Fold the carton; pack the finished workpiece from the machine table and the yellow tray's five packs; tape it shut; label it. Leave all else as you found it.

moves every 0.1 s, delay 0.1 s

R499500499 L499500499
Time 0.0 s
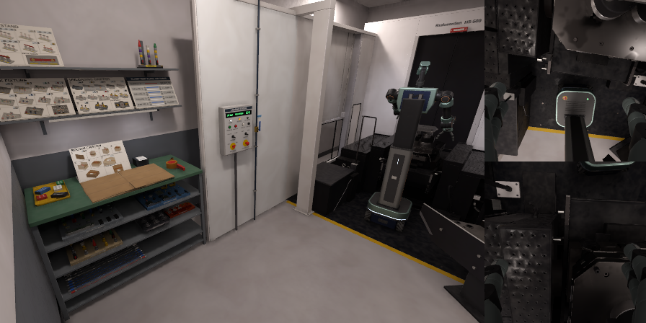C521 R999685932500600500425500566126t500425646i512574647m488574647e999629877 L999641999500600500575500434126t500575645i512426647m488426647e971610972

B499500500
B496500501
B492501501
B488502501
R498500499 B483502502
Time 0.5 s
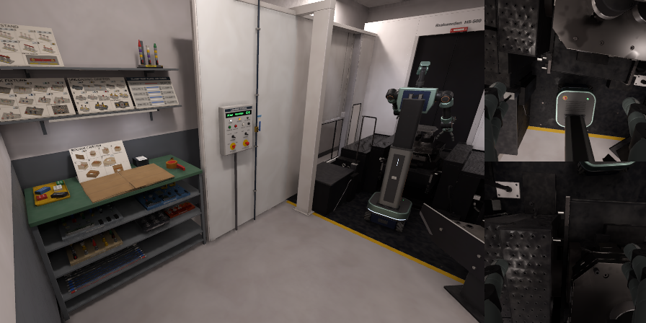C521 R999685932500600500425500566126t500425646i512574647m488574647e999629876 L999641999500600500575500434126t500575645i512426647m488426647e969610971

B479502503
B475503503
B471503504
B467504504
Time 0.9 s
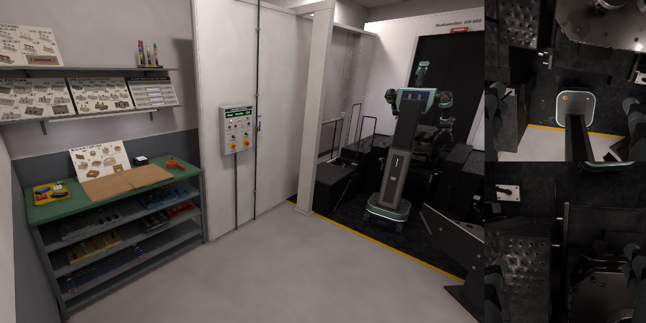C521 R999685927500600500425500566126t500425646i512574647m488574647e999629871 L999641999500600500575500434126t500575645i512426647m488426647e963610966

B464504505
L498500499 B460504505
B456504506
B453505506
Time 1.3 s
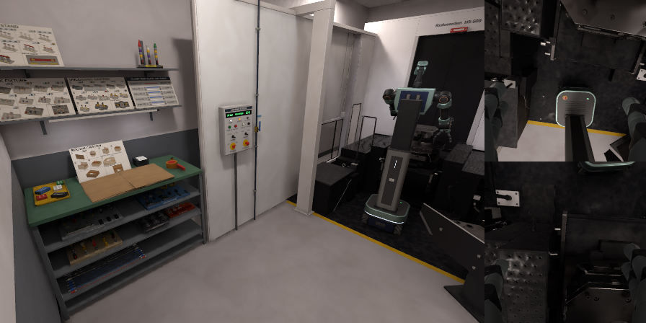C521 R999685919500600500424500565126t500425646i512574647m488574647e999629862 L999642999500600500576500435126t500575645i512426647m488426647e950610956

B450506506
B447506507
B444506507
B441506508
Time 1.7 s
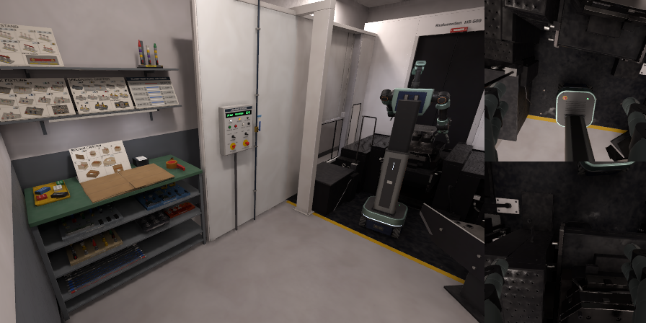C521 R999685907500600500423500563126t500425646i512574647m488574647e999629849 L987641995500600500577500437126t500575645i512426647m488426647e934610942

B437507508
B435507509
B434507508
B429507509
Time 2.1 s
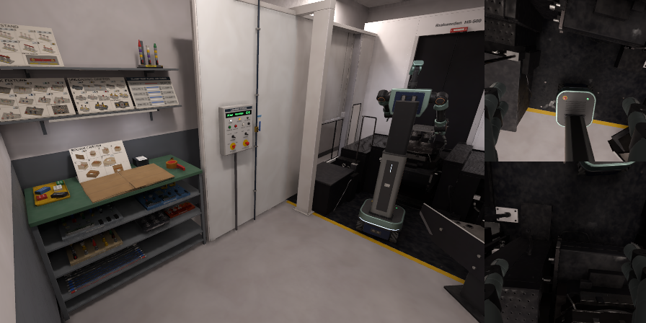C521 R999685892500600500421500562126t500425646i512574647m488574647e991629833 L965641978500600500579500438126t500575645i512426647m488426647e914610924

B429507509
B428507510
B426508510
B424509510
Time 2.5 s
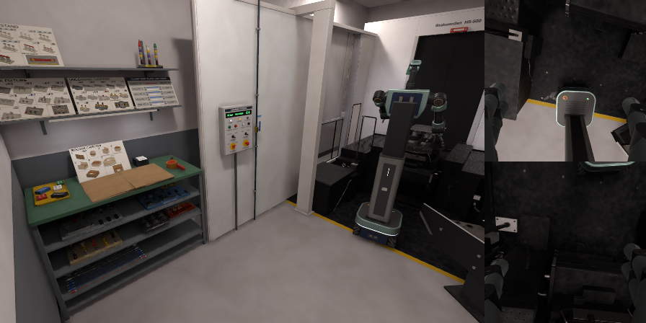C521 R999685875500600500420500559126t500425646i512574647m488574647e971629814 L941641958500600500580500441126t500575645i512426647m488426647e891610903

B422509510
B423508509
B421508510
B421508510
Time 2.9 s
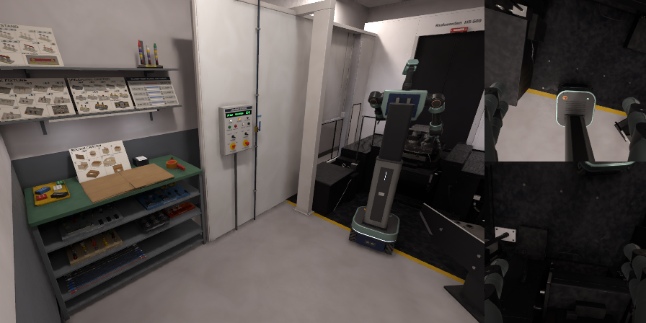C521 R998684854500600500418500557126t500425646i512574647m488574647e949629793 L914641935500600500582500443126t500575645i512426647m488426647e867610879

B421508511
B421508510
B422508510
B420508510
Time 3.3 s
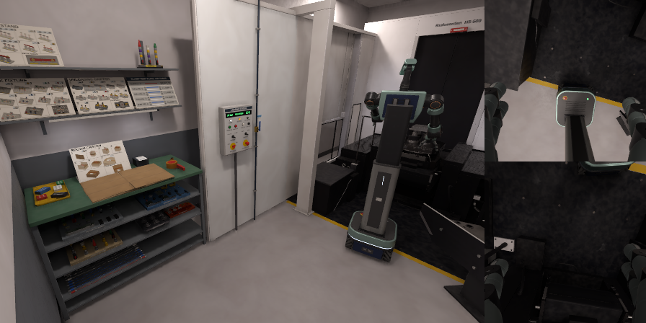C521 R975685834500600500416500555126t500425646i512574647m488574647e928629772 L889641912500600500584500445126t500575645i512426647m488426647e843609855

B422508510
B422508510
B425508510
B426508510
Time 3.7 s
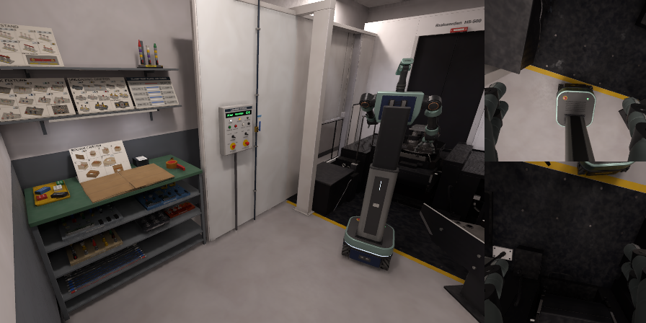C521 R952685813500600500415501552126t500425646i512574647m488574647e907629748 L863642889500600500585500448126t500575645i512426647m488426647e820610829

B428507509
B428507509
B432507509
B432508509
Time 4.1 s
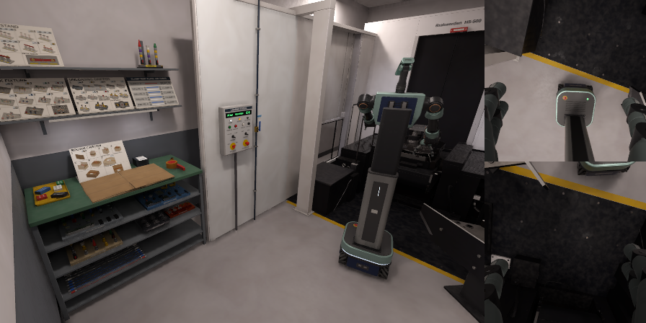C521 R933685792500600500413500550126t500425646i512574647m488574647e889629725 L843642866500600500587500450126t500575645i512426647m488426647e799610804

B437507508
B438507508
B440506508
B444506507
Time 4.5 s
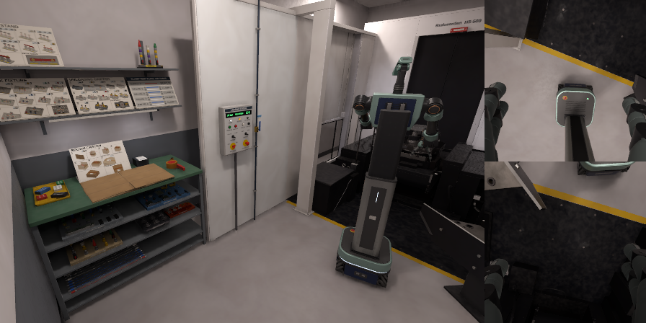C521 R915685773500600500412500548126t500425646i512574647m488574647e872629706 L822642845500600500588500452126t500575645i512426647m488426647e781610782

B448505507
B451505506
B454505506
B456505505
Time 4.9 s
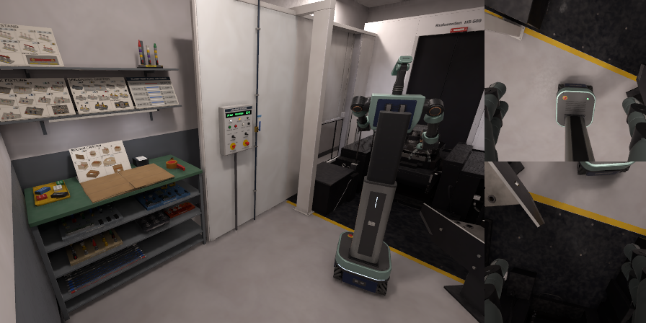C521 R900685757500600500411500546126t500425646i512574647m488574647e859629689 L807641826500600500589500454126t500575645i512426647m488426647e766610764

B460504505
B465504505
B468504505
B472503504
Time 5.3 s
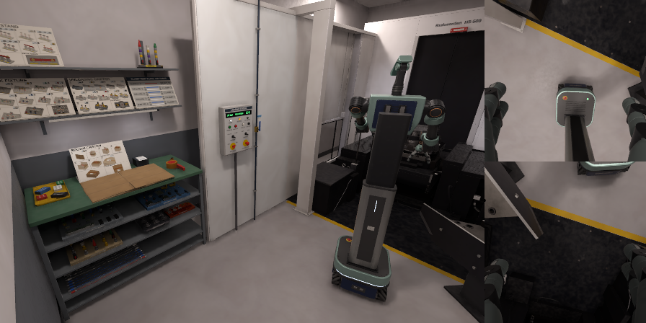C521 R890685745500600500410500545126t500425646i512574647m488574647e850629676 L795642813500600500590500455126t500575645i512426647m488426647e756610749

B476503503
B480502502
B484502502
B488501502
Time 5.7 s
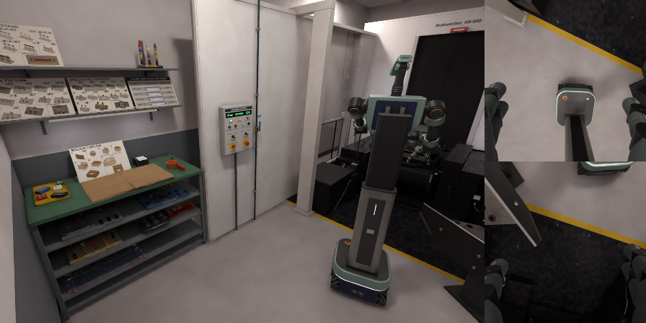C521 R884685737500600500410500544126t500425646i512574647m488574647e844629668 L788642805500600500590500456126t500575645i512426647m488426647e749610741

B492501501
hold
B499502501
B499505502
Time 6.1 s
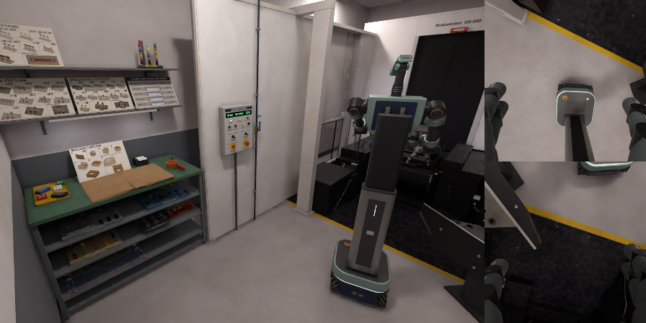C521 R881685735500600500410500543126t500425646i512574647m488574647e842629665 L786642802500600500590500457126t500575645i512426647m488426647e747610738

B498509504
B496512506
B495516509
B493521511
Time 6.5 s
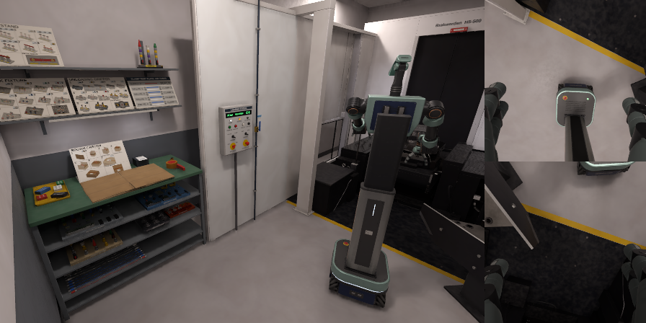C521 R878686737500600500409500542126t500425646i512574647m488574647e839629667 L782642803500600500591500458126t500575645i512426647m488426647e743610738

B492525512
B491528514
B490531516
B489535518
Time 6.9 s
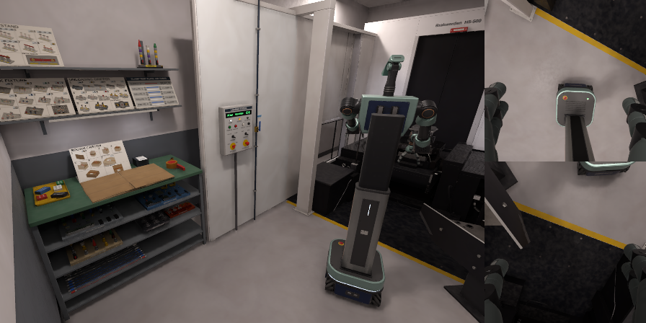C521 R864685742500600500408500539126t500425646i512574647m488574647e828629671 L766642805500600500592500461126t500575645i512426647m488426647e730610739

B487539519
B486541521
B485545523
B484549525
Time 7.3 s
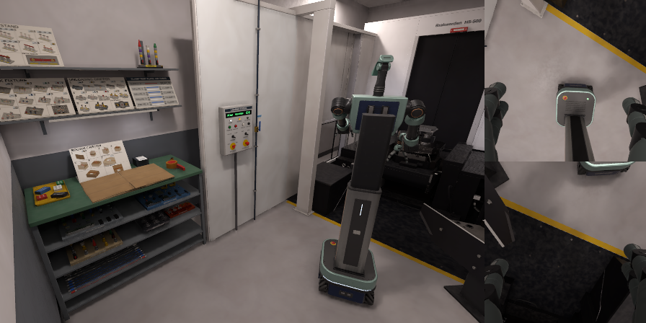C521 R843685751500600500406500534126t500425646i512574647m488574647e810629677 L741642808500600500594500466126t500575645i512426647m488426647e709610740

B483551526
B482554528
B481556529
B481558530
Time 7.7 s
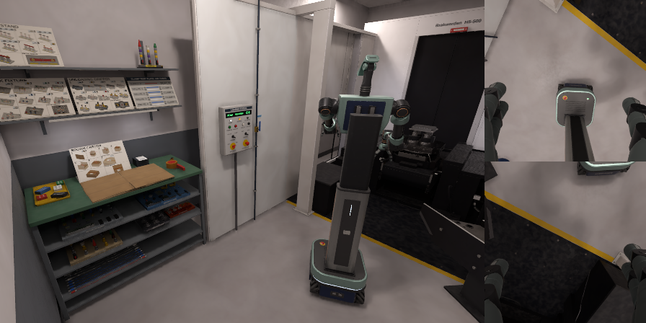C521 R813685760500600500404500527126t500425646i512574647m488574647e786629684 L707642809500600500596500473126t500575645i512426647m488426647e680610739

B480561531
B479563532
B477566534
B476568535
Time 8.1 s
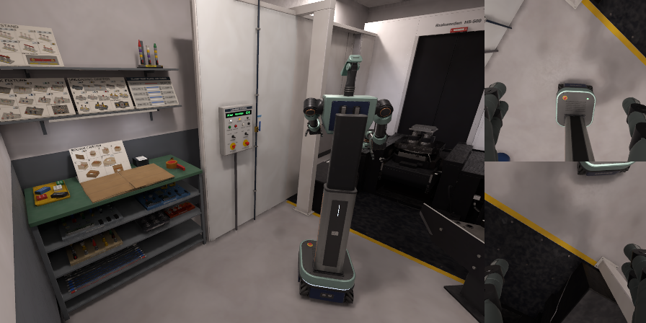C521 R777685768500600500402500518126t500425646i512574647m488574647e757629690 L667642807500600500598500482126t500575645i512426647m488426647e646610735

B476570536
B476572536
B476570536
B475573537
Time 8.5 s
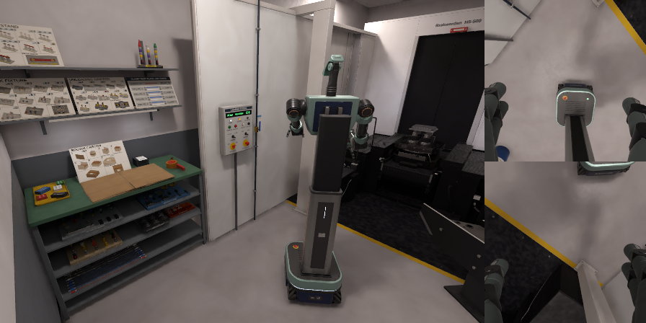C521 R734685773500600500400500508126t500425646i512574647m488574647e722629693 L621642801500600500600500492126t500575645i512426647m488426647e608610727

B475573538
B475574538
B474574538
B473577539
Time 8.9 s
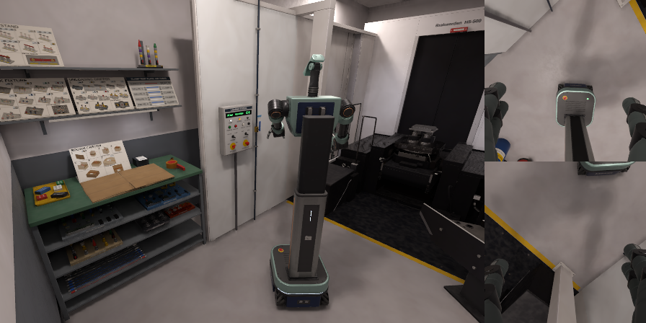C521 R689685773500600500400500497126t500425646i512574647m488574647e686629693 L573642789500600500600500503126t500575645i512426647m488426647e568610714

B474576539
B475574538
B474574538
B474575538
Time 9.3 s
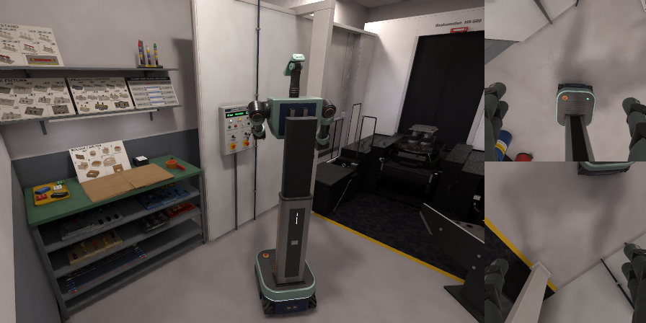C521 R642685768500600500401500486126t500425646i512574647m488574647e648629689 L525642771500600500599500514126t500575645i512426647m488426647e529610696

B474574538
B475572537
B476571537
B476572537
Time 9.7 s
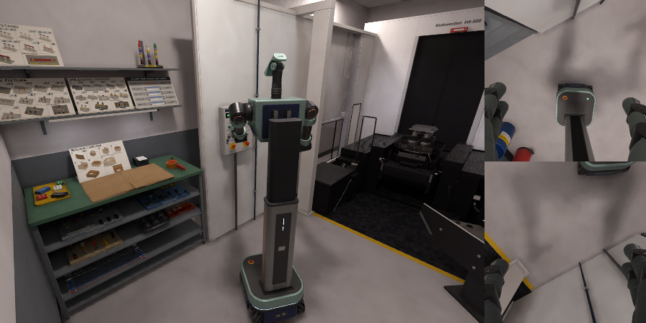C521 R598685759500600500403500475126t500425646i512574647m488574647e613629680 L481642749500600500597500525126t500575645i512426647m488426647e493610674

B476570536
B476568535
B478565534
B479564533
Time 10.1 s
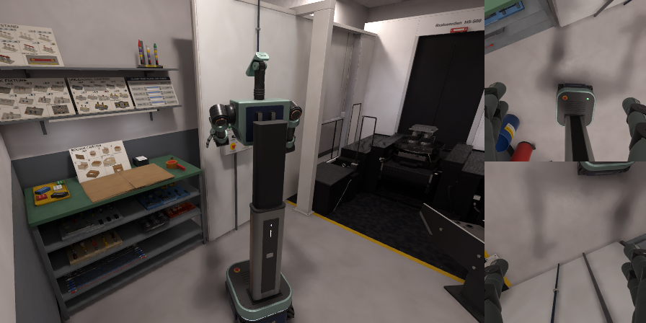C521 R556685745500600500406500465126t500425646i512574647m488574647e579629669 L441642723500600500594500535126t500575645i512426647m488426647e461610650

B479563532
B480558529
B480558529
B482554527
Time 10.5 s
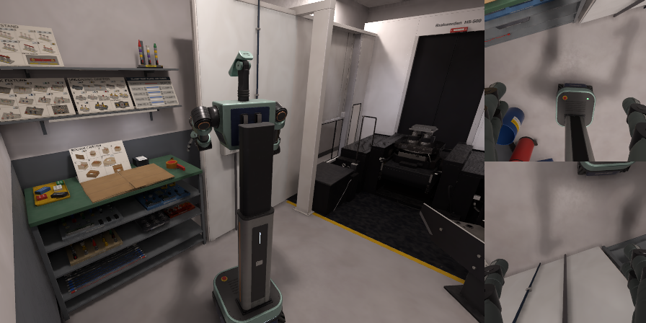C521 R521685730500600500410500457126t500425646i512574647m488574647e551629656 L409642697500600500590500543126t500575645i512426647m488426647e435610626

B483551526
B484548525
B485545523
B486543522
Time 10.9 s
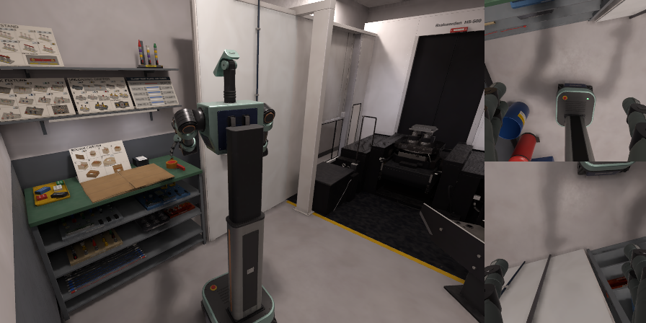C521 R493685714501600500413500450126t500425646i512574647m488574647e529629643 L384642673500600500587500550126t500575645i512426647m488426647e416610605

B488539520
B489535518
B490532516
B491528514
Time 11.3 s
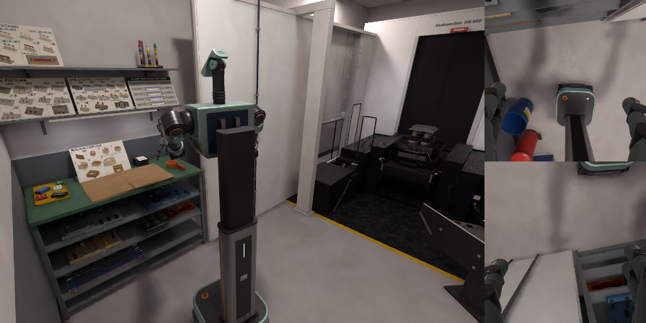C521 R472685701500600500417500445126t500425646i512574647m488574647e512629632 L365642653500600500583500555126t500575645i512426647m488426647e401610587

B492524513
B493521511
B494518509
B496513506
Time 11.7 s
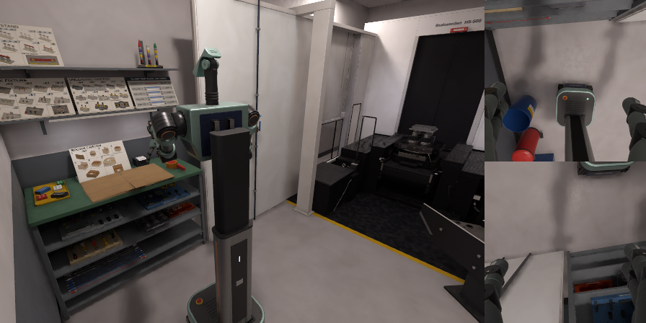C521 R459685692500600500419500442126t500425646i512574647m488574647e502629624 L355642640500600500581500558126t500575645i512426647m488426647e393610575

B497510505
B499505503
hold
hold
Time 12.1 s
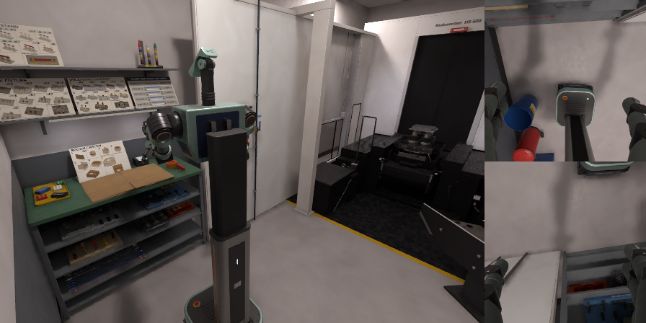C521 R454685688500600500420500440126t500425646i512574647m488574647e497629621 L350642634500600500580500560126t500575645i512426647m488426647e389610570

hold
hold
hold
hold
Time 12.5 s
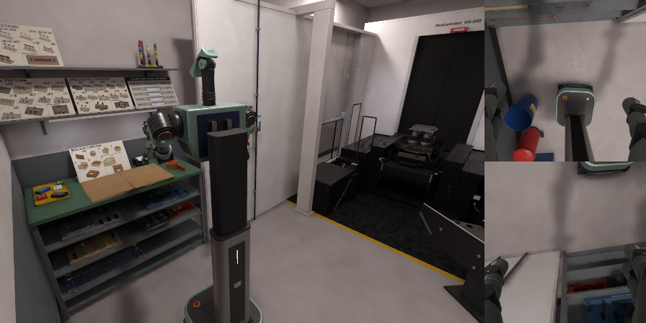C521 R454685688500600500420500440126t500425646i512574647m488574647e498629621 L351642635500600500580500560126t500575645i512426647m488426647e389610570

hold
hold
hold
hold
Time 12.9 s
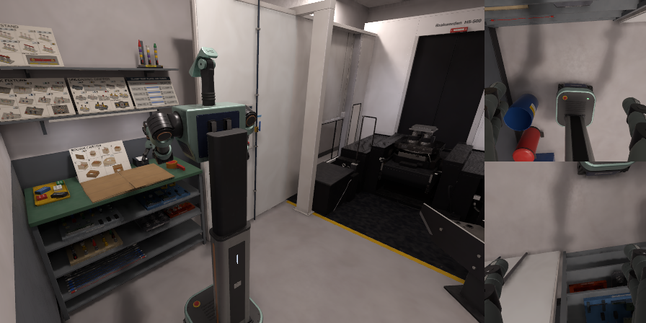C521 R454685688500600500420500440126t500425646i512574647m488574647e498629621 L350642635500600500580500560126t500575645i512426647m488426647e389610570

R500502498e498502501 L500502498e498502501
R500507498e498508501 L500508498e498507501
R500513498e498514501 L500514498e499513501
R500518499e498518502 L500518499e499517501
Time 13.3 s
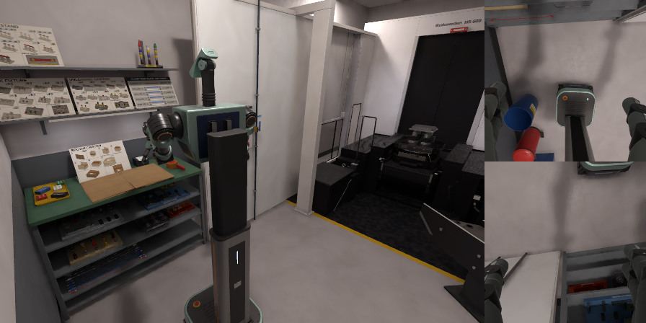C521 R454687688500600500420500440126t500425646i512574647m488574647e498631621 L350643635500600500580500560126t500575645i512426647m488426647e389612570

R500522499e498520502 L500522499e499520500
R500526499e498521501 L501526499e499522500
R501523499e498520501 L501523498e499521500
R501521499e498520501 L501521498e499520501
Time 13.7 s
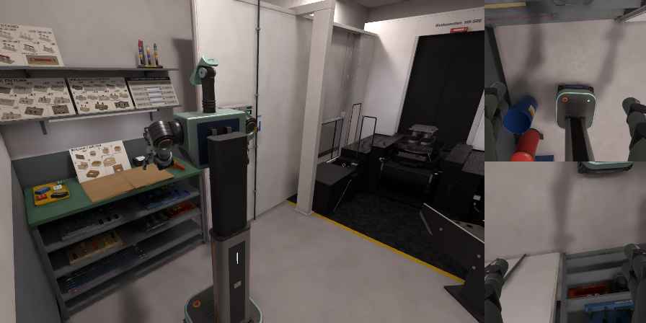C521 R454696688500600500420500440126t500425646i512574647m488574647e497639621 L350653635500600500580500560126t500575645i512426647m488426647e390620570

R501519499e498520501 L500519498e498519501
R500520498e498520501 L500521499e498520501
R500519499e498520501 L500519499e498519501
R500520499e498520501 L500520499e499520501
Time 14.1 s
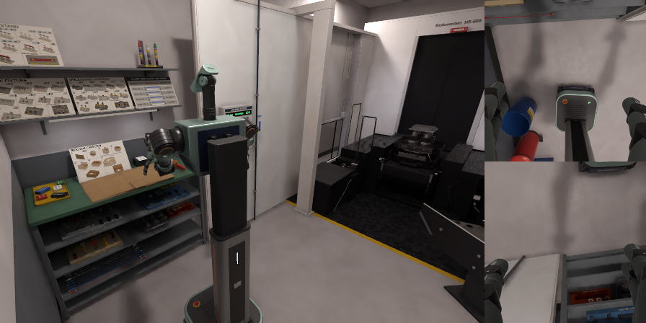C521 R454706688500600500420500440126t500425646i512574647m488574647e497648621 L351662635500600500580500560126t500575645i512426647m488426647e390629570

R500519499e498520502 L500519498e499520501
R500520498e498521501 L501521498e499520501
R500519499e499520501 L501519498e499520501
R501521499e499521501 L500521499e499520501
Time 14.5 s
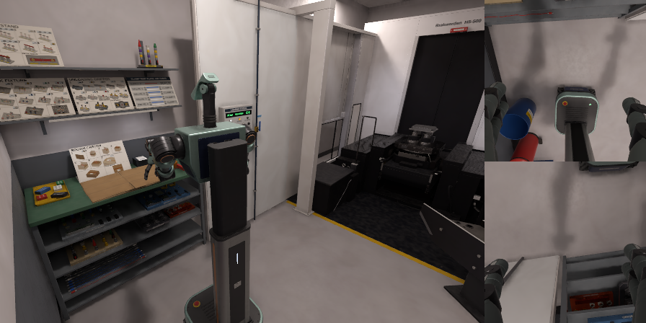C521 R454714688500600500420500440126t500425646i512574647m488574647e497657621 L350671635500600500580500560126t500575645i512426647m488426647e390638570

R501520499e498521501 L500520499e498520501
R500520499e498521501 L500520499e498520501
R500522499e498521501 L500522498e499521501
R500521499e498521501 L500521498e499520501
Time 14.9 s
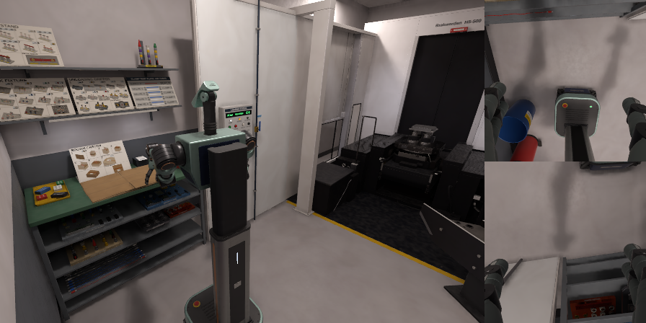C521 R454723688500600500420500440126t500425646i512574647m488574647e497666621 L350680635500600500580500560126t500575645i512426647m488426647e390647570

R500520498e498521501 L500521498e499520501
R500519499e498521501 L501520499e499520501
R500520499e499521501 L501520499e499520501
R500520499e499521501 L500519499e498520501
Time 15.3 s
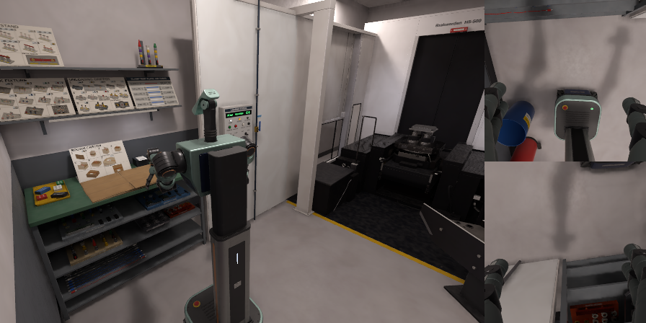C521 R454732688500600500420500440126t500425646i512574647m488574647e497675621 L350689634500600500580500560126t500575645i512426647m488426647e390656570

R500516499e499521501 L500516499e498519502
R500510499e499517502 L500511499e498515502
R501505499e499509502
L500501498
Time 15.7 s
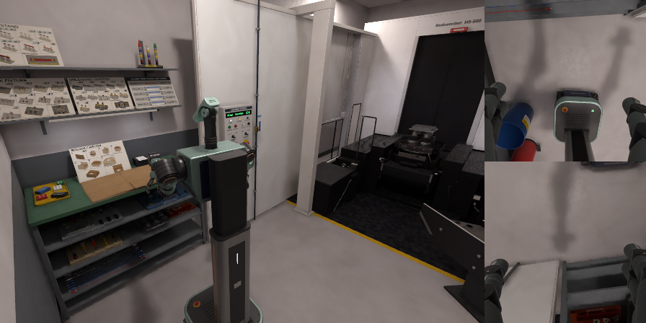C521 R454740688500600500420500440126t500425646i512574647m488574647e497683621 L350696635500600500580500560126t500575645i512426647m488426647e389665570

hold
hold
hold
hold
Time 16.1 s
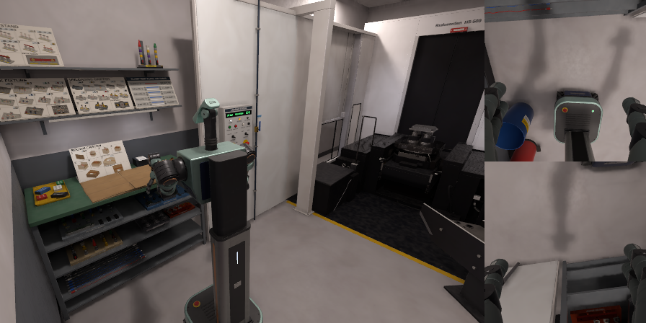C521 R455740688500600500420500440126t500425646i512574647m488574647e498684621 L350697634500600500580500560126t500575645i512426647m488426647e389665570

R494496497499502502500t500508500i500492500m500492500 L499499502501505501500t500492500i500509500m500509500
R487492495497505504500t500512500i500488500m500488500 L498497506503511502500t500488500i500512500m500512500
R477486492495510506500t500511500i500489500m500489500 L495496512506520503500t500489500i500511500m500511500
R469482489492513508500t500508499i500490499m500490499 L493495516507528504500t500491500i500511500m500511500
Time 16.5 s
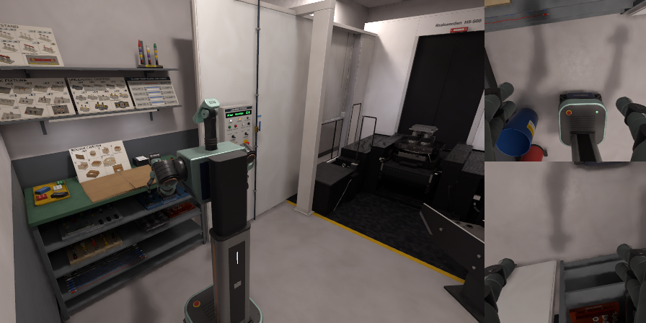C521 R451738687497600497417496444112t500435646i512564647m488564647e497684621 L350696637498600503586500551112t500566646i512436647m488436647e389665571

R463478488491514510500t500507500i500489500m500489500 L491494519509534506500t500493500i500511500m500511500
R462476488490515510500t500506500i500489500m500489500 L490493521510538508500t500494500i500511500m500511500
R464476488490514509500t500506500i500488500m500488500 L491494522510540509500t500494500i500511500m500511500
R465477488489513509500t500507500i500489500m500489500 L492494523509540510500t500494500i500511500m500511500
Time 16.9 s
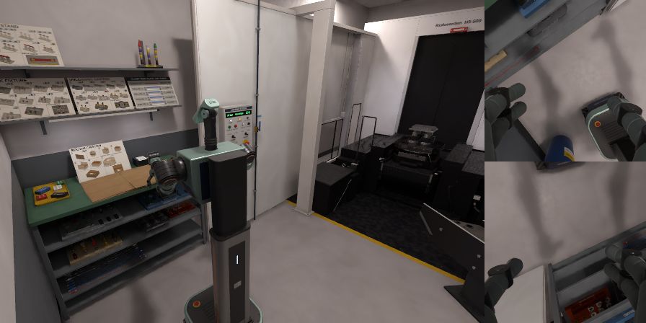C521 R435730682482597487409478465091t500443646i512551647m488551647e491682624 L346694646494598517600505503091t500557646i512449647m488449647e388664571

R467479489490512508500t500508500i500489500m500489500 L492495522509540510500t500493500i500511500m500511500
R468480490490511508500t500508500i500488500m500488500 L493496521510539511500t500492500i500511500m500511500
R468481491491511507500t500509500i500488500m500488500 L494496520511538512500t500491500i500512500m500512500
R468481492491511507500t500509500i500488500m500488500 L495497519512538513500t500491500i500512500m500512500
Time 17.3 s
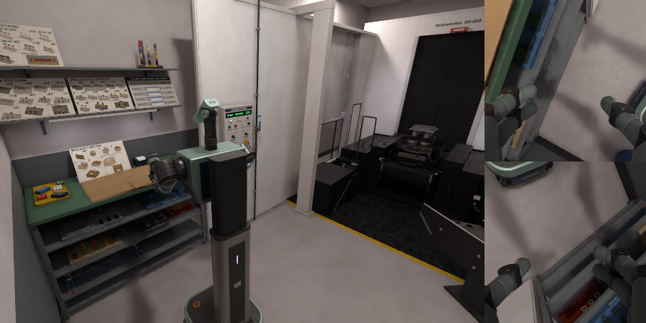C521 R421721678468592477408464484068t500452646i512537647m488537647e485679626 L343692656494594533584523451069t500548646i512462647m488462647e386662571

R466480492491512507500t500509500i500495500m500495500 L495497519513538514500t500491500i500512500m500512500
R464478492490513508500t500511500i500494500m500494500 L496498519514537515500t500490500i500506500m500506500
R461476492489514508500t500512500 L497497517515535516500t500489500i500506500m500506500
R458474492489516508500t500505500i500499500m500499500 L499497516517533516500t500488500
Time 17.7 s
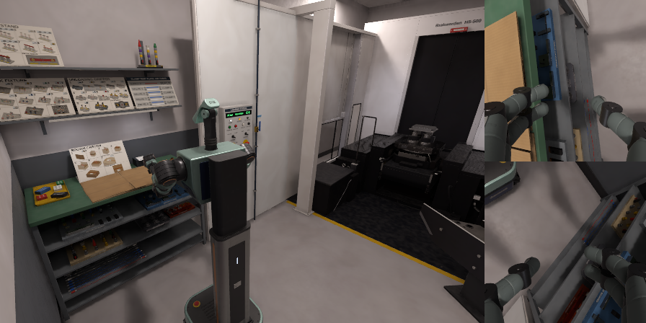C521 R406713675454584472411454507047t500464646i512528647m488528647e479676627 L341691665499585552542548423046t500537646i512474647m488474647e383663569

R458473492489516508500t500507498i500493498m500493498 L499497513518529515500t500497499i500503499m500503499
R461473491489515508500t500504500i500498500m500498500 L500498511517525513500t500490497i500509498m500509498
R471478493491512506500t500507499i500496499m500496499 L500498507513517510500t500497499i500502499m500502499
R480484495493509504500t500512497i500492498m500492498 L501498504509511507500t500490498i500506499m500506499
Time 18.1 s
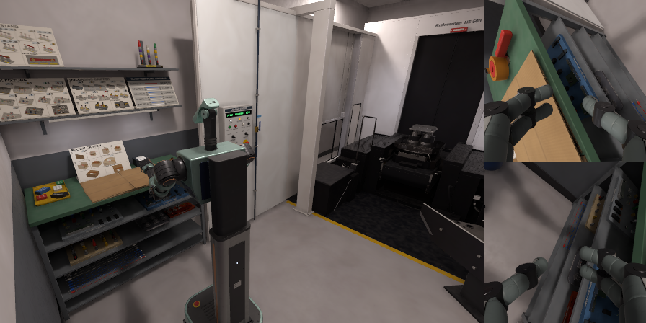C521 R389702672439574471421448533035t500472645i512524646m488524646e472673626 L340690671507571570500570429029t500526645i512480646m488480646e380666566

R491491498t500501500i500501500m500501500 L502499501505505503500t500499501i500496501m500496501
R498496499499501501500t500497501
R501499499 Li500496501m500496501
Ri500503501m500503501
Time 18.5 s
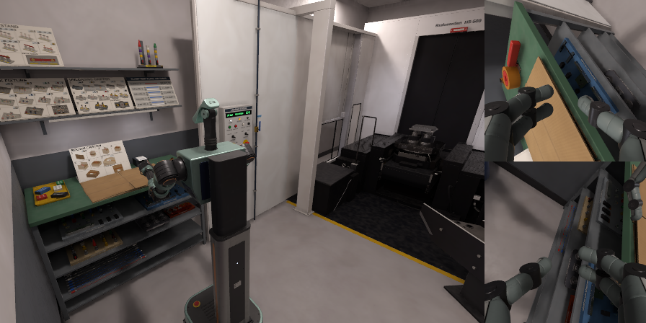C521 R385699672436571471424448540032t500475645i512524646m488524646e470671626 L341690672509567574492574433028t500524645i512478646m488478646e380667564

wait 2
L501498498
R501498498
L501498498
hold
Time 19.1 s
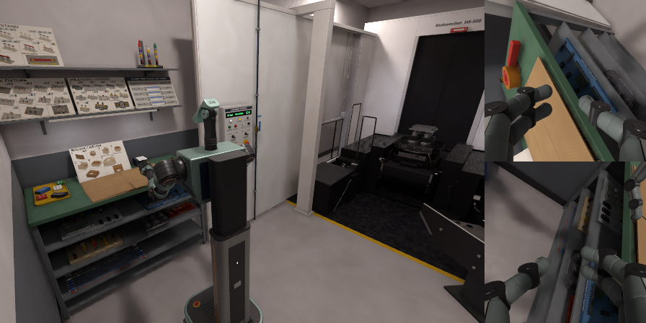C521 R385699671436571471424448540035t500474645i512525647m488525647e470672626 L341690672509567574492574433029t500524645i512478647m488478647e380667564

R501499499
hold
B502502501
B509508502
B520516504
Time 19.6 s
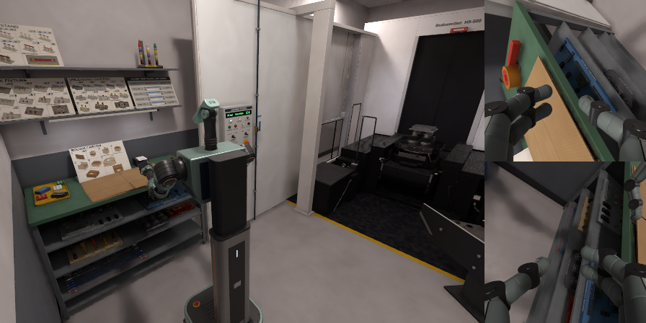C521 R384699671436571471424448540035t500474645i512525647m488525647e470672626 L340690671509567574492574433029t500524645i512478647m488478647e379667564

B531524506
B539531509
B545537511
B550541512
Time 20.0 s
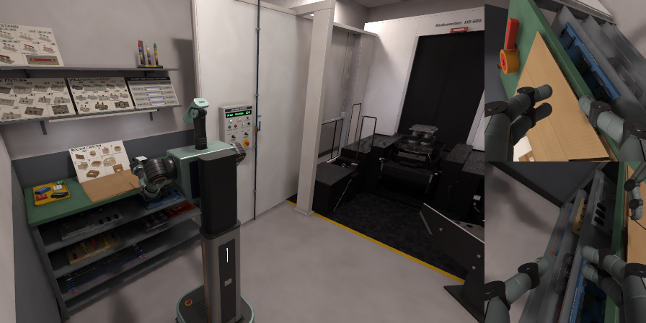C521 R365699674437571470424448538035t500474645i512525647m488525647e454671630 L321690673507567574494574433029t500524645i512478647m488478647e365667566

B551542511
B549540511
B547539511
B543535510
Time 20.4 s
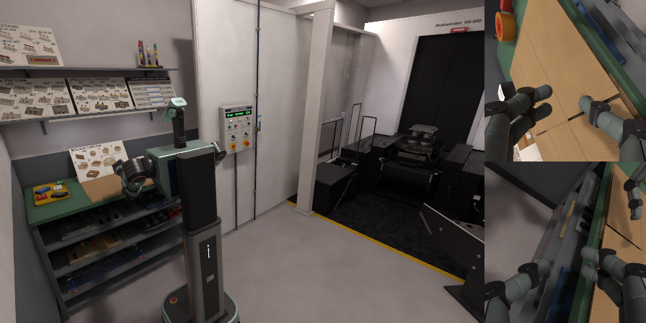C521 R333699677438571468422448536035t500474645i512525647m488525647e425672635 L290690675505567574496574433029t500524645i512478647m488478647e338667569

B534528508
B525520506
B514511503
hold
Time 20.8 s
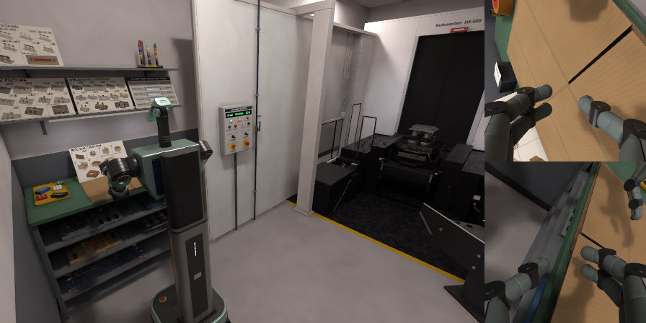C521 R313699678439572466421448534035t500474645i512525647m488525647e404672639 L269691675504567574498574433029t500524645i512478647m488478647e318667570

hold
hold
hold
hold
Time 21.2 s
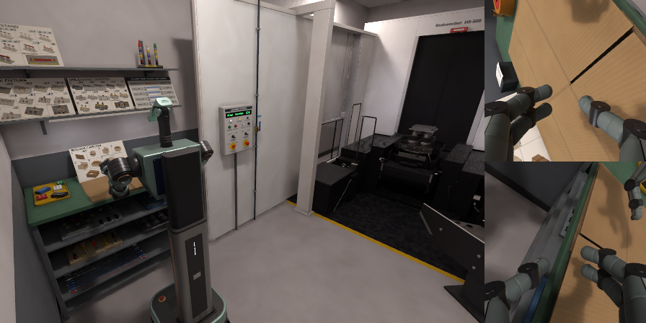C521 R314698678438571466422448534035t500474645i512525647m488525647e402672639 L271689675503567574497574433029t500524645i512478647m488478647e317667570

hold
hold
hold
hold
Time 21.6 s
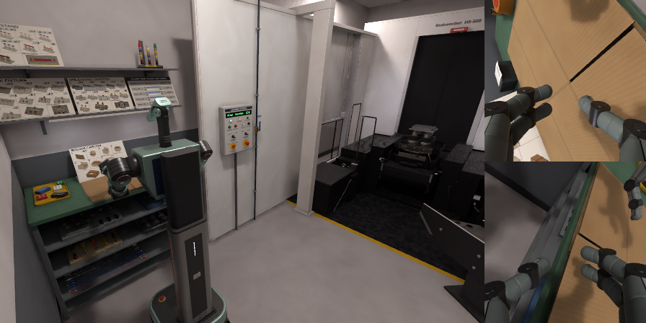C521 R313699678438571466422448534035t500474645i512525647m488525647e402672639 L269690675503567574498574433029t500524645i512478647m488478647e317667571

hold
R499504500 L501505505
R497509502 L501511511
R496516504 L502520518
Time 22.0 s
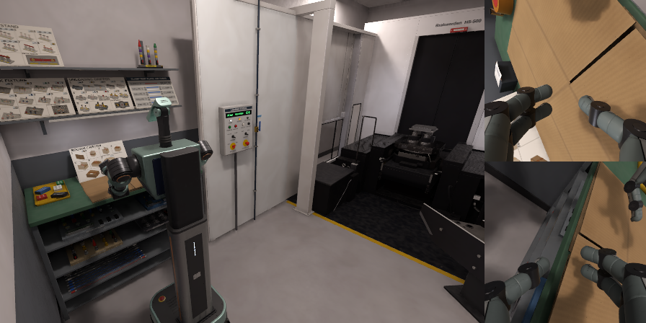C521 R313700678438571466422448534035t500474645i512525647m488525647e402672639 L270691676503567574498574433029t500524645i512478647m488478647e317667571

R495519506 L503525522
R495517505 L503524517
R496512503 L502519509
R499506500 L501517502
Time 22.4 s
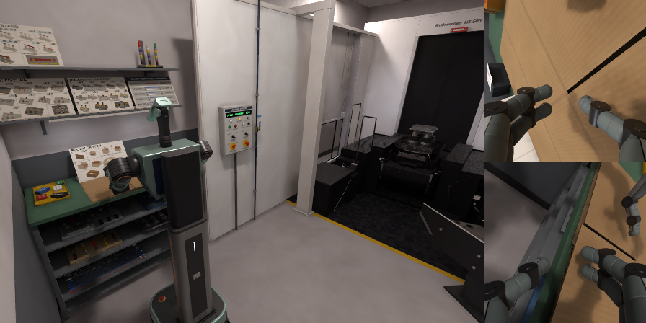C521 R311708681438571466421448534035t500474645i512525647m488525647e401670641 L270702684504567574497574433029t500524645i512478647m488478647e316661576

R500500499 L501514499501499500500
R498499500 L501511498
R495499502 L501508498
R491499504 L501507499
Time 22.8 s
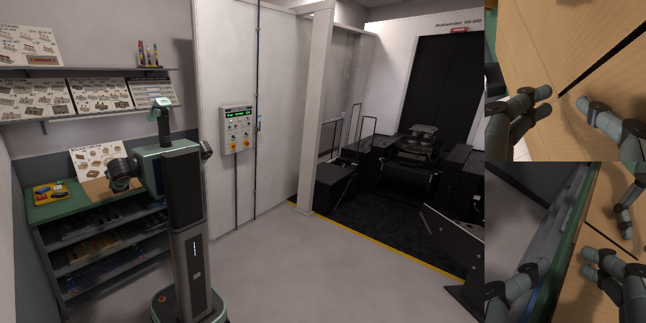C521 R310708681438571466422448534035t500474645i512525647m488525647e400669642 L270706685503566575498575434025t500520644i512478647m488478647e315660577

R489499506501500501500 Lt500506502
R490498505503500503500 Lt500508503
R492498503507500506500 L502504499t500510503
R497497500513500512500 Lt500511504
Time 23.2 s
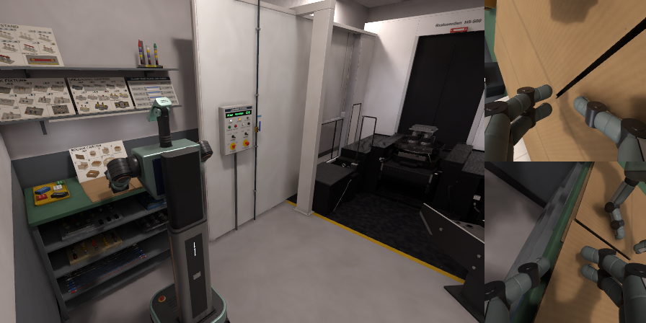C521 R306708683436570468423445532035t500474645i512525647m488525647e397665644 L270707685503567575498575433023t500518643i512478647m488478647e315659577

R501495497519500518500 Lt500512504
R505493494524500522500 Lt500513504
R506493494528500526500 Lt500514504
R505495494529500528500
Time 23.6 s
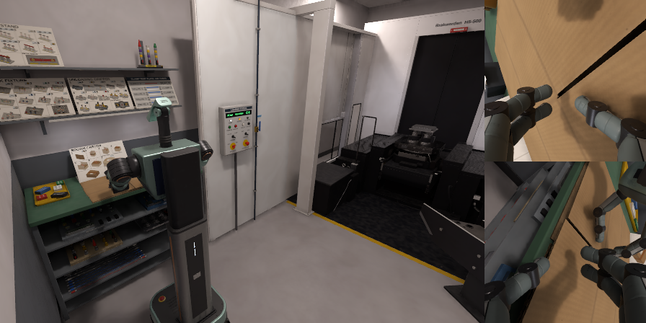C521 R306706682420558487441420512035t500474645i512525647m488525647e405677633 L270706685502566575498575434025t500520644i512478647m488478647e315660577

R505497494529500528500 Lt500515504
R503496496526501526500 Lt500515503
R502496502519502521500t500503500 Lt500515503
R500497508509503515500 Lt500516503
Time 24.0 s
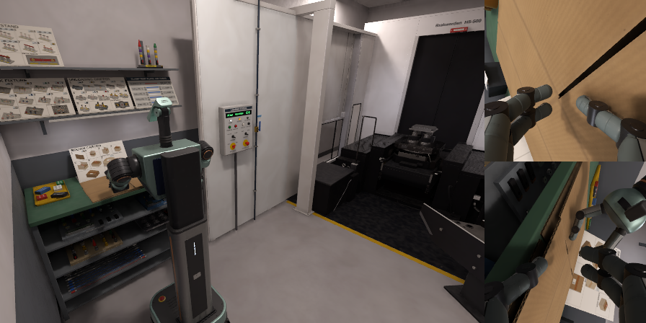C521 R308704680404527504473406478037t500471646i512525647m488525647e417688620 L270706685502566575497575434026t500521645i512478647m488478647e315659577

R499497518493505504500t500503500
R498495526480506495500 Lt500517503
R500494530480507494500
R501494535488508499500t500496501 Lt500518502
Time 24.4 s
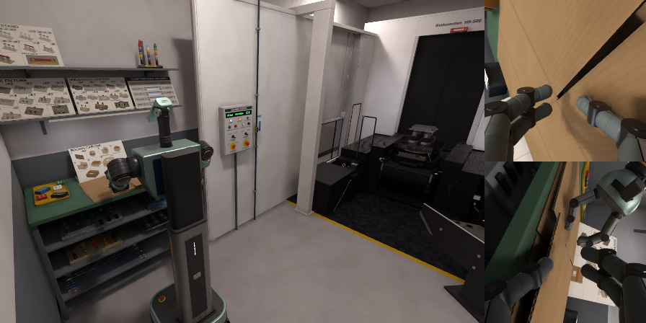C521 R309703685404526506474404494031t500478644i512525647m488525647e418687622 L271706685502566575498575434027t500522645i512478647m488478647e315659577

R504495538496508504500t500495502
R505495540502507508500t500497502i500499500m500499500
R505496540505506511500t500505500i500495499m500495499
R505495539506506514500t500515497i500489497m500489497 L495512503498500500500
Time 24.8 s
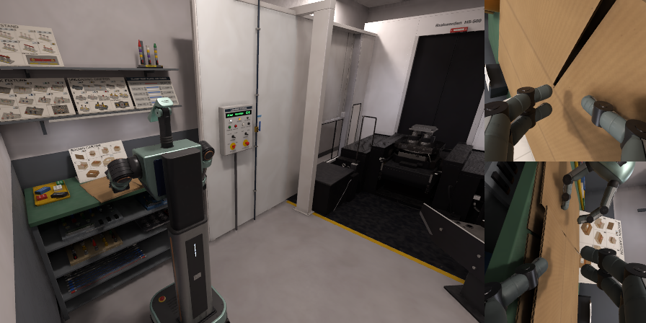C521 R316702692403523510477403506037t500471644i512525647m488525647e422687627 L272705683503566575498575434032t500527646i512478647m488478647e315659577

R506493540508507515500t500524493i500484495m500484495 L494511503t500511502
R506494539508506514500t500520494i500485495m500485495 Lt500510502
R509500521504503511500t500490505i500507502m500507502 Lt500510502
R513497509503502508500
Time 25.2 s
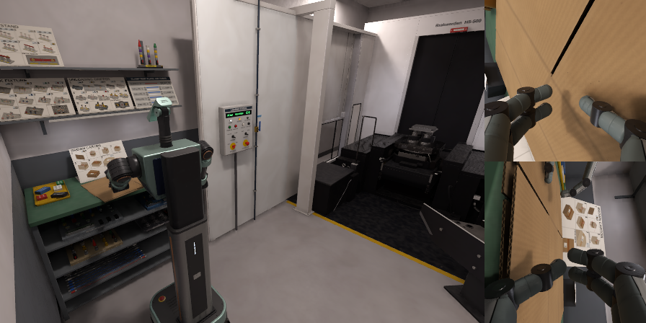C521 R320700706402506518494400502000t500494638i512509642m488509642e425685632 L270706685503567574498575433029t500523644i512478647m488478647e315659577

R509496502i500512504m500512504 Lt500513503
hold
hold
Lt500513503
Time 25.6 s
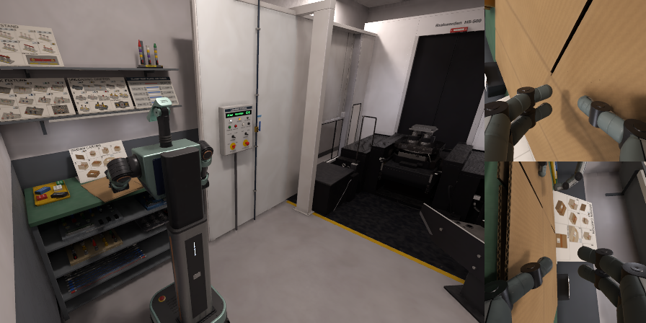C521 R323699708402501519499400500029t500477645i512522646m488522646e427685633 L270706685502566575497575434028t500523644i512478647m488478647e315659577

hold
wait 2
R499499498
hold
Lt500514504
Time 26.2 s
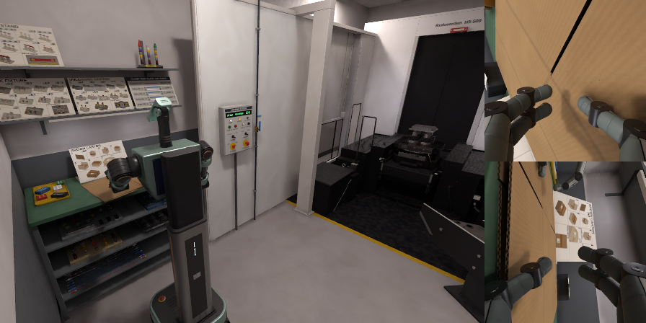C521 R323699707402500519499400500029t500476645i512522647m488522647e427685633 L270706685502566575497575434028t500522644i512478647m488478647e315659577

hold
Rt500501500i500499500m500499500
Rt500505500i500495500m500495500 L503504496t500514503
R500500500 L503500496
R500501500t500505500i500495500m500495500 L502493495t500514502
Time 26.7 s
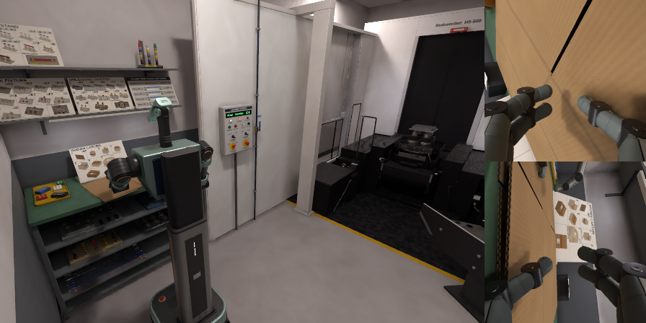C521 R323699707402500519499400500027t500478645i512521647m488521647e427685633 L270706685502566575497575434028t500523646i512478647m488478647e315659577

R500502499t500505500i500495500m500495500 L501485493
R501502499t500505500i500495500m500495500 L501478488t500508501
R501502498t500505500i500495500m500495500 L502474483t500496499
Rt500505500i500495500m500495500 L504475478t500490498
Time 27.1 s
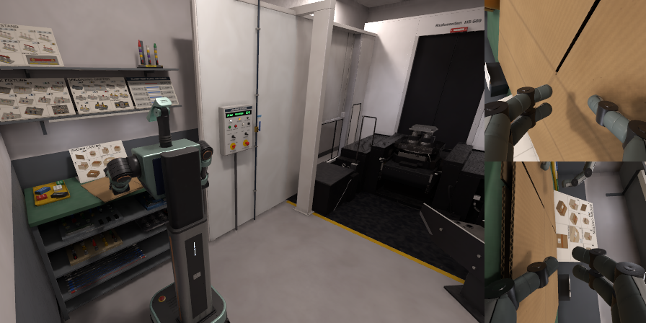C521 R323701707402500519499400500014t500484645i512515647m488515647e427685633 L270701683503567574498574433041t500535648i512478647m488478647e316662575

R500501498t500505500i500495500m500495500 L504476476t500490498
R500501499t500505500i500495500m500495500 L504480479
Rt500505500i500495500m500495500 L503486485
Rt500505500i500495500m500495500 L502492492
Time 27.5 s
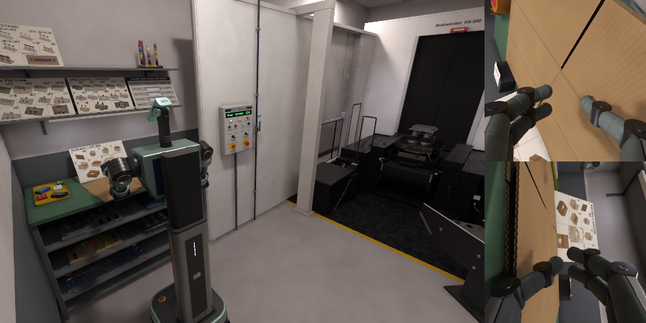C521 R323701707402500519499400500002t500490645i512509647m488509647e427685633 L271691674502567574498574433031t500526646i512478647m488478647e319669570

Rt500504498i500496498m500496498 Lt500499500
Rt500510495i500492496m500492496
Rt500514493i500488495m500488495
R501498497t500511495i500491497m500491497
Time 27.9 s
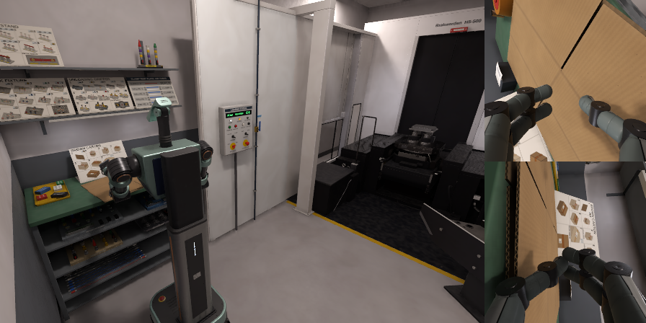C521 R323702707402501519499400500000t500495644i512504646m488504646e427685633 L272689672503567574498574433029t500524646i512478647m488478647e319670569

R503498494t500503499i500497499m500497499
R504499489t500500501i500499500m500499500
R506500485t500501500
R507499482i500499500m500499500
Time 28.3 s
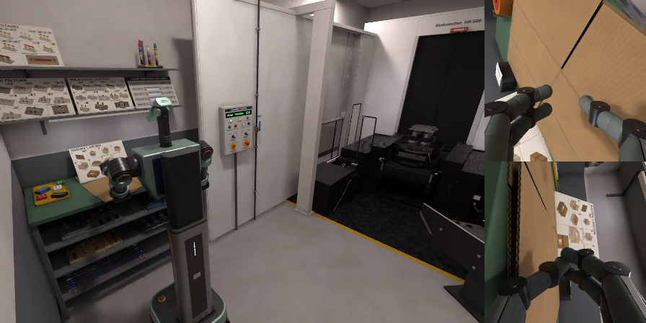C521 R323701705402501519499400500000t500496645i512503646m488504646e428686631 L272689672503567574498574433029t500524646i512478647m488478647e319670569

R507499481500500501500t500502499
R507499480
R507499480
R507499481
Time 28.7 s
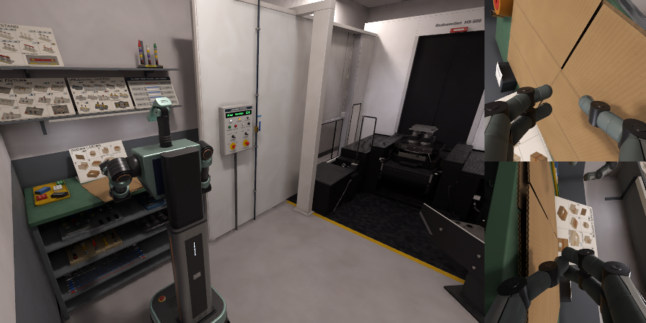C521 R326702698402500519500400500000t500495645i512504647m488504647e432690625 L272689672503567574498574433029t500524646i512478647m488478647e319670569

R507499481500500500500
R506498484
R505498488
R503499493
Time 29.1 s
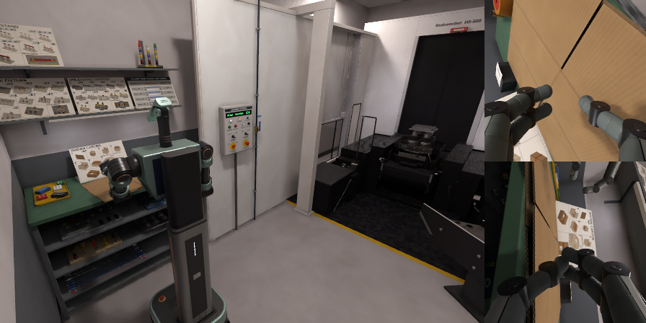C521 R329701691402500520500400500000t500495645i512504647m488504647e436692618 L272689672503567574498574433029t500524646i512478647m488478647e319670569

R501499497
hold
hold
hold
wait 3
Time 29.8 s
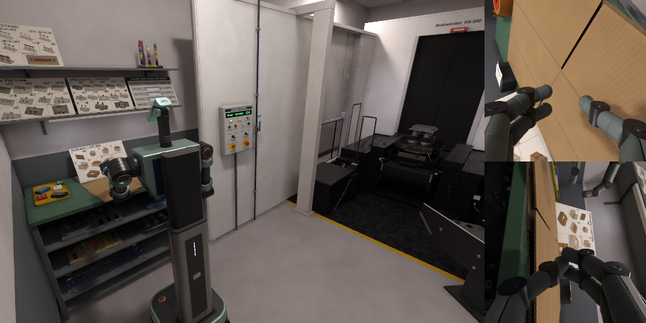C521 R329701689402500520500400500000t500495645i512504647m488504647e437692617 L272689672503567574498574433029t500524646i512478647m488478647e319670569

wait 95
R499500500498498497500t500501499i500499499m500499499 L504502505
R498500501496496492500t500495500i500505500m500505500 L507506513
R496501503493494487500t500485501i500515501m500515501 L512512524
R494502504491492482500t500480501i500520501m500520501 L515516532
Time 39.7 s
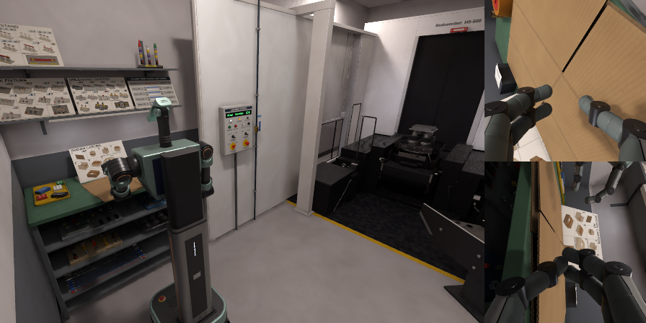C521 R329702689402508516492400504000t500493645i512506646m488506646e437692618 L273691676503567574498574433029t500524646i512478647m488478647e320669570

R493503505489491479500t500483500i500517500m500517500 L517519535
R493503506489490478500 L516519532500500500500
R493504505489490479500 L512518522
R493503505489490478500 L507516512
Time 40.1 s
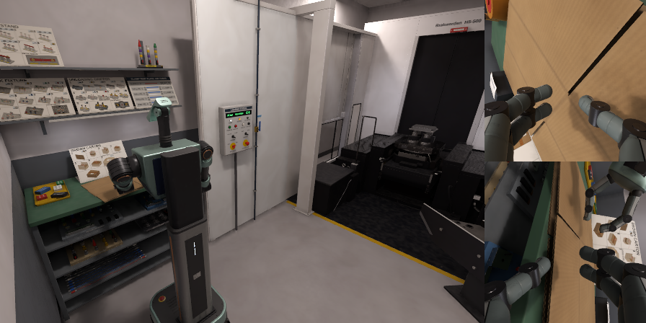C521 R326705692407537499463408515034t500474645i512525647m488525647e431688628 L280700690503567574498574433029t500524646i512478647m488477647e321662579

R493504504489490478500 L502515503
R492503505489490478500 L501514499
R492503505489490479500 L500511498
R492503504489491480500 L500508498
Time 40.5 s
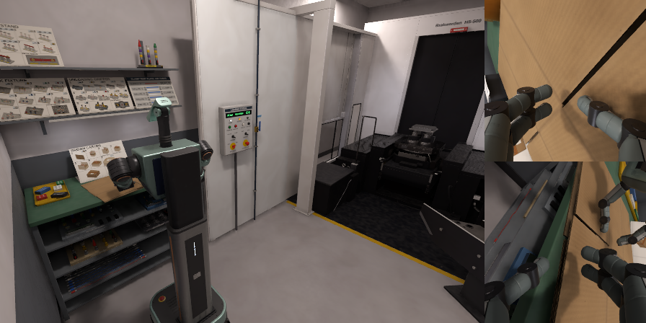C521 R323707694424562479435427522036t500473645i512526647m488526647e418679641 L281706692503567574498574433026t500521645i512478647m488478647e321658581

R493503503492493484500 L501507498t500505501
R495502503495495488500 Lt500507502
R495500502497497494500 Lt500509503
R494499502499499498500 L501504499t500510503
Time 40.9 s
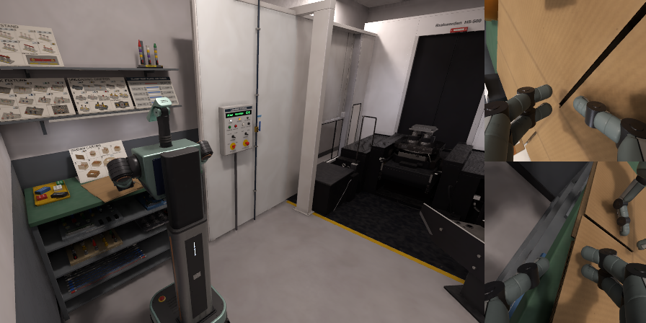C521 R321709695441572465420445522036t500473645i512526647m488526647e405663651 L281707692503567574498574433023t500518643i512478647m488478647e320658581

R491500502 Lt500512504
R488499503 Lt500513504
R488498503503500503500 Lt500513504
R491498502506500507500 Lt500514503
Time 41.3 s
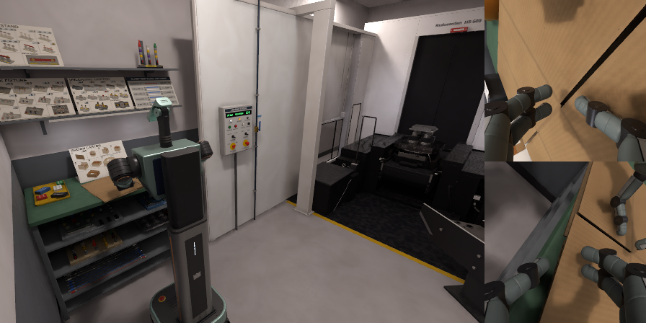C521 R317708696441573465420445522036t500473645i512526647m488526647e400657654 L281706692503567574498574433025t500520644i512478647m488478647e320658581

R496498499509500512500 Lt500514503
R501496498512500516500 Lt500515503
R504495497514501518500 Lt500515503
R504495496517501522500t500501500 Lt500515503
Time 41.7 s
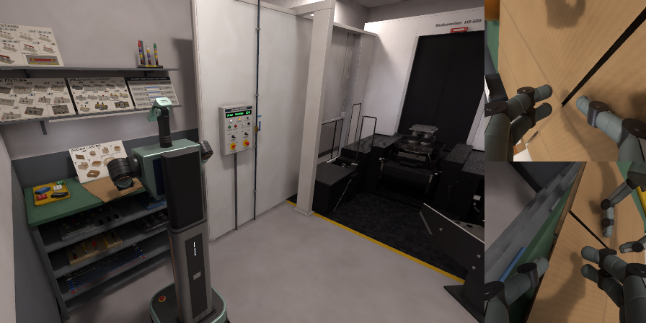C521 R315707696428565475431429512037t500472645i512526647m488526647e405666649 L281706693503567574498575433026t500521644i512478647m488478647e320657581

R505495495522500528500t500502500 Lt500516503
R506496495524499532500
R505496496524499532500t500503500 Lt500516504
R503497499521501528500 Lt500516504
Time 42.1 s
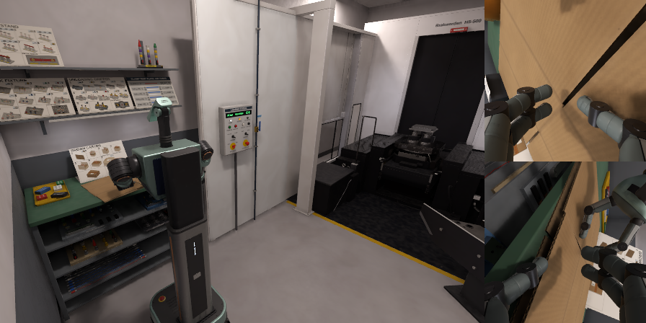C521 R318705694408538490463408487037t500472646i512526647m488526647e419681638 L281706693502566575498575434027t500522645i512478647m488478647e320657582

R500498503514502522500t500503500 Lt500517504
R497497510503502511500
R495496520488503497500t500502500 Lt500517503
R495495526479504489500
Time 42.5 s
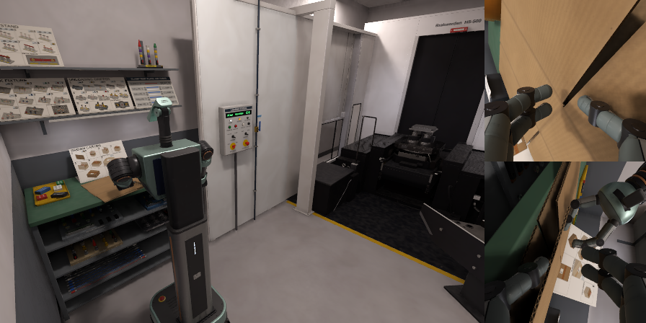C521 R318704696401516496485404474036t500473646i512526647m488526647e423684635 L281705693503566575498575434028t500523645i512478647m488478647e320657582

R497495528481505490500
R501496526488505497500t500503499 Lt500518503
R506496526495506503500
R510496525499505507500i500499500m500499500
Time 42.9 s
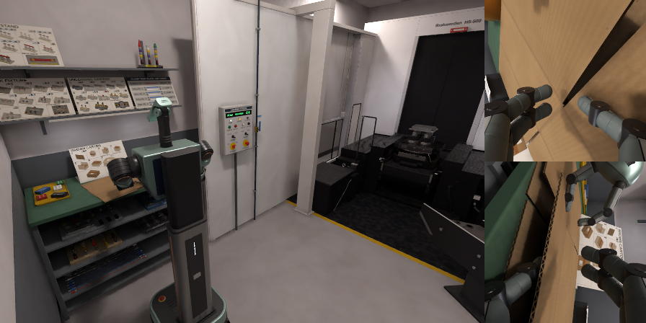C521 R318703707403525498475403499037t500472646i512526647m488526647e419678643 L281705693503566575498575434028t500523645i512478647m488478647e320657582

R514496523501504510500t500509498i500496499m500496499 Lt500518502
R517495522501504511500t500515496i500491498m500491498
R518496521500504511500t500520494i500488497m500488497 Lt500517502
R516495519501503510500t500516495i500492498m500492498
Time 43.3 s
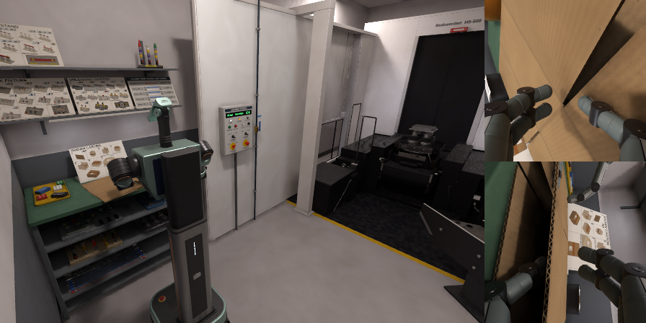C521 R324701717401511504489401500027t500476645i512520645m488520645e421675648 L281706693503566575498575434029t500523645i512478647m488478647e320657582

R513495515501503509500t500498501i500505502m500505502
R509495511501502506500t500493502
R504497505t500493502
Rt500498500
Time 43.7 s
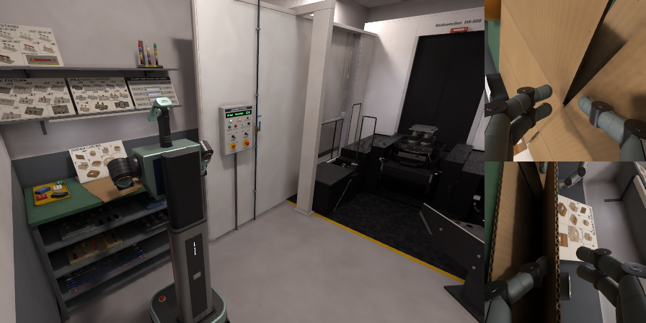C521 R329700723400500507500400500031t500474646i512521646m488521646e421671652 L281706693503566575498575434029t500523645i512478647m488478647e320657582

R499499499500500500500 Lt500516503
Rt500503499
R498500498t500503499i500495500m500495500 L501508496
R498501498t500503499 L501504496
R498501498t500502499i500494500m500494500 L500497495t500516504
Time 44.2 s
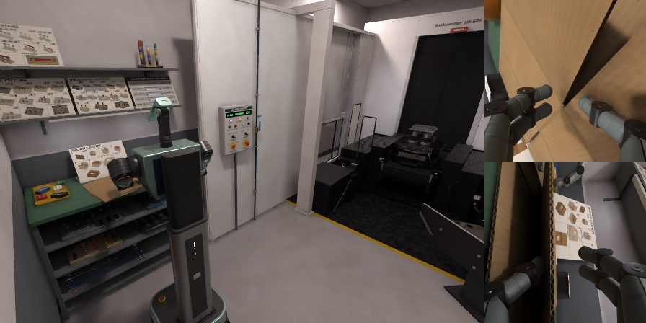C521 R329700723400500508500400500034t500471646i512522647m488522647e421670653 L281706693503566575498575434029t500523645i512478647m488478647e320657582

R499502498i500494500m500494500 L499489492t500515503
R499503497i500495500m500495500 L497483488t500512502
R499504497i500494500m500494500 L495481483t500505501
R499503496t500501500i500494500m500494500 L494481478t500498500
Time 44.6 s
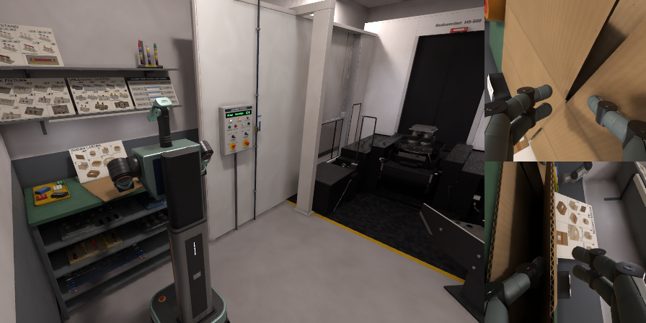C521 R329701724400500508500400500027t500471646i512515647m488515647e421670653 L280701691503567574498574433041t500536648i512478647m488477647e321660580

R499502496i500494500m500494500 L493482474t500489498
R499502496i500494500m500494500 L492483473t500488498
Ri500494500m500494500 L492484473t500491498
Rt500504499i500498499m500498499 L493485476
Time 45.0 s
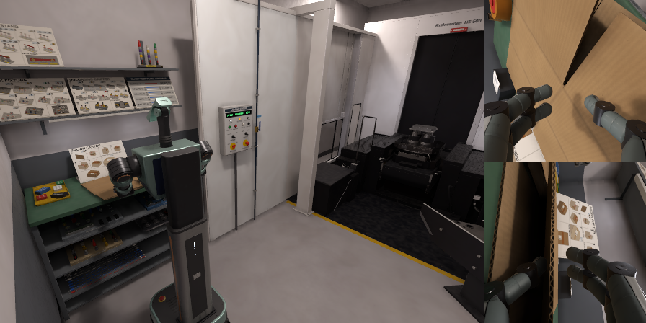C521 R329702724400500508500400500019t500472646i512508647m488508647e420669654 L278694681503567574498574433034t500529647i512478647m488478647e322667574

Rt500510497i500496497m500496497 L495489482
Rt500515495i500492495m500492495 L497493488
Rt500516494i500492495m500492495
R498499495t500514496i500492497m500492497
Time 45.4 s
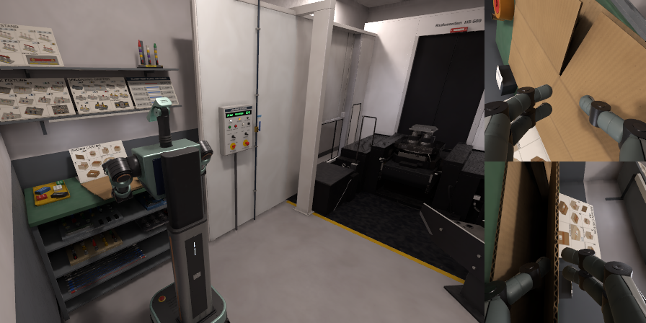C521 R329702724400501508499400500008t500478644i512502644m488502644e420669654 L275689673503567574498574433030t500525646i512478647m488478647e321671569

R499499492
R500499487i500493498 L500499499
R501500480i500492497m500496499
R502499476t500507498i500493498m500497500
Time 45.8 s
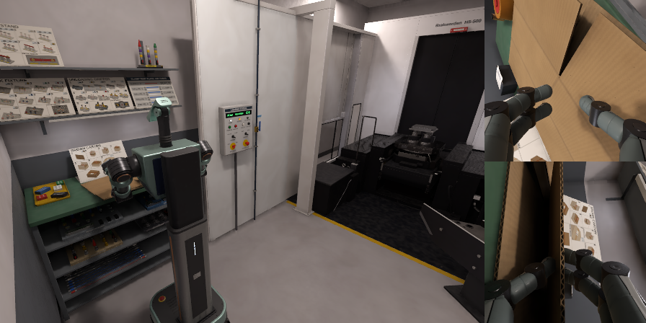C521 R329702722400501508499400500000t500482644i512501644m488498643e422672652 L275689673503567574498574433030t500525646i512478647m488478647e321671569

R503499475t500509497i500492497m500496499
R504498476t500511496i500492496m500496498
R504499476t500512495i500491495m500495497
R503499477t500514494i500490495m500493497
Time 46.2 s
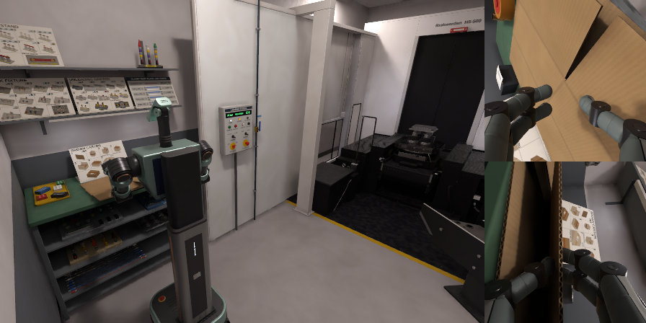C521 R330702713400501508499400500000t500482645i512500645m488497643e429680643 L275689673503567574498574433030t500525646i512478647m488478647e321671569

R503499477
R503498478
R504499478i500490495m500494497
R503499480
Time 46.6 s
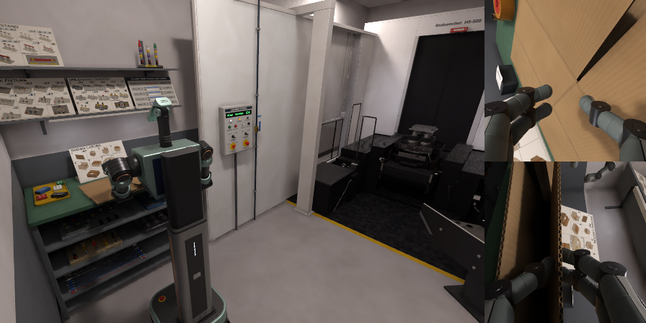C521 R331702705400501508499400500000t500482645i512499645m488496644e434685635 L275689673503567574498574433030t500525646i512478647m488478647e321671569

R502498484
R501498490
hold
hold
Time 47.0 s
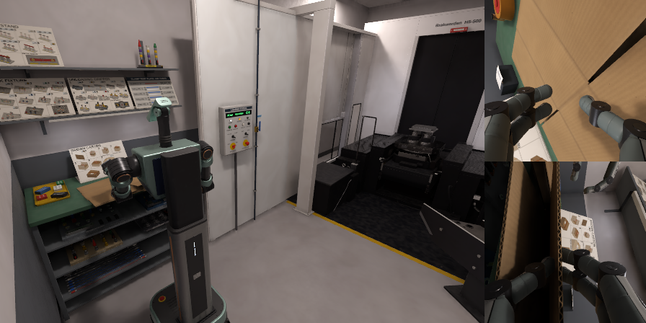C521 R332702698400501508499400500000t500482645i512499645m488496644e437688630 L275689673503567574498574433030t500525646i512478647m488478647e321671569

R501498498 L507501491503501500500
L516503482507503499500
L526507469512505498500
L533507462516506497500
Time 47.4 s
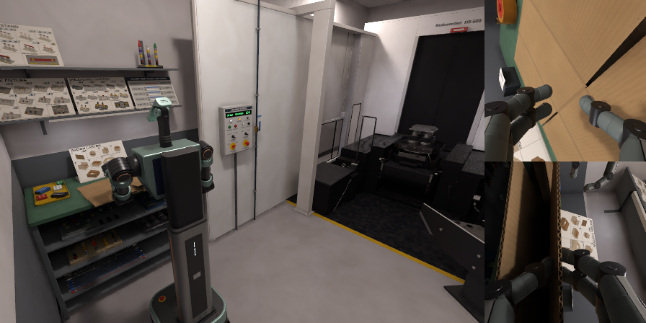C521 R332702698400501508499400500000t500482645i512499645m488496644e437688630 L278690670505564577497577436030t500525646i512477647m488477647e324675565

L538510457518506497500
L539510457518506497500
L539510458518507497500
L538511459518507496500
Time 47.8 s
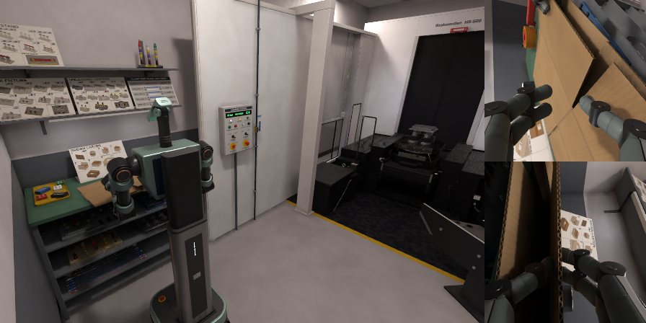C521 R332702698400501508499400500000t500482645i512499645m488496644e437688630 L293693654513544589496590456030t500525646i512477647m488477647e335689544

R500499499 L536514465518507496500
L533519474518506497500
L527531492517506497500
L522541509515506497500
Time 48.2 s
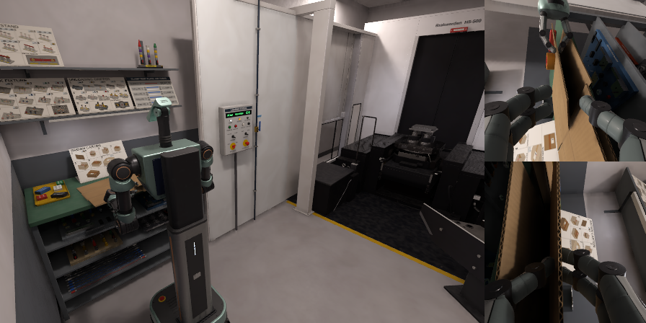C521 R332702698400501508499400500000t500482645i512499645m488496644e437688630 L308699640523520595497598480030t500525646i512477647m488477647e346694524

L517540521512505498500
L514532525509503499500
L510520526505502500500
L507511526
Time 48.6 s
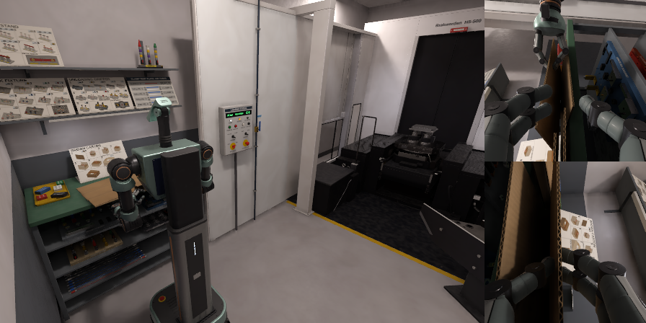C521 R332702698400501508499400500000t500482645i512499645m488496644e437688630 L315714647530501595500600499030t500525646i512477647m488477647e348693532

L501504525
L496501522
L493500521
L492500520
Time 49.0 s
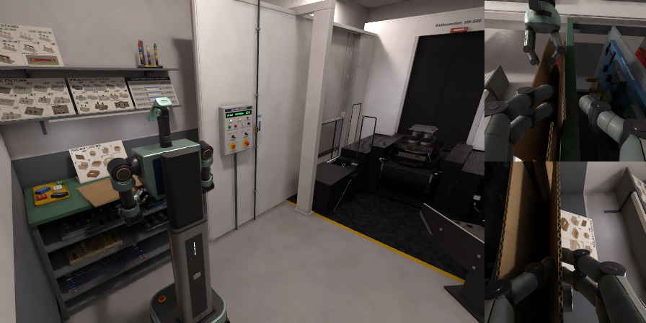C521 R332702698400501508499400500000t500482645i512499645m488496644e437688630 L316718657531500595500600500030t500525646i512477647m488477647e344691542

L492499519
L493499518t500495500i500504500m500504500
L495498514i500505500m500505500
L497497509t500495500i500505500m500505500
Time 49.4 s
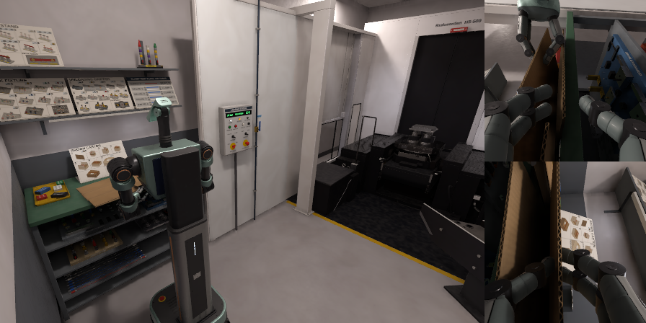C521 R332702698400501508499400500000t500482645i512499645m488496644e437688630 L313718666531500595500600500028t500524646i512478647m488478647e338687551

L498495504i500502500m500502500
L500494501t500495498i500503499m500503499
L500495499t500497500i500503500m500503500
L500496499t500495499i500504499m500504499
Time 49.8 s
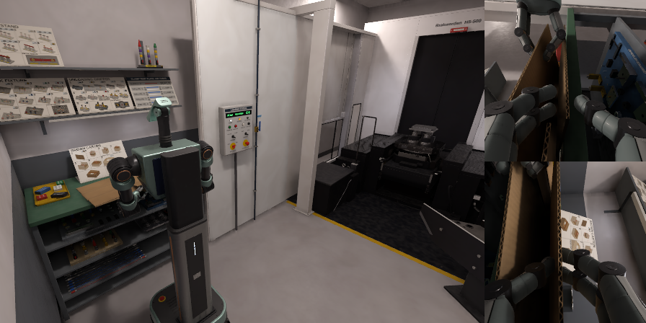C521 R332702698400501508499400500000t500482645i512499645m488496644e437688630 L312717669531500595500600500018t500518645i512483647m488483646e337686553

Rt500513495i500489494m500493496 L500497499t500490497i500508498m500507498
Lt500489496i500509497m500508497
Lt500489495i500509497m500508497
Lt500491496
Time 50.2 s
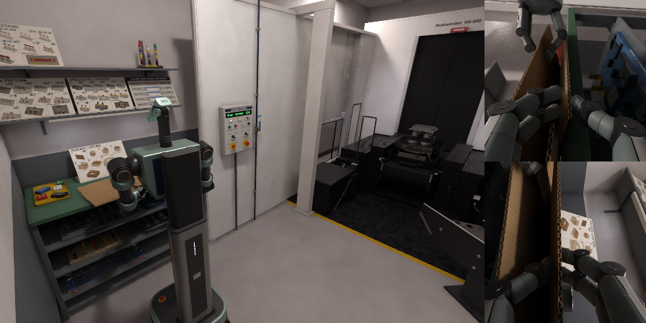C521 R332702698400501508499400500000t500482645i512499645m488496643e437688630 L312716669531500595500600500004t500511644i512490645m488490645e337686553

Lt500492496m500505498
Lt500490496i500505499m500506498
hold
Lt500489495i500505498m500506498
Li500506498m500507498
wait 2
L500497499t500488495
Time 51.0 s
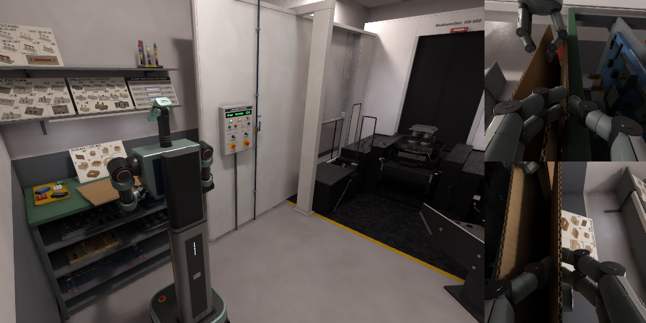C521 R332702698400501508499400500000t500482645i512499645m488496643e437688630 L312716669531500595500600500000t500509643i512494644m488493644e337686553

Lm500507497
L500498499
hold
R500498498500500501500
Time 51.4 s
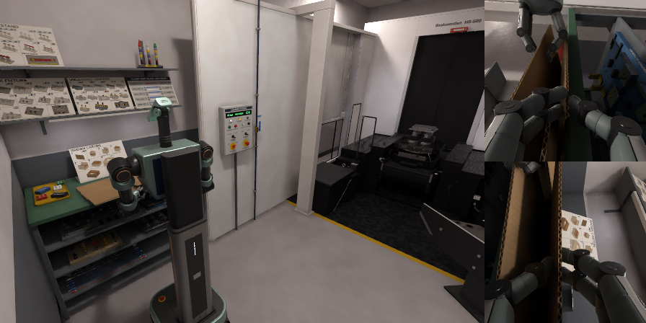C521 R332702698400501508499400500000t500482645i512499645m488496643e437688630 L312716669531500595500600500000t500509644i512494644m488493644e337686553

R499495498497501501500 L497498497
R498492497492502502500 L494499494
R496486496484504503500t500508497i500493496m500497498 L490500490499499500500
R495482495477507504500t500510497i500492496m500495498 L485501485i500508497m500509497
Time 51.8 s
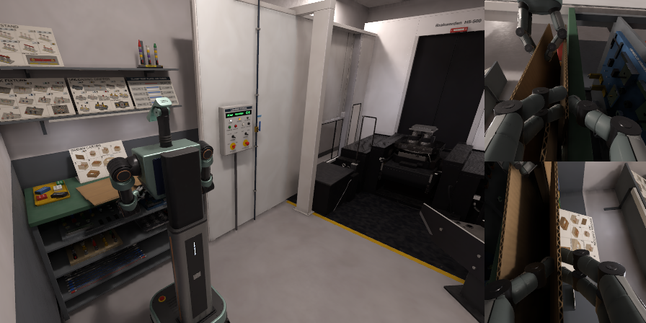C521 R331701698400501509500400506000t500481645i512498645m488496643e437688629 L311716668531500595500600500000t500509644i512493645m488492645e337686553

R496479496474509504500t500512496i500493496m500493497 L482502481498497500500
R496478497472509504500t500515494m500491495 L481502479498495500500
R497478497471510504500 L481502479498494500500t500488494i500510495m500511495
R497480498471510504500t500517494i500494497m500491495 L481502479498494501500
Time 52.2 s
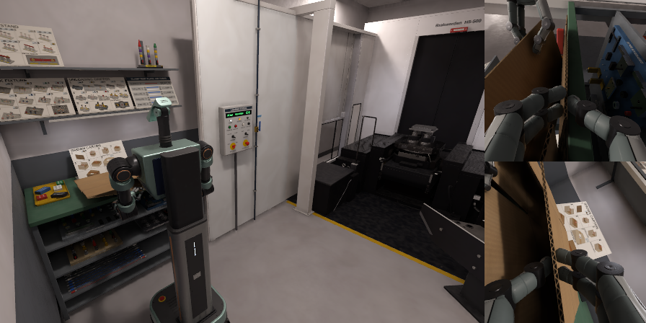C521 R329694696402501520507409540000t500480645i512496644m488497644e437691623 L305716663527502596500600498000t500508644i512493645m488492646e336688548

R498482499471510504500i500495498 L481502479498495501500
R499484500471510504500i500496498m500490494 L481502479498496500500
R501485501471510504500i500497499m500488493 L480502479498496500500
R502487502471510503500 L480502479498495500500
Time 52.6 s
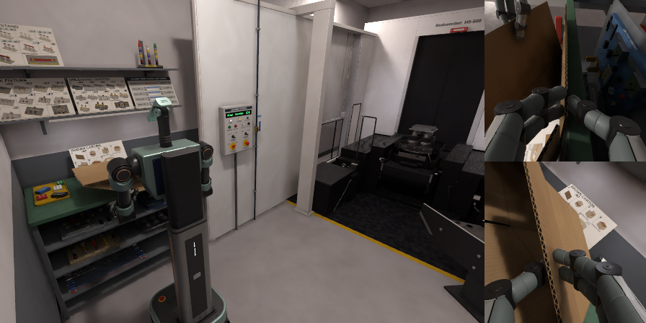C521 R327687695405506531519433572000t500480646i512494643m488498645e435692617 L297716657521504598500600496000t500509644i512493645m488493646e335690542

R505488504471510503500i500499500m500486492 L481501480498496500500t500487494i500506498m500511495
R507489506470510504500 L481502479498496500500
R508492507470510504500t500516494i500501501m500484491 L480501479498496501500
R510496507470510505500 L480501478498495501500i500506498m500513494
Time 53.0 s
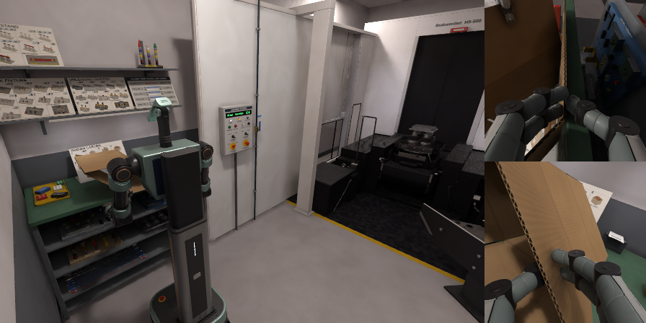C521 R328683696409516538532468589000t500480646i512493643m488500646e433692615 L289716650516506599500600494000t500508644i512495644m488492646e332690536

R511502507471509506500 L478501478498495500500
R513508508470509508500t500517493i500501500m500483489 L477501477498494500500
R515516510471508509500 L477501477497495500500
R517523512471508511500 L479502479498495500500
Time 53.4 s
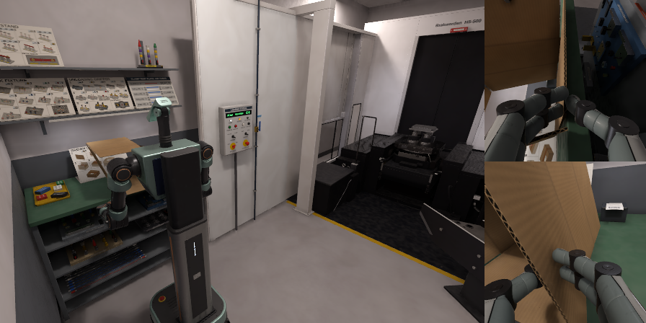C521 R332682699412524541544509589000t500481645i512495644m488500646e435692618 L281716642509508599500600492000t500508644i512495644m488492646e329691529

R520530515473508511500 L484501484498496500500
R521534515476507509500 L491501491
R514527509485504505500 L496501495
R503511501496501500500t500515494i500496499m500488493
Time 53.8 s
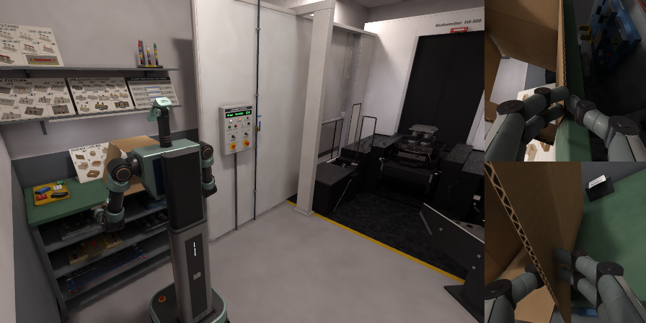C521 R339691704412524541548547574000t500481645i512497644m488496643e443691622 L274716636505510599499599490000t500508645i512495645m488493646e327690524

R488488489509497495500i500490496m500490494
R478475478519495490500
R471473473523493489500
R471477473523493489500
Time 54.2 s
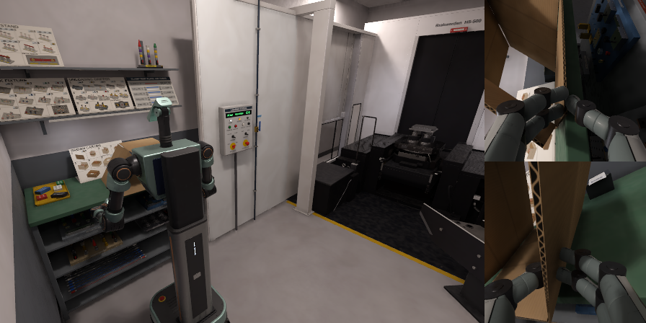C521 R336689702413526542549538579000t500482645i512500646m488495643e439692619 L273716636504510599499599490000t500508645i512495645m488493646e326690524

R477484478518494492500t500509497i500494498m500493497
R485489485512496495500t500511496i500494497m500492496
R494494492t500514494i500494497m500491495
Rt500516493m500490494
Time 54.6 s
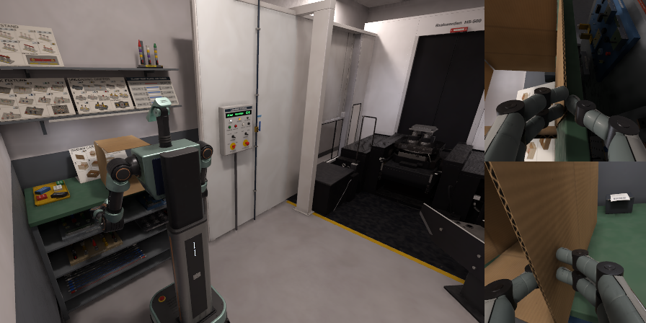C521 R326683693413526541545510589000t500481646i512498645m488496643e427692611 L273716635504510599500599490000t500508645i512495645m488493646e327690524

R502498499
hold
R501498499
hold
R500495500 L500495500499499499500
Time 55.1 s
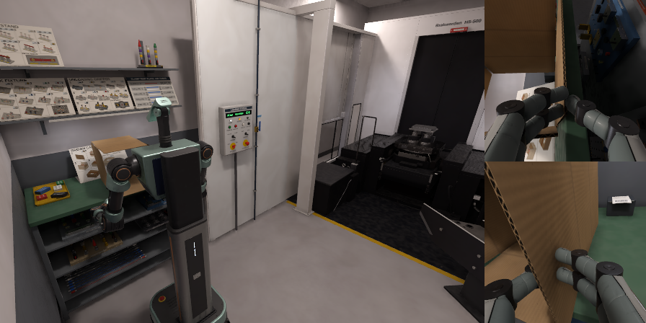C521 R326682692413526541545508589000t500481646i512497645m488496643e426692610 L274716635504510599500599490000t500508645i512495645m488493646e326690524

R499489502500500500500 L500489500498499497500t500486493m500513493
R496478504500499499500 L501477500497499495500
R494466507499499498500 L501465500496499492500
R492458509499499497500 L501454499494499490500
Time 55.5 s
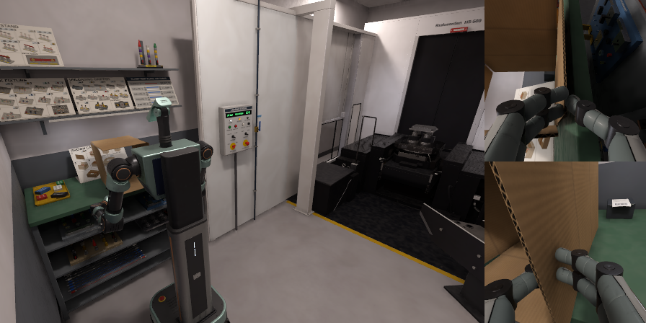C521 R324677693413528541544507589000t500481646i512497645m488496642e424691612 L273710636504513599505599487000t500508645i512495645m488493646e327690522

R491454510499500497500 L500449499493498489500
R490455510498500497500m500491496 L501450500494498489500
R490453511498500497500 L500448500495498488500i500505499m500514493
R491456510499499496500 L500449500495499489500
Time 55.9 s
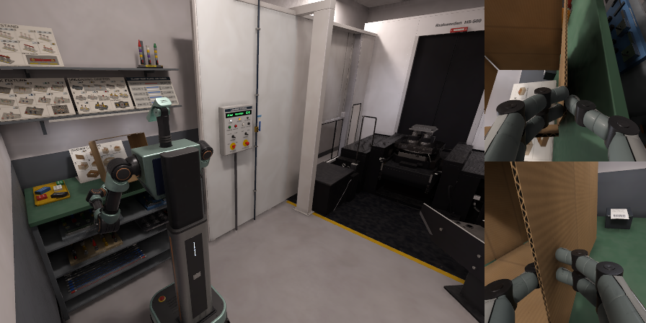C521 R320659698415533540545507589000t500481646i512497645m488496642e413685623 L273690636504521598520596478000t500508645i512496644m488492646e323689519

R491455510499499496500 L500447499495499489500
R491457510499500497500 L501449499495499490500
R492458509499500497500t500517493i500494497m500493497 L501449499494498490500
R492459509499500496500 L501449500494498490500
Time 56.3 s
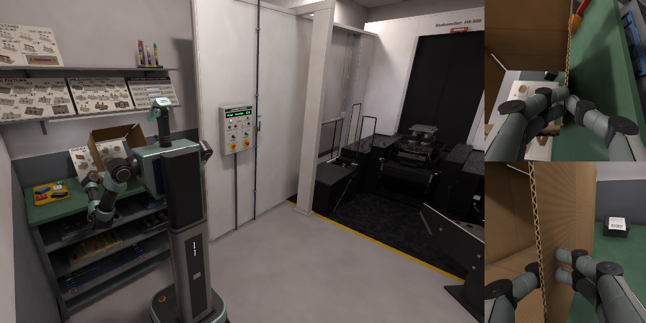C521 R315641703417539539544506589000t500481646i512497645m488495642e403675635 L273669636507528596533590471000t500508644i512496645m488492646e314685520

R493459509499500496500 L501448500495498490500
R493461509499499496500 L501449500495499490500
R493462509499499496500 L501449499495499490500
R493463509499500496500i500492496m500494498 L501448499494498490500
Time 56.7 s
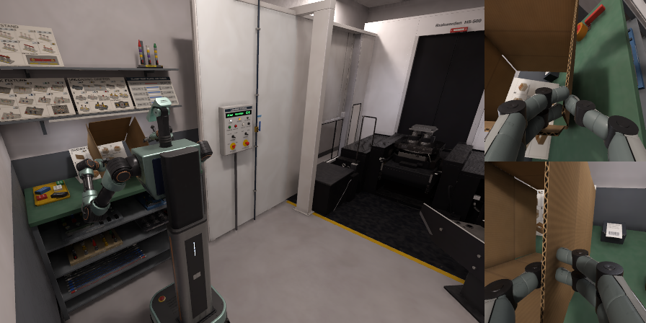C521 R312625707419546537544504590000t500481646i512498646m488495642e394661645 L273648636509534593546582465000t500507644i512496645m488492646e304678527

R493465508499500496500 L501449499494498489500
R493468508499499495500 L500449500494498488500i500503499m500515492
R492471509498499494500 L499450501493498487500
R491476512498500494500i500491494m500495499 L497451504492498486500
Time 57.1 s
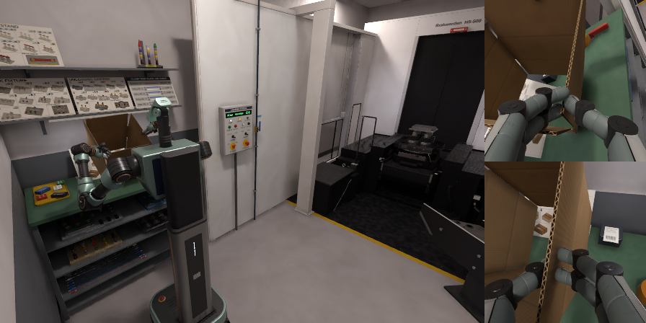C521 R308612711423553535543503590000t500481646i512499646m488494642e388645652 L273628636513541590560569460000t500507644i512496645m488492646e294667539

R489484514498500493500 L494455507492498485500
R488495515498499492500 L492463510491498484500
R488507513498499493500 L491477510491497485500
R491516511499499494500t500516493i500488494m500496498 L492489509493497487500i500504498m500517491
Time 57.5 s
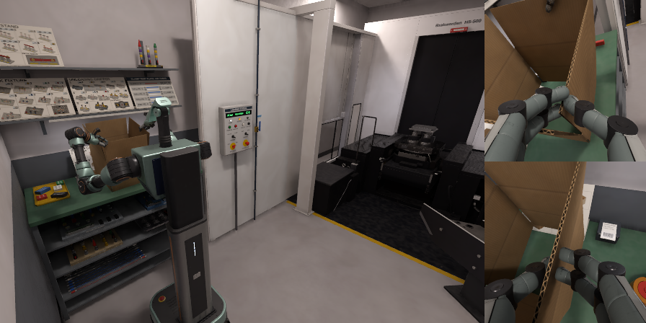C521 R303608717429562533543502590000t500482646i512500646m488494643e385627655 L270611639521548585574549453000t500506644i512496645m488492646e288650554

R494521507499500495500 L494499506495498490500
R497519504500500497500 L496504504496499493500
R498521502499500497500i500486492 L497506502497499495500t500488494m500516492
R498522503t500514494i500488494m500495498 L497507503
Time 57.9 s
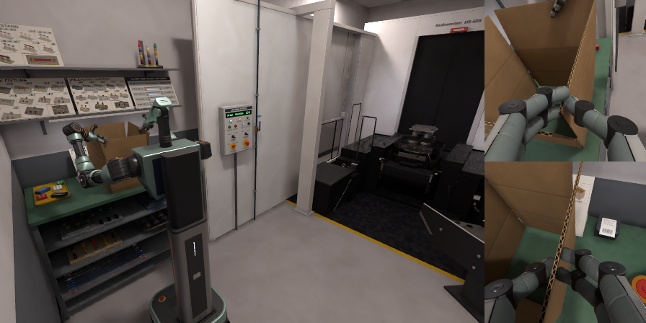C521 R300612719432566532543500590000t500482645i512501647m488495643e384622656 L268610641526552582580536452000t500506644i512497645m488492646e287643560

hold
R499517502499499497500
L498506503
hold
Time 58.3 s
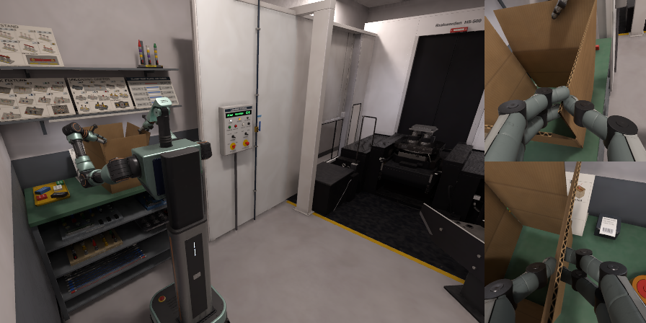C521 R300614720432566532543500590000t500483644i512502647m488496644e384622656 L267610642526552582580535452000t500506644i512497645m488491646e287642560

R500500501500500501500 L500501502500500500500
hold
R500501502500500500500 L500501501t500489495i500503499m500519491
hold
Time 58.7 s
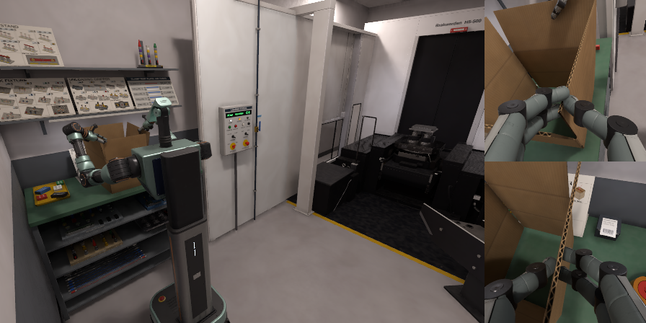C521 R299613720432565532543501590000t500483644i512502647m488496644e384622656 L267610643526552582580536452000t500506644i512496645m488491646e287642561

R503501498
hold
hold
R501499500500500501500 L501499500
hold
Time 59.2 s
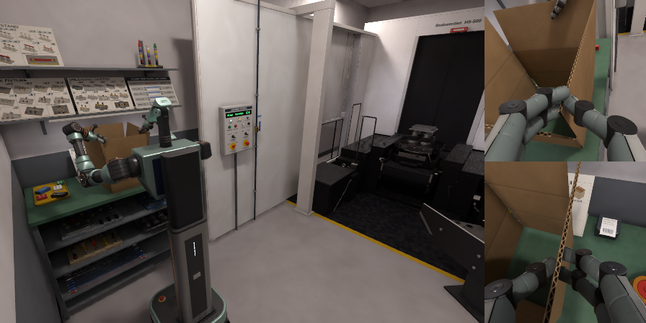C521 R299613720432566532543501590000t500483644i512502647m488496644e384622656 L267610642526552581580536452000t500506644i512497645m488491646e287642561

hold
hold
hold
R502498499500500501500 L502499499
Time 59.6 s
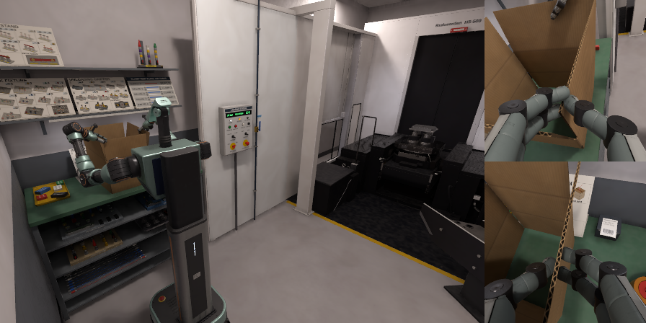C521 R299613720431565532543501590000t500483644i512502647m488496644e384623656 L267610642526552581580536452000t500506644i512497645m488492646e287642561

hold
Lm500519490
R502499499
R502499499500500499500t500512495i500489495 L501499499500500500500t500490495m500518491
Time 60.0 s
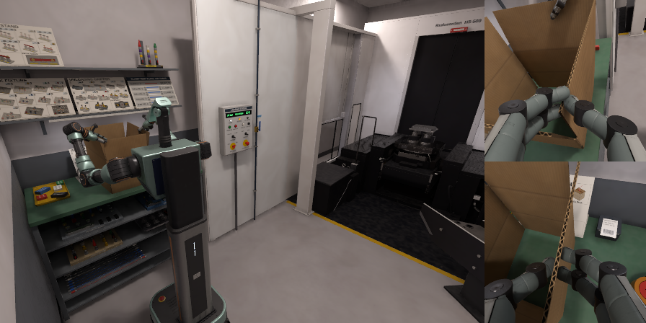C521 R299613720431565532544502590000t500483645i512502647m488496644e384623656 L267610643526552581580536452000t500506644i512497645m488492646e287642561

Rt500506498i500495498m500497499 Lt500495498i500501499m500508496
Rt500499500i500501500m500501500 Lt500501500i500499500m500499500
Rt500498500i500502500m500502500 Lt500502500i500498500m500498500
Rt500498500i500503500m500503500 Lt500503500i500497500m500498500
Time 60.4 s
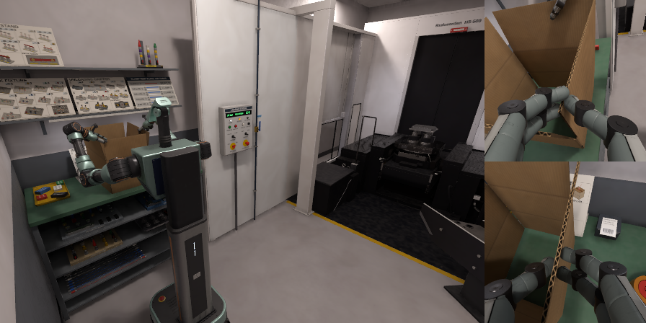C521 R299613720432566532544502590002t500481645i512503647m488497645e384622656 L267610643526552581580536451000t500507644i512496645m488490647e287642561

Rt500497500i500504500m500504500 Lt500504500i500496500m500497499
Rt500491500i500515500m500517501 Lt500510501i500488501m500491500
Rt500489500i500516500m500519502 Lt500511501i500486501m500488500
Rt500490500m500518502 Lt500509501m500489500
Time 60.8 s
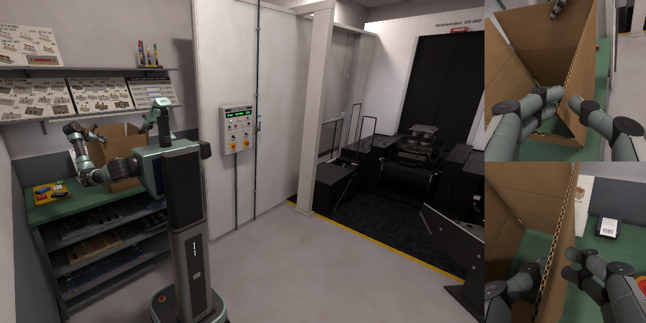C521 R299613720432566532544502590018t500474645i512511647m488506645e384622656 L267610643526552581580536452012t500515645i512488645m488482647e287642561

Rt500495500 Lt500505500m500493499
Rt500500501 Li500497501
Rt500502500
Rt500503500m500501500 Lt500501500m500501500
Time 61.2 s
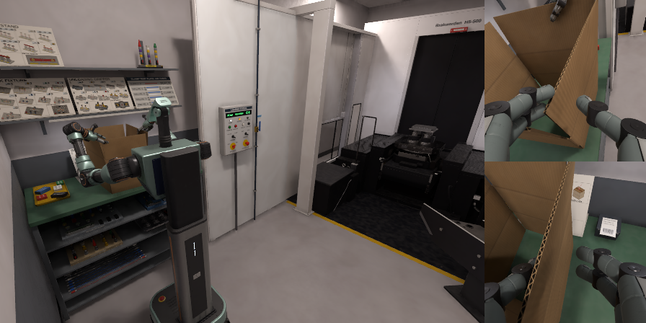C521 R299613720432566532544502590036t500467646i512520647m488520647e384622656 L267610643526552581580536452028t500521645i512480646m488472646e287642561

Rm500501500 Lm500503500
Lm500504500
Rt500502500 Lm500505500
Lm500506500
Rt500503499 Lm500506500
Lm500506499
Lm500506499
hold
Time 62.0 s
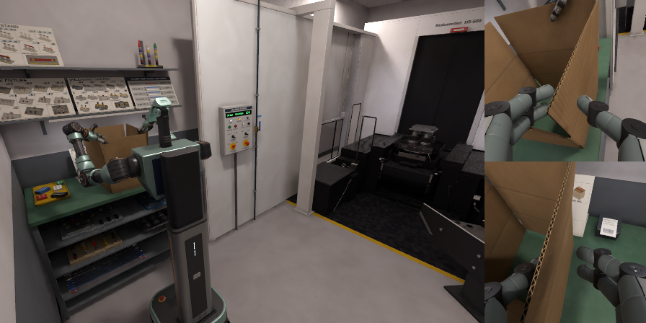C521 R299613720432566532543502590034t500470645i512521647m488521647e384622656 L267609643526552581580536452027t500522645i512479647m488476647e287642561

Rt500501500 Lm500505499
hold
hold
hold
Rt500501500
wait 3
Rt500501500
hold
Rt500501500
Rt500501500
Rt500501500
Rt500501500
Rt500501500
Rt500500501
Rt500500501
Rt500500499
Rt500500499 Lm500503500
hold
Rt500501500
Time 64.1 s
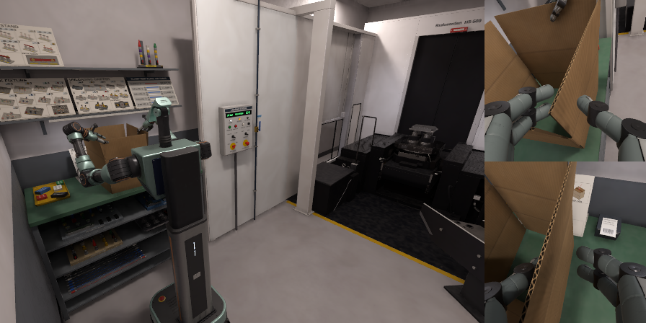C521 R299613720432566532544502590035t500469646i512521647m488521647e384622656 L267609643526552581580536452026t500522645i512479647m488478647e287642561

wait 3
Lm500502499
hold
hold
Lm500501500
hold
Ri500499500 Lt500502500i500498500m500499500
R502499499500499497500t500505499i500496499m500497499 L500497499500500498500
R502500499500499496500t500509498i500492498m500493498 L499493498m500499500
R502487499t500513496i500490496m500491497 L499480498500499499500
R503470499500500499500t500500501i500506501m500505501 L500465498m500500499
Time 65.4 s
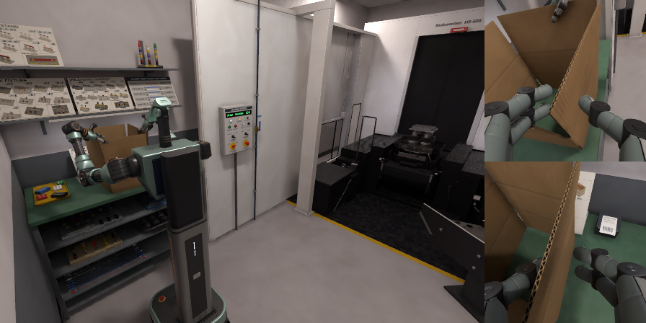C521 R299613720434568531543500590025t500474645i512515646m488517645e384620656 L266608642527552581580534451030t500524645i512477647m488476647e287641561

R504463499t500500502i500509502 L503462499m500500499
R503470498t500498502 L503470499500500500500m500501500
R502484498i500504500 L502483500
hold
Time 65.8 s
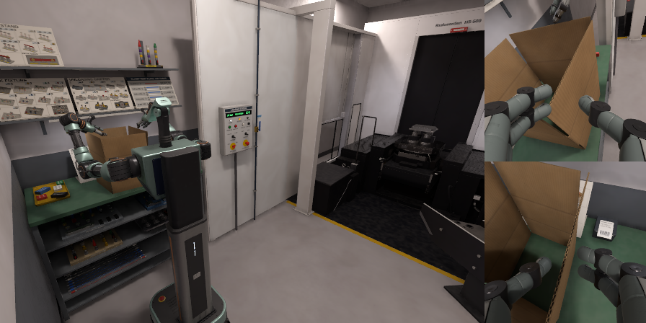C521 R300601720434568531543500590029t500476646i512522647m488522647e384608656 L267595642527552581581534452030t500524645i512477647m488477646e285630564

hold
hold
R502499499
hold
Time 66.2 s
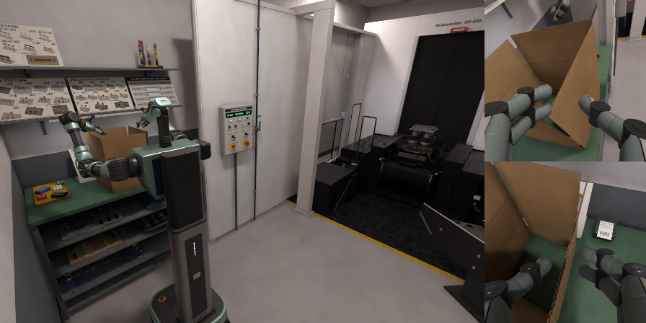C521 R299600720434568531543500590030t500476645i512523646m488523647e384607656 L266594643527552581581534452029t500524645i512477647m488477646e285629565

hold
L503499499
L503500499
hold
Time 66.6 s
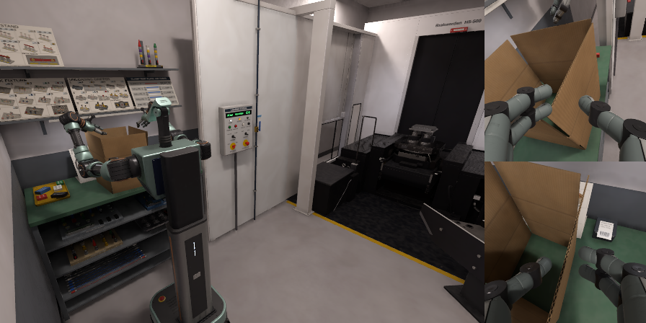C521 R299600720434568531543500590030t500476645i512523646m488523647e384607656 L267594642527552581581534452029t500524645i512477647m488477646e285629565

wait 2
R502498498 L501498499
R502495499e500494500 L501495499e500495501
R502490499e500488500 L502490499e500490501
R502485499e500483500 L502484499e500485501
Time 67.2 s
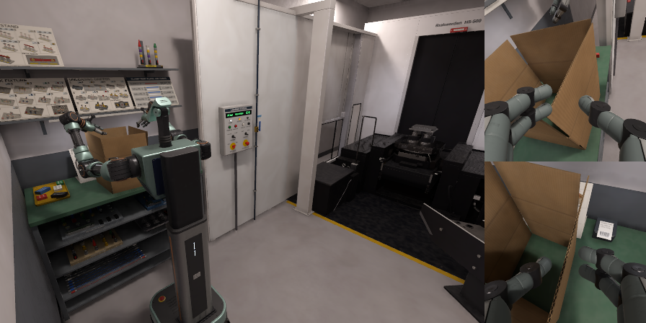C521 R299600720434568531543500590030t500476645i512523646m488523647e384606656 L267594642527552581581534452029t500524645i512477647m488477646e285629565

R502480498e500478500 L502480499e500481501
R502475498e500472500 L502474499e500475502
R502472498e501469499 L502472499e500473502
R502473499e501470500 L501473499e500474502
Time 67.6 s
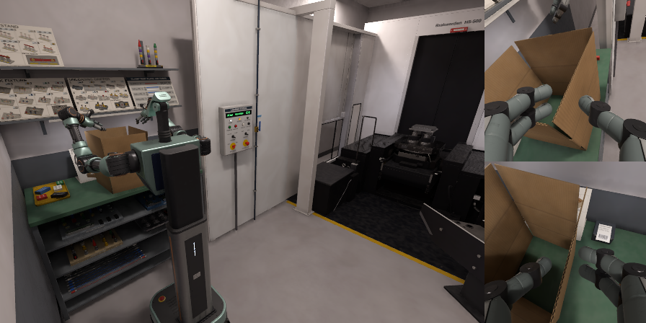C521 R299592720434568531543500590030t500476645i512523646m488523647e384598656 L267586642527552581581534452029t500524645i512477647m488477646e285621565

R502476499e501473500 L501476499e500476501
R502478499e500475500 L502477499e501478501
R502480499e500478500 L502479500e501480501
R502478499e500477500 L502478500e501479501
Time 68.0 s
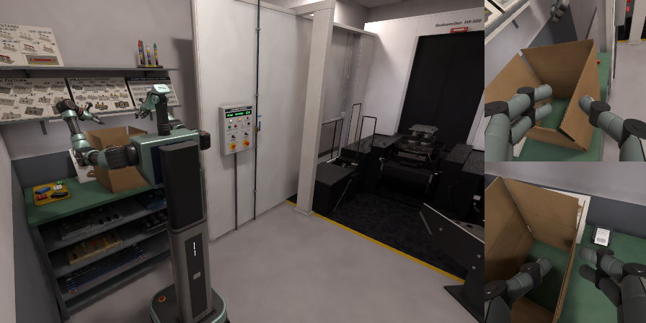C521 R299582720434568531543500590030t500476645i512523646m488523647e384588656 L267576642527552581581534452029t500524645i512477647m488477646e285611565

R502478499e500476500 L502478499e500478501
R502476498e500474500 L502476499e500476501
R502476498e500474500 L501476499e500476501
R502475498e500473500 L501475499e500475501
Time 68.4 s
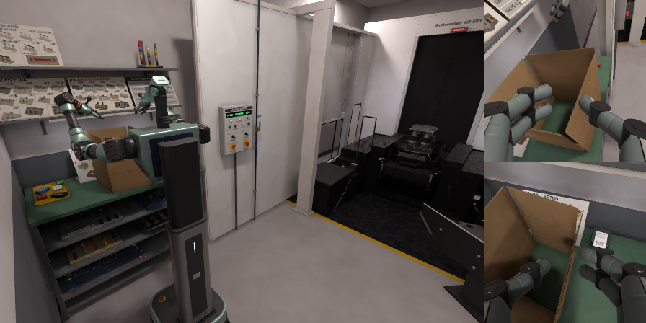C521 R299572720434568531543500590030t500476645i512523646m488523647e384579656 L267567642527552581581534452029t500524645i512477647m488477646e285602565

R502476499e501474500 L502476499e500476501
R502476499e500474500 L502476499e500477501
R502476499e501473500 L502475499e500476501
R503477499e501474500 L501476499e500476501
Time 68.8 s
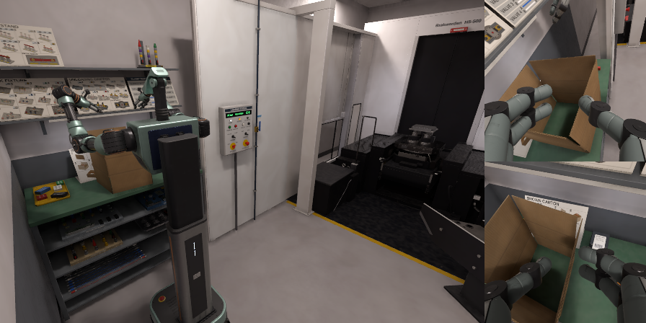C521 R299562720434568531543500590030t500476645i512523646m488523647e384569656 L267557642527552581581534452029t500524645i512477647m488477646e285592565

R503479499e500477500 L502479499e500479501
R502478499e500476500 L502478499e501478501
R502479498e500477500 L502479499e501478500
R502484498e500483500 L501483499e501482500
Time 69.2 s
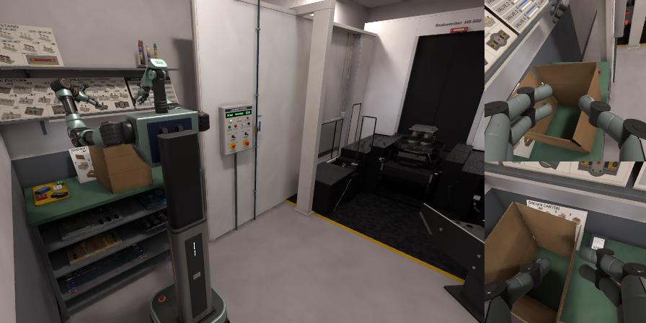C521 R299553720434568531543500590030t500476645i512523646m488523647e384559656 L267547642527552581581534452029t500524645i512477647m488477646e285583565

R502489498e500487500 L501488499e501488500
R502495499
hold
R502498499
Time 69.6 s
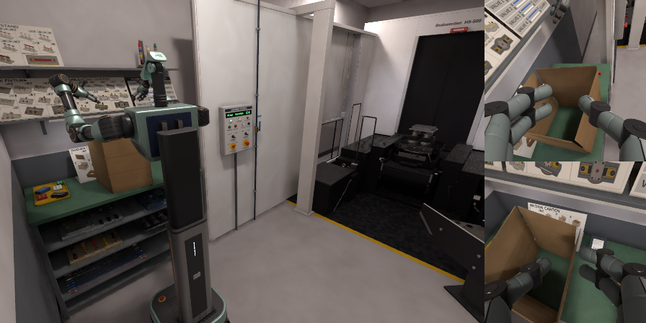C521 R299549720434568531543500590030t500476645i512523646m488523647e384555656 L267543642527552581581534452029t500524645i512477647m488477646e285578565

hold
hold
R505502497503497499500t500503500i500497500m500496500 L505501498501502502500t500497500i500504500m500503500
R508507496507492498500t500511500i500489500m500489500 L507506497503503505500t500489500i500511500m500510500
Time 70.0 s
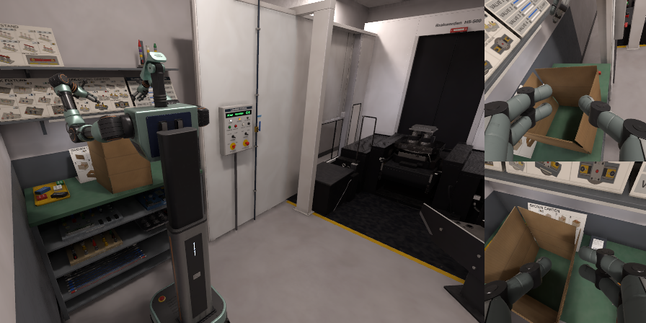C521 R299549720434568531543500590030t500476645i512523646m488523647e384555656 L267543642527552581581534452029t500524645i512477647m488477646e285578565

R513515494513486496500t500504499i500497499m500497499 L509514496505505509500t500497499i500503499m500503499
R518521492518481494500t500502500i500498500m500497500 L513521495507508513500t500498500i500503500m500502500
R522528490523477493500t500501500i500499500m500499500 L517526493509510516500t500499500i500501500m500501500
R525531490526475494500t500508498i500494499m500494499 L519529491511511518500t500492498i500507498m500506499
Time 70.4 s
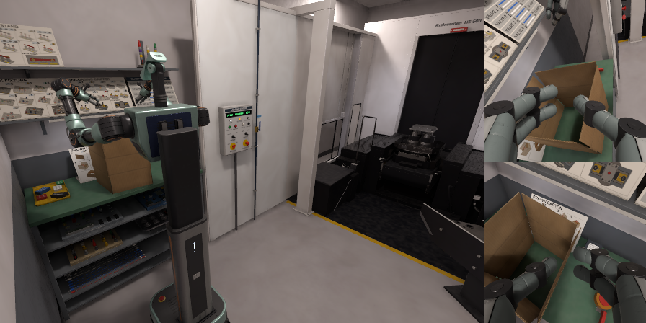C521 R303554718432567531525482595019t500482645i512517646m488517646e385568657 L270549641527550583572547449018t500518645i512483646m488483646e286586562

R528534489527474495500t500503500i500498500m500497500 L521533489512511519500t500498500i500503500m500503500
R529534489528474496500i500499500m500499500 L523535487512510521500t500499500i500502500m500501500
R528535489529474497500t500504499i500497499m500496499 L526535487513508522500t500495499i500505499m500504499
R527534490529474497500t500501501i500498501m500498501 L527536487513508522500t500500501i500501500m500501500
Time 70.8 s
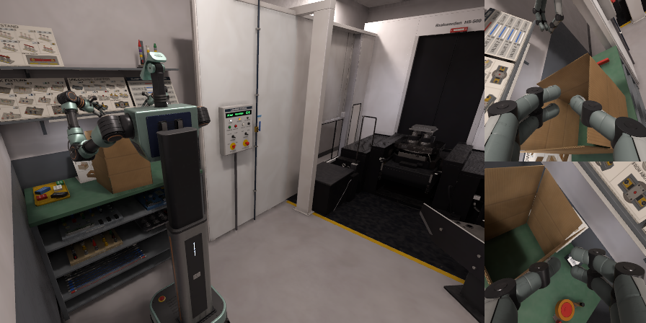C521 R314568714426560530489446583011t500486645i512514646m488514646e392592656 L278562637526543587548572450011t500515645i512487646m488486646e289603552

R526533491528475497500t500503499i500498500m500497499 L527536487512507522500t500495498i500505498m500505498
R524532491528475496500t500508497i500494498m500493498 L527536487512506522500t500501501i500499501m500500501
R522531490527476495500t500499500i500499500m500501500 L526533487511504521500t500497499i500502500m500502500
R519525490523479495500t500497502i500501501 L523527489509503519500t500494498i500505499m500504499
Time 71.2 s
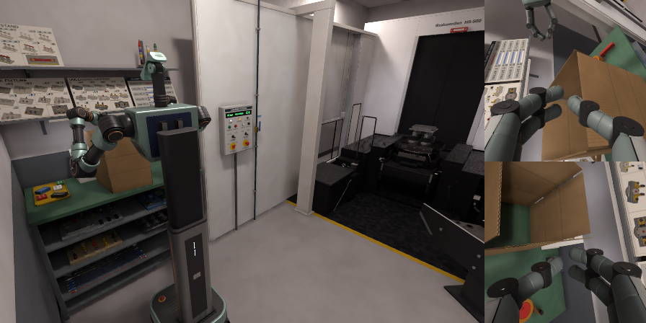C521 R324582710419553525462419545003t500490644i512511646m488510646e407610655 L289578632522534591517591462004t500511644i512490645m488489645e297620535

R514518492516485496500 L517518491506502514500t500502501i500498501m500499501
R510512495511490497500t500498501 L511512494503502509500
R505505498506494499500 L505505497501501504500
hold
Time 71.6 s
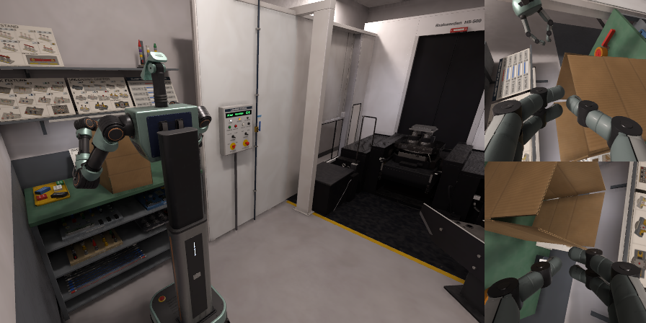C521 R330591707417552519450414513008t500487646i512512646m488512646e417616654 L296586629518530594496595471004t500511644i512490646m488489646e305628525

hold
hold
hold
hold
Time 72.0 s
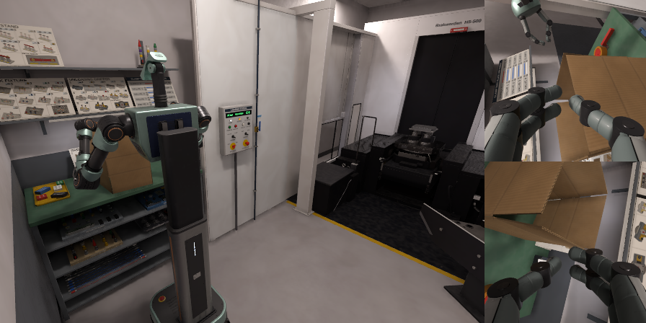C521 R330591707416552518450414511008t500487645i512512646m488512646e418617654 L296587629518530594495596471008t500513645i512488647m488488647e306628524

R502498498 L501500499
R502498499 L500500499
hold
hold
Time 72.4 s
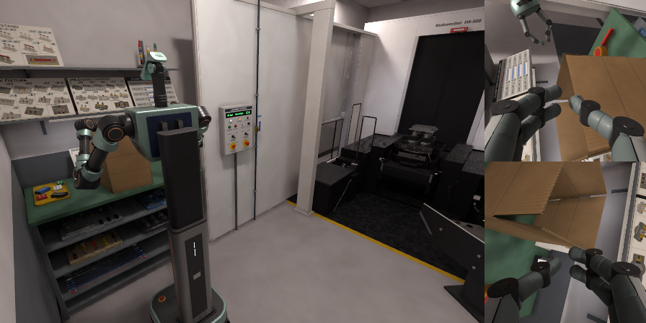C521 R330591706416552518450414511008t500487645i512512646m488512646e418617654 L296587629518530594495596471008t500513645i512488647m488488647e306628524

hold
B501498501
B504493506
B508486512
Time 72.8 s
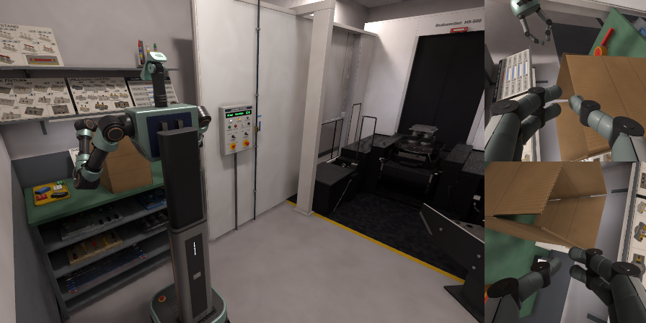C521 R330591707416552518450414511008t500487645i512512646m488512646e418617654 L296587629518530594495596471008t500513645i512488647m488488647e306628524

B513478519
B517471525
B522463532
B525458537
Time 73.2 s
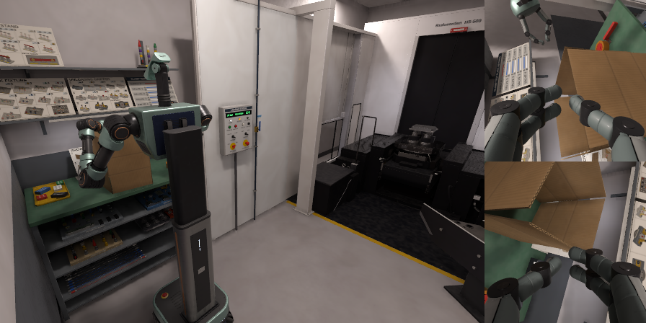C521 R324591712415552513449414508008t500487645i512512646m488512646e415616664 L294587632512529595497596471008t500513645i512488647m488488647e310628529

B529452542
B531449545
B534445548
B537440553
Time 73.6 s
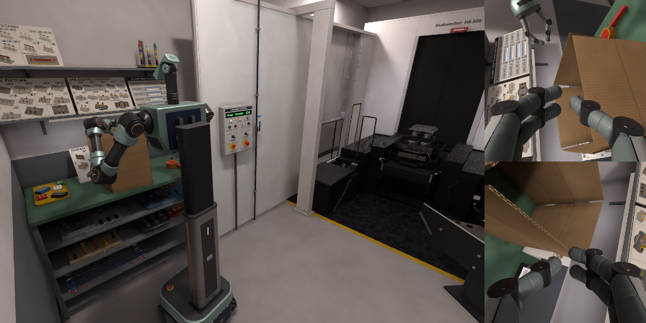C521 R311591724414552502448414501008t500487645i512512646m488512646e408616685 L292587641500530596501596470008t500513645i512488647m488488647e319628538

B538439554
B539438555
B540437556
B538438554
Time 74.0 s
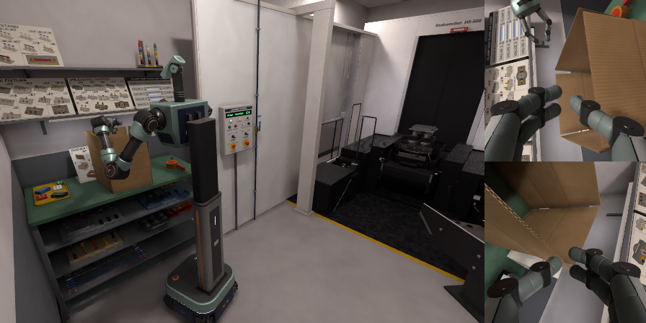C521 R293591736415552489449414493008t500487645i512512646m488512646e394616712 L286587651485530594505595471008t500513645i512488647m488488647e330628554

B537440553
B535443550
B533447547
B531449544
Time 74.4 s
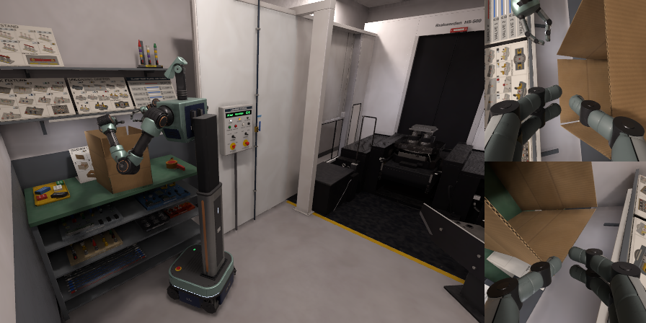C521 R273591745418552476450414486008t500487645i512512646m488512646e377616737 L280587660471530591510595472008t500513645i512488647m488488647e337628570

B527456539
B523461534
B520467529
B515475522
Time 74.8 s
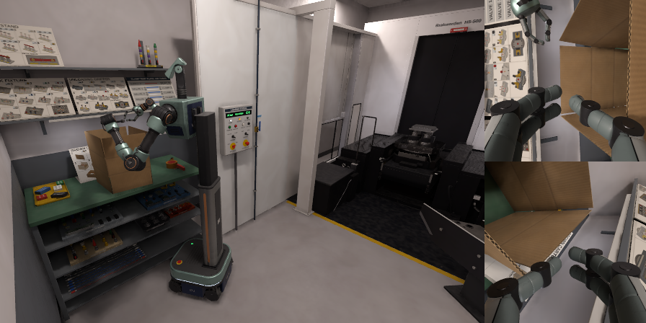C521 R258591749421552467452414480008t500487645i512512646m488512646e361617754 L274587665461530587513595473008t500513645i512488647m488488647e342628583

B511482516
B506489510
hold
hold
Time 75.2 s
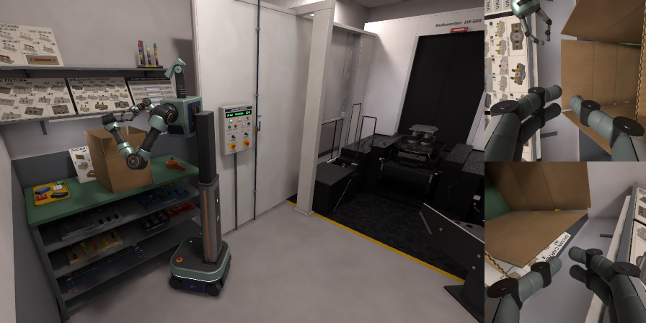C521 R252591750422552464453414478008t500487645i512512646m488512646e354617760 L272587667458530586514595474008t500513645i512488647m488488647e343628588

hold
hold
hold
hold
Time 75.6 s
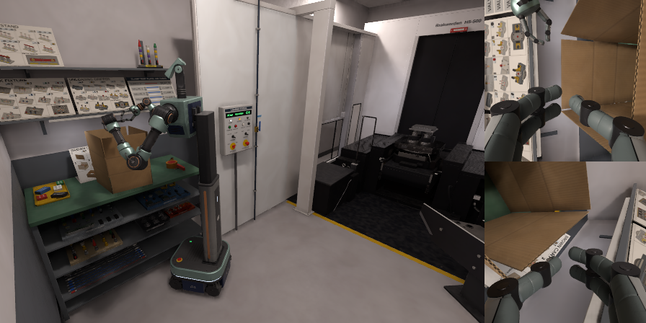C521 R253591749422552464453414478008t500487645i512512646m488512646e354617760 L273587666458530586514596474008t500513645i512488647m488488647e343628589

hold
hold
hold
hold
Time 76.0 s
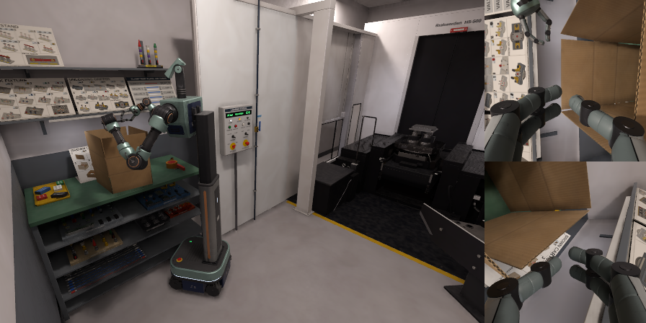C521 R252591749422552464453414478008t500487645i512512646m488512646e354616760 L272587666458530586514595474008t500513645i512488647m488488647e343628589

R504505502 L501505500499500500500
R505513504 L500511502498500499500
R507521507500501500500 L500519504497500499500
R508523507 L500523504497500499500
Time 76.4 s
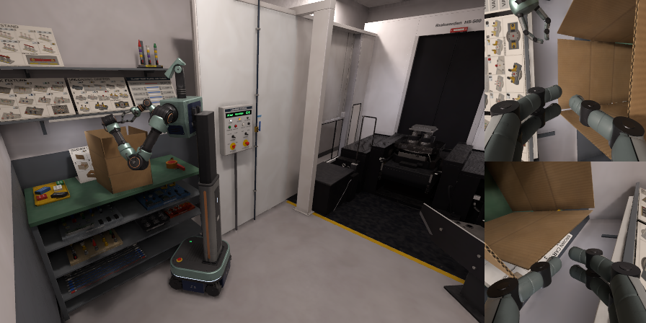C521 R254595750422552464453414478008t500487645i512512647m488512646e356618761 L272590667458531585515595472008t500513645i512488647m488488647e344629590

R507520505 L501521503497500499500
R504514502500500501500 L501516502498500499500
R502508500 L501511501
R501506499 L499510501499500499500
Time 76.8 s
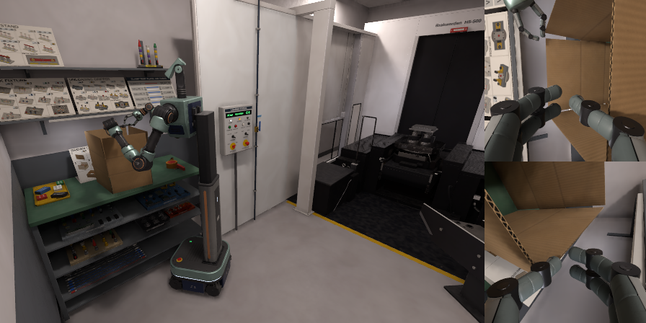C521 R255602752422551465454414479007t500488645i512512647m488512646e362622762 L272598668459535584516594469008t500513645i512488647m488488647e348633594

L493510506496500499500
Rt500496501 L485511513494500497500
Rt500495502 L477511521491501496500
Rt500494502 L472513526489502494500
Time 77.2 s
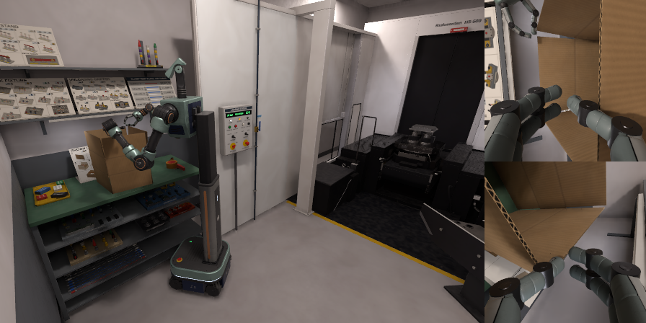C521 R256603752421551465454414478005t500490644i512512647m488512646e363623762 L268602671460540582518591464004t500509644i512488647m488488647e347634602

R499502500t500494502 L469518528487502494500t500506502
Rt500494502 L470522527487502494500t500507503
Rt500494502 L472526524487502494500t500508503
Rt500493502 L475530522488502494500t500509504
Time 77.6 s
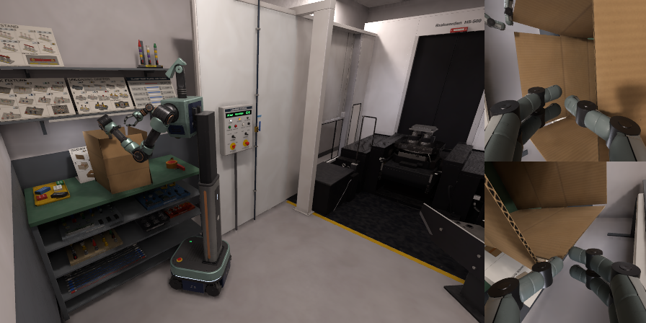C521 R256603752421551465454414479006t500489645i512512647m488512646e363623762 L256609683467557575524582448003t500508644i512488647m488488647e336628625

L477534519488502494500t500510503
Rt500493502 L479536517487502495500t500510503
L482538514487502495500t500510503
L485542513487501495500t500509502
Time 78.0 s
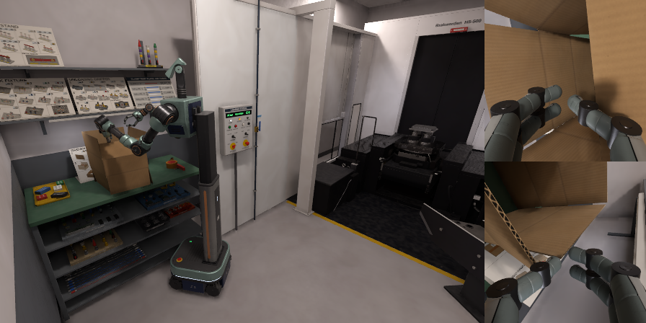C521 R256603752421551465454414479009t500486646i512512647m488512646e363623762 L247622692474572564527569433007t500512645i512488647m488488647e330620637

L487545511488501495500
Rt500498501 L490548508488502495500
Rt500499501 L494549506488502495500t500508502
L497551504488501495500
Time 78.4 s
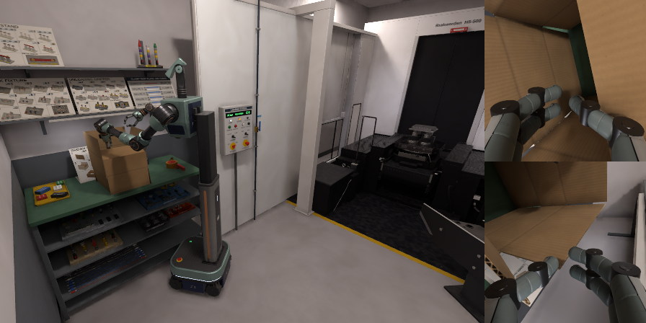C521 R256603752422551465454414478011t500484646i512512647m488512646e363623762 L242638696481584551529554421009t500514645i512488647m488488647e326613643

Rt500499500 L499548501489501496500
L501542498489501497500t500502501
L502533497491501497500t500500501
L502521497494501498500t500504500i500495500m500495500
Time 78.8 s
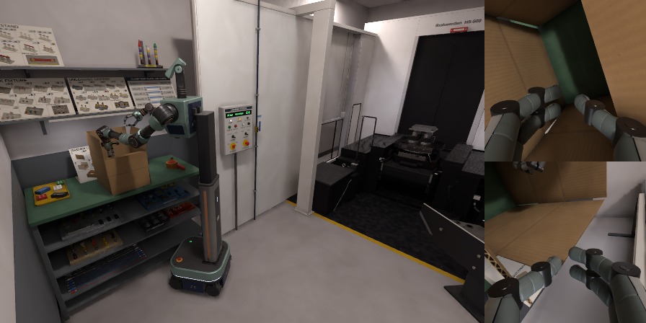C521 R256603752422552465453414478008t500487646i512512647m488512646e362622762 L242657696488593536531538413014t500519647i512488647m488488647e324609646

L501505498t500513499i500486500m500486500
L500491500499500500500t500523497i500479500m500479500
Rt500496501 L498477502t500531496i500475500m500475500
L496467504t500537494i500473500m500473500
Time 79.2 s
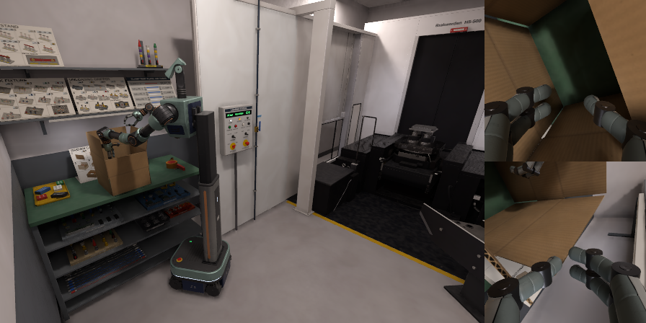C521 R256603752422551465453414478007t500488645i512512647m488512646e362622762 L242658696490594532530534411045t500535646i512473647m488473647e322606647

L494460505501499501500i500479499m500479499
Rt500495501 L492457505502498501500t500518496m500487499
L490456505504496501500t500508499
L487455504507493502500t500502501i500498500m500498500
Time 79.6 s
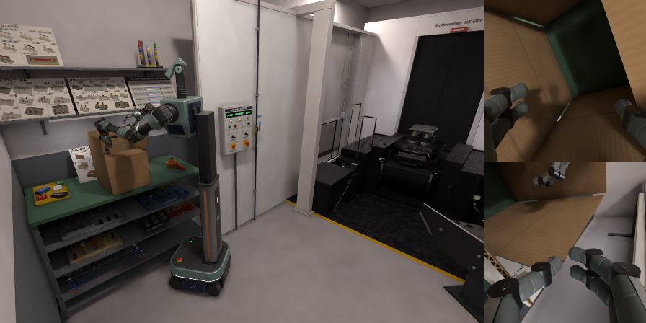C521 R256603752422551465453414478007t500488645i512512647m488512646e362622762 L239641698488593534532536412100t500566641i512449646m488449646e319601648

L485457503510490503500t500497502
L483458501511488503500t500488503
Rt500495501 L483457500513487503500t500488503
L484458498513487503500t500490502
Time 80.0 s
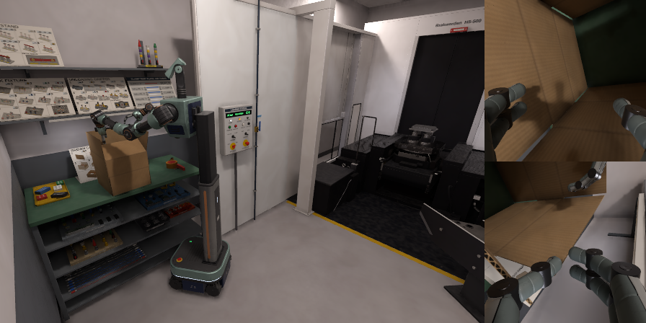C521 R256602752422551465453414478008t500487645i512512647m488512646e362622762 L232623700479587544542548423095t500561643i512448646m488448646e316596647

L484458495514487503500
L484458494514487502500
L485459491515487501500t500499501
L485460488515487500500
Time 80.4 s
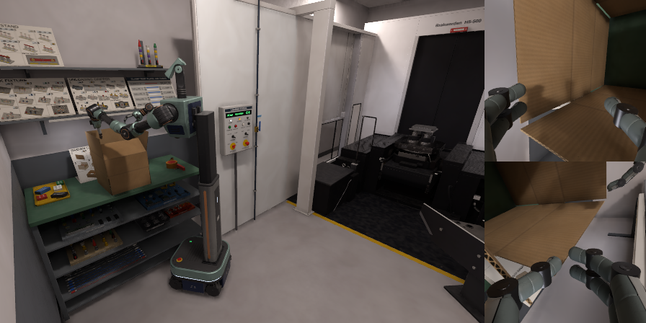C521 R256602752422551465453414478008t500487645i512512647m488512646e362622762 L225606698467577555553563444088t500554645i512448647m488448646e314594644

Rt500494501 L484460484516485499500
L484463483517484498500
L483467480518484497500
L481471478518483496500
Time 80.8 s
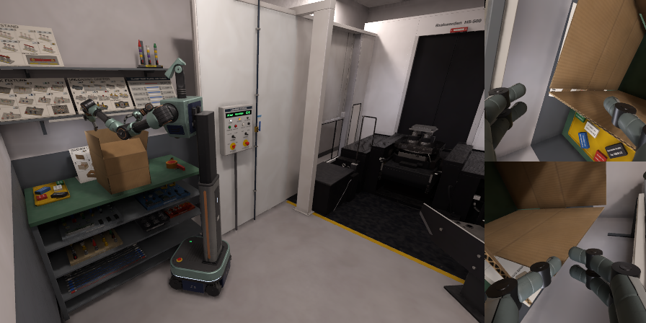C521 R255602752422551465453414478008t500487645i512512647m488512646e362622762 L218590692455564563564572473088t500553646i512448647m488448646e311593638

L479478478516482495500
L477485480516482493500
L475495484515482492500
Rt500495502 L474502488515481492500
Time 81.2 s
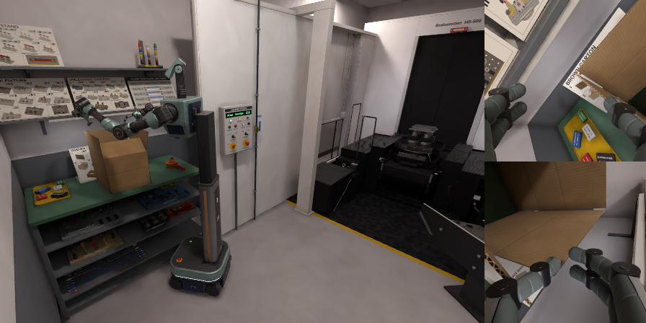C521 R256602752422552465453414478009t500486645i512512647m488512646e362622762 L208581684444553564573568508088t500553646i512448647m488448646e308591632

L474509496514480492500
L475514504512480492500
Rt500496501 L478519515511482493500
L482521524509483494500
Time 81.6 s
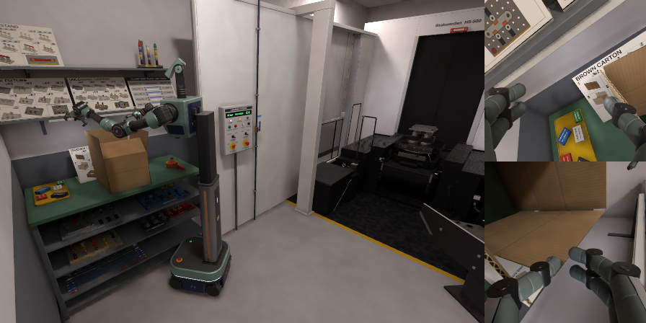C521 R255602752422552465453414478009t500486646i512512647m488512646e362622762 L196586683434549556574554540088t500553646i512448647m488448646e307588632

L489521533507486495500
L496519540506489497500
Rt500497501 L502516544504492499500
L507512544502495501500
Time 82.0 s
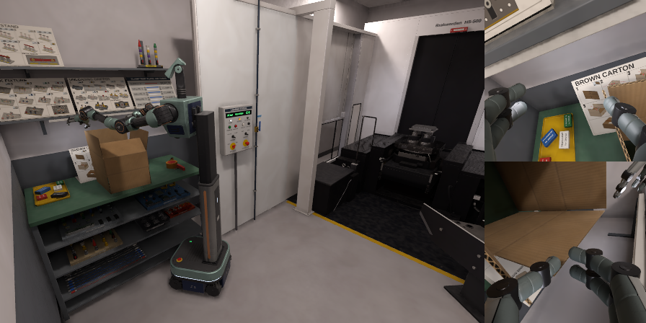C521 R255602752422552465453414478009t500486646i512512647m488512646e362622762 L192594696427548549568544559088t500553646i512448647m488448647e308583641

L510508541502497502500
L511507535
L509504526501499501500
L507502516500500501500
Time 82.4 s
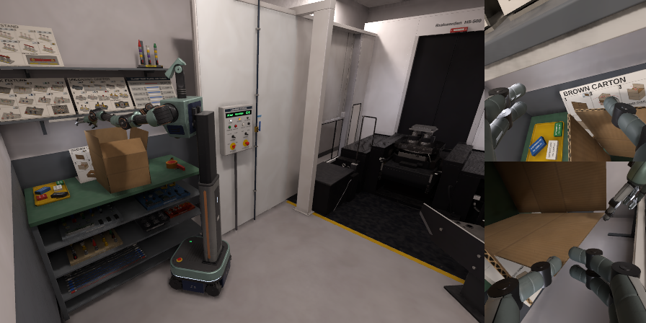C521 R256602752422551465453414478008t500487646i512512647m488512646e362622762 L195598713424546547565544562088t500553646i512448647m488448647e311578650

L505501507500500501500
hold
Rt500496500
hold
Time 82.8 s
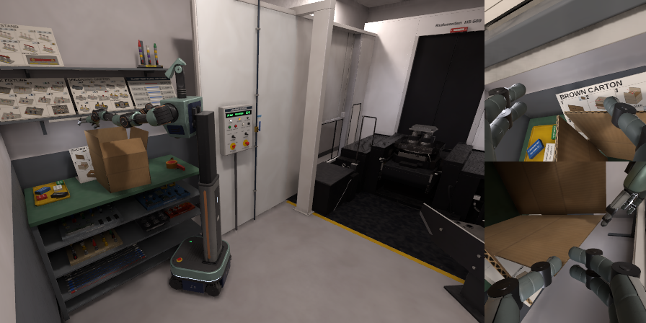C521 R256603752422551465453414478007t500488645i512512647m488512646e362622762 L196598716424545547564544562088t500553646i512448647m488448647e312576652

hold
Rt500495501
hold
Rt500494502 L501500498
hold
L502499498
hold
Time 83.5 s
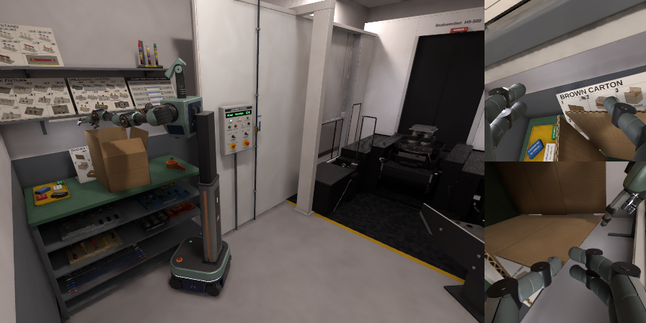C521 R256602752422551465453414478008t500487645i512512647m488512646e362622762 L195598716424545547564544562088t500553646i512448647m488448647e311575652

hold
R500504498 B501500499
R500504495499499500500 B502502495
R500504491499498500500 B505503490
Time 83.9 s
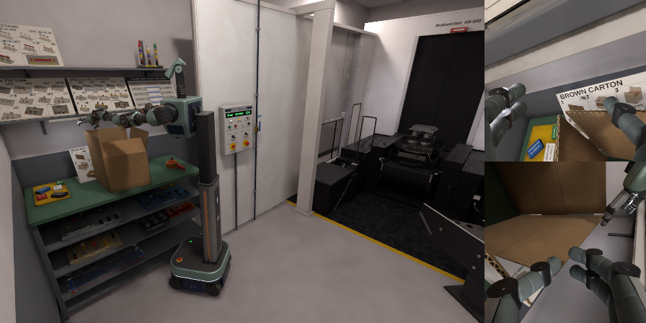C521 R256602752422551465453414478008t500487645i512512647m488512646e362622762 L196598716424545547564544562088t500553646i512448647m488448647e311576652

R500504488500497500500 B507505487
R500503487500497501500 B507505486
R499503490 B506504488
R500504493 B504503492
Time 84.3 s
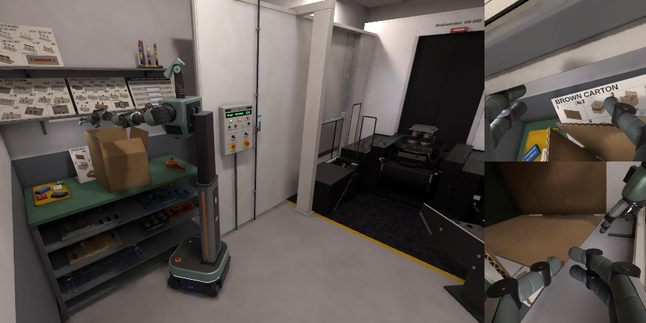C521 R256602752422552465453414478009t500487645i512512647m488512646e361623760 L195599722425545549566544560088t500553646i512448647m488448647e308576654

R501504498499499500500
hold
Li500499500
hold
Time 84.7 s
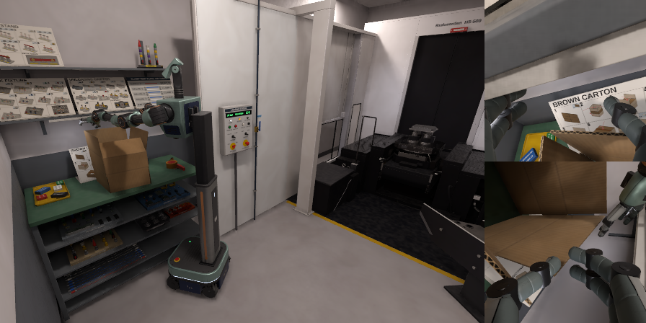C521 R255602752422552465453415478009t500486646i512512647m488512646e361623759 L194600723426545550567543560088t500553646i512449647m488448647e307578655

hold
R501499501500500500500 L503499500500500500500
Rt500496501
hold
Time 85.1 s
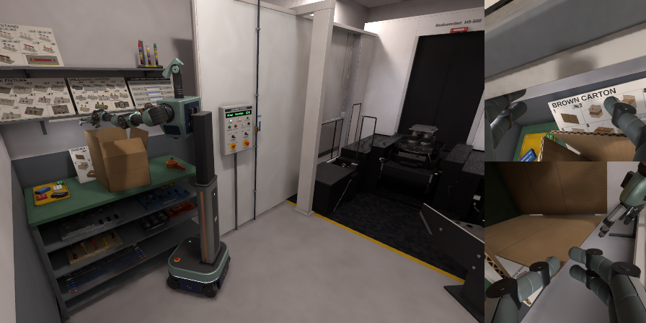C521 R255602752422553465452415478011t500484646i512512647m488512646e361623759 L194600724426544551567542561088t500553646i512448647m488448647e307578655

hold
Rt500499500
hold
Rt500500501
hold
Rt500501500 L503498498
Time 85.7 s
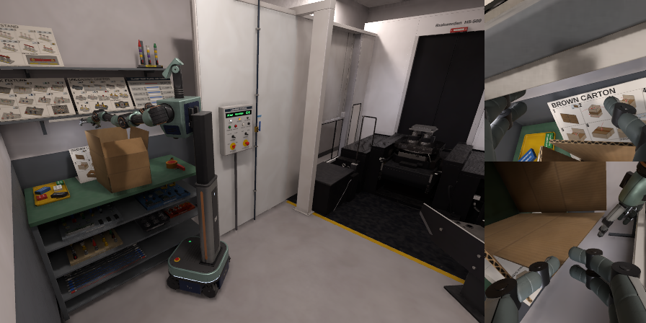C521 R255602752422552465453415478010t500485646i512512647m488512646e361622759 L194600724426545550567543561088t500553646i512448647m488448647e307578655

hold
R501499499500500500500 L503499498500500500500
hold
hold
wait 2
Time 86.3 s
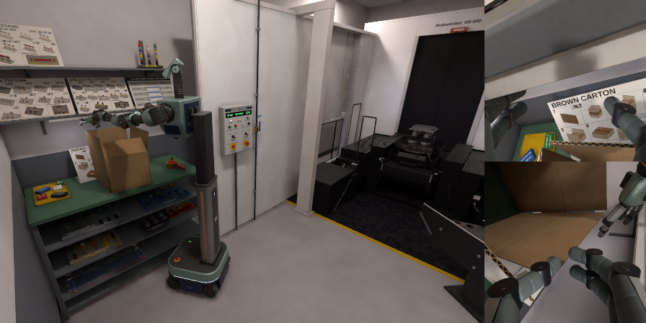C521 R255602752422552465452415478008t500487646i512512647m488512646e360623759 L194600724426544550567542561088t500553646i512448647m488448647e307578655

R501500499 L504500496502500499500
R501501499 L504503495504501499500
R501502499 L504507492508502498500
R501502499 L504509489510503497500
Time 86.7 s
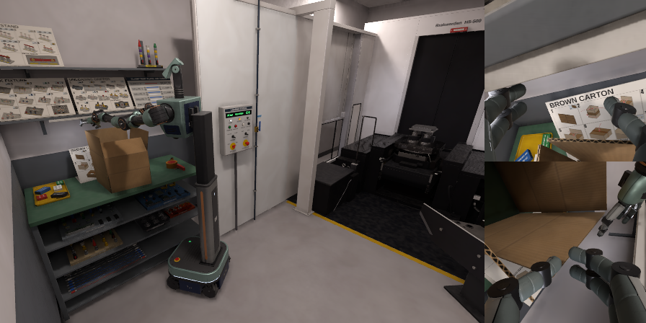C521 R255602752422552465453415478008t500487646i512512647m488512646e361623759 L194601723427543553568539562088t500553646i512448647m488448647e307580654

R501502499t500499500 L507509487505505498500
Rt500498500 L512507487499508500500
Rt500497500 L517503487491511502500
L521504486485513504500
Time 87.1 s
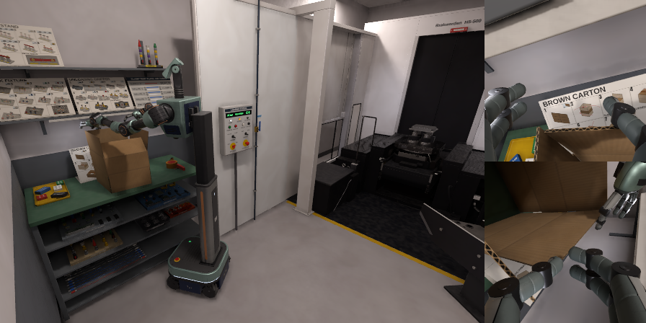C521 R255603752422553465452415478006t500489645i512512647m488512646e361623759 L197604719432542561574535558087t500552646i512448647m488448647e308590650

Rt500496501 L522507487482514505500t500502499
L522510489482515505500
Rt500495501 L522514490482515505500t500504499
L521517491483515505500t500506499
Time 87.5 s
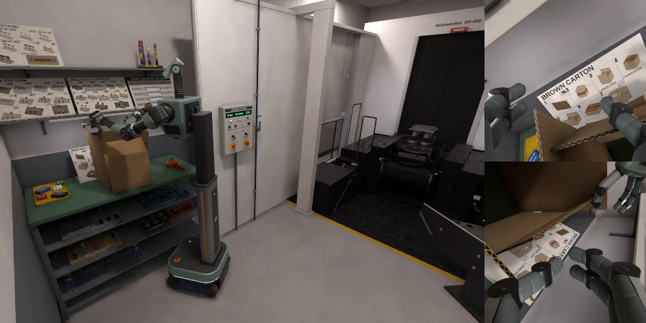C521 R256602752422553465452415477006t500489644i512512647m488512646e361622759 L206605714441552562580551532084t500549646i512448647m488448647e311597648

Rt500495502 L520520493483516506500t500506499
Rt500495502 L519521494484516506500t500506499
Rt500495502 L518523496484517506500t500506500
L517524497484517506500
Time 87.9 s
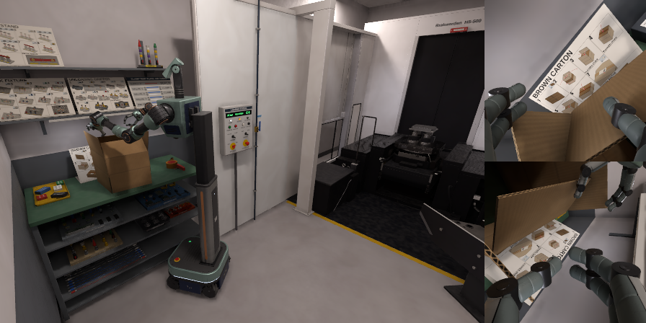C521 R255602752422553465452415477008t500487645i512512647m488512646e360622759 L214613711450562561579562501088t500553645i512448647m488448647e313601647

L516524499485517506500
L516525500485518506500
L514525501485518506500t500503500
L513528501486518505500
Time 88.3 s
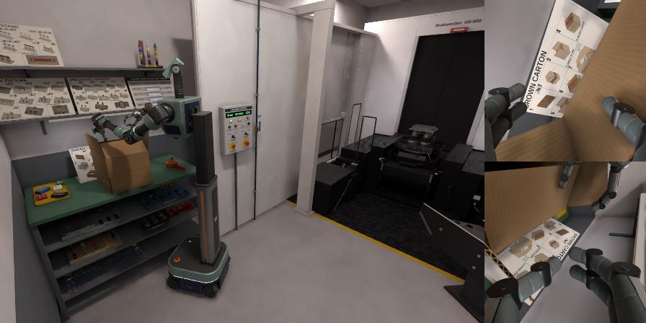C521 R256602752422553465452415477008t500487645i512512647m488512646e360622759 L220621712460570558569565469086t500551646i512448647m488448647e314603648

L513531501486518505500t500507499
Rt500495501 L512535502486518504500t500510499
L512539502486518503500t500515499
L510541503487518503500t500516499
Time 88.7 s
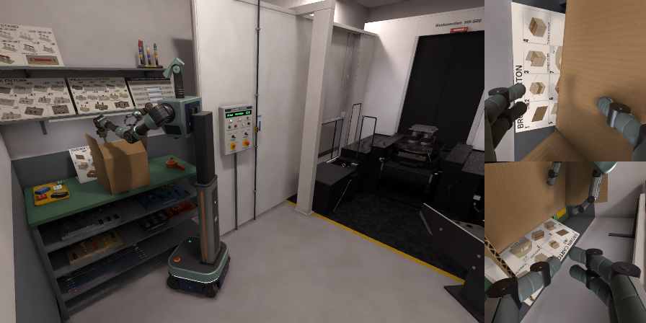C521 R256602752422552465453415478009t500486646i512512647m488512646e360622759 L226632712469579553553560441083t500548645i512448647m488448647e315602650

L507537504489516502500t500512499
Rt500496501 L506537504490513499500
L504531503492509498500
L502520502494505498500t500507500i500496500m500496500
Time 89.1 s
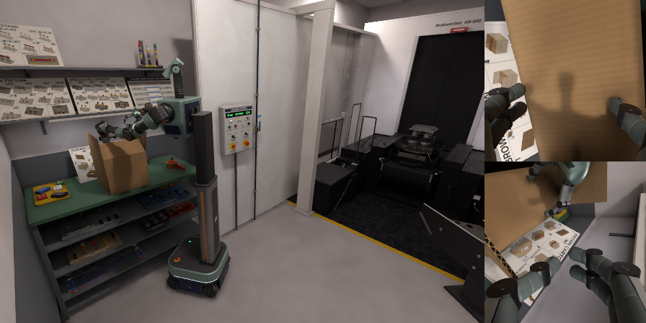C521 R256602752422553465452415478009t500486645i512512647m488512646e360622759 L228647714479587545538550422095t500560645i512448647m488448647e313598651

L501503501t500515498i500488500m500488500
Rt500497501 L502487500t500514499i500486500m500488500
L502471500t500513498m500489500
L501459499t500505499m500495500
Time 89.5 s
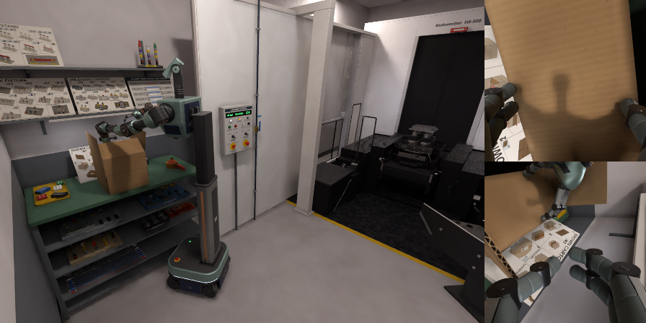C521 R256602752422553465452415478009t500486645i512512647m488512646e360622759 L229647714481589542537546419120t500574644i512436647m488437647e310591652

Rt500497502 L500454498500499500500t500501500
L500453496500497499500t500497501
L500456488500493497500t500495502
L500459480500488494500t500493502
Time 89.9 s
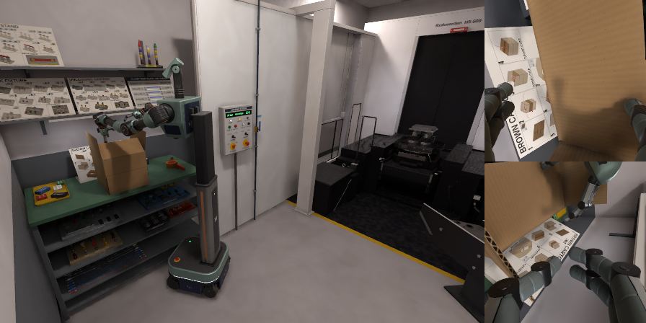C521 R256602752422553465452415478008t500487646i512512647m488512646e360623759 L228628713481589542539546421125t500576643i512433647m488433647e310590653

L501466473499485491500t500494502
Rt500496500 L504470470498486490500t500495501
L514483469496491490500
L521497471493496490500
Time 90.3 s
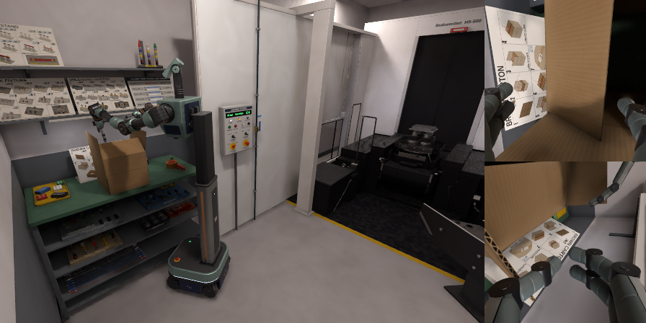C521 R256602752422553465452415478008t500487646i512512647m488512646e360623759 L229615702484592537559539429118t500569645i512433647m488433647e308588650

L521512478490499490500
L515523487488501492500
L509533495487502494500
L504537499487501496500
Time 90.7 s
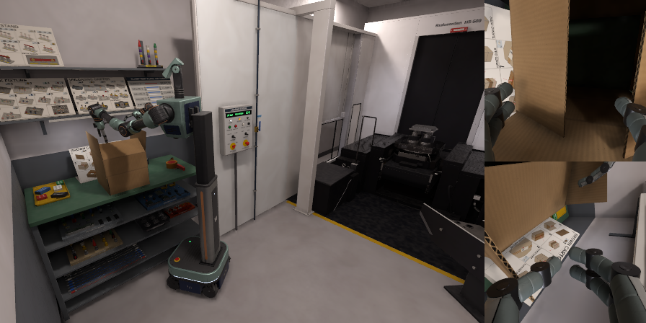C521 R256602752422553465452415478008t500487645i512512647m488512646e360623759 L237621694495597523564521426116t500567646i512433647m488433647e308591650

L501535500489501498500t500502500
L501532500492501499500
L502529500494500500500t500502499
L501526500495500501500
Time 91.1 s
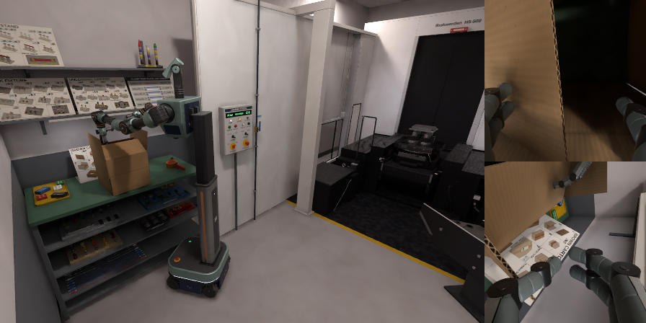C521 R256602752422553465452415478008t500487645i512512647m488512646e360622759 L237635694498600508563507423118t500568646i512433647m488433647e308587652

L501520500496500501500
L501514500497500500500t500499500
L501508499
hold
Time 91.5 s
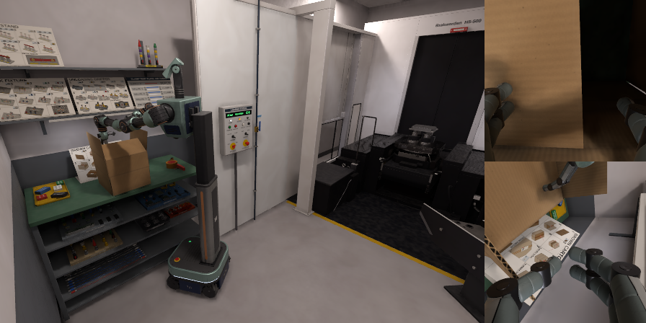C521 R256602752422553465452415478008t500487645i512512647m488512646e360622759 L237642694498600503564504423118t500568645i512433646m488433646e308585654

hold
hold
L502492499501499499500
L502482499503498499500i500501500
L501470498505496499500
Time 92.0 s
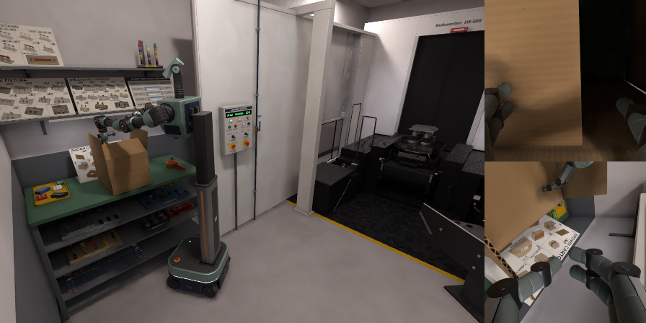C521 R256602752422553465452415478008t500487645i512512647m488512646e360622759 L237642694498600504564504423118t500568645i512433647m488433646e308585653

L501464498508494498500
L501460498510493498500
L502460497513492497500
L504465494516489497500
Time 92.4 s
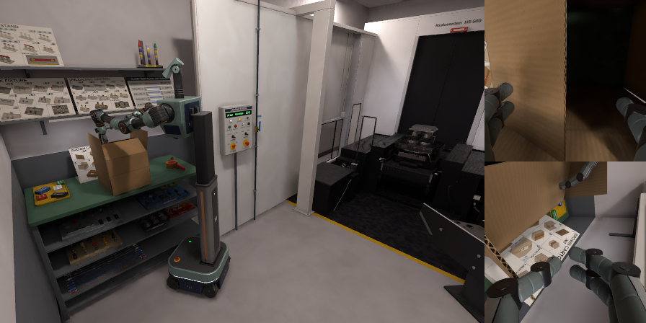C521 R256602752422553465452415478008t500487645i512512647m488512646e360622759 L237628694499599514570511429117t500568645i512433647m488433647e308587651

L506472490519487496500
L513481483520487496500
L517492479517489496500
L515509483508494494500
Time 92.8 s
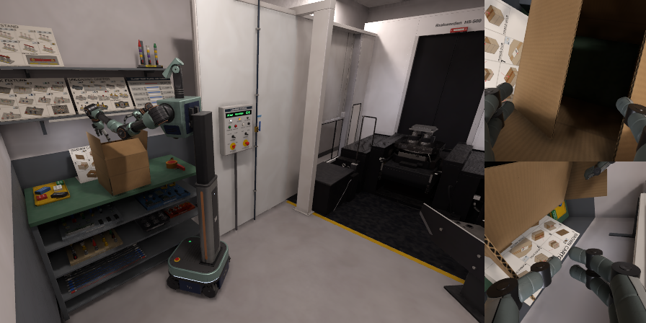C521 R256602752422553465452415478008t500487645i512512647m488512646e360622759 L239616691499592539581524447117t500568645i512433647m488433647e308596644

L509522491498500492500
L504531499490504492500
L501533503487505493500
L501532502489504495500
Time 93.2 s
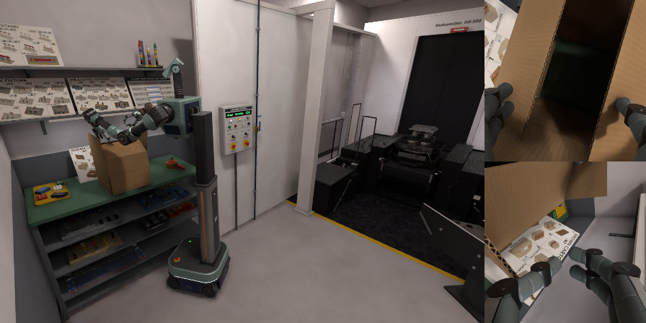C521 R255602752422553465452415477008t500487645i512512647m488512646e360622759 L243623686506591540585516450117t500568645i512433647m488433647e310602640

Rt500495501 L502529500492503497500
L502528499494502499500t500501500
L501526499495501499500
Rt500495502 L501523500496501499500t500501501
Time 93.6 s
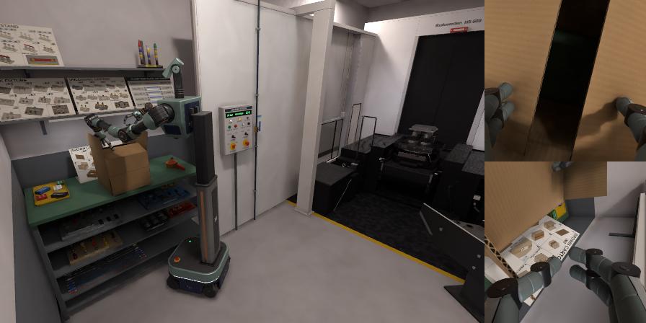C521 R256602752422553465452415478008t500487645i512512647m488512646e360622759 L244636687513595527583505444117t500568645i512433647m488433647e309598643

L501516500497501500500
L501509499
L501505499499500500500t500499500
Rt500496501
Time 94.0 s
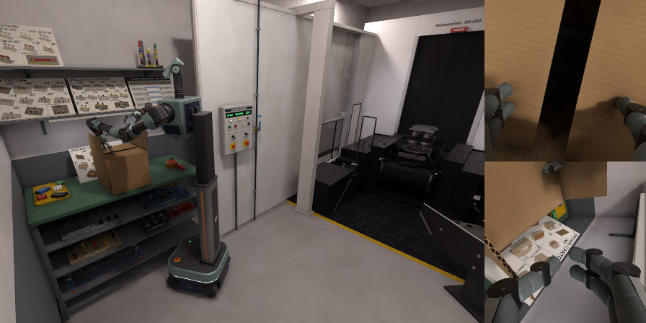C521 R256602752422553465452415478009t500486646i512512647m488512646e360622759 L244642687514596523582502443118t500569646i512433647m488433647e309598644

L501501499
hold
R504503501499501502500
R507503502498502504500t500497500
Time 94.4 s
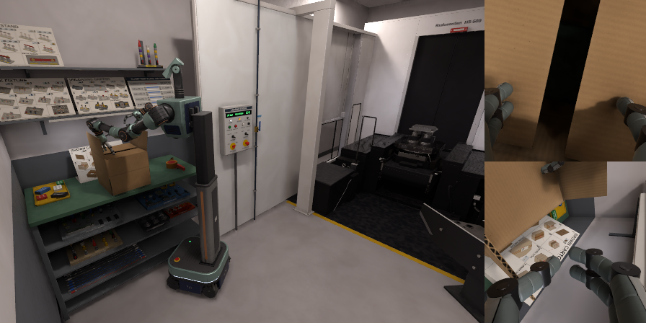C521 R256602752422552465453415478009t500486646i512512647m488512646e360622759 L244643687514597522582501443118t500568646i512433647m488432646e309598644

R510502500497502506500 Lt500499500
R508502496496502507500t500496501
R497501486497500505500 Lm500501500
R483502476499498501500
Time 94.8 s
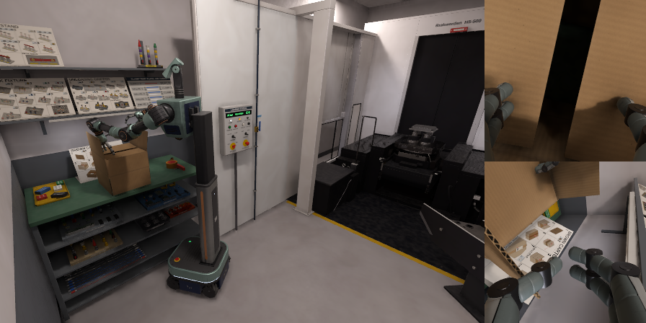C521 R258602752417545466459411482007t500488645i512512647m488512646e366626760 L244643687514597522582501443118t500569645i512433647m488432646e309598644

R473505469500496498500t500494502
R468509466500495497500t500493502 Lt500499500m500502501
R468514467501494497500
R469519468501494497500t500492502
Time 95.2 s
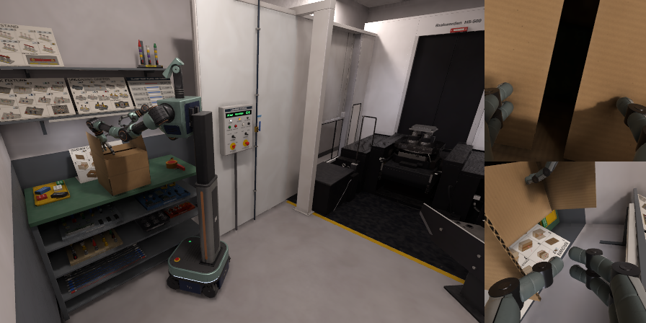C521 R247602740421547461458412479006t500489645i512512647m488512646e357624749 L244643686514597522582501443118t500568645i512433647m488432646e309598644

R472524471501495497500t500491502 Lm500503501
R474528472501495498500 L501501501
R476533475502494498500
R478537477502494497500t500492502 Lm500503501
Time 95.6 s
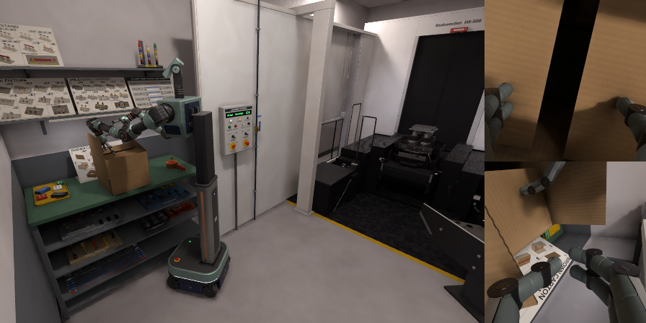C521 R236611728426551456457414474008t500487645i512512647m488512646e348619738 L244643686514597522582501443118t500568645i512433647m488432646e309598644

R482538480502495497500 Lm500503501
R485539482501495498500t500494502 Lt500495500i500504500m500506500
R488541485502494498500 L501497499t500487501i500512500m500512500
R492541489502494498500t500497501 L501491500i500512500m500512500
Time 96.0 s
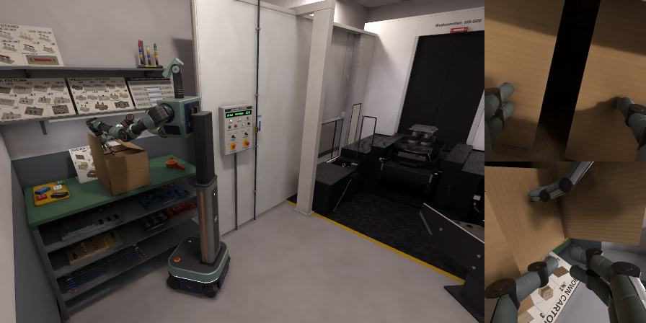C521 R228626720432555451455417468013t500482647i512512647m488512646e344615734 L244643686514597522582501443114t500567645i512436647m488435647e309598644

R499534496502495498500t500499500 L501483501500500500500t500490500i500512500m500512500
R507525504502497497500t500501500 L502476502500501499500t500494500i500512500m500512500
R516513513503498497500t500502500 L502471506503504500500t500496500i500512500m500512500
R523503520503499497500 L503472512507507501500t500495500i500512500m500512500
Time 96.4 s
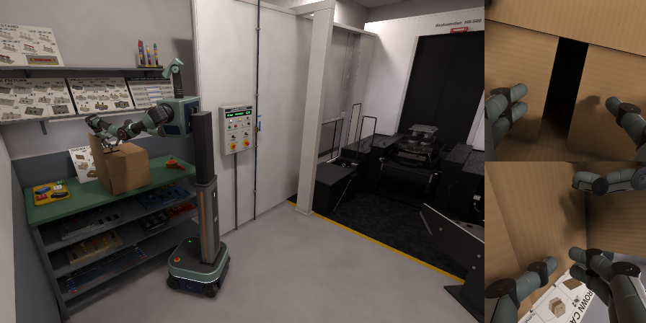C521 R228639719438560449454420462011t500484646i512512647m488512646e343613734 L244636687515596522582500442086t500555646i512452647m488450646e308596645

R527500523503500497500t500501500 L502472517512510503500t500493500i500512500m500512500
R526498522502500497500 L500470518517513504500t500491500i500512500m500512500
R521499517502500497500 L497467514521514506500t500490500i500512500m500512500
R514499512 L494463508522514508500t500490500i500512500m500512500
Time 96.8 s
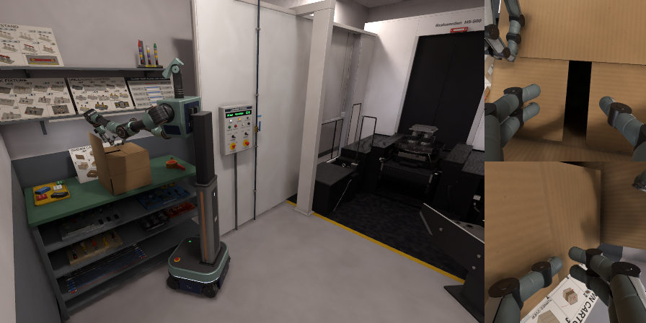C521 R238639728441564451451423459007t500488645i512512647m488512646e348619738 L243624694516591537571516432064t500546646i512466647m488465647e307592645

R508499505501500499500t500497500 L492460500522513511500t500490500i500512500m500512500
Rt500496500 L493460493522513512500t500488500i500512500m500512500
Rt500495501 L495462486522513513500t500488500i500512500m500512500
L496466481521513514500t500488500i500505500m500511500
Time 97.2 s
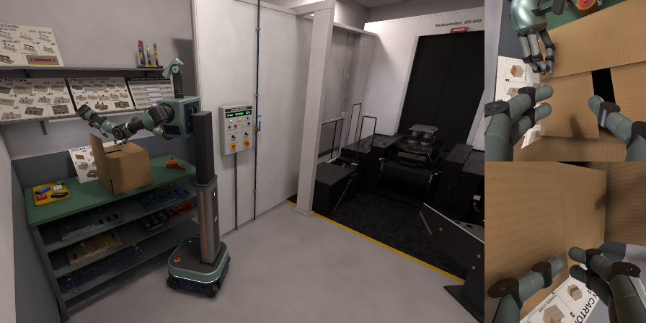C521 R240639730441565452450424458006t500489644i512512647m488512646e350621740 L240607695512578562553548430036t500533646i512480647m488479647e304592638

Rt500494502 L498471476520512515500t500487500i500506500m500505500
L500477472519512516500t500487500m500504500
L503485469519512517500t500497499i500503499m500503499
Rt500494503 L505492467518511517500t500493497i500508497m500508497
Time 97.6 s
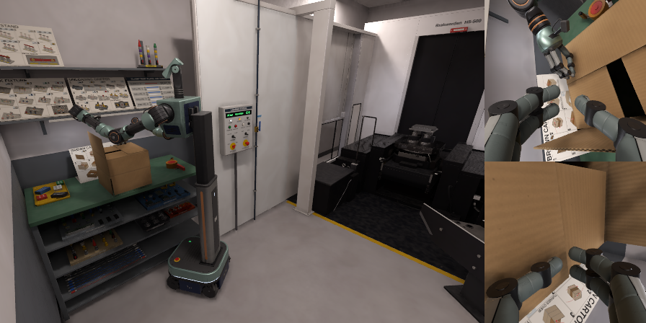C521 R240639730441565452450424458007t500488644i512512647m488512646e350621740 L239596685509560580526576440014t500518646i512487647m488487647e303597626

L506499467517509515500t500498500i500501500m500501500
Rt500494503 L506503470516508514500t500492498i500504499m500503499
L506504477512505511500t500489496i500506497m500506497
L505503485508503507500t500499501i500498501m500498501
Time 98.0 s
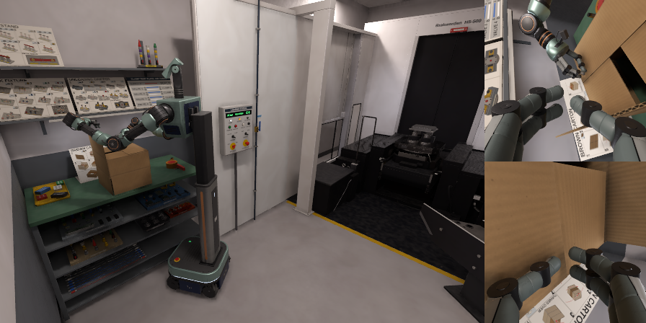C521 R240639730441565452450424458009t500486646i512512647m488512646e350621740 L240595672508542591502591458004t500512644i512491645m488491645e306605611

Rt500496501 L504502493504502503500t500501501i500499501m500499501
Lt500505503i500495502m500495502
Li500497501m500497501
hold
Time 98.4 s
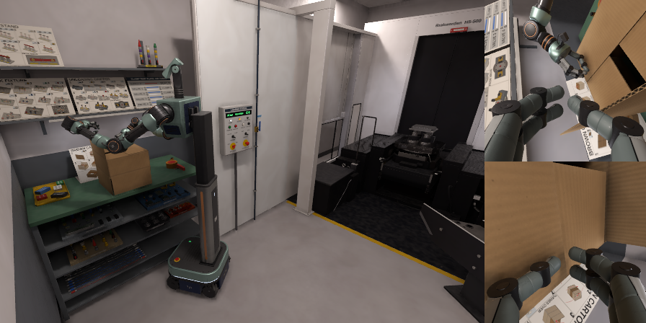C521 R240639730441565452450424458009t500486646i512512647m488512646e350621740 L241596669509537592497593463005t500512645i512490646m488490646e309607606

Rt500496501
hold
hold
hold
hold
Rt500497501
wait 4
L501499502
L501499503
hold
hold
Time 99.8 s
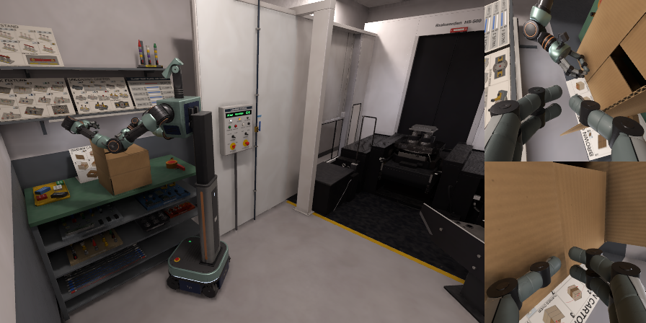C521 R240639730441565452450424458009t500487646i512512647m488512646e350621740 L241596669509537592497593463007t500513645i512488646m488488646e308607607

hold
Rt500497501 L501501502500499500500
L501503505500498501500
L501507509499497501500
L501509512499497500500
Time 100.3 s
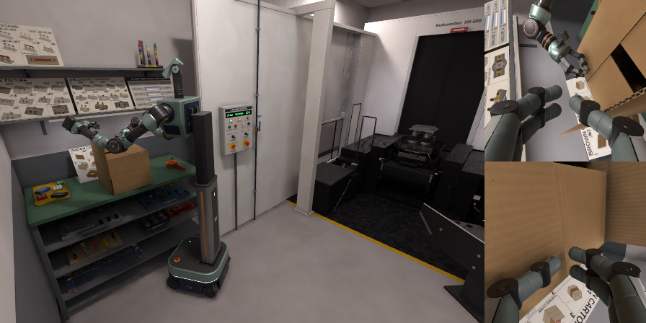C521 R240639730441565452450424458008t500487646i512512647m488512646e350621740 L241597670507537592497593463007t500513645i512488646m488488646e309608607

L507509517498499500500
L515508521497501500500
L524509526496504500500
L529512530496506500500
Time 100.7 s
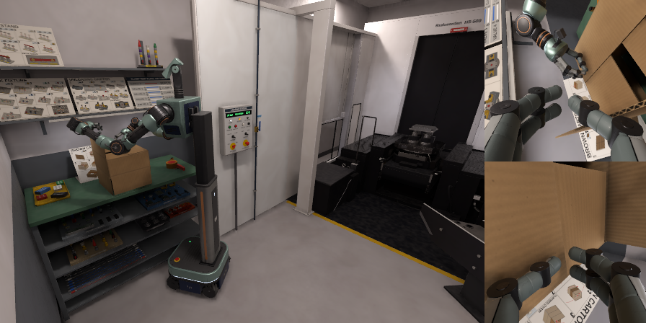C521 R240639730441565452450424458009t500487646i512512647m488512646e350621740 L243600676506540591497592460006t500511645i512488646m488488646e311611611

Rt500498501 L530517531495507500500t500504501
R500500501 L529521530495507500500
L527525527496508500500t500505502
L525529525496508500500t500506502
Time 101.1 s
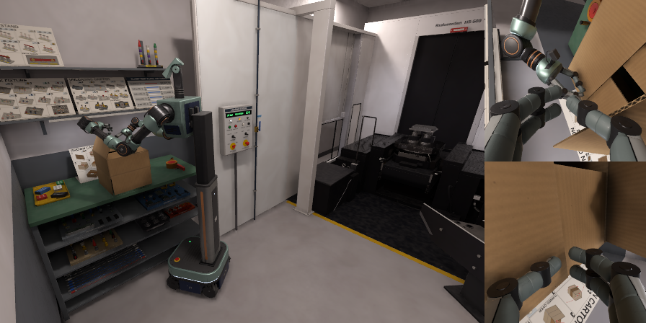C521 R241639730441565452450424458008t500487646i512512647m488512646e350620740 L255606688513547587493588454004t500510644i512488646m488488646e316616621

L524533523495508500500t500506502
L522536520495508501500t500506502
Rt500496501 L520538517496508501500
L517539513496507501500t500505501
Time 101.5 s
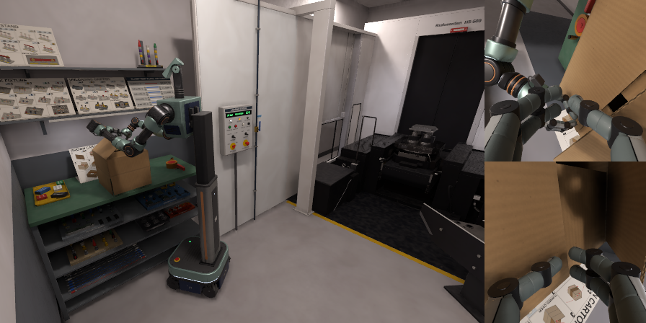C521 R241639730441565452450424458007t500488645i512512647m488512646e350620740 L265618697522553582486585449007t500513645i512488646m488488646e322621631

L514541510495507501500
L512541506495507502500
Rt500496501 L510533501497506501500
R501499500t500491501i500504500m500504500 L508522495498504501500t500501500
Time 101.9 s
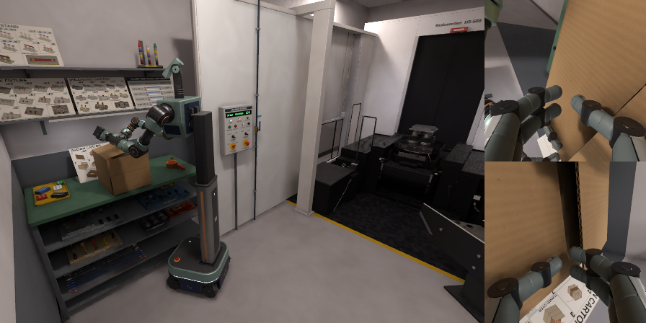C521 R240639730441565452450424458008t500488645i512512647m488512646e350620740 L270635702529559576479581445010t500515646i512488646m488488646e327623636

R501494500t500481500i500513500m500513500 L506512492
R501486500t500472499i500520500m500520500 L505506492t500503501
R501478499t500473499i500517500 L504505494
R501474498t500479498
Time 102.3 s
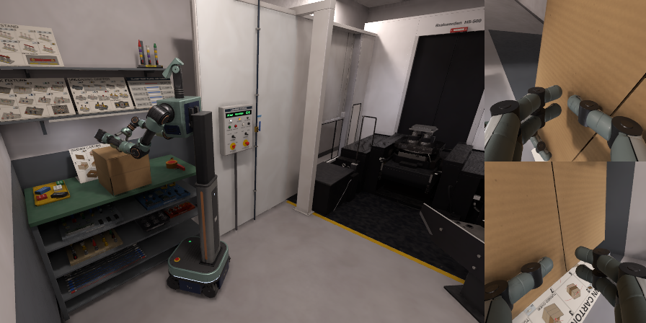C521 R241637730441565452450424458033t500473645i512523647m488523646e350620740 L272640700531561573475579444005t500511645i512488646m488488646e328625635

R500475498t500495500 Lt500506502
R500481499t500507501 Lt500507502
R501488499t500511501 L503504497
Rt500508501 Lt500508502
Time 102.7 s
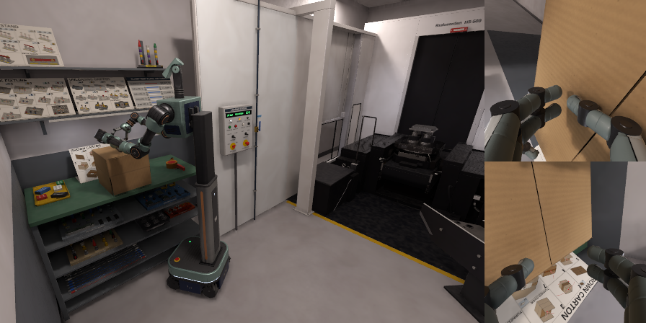C521 R240628730441565452450424458058t500458645i512533647m488533646e347618740 L272640700531561573475579444005t500511645i512488646m488488646e329625635

R501499499
Lt500509502
Lt500509503
L502504498t500510503 B500501498
L501504497501498498500 B499504496
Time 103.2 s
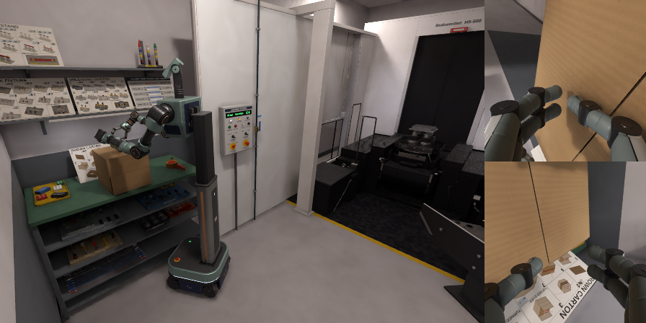C521 R240627730441565452450424458050t500466646i512533647m488533646e347617740 L272640700531561573475579444005t500511645i512488646m488488646e329625635

L500504498501497498500t500511503 B498507492
L499504497501497498500 B497510489
L499504497501497498500t500511503 B497512487
L499505497501496499500t500511503 B497513485
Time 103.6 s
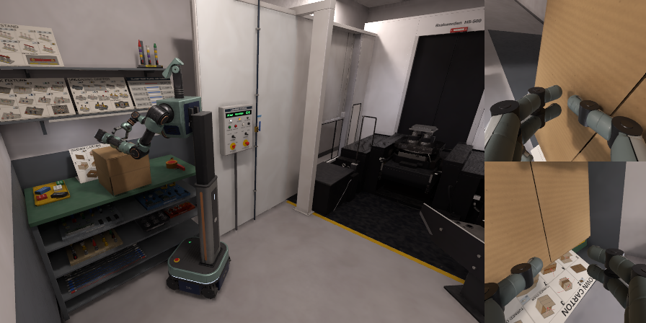C521 R242627731440565453449424459050t500466646i512533647m488533646e349617739 L273640700531561573476579444006t500511645i512488646m488488646e328625633

L498505497500496499500t500512503 B496514484
L498505497500496499500 B496515483
L498505498501496498500 B496515484
L499505498501496498500 B497514484
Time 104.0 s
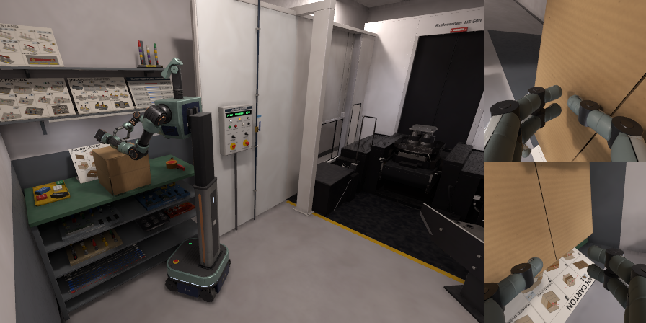C521 R245627732438565456447424462050t500466646i512533647m488533646e352617736 L272640700530561573475579444006t500512645i512488646m488488646e327625631

L499505497500496498500t500513503 B497512485
L499505498t500513504 B497511487
L500505499500498499500 B497509490
L501505499501498499500 B498506494
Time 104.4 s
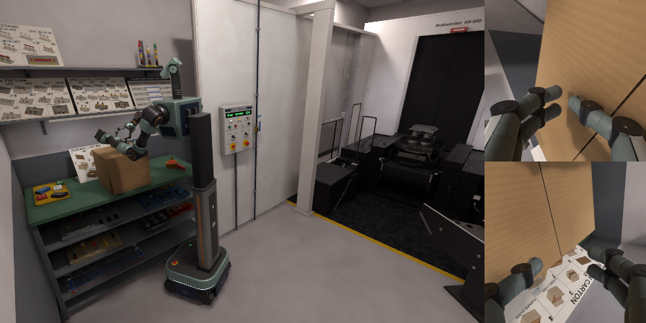C521 R248627734437565459446424464050t500466646i512533647m488533646e355617732 L272640700531561573475579444006t500512645i512488646m488488646e325626628

Lt500514504
hold
hold
R507498505501500500500 L501499500500500500500
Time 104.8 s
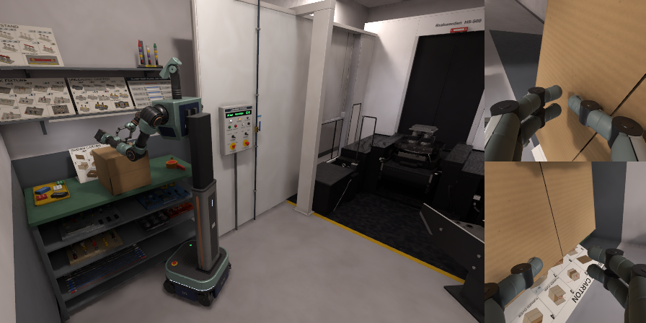C521 R249627734436565459445424464050t500466646i512533647m488533646e356617731 L272640700531561573475580445006t500512645i512488646m488488646e325626627

R516496510503499499500 Lt500515504
R529496518507498498500
R539498525509498497500
R549506528512498496500 Lt500511503
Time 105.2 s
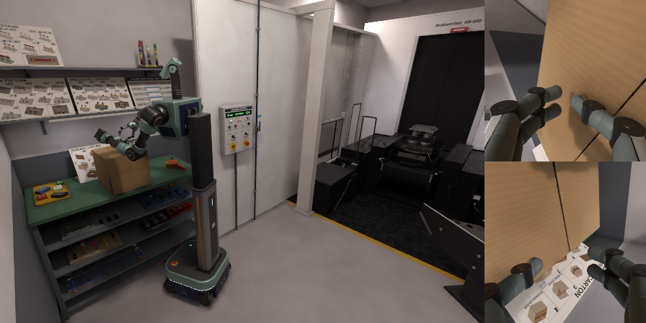C521 R255626738437568462445427460050t500466646i512533647m488533646e359620734 L272639700530561573475579445010t500515646i512488646m488488646e325626627

R555514527514499495500
R558524525515500493500 Lt500510502
R556531522514500492500
R553537519513501491500 Lt500509502
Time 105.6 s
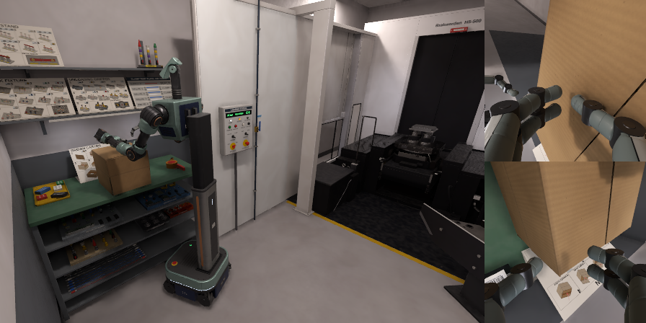C521 R276631750443578475441440447050t500466646i512533647m488533646e373628740 L272639700530561573475579445010t500515646i512488646m488488646e325626627

R552540518513502491500
R550541517512502492500 Lt500508503
R550542518511501492500 Lt500507503
R550543519511501491500
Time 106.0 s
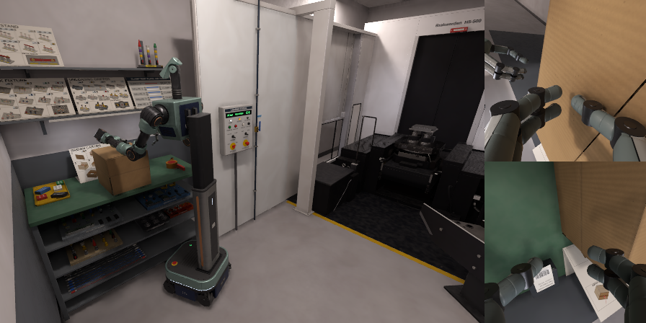C521 R298648758452587491433457439050t500466646i512533647m488533646e393635742 L272639700530561573475579445010t500515646i512488646m488488646e325626627

R549542519511501491500 Lt500507502
R550541519511500492500 Lt500507502
R551541519510499492500
R552539520509499492500 Lt500506502
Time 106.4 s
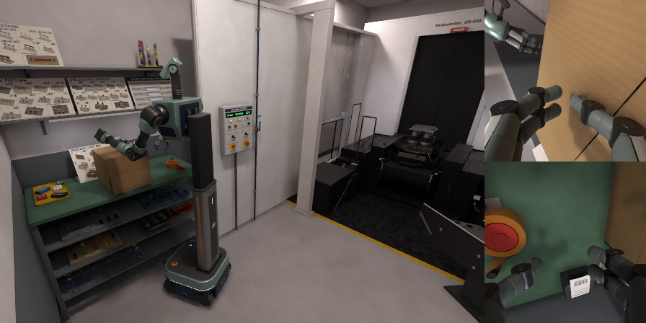C521 R319666766463593506429476434050t500466646i512533647m488533646e414636744 L272639700530561573475579445009t500514646i512488646m488488646e325626627

R552537521509498492500
R548532519508497493500
R543528517507497493500 Lt500505501
R532520513505498495500
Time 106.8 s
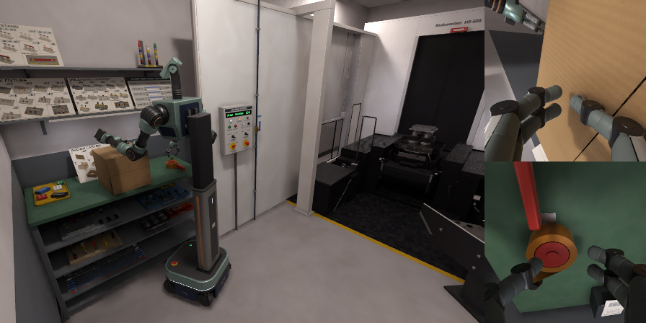C521 R341682775473595517429492430050t500466646i512533647m488533646e434630749 L272639700530561573475579444008t500514646i512488646m488488646e325626627

R521513508503498497500
R511506503 Lt500505502
R504501500501500499500
hold
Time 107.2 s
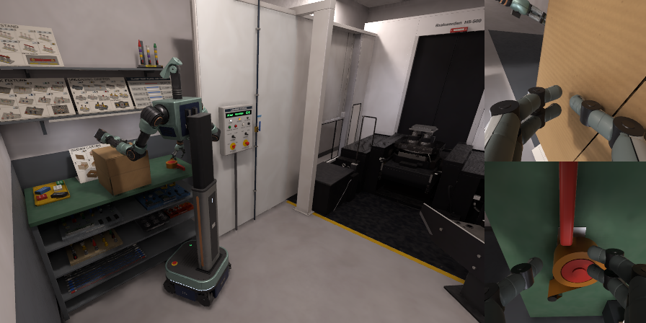C521 R351688779477595521431499427050t500466646i512533647m488533646e442626752 L273639700530561573475579444008t500514645i512488646m488488646e325626627

hold
hold
hold
R499500499 Lt500505501
hold
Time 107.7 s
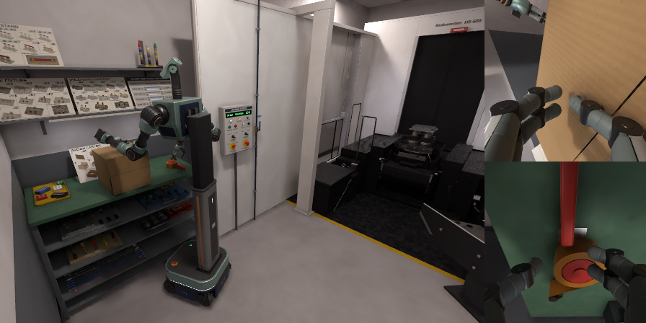C521 R351688779478595521431500428050t500466646i512533647m488533646e442626751 L272639700530561573475579444008t500513646i512488646m488488646e325626627

hold
hold
R499508499500501500500t500502500i500498500m500498500 L501502499
R497518500500503500500t500511498i500492499m500492499 L501503499
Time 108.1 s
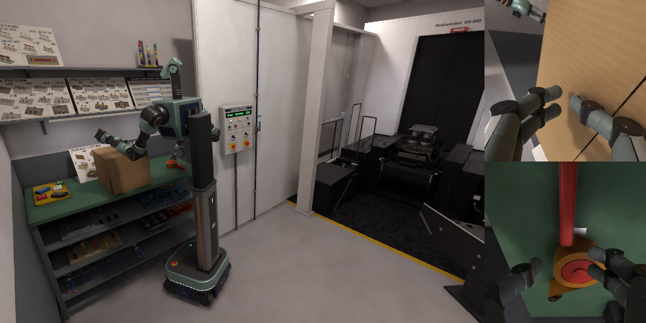C521 R351688779478595521431500428050t500466646i512533647m488533646e441627751 L273639700530561573475579444007t500513645i512488646m488488646e325626627

R496529500500504500500t500503500i500498500m500498500 L500504499
R496535500500504500500t500512497i500491498m500491498 L500504499t500505502
R497535499t500498501i500500501m500501501
R499529499i500501501
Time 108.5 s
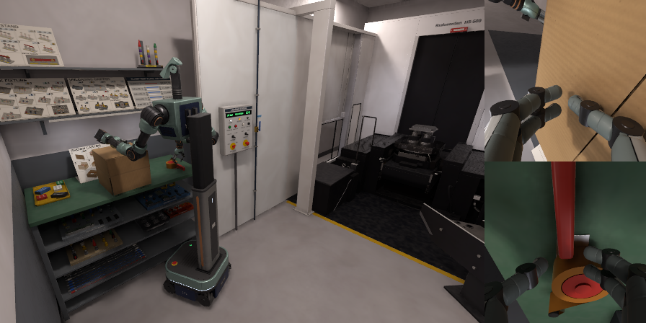C521 R349699780479595522428500431038t500473645i512528646m488528646e437632743 L273640700530561573475579444006t500512645i512488646m488488646e325626627

R500521499i500503501m500503501 L501503500
R500513499t500504500i500496500m500496500 Lt500507503
R500506499t500505500i500495500m500495500 Lt500508503
Rt500505500i500495500m500495500
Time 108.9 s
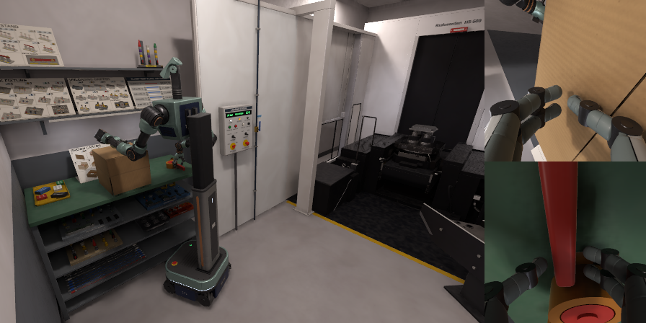C521 R349709779479595522427500431039t500472646i512528647m488528647e433635739 L273640700530561573475579444005t500511645i512488646m488488646e325626627

R501499500500501500500t500505500i500495500m500495500
R501499500t500505500i500495500m500495500 Lt500509503
Rt500505500i500495500m500495500
Rt500505500i500495500m500495500 Lt500510503
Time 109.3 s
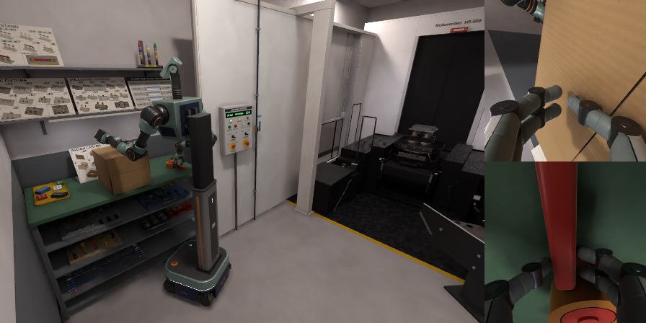C521 R349709780479595522427500432026t500479645i512521647m488521647e433635739 L273640700530561573475579444005t500511645i512488646m488488646e325626627

Rt500505500i500495500m500495500 L500503500
Rt500499500i500494500m500495500
Rt500505498i500496499m500496499
Rt500515494i500489496m500490496 Lt500511503
Rt500525488i500483492m500484492
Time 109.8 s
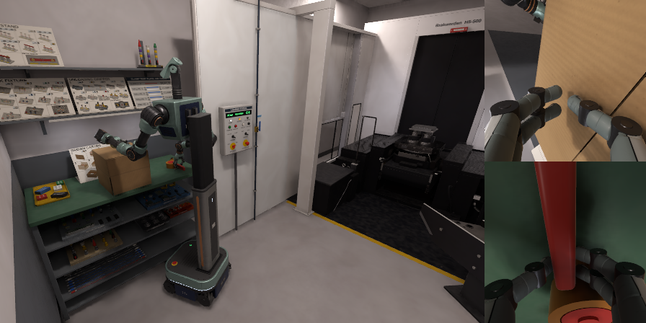C521 R349709779479595522427500432018t500482646i512516647m488516647e433635739 L273640700530561573475579444006t500511645i512488646m488488646e325626627

R499499499t500526487i500481491m500482492
R494499494t500526487i500481491m500481492 Lt500511503
R487499487
R478499480t500525488 Lt500511503
R471498474i500480491 Lt500512503
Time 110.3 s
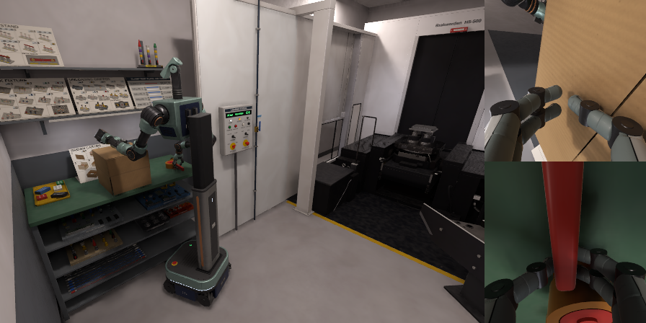C521 R347710777479595522426500432016t500483645i512516647m488516646e431637736 L273640700530561573475579444006t500512645i512488646m488488646e325626627

R469498471
R468498470
R469499471
R470499471
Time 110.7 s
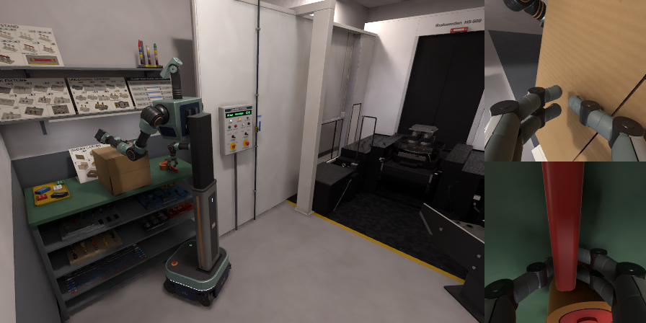C521 R335709766479595522426500432016t500483645i512516647m488516646e419642724 L273640700530561573475579444007t500512645i512488646m488488646e325626627

R469499471
R471499472 Lt500512504
R475499477
R483498484
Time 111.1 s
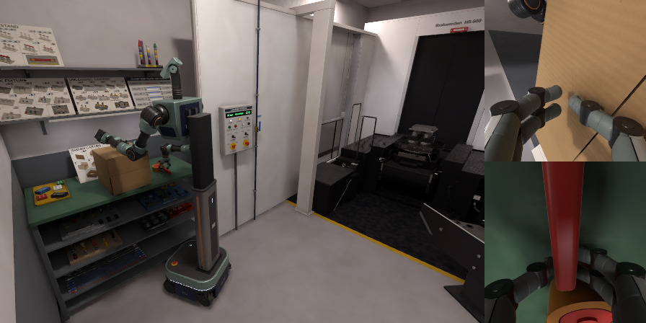C521 R322710755479595522426500432016t500483645i512516647m488516646e407643713 L273640700530561573475579444007t500512645i512488646m488488646e325626627

R489494491496501501500
R493488498492503501500
R492479505485506502500
R489470507478509503500
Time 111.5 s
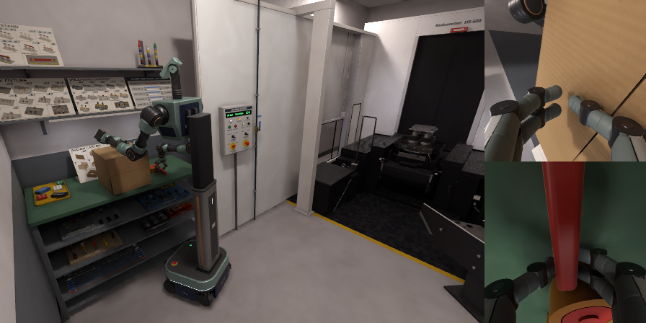C521 R316708750479596518425496434016t500484645i512516647m488517647e402642711 L272640700530561573475579445007t500512645i512488646m488488646e325626627

R487462511473511504500
R487459514469512504500
R487458520467513504500
R489461523468512504500
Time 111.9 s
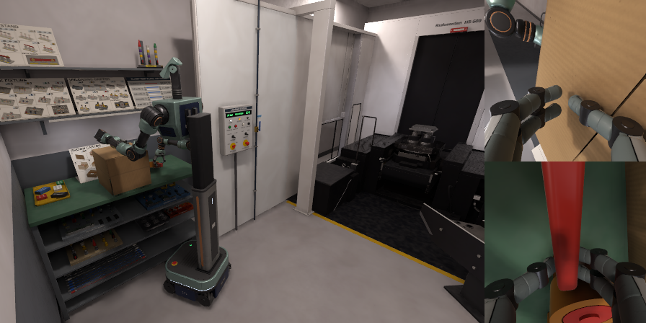C521 R311694753475596487417472452016t500484645i512517647m488517647e399640731 L272640700530561573475579445007t500512645i512488646m488488646e325626627

R491463528468513504500 L501504500
R492467532467513504500
R494470536467513504500
R496473536470513504500
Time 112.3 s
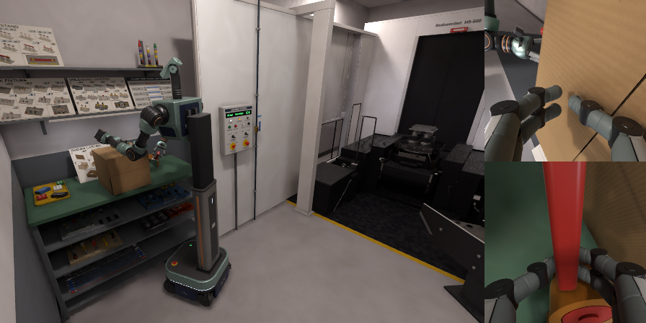C521 R307679763465580451413453485016t500484645i512517647m488517647e397630753 L272640700530561573475579445007t500512645i512488646m488488646e325626627

R496470533474512504500
R494465527479510504500
R487458515488506505500
R478451504497504505500
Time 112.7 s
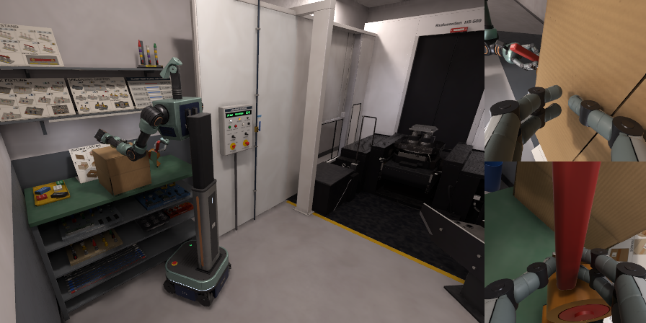C521 R305666777452555432416449519016t500484645i512517647m488516647e392621765 L273640700530561573475579444006t500512645i512488646m488488646e325626627

R465447493505504507500
R456448486509505508500
R452449481511506509500
R451449479511507510500 Lt500513504
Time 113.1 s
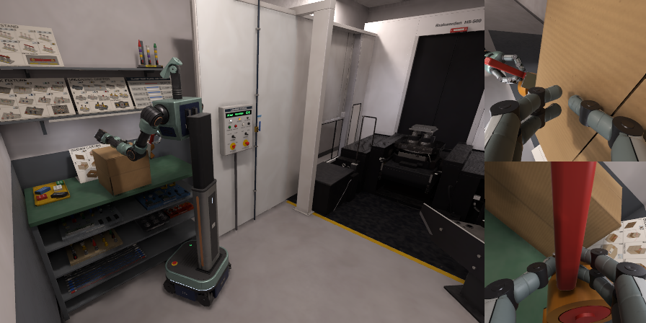C521 R291647776443552436422442523016t500484645i512517647m488516647e389619766 L273640700530561573475579444006t500512645i512488646m488488646e325626627

R453451476510509510500
R453454472508512510500t500523489i500478491m500480491
R452458468504514508500
R451462464498514506500
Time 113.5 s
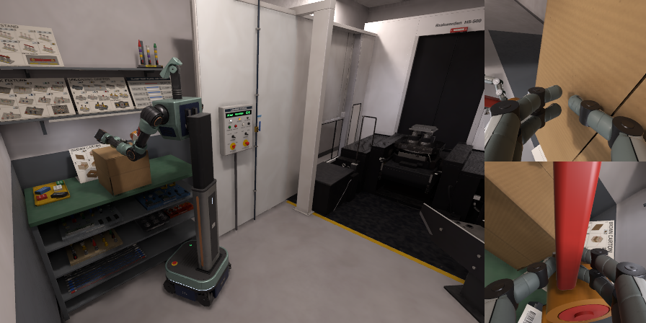C521 R271627767429552452433430523016t500484645i512517647m488516647e379620759 L273640700530561573475579444006t500512645i512488646m488488646e325626627

R451464459491513505500
R453466457486511503500
R456466455483507502500
R460463454482504502500
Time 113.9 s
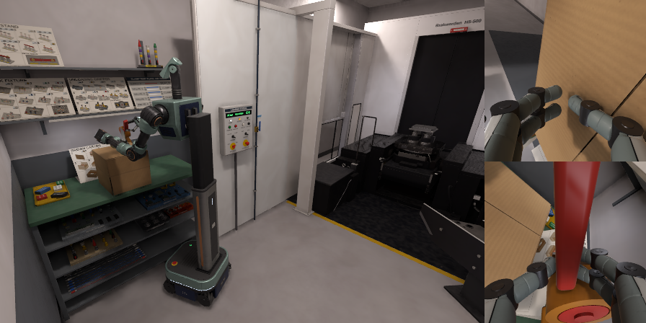C521 R250612751419543461443430542016t500484645i512517647m488516647e364619745 L273640700530561573475579445006t500512645i512488646m488488646e325626627

R467465457484502501500
R473467461486501501500
R481474471489500501500
R489483482493500501500
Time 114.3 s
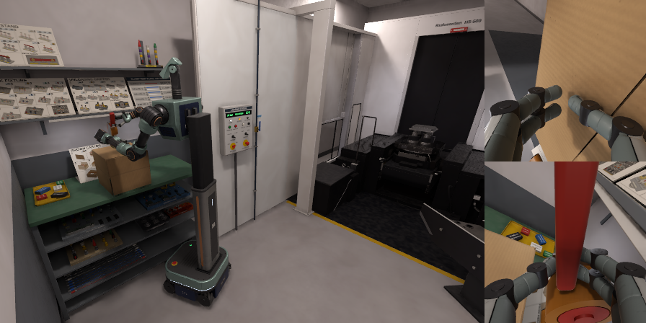C521 R235597733416532455445442560016t500484645i512517647m488516647e352612734 L272640700530561573475579445006t500512645i512488646m488488646e325626627

R496491492
R499495497
R501498500
hold
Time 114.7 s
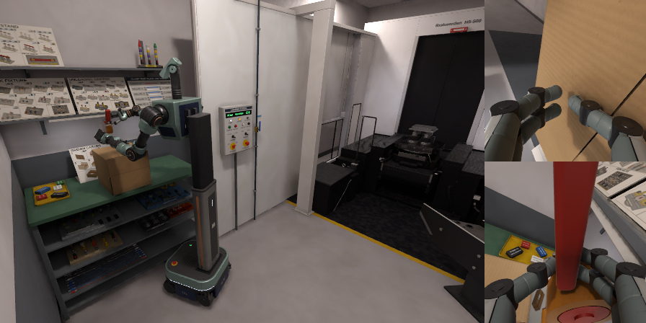C521 R232593728416528453446446564016t500484645i512517647m488516647e349610731 L272640700530561573475579445006t500512645i512488646m488488646e325626627

hold
hold
R501499501
R502499502 Lt500514504
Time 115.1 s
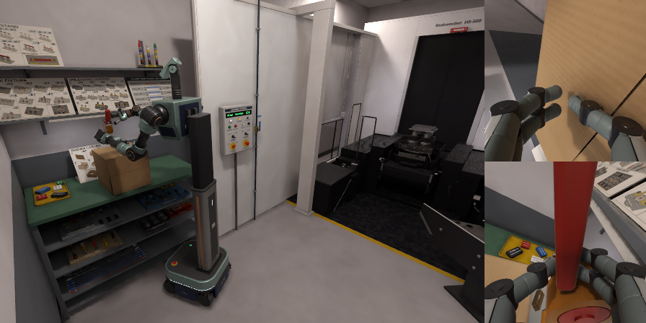C521 R232593728416528453446446564016t500484645i512517647m488516647e349610731 L272640700530561573475579445006t500512645i512488646m488488646e325626627

hold
R501499500
hold
hold
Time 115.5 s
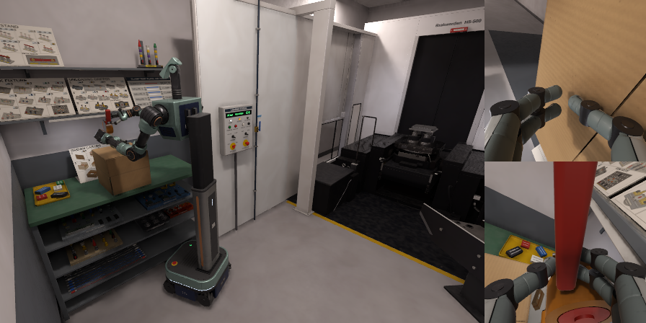C521 R232593729416528453446446564016t500484645i512517647m488516647e349610732 L272640700530561573475579445006t500512645i512488646m488488646e325626627

R497501503498499499500
R494505507496499497500
R489512512493499494500
R487517514491498493500
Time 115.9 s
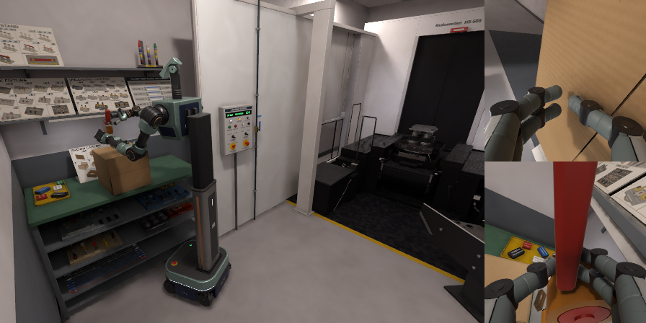C521 R230594730417529451444449565016t500484645i512517647m488516647e348608733 L272640700530561573475579445006t500512645i512488646m488488646e325626627

R489523512491499493500
R493525508493500495500
R496525504495500495500
R499521502495500494500t500523490i500477490
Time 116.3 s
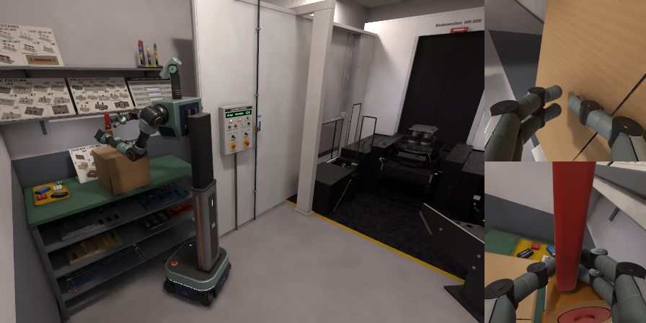C521 R226604734421530446438464570016t500484645i512517647m488516647e345601738 L272640700530561573475579445006t500512645i512488646m488488646e325626627

R501512500494501492500
R502504499493501490500
R502499498492501488500
R503498497492502487500
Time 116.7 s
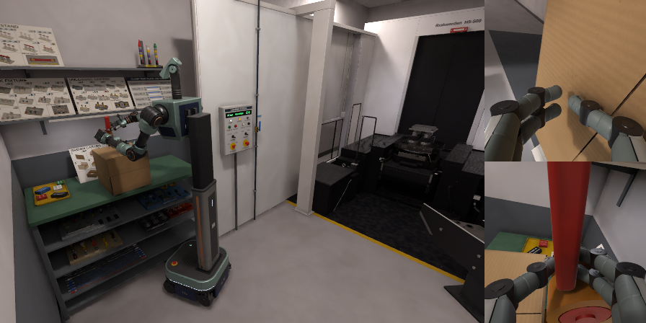C521 R225610735425534444435478573016t500483645i512516647m488516647e344597739 L272640700530561573475579445006t500512645i512488646m488488646e325626627

R504498496491502487500t500524489i500480491
R504497495491501487500
R504498496491501487500t500525488i500483492m500479490
R504497496491501488500
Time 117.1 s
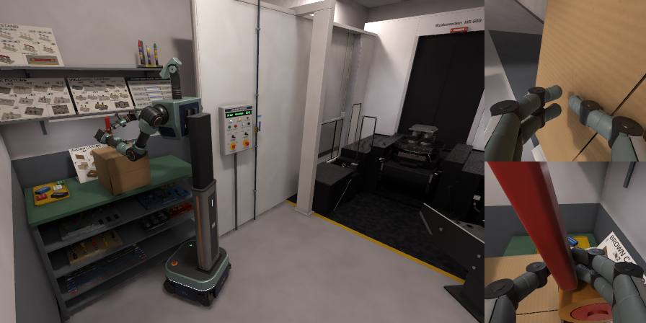C521 R226610734430540441435498576017t500482646i512513646m488517647e342592740 L272640700530561573475579445006t500512645i512488646m488488646e325626627

R504498496492501490500
R504498496493501492500i500485494m500475490
hold
R502498498497500497500i500486494m500475490
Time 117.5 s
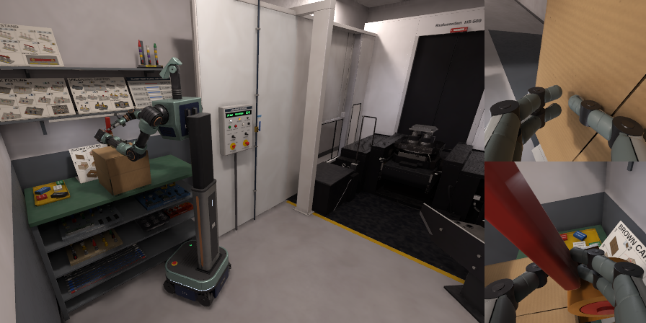C521 R227610733434543438437513577018t500481646i512512645m488520647e340586741 L272640700530561573475579445007t500512645i512488646m488488646e325626627

hold
hold
R502493497499500498500
R503487496500500498500i500487495m500474489
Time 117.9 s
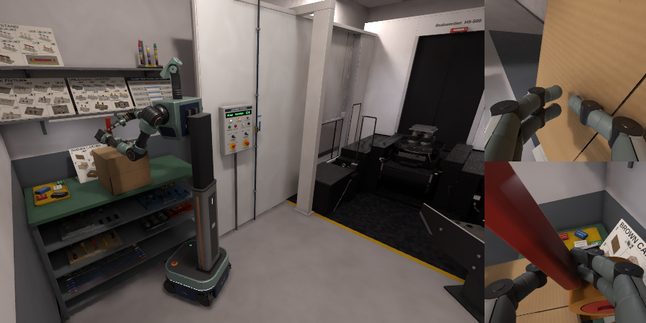C521 R227610733434543438437514577018t500481646i512512645m488520647e339585741 L273639700530561573475579445007t500513645i512488646m488488646e325626627

R504478492501499499500
R506474490503499500500
R509479486505499501500
R512480485506498503500
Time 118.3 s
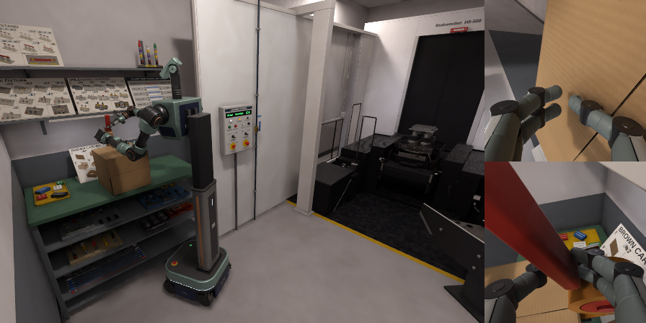C521 R227604731434546440437509577018t500481646i512513645m488520647e340589739 L272640700531561573475579444007t500512645i512488646m488488646e325626627

R515483484506496505500
R518487484507495508500
R519492484507494509500
R519496484507494509500
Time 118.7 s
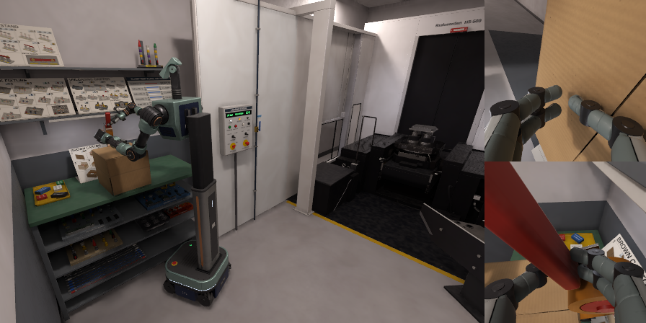C521 R232598726432546443433494574018t500481646i512513645m488520647e343598735 L272640700531561573475579445007t500512645i512488646m488488646e325626627

R518499485506494508500
R518500484504495507500 L501503500t500513503
R519500482502498504500 L501498500
R520501481t500527486i500487495m500476490 L500491500
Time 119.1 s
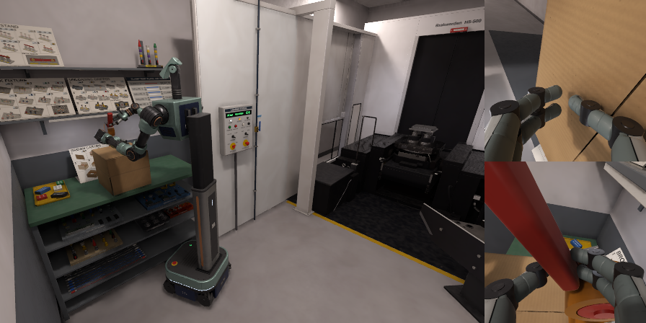C521 R240597720431543442430477567017t500481646i512513645m488519646e347608730 L272640700530561573475579445007t500512645i512488646m488488646e325626627

R517501483500499500500 L499482496500499500500
R513501487 L497476490500497500500t500507502
L492477478500492500500t500496499
R504500497 L487482466500488500500t500490498
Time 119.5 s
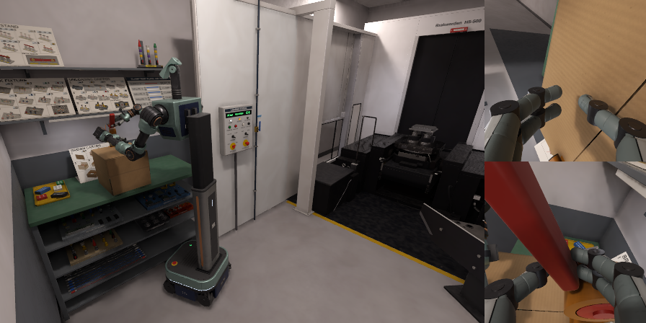C521 R246597713430542442430475566017t500482646i512513645m488519646e351614724 L271634698529561574476579444019t500524648i512488646m488488646e324625626

L483485458500486499500t500490498
L481486456500485499500
L481487455500485500500t500497499
Rt500526487i500488496 L483488457500486500500
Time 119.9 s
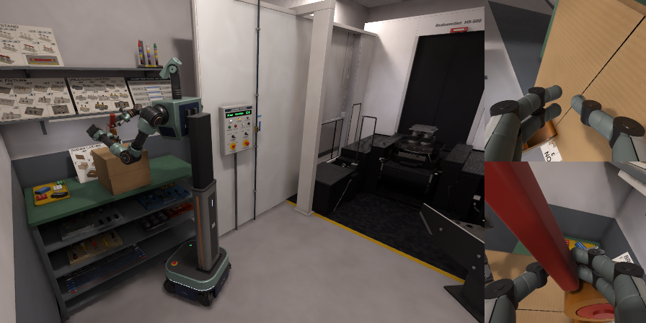C521 R247597713430542442429475566017t500482646i512513645m488519646e351615724 L264627682515561578488579440009t500515646i512488646m488488646e322628611

L486489464500488500500
L490492475500491500500
L495496488500495500500
L499498496
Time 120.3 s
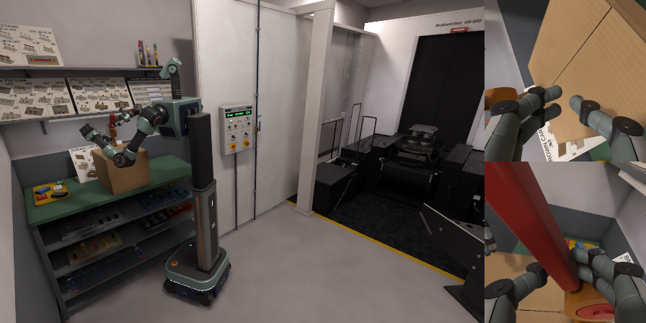C521 R247597712430542442429475566017t500482646i512513645m488519646e351615724 L257623667501561579499579439008t500513645i512488646m488488646e321627595

hold
hold
R504500496
R506500492
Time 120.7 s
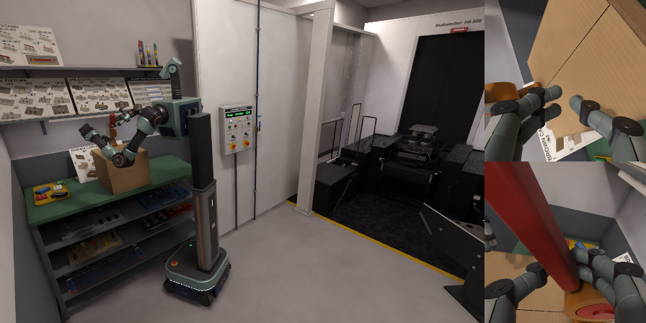C521 R247597713430542442429475566017t500482646i512513645m488519646e351615724 L257623666500562579500579438008t500513645i512488646m488488646e320627593

R508499489
R508499490
R506500493
hold
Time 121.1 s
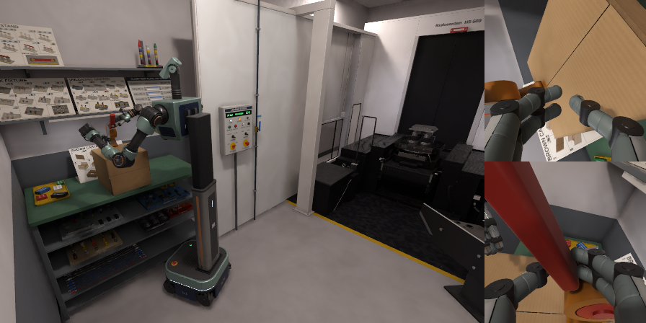C521 R249597709430542442430475566017t500482646i512513645m488519646e352616720 L257623666500562579500579438008t500513645i512488646m488488646e320627593

hold
hold
B497502500
Rt500527486i500489496 B488506500
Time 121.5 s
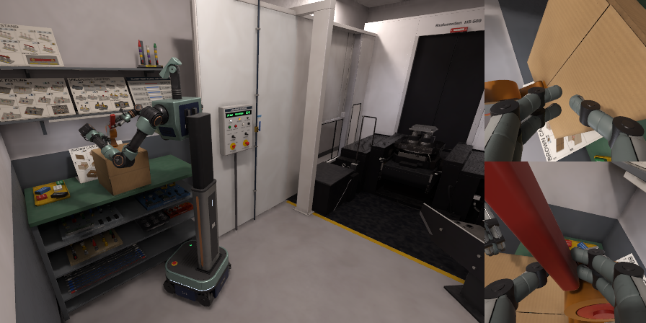C521 R249597708430542442430475566017t500482646i512513645m488519646e353617720 L257623666500562579500579438008t500513645i512488646m488488646e320627593

B474511500
B461517500
B451521500
B445524500
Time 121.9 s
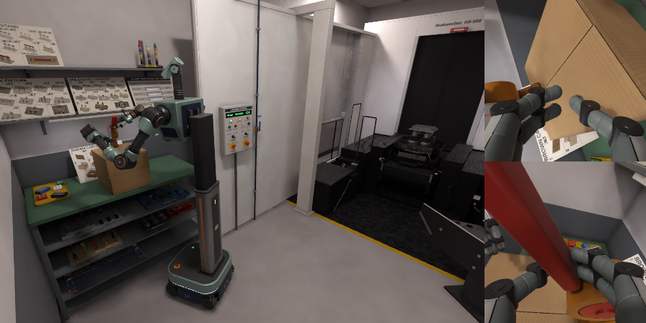C521 R257598701430542442429475566018t500482646i512513645m488520646e360617712 L265623658500562579500579438008t500513645i512488646m488488646e328627586

B443525500
R499500501 B444525500
B449523500
B458519501
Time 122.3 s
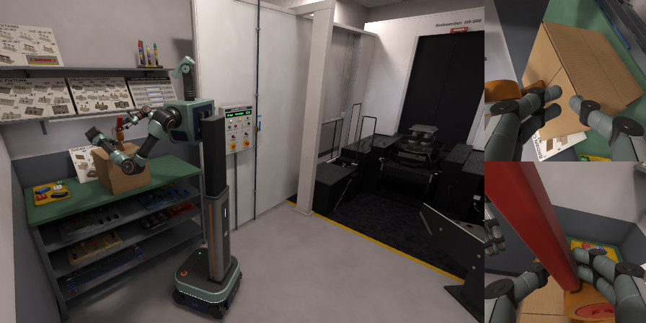C521 R278597680430542442429475566017t500483645i512514645m488519646e378617694 L285623638500561579500579439008t500513645i512488646m488488646e346627568

B469514501
B481508500
hold
hold
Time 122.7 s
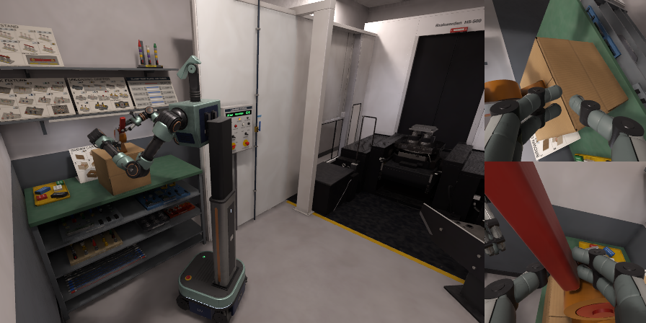C521 R286597670430542442429475566017t500483645i512514645m488519646e388616684 L294623628500561579500579439008t500513645i512488646m488488646e356626557

hold
hold
hold
hold
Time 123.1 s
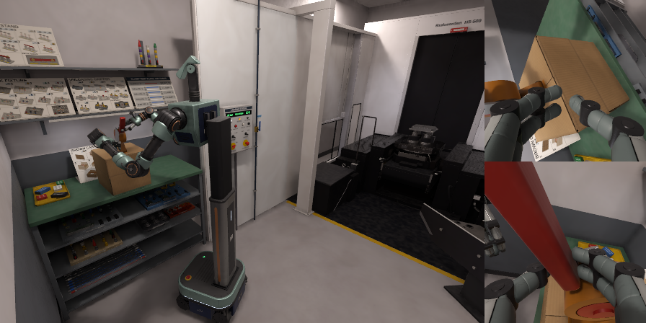C521 R285597672430542442429475566017t500483645i512514645m488520646e388616684 L292623630500562579500579438008t500513645i512488646m488488646e356626557

hold
hold
hold
R501499502500500501500
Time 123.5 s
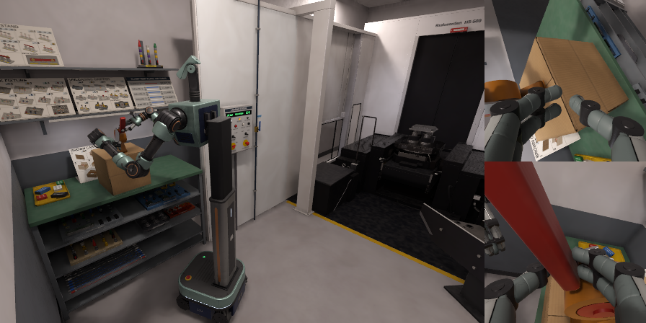C521 R286597671430542442429475566017t500483645i512514645m488520646e389617683 L293623629500561579500579439008t500513645i512488646m488488646e357627557

R502499502
R503499502 B500502500
R504500503500500499500 B501504501
R505500505 B501505501
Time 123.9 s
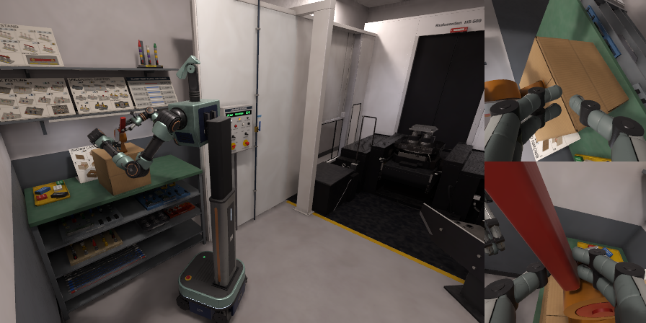C521 R286597672430542442430474566017t500483645i512514646m488520646e389617683 L293623629500562579500579438008t500513645i512488646m488488646e357627557

R505499506 B502506501
R506499509 B502508501
R508499511 B503510501
R508500511 B502511501
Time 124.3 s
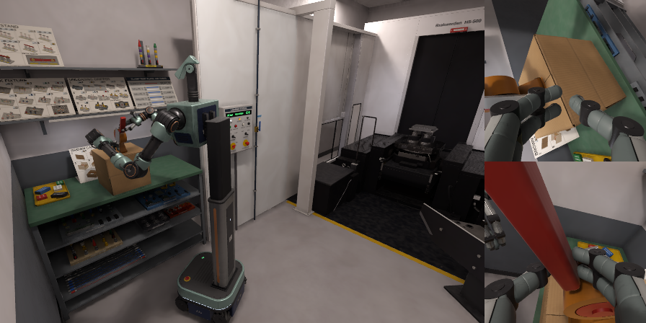C521 R286597672430542442429474566017t500483645i512514646m488519646e388618683 L291623626500562579500579438008t500513645i512488646m488488646e355627554

R509500511500501499500 B503512502
R510500512 B503513502
R511500515 B503514502
R510500515 B503515502
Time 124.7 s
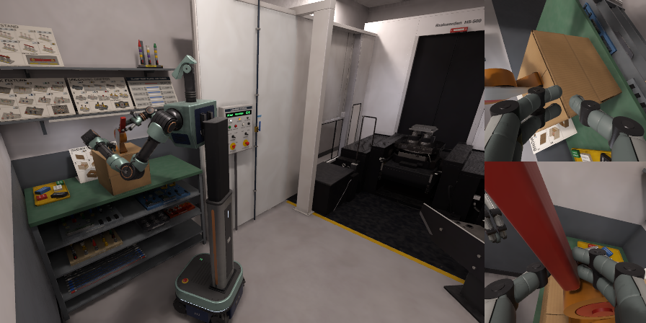C521 R286597672430542442430474566017t500483645i512514646m488520646e387619683 L288623621499562579500579438008t500513645i512488646m488488646e353627549

R511500516 B504515503
R512500517500501500500 B504516503
R512500517 B503516502
R512500518 B504517502
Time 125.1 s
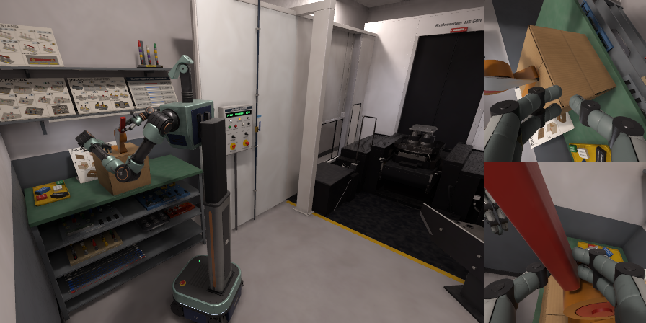C521 R286597672430542442430473566017t500483645i512515646m488520646e386620684 L284623615499562579501579438008t500513645i512488646m488488646e349627544

R513500517i500488497m500474489 B504517502
R512500518499501499500 B504518503
R511500517 B503517503
R512500516 B504516502
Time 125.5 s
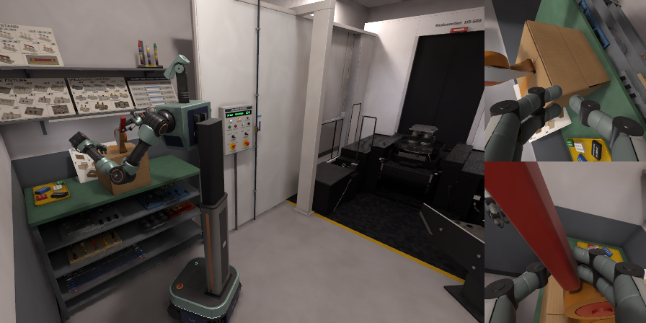C521 R286597672430542442430474566017t500483645i512515646m488520646e386621685 L280623607498562579501579438008t500513645i512488646m488488646e346627537

R512500516 L502499500 B504516502
R511500517 B504515502
R510500516500501499500 B503514502
R510500513 B503513502
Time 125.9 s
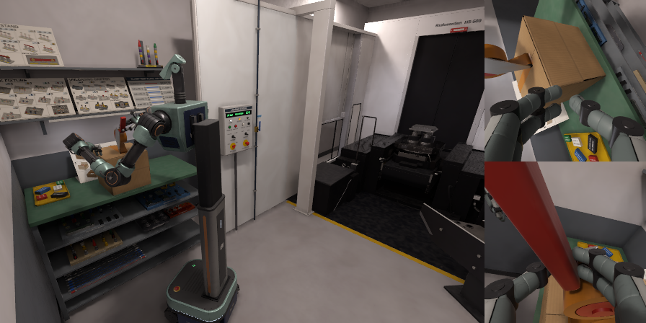C521 R286596673430542442430474566017t500483645i512515646m488520646e386621686 L276623601498561579502579439008t500513645i512488646m488488646e343627530

R510500513 B503513502
R509500512 B503512502
R507500511 B502510502
R506500509 B502508501
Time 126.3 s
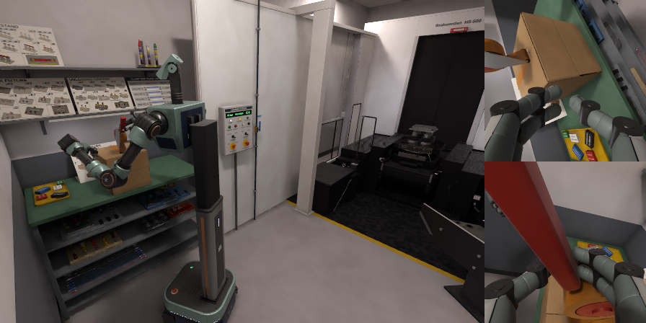C521 R286597672430542442430474566017t500483645i512515646m488520646e387621687 L273623595497561579502579439008t500513645i512488646m488488646e340627525

R506500508 B501507501
R505500506 B501506501
R504500505 B501505501
R503500502
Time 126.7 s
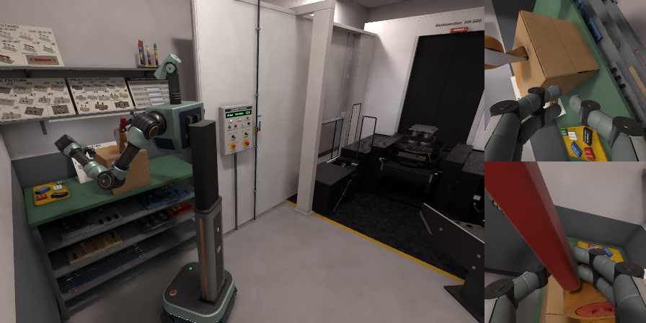C521 R286596672430542442429474566017t500483645i512515646m488520646e387620687 L272623593497562579502579439008t500513645i512488646m488488646e339627522

hold
hold
R502500501
hold
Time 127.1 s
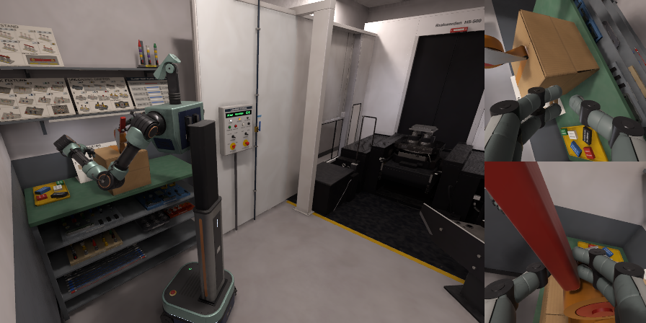C521 R286596672430542442429474566017t500483645i512515646m488520646e387620687 L272623592497562579502579439008t500513645i512488646m488488646e338627522

hold
hold
R501498500501500501500
R500498500 B500502498
R499499499500499500500 B499505495
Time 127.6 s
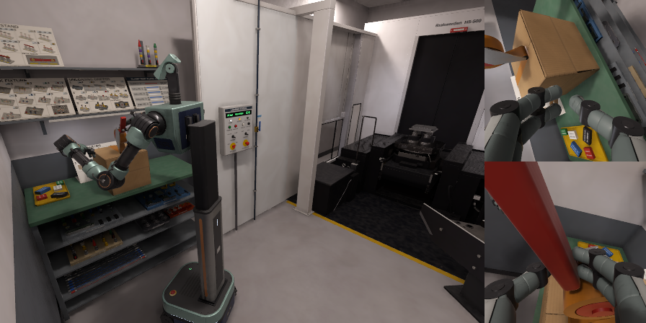C521 R286596673430542442430473566017t500483645i512515646m488520646e388620687 L272623592497562579502579439008t500513645i512488646m488488646e338627522

R497499498500498499500 B499508491
R495499497500497499500 B498511487
R493499497500497499500 B498513485
R493499498500497500500 B498514485
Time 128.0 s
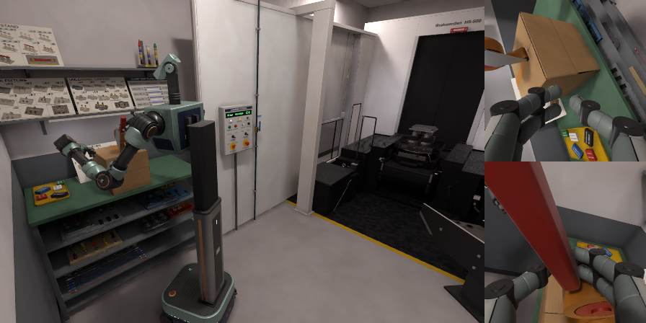C521 R286596673430542442429473565017t500483645i512515646m488520646e387619684 L272623593499562579501579438008t500513645i512488646m488488646e336627521

R494499499500497500500 B498514485
R495499499 B498513486
R496499499500498499500 B498510488
R498499500 B499507492
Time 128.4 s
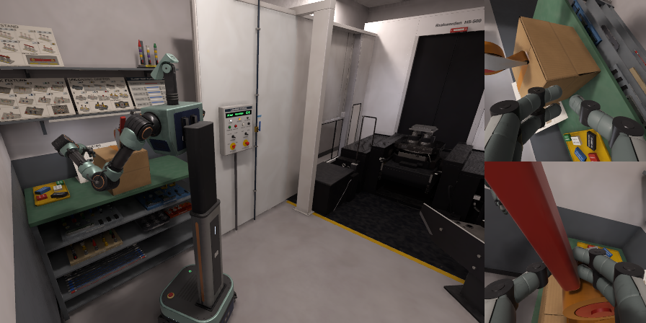C521 R286596672430542442430473566017t500483645i512515646m488520646e387617679 L271623594502562579498579438008t500513645i512488646m488488646e333627519

B499504496
hold
hold
R502498501500500501500 L498500509
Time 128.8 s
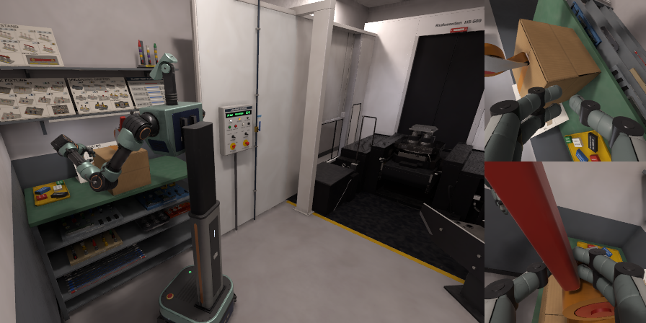C521 R286596672430542442430473566017t500483645i512515646m488520646e387616678 L271623594503562579497579439008t500513645i512488646m488488646e331627518

L494503518500501500500
L489506534500502499500
L486508547500502499500
L486509560499502499500
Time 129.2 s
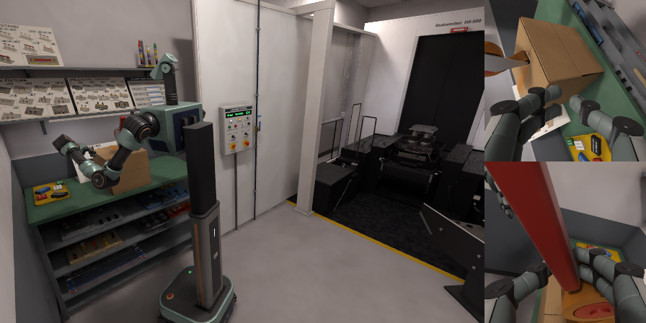C521 R286596672430541442430472566017t500484645i512515647m488519646e387617678 L268624601505561579497579439008t500513645i512488646m488488646e330626527

R502499500 L488510567499501499500
L489509571499499499500
L489508571498497500500
L488506570497494501500
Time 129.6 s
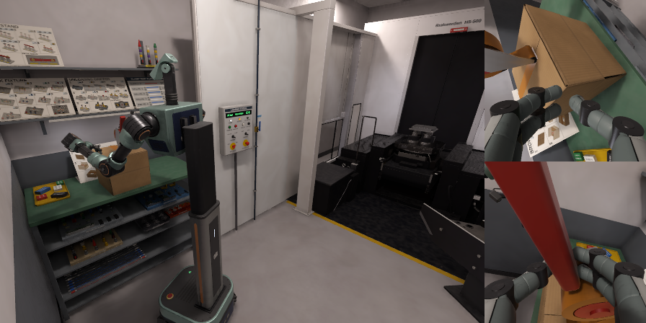C521 R286596673429541442430472566017t500484645i512515647m488519646e387617678 L262629628508562578497579438008t500513645i512488646m488488646e327618551

L489506567497492502500
R504501495502501501500i500486495 L491507556498491503500
R509502492503501503500 L494509543499492503500
R514504487504502505500 L497512525499494502500
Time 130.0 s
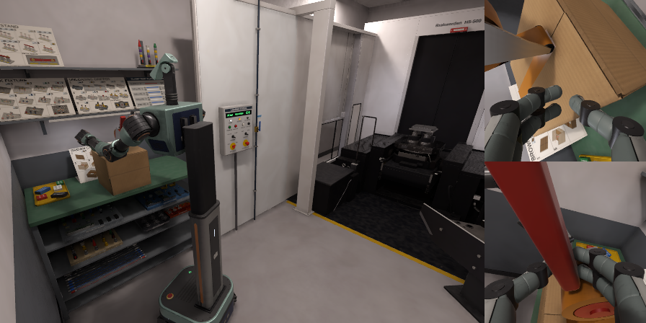C521 R286596672429541443430471566017t500484645i512515647m488519646e387617677 L258632656501565576502576435008t500513645i512488646m488488646e324603568

R517504483504502506500 L499514511
R518504480504502506500 L499516502500498501500
R518504481504501505500 L500513498
R518505482503501504500 L501510497
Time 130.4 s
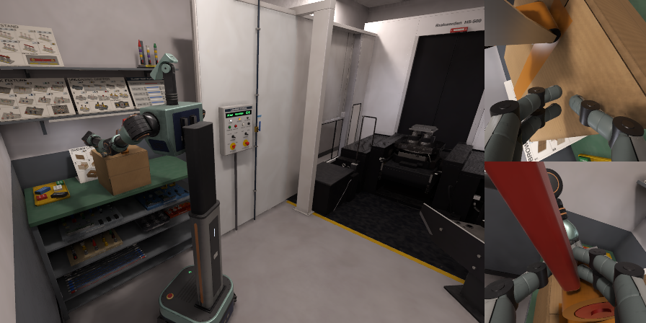C521 R292598667424538448435462566017t500484645i512515646m488520646e396624675 L256638664496566575503575434008t500513645i512488646m488488646e323597572

R518505482502500503500 L501508497
R517505483502500502500 Lt500504502
R516505484503500502500 Lt500506503
R515505484503500503500 Lt500507503
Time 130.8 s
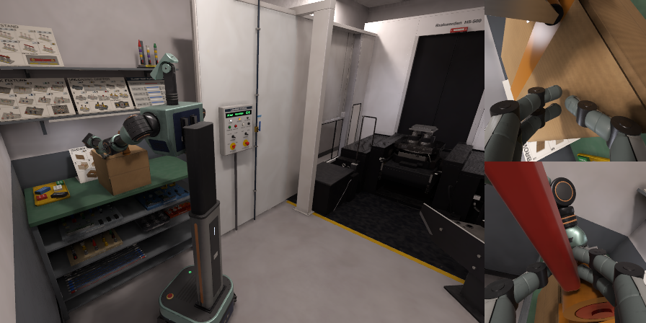C521 R300600660421536450438455565017t500483645i512515646m488520646e404630671 L256641663495565576503576435003t500508643i512488646m488488646e323597572

R515505484504499504500 Lt500508503
R514505485508499507500 Lt500509503
R512506487511499510500 Lt500510504
R510506488513500513500 Lt500511504
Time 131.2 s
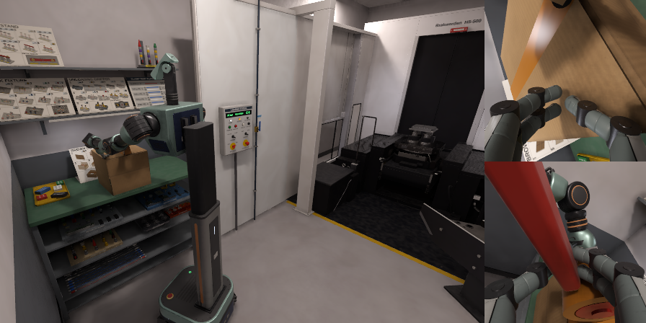C521 R306603653419534453442445560017t500483645i512515646m488519646e412634667 L256641663495565575503576435003t500508643i512488646m488488646e323596572

R511506487515499514500 Lt500512504
R513507485514499514500 Lt500513504
R514509484513499512500 Lt500513505
R516510483512500512500t500524488i500480492 Lt500514505
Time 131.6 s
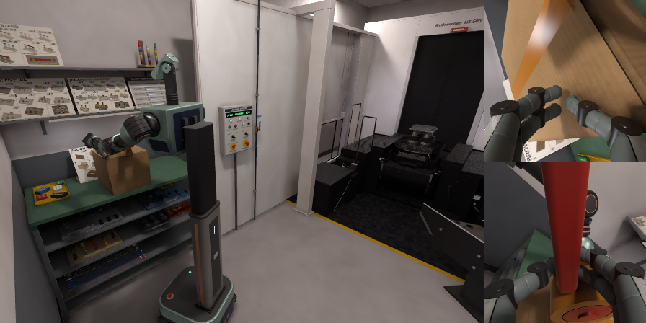C521 R311606648413527458453425547016t500484644i512518648m488516646e422639658 L256640663495565576503576435004t500509644i512488646m488488646e323596572

R517511482511500512500 Lt500514505
R516514483510500510500 Lt500514505
R513517485510500509500 Lt500515505
R510521488509500509500
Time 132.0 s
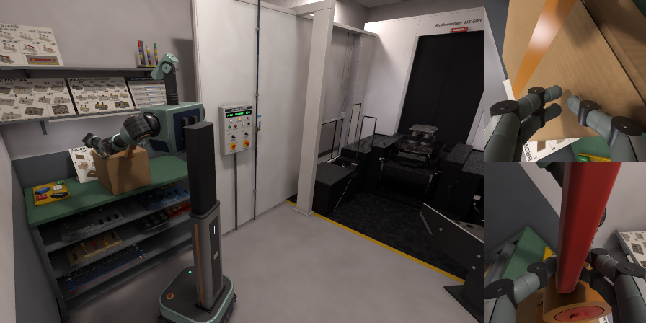C521 R318611641410520462466413534016t500484644i512518648m488516646e434642642 L256640663495565576503576435005t500511645i512488646m488488646e323596572

R508524491508500508500 Lt500515504
R505524494507499507500 Lt500516504
R503523496507499507500
R499519500508500507500t500523489i500478491m500479490 Lt500516505
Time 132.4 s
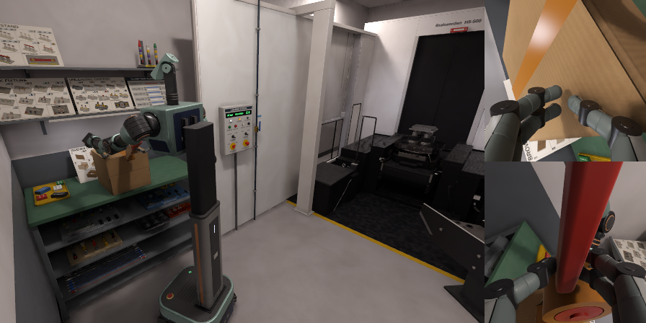C521 R321621637408514463476406525016t500484644i512518648m488516646e443641630 L256640663495565576503576435006t500511645i512488646m488488646e323596572

R496513504509500508500 Lt500516505
R495506504512500511500 Lt500516505
R497502503514500513500 L502508498
R499499501513500512500 Lt500516504
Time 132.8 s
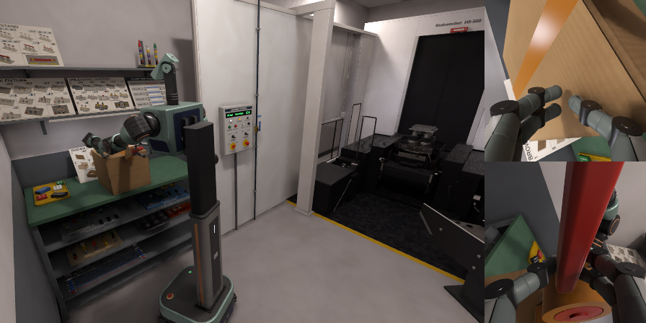C521 R320627638407508465486402513016t500484644i512518648m488516646e445640628 L256640663495565576503576435007t500512645i512488646m488488646e322596572

R499499501510500509500 Lt500517504
R499499501507500506500i500476489
hold
hold
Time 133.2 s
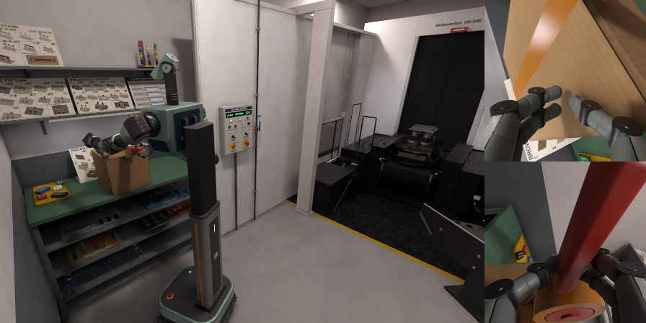C521 R320627638406502465498400500017t500484644i512521649m488515646e446640628 L256640663495565576503576435007t500512645i512488646m488488646e323596572

R498498501
Rt500522490i500474489m500480491
R498502500
R498506500
R498512500
R497515500i500473488
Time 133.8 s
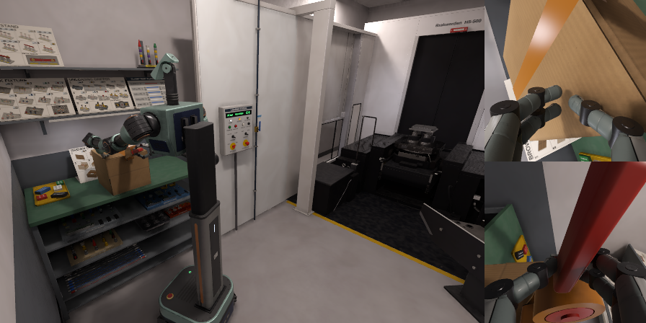C521 R320629638406502465498400500017t500484644i512521649m488515646e446640627 L256640663495565576503576435007t500512645i512488646m488488646e323596572

R495513501501500500500
R493507503499500498500 Lt500516504
R488494509494500494500
R484483515490500490500
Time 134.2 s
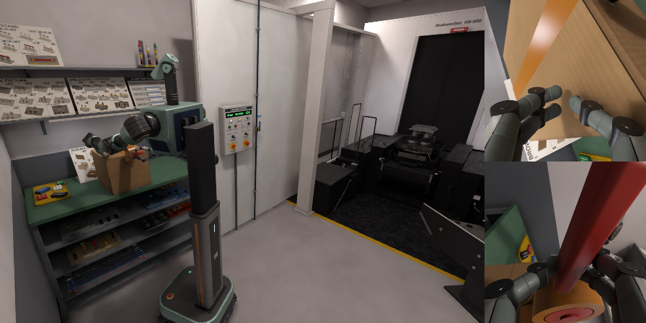C521 R319634638406503465496400502017t500484644i512521649m488515646e446640627 L256640663495565576503576435007t500512645i512488646m488488646e323596572

R481474518488500488500
R480472519487500486500
R480471519487500486500
R481472519487500487500
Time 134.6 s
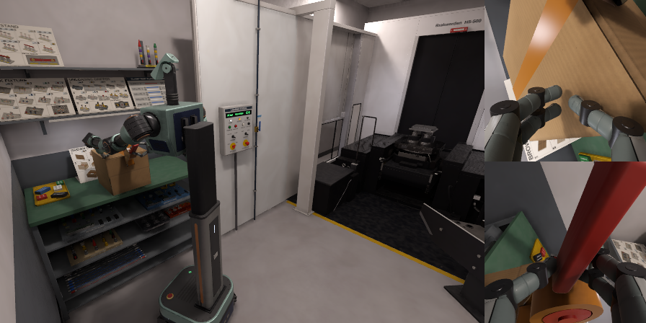C521 R312626644408514464477405521017t500484644i512521649m488515646e436642638 L256640663495565576503576435007t500512645i512488646m488488646e323596572

R485477515490500490500
R489483511493500493500i500472487m500482492
R494490506497500497500
R497495502
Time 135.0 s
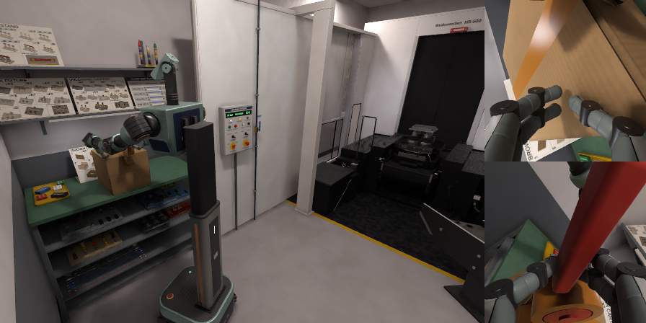C521 R306618651411524460461416537017t500484644i512520649m488515646e424641651 L256640663495565576503576435007t500512645i512488646m488488646e323596572

hold
hold
R503497496500500500500 L502500498
R508496492498500498500 L502491496500501499500
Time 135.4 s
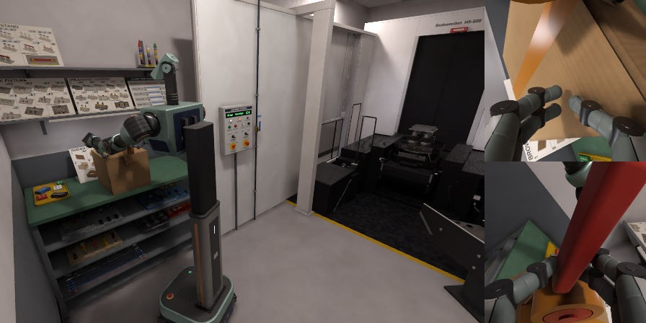C521 R305617651412524460460417538017t500484644i512520649m488515646e423641652 L256640663495565576503576435007t500512645i512488646m488488646e323596572

R514492486495498494500 L502478489501506501500t500514504
R518485483492496491500 L502467479504511505500t500513501i500495500m500495500
R516472489493492489500 L501463466509518509500t500509498i500486500m500486500
R511462502496488489500 L502469454513524513500t500509497i500479500m500479500
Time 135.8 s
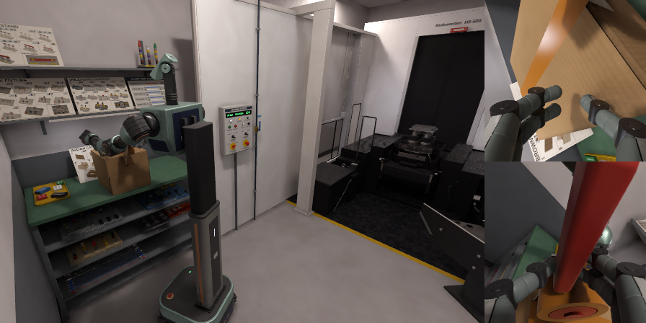C521 R310615647415529456452424544017t500483645i512518648m488514646e424641652 L256632660499564577496577436023t500528649i512487646m488487646e323599570

R504457522502484490500 L502479447518526516500t500513497i500475500m500475500
R500455539507483492500 L503488443523525519500t500519498i500473500m500473500
R500459552511485496500 L506496441527521521500t500522499i500473500m500473500
R503466559512488499500 L509500438529517523500
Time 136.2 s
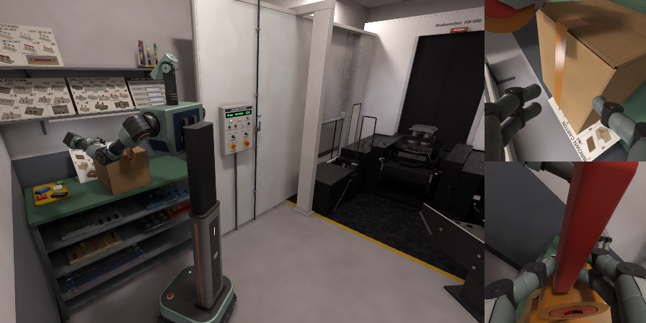C521 R312599654431541440433433532017t500483645i512518647m488514646e411628678 L257622640515545588460584463065t500543646i512461647m488461647e319608555

R505473564511490502500 L514503433531513524500t500509500
R504481563509492504500 L518503433532510524500
R503489564506495505500 L521504433531507524500
R502496566503497505500 L521504435531505524500
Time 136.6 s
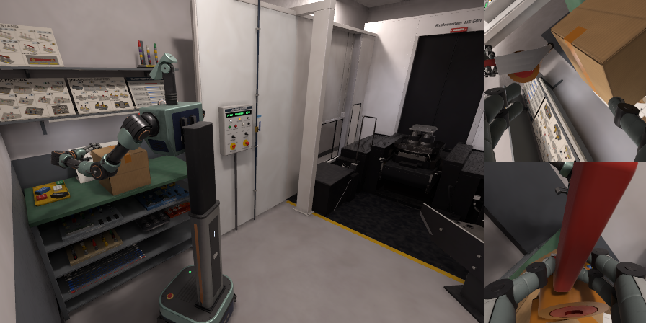C521 R313588680441550437429430511017t500483645i512518647m488514646e406610696 L262623615524513596430571508099t500559645i512443647m488443647e324620534

R502502562500498504500 L520501441528504522500
R502505555498499504500 L519498448525504520500
R502505541498500503500 L516496461519503516500
R503504525499500502500 L512496475512503510500
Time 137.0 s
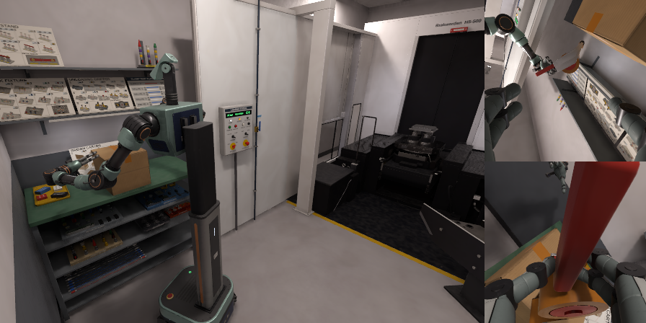C521 R314588706441546434433426509017t500483645i512518647m488514646e404600702 L270623591531484594414537534099t500559646i512442647m488442647e330625518

R503502511500500501500 L507497486506502505500
L503498493503501502500
hold
hold
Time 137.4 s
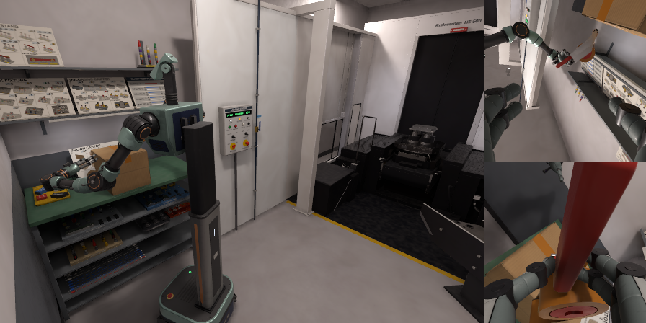C521 R315589713440545433434426510017t500483645i512518647m488514646e403597703 L273622584535477591412524540099t500559646i512442647m488442647e330625515

hold
hold
R501498497
L502499498
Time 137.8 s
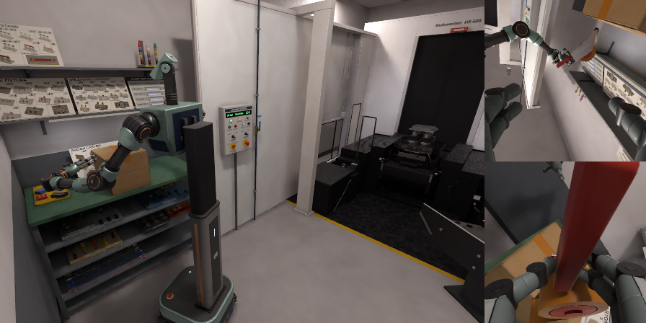C521 R315589713440545434434426510017t500483645i512518647m488514646e403597703 L273622584535477591412524540099t500559646i512442647m488442647e330625515

R502497497
hold
Rt500523490i500475488m500483493 L501498498
R501498499500500501500
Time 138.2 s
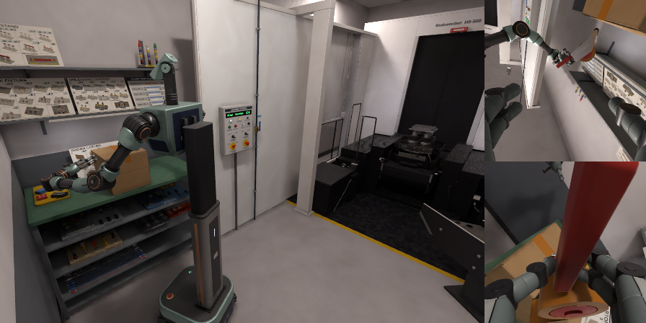C521 R315589713440545434434426510017t500483645i512518647m488514646e403597702 L273622584535476591412524540099t500559646i512442647m488442647e330625515

B502501498
B509501494
B518502487
B528503480
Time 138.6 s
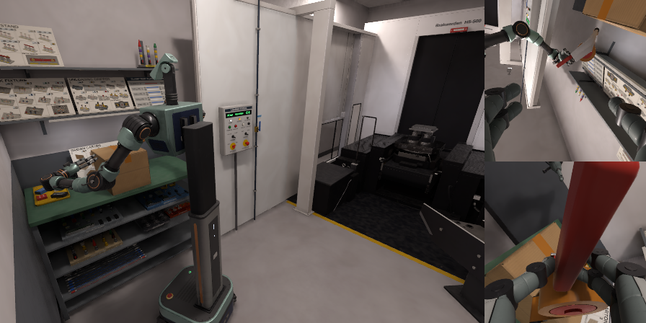C521 R315589714440545434434426510017t500482645i512518647m488514646e402597703 L272621585536477590412524541099t500559646i512442647m488442647e329625516

B537504474
B546505469
B552505464
B555505461
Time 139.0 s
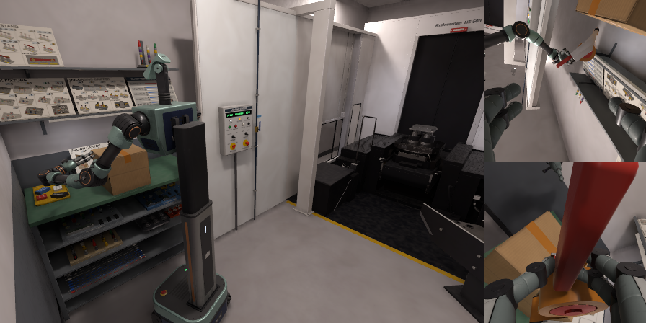C521 R311589725435545438435426515017t500482645i512518647m488514646e397597708 L259621600542476588415524547099t500559646i512442647m488442647e310625527

B558505459
B559506459
R504497498 B559506459
B555505461
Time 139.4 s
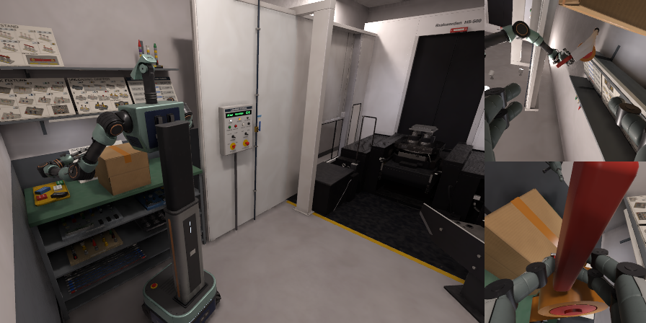C521 R307589745428545446437426523017t500482645i512518647m488514646e391597718 L241621627552476582421524557099t500559646i512442647m488442647e284625548

B551504464
B545504468
B539504472
B530503479
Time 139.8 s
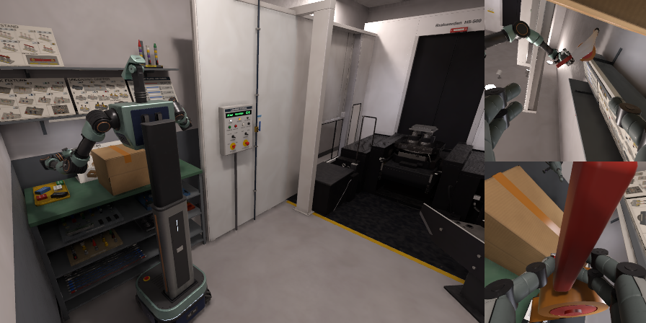C521 R304589764423545454439426529017t500482645i512518647m488514646e387597728 L226622653560476576428524565099t500559646i512442647m488442647e261625570

B520502486
B510501492
hold
hold
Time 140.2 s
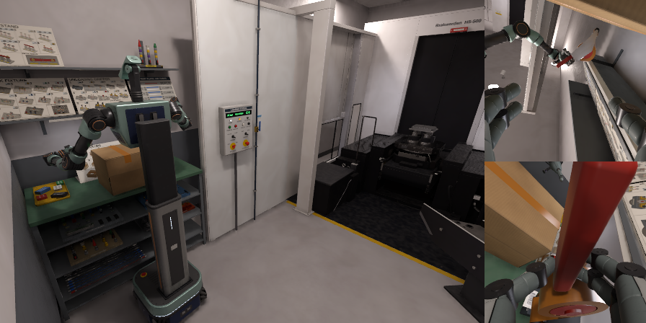C521 R305590772421545458441426532017t500482645i512518647m488514646e385597732 L221622665564476573431524568099t500559646i512442647m488442647e253625580

hold
hold
Ri500475487m500485493
hold
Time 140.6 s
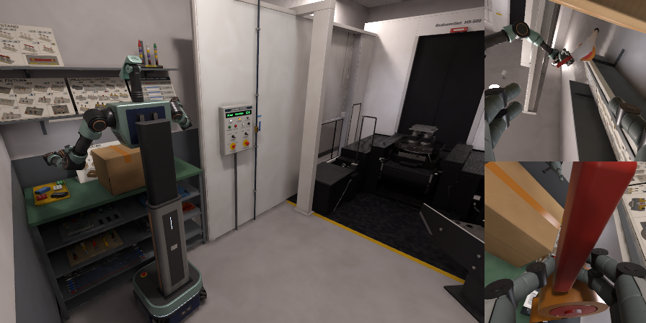C521 R306589771421545458441426532017t500482645i512518647m488514646e385597732 L223621664564477573431524568099t500559646i512442647m488442647e253625580

hold
hold
hold
hold
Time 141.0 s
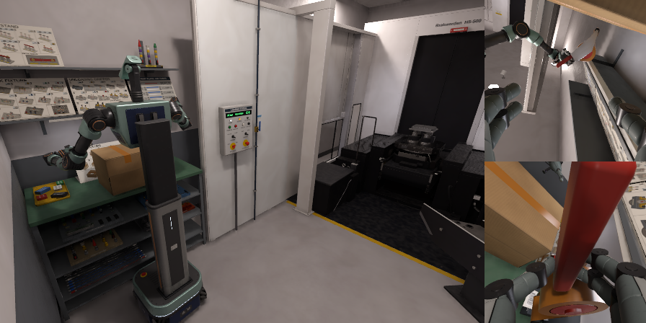C521 R305589772421545458441426532017t500482645i512517647m488514646e385597732 L222622665564476573431524568099t500559646i512442647m488442647e253625580

hold
R500502499e496502501 L500503499e499502503
R500507498e496508500 L500508499e499508503
R501513498e497515500 L501514499e499514503
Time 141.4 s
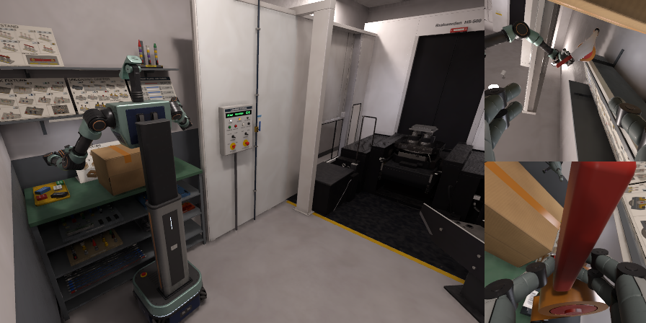C521 R306590772421545458441426532017t500482645i512517647m488514646e385597732 L222622665564477573431524568099t500559646i512442647m488442647e252626580

R501518498e497519500 L501519498e499518503
R501523498e498522500 L501523498e499520504
R501525498e498523499 L501525498e499521504
R501521498e498522500 L501523498e499520503
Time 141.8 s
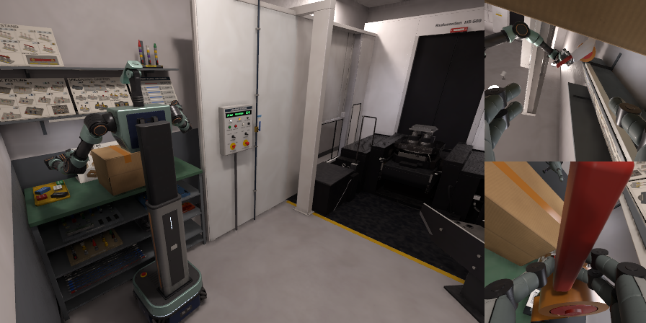C521 R305598772421545458441426532017t500482645i512517647m488514646e385605732 L222630665564476573431524568099t500559646i512442647m488442647e253633580

R501518498e497520500 L501520498e499520503
R501519497e497521500 L501520498e499520503
R501519498e497520500 L501520498e499519503
R501518498e497520501 L501520498e499519503
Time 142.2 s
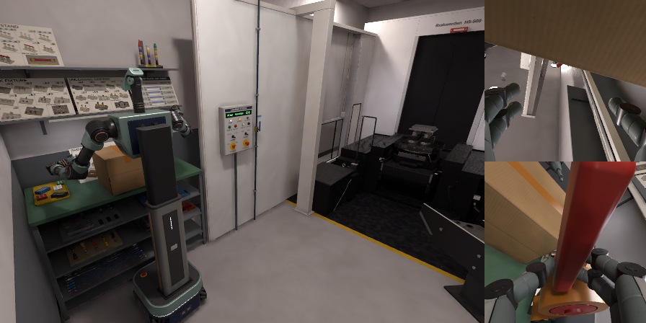C521 R305608772421545458441426532017t500482645i512517646m488514646e385614731 L222640665564476573431524568099t500559646i512442647m488442647e253642581

R501518498e497520501 L501519499e499519503
R501518498e497520501 L500518499e498519503
R501518498e497520501 L500519498e498520502
R501520498e497521500 L501521498e499521502
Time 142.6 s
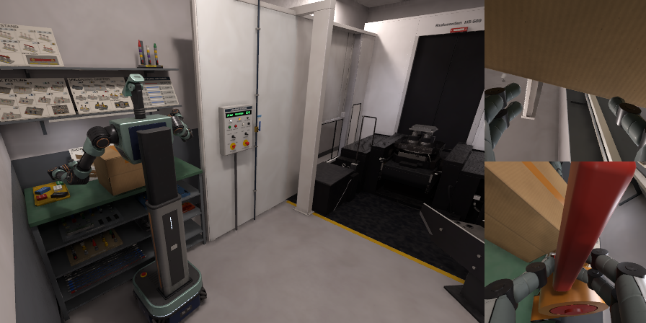C521 R305616772421545458441426532017t500482645i512517646m488514646e385623731 L222648665564476573431524568099t500559646i512442647m488442647e253650581

R501520498e497521500 L501521498e499521502
R501519498e497520500 L501520498e499520503
R501517498e497519501 L501519498e499519502
R501517498e497519501 L501518498e499519502
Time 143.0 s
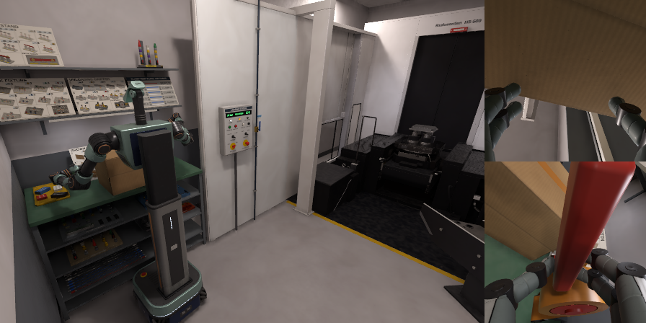C521 R305626772421545458441426532017t500482645i512517646m488514646e385632731 L222658665564476573431524568099t500559646i512442647m488442647e253659581

R501518498e497520501 L501519498e499520502
R501515498e497519501 L500516499e499520502
R501510498e496516502 L500511499e499518501
R501504498 L501505498e499510501
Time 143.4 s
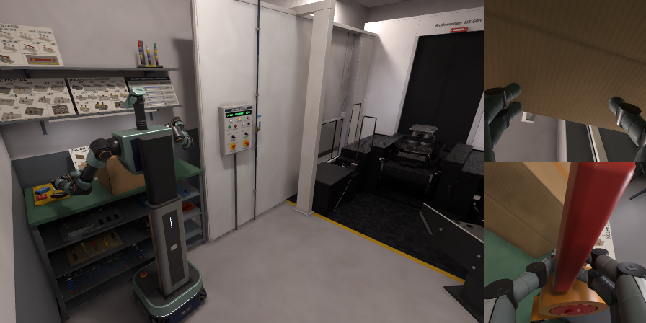C521 R305634771421545458441426532017t500482645i512517646m488514646e385641732 L222666665564477573431524568099t500559646i512442647m488442647e253668581

L501501498
hold
hold
hold
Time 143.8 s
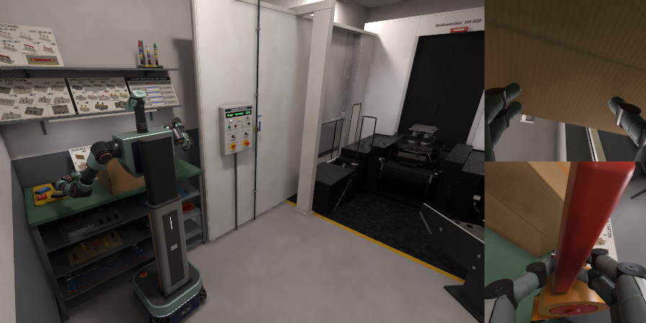C521 R305635771421545458441426532017t500482645i512517646m488514646e385643732 L222667665564477573431524568099t500559646i512442647m488442647e252671580

R498506497501503501500
R495515494501507501500
R490529489500513500500
R486539486500517501500
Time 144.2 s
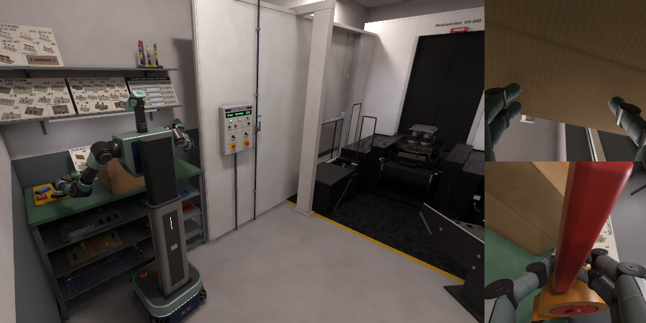C521 R304638771419545462443426535017t500482646i512517646m488514646e387646730 L222667665564476573431524568099t500559646i512442647m488442647e252671580

R485546485501518501500
R486545487501516501500
R490539492501511501500
R495531496501504500500
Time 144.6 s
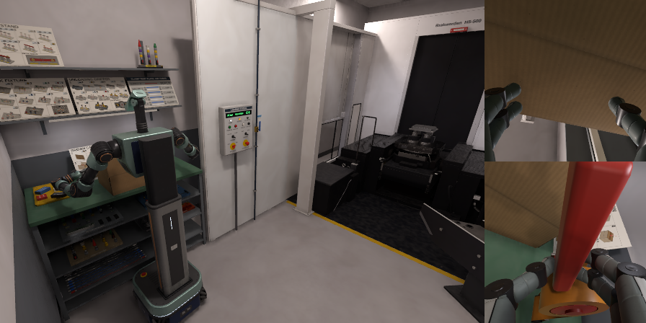C521 R298657766413545482452426547017t500482646i512517646m488514646e398658721 L222667665564477573431524568099t500559646i512442647m488442647e252671580

R497524497503497498500
R498519495506492495500
R497511492510486492500
R497508488513481489500 L501499498
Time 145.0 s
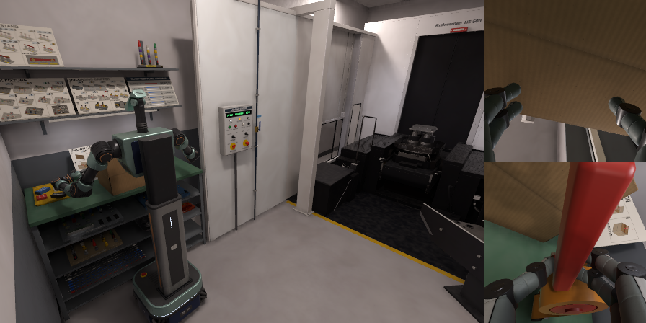C521 R296668765414548482449426544016t500482646i512517646m488514646e396662717 L222667665564477573431524568099t500559646i512442647m488442647e252671581

R498507484516478487500t500525489m500486494
R500510480518477486500
R504513478519478487500
R508517476520479487500
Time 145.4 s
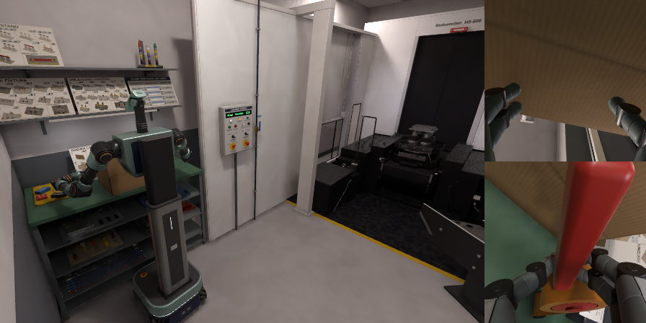C521 R295673759432567471428432511016t500482646i512517646m488514646e383662719 L222667665564476573431524568099t500559646i512442647m488442647e252671580

R512522477521480488500
R515526478522480489500
R517530481523481489500
R519534484524482490500
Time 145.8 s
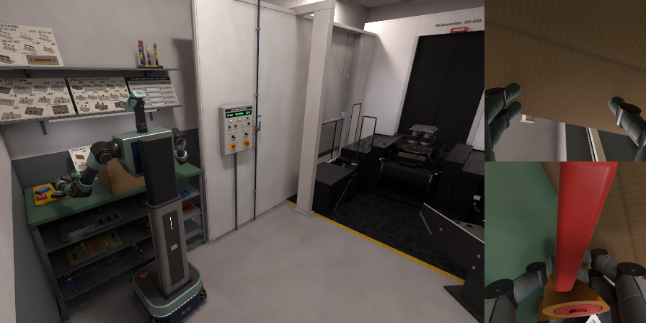C521 R300683750454585477420448469016t500482646i512517646m488514646e378668713 L222667665564476573431524568099t500559646i512442647m488442647e252671580

R520536488524484490500
R521537491524486491500
R520535495523489492500
R519531497521491493500
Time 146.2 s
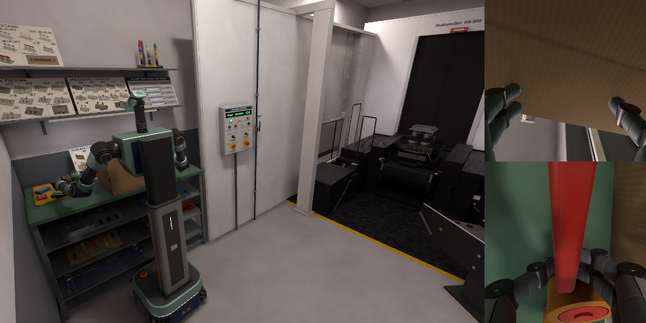C521 R308698745469595500426476437016t500483645i512516646m488515646e380678699 L222667665564476573431524568099t500559646i512442647m488442647e252671580

R514523499516493494500i500477489m500483493
R509515499510496495500t500518492i500482492m500487495
R505507500505498498500t500506498i500494498m500495499
Rt500499500i500501500m500501500
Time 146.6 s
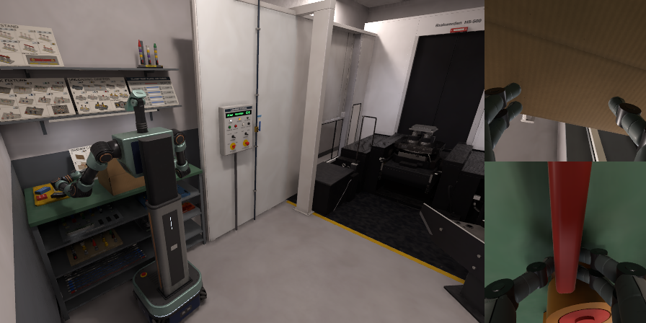C521 R313709745476595520433499426016t500482646i512516646m488515646e383684686 L222667664564476573431524568099t500559646i512442647m488442647e252671581

Rt500499500i500502500m500503501
Rt500498499i500503500m500504500
Rt500497500i500504500m500504500
Rt500489500i500511500m500511500
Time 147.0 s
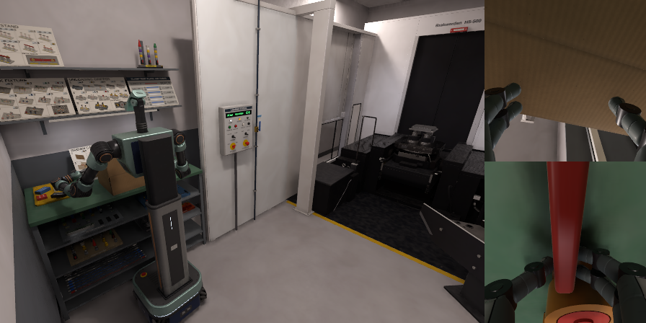C521 R314710745477595521433500426022t500480646i512519646m488518646e384684685 L222667665564476573431524568099t500559646i512442647m488442647e252671581

Rt500491500i500509500
hold
hold
R500498499t500497500i500503500m500504500
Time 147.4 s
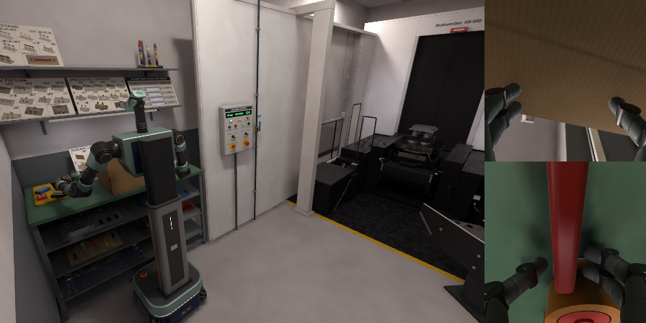C521 R314710745477595521433500426040t500471646i512528646m488528647e384684685 L222667665564476573431524568099t500559646i512442647m488442647e252671581

R500491499t500496500i500504500m500505500
R501481500t500496500i500504500
R500467500499498500500
R497457500499495502500t500496500i500504500m500504500
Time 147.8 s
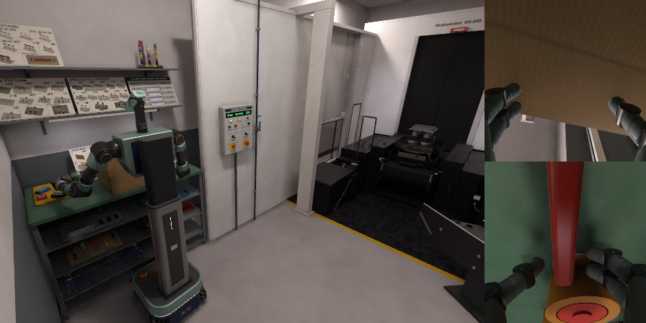C521 R314706745477595521433500426048t500467646i512532646m488532647e383684687 L222667665564476573431524568099t500559646i512442647m488442647e252671581

R491455500497489505500t500489500i500512500m500511500
R487461501495481509500t500481500i500519500m500519500
R483469501493473514500t500478500i500522500m500522500
R481478501491469518500
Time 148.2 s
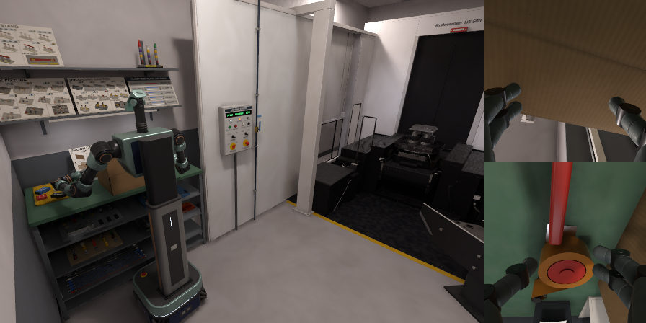C521 R310689745468594513446493416069t500456646i512543647m488542647e382678698 L222667664564476573431524568099t500559646i512442647m488442647e252671581

R480482501489468522500
R482483502487469525500
R484484501487472528500
R486485500487476531500
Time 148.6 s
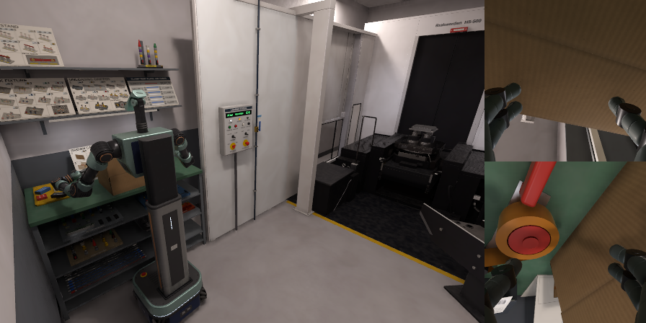C521 R301681745443580479492470405100t500441646i512558647m488558647e388670711 L222667665564476573431524568099t500559646i512442647m488442647e252671581

R488485498486481534500
R489486496485484536500
R490487491486487537500
R491488487486490537500
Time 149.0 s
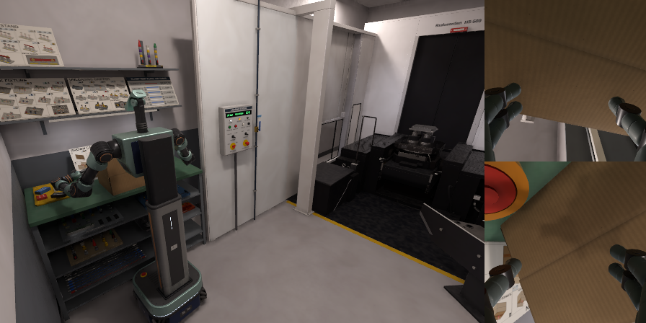C521 R295674744425541447537460416100t500441646i512558647m488558647e388667714 L222667665564477573431524568099t500559646i512442647m488442647e252671580

R493490485486493535500
R494491485487495531500
R497494487491496523500
R498495490494498516500
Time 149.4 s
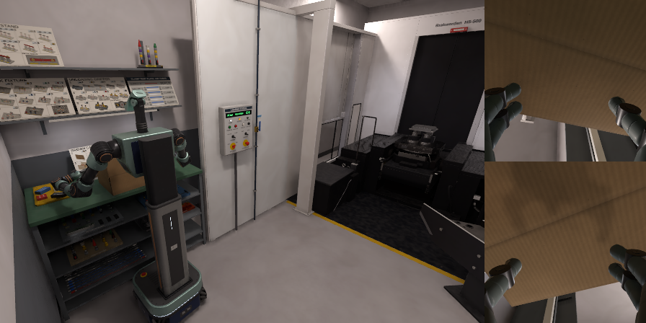C521 R292669739424492435564470429100t500441646i512558647m488558647e381670710 L222667665564476573431524568099t500559646i512442647m488442647e252671580

R500497495497499508500
hold
hold
hold
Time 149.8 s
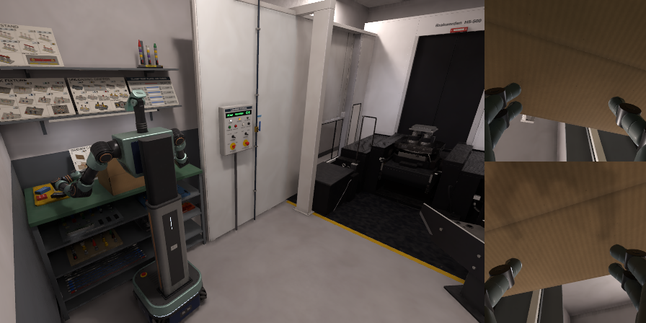C521 R291667736428477435570476432100t500441646i512558647m488558647e377671708 L222667665564476573431524568099t500559646i512442647m488442647e252671580

hold
hold
hold
R501499500
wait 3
R499498497 L503499501
R496498494 L505499503
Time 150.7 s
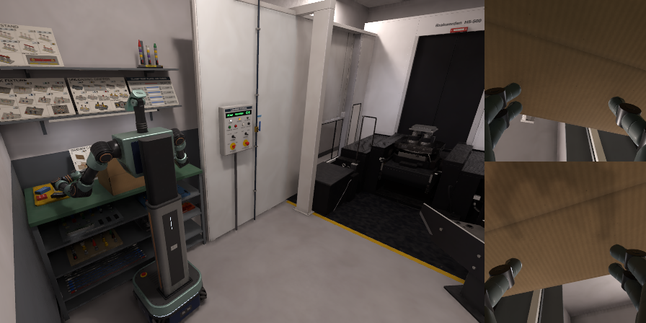C521 R291667737428477435569476432100t500441646i512558647m488558647e377671709 L222667665564476573431524568099t500559646i512442647m488442647e252671580

R493499491 L507499506
R492499489 L509499509
R492499489 L510499510
R491499489 L510499510
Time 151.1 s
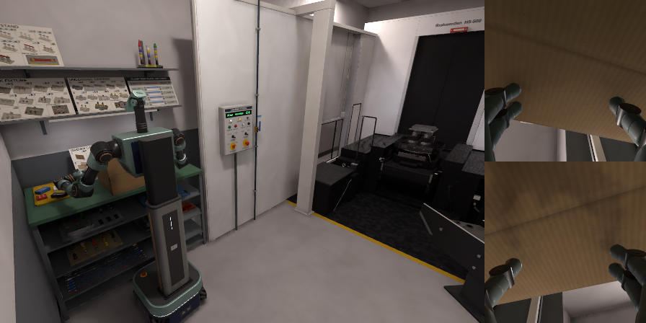C521 R288667733428477434570476432100t500441646i512558647m488558647e376672707 L225667668564476573431524568099t500559646i512442647m488442647e254672582

R493499491 L508499507
R495498492499500500500 L506498505
R496493493498500498500 L505493504498499498500
R496485494495501495500i500495502 L504485503495498495500i500506502
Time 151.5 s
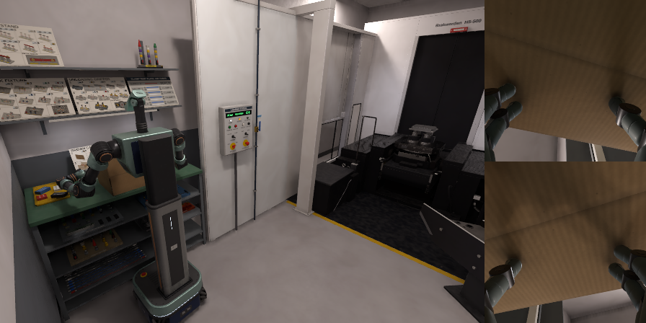C521 R286667731429477434570475433102t500440646i512562645m488558647e375673705 L227667670565477573432524569102t500559645i512437645m488442647e255673583

R497474492491502491500t500501500i500495502 L504474501491498491500i500507502
R497466491488502488500 L504466500488499487500i500508502
R497464490485502485500i500494503 L504464500485499484500i500509502
R496466490483502483500i500493503 L504467500484498483500i500510503
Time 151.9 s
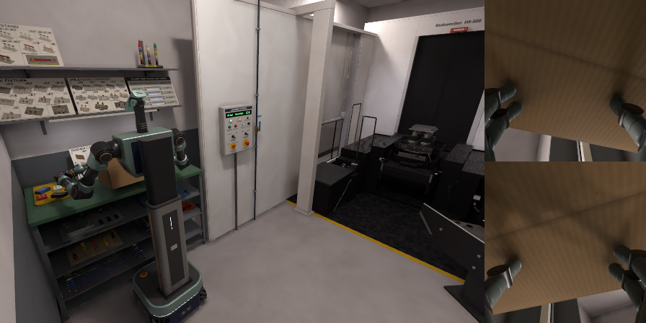C521 R286657730425479437565456438103t500440645i512562645m488558647e379674705 L226657669562478576437544564103t500560645i512438645m488442647e255673579

R496473490482502482500i500492503 L504474500483498482500i500510503
R496479490482502482500i500491502 L503480500482498482500i500511503
R496488490482502482500t500502500i500491502 L503487500481498482500i500512503
R496493490483503482500t500504501i500495501m500498500 L504493500482498483500t500498501i500512503
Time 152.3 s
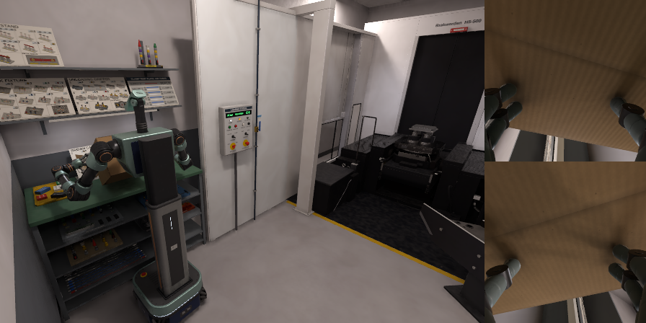C521 R286648728420483442549426453103t500439645i512560646m488558647e385674705 L226648667557483580453573549103t500561645i512438645m488442647e254672572

R496498490483503482500t500508501i500494501m500495500 L504499500482498483500t500497501i500513503
R496502490483502481500 L504503501481498483500i500513503
R496505490483502481500t500507501m500498501 L504507501480499483500i500513503
R496508490483502481500t500505501i500494502 L504509500480499483500t500496500i500514503
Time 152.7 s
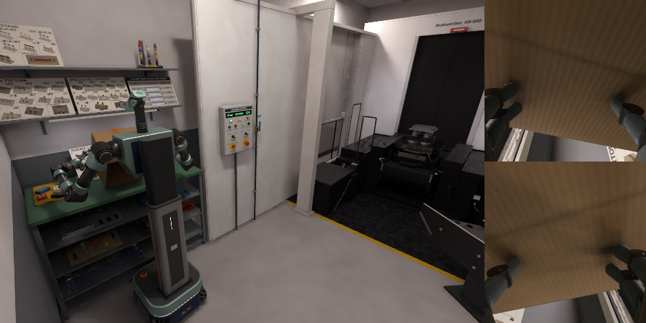C521 R285649726416490446527407475100t500441645i512561645m488554647e389675704 L225649666554489583475593528103t500561645i512439646m488442647e253672568

R496509490483501481500t500503501i500495502m500502500 L504510500480499484500t500495500
R496508490483501482500 L504509501480499484500i500514503
R496508490483501481500t500502500i500496501 L503510501480499484500i500514503
R496508490483501481500i500497501 L504509500480499484500i500514503
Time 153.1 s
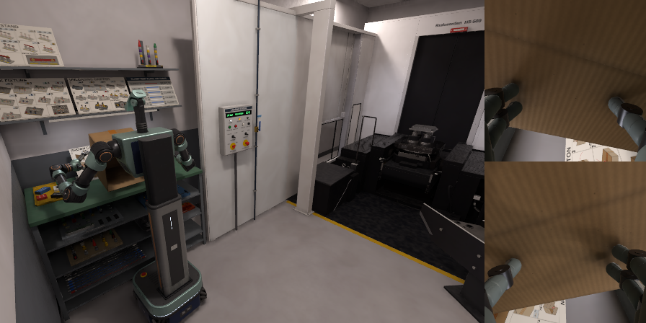C521 R285654725414499449501400501100t500440645i512560646m488555647e391676702 L224653665553497585501600503100t500559645i512441646m488442647e253671565

R496507490483501481500t500502500m500501500 L504509500479500485500t500498501
R496507490483501481500 L504509500479501485500
R496507490484500481500m500501500 L504509501479501485500t500500501
R496507490483500481500m500501500 L504509501479501484500t500502500
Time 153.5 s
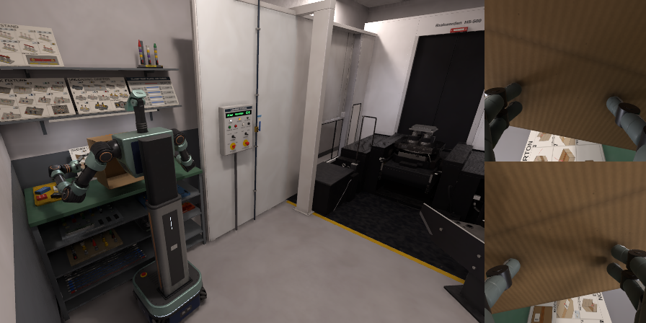C521 R285658723414507449476407527101t500439645i512559645m488556647e392676701 L223657663554505584527594477097t500557646i512443647m488442647e252670564

R496506490483500481500t500502501i500499502 L505508500479502485500
R496506490483500481500 L505508500479502485500i500510502
R495506490483499482500 L505508500479502485500i500509502
R495508490483499481500i500499501 L505509500479503484500
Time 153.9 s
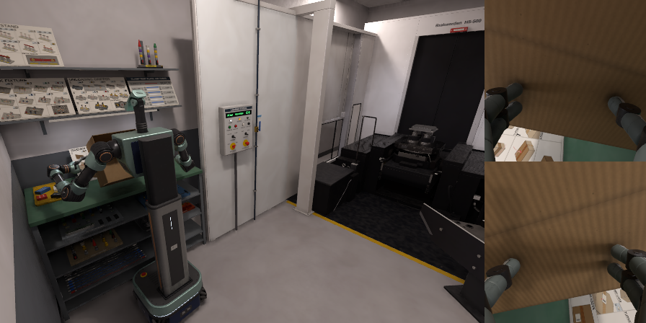C521 R284662721417515446455426549101t500439645i512559646m488557647e390677701 L222662662556513582549574454098t500558646i512444647m488442647e251669566

R495509491483499481500 L505511500479503485500i500508502
R495512491483499482500 L505513501480503485500
R496515490482499482500 L505516501480504484500i500508501
R496518490482499481500 L505518500480504484500t500501500i500508501
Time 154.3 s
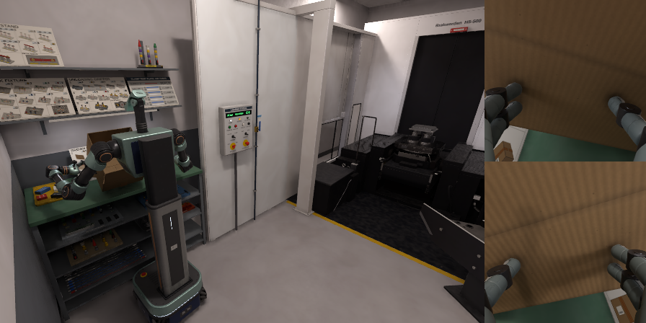C521 R284667719421520442440455566101t500440645i512559646m488557647e386677700 L221667661561519577564545438098t500559646i512443647m488442647e250669569

R496521491482499481500 L506522500480504484500i500507501
R495523491483499482500 L505524500481504485500
R495524491484499485500 L505525501483504486500
R496525492485499486500 L505526501485504487500
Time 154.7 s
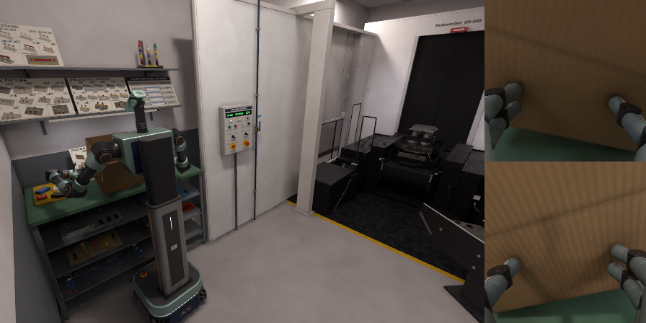C521 R283677717426524437433489574101t500440645i512559646m488557647e382678698 L221677659567523570570511429099t500559646i512443646m488442647e249668574

R496526492487498488500 L506527502487504489500t500500499i500507502
R496525493489498489500 L506526502488504491500
R497524493491498491500 L507524502490504492500
R496520493492498493500 L507520502492504493500
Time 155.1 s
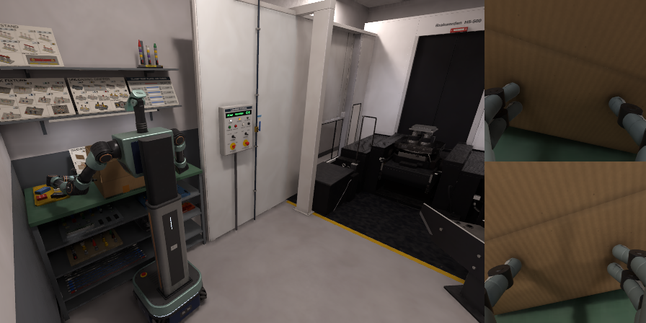C521 R283689716430524433434514574101t500441646i512561645m488557647e378679697 L220688659572524566569486429100t500559645i512441647m488442647e248667581

R497515493494498495500 L507515501494503495500
R497509494497498496500 L507509502496503497500t500500501i500511502
R497504494499498498500 L507504502
R497500495 L507500503500504499500
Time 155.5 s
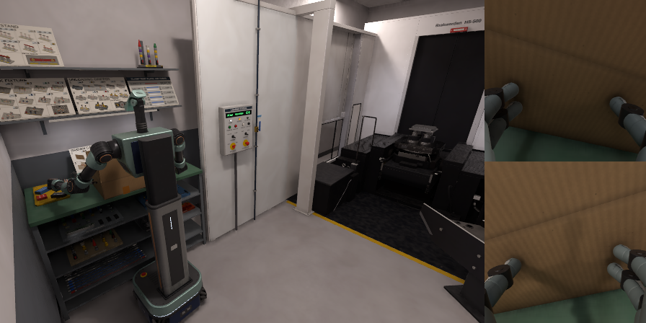C521 R283695716432524431435525572102t500440646i512561645m488557647e376679696 L220695658573524564568476431101t500560645i512440646m488442647e247666584

Li500511502
L507499503501503500500t500499500i500512502
R497499496 Lt500504500i500507502m500495500
R500499499t500499500i500498501m500502500 L504499500t500506500i500505503m500494500
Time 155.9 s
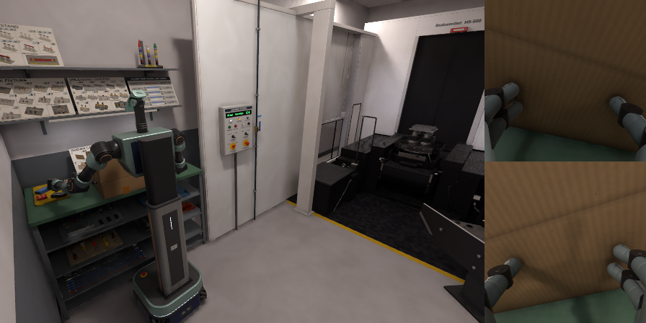C521 R283695716432524431435525572102t500440646i512561645m488557647e376679696 L220695658574524563568476431101t500560646i512440646m488442647e247665585

R504498503t500497500i500501501m500505500 L499498496t500507500i500504503
R510497510501499500500t500495500i500503501m500507500 L489496491499502501500t500503500i500503502
R514494517502500498500 L479490487497500502500t500499500i500499500
R511488519505502496500 L471477490494496505500t500499500i500494498
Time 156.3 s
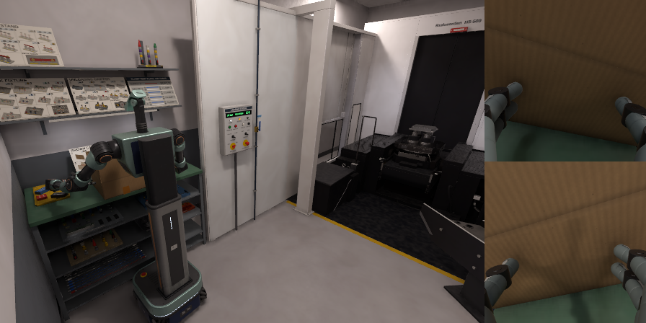C521 R286694718432525431435524572109t500437646i512563646m488562647e376678697 L217694656574525562567476430109t500566646i512443649m488437647e245663586

R504481519508505494500t500499500 L467465497491492508500t500499500i500494498
R498476518511507492500 L465452502487488510500i500495498
R496471518513509490500 L466442505486485511500
R495468517514512490500 L472438506486483512500
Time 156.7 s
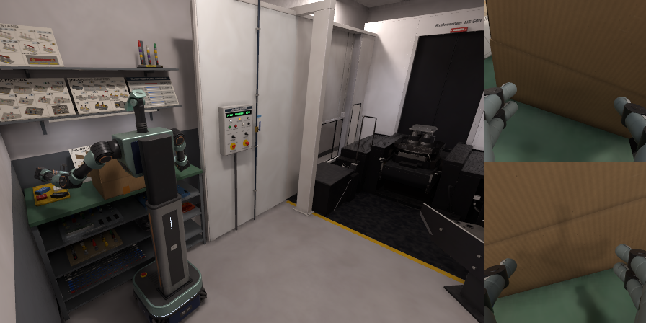C521 R286687727431540440443521579112t500435645i512564646m488564647e379676702 L202679655562542566578474443111t500565646i512437647m488437647e239657583

R496464517515515490500 L478434506486480513500
R498463516514517491500 L489437506486477512500
R499461516513519492500 L497440506488475512500
R498456517512523493500 L506446509490472512500
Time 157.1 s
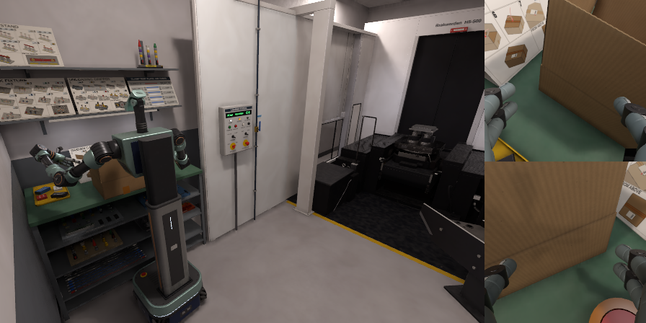C521 R284673735427560466464510593112t500435645i512564647m488564647e380673706 L193654658532565569595481474111t500565646i512436646m488437647e235652579

R497451518511528495500 L513452514493468512500
R497447519507533498500 L519460518498466511500
R497443519503537501500 L522468521504465508500
R497440517499538505500 L524475521509466505500
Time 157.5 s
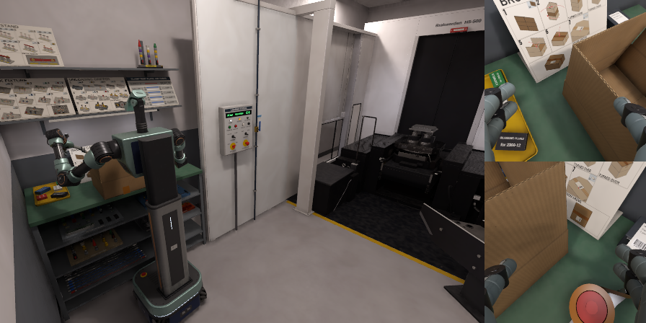C521 R283653744425566506506499600112t500435646i512564647m488564647e374671708 L198635664488572569598497520111t500565646i512436646m488437647e237653584

R498442514496537509500 L523482517513469502500
R499450510495532510500 L520486512513474500500
R500463506496523508500 L514490507510482499500
R501479502497512505500 L508494503506490499500
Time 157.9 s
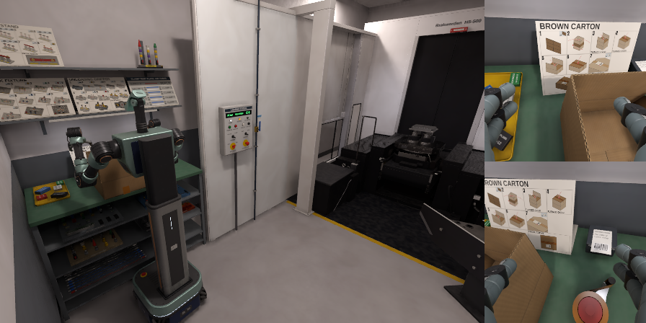C521 R282631750429559538552507585112t500435646i512564647m488564647e356666706 L206628671458560568582492557111t500565646i512436646m488437647e250663601

R500491500499505502500
R500498500
hold
hold
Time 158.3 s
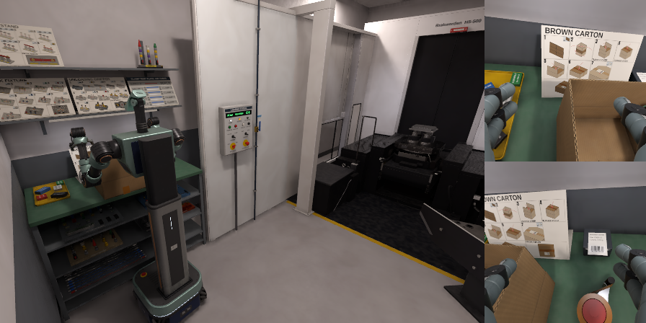C521 R282627751430558542558510581112t500435646i512564647m488564647e350665705 L207627672454558568578489561111t500565646i512436646m488437647e255665605

hold
hold
L501499500
hold
R501499499
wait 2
R501497499 L501497499
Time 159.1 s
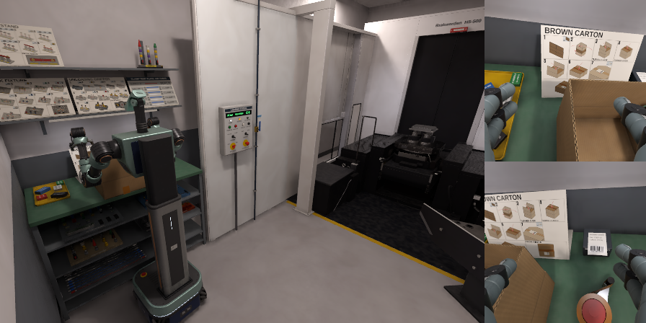C521 R282627751430558542558510581112t500435646i512564647m488564647e350665705 L207627672455558568578490561111t500565646i512436646m488437647e255665605

R501490499e499492500 L501491499e500492501
R501482499e499483500 L501482499e500483501
R501475499e499477500 L501475499e500477502
R502471499e497474501 L502471499e498474503
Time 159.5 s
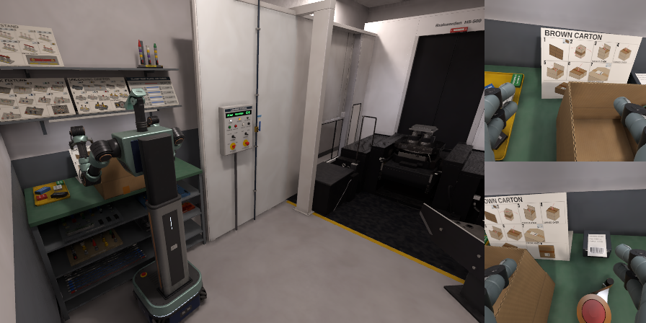C521 R282624751430558542558510581112t500435646i512564647m488564647e350661705 L206624672455558568578490561111t500565646i512436646m488437647e255662606

R501473499e497475501 L501473499e499475503
R501477499e499478500 L501477499e500478501
R501480499e501480498 L500480499e501480499
R501485499e503484497 L501485499e504484497
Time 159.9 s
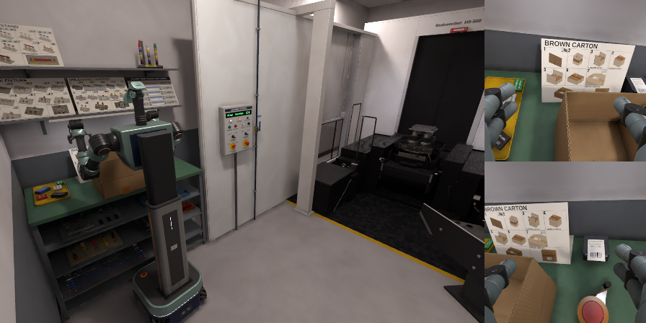C521 R282613751430558542558510581112t500435646i512564647m488564647e349651706 L207613672455558568578490561111t500565646i512436646m488437647e254651606

L501492499
R501498499
hold
hold
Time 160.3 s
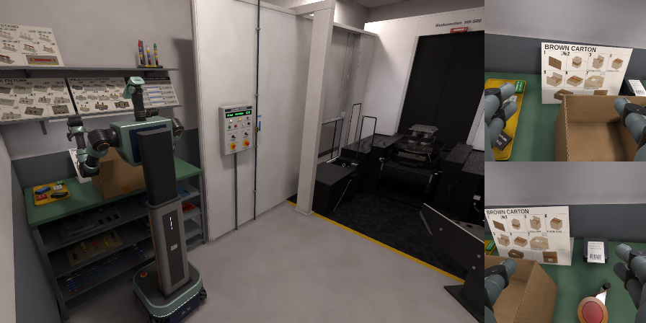C521 R282609750430558542558510581112t500435646i512564647m488564647e350647705 L207610672455558568578490561111t500565646i512436646m488437647e255647605

hold
hold
B497497498
B491493494
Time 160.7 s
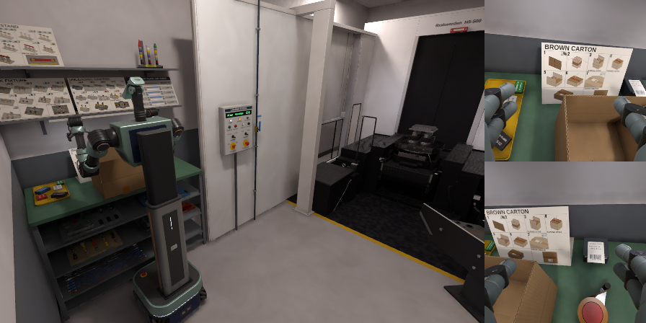C521 R282609751430558542558510581112t500435646i512564647m488564647e350647705 L207610672455558568578490561111t500565646i512436646m488437647e255647606

B484487490
B478483486
B472477482
B466473478
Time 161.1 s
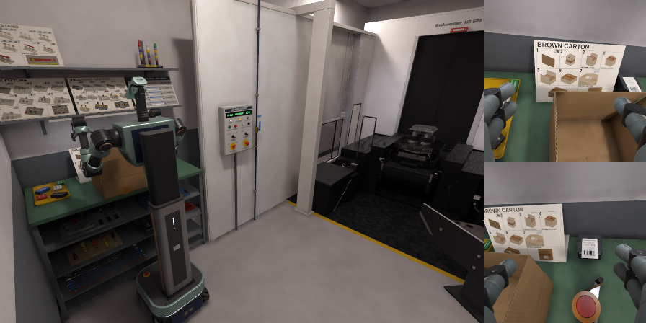C521 R292609752432558544560510580112t500435646i512564647m488564647e360647705 L215610675457558569580489559111t500565646i512436646m488437647e262647607

B462470475
B456467472
B452463469
B450461467
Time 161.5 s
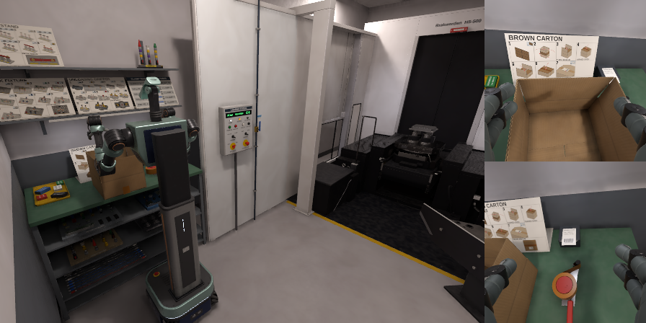C521 R323610754435558549565510575112t500435646i512564647m488564647e387647702 L240610683462558572584489553111t500565646i512436646m488437647e283647612

B445458464
B442456463
B442456463
B442455462
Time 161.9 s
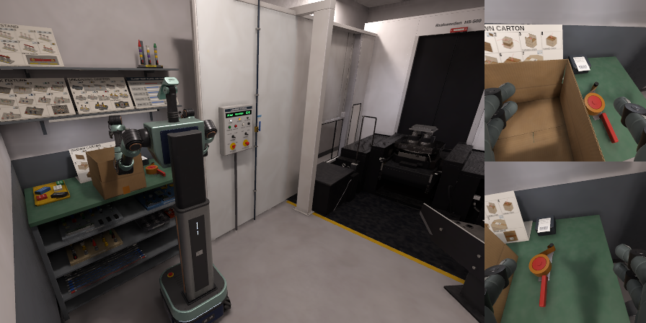C521 R366609753440558555572510568112t500435646i512564647m488564647e425647694 L277610690469558575589490545111t500565646i512436646m488437647e312647615

B441455462
B442456462
B442456462
B445458464
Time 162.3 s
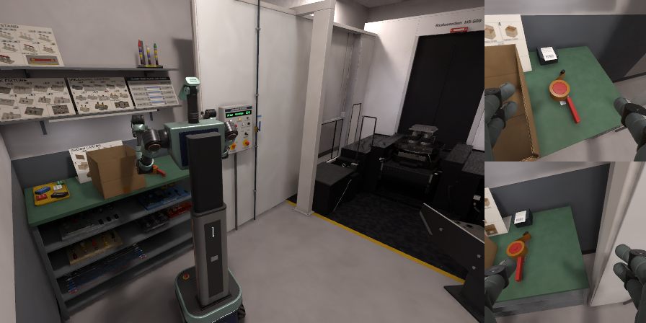C521 R414609747447558561580510560112t500435646i512564647m488564647e465647682 L318610695477558578593490535111t500565646i512436646m488437647e344647616

B446459466
B450461468
B453464470
B459468473
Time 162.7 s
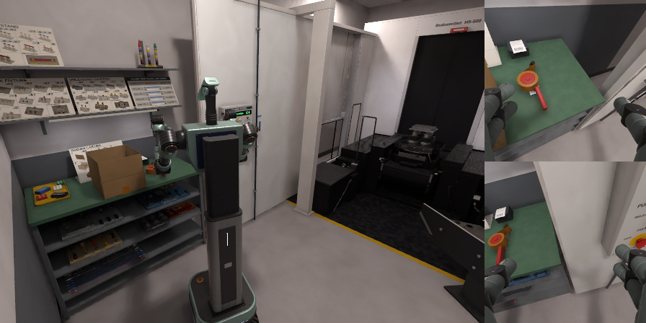C521 R456609736453558567585510551112t500435646i512564647m488564647e500647667 L356609694485558580596490525111t500565646i512436646m488437647e373647614

B463471476
B469475479
B475481484
B481485487
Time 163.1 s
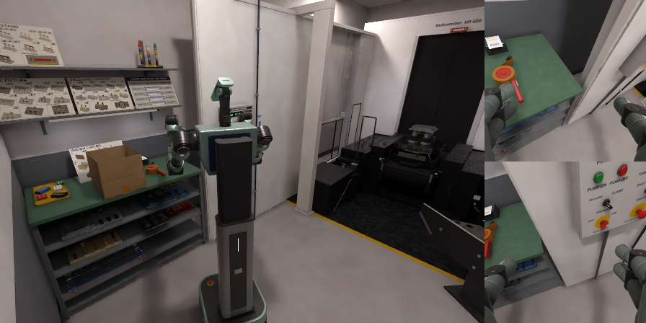C521 R485609726458558570589510545112t500435646i512564647m488564647e524647655 L382609691491558581598490518111t500565646i512436646m488437647e393647610

B487490491
B494495496
B499497498
B503496498
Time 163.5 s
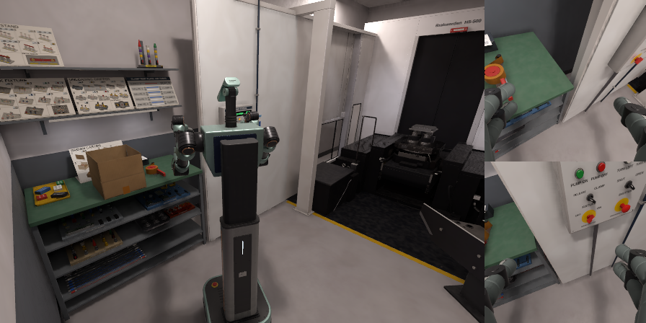C521 R496609722460558571590510543112t500435646i512564647m488564647e533647649 L392609690493558581598490515111t500565646i512436646m488437647e401647609

B505492495
B508487492
B511483488
B513479486
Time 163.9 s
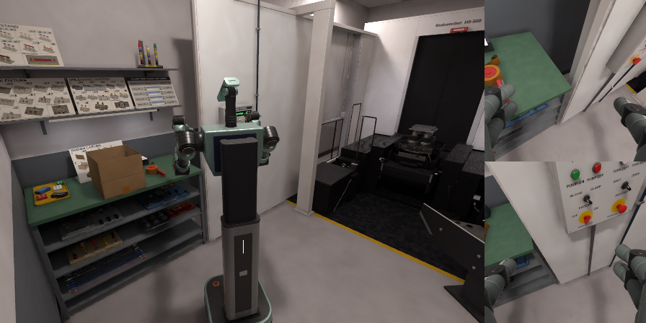C521 R499609724461558571590510542112t500435646i512564647m488564647e536647651 L394610694495558582598489514111t500565646i512436646m488437647e404647613

B515475483
B518471481
B520468478
B522464475
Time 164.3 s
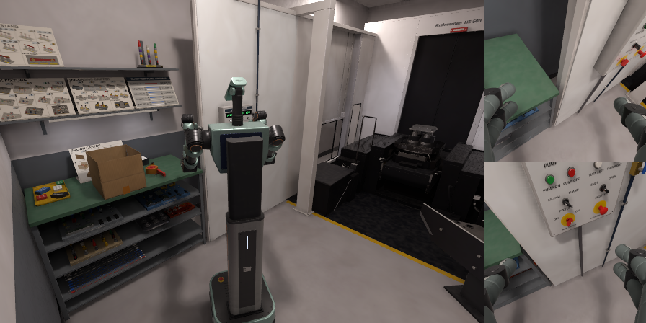C521 R515609732464558573592510537112t500435646i512564647m488564647e548647658 L409609707498558582599489509111t500565646i512436646m488437647e414647625

B525460472
B527457471
B528453468
B530450466
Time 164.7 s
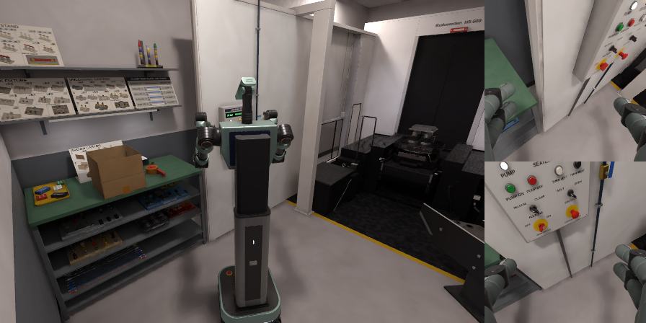C521 R541609744470558576595510530112t500435646i512564647m488564647e568647667 L433609727505558582599489502111t500565646i512436646m488437647e432647645

B531448465
B533445463
B535441460
B536439459
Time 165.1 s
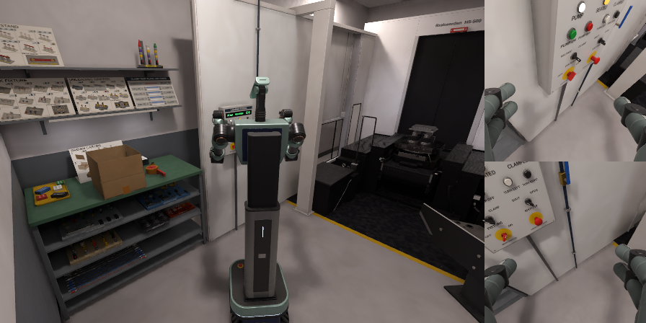C521 R577609756478558578597510520112t500435646i512564647m488564647e596647676 L468610750513558581599489492111t500565646i512436646m488437647e459647668

B536440459
B537437458
B538436457
B538435457
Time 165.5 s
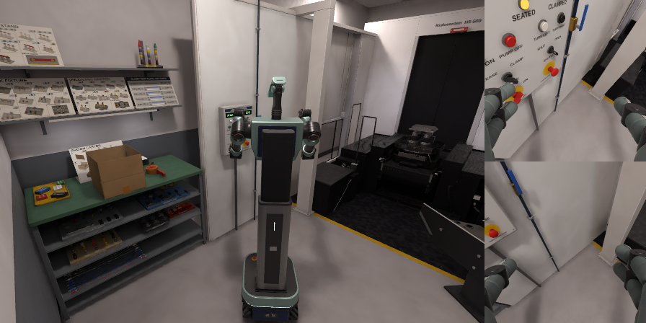C521 R621609766488558580599510508112t500435646i512564647m488564647e631647684 L513610773523558578597490480111t500565646i512436646m488437647e493647693

B539434455
B540433454
B540432454
B540433455
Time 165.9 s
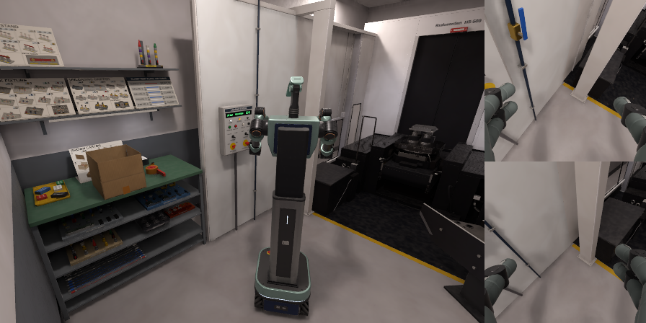C521 R669609770498558581599510495112t500435646i512564647m488564647e668647688 L562609791533558575594489467111t500565646i512436646m488437647e533647714

B540433455
B539434455
B538434456
B538435457
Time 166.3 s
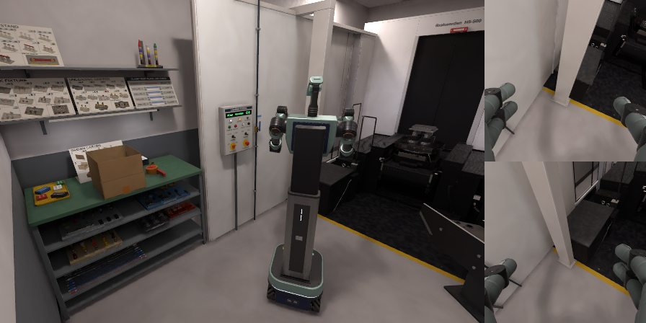C521 R719609768509558581598510482112t500435646i512564647m488564647e706647687 L615610803542558570589490455111t500565646i512436646m488437647e576647731

B538436457
B537439458
B537439458
B534442461
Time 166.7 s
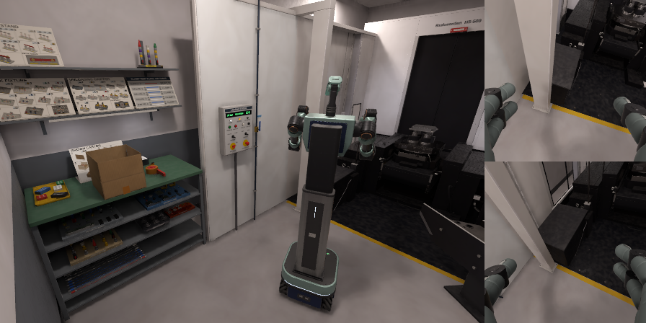C521 R764609760519558579595510470112t500435646i512564647m488564647e742647681 L666609807551558564582490444111t500565646i512436646m488437647e618647741

B533444463
B532447464
B530450466
B528453468
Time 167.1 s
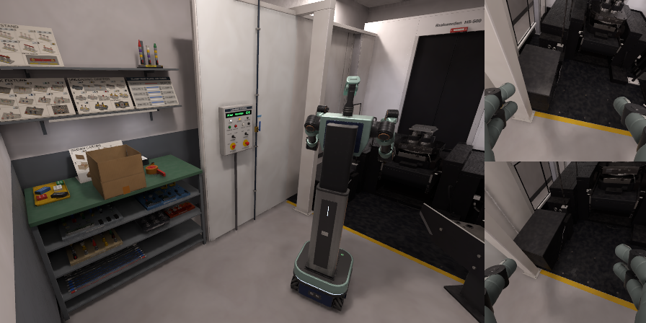C521 R804609748527558577591510460112t500435646i512564647m488564647e773647672 L712609806557558558576490436111t500565646i512436646m488437647e656647746

B527456470
B525460472
B523463474
B521466477
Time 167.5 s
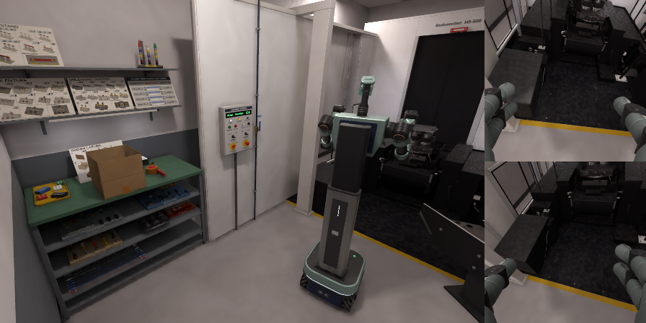C521 R834609735534558574587510452112t500435646i512564647m488564647e796647663 L748609801562558553570490429111t500565646i512436646m488437647e687647746

B519470480
B517474482
B514478485
B511482488
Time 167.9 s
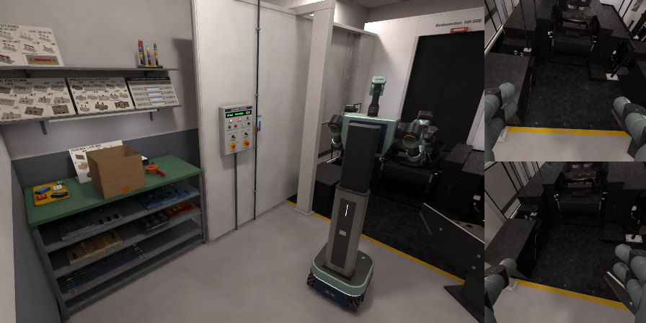C521 R855609725539558572584510447112t500435646i512564647m488564647e812647655 L772609796565558549565490425111t500565646i512436646m488437647e708647745

B508486491
B506491493
B503495496
hold
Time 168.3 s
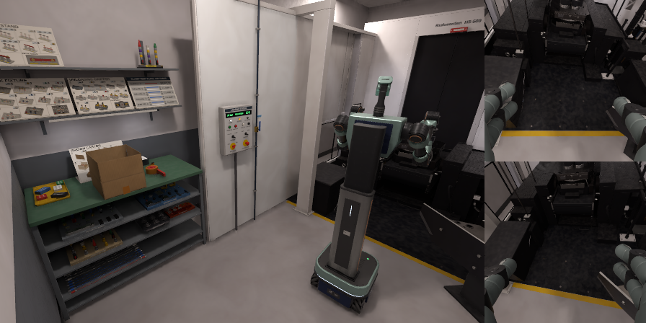C521 R864609719541558571582510444112t500435646i512564647m488564647e820647651 L784609793567558547563490423111t500565646i512436646m488437647e718647744

B502500500
B505501500
B508500500
B511500500
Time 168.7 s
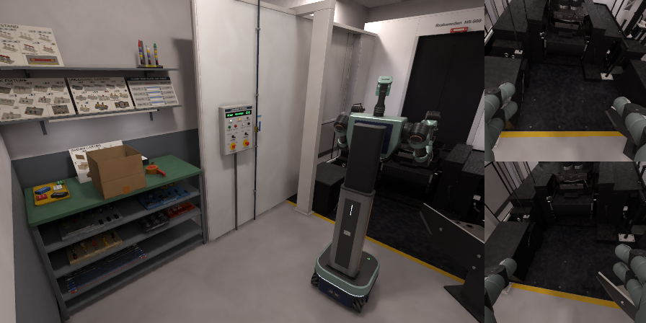C521 R864609720541558571582510444112t500435646i512564647m488564647e821647651 L784609793567558547563490423111t500565646i512436646m488437647e719647744

B514500500
B517500500
B520500499
B522500499
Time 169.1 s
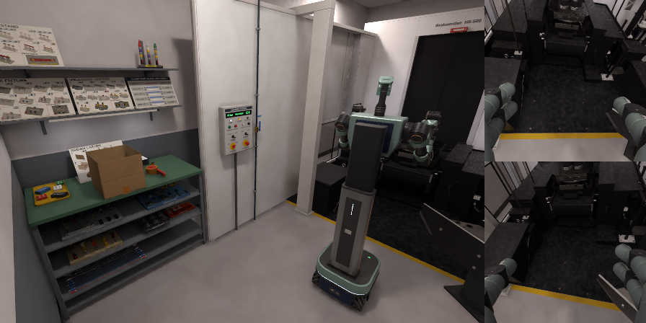C521 R869609724541558570582510444112t500435646i512564647m488564647e824647655 L789609798567558547563490423111t500565646i512436646m488437647e723647748

B525501499
B527501499
B531501499
B533500499
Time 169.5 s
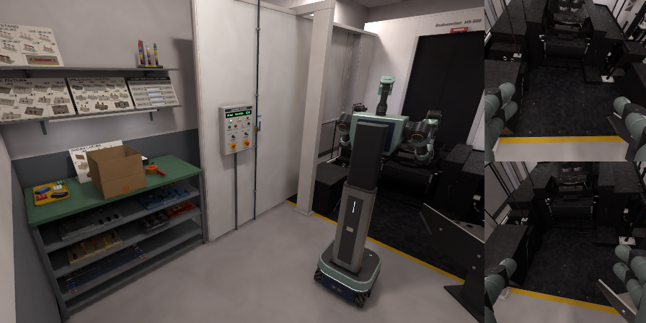C521 R875609731541558570582510444112t500435646i512564647m488564647e831647662 L796609805567558547563490423111t500565646i512436646m488437647e730647756

B536500499
B537500499
B541500499
B543500499
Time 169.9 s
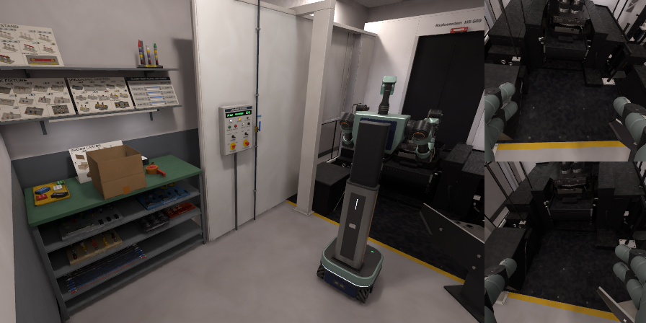C521 R886609741541558570582510443112t500435646i512564647m488564647e841647673 L806609816567558546562490422111t500565646i512436646m488437647e740647766

B545501498
B546501498
B549501498
B552500499
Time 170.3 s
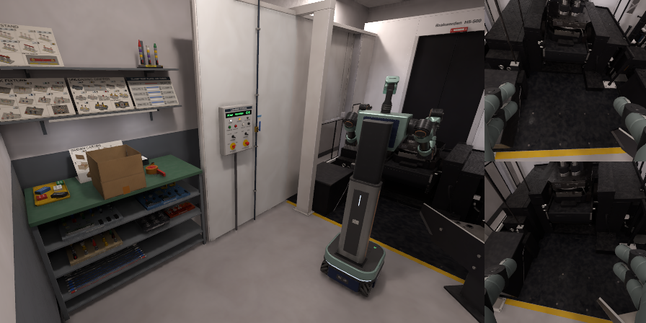C521 R898609754542558570582510443112t500435646i512564647m488564647e853647686 L819610829567558546562490422111t500565646i512436646m488437647e753647780

B554500498
B555500498
B557501498
B558501499
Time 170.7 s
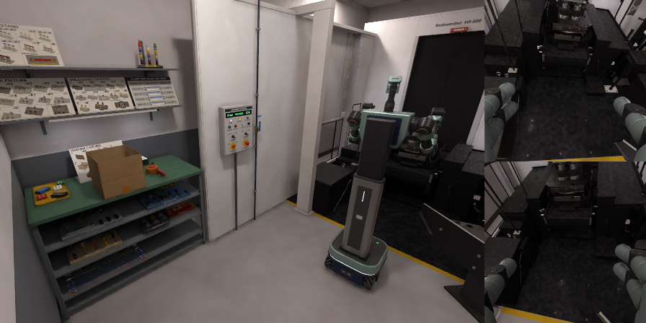C521 R914609769542558570581510443112t500435646i512564647m488564647e869647701 L835609845568558546562490422111t500565646i512436646m488437647e769647796

B560501498
B561501498
B563501498
B564500498
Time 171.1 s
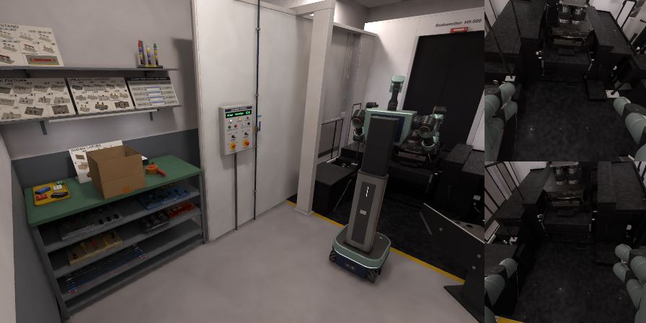C521 R931609787542558570581510442112t500435646i512564647m488564647e885647719 L852609862568558545561490422111t500565646i512436646m488437647e786647814

B565500498
B566501498
B566501498
B569501498
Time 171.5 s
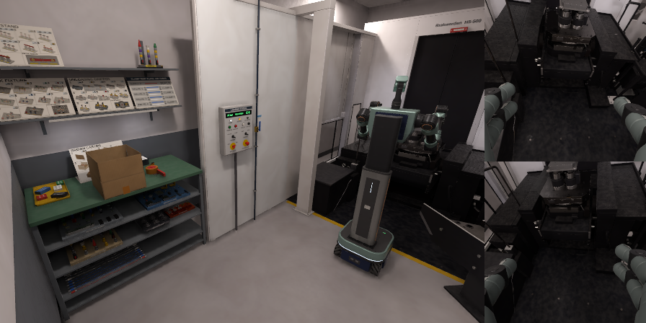C521 R950610806543558569581510442112t500435646i512564647m488564647e904647738 L872610882568558545561490421111t500565646i512436646m488437647e805647834

B568500498
B569500497
B570500497
B570501498
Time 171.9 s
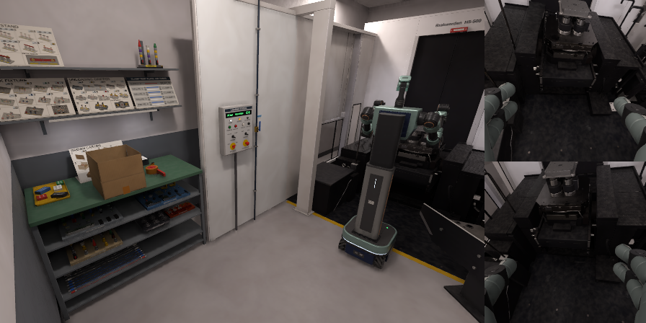C521 R970609825543558569580510441112t500435646i512564647m488564647e924647758 L892609902569558544560489421111t500565646i512436646m488437647e826647854

B571501498
B571501498
B570501497
B571501498
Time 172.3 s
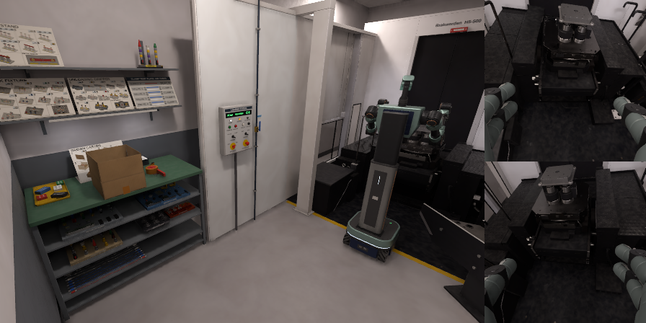C521 R991609845544558569580510441112t500435646i512564647m488564647e944647778 L914609922569558544560490420111t500565646i512436646m488437647e847647875

B569501498
B569500498
B568500497
B569501498
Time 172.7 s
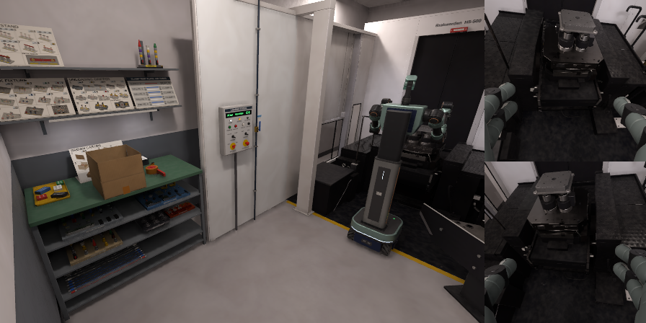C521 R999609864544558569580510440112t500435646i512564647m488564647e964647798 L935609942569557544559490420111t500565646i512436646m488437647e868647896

B567501498
B568501498
B566500498
B565501498
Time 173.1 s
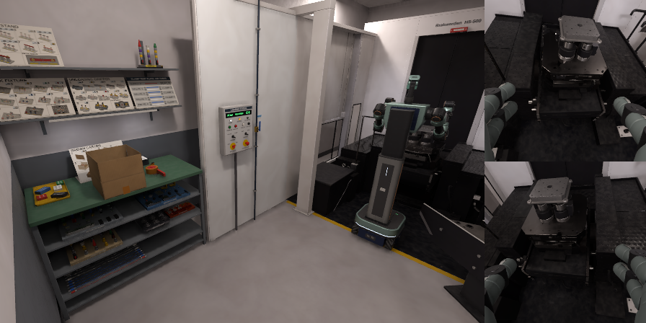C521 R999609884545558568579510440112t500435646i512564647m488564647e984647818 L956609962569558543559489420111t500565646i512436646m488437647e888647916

B562501498
B563501498
B559500498
B558500498
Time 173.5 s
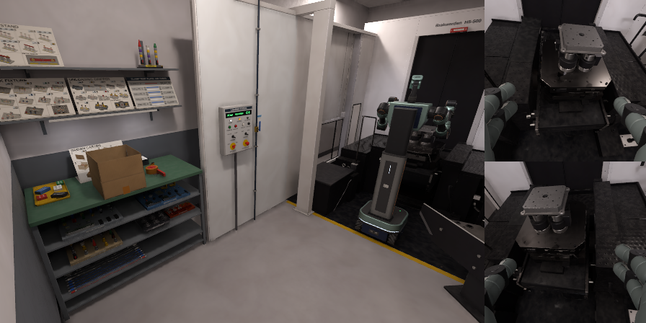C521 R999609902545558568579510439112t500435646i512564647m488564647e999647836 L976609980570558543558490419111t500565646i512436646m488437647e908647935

B558500498
B555501498
B554501498
B553501498
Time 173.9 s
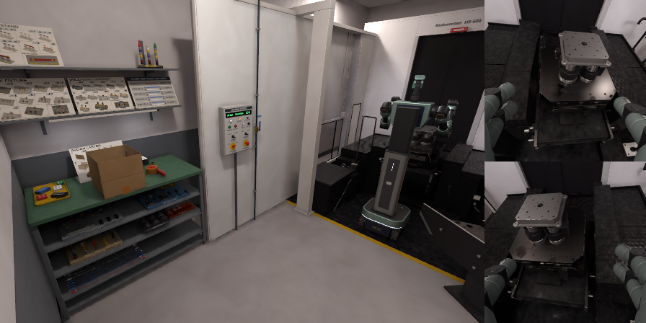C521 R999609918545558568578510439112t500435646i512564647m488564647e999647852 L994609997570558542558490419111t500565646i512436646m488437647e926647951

B549500499
B548500499
B545500499
B544501498
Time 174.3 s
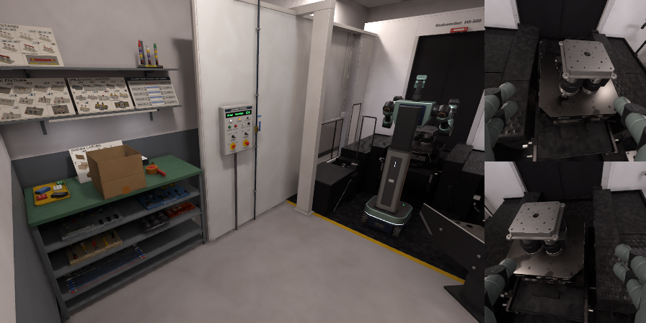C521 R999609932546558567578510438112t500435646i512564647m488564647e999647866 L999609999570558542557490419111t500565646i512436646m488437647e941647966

B541501498
B539501499
B536500499
B534500499
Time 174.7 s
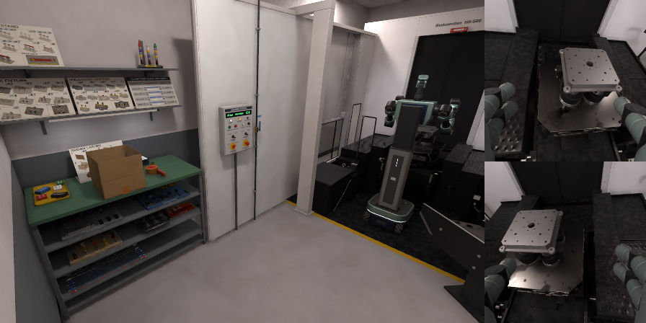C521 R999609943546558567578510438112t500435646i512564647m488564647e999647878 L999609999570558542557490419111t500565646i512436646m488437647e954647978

B531500499
B529501499
B526500499
B524500499
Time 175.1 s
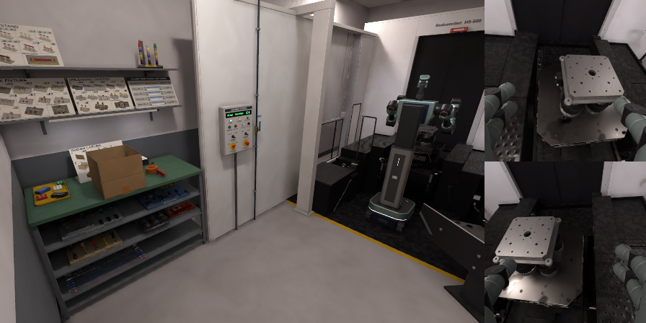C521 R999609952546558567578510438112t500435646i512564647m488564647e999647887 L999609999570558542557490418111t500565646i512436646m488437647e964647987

B521500499
B518501499
B515500500
B512500500
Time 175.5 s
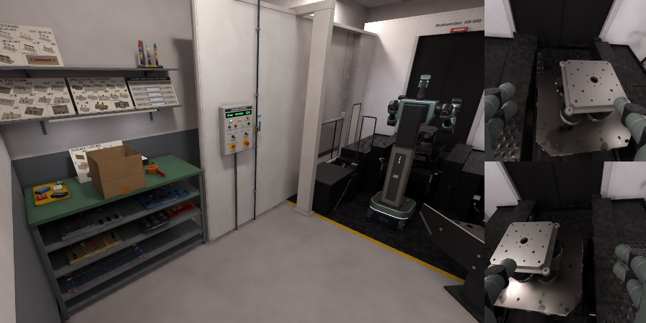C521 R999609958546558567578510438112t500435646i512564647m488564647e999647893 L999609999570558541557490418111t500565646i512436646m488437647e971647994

B509500500
B506500500
B504500500
hold
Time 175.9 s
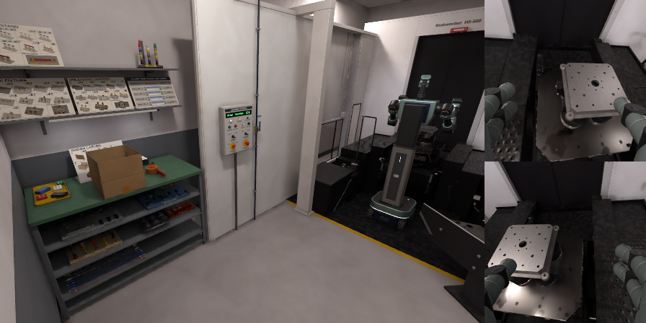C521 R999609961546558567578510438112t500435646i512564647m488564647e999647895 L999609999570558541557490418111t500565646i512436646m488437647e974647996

hold
hold
hold
B506501500
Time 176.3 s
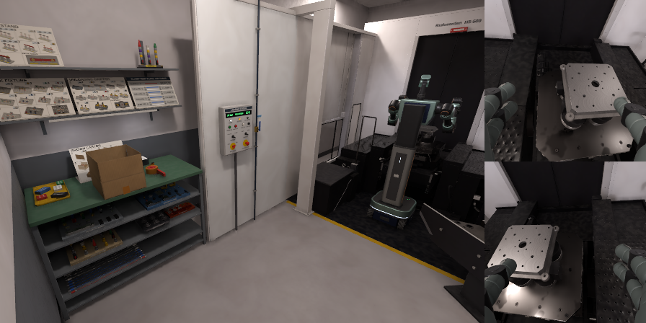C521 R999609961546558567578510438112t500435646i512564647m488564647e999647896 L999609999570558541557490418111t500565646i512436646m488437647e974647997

B518504500
B533507500
B544510500
B550512500
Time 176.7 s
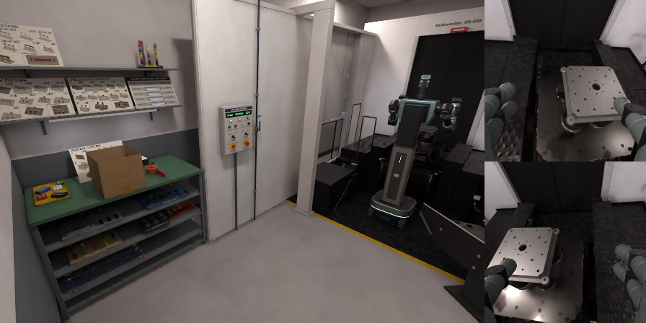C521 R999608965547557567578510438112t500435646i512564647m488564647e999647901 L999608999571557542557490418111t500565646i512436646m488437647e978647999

B551512500
B550511500
B541509500
B531507500
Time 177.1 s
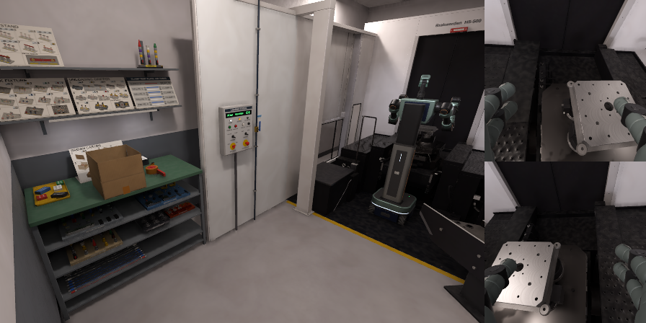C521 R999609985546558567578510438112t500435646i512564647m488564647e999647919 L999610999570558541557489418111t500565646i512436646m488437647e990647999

B518504500
hold
hold
hold
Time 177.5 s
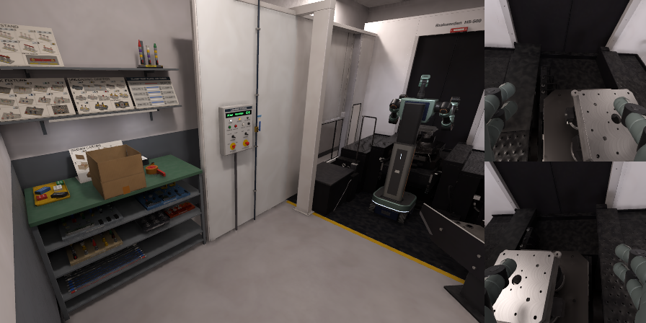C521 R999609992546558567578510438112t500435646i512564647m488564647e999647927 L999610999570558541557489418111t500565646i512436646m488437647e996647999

hold
hold
hold
hold
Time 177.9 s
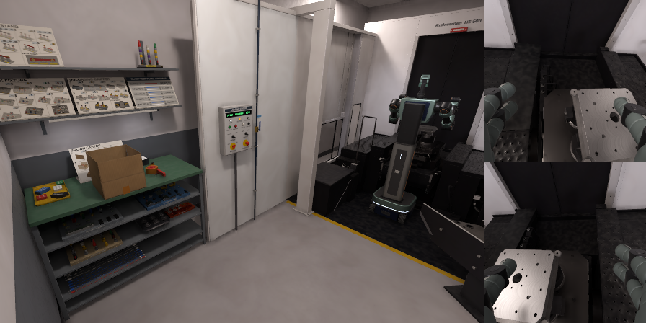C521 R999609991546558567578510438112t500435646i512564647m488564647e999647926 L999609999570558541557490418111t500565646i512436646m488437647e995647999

hold
hold
hold
R500504502499500501500 L504507500498500501500
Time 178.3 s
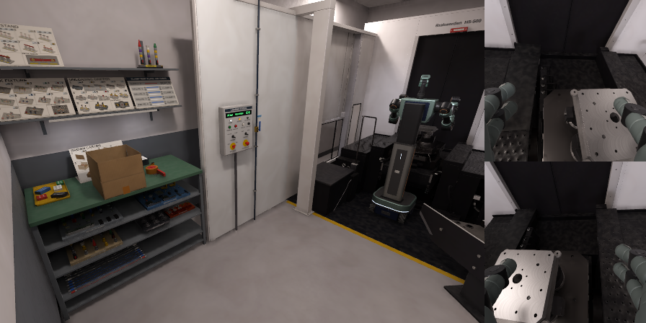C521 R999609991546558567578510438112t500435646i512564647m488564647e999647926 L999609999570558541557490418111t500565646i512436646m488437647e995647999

R500508504498500502500 L509514499495500503500
R501514508496500503500 L517524498490500506500
R501521512494499505500 L524533497487501508500
R501527516492499507500 L529541495485501510500
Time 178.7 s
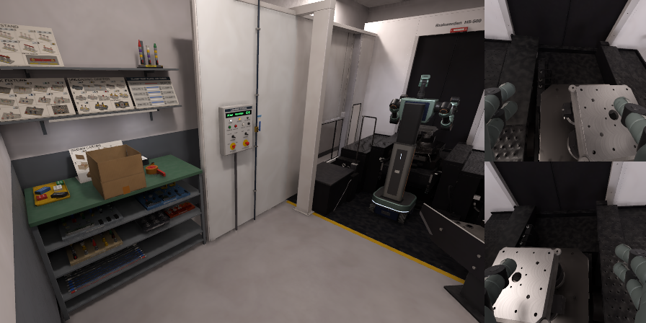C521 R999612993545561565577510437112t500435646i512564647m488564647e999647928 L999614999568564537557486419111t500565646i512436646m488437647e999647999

R501532520490498508500 L531545493484502512500
R500538524489497511500 L531546490484502514500
R498541527488497513500 L529544488486501515500
R496545530486498515500 L528541487488501517500
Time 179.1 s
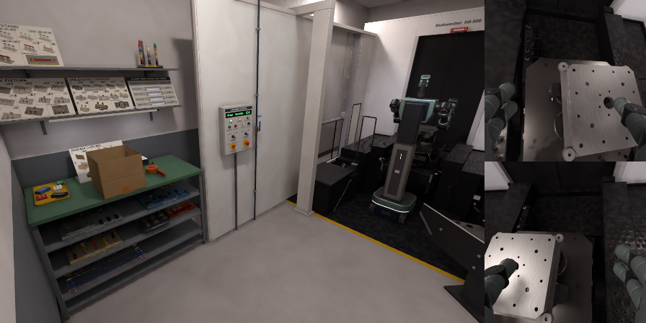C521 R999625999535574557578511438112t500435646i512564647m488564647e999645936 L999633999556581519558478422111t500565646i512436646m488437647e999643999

R494546531484499516500 L525536488490501517500
R490546530483501517500 L520532488492500517500
R486541527482503515500 L515529488494499517500
R481537524480505513500 L513526486496498517500
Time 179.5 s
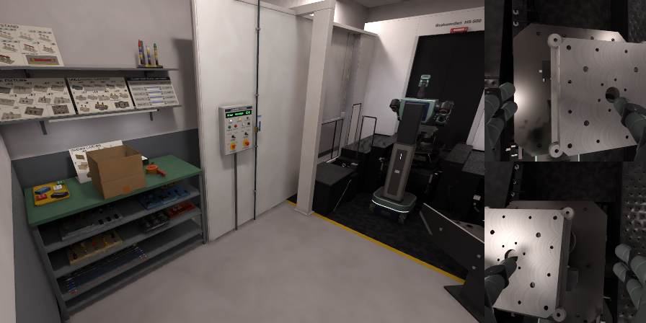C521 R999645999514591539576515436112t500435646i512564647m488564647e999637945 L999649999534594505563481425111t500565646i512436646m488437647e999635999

R479532520480505510500 L511523485498499516500
R479526514482504507500 L508519485499499513500
R483518508486503504500 L505515487500499510500
R488511503491502502500 L502509491500500506500
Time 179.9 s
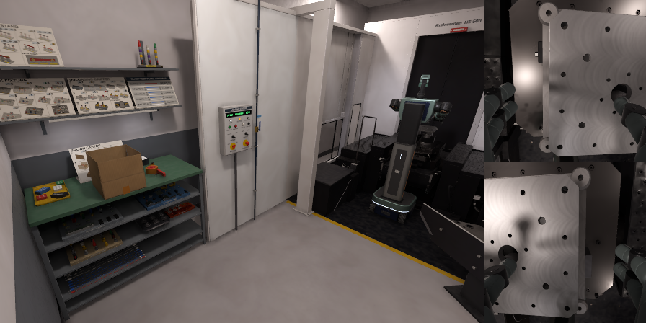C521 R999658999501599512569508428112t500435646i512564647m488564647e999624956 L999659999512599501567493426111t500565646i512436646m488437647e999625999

hold
hold
hold
hold
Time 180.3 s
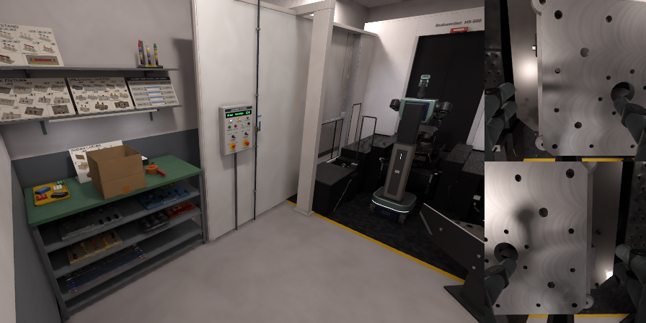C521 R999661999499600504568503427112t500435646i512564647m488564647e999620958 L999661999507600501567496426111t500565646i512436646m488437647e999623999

hold
hold
R499502499 L498502499
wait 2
L499500500
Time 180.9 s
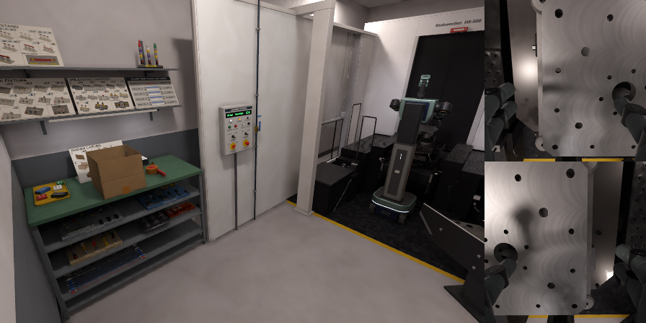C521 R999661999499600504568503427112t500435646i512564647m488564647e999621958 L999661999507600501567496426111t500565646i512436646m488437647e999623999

hold
R499501500 L500501499
R497507502 L501506497
R494513504 L503513495
R492520505 L505521493
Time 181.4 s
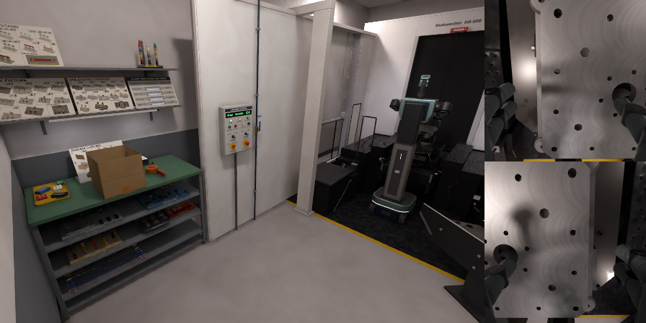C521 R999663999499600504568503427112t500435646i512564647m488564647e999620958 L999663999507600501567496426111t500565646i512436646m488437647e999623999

R493524506 L505523493
R495523504 L504522494
R497518501 L502518497
R498514500 L500515498500500500500
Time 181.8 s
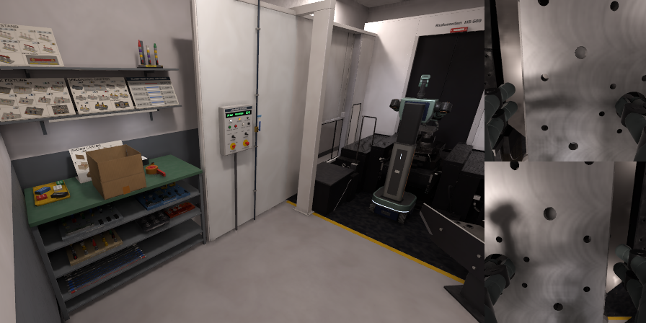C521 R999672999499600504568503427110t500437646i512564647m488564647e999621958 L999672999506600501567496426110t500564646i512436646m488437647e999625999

R497510500t500498499 L500511498
R495506499499499501500t500497499 L502505500501498499500t500502499
R492503497498497503500 L504500503502497498500
R488503495496495504500t500495499 L507498506503495497500t500503499
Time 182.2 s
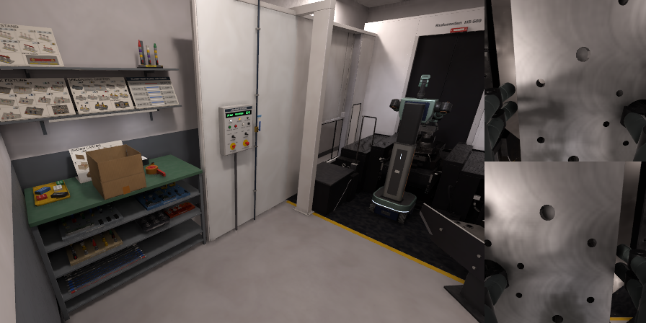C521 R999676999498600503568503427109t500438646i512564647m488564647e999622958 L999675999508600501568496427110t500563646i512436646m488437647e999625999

R486503494496495505500 L509497508504495496500t500503499
R486504495496495505500 L508496508504495496500
R483505495496494505500t500500499i500494501m500496500 L510495508t500499500i500505500m500504500
R482505497t500501500m500495500 L511494507503494497500t500499501i500506500m500505500
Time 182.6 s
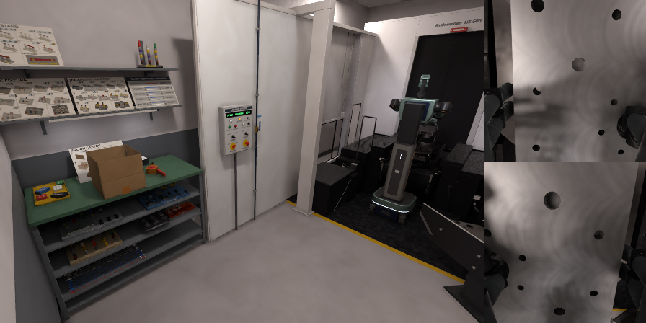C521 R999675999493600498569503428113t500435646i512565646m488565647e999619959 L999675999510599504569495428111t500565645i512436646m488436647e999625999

R482506498 L511494506i500506500m500505500
R483506498i500494501m500496500 Li500506500m500505500
Ri500495500m500500499 L508495507t500498500i500505501m500505501
Rt500501500i500495501m500496501 L508495507t500487501i500513502m500514502
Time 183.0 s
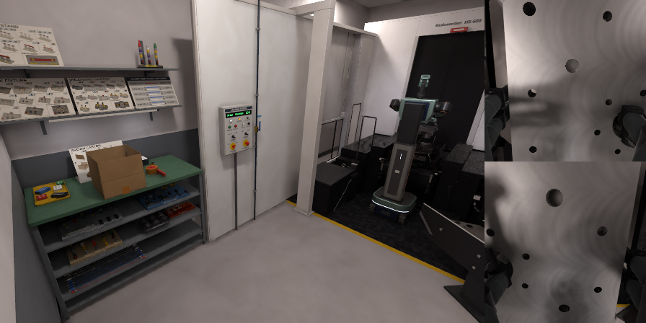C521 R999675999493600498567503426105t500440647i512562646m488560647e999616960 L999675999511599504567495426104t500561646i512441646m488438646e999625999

Rt500513501i500486502m500488502 Lt500475501i500521502m500522503
Rt500524500i500478502m500479502 Lt500473500i500524501m500526502
R485506497t500526500i500475502m500477502 Lt500472500i500526501m500527502
R485504497t500525500 L508493508
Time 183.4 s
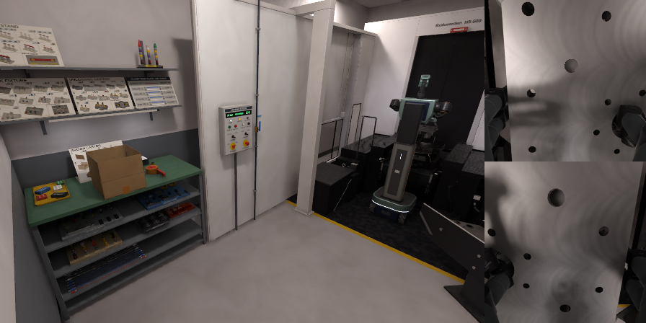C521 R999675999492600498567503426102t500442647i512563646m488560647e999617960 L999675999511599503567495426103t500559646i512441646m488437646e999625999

R486501497 L508490508503491497500
R486497497500490502500 L509486508
R486493498 L510482508
R487491498 L510479509504491496500
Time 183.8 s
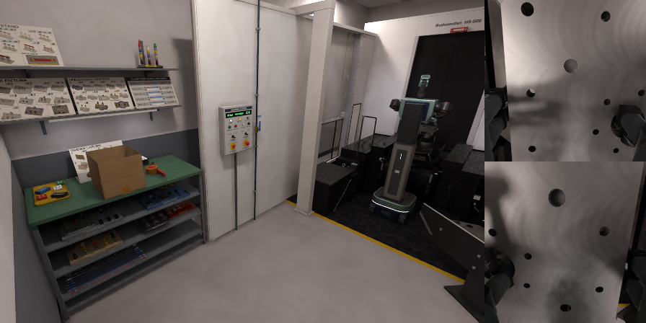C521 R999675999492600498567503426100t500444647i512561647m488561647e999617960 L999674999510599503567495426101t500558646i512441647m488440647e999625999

R487489498 L509477509
hold
hold
hold
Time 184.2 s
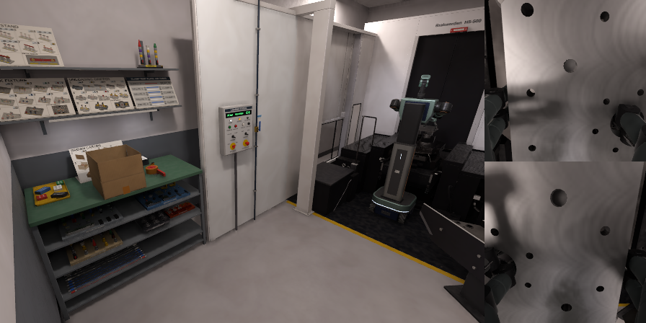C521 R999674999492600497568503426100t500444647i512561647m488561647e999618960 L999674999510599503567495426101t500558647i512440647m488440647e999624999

hold
R487491497 L509480508
R486487497e495499501 L509475508e504483504
R486478497e495492501 L509467508e504476504
R486469497e495485501 L509458509e504469504
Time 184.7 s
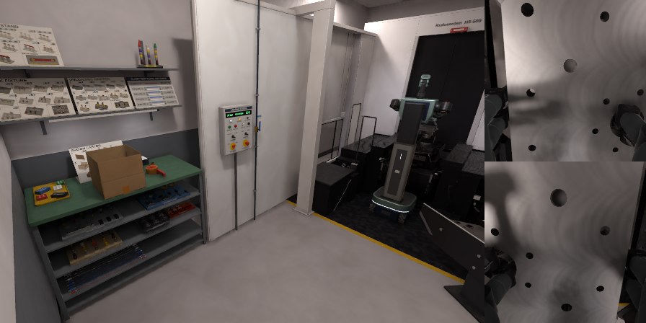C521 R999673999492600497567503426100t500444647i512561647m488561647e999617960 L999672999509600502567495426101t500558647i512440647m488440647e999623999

R486466496e496482501 L508455508e504467505
R485471496501490502500e496483501 L507460507e504468504
R485473496e496483501 L507462507e503468504
R485473496e496481501 L507463507e503468505
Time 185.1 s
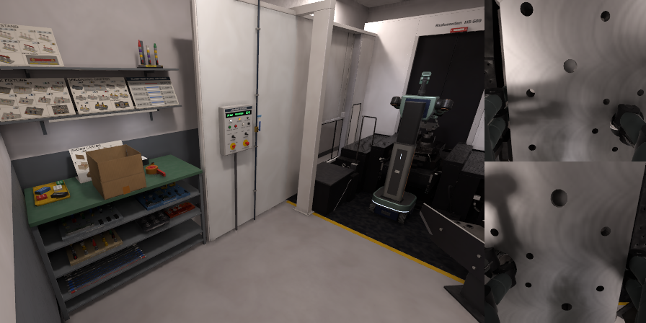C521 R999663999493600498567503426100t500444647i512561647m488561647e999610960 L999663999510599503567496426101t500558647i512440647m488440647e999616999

R485475496e497480501 L507464507e503468504
R485482495e497484501 L507471507e503472505
hold
hold
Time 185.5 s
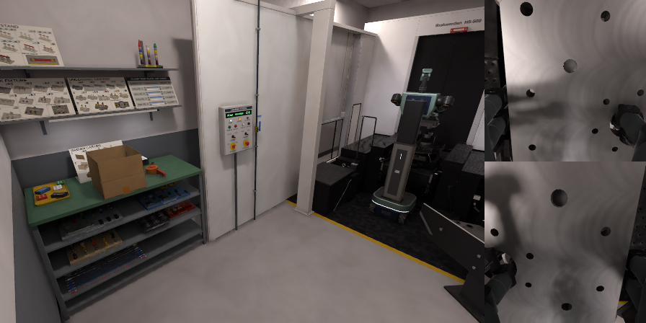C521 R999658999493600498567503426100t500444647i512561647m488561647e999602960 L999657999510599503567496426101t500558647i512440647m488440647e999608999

L507482508
R485491496
hold
R485488496 L506477508
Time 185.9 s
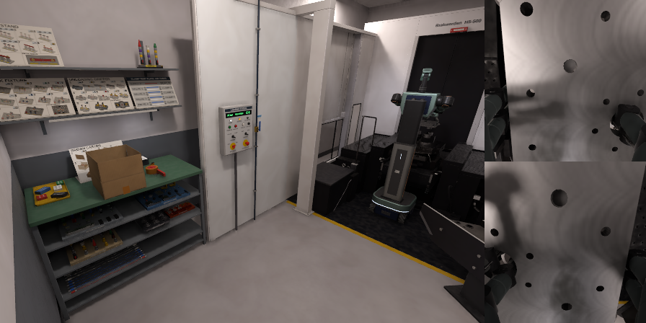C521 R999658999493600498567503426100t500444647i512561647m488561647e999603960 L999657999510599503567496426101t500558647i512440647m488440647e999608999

R486484497 L507473509504490494500
R488476499501490501500 L509466510
R489470500502490500500 L510460511505490494500
R490462501503490499500 L510451512506490492500
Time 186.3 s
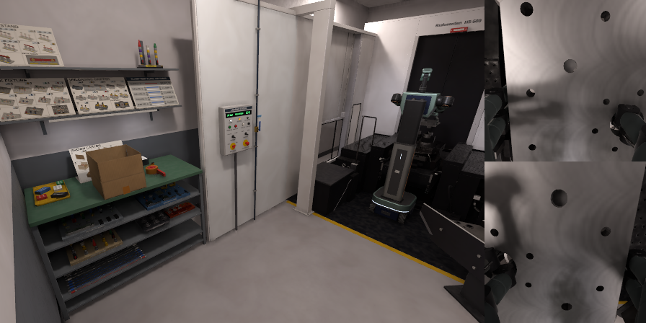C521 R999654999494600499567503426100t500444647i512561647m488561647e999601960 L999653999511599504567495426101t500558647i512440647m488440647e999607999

R490455502504490498500 L510444512507490491500
R492450502505491497500 L511438513508490490500
R493449503506491496500 L512435513509490488500
R494452503507491494500 L512437513510490487500
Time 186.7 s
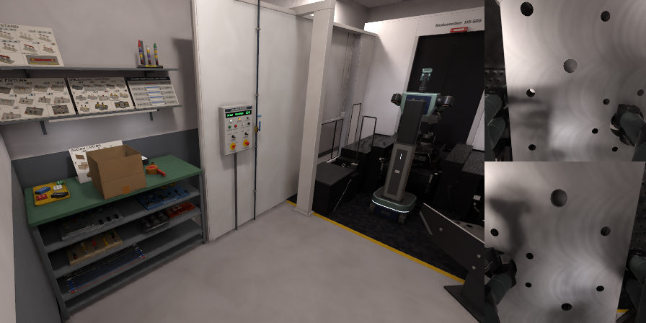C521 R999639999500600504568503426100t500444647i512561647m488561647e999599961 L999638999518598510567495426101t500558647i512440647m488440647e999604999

R496454504508491492500 L513438514511490485500
R497458505509491491500 L515440514512490484500
R499461507509492490500 L516441516512490482500
R500467508510492490500 L517444516512490481500
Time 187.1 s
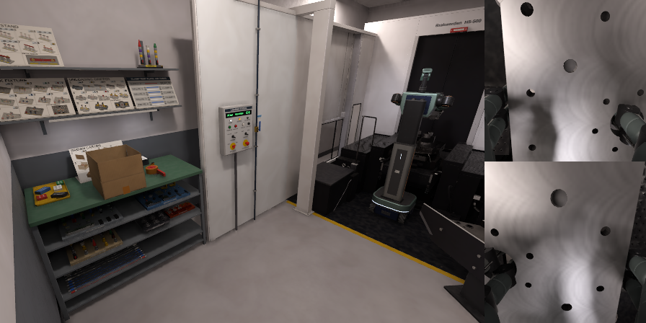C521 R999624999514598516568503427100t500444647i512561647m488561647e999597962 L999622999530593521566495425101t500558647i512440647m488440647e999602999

R501472508510492489500 L517447517512490481500
R502477508510493489500 L517450516512490480500
R502481508509493489500 L517452516512490479500
R502485508509493489500 L516454515511490479500
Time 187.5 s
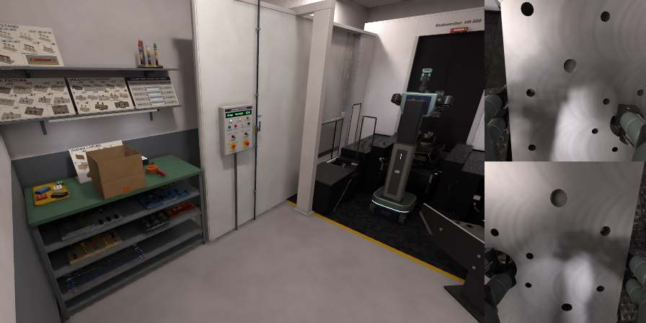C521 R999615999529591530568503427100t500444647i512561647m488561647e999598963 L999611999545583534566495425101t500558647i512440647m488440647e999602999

R502488508509494489500 L516455515511491478500
R500492506507494490500 L514457513509491479500
R498495504505494491500 L512459510507491481500
R495496501503494493500 L509460508505491482500
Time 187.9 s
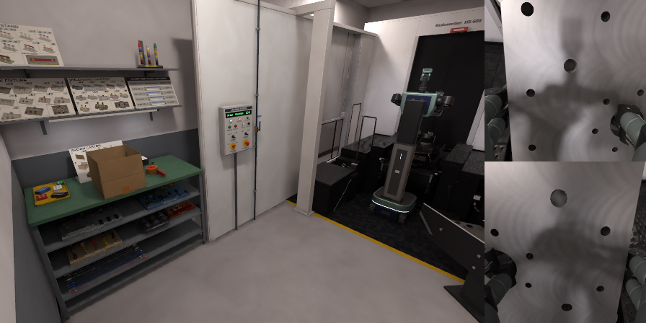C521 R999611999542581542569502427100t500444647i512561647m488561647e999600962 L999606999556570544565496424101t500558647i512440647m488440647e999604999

R492497499502494495500 L506461505504491484500
R490499496 L504462503502491486500
L502464502500492487500
R487500494
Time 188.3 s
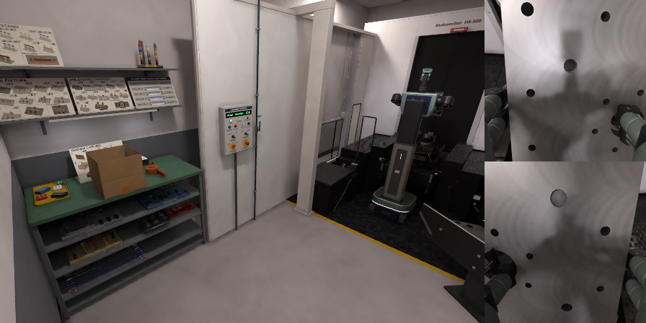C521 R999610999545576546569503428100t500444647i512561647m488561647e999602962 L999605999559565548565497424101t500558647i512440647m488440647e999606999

hold
L501464501
B499500500
B496500500
B493500500
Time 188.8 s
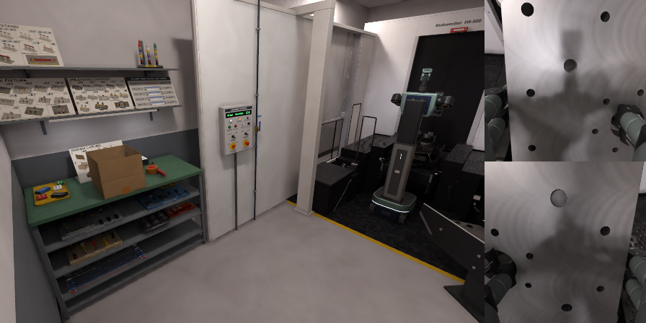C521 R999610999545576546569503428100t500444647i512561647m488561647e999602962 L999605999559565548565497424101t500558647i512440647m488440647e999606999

B489500501
B485500501
B481500501
B478500501
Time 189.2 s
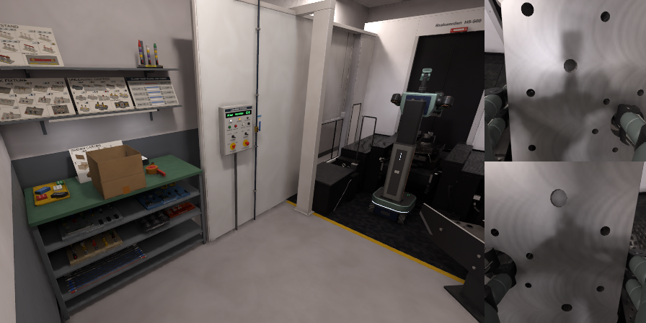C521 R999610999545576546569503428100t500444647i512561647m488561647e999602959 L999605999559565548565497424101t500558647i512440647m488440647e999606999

B475500501
B471500501
B468500502
B465500502
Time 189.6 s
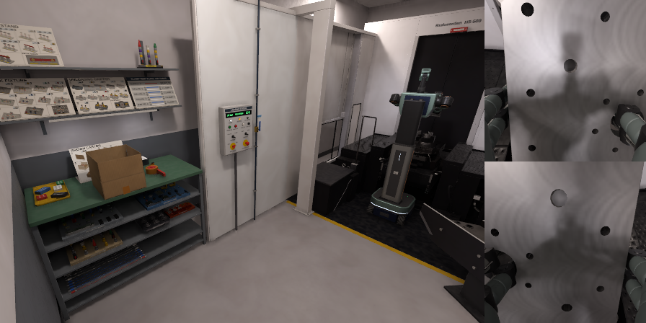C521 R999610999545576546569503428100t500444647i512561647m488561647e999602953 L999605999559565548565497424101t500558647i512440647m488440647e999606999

B461500502
L500464500 B458500502
B455500502
B453499502
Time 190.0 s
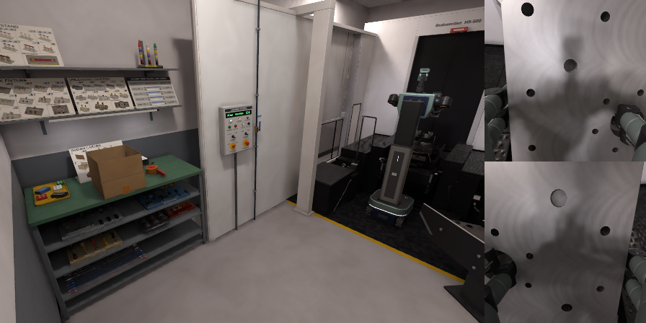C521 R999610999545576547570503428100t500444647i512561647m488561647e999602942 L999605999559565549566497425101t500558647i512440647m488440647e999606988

B449499502
B446500503
B444500503
B442500503
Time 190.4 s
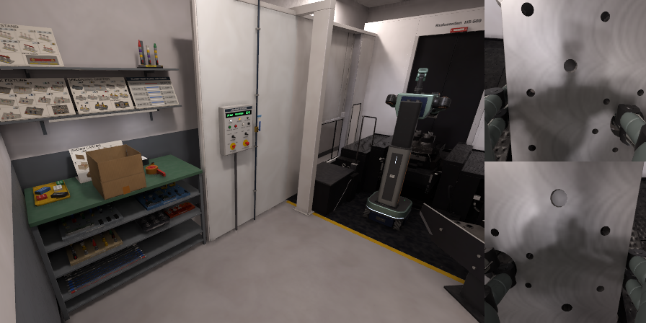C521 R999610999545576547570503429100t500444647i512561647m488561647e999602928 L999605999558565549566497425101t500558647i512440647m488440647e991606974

B439500503
B436500503
B434500503
B433500503
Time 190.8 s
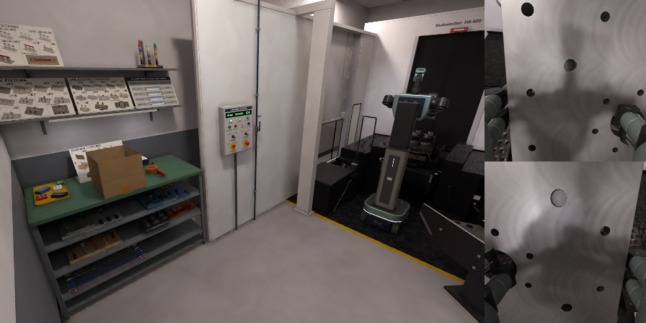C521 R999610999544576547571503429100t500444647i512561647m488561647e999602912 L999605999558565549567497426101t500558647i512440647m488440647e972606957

B430500503
B429499504
B426499504
B426499504
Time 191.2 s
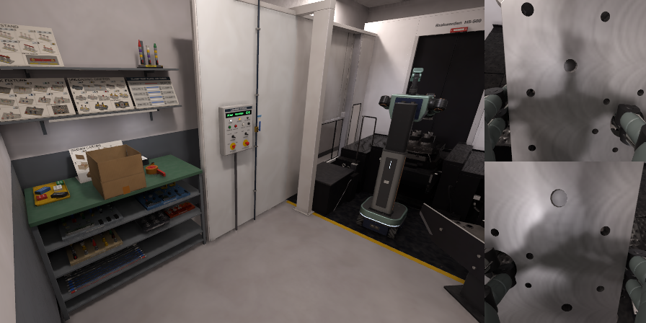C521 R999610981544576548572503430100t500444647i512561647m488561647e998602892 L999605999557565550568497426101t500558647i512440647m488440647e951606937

B424500503
B422500504
B423500504
B421499504
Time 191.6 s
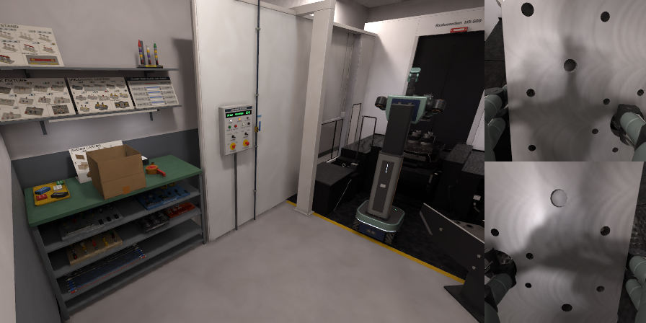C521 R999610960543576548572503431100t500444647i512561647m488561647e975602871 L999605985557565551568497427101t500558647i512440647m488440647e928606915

B421500503
B422500504
B418500504
B418499504
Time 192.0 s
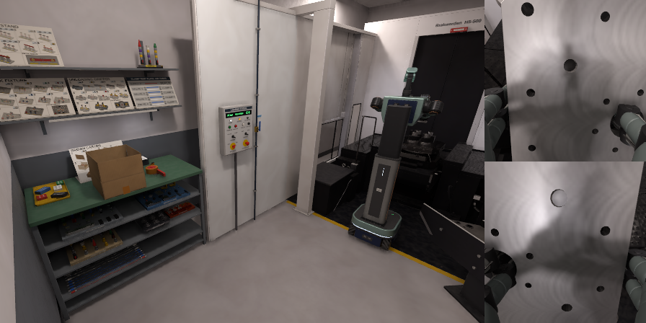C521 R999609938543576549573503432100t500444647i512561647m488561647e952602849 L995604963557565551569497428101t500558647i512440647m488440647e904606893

B421499504
B421500504
B422500504
B420500504
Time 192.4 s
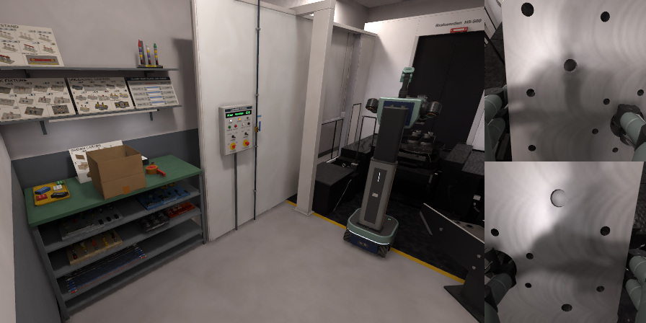C521 R989609914542576549574503433100t500444647i512561647m488561647e929601825 L969604939556564552570497429101t500558647i512440647m488440647e880605869

B422499504
B421499504
B423500503
B423500503
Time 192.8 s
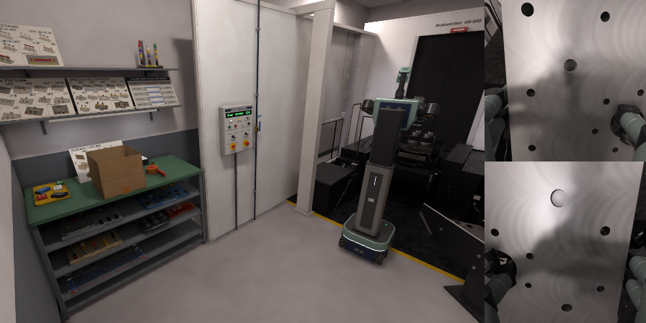C521 R966609892542576550575502433100t500444647i512561647m488561647e906601802 L945604917555564553571497429101t500558647i512440647m488440647e857605845

B426500504
B427499504
B430500503
B429500503
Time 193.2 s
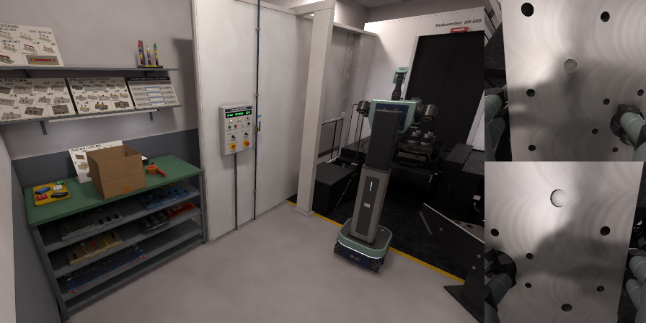C521 R945611873541577550575503434100t500444647i512561647m488561647e884602780 L924606897554565553572497430101t500558647i512440647m488440647e835606822

B432500503
B434499504
B438500503
B438500503
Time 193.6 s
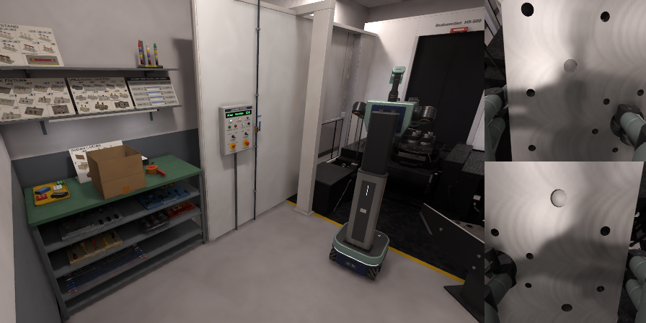C521 R923609851541576551576503435100t500444647i512561647m488561647e864603759 L902604875554564554572497431101t500558647i512440647m488440647e815607801

B442500503
B444499503
B447500502
B449500502
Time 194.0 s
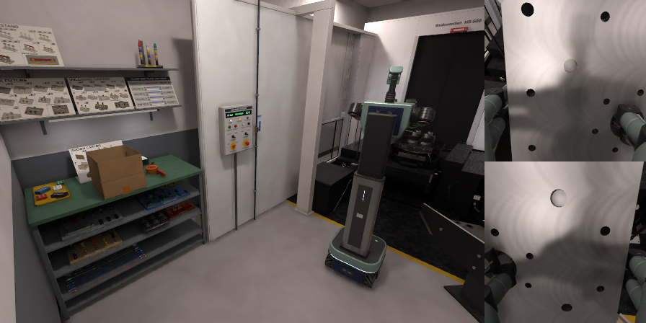C521 R907610835540576551576503436100t500444647i512561647m488561647e847603741 L885605859554565554573497432101t500558647i512440647m488440647e798606782

B452500502
B456500502
B458500502
B463500502
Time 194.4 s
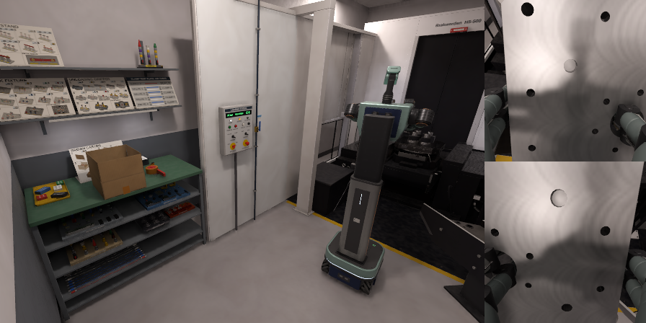C521 R892610819540576551577503436100t500444647i512561647m488561647e834603726 L870605843553565555573497432101t500558647i512440647m488440647e784606767

B464499502
B468500502
B472500502
B474500501
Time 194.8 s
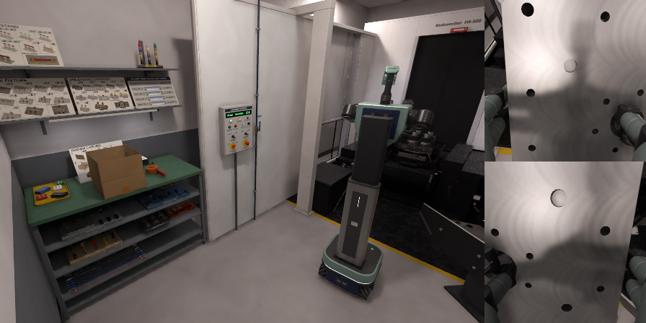C521 R882610809540576551577503437100t500444647i512561647m488561647e824603716 L860605833553565555574497432101t500558647i512440647m488440647e774606756

B478500501
B482500501
B486500501
B489500500
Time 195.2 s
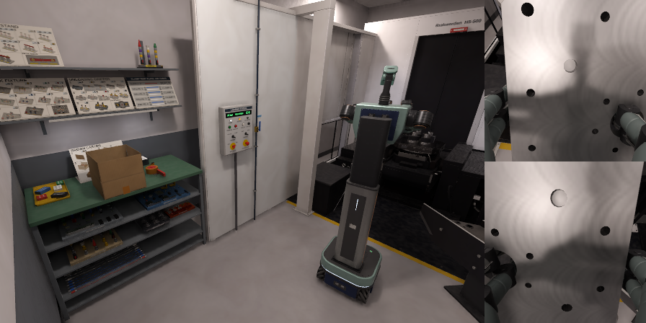C521 R875610802539576552577503437100t500444647i512561647m488561647e818603709 L853605826553565555574497433101t500558647i512440647m488440647e767606749

B492500500
hold
B498501501
B497503503
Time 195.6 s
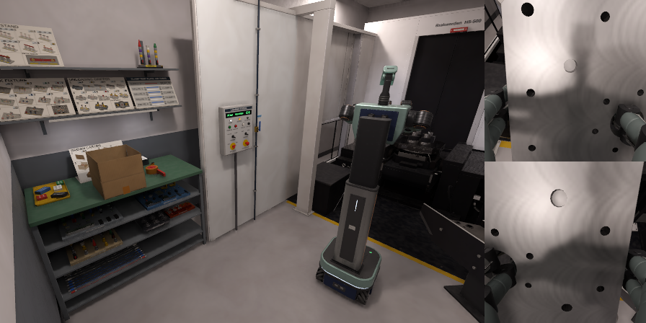C521 R873610800539576551577503437100t500444647i512561647m488561647e815603706 L851605823553565555574497433101t500558647i512440647m488440647e765606746

B493506506
B489509508
B485512511
B482516514
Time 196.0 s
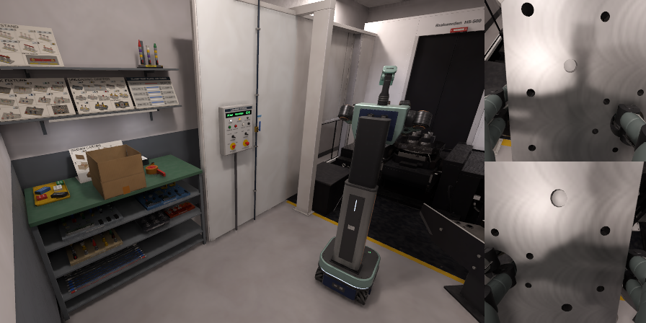C521 R869611802538576552578503438100t500444647i512561647m488561647e811603707 L847606825552565556575497434101t500558647i512440647m488440647e761607746

B478519518
B475521520
B471523522
B468526525
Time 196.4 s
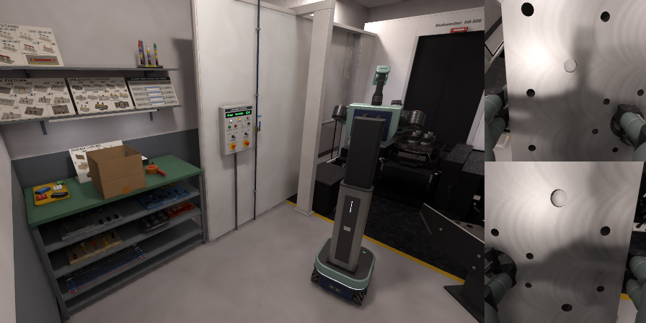C521 R849610805536576554581503442100t500444647i512561647m488561647e797603708 L826605827549565558578497437101t500558647i512440647m488440647e745607745

B464530528
B462532530
B459534532
B456536534
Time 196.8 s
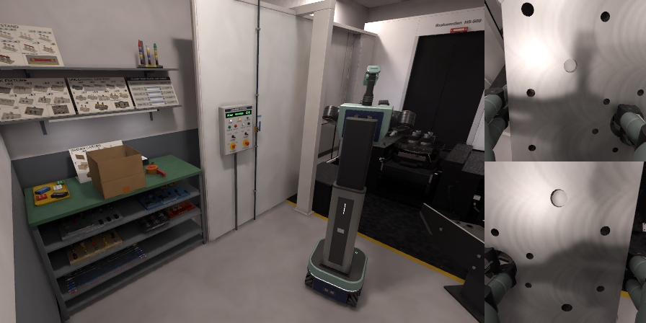C521 R820610810532576556585503448100t500444647i512561647m488561647e775603709 L796605831545565562583497444101t500558647i512440647m488440647e720607742

B453538536
B450540538
B448541540
B447543541
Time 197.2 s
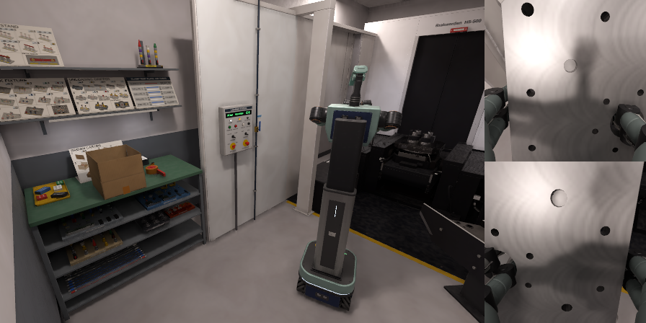C521 R780610814526576559590503457100t500444647i512561647m488561647e746603708 L753605831538565566588497452101t500558647i512440647m488440647e688607735

B445545543
B444545544
B442546544
B439548546
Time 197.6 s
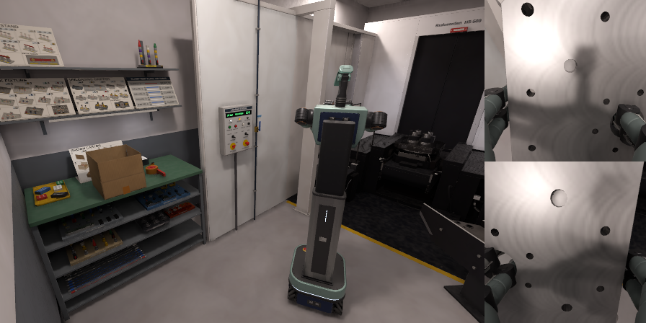C521 R732610812519576562595503469100t500444647i512561647m488561647e712603703 L703605826530564570593497463101t500558647i512440647m488440647e651607723

B441547545
B440548547
B438549548
B438549548
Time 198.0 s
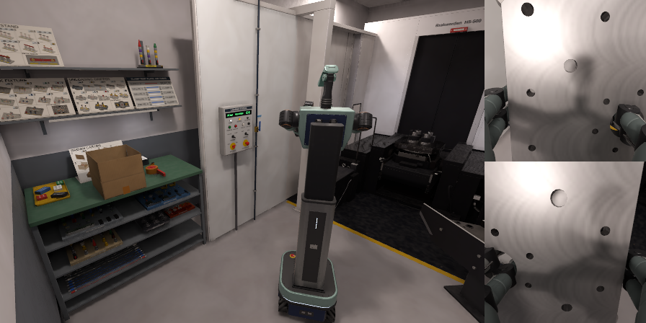C521 R680610803510576564598503482100t500444647i512561647m488561647e675603693 L650605813520564574597497476101t500558647i512440647m488440647e612607704

B439548547
B438550548
B438549547
B439549547
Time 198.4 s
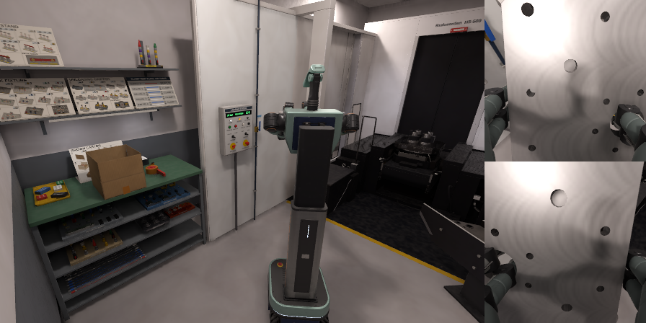C521 R629610787501576565600503495100t500444647i512561647m488561647e639603677 L598605793510565576599497490101t500558647i512440647m488440647e575607679

B441547545
B442546545
B444544543
B445544542
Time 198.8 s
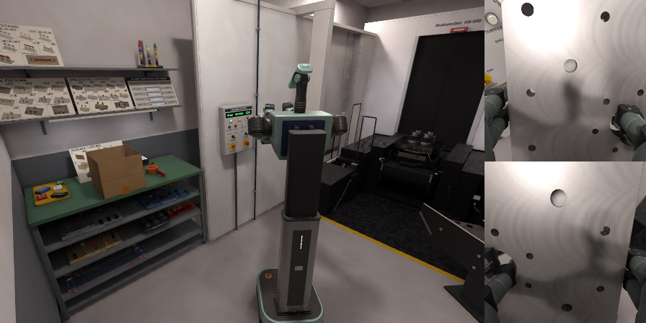C521 R581610764493576565600502509100t500444647i512561647m488561647e606603657 L549605766500564576600497503101t500558647i512440647m488440647e542607651

B447543540
B449541540
B452539538
B454538536
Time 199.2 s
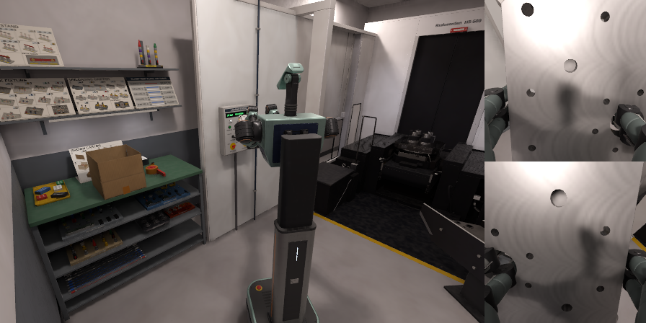C521 R542610740485576563598502520100t500444647i512561647m488561647e580603636 L511605738491565576599497515101t500558647i512440647m488440647e517607622

B456536534
B459533531
B462531529
B464529528
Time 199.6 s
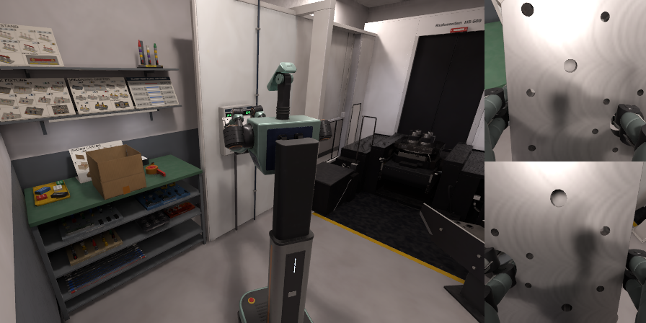C521 R512610715479576561595502530100t500444647i512561647m488561647e560603616 L480605710483564575597497525101t500558647i512440647m488440647e499607596

B469526525
B473523522
B475521519
B478518517
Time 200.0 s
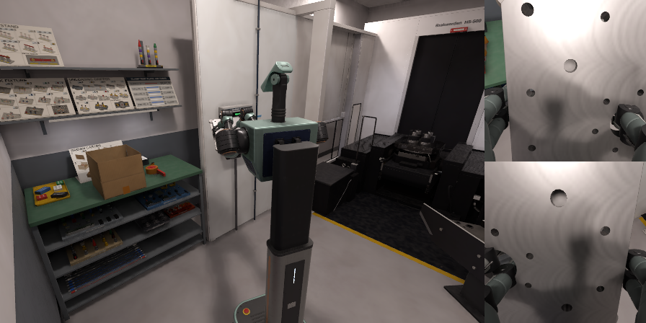C521 R491610695474576560593502537100t500444647i512561647m488561647e546603600 L460605687478564573595497532101t500558647i512440647m488440647e487607575

B482515514
B486512511
B490509508
B493506505
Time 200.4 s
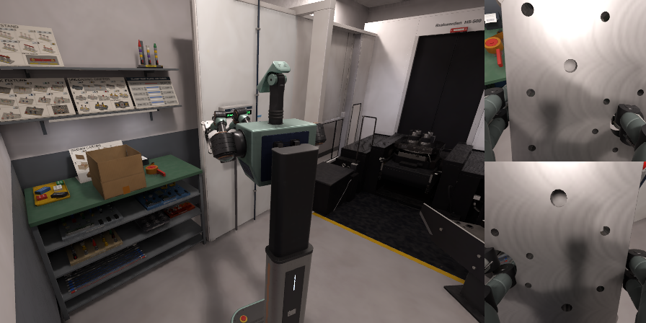C521 R480610683472576558591502541100t500444647i512561647m488561647e539603590 L449605674474565572593497536101t500558647i512440647m488440647e480606563

hold
B501503502
B507506503
B514511505
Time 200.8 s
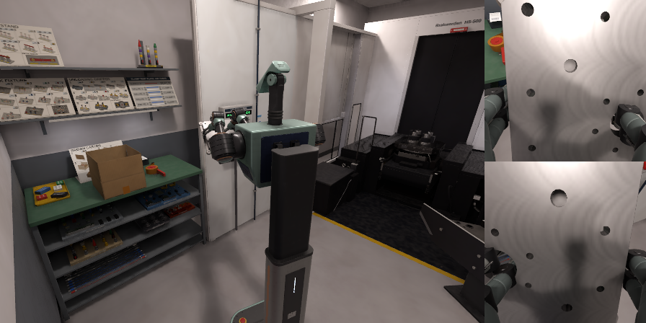C521 R477610680471576558591503542100t500444647i512561647m488561647e537603588 L447605671474565572593497537101t500558647i512440647m488440647e479606560

B520516508
B525522511
B531527513
B536532514
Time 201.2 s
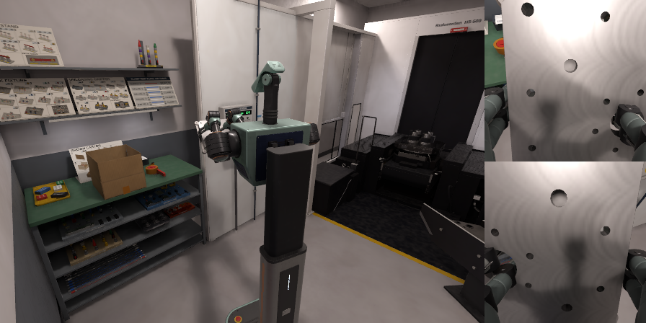C521 R466610683469576557590503544100t500444647i512561647m488561647e526603592 L436605674472565571592497539101t500558647i512440647m488440647e469606563

B540535516
B544539518
B548542520
B551545521
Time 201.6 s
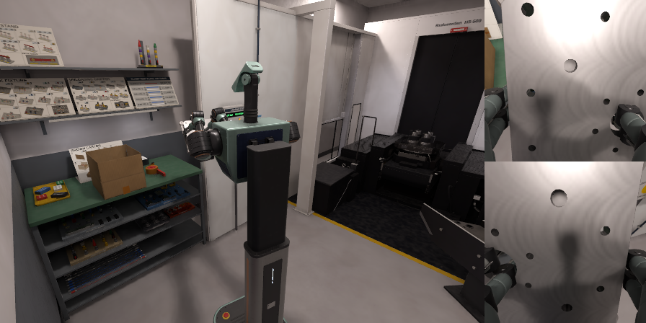C521 R437610688467576556588503548100t500444647i512561647m488561647e502603600 L407605677469565570590497543101t500558647i512440647m488440647e446606568

B553547522
B556549523
B556549523
B555549523
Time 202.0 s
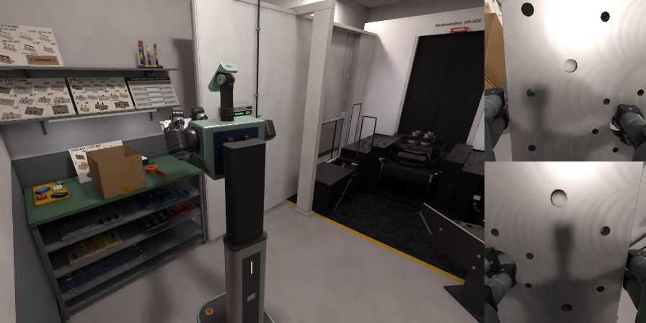C521 R398610693463576554584503553100t500444647i512561647m488561647e469603609 L369605680464565568587497549101t500558647i512440647m488440647e415606574

B556550524
B554548522
B553547522
B552546521
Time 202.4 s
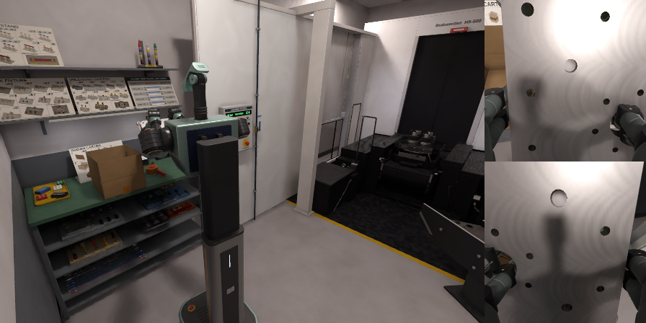C521 R357610696460576551581503559100t500444647i512561647m488561647e433603616 L328605681460565565584497555101t500558647i512440647m488440647e382607578

B549543521
B546540519
B541536517
B537532515
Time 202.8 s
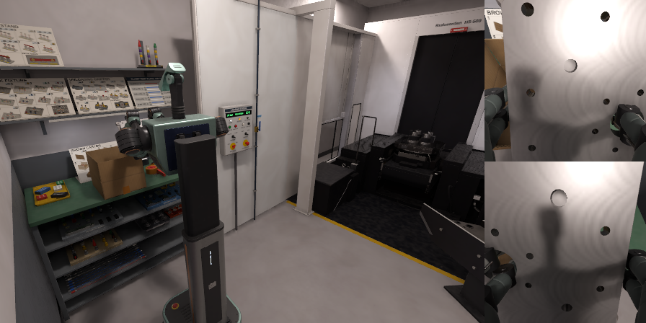C521 R320610695457576549577503564100t500444647i512561647m488561647e401603620 L293605679457565563580497559101t500558647i512440647m488440647e353607579

B530526513
B525522511
B520518508
B515513505
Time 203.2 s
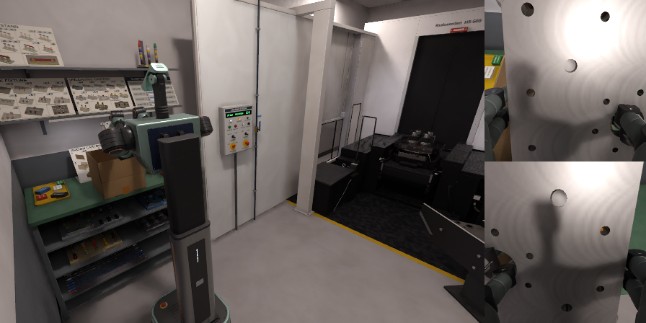C521 R295610694456576547575502567100t500444647i512561647m488561647e380603622 L269605676454565561578497562101t500558647i512440647m488440647e333607579

B509507503
hold
hold
B500500500
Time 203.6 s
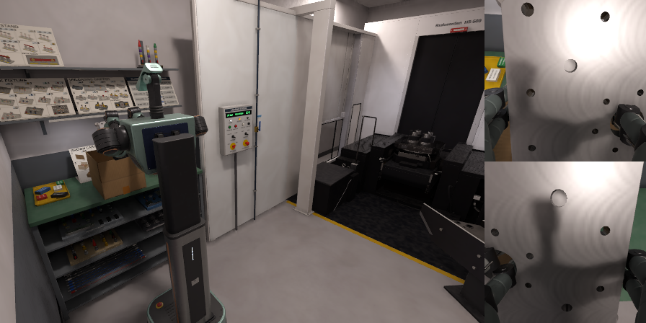C521 R288610693455576546574503567100t500444647i512561647m488561647e373603623 L262605675453565560577497563101t500558647i512440647m488440647e327607579

B502501501
B503503501
B504504502
B504504502
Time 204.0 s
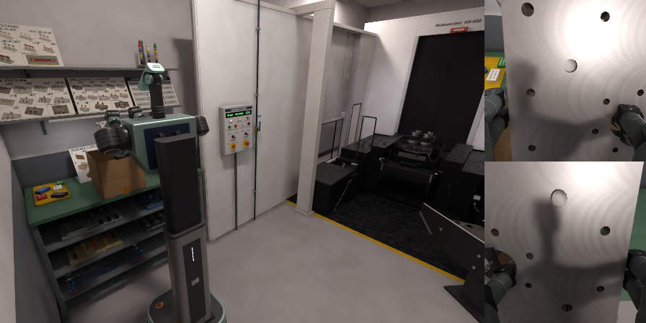C521 R289609693454576546574503568100t500444647i512561647m488561647e373603623 L263604675453565560577497563101t500558647i512440647m488440647e326606579

B505504502
B506504502
B506505502
B506505502
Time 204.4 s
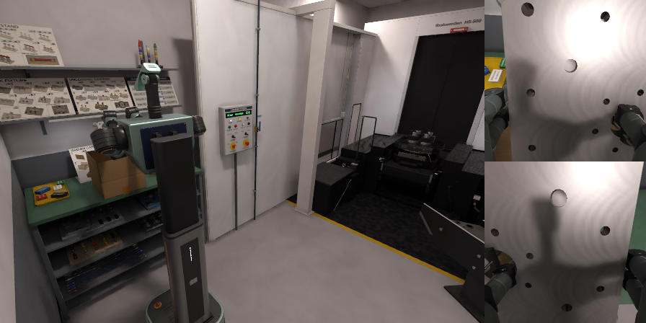C521 R284610693455576546573503568100t500444647i512561647m488561647e370603623 L258605675453565560577497564101t500558647i512440647m488440647e323606579

B506506503
B508506503
B508507503
B508507503
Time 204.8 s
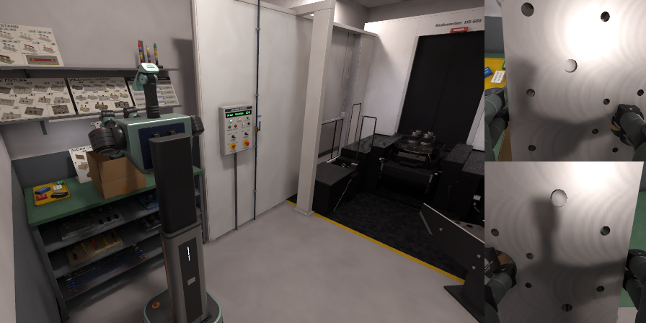C521 R280610693454576546573503569100t500444647i512561647m488561647e365603623 L254605674452565559576497565101t500558647i512440647m488440647e319606579

B508507504
B509507504
B509507503
B508507503
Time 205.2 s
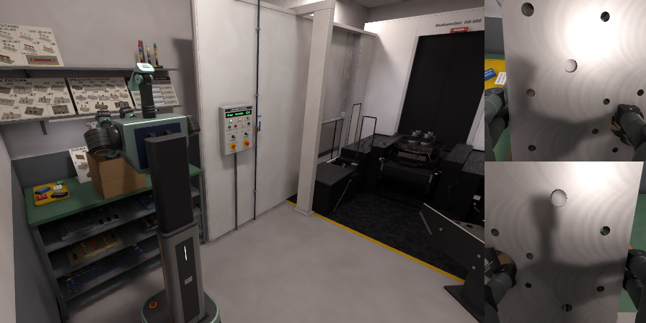C521 R273610692454576545572503569100t500444647i512561647m488561647e360603624 L247605673452565559576497565101t500558647i512440647m488440647e314606579

B508507503
B508508504
B508508504
B508507504
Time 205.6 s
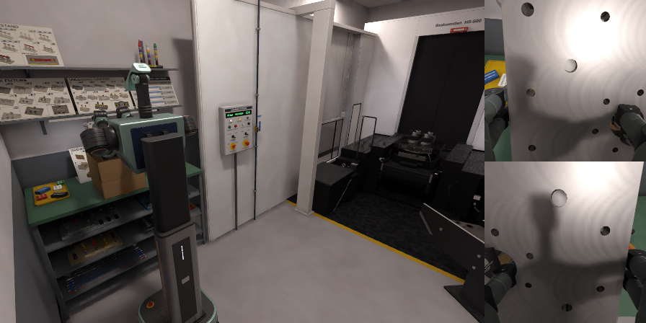C521 R268610691453576545571503570100t500444647i512561647m488561647e355603624 L242605673451565559575497566101t500558647i512440647m488440647e309606578

B508506503
B508506503
B507506503
B507506502
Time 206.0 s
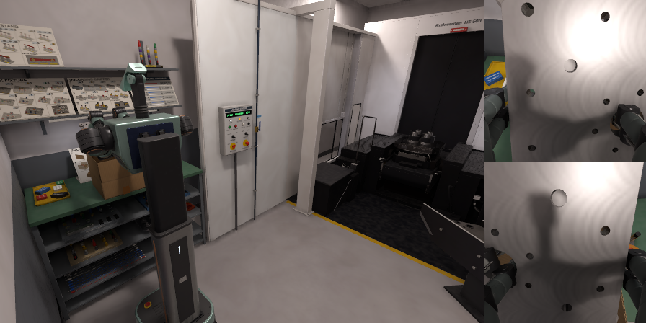C521 R261610690453576544571503571100t500444647i512561647m488561647e349603624 L236605671451565558574497567101t500558647i512440647m488440647e304606578

B506505502
B506505502
B505504502
B504504502
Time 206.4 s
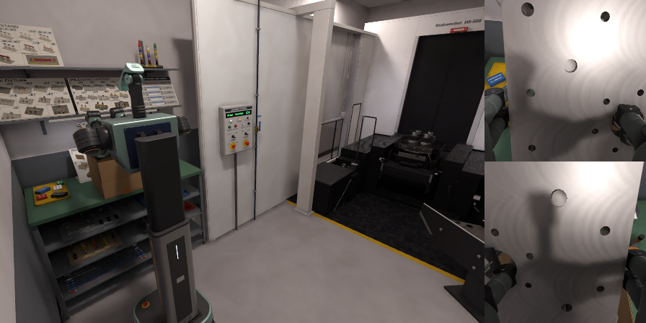C521 R257610690452576544570503571100t500444647i512561647m488561647e345603624 L232605671450565558574497567101t500558647i512440647m488440647e301606578

B503503502
B503502501
B503502501
hold
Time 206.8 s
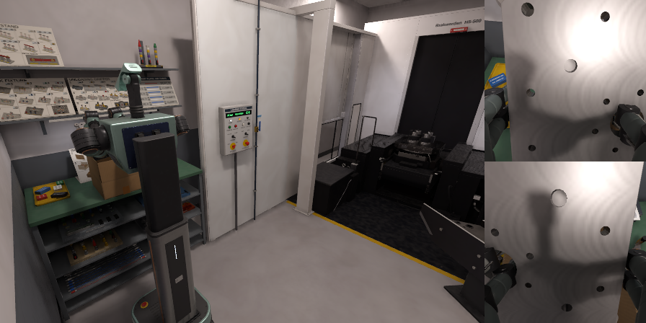C521 R254610689452576544570503572100t500444647i512561647m488561647e343603624 L229605670450565558574497568101t500558647i512440647m488440647e299607577

hold
hold
hold
R506496495500500500500 L505495495500500500500
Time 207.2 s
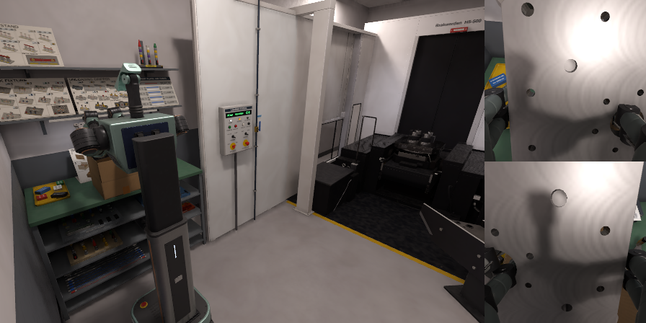C521 R254610690452576544570503572100t500444647i512561647m488561647e342603624 L228605670450565557574497568101t500558647i512440647m488440647e298607577

L505496495
hold
hold
R503481493
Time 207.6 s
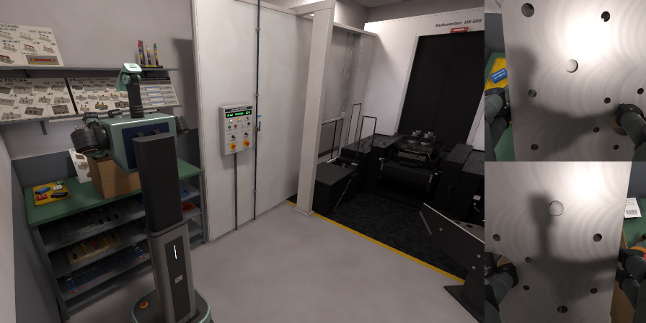C521 R254614690453576544570503571094t500445648i512557648m488556648e343605623 L228610669453569554575500566101t500560647i512442647m488442647e297606577

hold
hold
R504483492500500501500
R503484493
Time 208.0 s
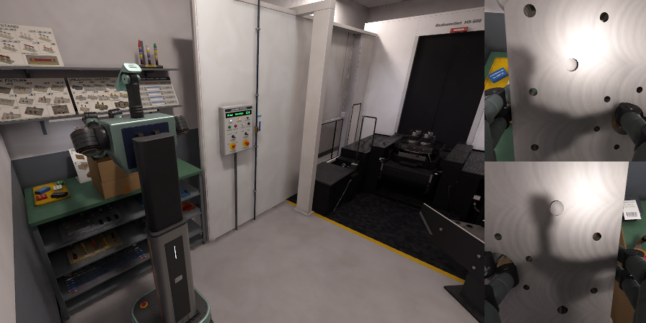C521 R254613690453576544570502572094t500445648i512557648m488556648e343604624 L228610669453569555575499566101t500560647i512442647m488442647e297606577

hold
R505496496 L504496495500500500500
hold
R505491495
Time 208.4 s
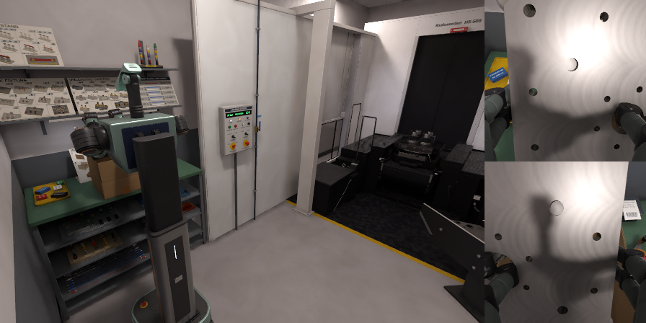C521 R254614690452576544570502572094t500445648i512556648m488556648e343605624 L229611669454570554575499566100t500559647i512442647m488442647e297606577

R503483495501500501500
hold
Rt500518495i500483497m500481497 Lt500482496i500517497m500518497
Rt500516494i500483496m500483495 Lt500485495i500516496m500516496
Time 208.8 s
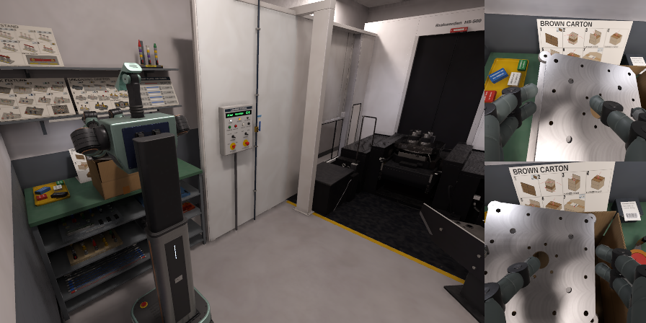C521 R256612689452576544569502572059t500464647i512540648m488540648e343604624 L230608668453569555575499566055t500534647i512463648m488461648e297606577

Rt500523492i500475494m500476494 Lt500486495i500515496m500515496
Rt500500502i500499501m500499501 Lt500500501i500500501m500501500
Rt500497504i500499502m500500502 Lt500501503i500500502m500501502
Rt500497504i500500502m500500502 Li500500502m500501502
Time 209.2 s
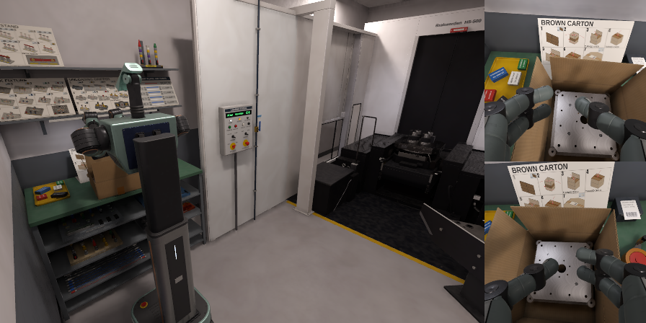C521 R255613690452576544570502572019t500484641i512520644m488520644e343604625 L229609669453569555575499566025t500520642i512478644m488476644e296605577

R504496496i500497501m500497501 L503491498503499501500t500498501i500503501
R502494496500497499500t500504500i500496500m500496500 L497472504510494502500t500496500i500504500m500504500
R500494497500495498500t500505500i500496500m500496500 L492457508515491502500t500496500i500504500m500505500
R500495498500496498500i500495500m500495500 L494466507511493501500t500496500i500504500
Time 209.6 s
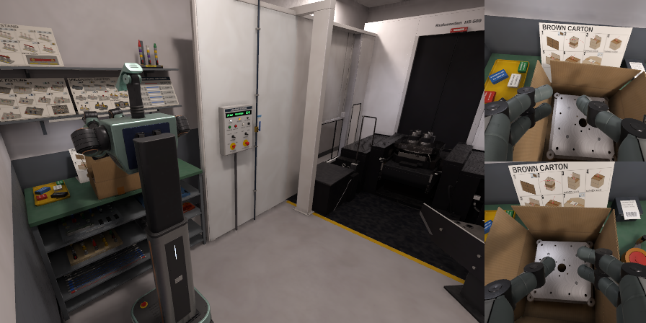C521 R255612689452576543569502573023t500481645i512521647m488521646e343604624 L229605669450565557573495569025t500521645i512479646m488477646e297605577

Rt500504500i500495500 Lt500496500i500504500m500504500
Rt500504500i500495500m500496500 L501497499501500500500t500496500i500504500m500504500
Rt500504500i500495500m500495500 Lt500496500i500504500m500504500
Rt500504500i500495500m500495500 Lt500496500i500504500m500504500
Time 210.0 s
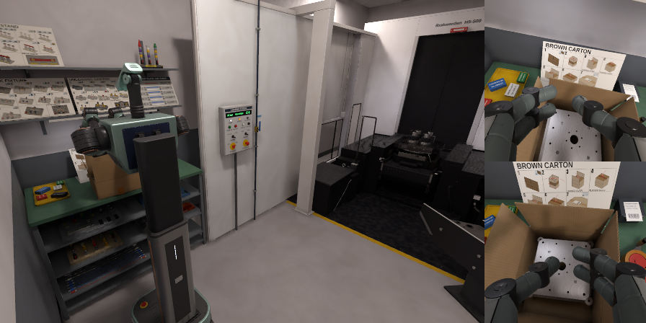C521 R255611689452577541566501575013t500486645i512515646m488516646e343603625 L227597671446559560568489572015t500516645i512483646m488482646e296603578

Rt500504500i500495500m500495500 Lt500496500i500504500m500504500
Rt500504500i500495500m500495500 Lt500496500i500504500m500504500
Rt500504500i500495500m500495500 Lt500496500i500504500m500505500
Rt500504500i500495500m500495500 L502498499t500496500i500504500m500505500
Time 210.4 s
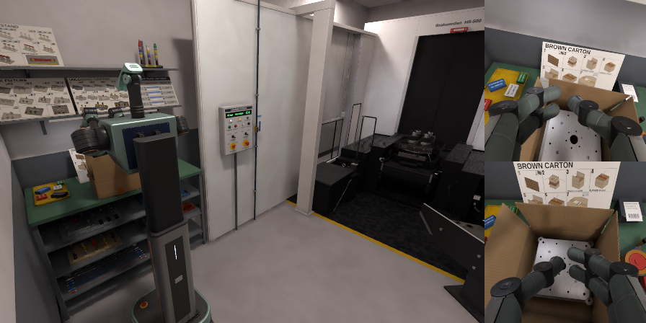C521 R255611688452577541566501575002t500491645i512510647m488511647e343603625 L227596671446559560569489572006t500511645i512488646m488487646e296603578

Ri500496500m500495500 L502497499t500496500i500504500m500505500
Rt500508496i500493497m500493497 Li500504500m500505500
Rt500517490i500486493m500487493 Li500505500m500505500
Rt500524486i500481490m500482490 Lt500495498i500504498m500504498
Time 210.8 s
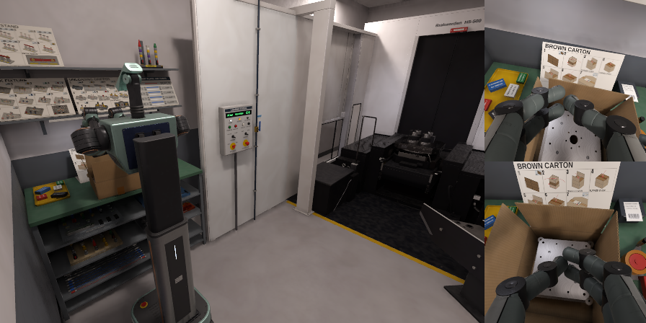C521 R255611688452577541566501575000t500495645i512505646m488505646e343603625 L227596671446559560569489572000t500506645i512492646m488493647e296603578

R503500498499500499500t500514492i500490495m500491495 L503501496499500499500t500502500i500496500m500496500
R506502496498500498500t500481505i500520504m500520504 L506505493497500497500t500525505i500479504m500479504
R511505492496501496500t500455506i500546505m500547505 L511512487493501494500t500550503i500452503m500454503
R515508488493501493500t500446504i500552503m500551503 L516519481488502491500t500551500i500456502m500451500
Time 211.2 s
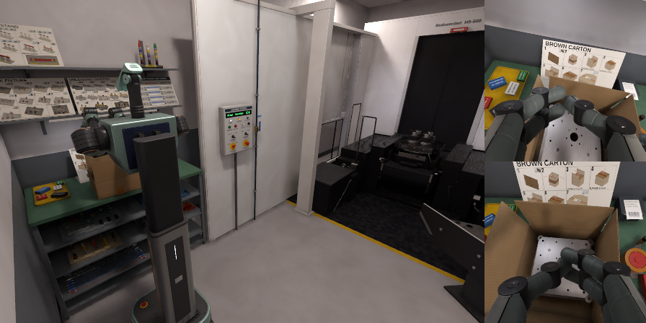C521 R256611688453579540566501575000t500497643i512505646m488505645e343603625 L228597670447561559568489572005t500511646i512489647m488489647e296603578

R518510485491501491500t500459499 L520523476485503489500t500535496i500469498
R520511484490502490500t500475496i500523496m500522496 L522526475484503487500t500517496i500481496m500481496
R521512484490502490500 L522527474484503486500
R520512484490501490500 L521527474484502487500i500494498
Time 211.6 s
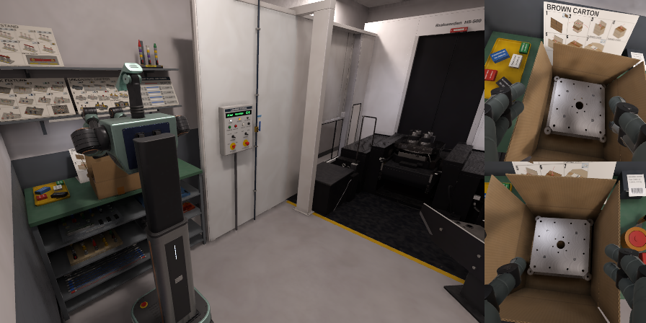C521 R263616682463588531568502574096t500443647i512556649m488555649e343603625 L235607661460578548570492571101t500561646i512444649m488442648e297605578

R520513484490501490500 L521527475484502487500
R519512485490502490500i500501499 L521526476484503487500t500499500
R517509487491502492500 L517521480487502489500
R512506491494501494500 L512514485491501492500
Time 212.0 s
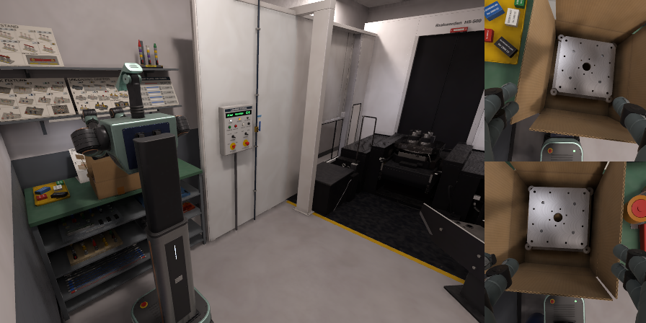C521 R271622676476595519570503572107t500437646i512562647m488561647e343604625 L244619651477593529571495570108t500563645i512438647m488438646e296606577

R507503494497500497500 L508508491494501496500
Lt500501500
hold
hold
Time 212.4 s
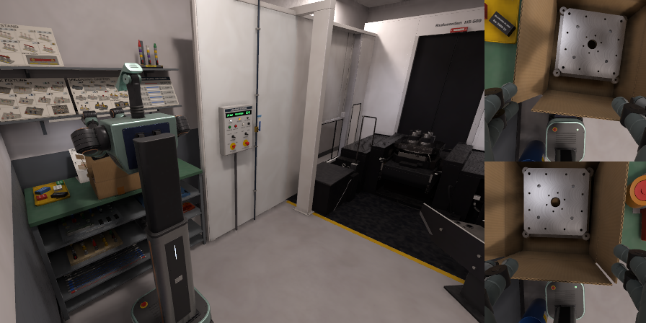C521 R274624674482597514570503571108t500437646i512562646m488561647e344604626 L247624647484597521572497570107t500563645i512438647m488438646e296606577

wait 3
R502498499
hold
R502498498
hold
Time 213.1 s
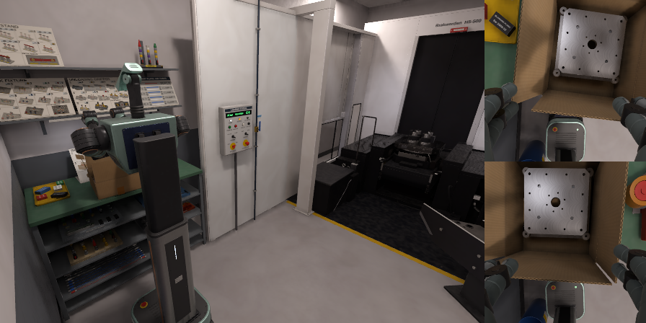C521 R274624674482597514570503571108t500437646i512562646m488561647e344604626 L247623647484597521572497570108t500563645i512438647m488438646e296606577

hold
R501500499 L501500499
R501505499e500502503 L501505499e497504500
R501512499e500510503 L501512499e497511500
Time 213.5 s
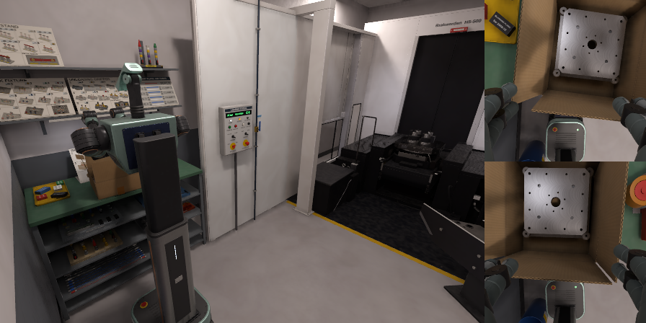C521 R274624673482597514570503571108t500437646i512562646m488561647e344604626 L247624647484597521572497570108t500563645i512438647m488438646e296606577

R501516499e500515503 L501517498e497516500
R501514499e500512503 L501514499e497513500
R501507499 L501507499
hold
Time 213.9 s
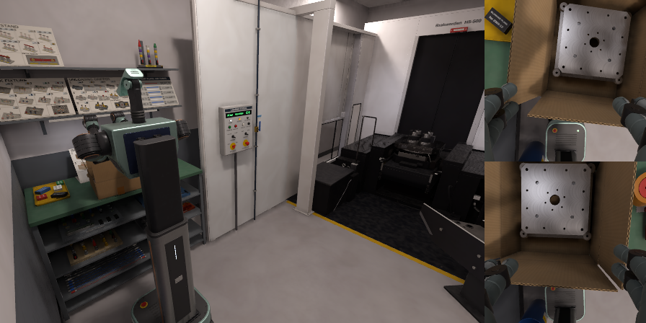C521 R274630673482597514570503571108t500437646i512562646m488561647e343610626 L247630647484597521572497570108t500563645i512438647m488438646e296612577

hold
hold
hold
hold
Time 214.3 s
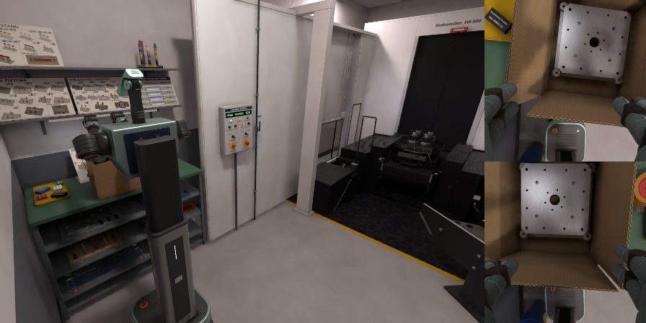C521 R274630673482597514570503571108t500437646i512562646m488561647e344610626 L248630647484597521572497570108t500563645i512438647m488438646e296613577

B505501499
B515502497
B527503494
B536505491
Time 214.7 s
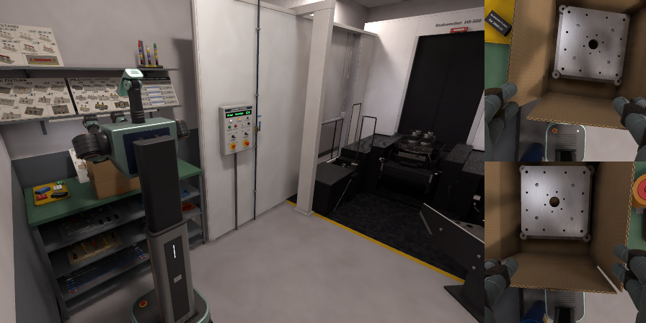C521 R273629675481597514571503571108t500437646i512562646m488561647e342610627 L246629649484596521572497569108t500563645i512438647m488438646e294612579

L497502503500500499500 B545506489
B550506488
B553506488
L503498497 B552507488
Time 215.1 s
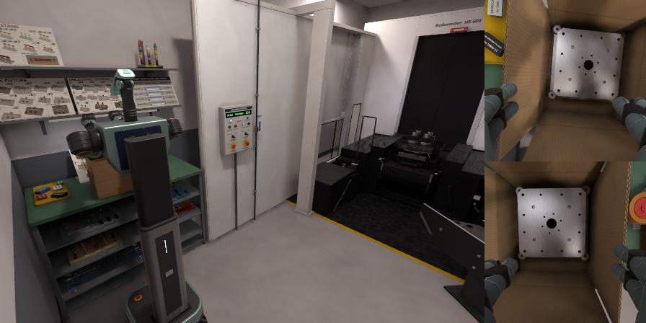C521 R261631692482597514573503568108t500437646i512562646m488561647e331610639 L233630666485597522574496567108t500563645i512438647m488438646e281612592

B548506489
B543505490
B533504492
B523503494
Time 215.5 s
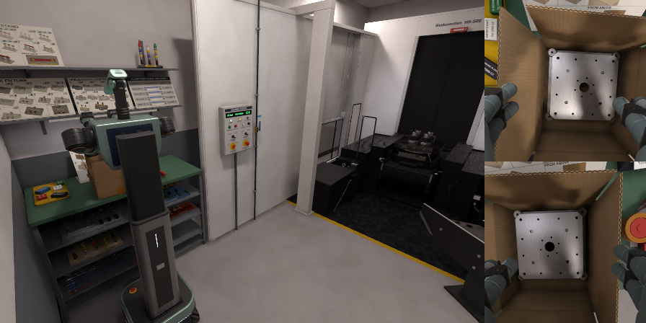C521 R250631707483597515575503566108t500437646i512562646m488561647e318611653 L222631683486597522576496565108t500563645i512438647m488438646e268613607

B511502497
hold
hold
hold
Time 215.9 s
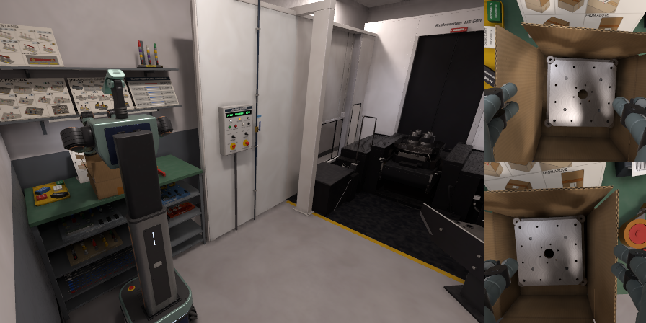C521 R249630711483597515576503565108t500437646i512562646m488561647e314611657 L220630686486597522577496564108t500563645i512438647m488438646e263613613

hold
hold
hold
hold
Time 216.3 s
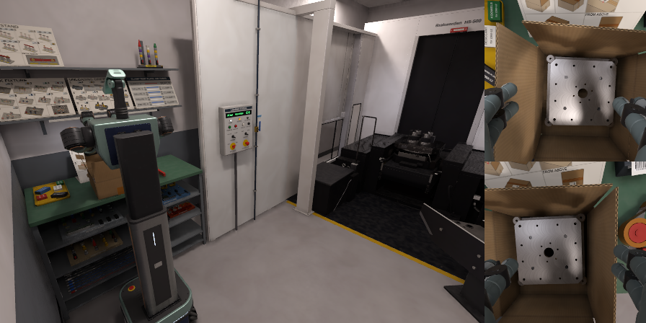C521 R249630711483597515576503565108t500437646i512562646m488561647e314610658 L220630686486597522577496564108t500563645i512438647m488438646e263612612

hold
hold
hold
R502506498499500499500 L502506499499500499500
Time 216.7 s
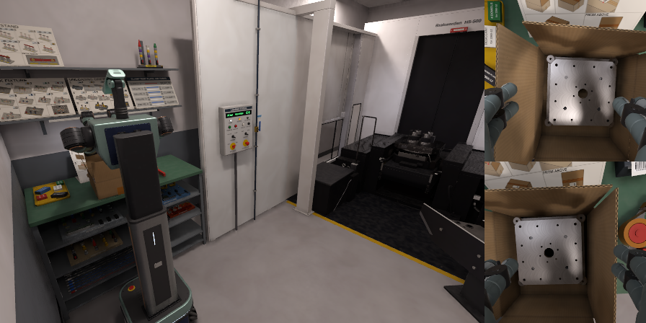C521 R249630710483597515576503565108t500437646i512562646m488561647e314610658 L220630686486597522577496564108t500563645i512438647m488438646e263613612

R502515497497500498500 L503515499497500498500
R503528495495500496500 L506528498495500496500
R504537494495500495500 L509537498495500495500
R504545493495500495500 L510544497495500495500
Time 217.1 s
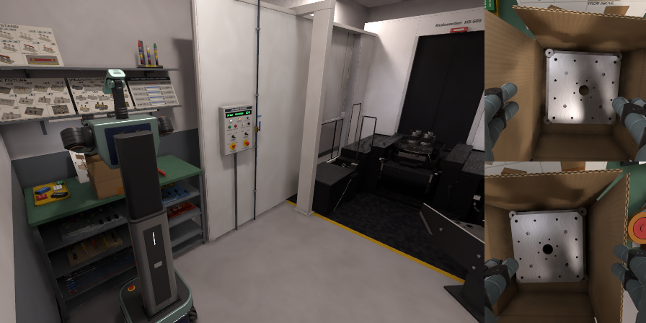C521 R250638709487599510576503565107t500438646i512562646m488561647e315612658 L222638686490598517577496564107t500562646i512438647m488438646e263614612

R504547493496500497500 L509546497496500496500
R503547494497500498500t500497499 L507547497497500498500
R502549495t500496499 L506549498t500504499
R502547495499500499500t500495499 L505547498499501499500t500505499
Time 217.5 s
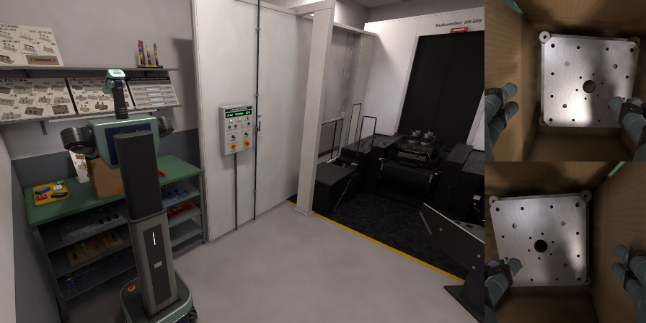C521 R251658708492600505576503565104t500440646i512562646m488561647e317617657 L224658684494599511576497565104t500560646i512438647m488438646e264619610

R502548495t500494499 L505547497
R502543495499500500500 L505543497500500499500t500506498
R503539494t500494498 L506539497t500506498
R503534493500500500500t500494498 L506533496t500507498
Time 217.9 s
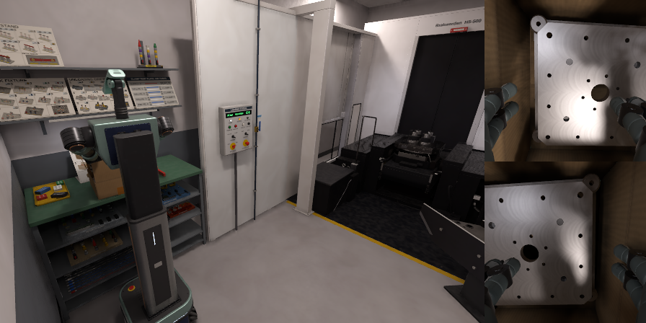C521 R252678707493600503576504565106t500439646i512562646m488561647e320622656 L225678683496599510576496565105t500561646i512438647m488438646e265624607

R503530493t500493498 L506529496
R502521494 L506521497t500507498
R502513495 L505513498t500507498
R501505497t500493498 L504505499t500508498
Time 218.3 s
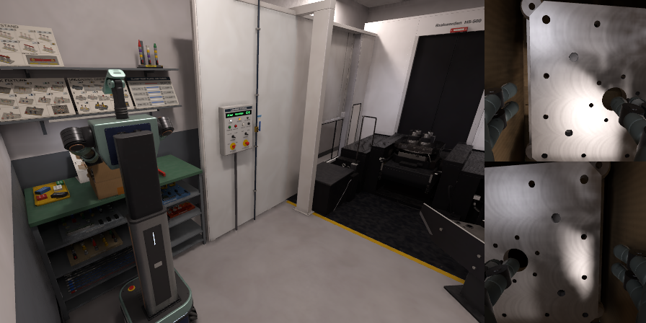C521 R253689705493600503576503565107t500438646i512562646m488561647e321624655 L226689682496599510576496565106t500561646i512438647m488438646e266627605

R500501497
L504498501
Rm500501500
R500499498 L504498502t500507498
R500503498 L504503501
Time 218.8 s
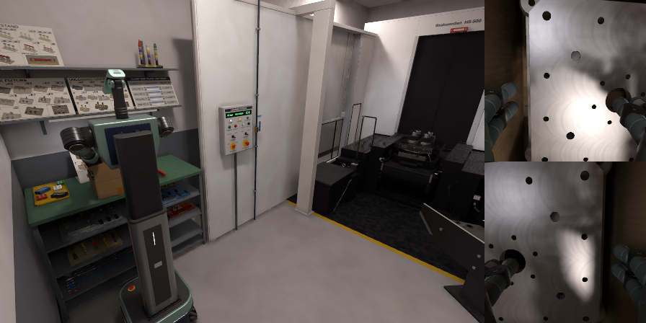C521 R254691705493600503576503565107t500437646i512562647m488561647e322625655 L226690681496599510576496565107t500563646i512438647m488438646e266628604

R501508498t500493498i500501500 L505508501
R501513498 L505513501
R501515498 L505514501
R501514498m500502499 L504513501
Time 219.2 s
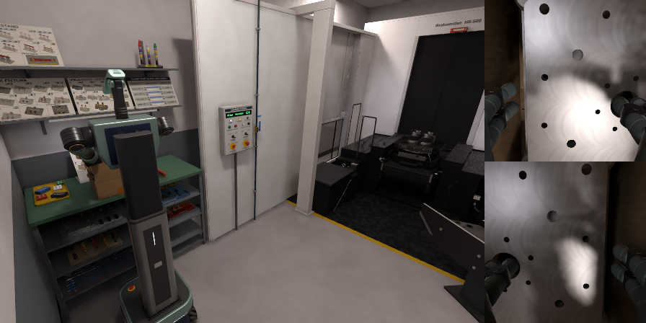C521 R254695705493600503576503565107t500437645i512561647m488561647e322624656 L226695681496599510576496565108t500563645i512438647m488438646e265627604

R501512498 L505512501
R501509498i500502500m500503499 L505509501
R501507497 L504505502
R502504494499499499500m500504499 L502501504501499501500
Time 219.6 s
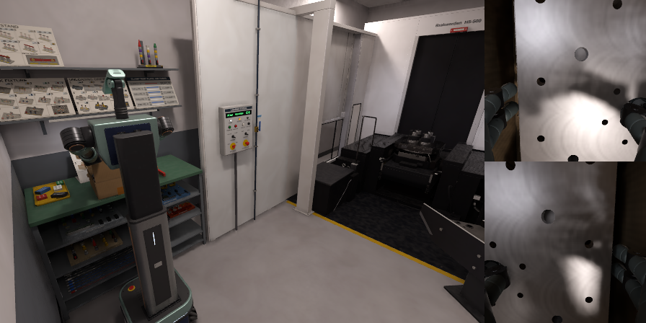C521 R254700705493600503576503565107t500437645i512561647m488560647e321622657 L226700681496599511576496565108t500563645i512438647m488438646e264626605

R503504490497497498500 L500497508503498501500
R505504485496495496500i500502499m500504499 L498493512504496502500
R505504483495495496500m500504499 L496490515505495503500
R506504482495496496500i500499500e491477507 L494489514505495504500t500504499
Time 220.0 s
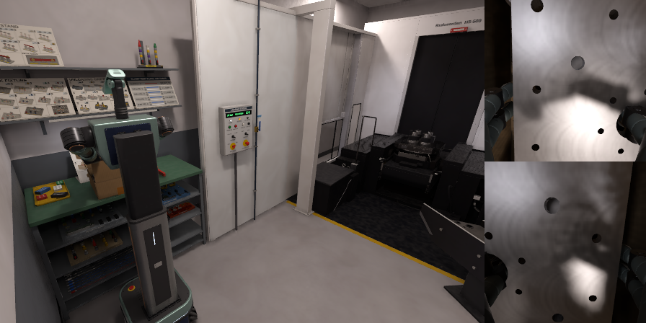C521 R255702702496600500574503568115t500433644i512565646m488565646e320619659 L226701683495599513575495566109t500565645i512438647m488438646e263624606

R507505481495496496500t500504501i500495501m500494501e492477507 L492488516506495504500t500498500i500504500m500504500
R506506480495494497500t500507502i500494502m500493502e496492500 L491487516t500492502i500507501m500508502
Rt500517502i500487503m500485503e501507494 L491487515t500482502i500514502m500517502
Rt500526500i500480502m500480502 Lt500472501i500522502m500525503
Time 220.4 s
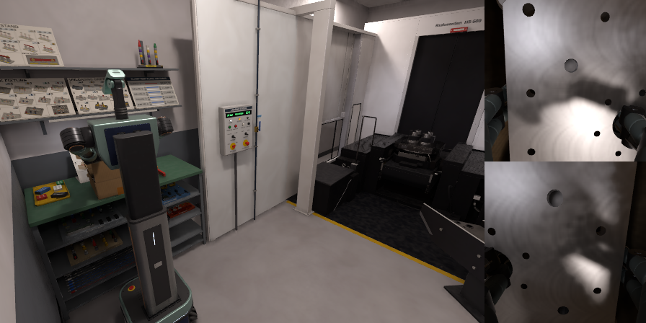C521 R255701701499600497576503565104t500441647i512562647m488561647e317611662 L226701685495599515577494564105t500560646i512439647m488436646e264624606

Rt500527499i500476502m500478502 L491486514t500472500i500523502m500526502
R506506484e501507494 L491484514i500523501m500527502
R505503485497490499500e502511493 L491482514505490504500
R504500486e503514492 L490478515
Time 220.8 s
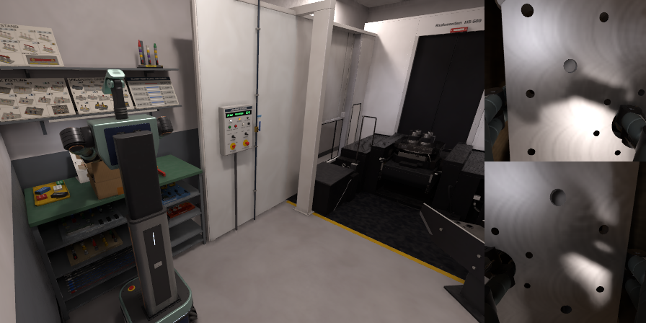C521 R255701701499600497577503564099t500444647i512560647m488561647e317613661 L226701685496599515577494563103t500559646i512440647m488436646e263622607

R504496486e504516491 L490474515
R504493487e504512491 L490471516506489505500
R504491486498490500500e502508493 L490469515
Re500504495
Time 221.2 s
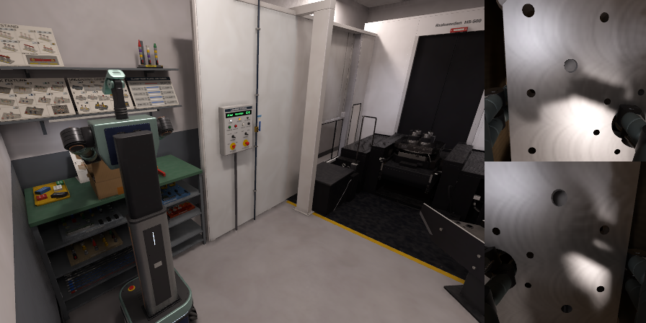C521 R254701702499600497577503564100t500444647i512561647m488561647e319617659 L226700686495599514577495563103t500559646i512441647m488437646e264624606

hold
R506493481
hold
L491474512
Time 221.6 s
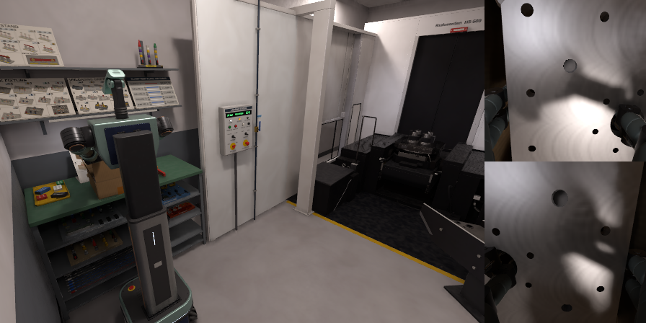C521 R254700702499600497577503564100t500445647i512561647m488561647e319619658 L226699686494599514577495563101t500558646i512440647m488440647e264624606

R505490483e498494498 L491470512e494480507
R506482483e498487498 L491462512e494473507
R506476483e498481498 L491456512e494467507
R507476482e498481499 L492457511e493467508
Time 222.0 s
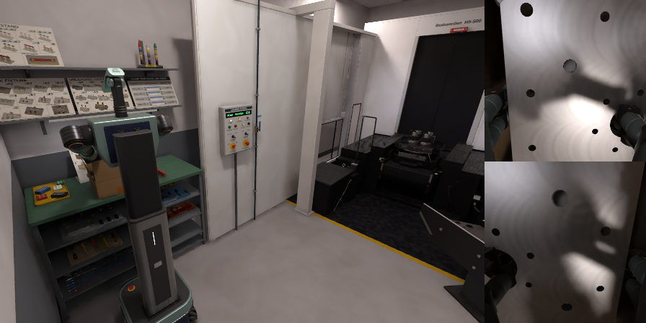C521 R253697702499600497576503564100t500445647i512561647m488561647e319617658 L225696687494599514577495563101t500558647i512440647m488440647e265623606

R507483481e498487499 L492464511e493473508
Re498493499 Le493480508
hold
hold
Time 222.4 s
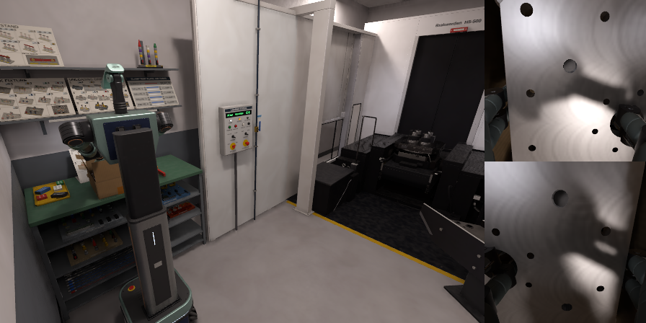C521 R254693702499600498577503564100t500445647i512561647m488561647e319612658 L226692686494599514577495563101t500558647i512440647m488440647e265618606

hold
R506495481 L492475510
R508497478 L493478507
R509500476 L494482504506490503500
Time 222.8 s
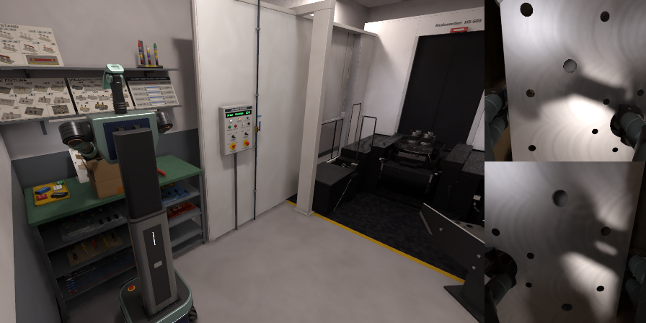C521 R254694702498600498576503564100t500445647i512561647m488561647e319613658 L225693686494599514577495563101t500558647i512440647m488440647e265618606

R510503475 L494485504506491503500
R510505476497492499500 L494487505
R510507477 L494488507
R509506480 L493487509
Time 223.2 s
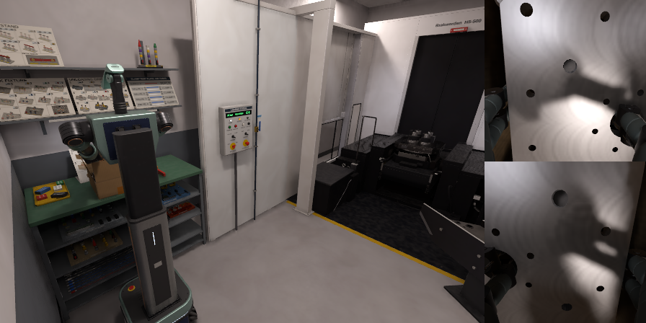C521 R255698698499600497577503564100t500444647i512561647m488561647e321617655 L227697683495599514578495563101t500558646i512440647m488440647e266622604

R508505481 L492486510
R508505481 L492486509
R509506481 L492487509
R510507481496491499500 L493487509
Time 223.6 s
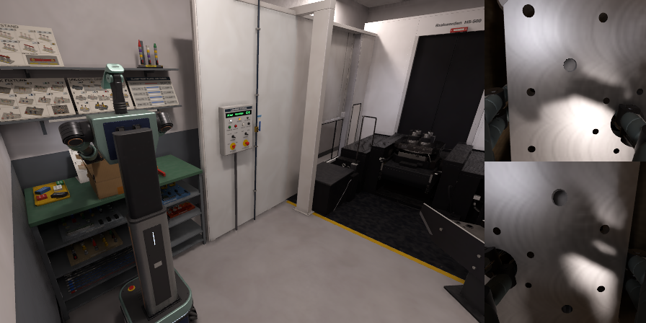C521 R256701698499600498577502564099t500445647i512561647m488561647e321617655 L227700682495599514577495563101t500559646i512440647m488440647e266623603

R511508481 L493489508505491503500
R510508481
hold
hold
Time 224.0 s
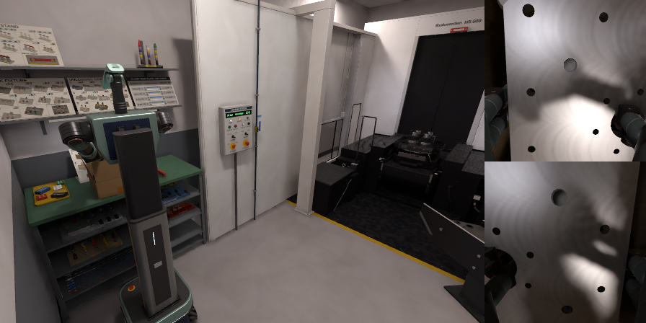C521 R256701698499600497577503564099t500445647i512561647m488561647e320614657 L227700682495599514577495563101t500559646i512440647m488440647e265621604

R509507485498492500500t500518500i500483502m500483502 L494490505505493503500t500479500i500517501m500517501
R507505489499493501500t500506500i500494501m500494501 L496492501503494502500t500493501i500506501m500506501
R506503495501495502500t500499500i500501500m500501500 L499495496501495501500t500501500i500499500m500499500
R504501501503496503500 L502497491500497500500t500502500i500497500m500497500
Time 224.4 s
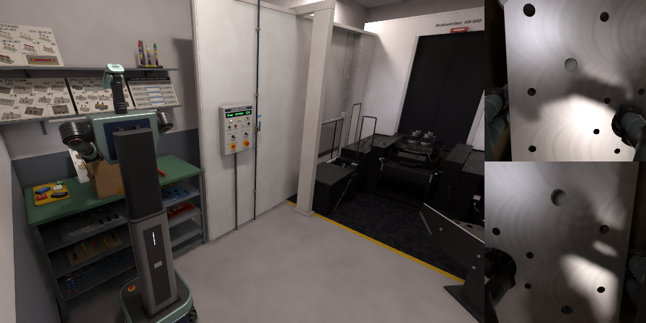C521 R256701698498600498577503564101t500444646i512562647m488562647e320616656 L227700682495599513577496564102t500560646i512440647m488440647e265621604

R503500505504498504500 L504499488499499500500
R501498507503499504500 L506501487498501499500i500499500
R500493506502500502500i500499500 L506498493
R500488505t500503500i500498500 L505493496
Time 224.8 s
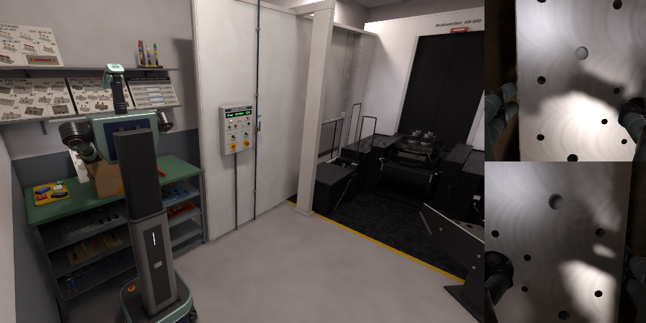C521 R256701699493600503577503564103t500442646i512562647m488563647e323621653 L228700678496599511576496565107t500562646i512438647m488438647e266623603

R500478503t500502500 L502482499
R499467503i500498500m500498500 L500469501t500499500
R497454505i500499500 L497456503
R496446507500500501500 L494447506
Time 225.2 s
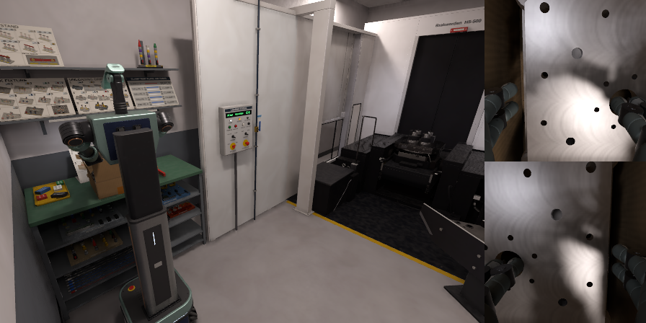C521 R255692702493600504577503564100t500444646i512560647m488562647e323622652 L228692679496599511577496564106t500561646i512438647m488438647e268625602

R494439509501500501500t500495500i500501500 L491439508501501501500t500501500
R494435510502500501500t500494500m500501500 L491435509501501502500t500502500
R494431510502500502500t500494499 L491431508502500502500t500502499
R495429509502500502500t500496499i500501500 L492428507503500502500
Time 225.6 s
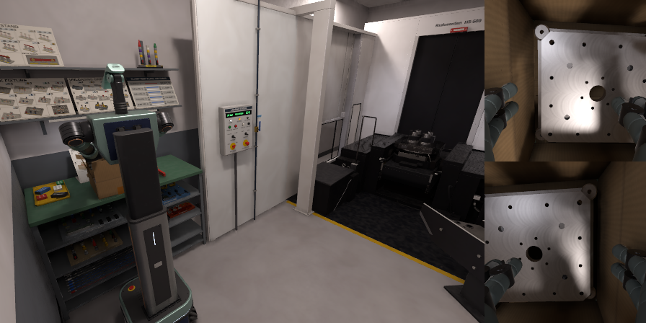C521 R252666706491599506577503564104t500440647i512561647m488561647e321618653 L224667683494599512577497563107t500562646i512438647m488438647e267620605

R495431508503500502500 L493431506503500502500
R496436507503500502500 L494436506502500502500
R497450505 L495450505502500502500
R498468503501500501500 L497468502
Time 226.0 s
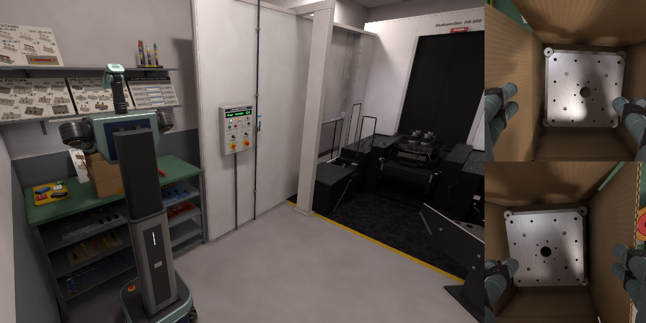C521 R249639710488599510577503564107t500437646i512561647m488562647e317609657 L221639686491598516577496563108t500563645i512438647m488438647e263611610

R499484501 L498483501
hold
R501498499
hold
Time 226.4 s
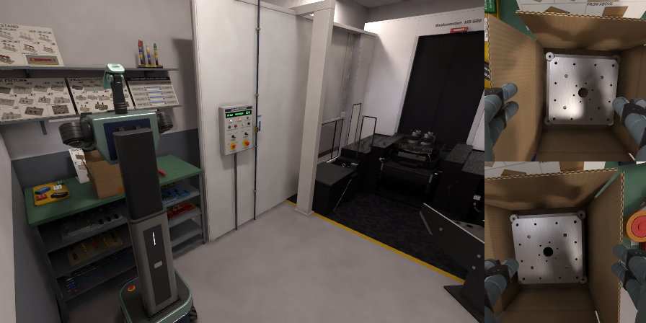C521 R249634711487599510577503564107t500437646i512562647m488562647e315605659 L220633687491598517577496563108t500563645i512438647m488438647e261606612

L501499498
R502494499e500492502 L501494498e499493500
R502486499e500484502 L501485498e499485500
R501478498e500477502 L502478498e499478501
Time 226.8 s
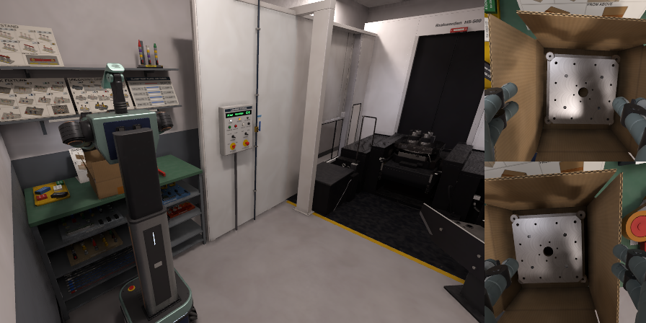C521 R249632711487599510577503564107t500437646i512562647m488562647e315604659 L220632686491598517577496563108t500563645i512438647m488438647e261605612

R501475498e499474502 L502475498e498475501
R501476498e500475502 L502477499e498475501
R502483499e500479502 L501483499e498479500
L501492499
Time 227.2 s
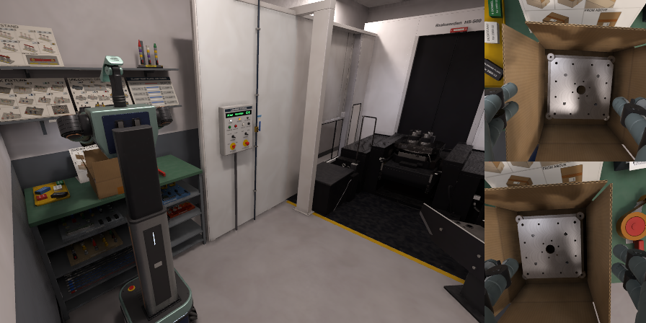C521 R249622710487599510577503564107t500437646i512562647m488562647e315595659 L220623686491598517577496563108t500563645i512438647m488438647e261597612

hold
hold
hold
hold
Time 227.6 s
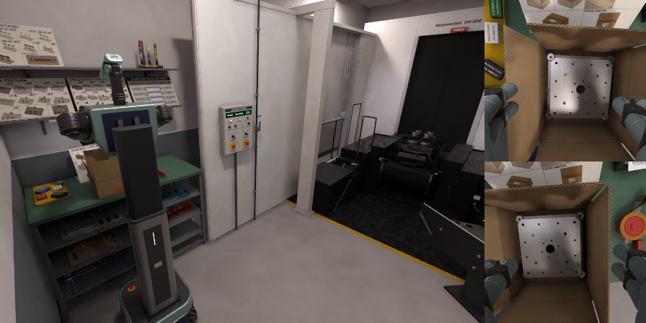C521 R249622711487599510577503564107t500437646i512562647m488562647e315593659 L220622687491598517577496563108t500563645i512438647m488438647e262595612

L501498498 B500500499
R501498498 B501501494
B503503485
B504505475
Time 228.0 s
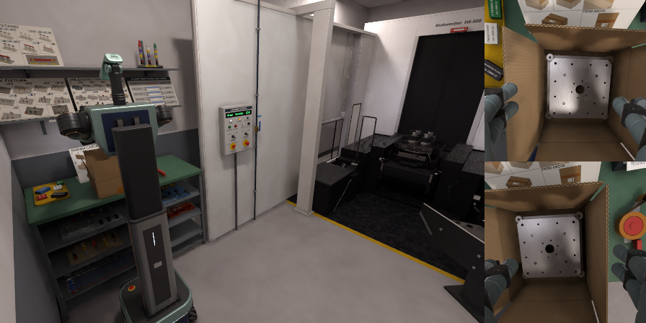C521 R250622711487599510577503563107t500437646i512562647m488562647e316593659 L221622688491598517578496562108t500563645i512438647m488438647e262595612

B506507465
B508509455
B510511445
B510512438
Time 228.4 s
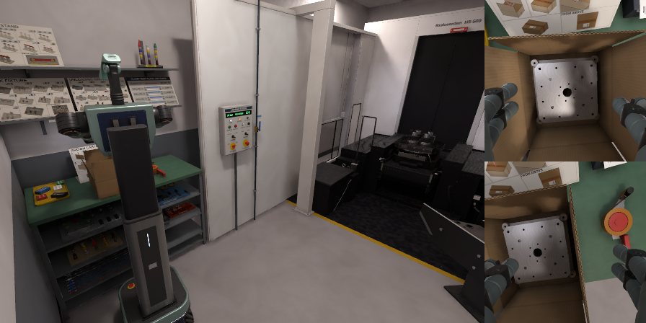C521 R262622721488599512584503554107t500437646i512562647m488562647e321593662 L230622701493598518584496554108t500563645i512438647m488438647e262594620

B512513431
B513514426
B514514422
B514515419
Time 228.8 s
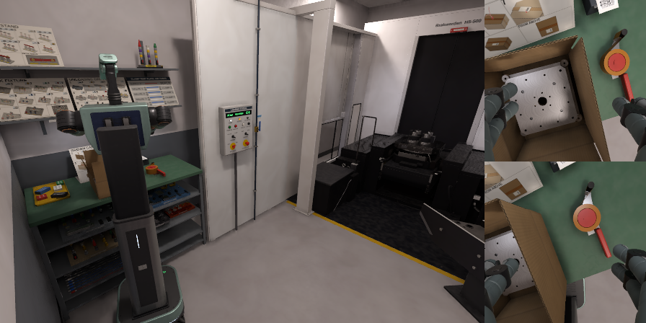C521 R287622735491599514593504536107t500437646i512562647m488562647e332593665 L252622722497598519593496535108t500563645i512438647m488438647e267594636

B514516416
B515516415
B515515416
B514515420
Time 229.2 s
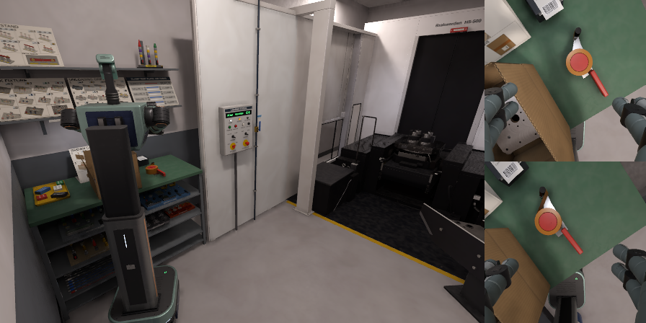C521 R320622745494599515599504513107t500437646i512562647m488562647e347593666 L283622741501598519599496512108t500563645i512438647m488438647e276594653

R501499498 B513515422
B513514427
B512512434
B510511440
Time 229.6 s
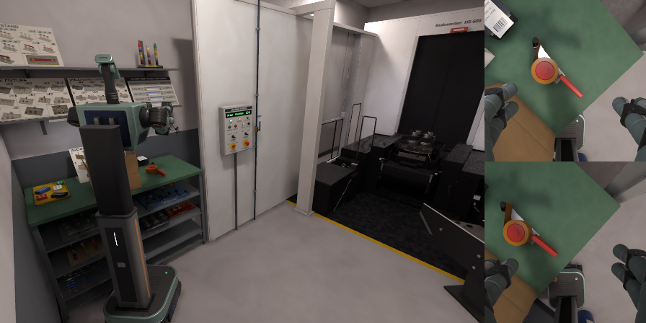C521 R351622747498599516600504491107t500437646i512562647m488562647e360593664 L314622751506598518599496490108t500563645i512438647m488438647e289595667

B508510449
B507509457
B506507467
B504504476
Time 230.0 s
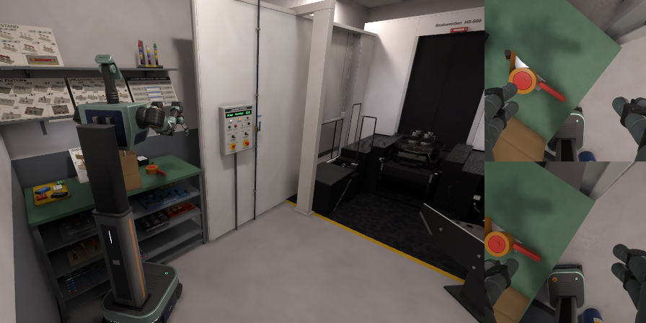C521 R372622745500599516597504477107t500437646i512562647m488562647e369593661 L335622754508598517597496476108t500563645i512438647m488438647e299595675

B502502488
hold
hold
hold
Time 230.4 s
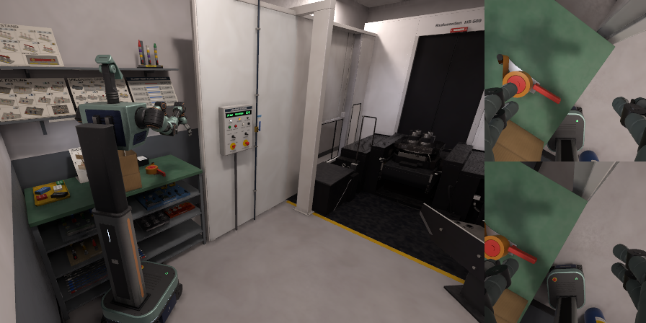C521 R376622744501599516596504474107t500437646i512562647m488562647e371593660 L340622754509598517596496473108t500563645i512438647m488438647e302595677

L491503499500499501500t500491500i500508500m500509500
L481507501499497501500t500487500i500511500m500512500
L467514504497495502500i500511500m500512500
L455519505497493504500t500493500i500511500m500512500
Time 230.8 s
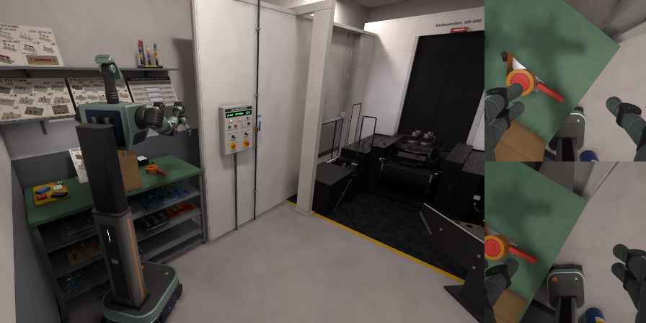C521 R376622744501599516596504474107t500437646i512562647m488562647e371593660 L334624754507598516597497476090t500554645i512447647m488447647e301596677

L443525506496492505500i500511500m500511500
L438526506496491505500t500496500i500504500m500505500
L434528507495490505500t500494500i500505500m500505500
L436527506495490505500t500496500i500500499m500501500
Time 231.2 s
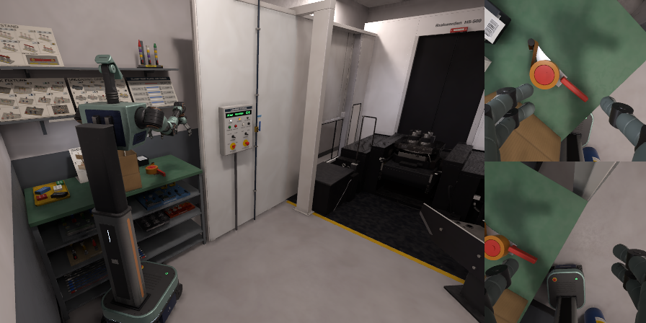C521 R376622744501599516596504474107t500437646i512562647m488562647e371593660 L311635758499599511599503487074t500548645i512456647m488457647e289603679

L434526503495491505500t500497500i500506499m500507499
L434525499496491506500t500499500i500502500m500501500
L433523494496491506500t500496500i500503500m500503500
L433522491496492505500t500486499i500509500m500508500
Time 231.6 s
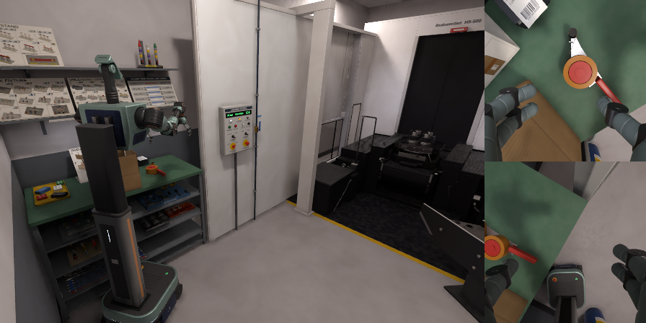C521 R376622744501599516596504474107t500437646i512562647m488562647e371593660 L283646759490599503600510501067t500545645i512460646m488461646e274607681

L435520489495492505500t500498500i500502500m500501500
L433520487495492506500t500501500i500498500m500497500
L434518485495493505500
L434516482495493505500
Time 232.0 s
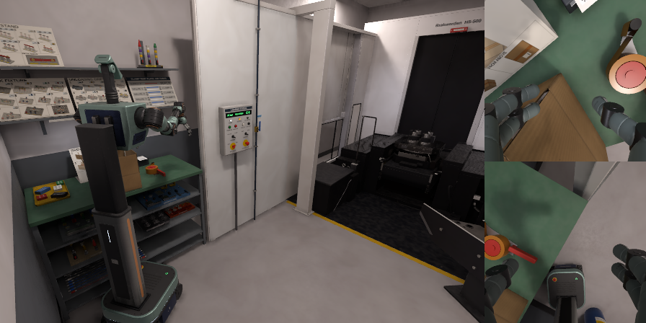C521 R375622744501599516596503474107t500437646i512562647m488562647e371593660 L255655755483598495598517511060t500540645i512462646m488462646e259611679

L434514478495493505500
L435513475495494505500
L436511473495495504500
L437510471494495504500
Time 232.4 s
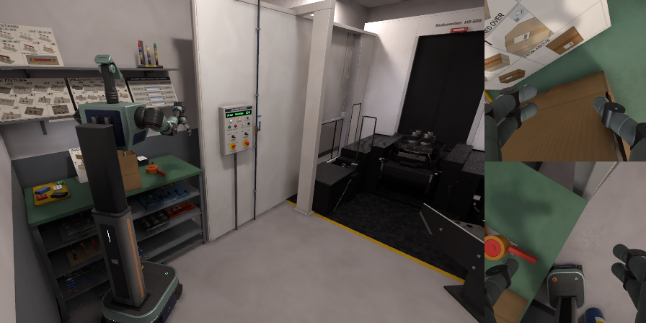C521 R375622744501599516596503474107t500437646i512562647m488562647e371593660 L227662746478596486595525518063t500541645i512461646m488460646e243613675

L438508469494496503500
L439507467494497503500
L439505464494497502500
L441504461494498501500
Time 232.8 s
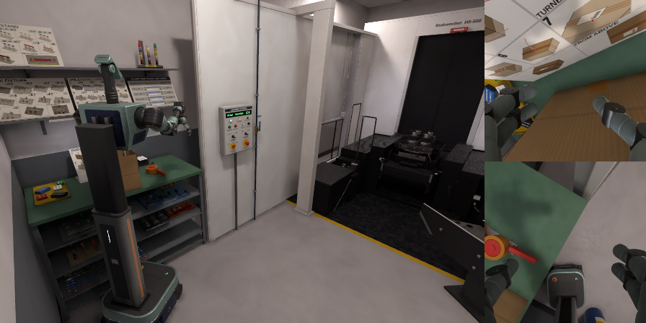C521 R375622744501599516596503474107t500437646i512562647m488562647e371593660 L200666733475594476593531521063t500541645i512460646m488460646e227612668

L443503458494500500500
L444502455493501499500
L448502453493503496500
L451503450493505493500
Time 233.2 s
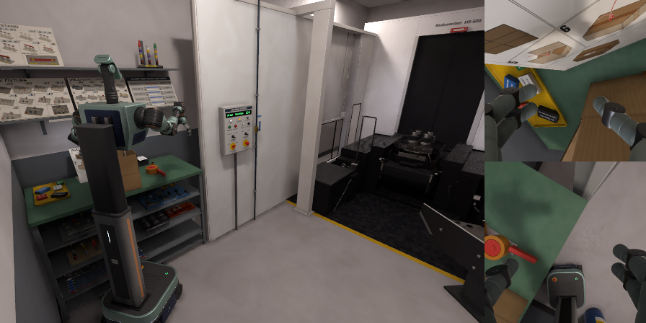C521 R375622744501599516596503474107t500437646i512562647m488562647e371593660 L176667716476591467593531518063t500541645i512460646m488460646e212608659

L456505445493509488500
L463509442494513483500
L474515441496517478500
L484520442499520473500
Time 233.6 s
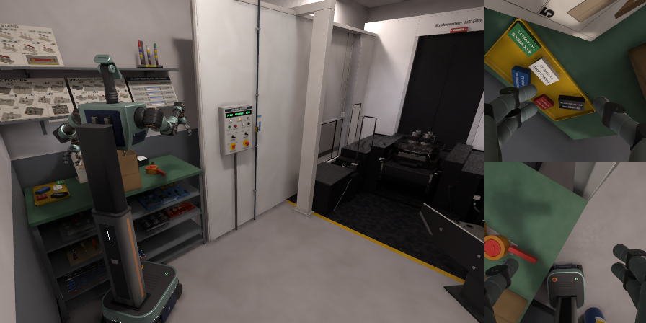C521 R375622744501599516596503474107t500437646i512562647m488562647e372593660 L158671694488591461599513501063t500541645i512460646m488460646e197600646

L496522447503521471500
L504523454507521471500
L509523458511522472500
L511523461514523474500
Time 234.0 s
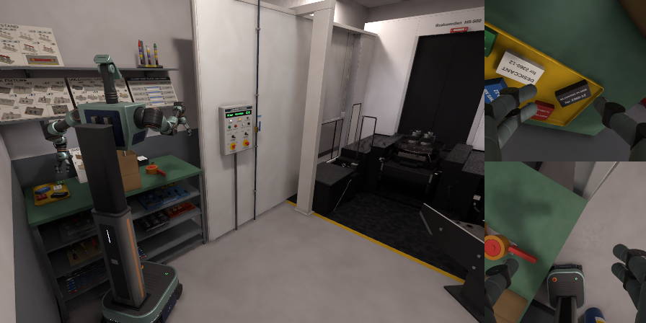C521 R375622744501599516596503474107t500437646i512562647m488562647e372593660 L157681673514593465592475470063t500541645i512460646m488460646e189592635

L511520463517523477500
L510518464521524479500
L506514466523524483500
L503511468524526487500
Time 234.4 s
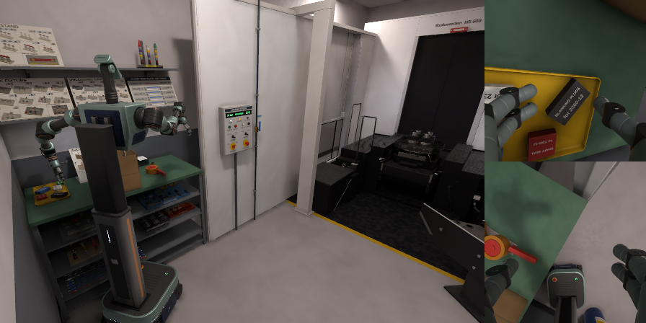C521 R375622744501599516596503474107t500437646i512562647m488562647e372593660 L161690659534592481565462434063t500541645i512460646m488460646e186588626

L500508470525527491500
L497505471525527495500
L495503474523525498500
L496501481518521500500
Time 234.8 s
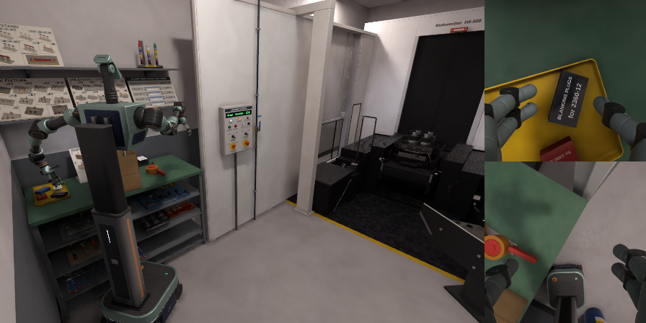C521 R375622744501599516596503474107t500437646i512562647m488562647e372593660 L160694647541591498531484406063t500541645i512460646m488460646e184585618

L497499487513515501500
L499498493507508501500
hold
hold
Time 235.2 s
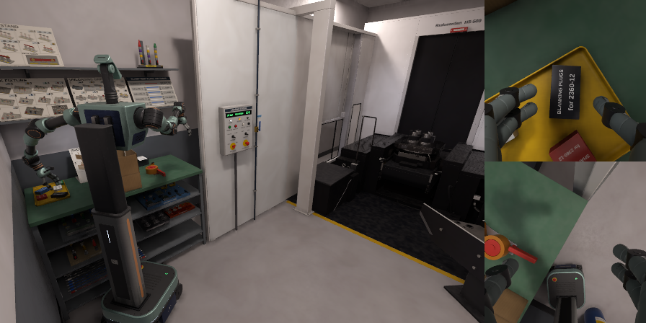C521 R375622744501599516596503474107t500437646i512562647m488562647e372592660 L158694643540591506513500401063t500541645i512460646m488460646e184583615

hold
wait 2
L503498499
hold
hold
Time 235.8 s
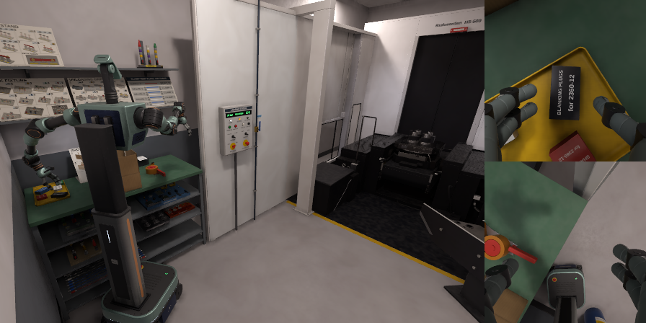C521 R375622744501599516596503474107t500437646i512562647m488562647e372592660 L159694643540591505513500401063t500541645i512460646m488460646e184583615

hold
L503505499
R501499498 L505513498
L507522497
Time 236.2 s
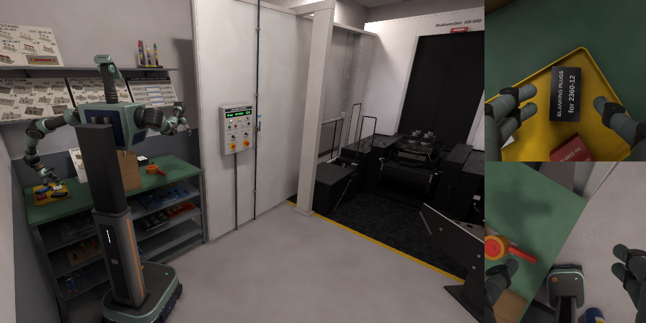C521 R376622744501599516596503474107t500437646i512562647m488562647e372592660 L159696643541591505513500401063t500541645i512460646m488460646e184584614

L507527497
L506526498
L504520499
L502514499
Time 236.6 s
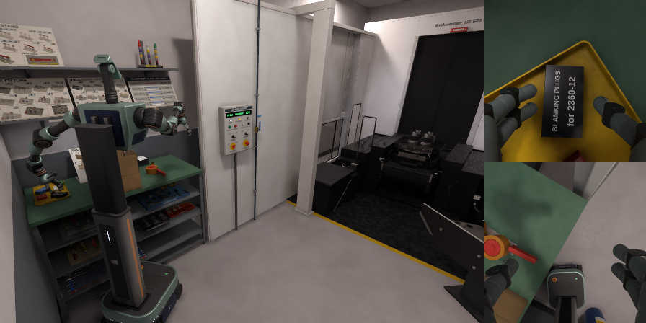C521 R375622744501599516596503474107t500437646i512562647m488562647e372593660 L162707643541591506514500401063t500541645i512460646m488460646e189598613

L501510499
hold
L501500499
hold
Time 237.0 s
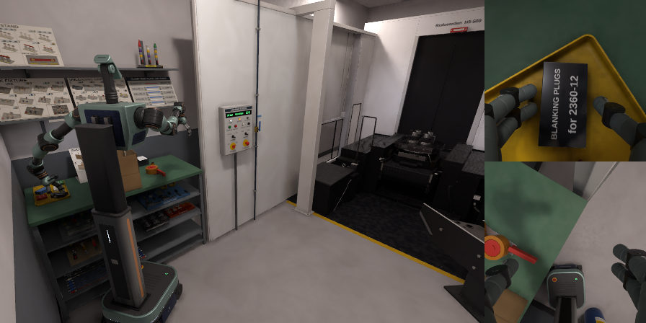C521 R376622744501599516596503474107t500437646i512562647m488562647e372593660 L162711643541591505513500401063t500541645i512460646m488460646e193605616

Lt500496500i500504500m500504500
Lt500495500i500505500m500505500
Lt500495500i500505500
Lt500495500i500505500m500505500
Lt500495500i500505500m500505500
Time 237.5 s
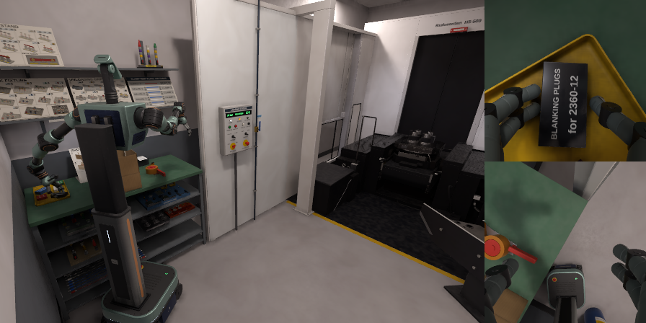C521 R376622744501599516596503474107t500437646i512562647m488562647e372593660 L162711643541591505513500401054t500536645i512465646m488464646e193605616

Lt500495500i500505500m500505500
Lt500495500i500505500m500505500
Lt500499500i500500501m500500501
Lt500494498i500504499m500504499
Lt500487497i500510498m500509498
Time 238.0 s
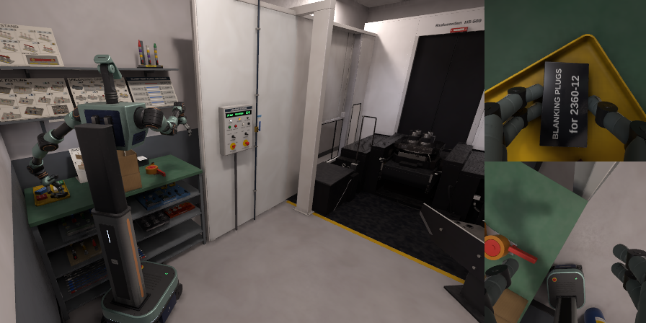C521 R376622744501599516596503474107t500437646i512562647m488562647e372593660 L162711643540591505513500401047t500533646i512468647m488468647e193605616

Lt500483496i500514497m500513497
Lt500484496i500513497
Lt500483495i500514497m500514497
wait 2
L500489499
L500479502501501500500
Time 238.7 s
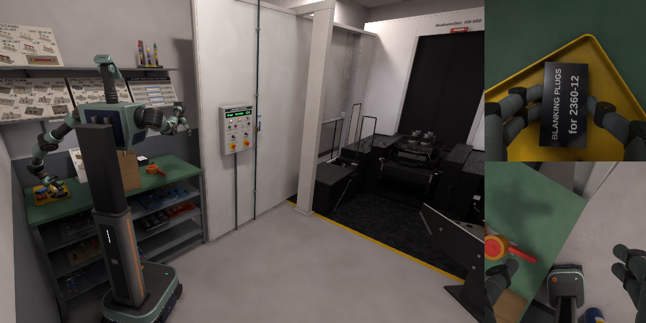C521 R375622744501599516596503474107t500437646i512562647m488562647e372593660 L162711643540591505513500401044t500530645i512469646m488469646e193605616

L501467512503503499500
L503460526506505498500
L503457543509508497500
L503459556512511497500
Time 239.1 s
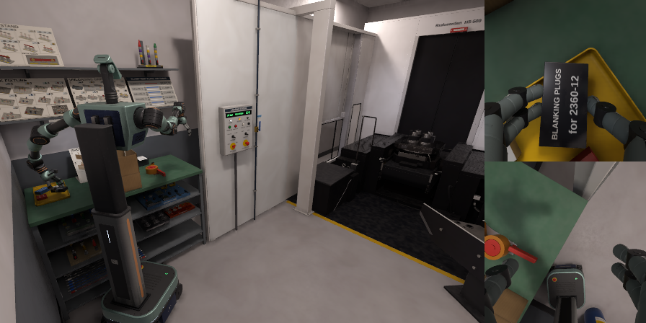C521 R375622744501599516596503474107t500437646i512562647m488562647e372593660 L162699648542591507509504401044t500530645i512469646m488469646e186590614

L503458565516512496500
L503458566518512496500
L504456564520510496500
L506454562521509496500
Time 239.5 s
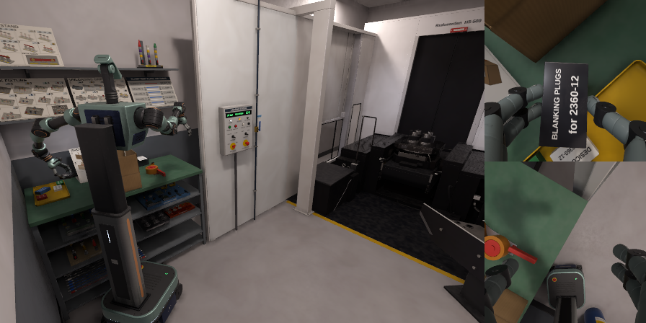C521 R376622744501599516596503474107t500437646i512562647m488562647e372592660 L163683675548586518494524403044t500530645i512469646m488469646e184583625

L509452559522508496500
L513451557523507495500
L520449554525507492500
L528449549525509490500
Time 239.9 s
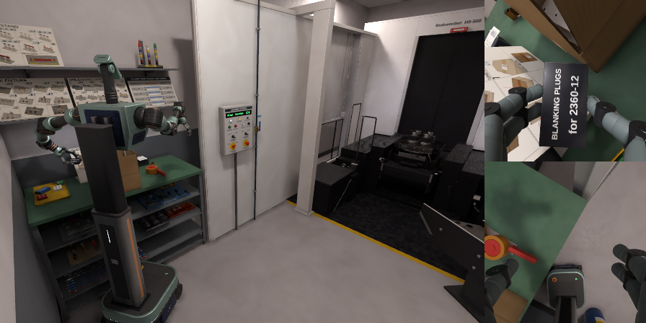C521 R375622744501599516596503474107t500437646i512562647m488562647e372593660 L166663701556574536485553416044t500530645i512469646m488469646e185582632

L537450540523511489500
L547450533522514487500
L555454522520518486500
L563457514519522486500
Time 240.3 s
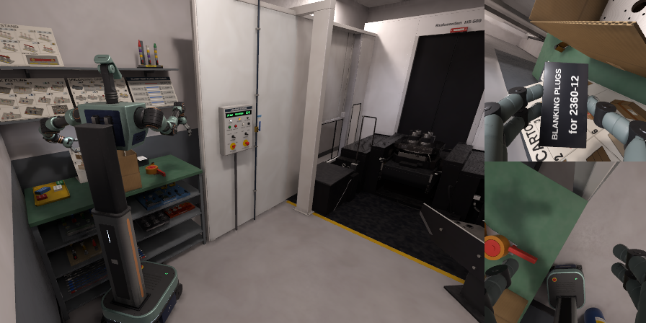C521 R375622744501599516596503474107t500437646i512562647m488562647e372593660 L180642720573550547484579441044t500530645i512469646m488469646e187584636

L567464502517526488500
L571470492516530490500
L571482482514532496500
L569495474514534502500
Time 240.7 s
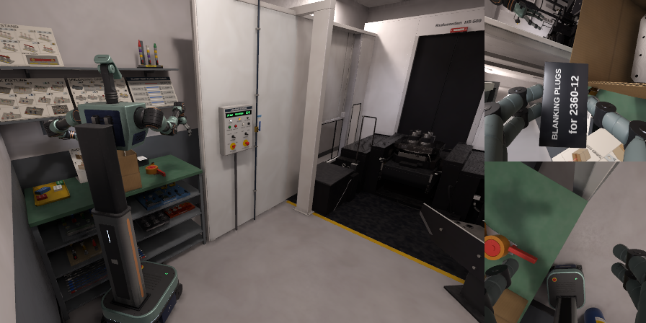C521 R376622744501599516596503474107t500437646i512562647m488562647e372593660 L208627723593525525483593469044t500530645i512469646m488469646e190590640

L562510466514536509500
L553523463515535515500
L542532462518535520500
L529536464520535523500
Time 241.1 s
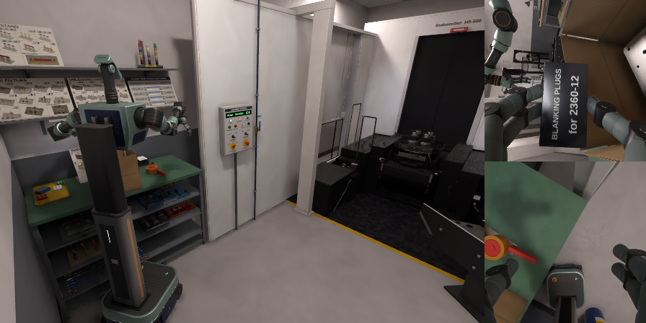C521 R376622744501599516596503474107t500437646i512562647m488562647e372593660 L234630710592535483465594501044t500530645i512469646m488469646e193596642

L515532468521534524500
L506524473522534523500
L498515478523536522500
L493506484522537521500
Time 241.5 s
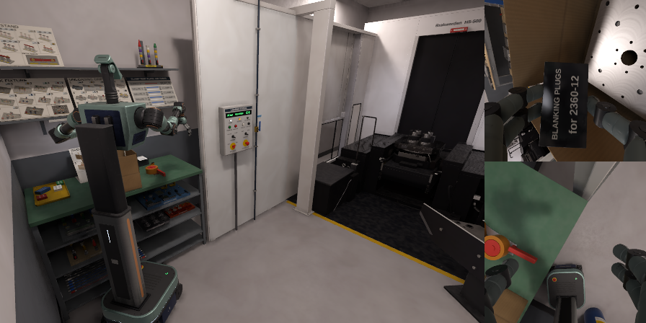C521 R376622744501599516596503474107t500437646i512562647m488562647e372593660 L241645696559570460450571549044t500530645i512469646m488469646e194599640

L489497489521537520500
L487492493519537519500
L485494495517535519500
L483501498516530518500
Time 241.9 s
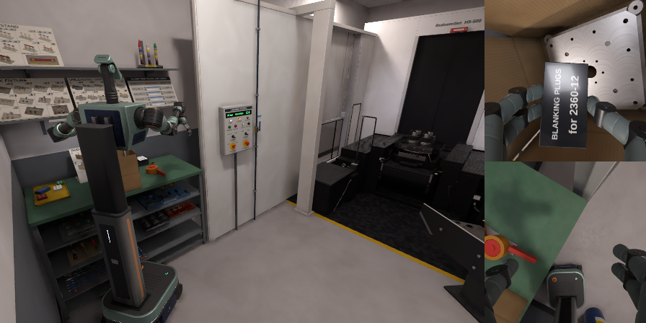C521 R376622744501599516596503474107t500437646i512562647m488562647e372593660 L235646692514593465473537589044t500530645i512469646m488469646e193597640

L480519499514521516500
L477539500512513514500
L476557501510505511500
L475566501509501509500
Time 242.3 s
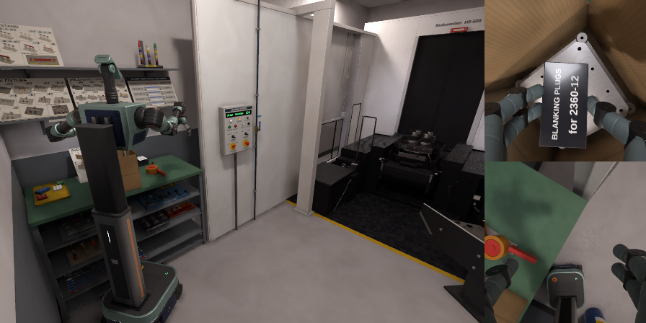C521 R376622744501599516596503474107t500437646i512562647m488562647e372593660 L227654693483597485498515599044t500530645i512469646m488469646e192597635

L477567501508499508500
L481560500507499507500
L489545499505499505500
L494533498504499503500
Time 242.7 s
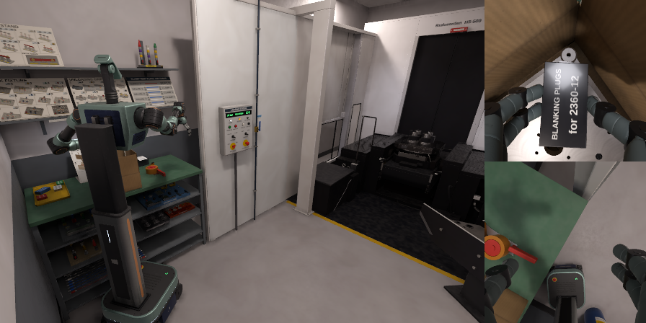C521 R375622744501599516596503474107t500437646i512562647m488562647e372593660 L217681694472596496498504600044t500530645i512469646m488469646e201615624

L498519499
L500511499
hold
L501500499
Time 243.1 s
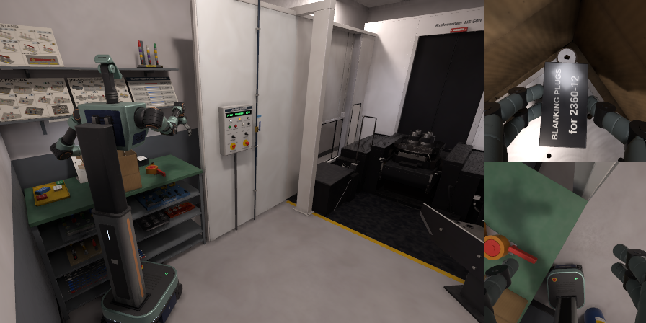C521 R376622744501599516596503474107t500437646i512562647m488562647e372593660 L215691694469595499497500600044t500530645i512469646m488469646e207621621

hold
hold
Lt500492499i500507499m500507499
Lt500499500i500501500m500501500
Lt500501500i500499500m500499500
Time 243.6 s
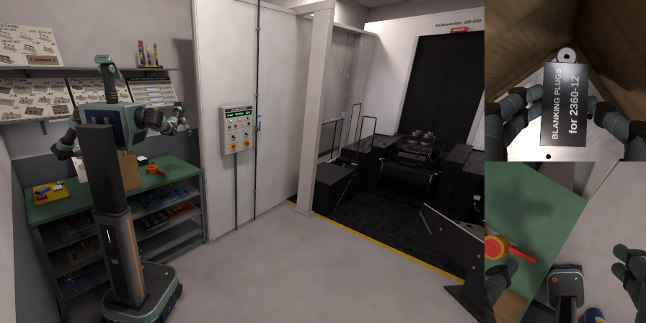C521 R376622744501599516596503474107t500437646i512562647m488562647e372593660 L215691694469595499497500600045t500531645i512469646m488469647e207621621

Lt500502500i500497500m500497500
Lt500503500i500496500m500496500
Lt500508500i500492500m500492500
Li500494500m500494500
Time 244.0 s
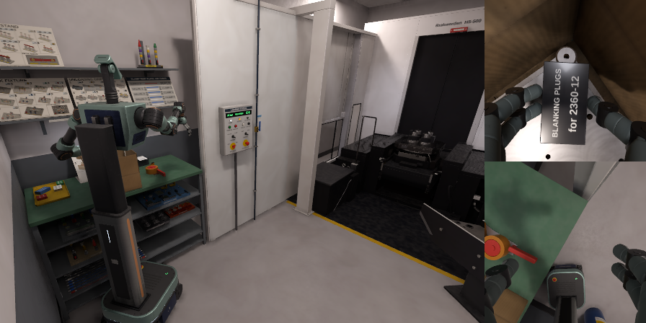C521 R375622744501599516596503474107t500437646i512562647m488562647e372593660 L215691694469595499497500600051t500534646i512465646m488465647e207621621

hold
hold
hold
L501496499
L501490499
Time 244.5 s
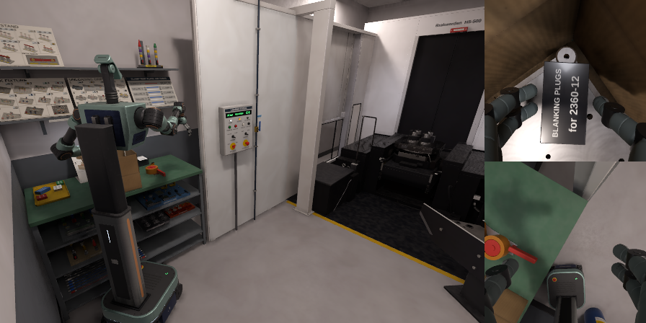C521 R376622744501599516596503474107t500437646i512562647m488562647e372593660 L215691694469595499497500600063t500540646i512461646m488461647e207621621

L503478498499500499500
L507463498497500497500
L513449498495501496500
L520435497493501494500
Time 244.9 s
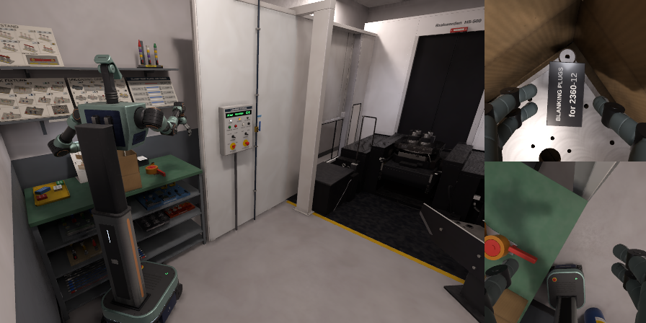C521 R375622744501599516596503474107t500437646i512562647m488562647e372593660 L217680694472596497497503600063t500541646i512461646m488460647e202616623

L523430497493501493500
L523428498493500493500
L515435503498497497500t500508500i500492500m500492500
L504443511506494503500t500517500i500483500m500483500
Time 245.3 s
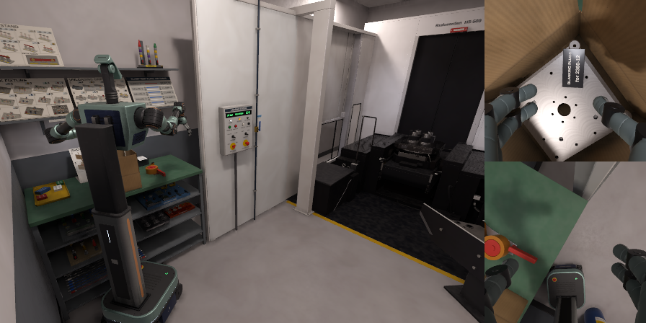C521 R376622744501599516596503474107t500437646i512562647m488562647e372593660 L226653694480597488499512599063t500541646i512460646m488460647e192598634

L489455521516489511500t500516500i500484500m500484500
L475467529525485517500
L465470536532482521500
L461470537536481521500i500498500
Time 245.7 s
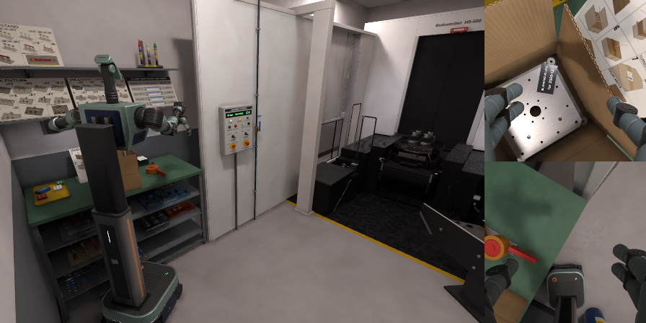C521 R376622744501599516596503474107t500437646i512562647m488562647e372593660 L219636705463592509482483597096t500557646i512444647m488444647e188584640

L457470535537479519500t500501500
L451470532537477517500
L446479524533476514500
L438491515528474510500
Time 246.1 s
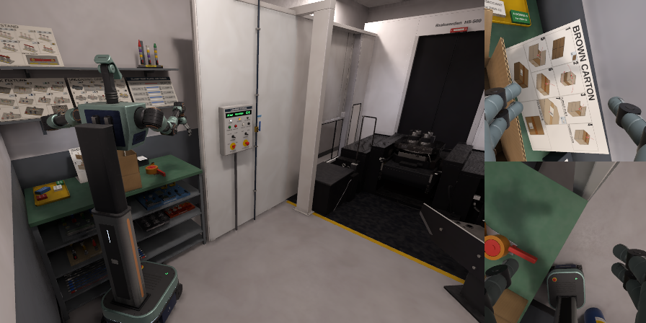C521 R376622744501599516596503474107t500437646i512562647m488562647e372593660 L200623721434567534466433566098t500558646i512443647m488443647e187579640

L435508502520472505500
L433522491514471500500
L438535479508471495500
L443540470504472492500
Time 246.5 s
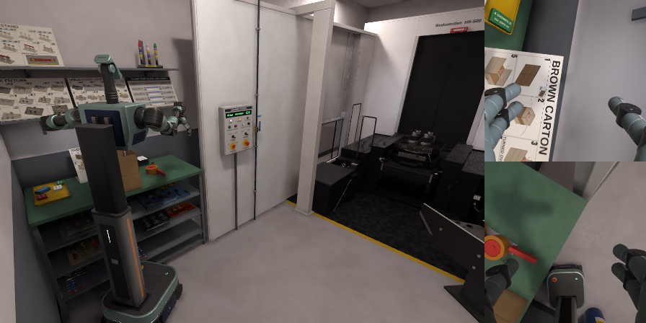C521 R376622744501599516596503474107t500437646i512562647m488562647e372593660 L173628722420556521451418530098t500559646i512443647m488443647e186579639

L450545462502473489500
L455547457502472488500
L461547453504470488500
L466549448506468487500
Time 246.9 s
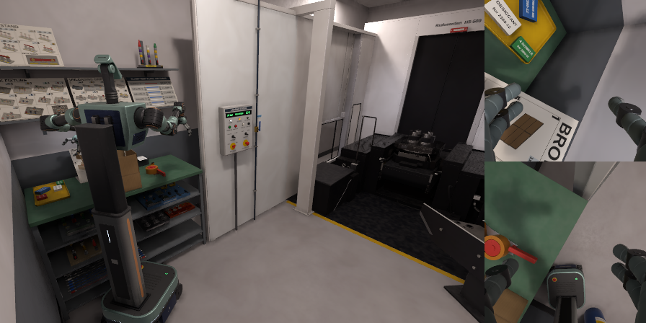C521 R376622744501599516596503474107t500437646i512562647m488562647e372593660 L152648706427568491432427503098t500559646i512443647m488443647e186579637

L469547447510467488500
L471548445513464489500
L473545447517463492500
L474542450521462495500
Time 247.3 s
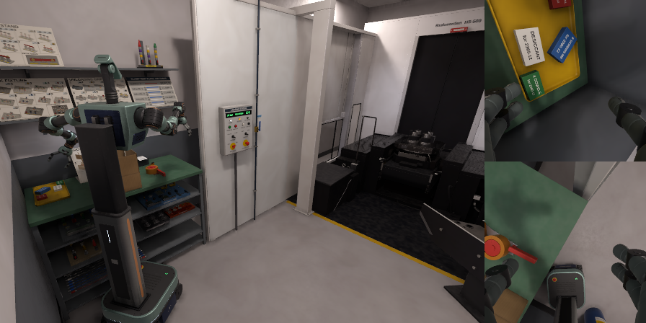C521 R375622744501599516596503474107t500437646i512562647m488562647e372593660 L139670684449581472431442457098t500559646i512443647m488443647e186581634

L474537455525463498500
L474534460528465502500
L476530467530468505500
L480525474530473505500
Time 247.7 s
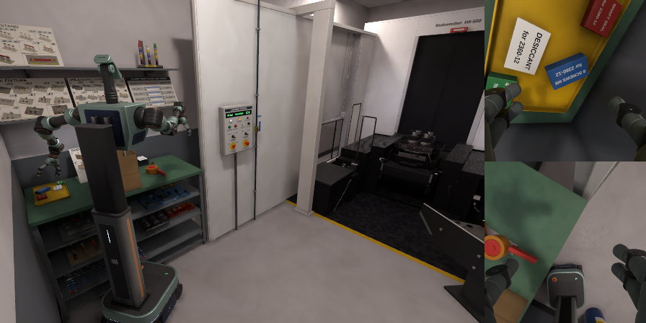C521 R375622744501599516596503474107t500437646i512562647m488562647e372593660 L128686667463591481467468411098t500559646i512443647m488443647e184581629

L486517482525480505500
L492511487519486503500
L498506494511493502500
L500502497505497501500
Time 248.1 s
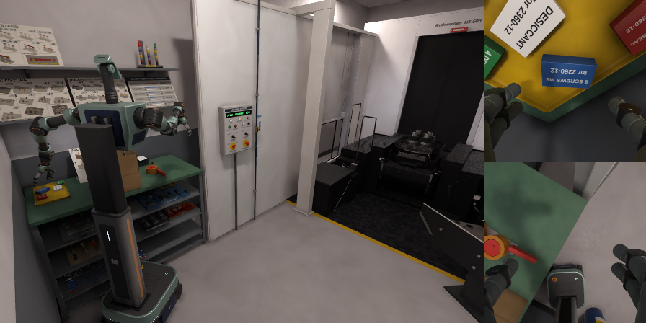C521 R375622744501599516596503474107t500437646i512562647m488562647e372593660 L122694661460592501493498400098t500559646i512443647m488443647e183581623

L501499499
hold
hold
L499505498500502500500t500497500i500501500m500501500
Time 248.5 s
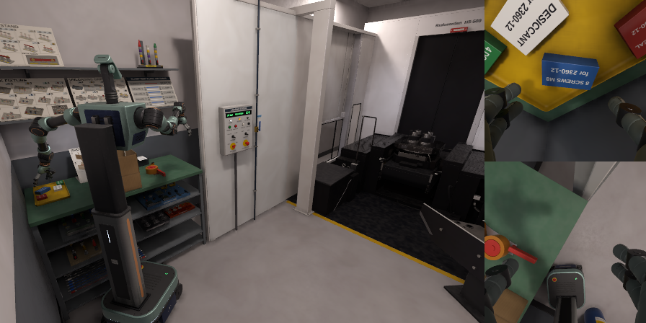C521 R376622744501599516596503474107t500437646i512562647m488562647e372593660 L122694661460592502495500400098t500559646i512443647m488443647e184581622

L496513497500504500500t500492501i500505501m500505501
L495522496500505500500t500497500i500501500m500501500
L494526496501506501500t500494500i500505500m500505500
L497527497500505501500t500504499i500499499m500499499
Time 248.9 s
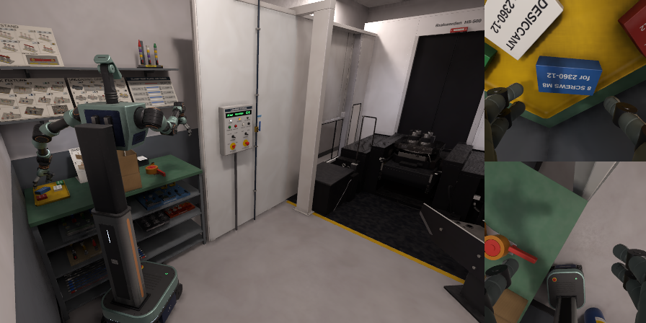C521 R375622744501599516596503474107t500437646i512562647m488562647e372593660 L120701660460592504489500401091t500554646i512445647m488446647e186591618

L499521498t500498500i500503500m500503500
L501515499t500503500i500498500m500498500
L501509498t500502500i500499500
L502504498
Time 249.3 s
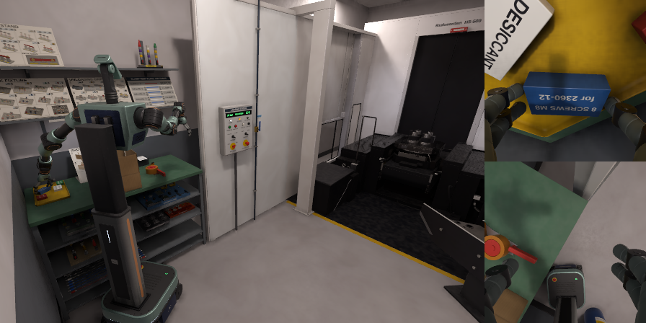C521 R375622744501599516596503474107t500437646i512562647m488562647e372593660 L119710660460592505486499401091t500554646i512446647m488447647e194605622

L501500498501500500500
L501499498
Lt500495500i500504500m500503500
Lt500494500i500505500m500504500
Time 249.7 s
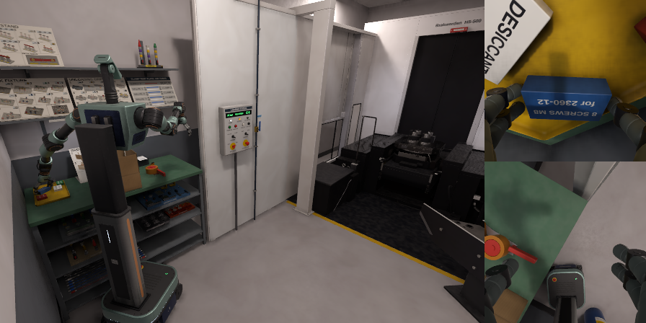C521 R376622744501599516596503474107t500437646i512562647m488562647e372593660 L119711660460591506485500401093t500556646i512445647m488446647e195607623

Lm500504500
Li500505500m500504500
Lt500503500i500505500m500504500
Li500505500m500504500
Li500506500m500500499
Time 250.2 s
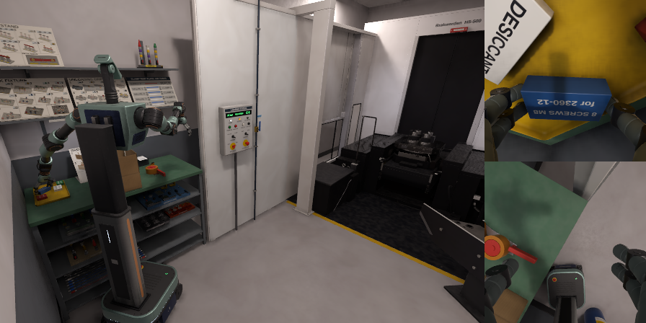C521 R376622744501599516596503474107t500437646i512562647m488562647e372593660 L119711660460591506485500401084t500552646i512451646m488451647e195607623

Li500506500m500499500
hold
Lt500494500i500503500m500504500
Lt500487500i500507500m500510500
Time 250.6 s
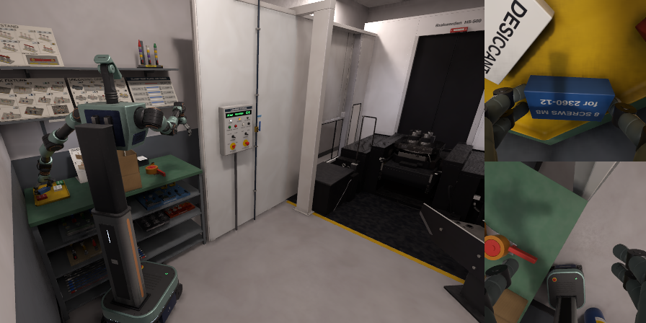C521 R376622744501599516596503474107t500437646i512562647m488562647e372593660 L119711660460591506486500401085t500554646i512454646m488451647e195607623

Lt500481499i500513499m500514499
Lt500481499i500515499m500513499
Lt500481499i500517499m500515499
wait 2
L500489499499500500500m500514499
L500478501498500501500
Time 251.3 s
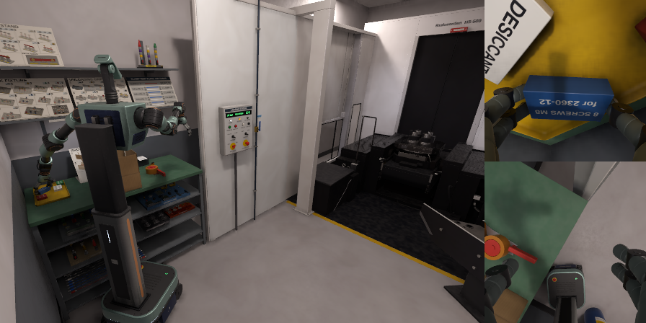C521 R376622744501599516596503474107t500437646i512562647m488562647e372593660 L119711660460591506486500401079t500551646i512454646m488454646e195607623

L499462508493502502500
L500451515486505504500
L501443523477509507500
L504442526470514509500
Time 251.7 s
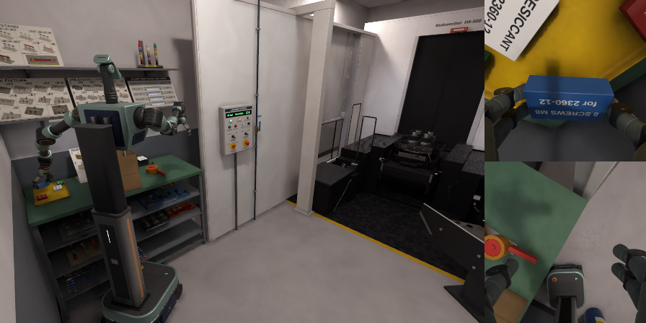C521 R375622744501599516596503474107t500437646i512562647m488562647e372593660 L118698663457590498482489402079t500551646i512454646m488454646e188594621

L510440528465518511500
L517442526464521512500
L524441528467522514500
L530442529472523515500
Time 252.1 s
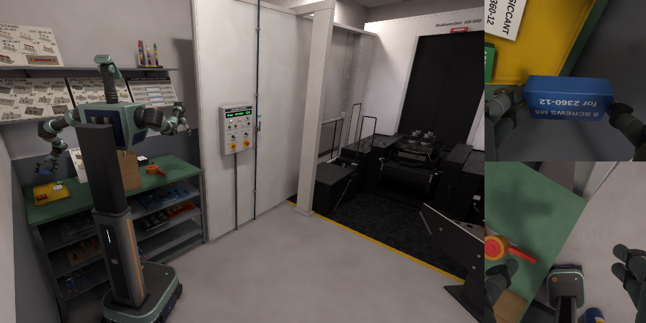C521 R376622744501599516596503474107t500437646i512562647m488562647e372593660 L122675674440575471466444425079t500551646i512454646m488454646e186588630

L535444533478522514500
L539444537483522513500
L544450539489521510500
L548455539494520506500
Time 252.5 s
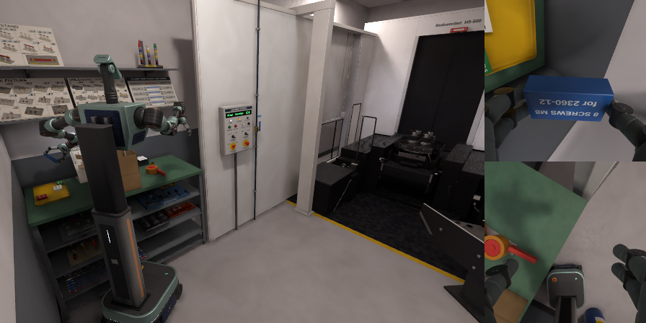C521 R375622744501599516596503474107t500437646i512562647m488562647e372593660 L135651688418551473461417460079t500551646i512454646m488454646e186586633

L553460538498519501500
L558464536501519497500
L561470530502518493500
L565473526502518490500
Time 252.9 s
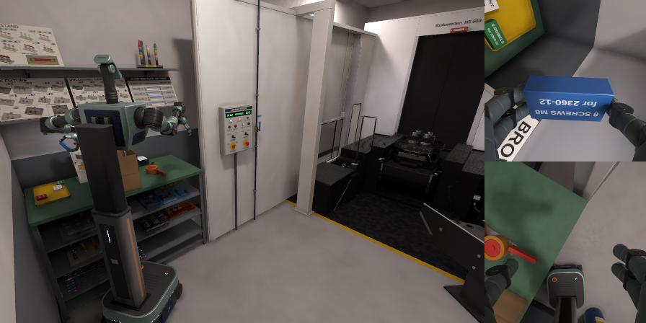C521 R376622744501599516596503474107t500437646i512562647m488562647e372593660 L156635706412547495455414476079t500551646i512454646m488454646e186581636

L569476521502518487500
L570481516502518484500
L572487510501519481500
L574495504500518479500
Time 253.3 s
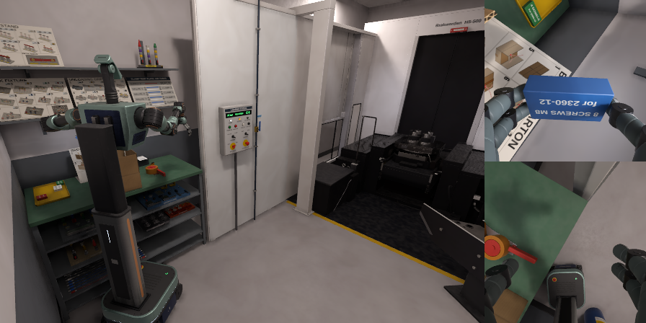C521 R376622744501599516596503474107t500437646i512562647m488562647e372593660 L184626716423561518437423488079t500551646i512454646m488454646e187581639

L573504497498517477500
L572513492496516475500
L571521486494514473500
L568527482492511471500
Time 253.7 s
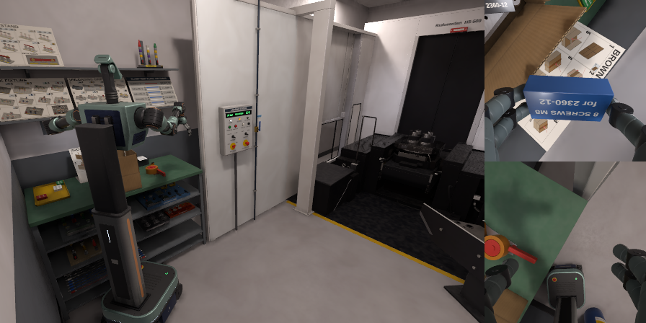C521 R376622744501599516596503474107t500437646i512562647m488562647e372593660 L215627717451581532416446508079t500551646i512454646m488454646e189587640

L558532482492508473500
L550540483492506475500
L533550491495504480500
L518559499499502485500
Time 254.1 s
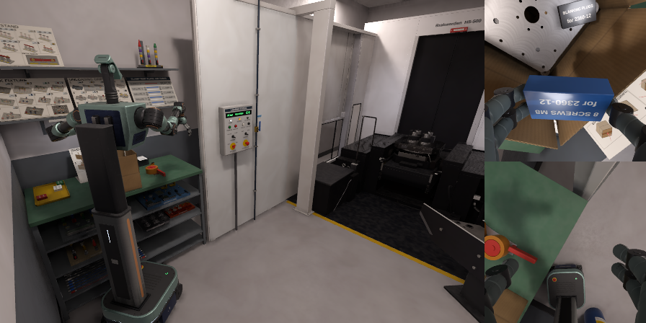C521 R376622744501599516596503474107t500437646i512562647m488562647e372593660 L240641710488596526405482524079t500551646i512454646m488454646e193597638

L504567506502501490500
L496572510503500493500
L493566510503499495500
L494559508503499496500
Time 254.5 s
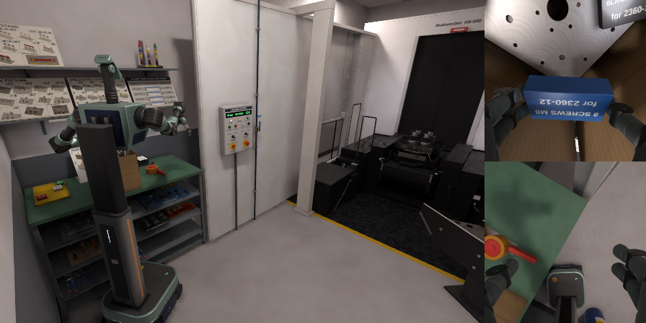C521 R375622744501599516596503474107t500437646i512562647m488562647e372593660 L244668713504596526403497526079t500551646i512454646m488454646e202614628

L496545505503500497500
L498531502
L499519500
L500510499
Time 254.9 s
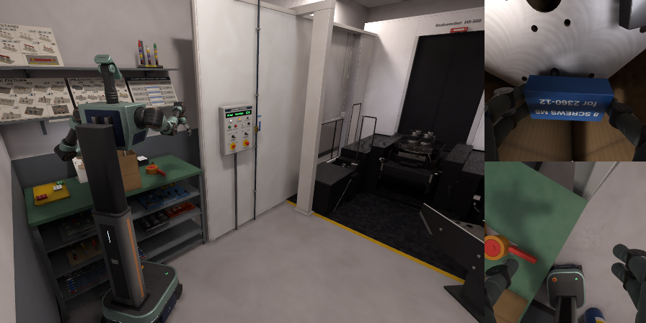C521 R376622744501599516596503474107t500437646i512562647m488562647e372593660 L242688716508595529403500526079t500551646i512455646m488454646e211624623

L500503499
hold
hold
Lt500485500i500512500m500510500
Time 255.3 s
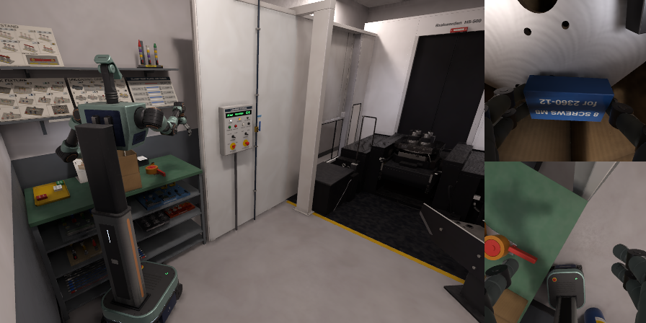C521 R376622744501599516596503474107t500437646i512562647m488562647e372593660 L242691716508595530403500525079t500551646i512455646m488454646e213626623

Lt500495500i500504500m500503500
Lt500501500i500499500m500499500
Lt500502500i500498500m500498500
Lt500503500i500497500m500497500
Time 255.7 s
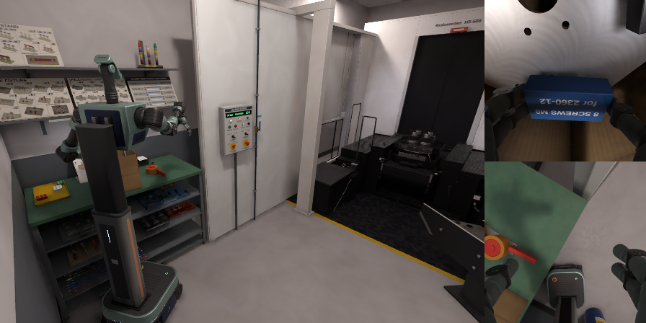C521 R375622744501599516596503474107t500437646i512562647m488562647e372593660 L242691716508595530403500525082t500553645i512453646m488453646e213626623

Lt500504500i500496500m500496500
Lt500508500i500490500m500490500
Lt500504500
Li500494500m500494500
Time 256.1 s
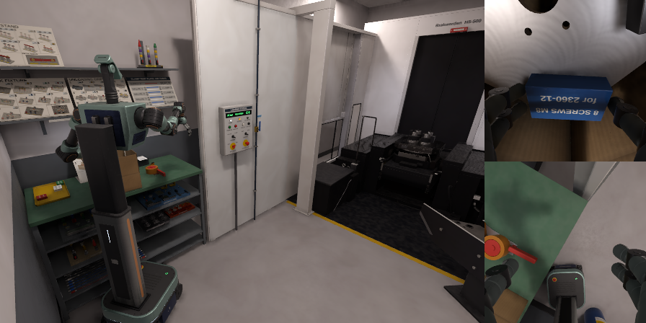C521 R376622744501599516596503474107t500437646i512562647m488562647e372593660 L242691716508595530403500525096t500559646i512446647m488446647e212626623

Lm500498500
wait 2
L501498499
L501492499
L501484499
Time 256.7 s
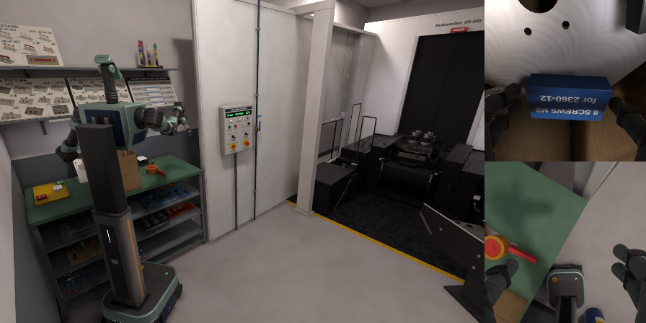C521 R376622744501599516596503474107t500437646i512562647m488562647e372593660 L242691716508595529403500525099t500559646i512443647m488443647e212626623

L502469496499500501500
L503453493498500502500
L506436489497500504500
L508428487497500505500
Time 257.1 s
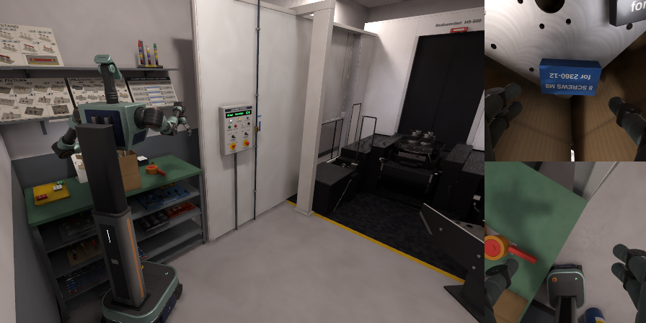C521 R375622744501599516596503474107t500437646i512562647m488562647e372593660 L242676714506596528403499525099t500559646i512443647m488443647e206620625

L506424488498499507500
L499428492500496509500t500495500i500504500m500504500
L485438502505490512500t500487500i500512500m500512500
L469446513512484516500i500512500
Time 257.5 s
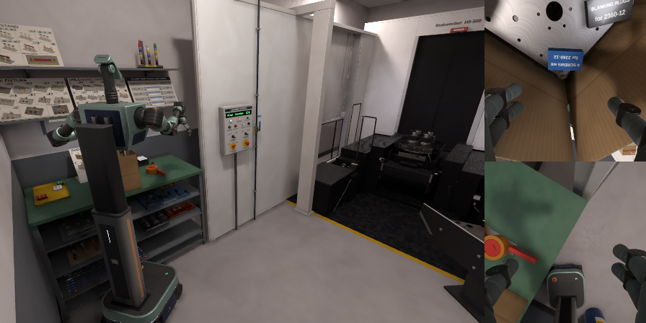C521 R376622744501599516596503474107t500437646i512562647m488562647e372593660 L243647711494596527403488521094t500556646i512445647m488445647e195603634

L453457521517478519500i500505500m500505500
L440464524520473522500t500497500i500504500m500504500
L432474519519472523500t500504500i500503500m500503500
L427480512516473523500t500504500
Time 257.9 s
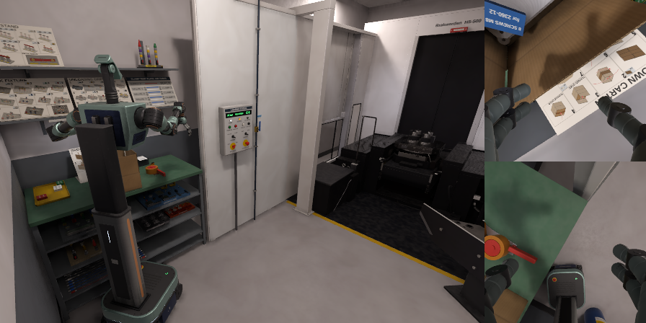C521 R376622744501599516596503474107t500437646i512562647m488562647e372593660 L222630720458581541409461484075t500546646i512454647m488454647e192596639

L423490503511475522500t500498500
L423499495506476519500t500493500i500505500m500505500
L422507487502476516500t500497500i500501500m500501500
L423512481501476513500t500496500i500503500m500504500
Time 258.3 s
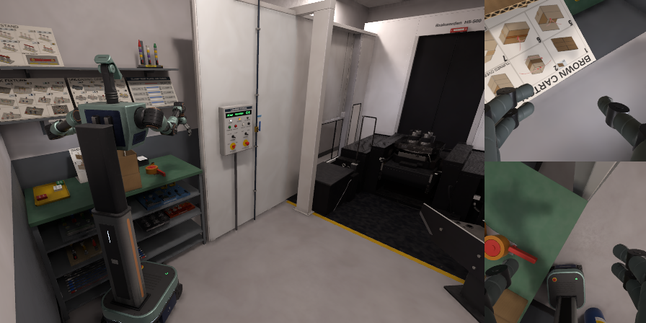C521 R376622744501599516596503474107t500437646i512562647m488562647e372593660 L190626722425559529435443449070t500545646i512458647m488457647e190593638

L425517473501473509500t500501500i500498500m500498500
L427520466503470506500
L433522459506467502500t500501500
L439525453510464500500m500499500
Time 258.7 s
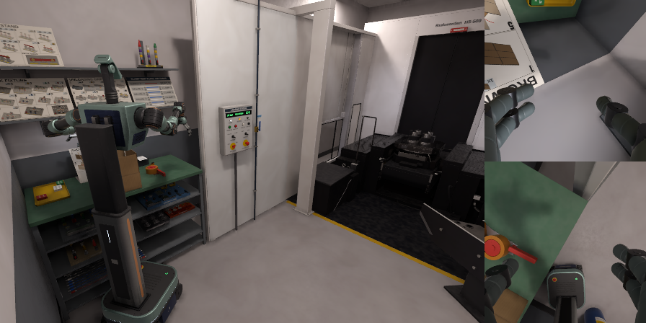C521 R375622744501599516596503474107t500437646i512562647m488562647e372593660 L159634711413549498467439428071t500545646i512457647m488457647e188588637

L449530447514462498500
L457536442516461497500
L467542441517463496500
L478547442518466496500
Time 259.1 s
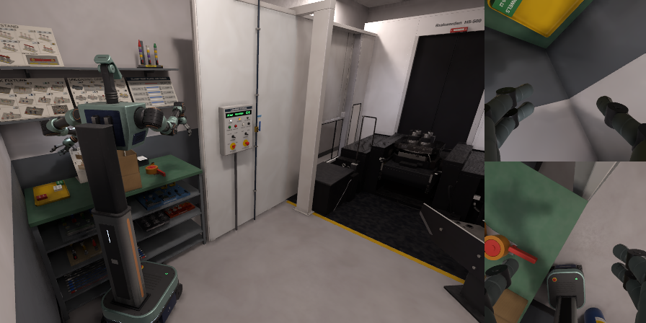C521 R375622744501599516596503474107t500437646i512562647m488562647e372593660 L138648689426556463511456411071t500545646i512456647m488456647e187586636

L487552443518470496500
L494556442517473496500
L500555443517478496500
L505553444518481497500
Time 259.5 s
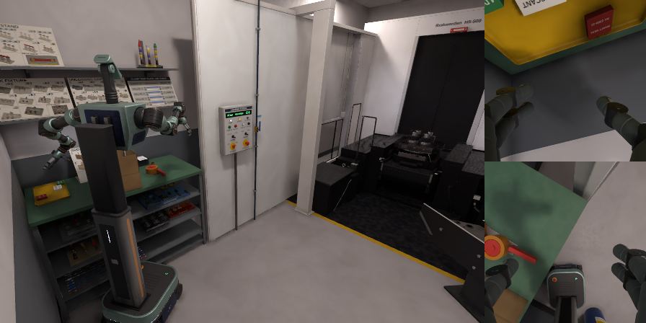C521 R375622744501599516596503474107t500437646i512562647m488562647e372593660 L133671665447570452547476415071t500545646i512456647m488456647e186585631

L509547446519483498500
L513540451517485499500
L513528462513488499500
L511519472510491499500
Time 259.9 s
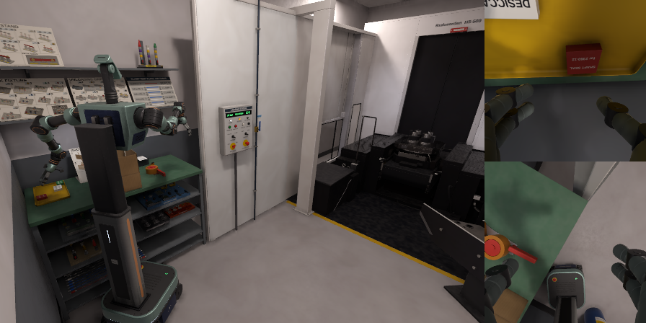C521 R375622744501599516596503474107t500437646i512562647m488562647e372593660 L137691644459582460565495424071t500545646i512456647m488456647e183580625

L506507487
hold
hold
hold
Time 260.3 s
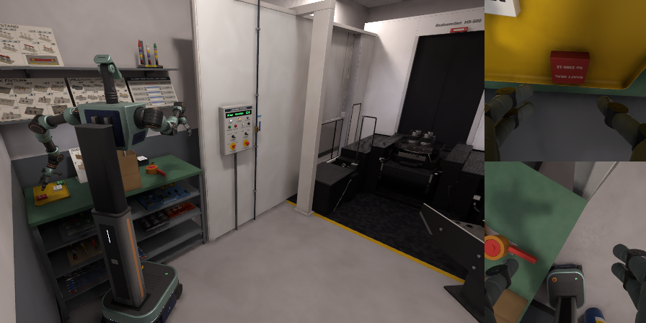C521 R376622744501599516596503474107t500437646i512562647m488562647e372593660 L139694640462585463569500428071t500545646i512456647m488456647e183578624

hold
hold
L499505496
L498513493
L497521489501499500500
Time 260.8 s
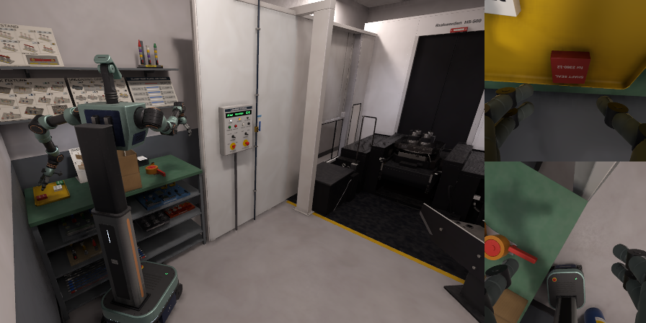C521 R376622744501599516596503474107t500437646i512562647m488562647e372593660 L138695639462585463569499428071t500545646i512456647m488456647e183580622

L496525488
L498525490
L500521495
L501515498
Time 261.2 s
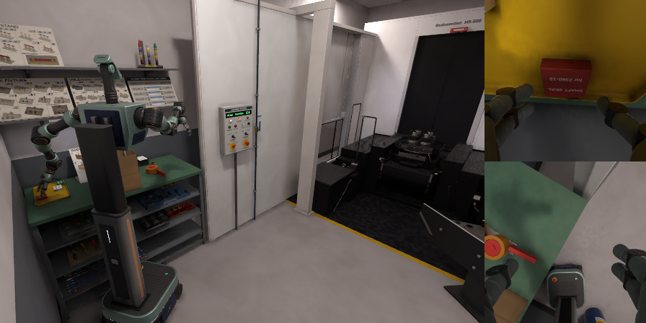C521 R375622744501599516596503474107t500437646i512562647m488562647e372593660 L137705635463585463570499429071t500545646i512456647m488456647e188595614

L501510499
L501504499
hold
hold
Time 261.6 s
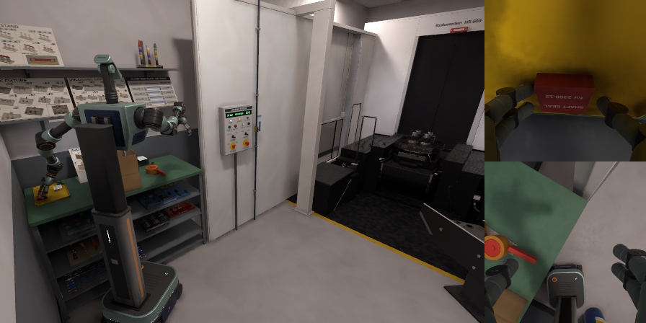C521 R376622744501599516596503474107t500437646i512562647m488562647e372593660 L137710635462585463570500428071t500545646i512456647m488456647e192602613

L500499499500500500500t500496500i500504500m500504500
L500499499t500495500i500505500m500505500
Li500505500m500505500
Lt500495500i500505500m500505500
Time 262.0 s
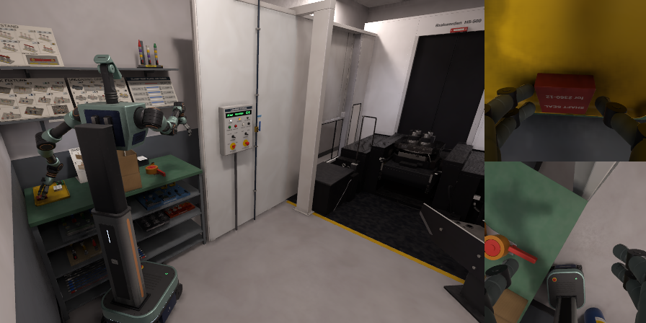C521 R376622744501599516596503474107t500437646i512562647m488562647e372593660 L137710635462585463570500428066t500542646i512458647m488459647e192602613

Lt500495500i500505500m500505500
Lt500495500i500505500m500505500
Lt500495500i500505500m500505500
Lt500498500i500505500m500505500
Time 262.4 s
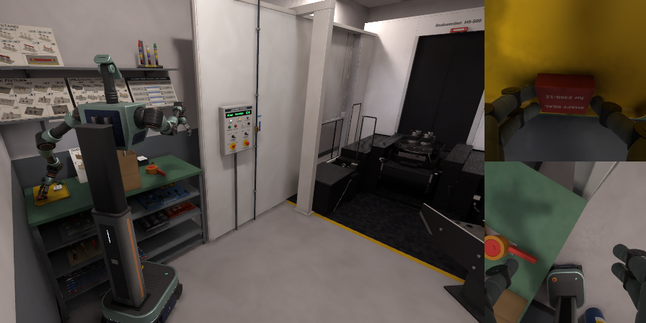C521 R376622744501599516596503474107t500437646i512562647m488562647e372593660 L137710635462585463570500428055t500536646i512463647m488465647e192602613

Lt500497500i500502500m500502500
Lt500490498i500506499m500507499
Lt500483496i500511498m500511498
Lt500482495i500513498m500513497
Lt500482496i500514498m500514497
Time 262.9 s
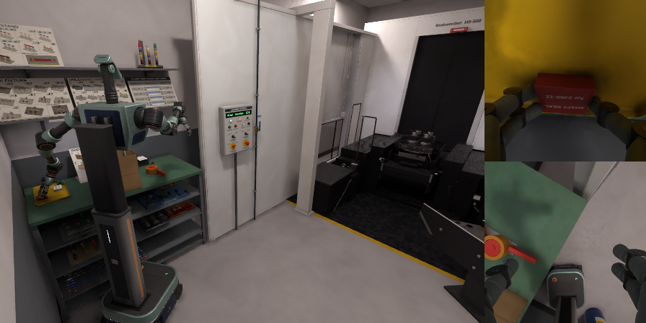C521 R376622744501599516596503474107t500437646i512562647m488562647e372593660 L137710635462585463570500428051t500534645i512464646m488466647e192602613

Li500515498
Li500516497m500510499
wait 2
L500490500
L500480502500499500500
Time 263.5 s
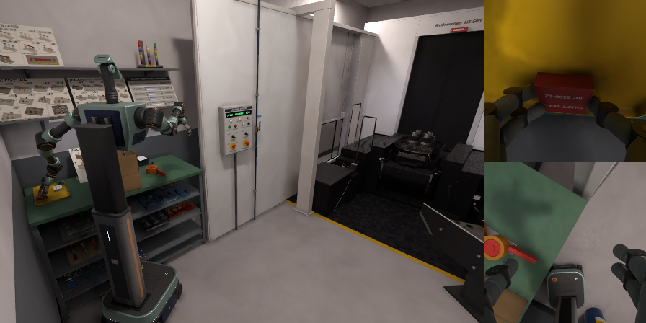C521 R376622744501599516596503474107t500437646i512562647m488562647e372593660 L137710635462585463570500428049t500533645i512464647m488469646e192602613

L499467512501498502500
L499459525502496505500
L499455541504492508500
L500456553506489511500
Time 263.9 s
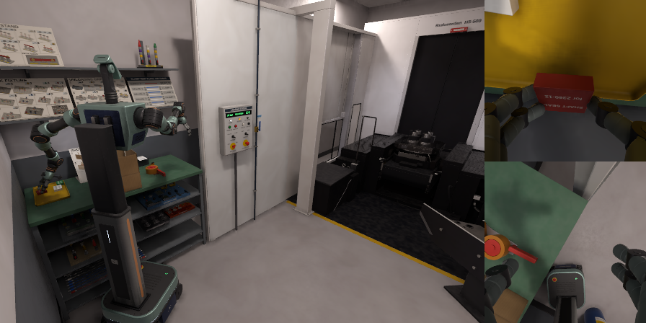C521 R375622744501599516596503474107t500437646i512562647m488562647e372592660 L136699641460584463572504430049t500533645i512464647m488469646e185588617

L502454561508487514500
L505453562509486515500
L510451558509486515500
L517450555510487516500
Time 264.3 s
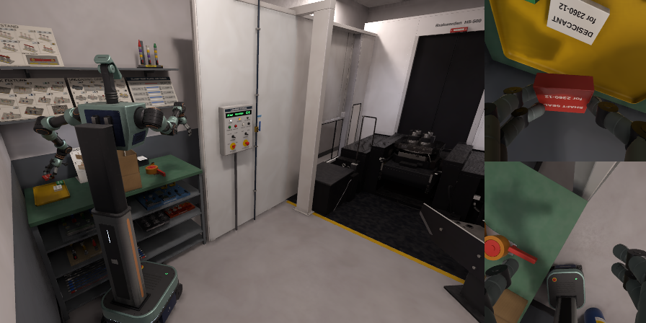C521 R376622744501599516596503474107t500437646i512562647m488562647e372593660 L137680666451580464580524445049t500533645i512464647m488469646e184581629

L525450555512491516500
L531453553513495515500
L537457552514501512500
L543460552515507510500
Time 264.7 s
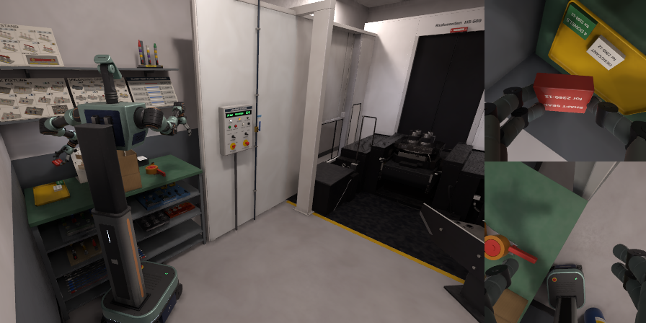C521 R375622744501599516596503474107t500437646i512562647m488562647e372593660 L145661689440574469579549463049t500533645i512464647m488469646e186584634

L547464548514513506500
L552467544514516503500
L557469539514517498500
L561470532513516494500
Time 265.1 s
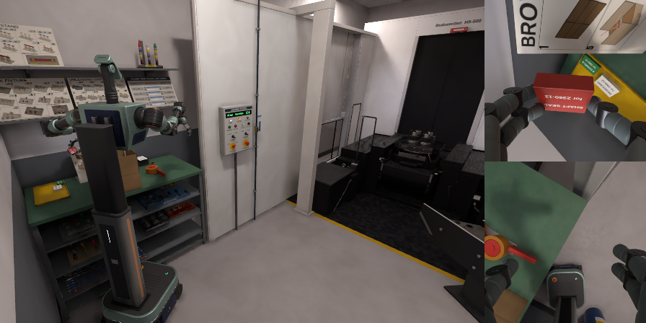C521 R376622744501599516596503474107t500437646i512562647m488562647e372593660 L165645711430572494568563463049t500533645i512464647m488469646e189589637

L565468525512512490500
L568469517511508485500
L569472505508503479500
L569478493503499475500
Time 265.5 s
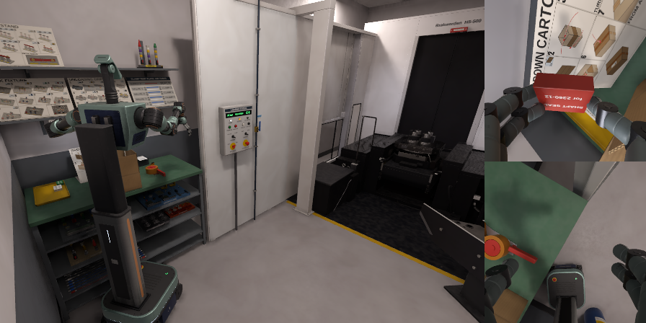C521 R376622744501599516596503474107t500437646i512562647m488562647e372593660 L191633723442579519570561463049t500533645i512464647m488469646e190590641

L567489480495495471500
L563501470487492468500
L555512461479490467500
L550520455473489467500
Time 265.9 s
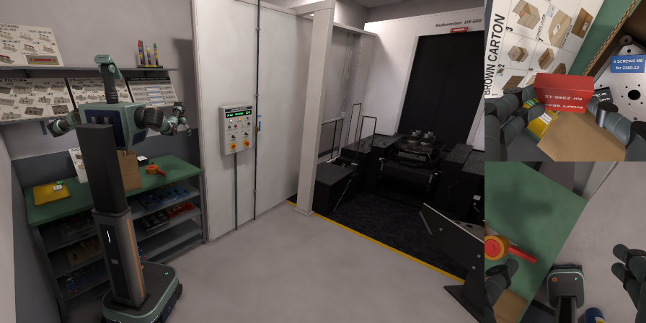C521 R376622744501599516596503474107t500437646i512562647m488562647e372593660 L220629717475596513590528466049t500533645i512464647m488469646e192590644

L544524452470487467500
L538524453469486469500
L527526457472486476500
L517532462476487484500
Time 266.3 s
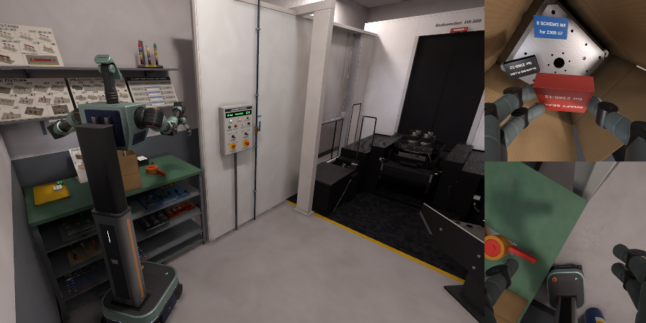C521 R375622744501599516596503474107t500437646i512562647m488562647e372593660 L239638699520594474595475482049t500533645i512464647m488469646e192593643

L501542470484491497500
L488554475491495509500
L478563479497498518500
L474565483500500522500
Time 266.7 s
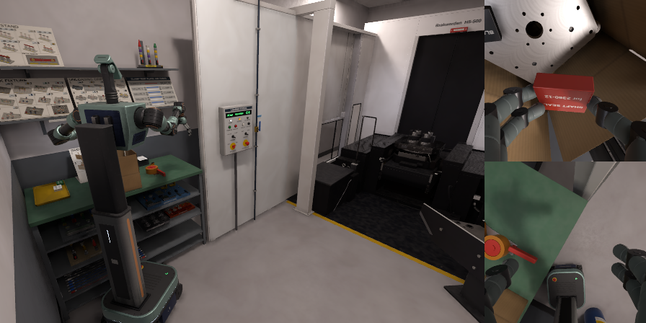C521 R375622744501599516596503474107t500437646i512562647m488562647e372593660 L241655686532584455594466503049t500533645i512464647m488469646e195603637

L475561486501501521500
L479554488501501518500
L486541492501501513500
L492531495501501508500
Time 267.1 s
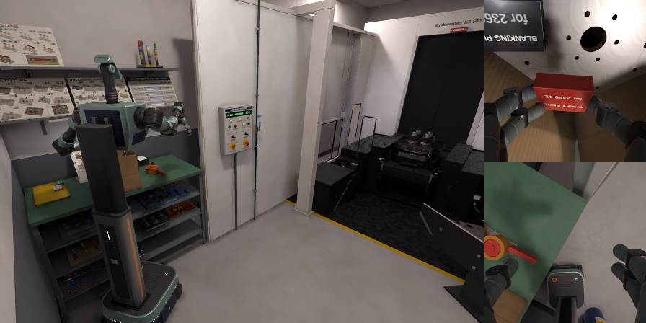C521 R376622744501599516596503474107t500437646i512562647m488562647e372593660 L230681680508589455600492503049t500533645i512464647m488469646e205618630

L497518498
L499510498
L501503499501500501500
L501502498
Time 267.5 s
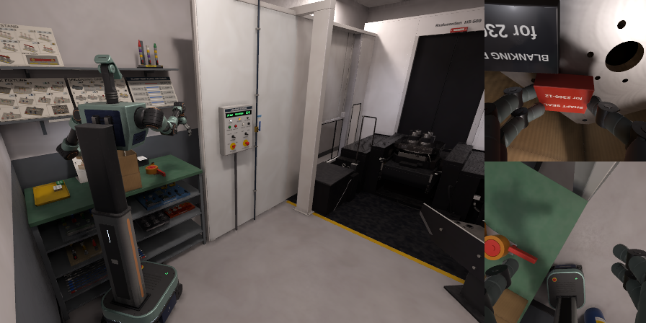C521 R376622744501599516596503474107t500437646i512562647m488562647e372593660 L228690679501589455600499502049t500533645i512464647m488469646e211623628

hold
L500501498
L500499499500500500500
hold
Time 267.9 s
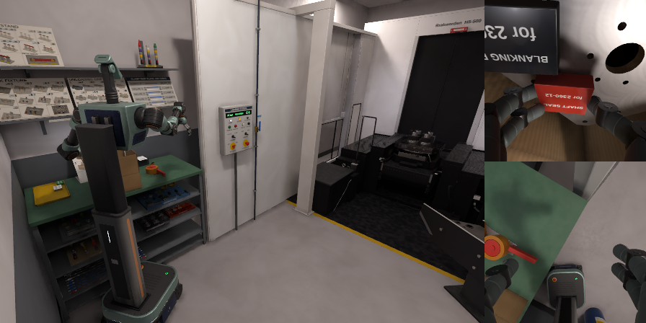C521 R376622744501599516596503474107t500437646i512562647m488562647e372593660 L228690679500590455600500502049t500533645i512464647m488469646e211624628

hold
hold
L501499499500500500500
hold
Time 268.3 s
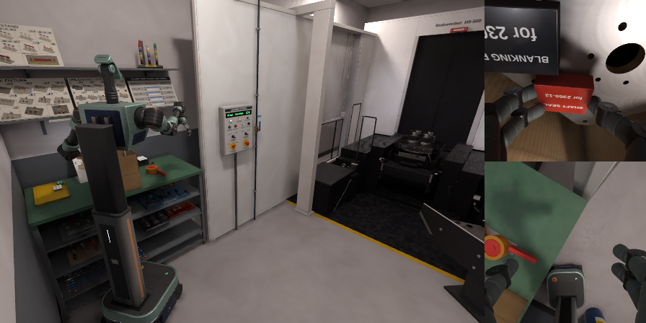C521 R375622744501599516596503474107t500437646i512562647m488562647e371593660 L228690679500589455600501502049t500533645i512464647m488469646e212624628

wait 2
Lt500485497m500509499
Lt500493499i500508499m500504500
Lt500501500i500499500m500499500
Lt500501500i500498500m500498500
Lt500502500i500497500m500497500
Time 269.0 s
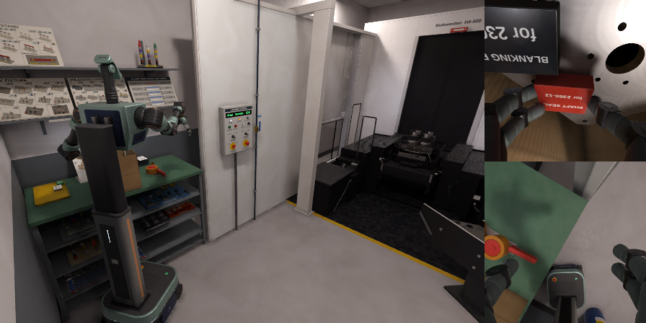C521 R376622744501599516596503474107t500437646i512562647m488562647e372593660 L228690679500589455600501502050t500534645i512463647m488469646e212624629

L500499498t500503500i500497500m500495500
Lt500510500i500492500m500490500
Li500494500m500490500
Lt500507500i500498499
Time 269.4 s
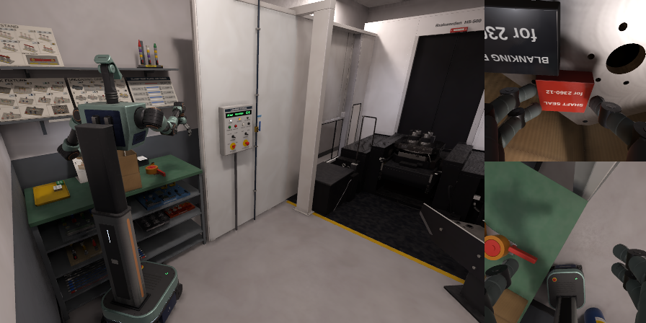C521 R376622744501599516596503474107t500437646i512562647m488562647e372593660 L228690679500589455600501502060t500538646i512458647m488464646e212624628

hold
Li500501500
L501495499501500499500
L501491499
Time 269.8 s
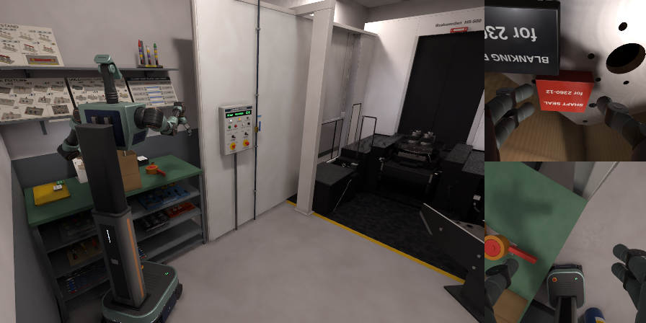C521 R376622744501599516596503474107t500437646i512562647m488562647e372593660 L228690679500589455600500502071t500545646i512456647m488457646e212624628

L504478501501500496500
L510463503500500492500
L516448507500499487500
L523439510499499481500
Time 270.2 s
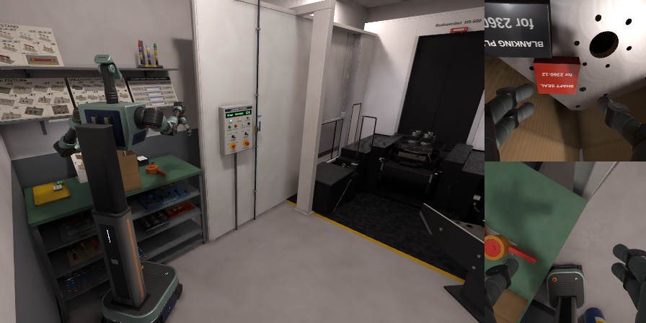C521 R375622744501599516596503474107t500437646i512562647m488562647e372593660 L231679680508589456600492502071t500545646i512456647m488457646e206619629

L527433513499499477500
L529430514499500476500
L525435514503506478500
L518444513508513481500t500501500i500499500m500499500
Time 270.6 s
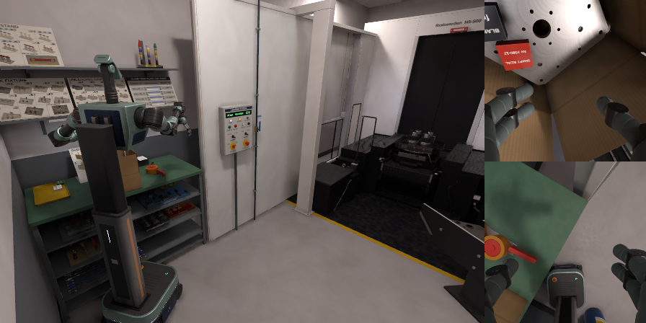C521 R375622744501599516596503474107t500437646i512562647m488562647e372593660 L242652686534583455593463502071t500545646i512456647m488457646e196604636

L509455513514522486500t500509500i500491500m500491500
L500467513519530492500
L494474513523536496500
L489478513524539499500m500497500
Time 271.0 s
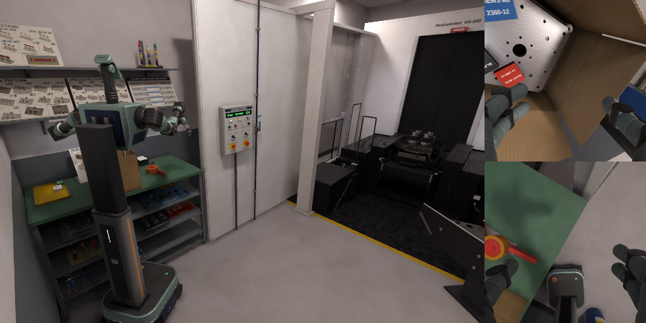C521 R376622744501599516596503474107t500437646i512562647m488562647e372593660 L244636693533586462579453461086t500552646i512449647m488449646e193595642

L486480513522541502500
L484482513521542505500
L481485513519542507500
L477488514516542509500
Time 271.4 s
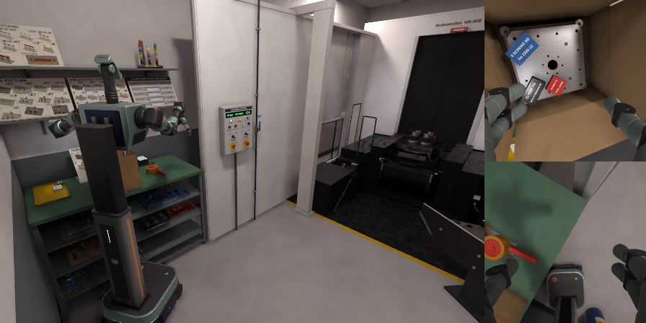C521 R376622744501599516596503474107t500437646i512562647m488562647e372593660 L238629699511597478541475412089t500554646i512448647m488448646e193591645

L471492516513543512500
L466496517510543516500
L460501517506543519500
L456505517501542522500
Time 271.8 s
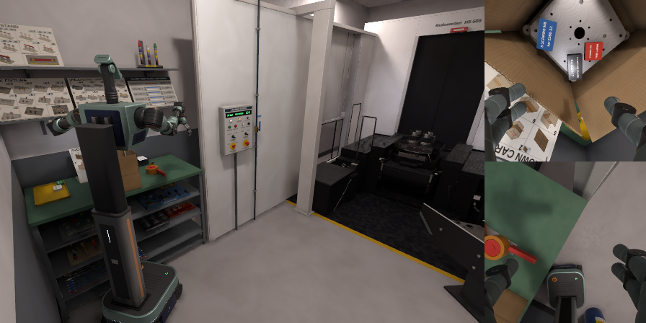C521 R376622744501599516596503474107t500437646i512562647m488562647e372593660 L225626708484599496484494401089t500554646i512447647m488448646e191587645

L450509516496541524500
L447512514492539525500
L444514511487538526500
L443516508483536525500
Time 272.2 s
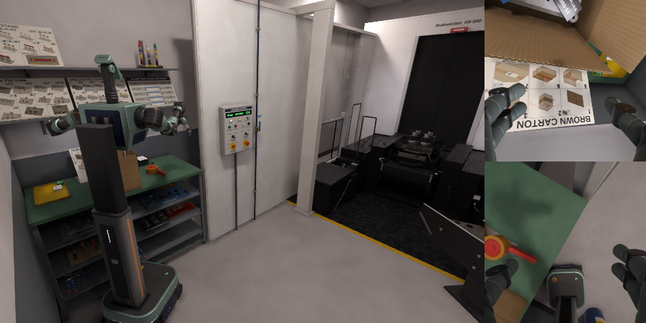C521 R376622744501599516596503474107t500437646i512562647m488562647e372593660 L203630716454588508438474426089t500554646i512447647m488448646e190588643

L442520503478534523500
L440523497473531520500
L439527488468527516500
L440530480465522511500
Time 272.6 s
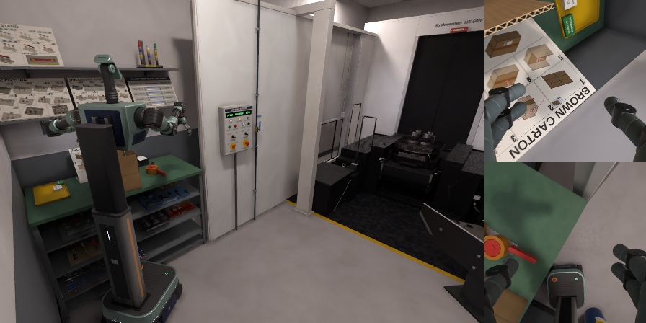C521 R376622744501599516596503474107t500437646i512562647m488562647e372593660 L178639717432573507428436476089t500554646i512447647m488448646e189588639

L443533470465516504500
L446536461465511497500
L452540455467509491500
L458545450469509485500
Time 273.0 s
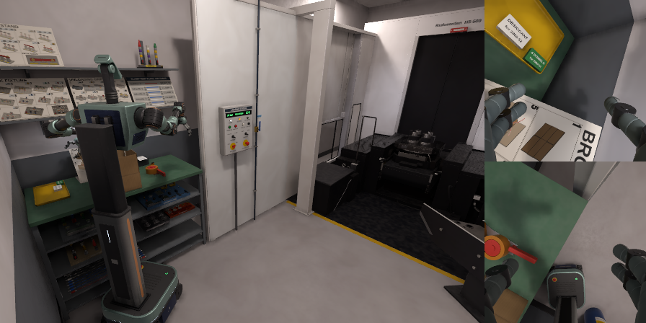C521 R376622744501599516596503474107t500437646i512562647m488562647e372593660 L154653704430570486429434526089t500554646i512447647m488448646e189590636

L469549451474511479500
L479554453479515474500
L487557457484518472500
L495556464489521472500
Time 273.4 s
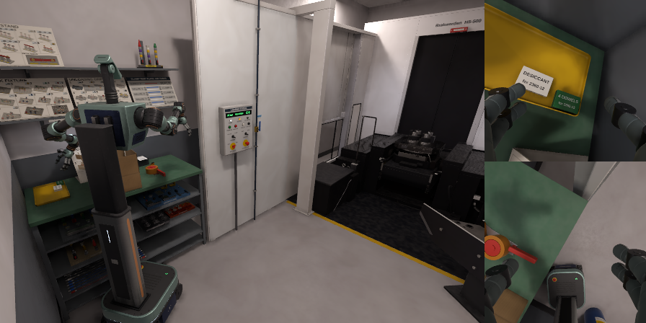C521 R375622744501599516596503474107t500437646i512562647m488562647e372593660 L142676685450581470423473557089t500554646i512447647m488448646e189593633

L500546474495519477500
L502533482498515483500
L501516491500509491500
L502505496
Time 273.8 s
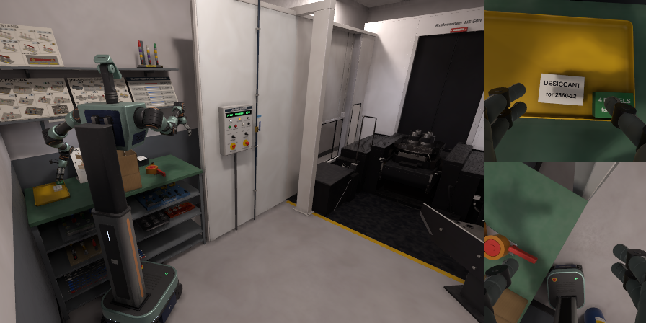C521 R375622744501599516596503474107t500437646i512562647m488562647e372593660 L142694675468591473435500576089t500554646i512447647m488448646e191599630

L501499498
hold
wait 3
L500498498
hold
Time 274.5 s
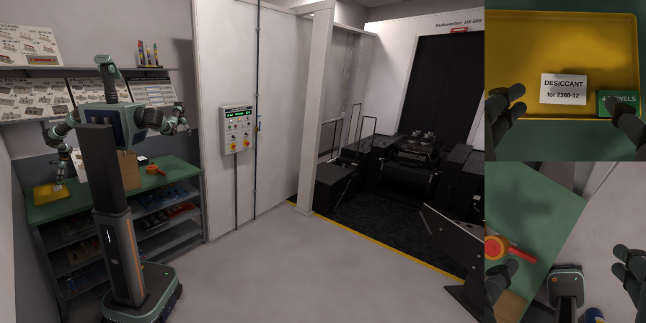C521 R376622744501599516596503474107t500437646i512562647m488562647e372593660 L142694675469591474436500577089t500554646i512447647m488448646e192600629

hold
L501500498
L499505496
L496513494
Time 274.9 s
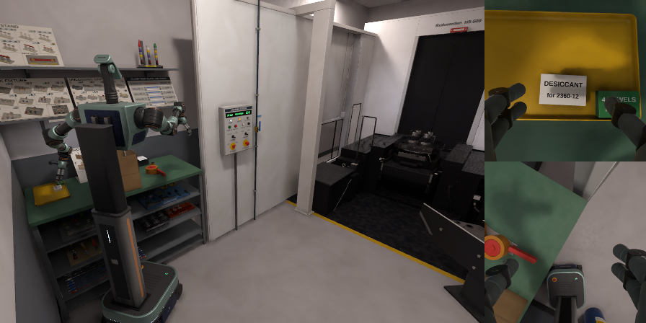C521 R376622744501599516596503474107t500437646i512562647m488562647e372593660 L141695675469591474436500577089t500554646i512447647m488448646e192600629

L493521492
L492527492
L495525494
L499521497
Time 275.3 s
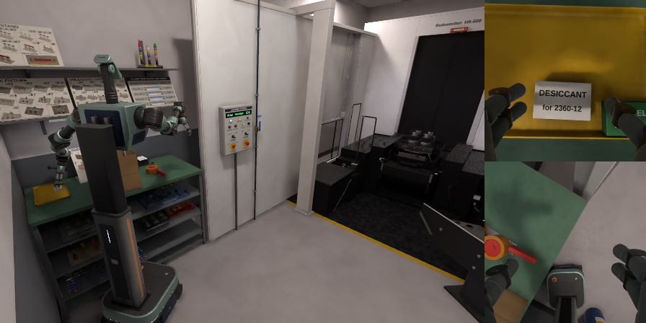C521 R375622744501599516596503474107t500437646i512562647m488562647e372593660 L138704672470592474436501577089t500554646i512447647m488448646e197607633

L500514498500501501500
L502509498
L502505498t500493500i500504500m500505500
hold
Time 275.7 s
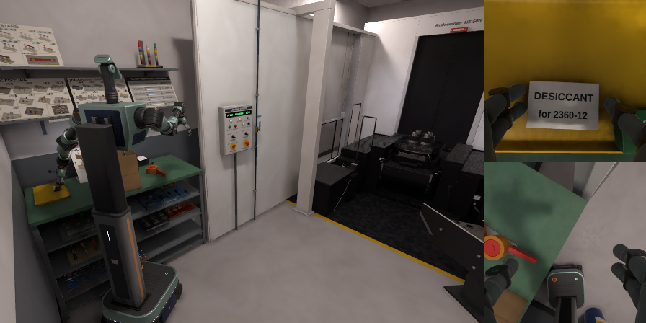C521 R376622744501599516596503474107t500437646i512562647m488562647e372593660 L138711672469591474436500577088t500553646i512448647m488448646e204612641

Lt500495500i500504500m500505500
Lt500499500i500504500m500506500
Li500504500m500506500
Lt500504500i500505500
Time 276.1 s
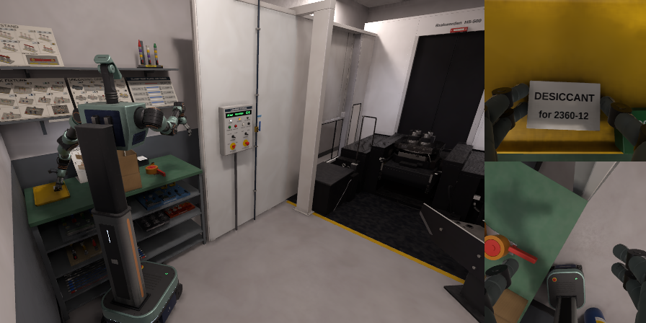C521 R375622744501599516596503474107t500437646i512562647m488562647e372593660 L138711672469591474436501577078t500548646i512452647m488452646e204612642

Li500505500m500500501
Li500505500m500499500
Lt500499500i500500499m500501500
Lt500491500i500504500m500506500
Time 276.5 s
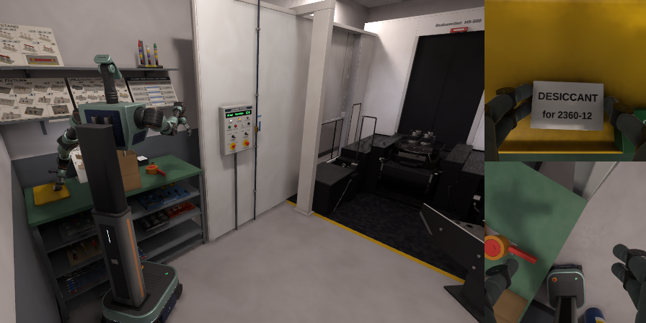C521 R376622744501599516596503474107t500437646i512562647m488562647e372593660 L138711672469591474436500577079t500552646i512456647m488454647e204612642

Lt500484500i500508500m500511500
Lt500481498i500514499m500514499
Li500515499m500514499
Lt500482498i500516498m500515498
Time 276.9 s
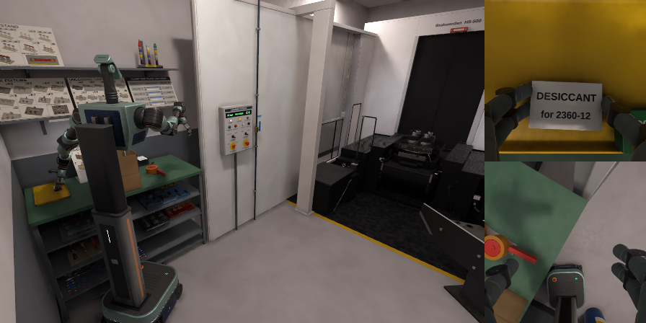C521 R376622744501599516596503474107t500437646i512562647m488562647e372593660 L138711672469591474436501577074t500547646i512456647m488456647e204612642

Lm500515499
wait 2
L500489498
L500477497500498501500
L500461495498492505500
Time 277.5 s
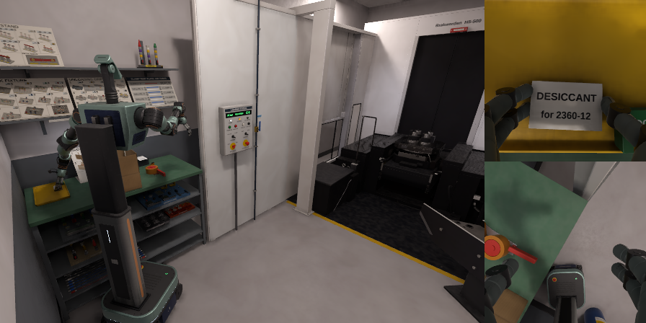C521 R376622744501599516596503474107t500437646i512562647m488562647e372593660 L138710672469591474436501577074t500547645i512456646m488456646e203612640

L503450494497486508500
L506441499498480515500
L508438506499476521500
L512435521505476526500
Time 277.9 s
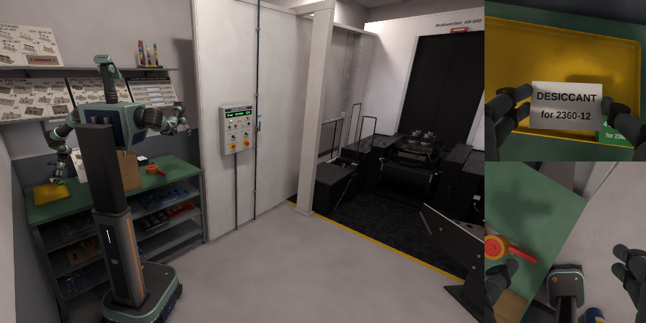C521 R375622744501599516596503474107t500437646i512562647m488562647e372593660 L138691671464586465424494565074t500548645i512456646m488456646e192600630

L516437534511480528500
L523440545517485527500
L529445549522490524500
L534448550527494520500
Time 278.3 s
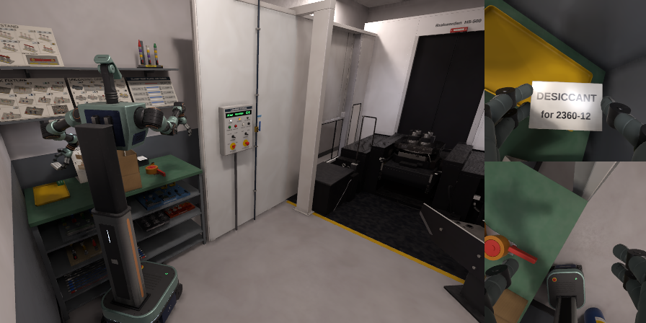C521 R376622744501599516596503474107t500437646i512562647m488562647e372593660 L145666685443574464418456538074t500548645i512456646m488456646e188590633

L539449549530496517500
L545452546532497512500
L550455543534498507500
L555456538536499502500
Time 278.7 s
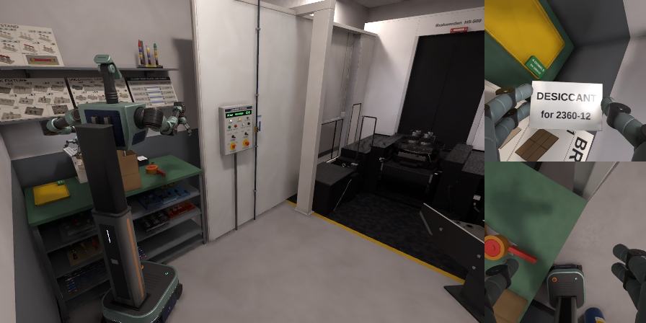C521 R376622744501599516596503474107t500437646i512562647m488562647e372593660 L160646706428568489431428508074t500547645i512456646m488456646e187586637

L559460532536498497500
L564466523534497490500
L570472517532495483500
L573483506526493476500
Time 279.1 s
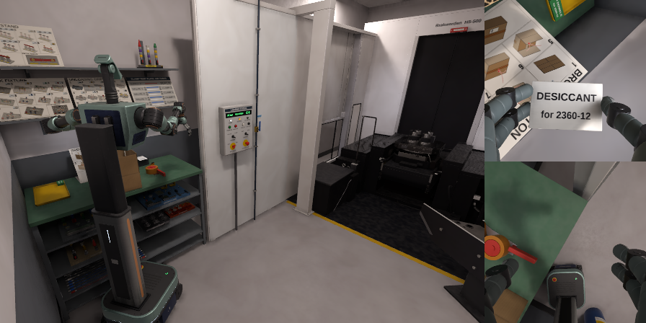C521 R376622744501599516596503474107t500437646i512562647m488562647e372593660 L185630722430568521429436470074t500548645i512456646m488456646e187583639

L574496496519491470500
L571509484508487466500
L565520474497485463500
L560525465488483463500
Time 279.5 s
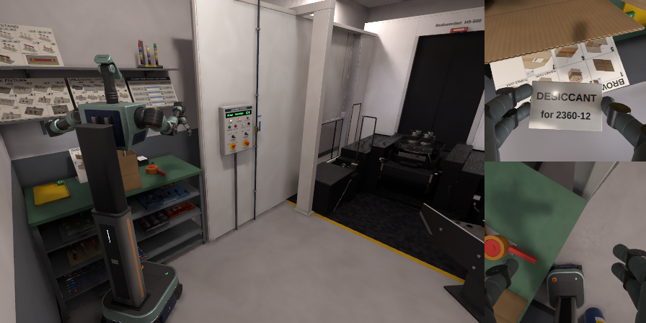C521 R376622744501599516596503474107t500437646i512562647m488562647e372593660 L216627721456583534419479446074t500548645i512456646m488456646e191590641

L554525458480482463500
L549525456475482465500
L543525457473482469500
L533532465477486476500
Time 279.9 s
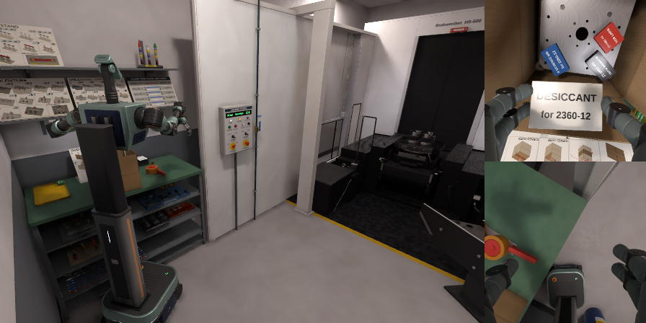C521 R376622744501599516596503474107t500437646i512562647m488562647e372593660 L240638706498600506431503428074t500548645i512456646m488456646e191591641

L524545472482490482500
L514560481490495489500
L507571488
L504572492
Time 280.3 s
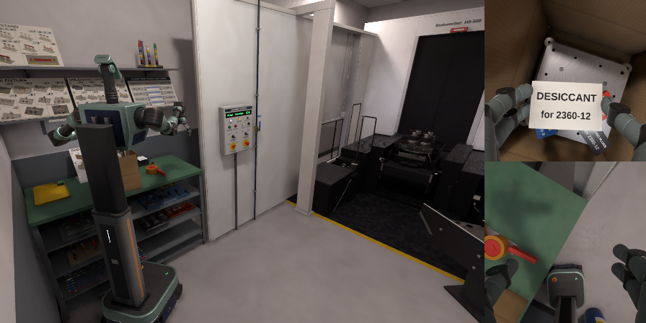C521 R375622744501599516596503474107t500437646i512562647m488562647e372593660 L251656694525595482443500418074t500548645i512456646m488456646e197605635

L503567494
L502550496501501501500
L501538497
L500522498
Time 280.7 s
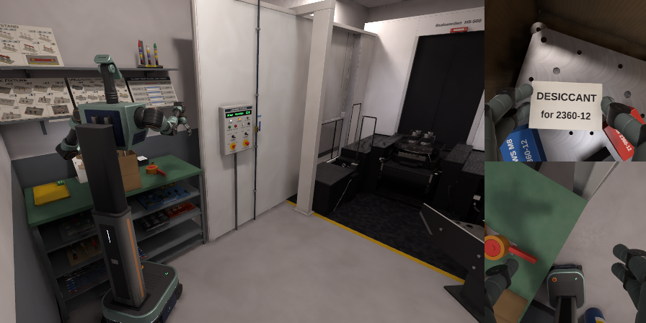C521 R376622744501599516596503474107t500437646i512562647m488562647e372593660 L252684692526595481443500418074t500548645i512456646m488456646e211624627

L500512499
L500504499
hold
hold
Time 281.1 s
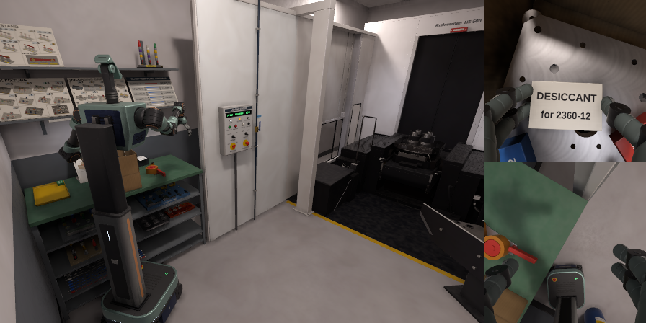C521 R375622744501599516596503474107t500437646i512562647m488562647e372593660 L252691692526595482443500418074t500548645i512456646m488456646e215627626

hold
Lt500489500i500509500m500509500
Lt500498500i500502500m500502500
Lt500501500i500499500m500499500
Lt500502500i500498500m500498500
Lt500503500i500496500m500496500
Lt500506500i500493500m500493500
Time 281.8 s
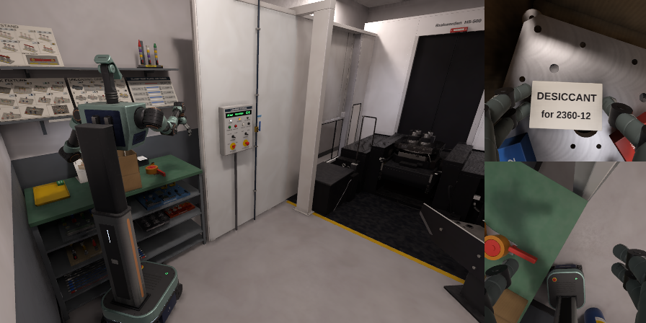C521 R375622744501599516596503474107t500437646i512562647m488562647e372593660 L252691692526595482443500418079t500550645i512454647m488454647e215627626

Lt500505500
Lt500502500
Lt500499500
hold
L501497499
L500491499
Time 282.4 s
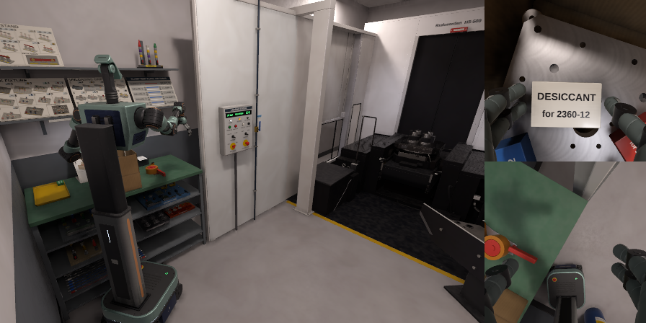C521 R376622744501599516596503474107t500437646i512562647m488562647e372593660 L252691692526595482443500418088t500554645i512448647m488448647e215627626

L500480500
L499465501
L499449502
L498435502499499499500
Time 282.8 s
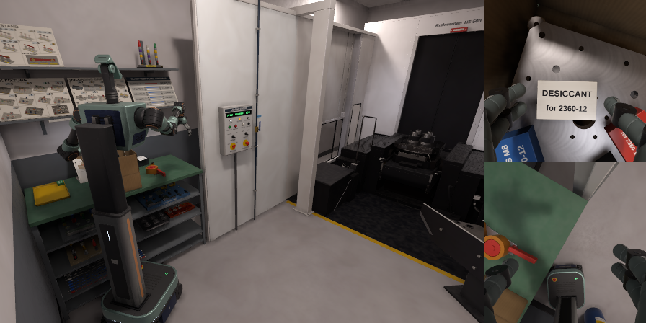C521 R376622744501599516596503474107t500437646i512562647m488562647e372593660 L252683693525595482443500418088t500553645i512448647m488448647e211624627

L499427502
L499421503
L499422502499499500500
L499426501
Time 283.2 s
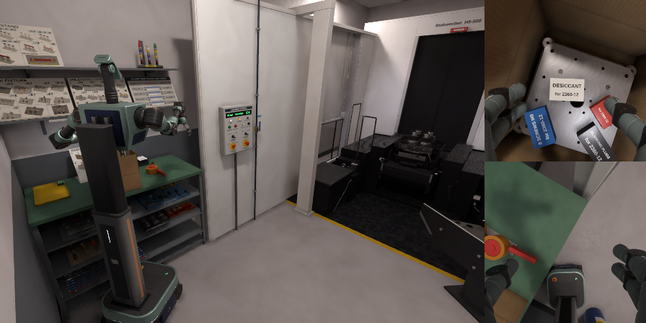C521 R375622744501599516596503474107t500437646i512562647m488562647e372593660 L251655694526595482443500418088t500553645i512448647m488448647e196604636

L500439499499500499500
L500456498499500499500
L500472498
L499487498
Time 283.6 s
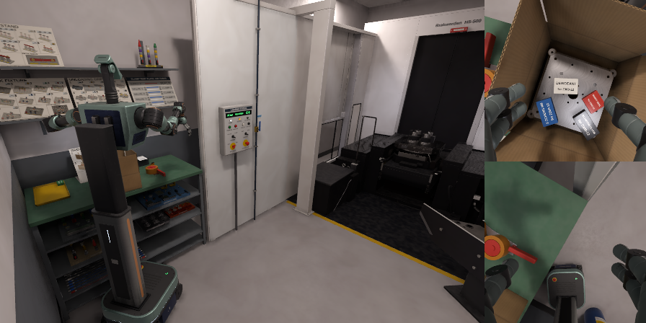C521 R376622744501599516596503474107t500437646i512562647m488562647e372593660 L251630695526595481444499417088t500553645i512448647m488448647e188580642

L499496498
hold
hold
hold
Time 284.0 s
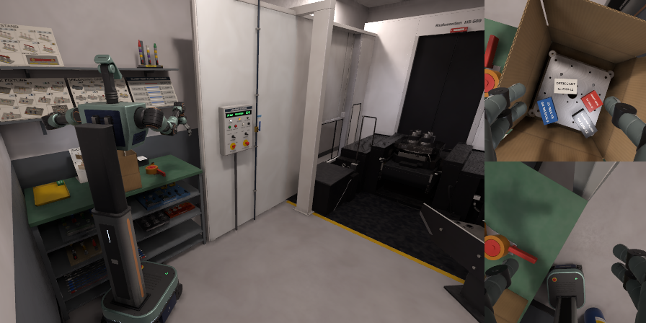C521 R375622744501599516596503474107t500437646i512562647m488562647e372593660 L250626695526595481444499417088t500553645i512448647m488448647e187577643

hold
L500499497
hold
hold
L493501501502499503500t500493500i500507500m500507500
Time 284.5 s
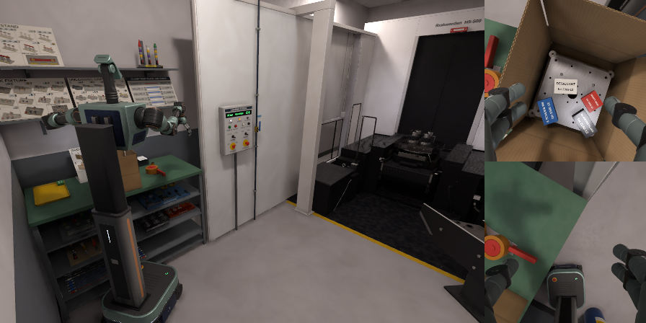C521 R376622744501599516596503474107t500437646i512562647m488562647e372593660 L251626695526595481444499417088t500553645i512448647m488448647e187577643

L485504507505498508500t500487500i500512500m500512500
L473507516509496515500i500512500m500512500
L463509523512493521500i500505500m500505500
L452508527515489525500t500497500i500505500m500505500
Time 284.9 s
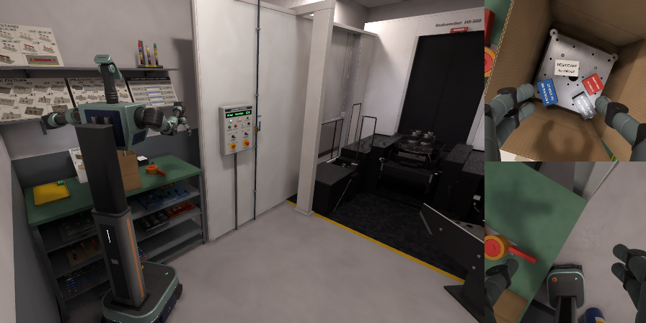C521 R376622744501599516596503474107t500437646i512562647m488562647e372593660 L242629701513599490448498415066t500542645i512459647m488459647e187577642

L445507529517485528500t500507500i500501500m500501500
L441504526517481529500t500499500i500507500m500507500
L439503523517477527500t500497500i500502500m500502500
L436504517518475525500t500493500i500503500m500503500
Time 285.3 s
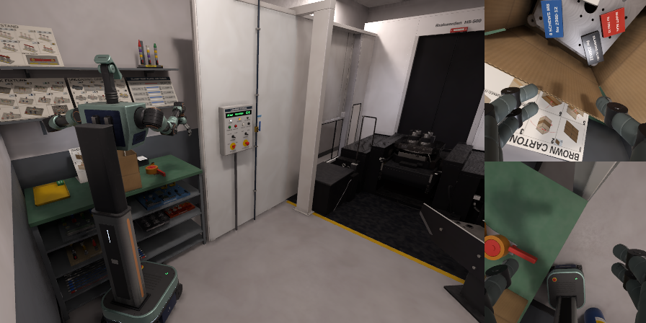C521 R376622744501599516596503474107t500437646i512562647m488562647e372593660 L218632714474596511469502405063t500543646i512463647m488463647e188581642

L434507511518473524500t500497500i500499500m500499500
L433509505519472522500
L434513499519472518500
L434517493520473516500
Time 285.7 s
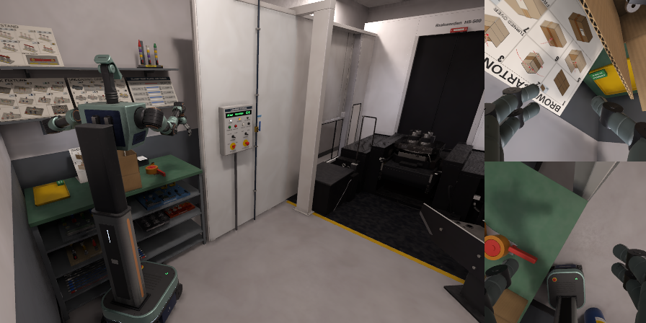C521 R376622744501599516596503474107t500437646i512562647m488562647e372593660 L190636719441579516504523403058t500539646i512463647m488463647e188584640

L436523487520473513500
L440527481520473509500
L442531476521472505500
L446534472522471501500
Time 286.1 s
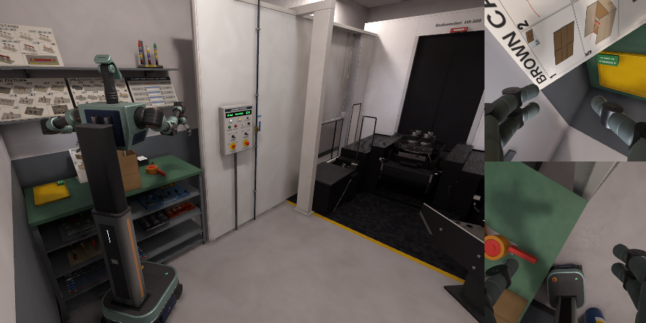C521 R376622744501599516596503474107t500437646i512562647m488562647e372593660 L164646714424564509534551421059t500539646i512463647m488463647e187584636

L449536470523471497500
L451537470524470493500
L456536473525471490500
L462537476528472487500
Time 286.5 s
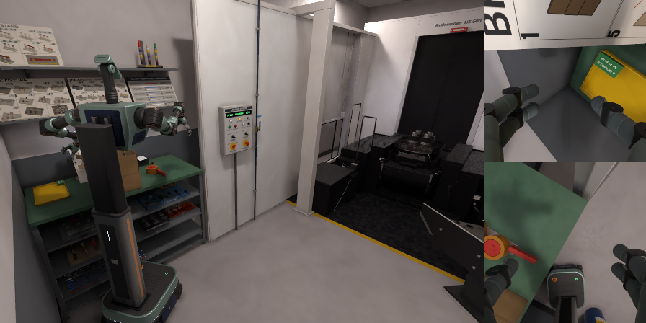C521 R375622744501599516596503474107t500437646i512562647m488562647e372593660 L142662703427568498563567462059t500539646i512463647m488463647e186585633

L470537479529474485500
L481536483530476483500
L490538485531477481500
L497535487531479481500
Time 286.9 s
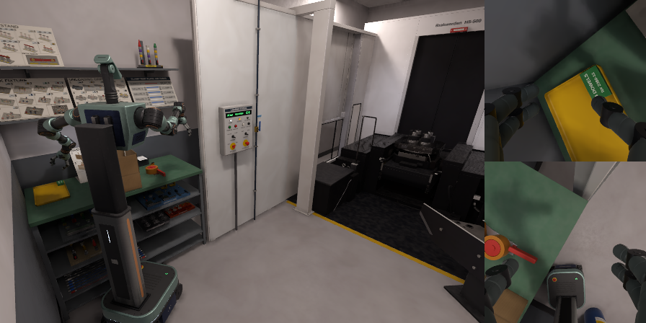C521 R375622744501599516596503474107t500437646i512562647m488562647e372593660 L131679696444582505582555516059t500539646i512463647m488462647e186585630

L502533487532480481500
L503526488530482483500
L503520489527483485500
L502512492520487490500
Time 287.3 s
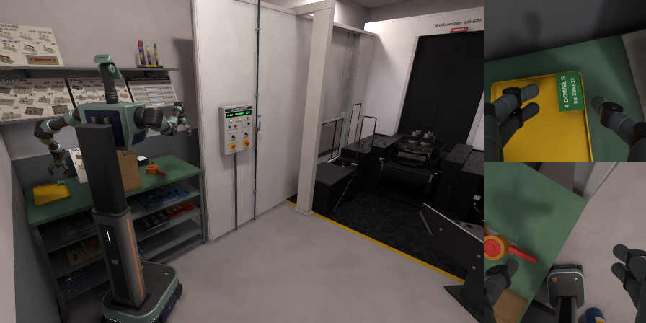C521 R375622744501599516596503474107t500437646i512562647m488562647e372593660 L132692692462588529581517556059t500539646i512463647m488462647e185587625

L501506493513492494500
L501501496507496497500
hold
hold
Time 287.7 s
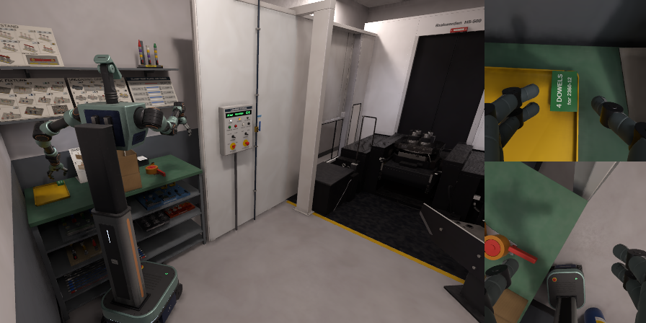C521 R376622744501599516596503474107t500437646i512562647m488562647e372593660 L131695690465585540575500567059t500539646i512463647m488462647e186589620

L502498499
hold
hold
hold
hold
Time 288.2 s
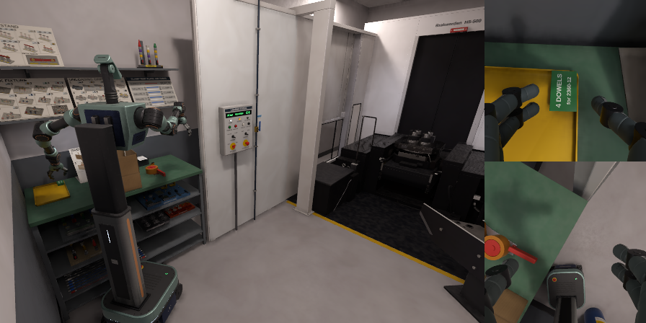C521 R376622744501599516596503474107t500437646i512562647m488562647e372593660 L132695690465585540575500566059t500539646i512463647m488462647e186590620

L502498500
L503498500
hold
hold
hold
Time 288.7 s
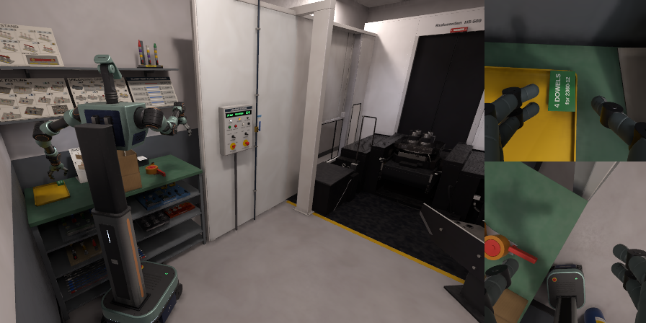C521 R376622744501599516596503474107t500437646i512562647m488562647e372593660 L132695691465585540575500566059t500539646i512463647m488462647e186590620

R501501498 L501500499
R501508498e500507501 L501507499e501510501
R501517498e500516501 L502515498e500518501
R501521498e500520501 L502520499e500523500
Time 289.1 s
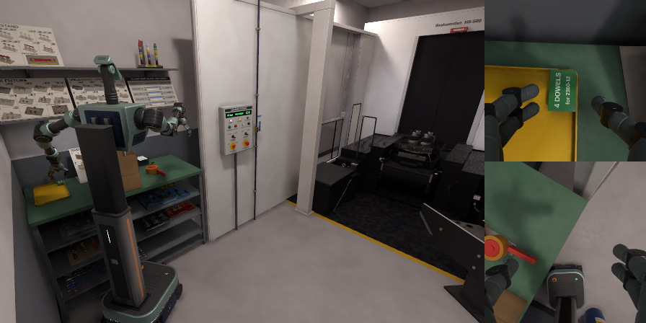C521 R376625744501599516596503474107t500437646i512562647m488562647e372594660 L132698690465585540575500566059t500539646i512463647m488462647e186591620

R501519499e500519501 L501518499e500522501
R501514499e500514501 L501513498e499516501
L501504499e499507501
L501499498
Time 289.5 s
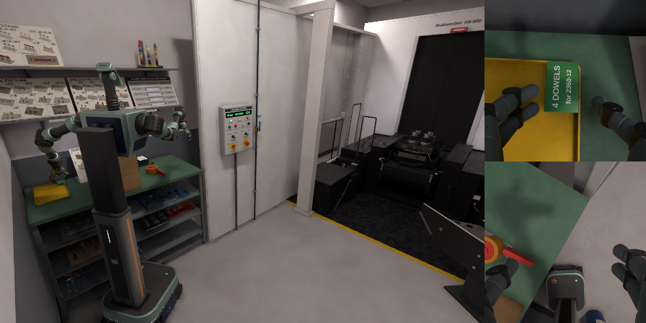C521 R375632744501599516596503474107t500437646i512562647m488562647e372602660 L132705691465585540575500566059t500539646i512463647m488462647e186599620

hold
hold
hold
L495499504497500498500
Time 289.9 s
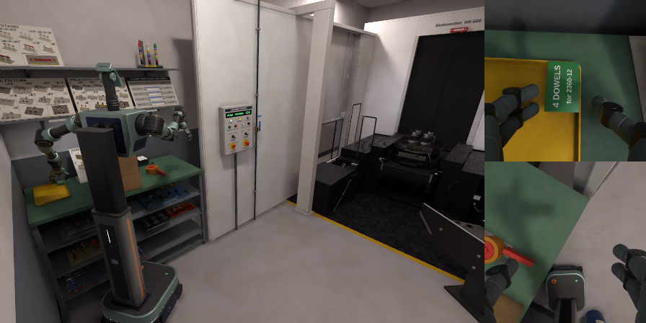C521 R376632744501599516596503474107t500437646i512562647m488562647e372603660 L132705690465585540575500566059t500539646i512463647m488462647e186599621

L489501508494499495500
L489504510494499494500
L492507507495499495500
L496507503497500497500
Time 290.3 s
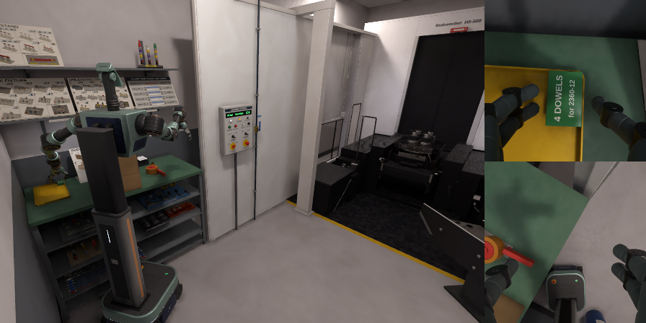C521 R376632744501599516596503474107t500437646i512562647m488562647e372602660 L128707694470590533574500567059t500539646i512463647m488462647e189607625

L500506500
L500503496
L498499495
L495498492
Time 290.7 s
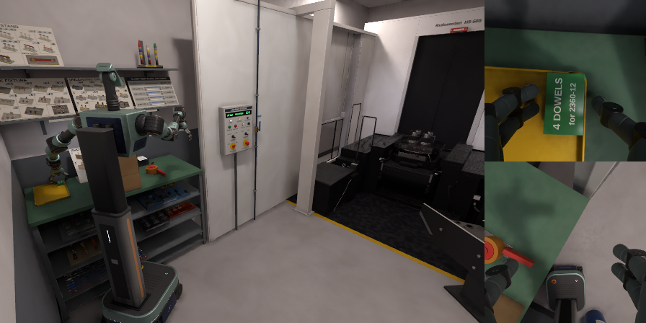C521 R376632744501599516596503474107t500437646i512562647m488562647e372603660 L127709694472591531574499567059t500539646i512463647m488462647e194613631

L493498492
L493498492
L493498492
L494499491
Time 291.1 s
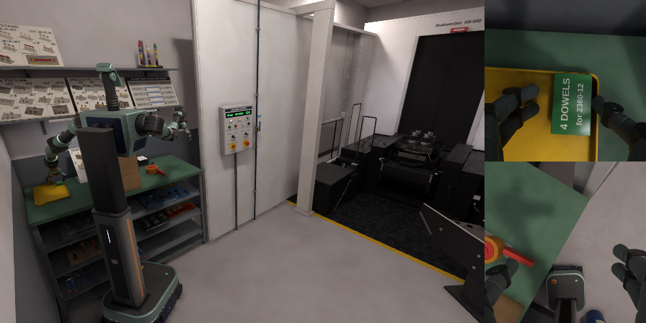C521 R376632744501599516596503474107t500437646i512562647m488562647e372603660 L124709692472591532574499567059t500539646i512463647m488462647e194613632

L495499492
L498499494t500498500
hold
Lt500497500
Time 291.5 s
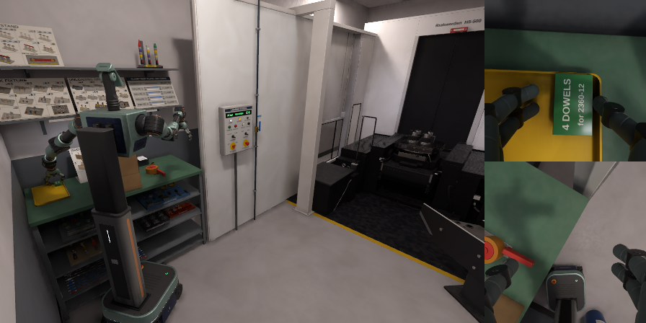C521 R376632744501599516596503474107t500437646i512562647m488562647e372603660 L122709690472591532574499567060t500540646i512463647m488462647e195614634

L501499498499500500500
hold
Lt500496500
hold
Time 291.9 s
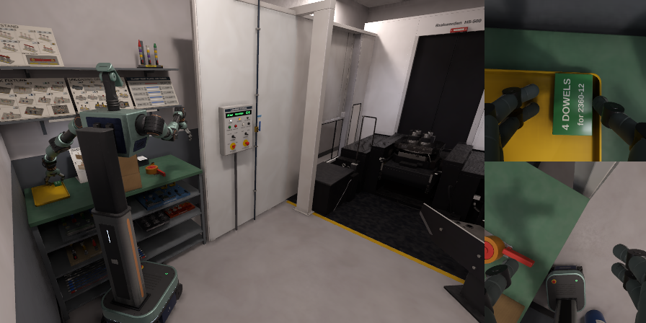C521 R376632744501599516596503474107t500437646i512562647m488562647e372603660 L122709690472591531574499567060t500540646i512463647m488462647e195614635

L501498498t500496499
L501497498500500501500t500496499
L501496498
L501496498t500497500
L499496496t500498500
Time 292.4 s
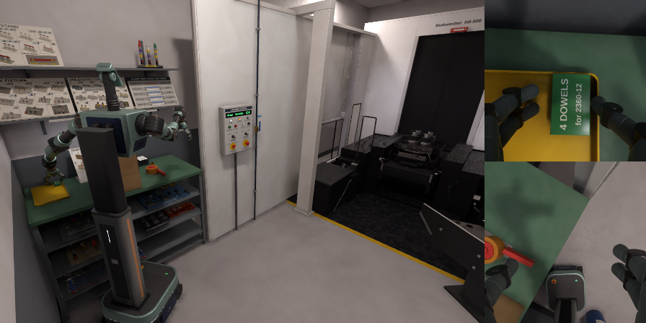C521 R375632744501599516596503474107t500437646i512562647m488562647e372603660 L122709690472591531574500568058t500538645i512463647m488462647e194613633

L497497494
L496499494t500499500
L498501495t500501500
hold
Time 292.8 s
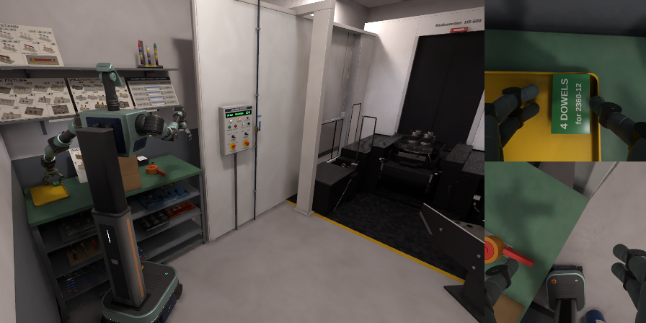C521 R376632744501599516596503474107t500437646i512562647m488562647e372603660 L120709688472591531574500567056t500536645i512463647m488462647e195614634

L500499497t500502500
hold
hold
L503499499501499502500
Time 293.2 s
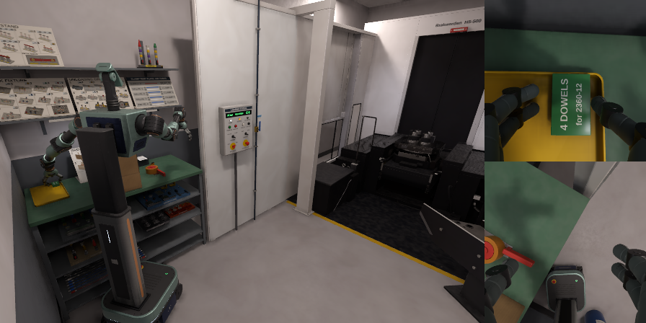C521 R376632744501599516596503474107t500437646i512562647m488562647e372603660 L120709688472591531574500567058t500538645i512463647m488462647e196614637

L505500500503498503500
L507502500504498504500
L507502501504498503500t500502501
L506502501
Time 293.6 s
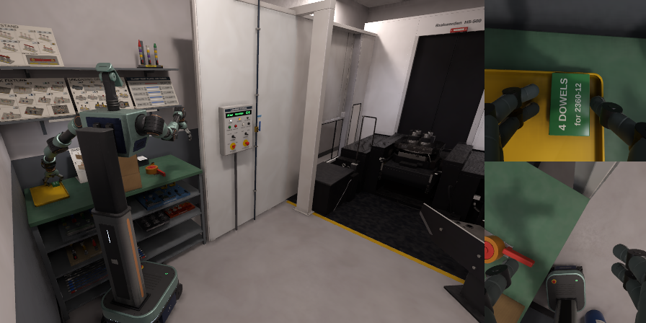C521 R376632744501599516596503474107t500437646i512562647m488562647e372603660 L121710688468589533572500569056t500536645i512463647m488462647e194614630

Lt500504501
L503500500
Lt500497500i500504500m500504500
Lt500495500i500505500m500505500
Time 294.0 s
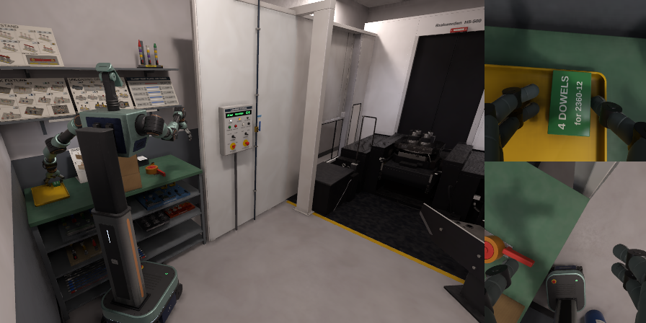C521 R376632744501599516596503474107t500437646i512562647m488562647e372602660 L122711688466588534572500570057t500537646i512463647m488462647e194614628

Li500505500
Lt500495500i500505500m500505500
Lt500495500i500505500m500505500
Lt500495500i500505500m500505500
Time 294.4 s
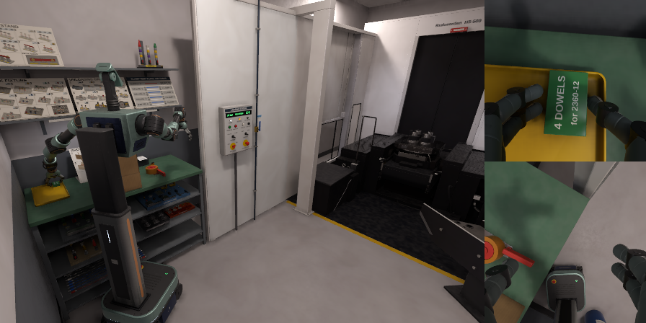C521 R376632744501599516596503474107t500437646i512562647m488562647e372603660 L122711689466588534572500570048t500533646i512468647m488467647e194614628

Lt500495500i500505500m500505500
Lt500500499i500501500m500505500
Lt500496499i500503499m500502499
Lt500490497i500507498m500507498
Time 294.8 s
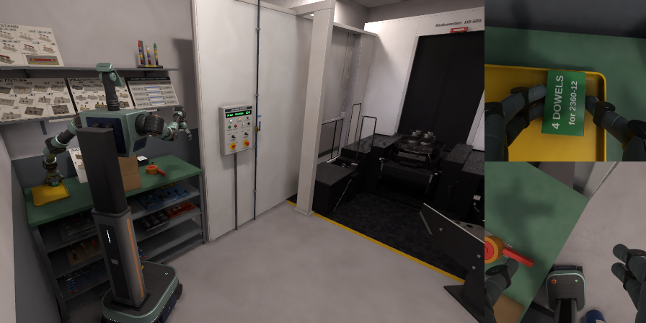C521 R376632744501599516596503474107t500437646i512562647m488562647e372603660 L122710689466588534572500570042t500530646i512471647m488470647e194614628

Lt500483495i500512497m500511497
Lt500482495i500513497m500512497
hold
hold
L500488499501500500500
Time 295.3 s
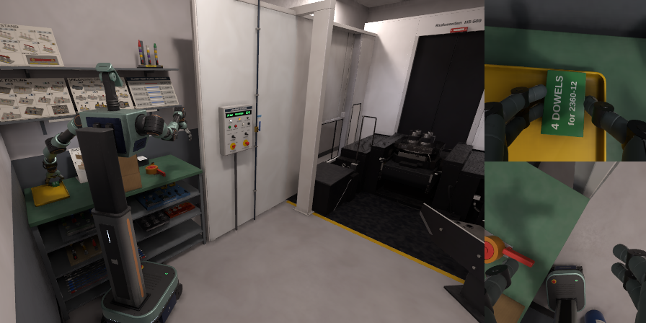C521 R376632744501599516596503474107t500437646i512562647m488562647e372603660 L122711689466588534572500570039t500528645i512471646m488471646e194614628

L499477501502500500500
L496464510505498501500
L493455522510496500500
L489449537516493500500
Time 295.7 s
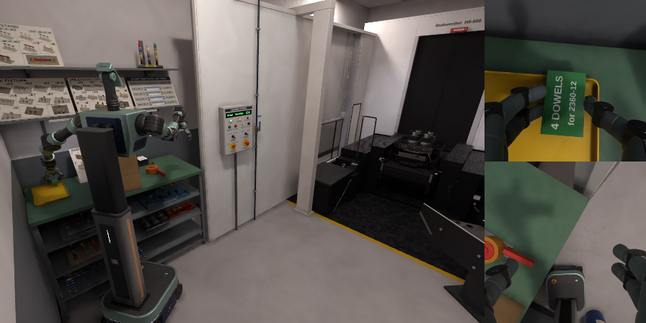C521 R375632744501599516596503474107t500437646i512562647m488562647e372603660 L121703690466586537571498570039t500528645i512471646m488471646e189606625

L485449546520491499500
L483448552524489498500
L483446554526487496500
L488445553527487492500t500486496m500516497
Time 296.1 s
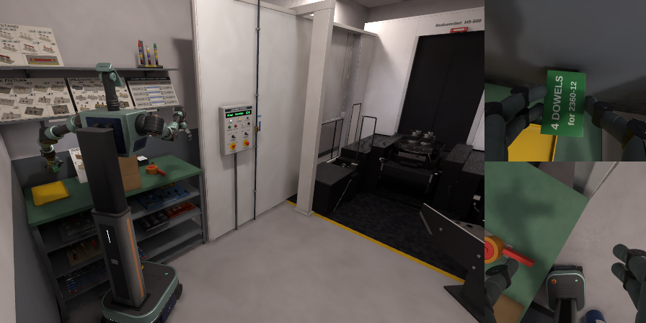C521 R376632744501599516596503474107t500437646i512562647m488562647e372602660 L114682710461575554561477575037t500526645i512474646m488469646e186598629

L492441555528489489500t500491497m500522495
L493427567530491489500t500496500m500524496
L496511500496502502500 B500500500
hold
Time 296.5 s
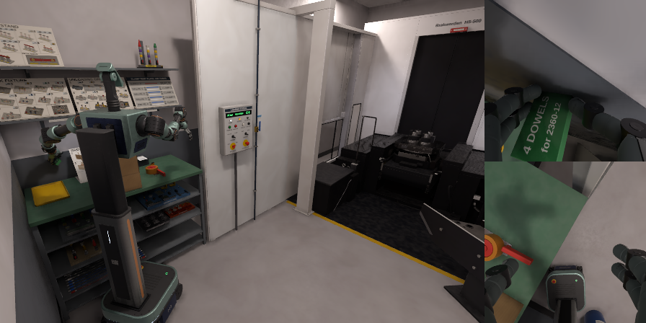C521 R377631741500599517597504474107t500437646i512562647m488562647e372602660 L115669718461565565545452575034t500512639i512466646m488456648e188599633

hold
hold
hold
L496498503
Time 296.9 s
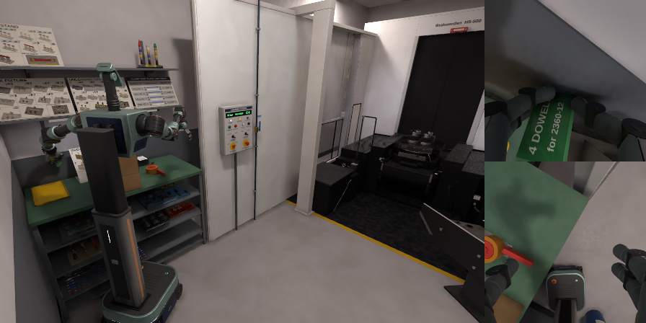C521 R376632743501599516597504474107t500437646i512562647m488562647e372602660 L115674718463568564546454576028t500515641i512481644m488459647e187599632

L497498503
L498498502
hold
L499498501
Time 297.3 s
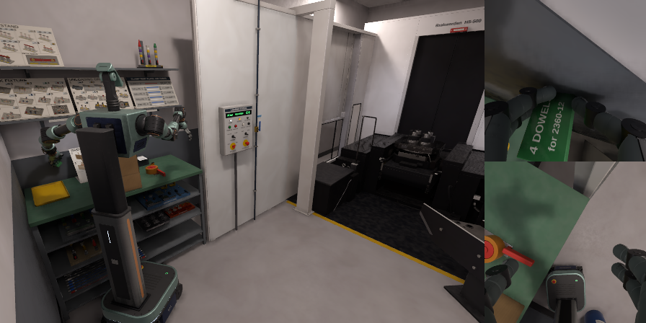C521 R376632743501599516597504474107t500437646i512562647m488562647e372602660 L115674718463567564546454576028t500516641i512482644m488460647e187598631

L499498500
L500499499
L501498499
L501498498
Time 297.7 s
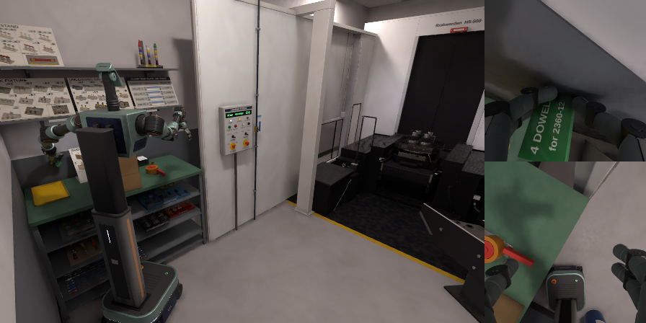C521 R375632744501599516597503474107t500437646i512562647m488562647e372602660 L115674717462567564546454576027t500516642i512483644m488460647e186596630

hold
L501500497499501500500
L501501495498501501500
L501505492496502502500
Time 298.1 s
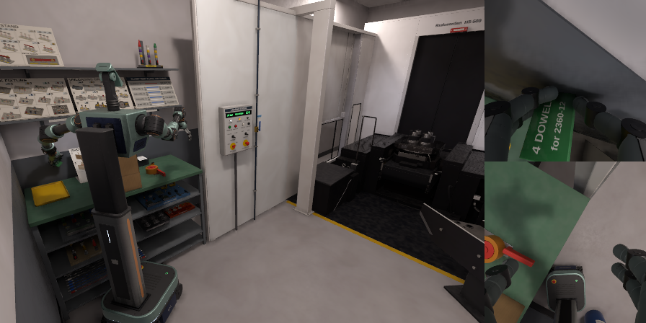C521 R375632744501599516597503474107t500437646i512562647m488562647e372602660 L115674717463567564547454576027t500517643i512484644m488461647e186595630

L501509489493504504500t500489496i500502499
L502512485491506505500t500490497i500500501m500516498
L502513481490507506500t500495499i500495502m500512499
L502515479489507506500t500496499
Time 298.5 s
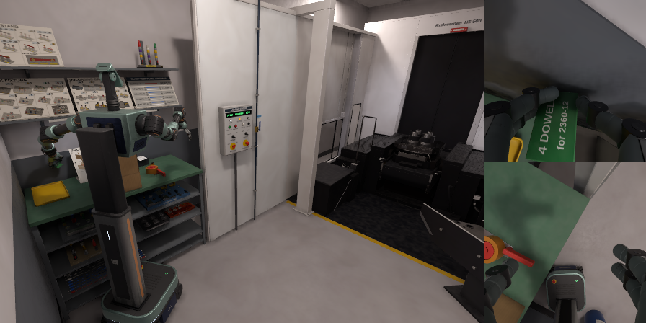C521 R375632744501599516597503474107t500437646i512562647m488562647e372603660 L115678714463571560553463577029t500520644i512485643m488464647e186596630

L502516479488507506500
L502513483489506505500
L502509488492505504500t500494498
L501504493
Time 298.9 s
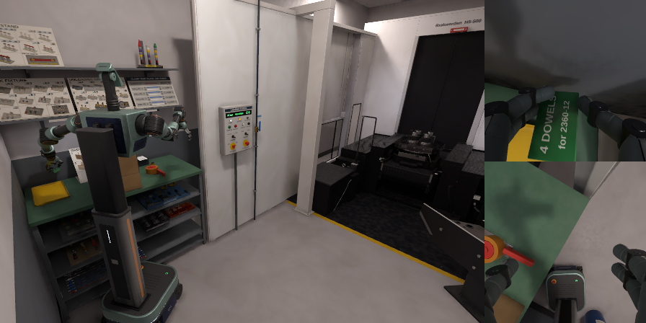C521 R375632744501599516597503474107t500437646i512562647m488562647e372603660 L116685707462576552562480575032t500522645i512480645m488465648e187599628

L501500496499501501500
hold
hold
hold
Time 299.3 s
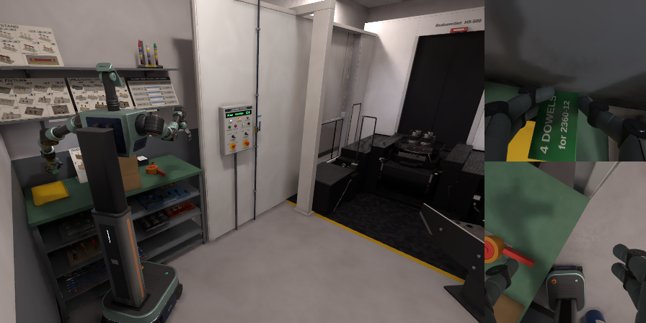C521 R375632744501599516597503474107t500437646i512562647m488562647e372603660 L115687705462578550565484574032t500522645i512480645m488465648e187600628

hold
R501498498 L502496498
R501492498e500491501 L502490498e500494501
R501483498e500482501 L501482498e501486501
R501477498e500476501 L501475498e501480501
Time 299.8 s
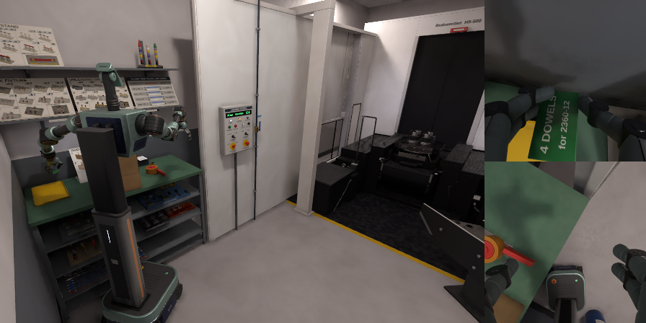C521 R375631744501599516597503474107t500437646i512562647m488562647e372602660 L116686705462578550565484574032t500522645i512480645m488465648e187598628

R501478497e500476501 L502476497t500493497e501480501
R501481498e500480500 L502479498t500490496i500502499e501484501
R501490498e500488501 L502488498t500488495i500503499m500513498e502493501
Lt500487495i500504499m500515498
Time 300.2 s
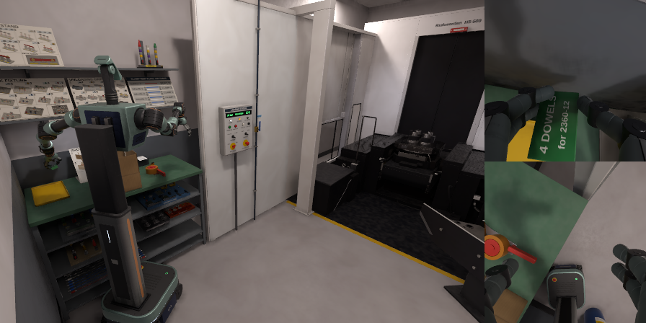C521 R375622744501599516597503474107t500437646i512562647m488562647e372593660 L116677705462577550565484574032t500521644i512480645m488464648e187589628

Lt500486495i500504499m500517498
R501498499 Lt500485494i500504499m500519497
L501497498t500486494
Li500503499m500522496
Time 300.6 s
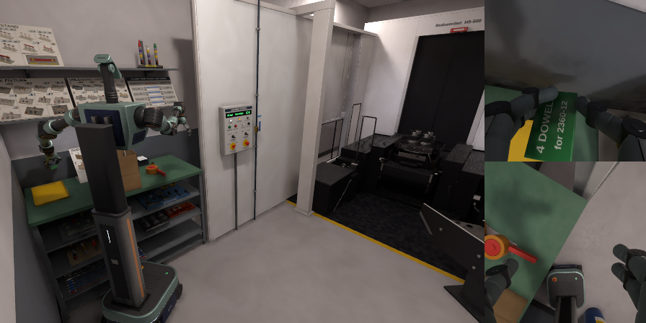C521 R375622744501599516597503474107t500437646i512562647m488562647e372592660 L116676705462578550565484574028t500519643i512484644m488463648e187589628

L502497497497503501500
L504498496494506502500
L506498494488511504500
L509498492483517505500
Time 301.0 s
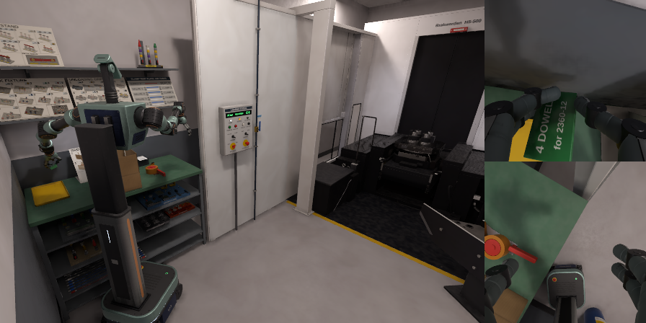C521 R375621744501599516597503474107t500437646i512562647m488562647e372592660 L116676705463579549568488572026t500518643i512487643m488462648e187589628

L510497491478521507500
L510497489475524508500
R501499498 L508495487473525508500
L506492486473524508500
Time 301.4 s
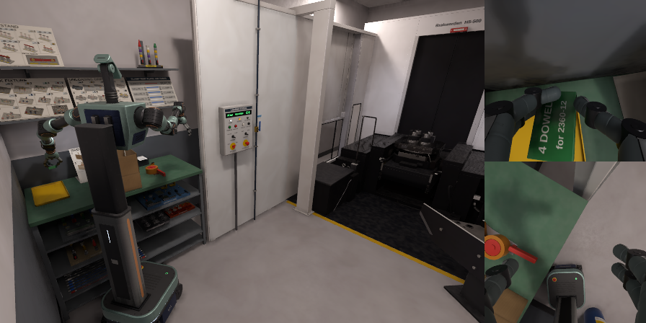C521 R375621744501599516597503474107t500437646i512562647m488562647e372592660 L119677702466588534585513550026t500518643i512487643m488462648e186586630

L504488484473523508500
L502485483472523509500
L500482483472523508500
L499479483472522508500
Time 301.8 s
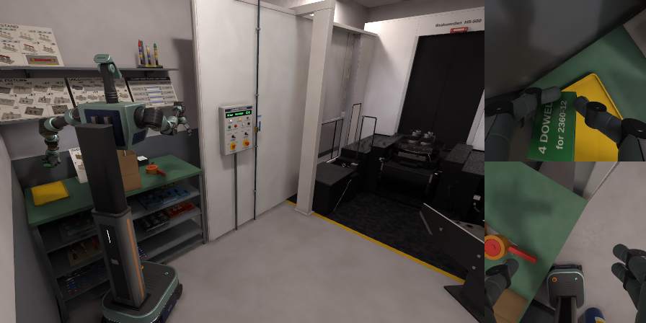C521 R375621744501599516597503474107t500437646i512562647m488562647e372592660 L120673695463592509593536508026t500518643i512487643m488462648e186584633

L499475484471522509500
L499473485471521509500t500489495i500499500m500521496
L500470488470521509500t500488495
L502467490470521509500t500490496i500498501m500520497
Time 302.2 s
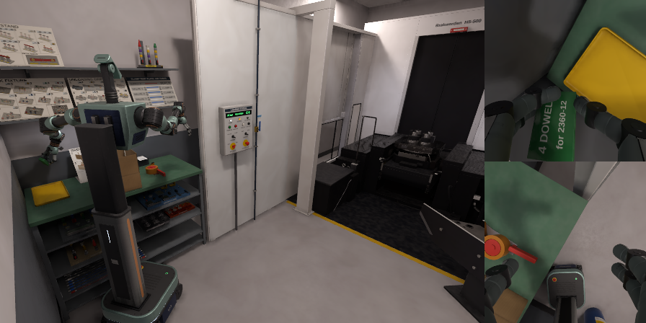C521 R375621744501599516597503474107t500437646i512562647m488562647e372592660 L119664689451586486583541463026t500518643i512487643m488462648e186582635

L505466494470520509500t500488495i500500501m500521496
L508464497470520509500
L514463502470520509500
L519461506471520509500
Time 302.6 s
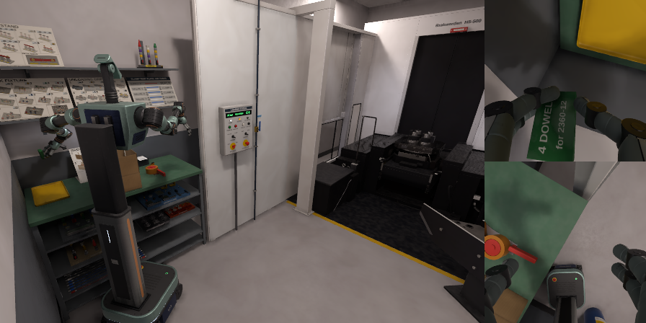C521 R375621744501599516597503474107t500437646i512562647m488562647e372592660 L120651687434568469561526425026t500518643i512486644m488462648e186581636

L528463511472520509500i500500499
L535465515474521509500i500501499m500522496
L543471519478522507500
L549478521483521505500t500487495
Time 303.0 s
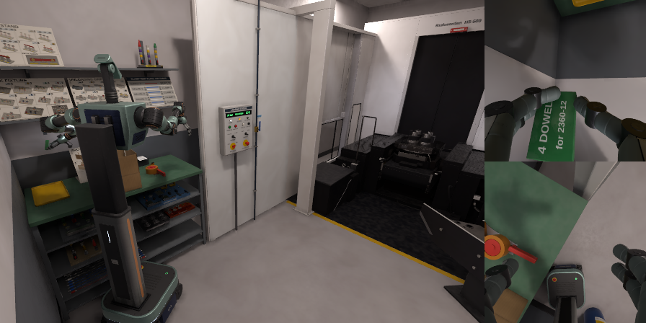C521 R375621744501599516597503474107t500437646i512562647m488562647e372592660 L130635693416545469533497406026t500518643i512487643m488462648e186581636

L555486522490520501500
L557493522496519498500
L559497522501520495500
L559499520503519491500
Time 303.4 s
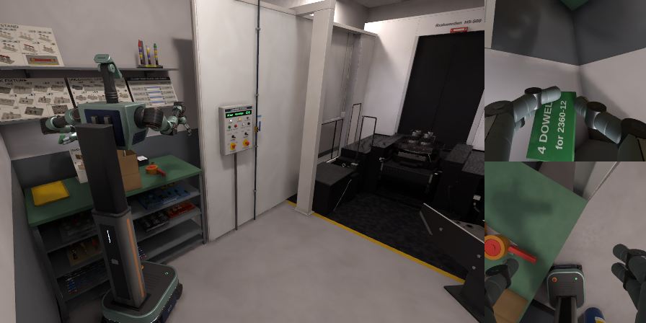C521 R375621744501599516597503474107t500437646i512562647m488562647e372592660 L151629704409539489504482402026t500518643i512487643m488462648e187584636

L560497516503519489500
L561496511502519489500
L563496505500519488500
L564497498497519487500
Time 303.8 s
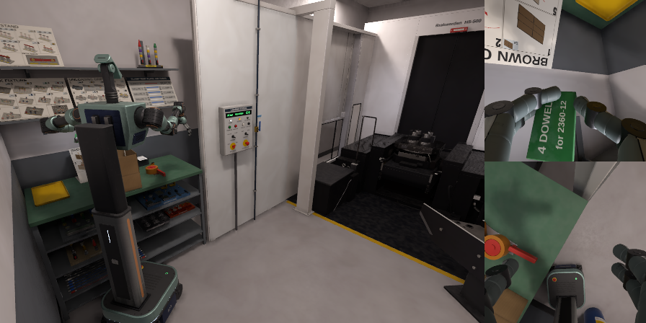C521 R375621744501599516597503474107t500437646i512562647m488562647e372592660 L176629712415550515475486404026t500518643i512487643m488462648e187582636

L562499490494518486500
L559503483490517486500
L558507476486517484500e499481508
L555511470482516483500e500486506
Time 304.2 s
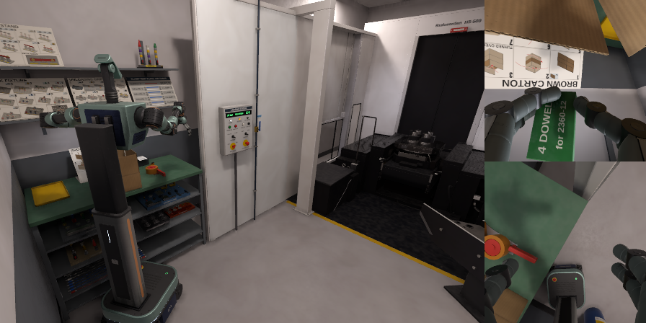C521 R375621744501599516597503474107t500437646i512562647m488562647e372592660 L202629710432566530448485416026t500518643i512487643m488462648e186575638

L550514466478514482500e500491503
L547517465476513480500e501514498
L547516464474513478500
L545514464474513477500
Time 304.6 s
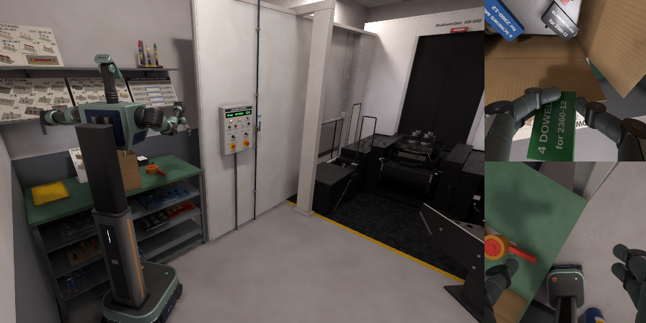C521 R375621744501599516597503474107t500437646i512562647m488562647e372592660 L224636697456588520428479434026t500518643i512487643m488462648e186573639

L545510467474514475500
L544505470475514473500
L543501473478514473500
L539500475481513474500
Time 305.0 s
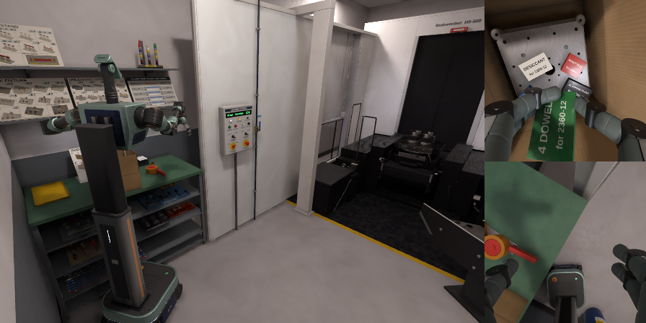C521 R375621744501599516597503474107t500437646i512562647m488562647e372592660 L243641683490599491410487458026t500518643i512487643m488462648e188586637

L530509477484512477500
L516520479489509483500
L501535479493507489500
L489547479496505495500
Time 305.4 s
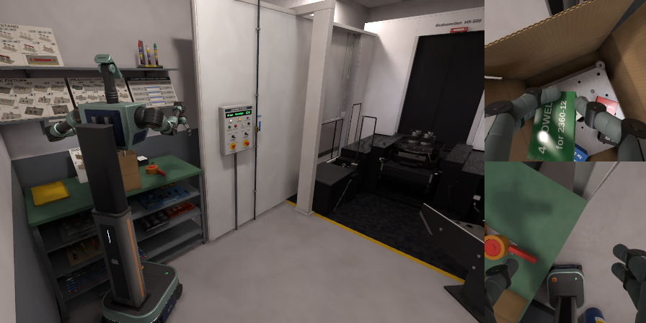C521 R376622744501599516597503474107t500437646i512562647m488562647e372592660 L256645674517593468404509475026t500518643i512487643m488462648e191595635

L483555480498504498500
L481557480500503499500
L482552482500503499500
L484548484500503500500
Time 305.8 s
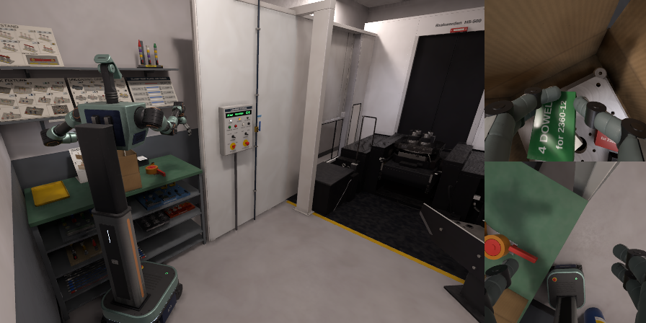C521 R375621744501599516597503474107t500437646i512562647m488562647e372592660 L250666666520591463403514481026t500518643i512487643m488462648e192600624

L489537489500502500500
L494528493
L497520496
L499513498t500488495i500499500m500521496
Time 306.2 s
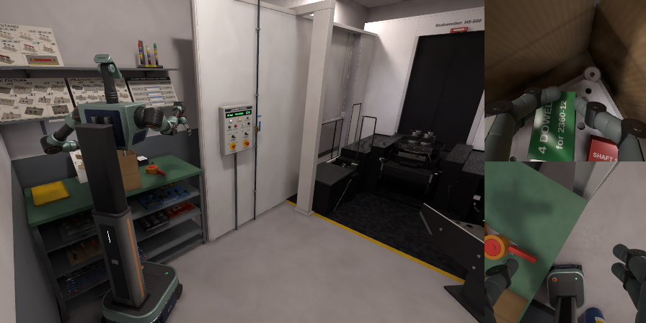C521 R375621744501599516597503474107t500437646i512562647m488562647e372592660 L245684661520590461402515483026t500518643i512487643m488462648e197610615

L500508499t500490496i500498501m500520497
L501504499t500496499i500494502m500516498
L501501499t500497500i500494502m500515498
L501499499501501500500
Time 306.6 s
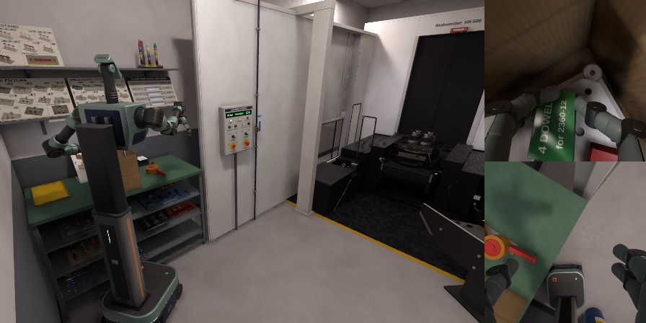C521 R375621744501599516597503474107t500437646i512562647m488562647e372592660 L245688661520590462402514484027t500519643i512485644m488463649e201614613

Lt500495498
hold
hold
hold
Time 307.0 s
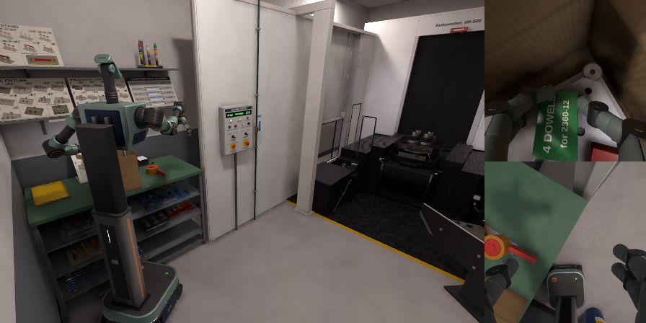C521 R375621744501599516597503474107t500437646i512562647m488562647e372592660 L245688661519590462402514485031t500521644i512481645m488465648e201614613

L500499499
L499499499
hold
hold
hold
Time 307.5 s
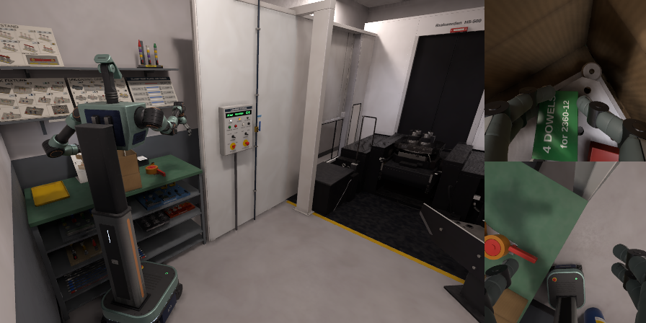C521 R375621744501599516597503474107t500437646i512562647m488562647e372592660 L244688661519590462402515485031t500521644i512481645m488465648e200614613

L500500499
L500501500
L500502501
L500502501
L500502501
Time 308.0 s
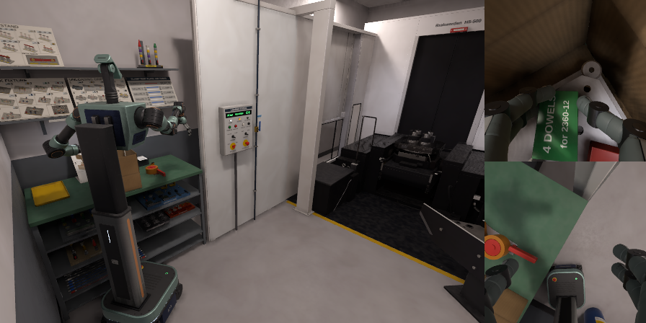C521 R375621744501599516597503474107t500437646i512562647m488562647e372592660 L244689662519590462402515485031t500521644i512481645m488465648e201615613

L500501501
hold
Lt500493498m500511498
Lt500491497i500501500m500512498
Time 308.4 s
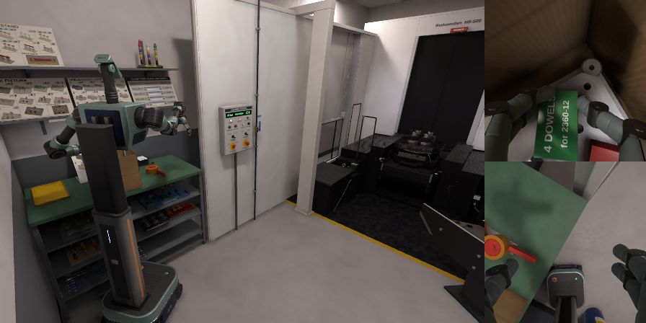C521 R375621744501599516597503474107t500437646i512562647m488562647e372592660 L244690662519590462402514485031t500521644i512481645m488465648e202616614

Lt500489496i500502499m500513497
Lt500491497m500510498
Lt500497499i500501500m500504500
Lt500502500i500498500m500500501
Lt500503501i500496501m500499500
Lt500504501i500495501m500498500
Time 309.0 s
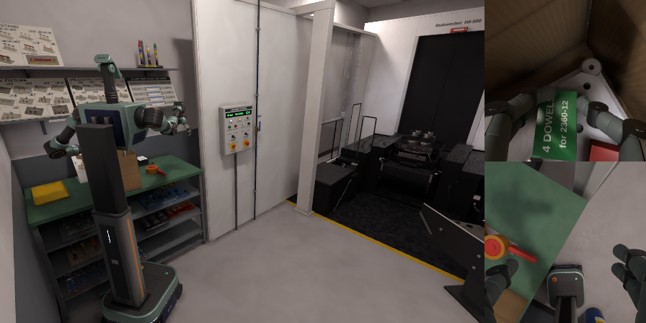C521 R375621744501599516597503474107t500437646i512562647m488562647e372592660 L244690662519590462402514485031t500521644i512482645m488463649e202616614

Lt500505500i500494500m500496499
Lt500512501i500484501m500493499
Lt500511501i500485501m500498498
Lt500509501i500490501m500503499
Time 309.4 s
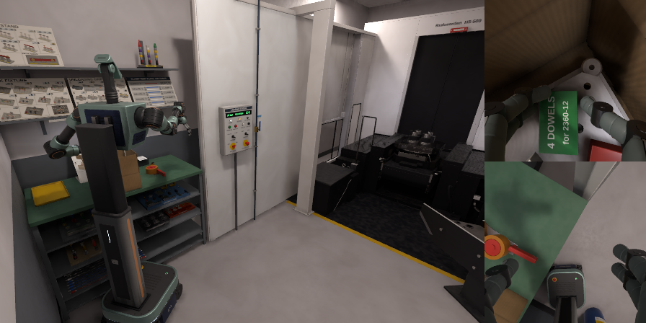C521 R375621744501599516597503474107t500437646i512562647m488562647e372592660 L244690662519590462402515485044t500528644i512474645m488459648e202616614

Lm500506499
hold
L501495498
L501488499m500502500
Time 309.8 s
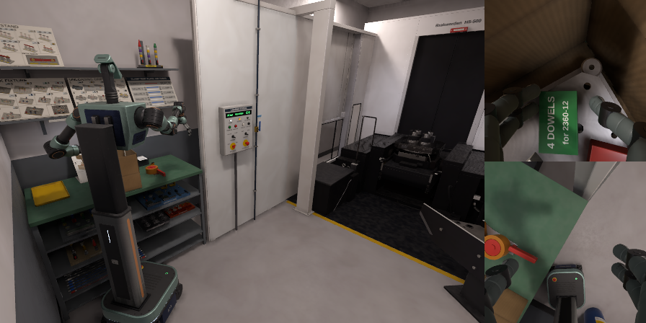C521 R375621744501599516597503474107t500437646i512562647m488562647e372592660 L244690662519590462402514485056t500536645i512464646m488462647e202616614

L503477501500499501500
L507465504
L512453508500498500500
L517444511500497500500
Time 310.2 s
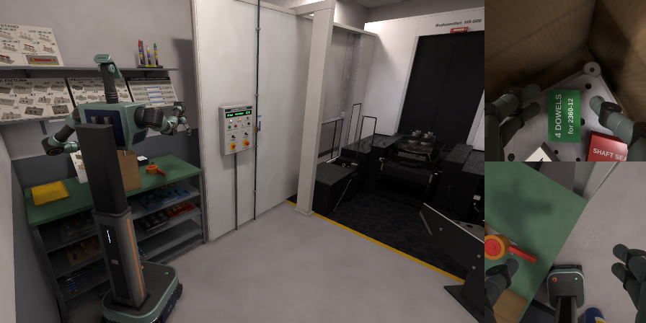C521 R375621744501599516597503474107t500437646i512562647m488562647e372592660 L245682663519591462402514484055t500537645i512464646m488464647e197610617

L521437514500496501500
L522434515501496501500
L522431515501496500500
L519433512500497500500
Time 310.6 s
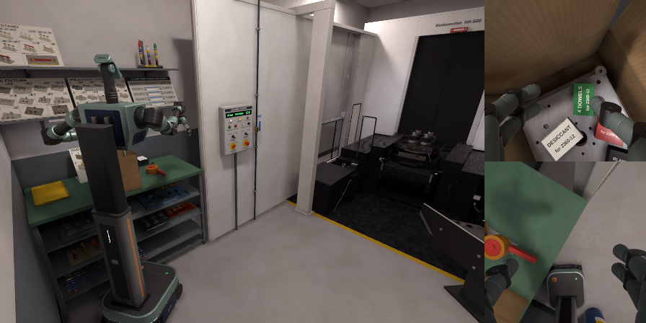C521 R375621744501599516597503474107t500437646i512562647m488562647e372592660 L253657669520591464403513479055t500537645i512464646m488464647e190597629

L515437509500497500500
L509444505
L504457502
L502471499
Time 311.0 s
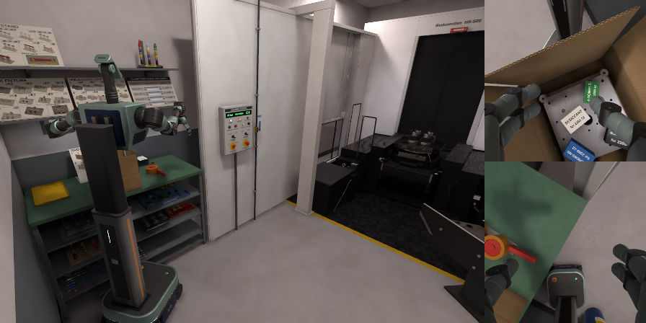C521 R375621744501599516597503474107t500437646i512562647m488562647e372592660 L259631674520592466404512475055t500537645i512464646m488464647e190590640

L501485498
L500494498500500500500
hold
hold
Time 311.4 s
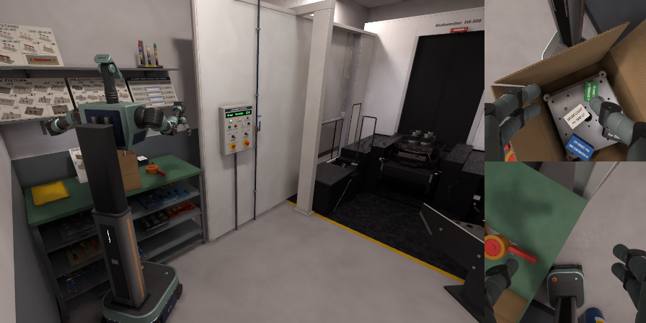C521 R375621744501599516597503474107t500437646i512562647m488562647e372592660 L260623674520592465404512475055t500537645i512464646m488464647e190587642

hold
hold
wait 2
L499500497
hold
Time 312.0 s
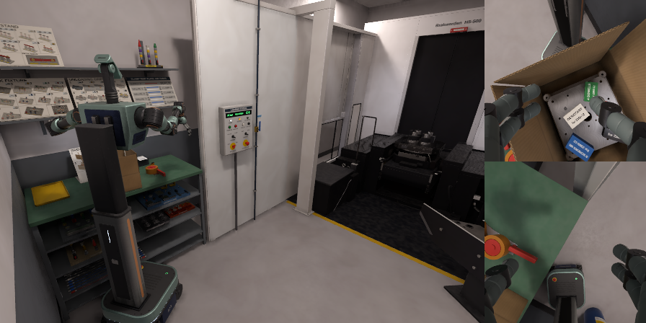C521 R375621744501599516597503474107t500437646i512562647m488562647e372592660 L260623674521592465404512475055t500537645i512464646m488464647e190587642

L500499498
hold
B500500502
B501497507
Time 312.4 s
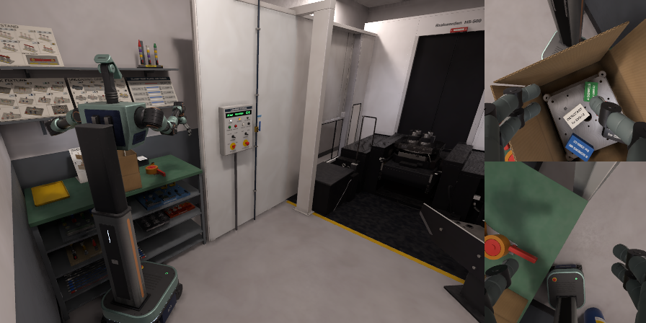C521 R375621744501599516597503474107t500437646i512562647m488562647e372592660 L260623674520592465404512475055t500537645i512464646m488464647e190587642

B501494514
B501490522
B501487530
B502482539
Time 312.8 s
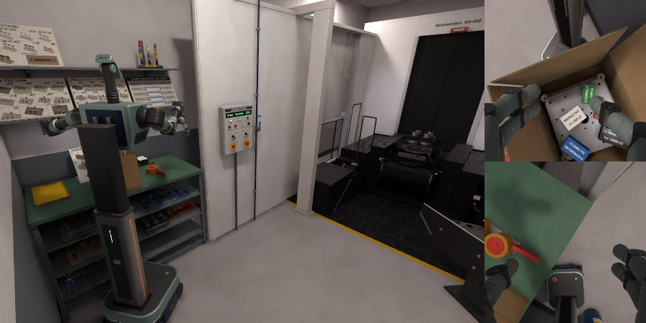C521 R370621746500599516598503479107t500437646i512562647m488562647e371592661 L258624672522592466405512471055t500537645i512464646m488464647e190587637

B503480546
B503477551
B504475558
B504471565
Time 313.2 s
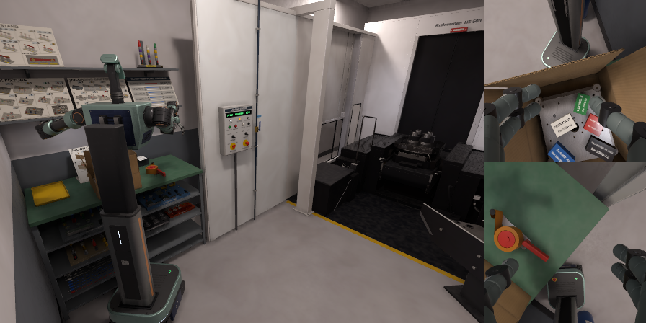C521 R357621751498599516600503492107t500437646i512562647m488562647e369592667 L255623662526592470410512458055t500537645i512464646m488464647e192587621

B505470569
B505468573
B506466577
B506463583
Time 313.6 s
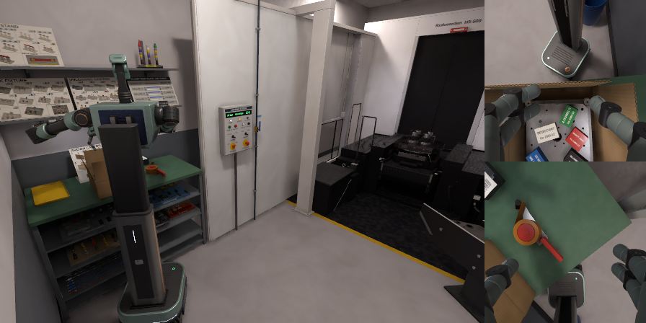C521 R334621756495599515599503513107t500437646i512562647m488562647e364592675 L254623647532592476420512441055t500537645i512464646m488464647e200587595

B506463584
B507463586
B507462588
B507462588
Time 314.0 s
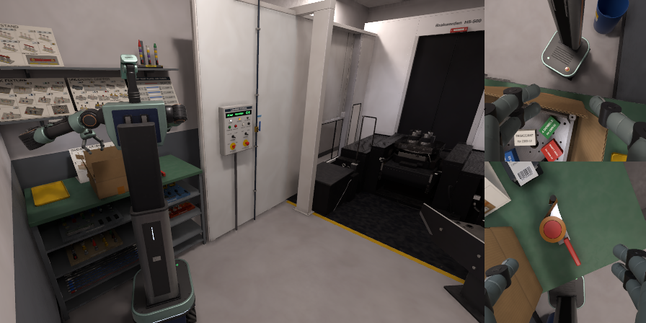C521 R307621755491599514593503537107t500437646i512562647m488562647e356592684 L256623630537592485437512423055t500537645i512464646m488464647e216587567

B507462586
B507462586
B506463585
B506464582
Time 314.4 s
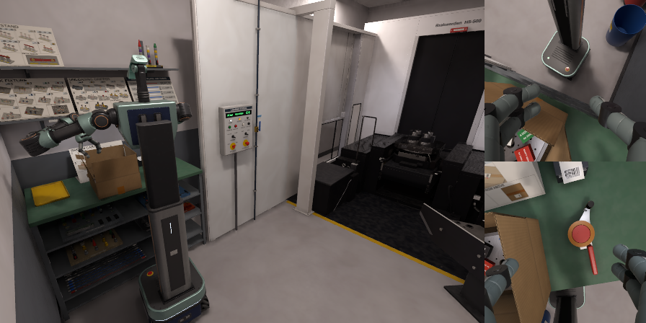C521 R281621747488599511581503559107t500437646i512562647m488562647e345592691 L262623614540592494458512410055t500537645i512464646m488464647e239587542

B506465580
B505467575
B505470569
B504472564
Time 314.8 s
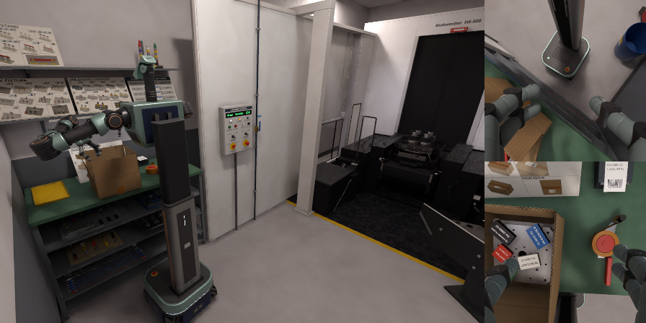C521 R260621735486599508566503575107t500437646i512562647m488562647e334592694 L271623600540592503480512403055t500537645i512464646m488464647e266587525

B504474561
B503477553
B503480546
B503483539
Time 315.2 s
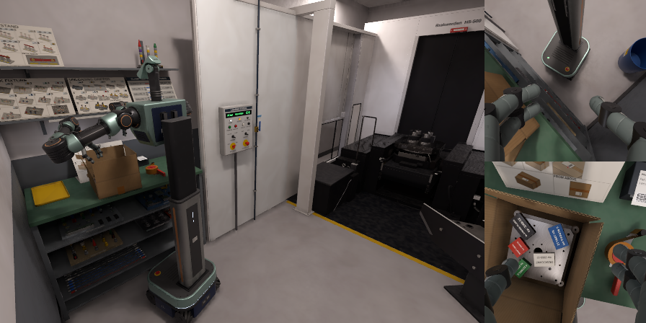C521 R245621722485599506552503585107t500437646i512562647m488562647e326592695 L279623592539592510496512401055t500537645i512464646m488464647e288587516

B502486532
B501489524
B500492517
B501496508
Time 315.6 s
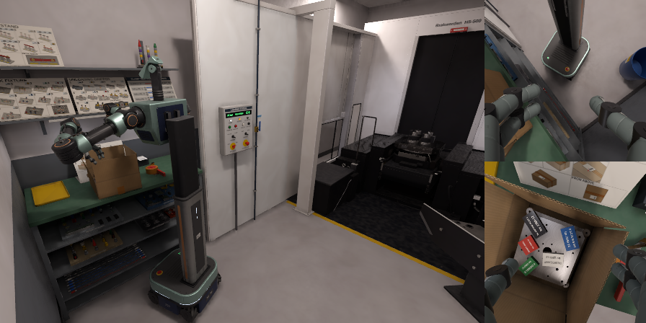C521 R239622715484599504545503589107t500437646i512562647m488562647e321592695 L284623588538592513505512401055t500537645i512464646m488464647e301587513

hold
hold
hold
R502502501 L502502499
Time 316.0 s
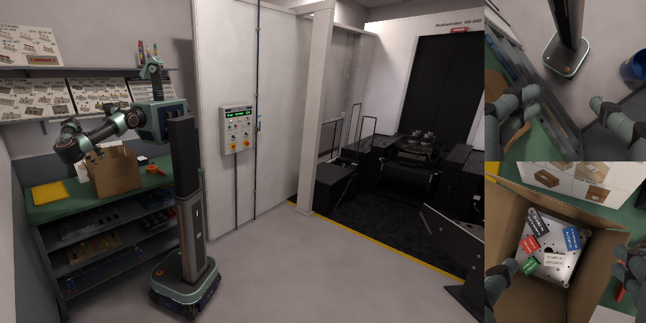C521 R238622715484599504544503590107t500437646i512562647m488562647e320592695 L284624588538592513506512401055t500537645i512464646m488464647e303587513

R503508501e500508501 L503508500e500512501
R503517501e499516501 L503517500e500522502
R502524501e499522501 L503523500e500529502
R501525500e500522501 L501525500e501528502
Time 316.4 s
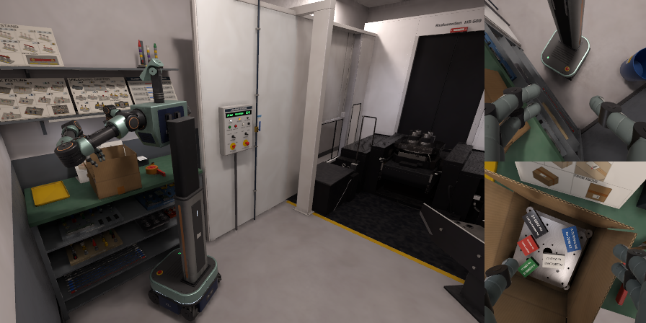C521 R239627715484599504544503590107t500437646i512562647m488562647e320596695 L284629588538592513506512401055t500537645i512464646m488464647e303590513

R501523500e500521500 L501523500e501526501
R502515500e499517501 L502516499e499520501
Re498509501 Le498512500
hold
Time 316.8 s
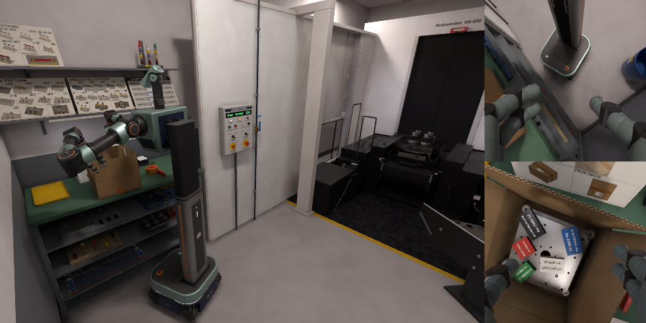C521 R238636715484599504544503590107t500437646i512562647m488562647e320605695 L284638588538592513506512401055t500537645i512464646m488464647e303600513

hold
hold
L502500500
Rt500505500i500497500m500497500 L501500501t500504500i500496500m500496500
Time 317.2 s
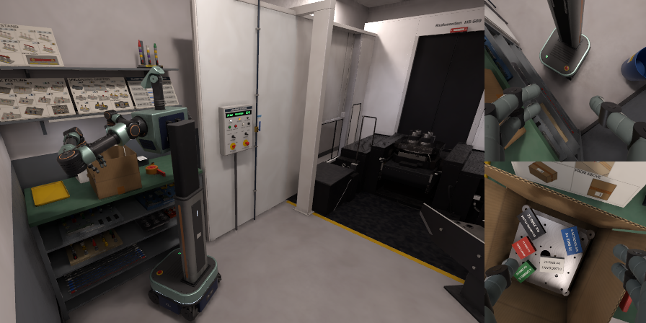C521 R239635715484599504544503590107t500437646i512562647m488562647e320606695 L284637588538592513506512401055t500537645i512464646m488464647e302600513

R502500502500499501500t500513500i500490500m500489500 L496499505503499501500t500513500i500488500m500488500
R502499504500497501500i500490500m500489500 L489497512506497503500t500520500i500480500m500480500
R503497506500494502500i500490500m500489500 L478496523510495505500t500518500i500482500m500482500
R503495508500491504500t500504500i500490500m500489500 L467495533514493506500
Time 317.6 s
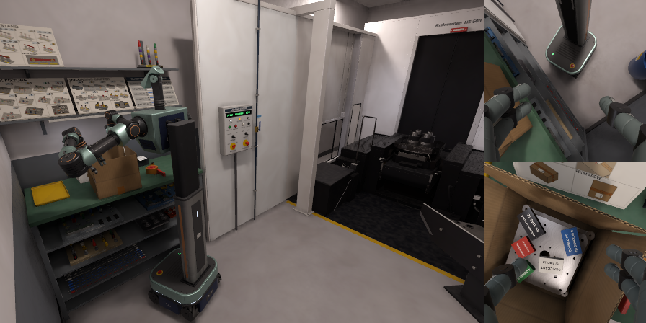C521 R239635715483599504541504591087t500449646i512553647m488552647e321607695 L281637591535592520508518402085t500552646i512450647m488450647e302604515

R503495510500488505500t500503500i500489500m500489500 L459493542517491507500m500495499
R502494510501487505500t500505500i500489500m500489500 L456491547518491507500
R503494511502485506500t500507500i500489500m500488500 L455488551519490507500
R503493510502483507500t500508500i500488500m500488500 L455487551518490506500
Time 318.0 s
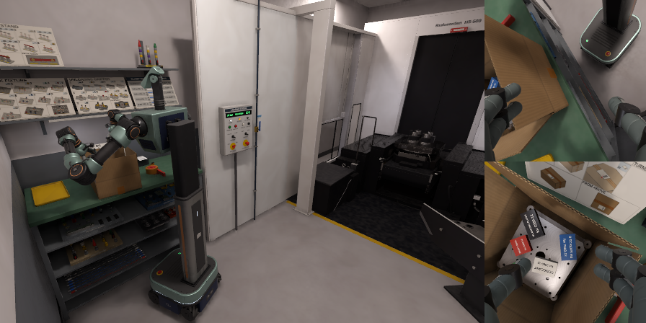C521 R239633719476597501525505597070t500453646i512540647m488539647e322609697 L263634609524586545517542411099t500559646i512442647m488442647e298623532

R503493511504480508500t500508500i500488500m500488500 L456486552516490505500
R503493511505479509500t500511500i500487500m500487500 L458486553515491504500
R502492511506478510500t500512500i500487500m500487500 L459485555514491503500
R502492511508477511500t500512500i500487500m500487500 L459486556512491502500
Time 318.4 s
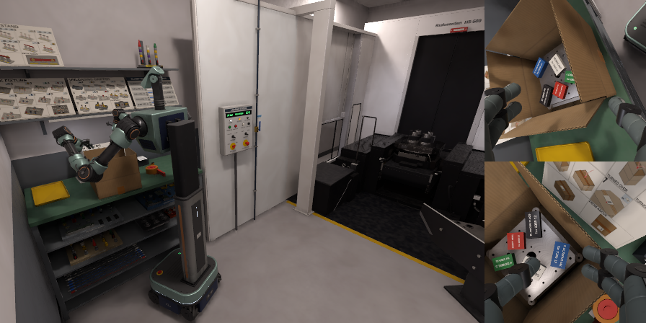C521 R239630723465594498496500600044t500464646i512526647m488524647e325614700 L244628631512574566525562426099t500559646i512442646m488442646e291633556

R502492510510476512500t500513499i500488499m500494499 L462487556510491502500
R502492510511474512500t500513499i500493499m500494499 L462488558509491502500
R503491510513473513500t500513500i500496500m500496500 L464489557507491502500
R503491510514472515500t500502499i500497499m500496499 L465491559506490502500
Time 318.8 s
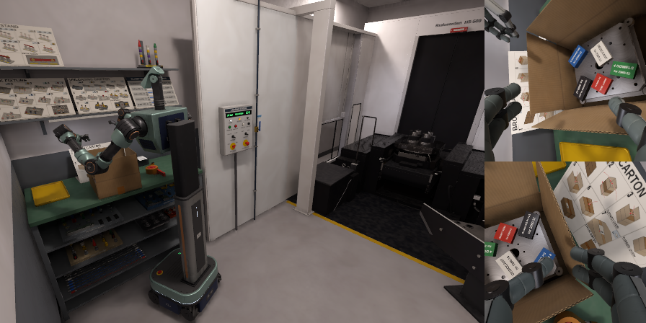C521 R238627727451587496462483591017t500480645i512514647m488515646e329619703 L227623656503564577532572438099t500559646i512442646m488442646e286632581

R505492509517471516500t500508497i500490497m500490497 L466493560505490503500
R506491509519471517500t500502500i500499500m500499500 L467495560503490504500
R507491508521470518500t500509497i500495498m500495498 L467495562501489505500
R508491508521471519500t500499502i500504502m500504502 L469496560500489507500
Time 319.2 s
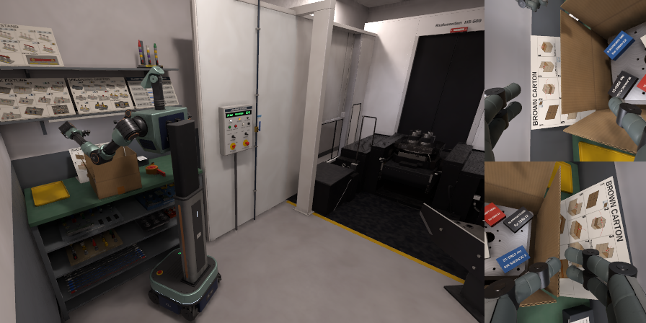C521 R240624731434575493438451561005t500487644i512508646m488509645e336626708 L213621681492560580537576447099t500559646i512442646m488442646e283623602

R510491507523471521500t500501500i500500499m500499500 L470495561500488509500
R513491506523473522500t500498502i500504501m500504501 L473494559499488512500
R515492505521475522500t500499501 L477491554499489514500
R515493504518478520500 L482489547500490514500
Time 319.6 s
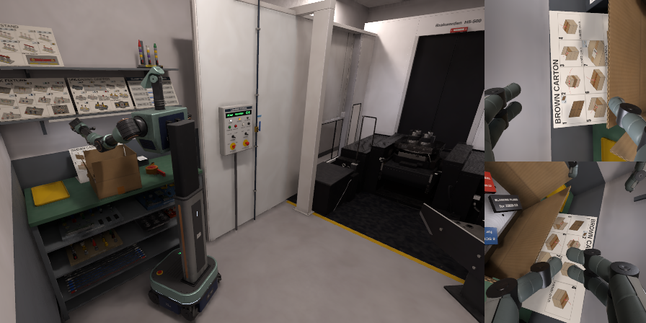C521 R243620734419556484442420514006t500488645i512510646m488510646e347634715 L200619707473558577535580451100t500559646i512442646m488442646e282608619

R513494502513485516500m500501501 L488489533501492512500
R509496500508490511500 L492491520501494509500
R504498498504495505500 L495495507
R501499498
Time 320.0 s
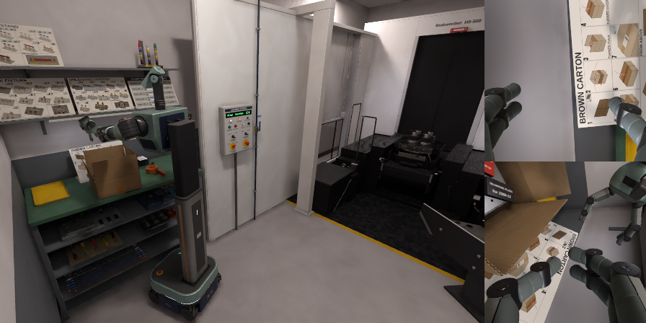C521 R248618735413542475459409489008t500487645i512512646m488512647e358638721 L195615721458553574527585455100t500559646i512442646m488442646e283594628

hold
R501499498500500500500
hold
hold
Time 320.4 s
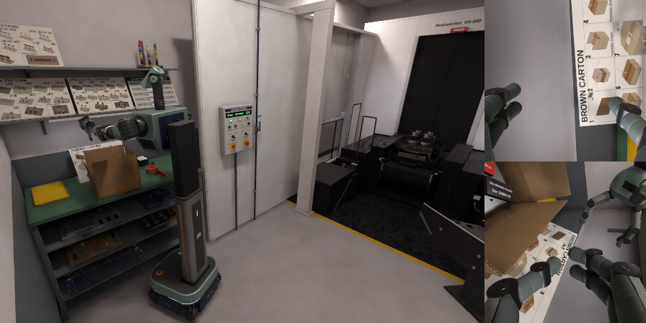C521 R248618735413542475459409488008t500487645i512512646m488512647e359638722 L194615721457552574527585455100t500559646i512442646m488442646e282592628

R501498499 L503498497
L503498495
L503499495
hold
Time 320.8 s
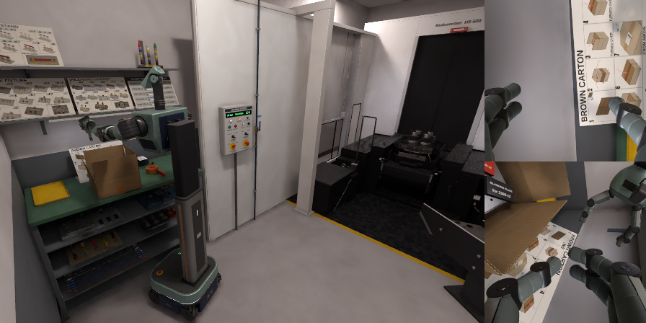C521 R248618735413542475459409488008t500487645i512512646m488512647e359638722 L195615720457552573527585455100t500559646i512442646m488442646e283594628

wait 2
R501500499 L503500498
R501506499e498506500 L502505498e499503500
R501514498e498515500 L502513498e499511500
R501520499e498521500 L502520498e499518500
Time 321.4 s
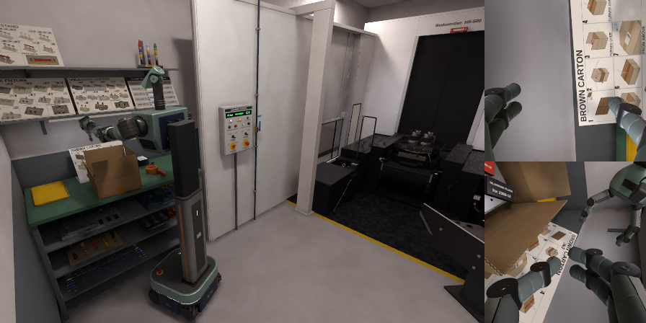C521 R248619735413542475460409488008t500487645i512512646m488512647e359639722 L195616720457552574527585455100t500559646i512442646m488442646e283595628

R500520499e498521500 L502520498e499518500
R500516499e498517500 L502516498e499515500
R501508498 L502508498
hold
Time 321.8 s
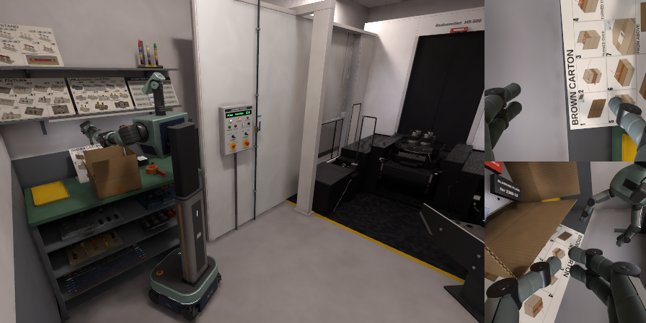C521 R247627735413542475459409488008t500487645i512512646m488512647e358647722 L194624720457552573527585455100t500559646i512442646m488442646e283604628

hold
hold
hold
L503506497501502501500
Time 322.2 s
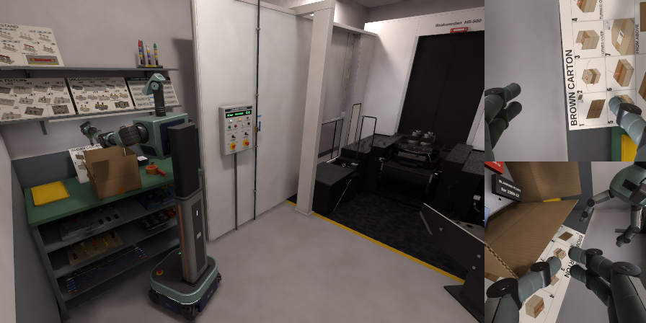C521 R248628735413542475459409488008t500487645i512512646m488512647e359648722 L195625720457552574527585455100t500559646i512442646m488442646e283604628

L505513496502504502500
L509520493501504501500
L512520489499505500500
L520520482495506497500
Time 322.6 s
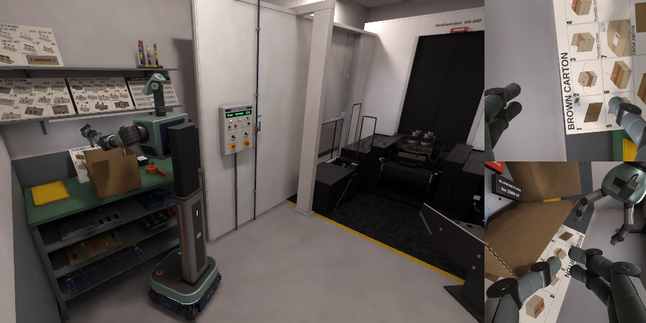C521 R247628735413542475459409488008t500487645i512512646m488512647e358648722 L196630719459551576524586455100t500559646i512442646m488442646e284610627

L526518475491507495500
L530526472487508494500t500504499
R500500500 L530533473486508493500t500507499
L527540477486508493500t500509498
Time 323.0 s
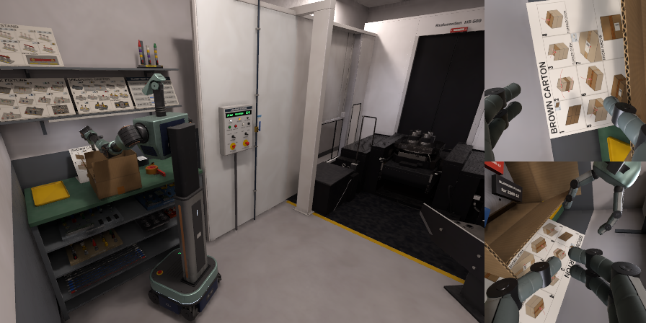C521 R248627735413542475460409488008t500487645i512512646m488512647e358648722 L205636711468561573523580444093t500552646i512442646m488442646e287621624

L523544481486508494500t500510498
L520545484486509495500t500509498
L520541484486509496500t500507499
L520542485485509496500
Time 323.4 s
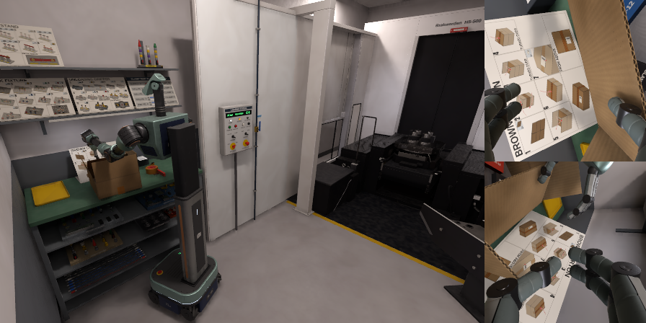C521 R247628736413542475459409489008t500487645i512512646m488512647e358648722 L215653702482577561521564426099t500558645i512442646m488442646e290627623

L518544487484509496500
L514542491485508497500
L511543493486507498500
L508534495490505498500t500504500
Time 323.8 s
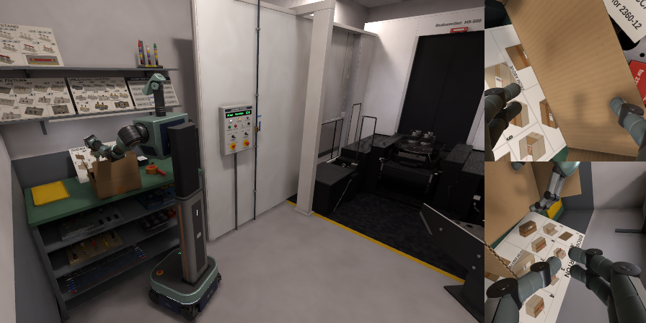C521 R248628735413542475460409488008t500487645i512512646m488512647e359648722 L222671697493589545513545412101t500561645i512442646m488442646e291626624

L506521497494504499500t500507500i500496500m500496500
L503500498497502500500t500510499i500490500m500490500
L503479498t500511499
L502458496501500499500t500509498
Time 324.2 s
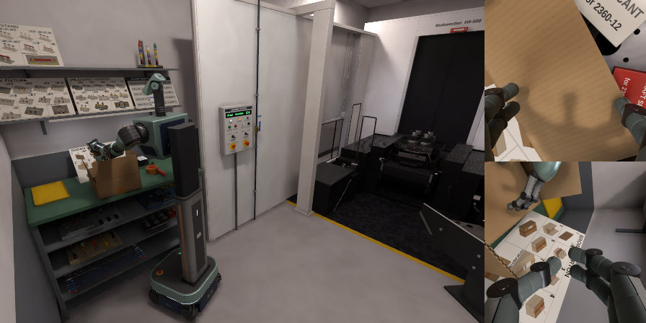C521 R247628735413542475459409488008t500487645i512512646m488512647e358648722 L224681696497594535509535407112t500567645i512438647m488438647e289621626

L504448492503500497500t500504499
L507449483509500494500t500501500
L511455473514501492500t500497501
L514459465518501492500t500495502
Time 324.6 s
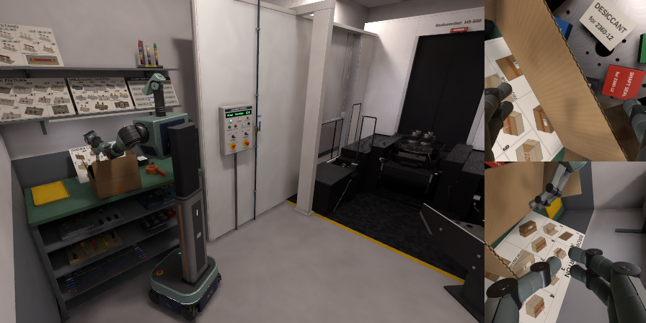C521 R248628735413542475459409488008t500487645i512512646m488512647e359648722 L226662693500592540510540409126t500575643i512432646m488432646e290624625

L516456461520501494500t500495501
L517454460521499497500t500497501
L518451460522498500500
L520449459522496503500
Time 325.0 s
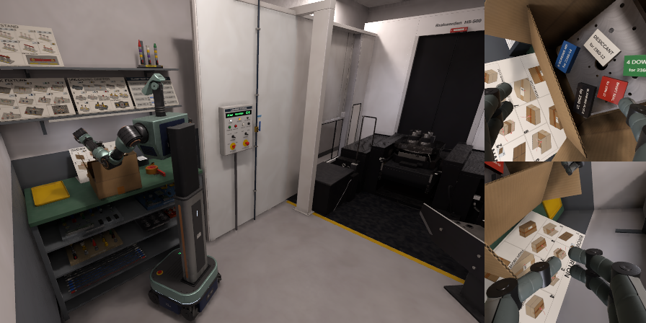C521 R247628735413542475459409488008t500487645i512512646m488512647e359648722 L231644679507578562514561422120t500570645i512432646m488432646e290637611

L522451458521495505500
L528459457519495506500
L535468456515496506500
L543483457509499506500
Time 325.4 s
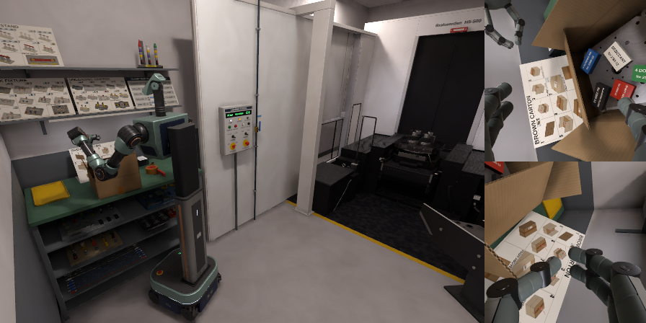C521 R248628735413542475459409488008t500487645i512512646m488512647e359648722 L240624663496557582514582444120t500570645i512432646m488432646e292647588

L546498461503502506500
L542513468500503505500
L532523475499503503500
L518527487
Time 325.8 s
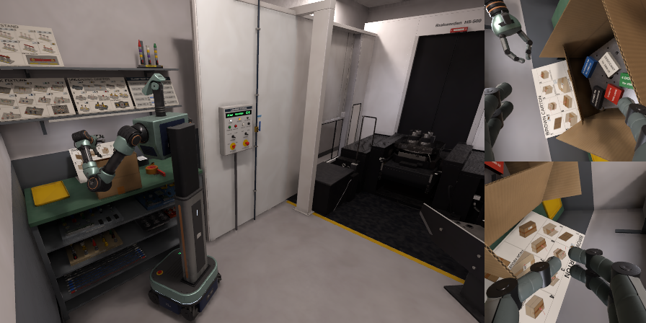C521 R248628735413542475459409488008t500487645i512512646m488512647e358648722 L257623647491551586506586450120t500570645i512432646m488432646e299649555

L504525499
L494519510
L488510516499500499500
L484505520497498498500
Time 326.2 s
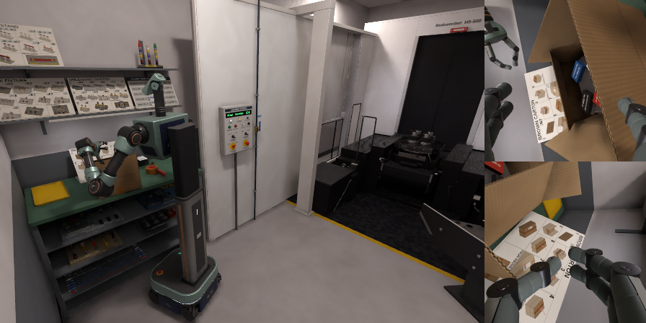C521 R248628735413542475459409488008t500487645i512512646m488512647e358648722 L260633645492551586505586449120t500570645i512432646m488432646e307651549

L481504523495496496500
L479506525494494495500
L477509526493494495500t500499500
L477512526492493494500
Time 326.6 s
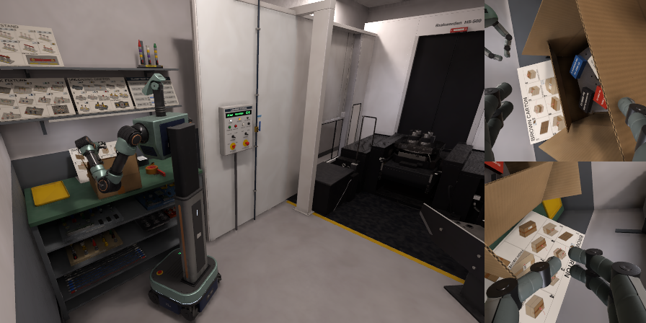C521 R248628735413542475459409488008t500487645i512512646m488512647e358648722 L252636654491556582512583445120t500570645i512432646m488432646e305656573

L477516526492493494500
L477519525493493494500
L479522523493493495500
L481525520493493495500
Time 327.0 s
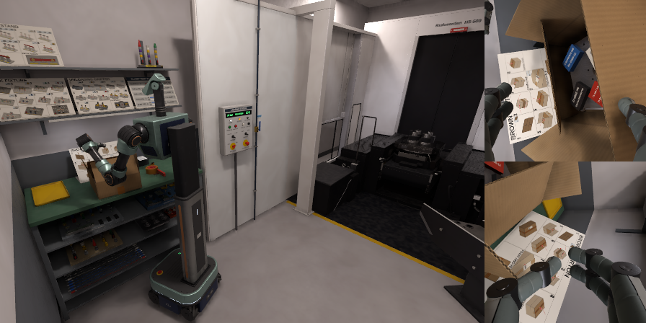C521 R248628735413542475459409488008t500487645i512512646m488512647e358648722 L242642664490566574524574437120t500570645i512432646m488432646e303654594

L483527518493493495500t500499501
L483529516493493494500t500499501
L484531514492492494500
L485533512492491493500
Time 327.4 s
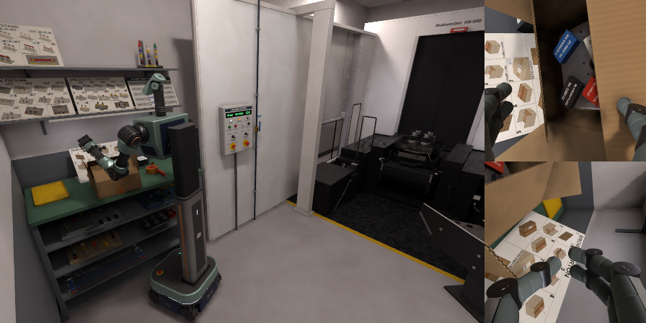C521 R248628735413542475459409488008t500487645i512512646m488512647e358648722 L234653672490575565536564432119t500569646i512432646m488432646e302650605

L486533510491491492500
R501502499 L487531507489490491500
R501506499 L488529505487488490500
R502511500 L489525503486486489500
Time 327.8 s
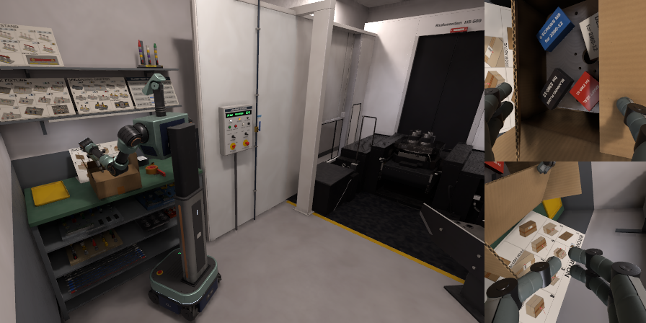C521 R248628735413542475459409488008t500487645i512512646m488512647e359648722 L228667677492585552553547429119t500569646i512432646m488432646e299645611

R502516500 L490522501485486487500
R502515500 L492517499485487488500m500502501
R502512500 L493514498485487488500
R502507499 L495512497488489490500t500500499m500503501
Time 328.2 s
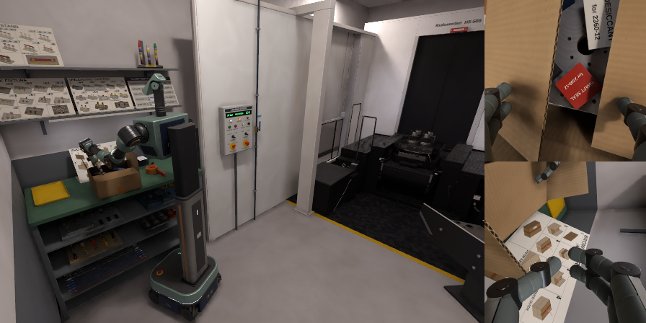C521 R248634735413542475459409488008t500487645i512512646m488512647e361650721 L224676677501595531572521434120t500569646i512432646m488430646e291633618

L497509496491491492500
L499507496494493495500m500503501
R500498499 L500504496496496497500m500504501
hold
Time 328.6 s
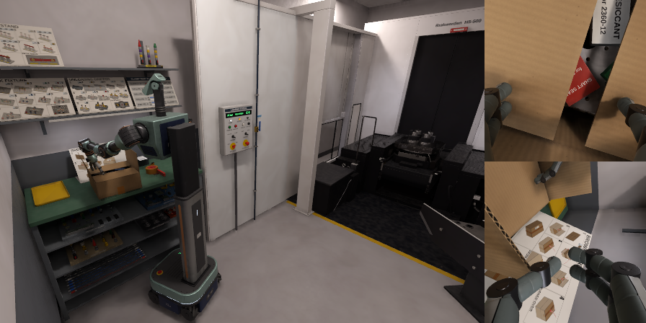C521 R249636735413542475459409488008t500487645i512512646m488512647e362651720 L222680676509598517581503442120t500569645i512432646m488430646e283618621

hold
Lt500500501m500505502
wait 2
R499499498
Lm500505501
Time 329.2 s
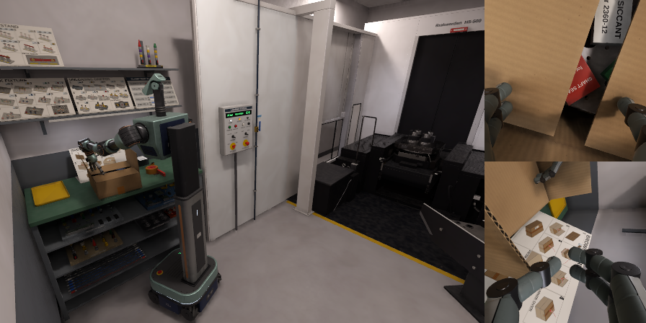C521 R249636736413542475459409488008t500487645i512512646m488512647e362651720 L222680676509598516582502443120t500569646i512432646m488431647e282616622

hold
hold
R499502497
R496506494500499499500 Lm500505502
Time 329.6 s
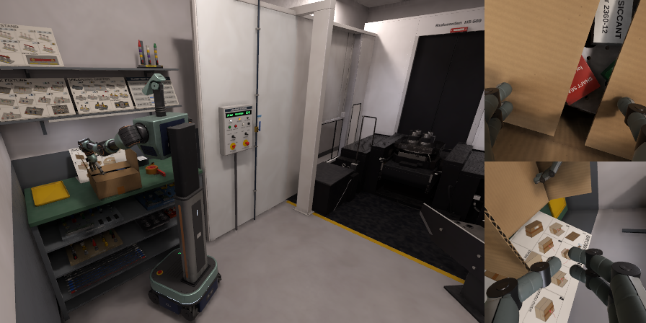C521 R248636735413542475459409488008t500487645i512512646m488512647e362651720 L222680676509598516582502443120t500569646i512432646m488431646e282616622

R488508487500498498500
R479508481501496498500 Lm500506502
R472511475501495497500
R467514471502494496500
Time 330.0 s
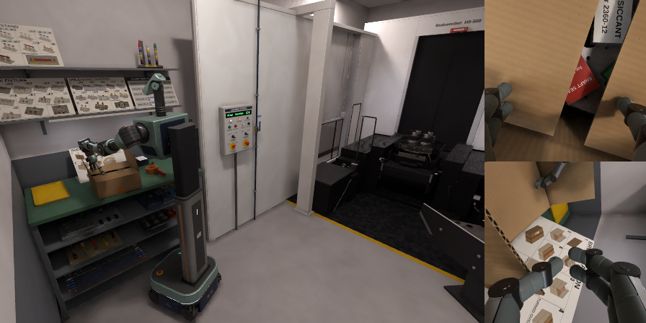C521 R242639730415544472458410486005t500489644i512512646m488512647e357650716 L222680676509598516582502443120t500569646i512432646m488432647e282616622

R465519470502494496500t500496502
R466524471501494496500t500495502
R469529473501494496500t500495502 Lm500505501
R472532476502495497500
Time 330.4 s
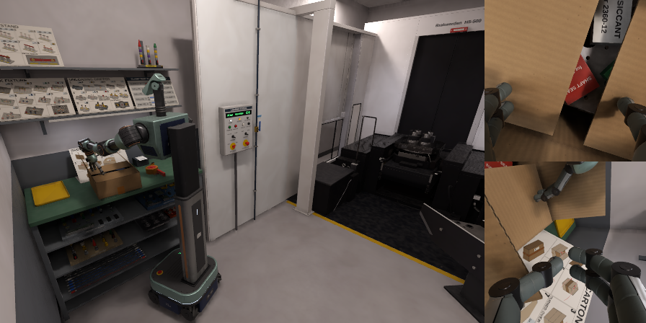C521 R228647718420550466454413481006t500489645i512512646m488512647e344645707 L222680676509598516582502443120t500569646i512432646m488432647e282616622

R475536478502494497500t500496501
R479539480502494497500t500496501 Lt500495500i500505500m500506500
R483540483502494497500 L502498498t500488500i500512500m500512500
R487541486502495497500 L502492498t500487500i500512500m500513500
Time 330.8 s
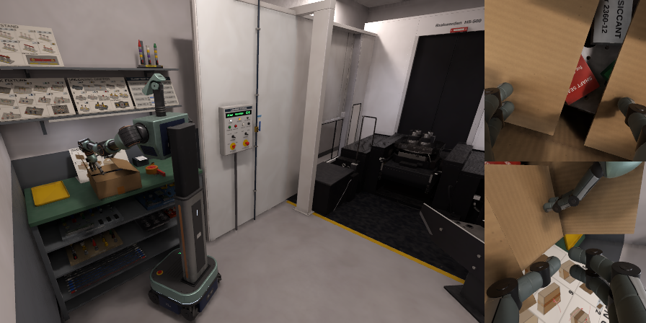C521 R218662710426555460452416474009t500486646i512512646m488512647e336639704 L222680676509598516582501443117t500569645i512436647m488434646e282616622

R495537493502495496500 L502483498501501500500t500489500i500512500m500513500
R504530500502496496500t500499500 L503476498502502500500t500493500i500512500m500513500
R516517509502498496500 L503470497505505500500t500495500i500512500m500513500
R526506516502499497500t500499500 L503469497508508499500t500495500i500512500m500513500
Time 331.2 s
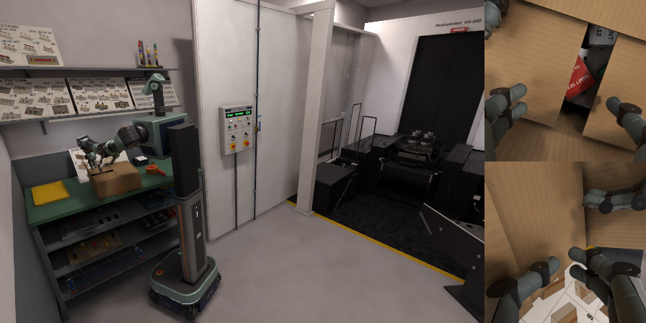C521 R217677707432560457449420468009t500485646i512512646m488512647e331632705 L222673676510598518581502442087t500555646i512451647m488450646e283618621

R531501520502500497500t500499500 L502471496512513499500t500493500i500512500m500512500
R529500520502500497500 L500472496517516501500t500491500i500512500m500512500
R523499516502500497500t500497501 L498471494520517503500t500490500i500512500m500512500
R516499510502500497500t500496501 L498468493521517505500t500490500i500512500m500512500
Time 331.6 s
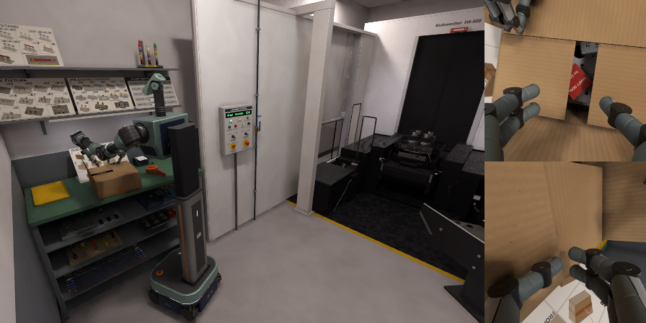C521 R228677715435564459446423466006t500489645i512512646m488512647e338640707 L222660675514593534569516429064t500547646i512465647m488465646e282621617

R510499505 L498465493522517508500t500490500i500512500m500512500
R505499502t500495502 L499464492522516510500t500488500i500512500m500512500
L500464491522515511500t500488500i500512500m500512500
L502465489523514512500t500488500i500510500m500510500
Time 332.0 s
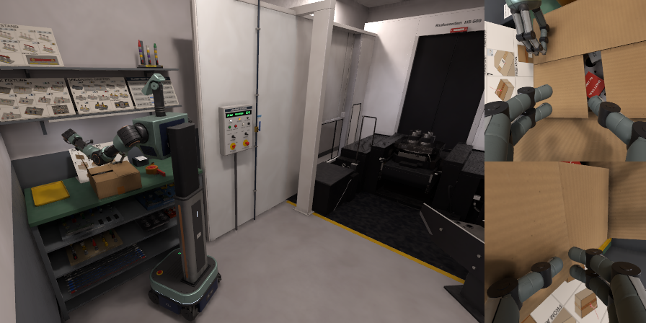C521 R231677717436566460444425465006t500489644i512512646m488512647e341642708 L221646672514580558547546425037t500533646i512479647m488479647e280627608

Rt500494503 L503469487522513514500t500488500i500506500m500505500
L504474484522513514500t500488500i500504500m500504500
L504481479522512515500t500496500m500501500
Rt500494502 L502489476521511515500t500495498i500506498m500507498
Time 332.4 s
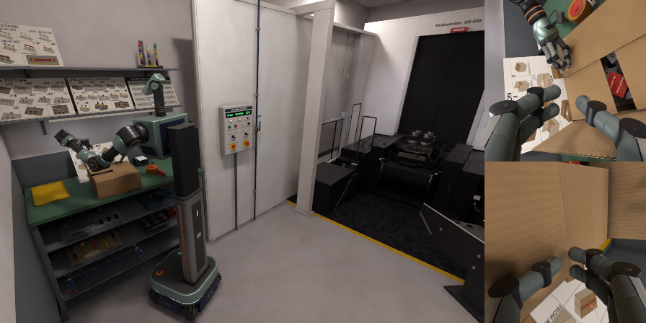C521 R231677717436566460444425465007t500488645i512512646m488512647e341642708 L222633667513561578521575438014t500519646i512487647m488487647e280632596

L499498474519510514500t500496500i500501500m500501500
L497504474517508512500t500496499i500502499m500502499
Rt500493502 L497507479512505508500t500491497i500505498m500505498
L498506485508502505500t500499500i500499500m500499500
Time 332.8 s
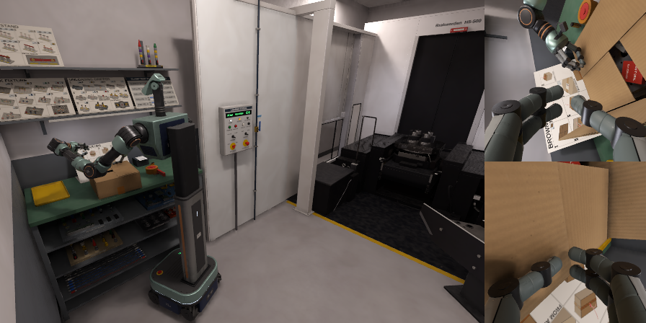C521 R231677717436566460444425465007t500488646i512512646m488512647e341642708 L221633656514542590498591458007t500515645i512490646m488490646e282638581

L499503493504501503500t500496499i500502499m500502499
Lt500502502i500496502m500496502
hold
Rt500493501
Li500498500
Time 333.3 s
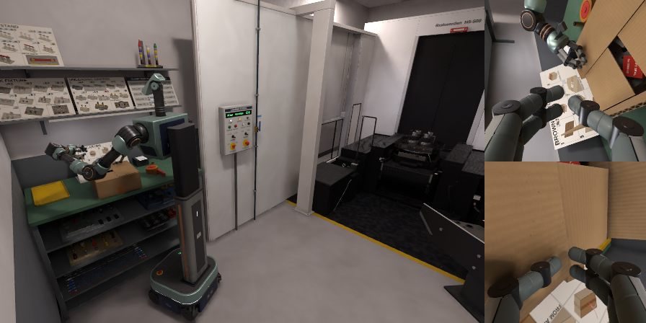C521 R231677717436566460444425465008t500487646i512512646m488512647e341642708 L220634654514538592494593463006t500513645i512489647m488489646e283639576

hold
hold
hold
hold
Rt500494503
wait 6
L501499502
L501500503
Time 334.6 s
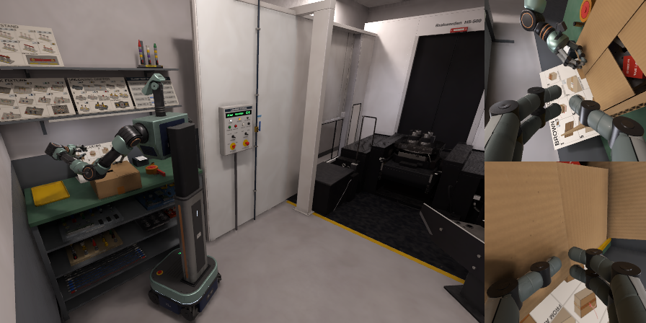C521 R231677717436566460444425465008t500487646i512512646m488512647e341642708 L220634654514538592494593463008t500513645i512488646m488488647e283639576

L501500503
hold
hold
hold
L501502500
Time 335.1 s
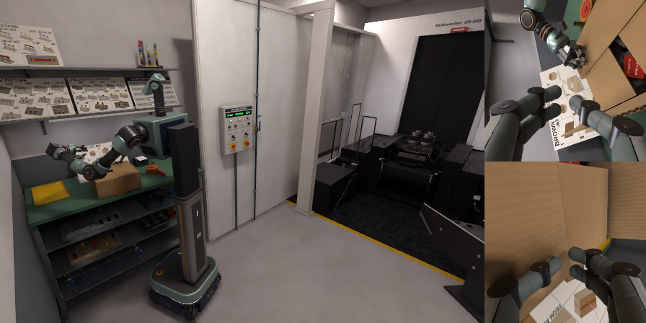C521 R231677717436566460444425465008t500487646i512512646m488512647e341642708 L220634655514538592494593463008t500513645i512488646m488488647e283639577

L501505500
L503509502
L507510505499501500500
L516508512498504500500
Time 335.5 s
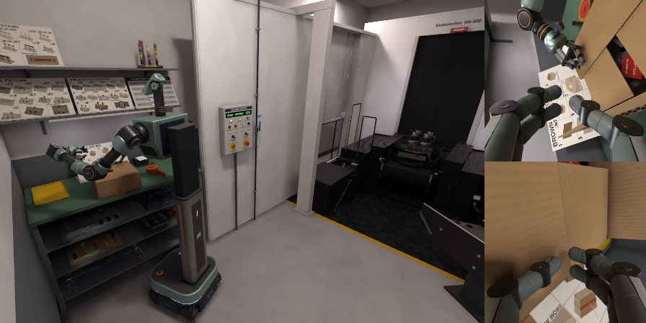C521 R231677717436566460444425465008t500487646i512512646m488512647e341642708 L220637655514538591494593462008t500513645i512488646m488488647e284640577

Rt500493502 L525505520497507501500
L533507526496509501500
L536509529496511500500t500504501
L536514529496511500500t500506502
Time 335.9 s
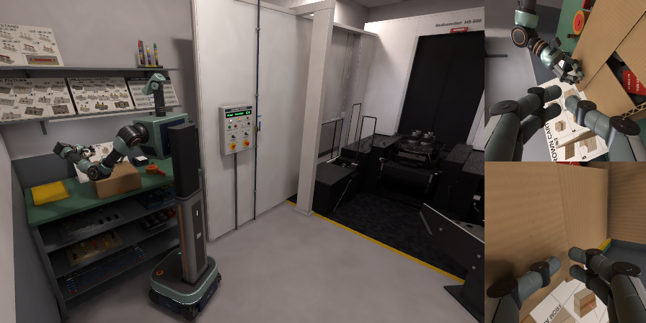C521 R231677717436566460444425464009t500486646i512512646m488512647e341641708 L231638663522543588488590459003t500508644i512488646m488488647e286642583

L534518527496511500500t500508502
L532523525496511501500t500509502
L530528523496511501500t500509502
Rt500494502 L528533521496511501500t500509502
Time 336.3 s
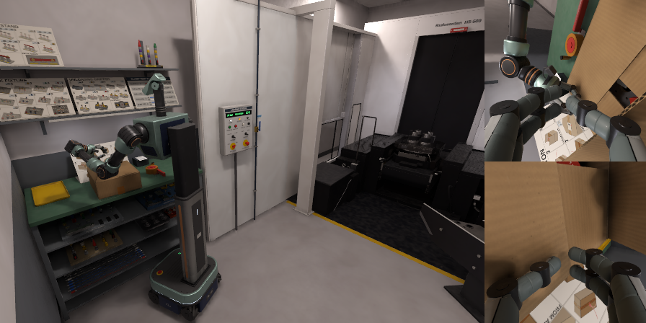C521 R231677717436566460445425465008t500486646i512512646m488512647e341641708 L245644673534549580480587455004t500510644i512488646m488488647e291645595

L525535518497511501500t500509502
L523538515497511501500t500508502
L520540513496511502500t500507502
Rt500494501 L518542510496511502500
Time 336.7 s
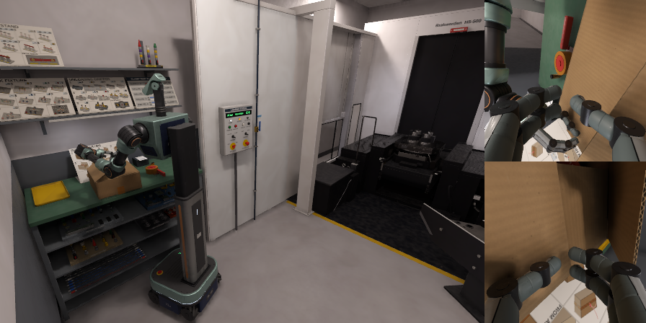C521 R231677717436566460444425465008t500487646i512512646m488512647e341641708 L255658681545554571471584454009t500515645i512488646m488488647e297647603

L514541506496510502500
L509536502497509502500t500503501
R501499501t500489502i500505501m500505500 L506527498498507502500t500502501
R502492501t500479501i500513500m500513499 L503516495499504502500t500500501
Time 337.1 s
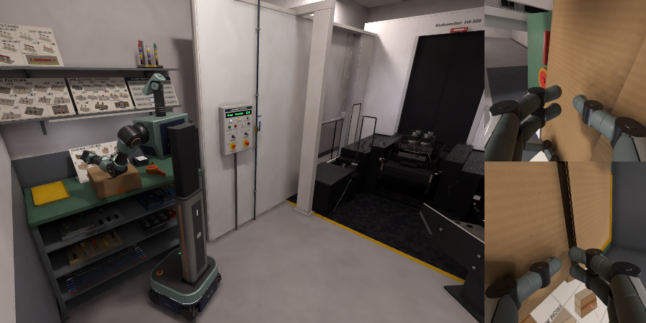C521 R231677717437566460444425465008t500487645i512512646m488512647e341642708 L260674683552559561462581455012t500517646i512488646m488488647e299646608

R504483502t500469500i500520500m500520500 L501506495
R512475504501500498500t500470499i500517500 L501503496499500500500t500503501
R522471508503499495500t500478498 L501501497
R537474513506499492500t500495499
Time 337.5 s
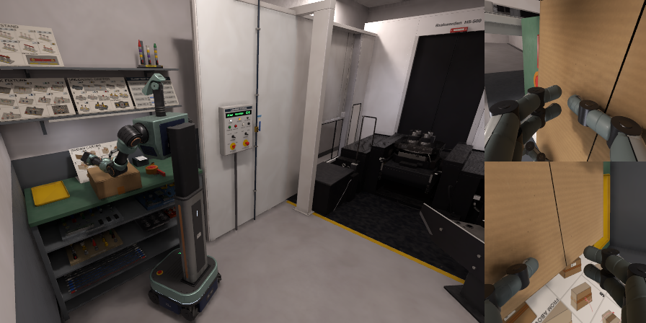C521 R234670719438568460443426464057t500457645i512530647m488530647e341642708 L260677682553560559459580455006t500511645i512488646m488488647e299646608

R549484517508499490500t500509501
R559495520510499488500t500513501 Lt500506502
R563503522512500488500t500510501 Lt500507502
R563512521514500490500
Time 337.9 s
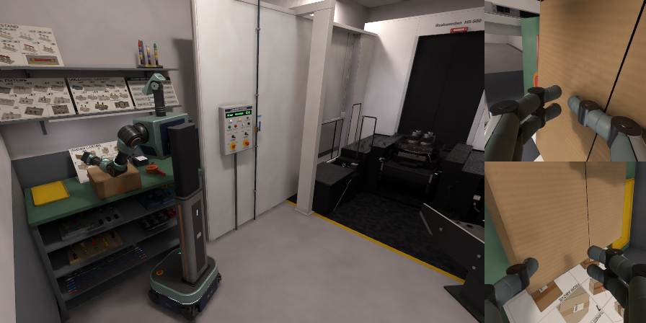C521 R255665726449580469433440455053t500462645i512533647m488532647e349647711 L260677681553561559459580455006t500511645i512488646m488488647e299646608

R563519521516500491500
R561526520518499492500 Lt500507502
R560530519519498493500 Lt500507502
R560531518520497492500 Lt500508502
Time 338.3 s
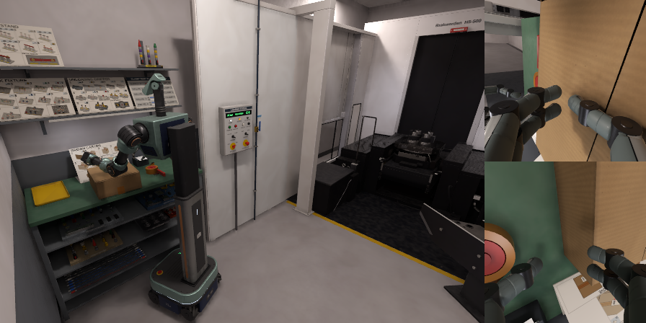C521 R281675736459591489428461443050t500466645i512533647m488533647e366656713 L260677681553561559459580455006t500512645i512488646m488488647e299646608

R558528517520497491500
R556523515519498489500
R550516513516499489500
R537509509512500491500 Lt500508502
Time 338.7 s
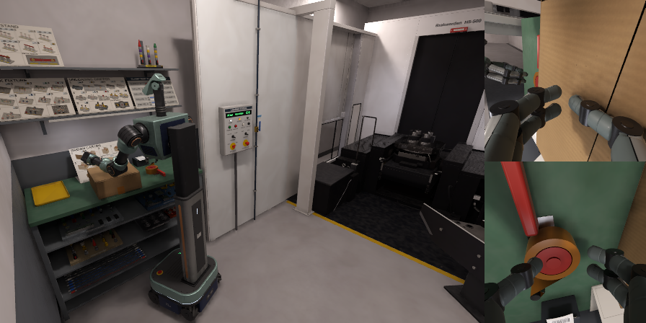C521 R304686743471595513427487433050t500466645i512533647m488533647e388662710 L260677682553561559459580455007t500513645i512488646m488488647e299646608

R526505505508500493500
R513502502504500496500
hold
R500499499
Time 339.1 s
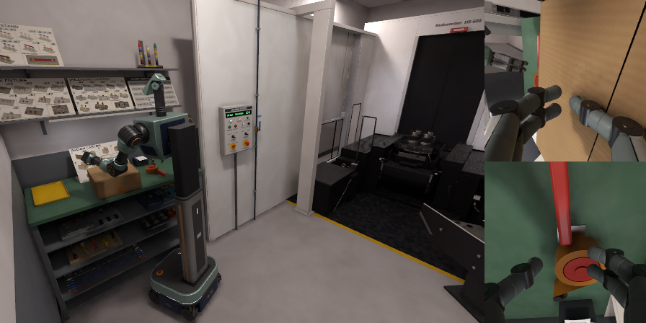C521 R314688746479595522426500432050t500466645i512533647m488533647e396663708 L260677682553561559459580455007t500513645i512488646m488488647e299646608

hold
R500500499t500504500i500496500m500496500
R499508499t500506499i500495499m500495499 Lt500508502
R499518499500499500500t500503500i500497500m500497500
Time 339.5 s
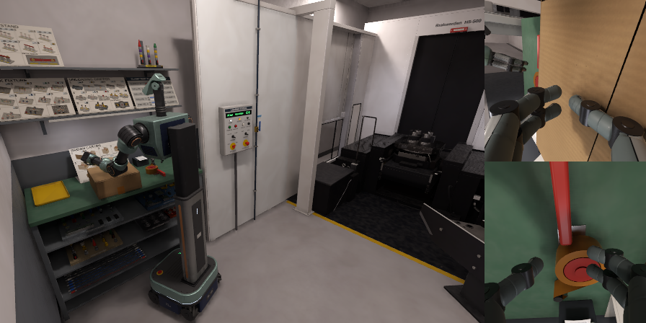C521 R314689746479595522426500432047t500467646i512531647m488531647e395663708 L260677682553561559459580455007t500513645i512488646m488488647e299646608

R499528500500498500500t500507499i500495499m500495499
R499535500501498500500t500500501i500500501m500500501
R499535499t500499500m500501500
R500528499500499500500 Lt500509502
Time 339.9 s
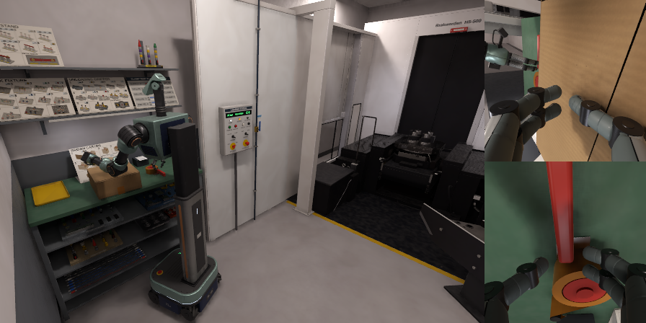C521 R313701746479595522428500431039t500472645i512528646m488528647e397664705 L260677682553561559459580455007t500513645i512488646m488488647e299646608

R500520499
R500513499t500504500i500495500m500495500 Lt500509503
R500506499i500494499m500495500
Rt500504500i500494499m500495500
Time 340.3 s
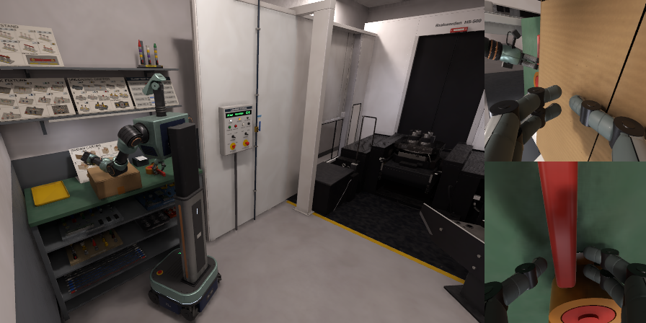C521 R313709746479595522428500430038t500472645i512527647m488527647e398664702 L260677682553561559459580455008t500513645i512488646m488488647e299646608

Rt500504500i500494500m500495500
Rt500504500m500495500
Rt500504500i500495500m500495500
Rt500504500i500495500m500495500
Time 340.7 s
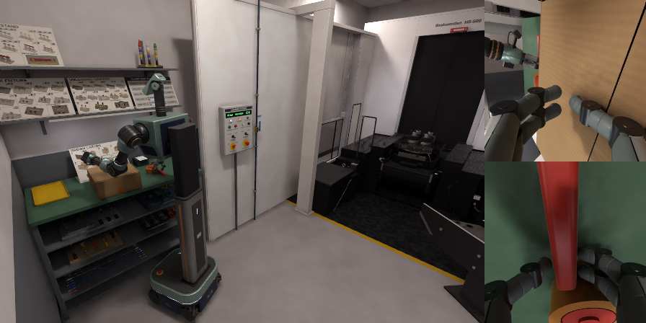C521 R313709746479595522428500430027t500477645i512521647m488521647e398664702 L260677682553561559459580455008t500513645i512488646m488488647e299646608

Rt500504500i500495500m500495500
Rt500504500i500498500m500495500
R500499499t500504500i500500499m500501500
Rt500504498i500495498m500496498
Rt500513495i500487496m500488496
Rt500521490i500481493m500481493
Rt500523489i500480492m500480492
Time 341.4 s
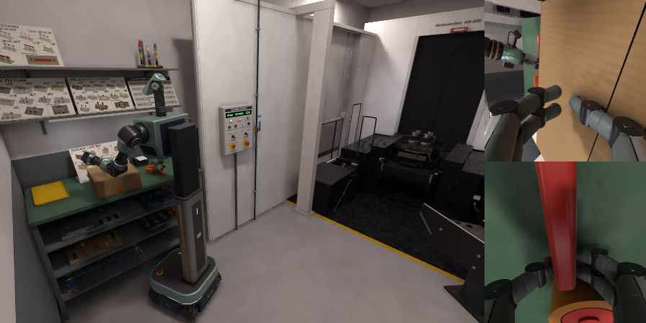C521 R313709746479595522428500430017t500482645i512516646m488516646e398664702 L260677682553561559459580455008t500513645i512488646m488488647e299646608

R500499498t500524488
R496499495
R492498491
R486498486
R482499483
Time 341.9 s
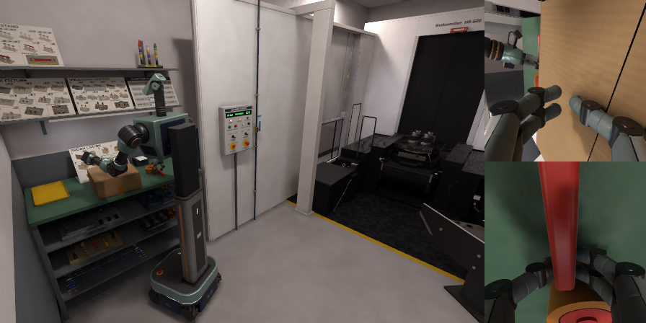C521 R312709745479595522428500430016t500482645i512515646m488515646e396665700 L260677682553561559459580455008t500513645i512488646m488488647e299646608

R484499484
R488498488
R493494494497501501500
R494489498492503502500
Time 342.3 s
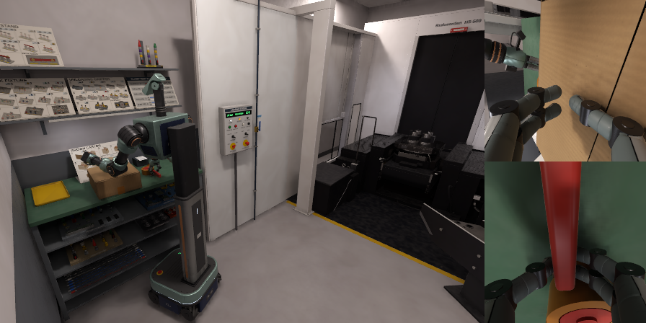C521 R305709739479595522428500430016t500482645i512516646m488515646e389666693 L260677682553561559459580455008t500513645i512488646m488488647e299646608

R493480503485506504500
R490472505478509505500 Lt500509503
R489464509473511505500t500522490i500480491m500479491
R489461512469512506500
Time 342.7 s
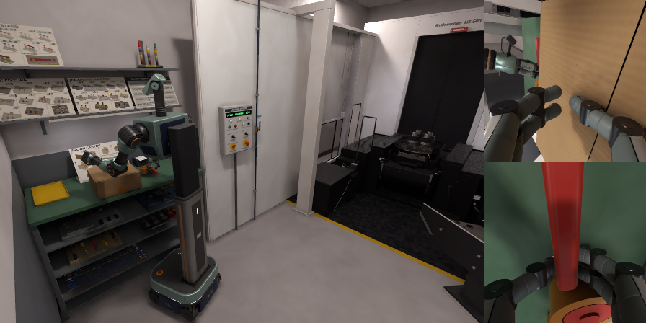C521 R302703739476597505423484438016t500483644i512516647m488516647e387664704 L260677682553560559459580455008t500513645i512488646m488488647e299646608

R490460516468513506500
R491462520468513506500
R492464524468513506500
R494467528468513507500
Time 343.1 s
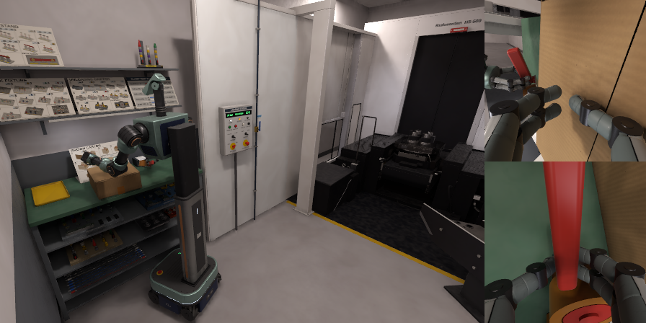C521 R297688745466589469417457465016t500483644i512516647m488516647e387653728 L260677681553561559459580455007t500513646i512488646m488488647e299646608

R497471531468513507500
R498474533469513507500
R499472530472512506500
R497469524477510505500
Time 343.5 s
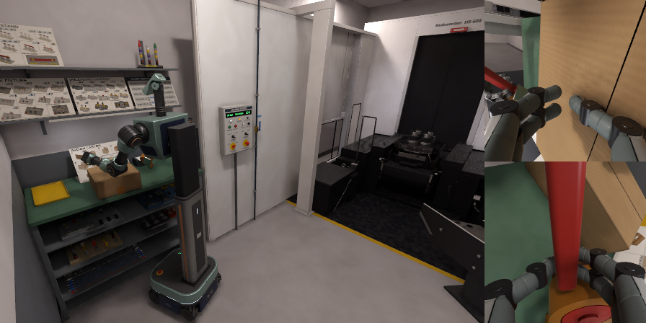C521 R295675757451564441419442505016t500483644i512516647m488516647e386642742 L260677681553561559459580455007t500513646i512488646m488488647e299646608

R489463513483508505500 Lt500509502
R477460501489506504500
R462461488493505503500
R451466480495505503500
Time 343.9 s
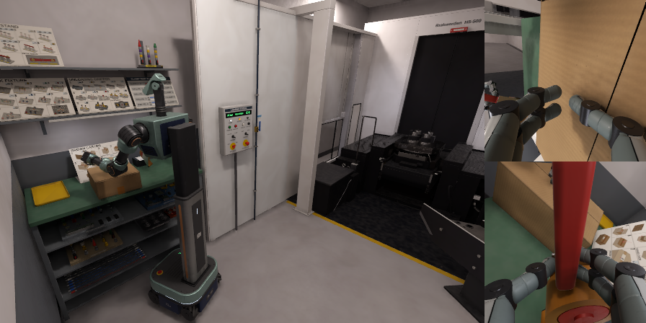C521 R290661764440544433424442530016t500483644i512516647m488515647e381637746 L260677682553561559459579455008t500513645i512488646m488488647e299646608

R443470475496507502500
R439473472497509501500 Lt500508503
R437473470497510501500
R440473470497511500500
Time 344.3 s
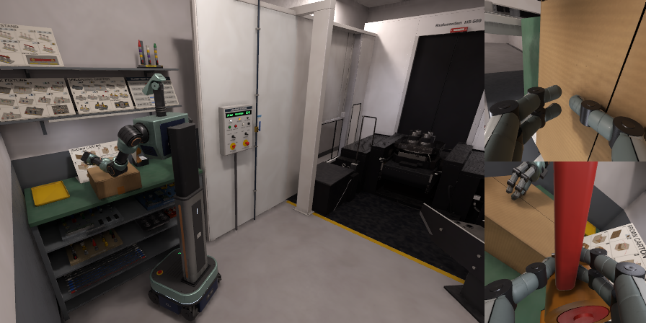C521 R267649755433538436429444542016t500483644i512516647m488515647e367637741 L260677682553561559459579455007t500513645i512488646m488488647e299646608

R440472468496512499500
R441472466495513499500
R443474464494513499500
R445474461493513498500
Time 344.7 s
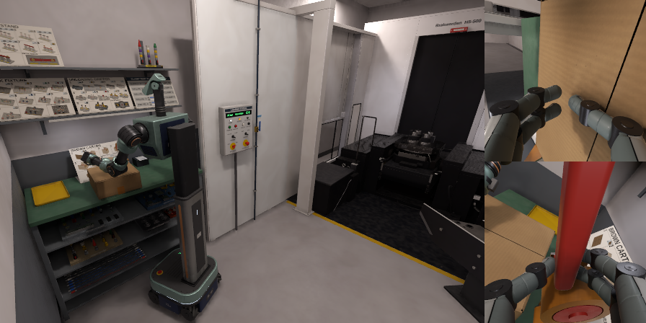C521 R242638743424535445435448556016t500482645i512517647m488514647e351636731 L260677681553561559459580455007t500512645i512488646m488488647e299646608

R452478461493512498500
R459481462493510498500 Lt500509502
R470487470495507498500
R482492480497504499500
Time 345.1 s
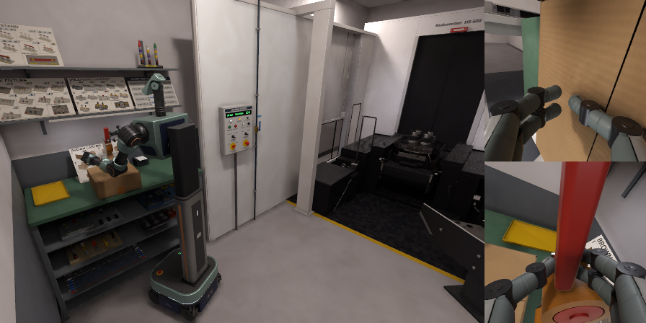C521 R220630728417533454444458571016t500482645i512517647m488514646e337632718 L260677681553561559459580455007t500512645i512488646m488488647e299646608

R492496490498502500500
hold
hold
hold
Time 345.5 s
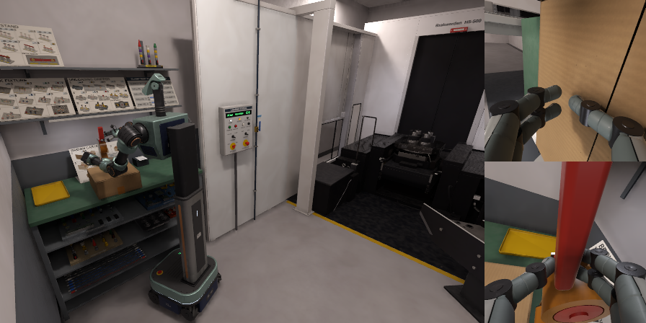C521 R215628723416532456446462575016t500482645i512517647m488514646e334630715 L260677682553561559459580455007t500513645i512488646m488488647e299646608

Lt500509503
hold
R502504499502501502500
R502511499503501503500
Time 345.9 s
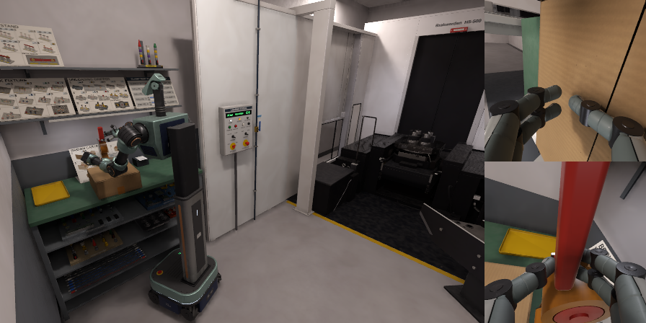C521 R215628723416532456446461575016t500482645i512517647m488514646e334630715 L260677681553561559459580455007t500513645i512488646m488488647e299646608

R502521499503500503500
R501527500502500503500
R500532502500500500500
R499530503497500498500
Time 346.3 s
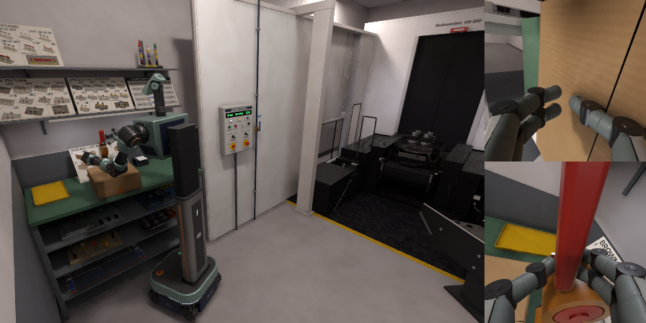C521 R215636723415530458448457574016t500482645i512517647m488514646e336634713 L260677681553560559459580455007t500513645i512488646m488488647e299646608

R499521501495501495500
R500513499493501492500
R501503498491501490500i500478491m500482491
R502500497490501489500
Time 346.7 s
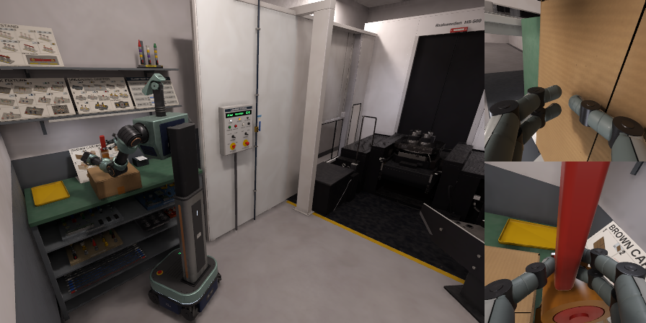C521 R215647724417533456446467577016t500482645i512517647m488514646e335632714 L260677681553561559460580455007t500513645i512488646m488488647e299646608

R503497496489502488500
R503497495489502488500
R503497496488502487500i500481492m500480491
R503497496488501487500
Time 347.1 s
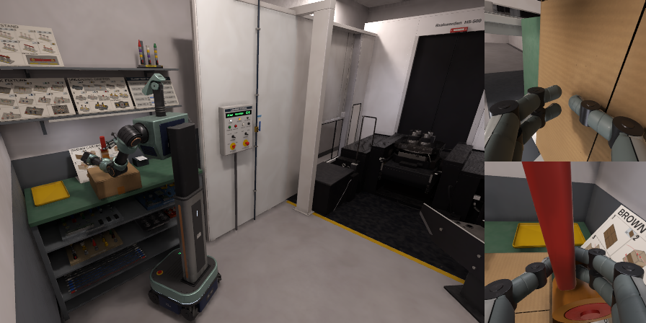C521 R215647723421539452444487582016t500482645i512514646m488516646e333628716 L260677681553561559460580455007t500513645i512488646m488488647e299646608

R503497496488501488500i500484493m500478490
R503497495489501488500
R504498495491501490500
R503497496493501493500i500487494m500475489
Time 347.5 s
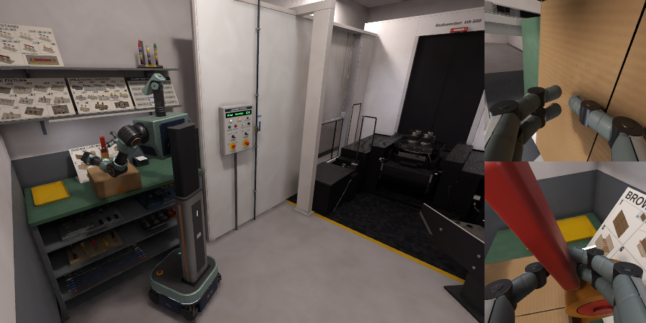C521 R216647722427544447445509583017t500481645i512512645m488519647e330622717 L260677681553561559460580455007t500513645i512488646m488488647e299646608

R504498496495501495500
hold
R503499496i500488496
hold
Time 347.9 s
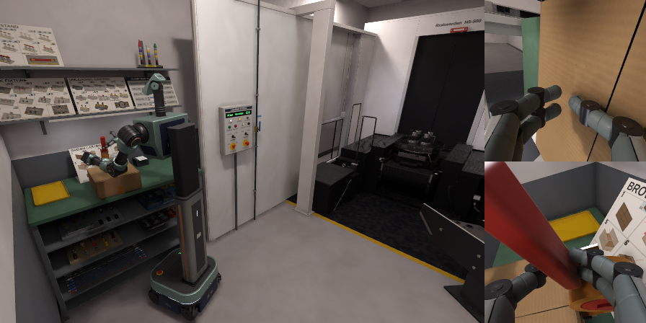C521 R216646722429546446447516583018t500480646i512512644m488519647e329621718 L260677681553561559460580455007t500512645i512488646m488488647e299646608

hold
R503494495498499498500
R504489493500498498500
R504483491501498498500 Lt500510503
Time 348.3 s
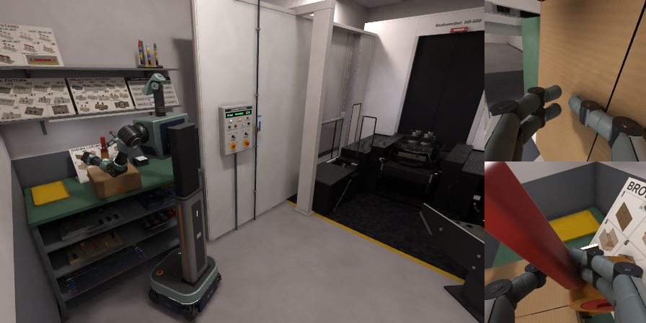C521 R216646722429546446447516583018t500480646i512512645m488519647e329620718 L260677681553561559460580455007t500512645i512488646m488488647e299646608

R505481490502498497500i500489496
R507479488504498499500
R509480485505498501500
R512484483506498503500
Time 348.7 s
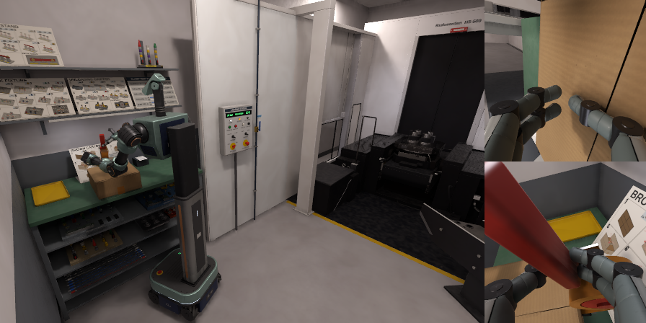C521 R217639720431550447445510583018t500480646i512512645m488519647e329622716 L260677681553561559460580455007t500512645i512488646m488488647e299646608

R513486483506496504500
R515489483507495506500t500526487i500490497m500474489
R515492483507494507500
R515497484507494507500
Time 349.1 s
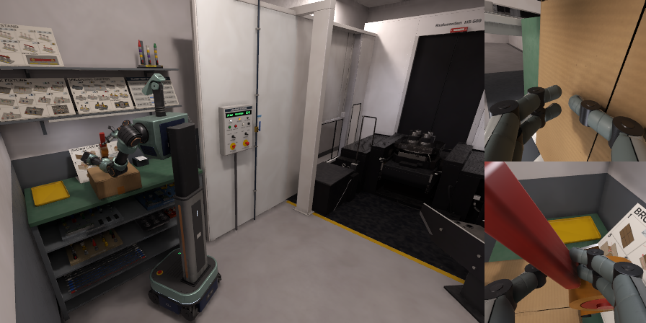C521 R221634714429550450441496581018t500481646i512512645m488519647e332630712 L260677681553560559460580455007t500513645i512488646m488488647e299646608

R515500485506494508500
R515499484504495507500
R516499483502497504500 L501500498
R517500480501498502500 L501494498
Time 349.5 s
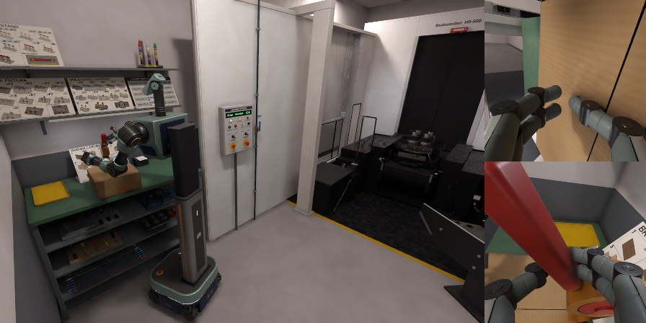C521 R227633708427546450436480575018t500481646i512512645m488519646e337637707 L260677681553560559460580455007t500513645i512488646m488488647e299646608

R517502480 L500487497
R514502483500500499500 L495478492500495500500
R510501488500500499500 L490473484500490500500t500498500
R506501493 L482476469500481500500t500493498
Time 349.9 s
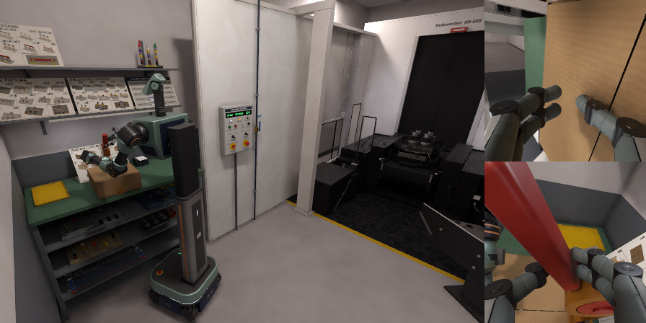C521 R233633701426545450436477573017t500481645i512513645m488518646e340644701 L259672680552561560461580454016t500521648i512488646m488488647e299646607

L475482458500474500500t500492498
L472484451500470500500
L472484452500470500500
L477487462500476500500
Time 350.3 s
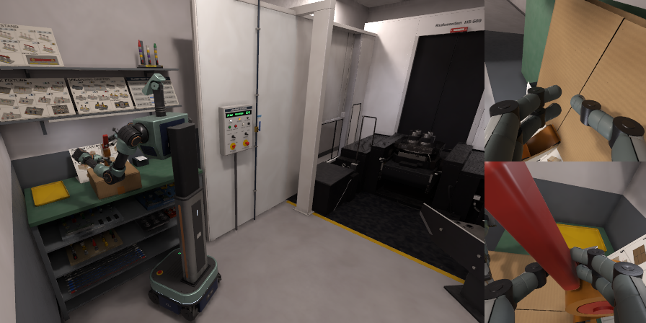C521 R234633699426546450436477573017t500481645i512513645m488518646e341645699 L249664665528561574478579443009t500514646i512488646m488488647e301653590

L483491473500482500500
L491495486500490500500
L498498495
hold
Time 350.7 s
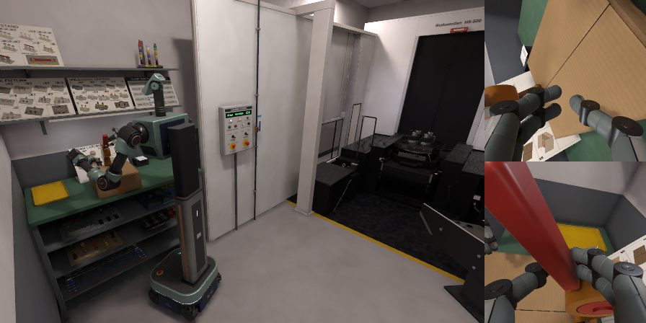C521 R234633699426546450436477573017t500481645i512513645m488518646e341645700 L240660653507562578494579439008t500513646i512488646m488488647e302655575

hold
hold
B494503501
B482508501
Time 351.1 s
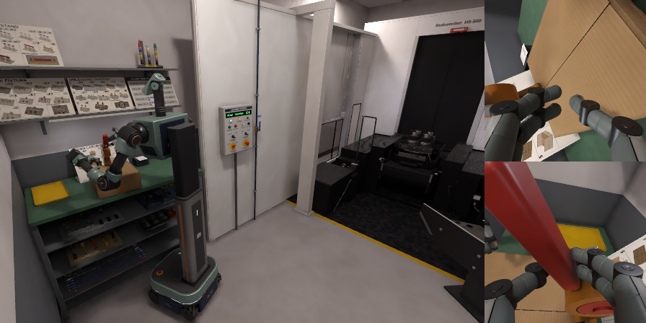C521 R234633699426546450436477573017t500481645i512513645m488518646e341645700 L240660652507562578495579439008t500513646i512488646m488488647e302655574

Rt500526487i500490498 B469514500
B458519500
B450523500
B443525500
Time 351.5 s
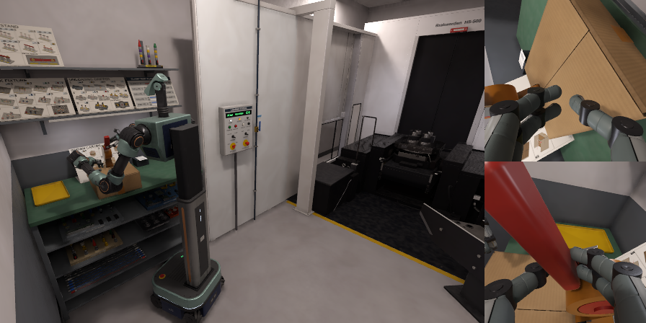C521 R244633688426545450436477573018t500481645i512513646m488519646e349645690 L250660641507562578495579438008t500513646i512488646m488488647e310655565

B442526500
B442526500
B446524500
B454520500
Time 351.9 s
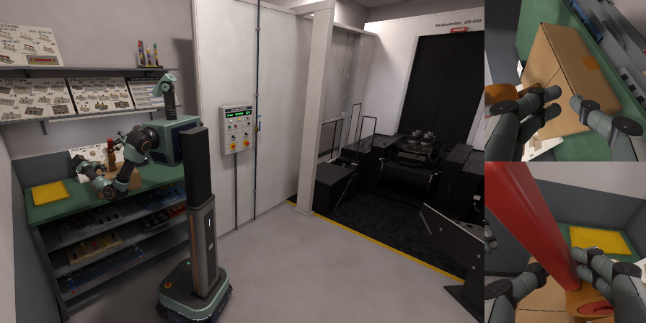C521 R261633667426546450436477573018t500481645i512513646m488519646e366645670 L267660620507562578494579439008t500513646i512488646m488488647e327655545

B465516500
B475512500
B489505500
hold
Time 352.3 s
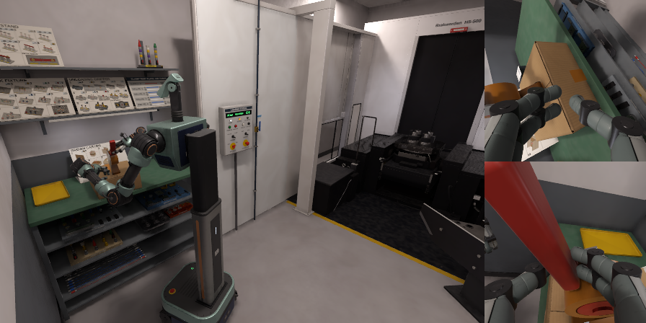C521 R271633655426546450436477573017t500481645i512513646m488519646e377644657 L278660608507561579494579439008t500513646i512488646m488488647e338655532

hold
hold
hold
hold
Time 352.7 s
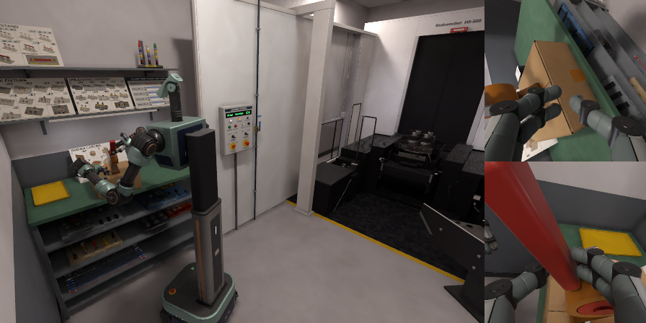C521 R270633657426545450436477573017t500481645i512513646m488519646e377644657 L277660610507562578495579439008t500513646i512488646m488488647e339655532

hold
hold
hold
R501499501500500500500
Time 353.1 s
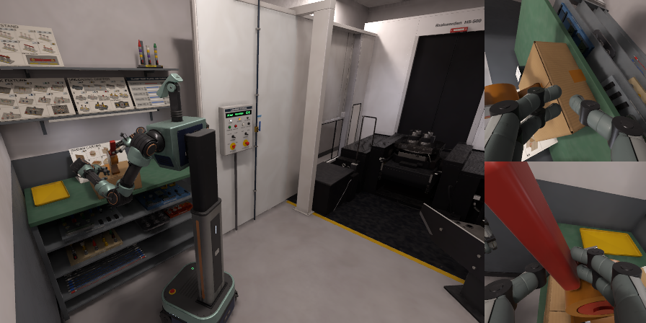C521 R271633656426546450436477573017t500481645i512513646m488519646e378645657 L277660609507562578495579439008t500513646i512488646m488488647e339655531

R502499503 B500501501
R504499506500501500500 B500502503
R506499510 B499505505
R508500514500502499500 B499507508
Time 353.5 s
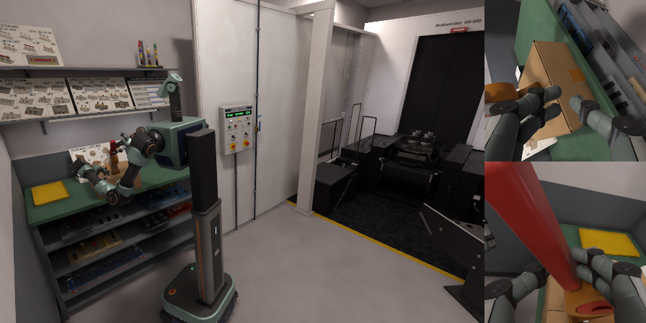C521 R271633657426545450436475573017t500482645i512513647m488519646e378645657 L277660608507562578495579439008t500513646i512488646m488488647e339655531

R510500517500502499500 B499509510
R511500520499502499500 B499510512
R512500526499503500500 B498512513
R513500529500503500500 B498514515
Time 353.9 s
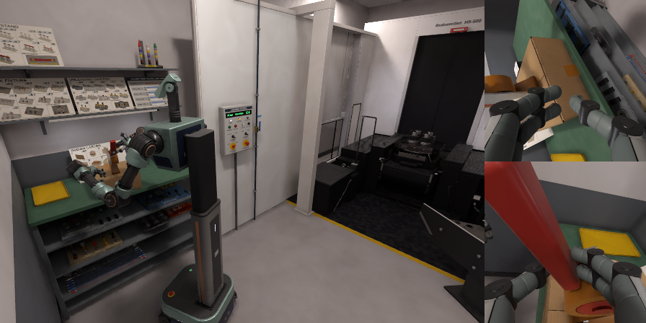C521 R271633656426545450436476573017t500482645i512513647m488519646e378646658 L275660600504562579497579439008t500513646i512488646m488488647e339655525

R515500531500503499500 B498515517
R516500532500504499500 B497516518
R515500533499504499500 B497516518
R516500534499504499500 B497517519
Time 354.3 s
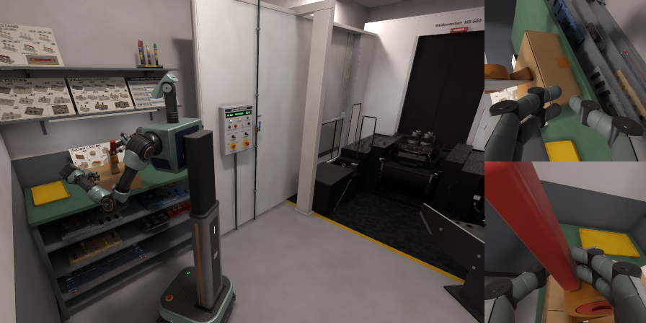C521 R271633656426545450436475573017t500482645i512513647m488519646e378647660 L272660587501562579500579438008t500513646i512488646m488488647e340655515

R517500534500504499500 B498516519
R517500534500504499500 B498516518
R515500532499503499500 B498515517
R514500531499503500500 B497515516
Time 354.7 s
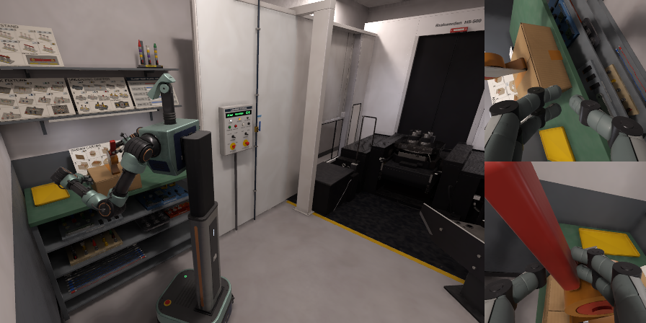C521 R271633656426545451436476573017t500482645i512513647m488519646e380646663 L270660572496562579503579439008t500513646i512488646m488488647e342655505

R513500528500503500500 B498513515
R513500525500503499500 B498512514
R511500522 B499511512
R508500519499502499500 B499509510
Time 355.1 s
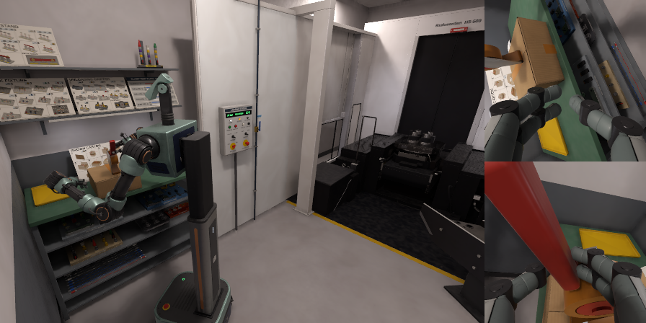C521 R271633656426545450436475573017t500482645i512513647m488519646e381644665 L270660560493562579506579439008t500513646i512488646m488488647e344655496

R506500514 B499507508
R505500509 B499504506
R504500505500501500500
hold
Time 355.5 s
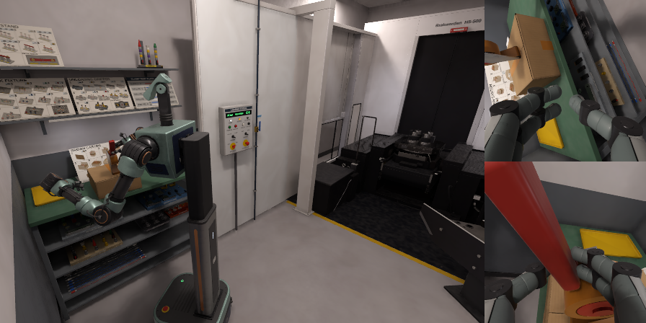C521 R270633655426545450436476573017t500482645i512513647m488519646e382643666 L269660555491561578507579439008t500513646i512488646m488488647e345655491

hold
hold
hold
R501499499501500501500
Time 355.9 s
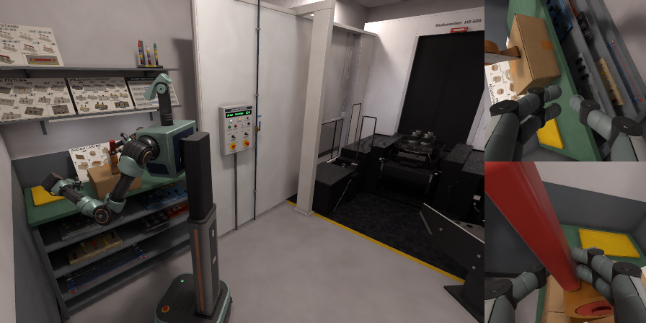C521 R271633656426545450436475573017t500482645i512513647m488519646e382643666 L269660555491562578507579439008t500513646i512488646m488488647e345655491

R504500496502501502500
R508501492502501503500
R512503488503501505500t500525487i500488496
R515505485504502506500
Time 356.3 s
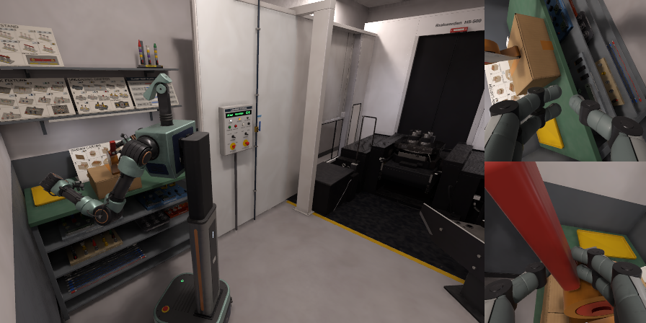C521 R272633654423543452438471573017t500482645i512514647m488519646e385644666 L269660555491562578507579439008t500513646i512488646m488488647e345655491

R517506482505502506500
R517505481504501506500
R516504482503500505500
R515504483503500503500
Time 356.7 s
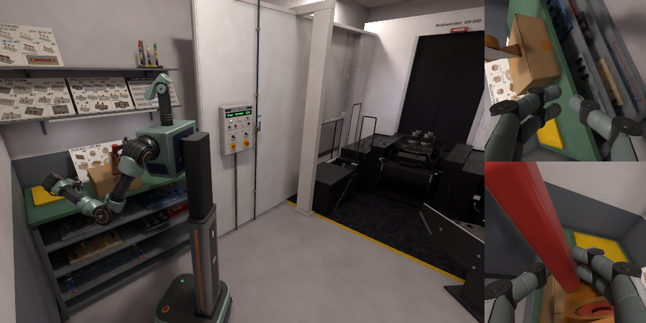C521 R278636647418539457443460572017t500482645i512514647m488519646e395649664 L269660555491562578507579439008t500513646i512488646m488488647e345655491

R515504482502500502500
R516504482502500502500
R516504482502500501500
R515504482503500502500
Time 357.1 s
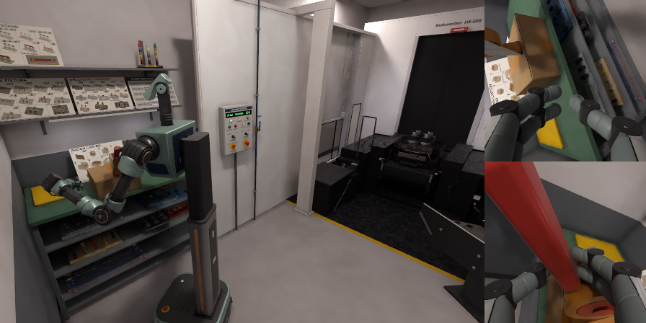C521 R284638640417538459445455570017t500482645i512514647m488519646e402653661 L269660555491562578507579439008t500513646i512488646m488488647e345655491

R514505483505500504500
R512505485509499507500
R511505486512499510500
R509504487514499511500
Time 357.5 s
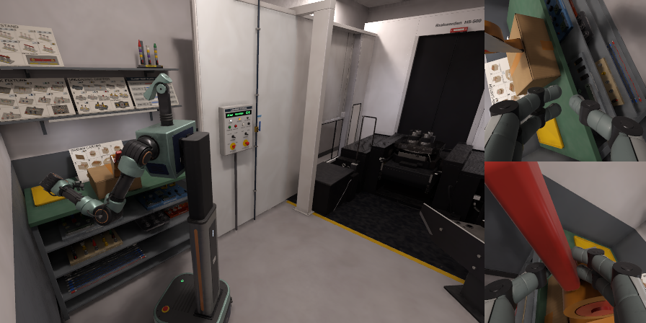C521 R289640634414535463449443564017t500482645i512514647m488518646e409657656 L269660555491562578507579439008t500513646i512488646m488488647e345655491

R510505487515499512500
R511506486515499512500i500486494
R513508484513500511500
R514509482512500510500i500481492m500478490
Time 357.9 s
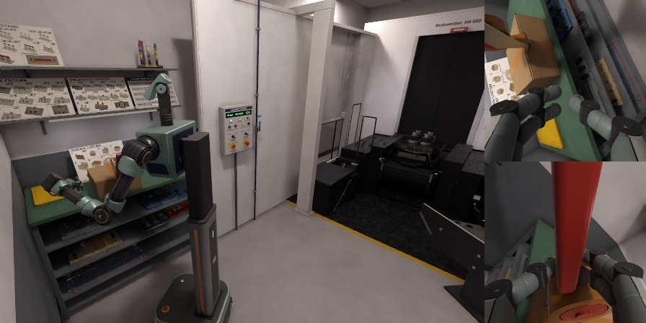C521 R293643628409528468459424550016t500484643i512518648m488516646e416662645 L269660555491562578507579439008t500513646i512488646m488488647e345655491

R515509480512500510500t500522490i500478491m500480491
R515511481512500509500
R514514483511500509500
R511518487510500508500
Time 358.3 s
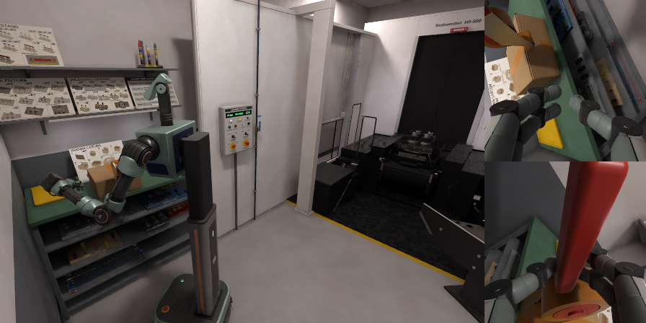C521 R298648620406521473470412537016t500484644i512518648m488516646e425665626 L269660555491562578507579439008t500513646i512488646m488488647e345655491

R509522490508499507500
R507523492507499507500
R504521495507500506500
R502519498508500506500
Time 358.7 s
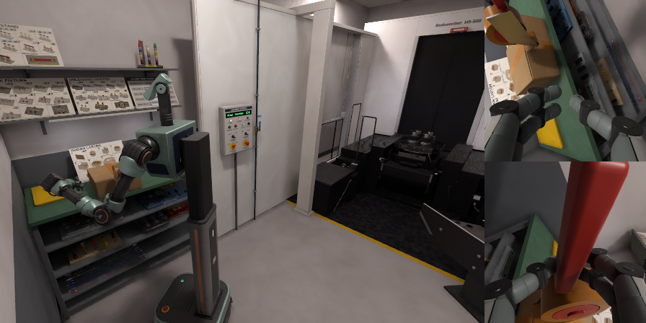C521 R301658616405515474478406527016t500484644i512518648m488516646e433664614 L269660555491562578507579439008t500513646i512488646m488488647e345655491

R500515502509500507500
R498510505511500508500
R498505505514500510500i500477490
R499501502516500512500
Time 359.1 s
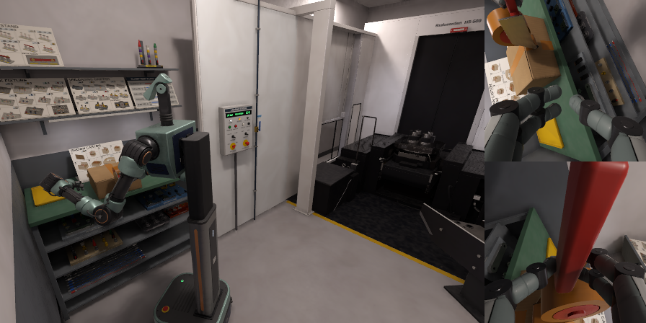C521 R300664617403509476487402515016t500484644i512518648m488516646e434663612 L269660555491562578507579439008t500513646i512488646m488488647e345655491

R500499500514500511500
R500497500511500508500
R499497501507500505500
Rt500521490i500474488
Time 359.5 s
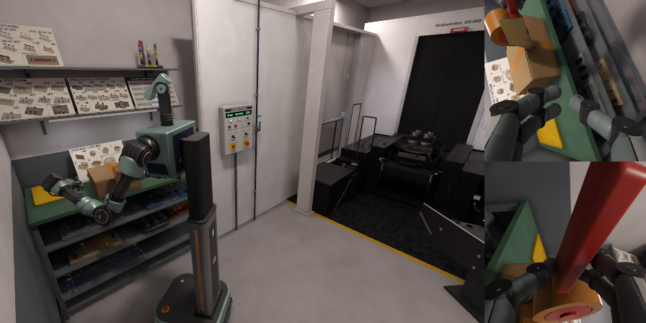C521 R300664617403502476498400499017t500484644i512520649m488515646e434663612 L269660555491562578507579439008t500513646i512488646m488488647e345655491

hold
hold
R500501502
R500506501
R500512501502499501500
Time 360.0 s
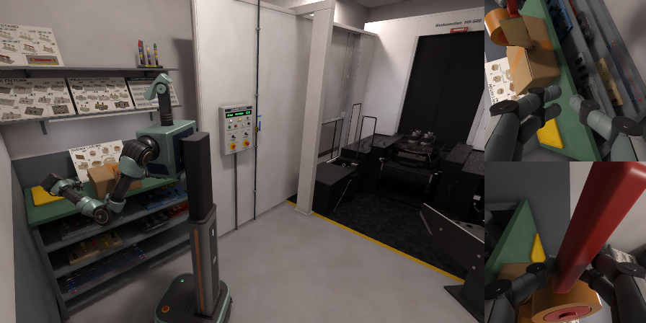C521 R300664617403501476499400499017t500484643i512520649m488515646e434663612 L269660555491562578507579439008t500513646i512488646m488488647e345655491

R500514502
R498511504500500500500
R495505506497500498500
R491493509493499494500t500520492i500473487m500481492
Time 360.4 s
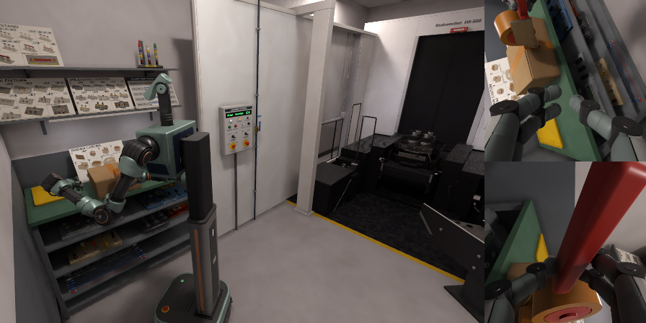C521 R300670618403502476498400501017t500484643i512520649m488515646e434663613 L269660555491562578507579439008t500513646i512488646m488488647e345655491

R488483513491499492500
R486476517489499490500
R486475519487500489500
R485473519487500489500
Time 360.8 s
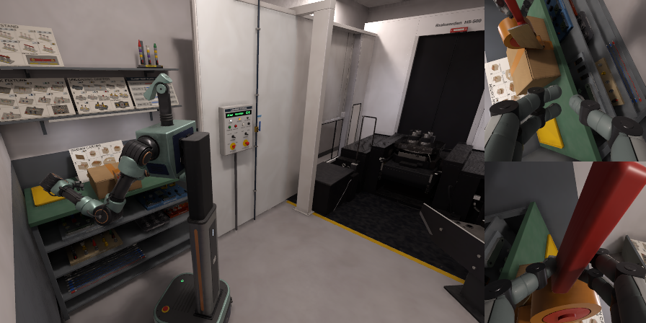C521 R296667622404511475485402516017t500483644i512520649m488514646e430664620 L269660555491562578507579439008t500513646i512488646m488488647e345655491

R484472520486500489500
R486473519487500489500
R490479515490500491500
R493485510494500495500
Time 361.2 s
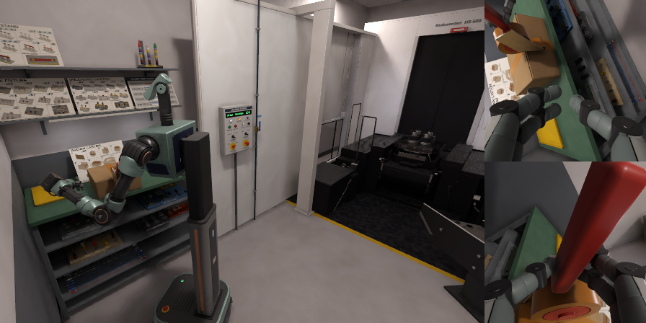C521 R290657630407523471467413537017t500483644i512519648m488514646e420664635 L269660555491562578507579439008t500513646i512488646m488488647e345655491

R497492505t500522490m500484492
hold
hold
R504498496500500500500 L509500500502500500500
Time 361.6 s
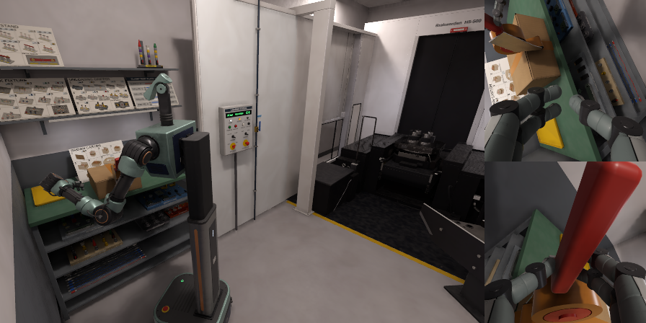C521 R288654632408526469462418543017t500482644i512519648m488513646e417663641 L269660555491562578507579439008t500513646i512488646m488488647e345655491

R509497491497500499500 L520501499505499501500t500503500i500496500m500496500
R515491485494499499500 L536504497508497501500t500511500i500489500m500489500
R520484481493498499500 L550505495511495502500
R519473488496494503500 L560506495512494503500
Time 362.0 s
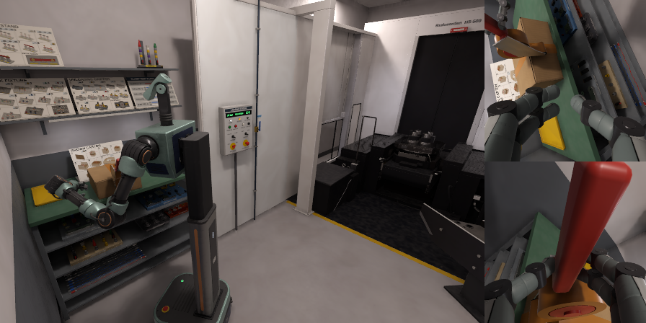C521 R290653629409527468460421547017t500482644i512518647m488514646e419663639 L276661555489557582508582444015t500517646i512484646m488485647e353658485

R515465500499491507500 L563506496512493503500
R507465517504489507500 L558507499510492503500
R502469530509488506500 L553508501508493504500
R498472539512489505500 L551509501507494504500
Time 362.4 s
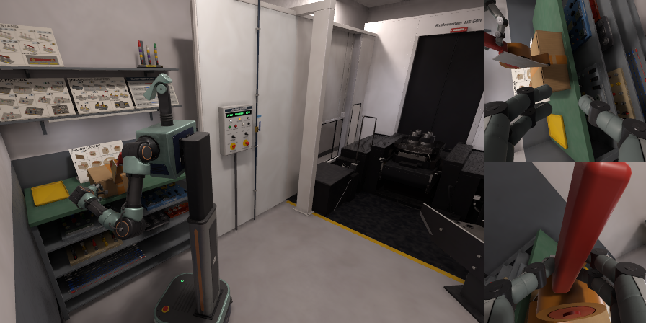C521 R296641628412521457459420545017t500482644i512518647m488514646e422657654 L300664553478543588509590458030t500524646i512477647m488478647e382659469

R497479550514491501500 L556509499507494503500
R498483560515494497500 L563508496508493502500
R500486568513498495500 L564506494508493501500
R502489568509501494500 L556503493506494501500
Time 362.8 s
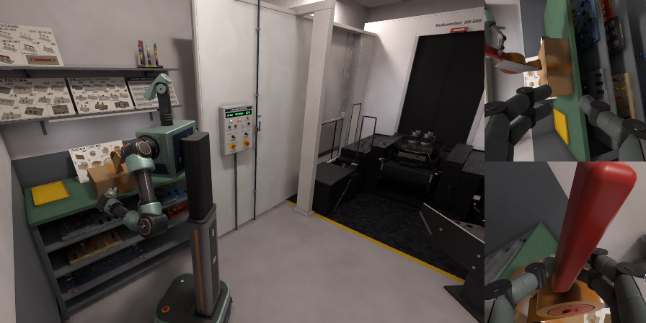C521 R295632649419530450454414523016t500482644i512517647m488514646e420634682 L323667553468532589508595469030t500524646i512477647m488477647e412650463

R502492572506505493500 L544501494505495500500
R503493571503507494500 L528500496503497499500
R505494571500510495500 L514500497502499499500
R507496568497512497500 L505500498
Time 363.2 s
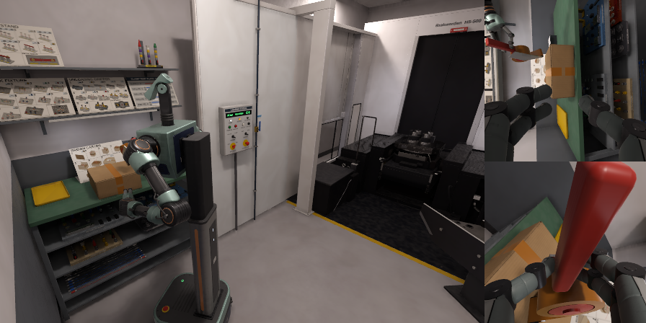C521 R296629679420542457447417519017t500482644i512517647m488514646e421616692 L341668551461526588510596476030t500524646i512477647m488477647e433636463

R510499568495514498500
R512500569494516499500
R516503568494517499500
R518507566493518500500
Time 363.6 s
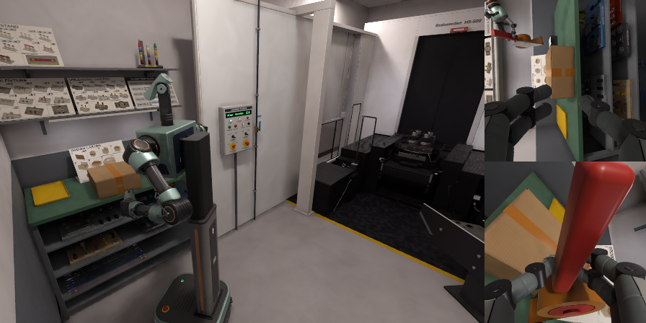C521 R300629708415543469448422535016t500482644i512517647m488514646e423606695 L342668551461526588511597476030t500524646i512477647m488477647e434635463

R519509560493518501500 L501499498
R518509552494516501500t500522491i500475488m500485494
R514506538497512500500
R509504524498509500500
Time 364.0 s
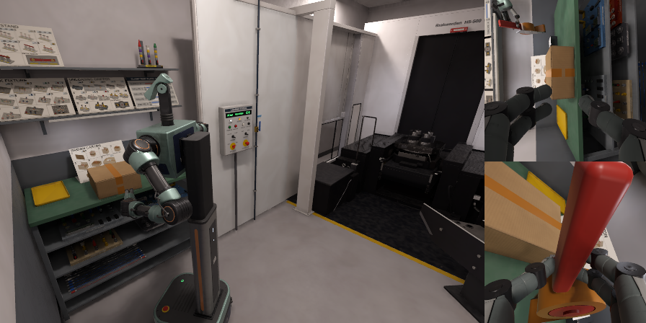C521 R307633735409540487459427555017t500482644i512517647m488514646e425603696 L342668551461526588511597476030t500524646i512477647m488477647e434635463

R505501511
hold
hold
hold
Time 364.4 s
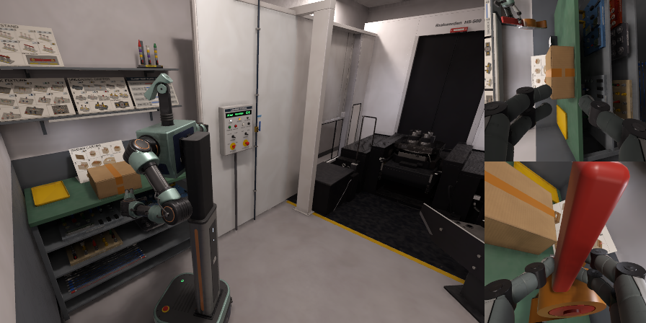C521 R310635742409540493464429560017t500482645i512517647m488513646e424604696 L342668551461526588511597476030t500524646i512477647m488477647e434635463

hold
hold
R501496499 L501499497
hold
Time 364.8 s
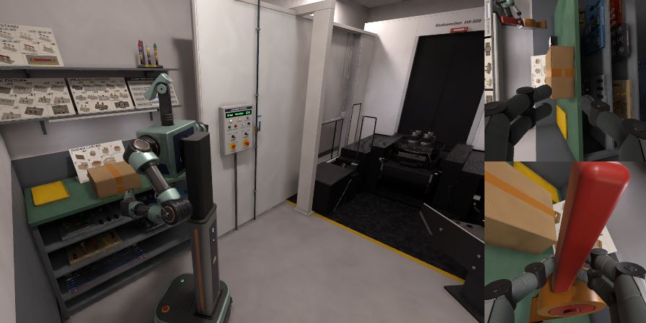C521 R310635742409540493464429560017t500482645i512517647m488513646e424604696 L342668551461526588511597476030t500524646i512477647m488477647e434635463

L501500497
hold
hold
hold
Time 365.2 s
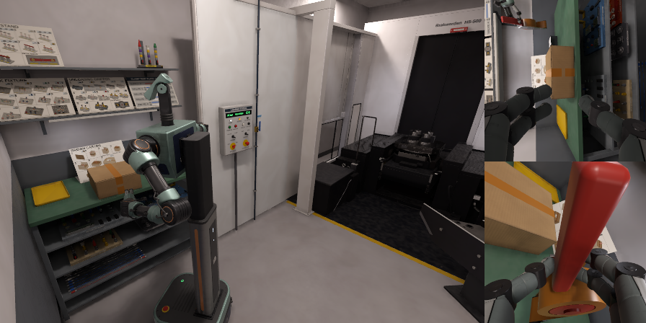C521 R310635742409540493464429560017t500481645i512517647m488513646e424604696 L342668550461526588511597476030t500524646i512477647m488477647e433635461

B507497499
B520492498
B535486497
B545482496
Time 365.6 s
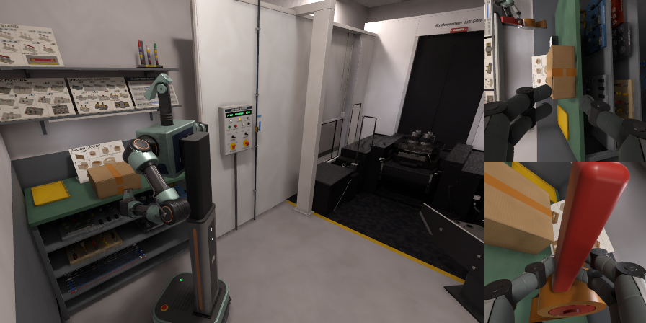C521 R308633744408540493464428560017t500481645i512517647m488513646e422604698 L340668553461525589510597477030t500524646i512477647m488477647e430635464

B549480496
B546482496
B536486497
R506493494 B519492498
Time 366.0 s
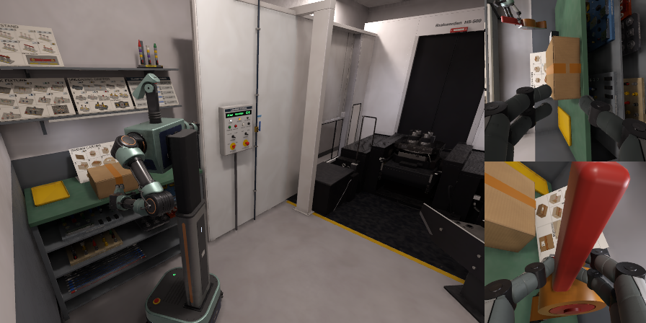C521 R290636760409541494464429561017t500481645i512517647m488513646e407604710 L320668568463527589511596476030t500524646i512477647m488477647e413635476

hold
hold
L504498495
hold
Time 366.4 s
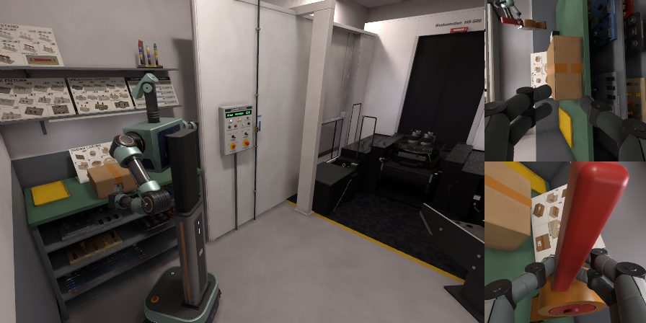C521 R290634761409540494465428560017t500481645i512517647m488513646e404602713 L320668568463526589510597476030t500524646i512477647m488477647e408634478

hold
hold
hold
hold
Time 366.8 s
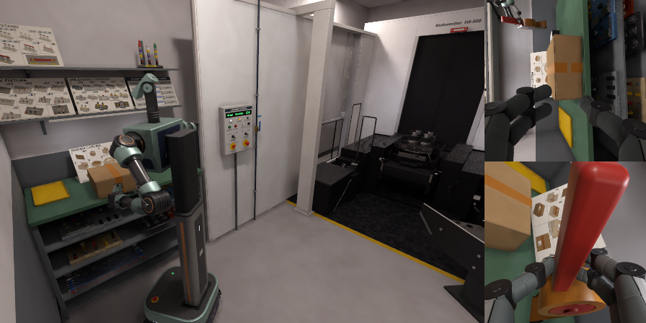C521 R289635762409541494464429561017t500481645i512517647m488513646e403604713 L318668569463526589511597476030t500524646i512477647m488477647e408635478

hold
hold
R501506499
R500517502501499501500
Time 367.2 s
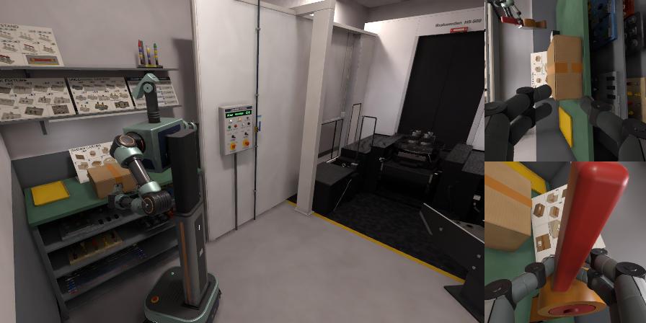C521 R290635761409540494465428560017t500481645i512517647m488513646e403603713 L319668569463526589510597476030t500524646i512477647m488477647e408635478

R499531503501498501500
R498540502
R497545500501499501500
R497543499501499500500
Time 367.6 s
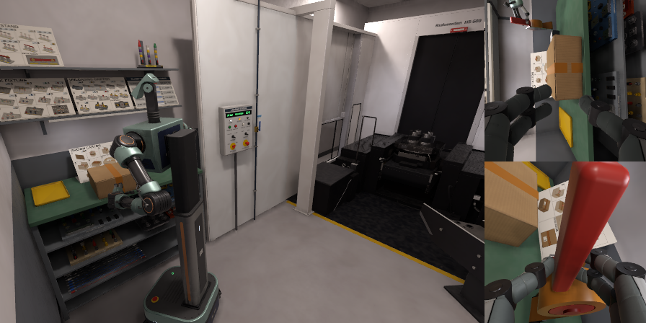C521 R289649762409540492464428560017t500481645i512517647m488513646e398615710 L319668569463526589510597476030t500524646i512477647m488477647e408635478

R497536498502498499500
R498526497503496498500
R498518495505493496500
R497513492508488492500
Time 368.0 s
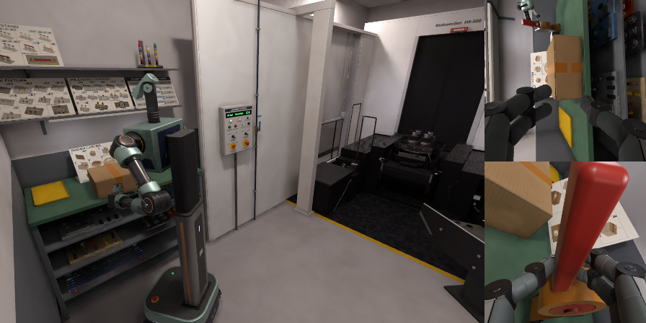C521 R288664762410542489459428557017t500481645i512517647m488513646e388625705 L319668569463526589510597476030t500524646i512477647m488477647e408635478

R495507488512483489500
R494505484515479486500
R495506479517477485500
R499510475519476485500
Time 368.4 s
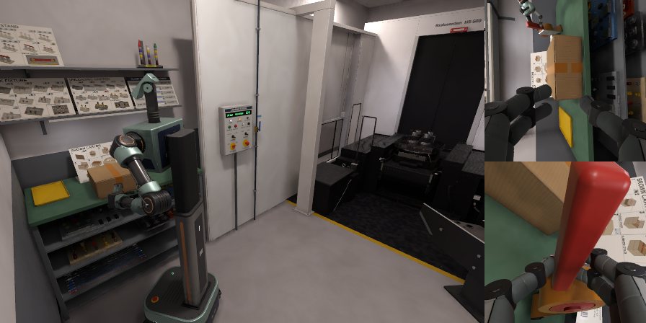C521 R285669757423559476436430531017t500481645i512516647m488513646e375624705 L319668569463526589510597476030t500524646i512477647m488477647e408635478

R504515474520478486500
R509519473520479487500
R513524473521479488500
R515528475522480488500
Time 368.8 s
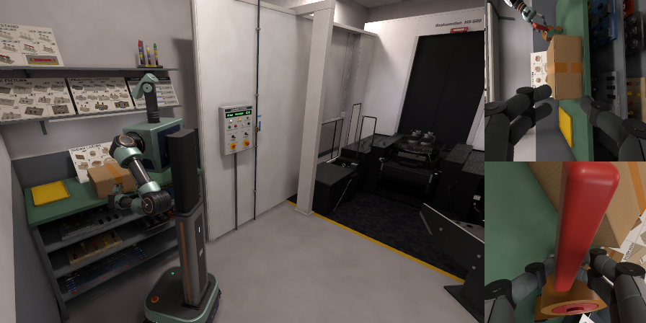C521 R288678746446580474419442488016t500481645i512516647m488513646e372626703 L319668569463526589510597476030t500524646i512477647m488477647e408635478

R518532478523482489500
R520534482523483489500
R522537486524484490500
R522536490523486491500
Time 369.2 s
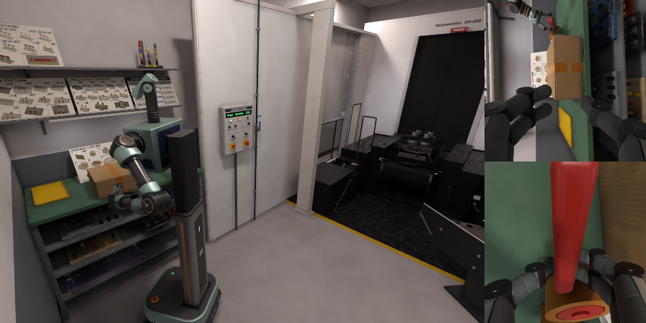C521 R295692738466594492420466451016t500481645i512515646m488514646e380635698 L319668569463526589510597476030t500524646i512477647m488477647e408635478

R522534494522488491500
R519530497519490492500
R514522498515493494500
R511514500510496496500
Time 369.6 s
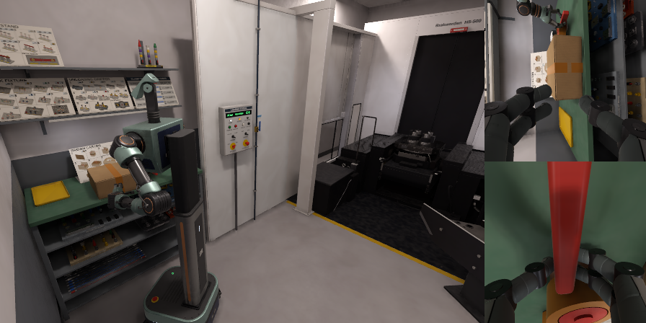C521 R304706737476596516428494431016t500481645i512515646m488514646e387643692 L319668569463526589510597476030t500524646i512477647m488477647e408635478

R511506504
R514501510501500500500t500524489i500478489m500486495
R521499518500500500500
R528498524
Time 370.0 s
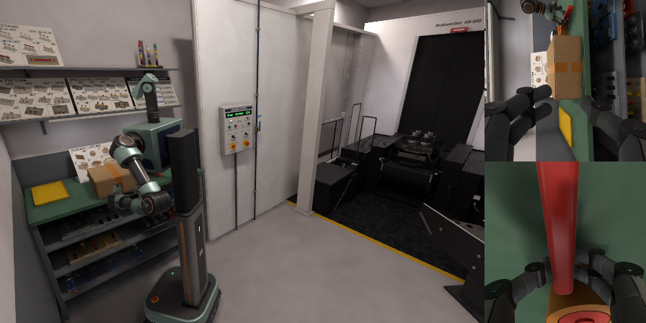C521 R308709740477595522429500429016t500481645i512514646m488514646e391644691 L319668569463526589510597476030t500524646i512477647m488477647e408635478

R532499528
R532498528
R532498528
R531498528
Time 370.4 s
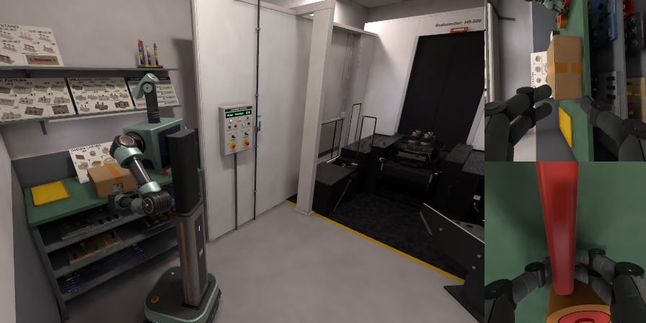C521 R321709751478595522430500429016t500481645i512514646m488514646e399636697 L319668569463526589510597476030t500524646i512477647m488477647e408635478

R532499529
R532498529
R532498528
R532498528
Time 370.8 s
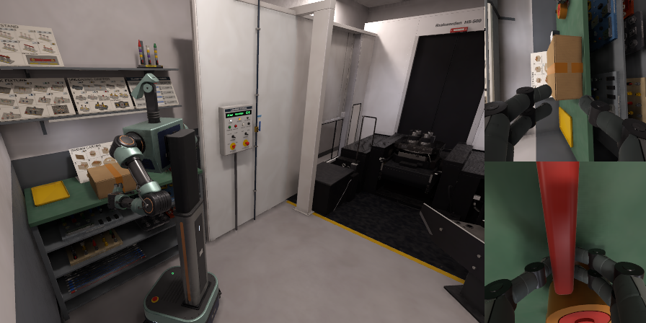C521 R334709764477595522430500429016t500481645i512514646m488514646e405628702 L319668569463526589510597476030t500524646i512477647m488477647e408635478

R532499527
R530498526500501499500
R524499521
R516498514t500519492i500484493m500490497
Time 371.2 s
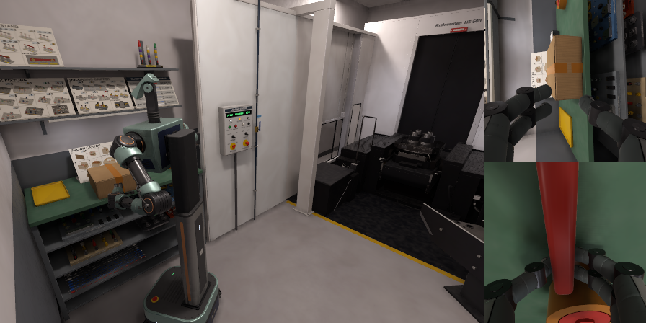C521 R347709775478595522429500429016t500481645i512514646m488514646e406624705 L319668569463526589510597476030t500524646i512477647m488477647e408635478

R508499506t500507498i500494498m500496499
Rt500499500i500501500m500501500
R500498499500500500500t500498500i500502500m500502500
Rt500497500i500503500m500503500
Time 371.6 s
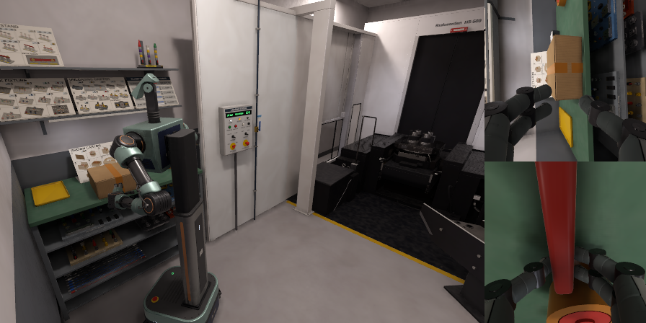C521 R350709778478595522429500429020t500479646i512516646m488515646e405623705 L319668569463526589510597476030t500524646i512477647m488477647e408635478

Rt500497500i500504500m500504500
Rt500490499i500512500m500512500
Rt500493499
Rm500509500
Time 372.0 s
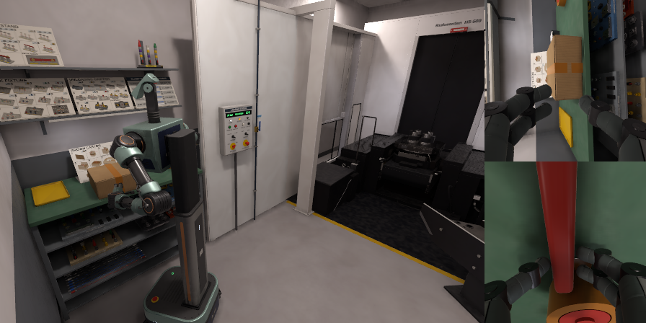C521 R350709778478595522429500429034t500472646i512523646m488523646e405623705 L319668569463526589510597476030t500524646i512477647m488477647e408635478

Rt500499500
R500498498t500496500i500505500m500505500
R500490499i500505500m500505500
R500480499
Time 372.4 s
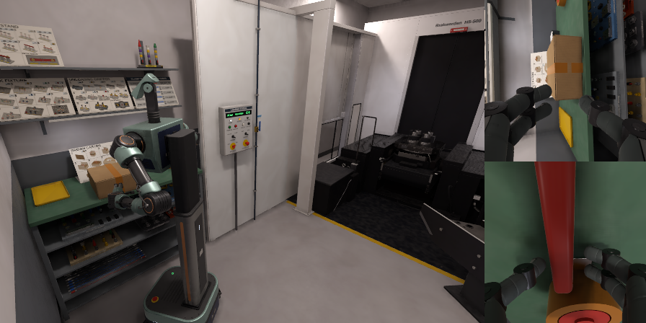C521 R350709778478595522429500429045t500468645i512530646m488530646e405623705 L319668569463526589510597476030t500524646i512477647m488477647e408635478

R499468500501502501500
R497460500501505502500t500504500i500496500m500496500
R490459502502511506500t500510500m500490500
R483467504502518510500t500504500i500495500m500496500
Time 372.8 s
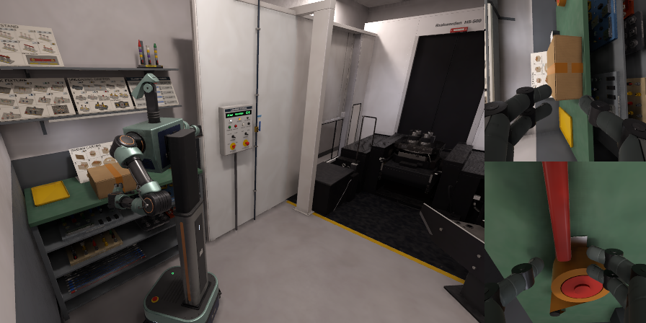C521 R349695779477594525426499433046t500468645i512531646m488531646e410610710 L319668569463526589510597476030t500524646i512477647m488477647e408635478

R477478506503523515500t500504500i500495500m500496500
R474484509504527518500t500503500i500496500m500497500
R476488510505527520500t500501500i500499500m500499500
R478487511505526522500t500507498i500495499m500495499
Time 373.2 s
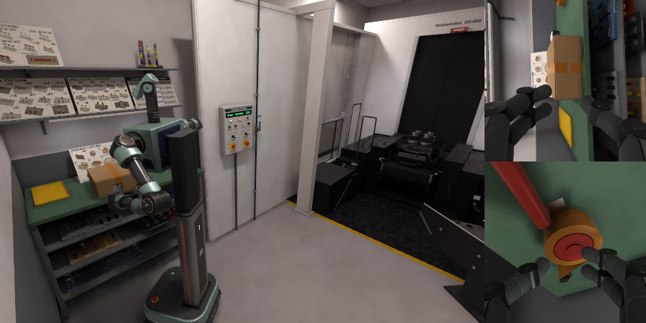C521 R339687782468587539409484461034t500474645i512525646m488525646e409597713 L319668569463526589510597476030t500524646i512477647m488477647e408635478

R480486510504524522500t500500501i500500501m500501500
R483486509504522522500t500506499i500495499m500495499
R485485508504520521500t500499501i500500501m500501501
R488486507503518521500i500499500m500500501
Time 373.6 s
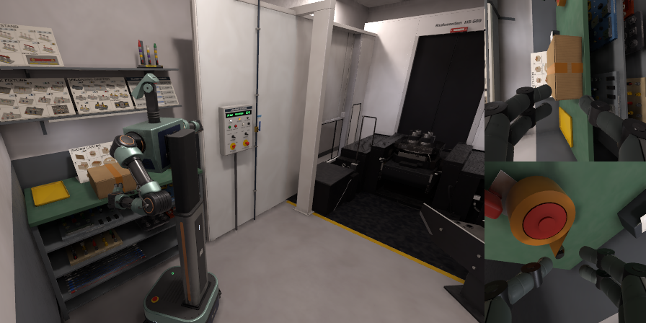C521 R331681787459572556410457490027t500478645i512523646m488522646e410601712 L319668569463526589510597476030t500524646i512477647m488477647e408635478

R490485506503517522500
R492485505502516522500
R493485505502516522500t500499500
R494484504502515523500
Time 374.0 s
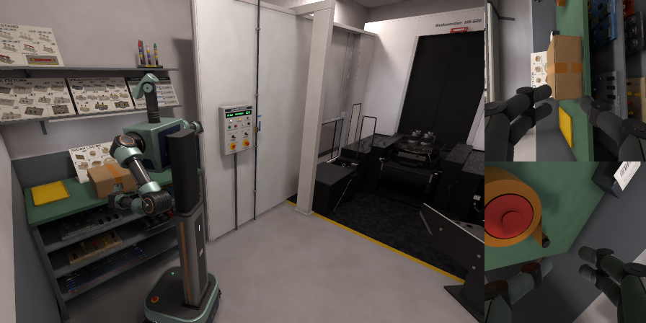C521 R327675791455557568427432508029t500477645i512523647m488523647e411604711 L319668569463526589510597476030t500524646i512477647m488477647e408635478

R496483503501513523500
R496481503501512524500
R495480501501511526500
R495479500501510528500
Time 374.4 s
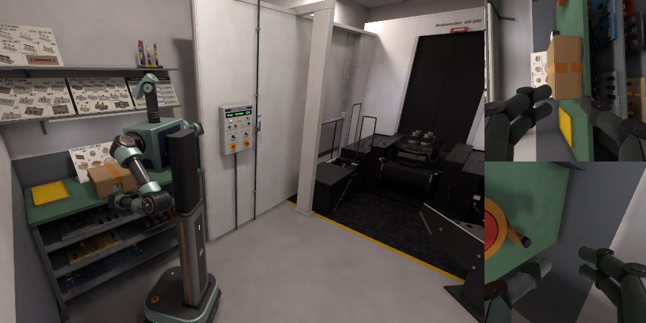C521 R325668793452541578455412518030t500476645i512523646m488523647e412606710 L319668569463526589510597476030t500524646i512477647m488477647e408635478

R496481500500508524500
R497485499500505518500
R498491498500503510500
R500497498500501504500
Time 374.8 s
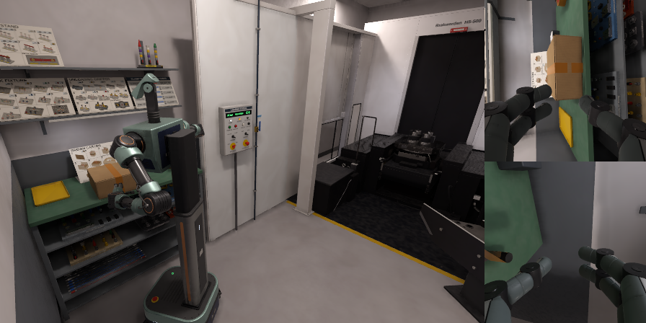C521 R323661793450525583486403521030t500476645i512523646m488523647e413609709 L319668569463526589510597476030t500524646i512477647m488477647e408635478

hold
hold
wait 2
R500499499
R500499500
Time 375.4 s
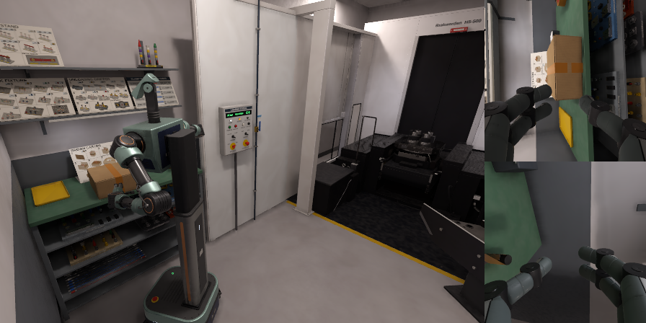C521 R323661793450525583487403521030t500476645i512523646m488523647e413609709 L319668569463526589510597476030t500524646i512477647m488477647e408635478

hold
hold
hold
B499498503
B494492513
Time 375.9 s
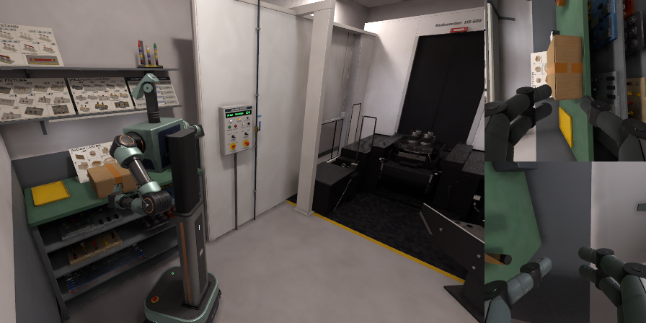C521 R323661793450525583487403521030t500476645i512523646m488523647e413610709 L319668569463526589510597476030t500524646i512477647m488477647e408635478

B486481529
B478469545
B471459559
B468454566
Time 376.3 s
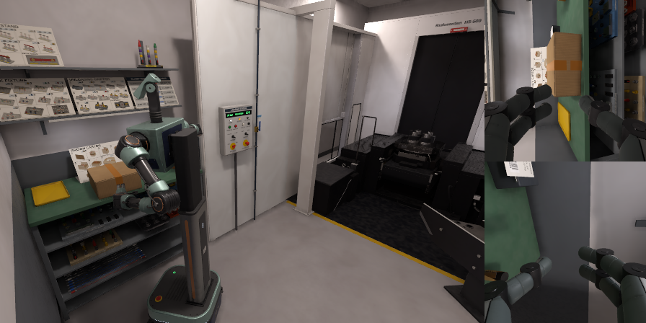C521 R312660791444524579485403520030t500476645i512523646m488523647e409610716 L325668567456526586512597478030t500524646i512477647m488477647e422635485

R502501502 B466450573
B467451571
B469455566
B475463554
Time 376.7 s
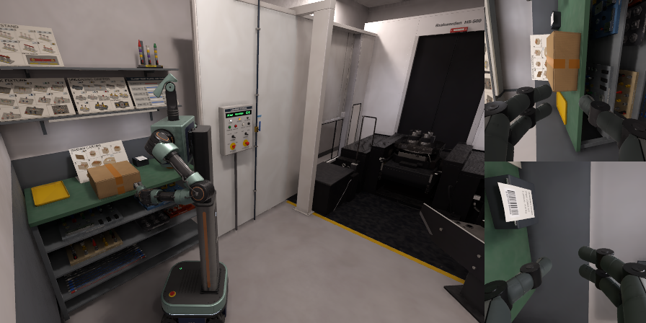C521 R289661789429524566482403517030t500476645i512523646m488523647e398610732 L347668572440526576516597480030t500524646i512477647m488477647e456635509

B482473541
B489484524
hold
hold
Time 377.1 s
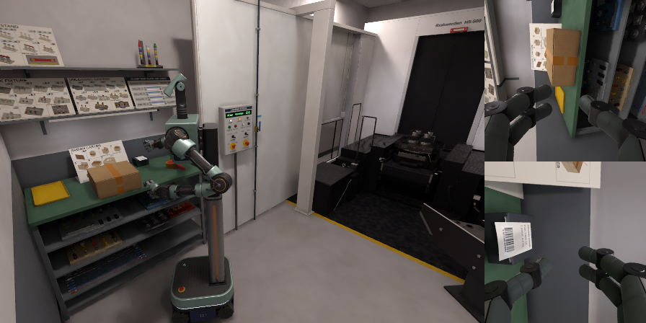C521 R274661785422525557480403515030t500476645i512523646m488523647e390610742 L358668577431526567518597482030t500524646i512477647m488477647e475634527

hold
hold
hold
hold
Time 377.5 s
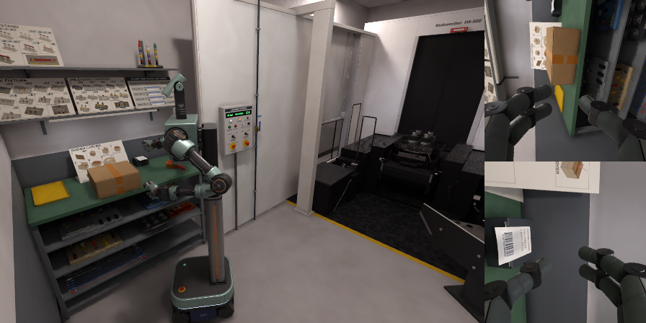C521 R273661783422525557480403514030t500476645i512523646m488523647e390610742 L357668575431526568519597482030t500524646i512477647m488477647e475635527

hold
hold
hold
hold
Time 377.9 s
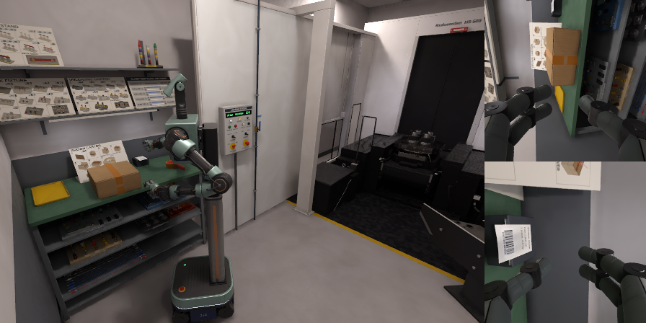C521 R274661785422525557480403515030t500476645i512523646m488523647e390610742 L357668576431526567519597482030t500524646i512477647m488477647e475635527

hold
R501503500e500504500 L501503500e500504501
R501510500e500511500 L501510500e500511500
R501517499e500519500 L500518499e500519500
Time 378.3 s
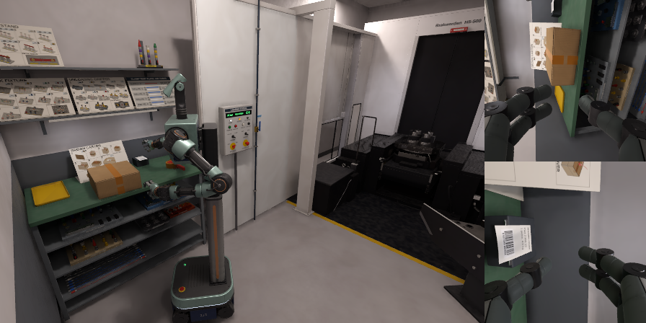C521 R274662784422525557480403515030t500476645i512523646m488523647e390611742 L358668576431526568519597482030t500524646i512477647m488477647e475635528

R500523499e501528498 L500524499e500523503
R500526499e502533496 L500528499e500524505
R501524499e501528498 L501524499e500522502
R501520499e500522500 L501521499e500521500
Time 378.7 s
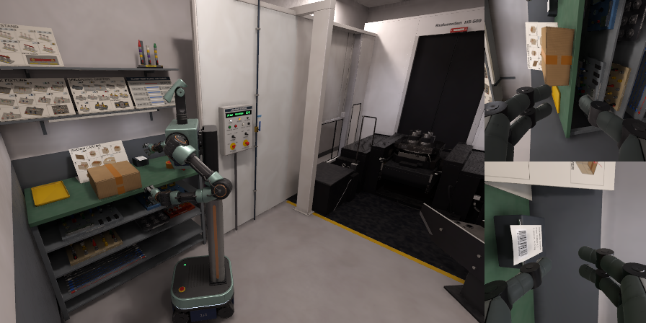C521 R274671784422525557480403515030t500476645i512523646m488523647e390621741 L357678576431526568519597482030t500524646i512477647m488477647e475644529

R501520499e500521500 L501520499e500521499
R500519499e500521500 L500521499e500522500
R500519499e500520501 L500520499e500521499
R500516499e499513503 L500517499e500520495
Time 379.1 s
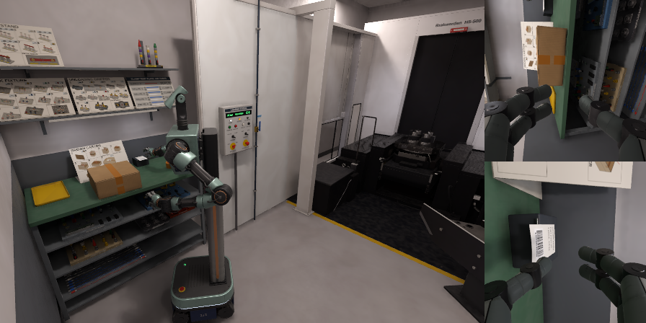C521 R274681784422525557480403515030t500476645i512523646m488523647e390631741 L357687576431526568519597482030t500524646i512477647m488477647e475653529

R501509499e498505504 L501510499e501514493
hold
hold
hold
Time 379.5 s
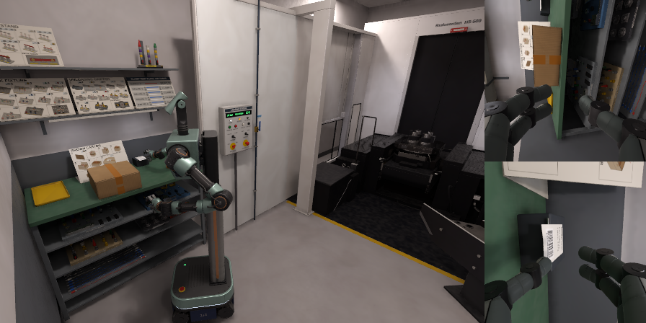C521 R274685784422524557480403514030t500476645i512523646m488523647e390634742 L357692576431526568519597482030t500524646i512477647m488477647e475659527

hold
hold
R501498499
R503497499
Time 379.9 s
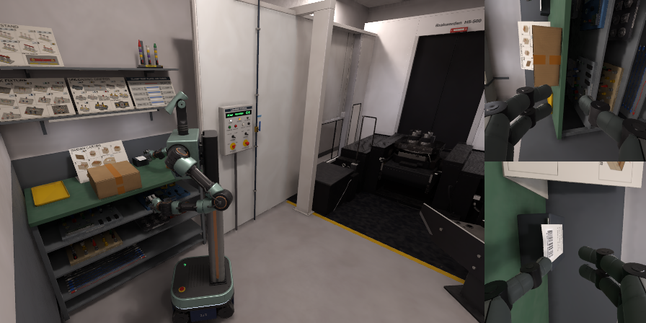C521 R274685784422525557480403515030t500476645i512523646m488523647e390634742 L357692576431526568519597482030t500524646i512477647m488477647e475659527

R504497499
hold
R502498500500501500500
hold
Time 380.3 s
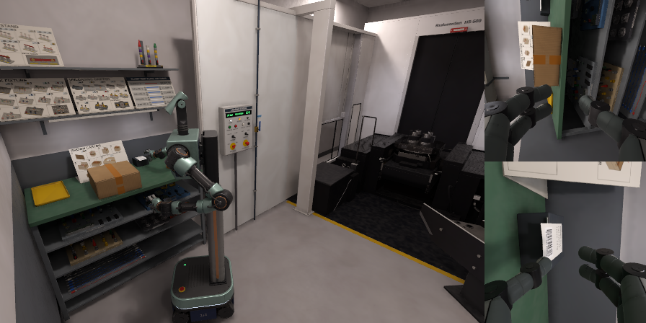C521 R275685784422525557480403515030t500476645i512523646m488523647e389631743 L358692576431526568519597482030t500524646i512477647m488477647e475659528

hold
hold
R498506502501499500500
R496514504501498500500
R493523507500497501500
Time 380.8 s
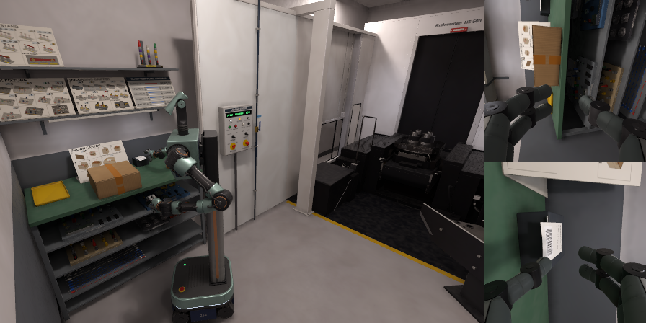C521 R275685785422524557480403514030t500476645i512523646m488523647e390634742 L357692576431526568519597482030t500524646i512477647m488477647e475659528

R489526509500496501500
R487521508500497500500
R487511507500498500500
R488505507
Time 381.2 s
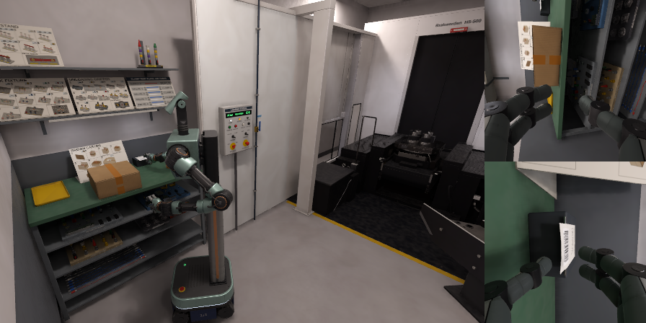C521 R270695789419524554480403514030t500476645i512523646m488523647e387651734 L358692576431526567519597482030t500524646i512477647m488477647e475659528

R488503508
R487502508
R488502507
R490502506
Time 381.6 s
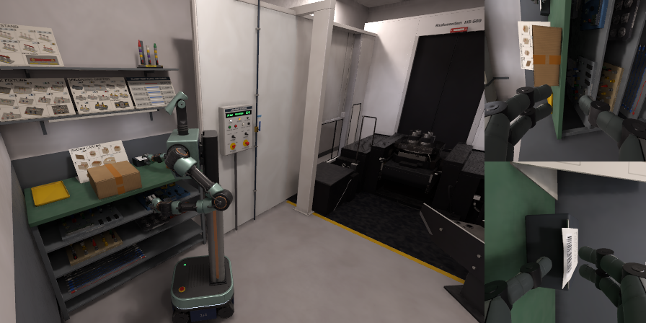C521 R265698792419524553480403513030t500476645i512523646m488523647e379656729 L358692576431526567519597482030t500524646i512477647m488477647e475659528

R493501504
R497499502
hold
L501499499
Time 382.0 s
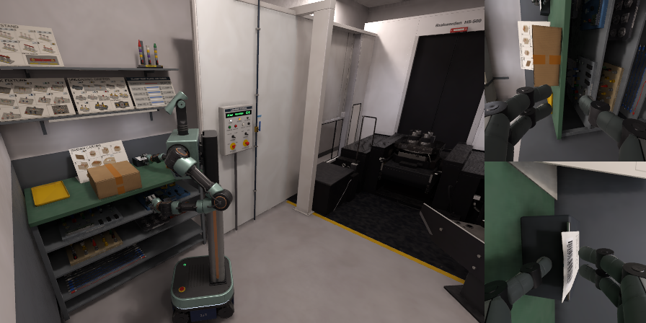C521 R261699794419524553480403513030t500476645i512523646m488523647e374657726 L357692576431526567519597482030t500524646i512477647m488477647e475659528

Rt500504500i500496500m500495500
R501499499t500505500i500495500
Rm500494500
Rt500505500i500495500m500494500
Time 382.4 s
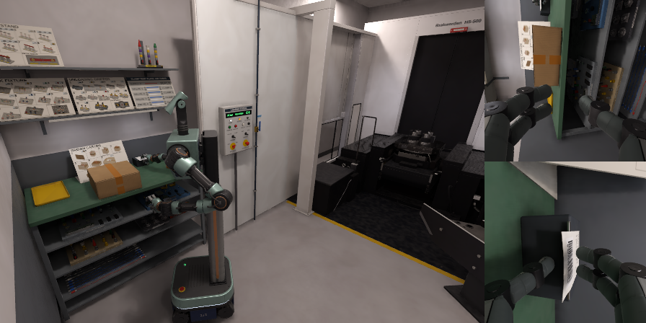C521 R261699794419524553480403514023t500480645i512519647m488519647e374657726 L357692576431526568519597482030t500524646i512477647m488477647e475659527

Rt500505500i500495500m500494500
Rt500505500i500495500m500494500
Rt500505500i500495500m500494500
Rt500505500i500495500m500494500
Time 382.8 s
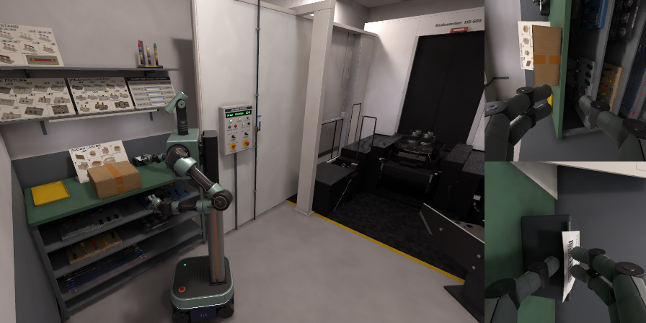C521 R261699794419524553480403514011t500485645i512514647m488513647e374657726 L357692576431526568519597482030t500524646i512477647m488477647e475659527

Rt500505500i500495500m500494500
Rt500505500i500495500m500497499
Rt500505500i500495500m500499499
Rt500503500i500497500m500498499
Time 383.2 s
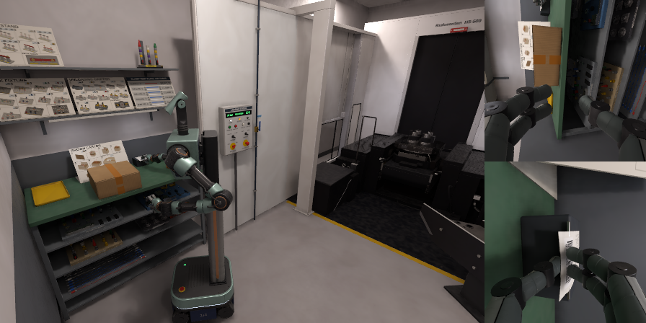C521 R261699794419524553480403513001t500491646i512509647m488509647e374657726 L357692576431526568519597482030t500524646i512477647m488477647e475659527

Rt500508496i500494497m500490496
Rt500516490i500487493m500483492
Rt500522486i500481490m500478489
hold
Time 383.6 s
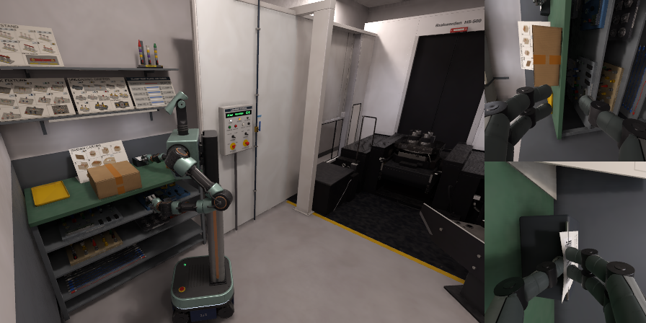C521 R261698794419524553480403513000t500494644i512507646m488507646e374657726 L357692576431526568519597482030t500524646i512477647m488477647e475659527

Ri500481490m500480490
hold
hold
R502497499
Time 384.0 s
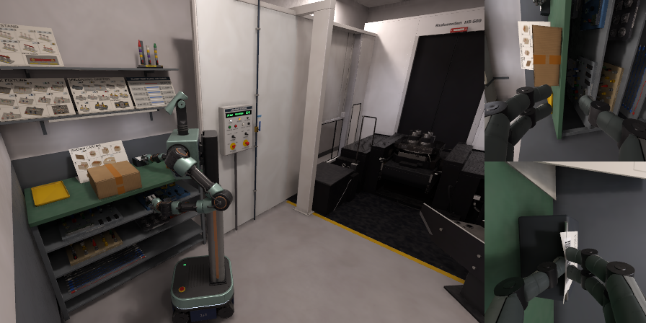C521 R261698794419524553480403513000t500495644i512507646m488507646e373657726 L357692576431526568519597482030t500524646i512477647m488477647e475659528

R502491499
R502483499
R502473499
R503466498
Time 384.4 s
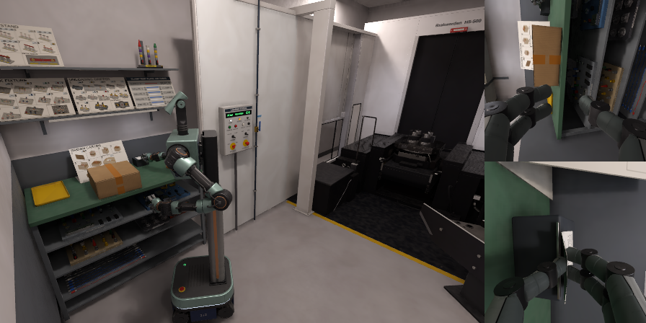C521 R261694795419524553480403514000t500495644i512507646m488505646e375656728 L357692576431526567519597482030t500524646i512477647m488477647e475659527

R504460496
R504455495m500484491
R502460496
R500463499
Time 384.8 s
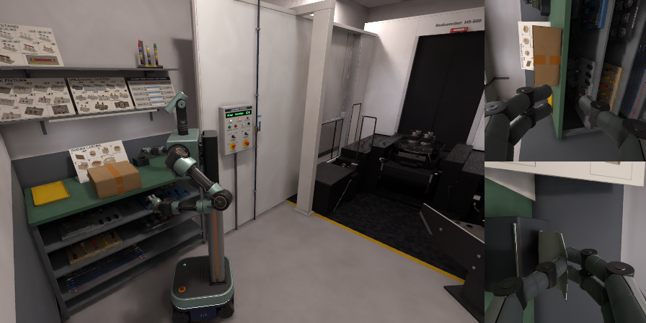C521 R262679794419524553480403513000t500494643i512506646m488505646e381647735 L358692576431526568519597482030t500524646i512477647m488477647e475659527

R499464501500501500500
R500460500500503501500
R500456495501506502500
R500458486503508503500
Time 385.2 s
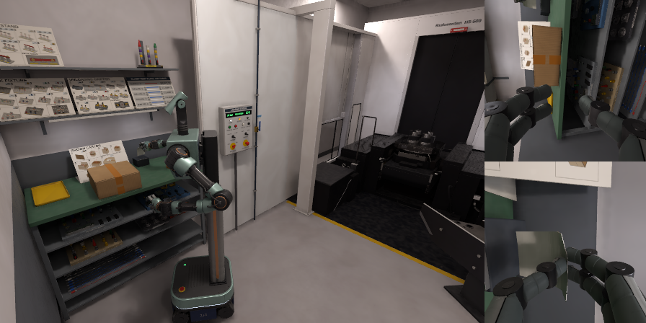C521 R261664795420523556481403514000t500494643i512506646m488505646e383634741 L357692576431526567519597482030t500524646i512477647m488477647e475659528

R498464476504508503500
R497478465505507502500
R495487455506506502500
R495493446506505502500
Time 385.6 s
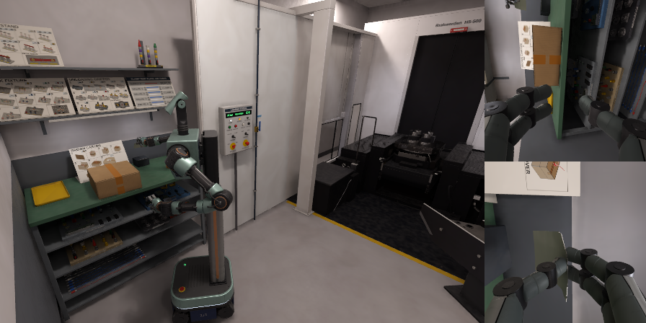C521 R260652784426517565486402510000t500494643i512506646m488505646e382626742 L357692576431526567519597482030t500524646i512477647m488477647e475659527

R496493443505504501500t500519489i500481489m500483491
R498492441504503501500
R499491440503502501500
R500491442502502501500
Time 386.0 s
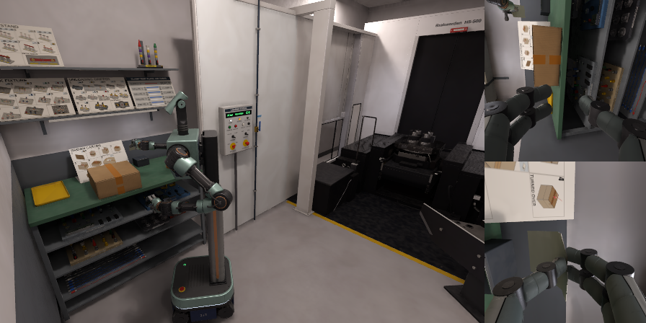C521 R259650761429512570488401505000t500494644i512506646m488505646e379647734 L357692576431526567519597482030t500524646i512477647m488477647e475659528

R502491442501502501500
R503491442499501500500
R504491442497501499500
R504492442495500498500
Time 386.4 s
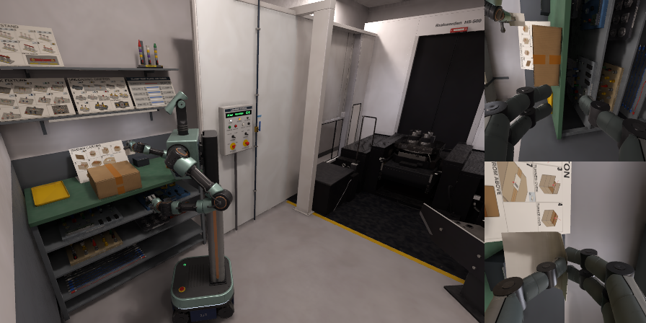C521 R259646737431512571488401505000t500494644i512506646m488505646e372665718 L357692576431526567519597482030t500524646i512477647m488477647e475659528

R504494442494498498500
R503498446493496497500
R502504452493495496500
R501512463494496497500
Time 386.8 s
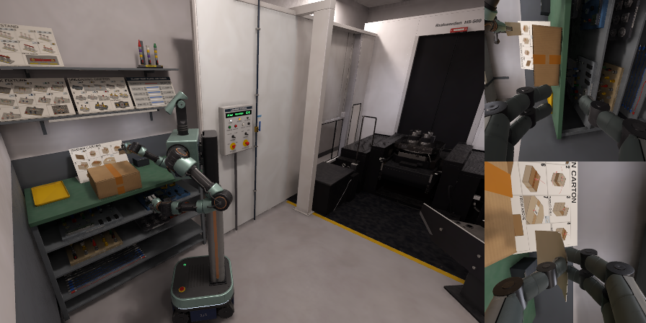C521 R260645713429522567483402514000t500494644i512506646m488505646e365677696 L357692576431526567519597482030t500524646i512477647m488477647e475659528

R501519474496497497500
R501520487498498498500
R501517495
R501509499
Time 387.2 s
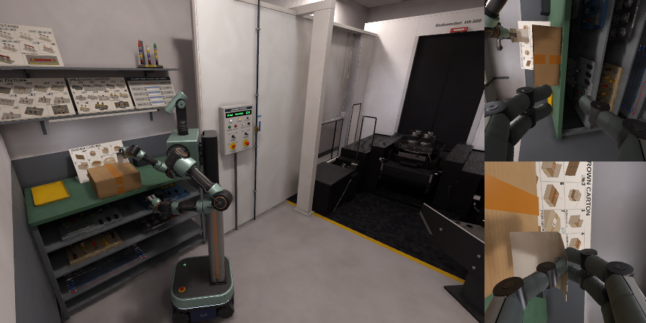C521 R260653704428528563479404518000t500494644i512506646m488505646e365681683 L357692576431526568519597482030t500524646i512477647m488477647e475659528

R501503501
hold
R501499500
hold
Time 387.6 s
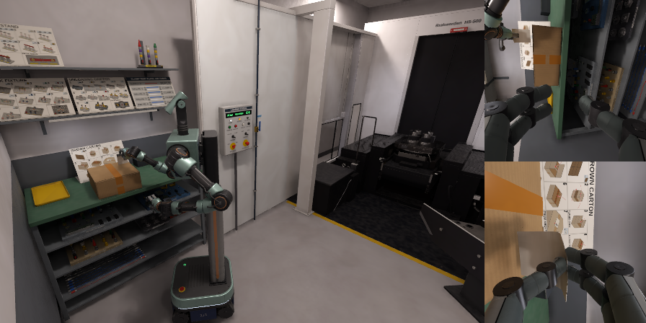C521 R260655704428528563479404518000t500494644i512506646m488505646e367682682 L357692576431526568519597482030t500524646i512477647m488477647e475659527

R501502500
R501506501
R502510500499500499500
R503512498498500498500
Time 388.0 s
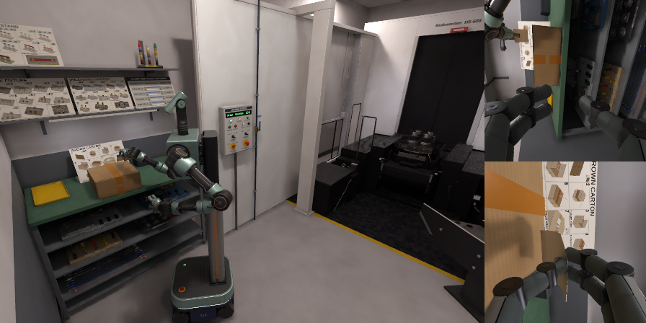C521 R260657704428528563479404518000t500494644i512506646m488505646e367682682 L357692576431526568519597482030t500524646i512477647m488477647e475659527

R505514495496500497500
R507513493496500496500
R508512492496500495500
R508511491496500495500
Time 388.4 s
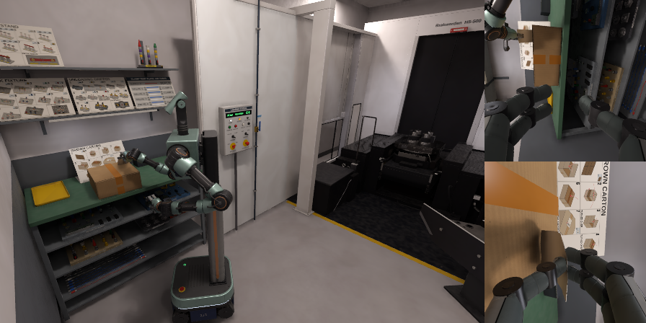C521 R262663702429534562474406523000t500494644i512506646m488505646e369683681 L357692576431526568519597482030t500524646i512477647m488477647e475659527

R508510491495500495500
R509510491495500495500
R509511491495500495500
R508512491496500495500t500518490i500480489
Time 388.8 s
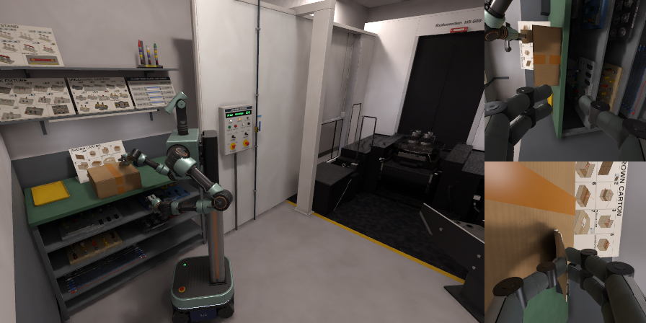C521 R265668698432543559467410529000t500494644i512506646m488505646e370684678 L357692576431526568519597482030t500524646i512477647m488477647e475659527

R507512492496500494500
R507512492495500494500
R507512493495500494500
R507512493495500495500
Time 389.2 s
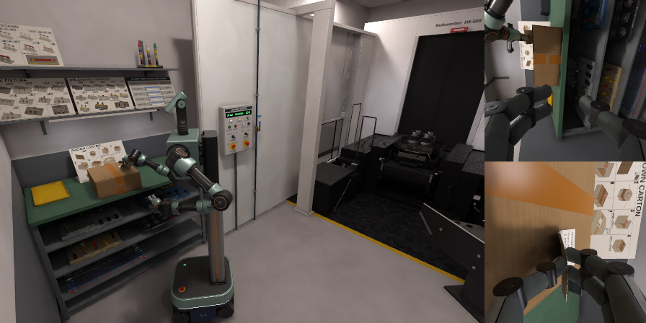C521 R268673694436553556460415534000t500494644i512506646m488505646e371685675 L357692576431526568519597482030t500524646i512477647m488477647e475659527

R506510495496500496500
R504507496497500497500t500514493i500485492m500487494
Rt500505498i500495498m500495498
Rt500499500i500501500m500501500
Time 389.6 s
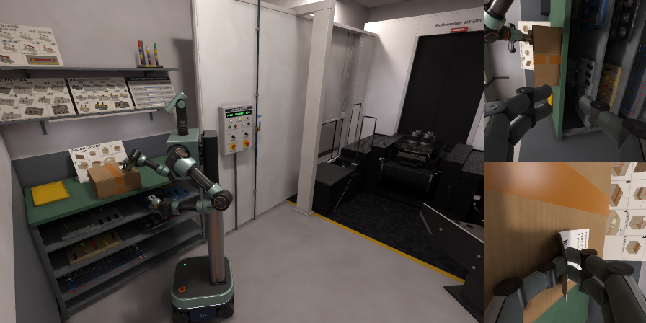C521 R270677692439559553456419539000t500494644i512506646m488505646e371685674 L357692576431526568519597482030t500524646i512477647m488477647e475659527

R501501500t500498500i500502500m500502500
Rt500497499i500503499m500503499
Rt500495499i500503499m500503499
Rt500492501i500504500m500506500
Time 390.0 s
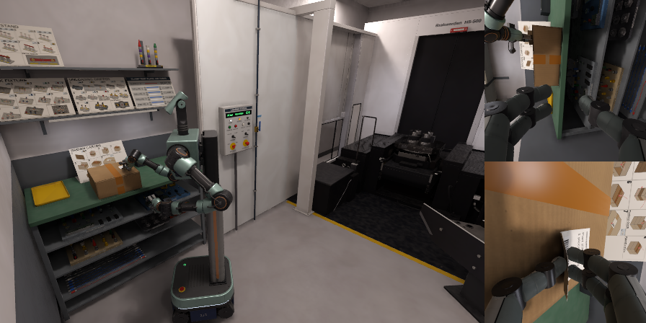C521 R270677692439559553456419539000t500493643i512510646m488509646e371685675 L357692576431526568519597482030t500524646i512477647m488477647e475659528

Rt500489502
R502503500t500488503
R504503497t500489503
R507503494t500490503i500501501
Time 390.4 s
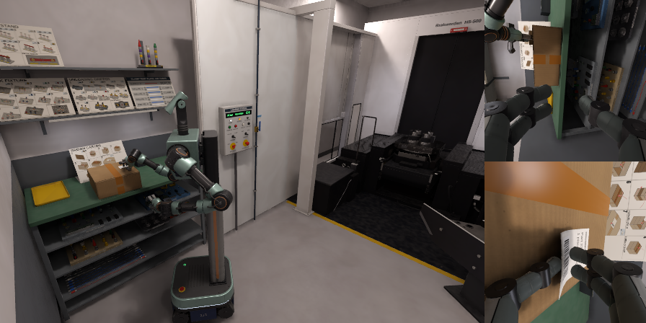C521 R270676692439559553456419539010t500487645i512513646m488514647e370685675 L357692576431526568519597482030t500524646i512477647m488477647e475659528

R510503490t500491502
R511502488
R510499488499499499500t500491502
R508494491498499497500t500491502
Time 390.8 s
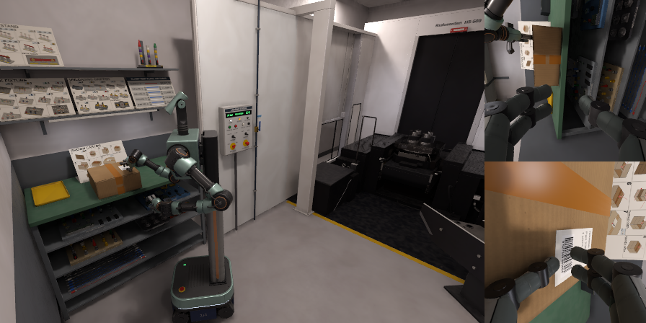C521 R273676688439559553455419539012t500485645i512514647m488514647e373686670 L358692576431526568519597482030t500524646i512477647m488477647e475659528

R503485497496498494500t500491502
R499478501494497492500
R498477503494497493500t500503500
R499482503495498494500t500508499
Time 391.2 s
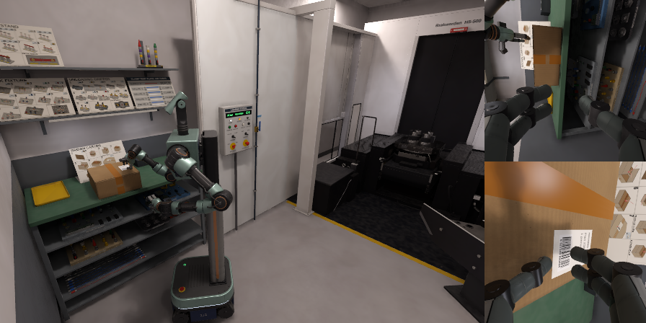C521 R274670686443568546447426542021t500476647i512514647m488514647e367684671 L357692576431526568519597482030t500524646i512477647m488477647e475659527

R501488502497498496500
R501495500t500505499
hold
hold
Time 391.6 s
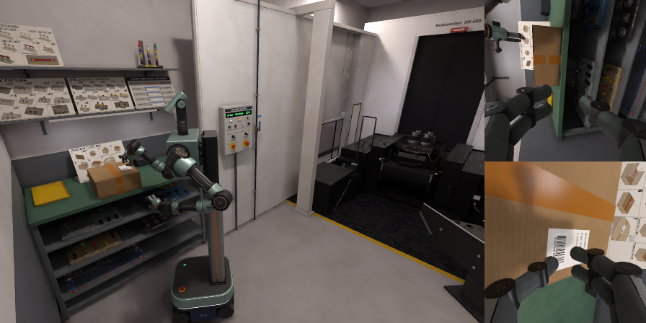C521 R274667687445572543443430544013t500484646i512514647m488514647e360680676 L357692576431526568519597482030t500524646i512477647m488477647e475659527

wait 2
R501500501
hold
R501500501
hold
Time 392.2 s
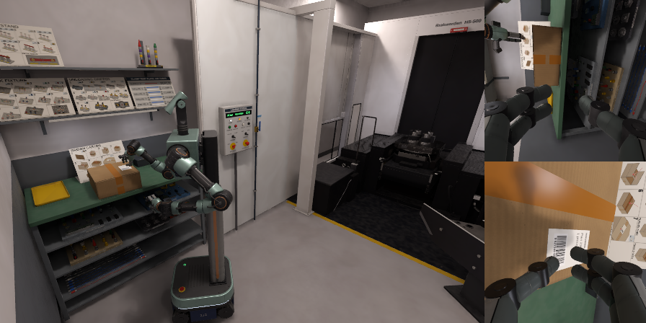C521 R274667687445572543443430544013t500484646i512514647m488514647e361680676 L357692576431526568519597482030t500524646i512477647m488477647e475659527

hold
hold
R496500507
R490501514
R485502521
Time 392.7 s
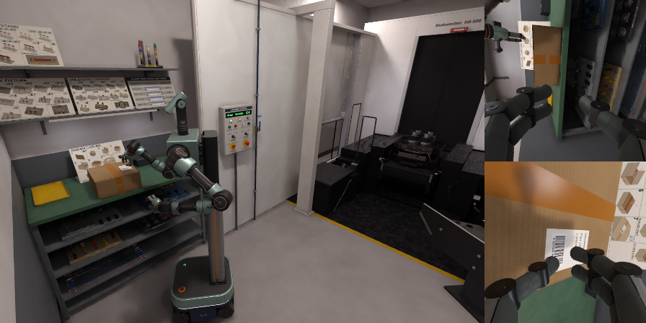C521 R272667689445572543443430544013t500484646i512514647m488514647e360680677 L357692576431526568519597482030t500524646i512477647m488477647e475659527

R482503525
R481504526
R482505524
R488510517
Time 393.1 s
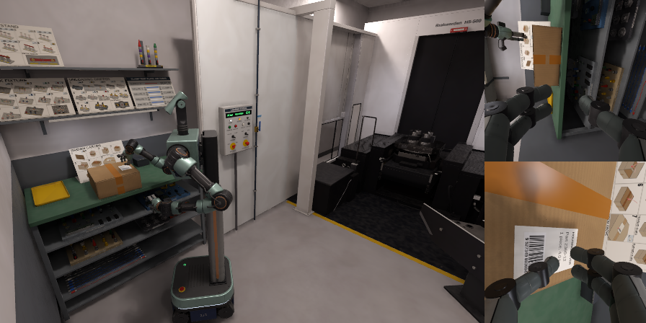C521 R265669698445572543443431544013t500484646i512514647m488514647e358676689 L357692576431526568519597482030t500524646i512477647m488477647e475659527

R493514510
R498516503
R500514501
R501511500
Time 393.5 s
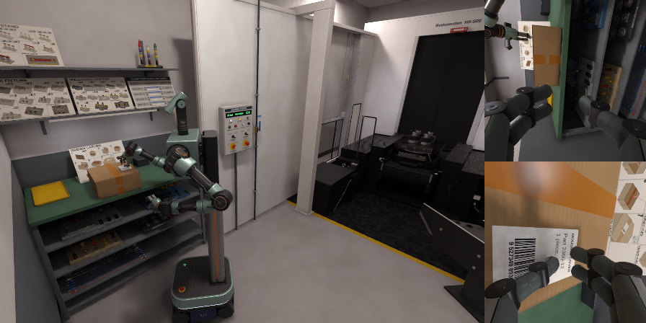C521 R261675702445572543443431544013t500485646i512514647m488514647e359675693 L357692576431526568519597482030t500524646i512477647m488477647e475659527

R501507500
R501505500
hold
Rt500495502
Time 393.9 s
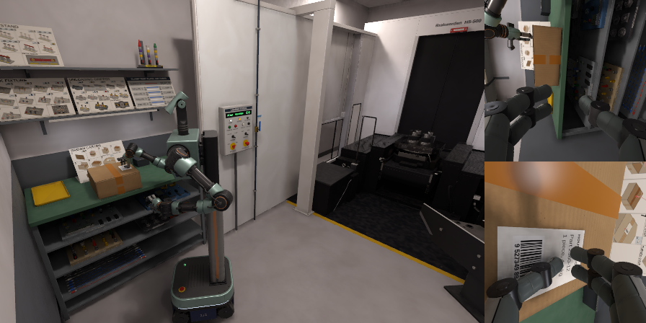C521 R262677702445572543443430544008t500489644i512514647m488514647e360676693 L358692576431526568519597482030t500524646i512477647m488477647e475659527

Rt500493503
R499502502
R495502508t500492503
R489503515t500491503
R484503522t500491503
R483504525t500491503
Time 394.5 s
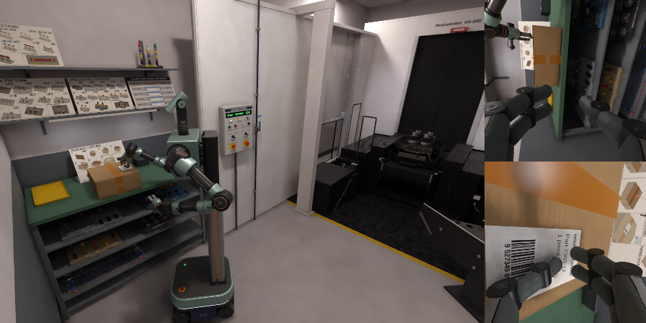C521 R260677705445571543443430544009t500488644i512514647m488514647e359674694 L358692576431526568519597482030t500524646i512477647m488477647e475659527

R495504525t500490503
R509504520
R519504506
R524504490t500489504
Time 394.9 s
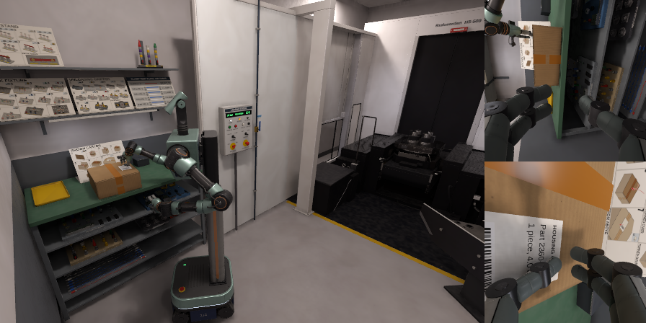C521 R257677713445571543443430544010t500487644i512514647m488514647e359670702 L357692576431526568519597482030t500524646i512477647m488477647e475659527

R525504479t500488504
R524504474
R523504472t500487504
R520504473499501499500t500486504
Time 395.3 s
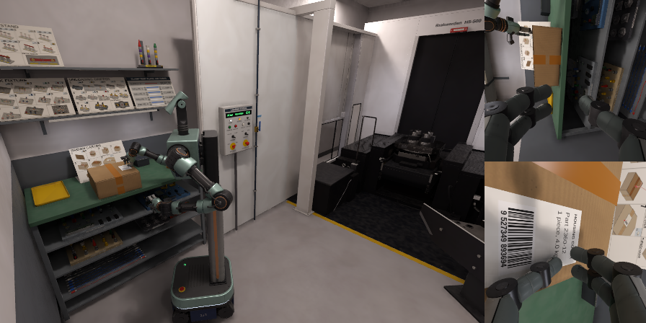C521 R266677707444571543444430543009t500488645i512514647m488514647e365674701 L358692576431526568519597482030t500524646i512477647m488477647e475659527

R507504476
R493504481t500485504
R483504492
R480505503t500485504
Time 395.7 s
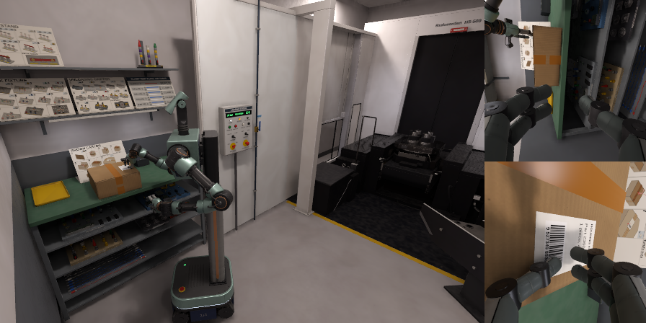C521 R270677698444571543444430544010t500487645i512514647m488514647e365679690 L358692576431526568519597482030t500524646i512477647m488477647e475659528

R484505499
R489506489
R490506486
R488506491
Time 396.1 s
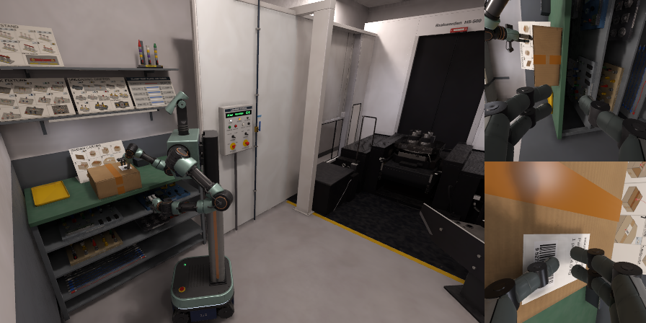C521 R264676696445571543444430544012t500485645i512514647m488514647e360678685 L358692576431526568519597482030t500524646i512477647m488477647e475659528

R484506506
R479506519
R476507528
R476507529
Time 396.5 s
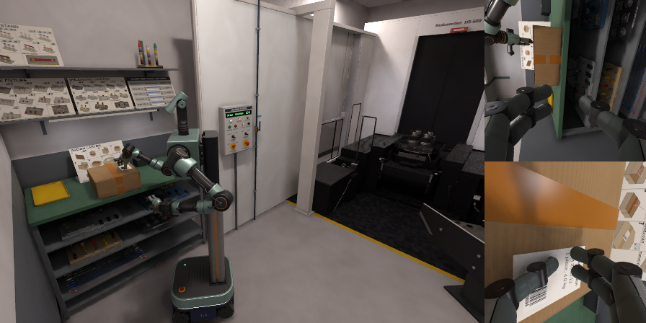C521 R258676696445571543444430544014t500483645i512514647m488514647e356676685 L358692575431525568518597482030t500524646i512477647m488477647e475659528

R480507526
R484507521t500489504
R491507513t500490504
Rt500490503
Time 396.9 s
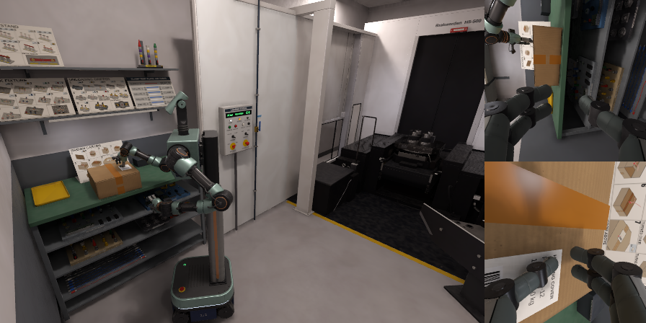C521 R250676706445572543444430545014t500483646i512514647m488514647e351671690 L358692575431526568519597482030t500524646i512477647m488477647e475659527

Rt500491503
hold
R499506503t500487502i500504500m500504500
R499500503t500478501i500512500m500512500
R500492503t500468499i500519500m500518500
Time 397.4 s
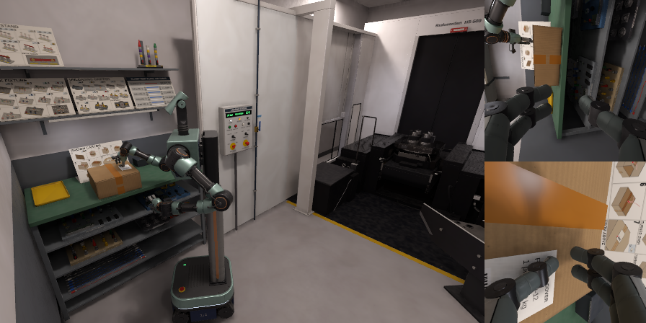C521 R249676707445572543444430545014t500484646i512514647m488515647e351670691 L358692575431526568519597482030t500524646i512477647m488477647e475659527

R506480499500500499500t500468499
R515472493501500498500t500473499
R526470485503501499500t500484498
R535472479504501501500t500507501
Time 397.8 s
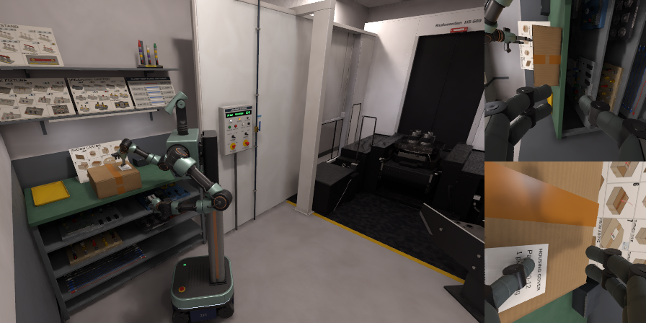C521 R251669707446572543443431544062t500453645i512532647m488531647e349669691 L357692576431526568519597482030t500524646i512477647m488477647e475659527

R544479473506500503500t500515501
R549486470507499504500t500516501
R550490470506498504500
R551490471505498504500
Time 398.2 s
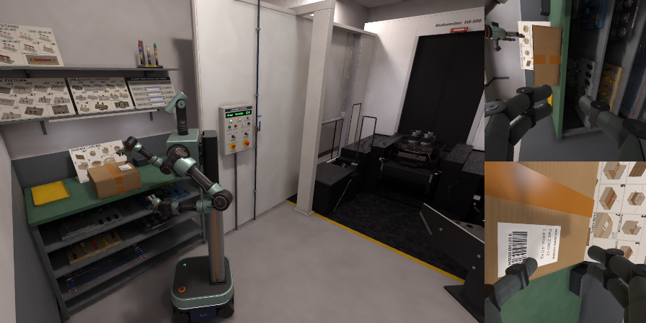C521 R267660696443567548445426538054t500462646i512533647m488533647e356676684 L357692576431526568519597482030t500524646i512477647m488477647e475659527

R549491475503499502500
R545492479502499500500
R534493486500499498500
R522496492
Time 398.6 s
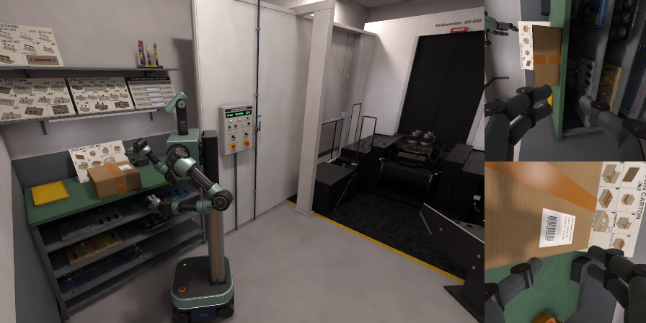C521 R287656686439562549447422533051t500465645i512533647m488533647e368684666 L357692576431526568519597482030t500524646i512477647m488477647e475659527

R511498497
hold
hold
hold
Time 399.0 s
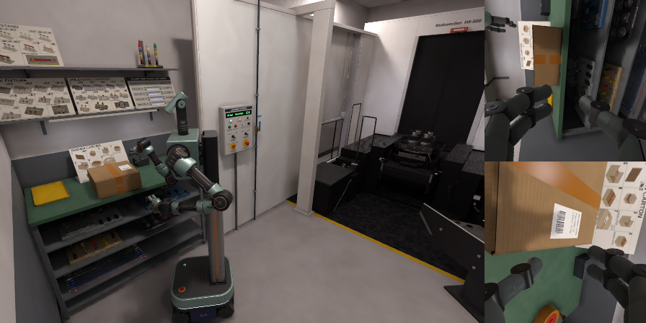C521 R292656683440563549446423533051t500465645i512533647m488533647e370685659 L357692576431526568519597482030t500524646i512477647m488477647e475659527

hold
hold
hold
hold
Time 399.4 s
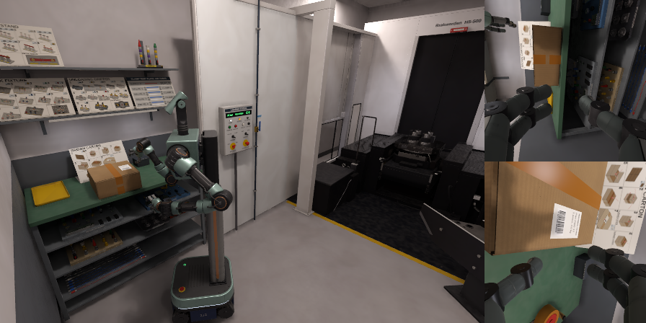C521 R292656683440563549446423533051t500465645i512533647m488533647e370685659 L357692576431526568519597482030t500524646i512477647m488477647e475659527

hold
hold
hold
hold
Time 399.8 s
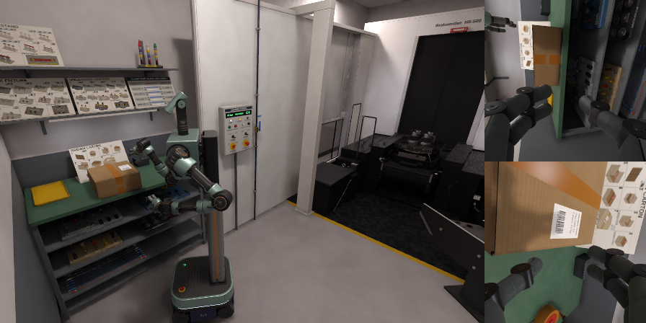C521 R292656683440563549446423533051t500465645i512533647m488533647e370685659 L357692576431526568519597482030t500524646i512477647m488477647e475659527

done
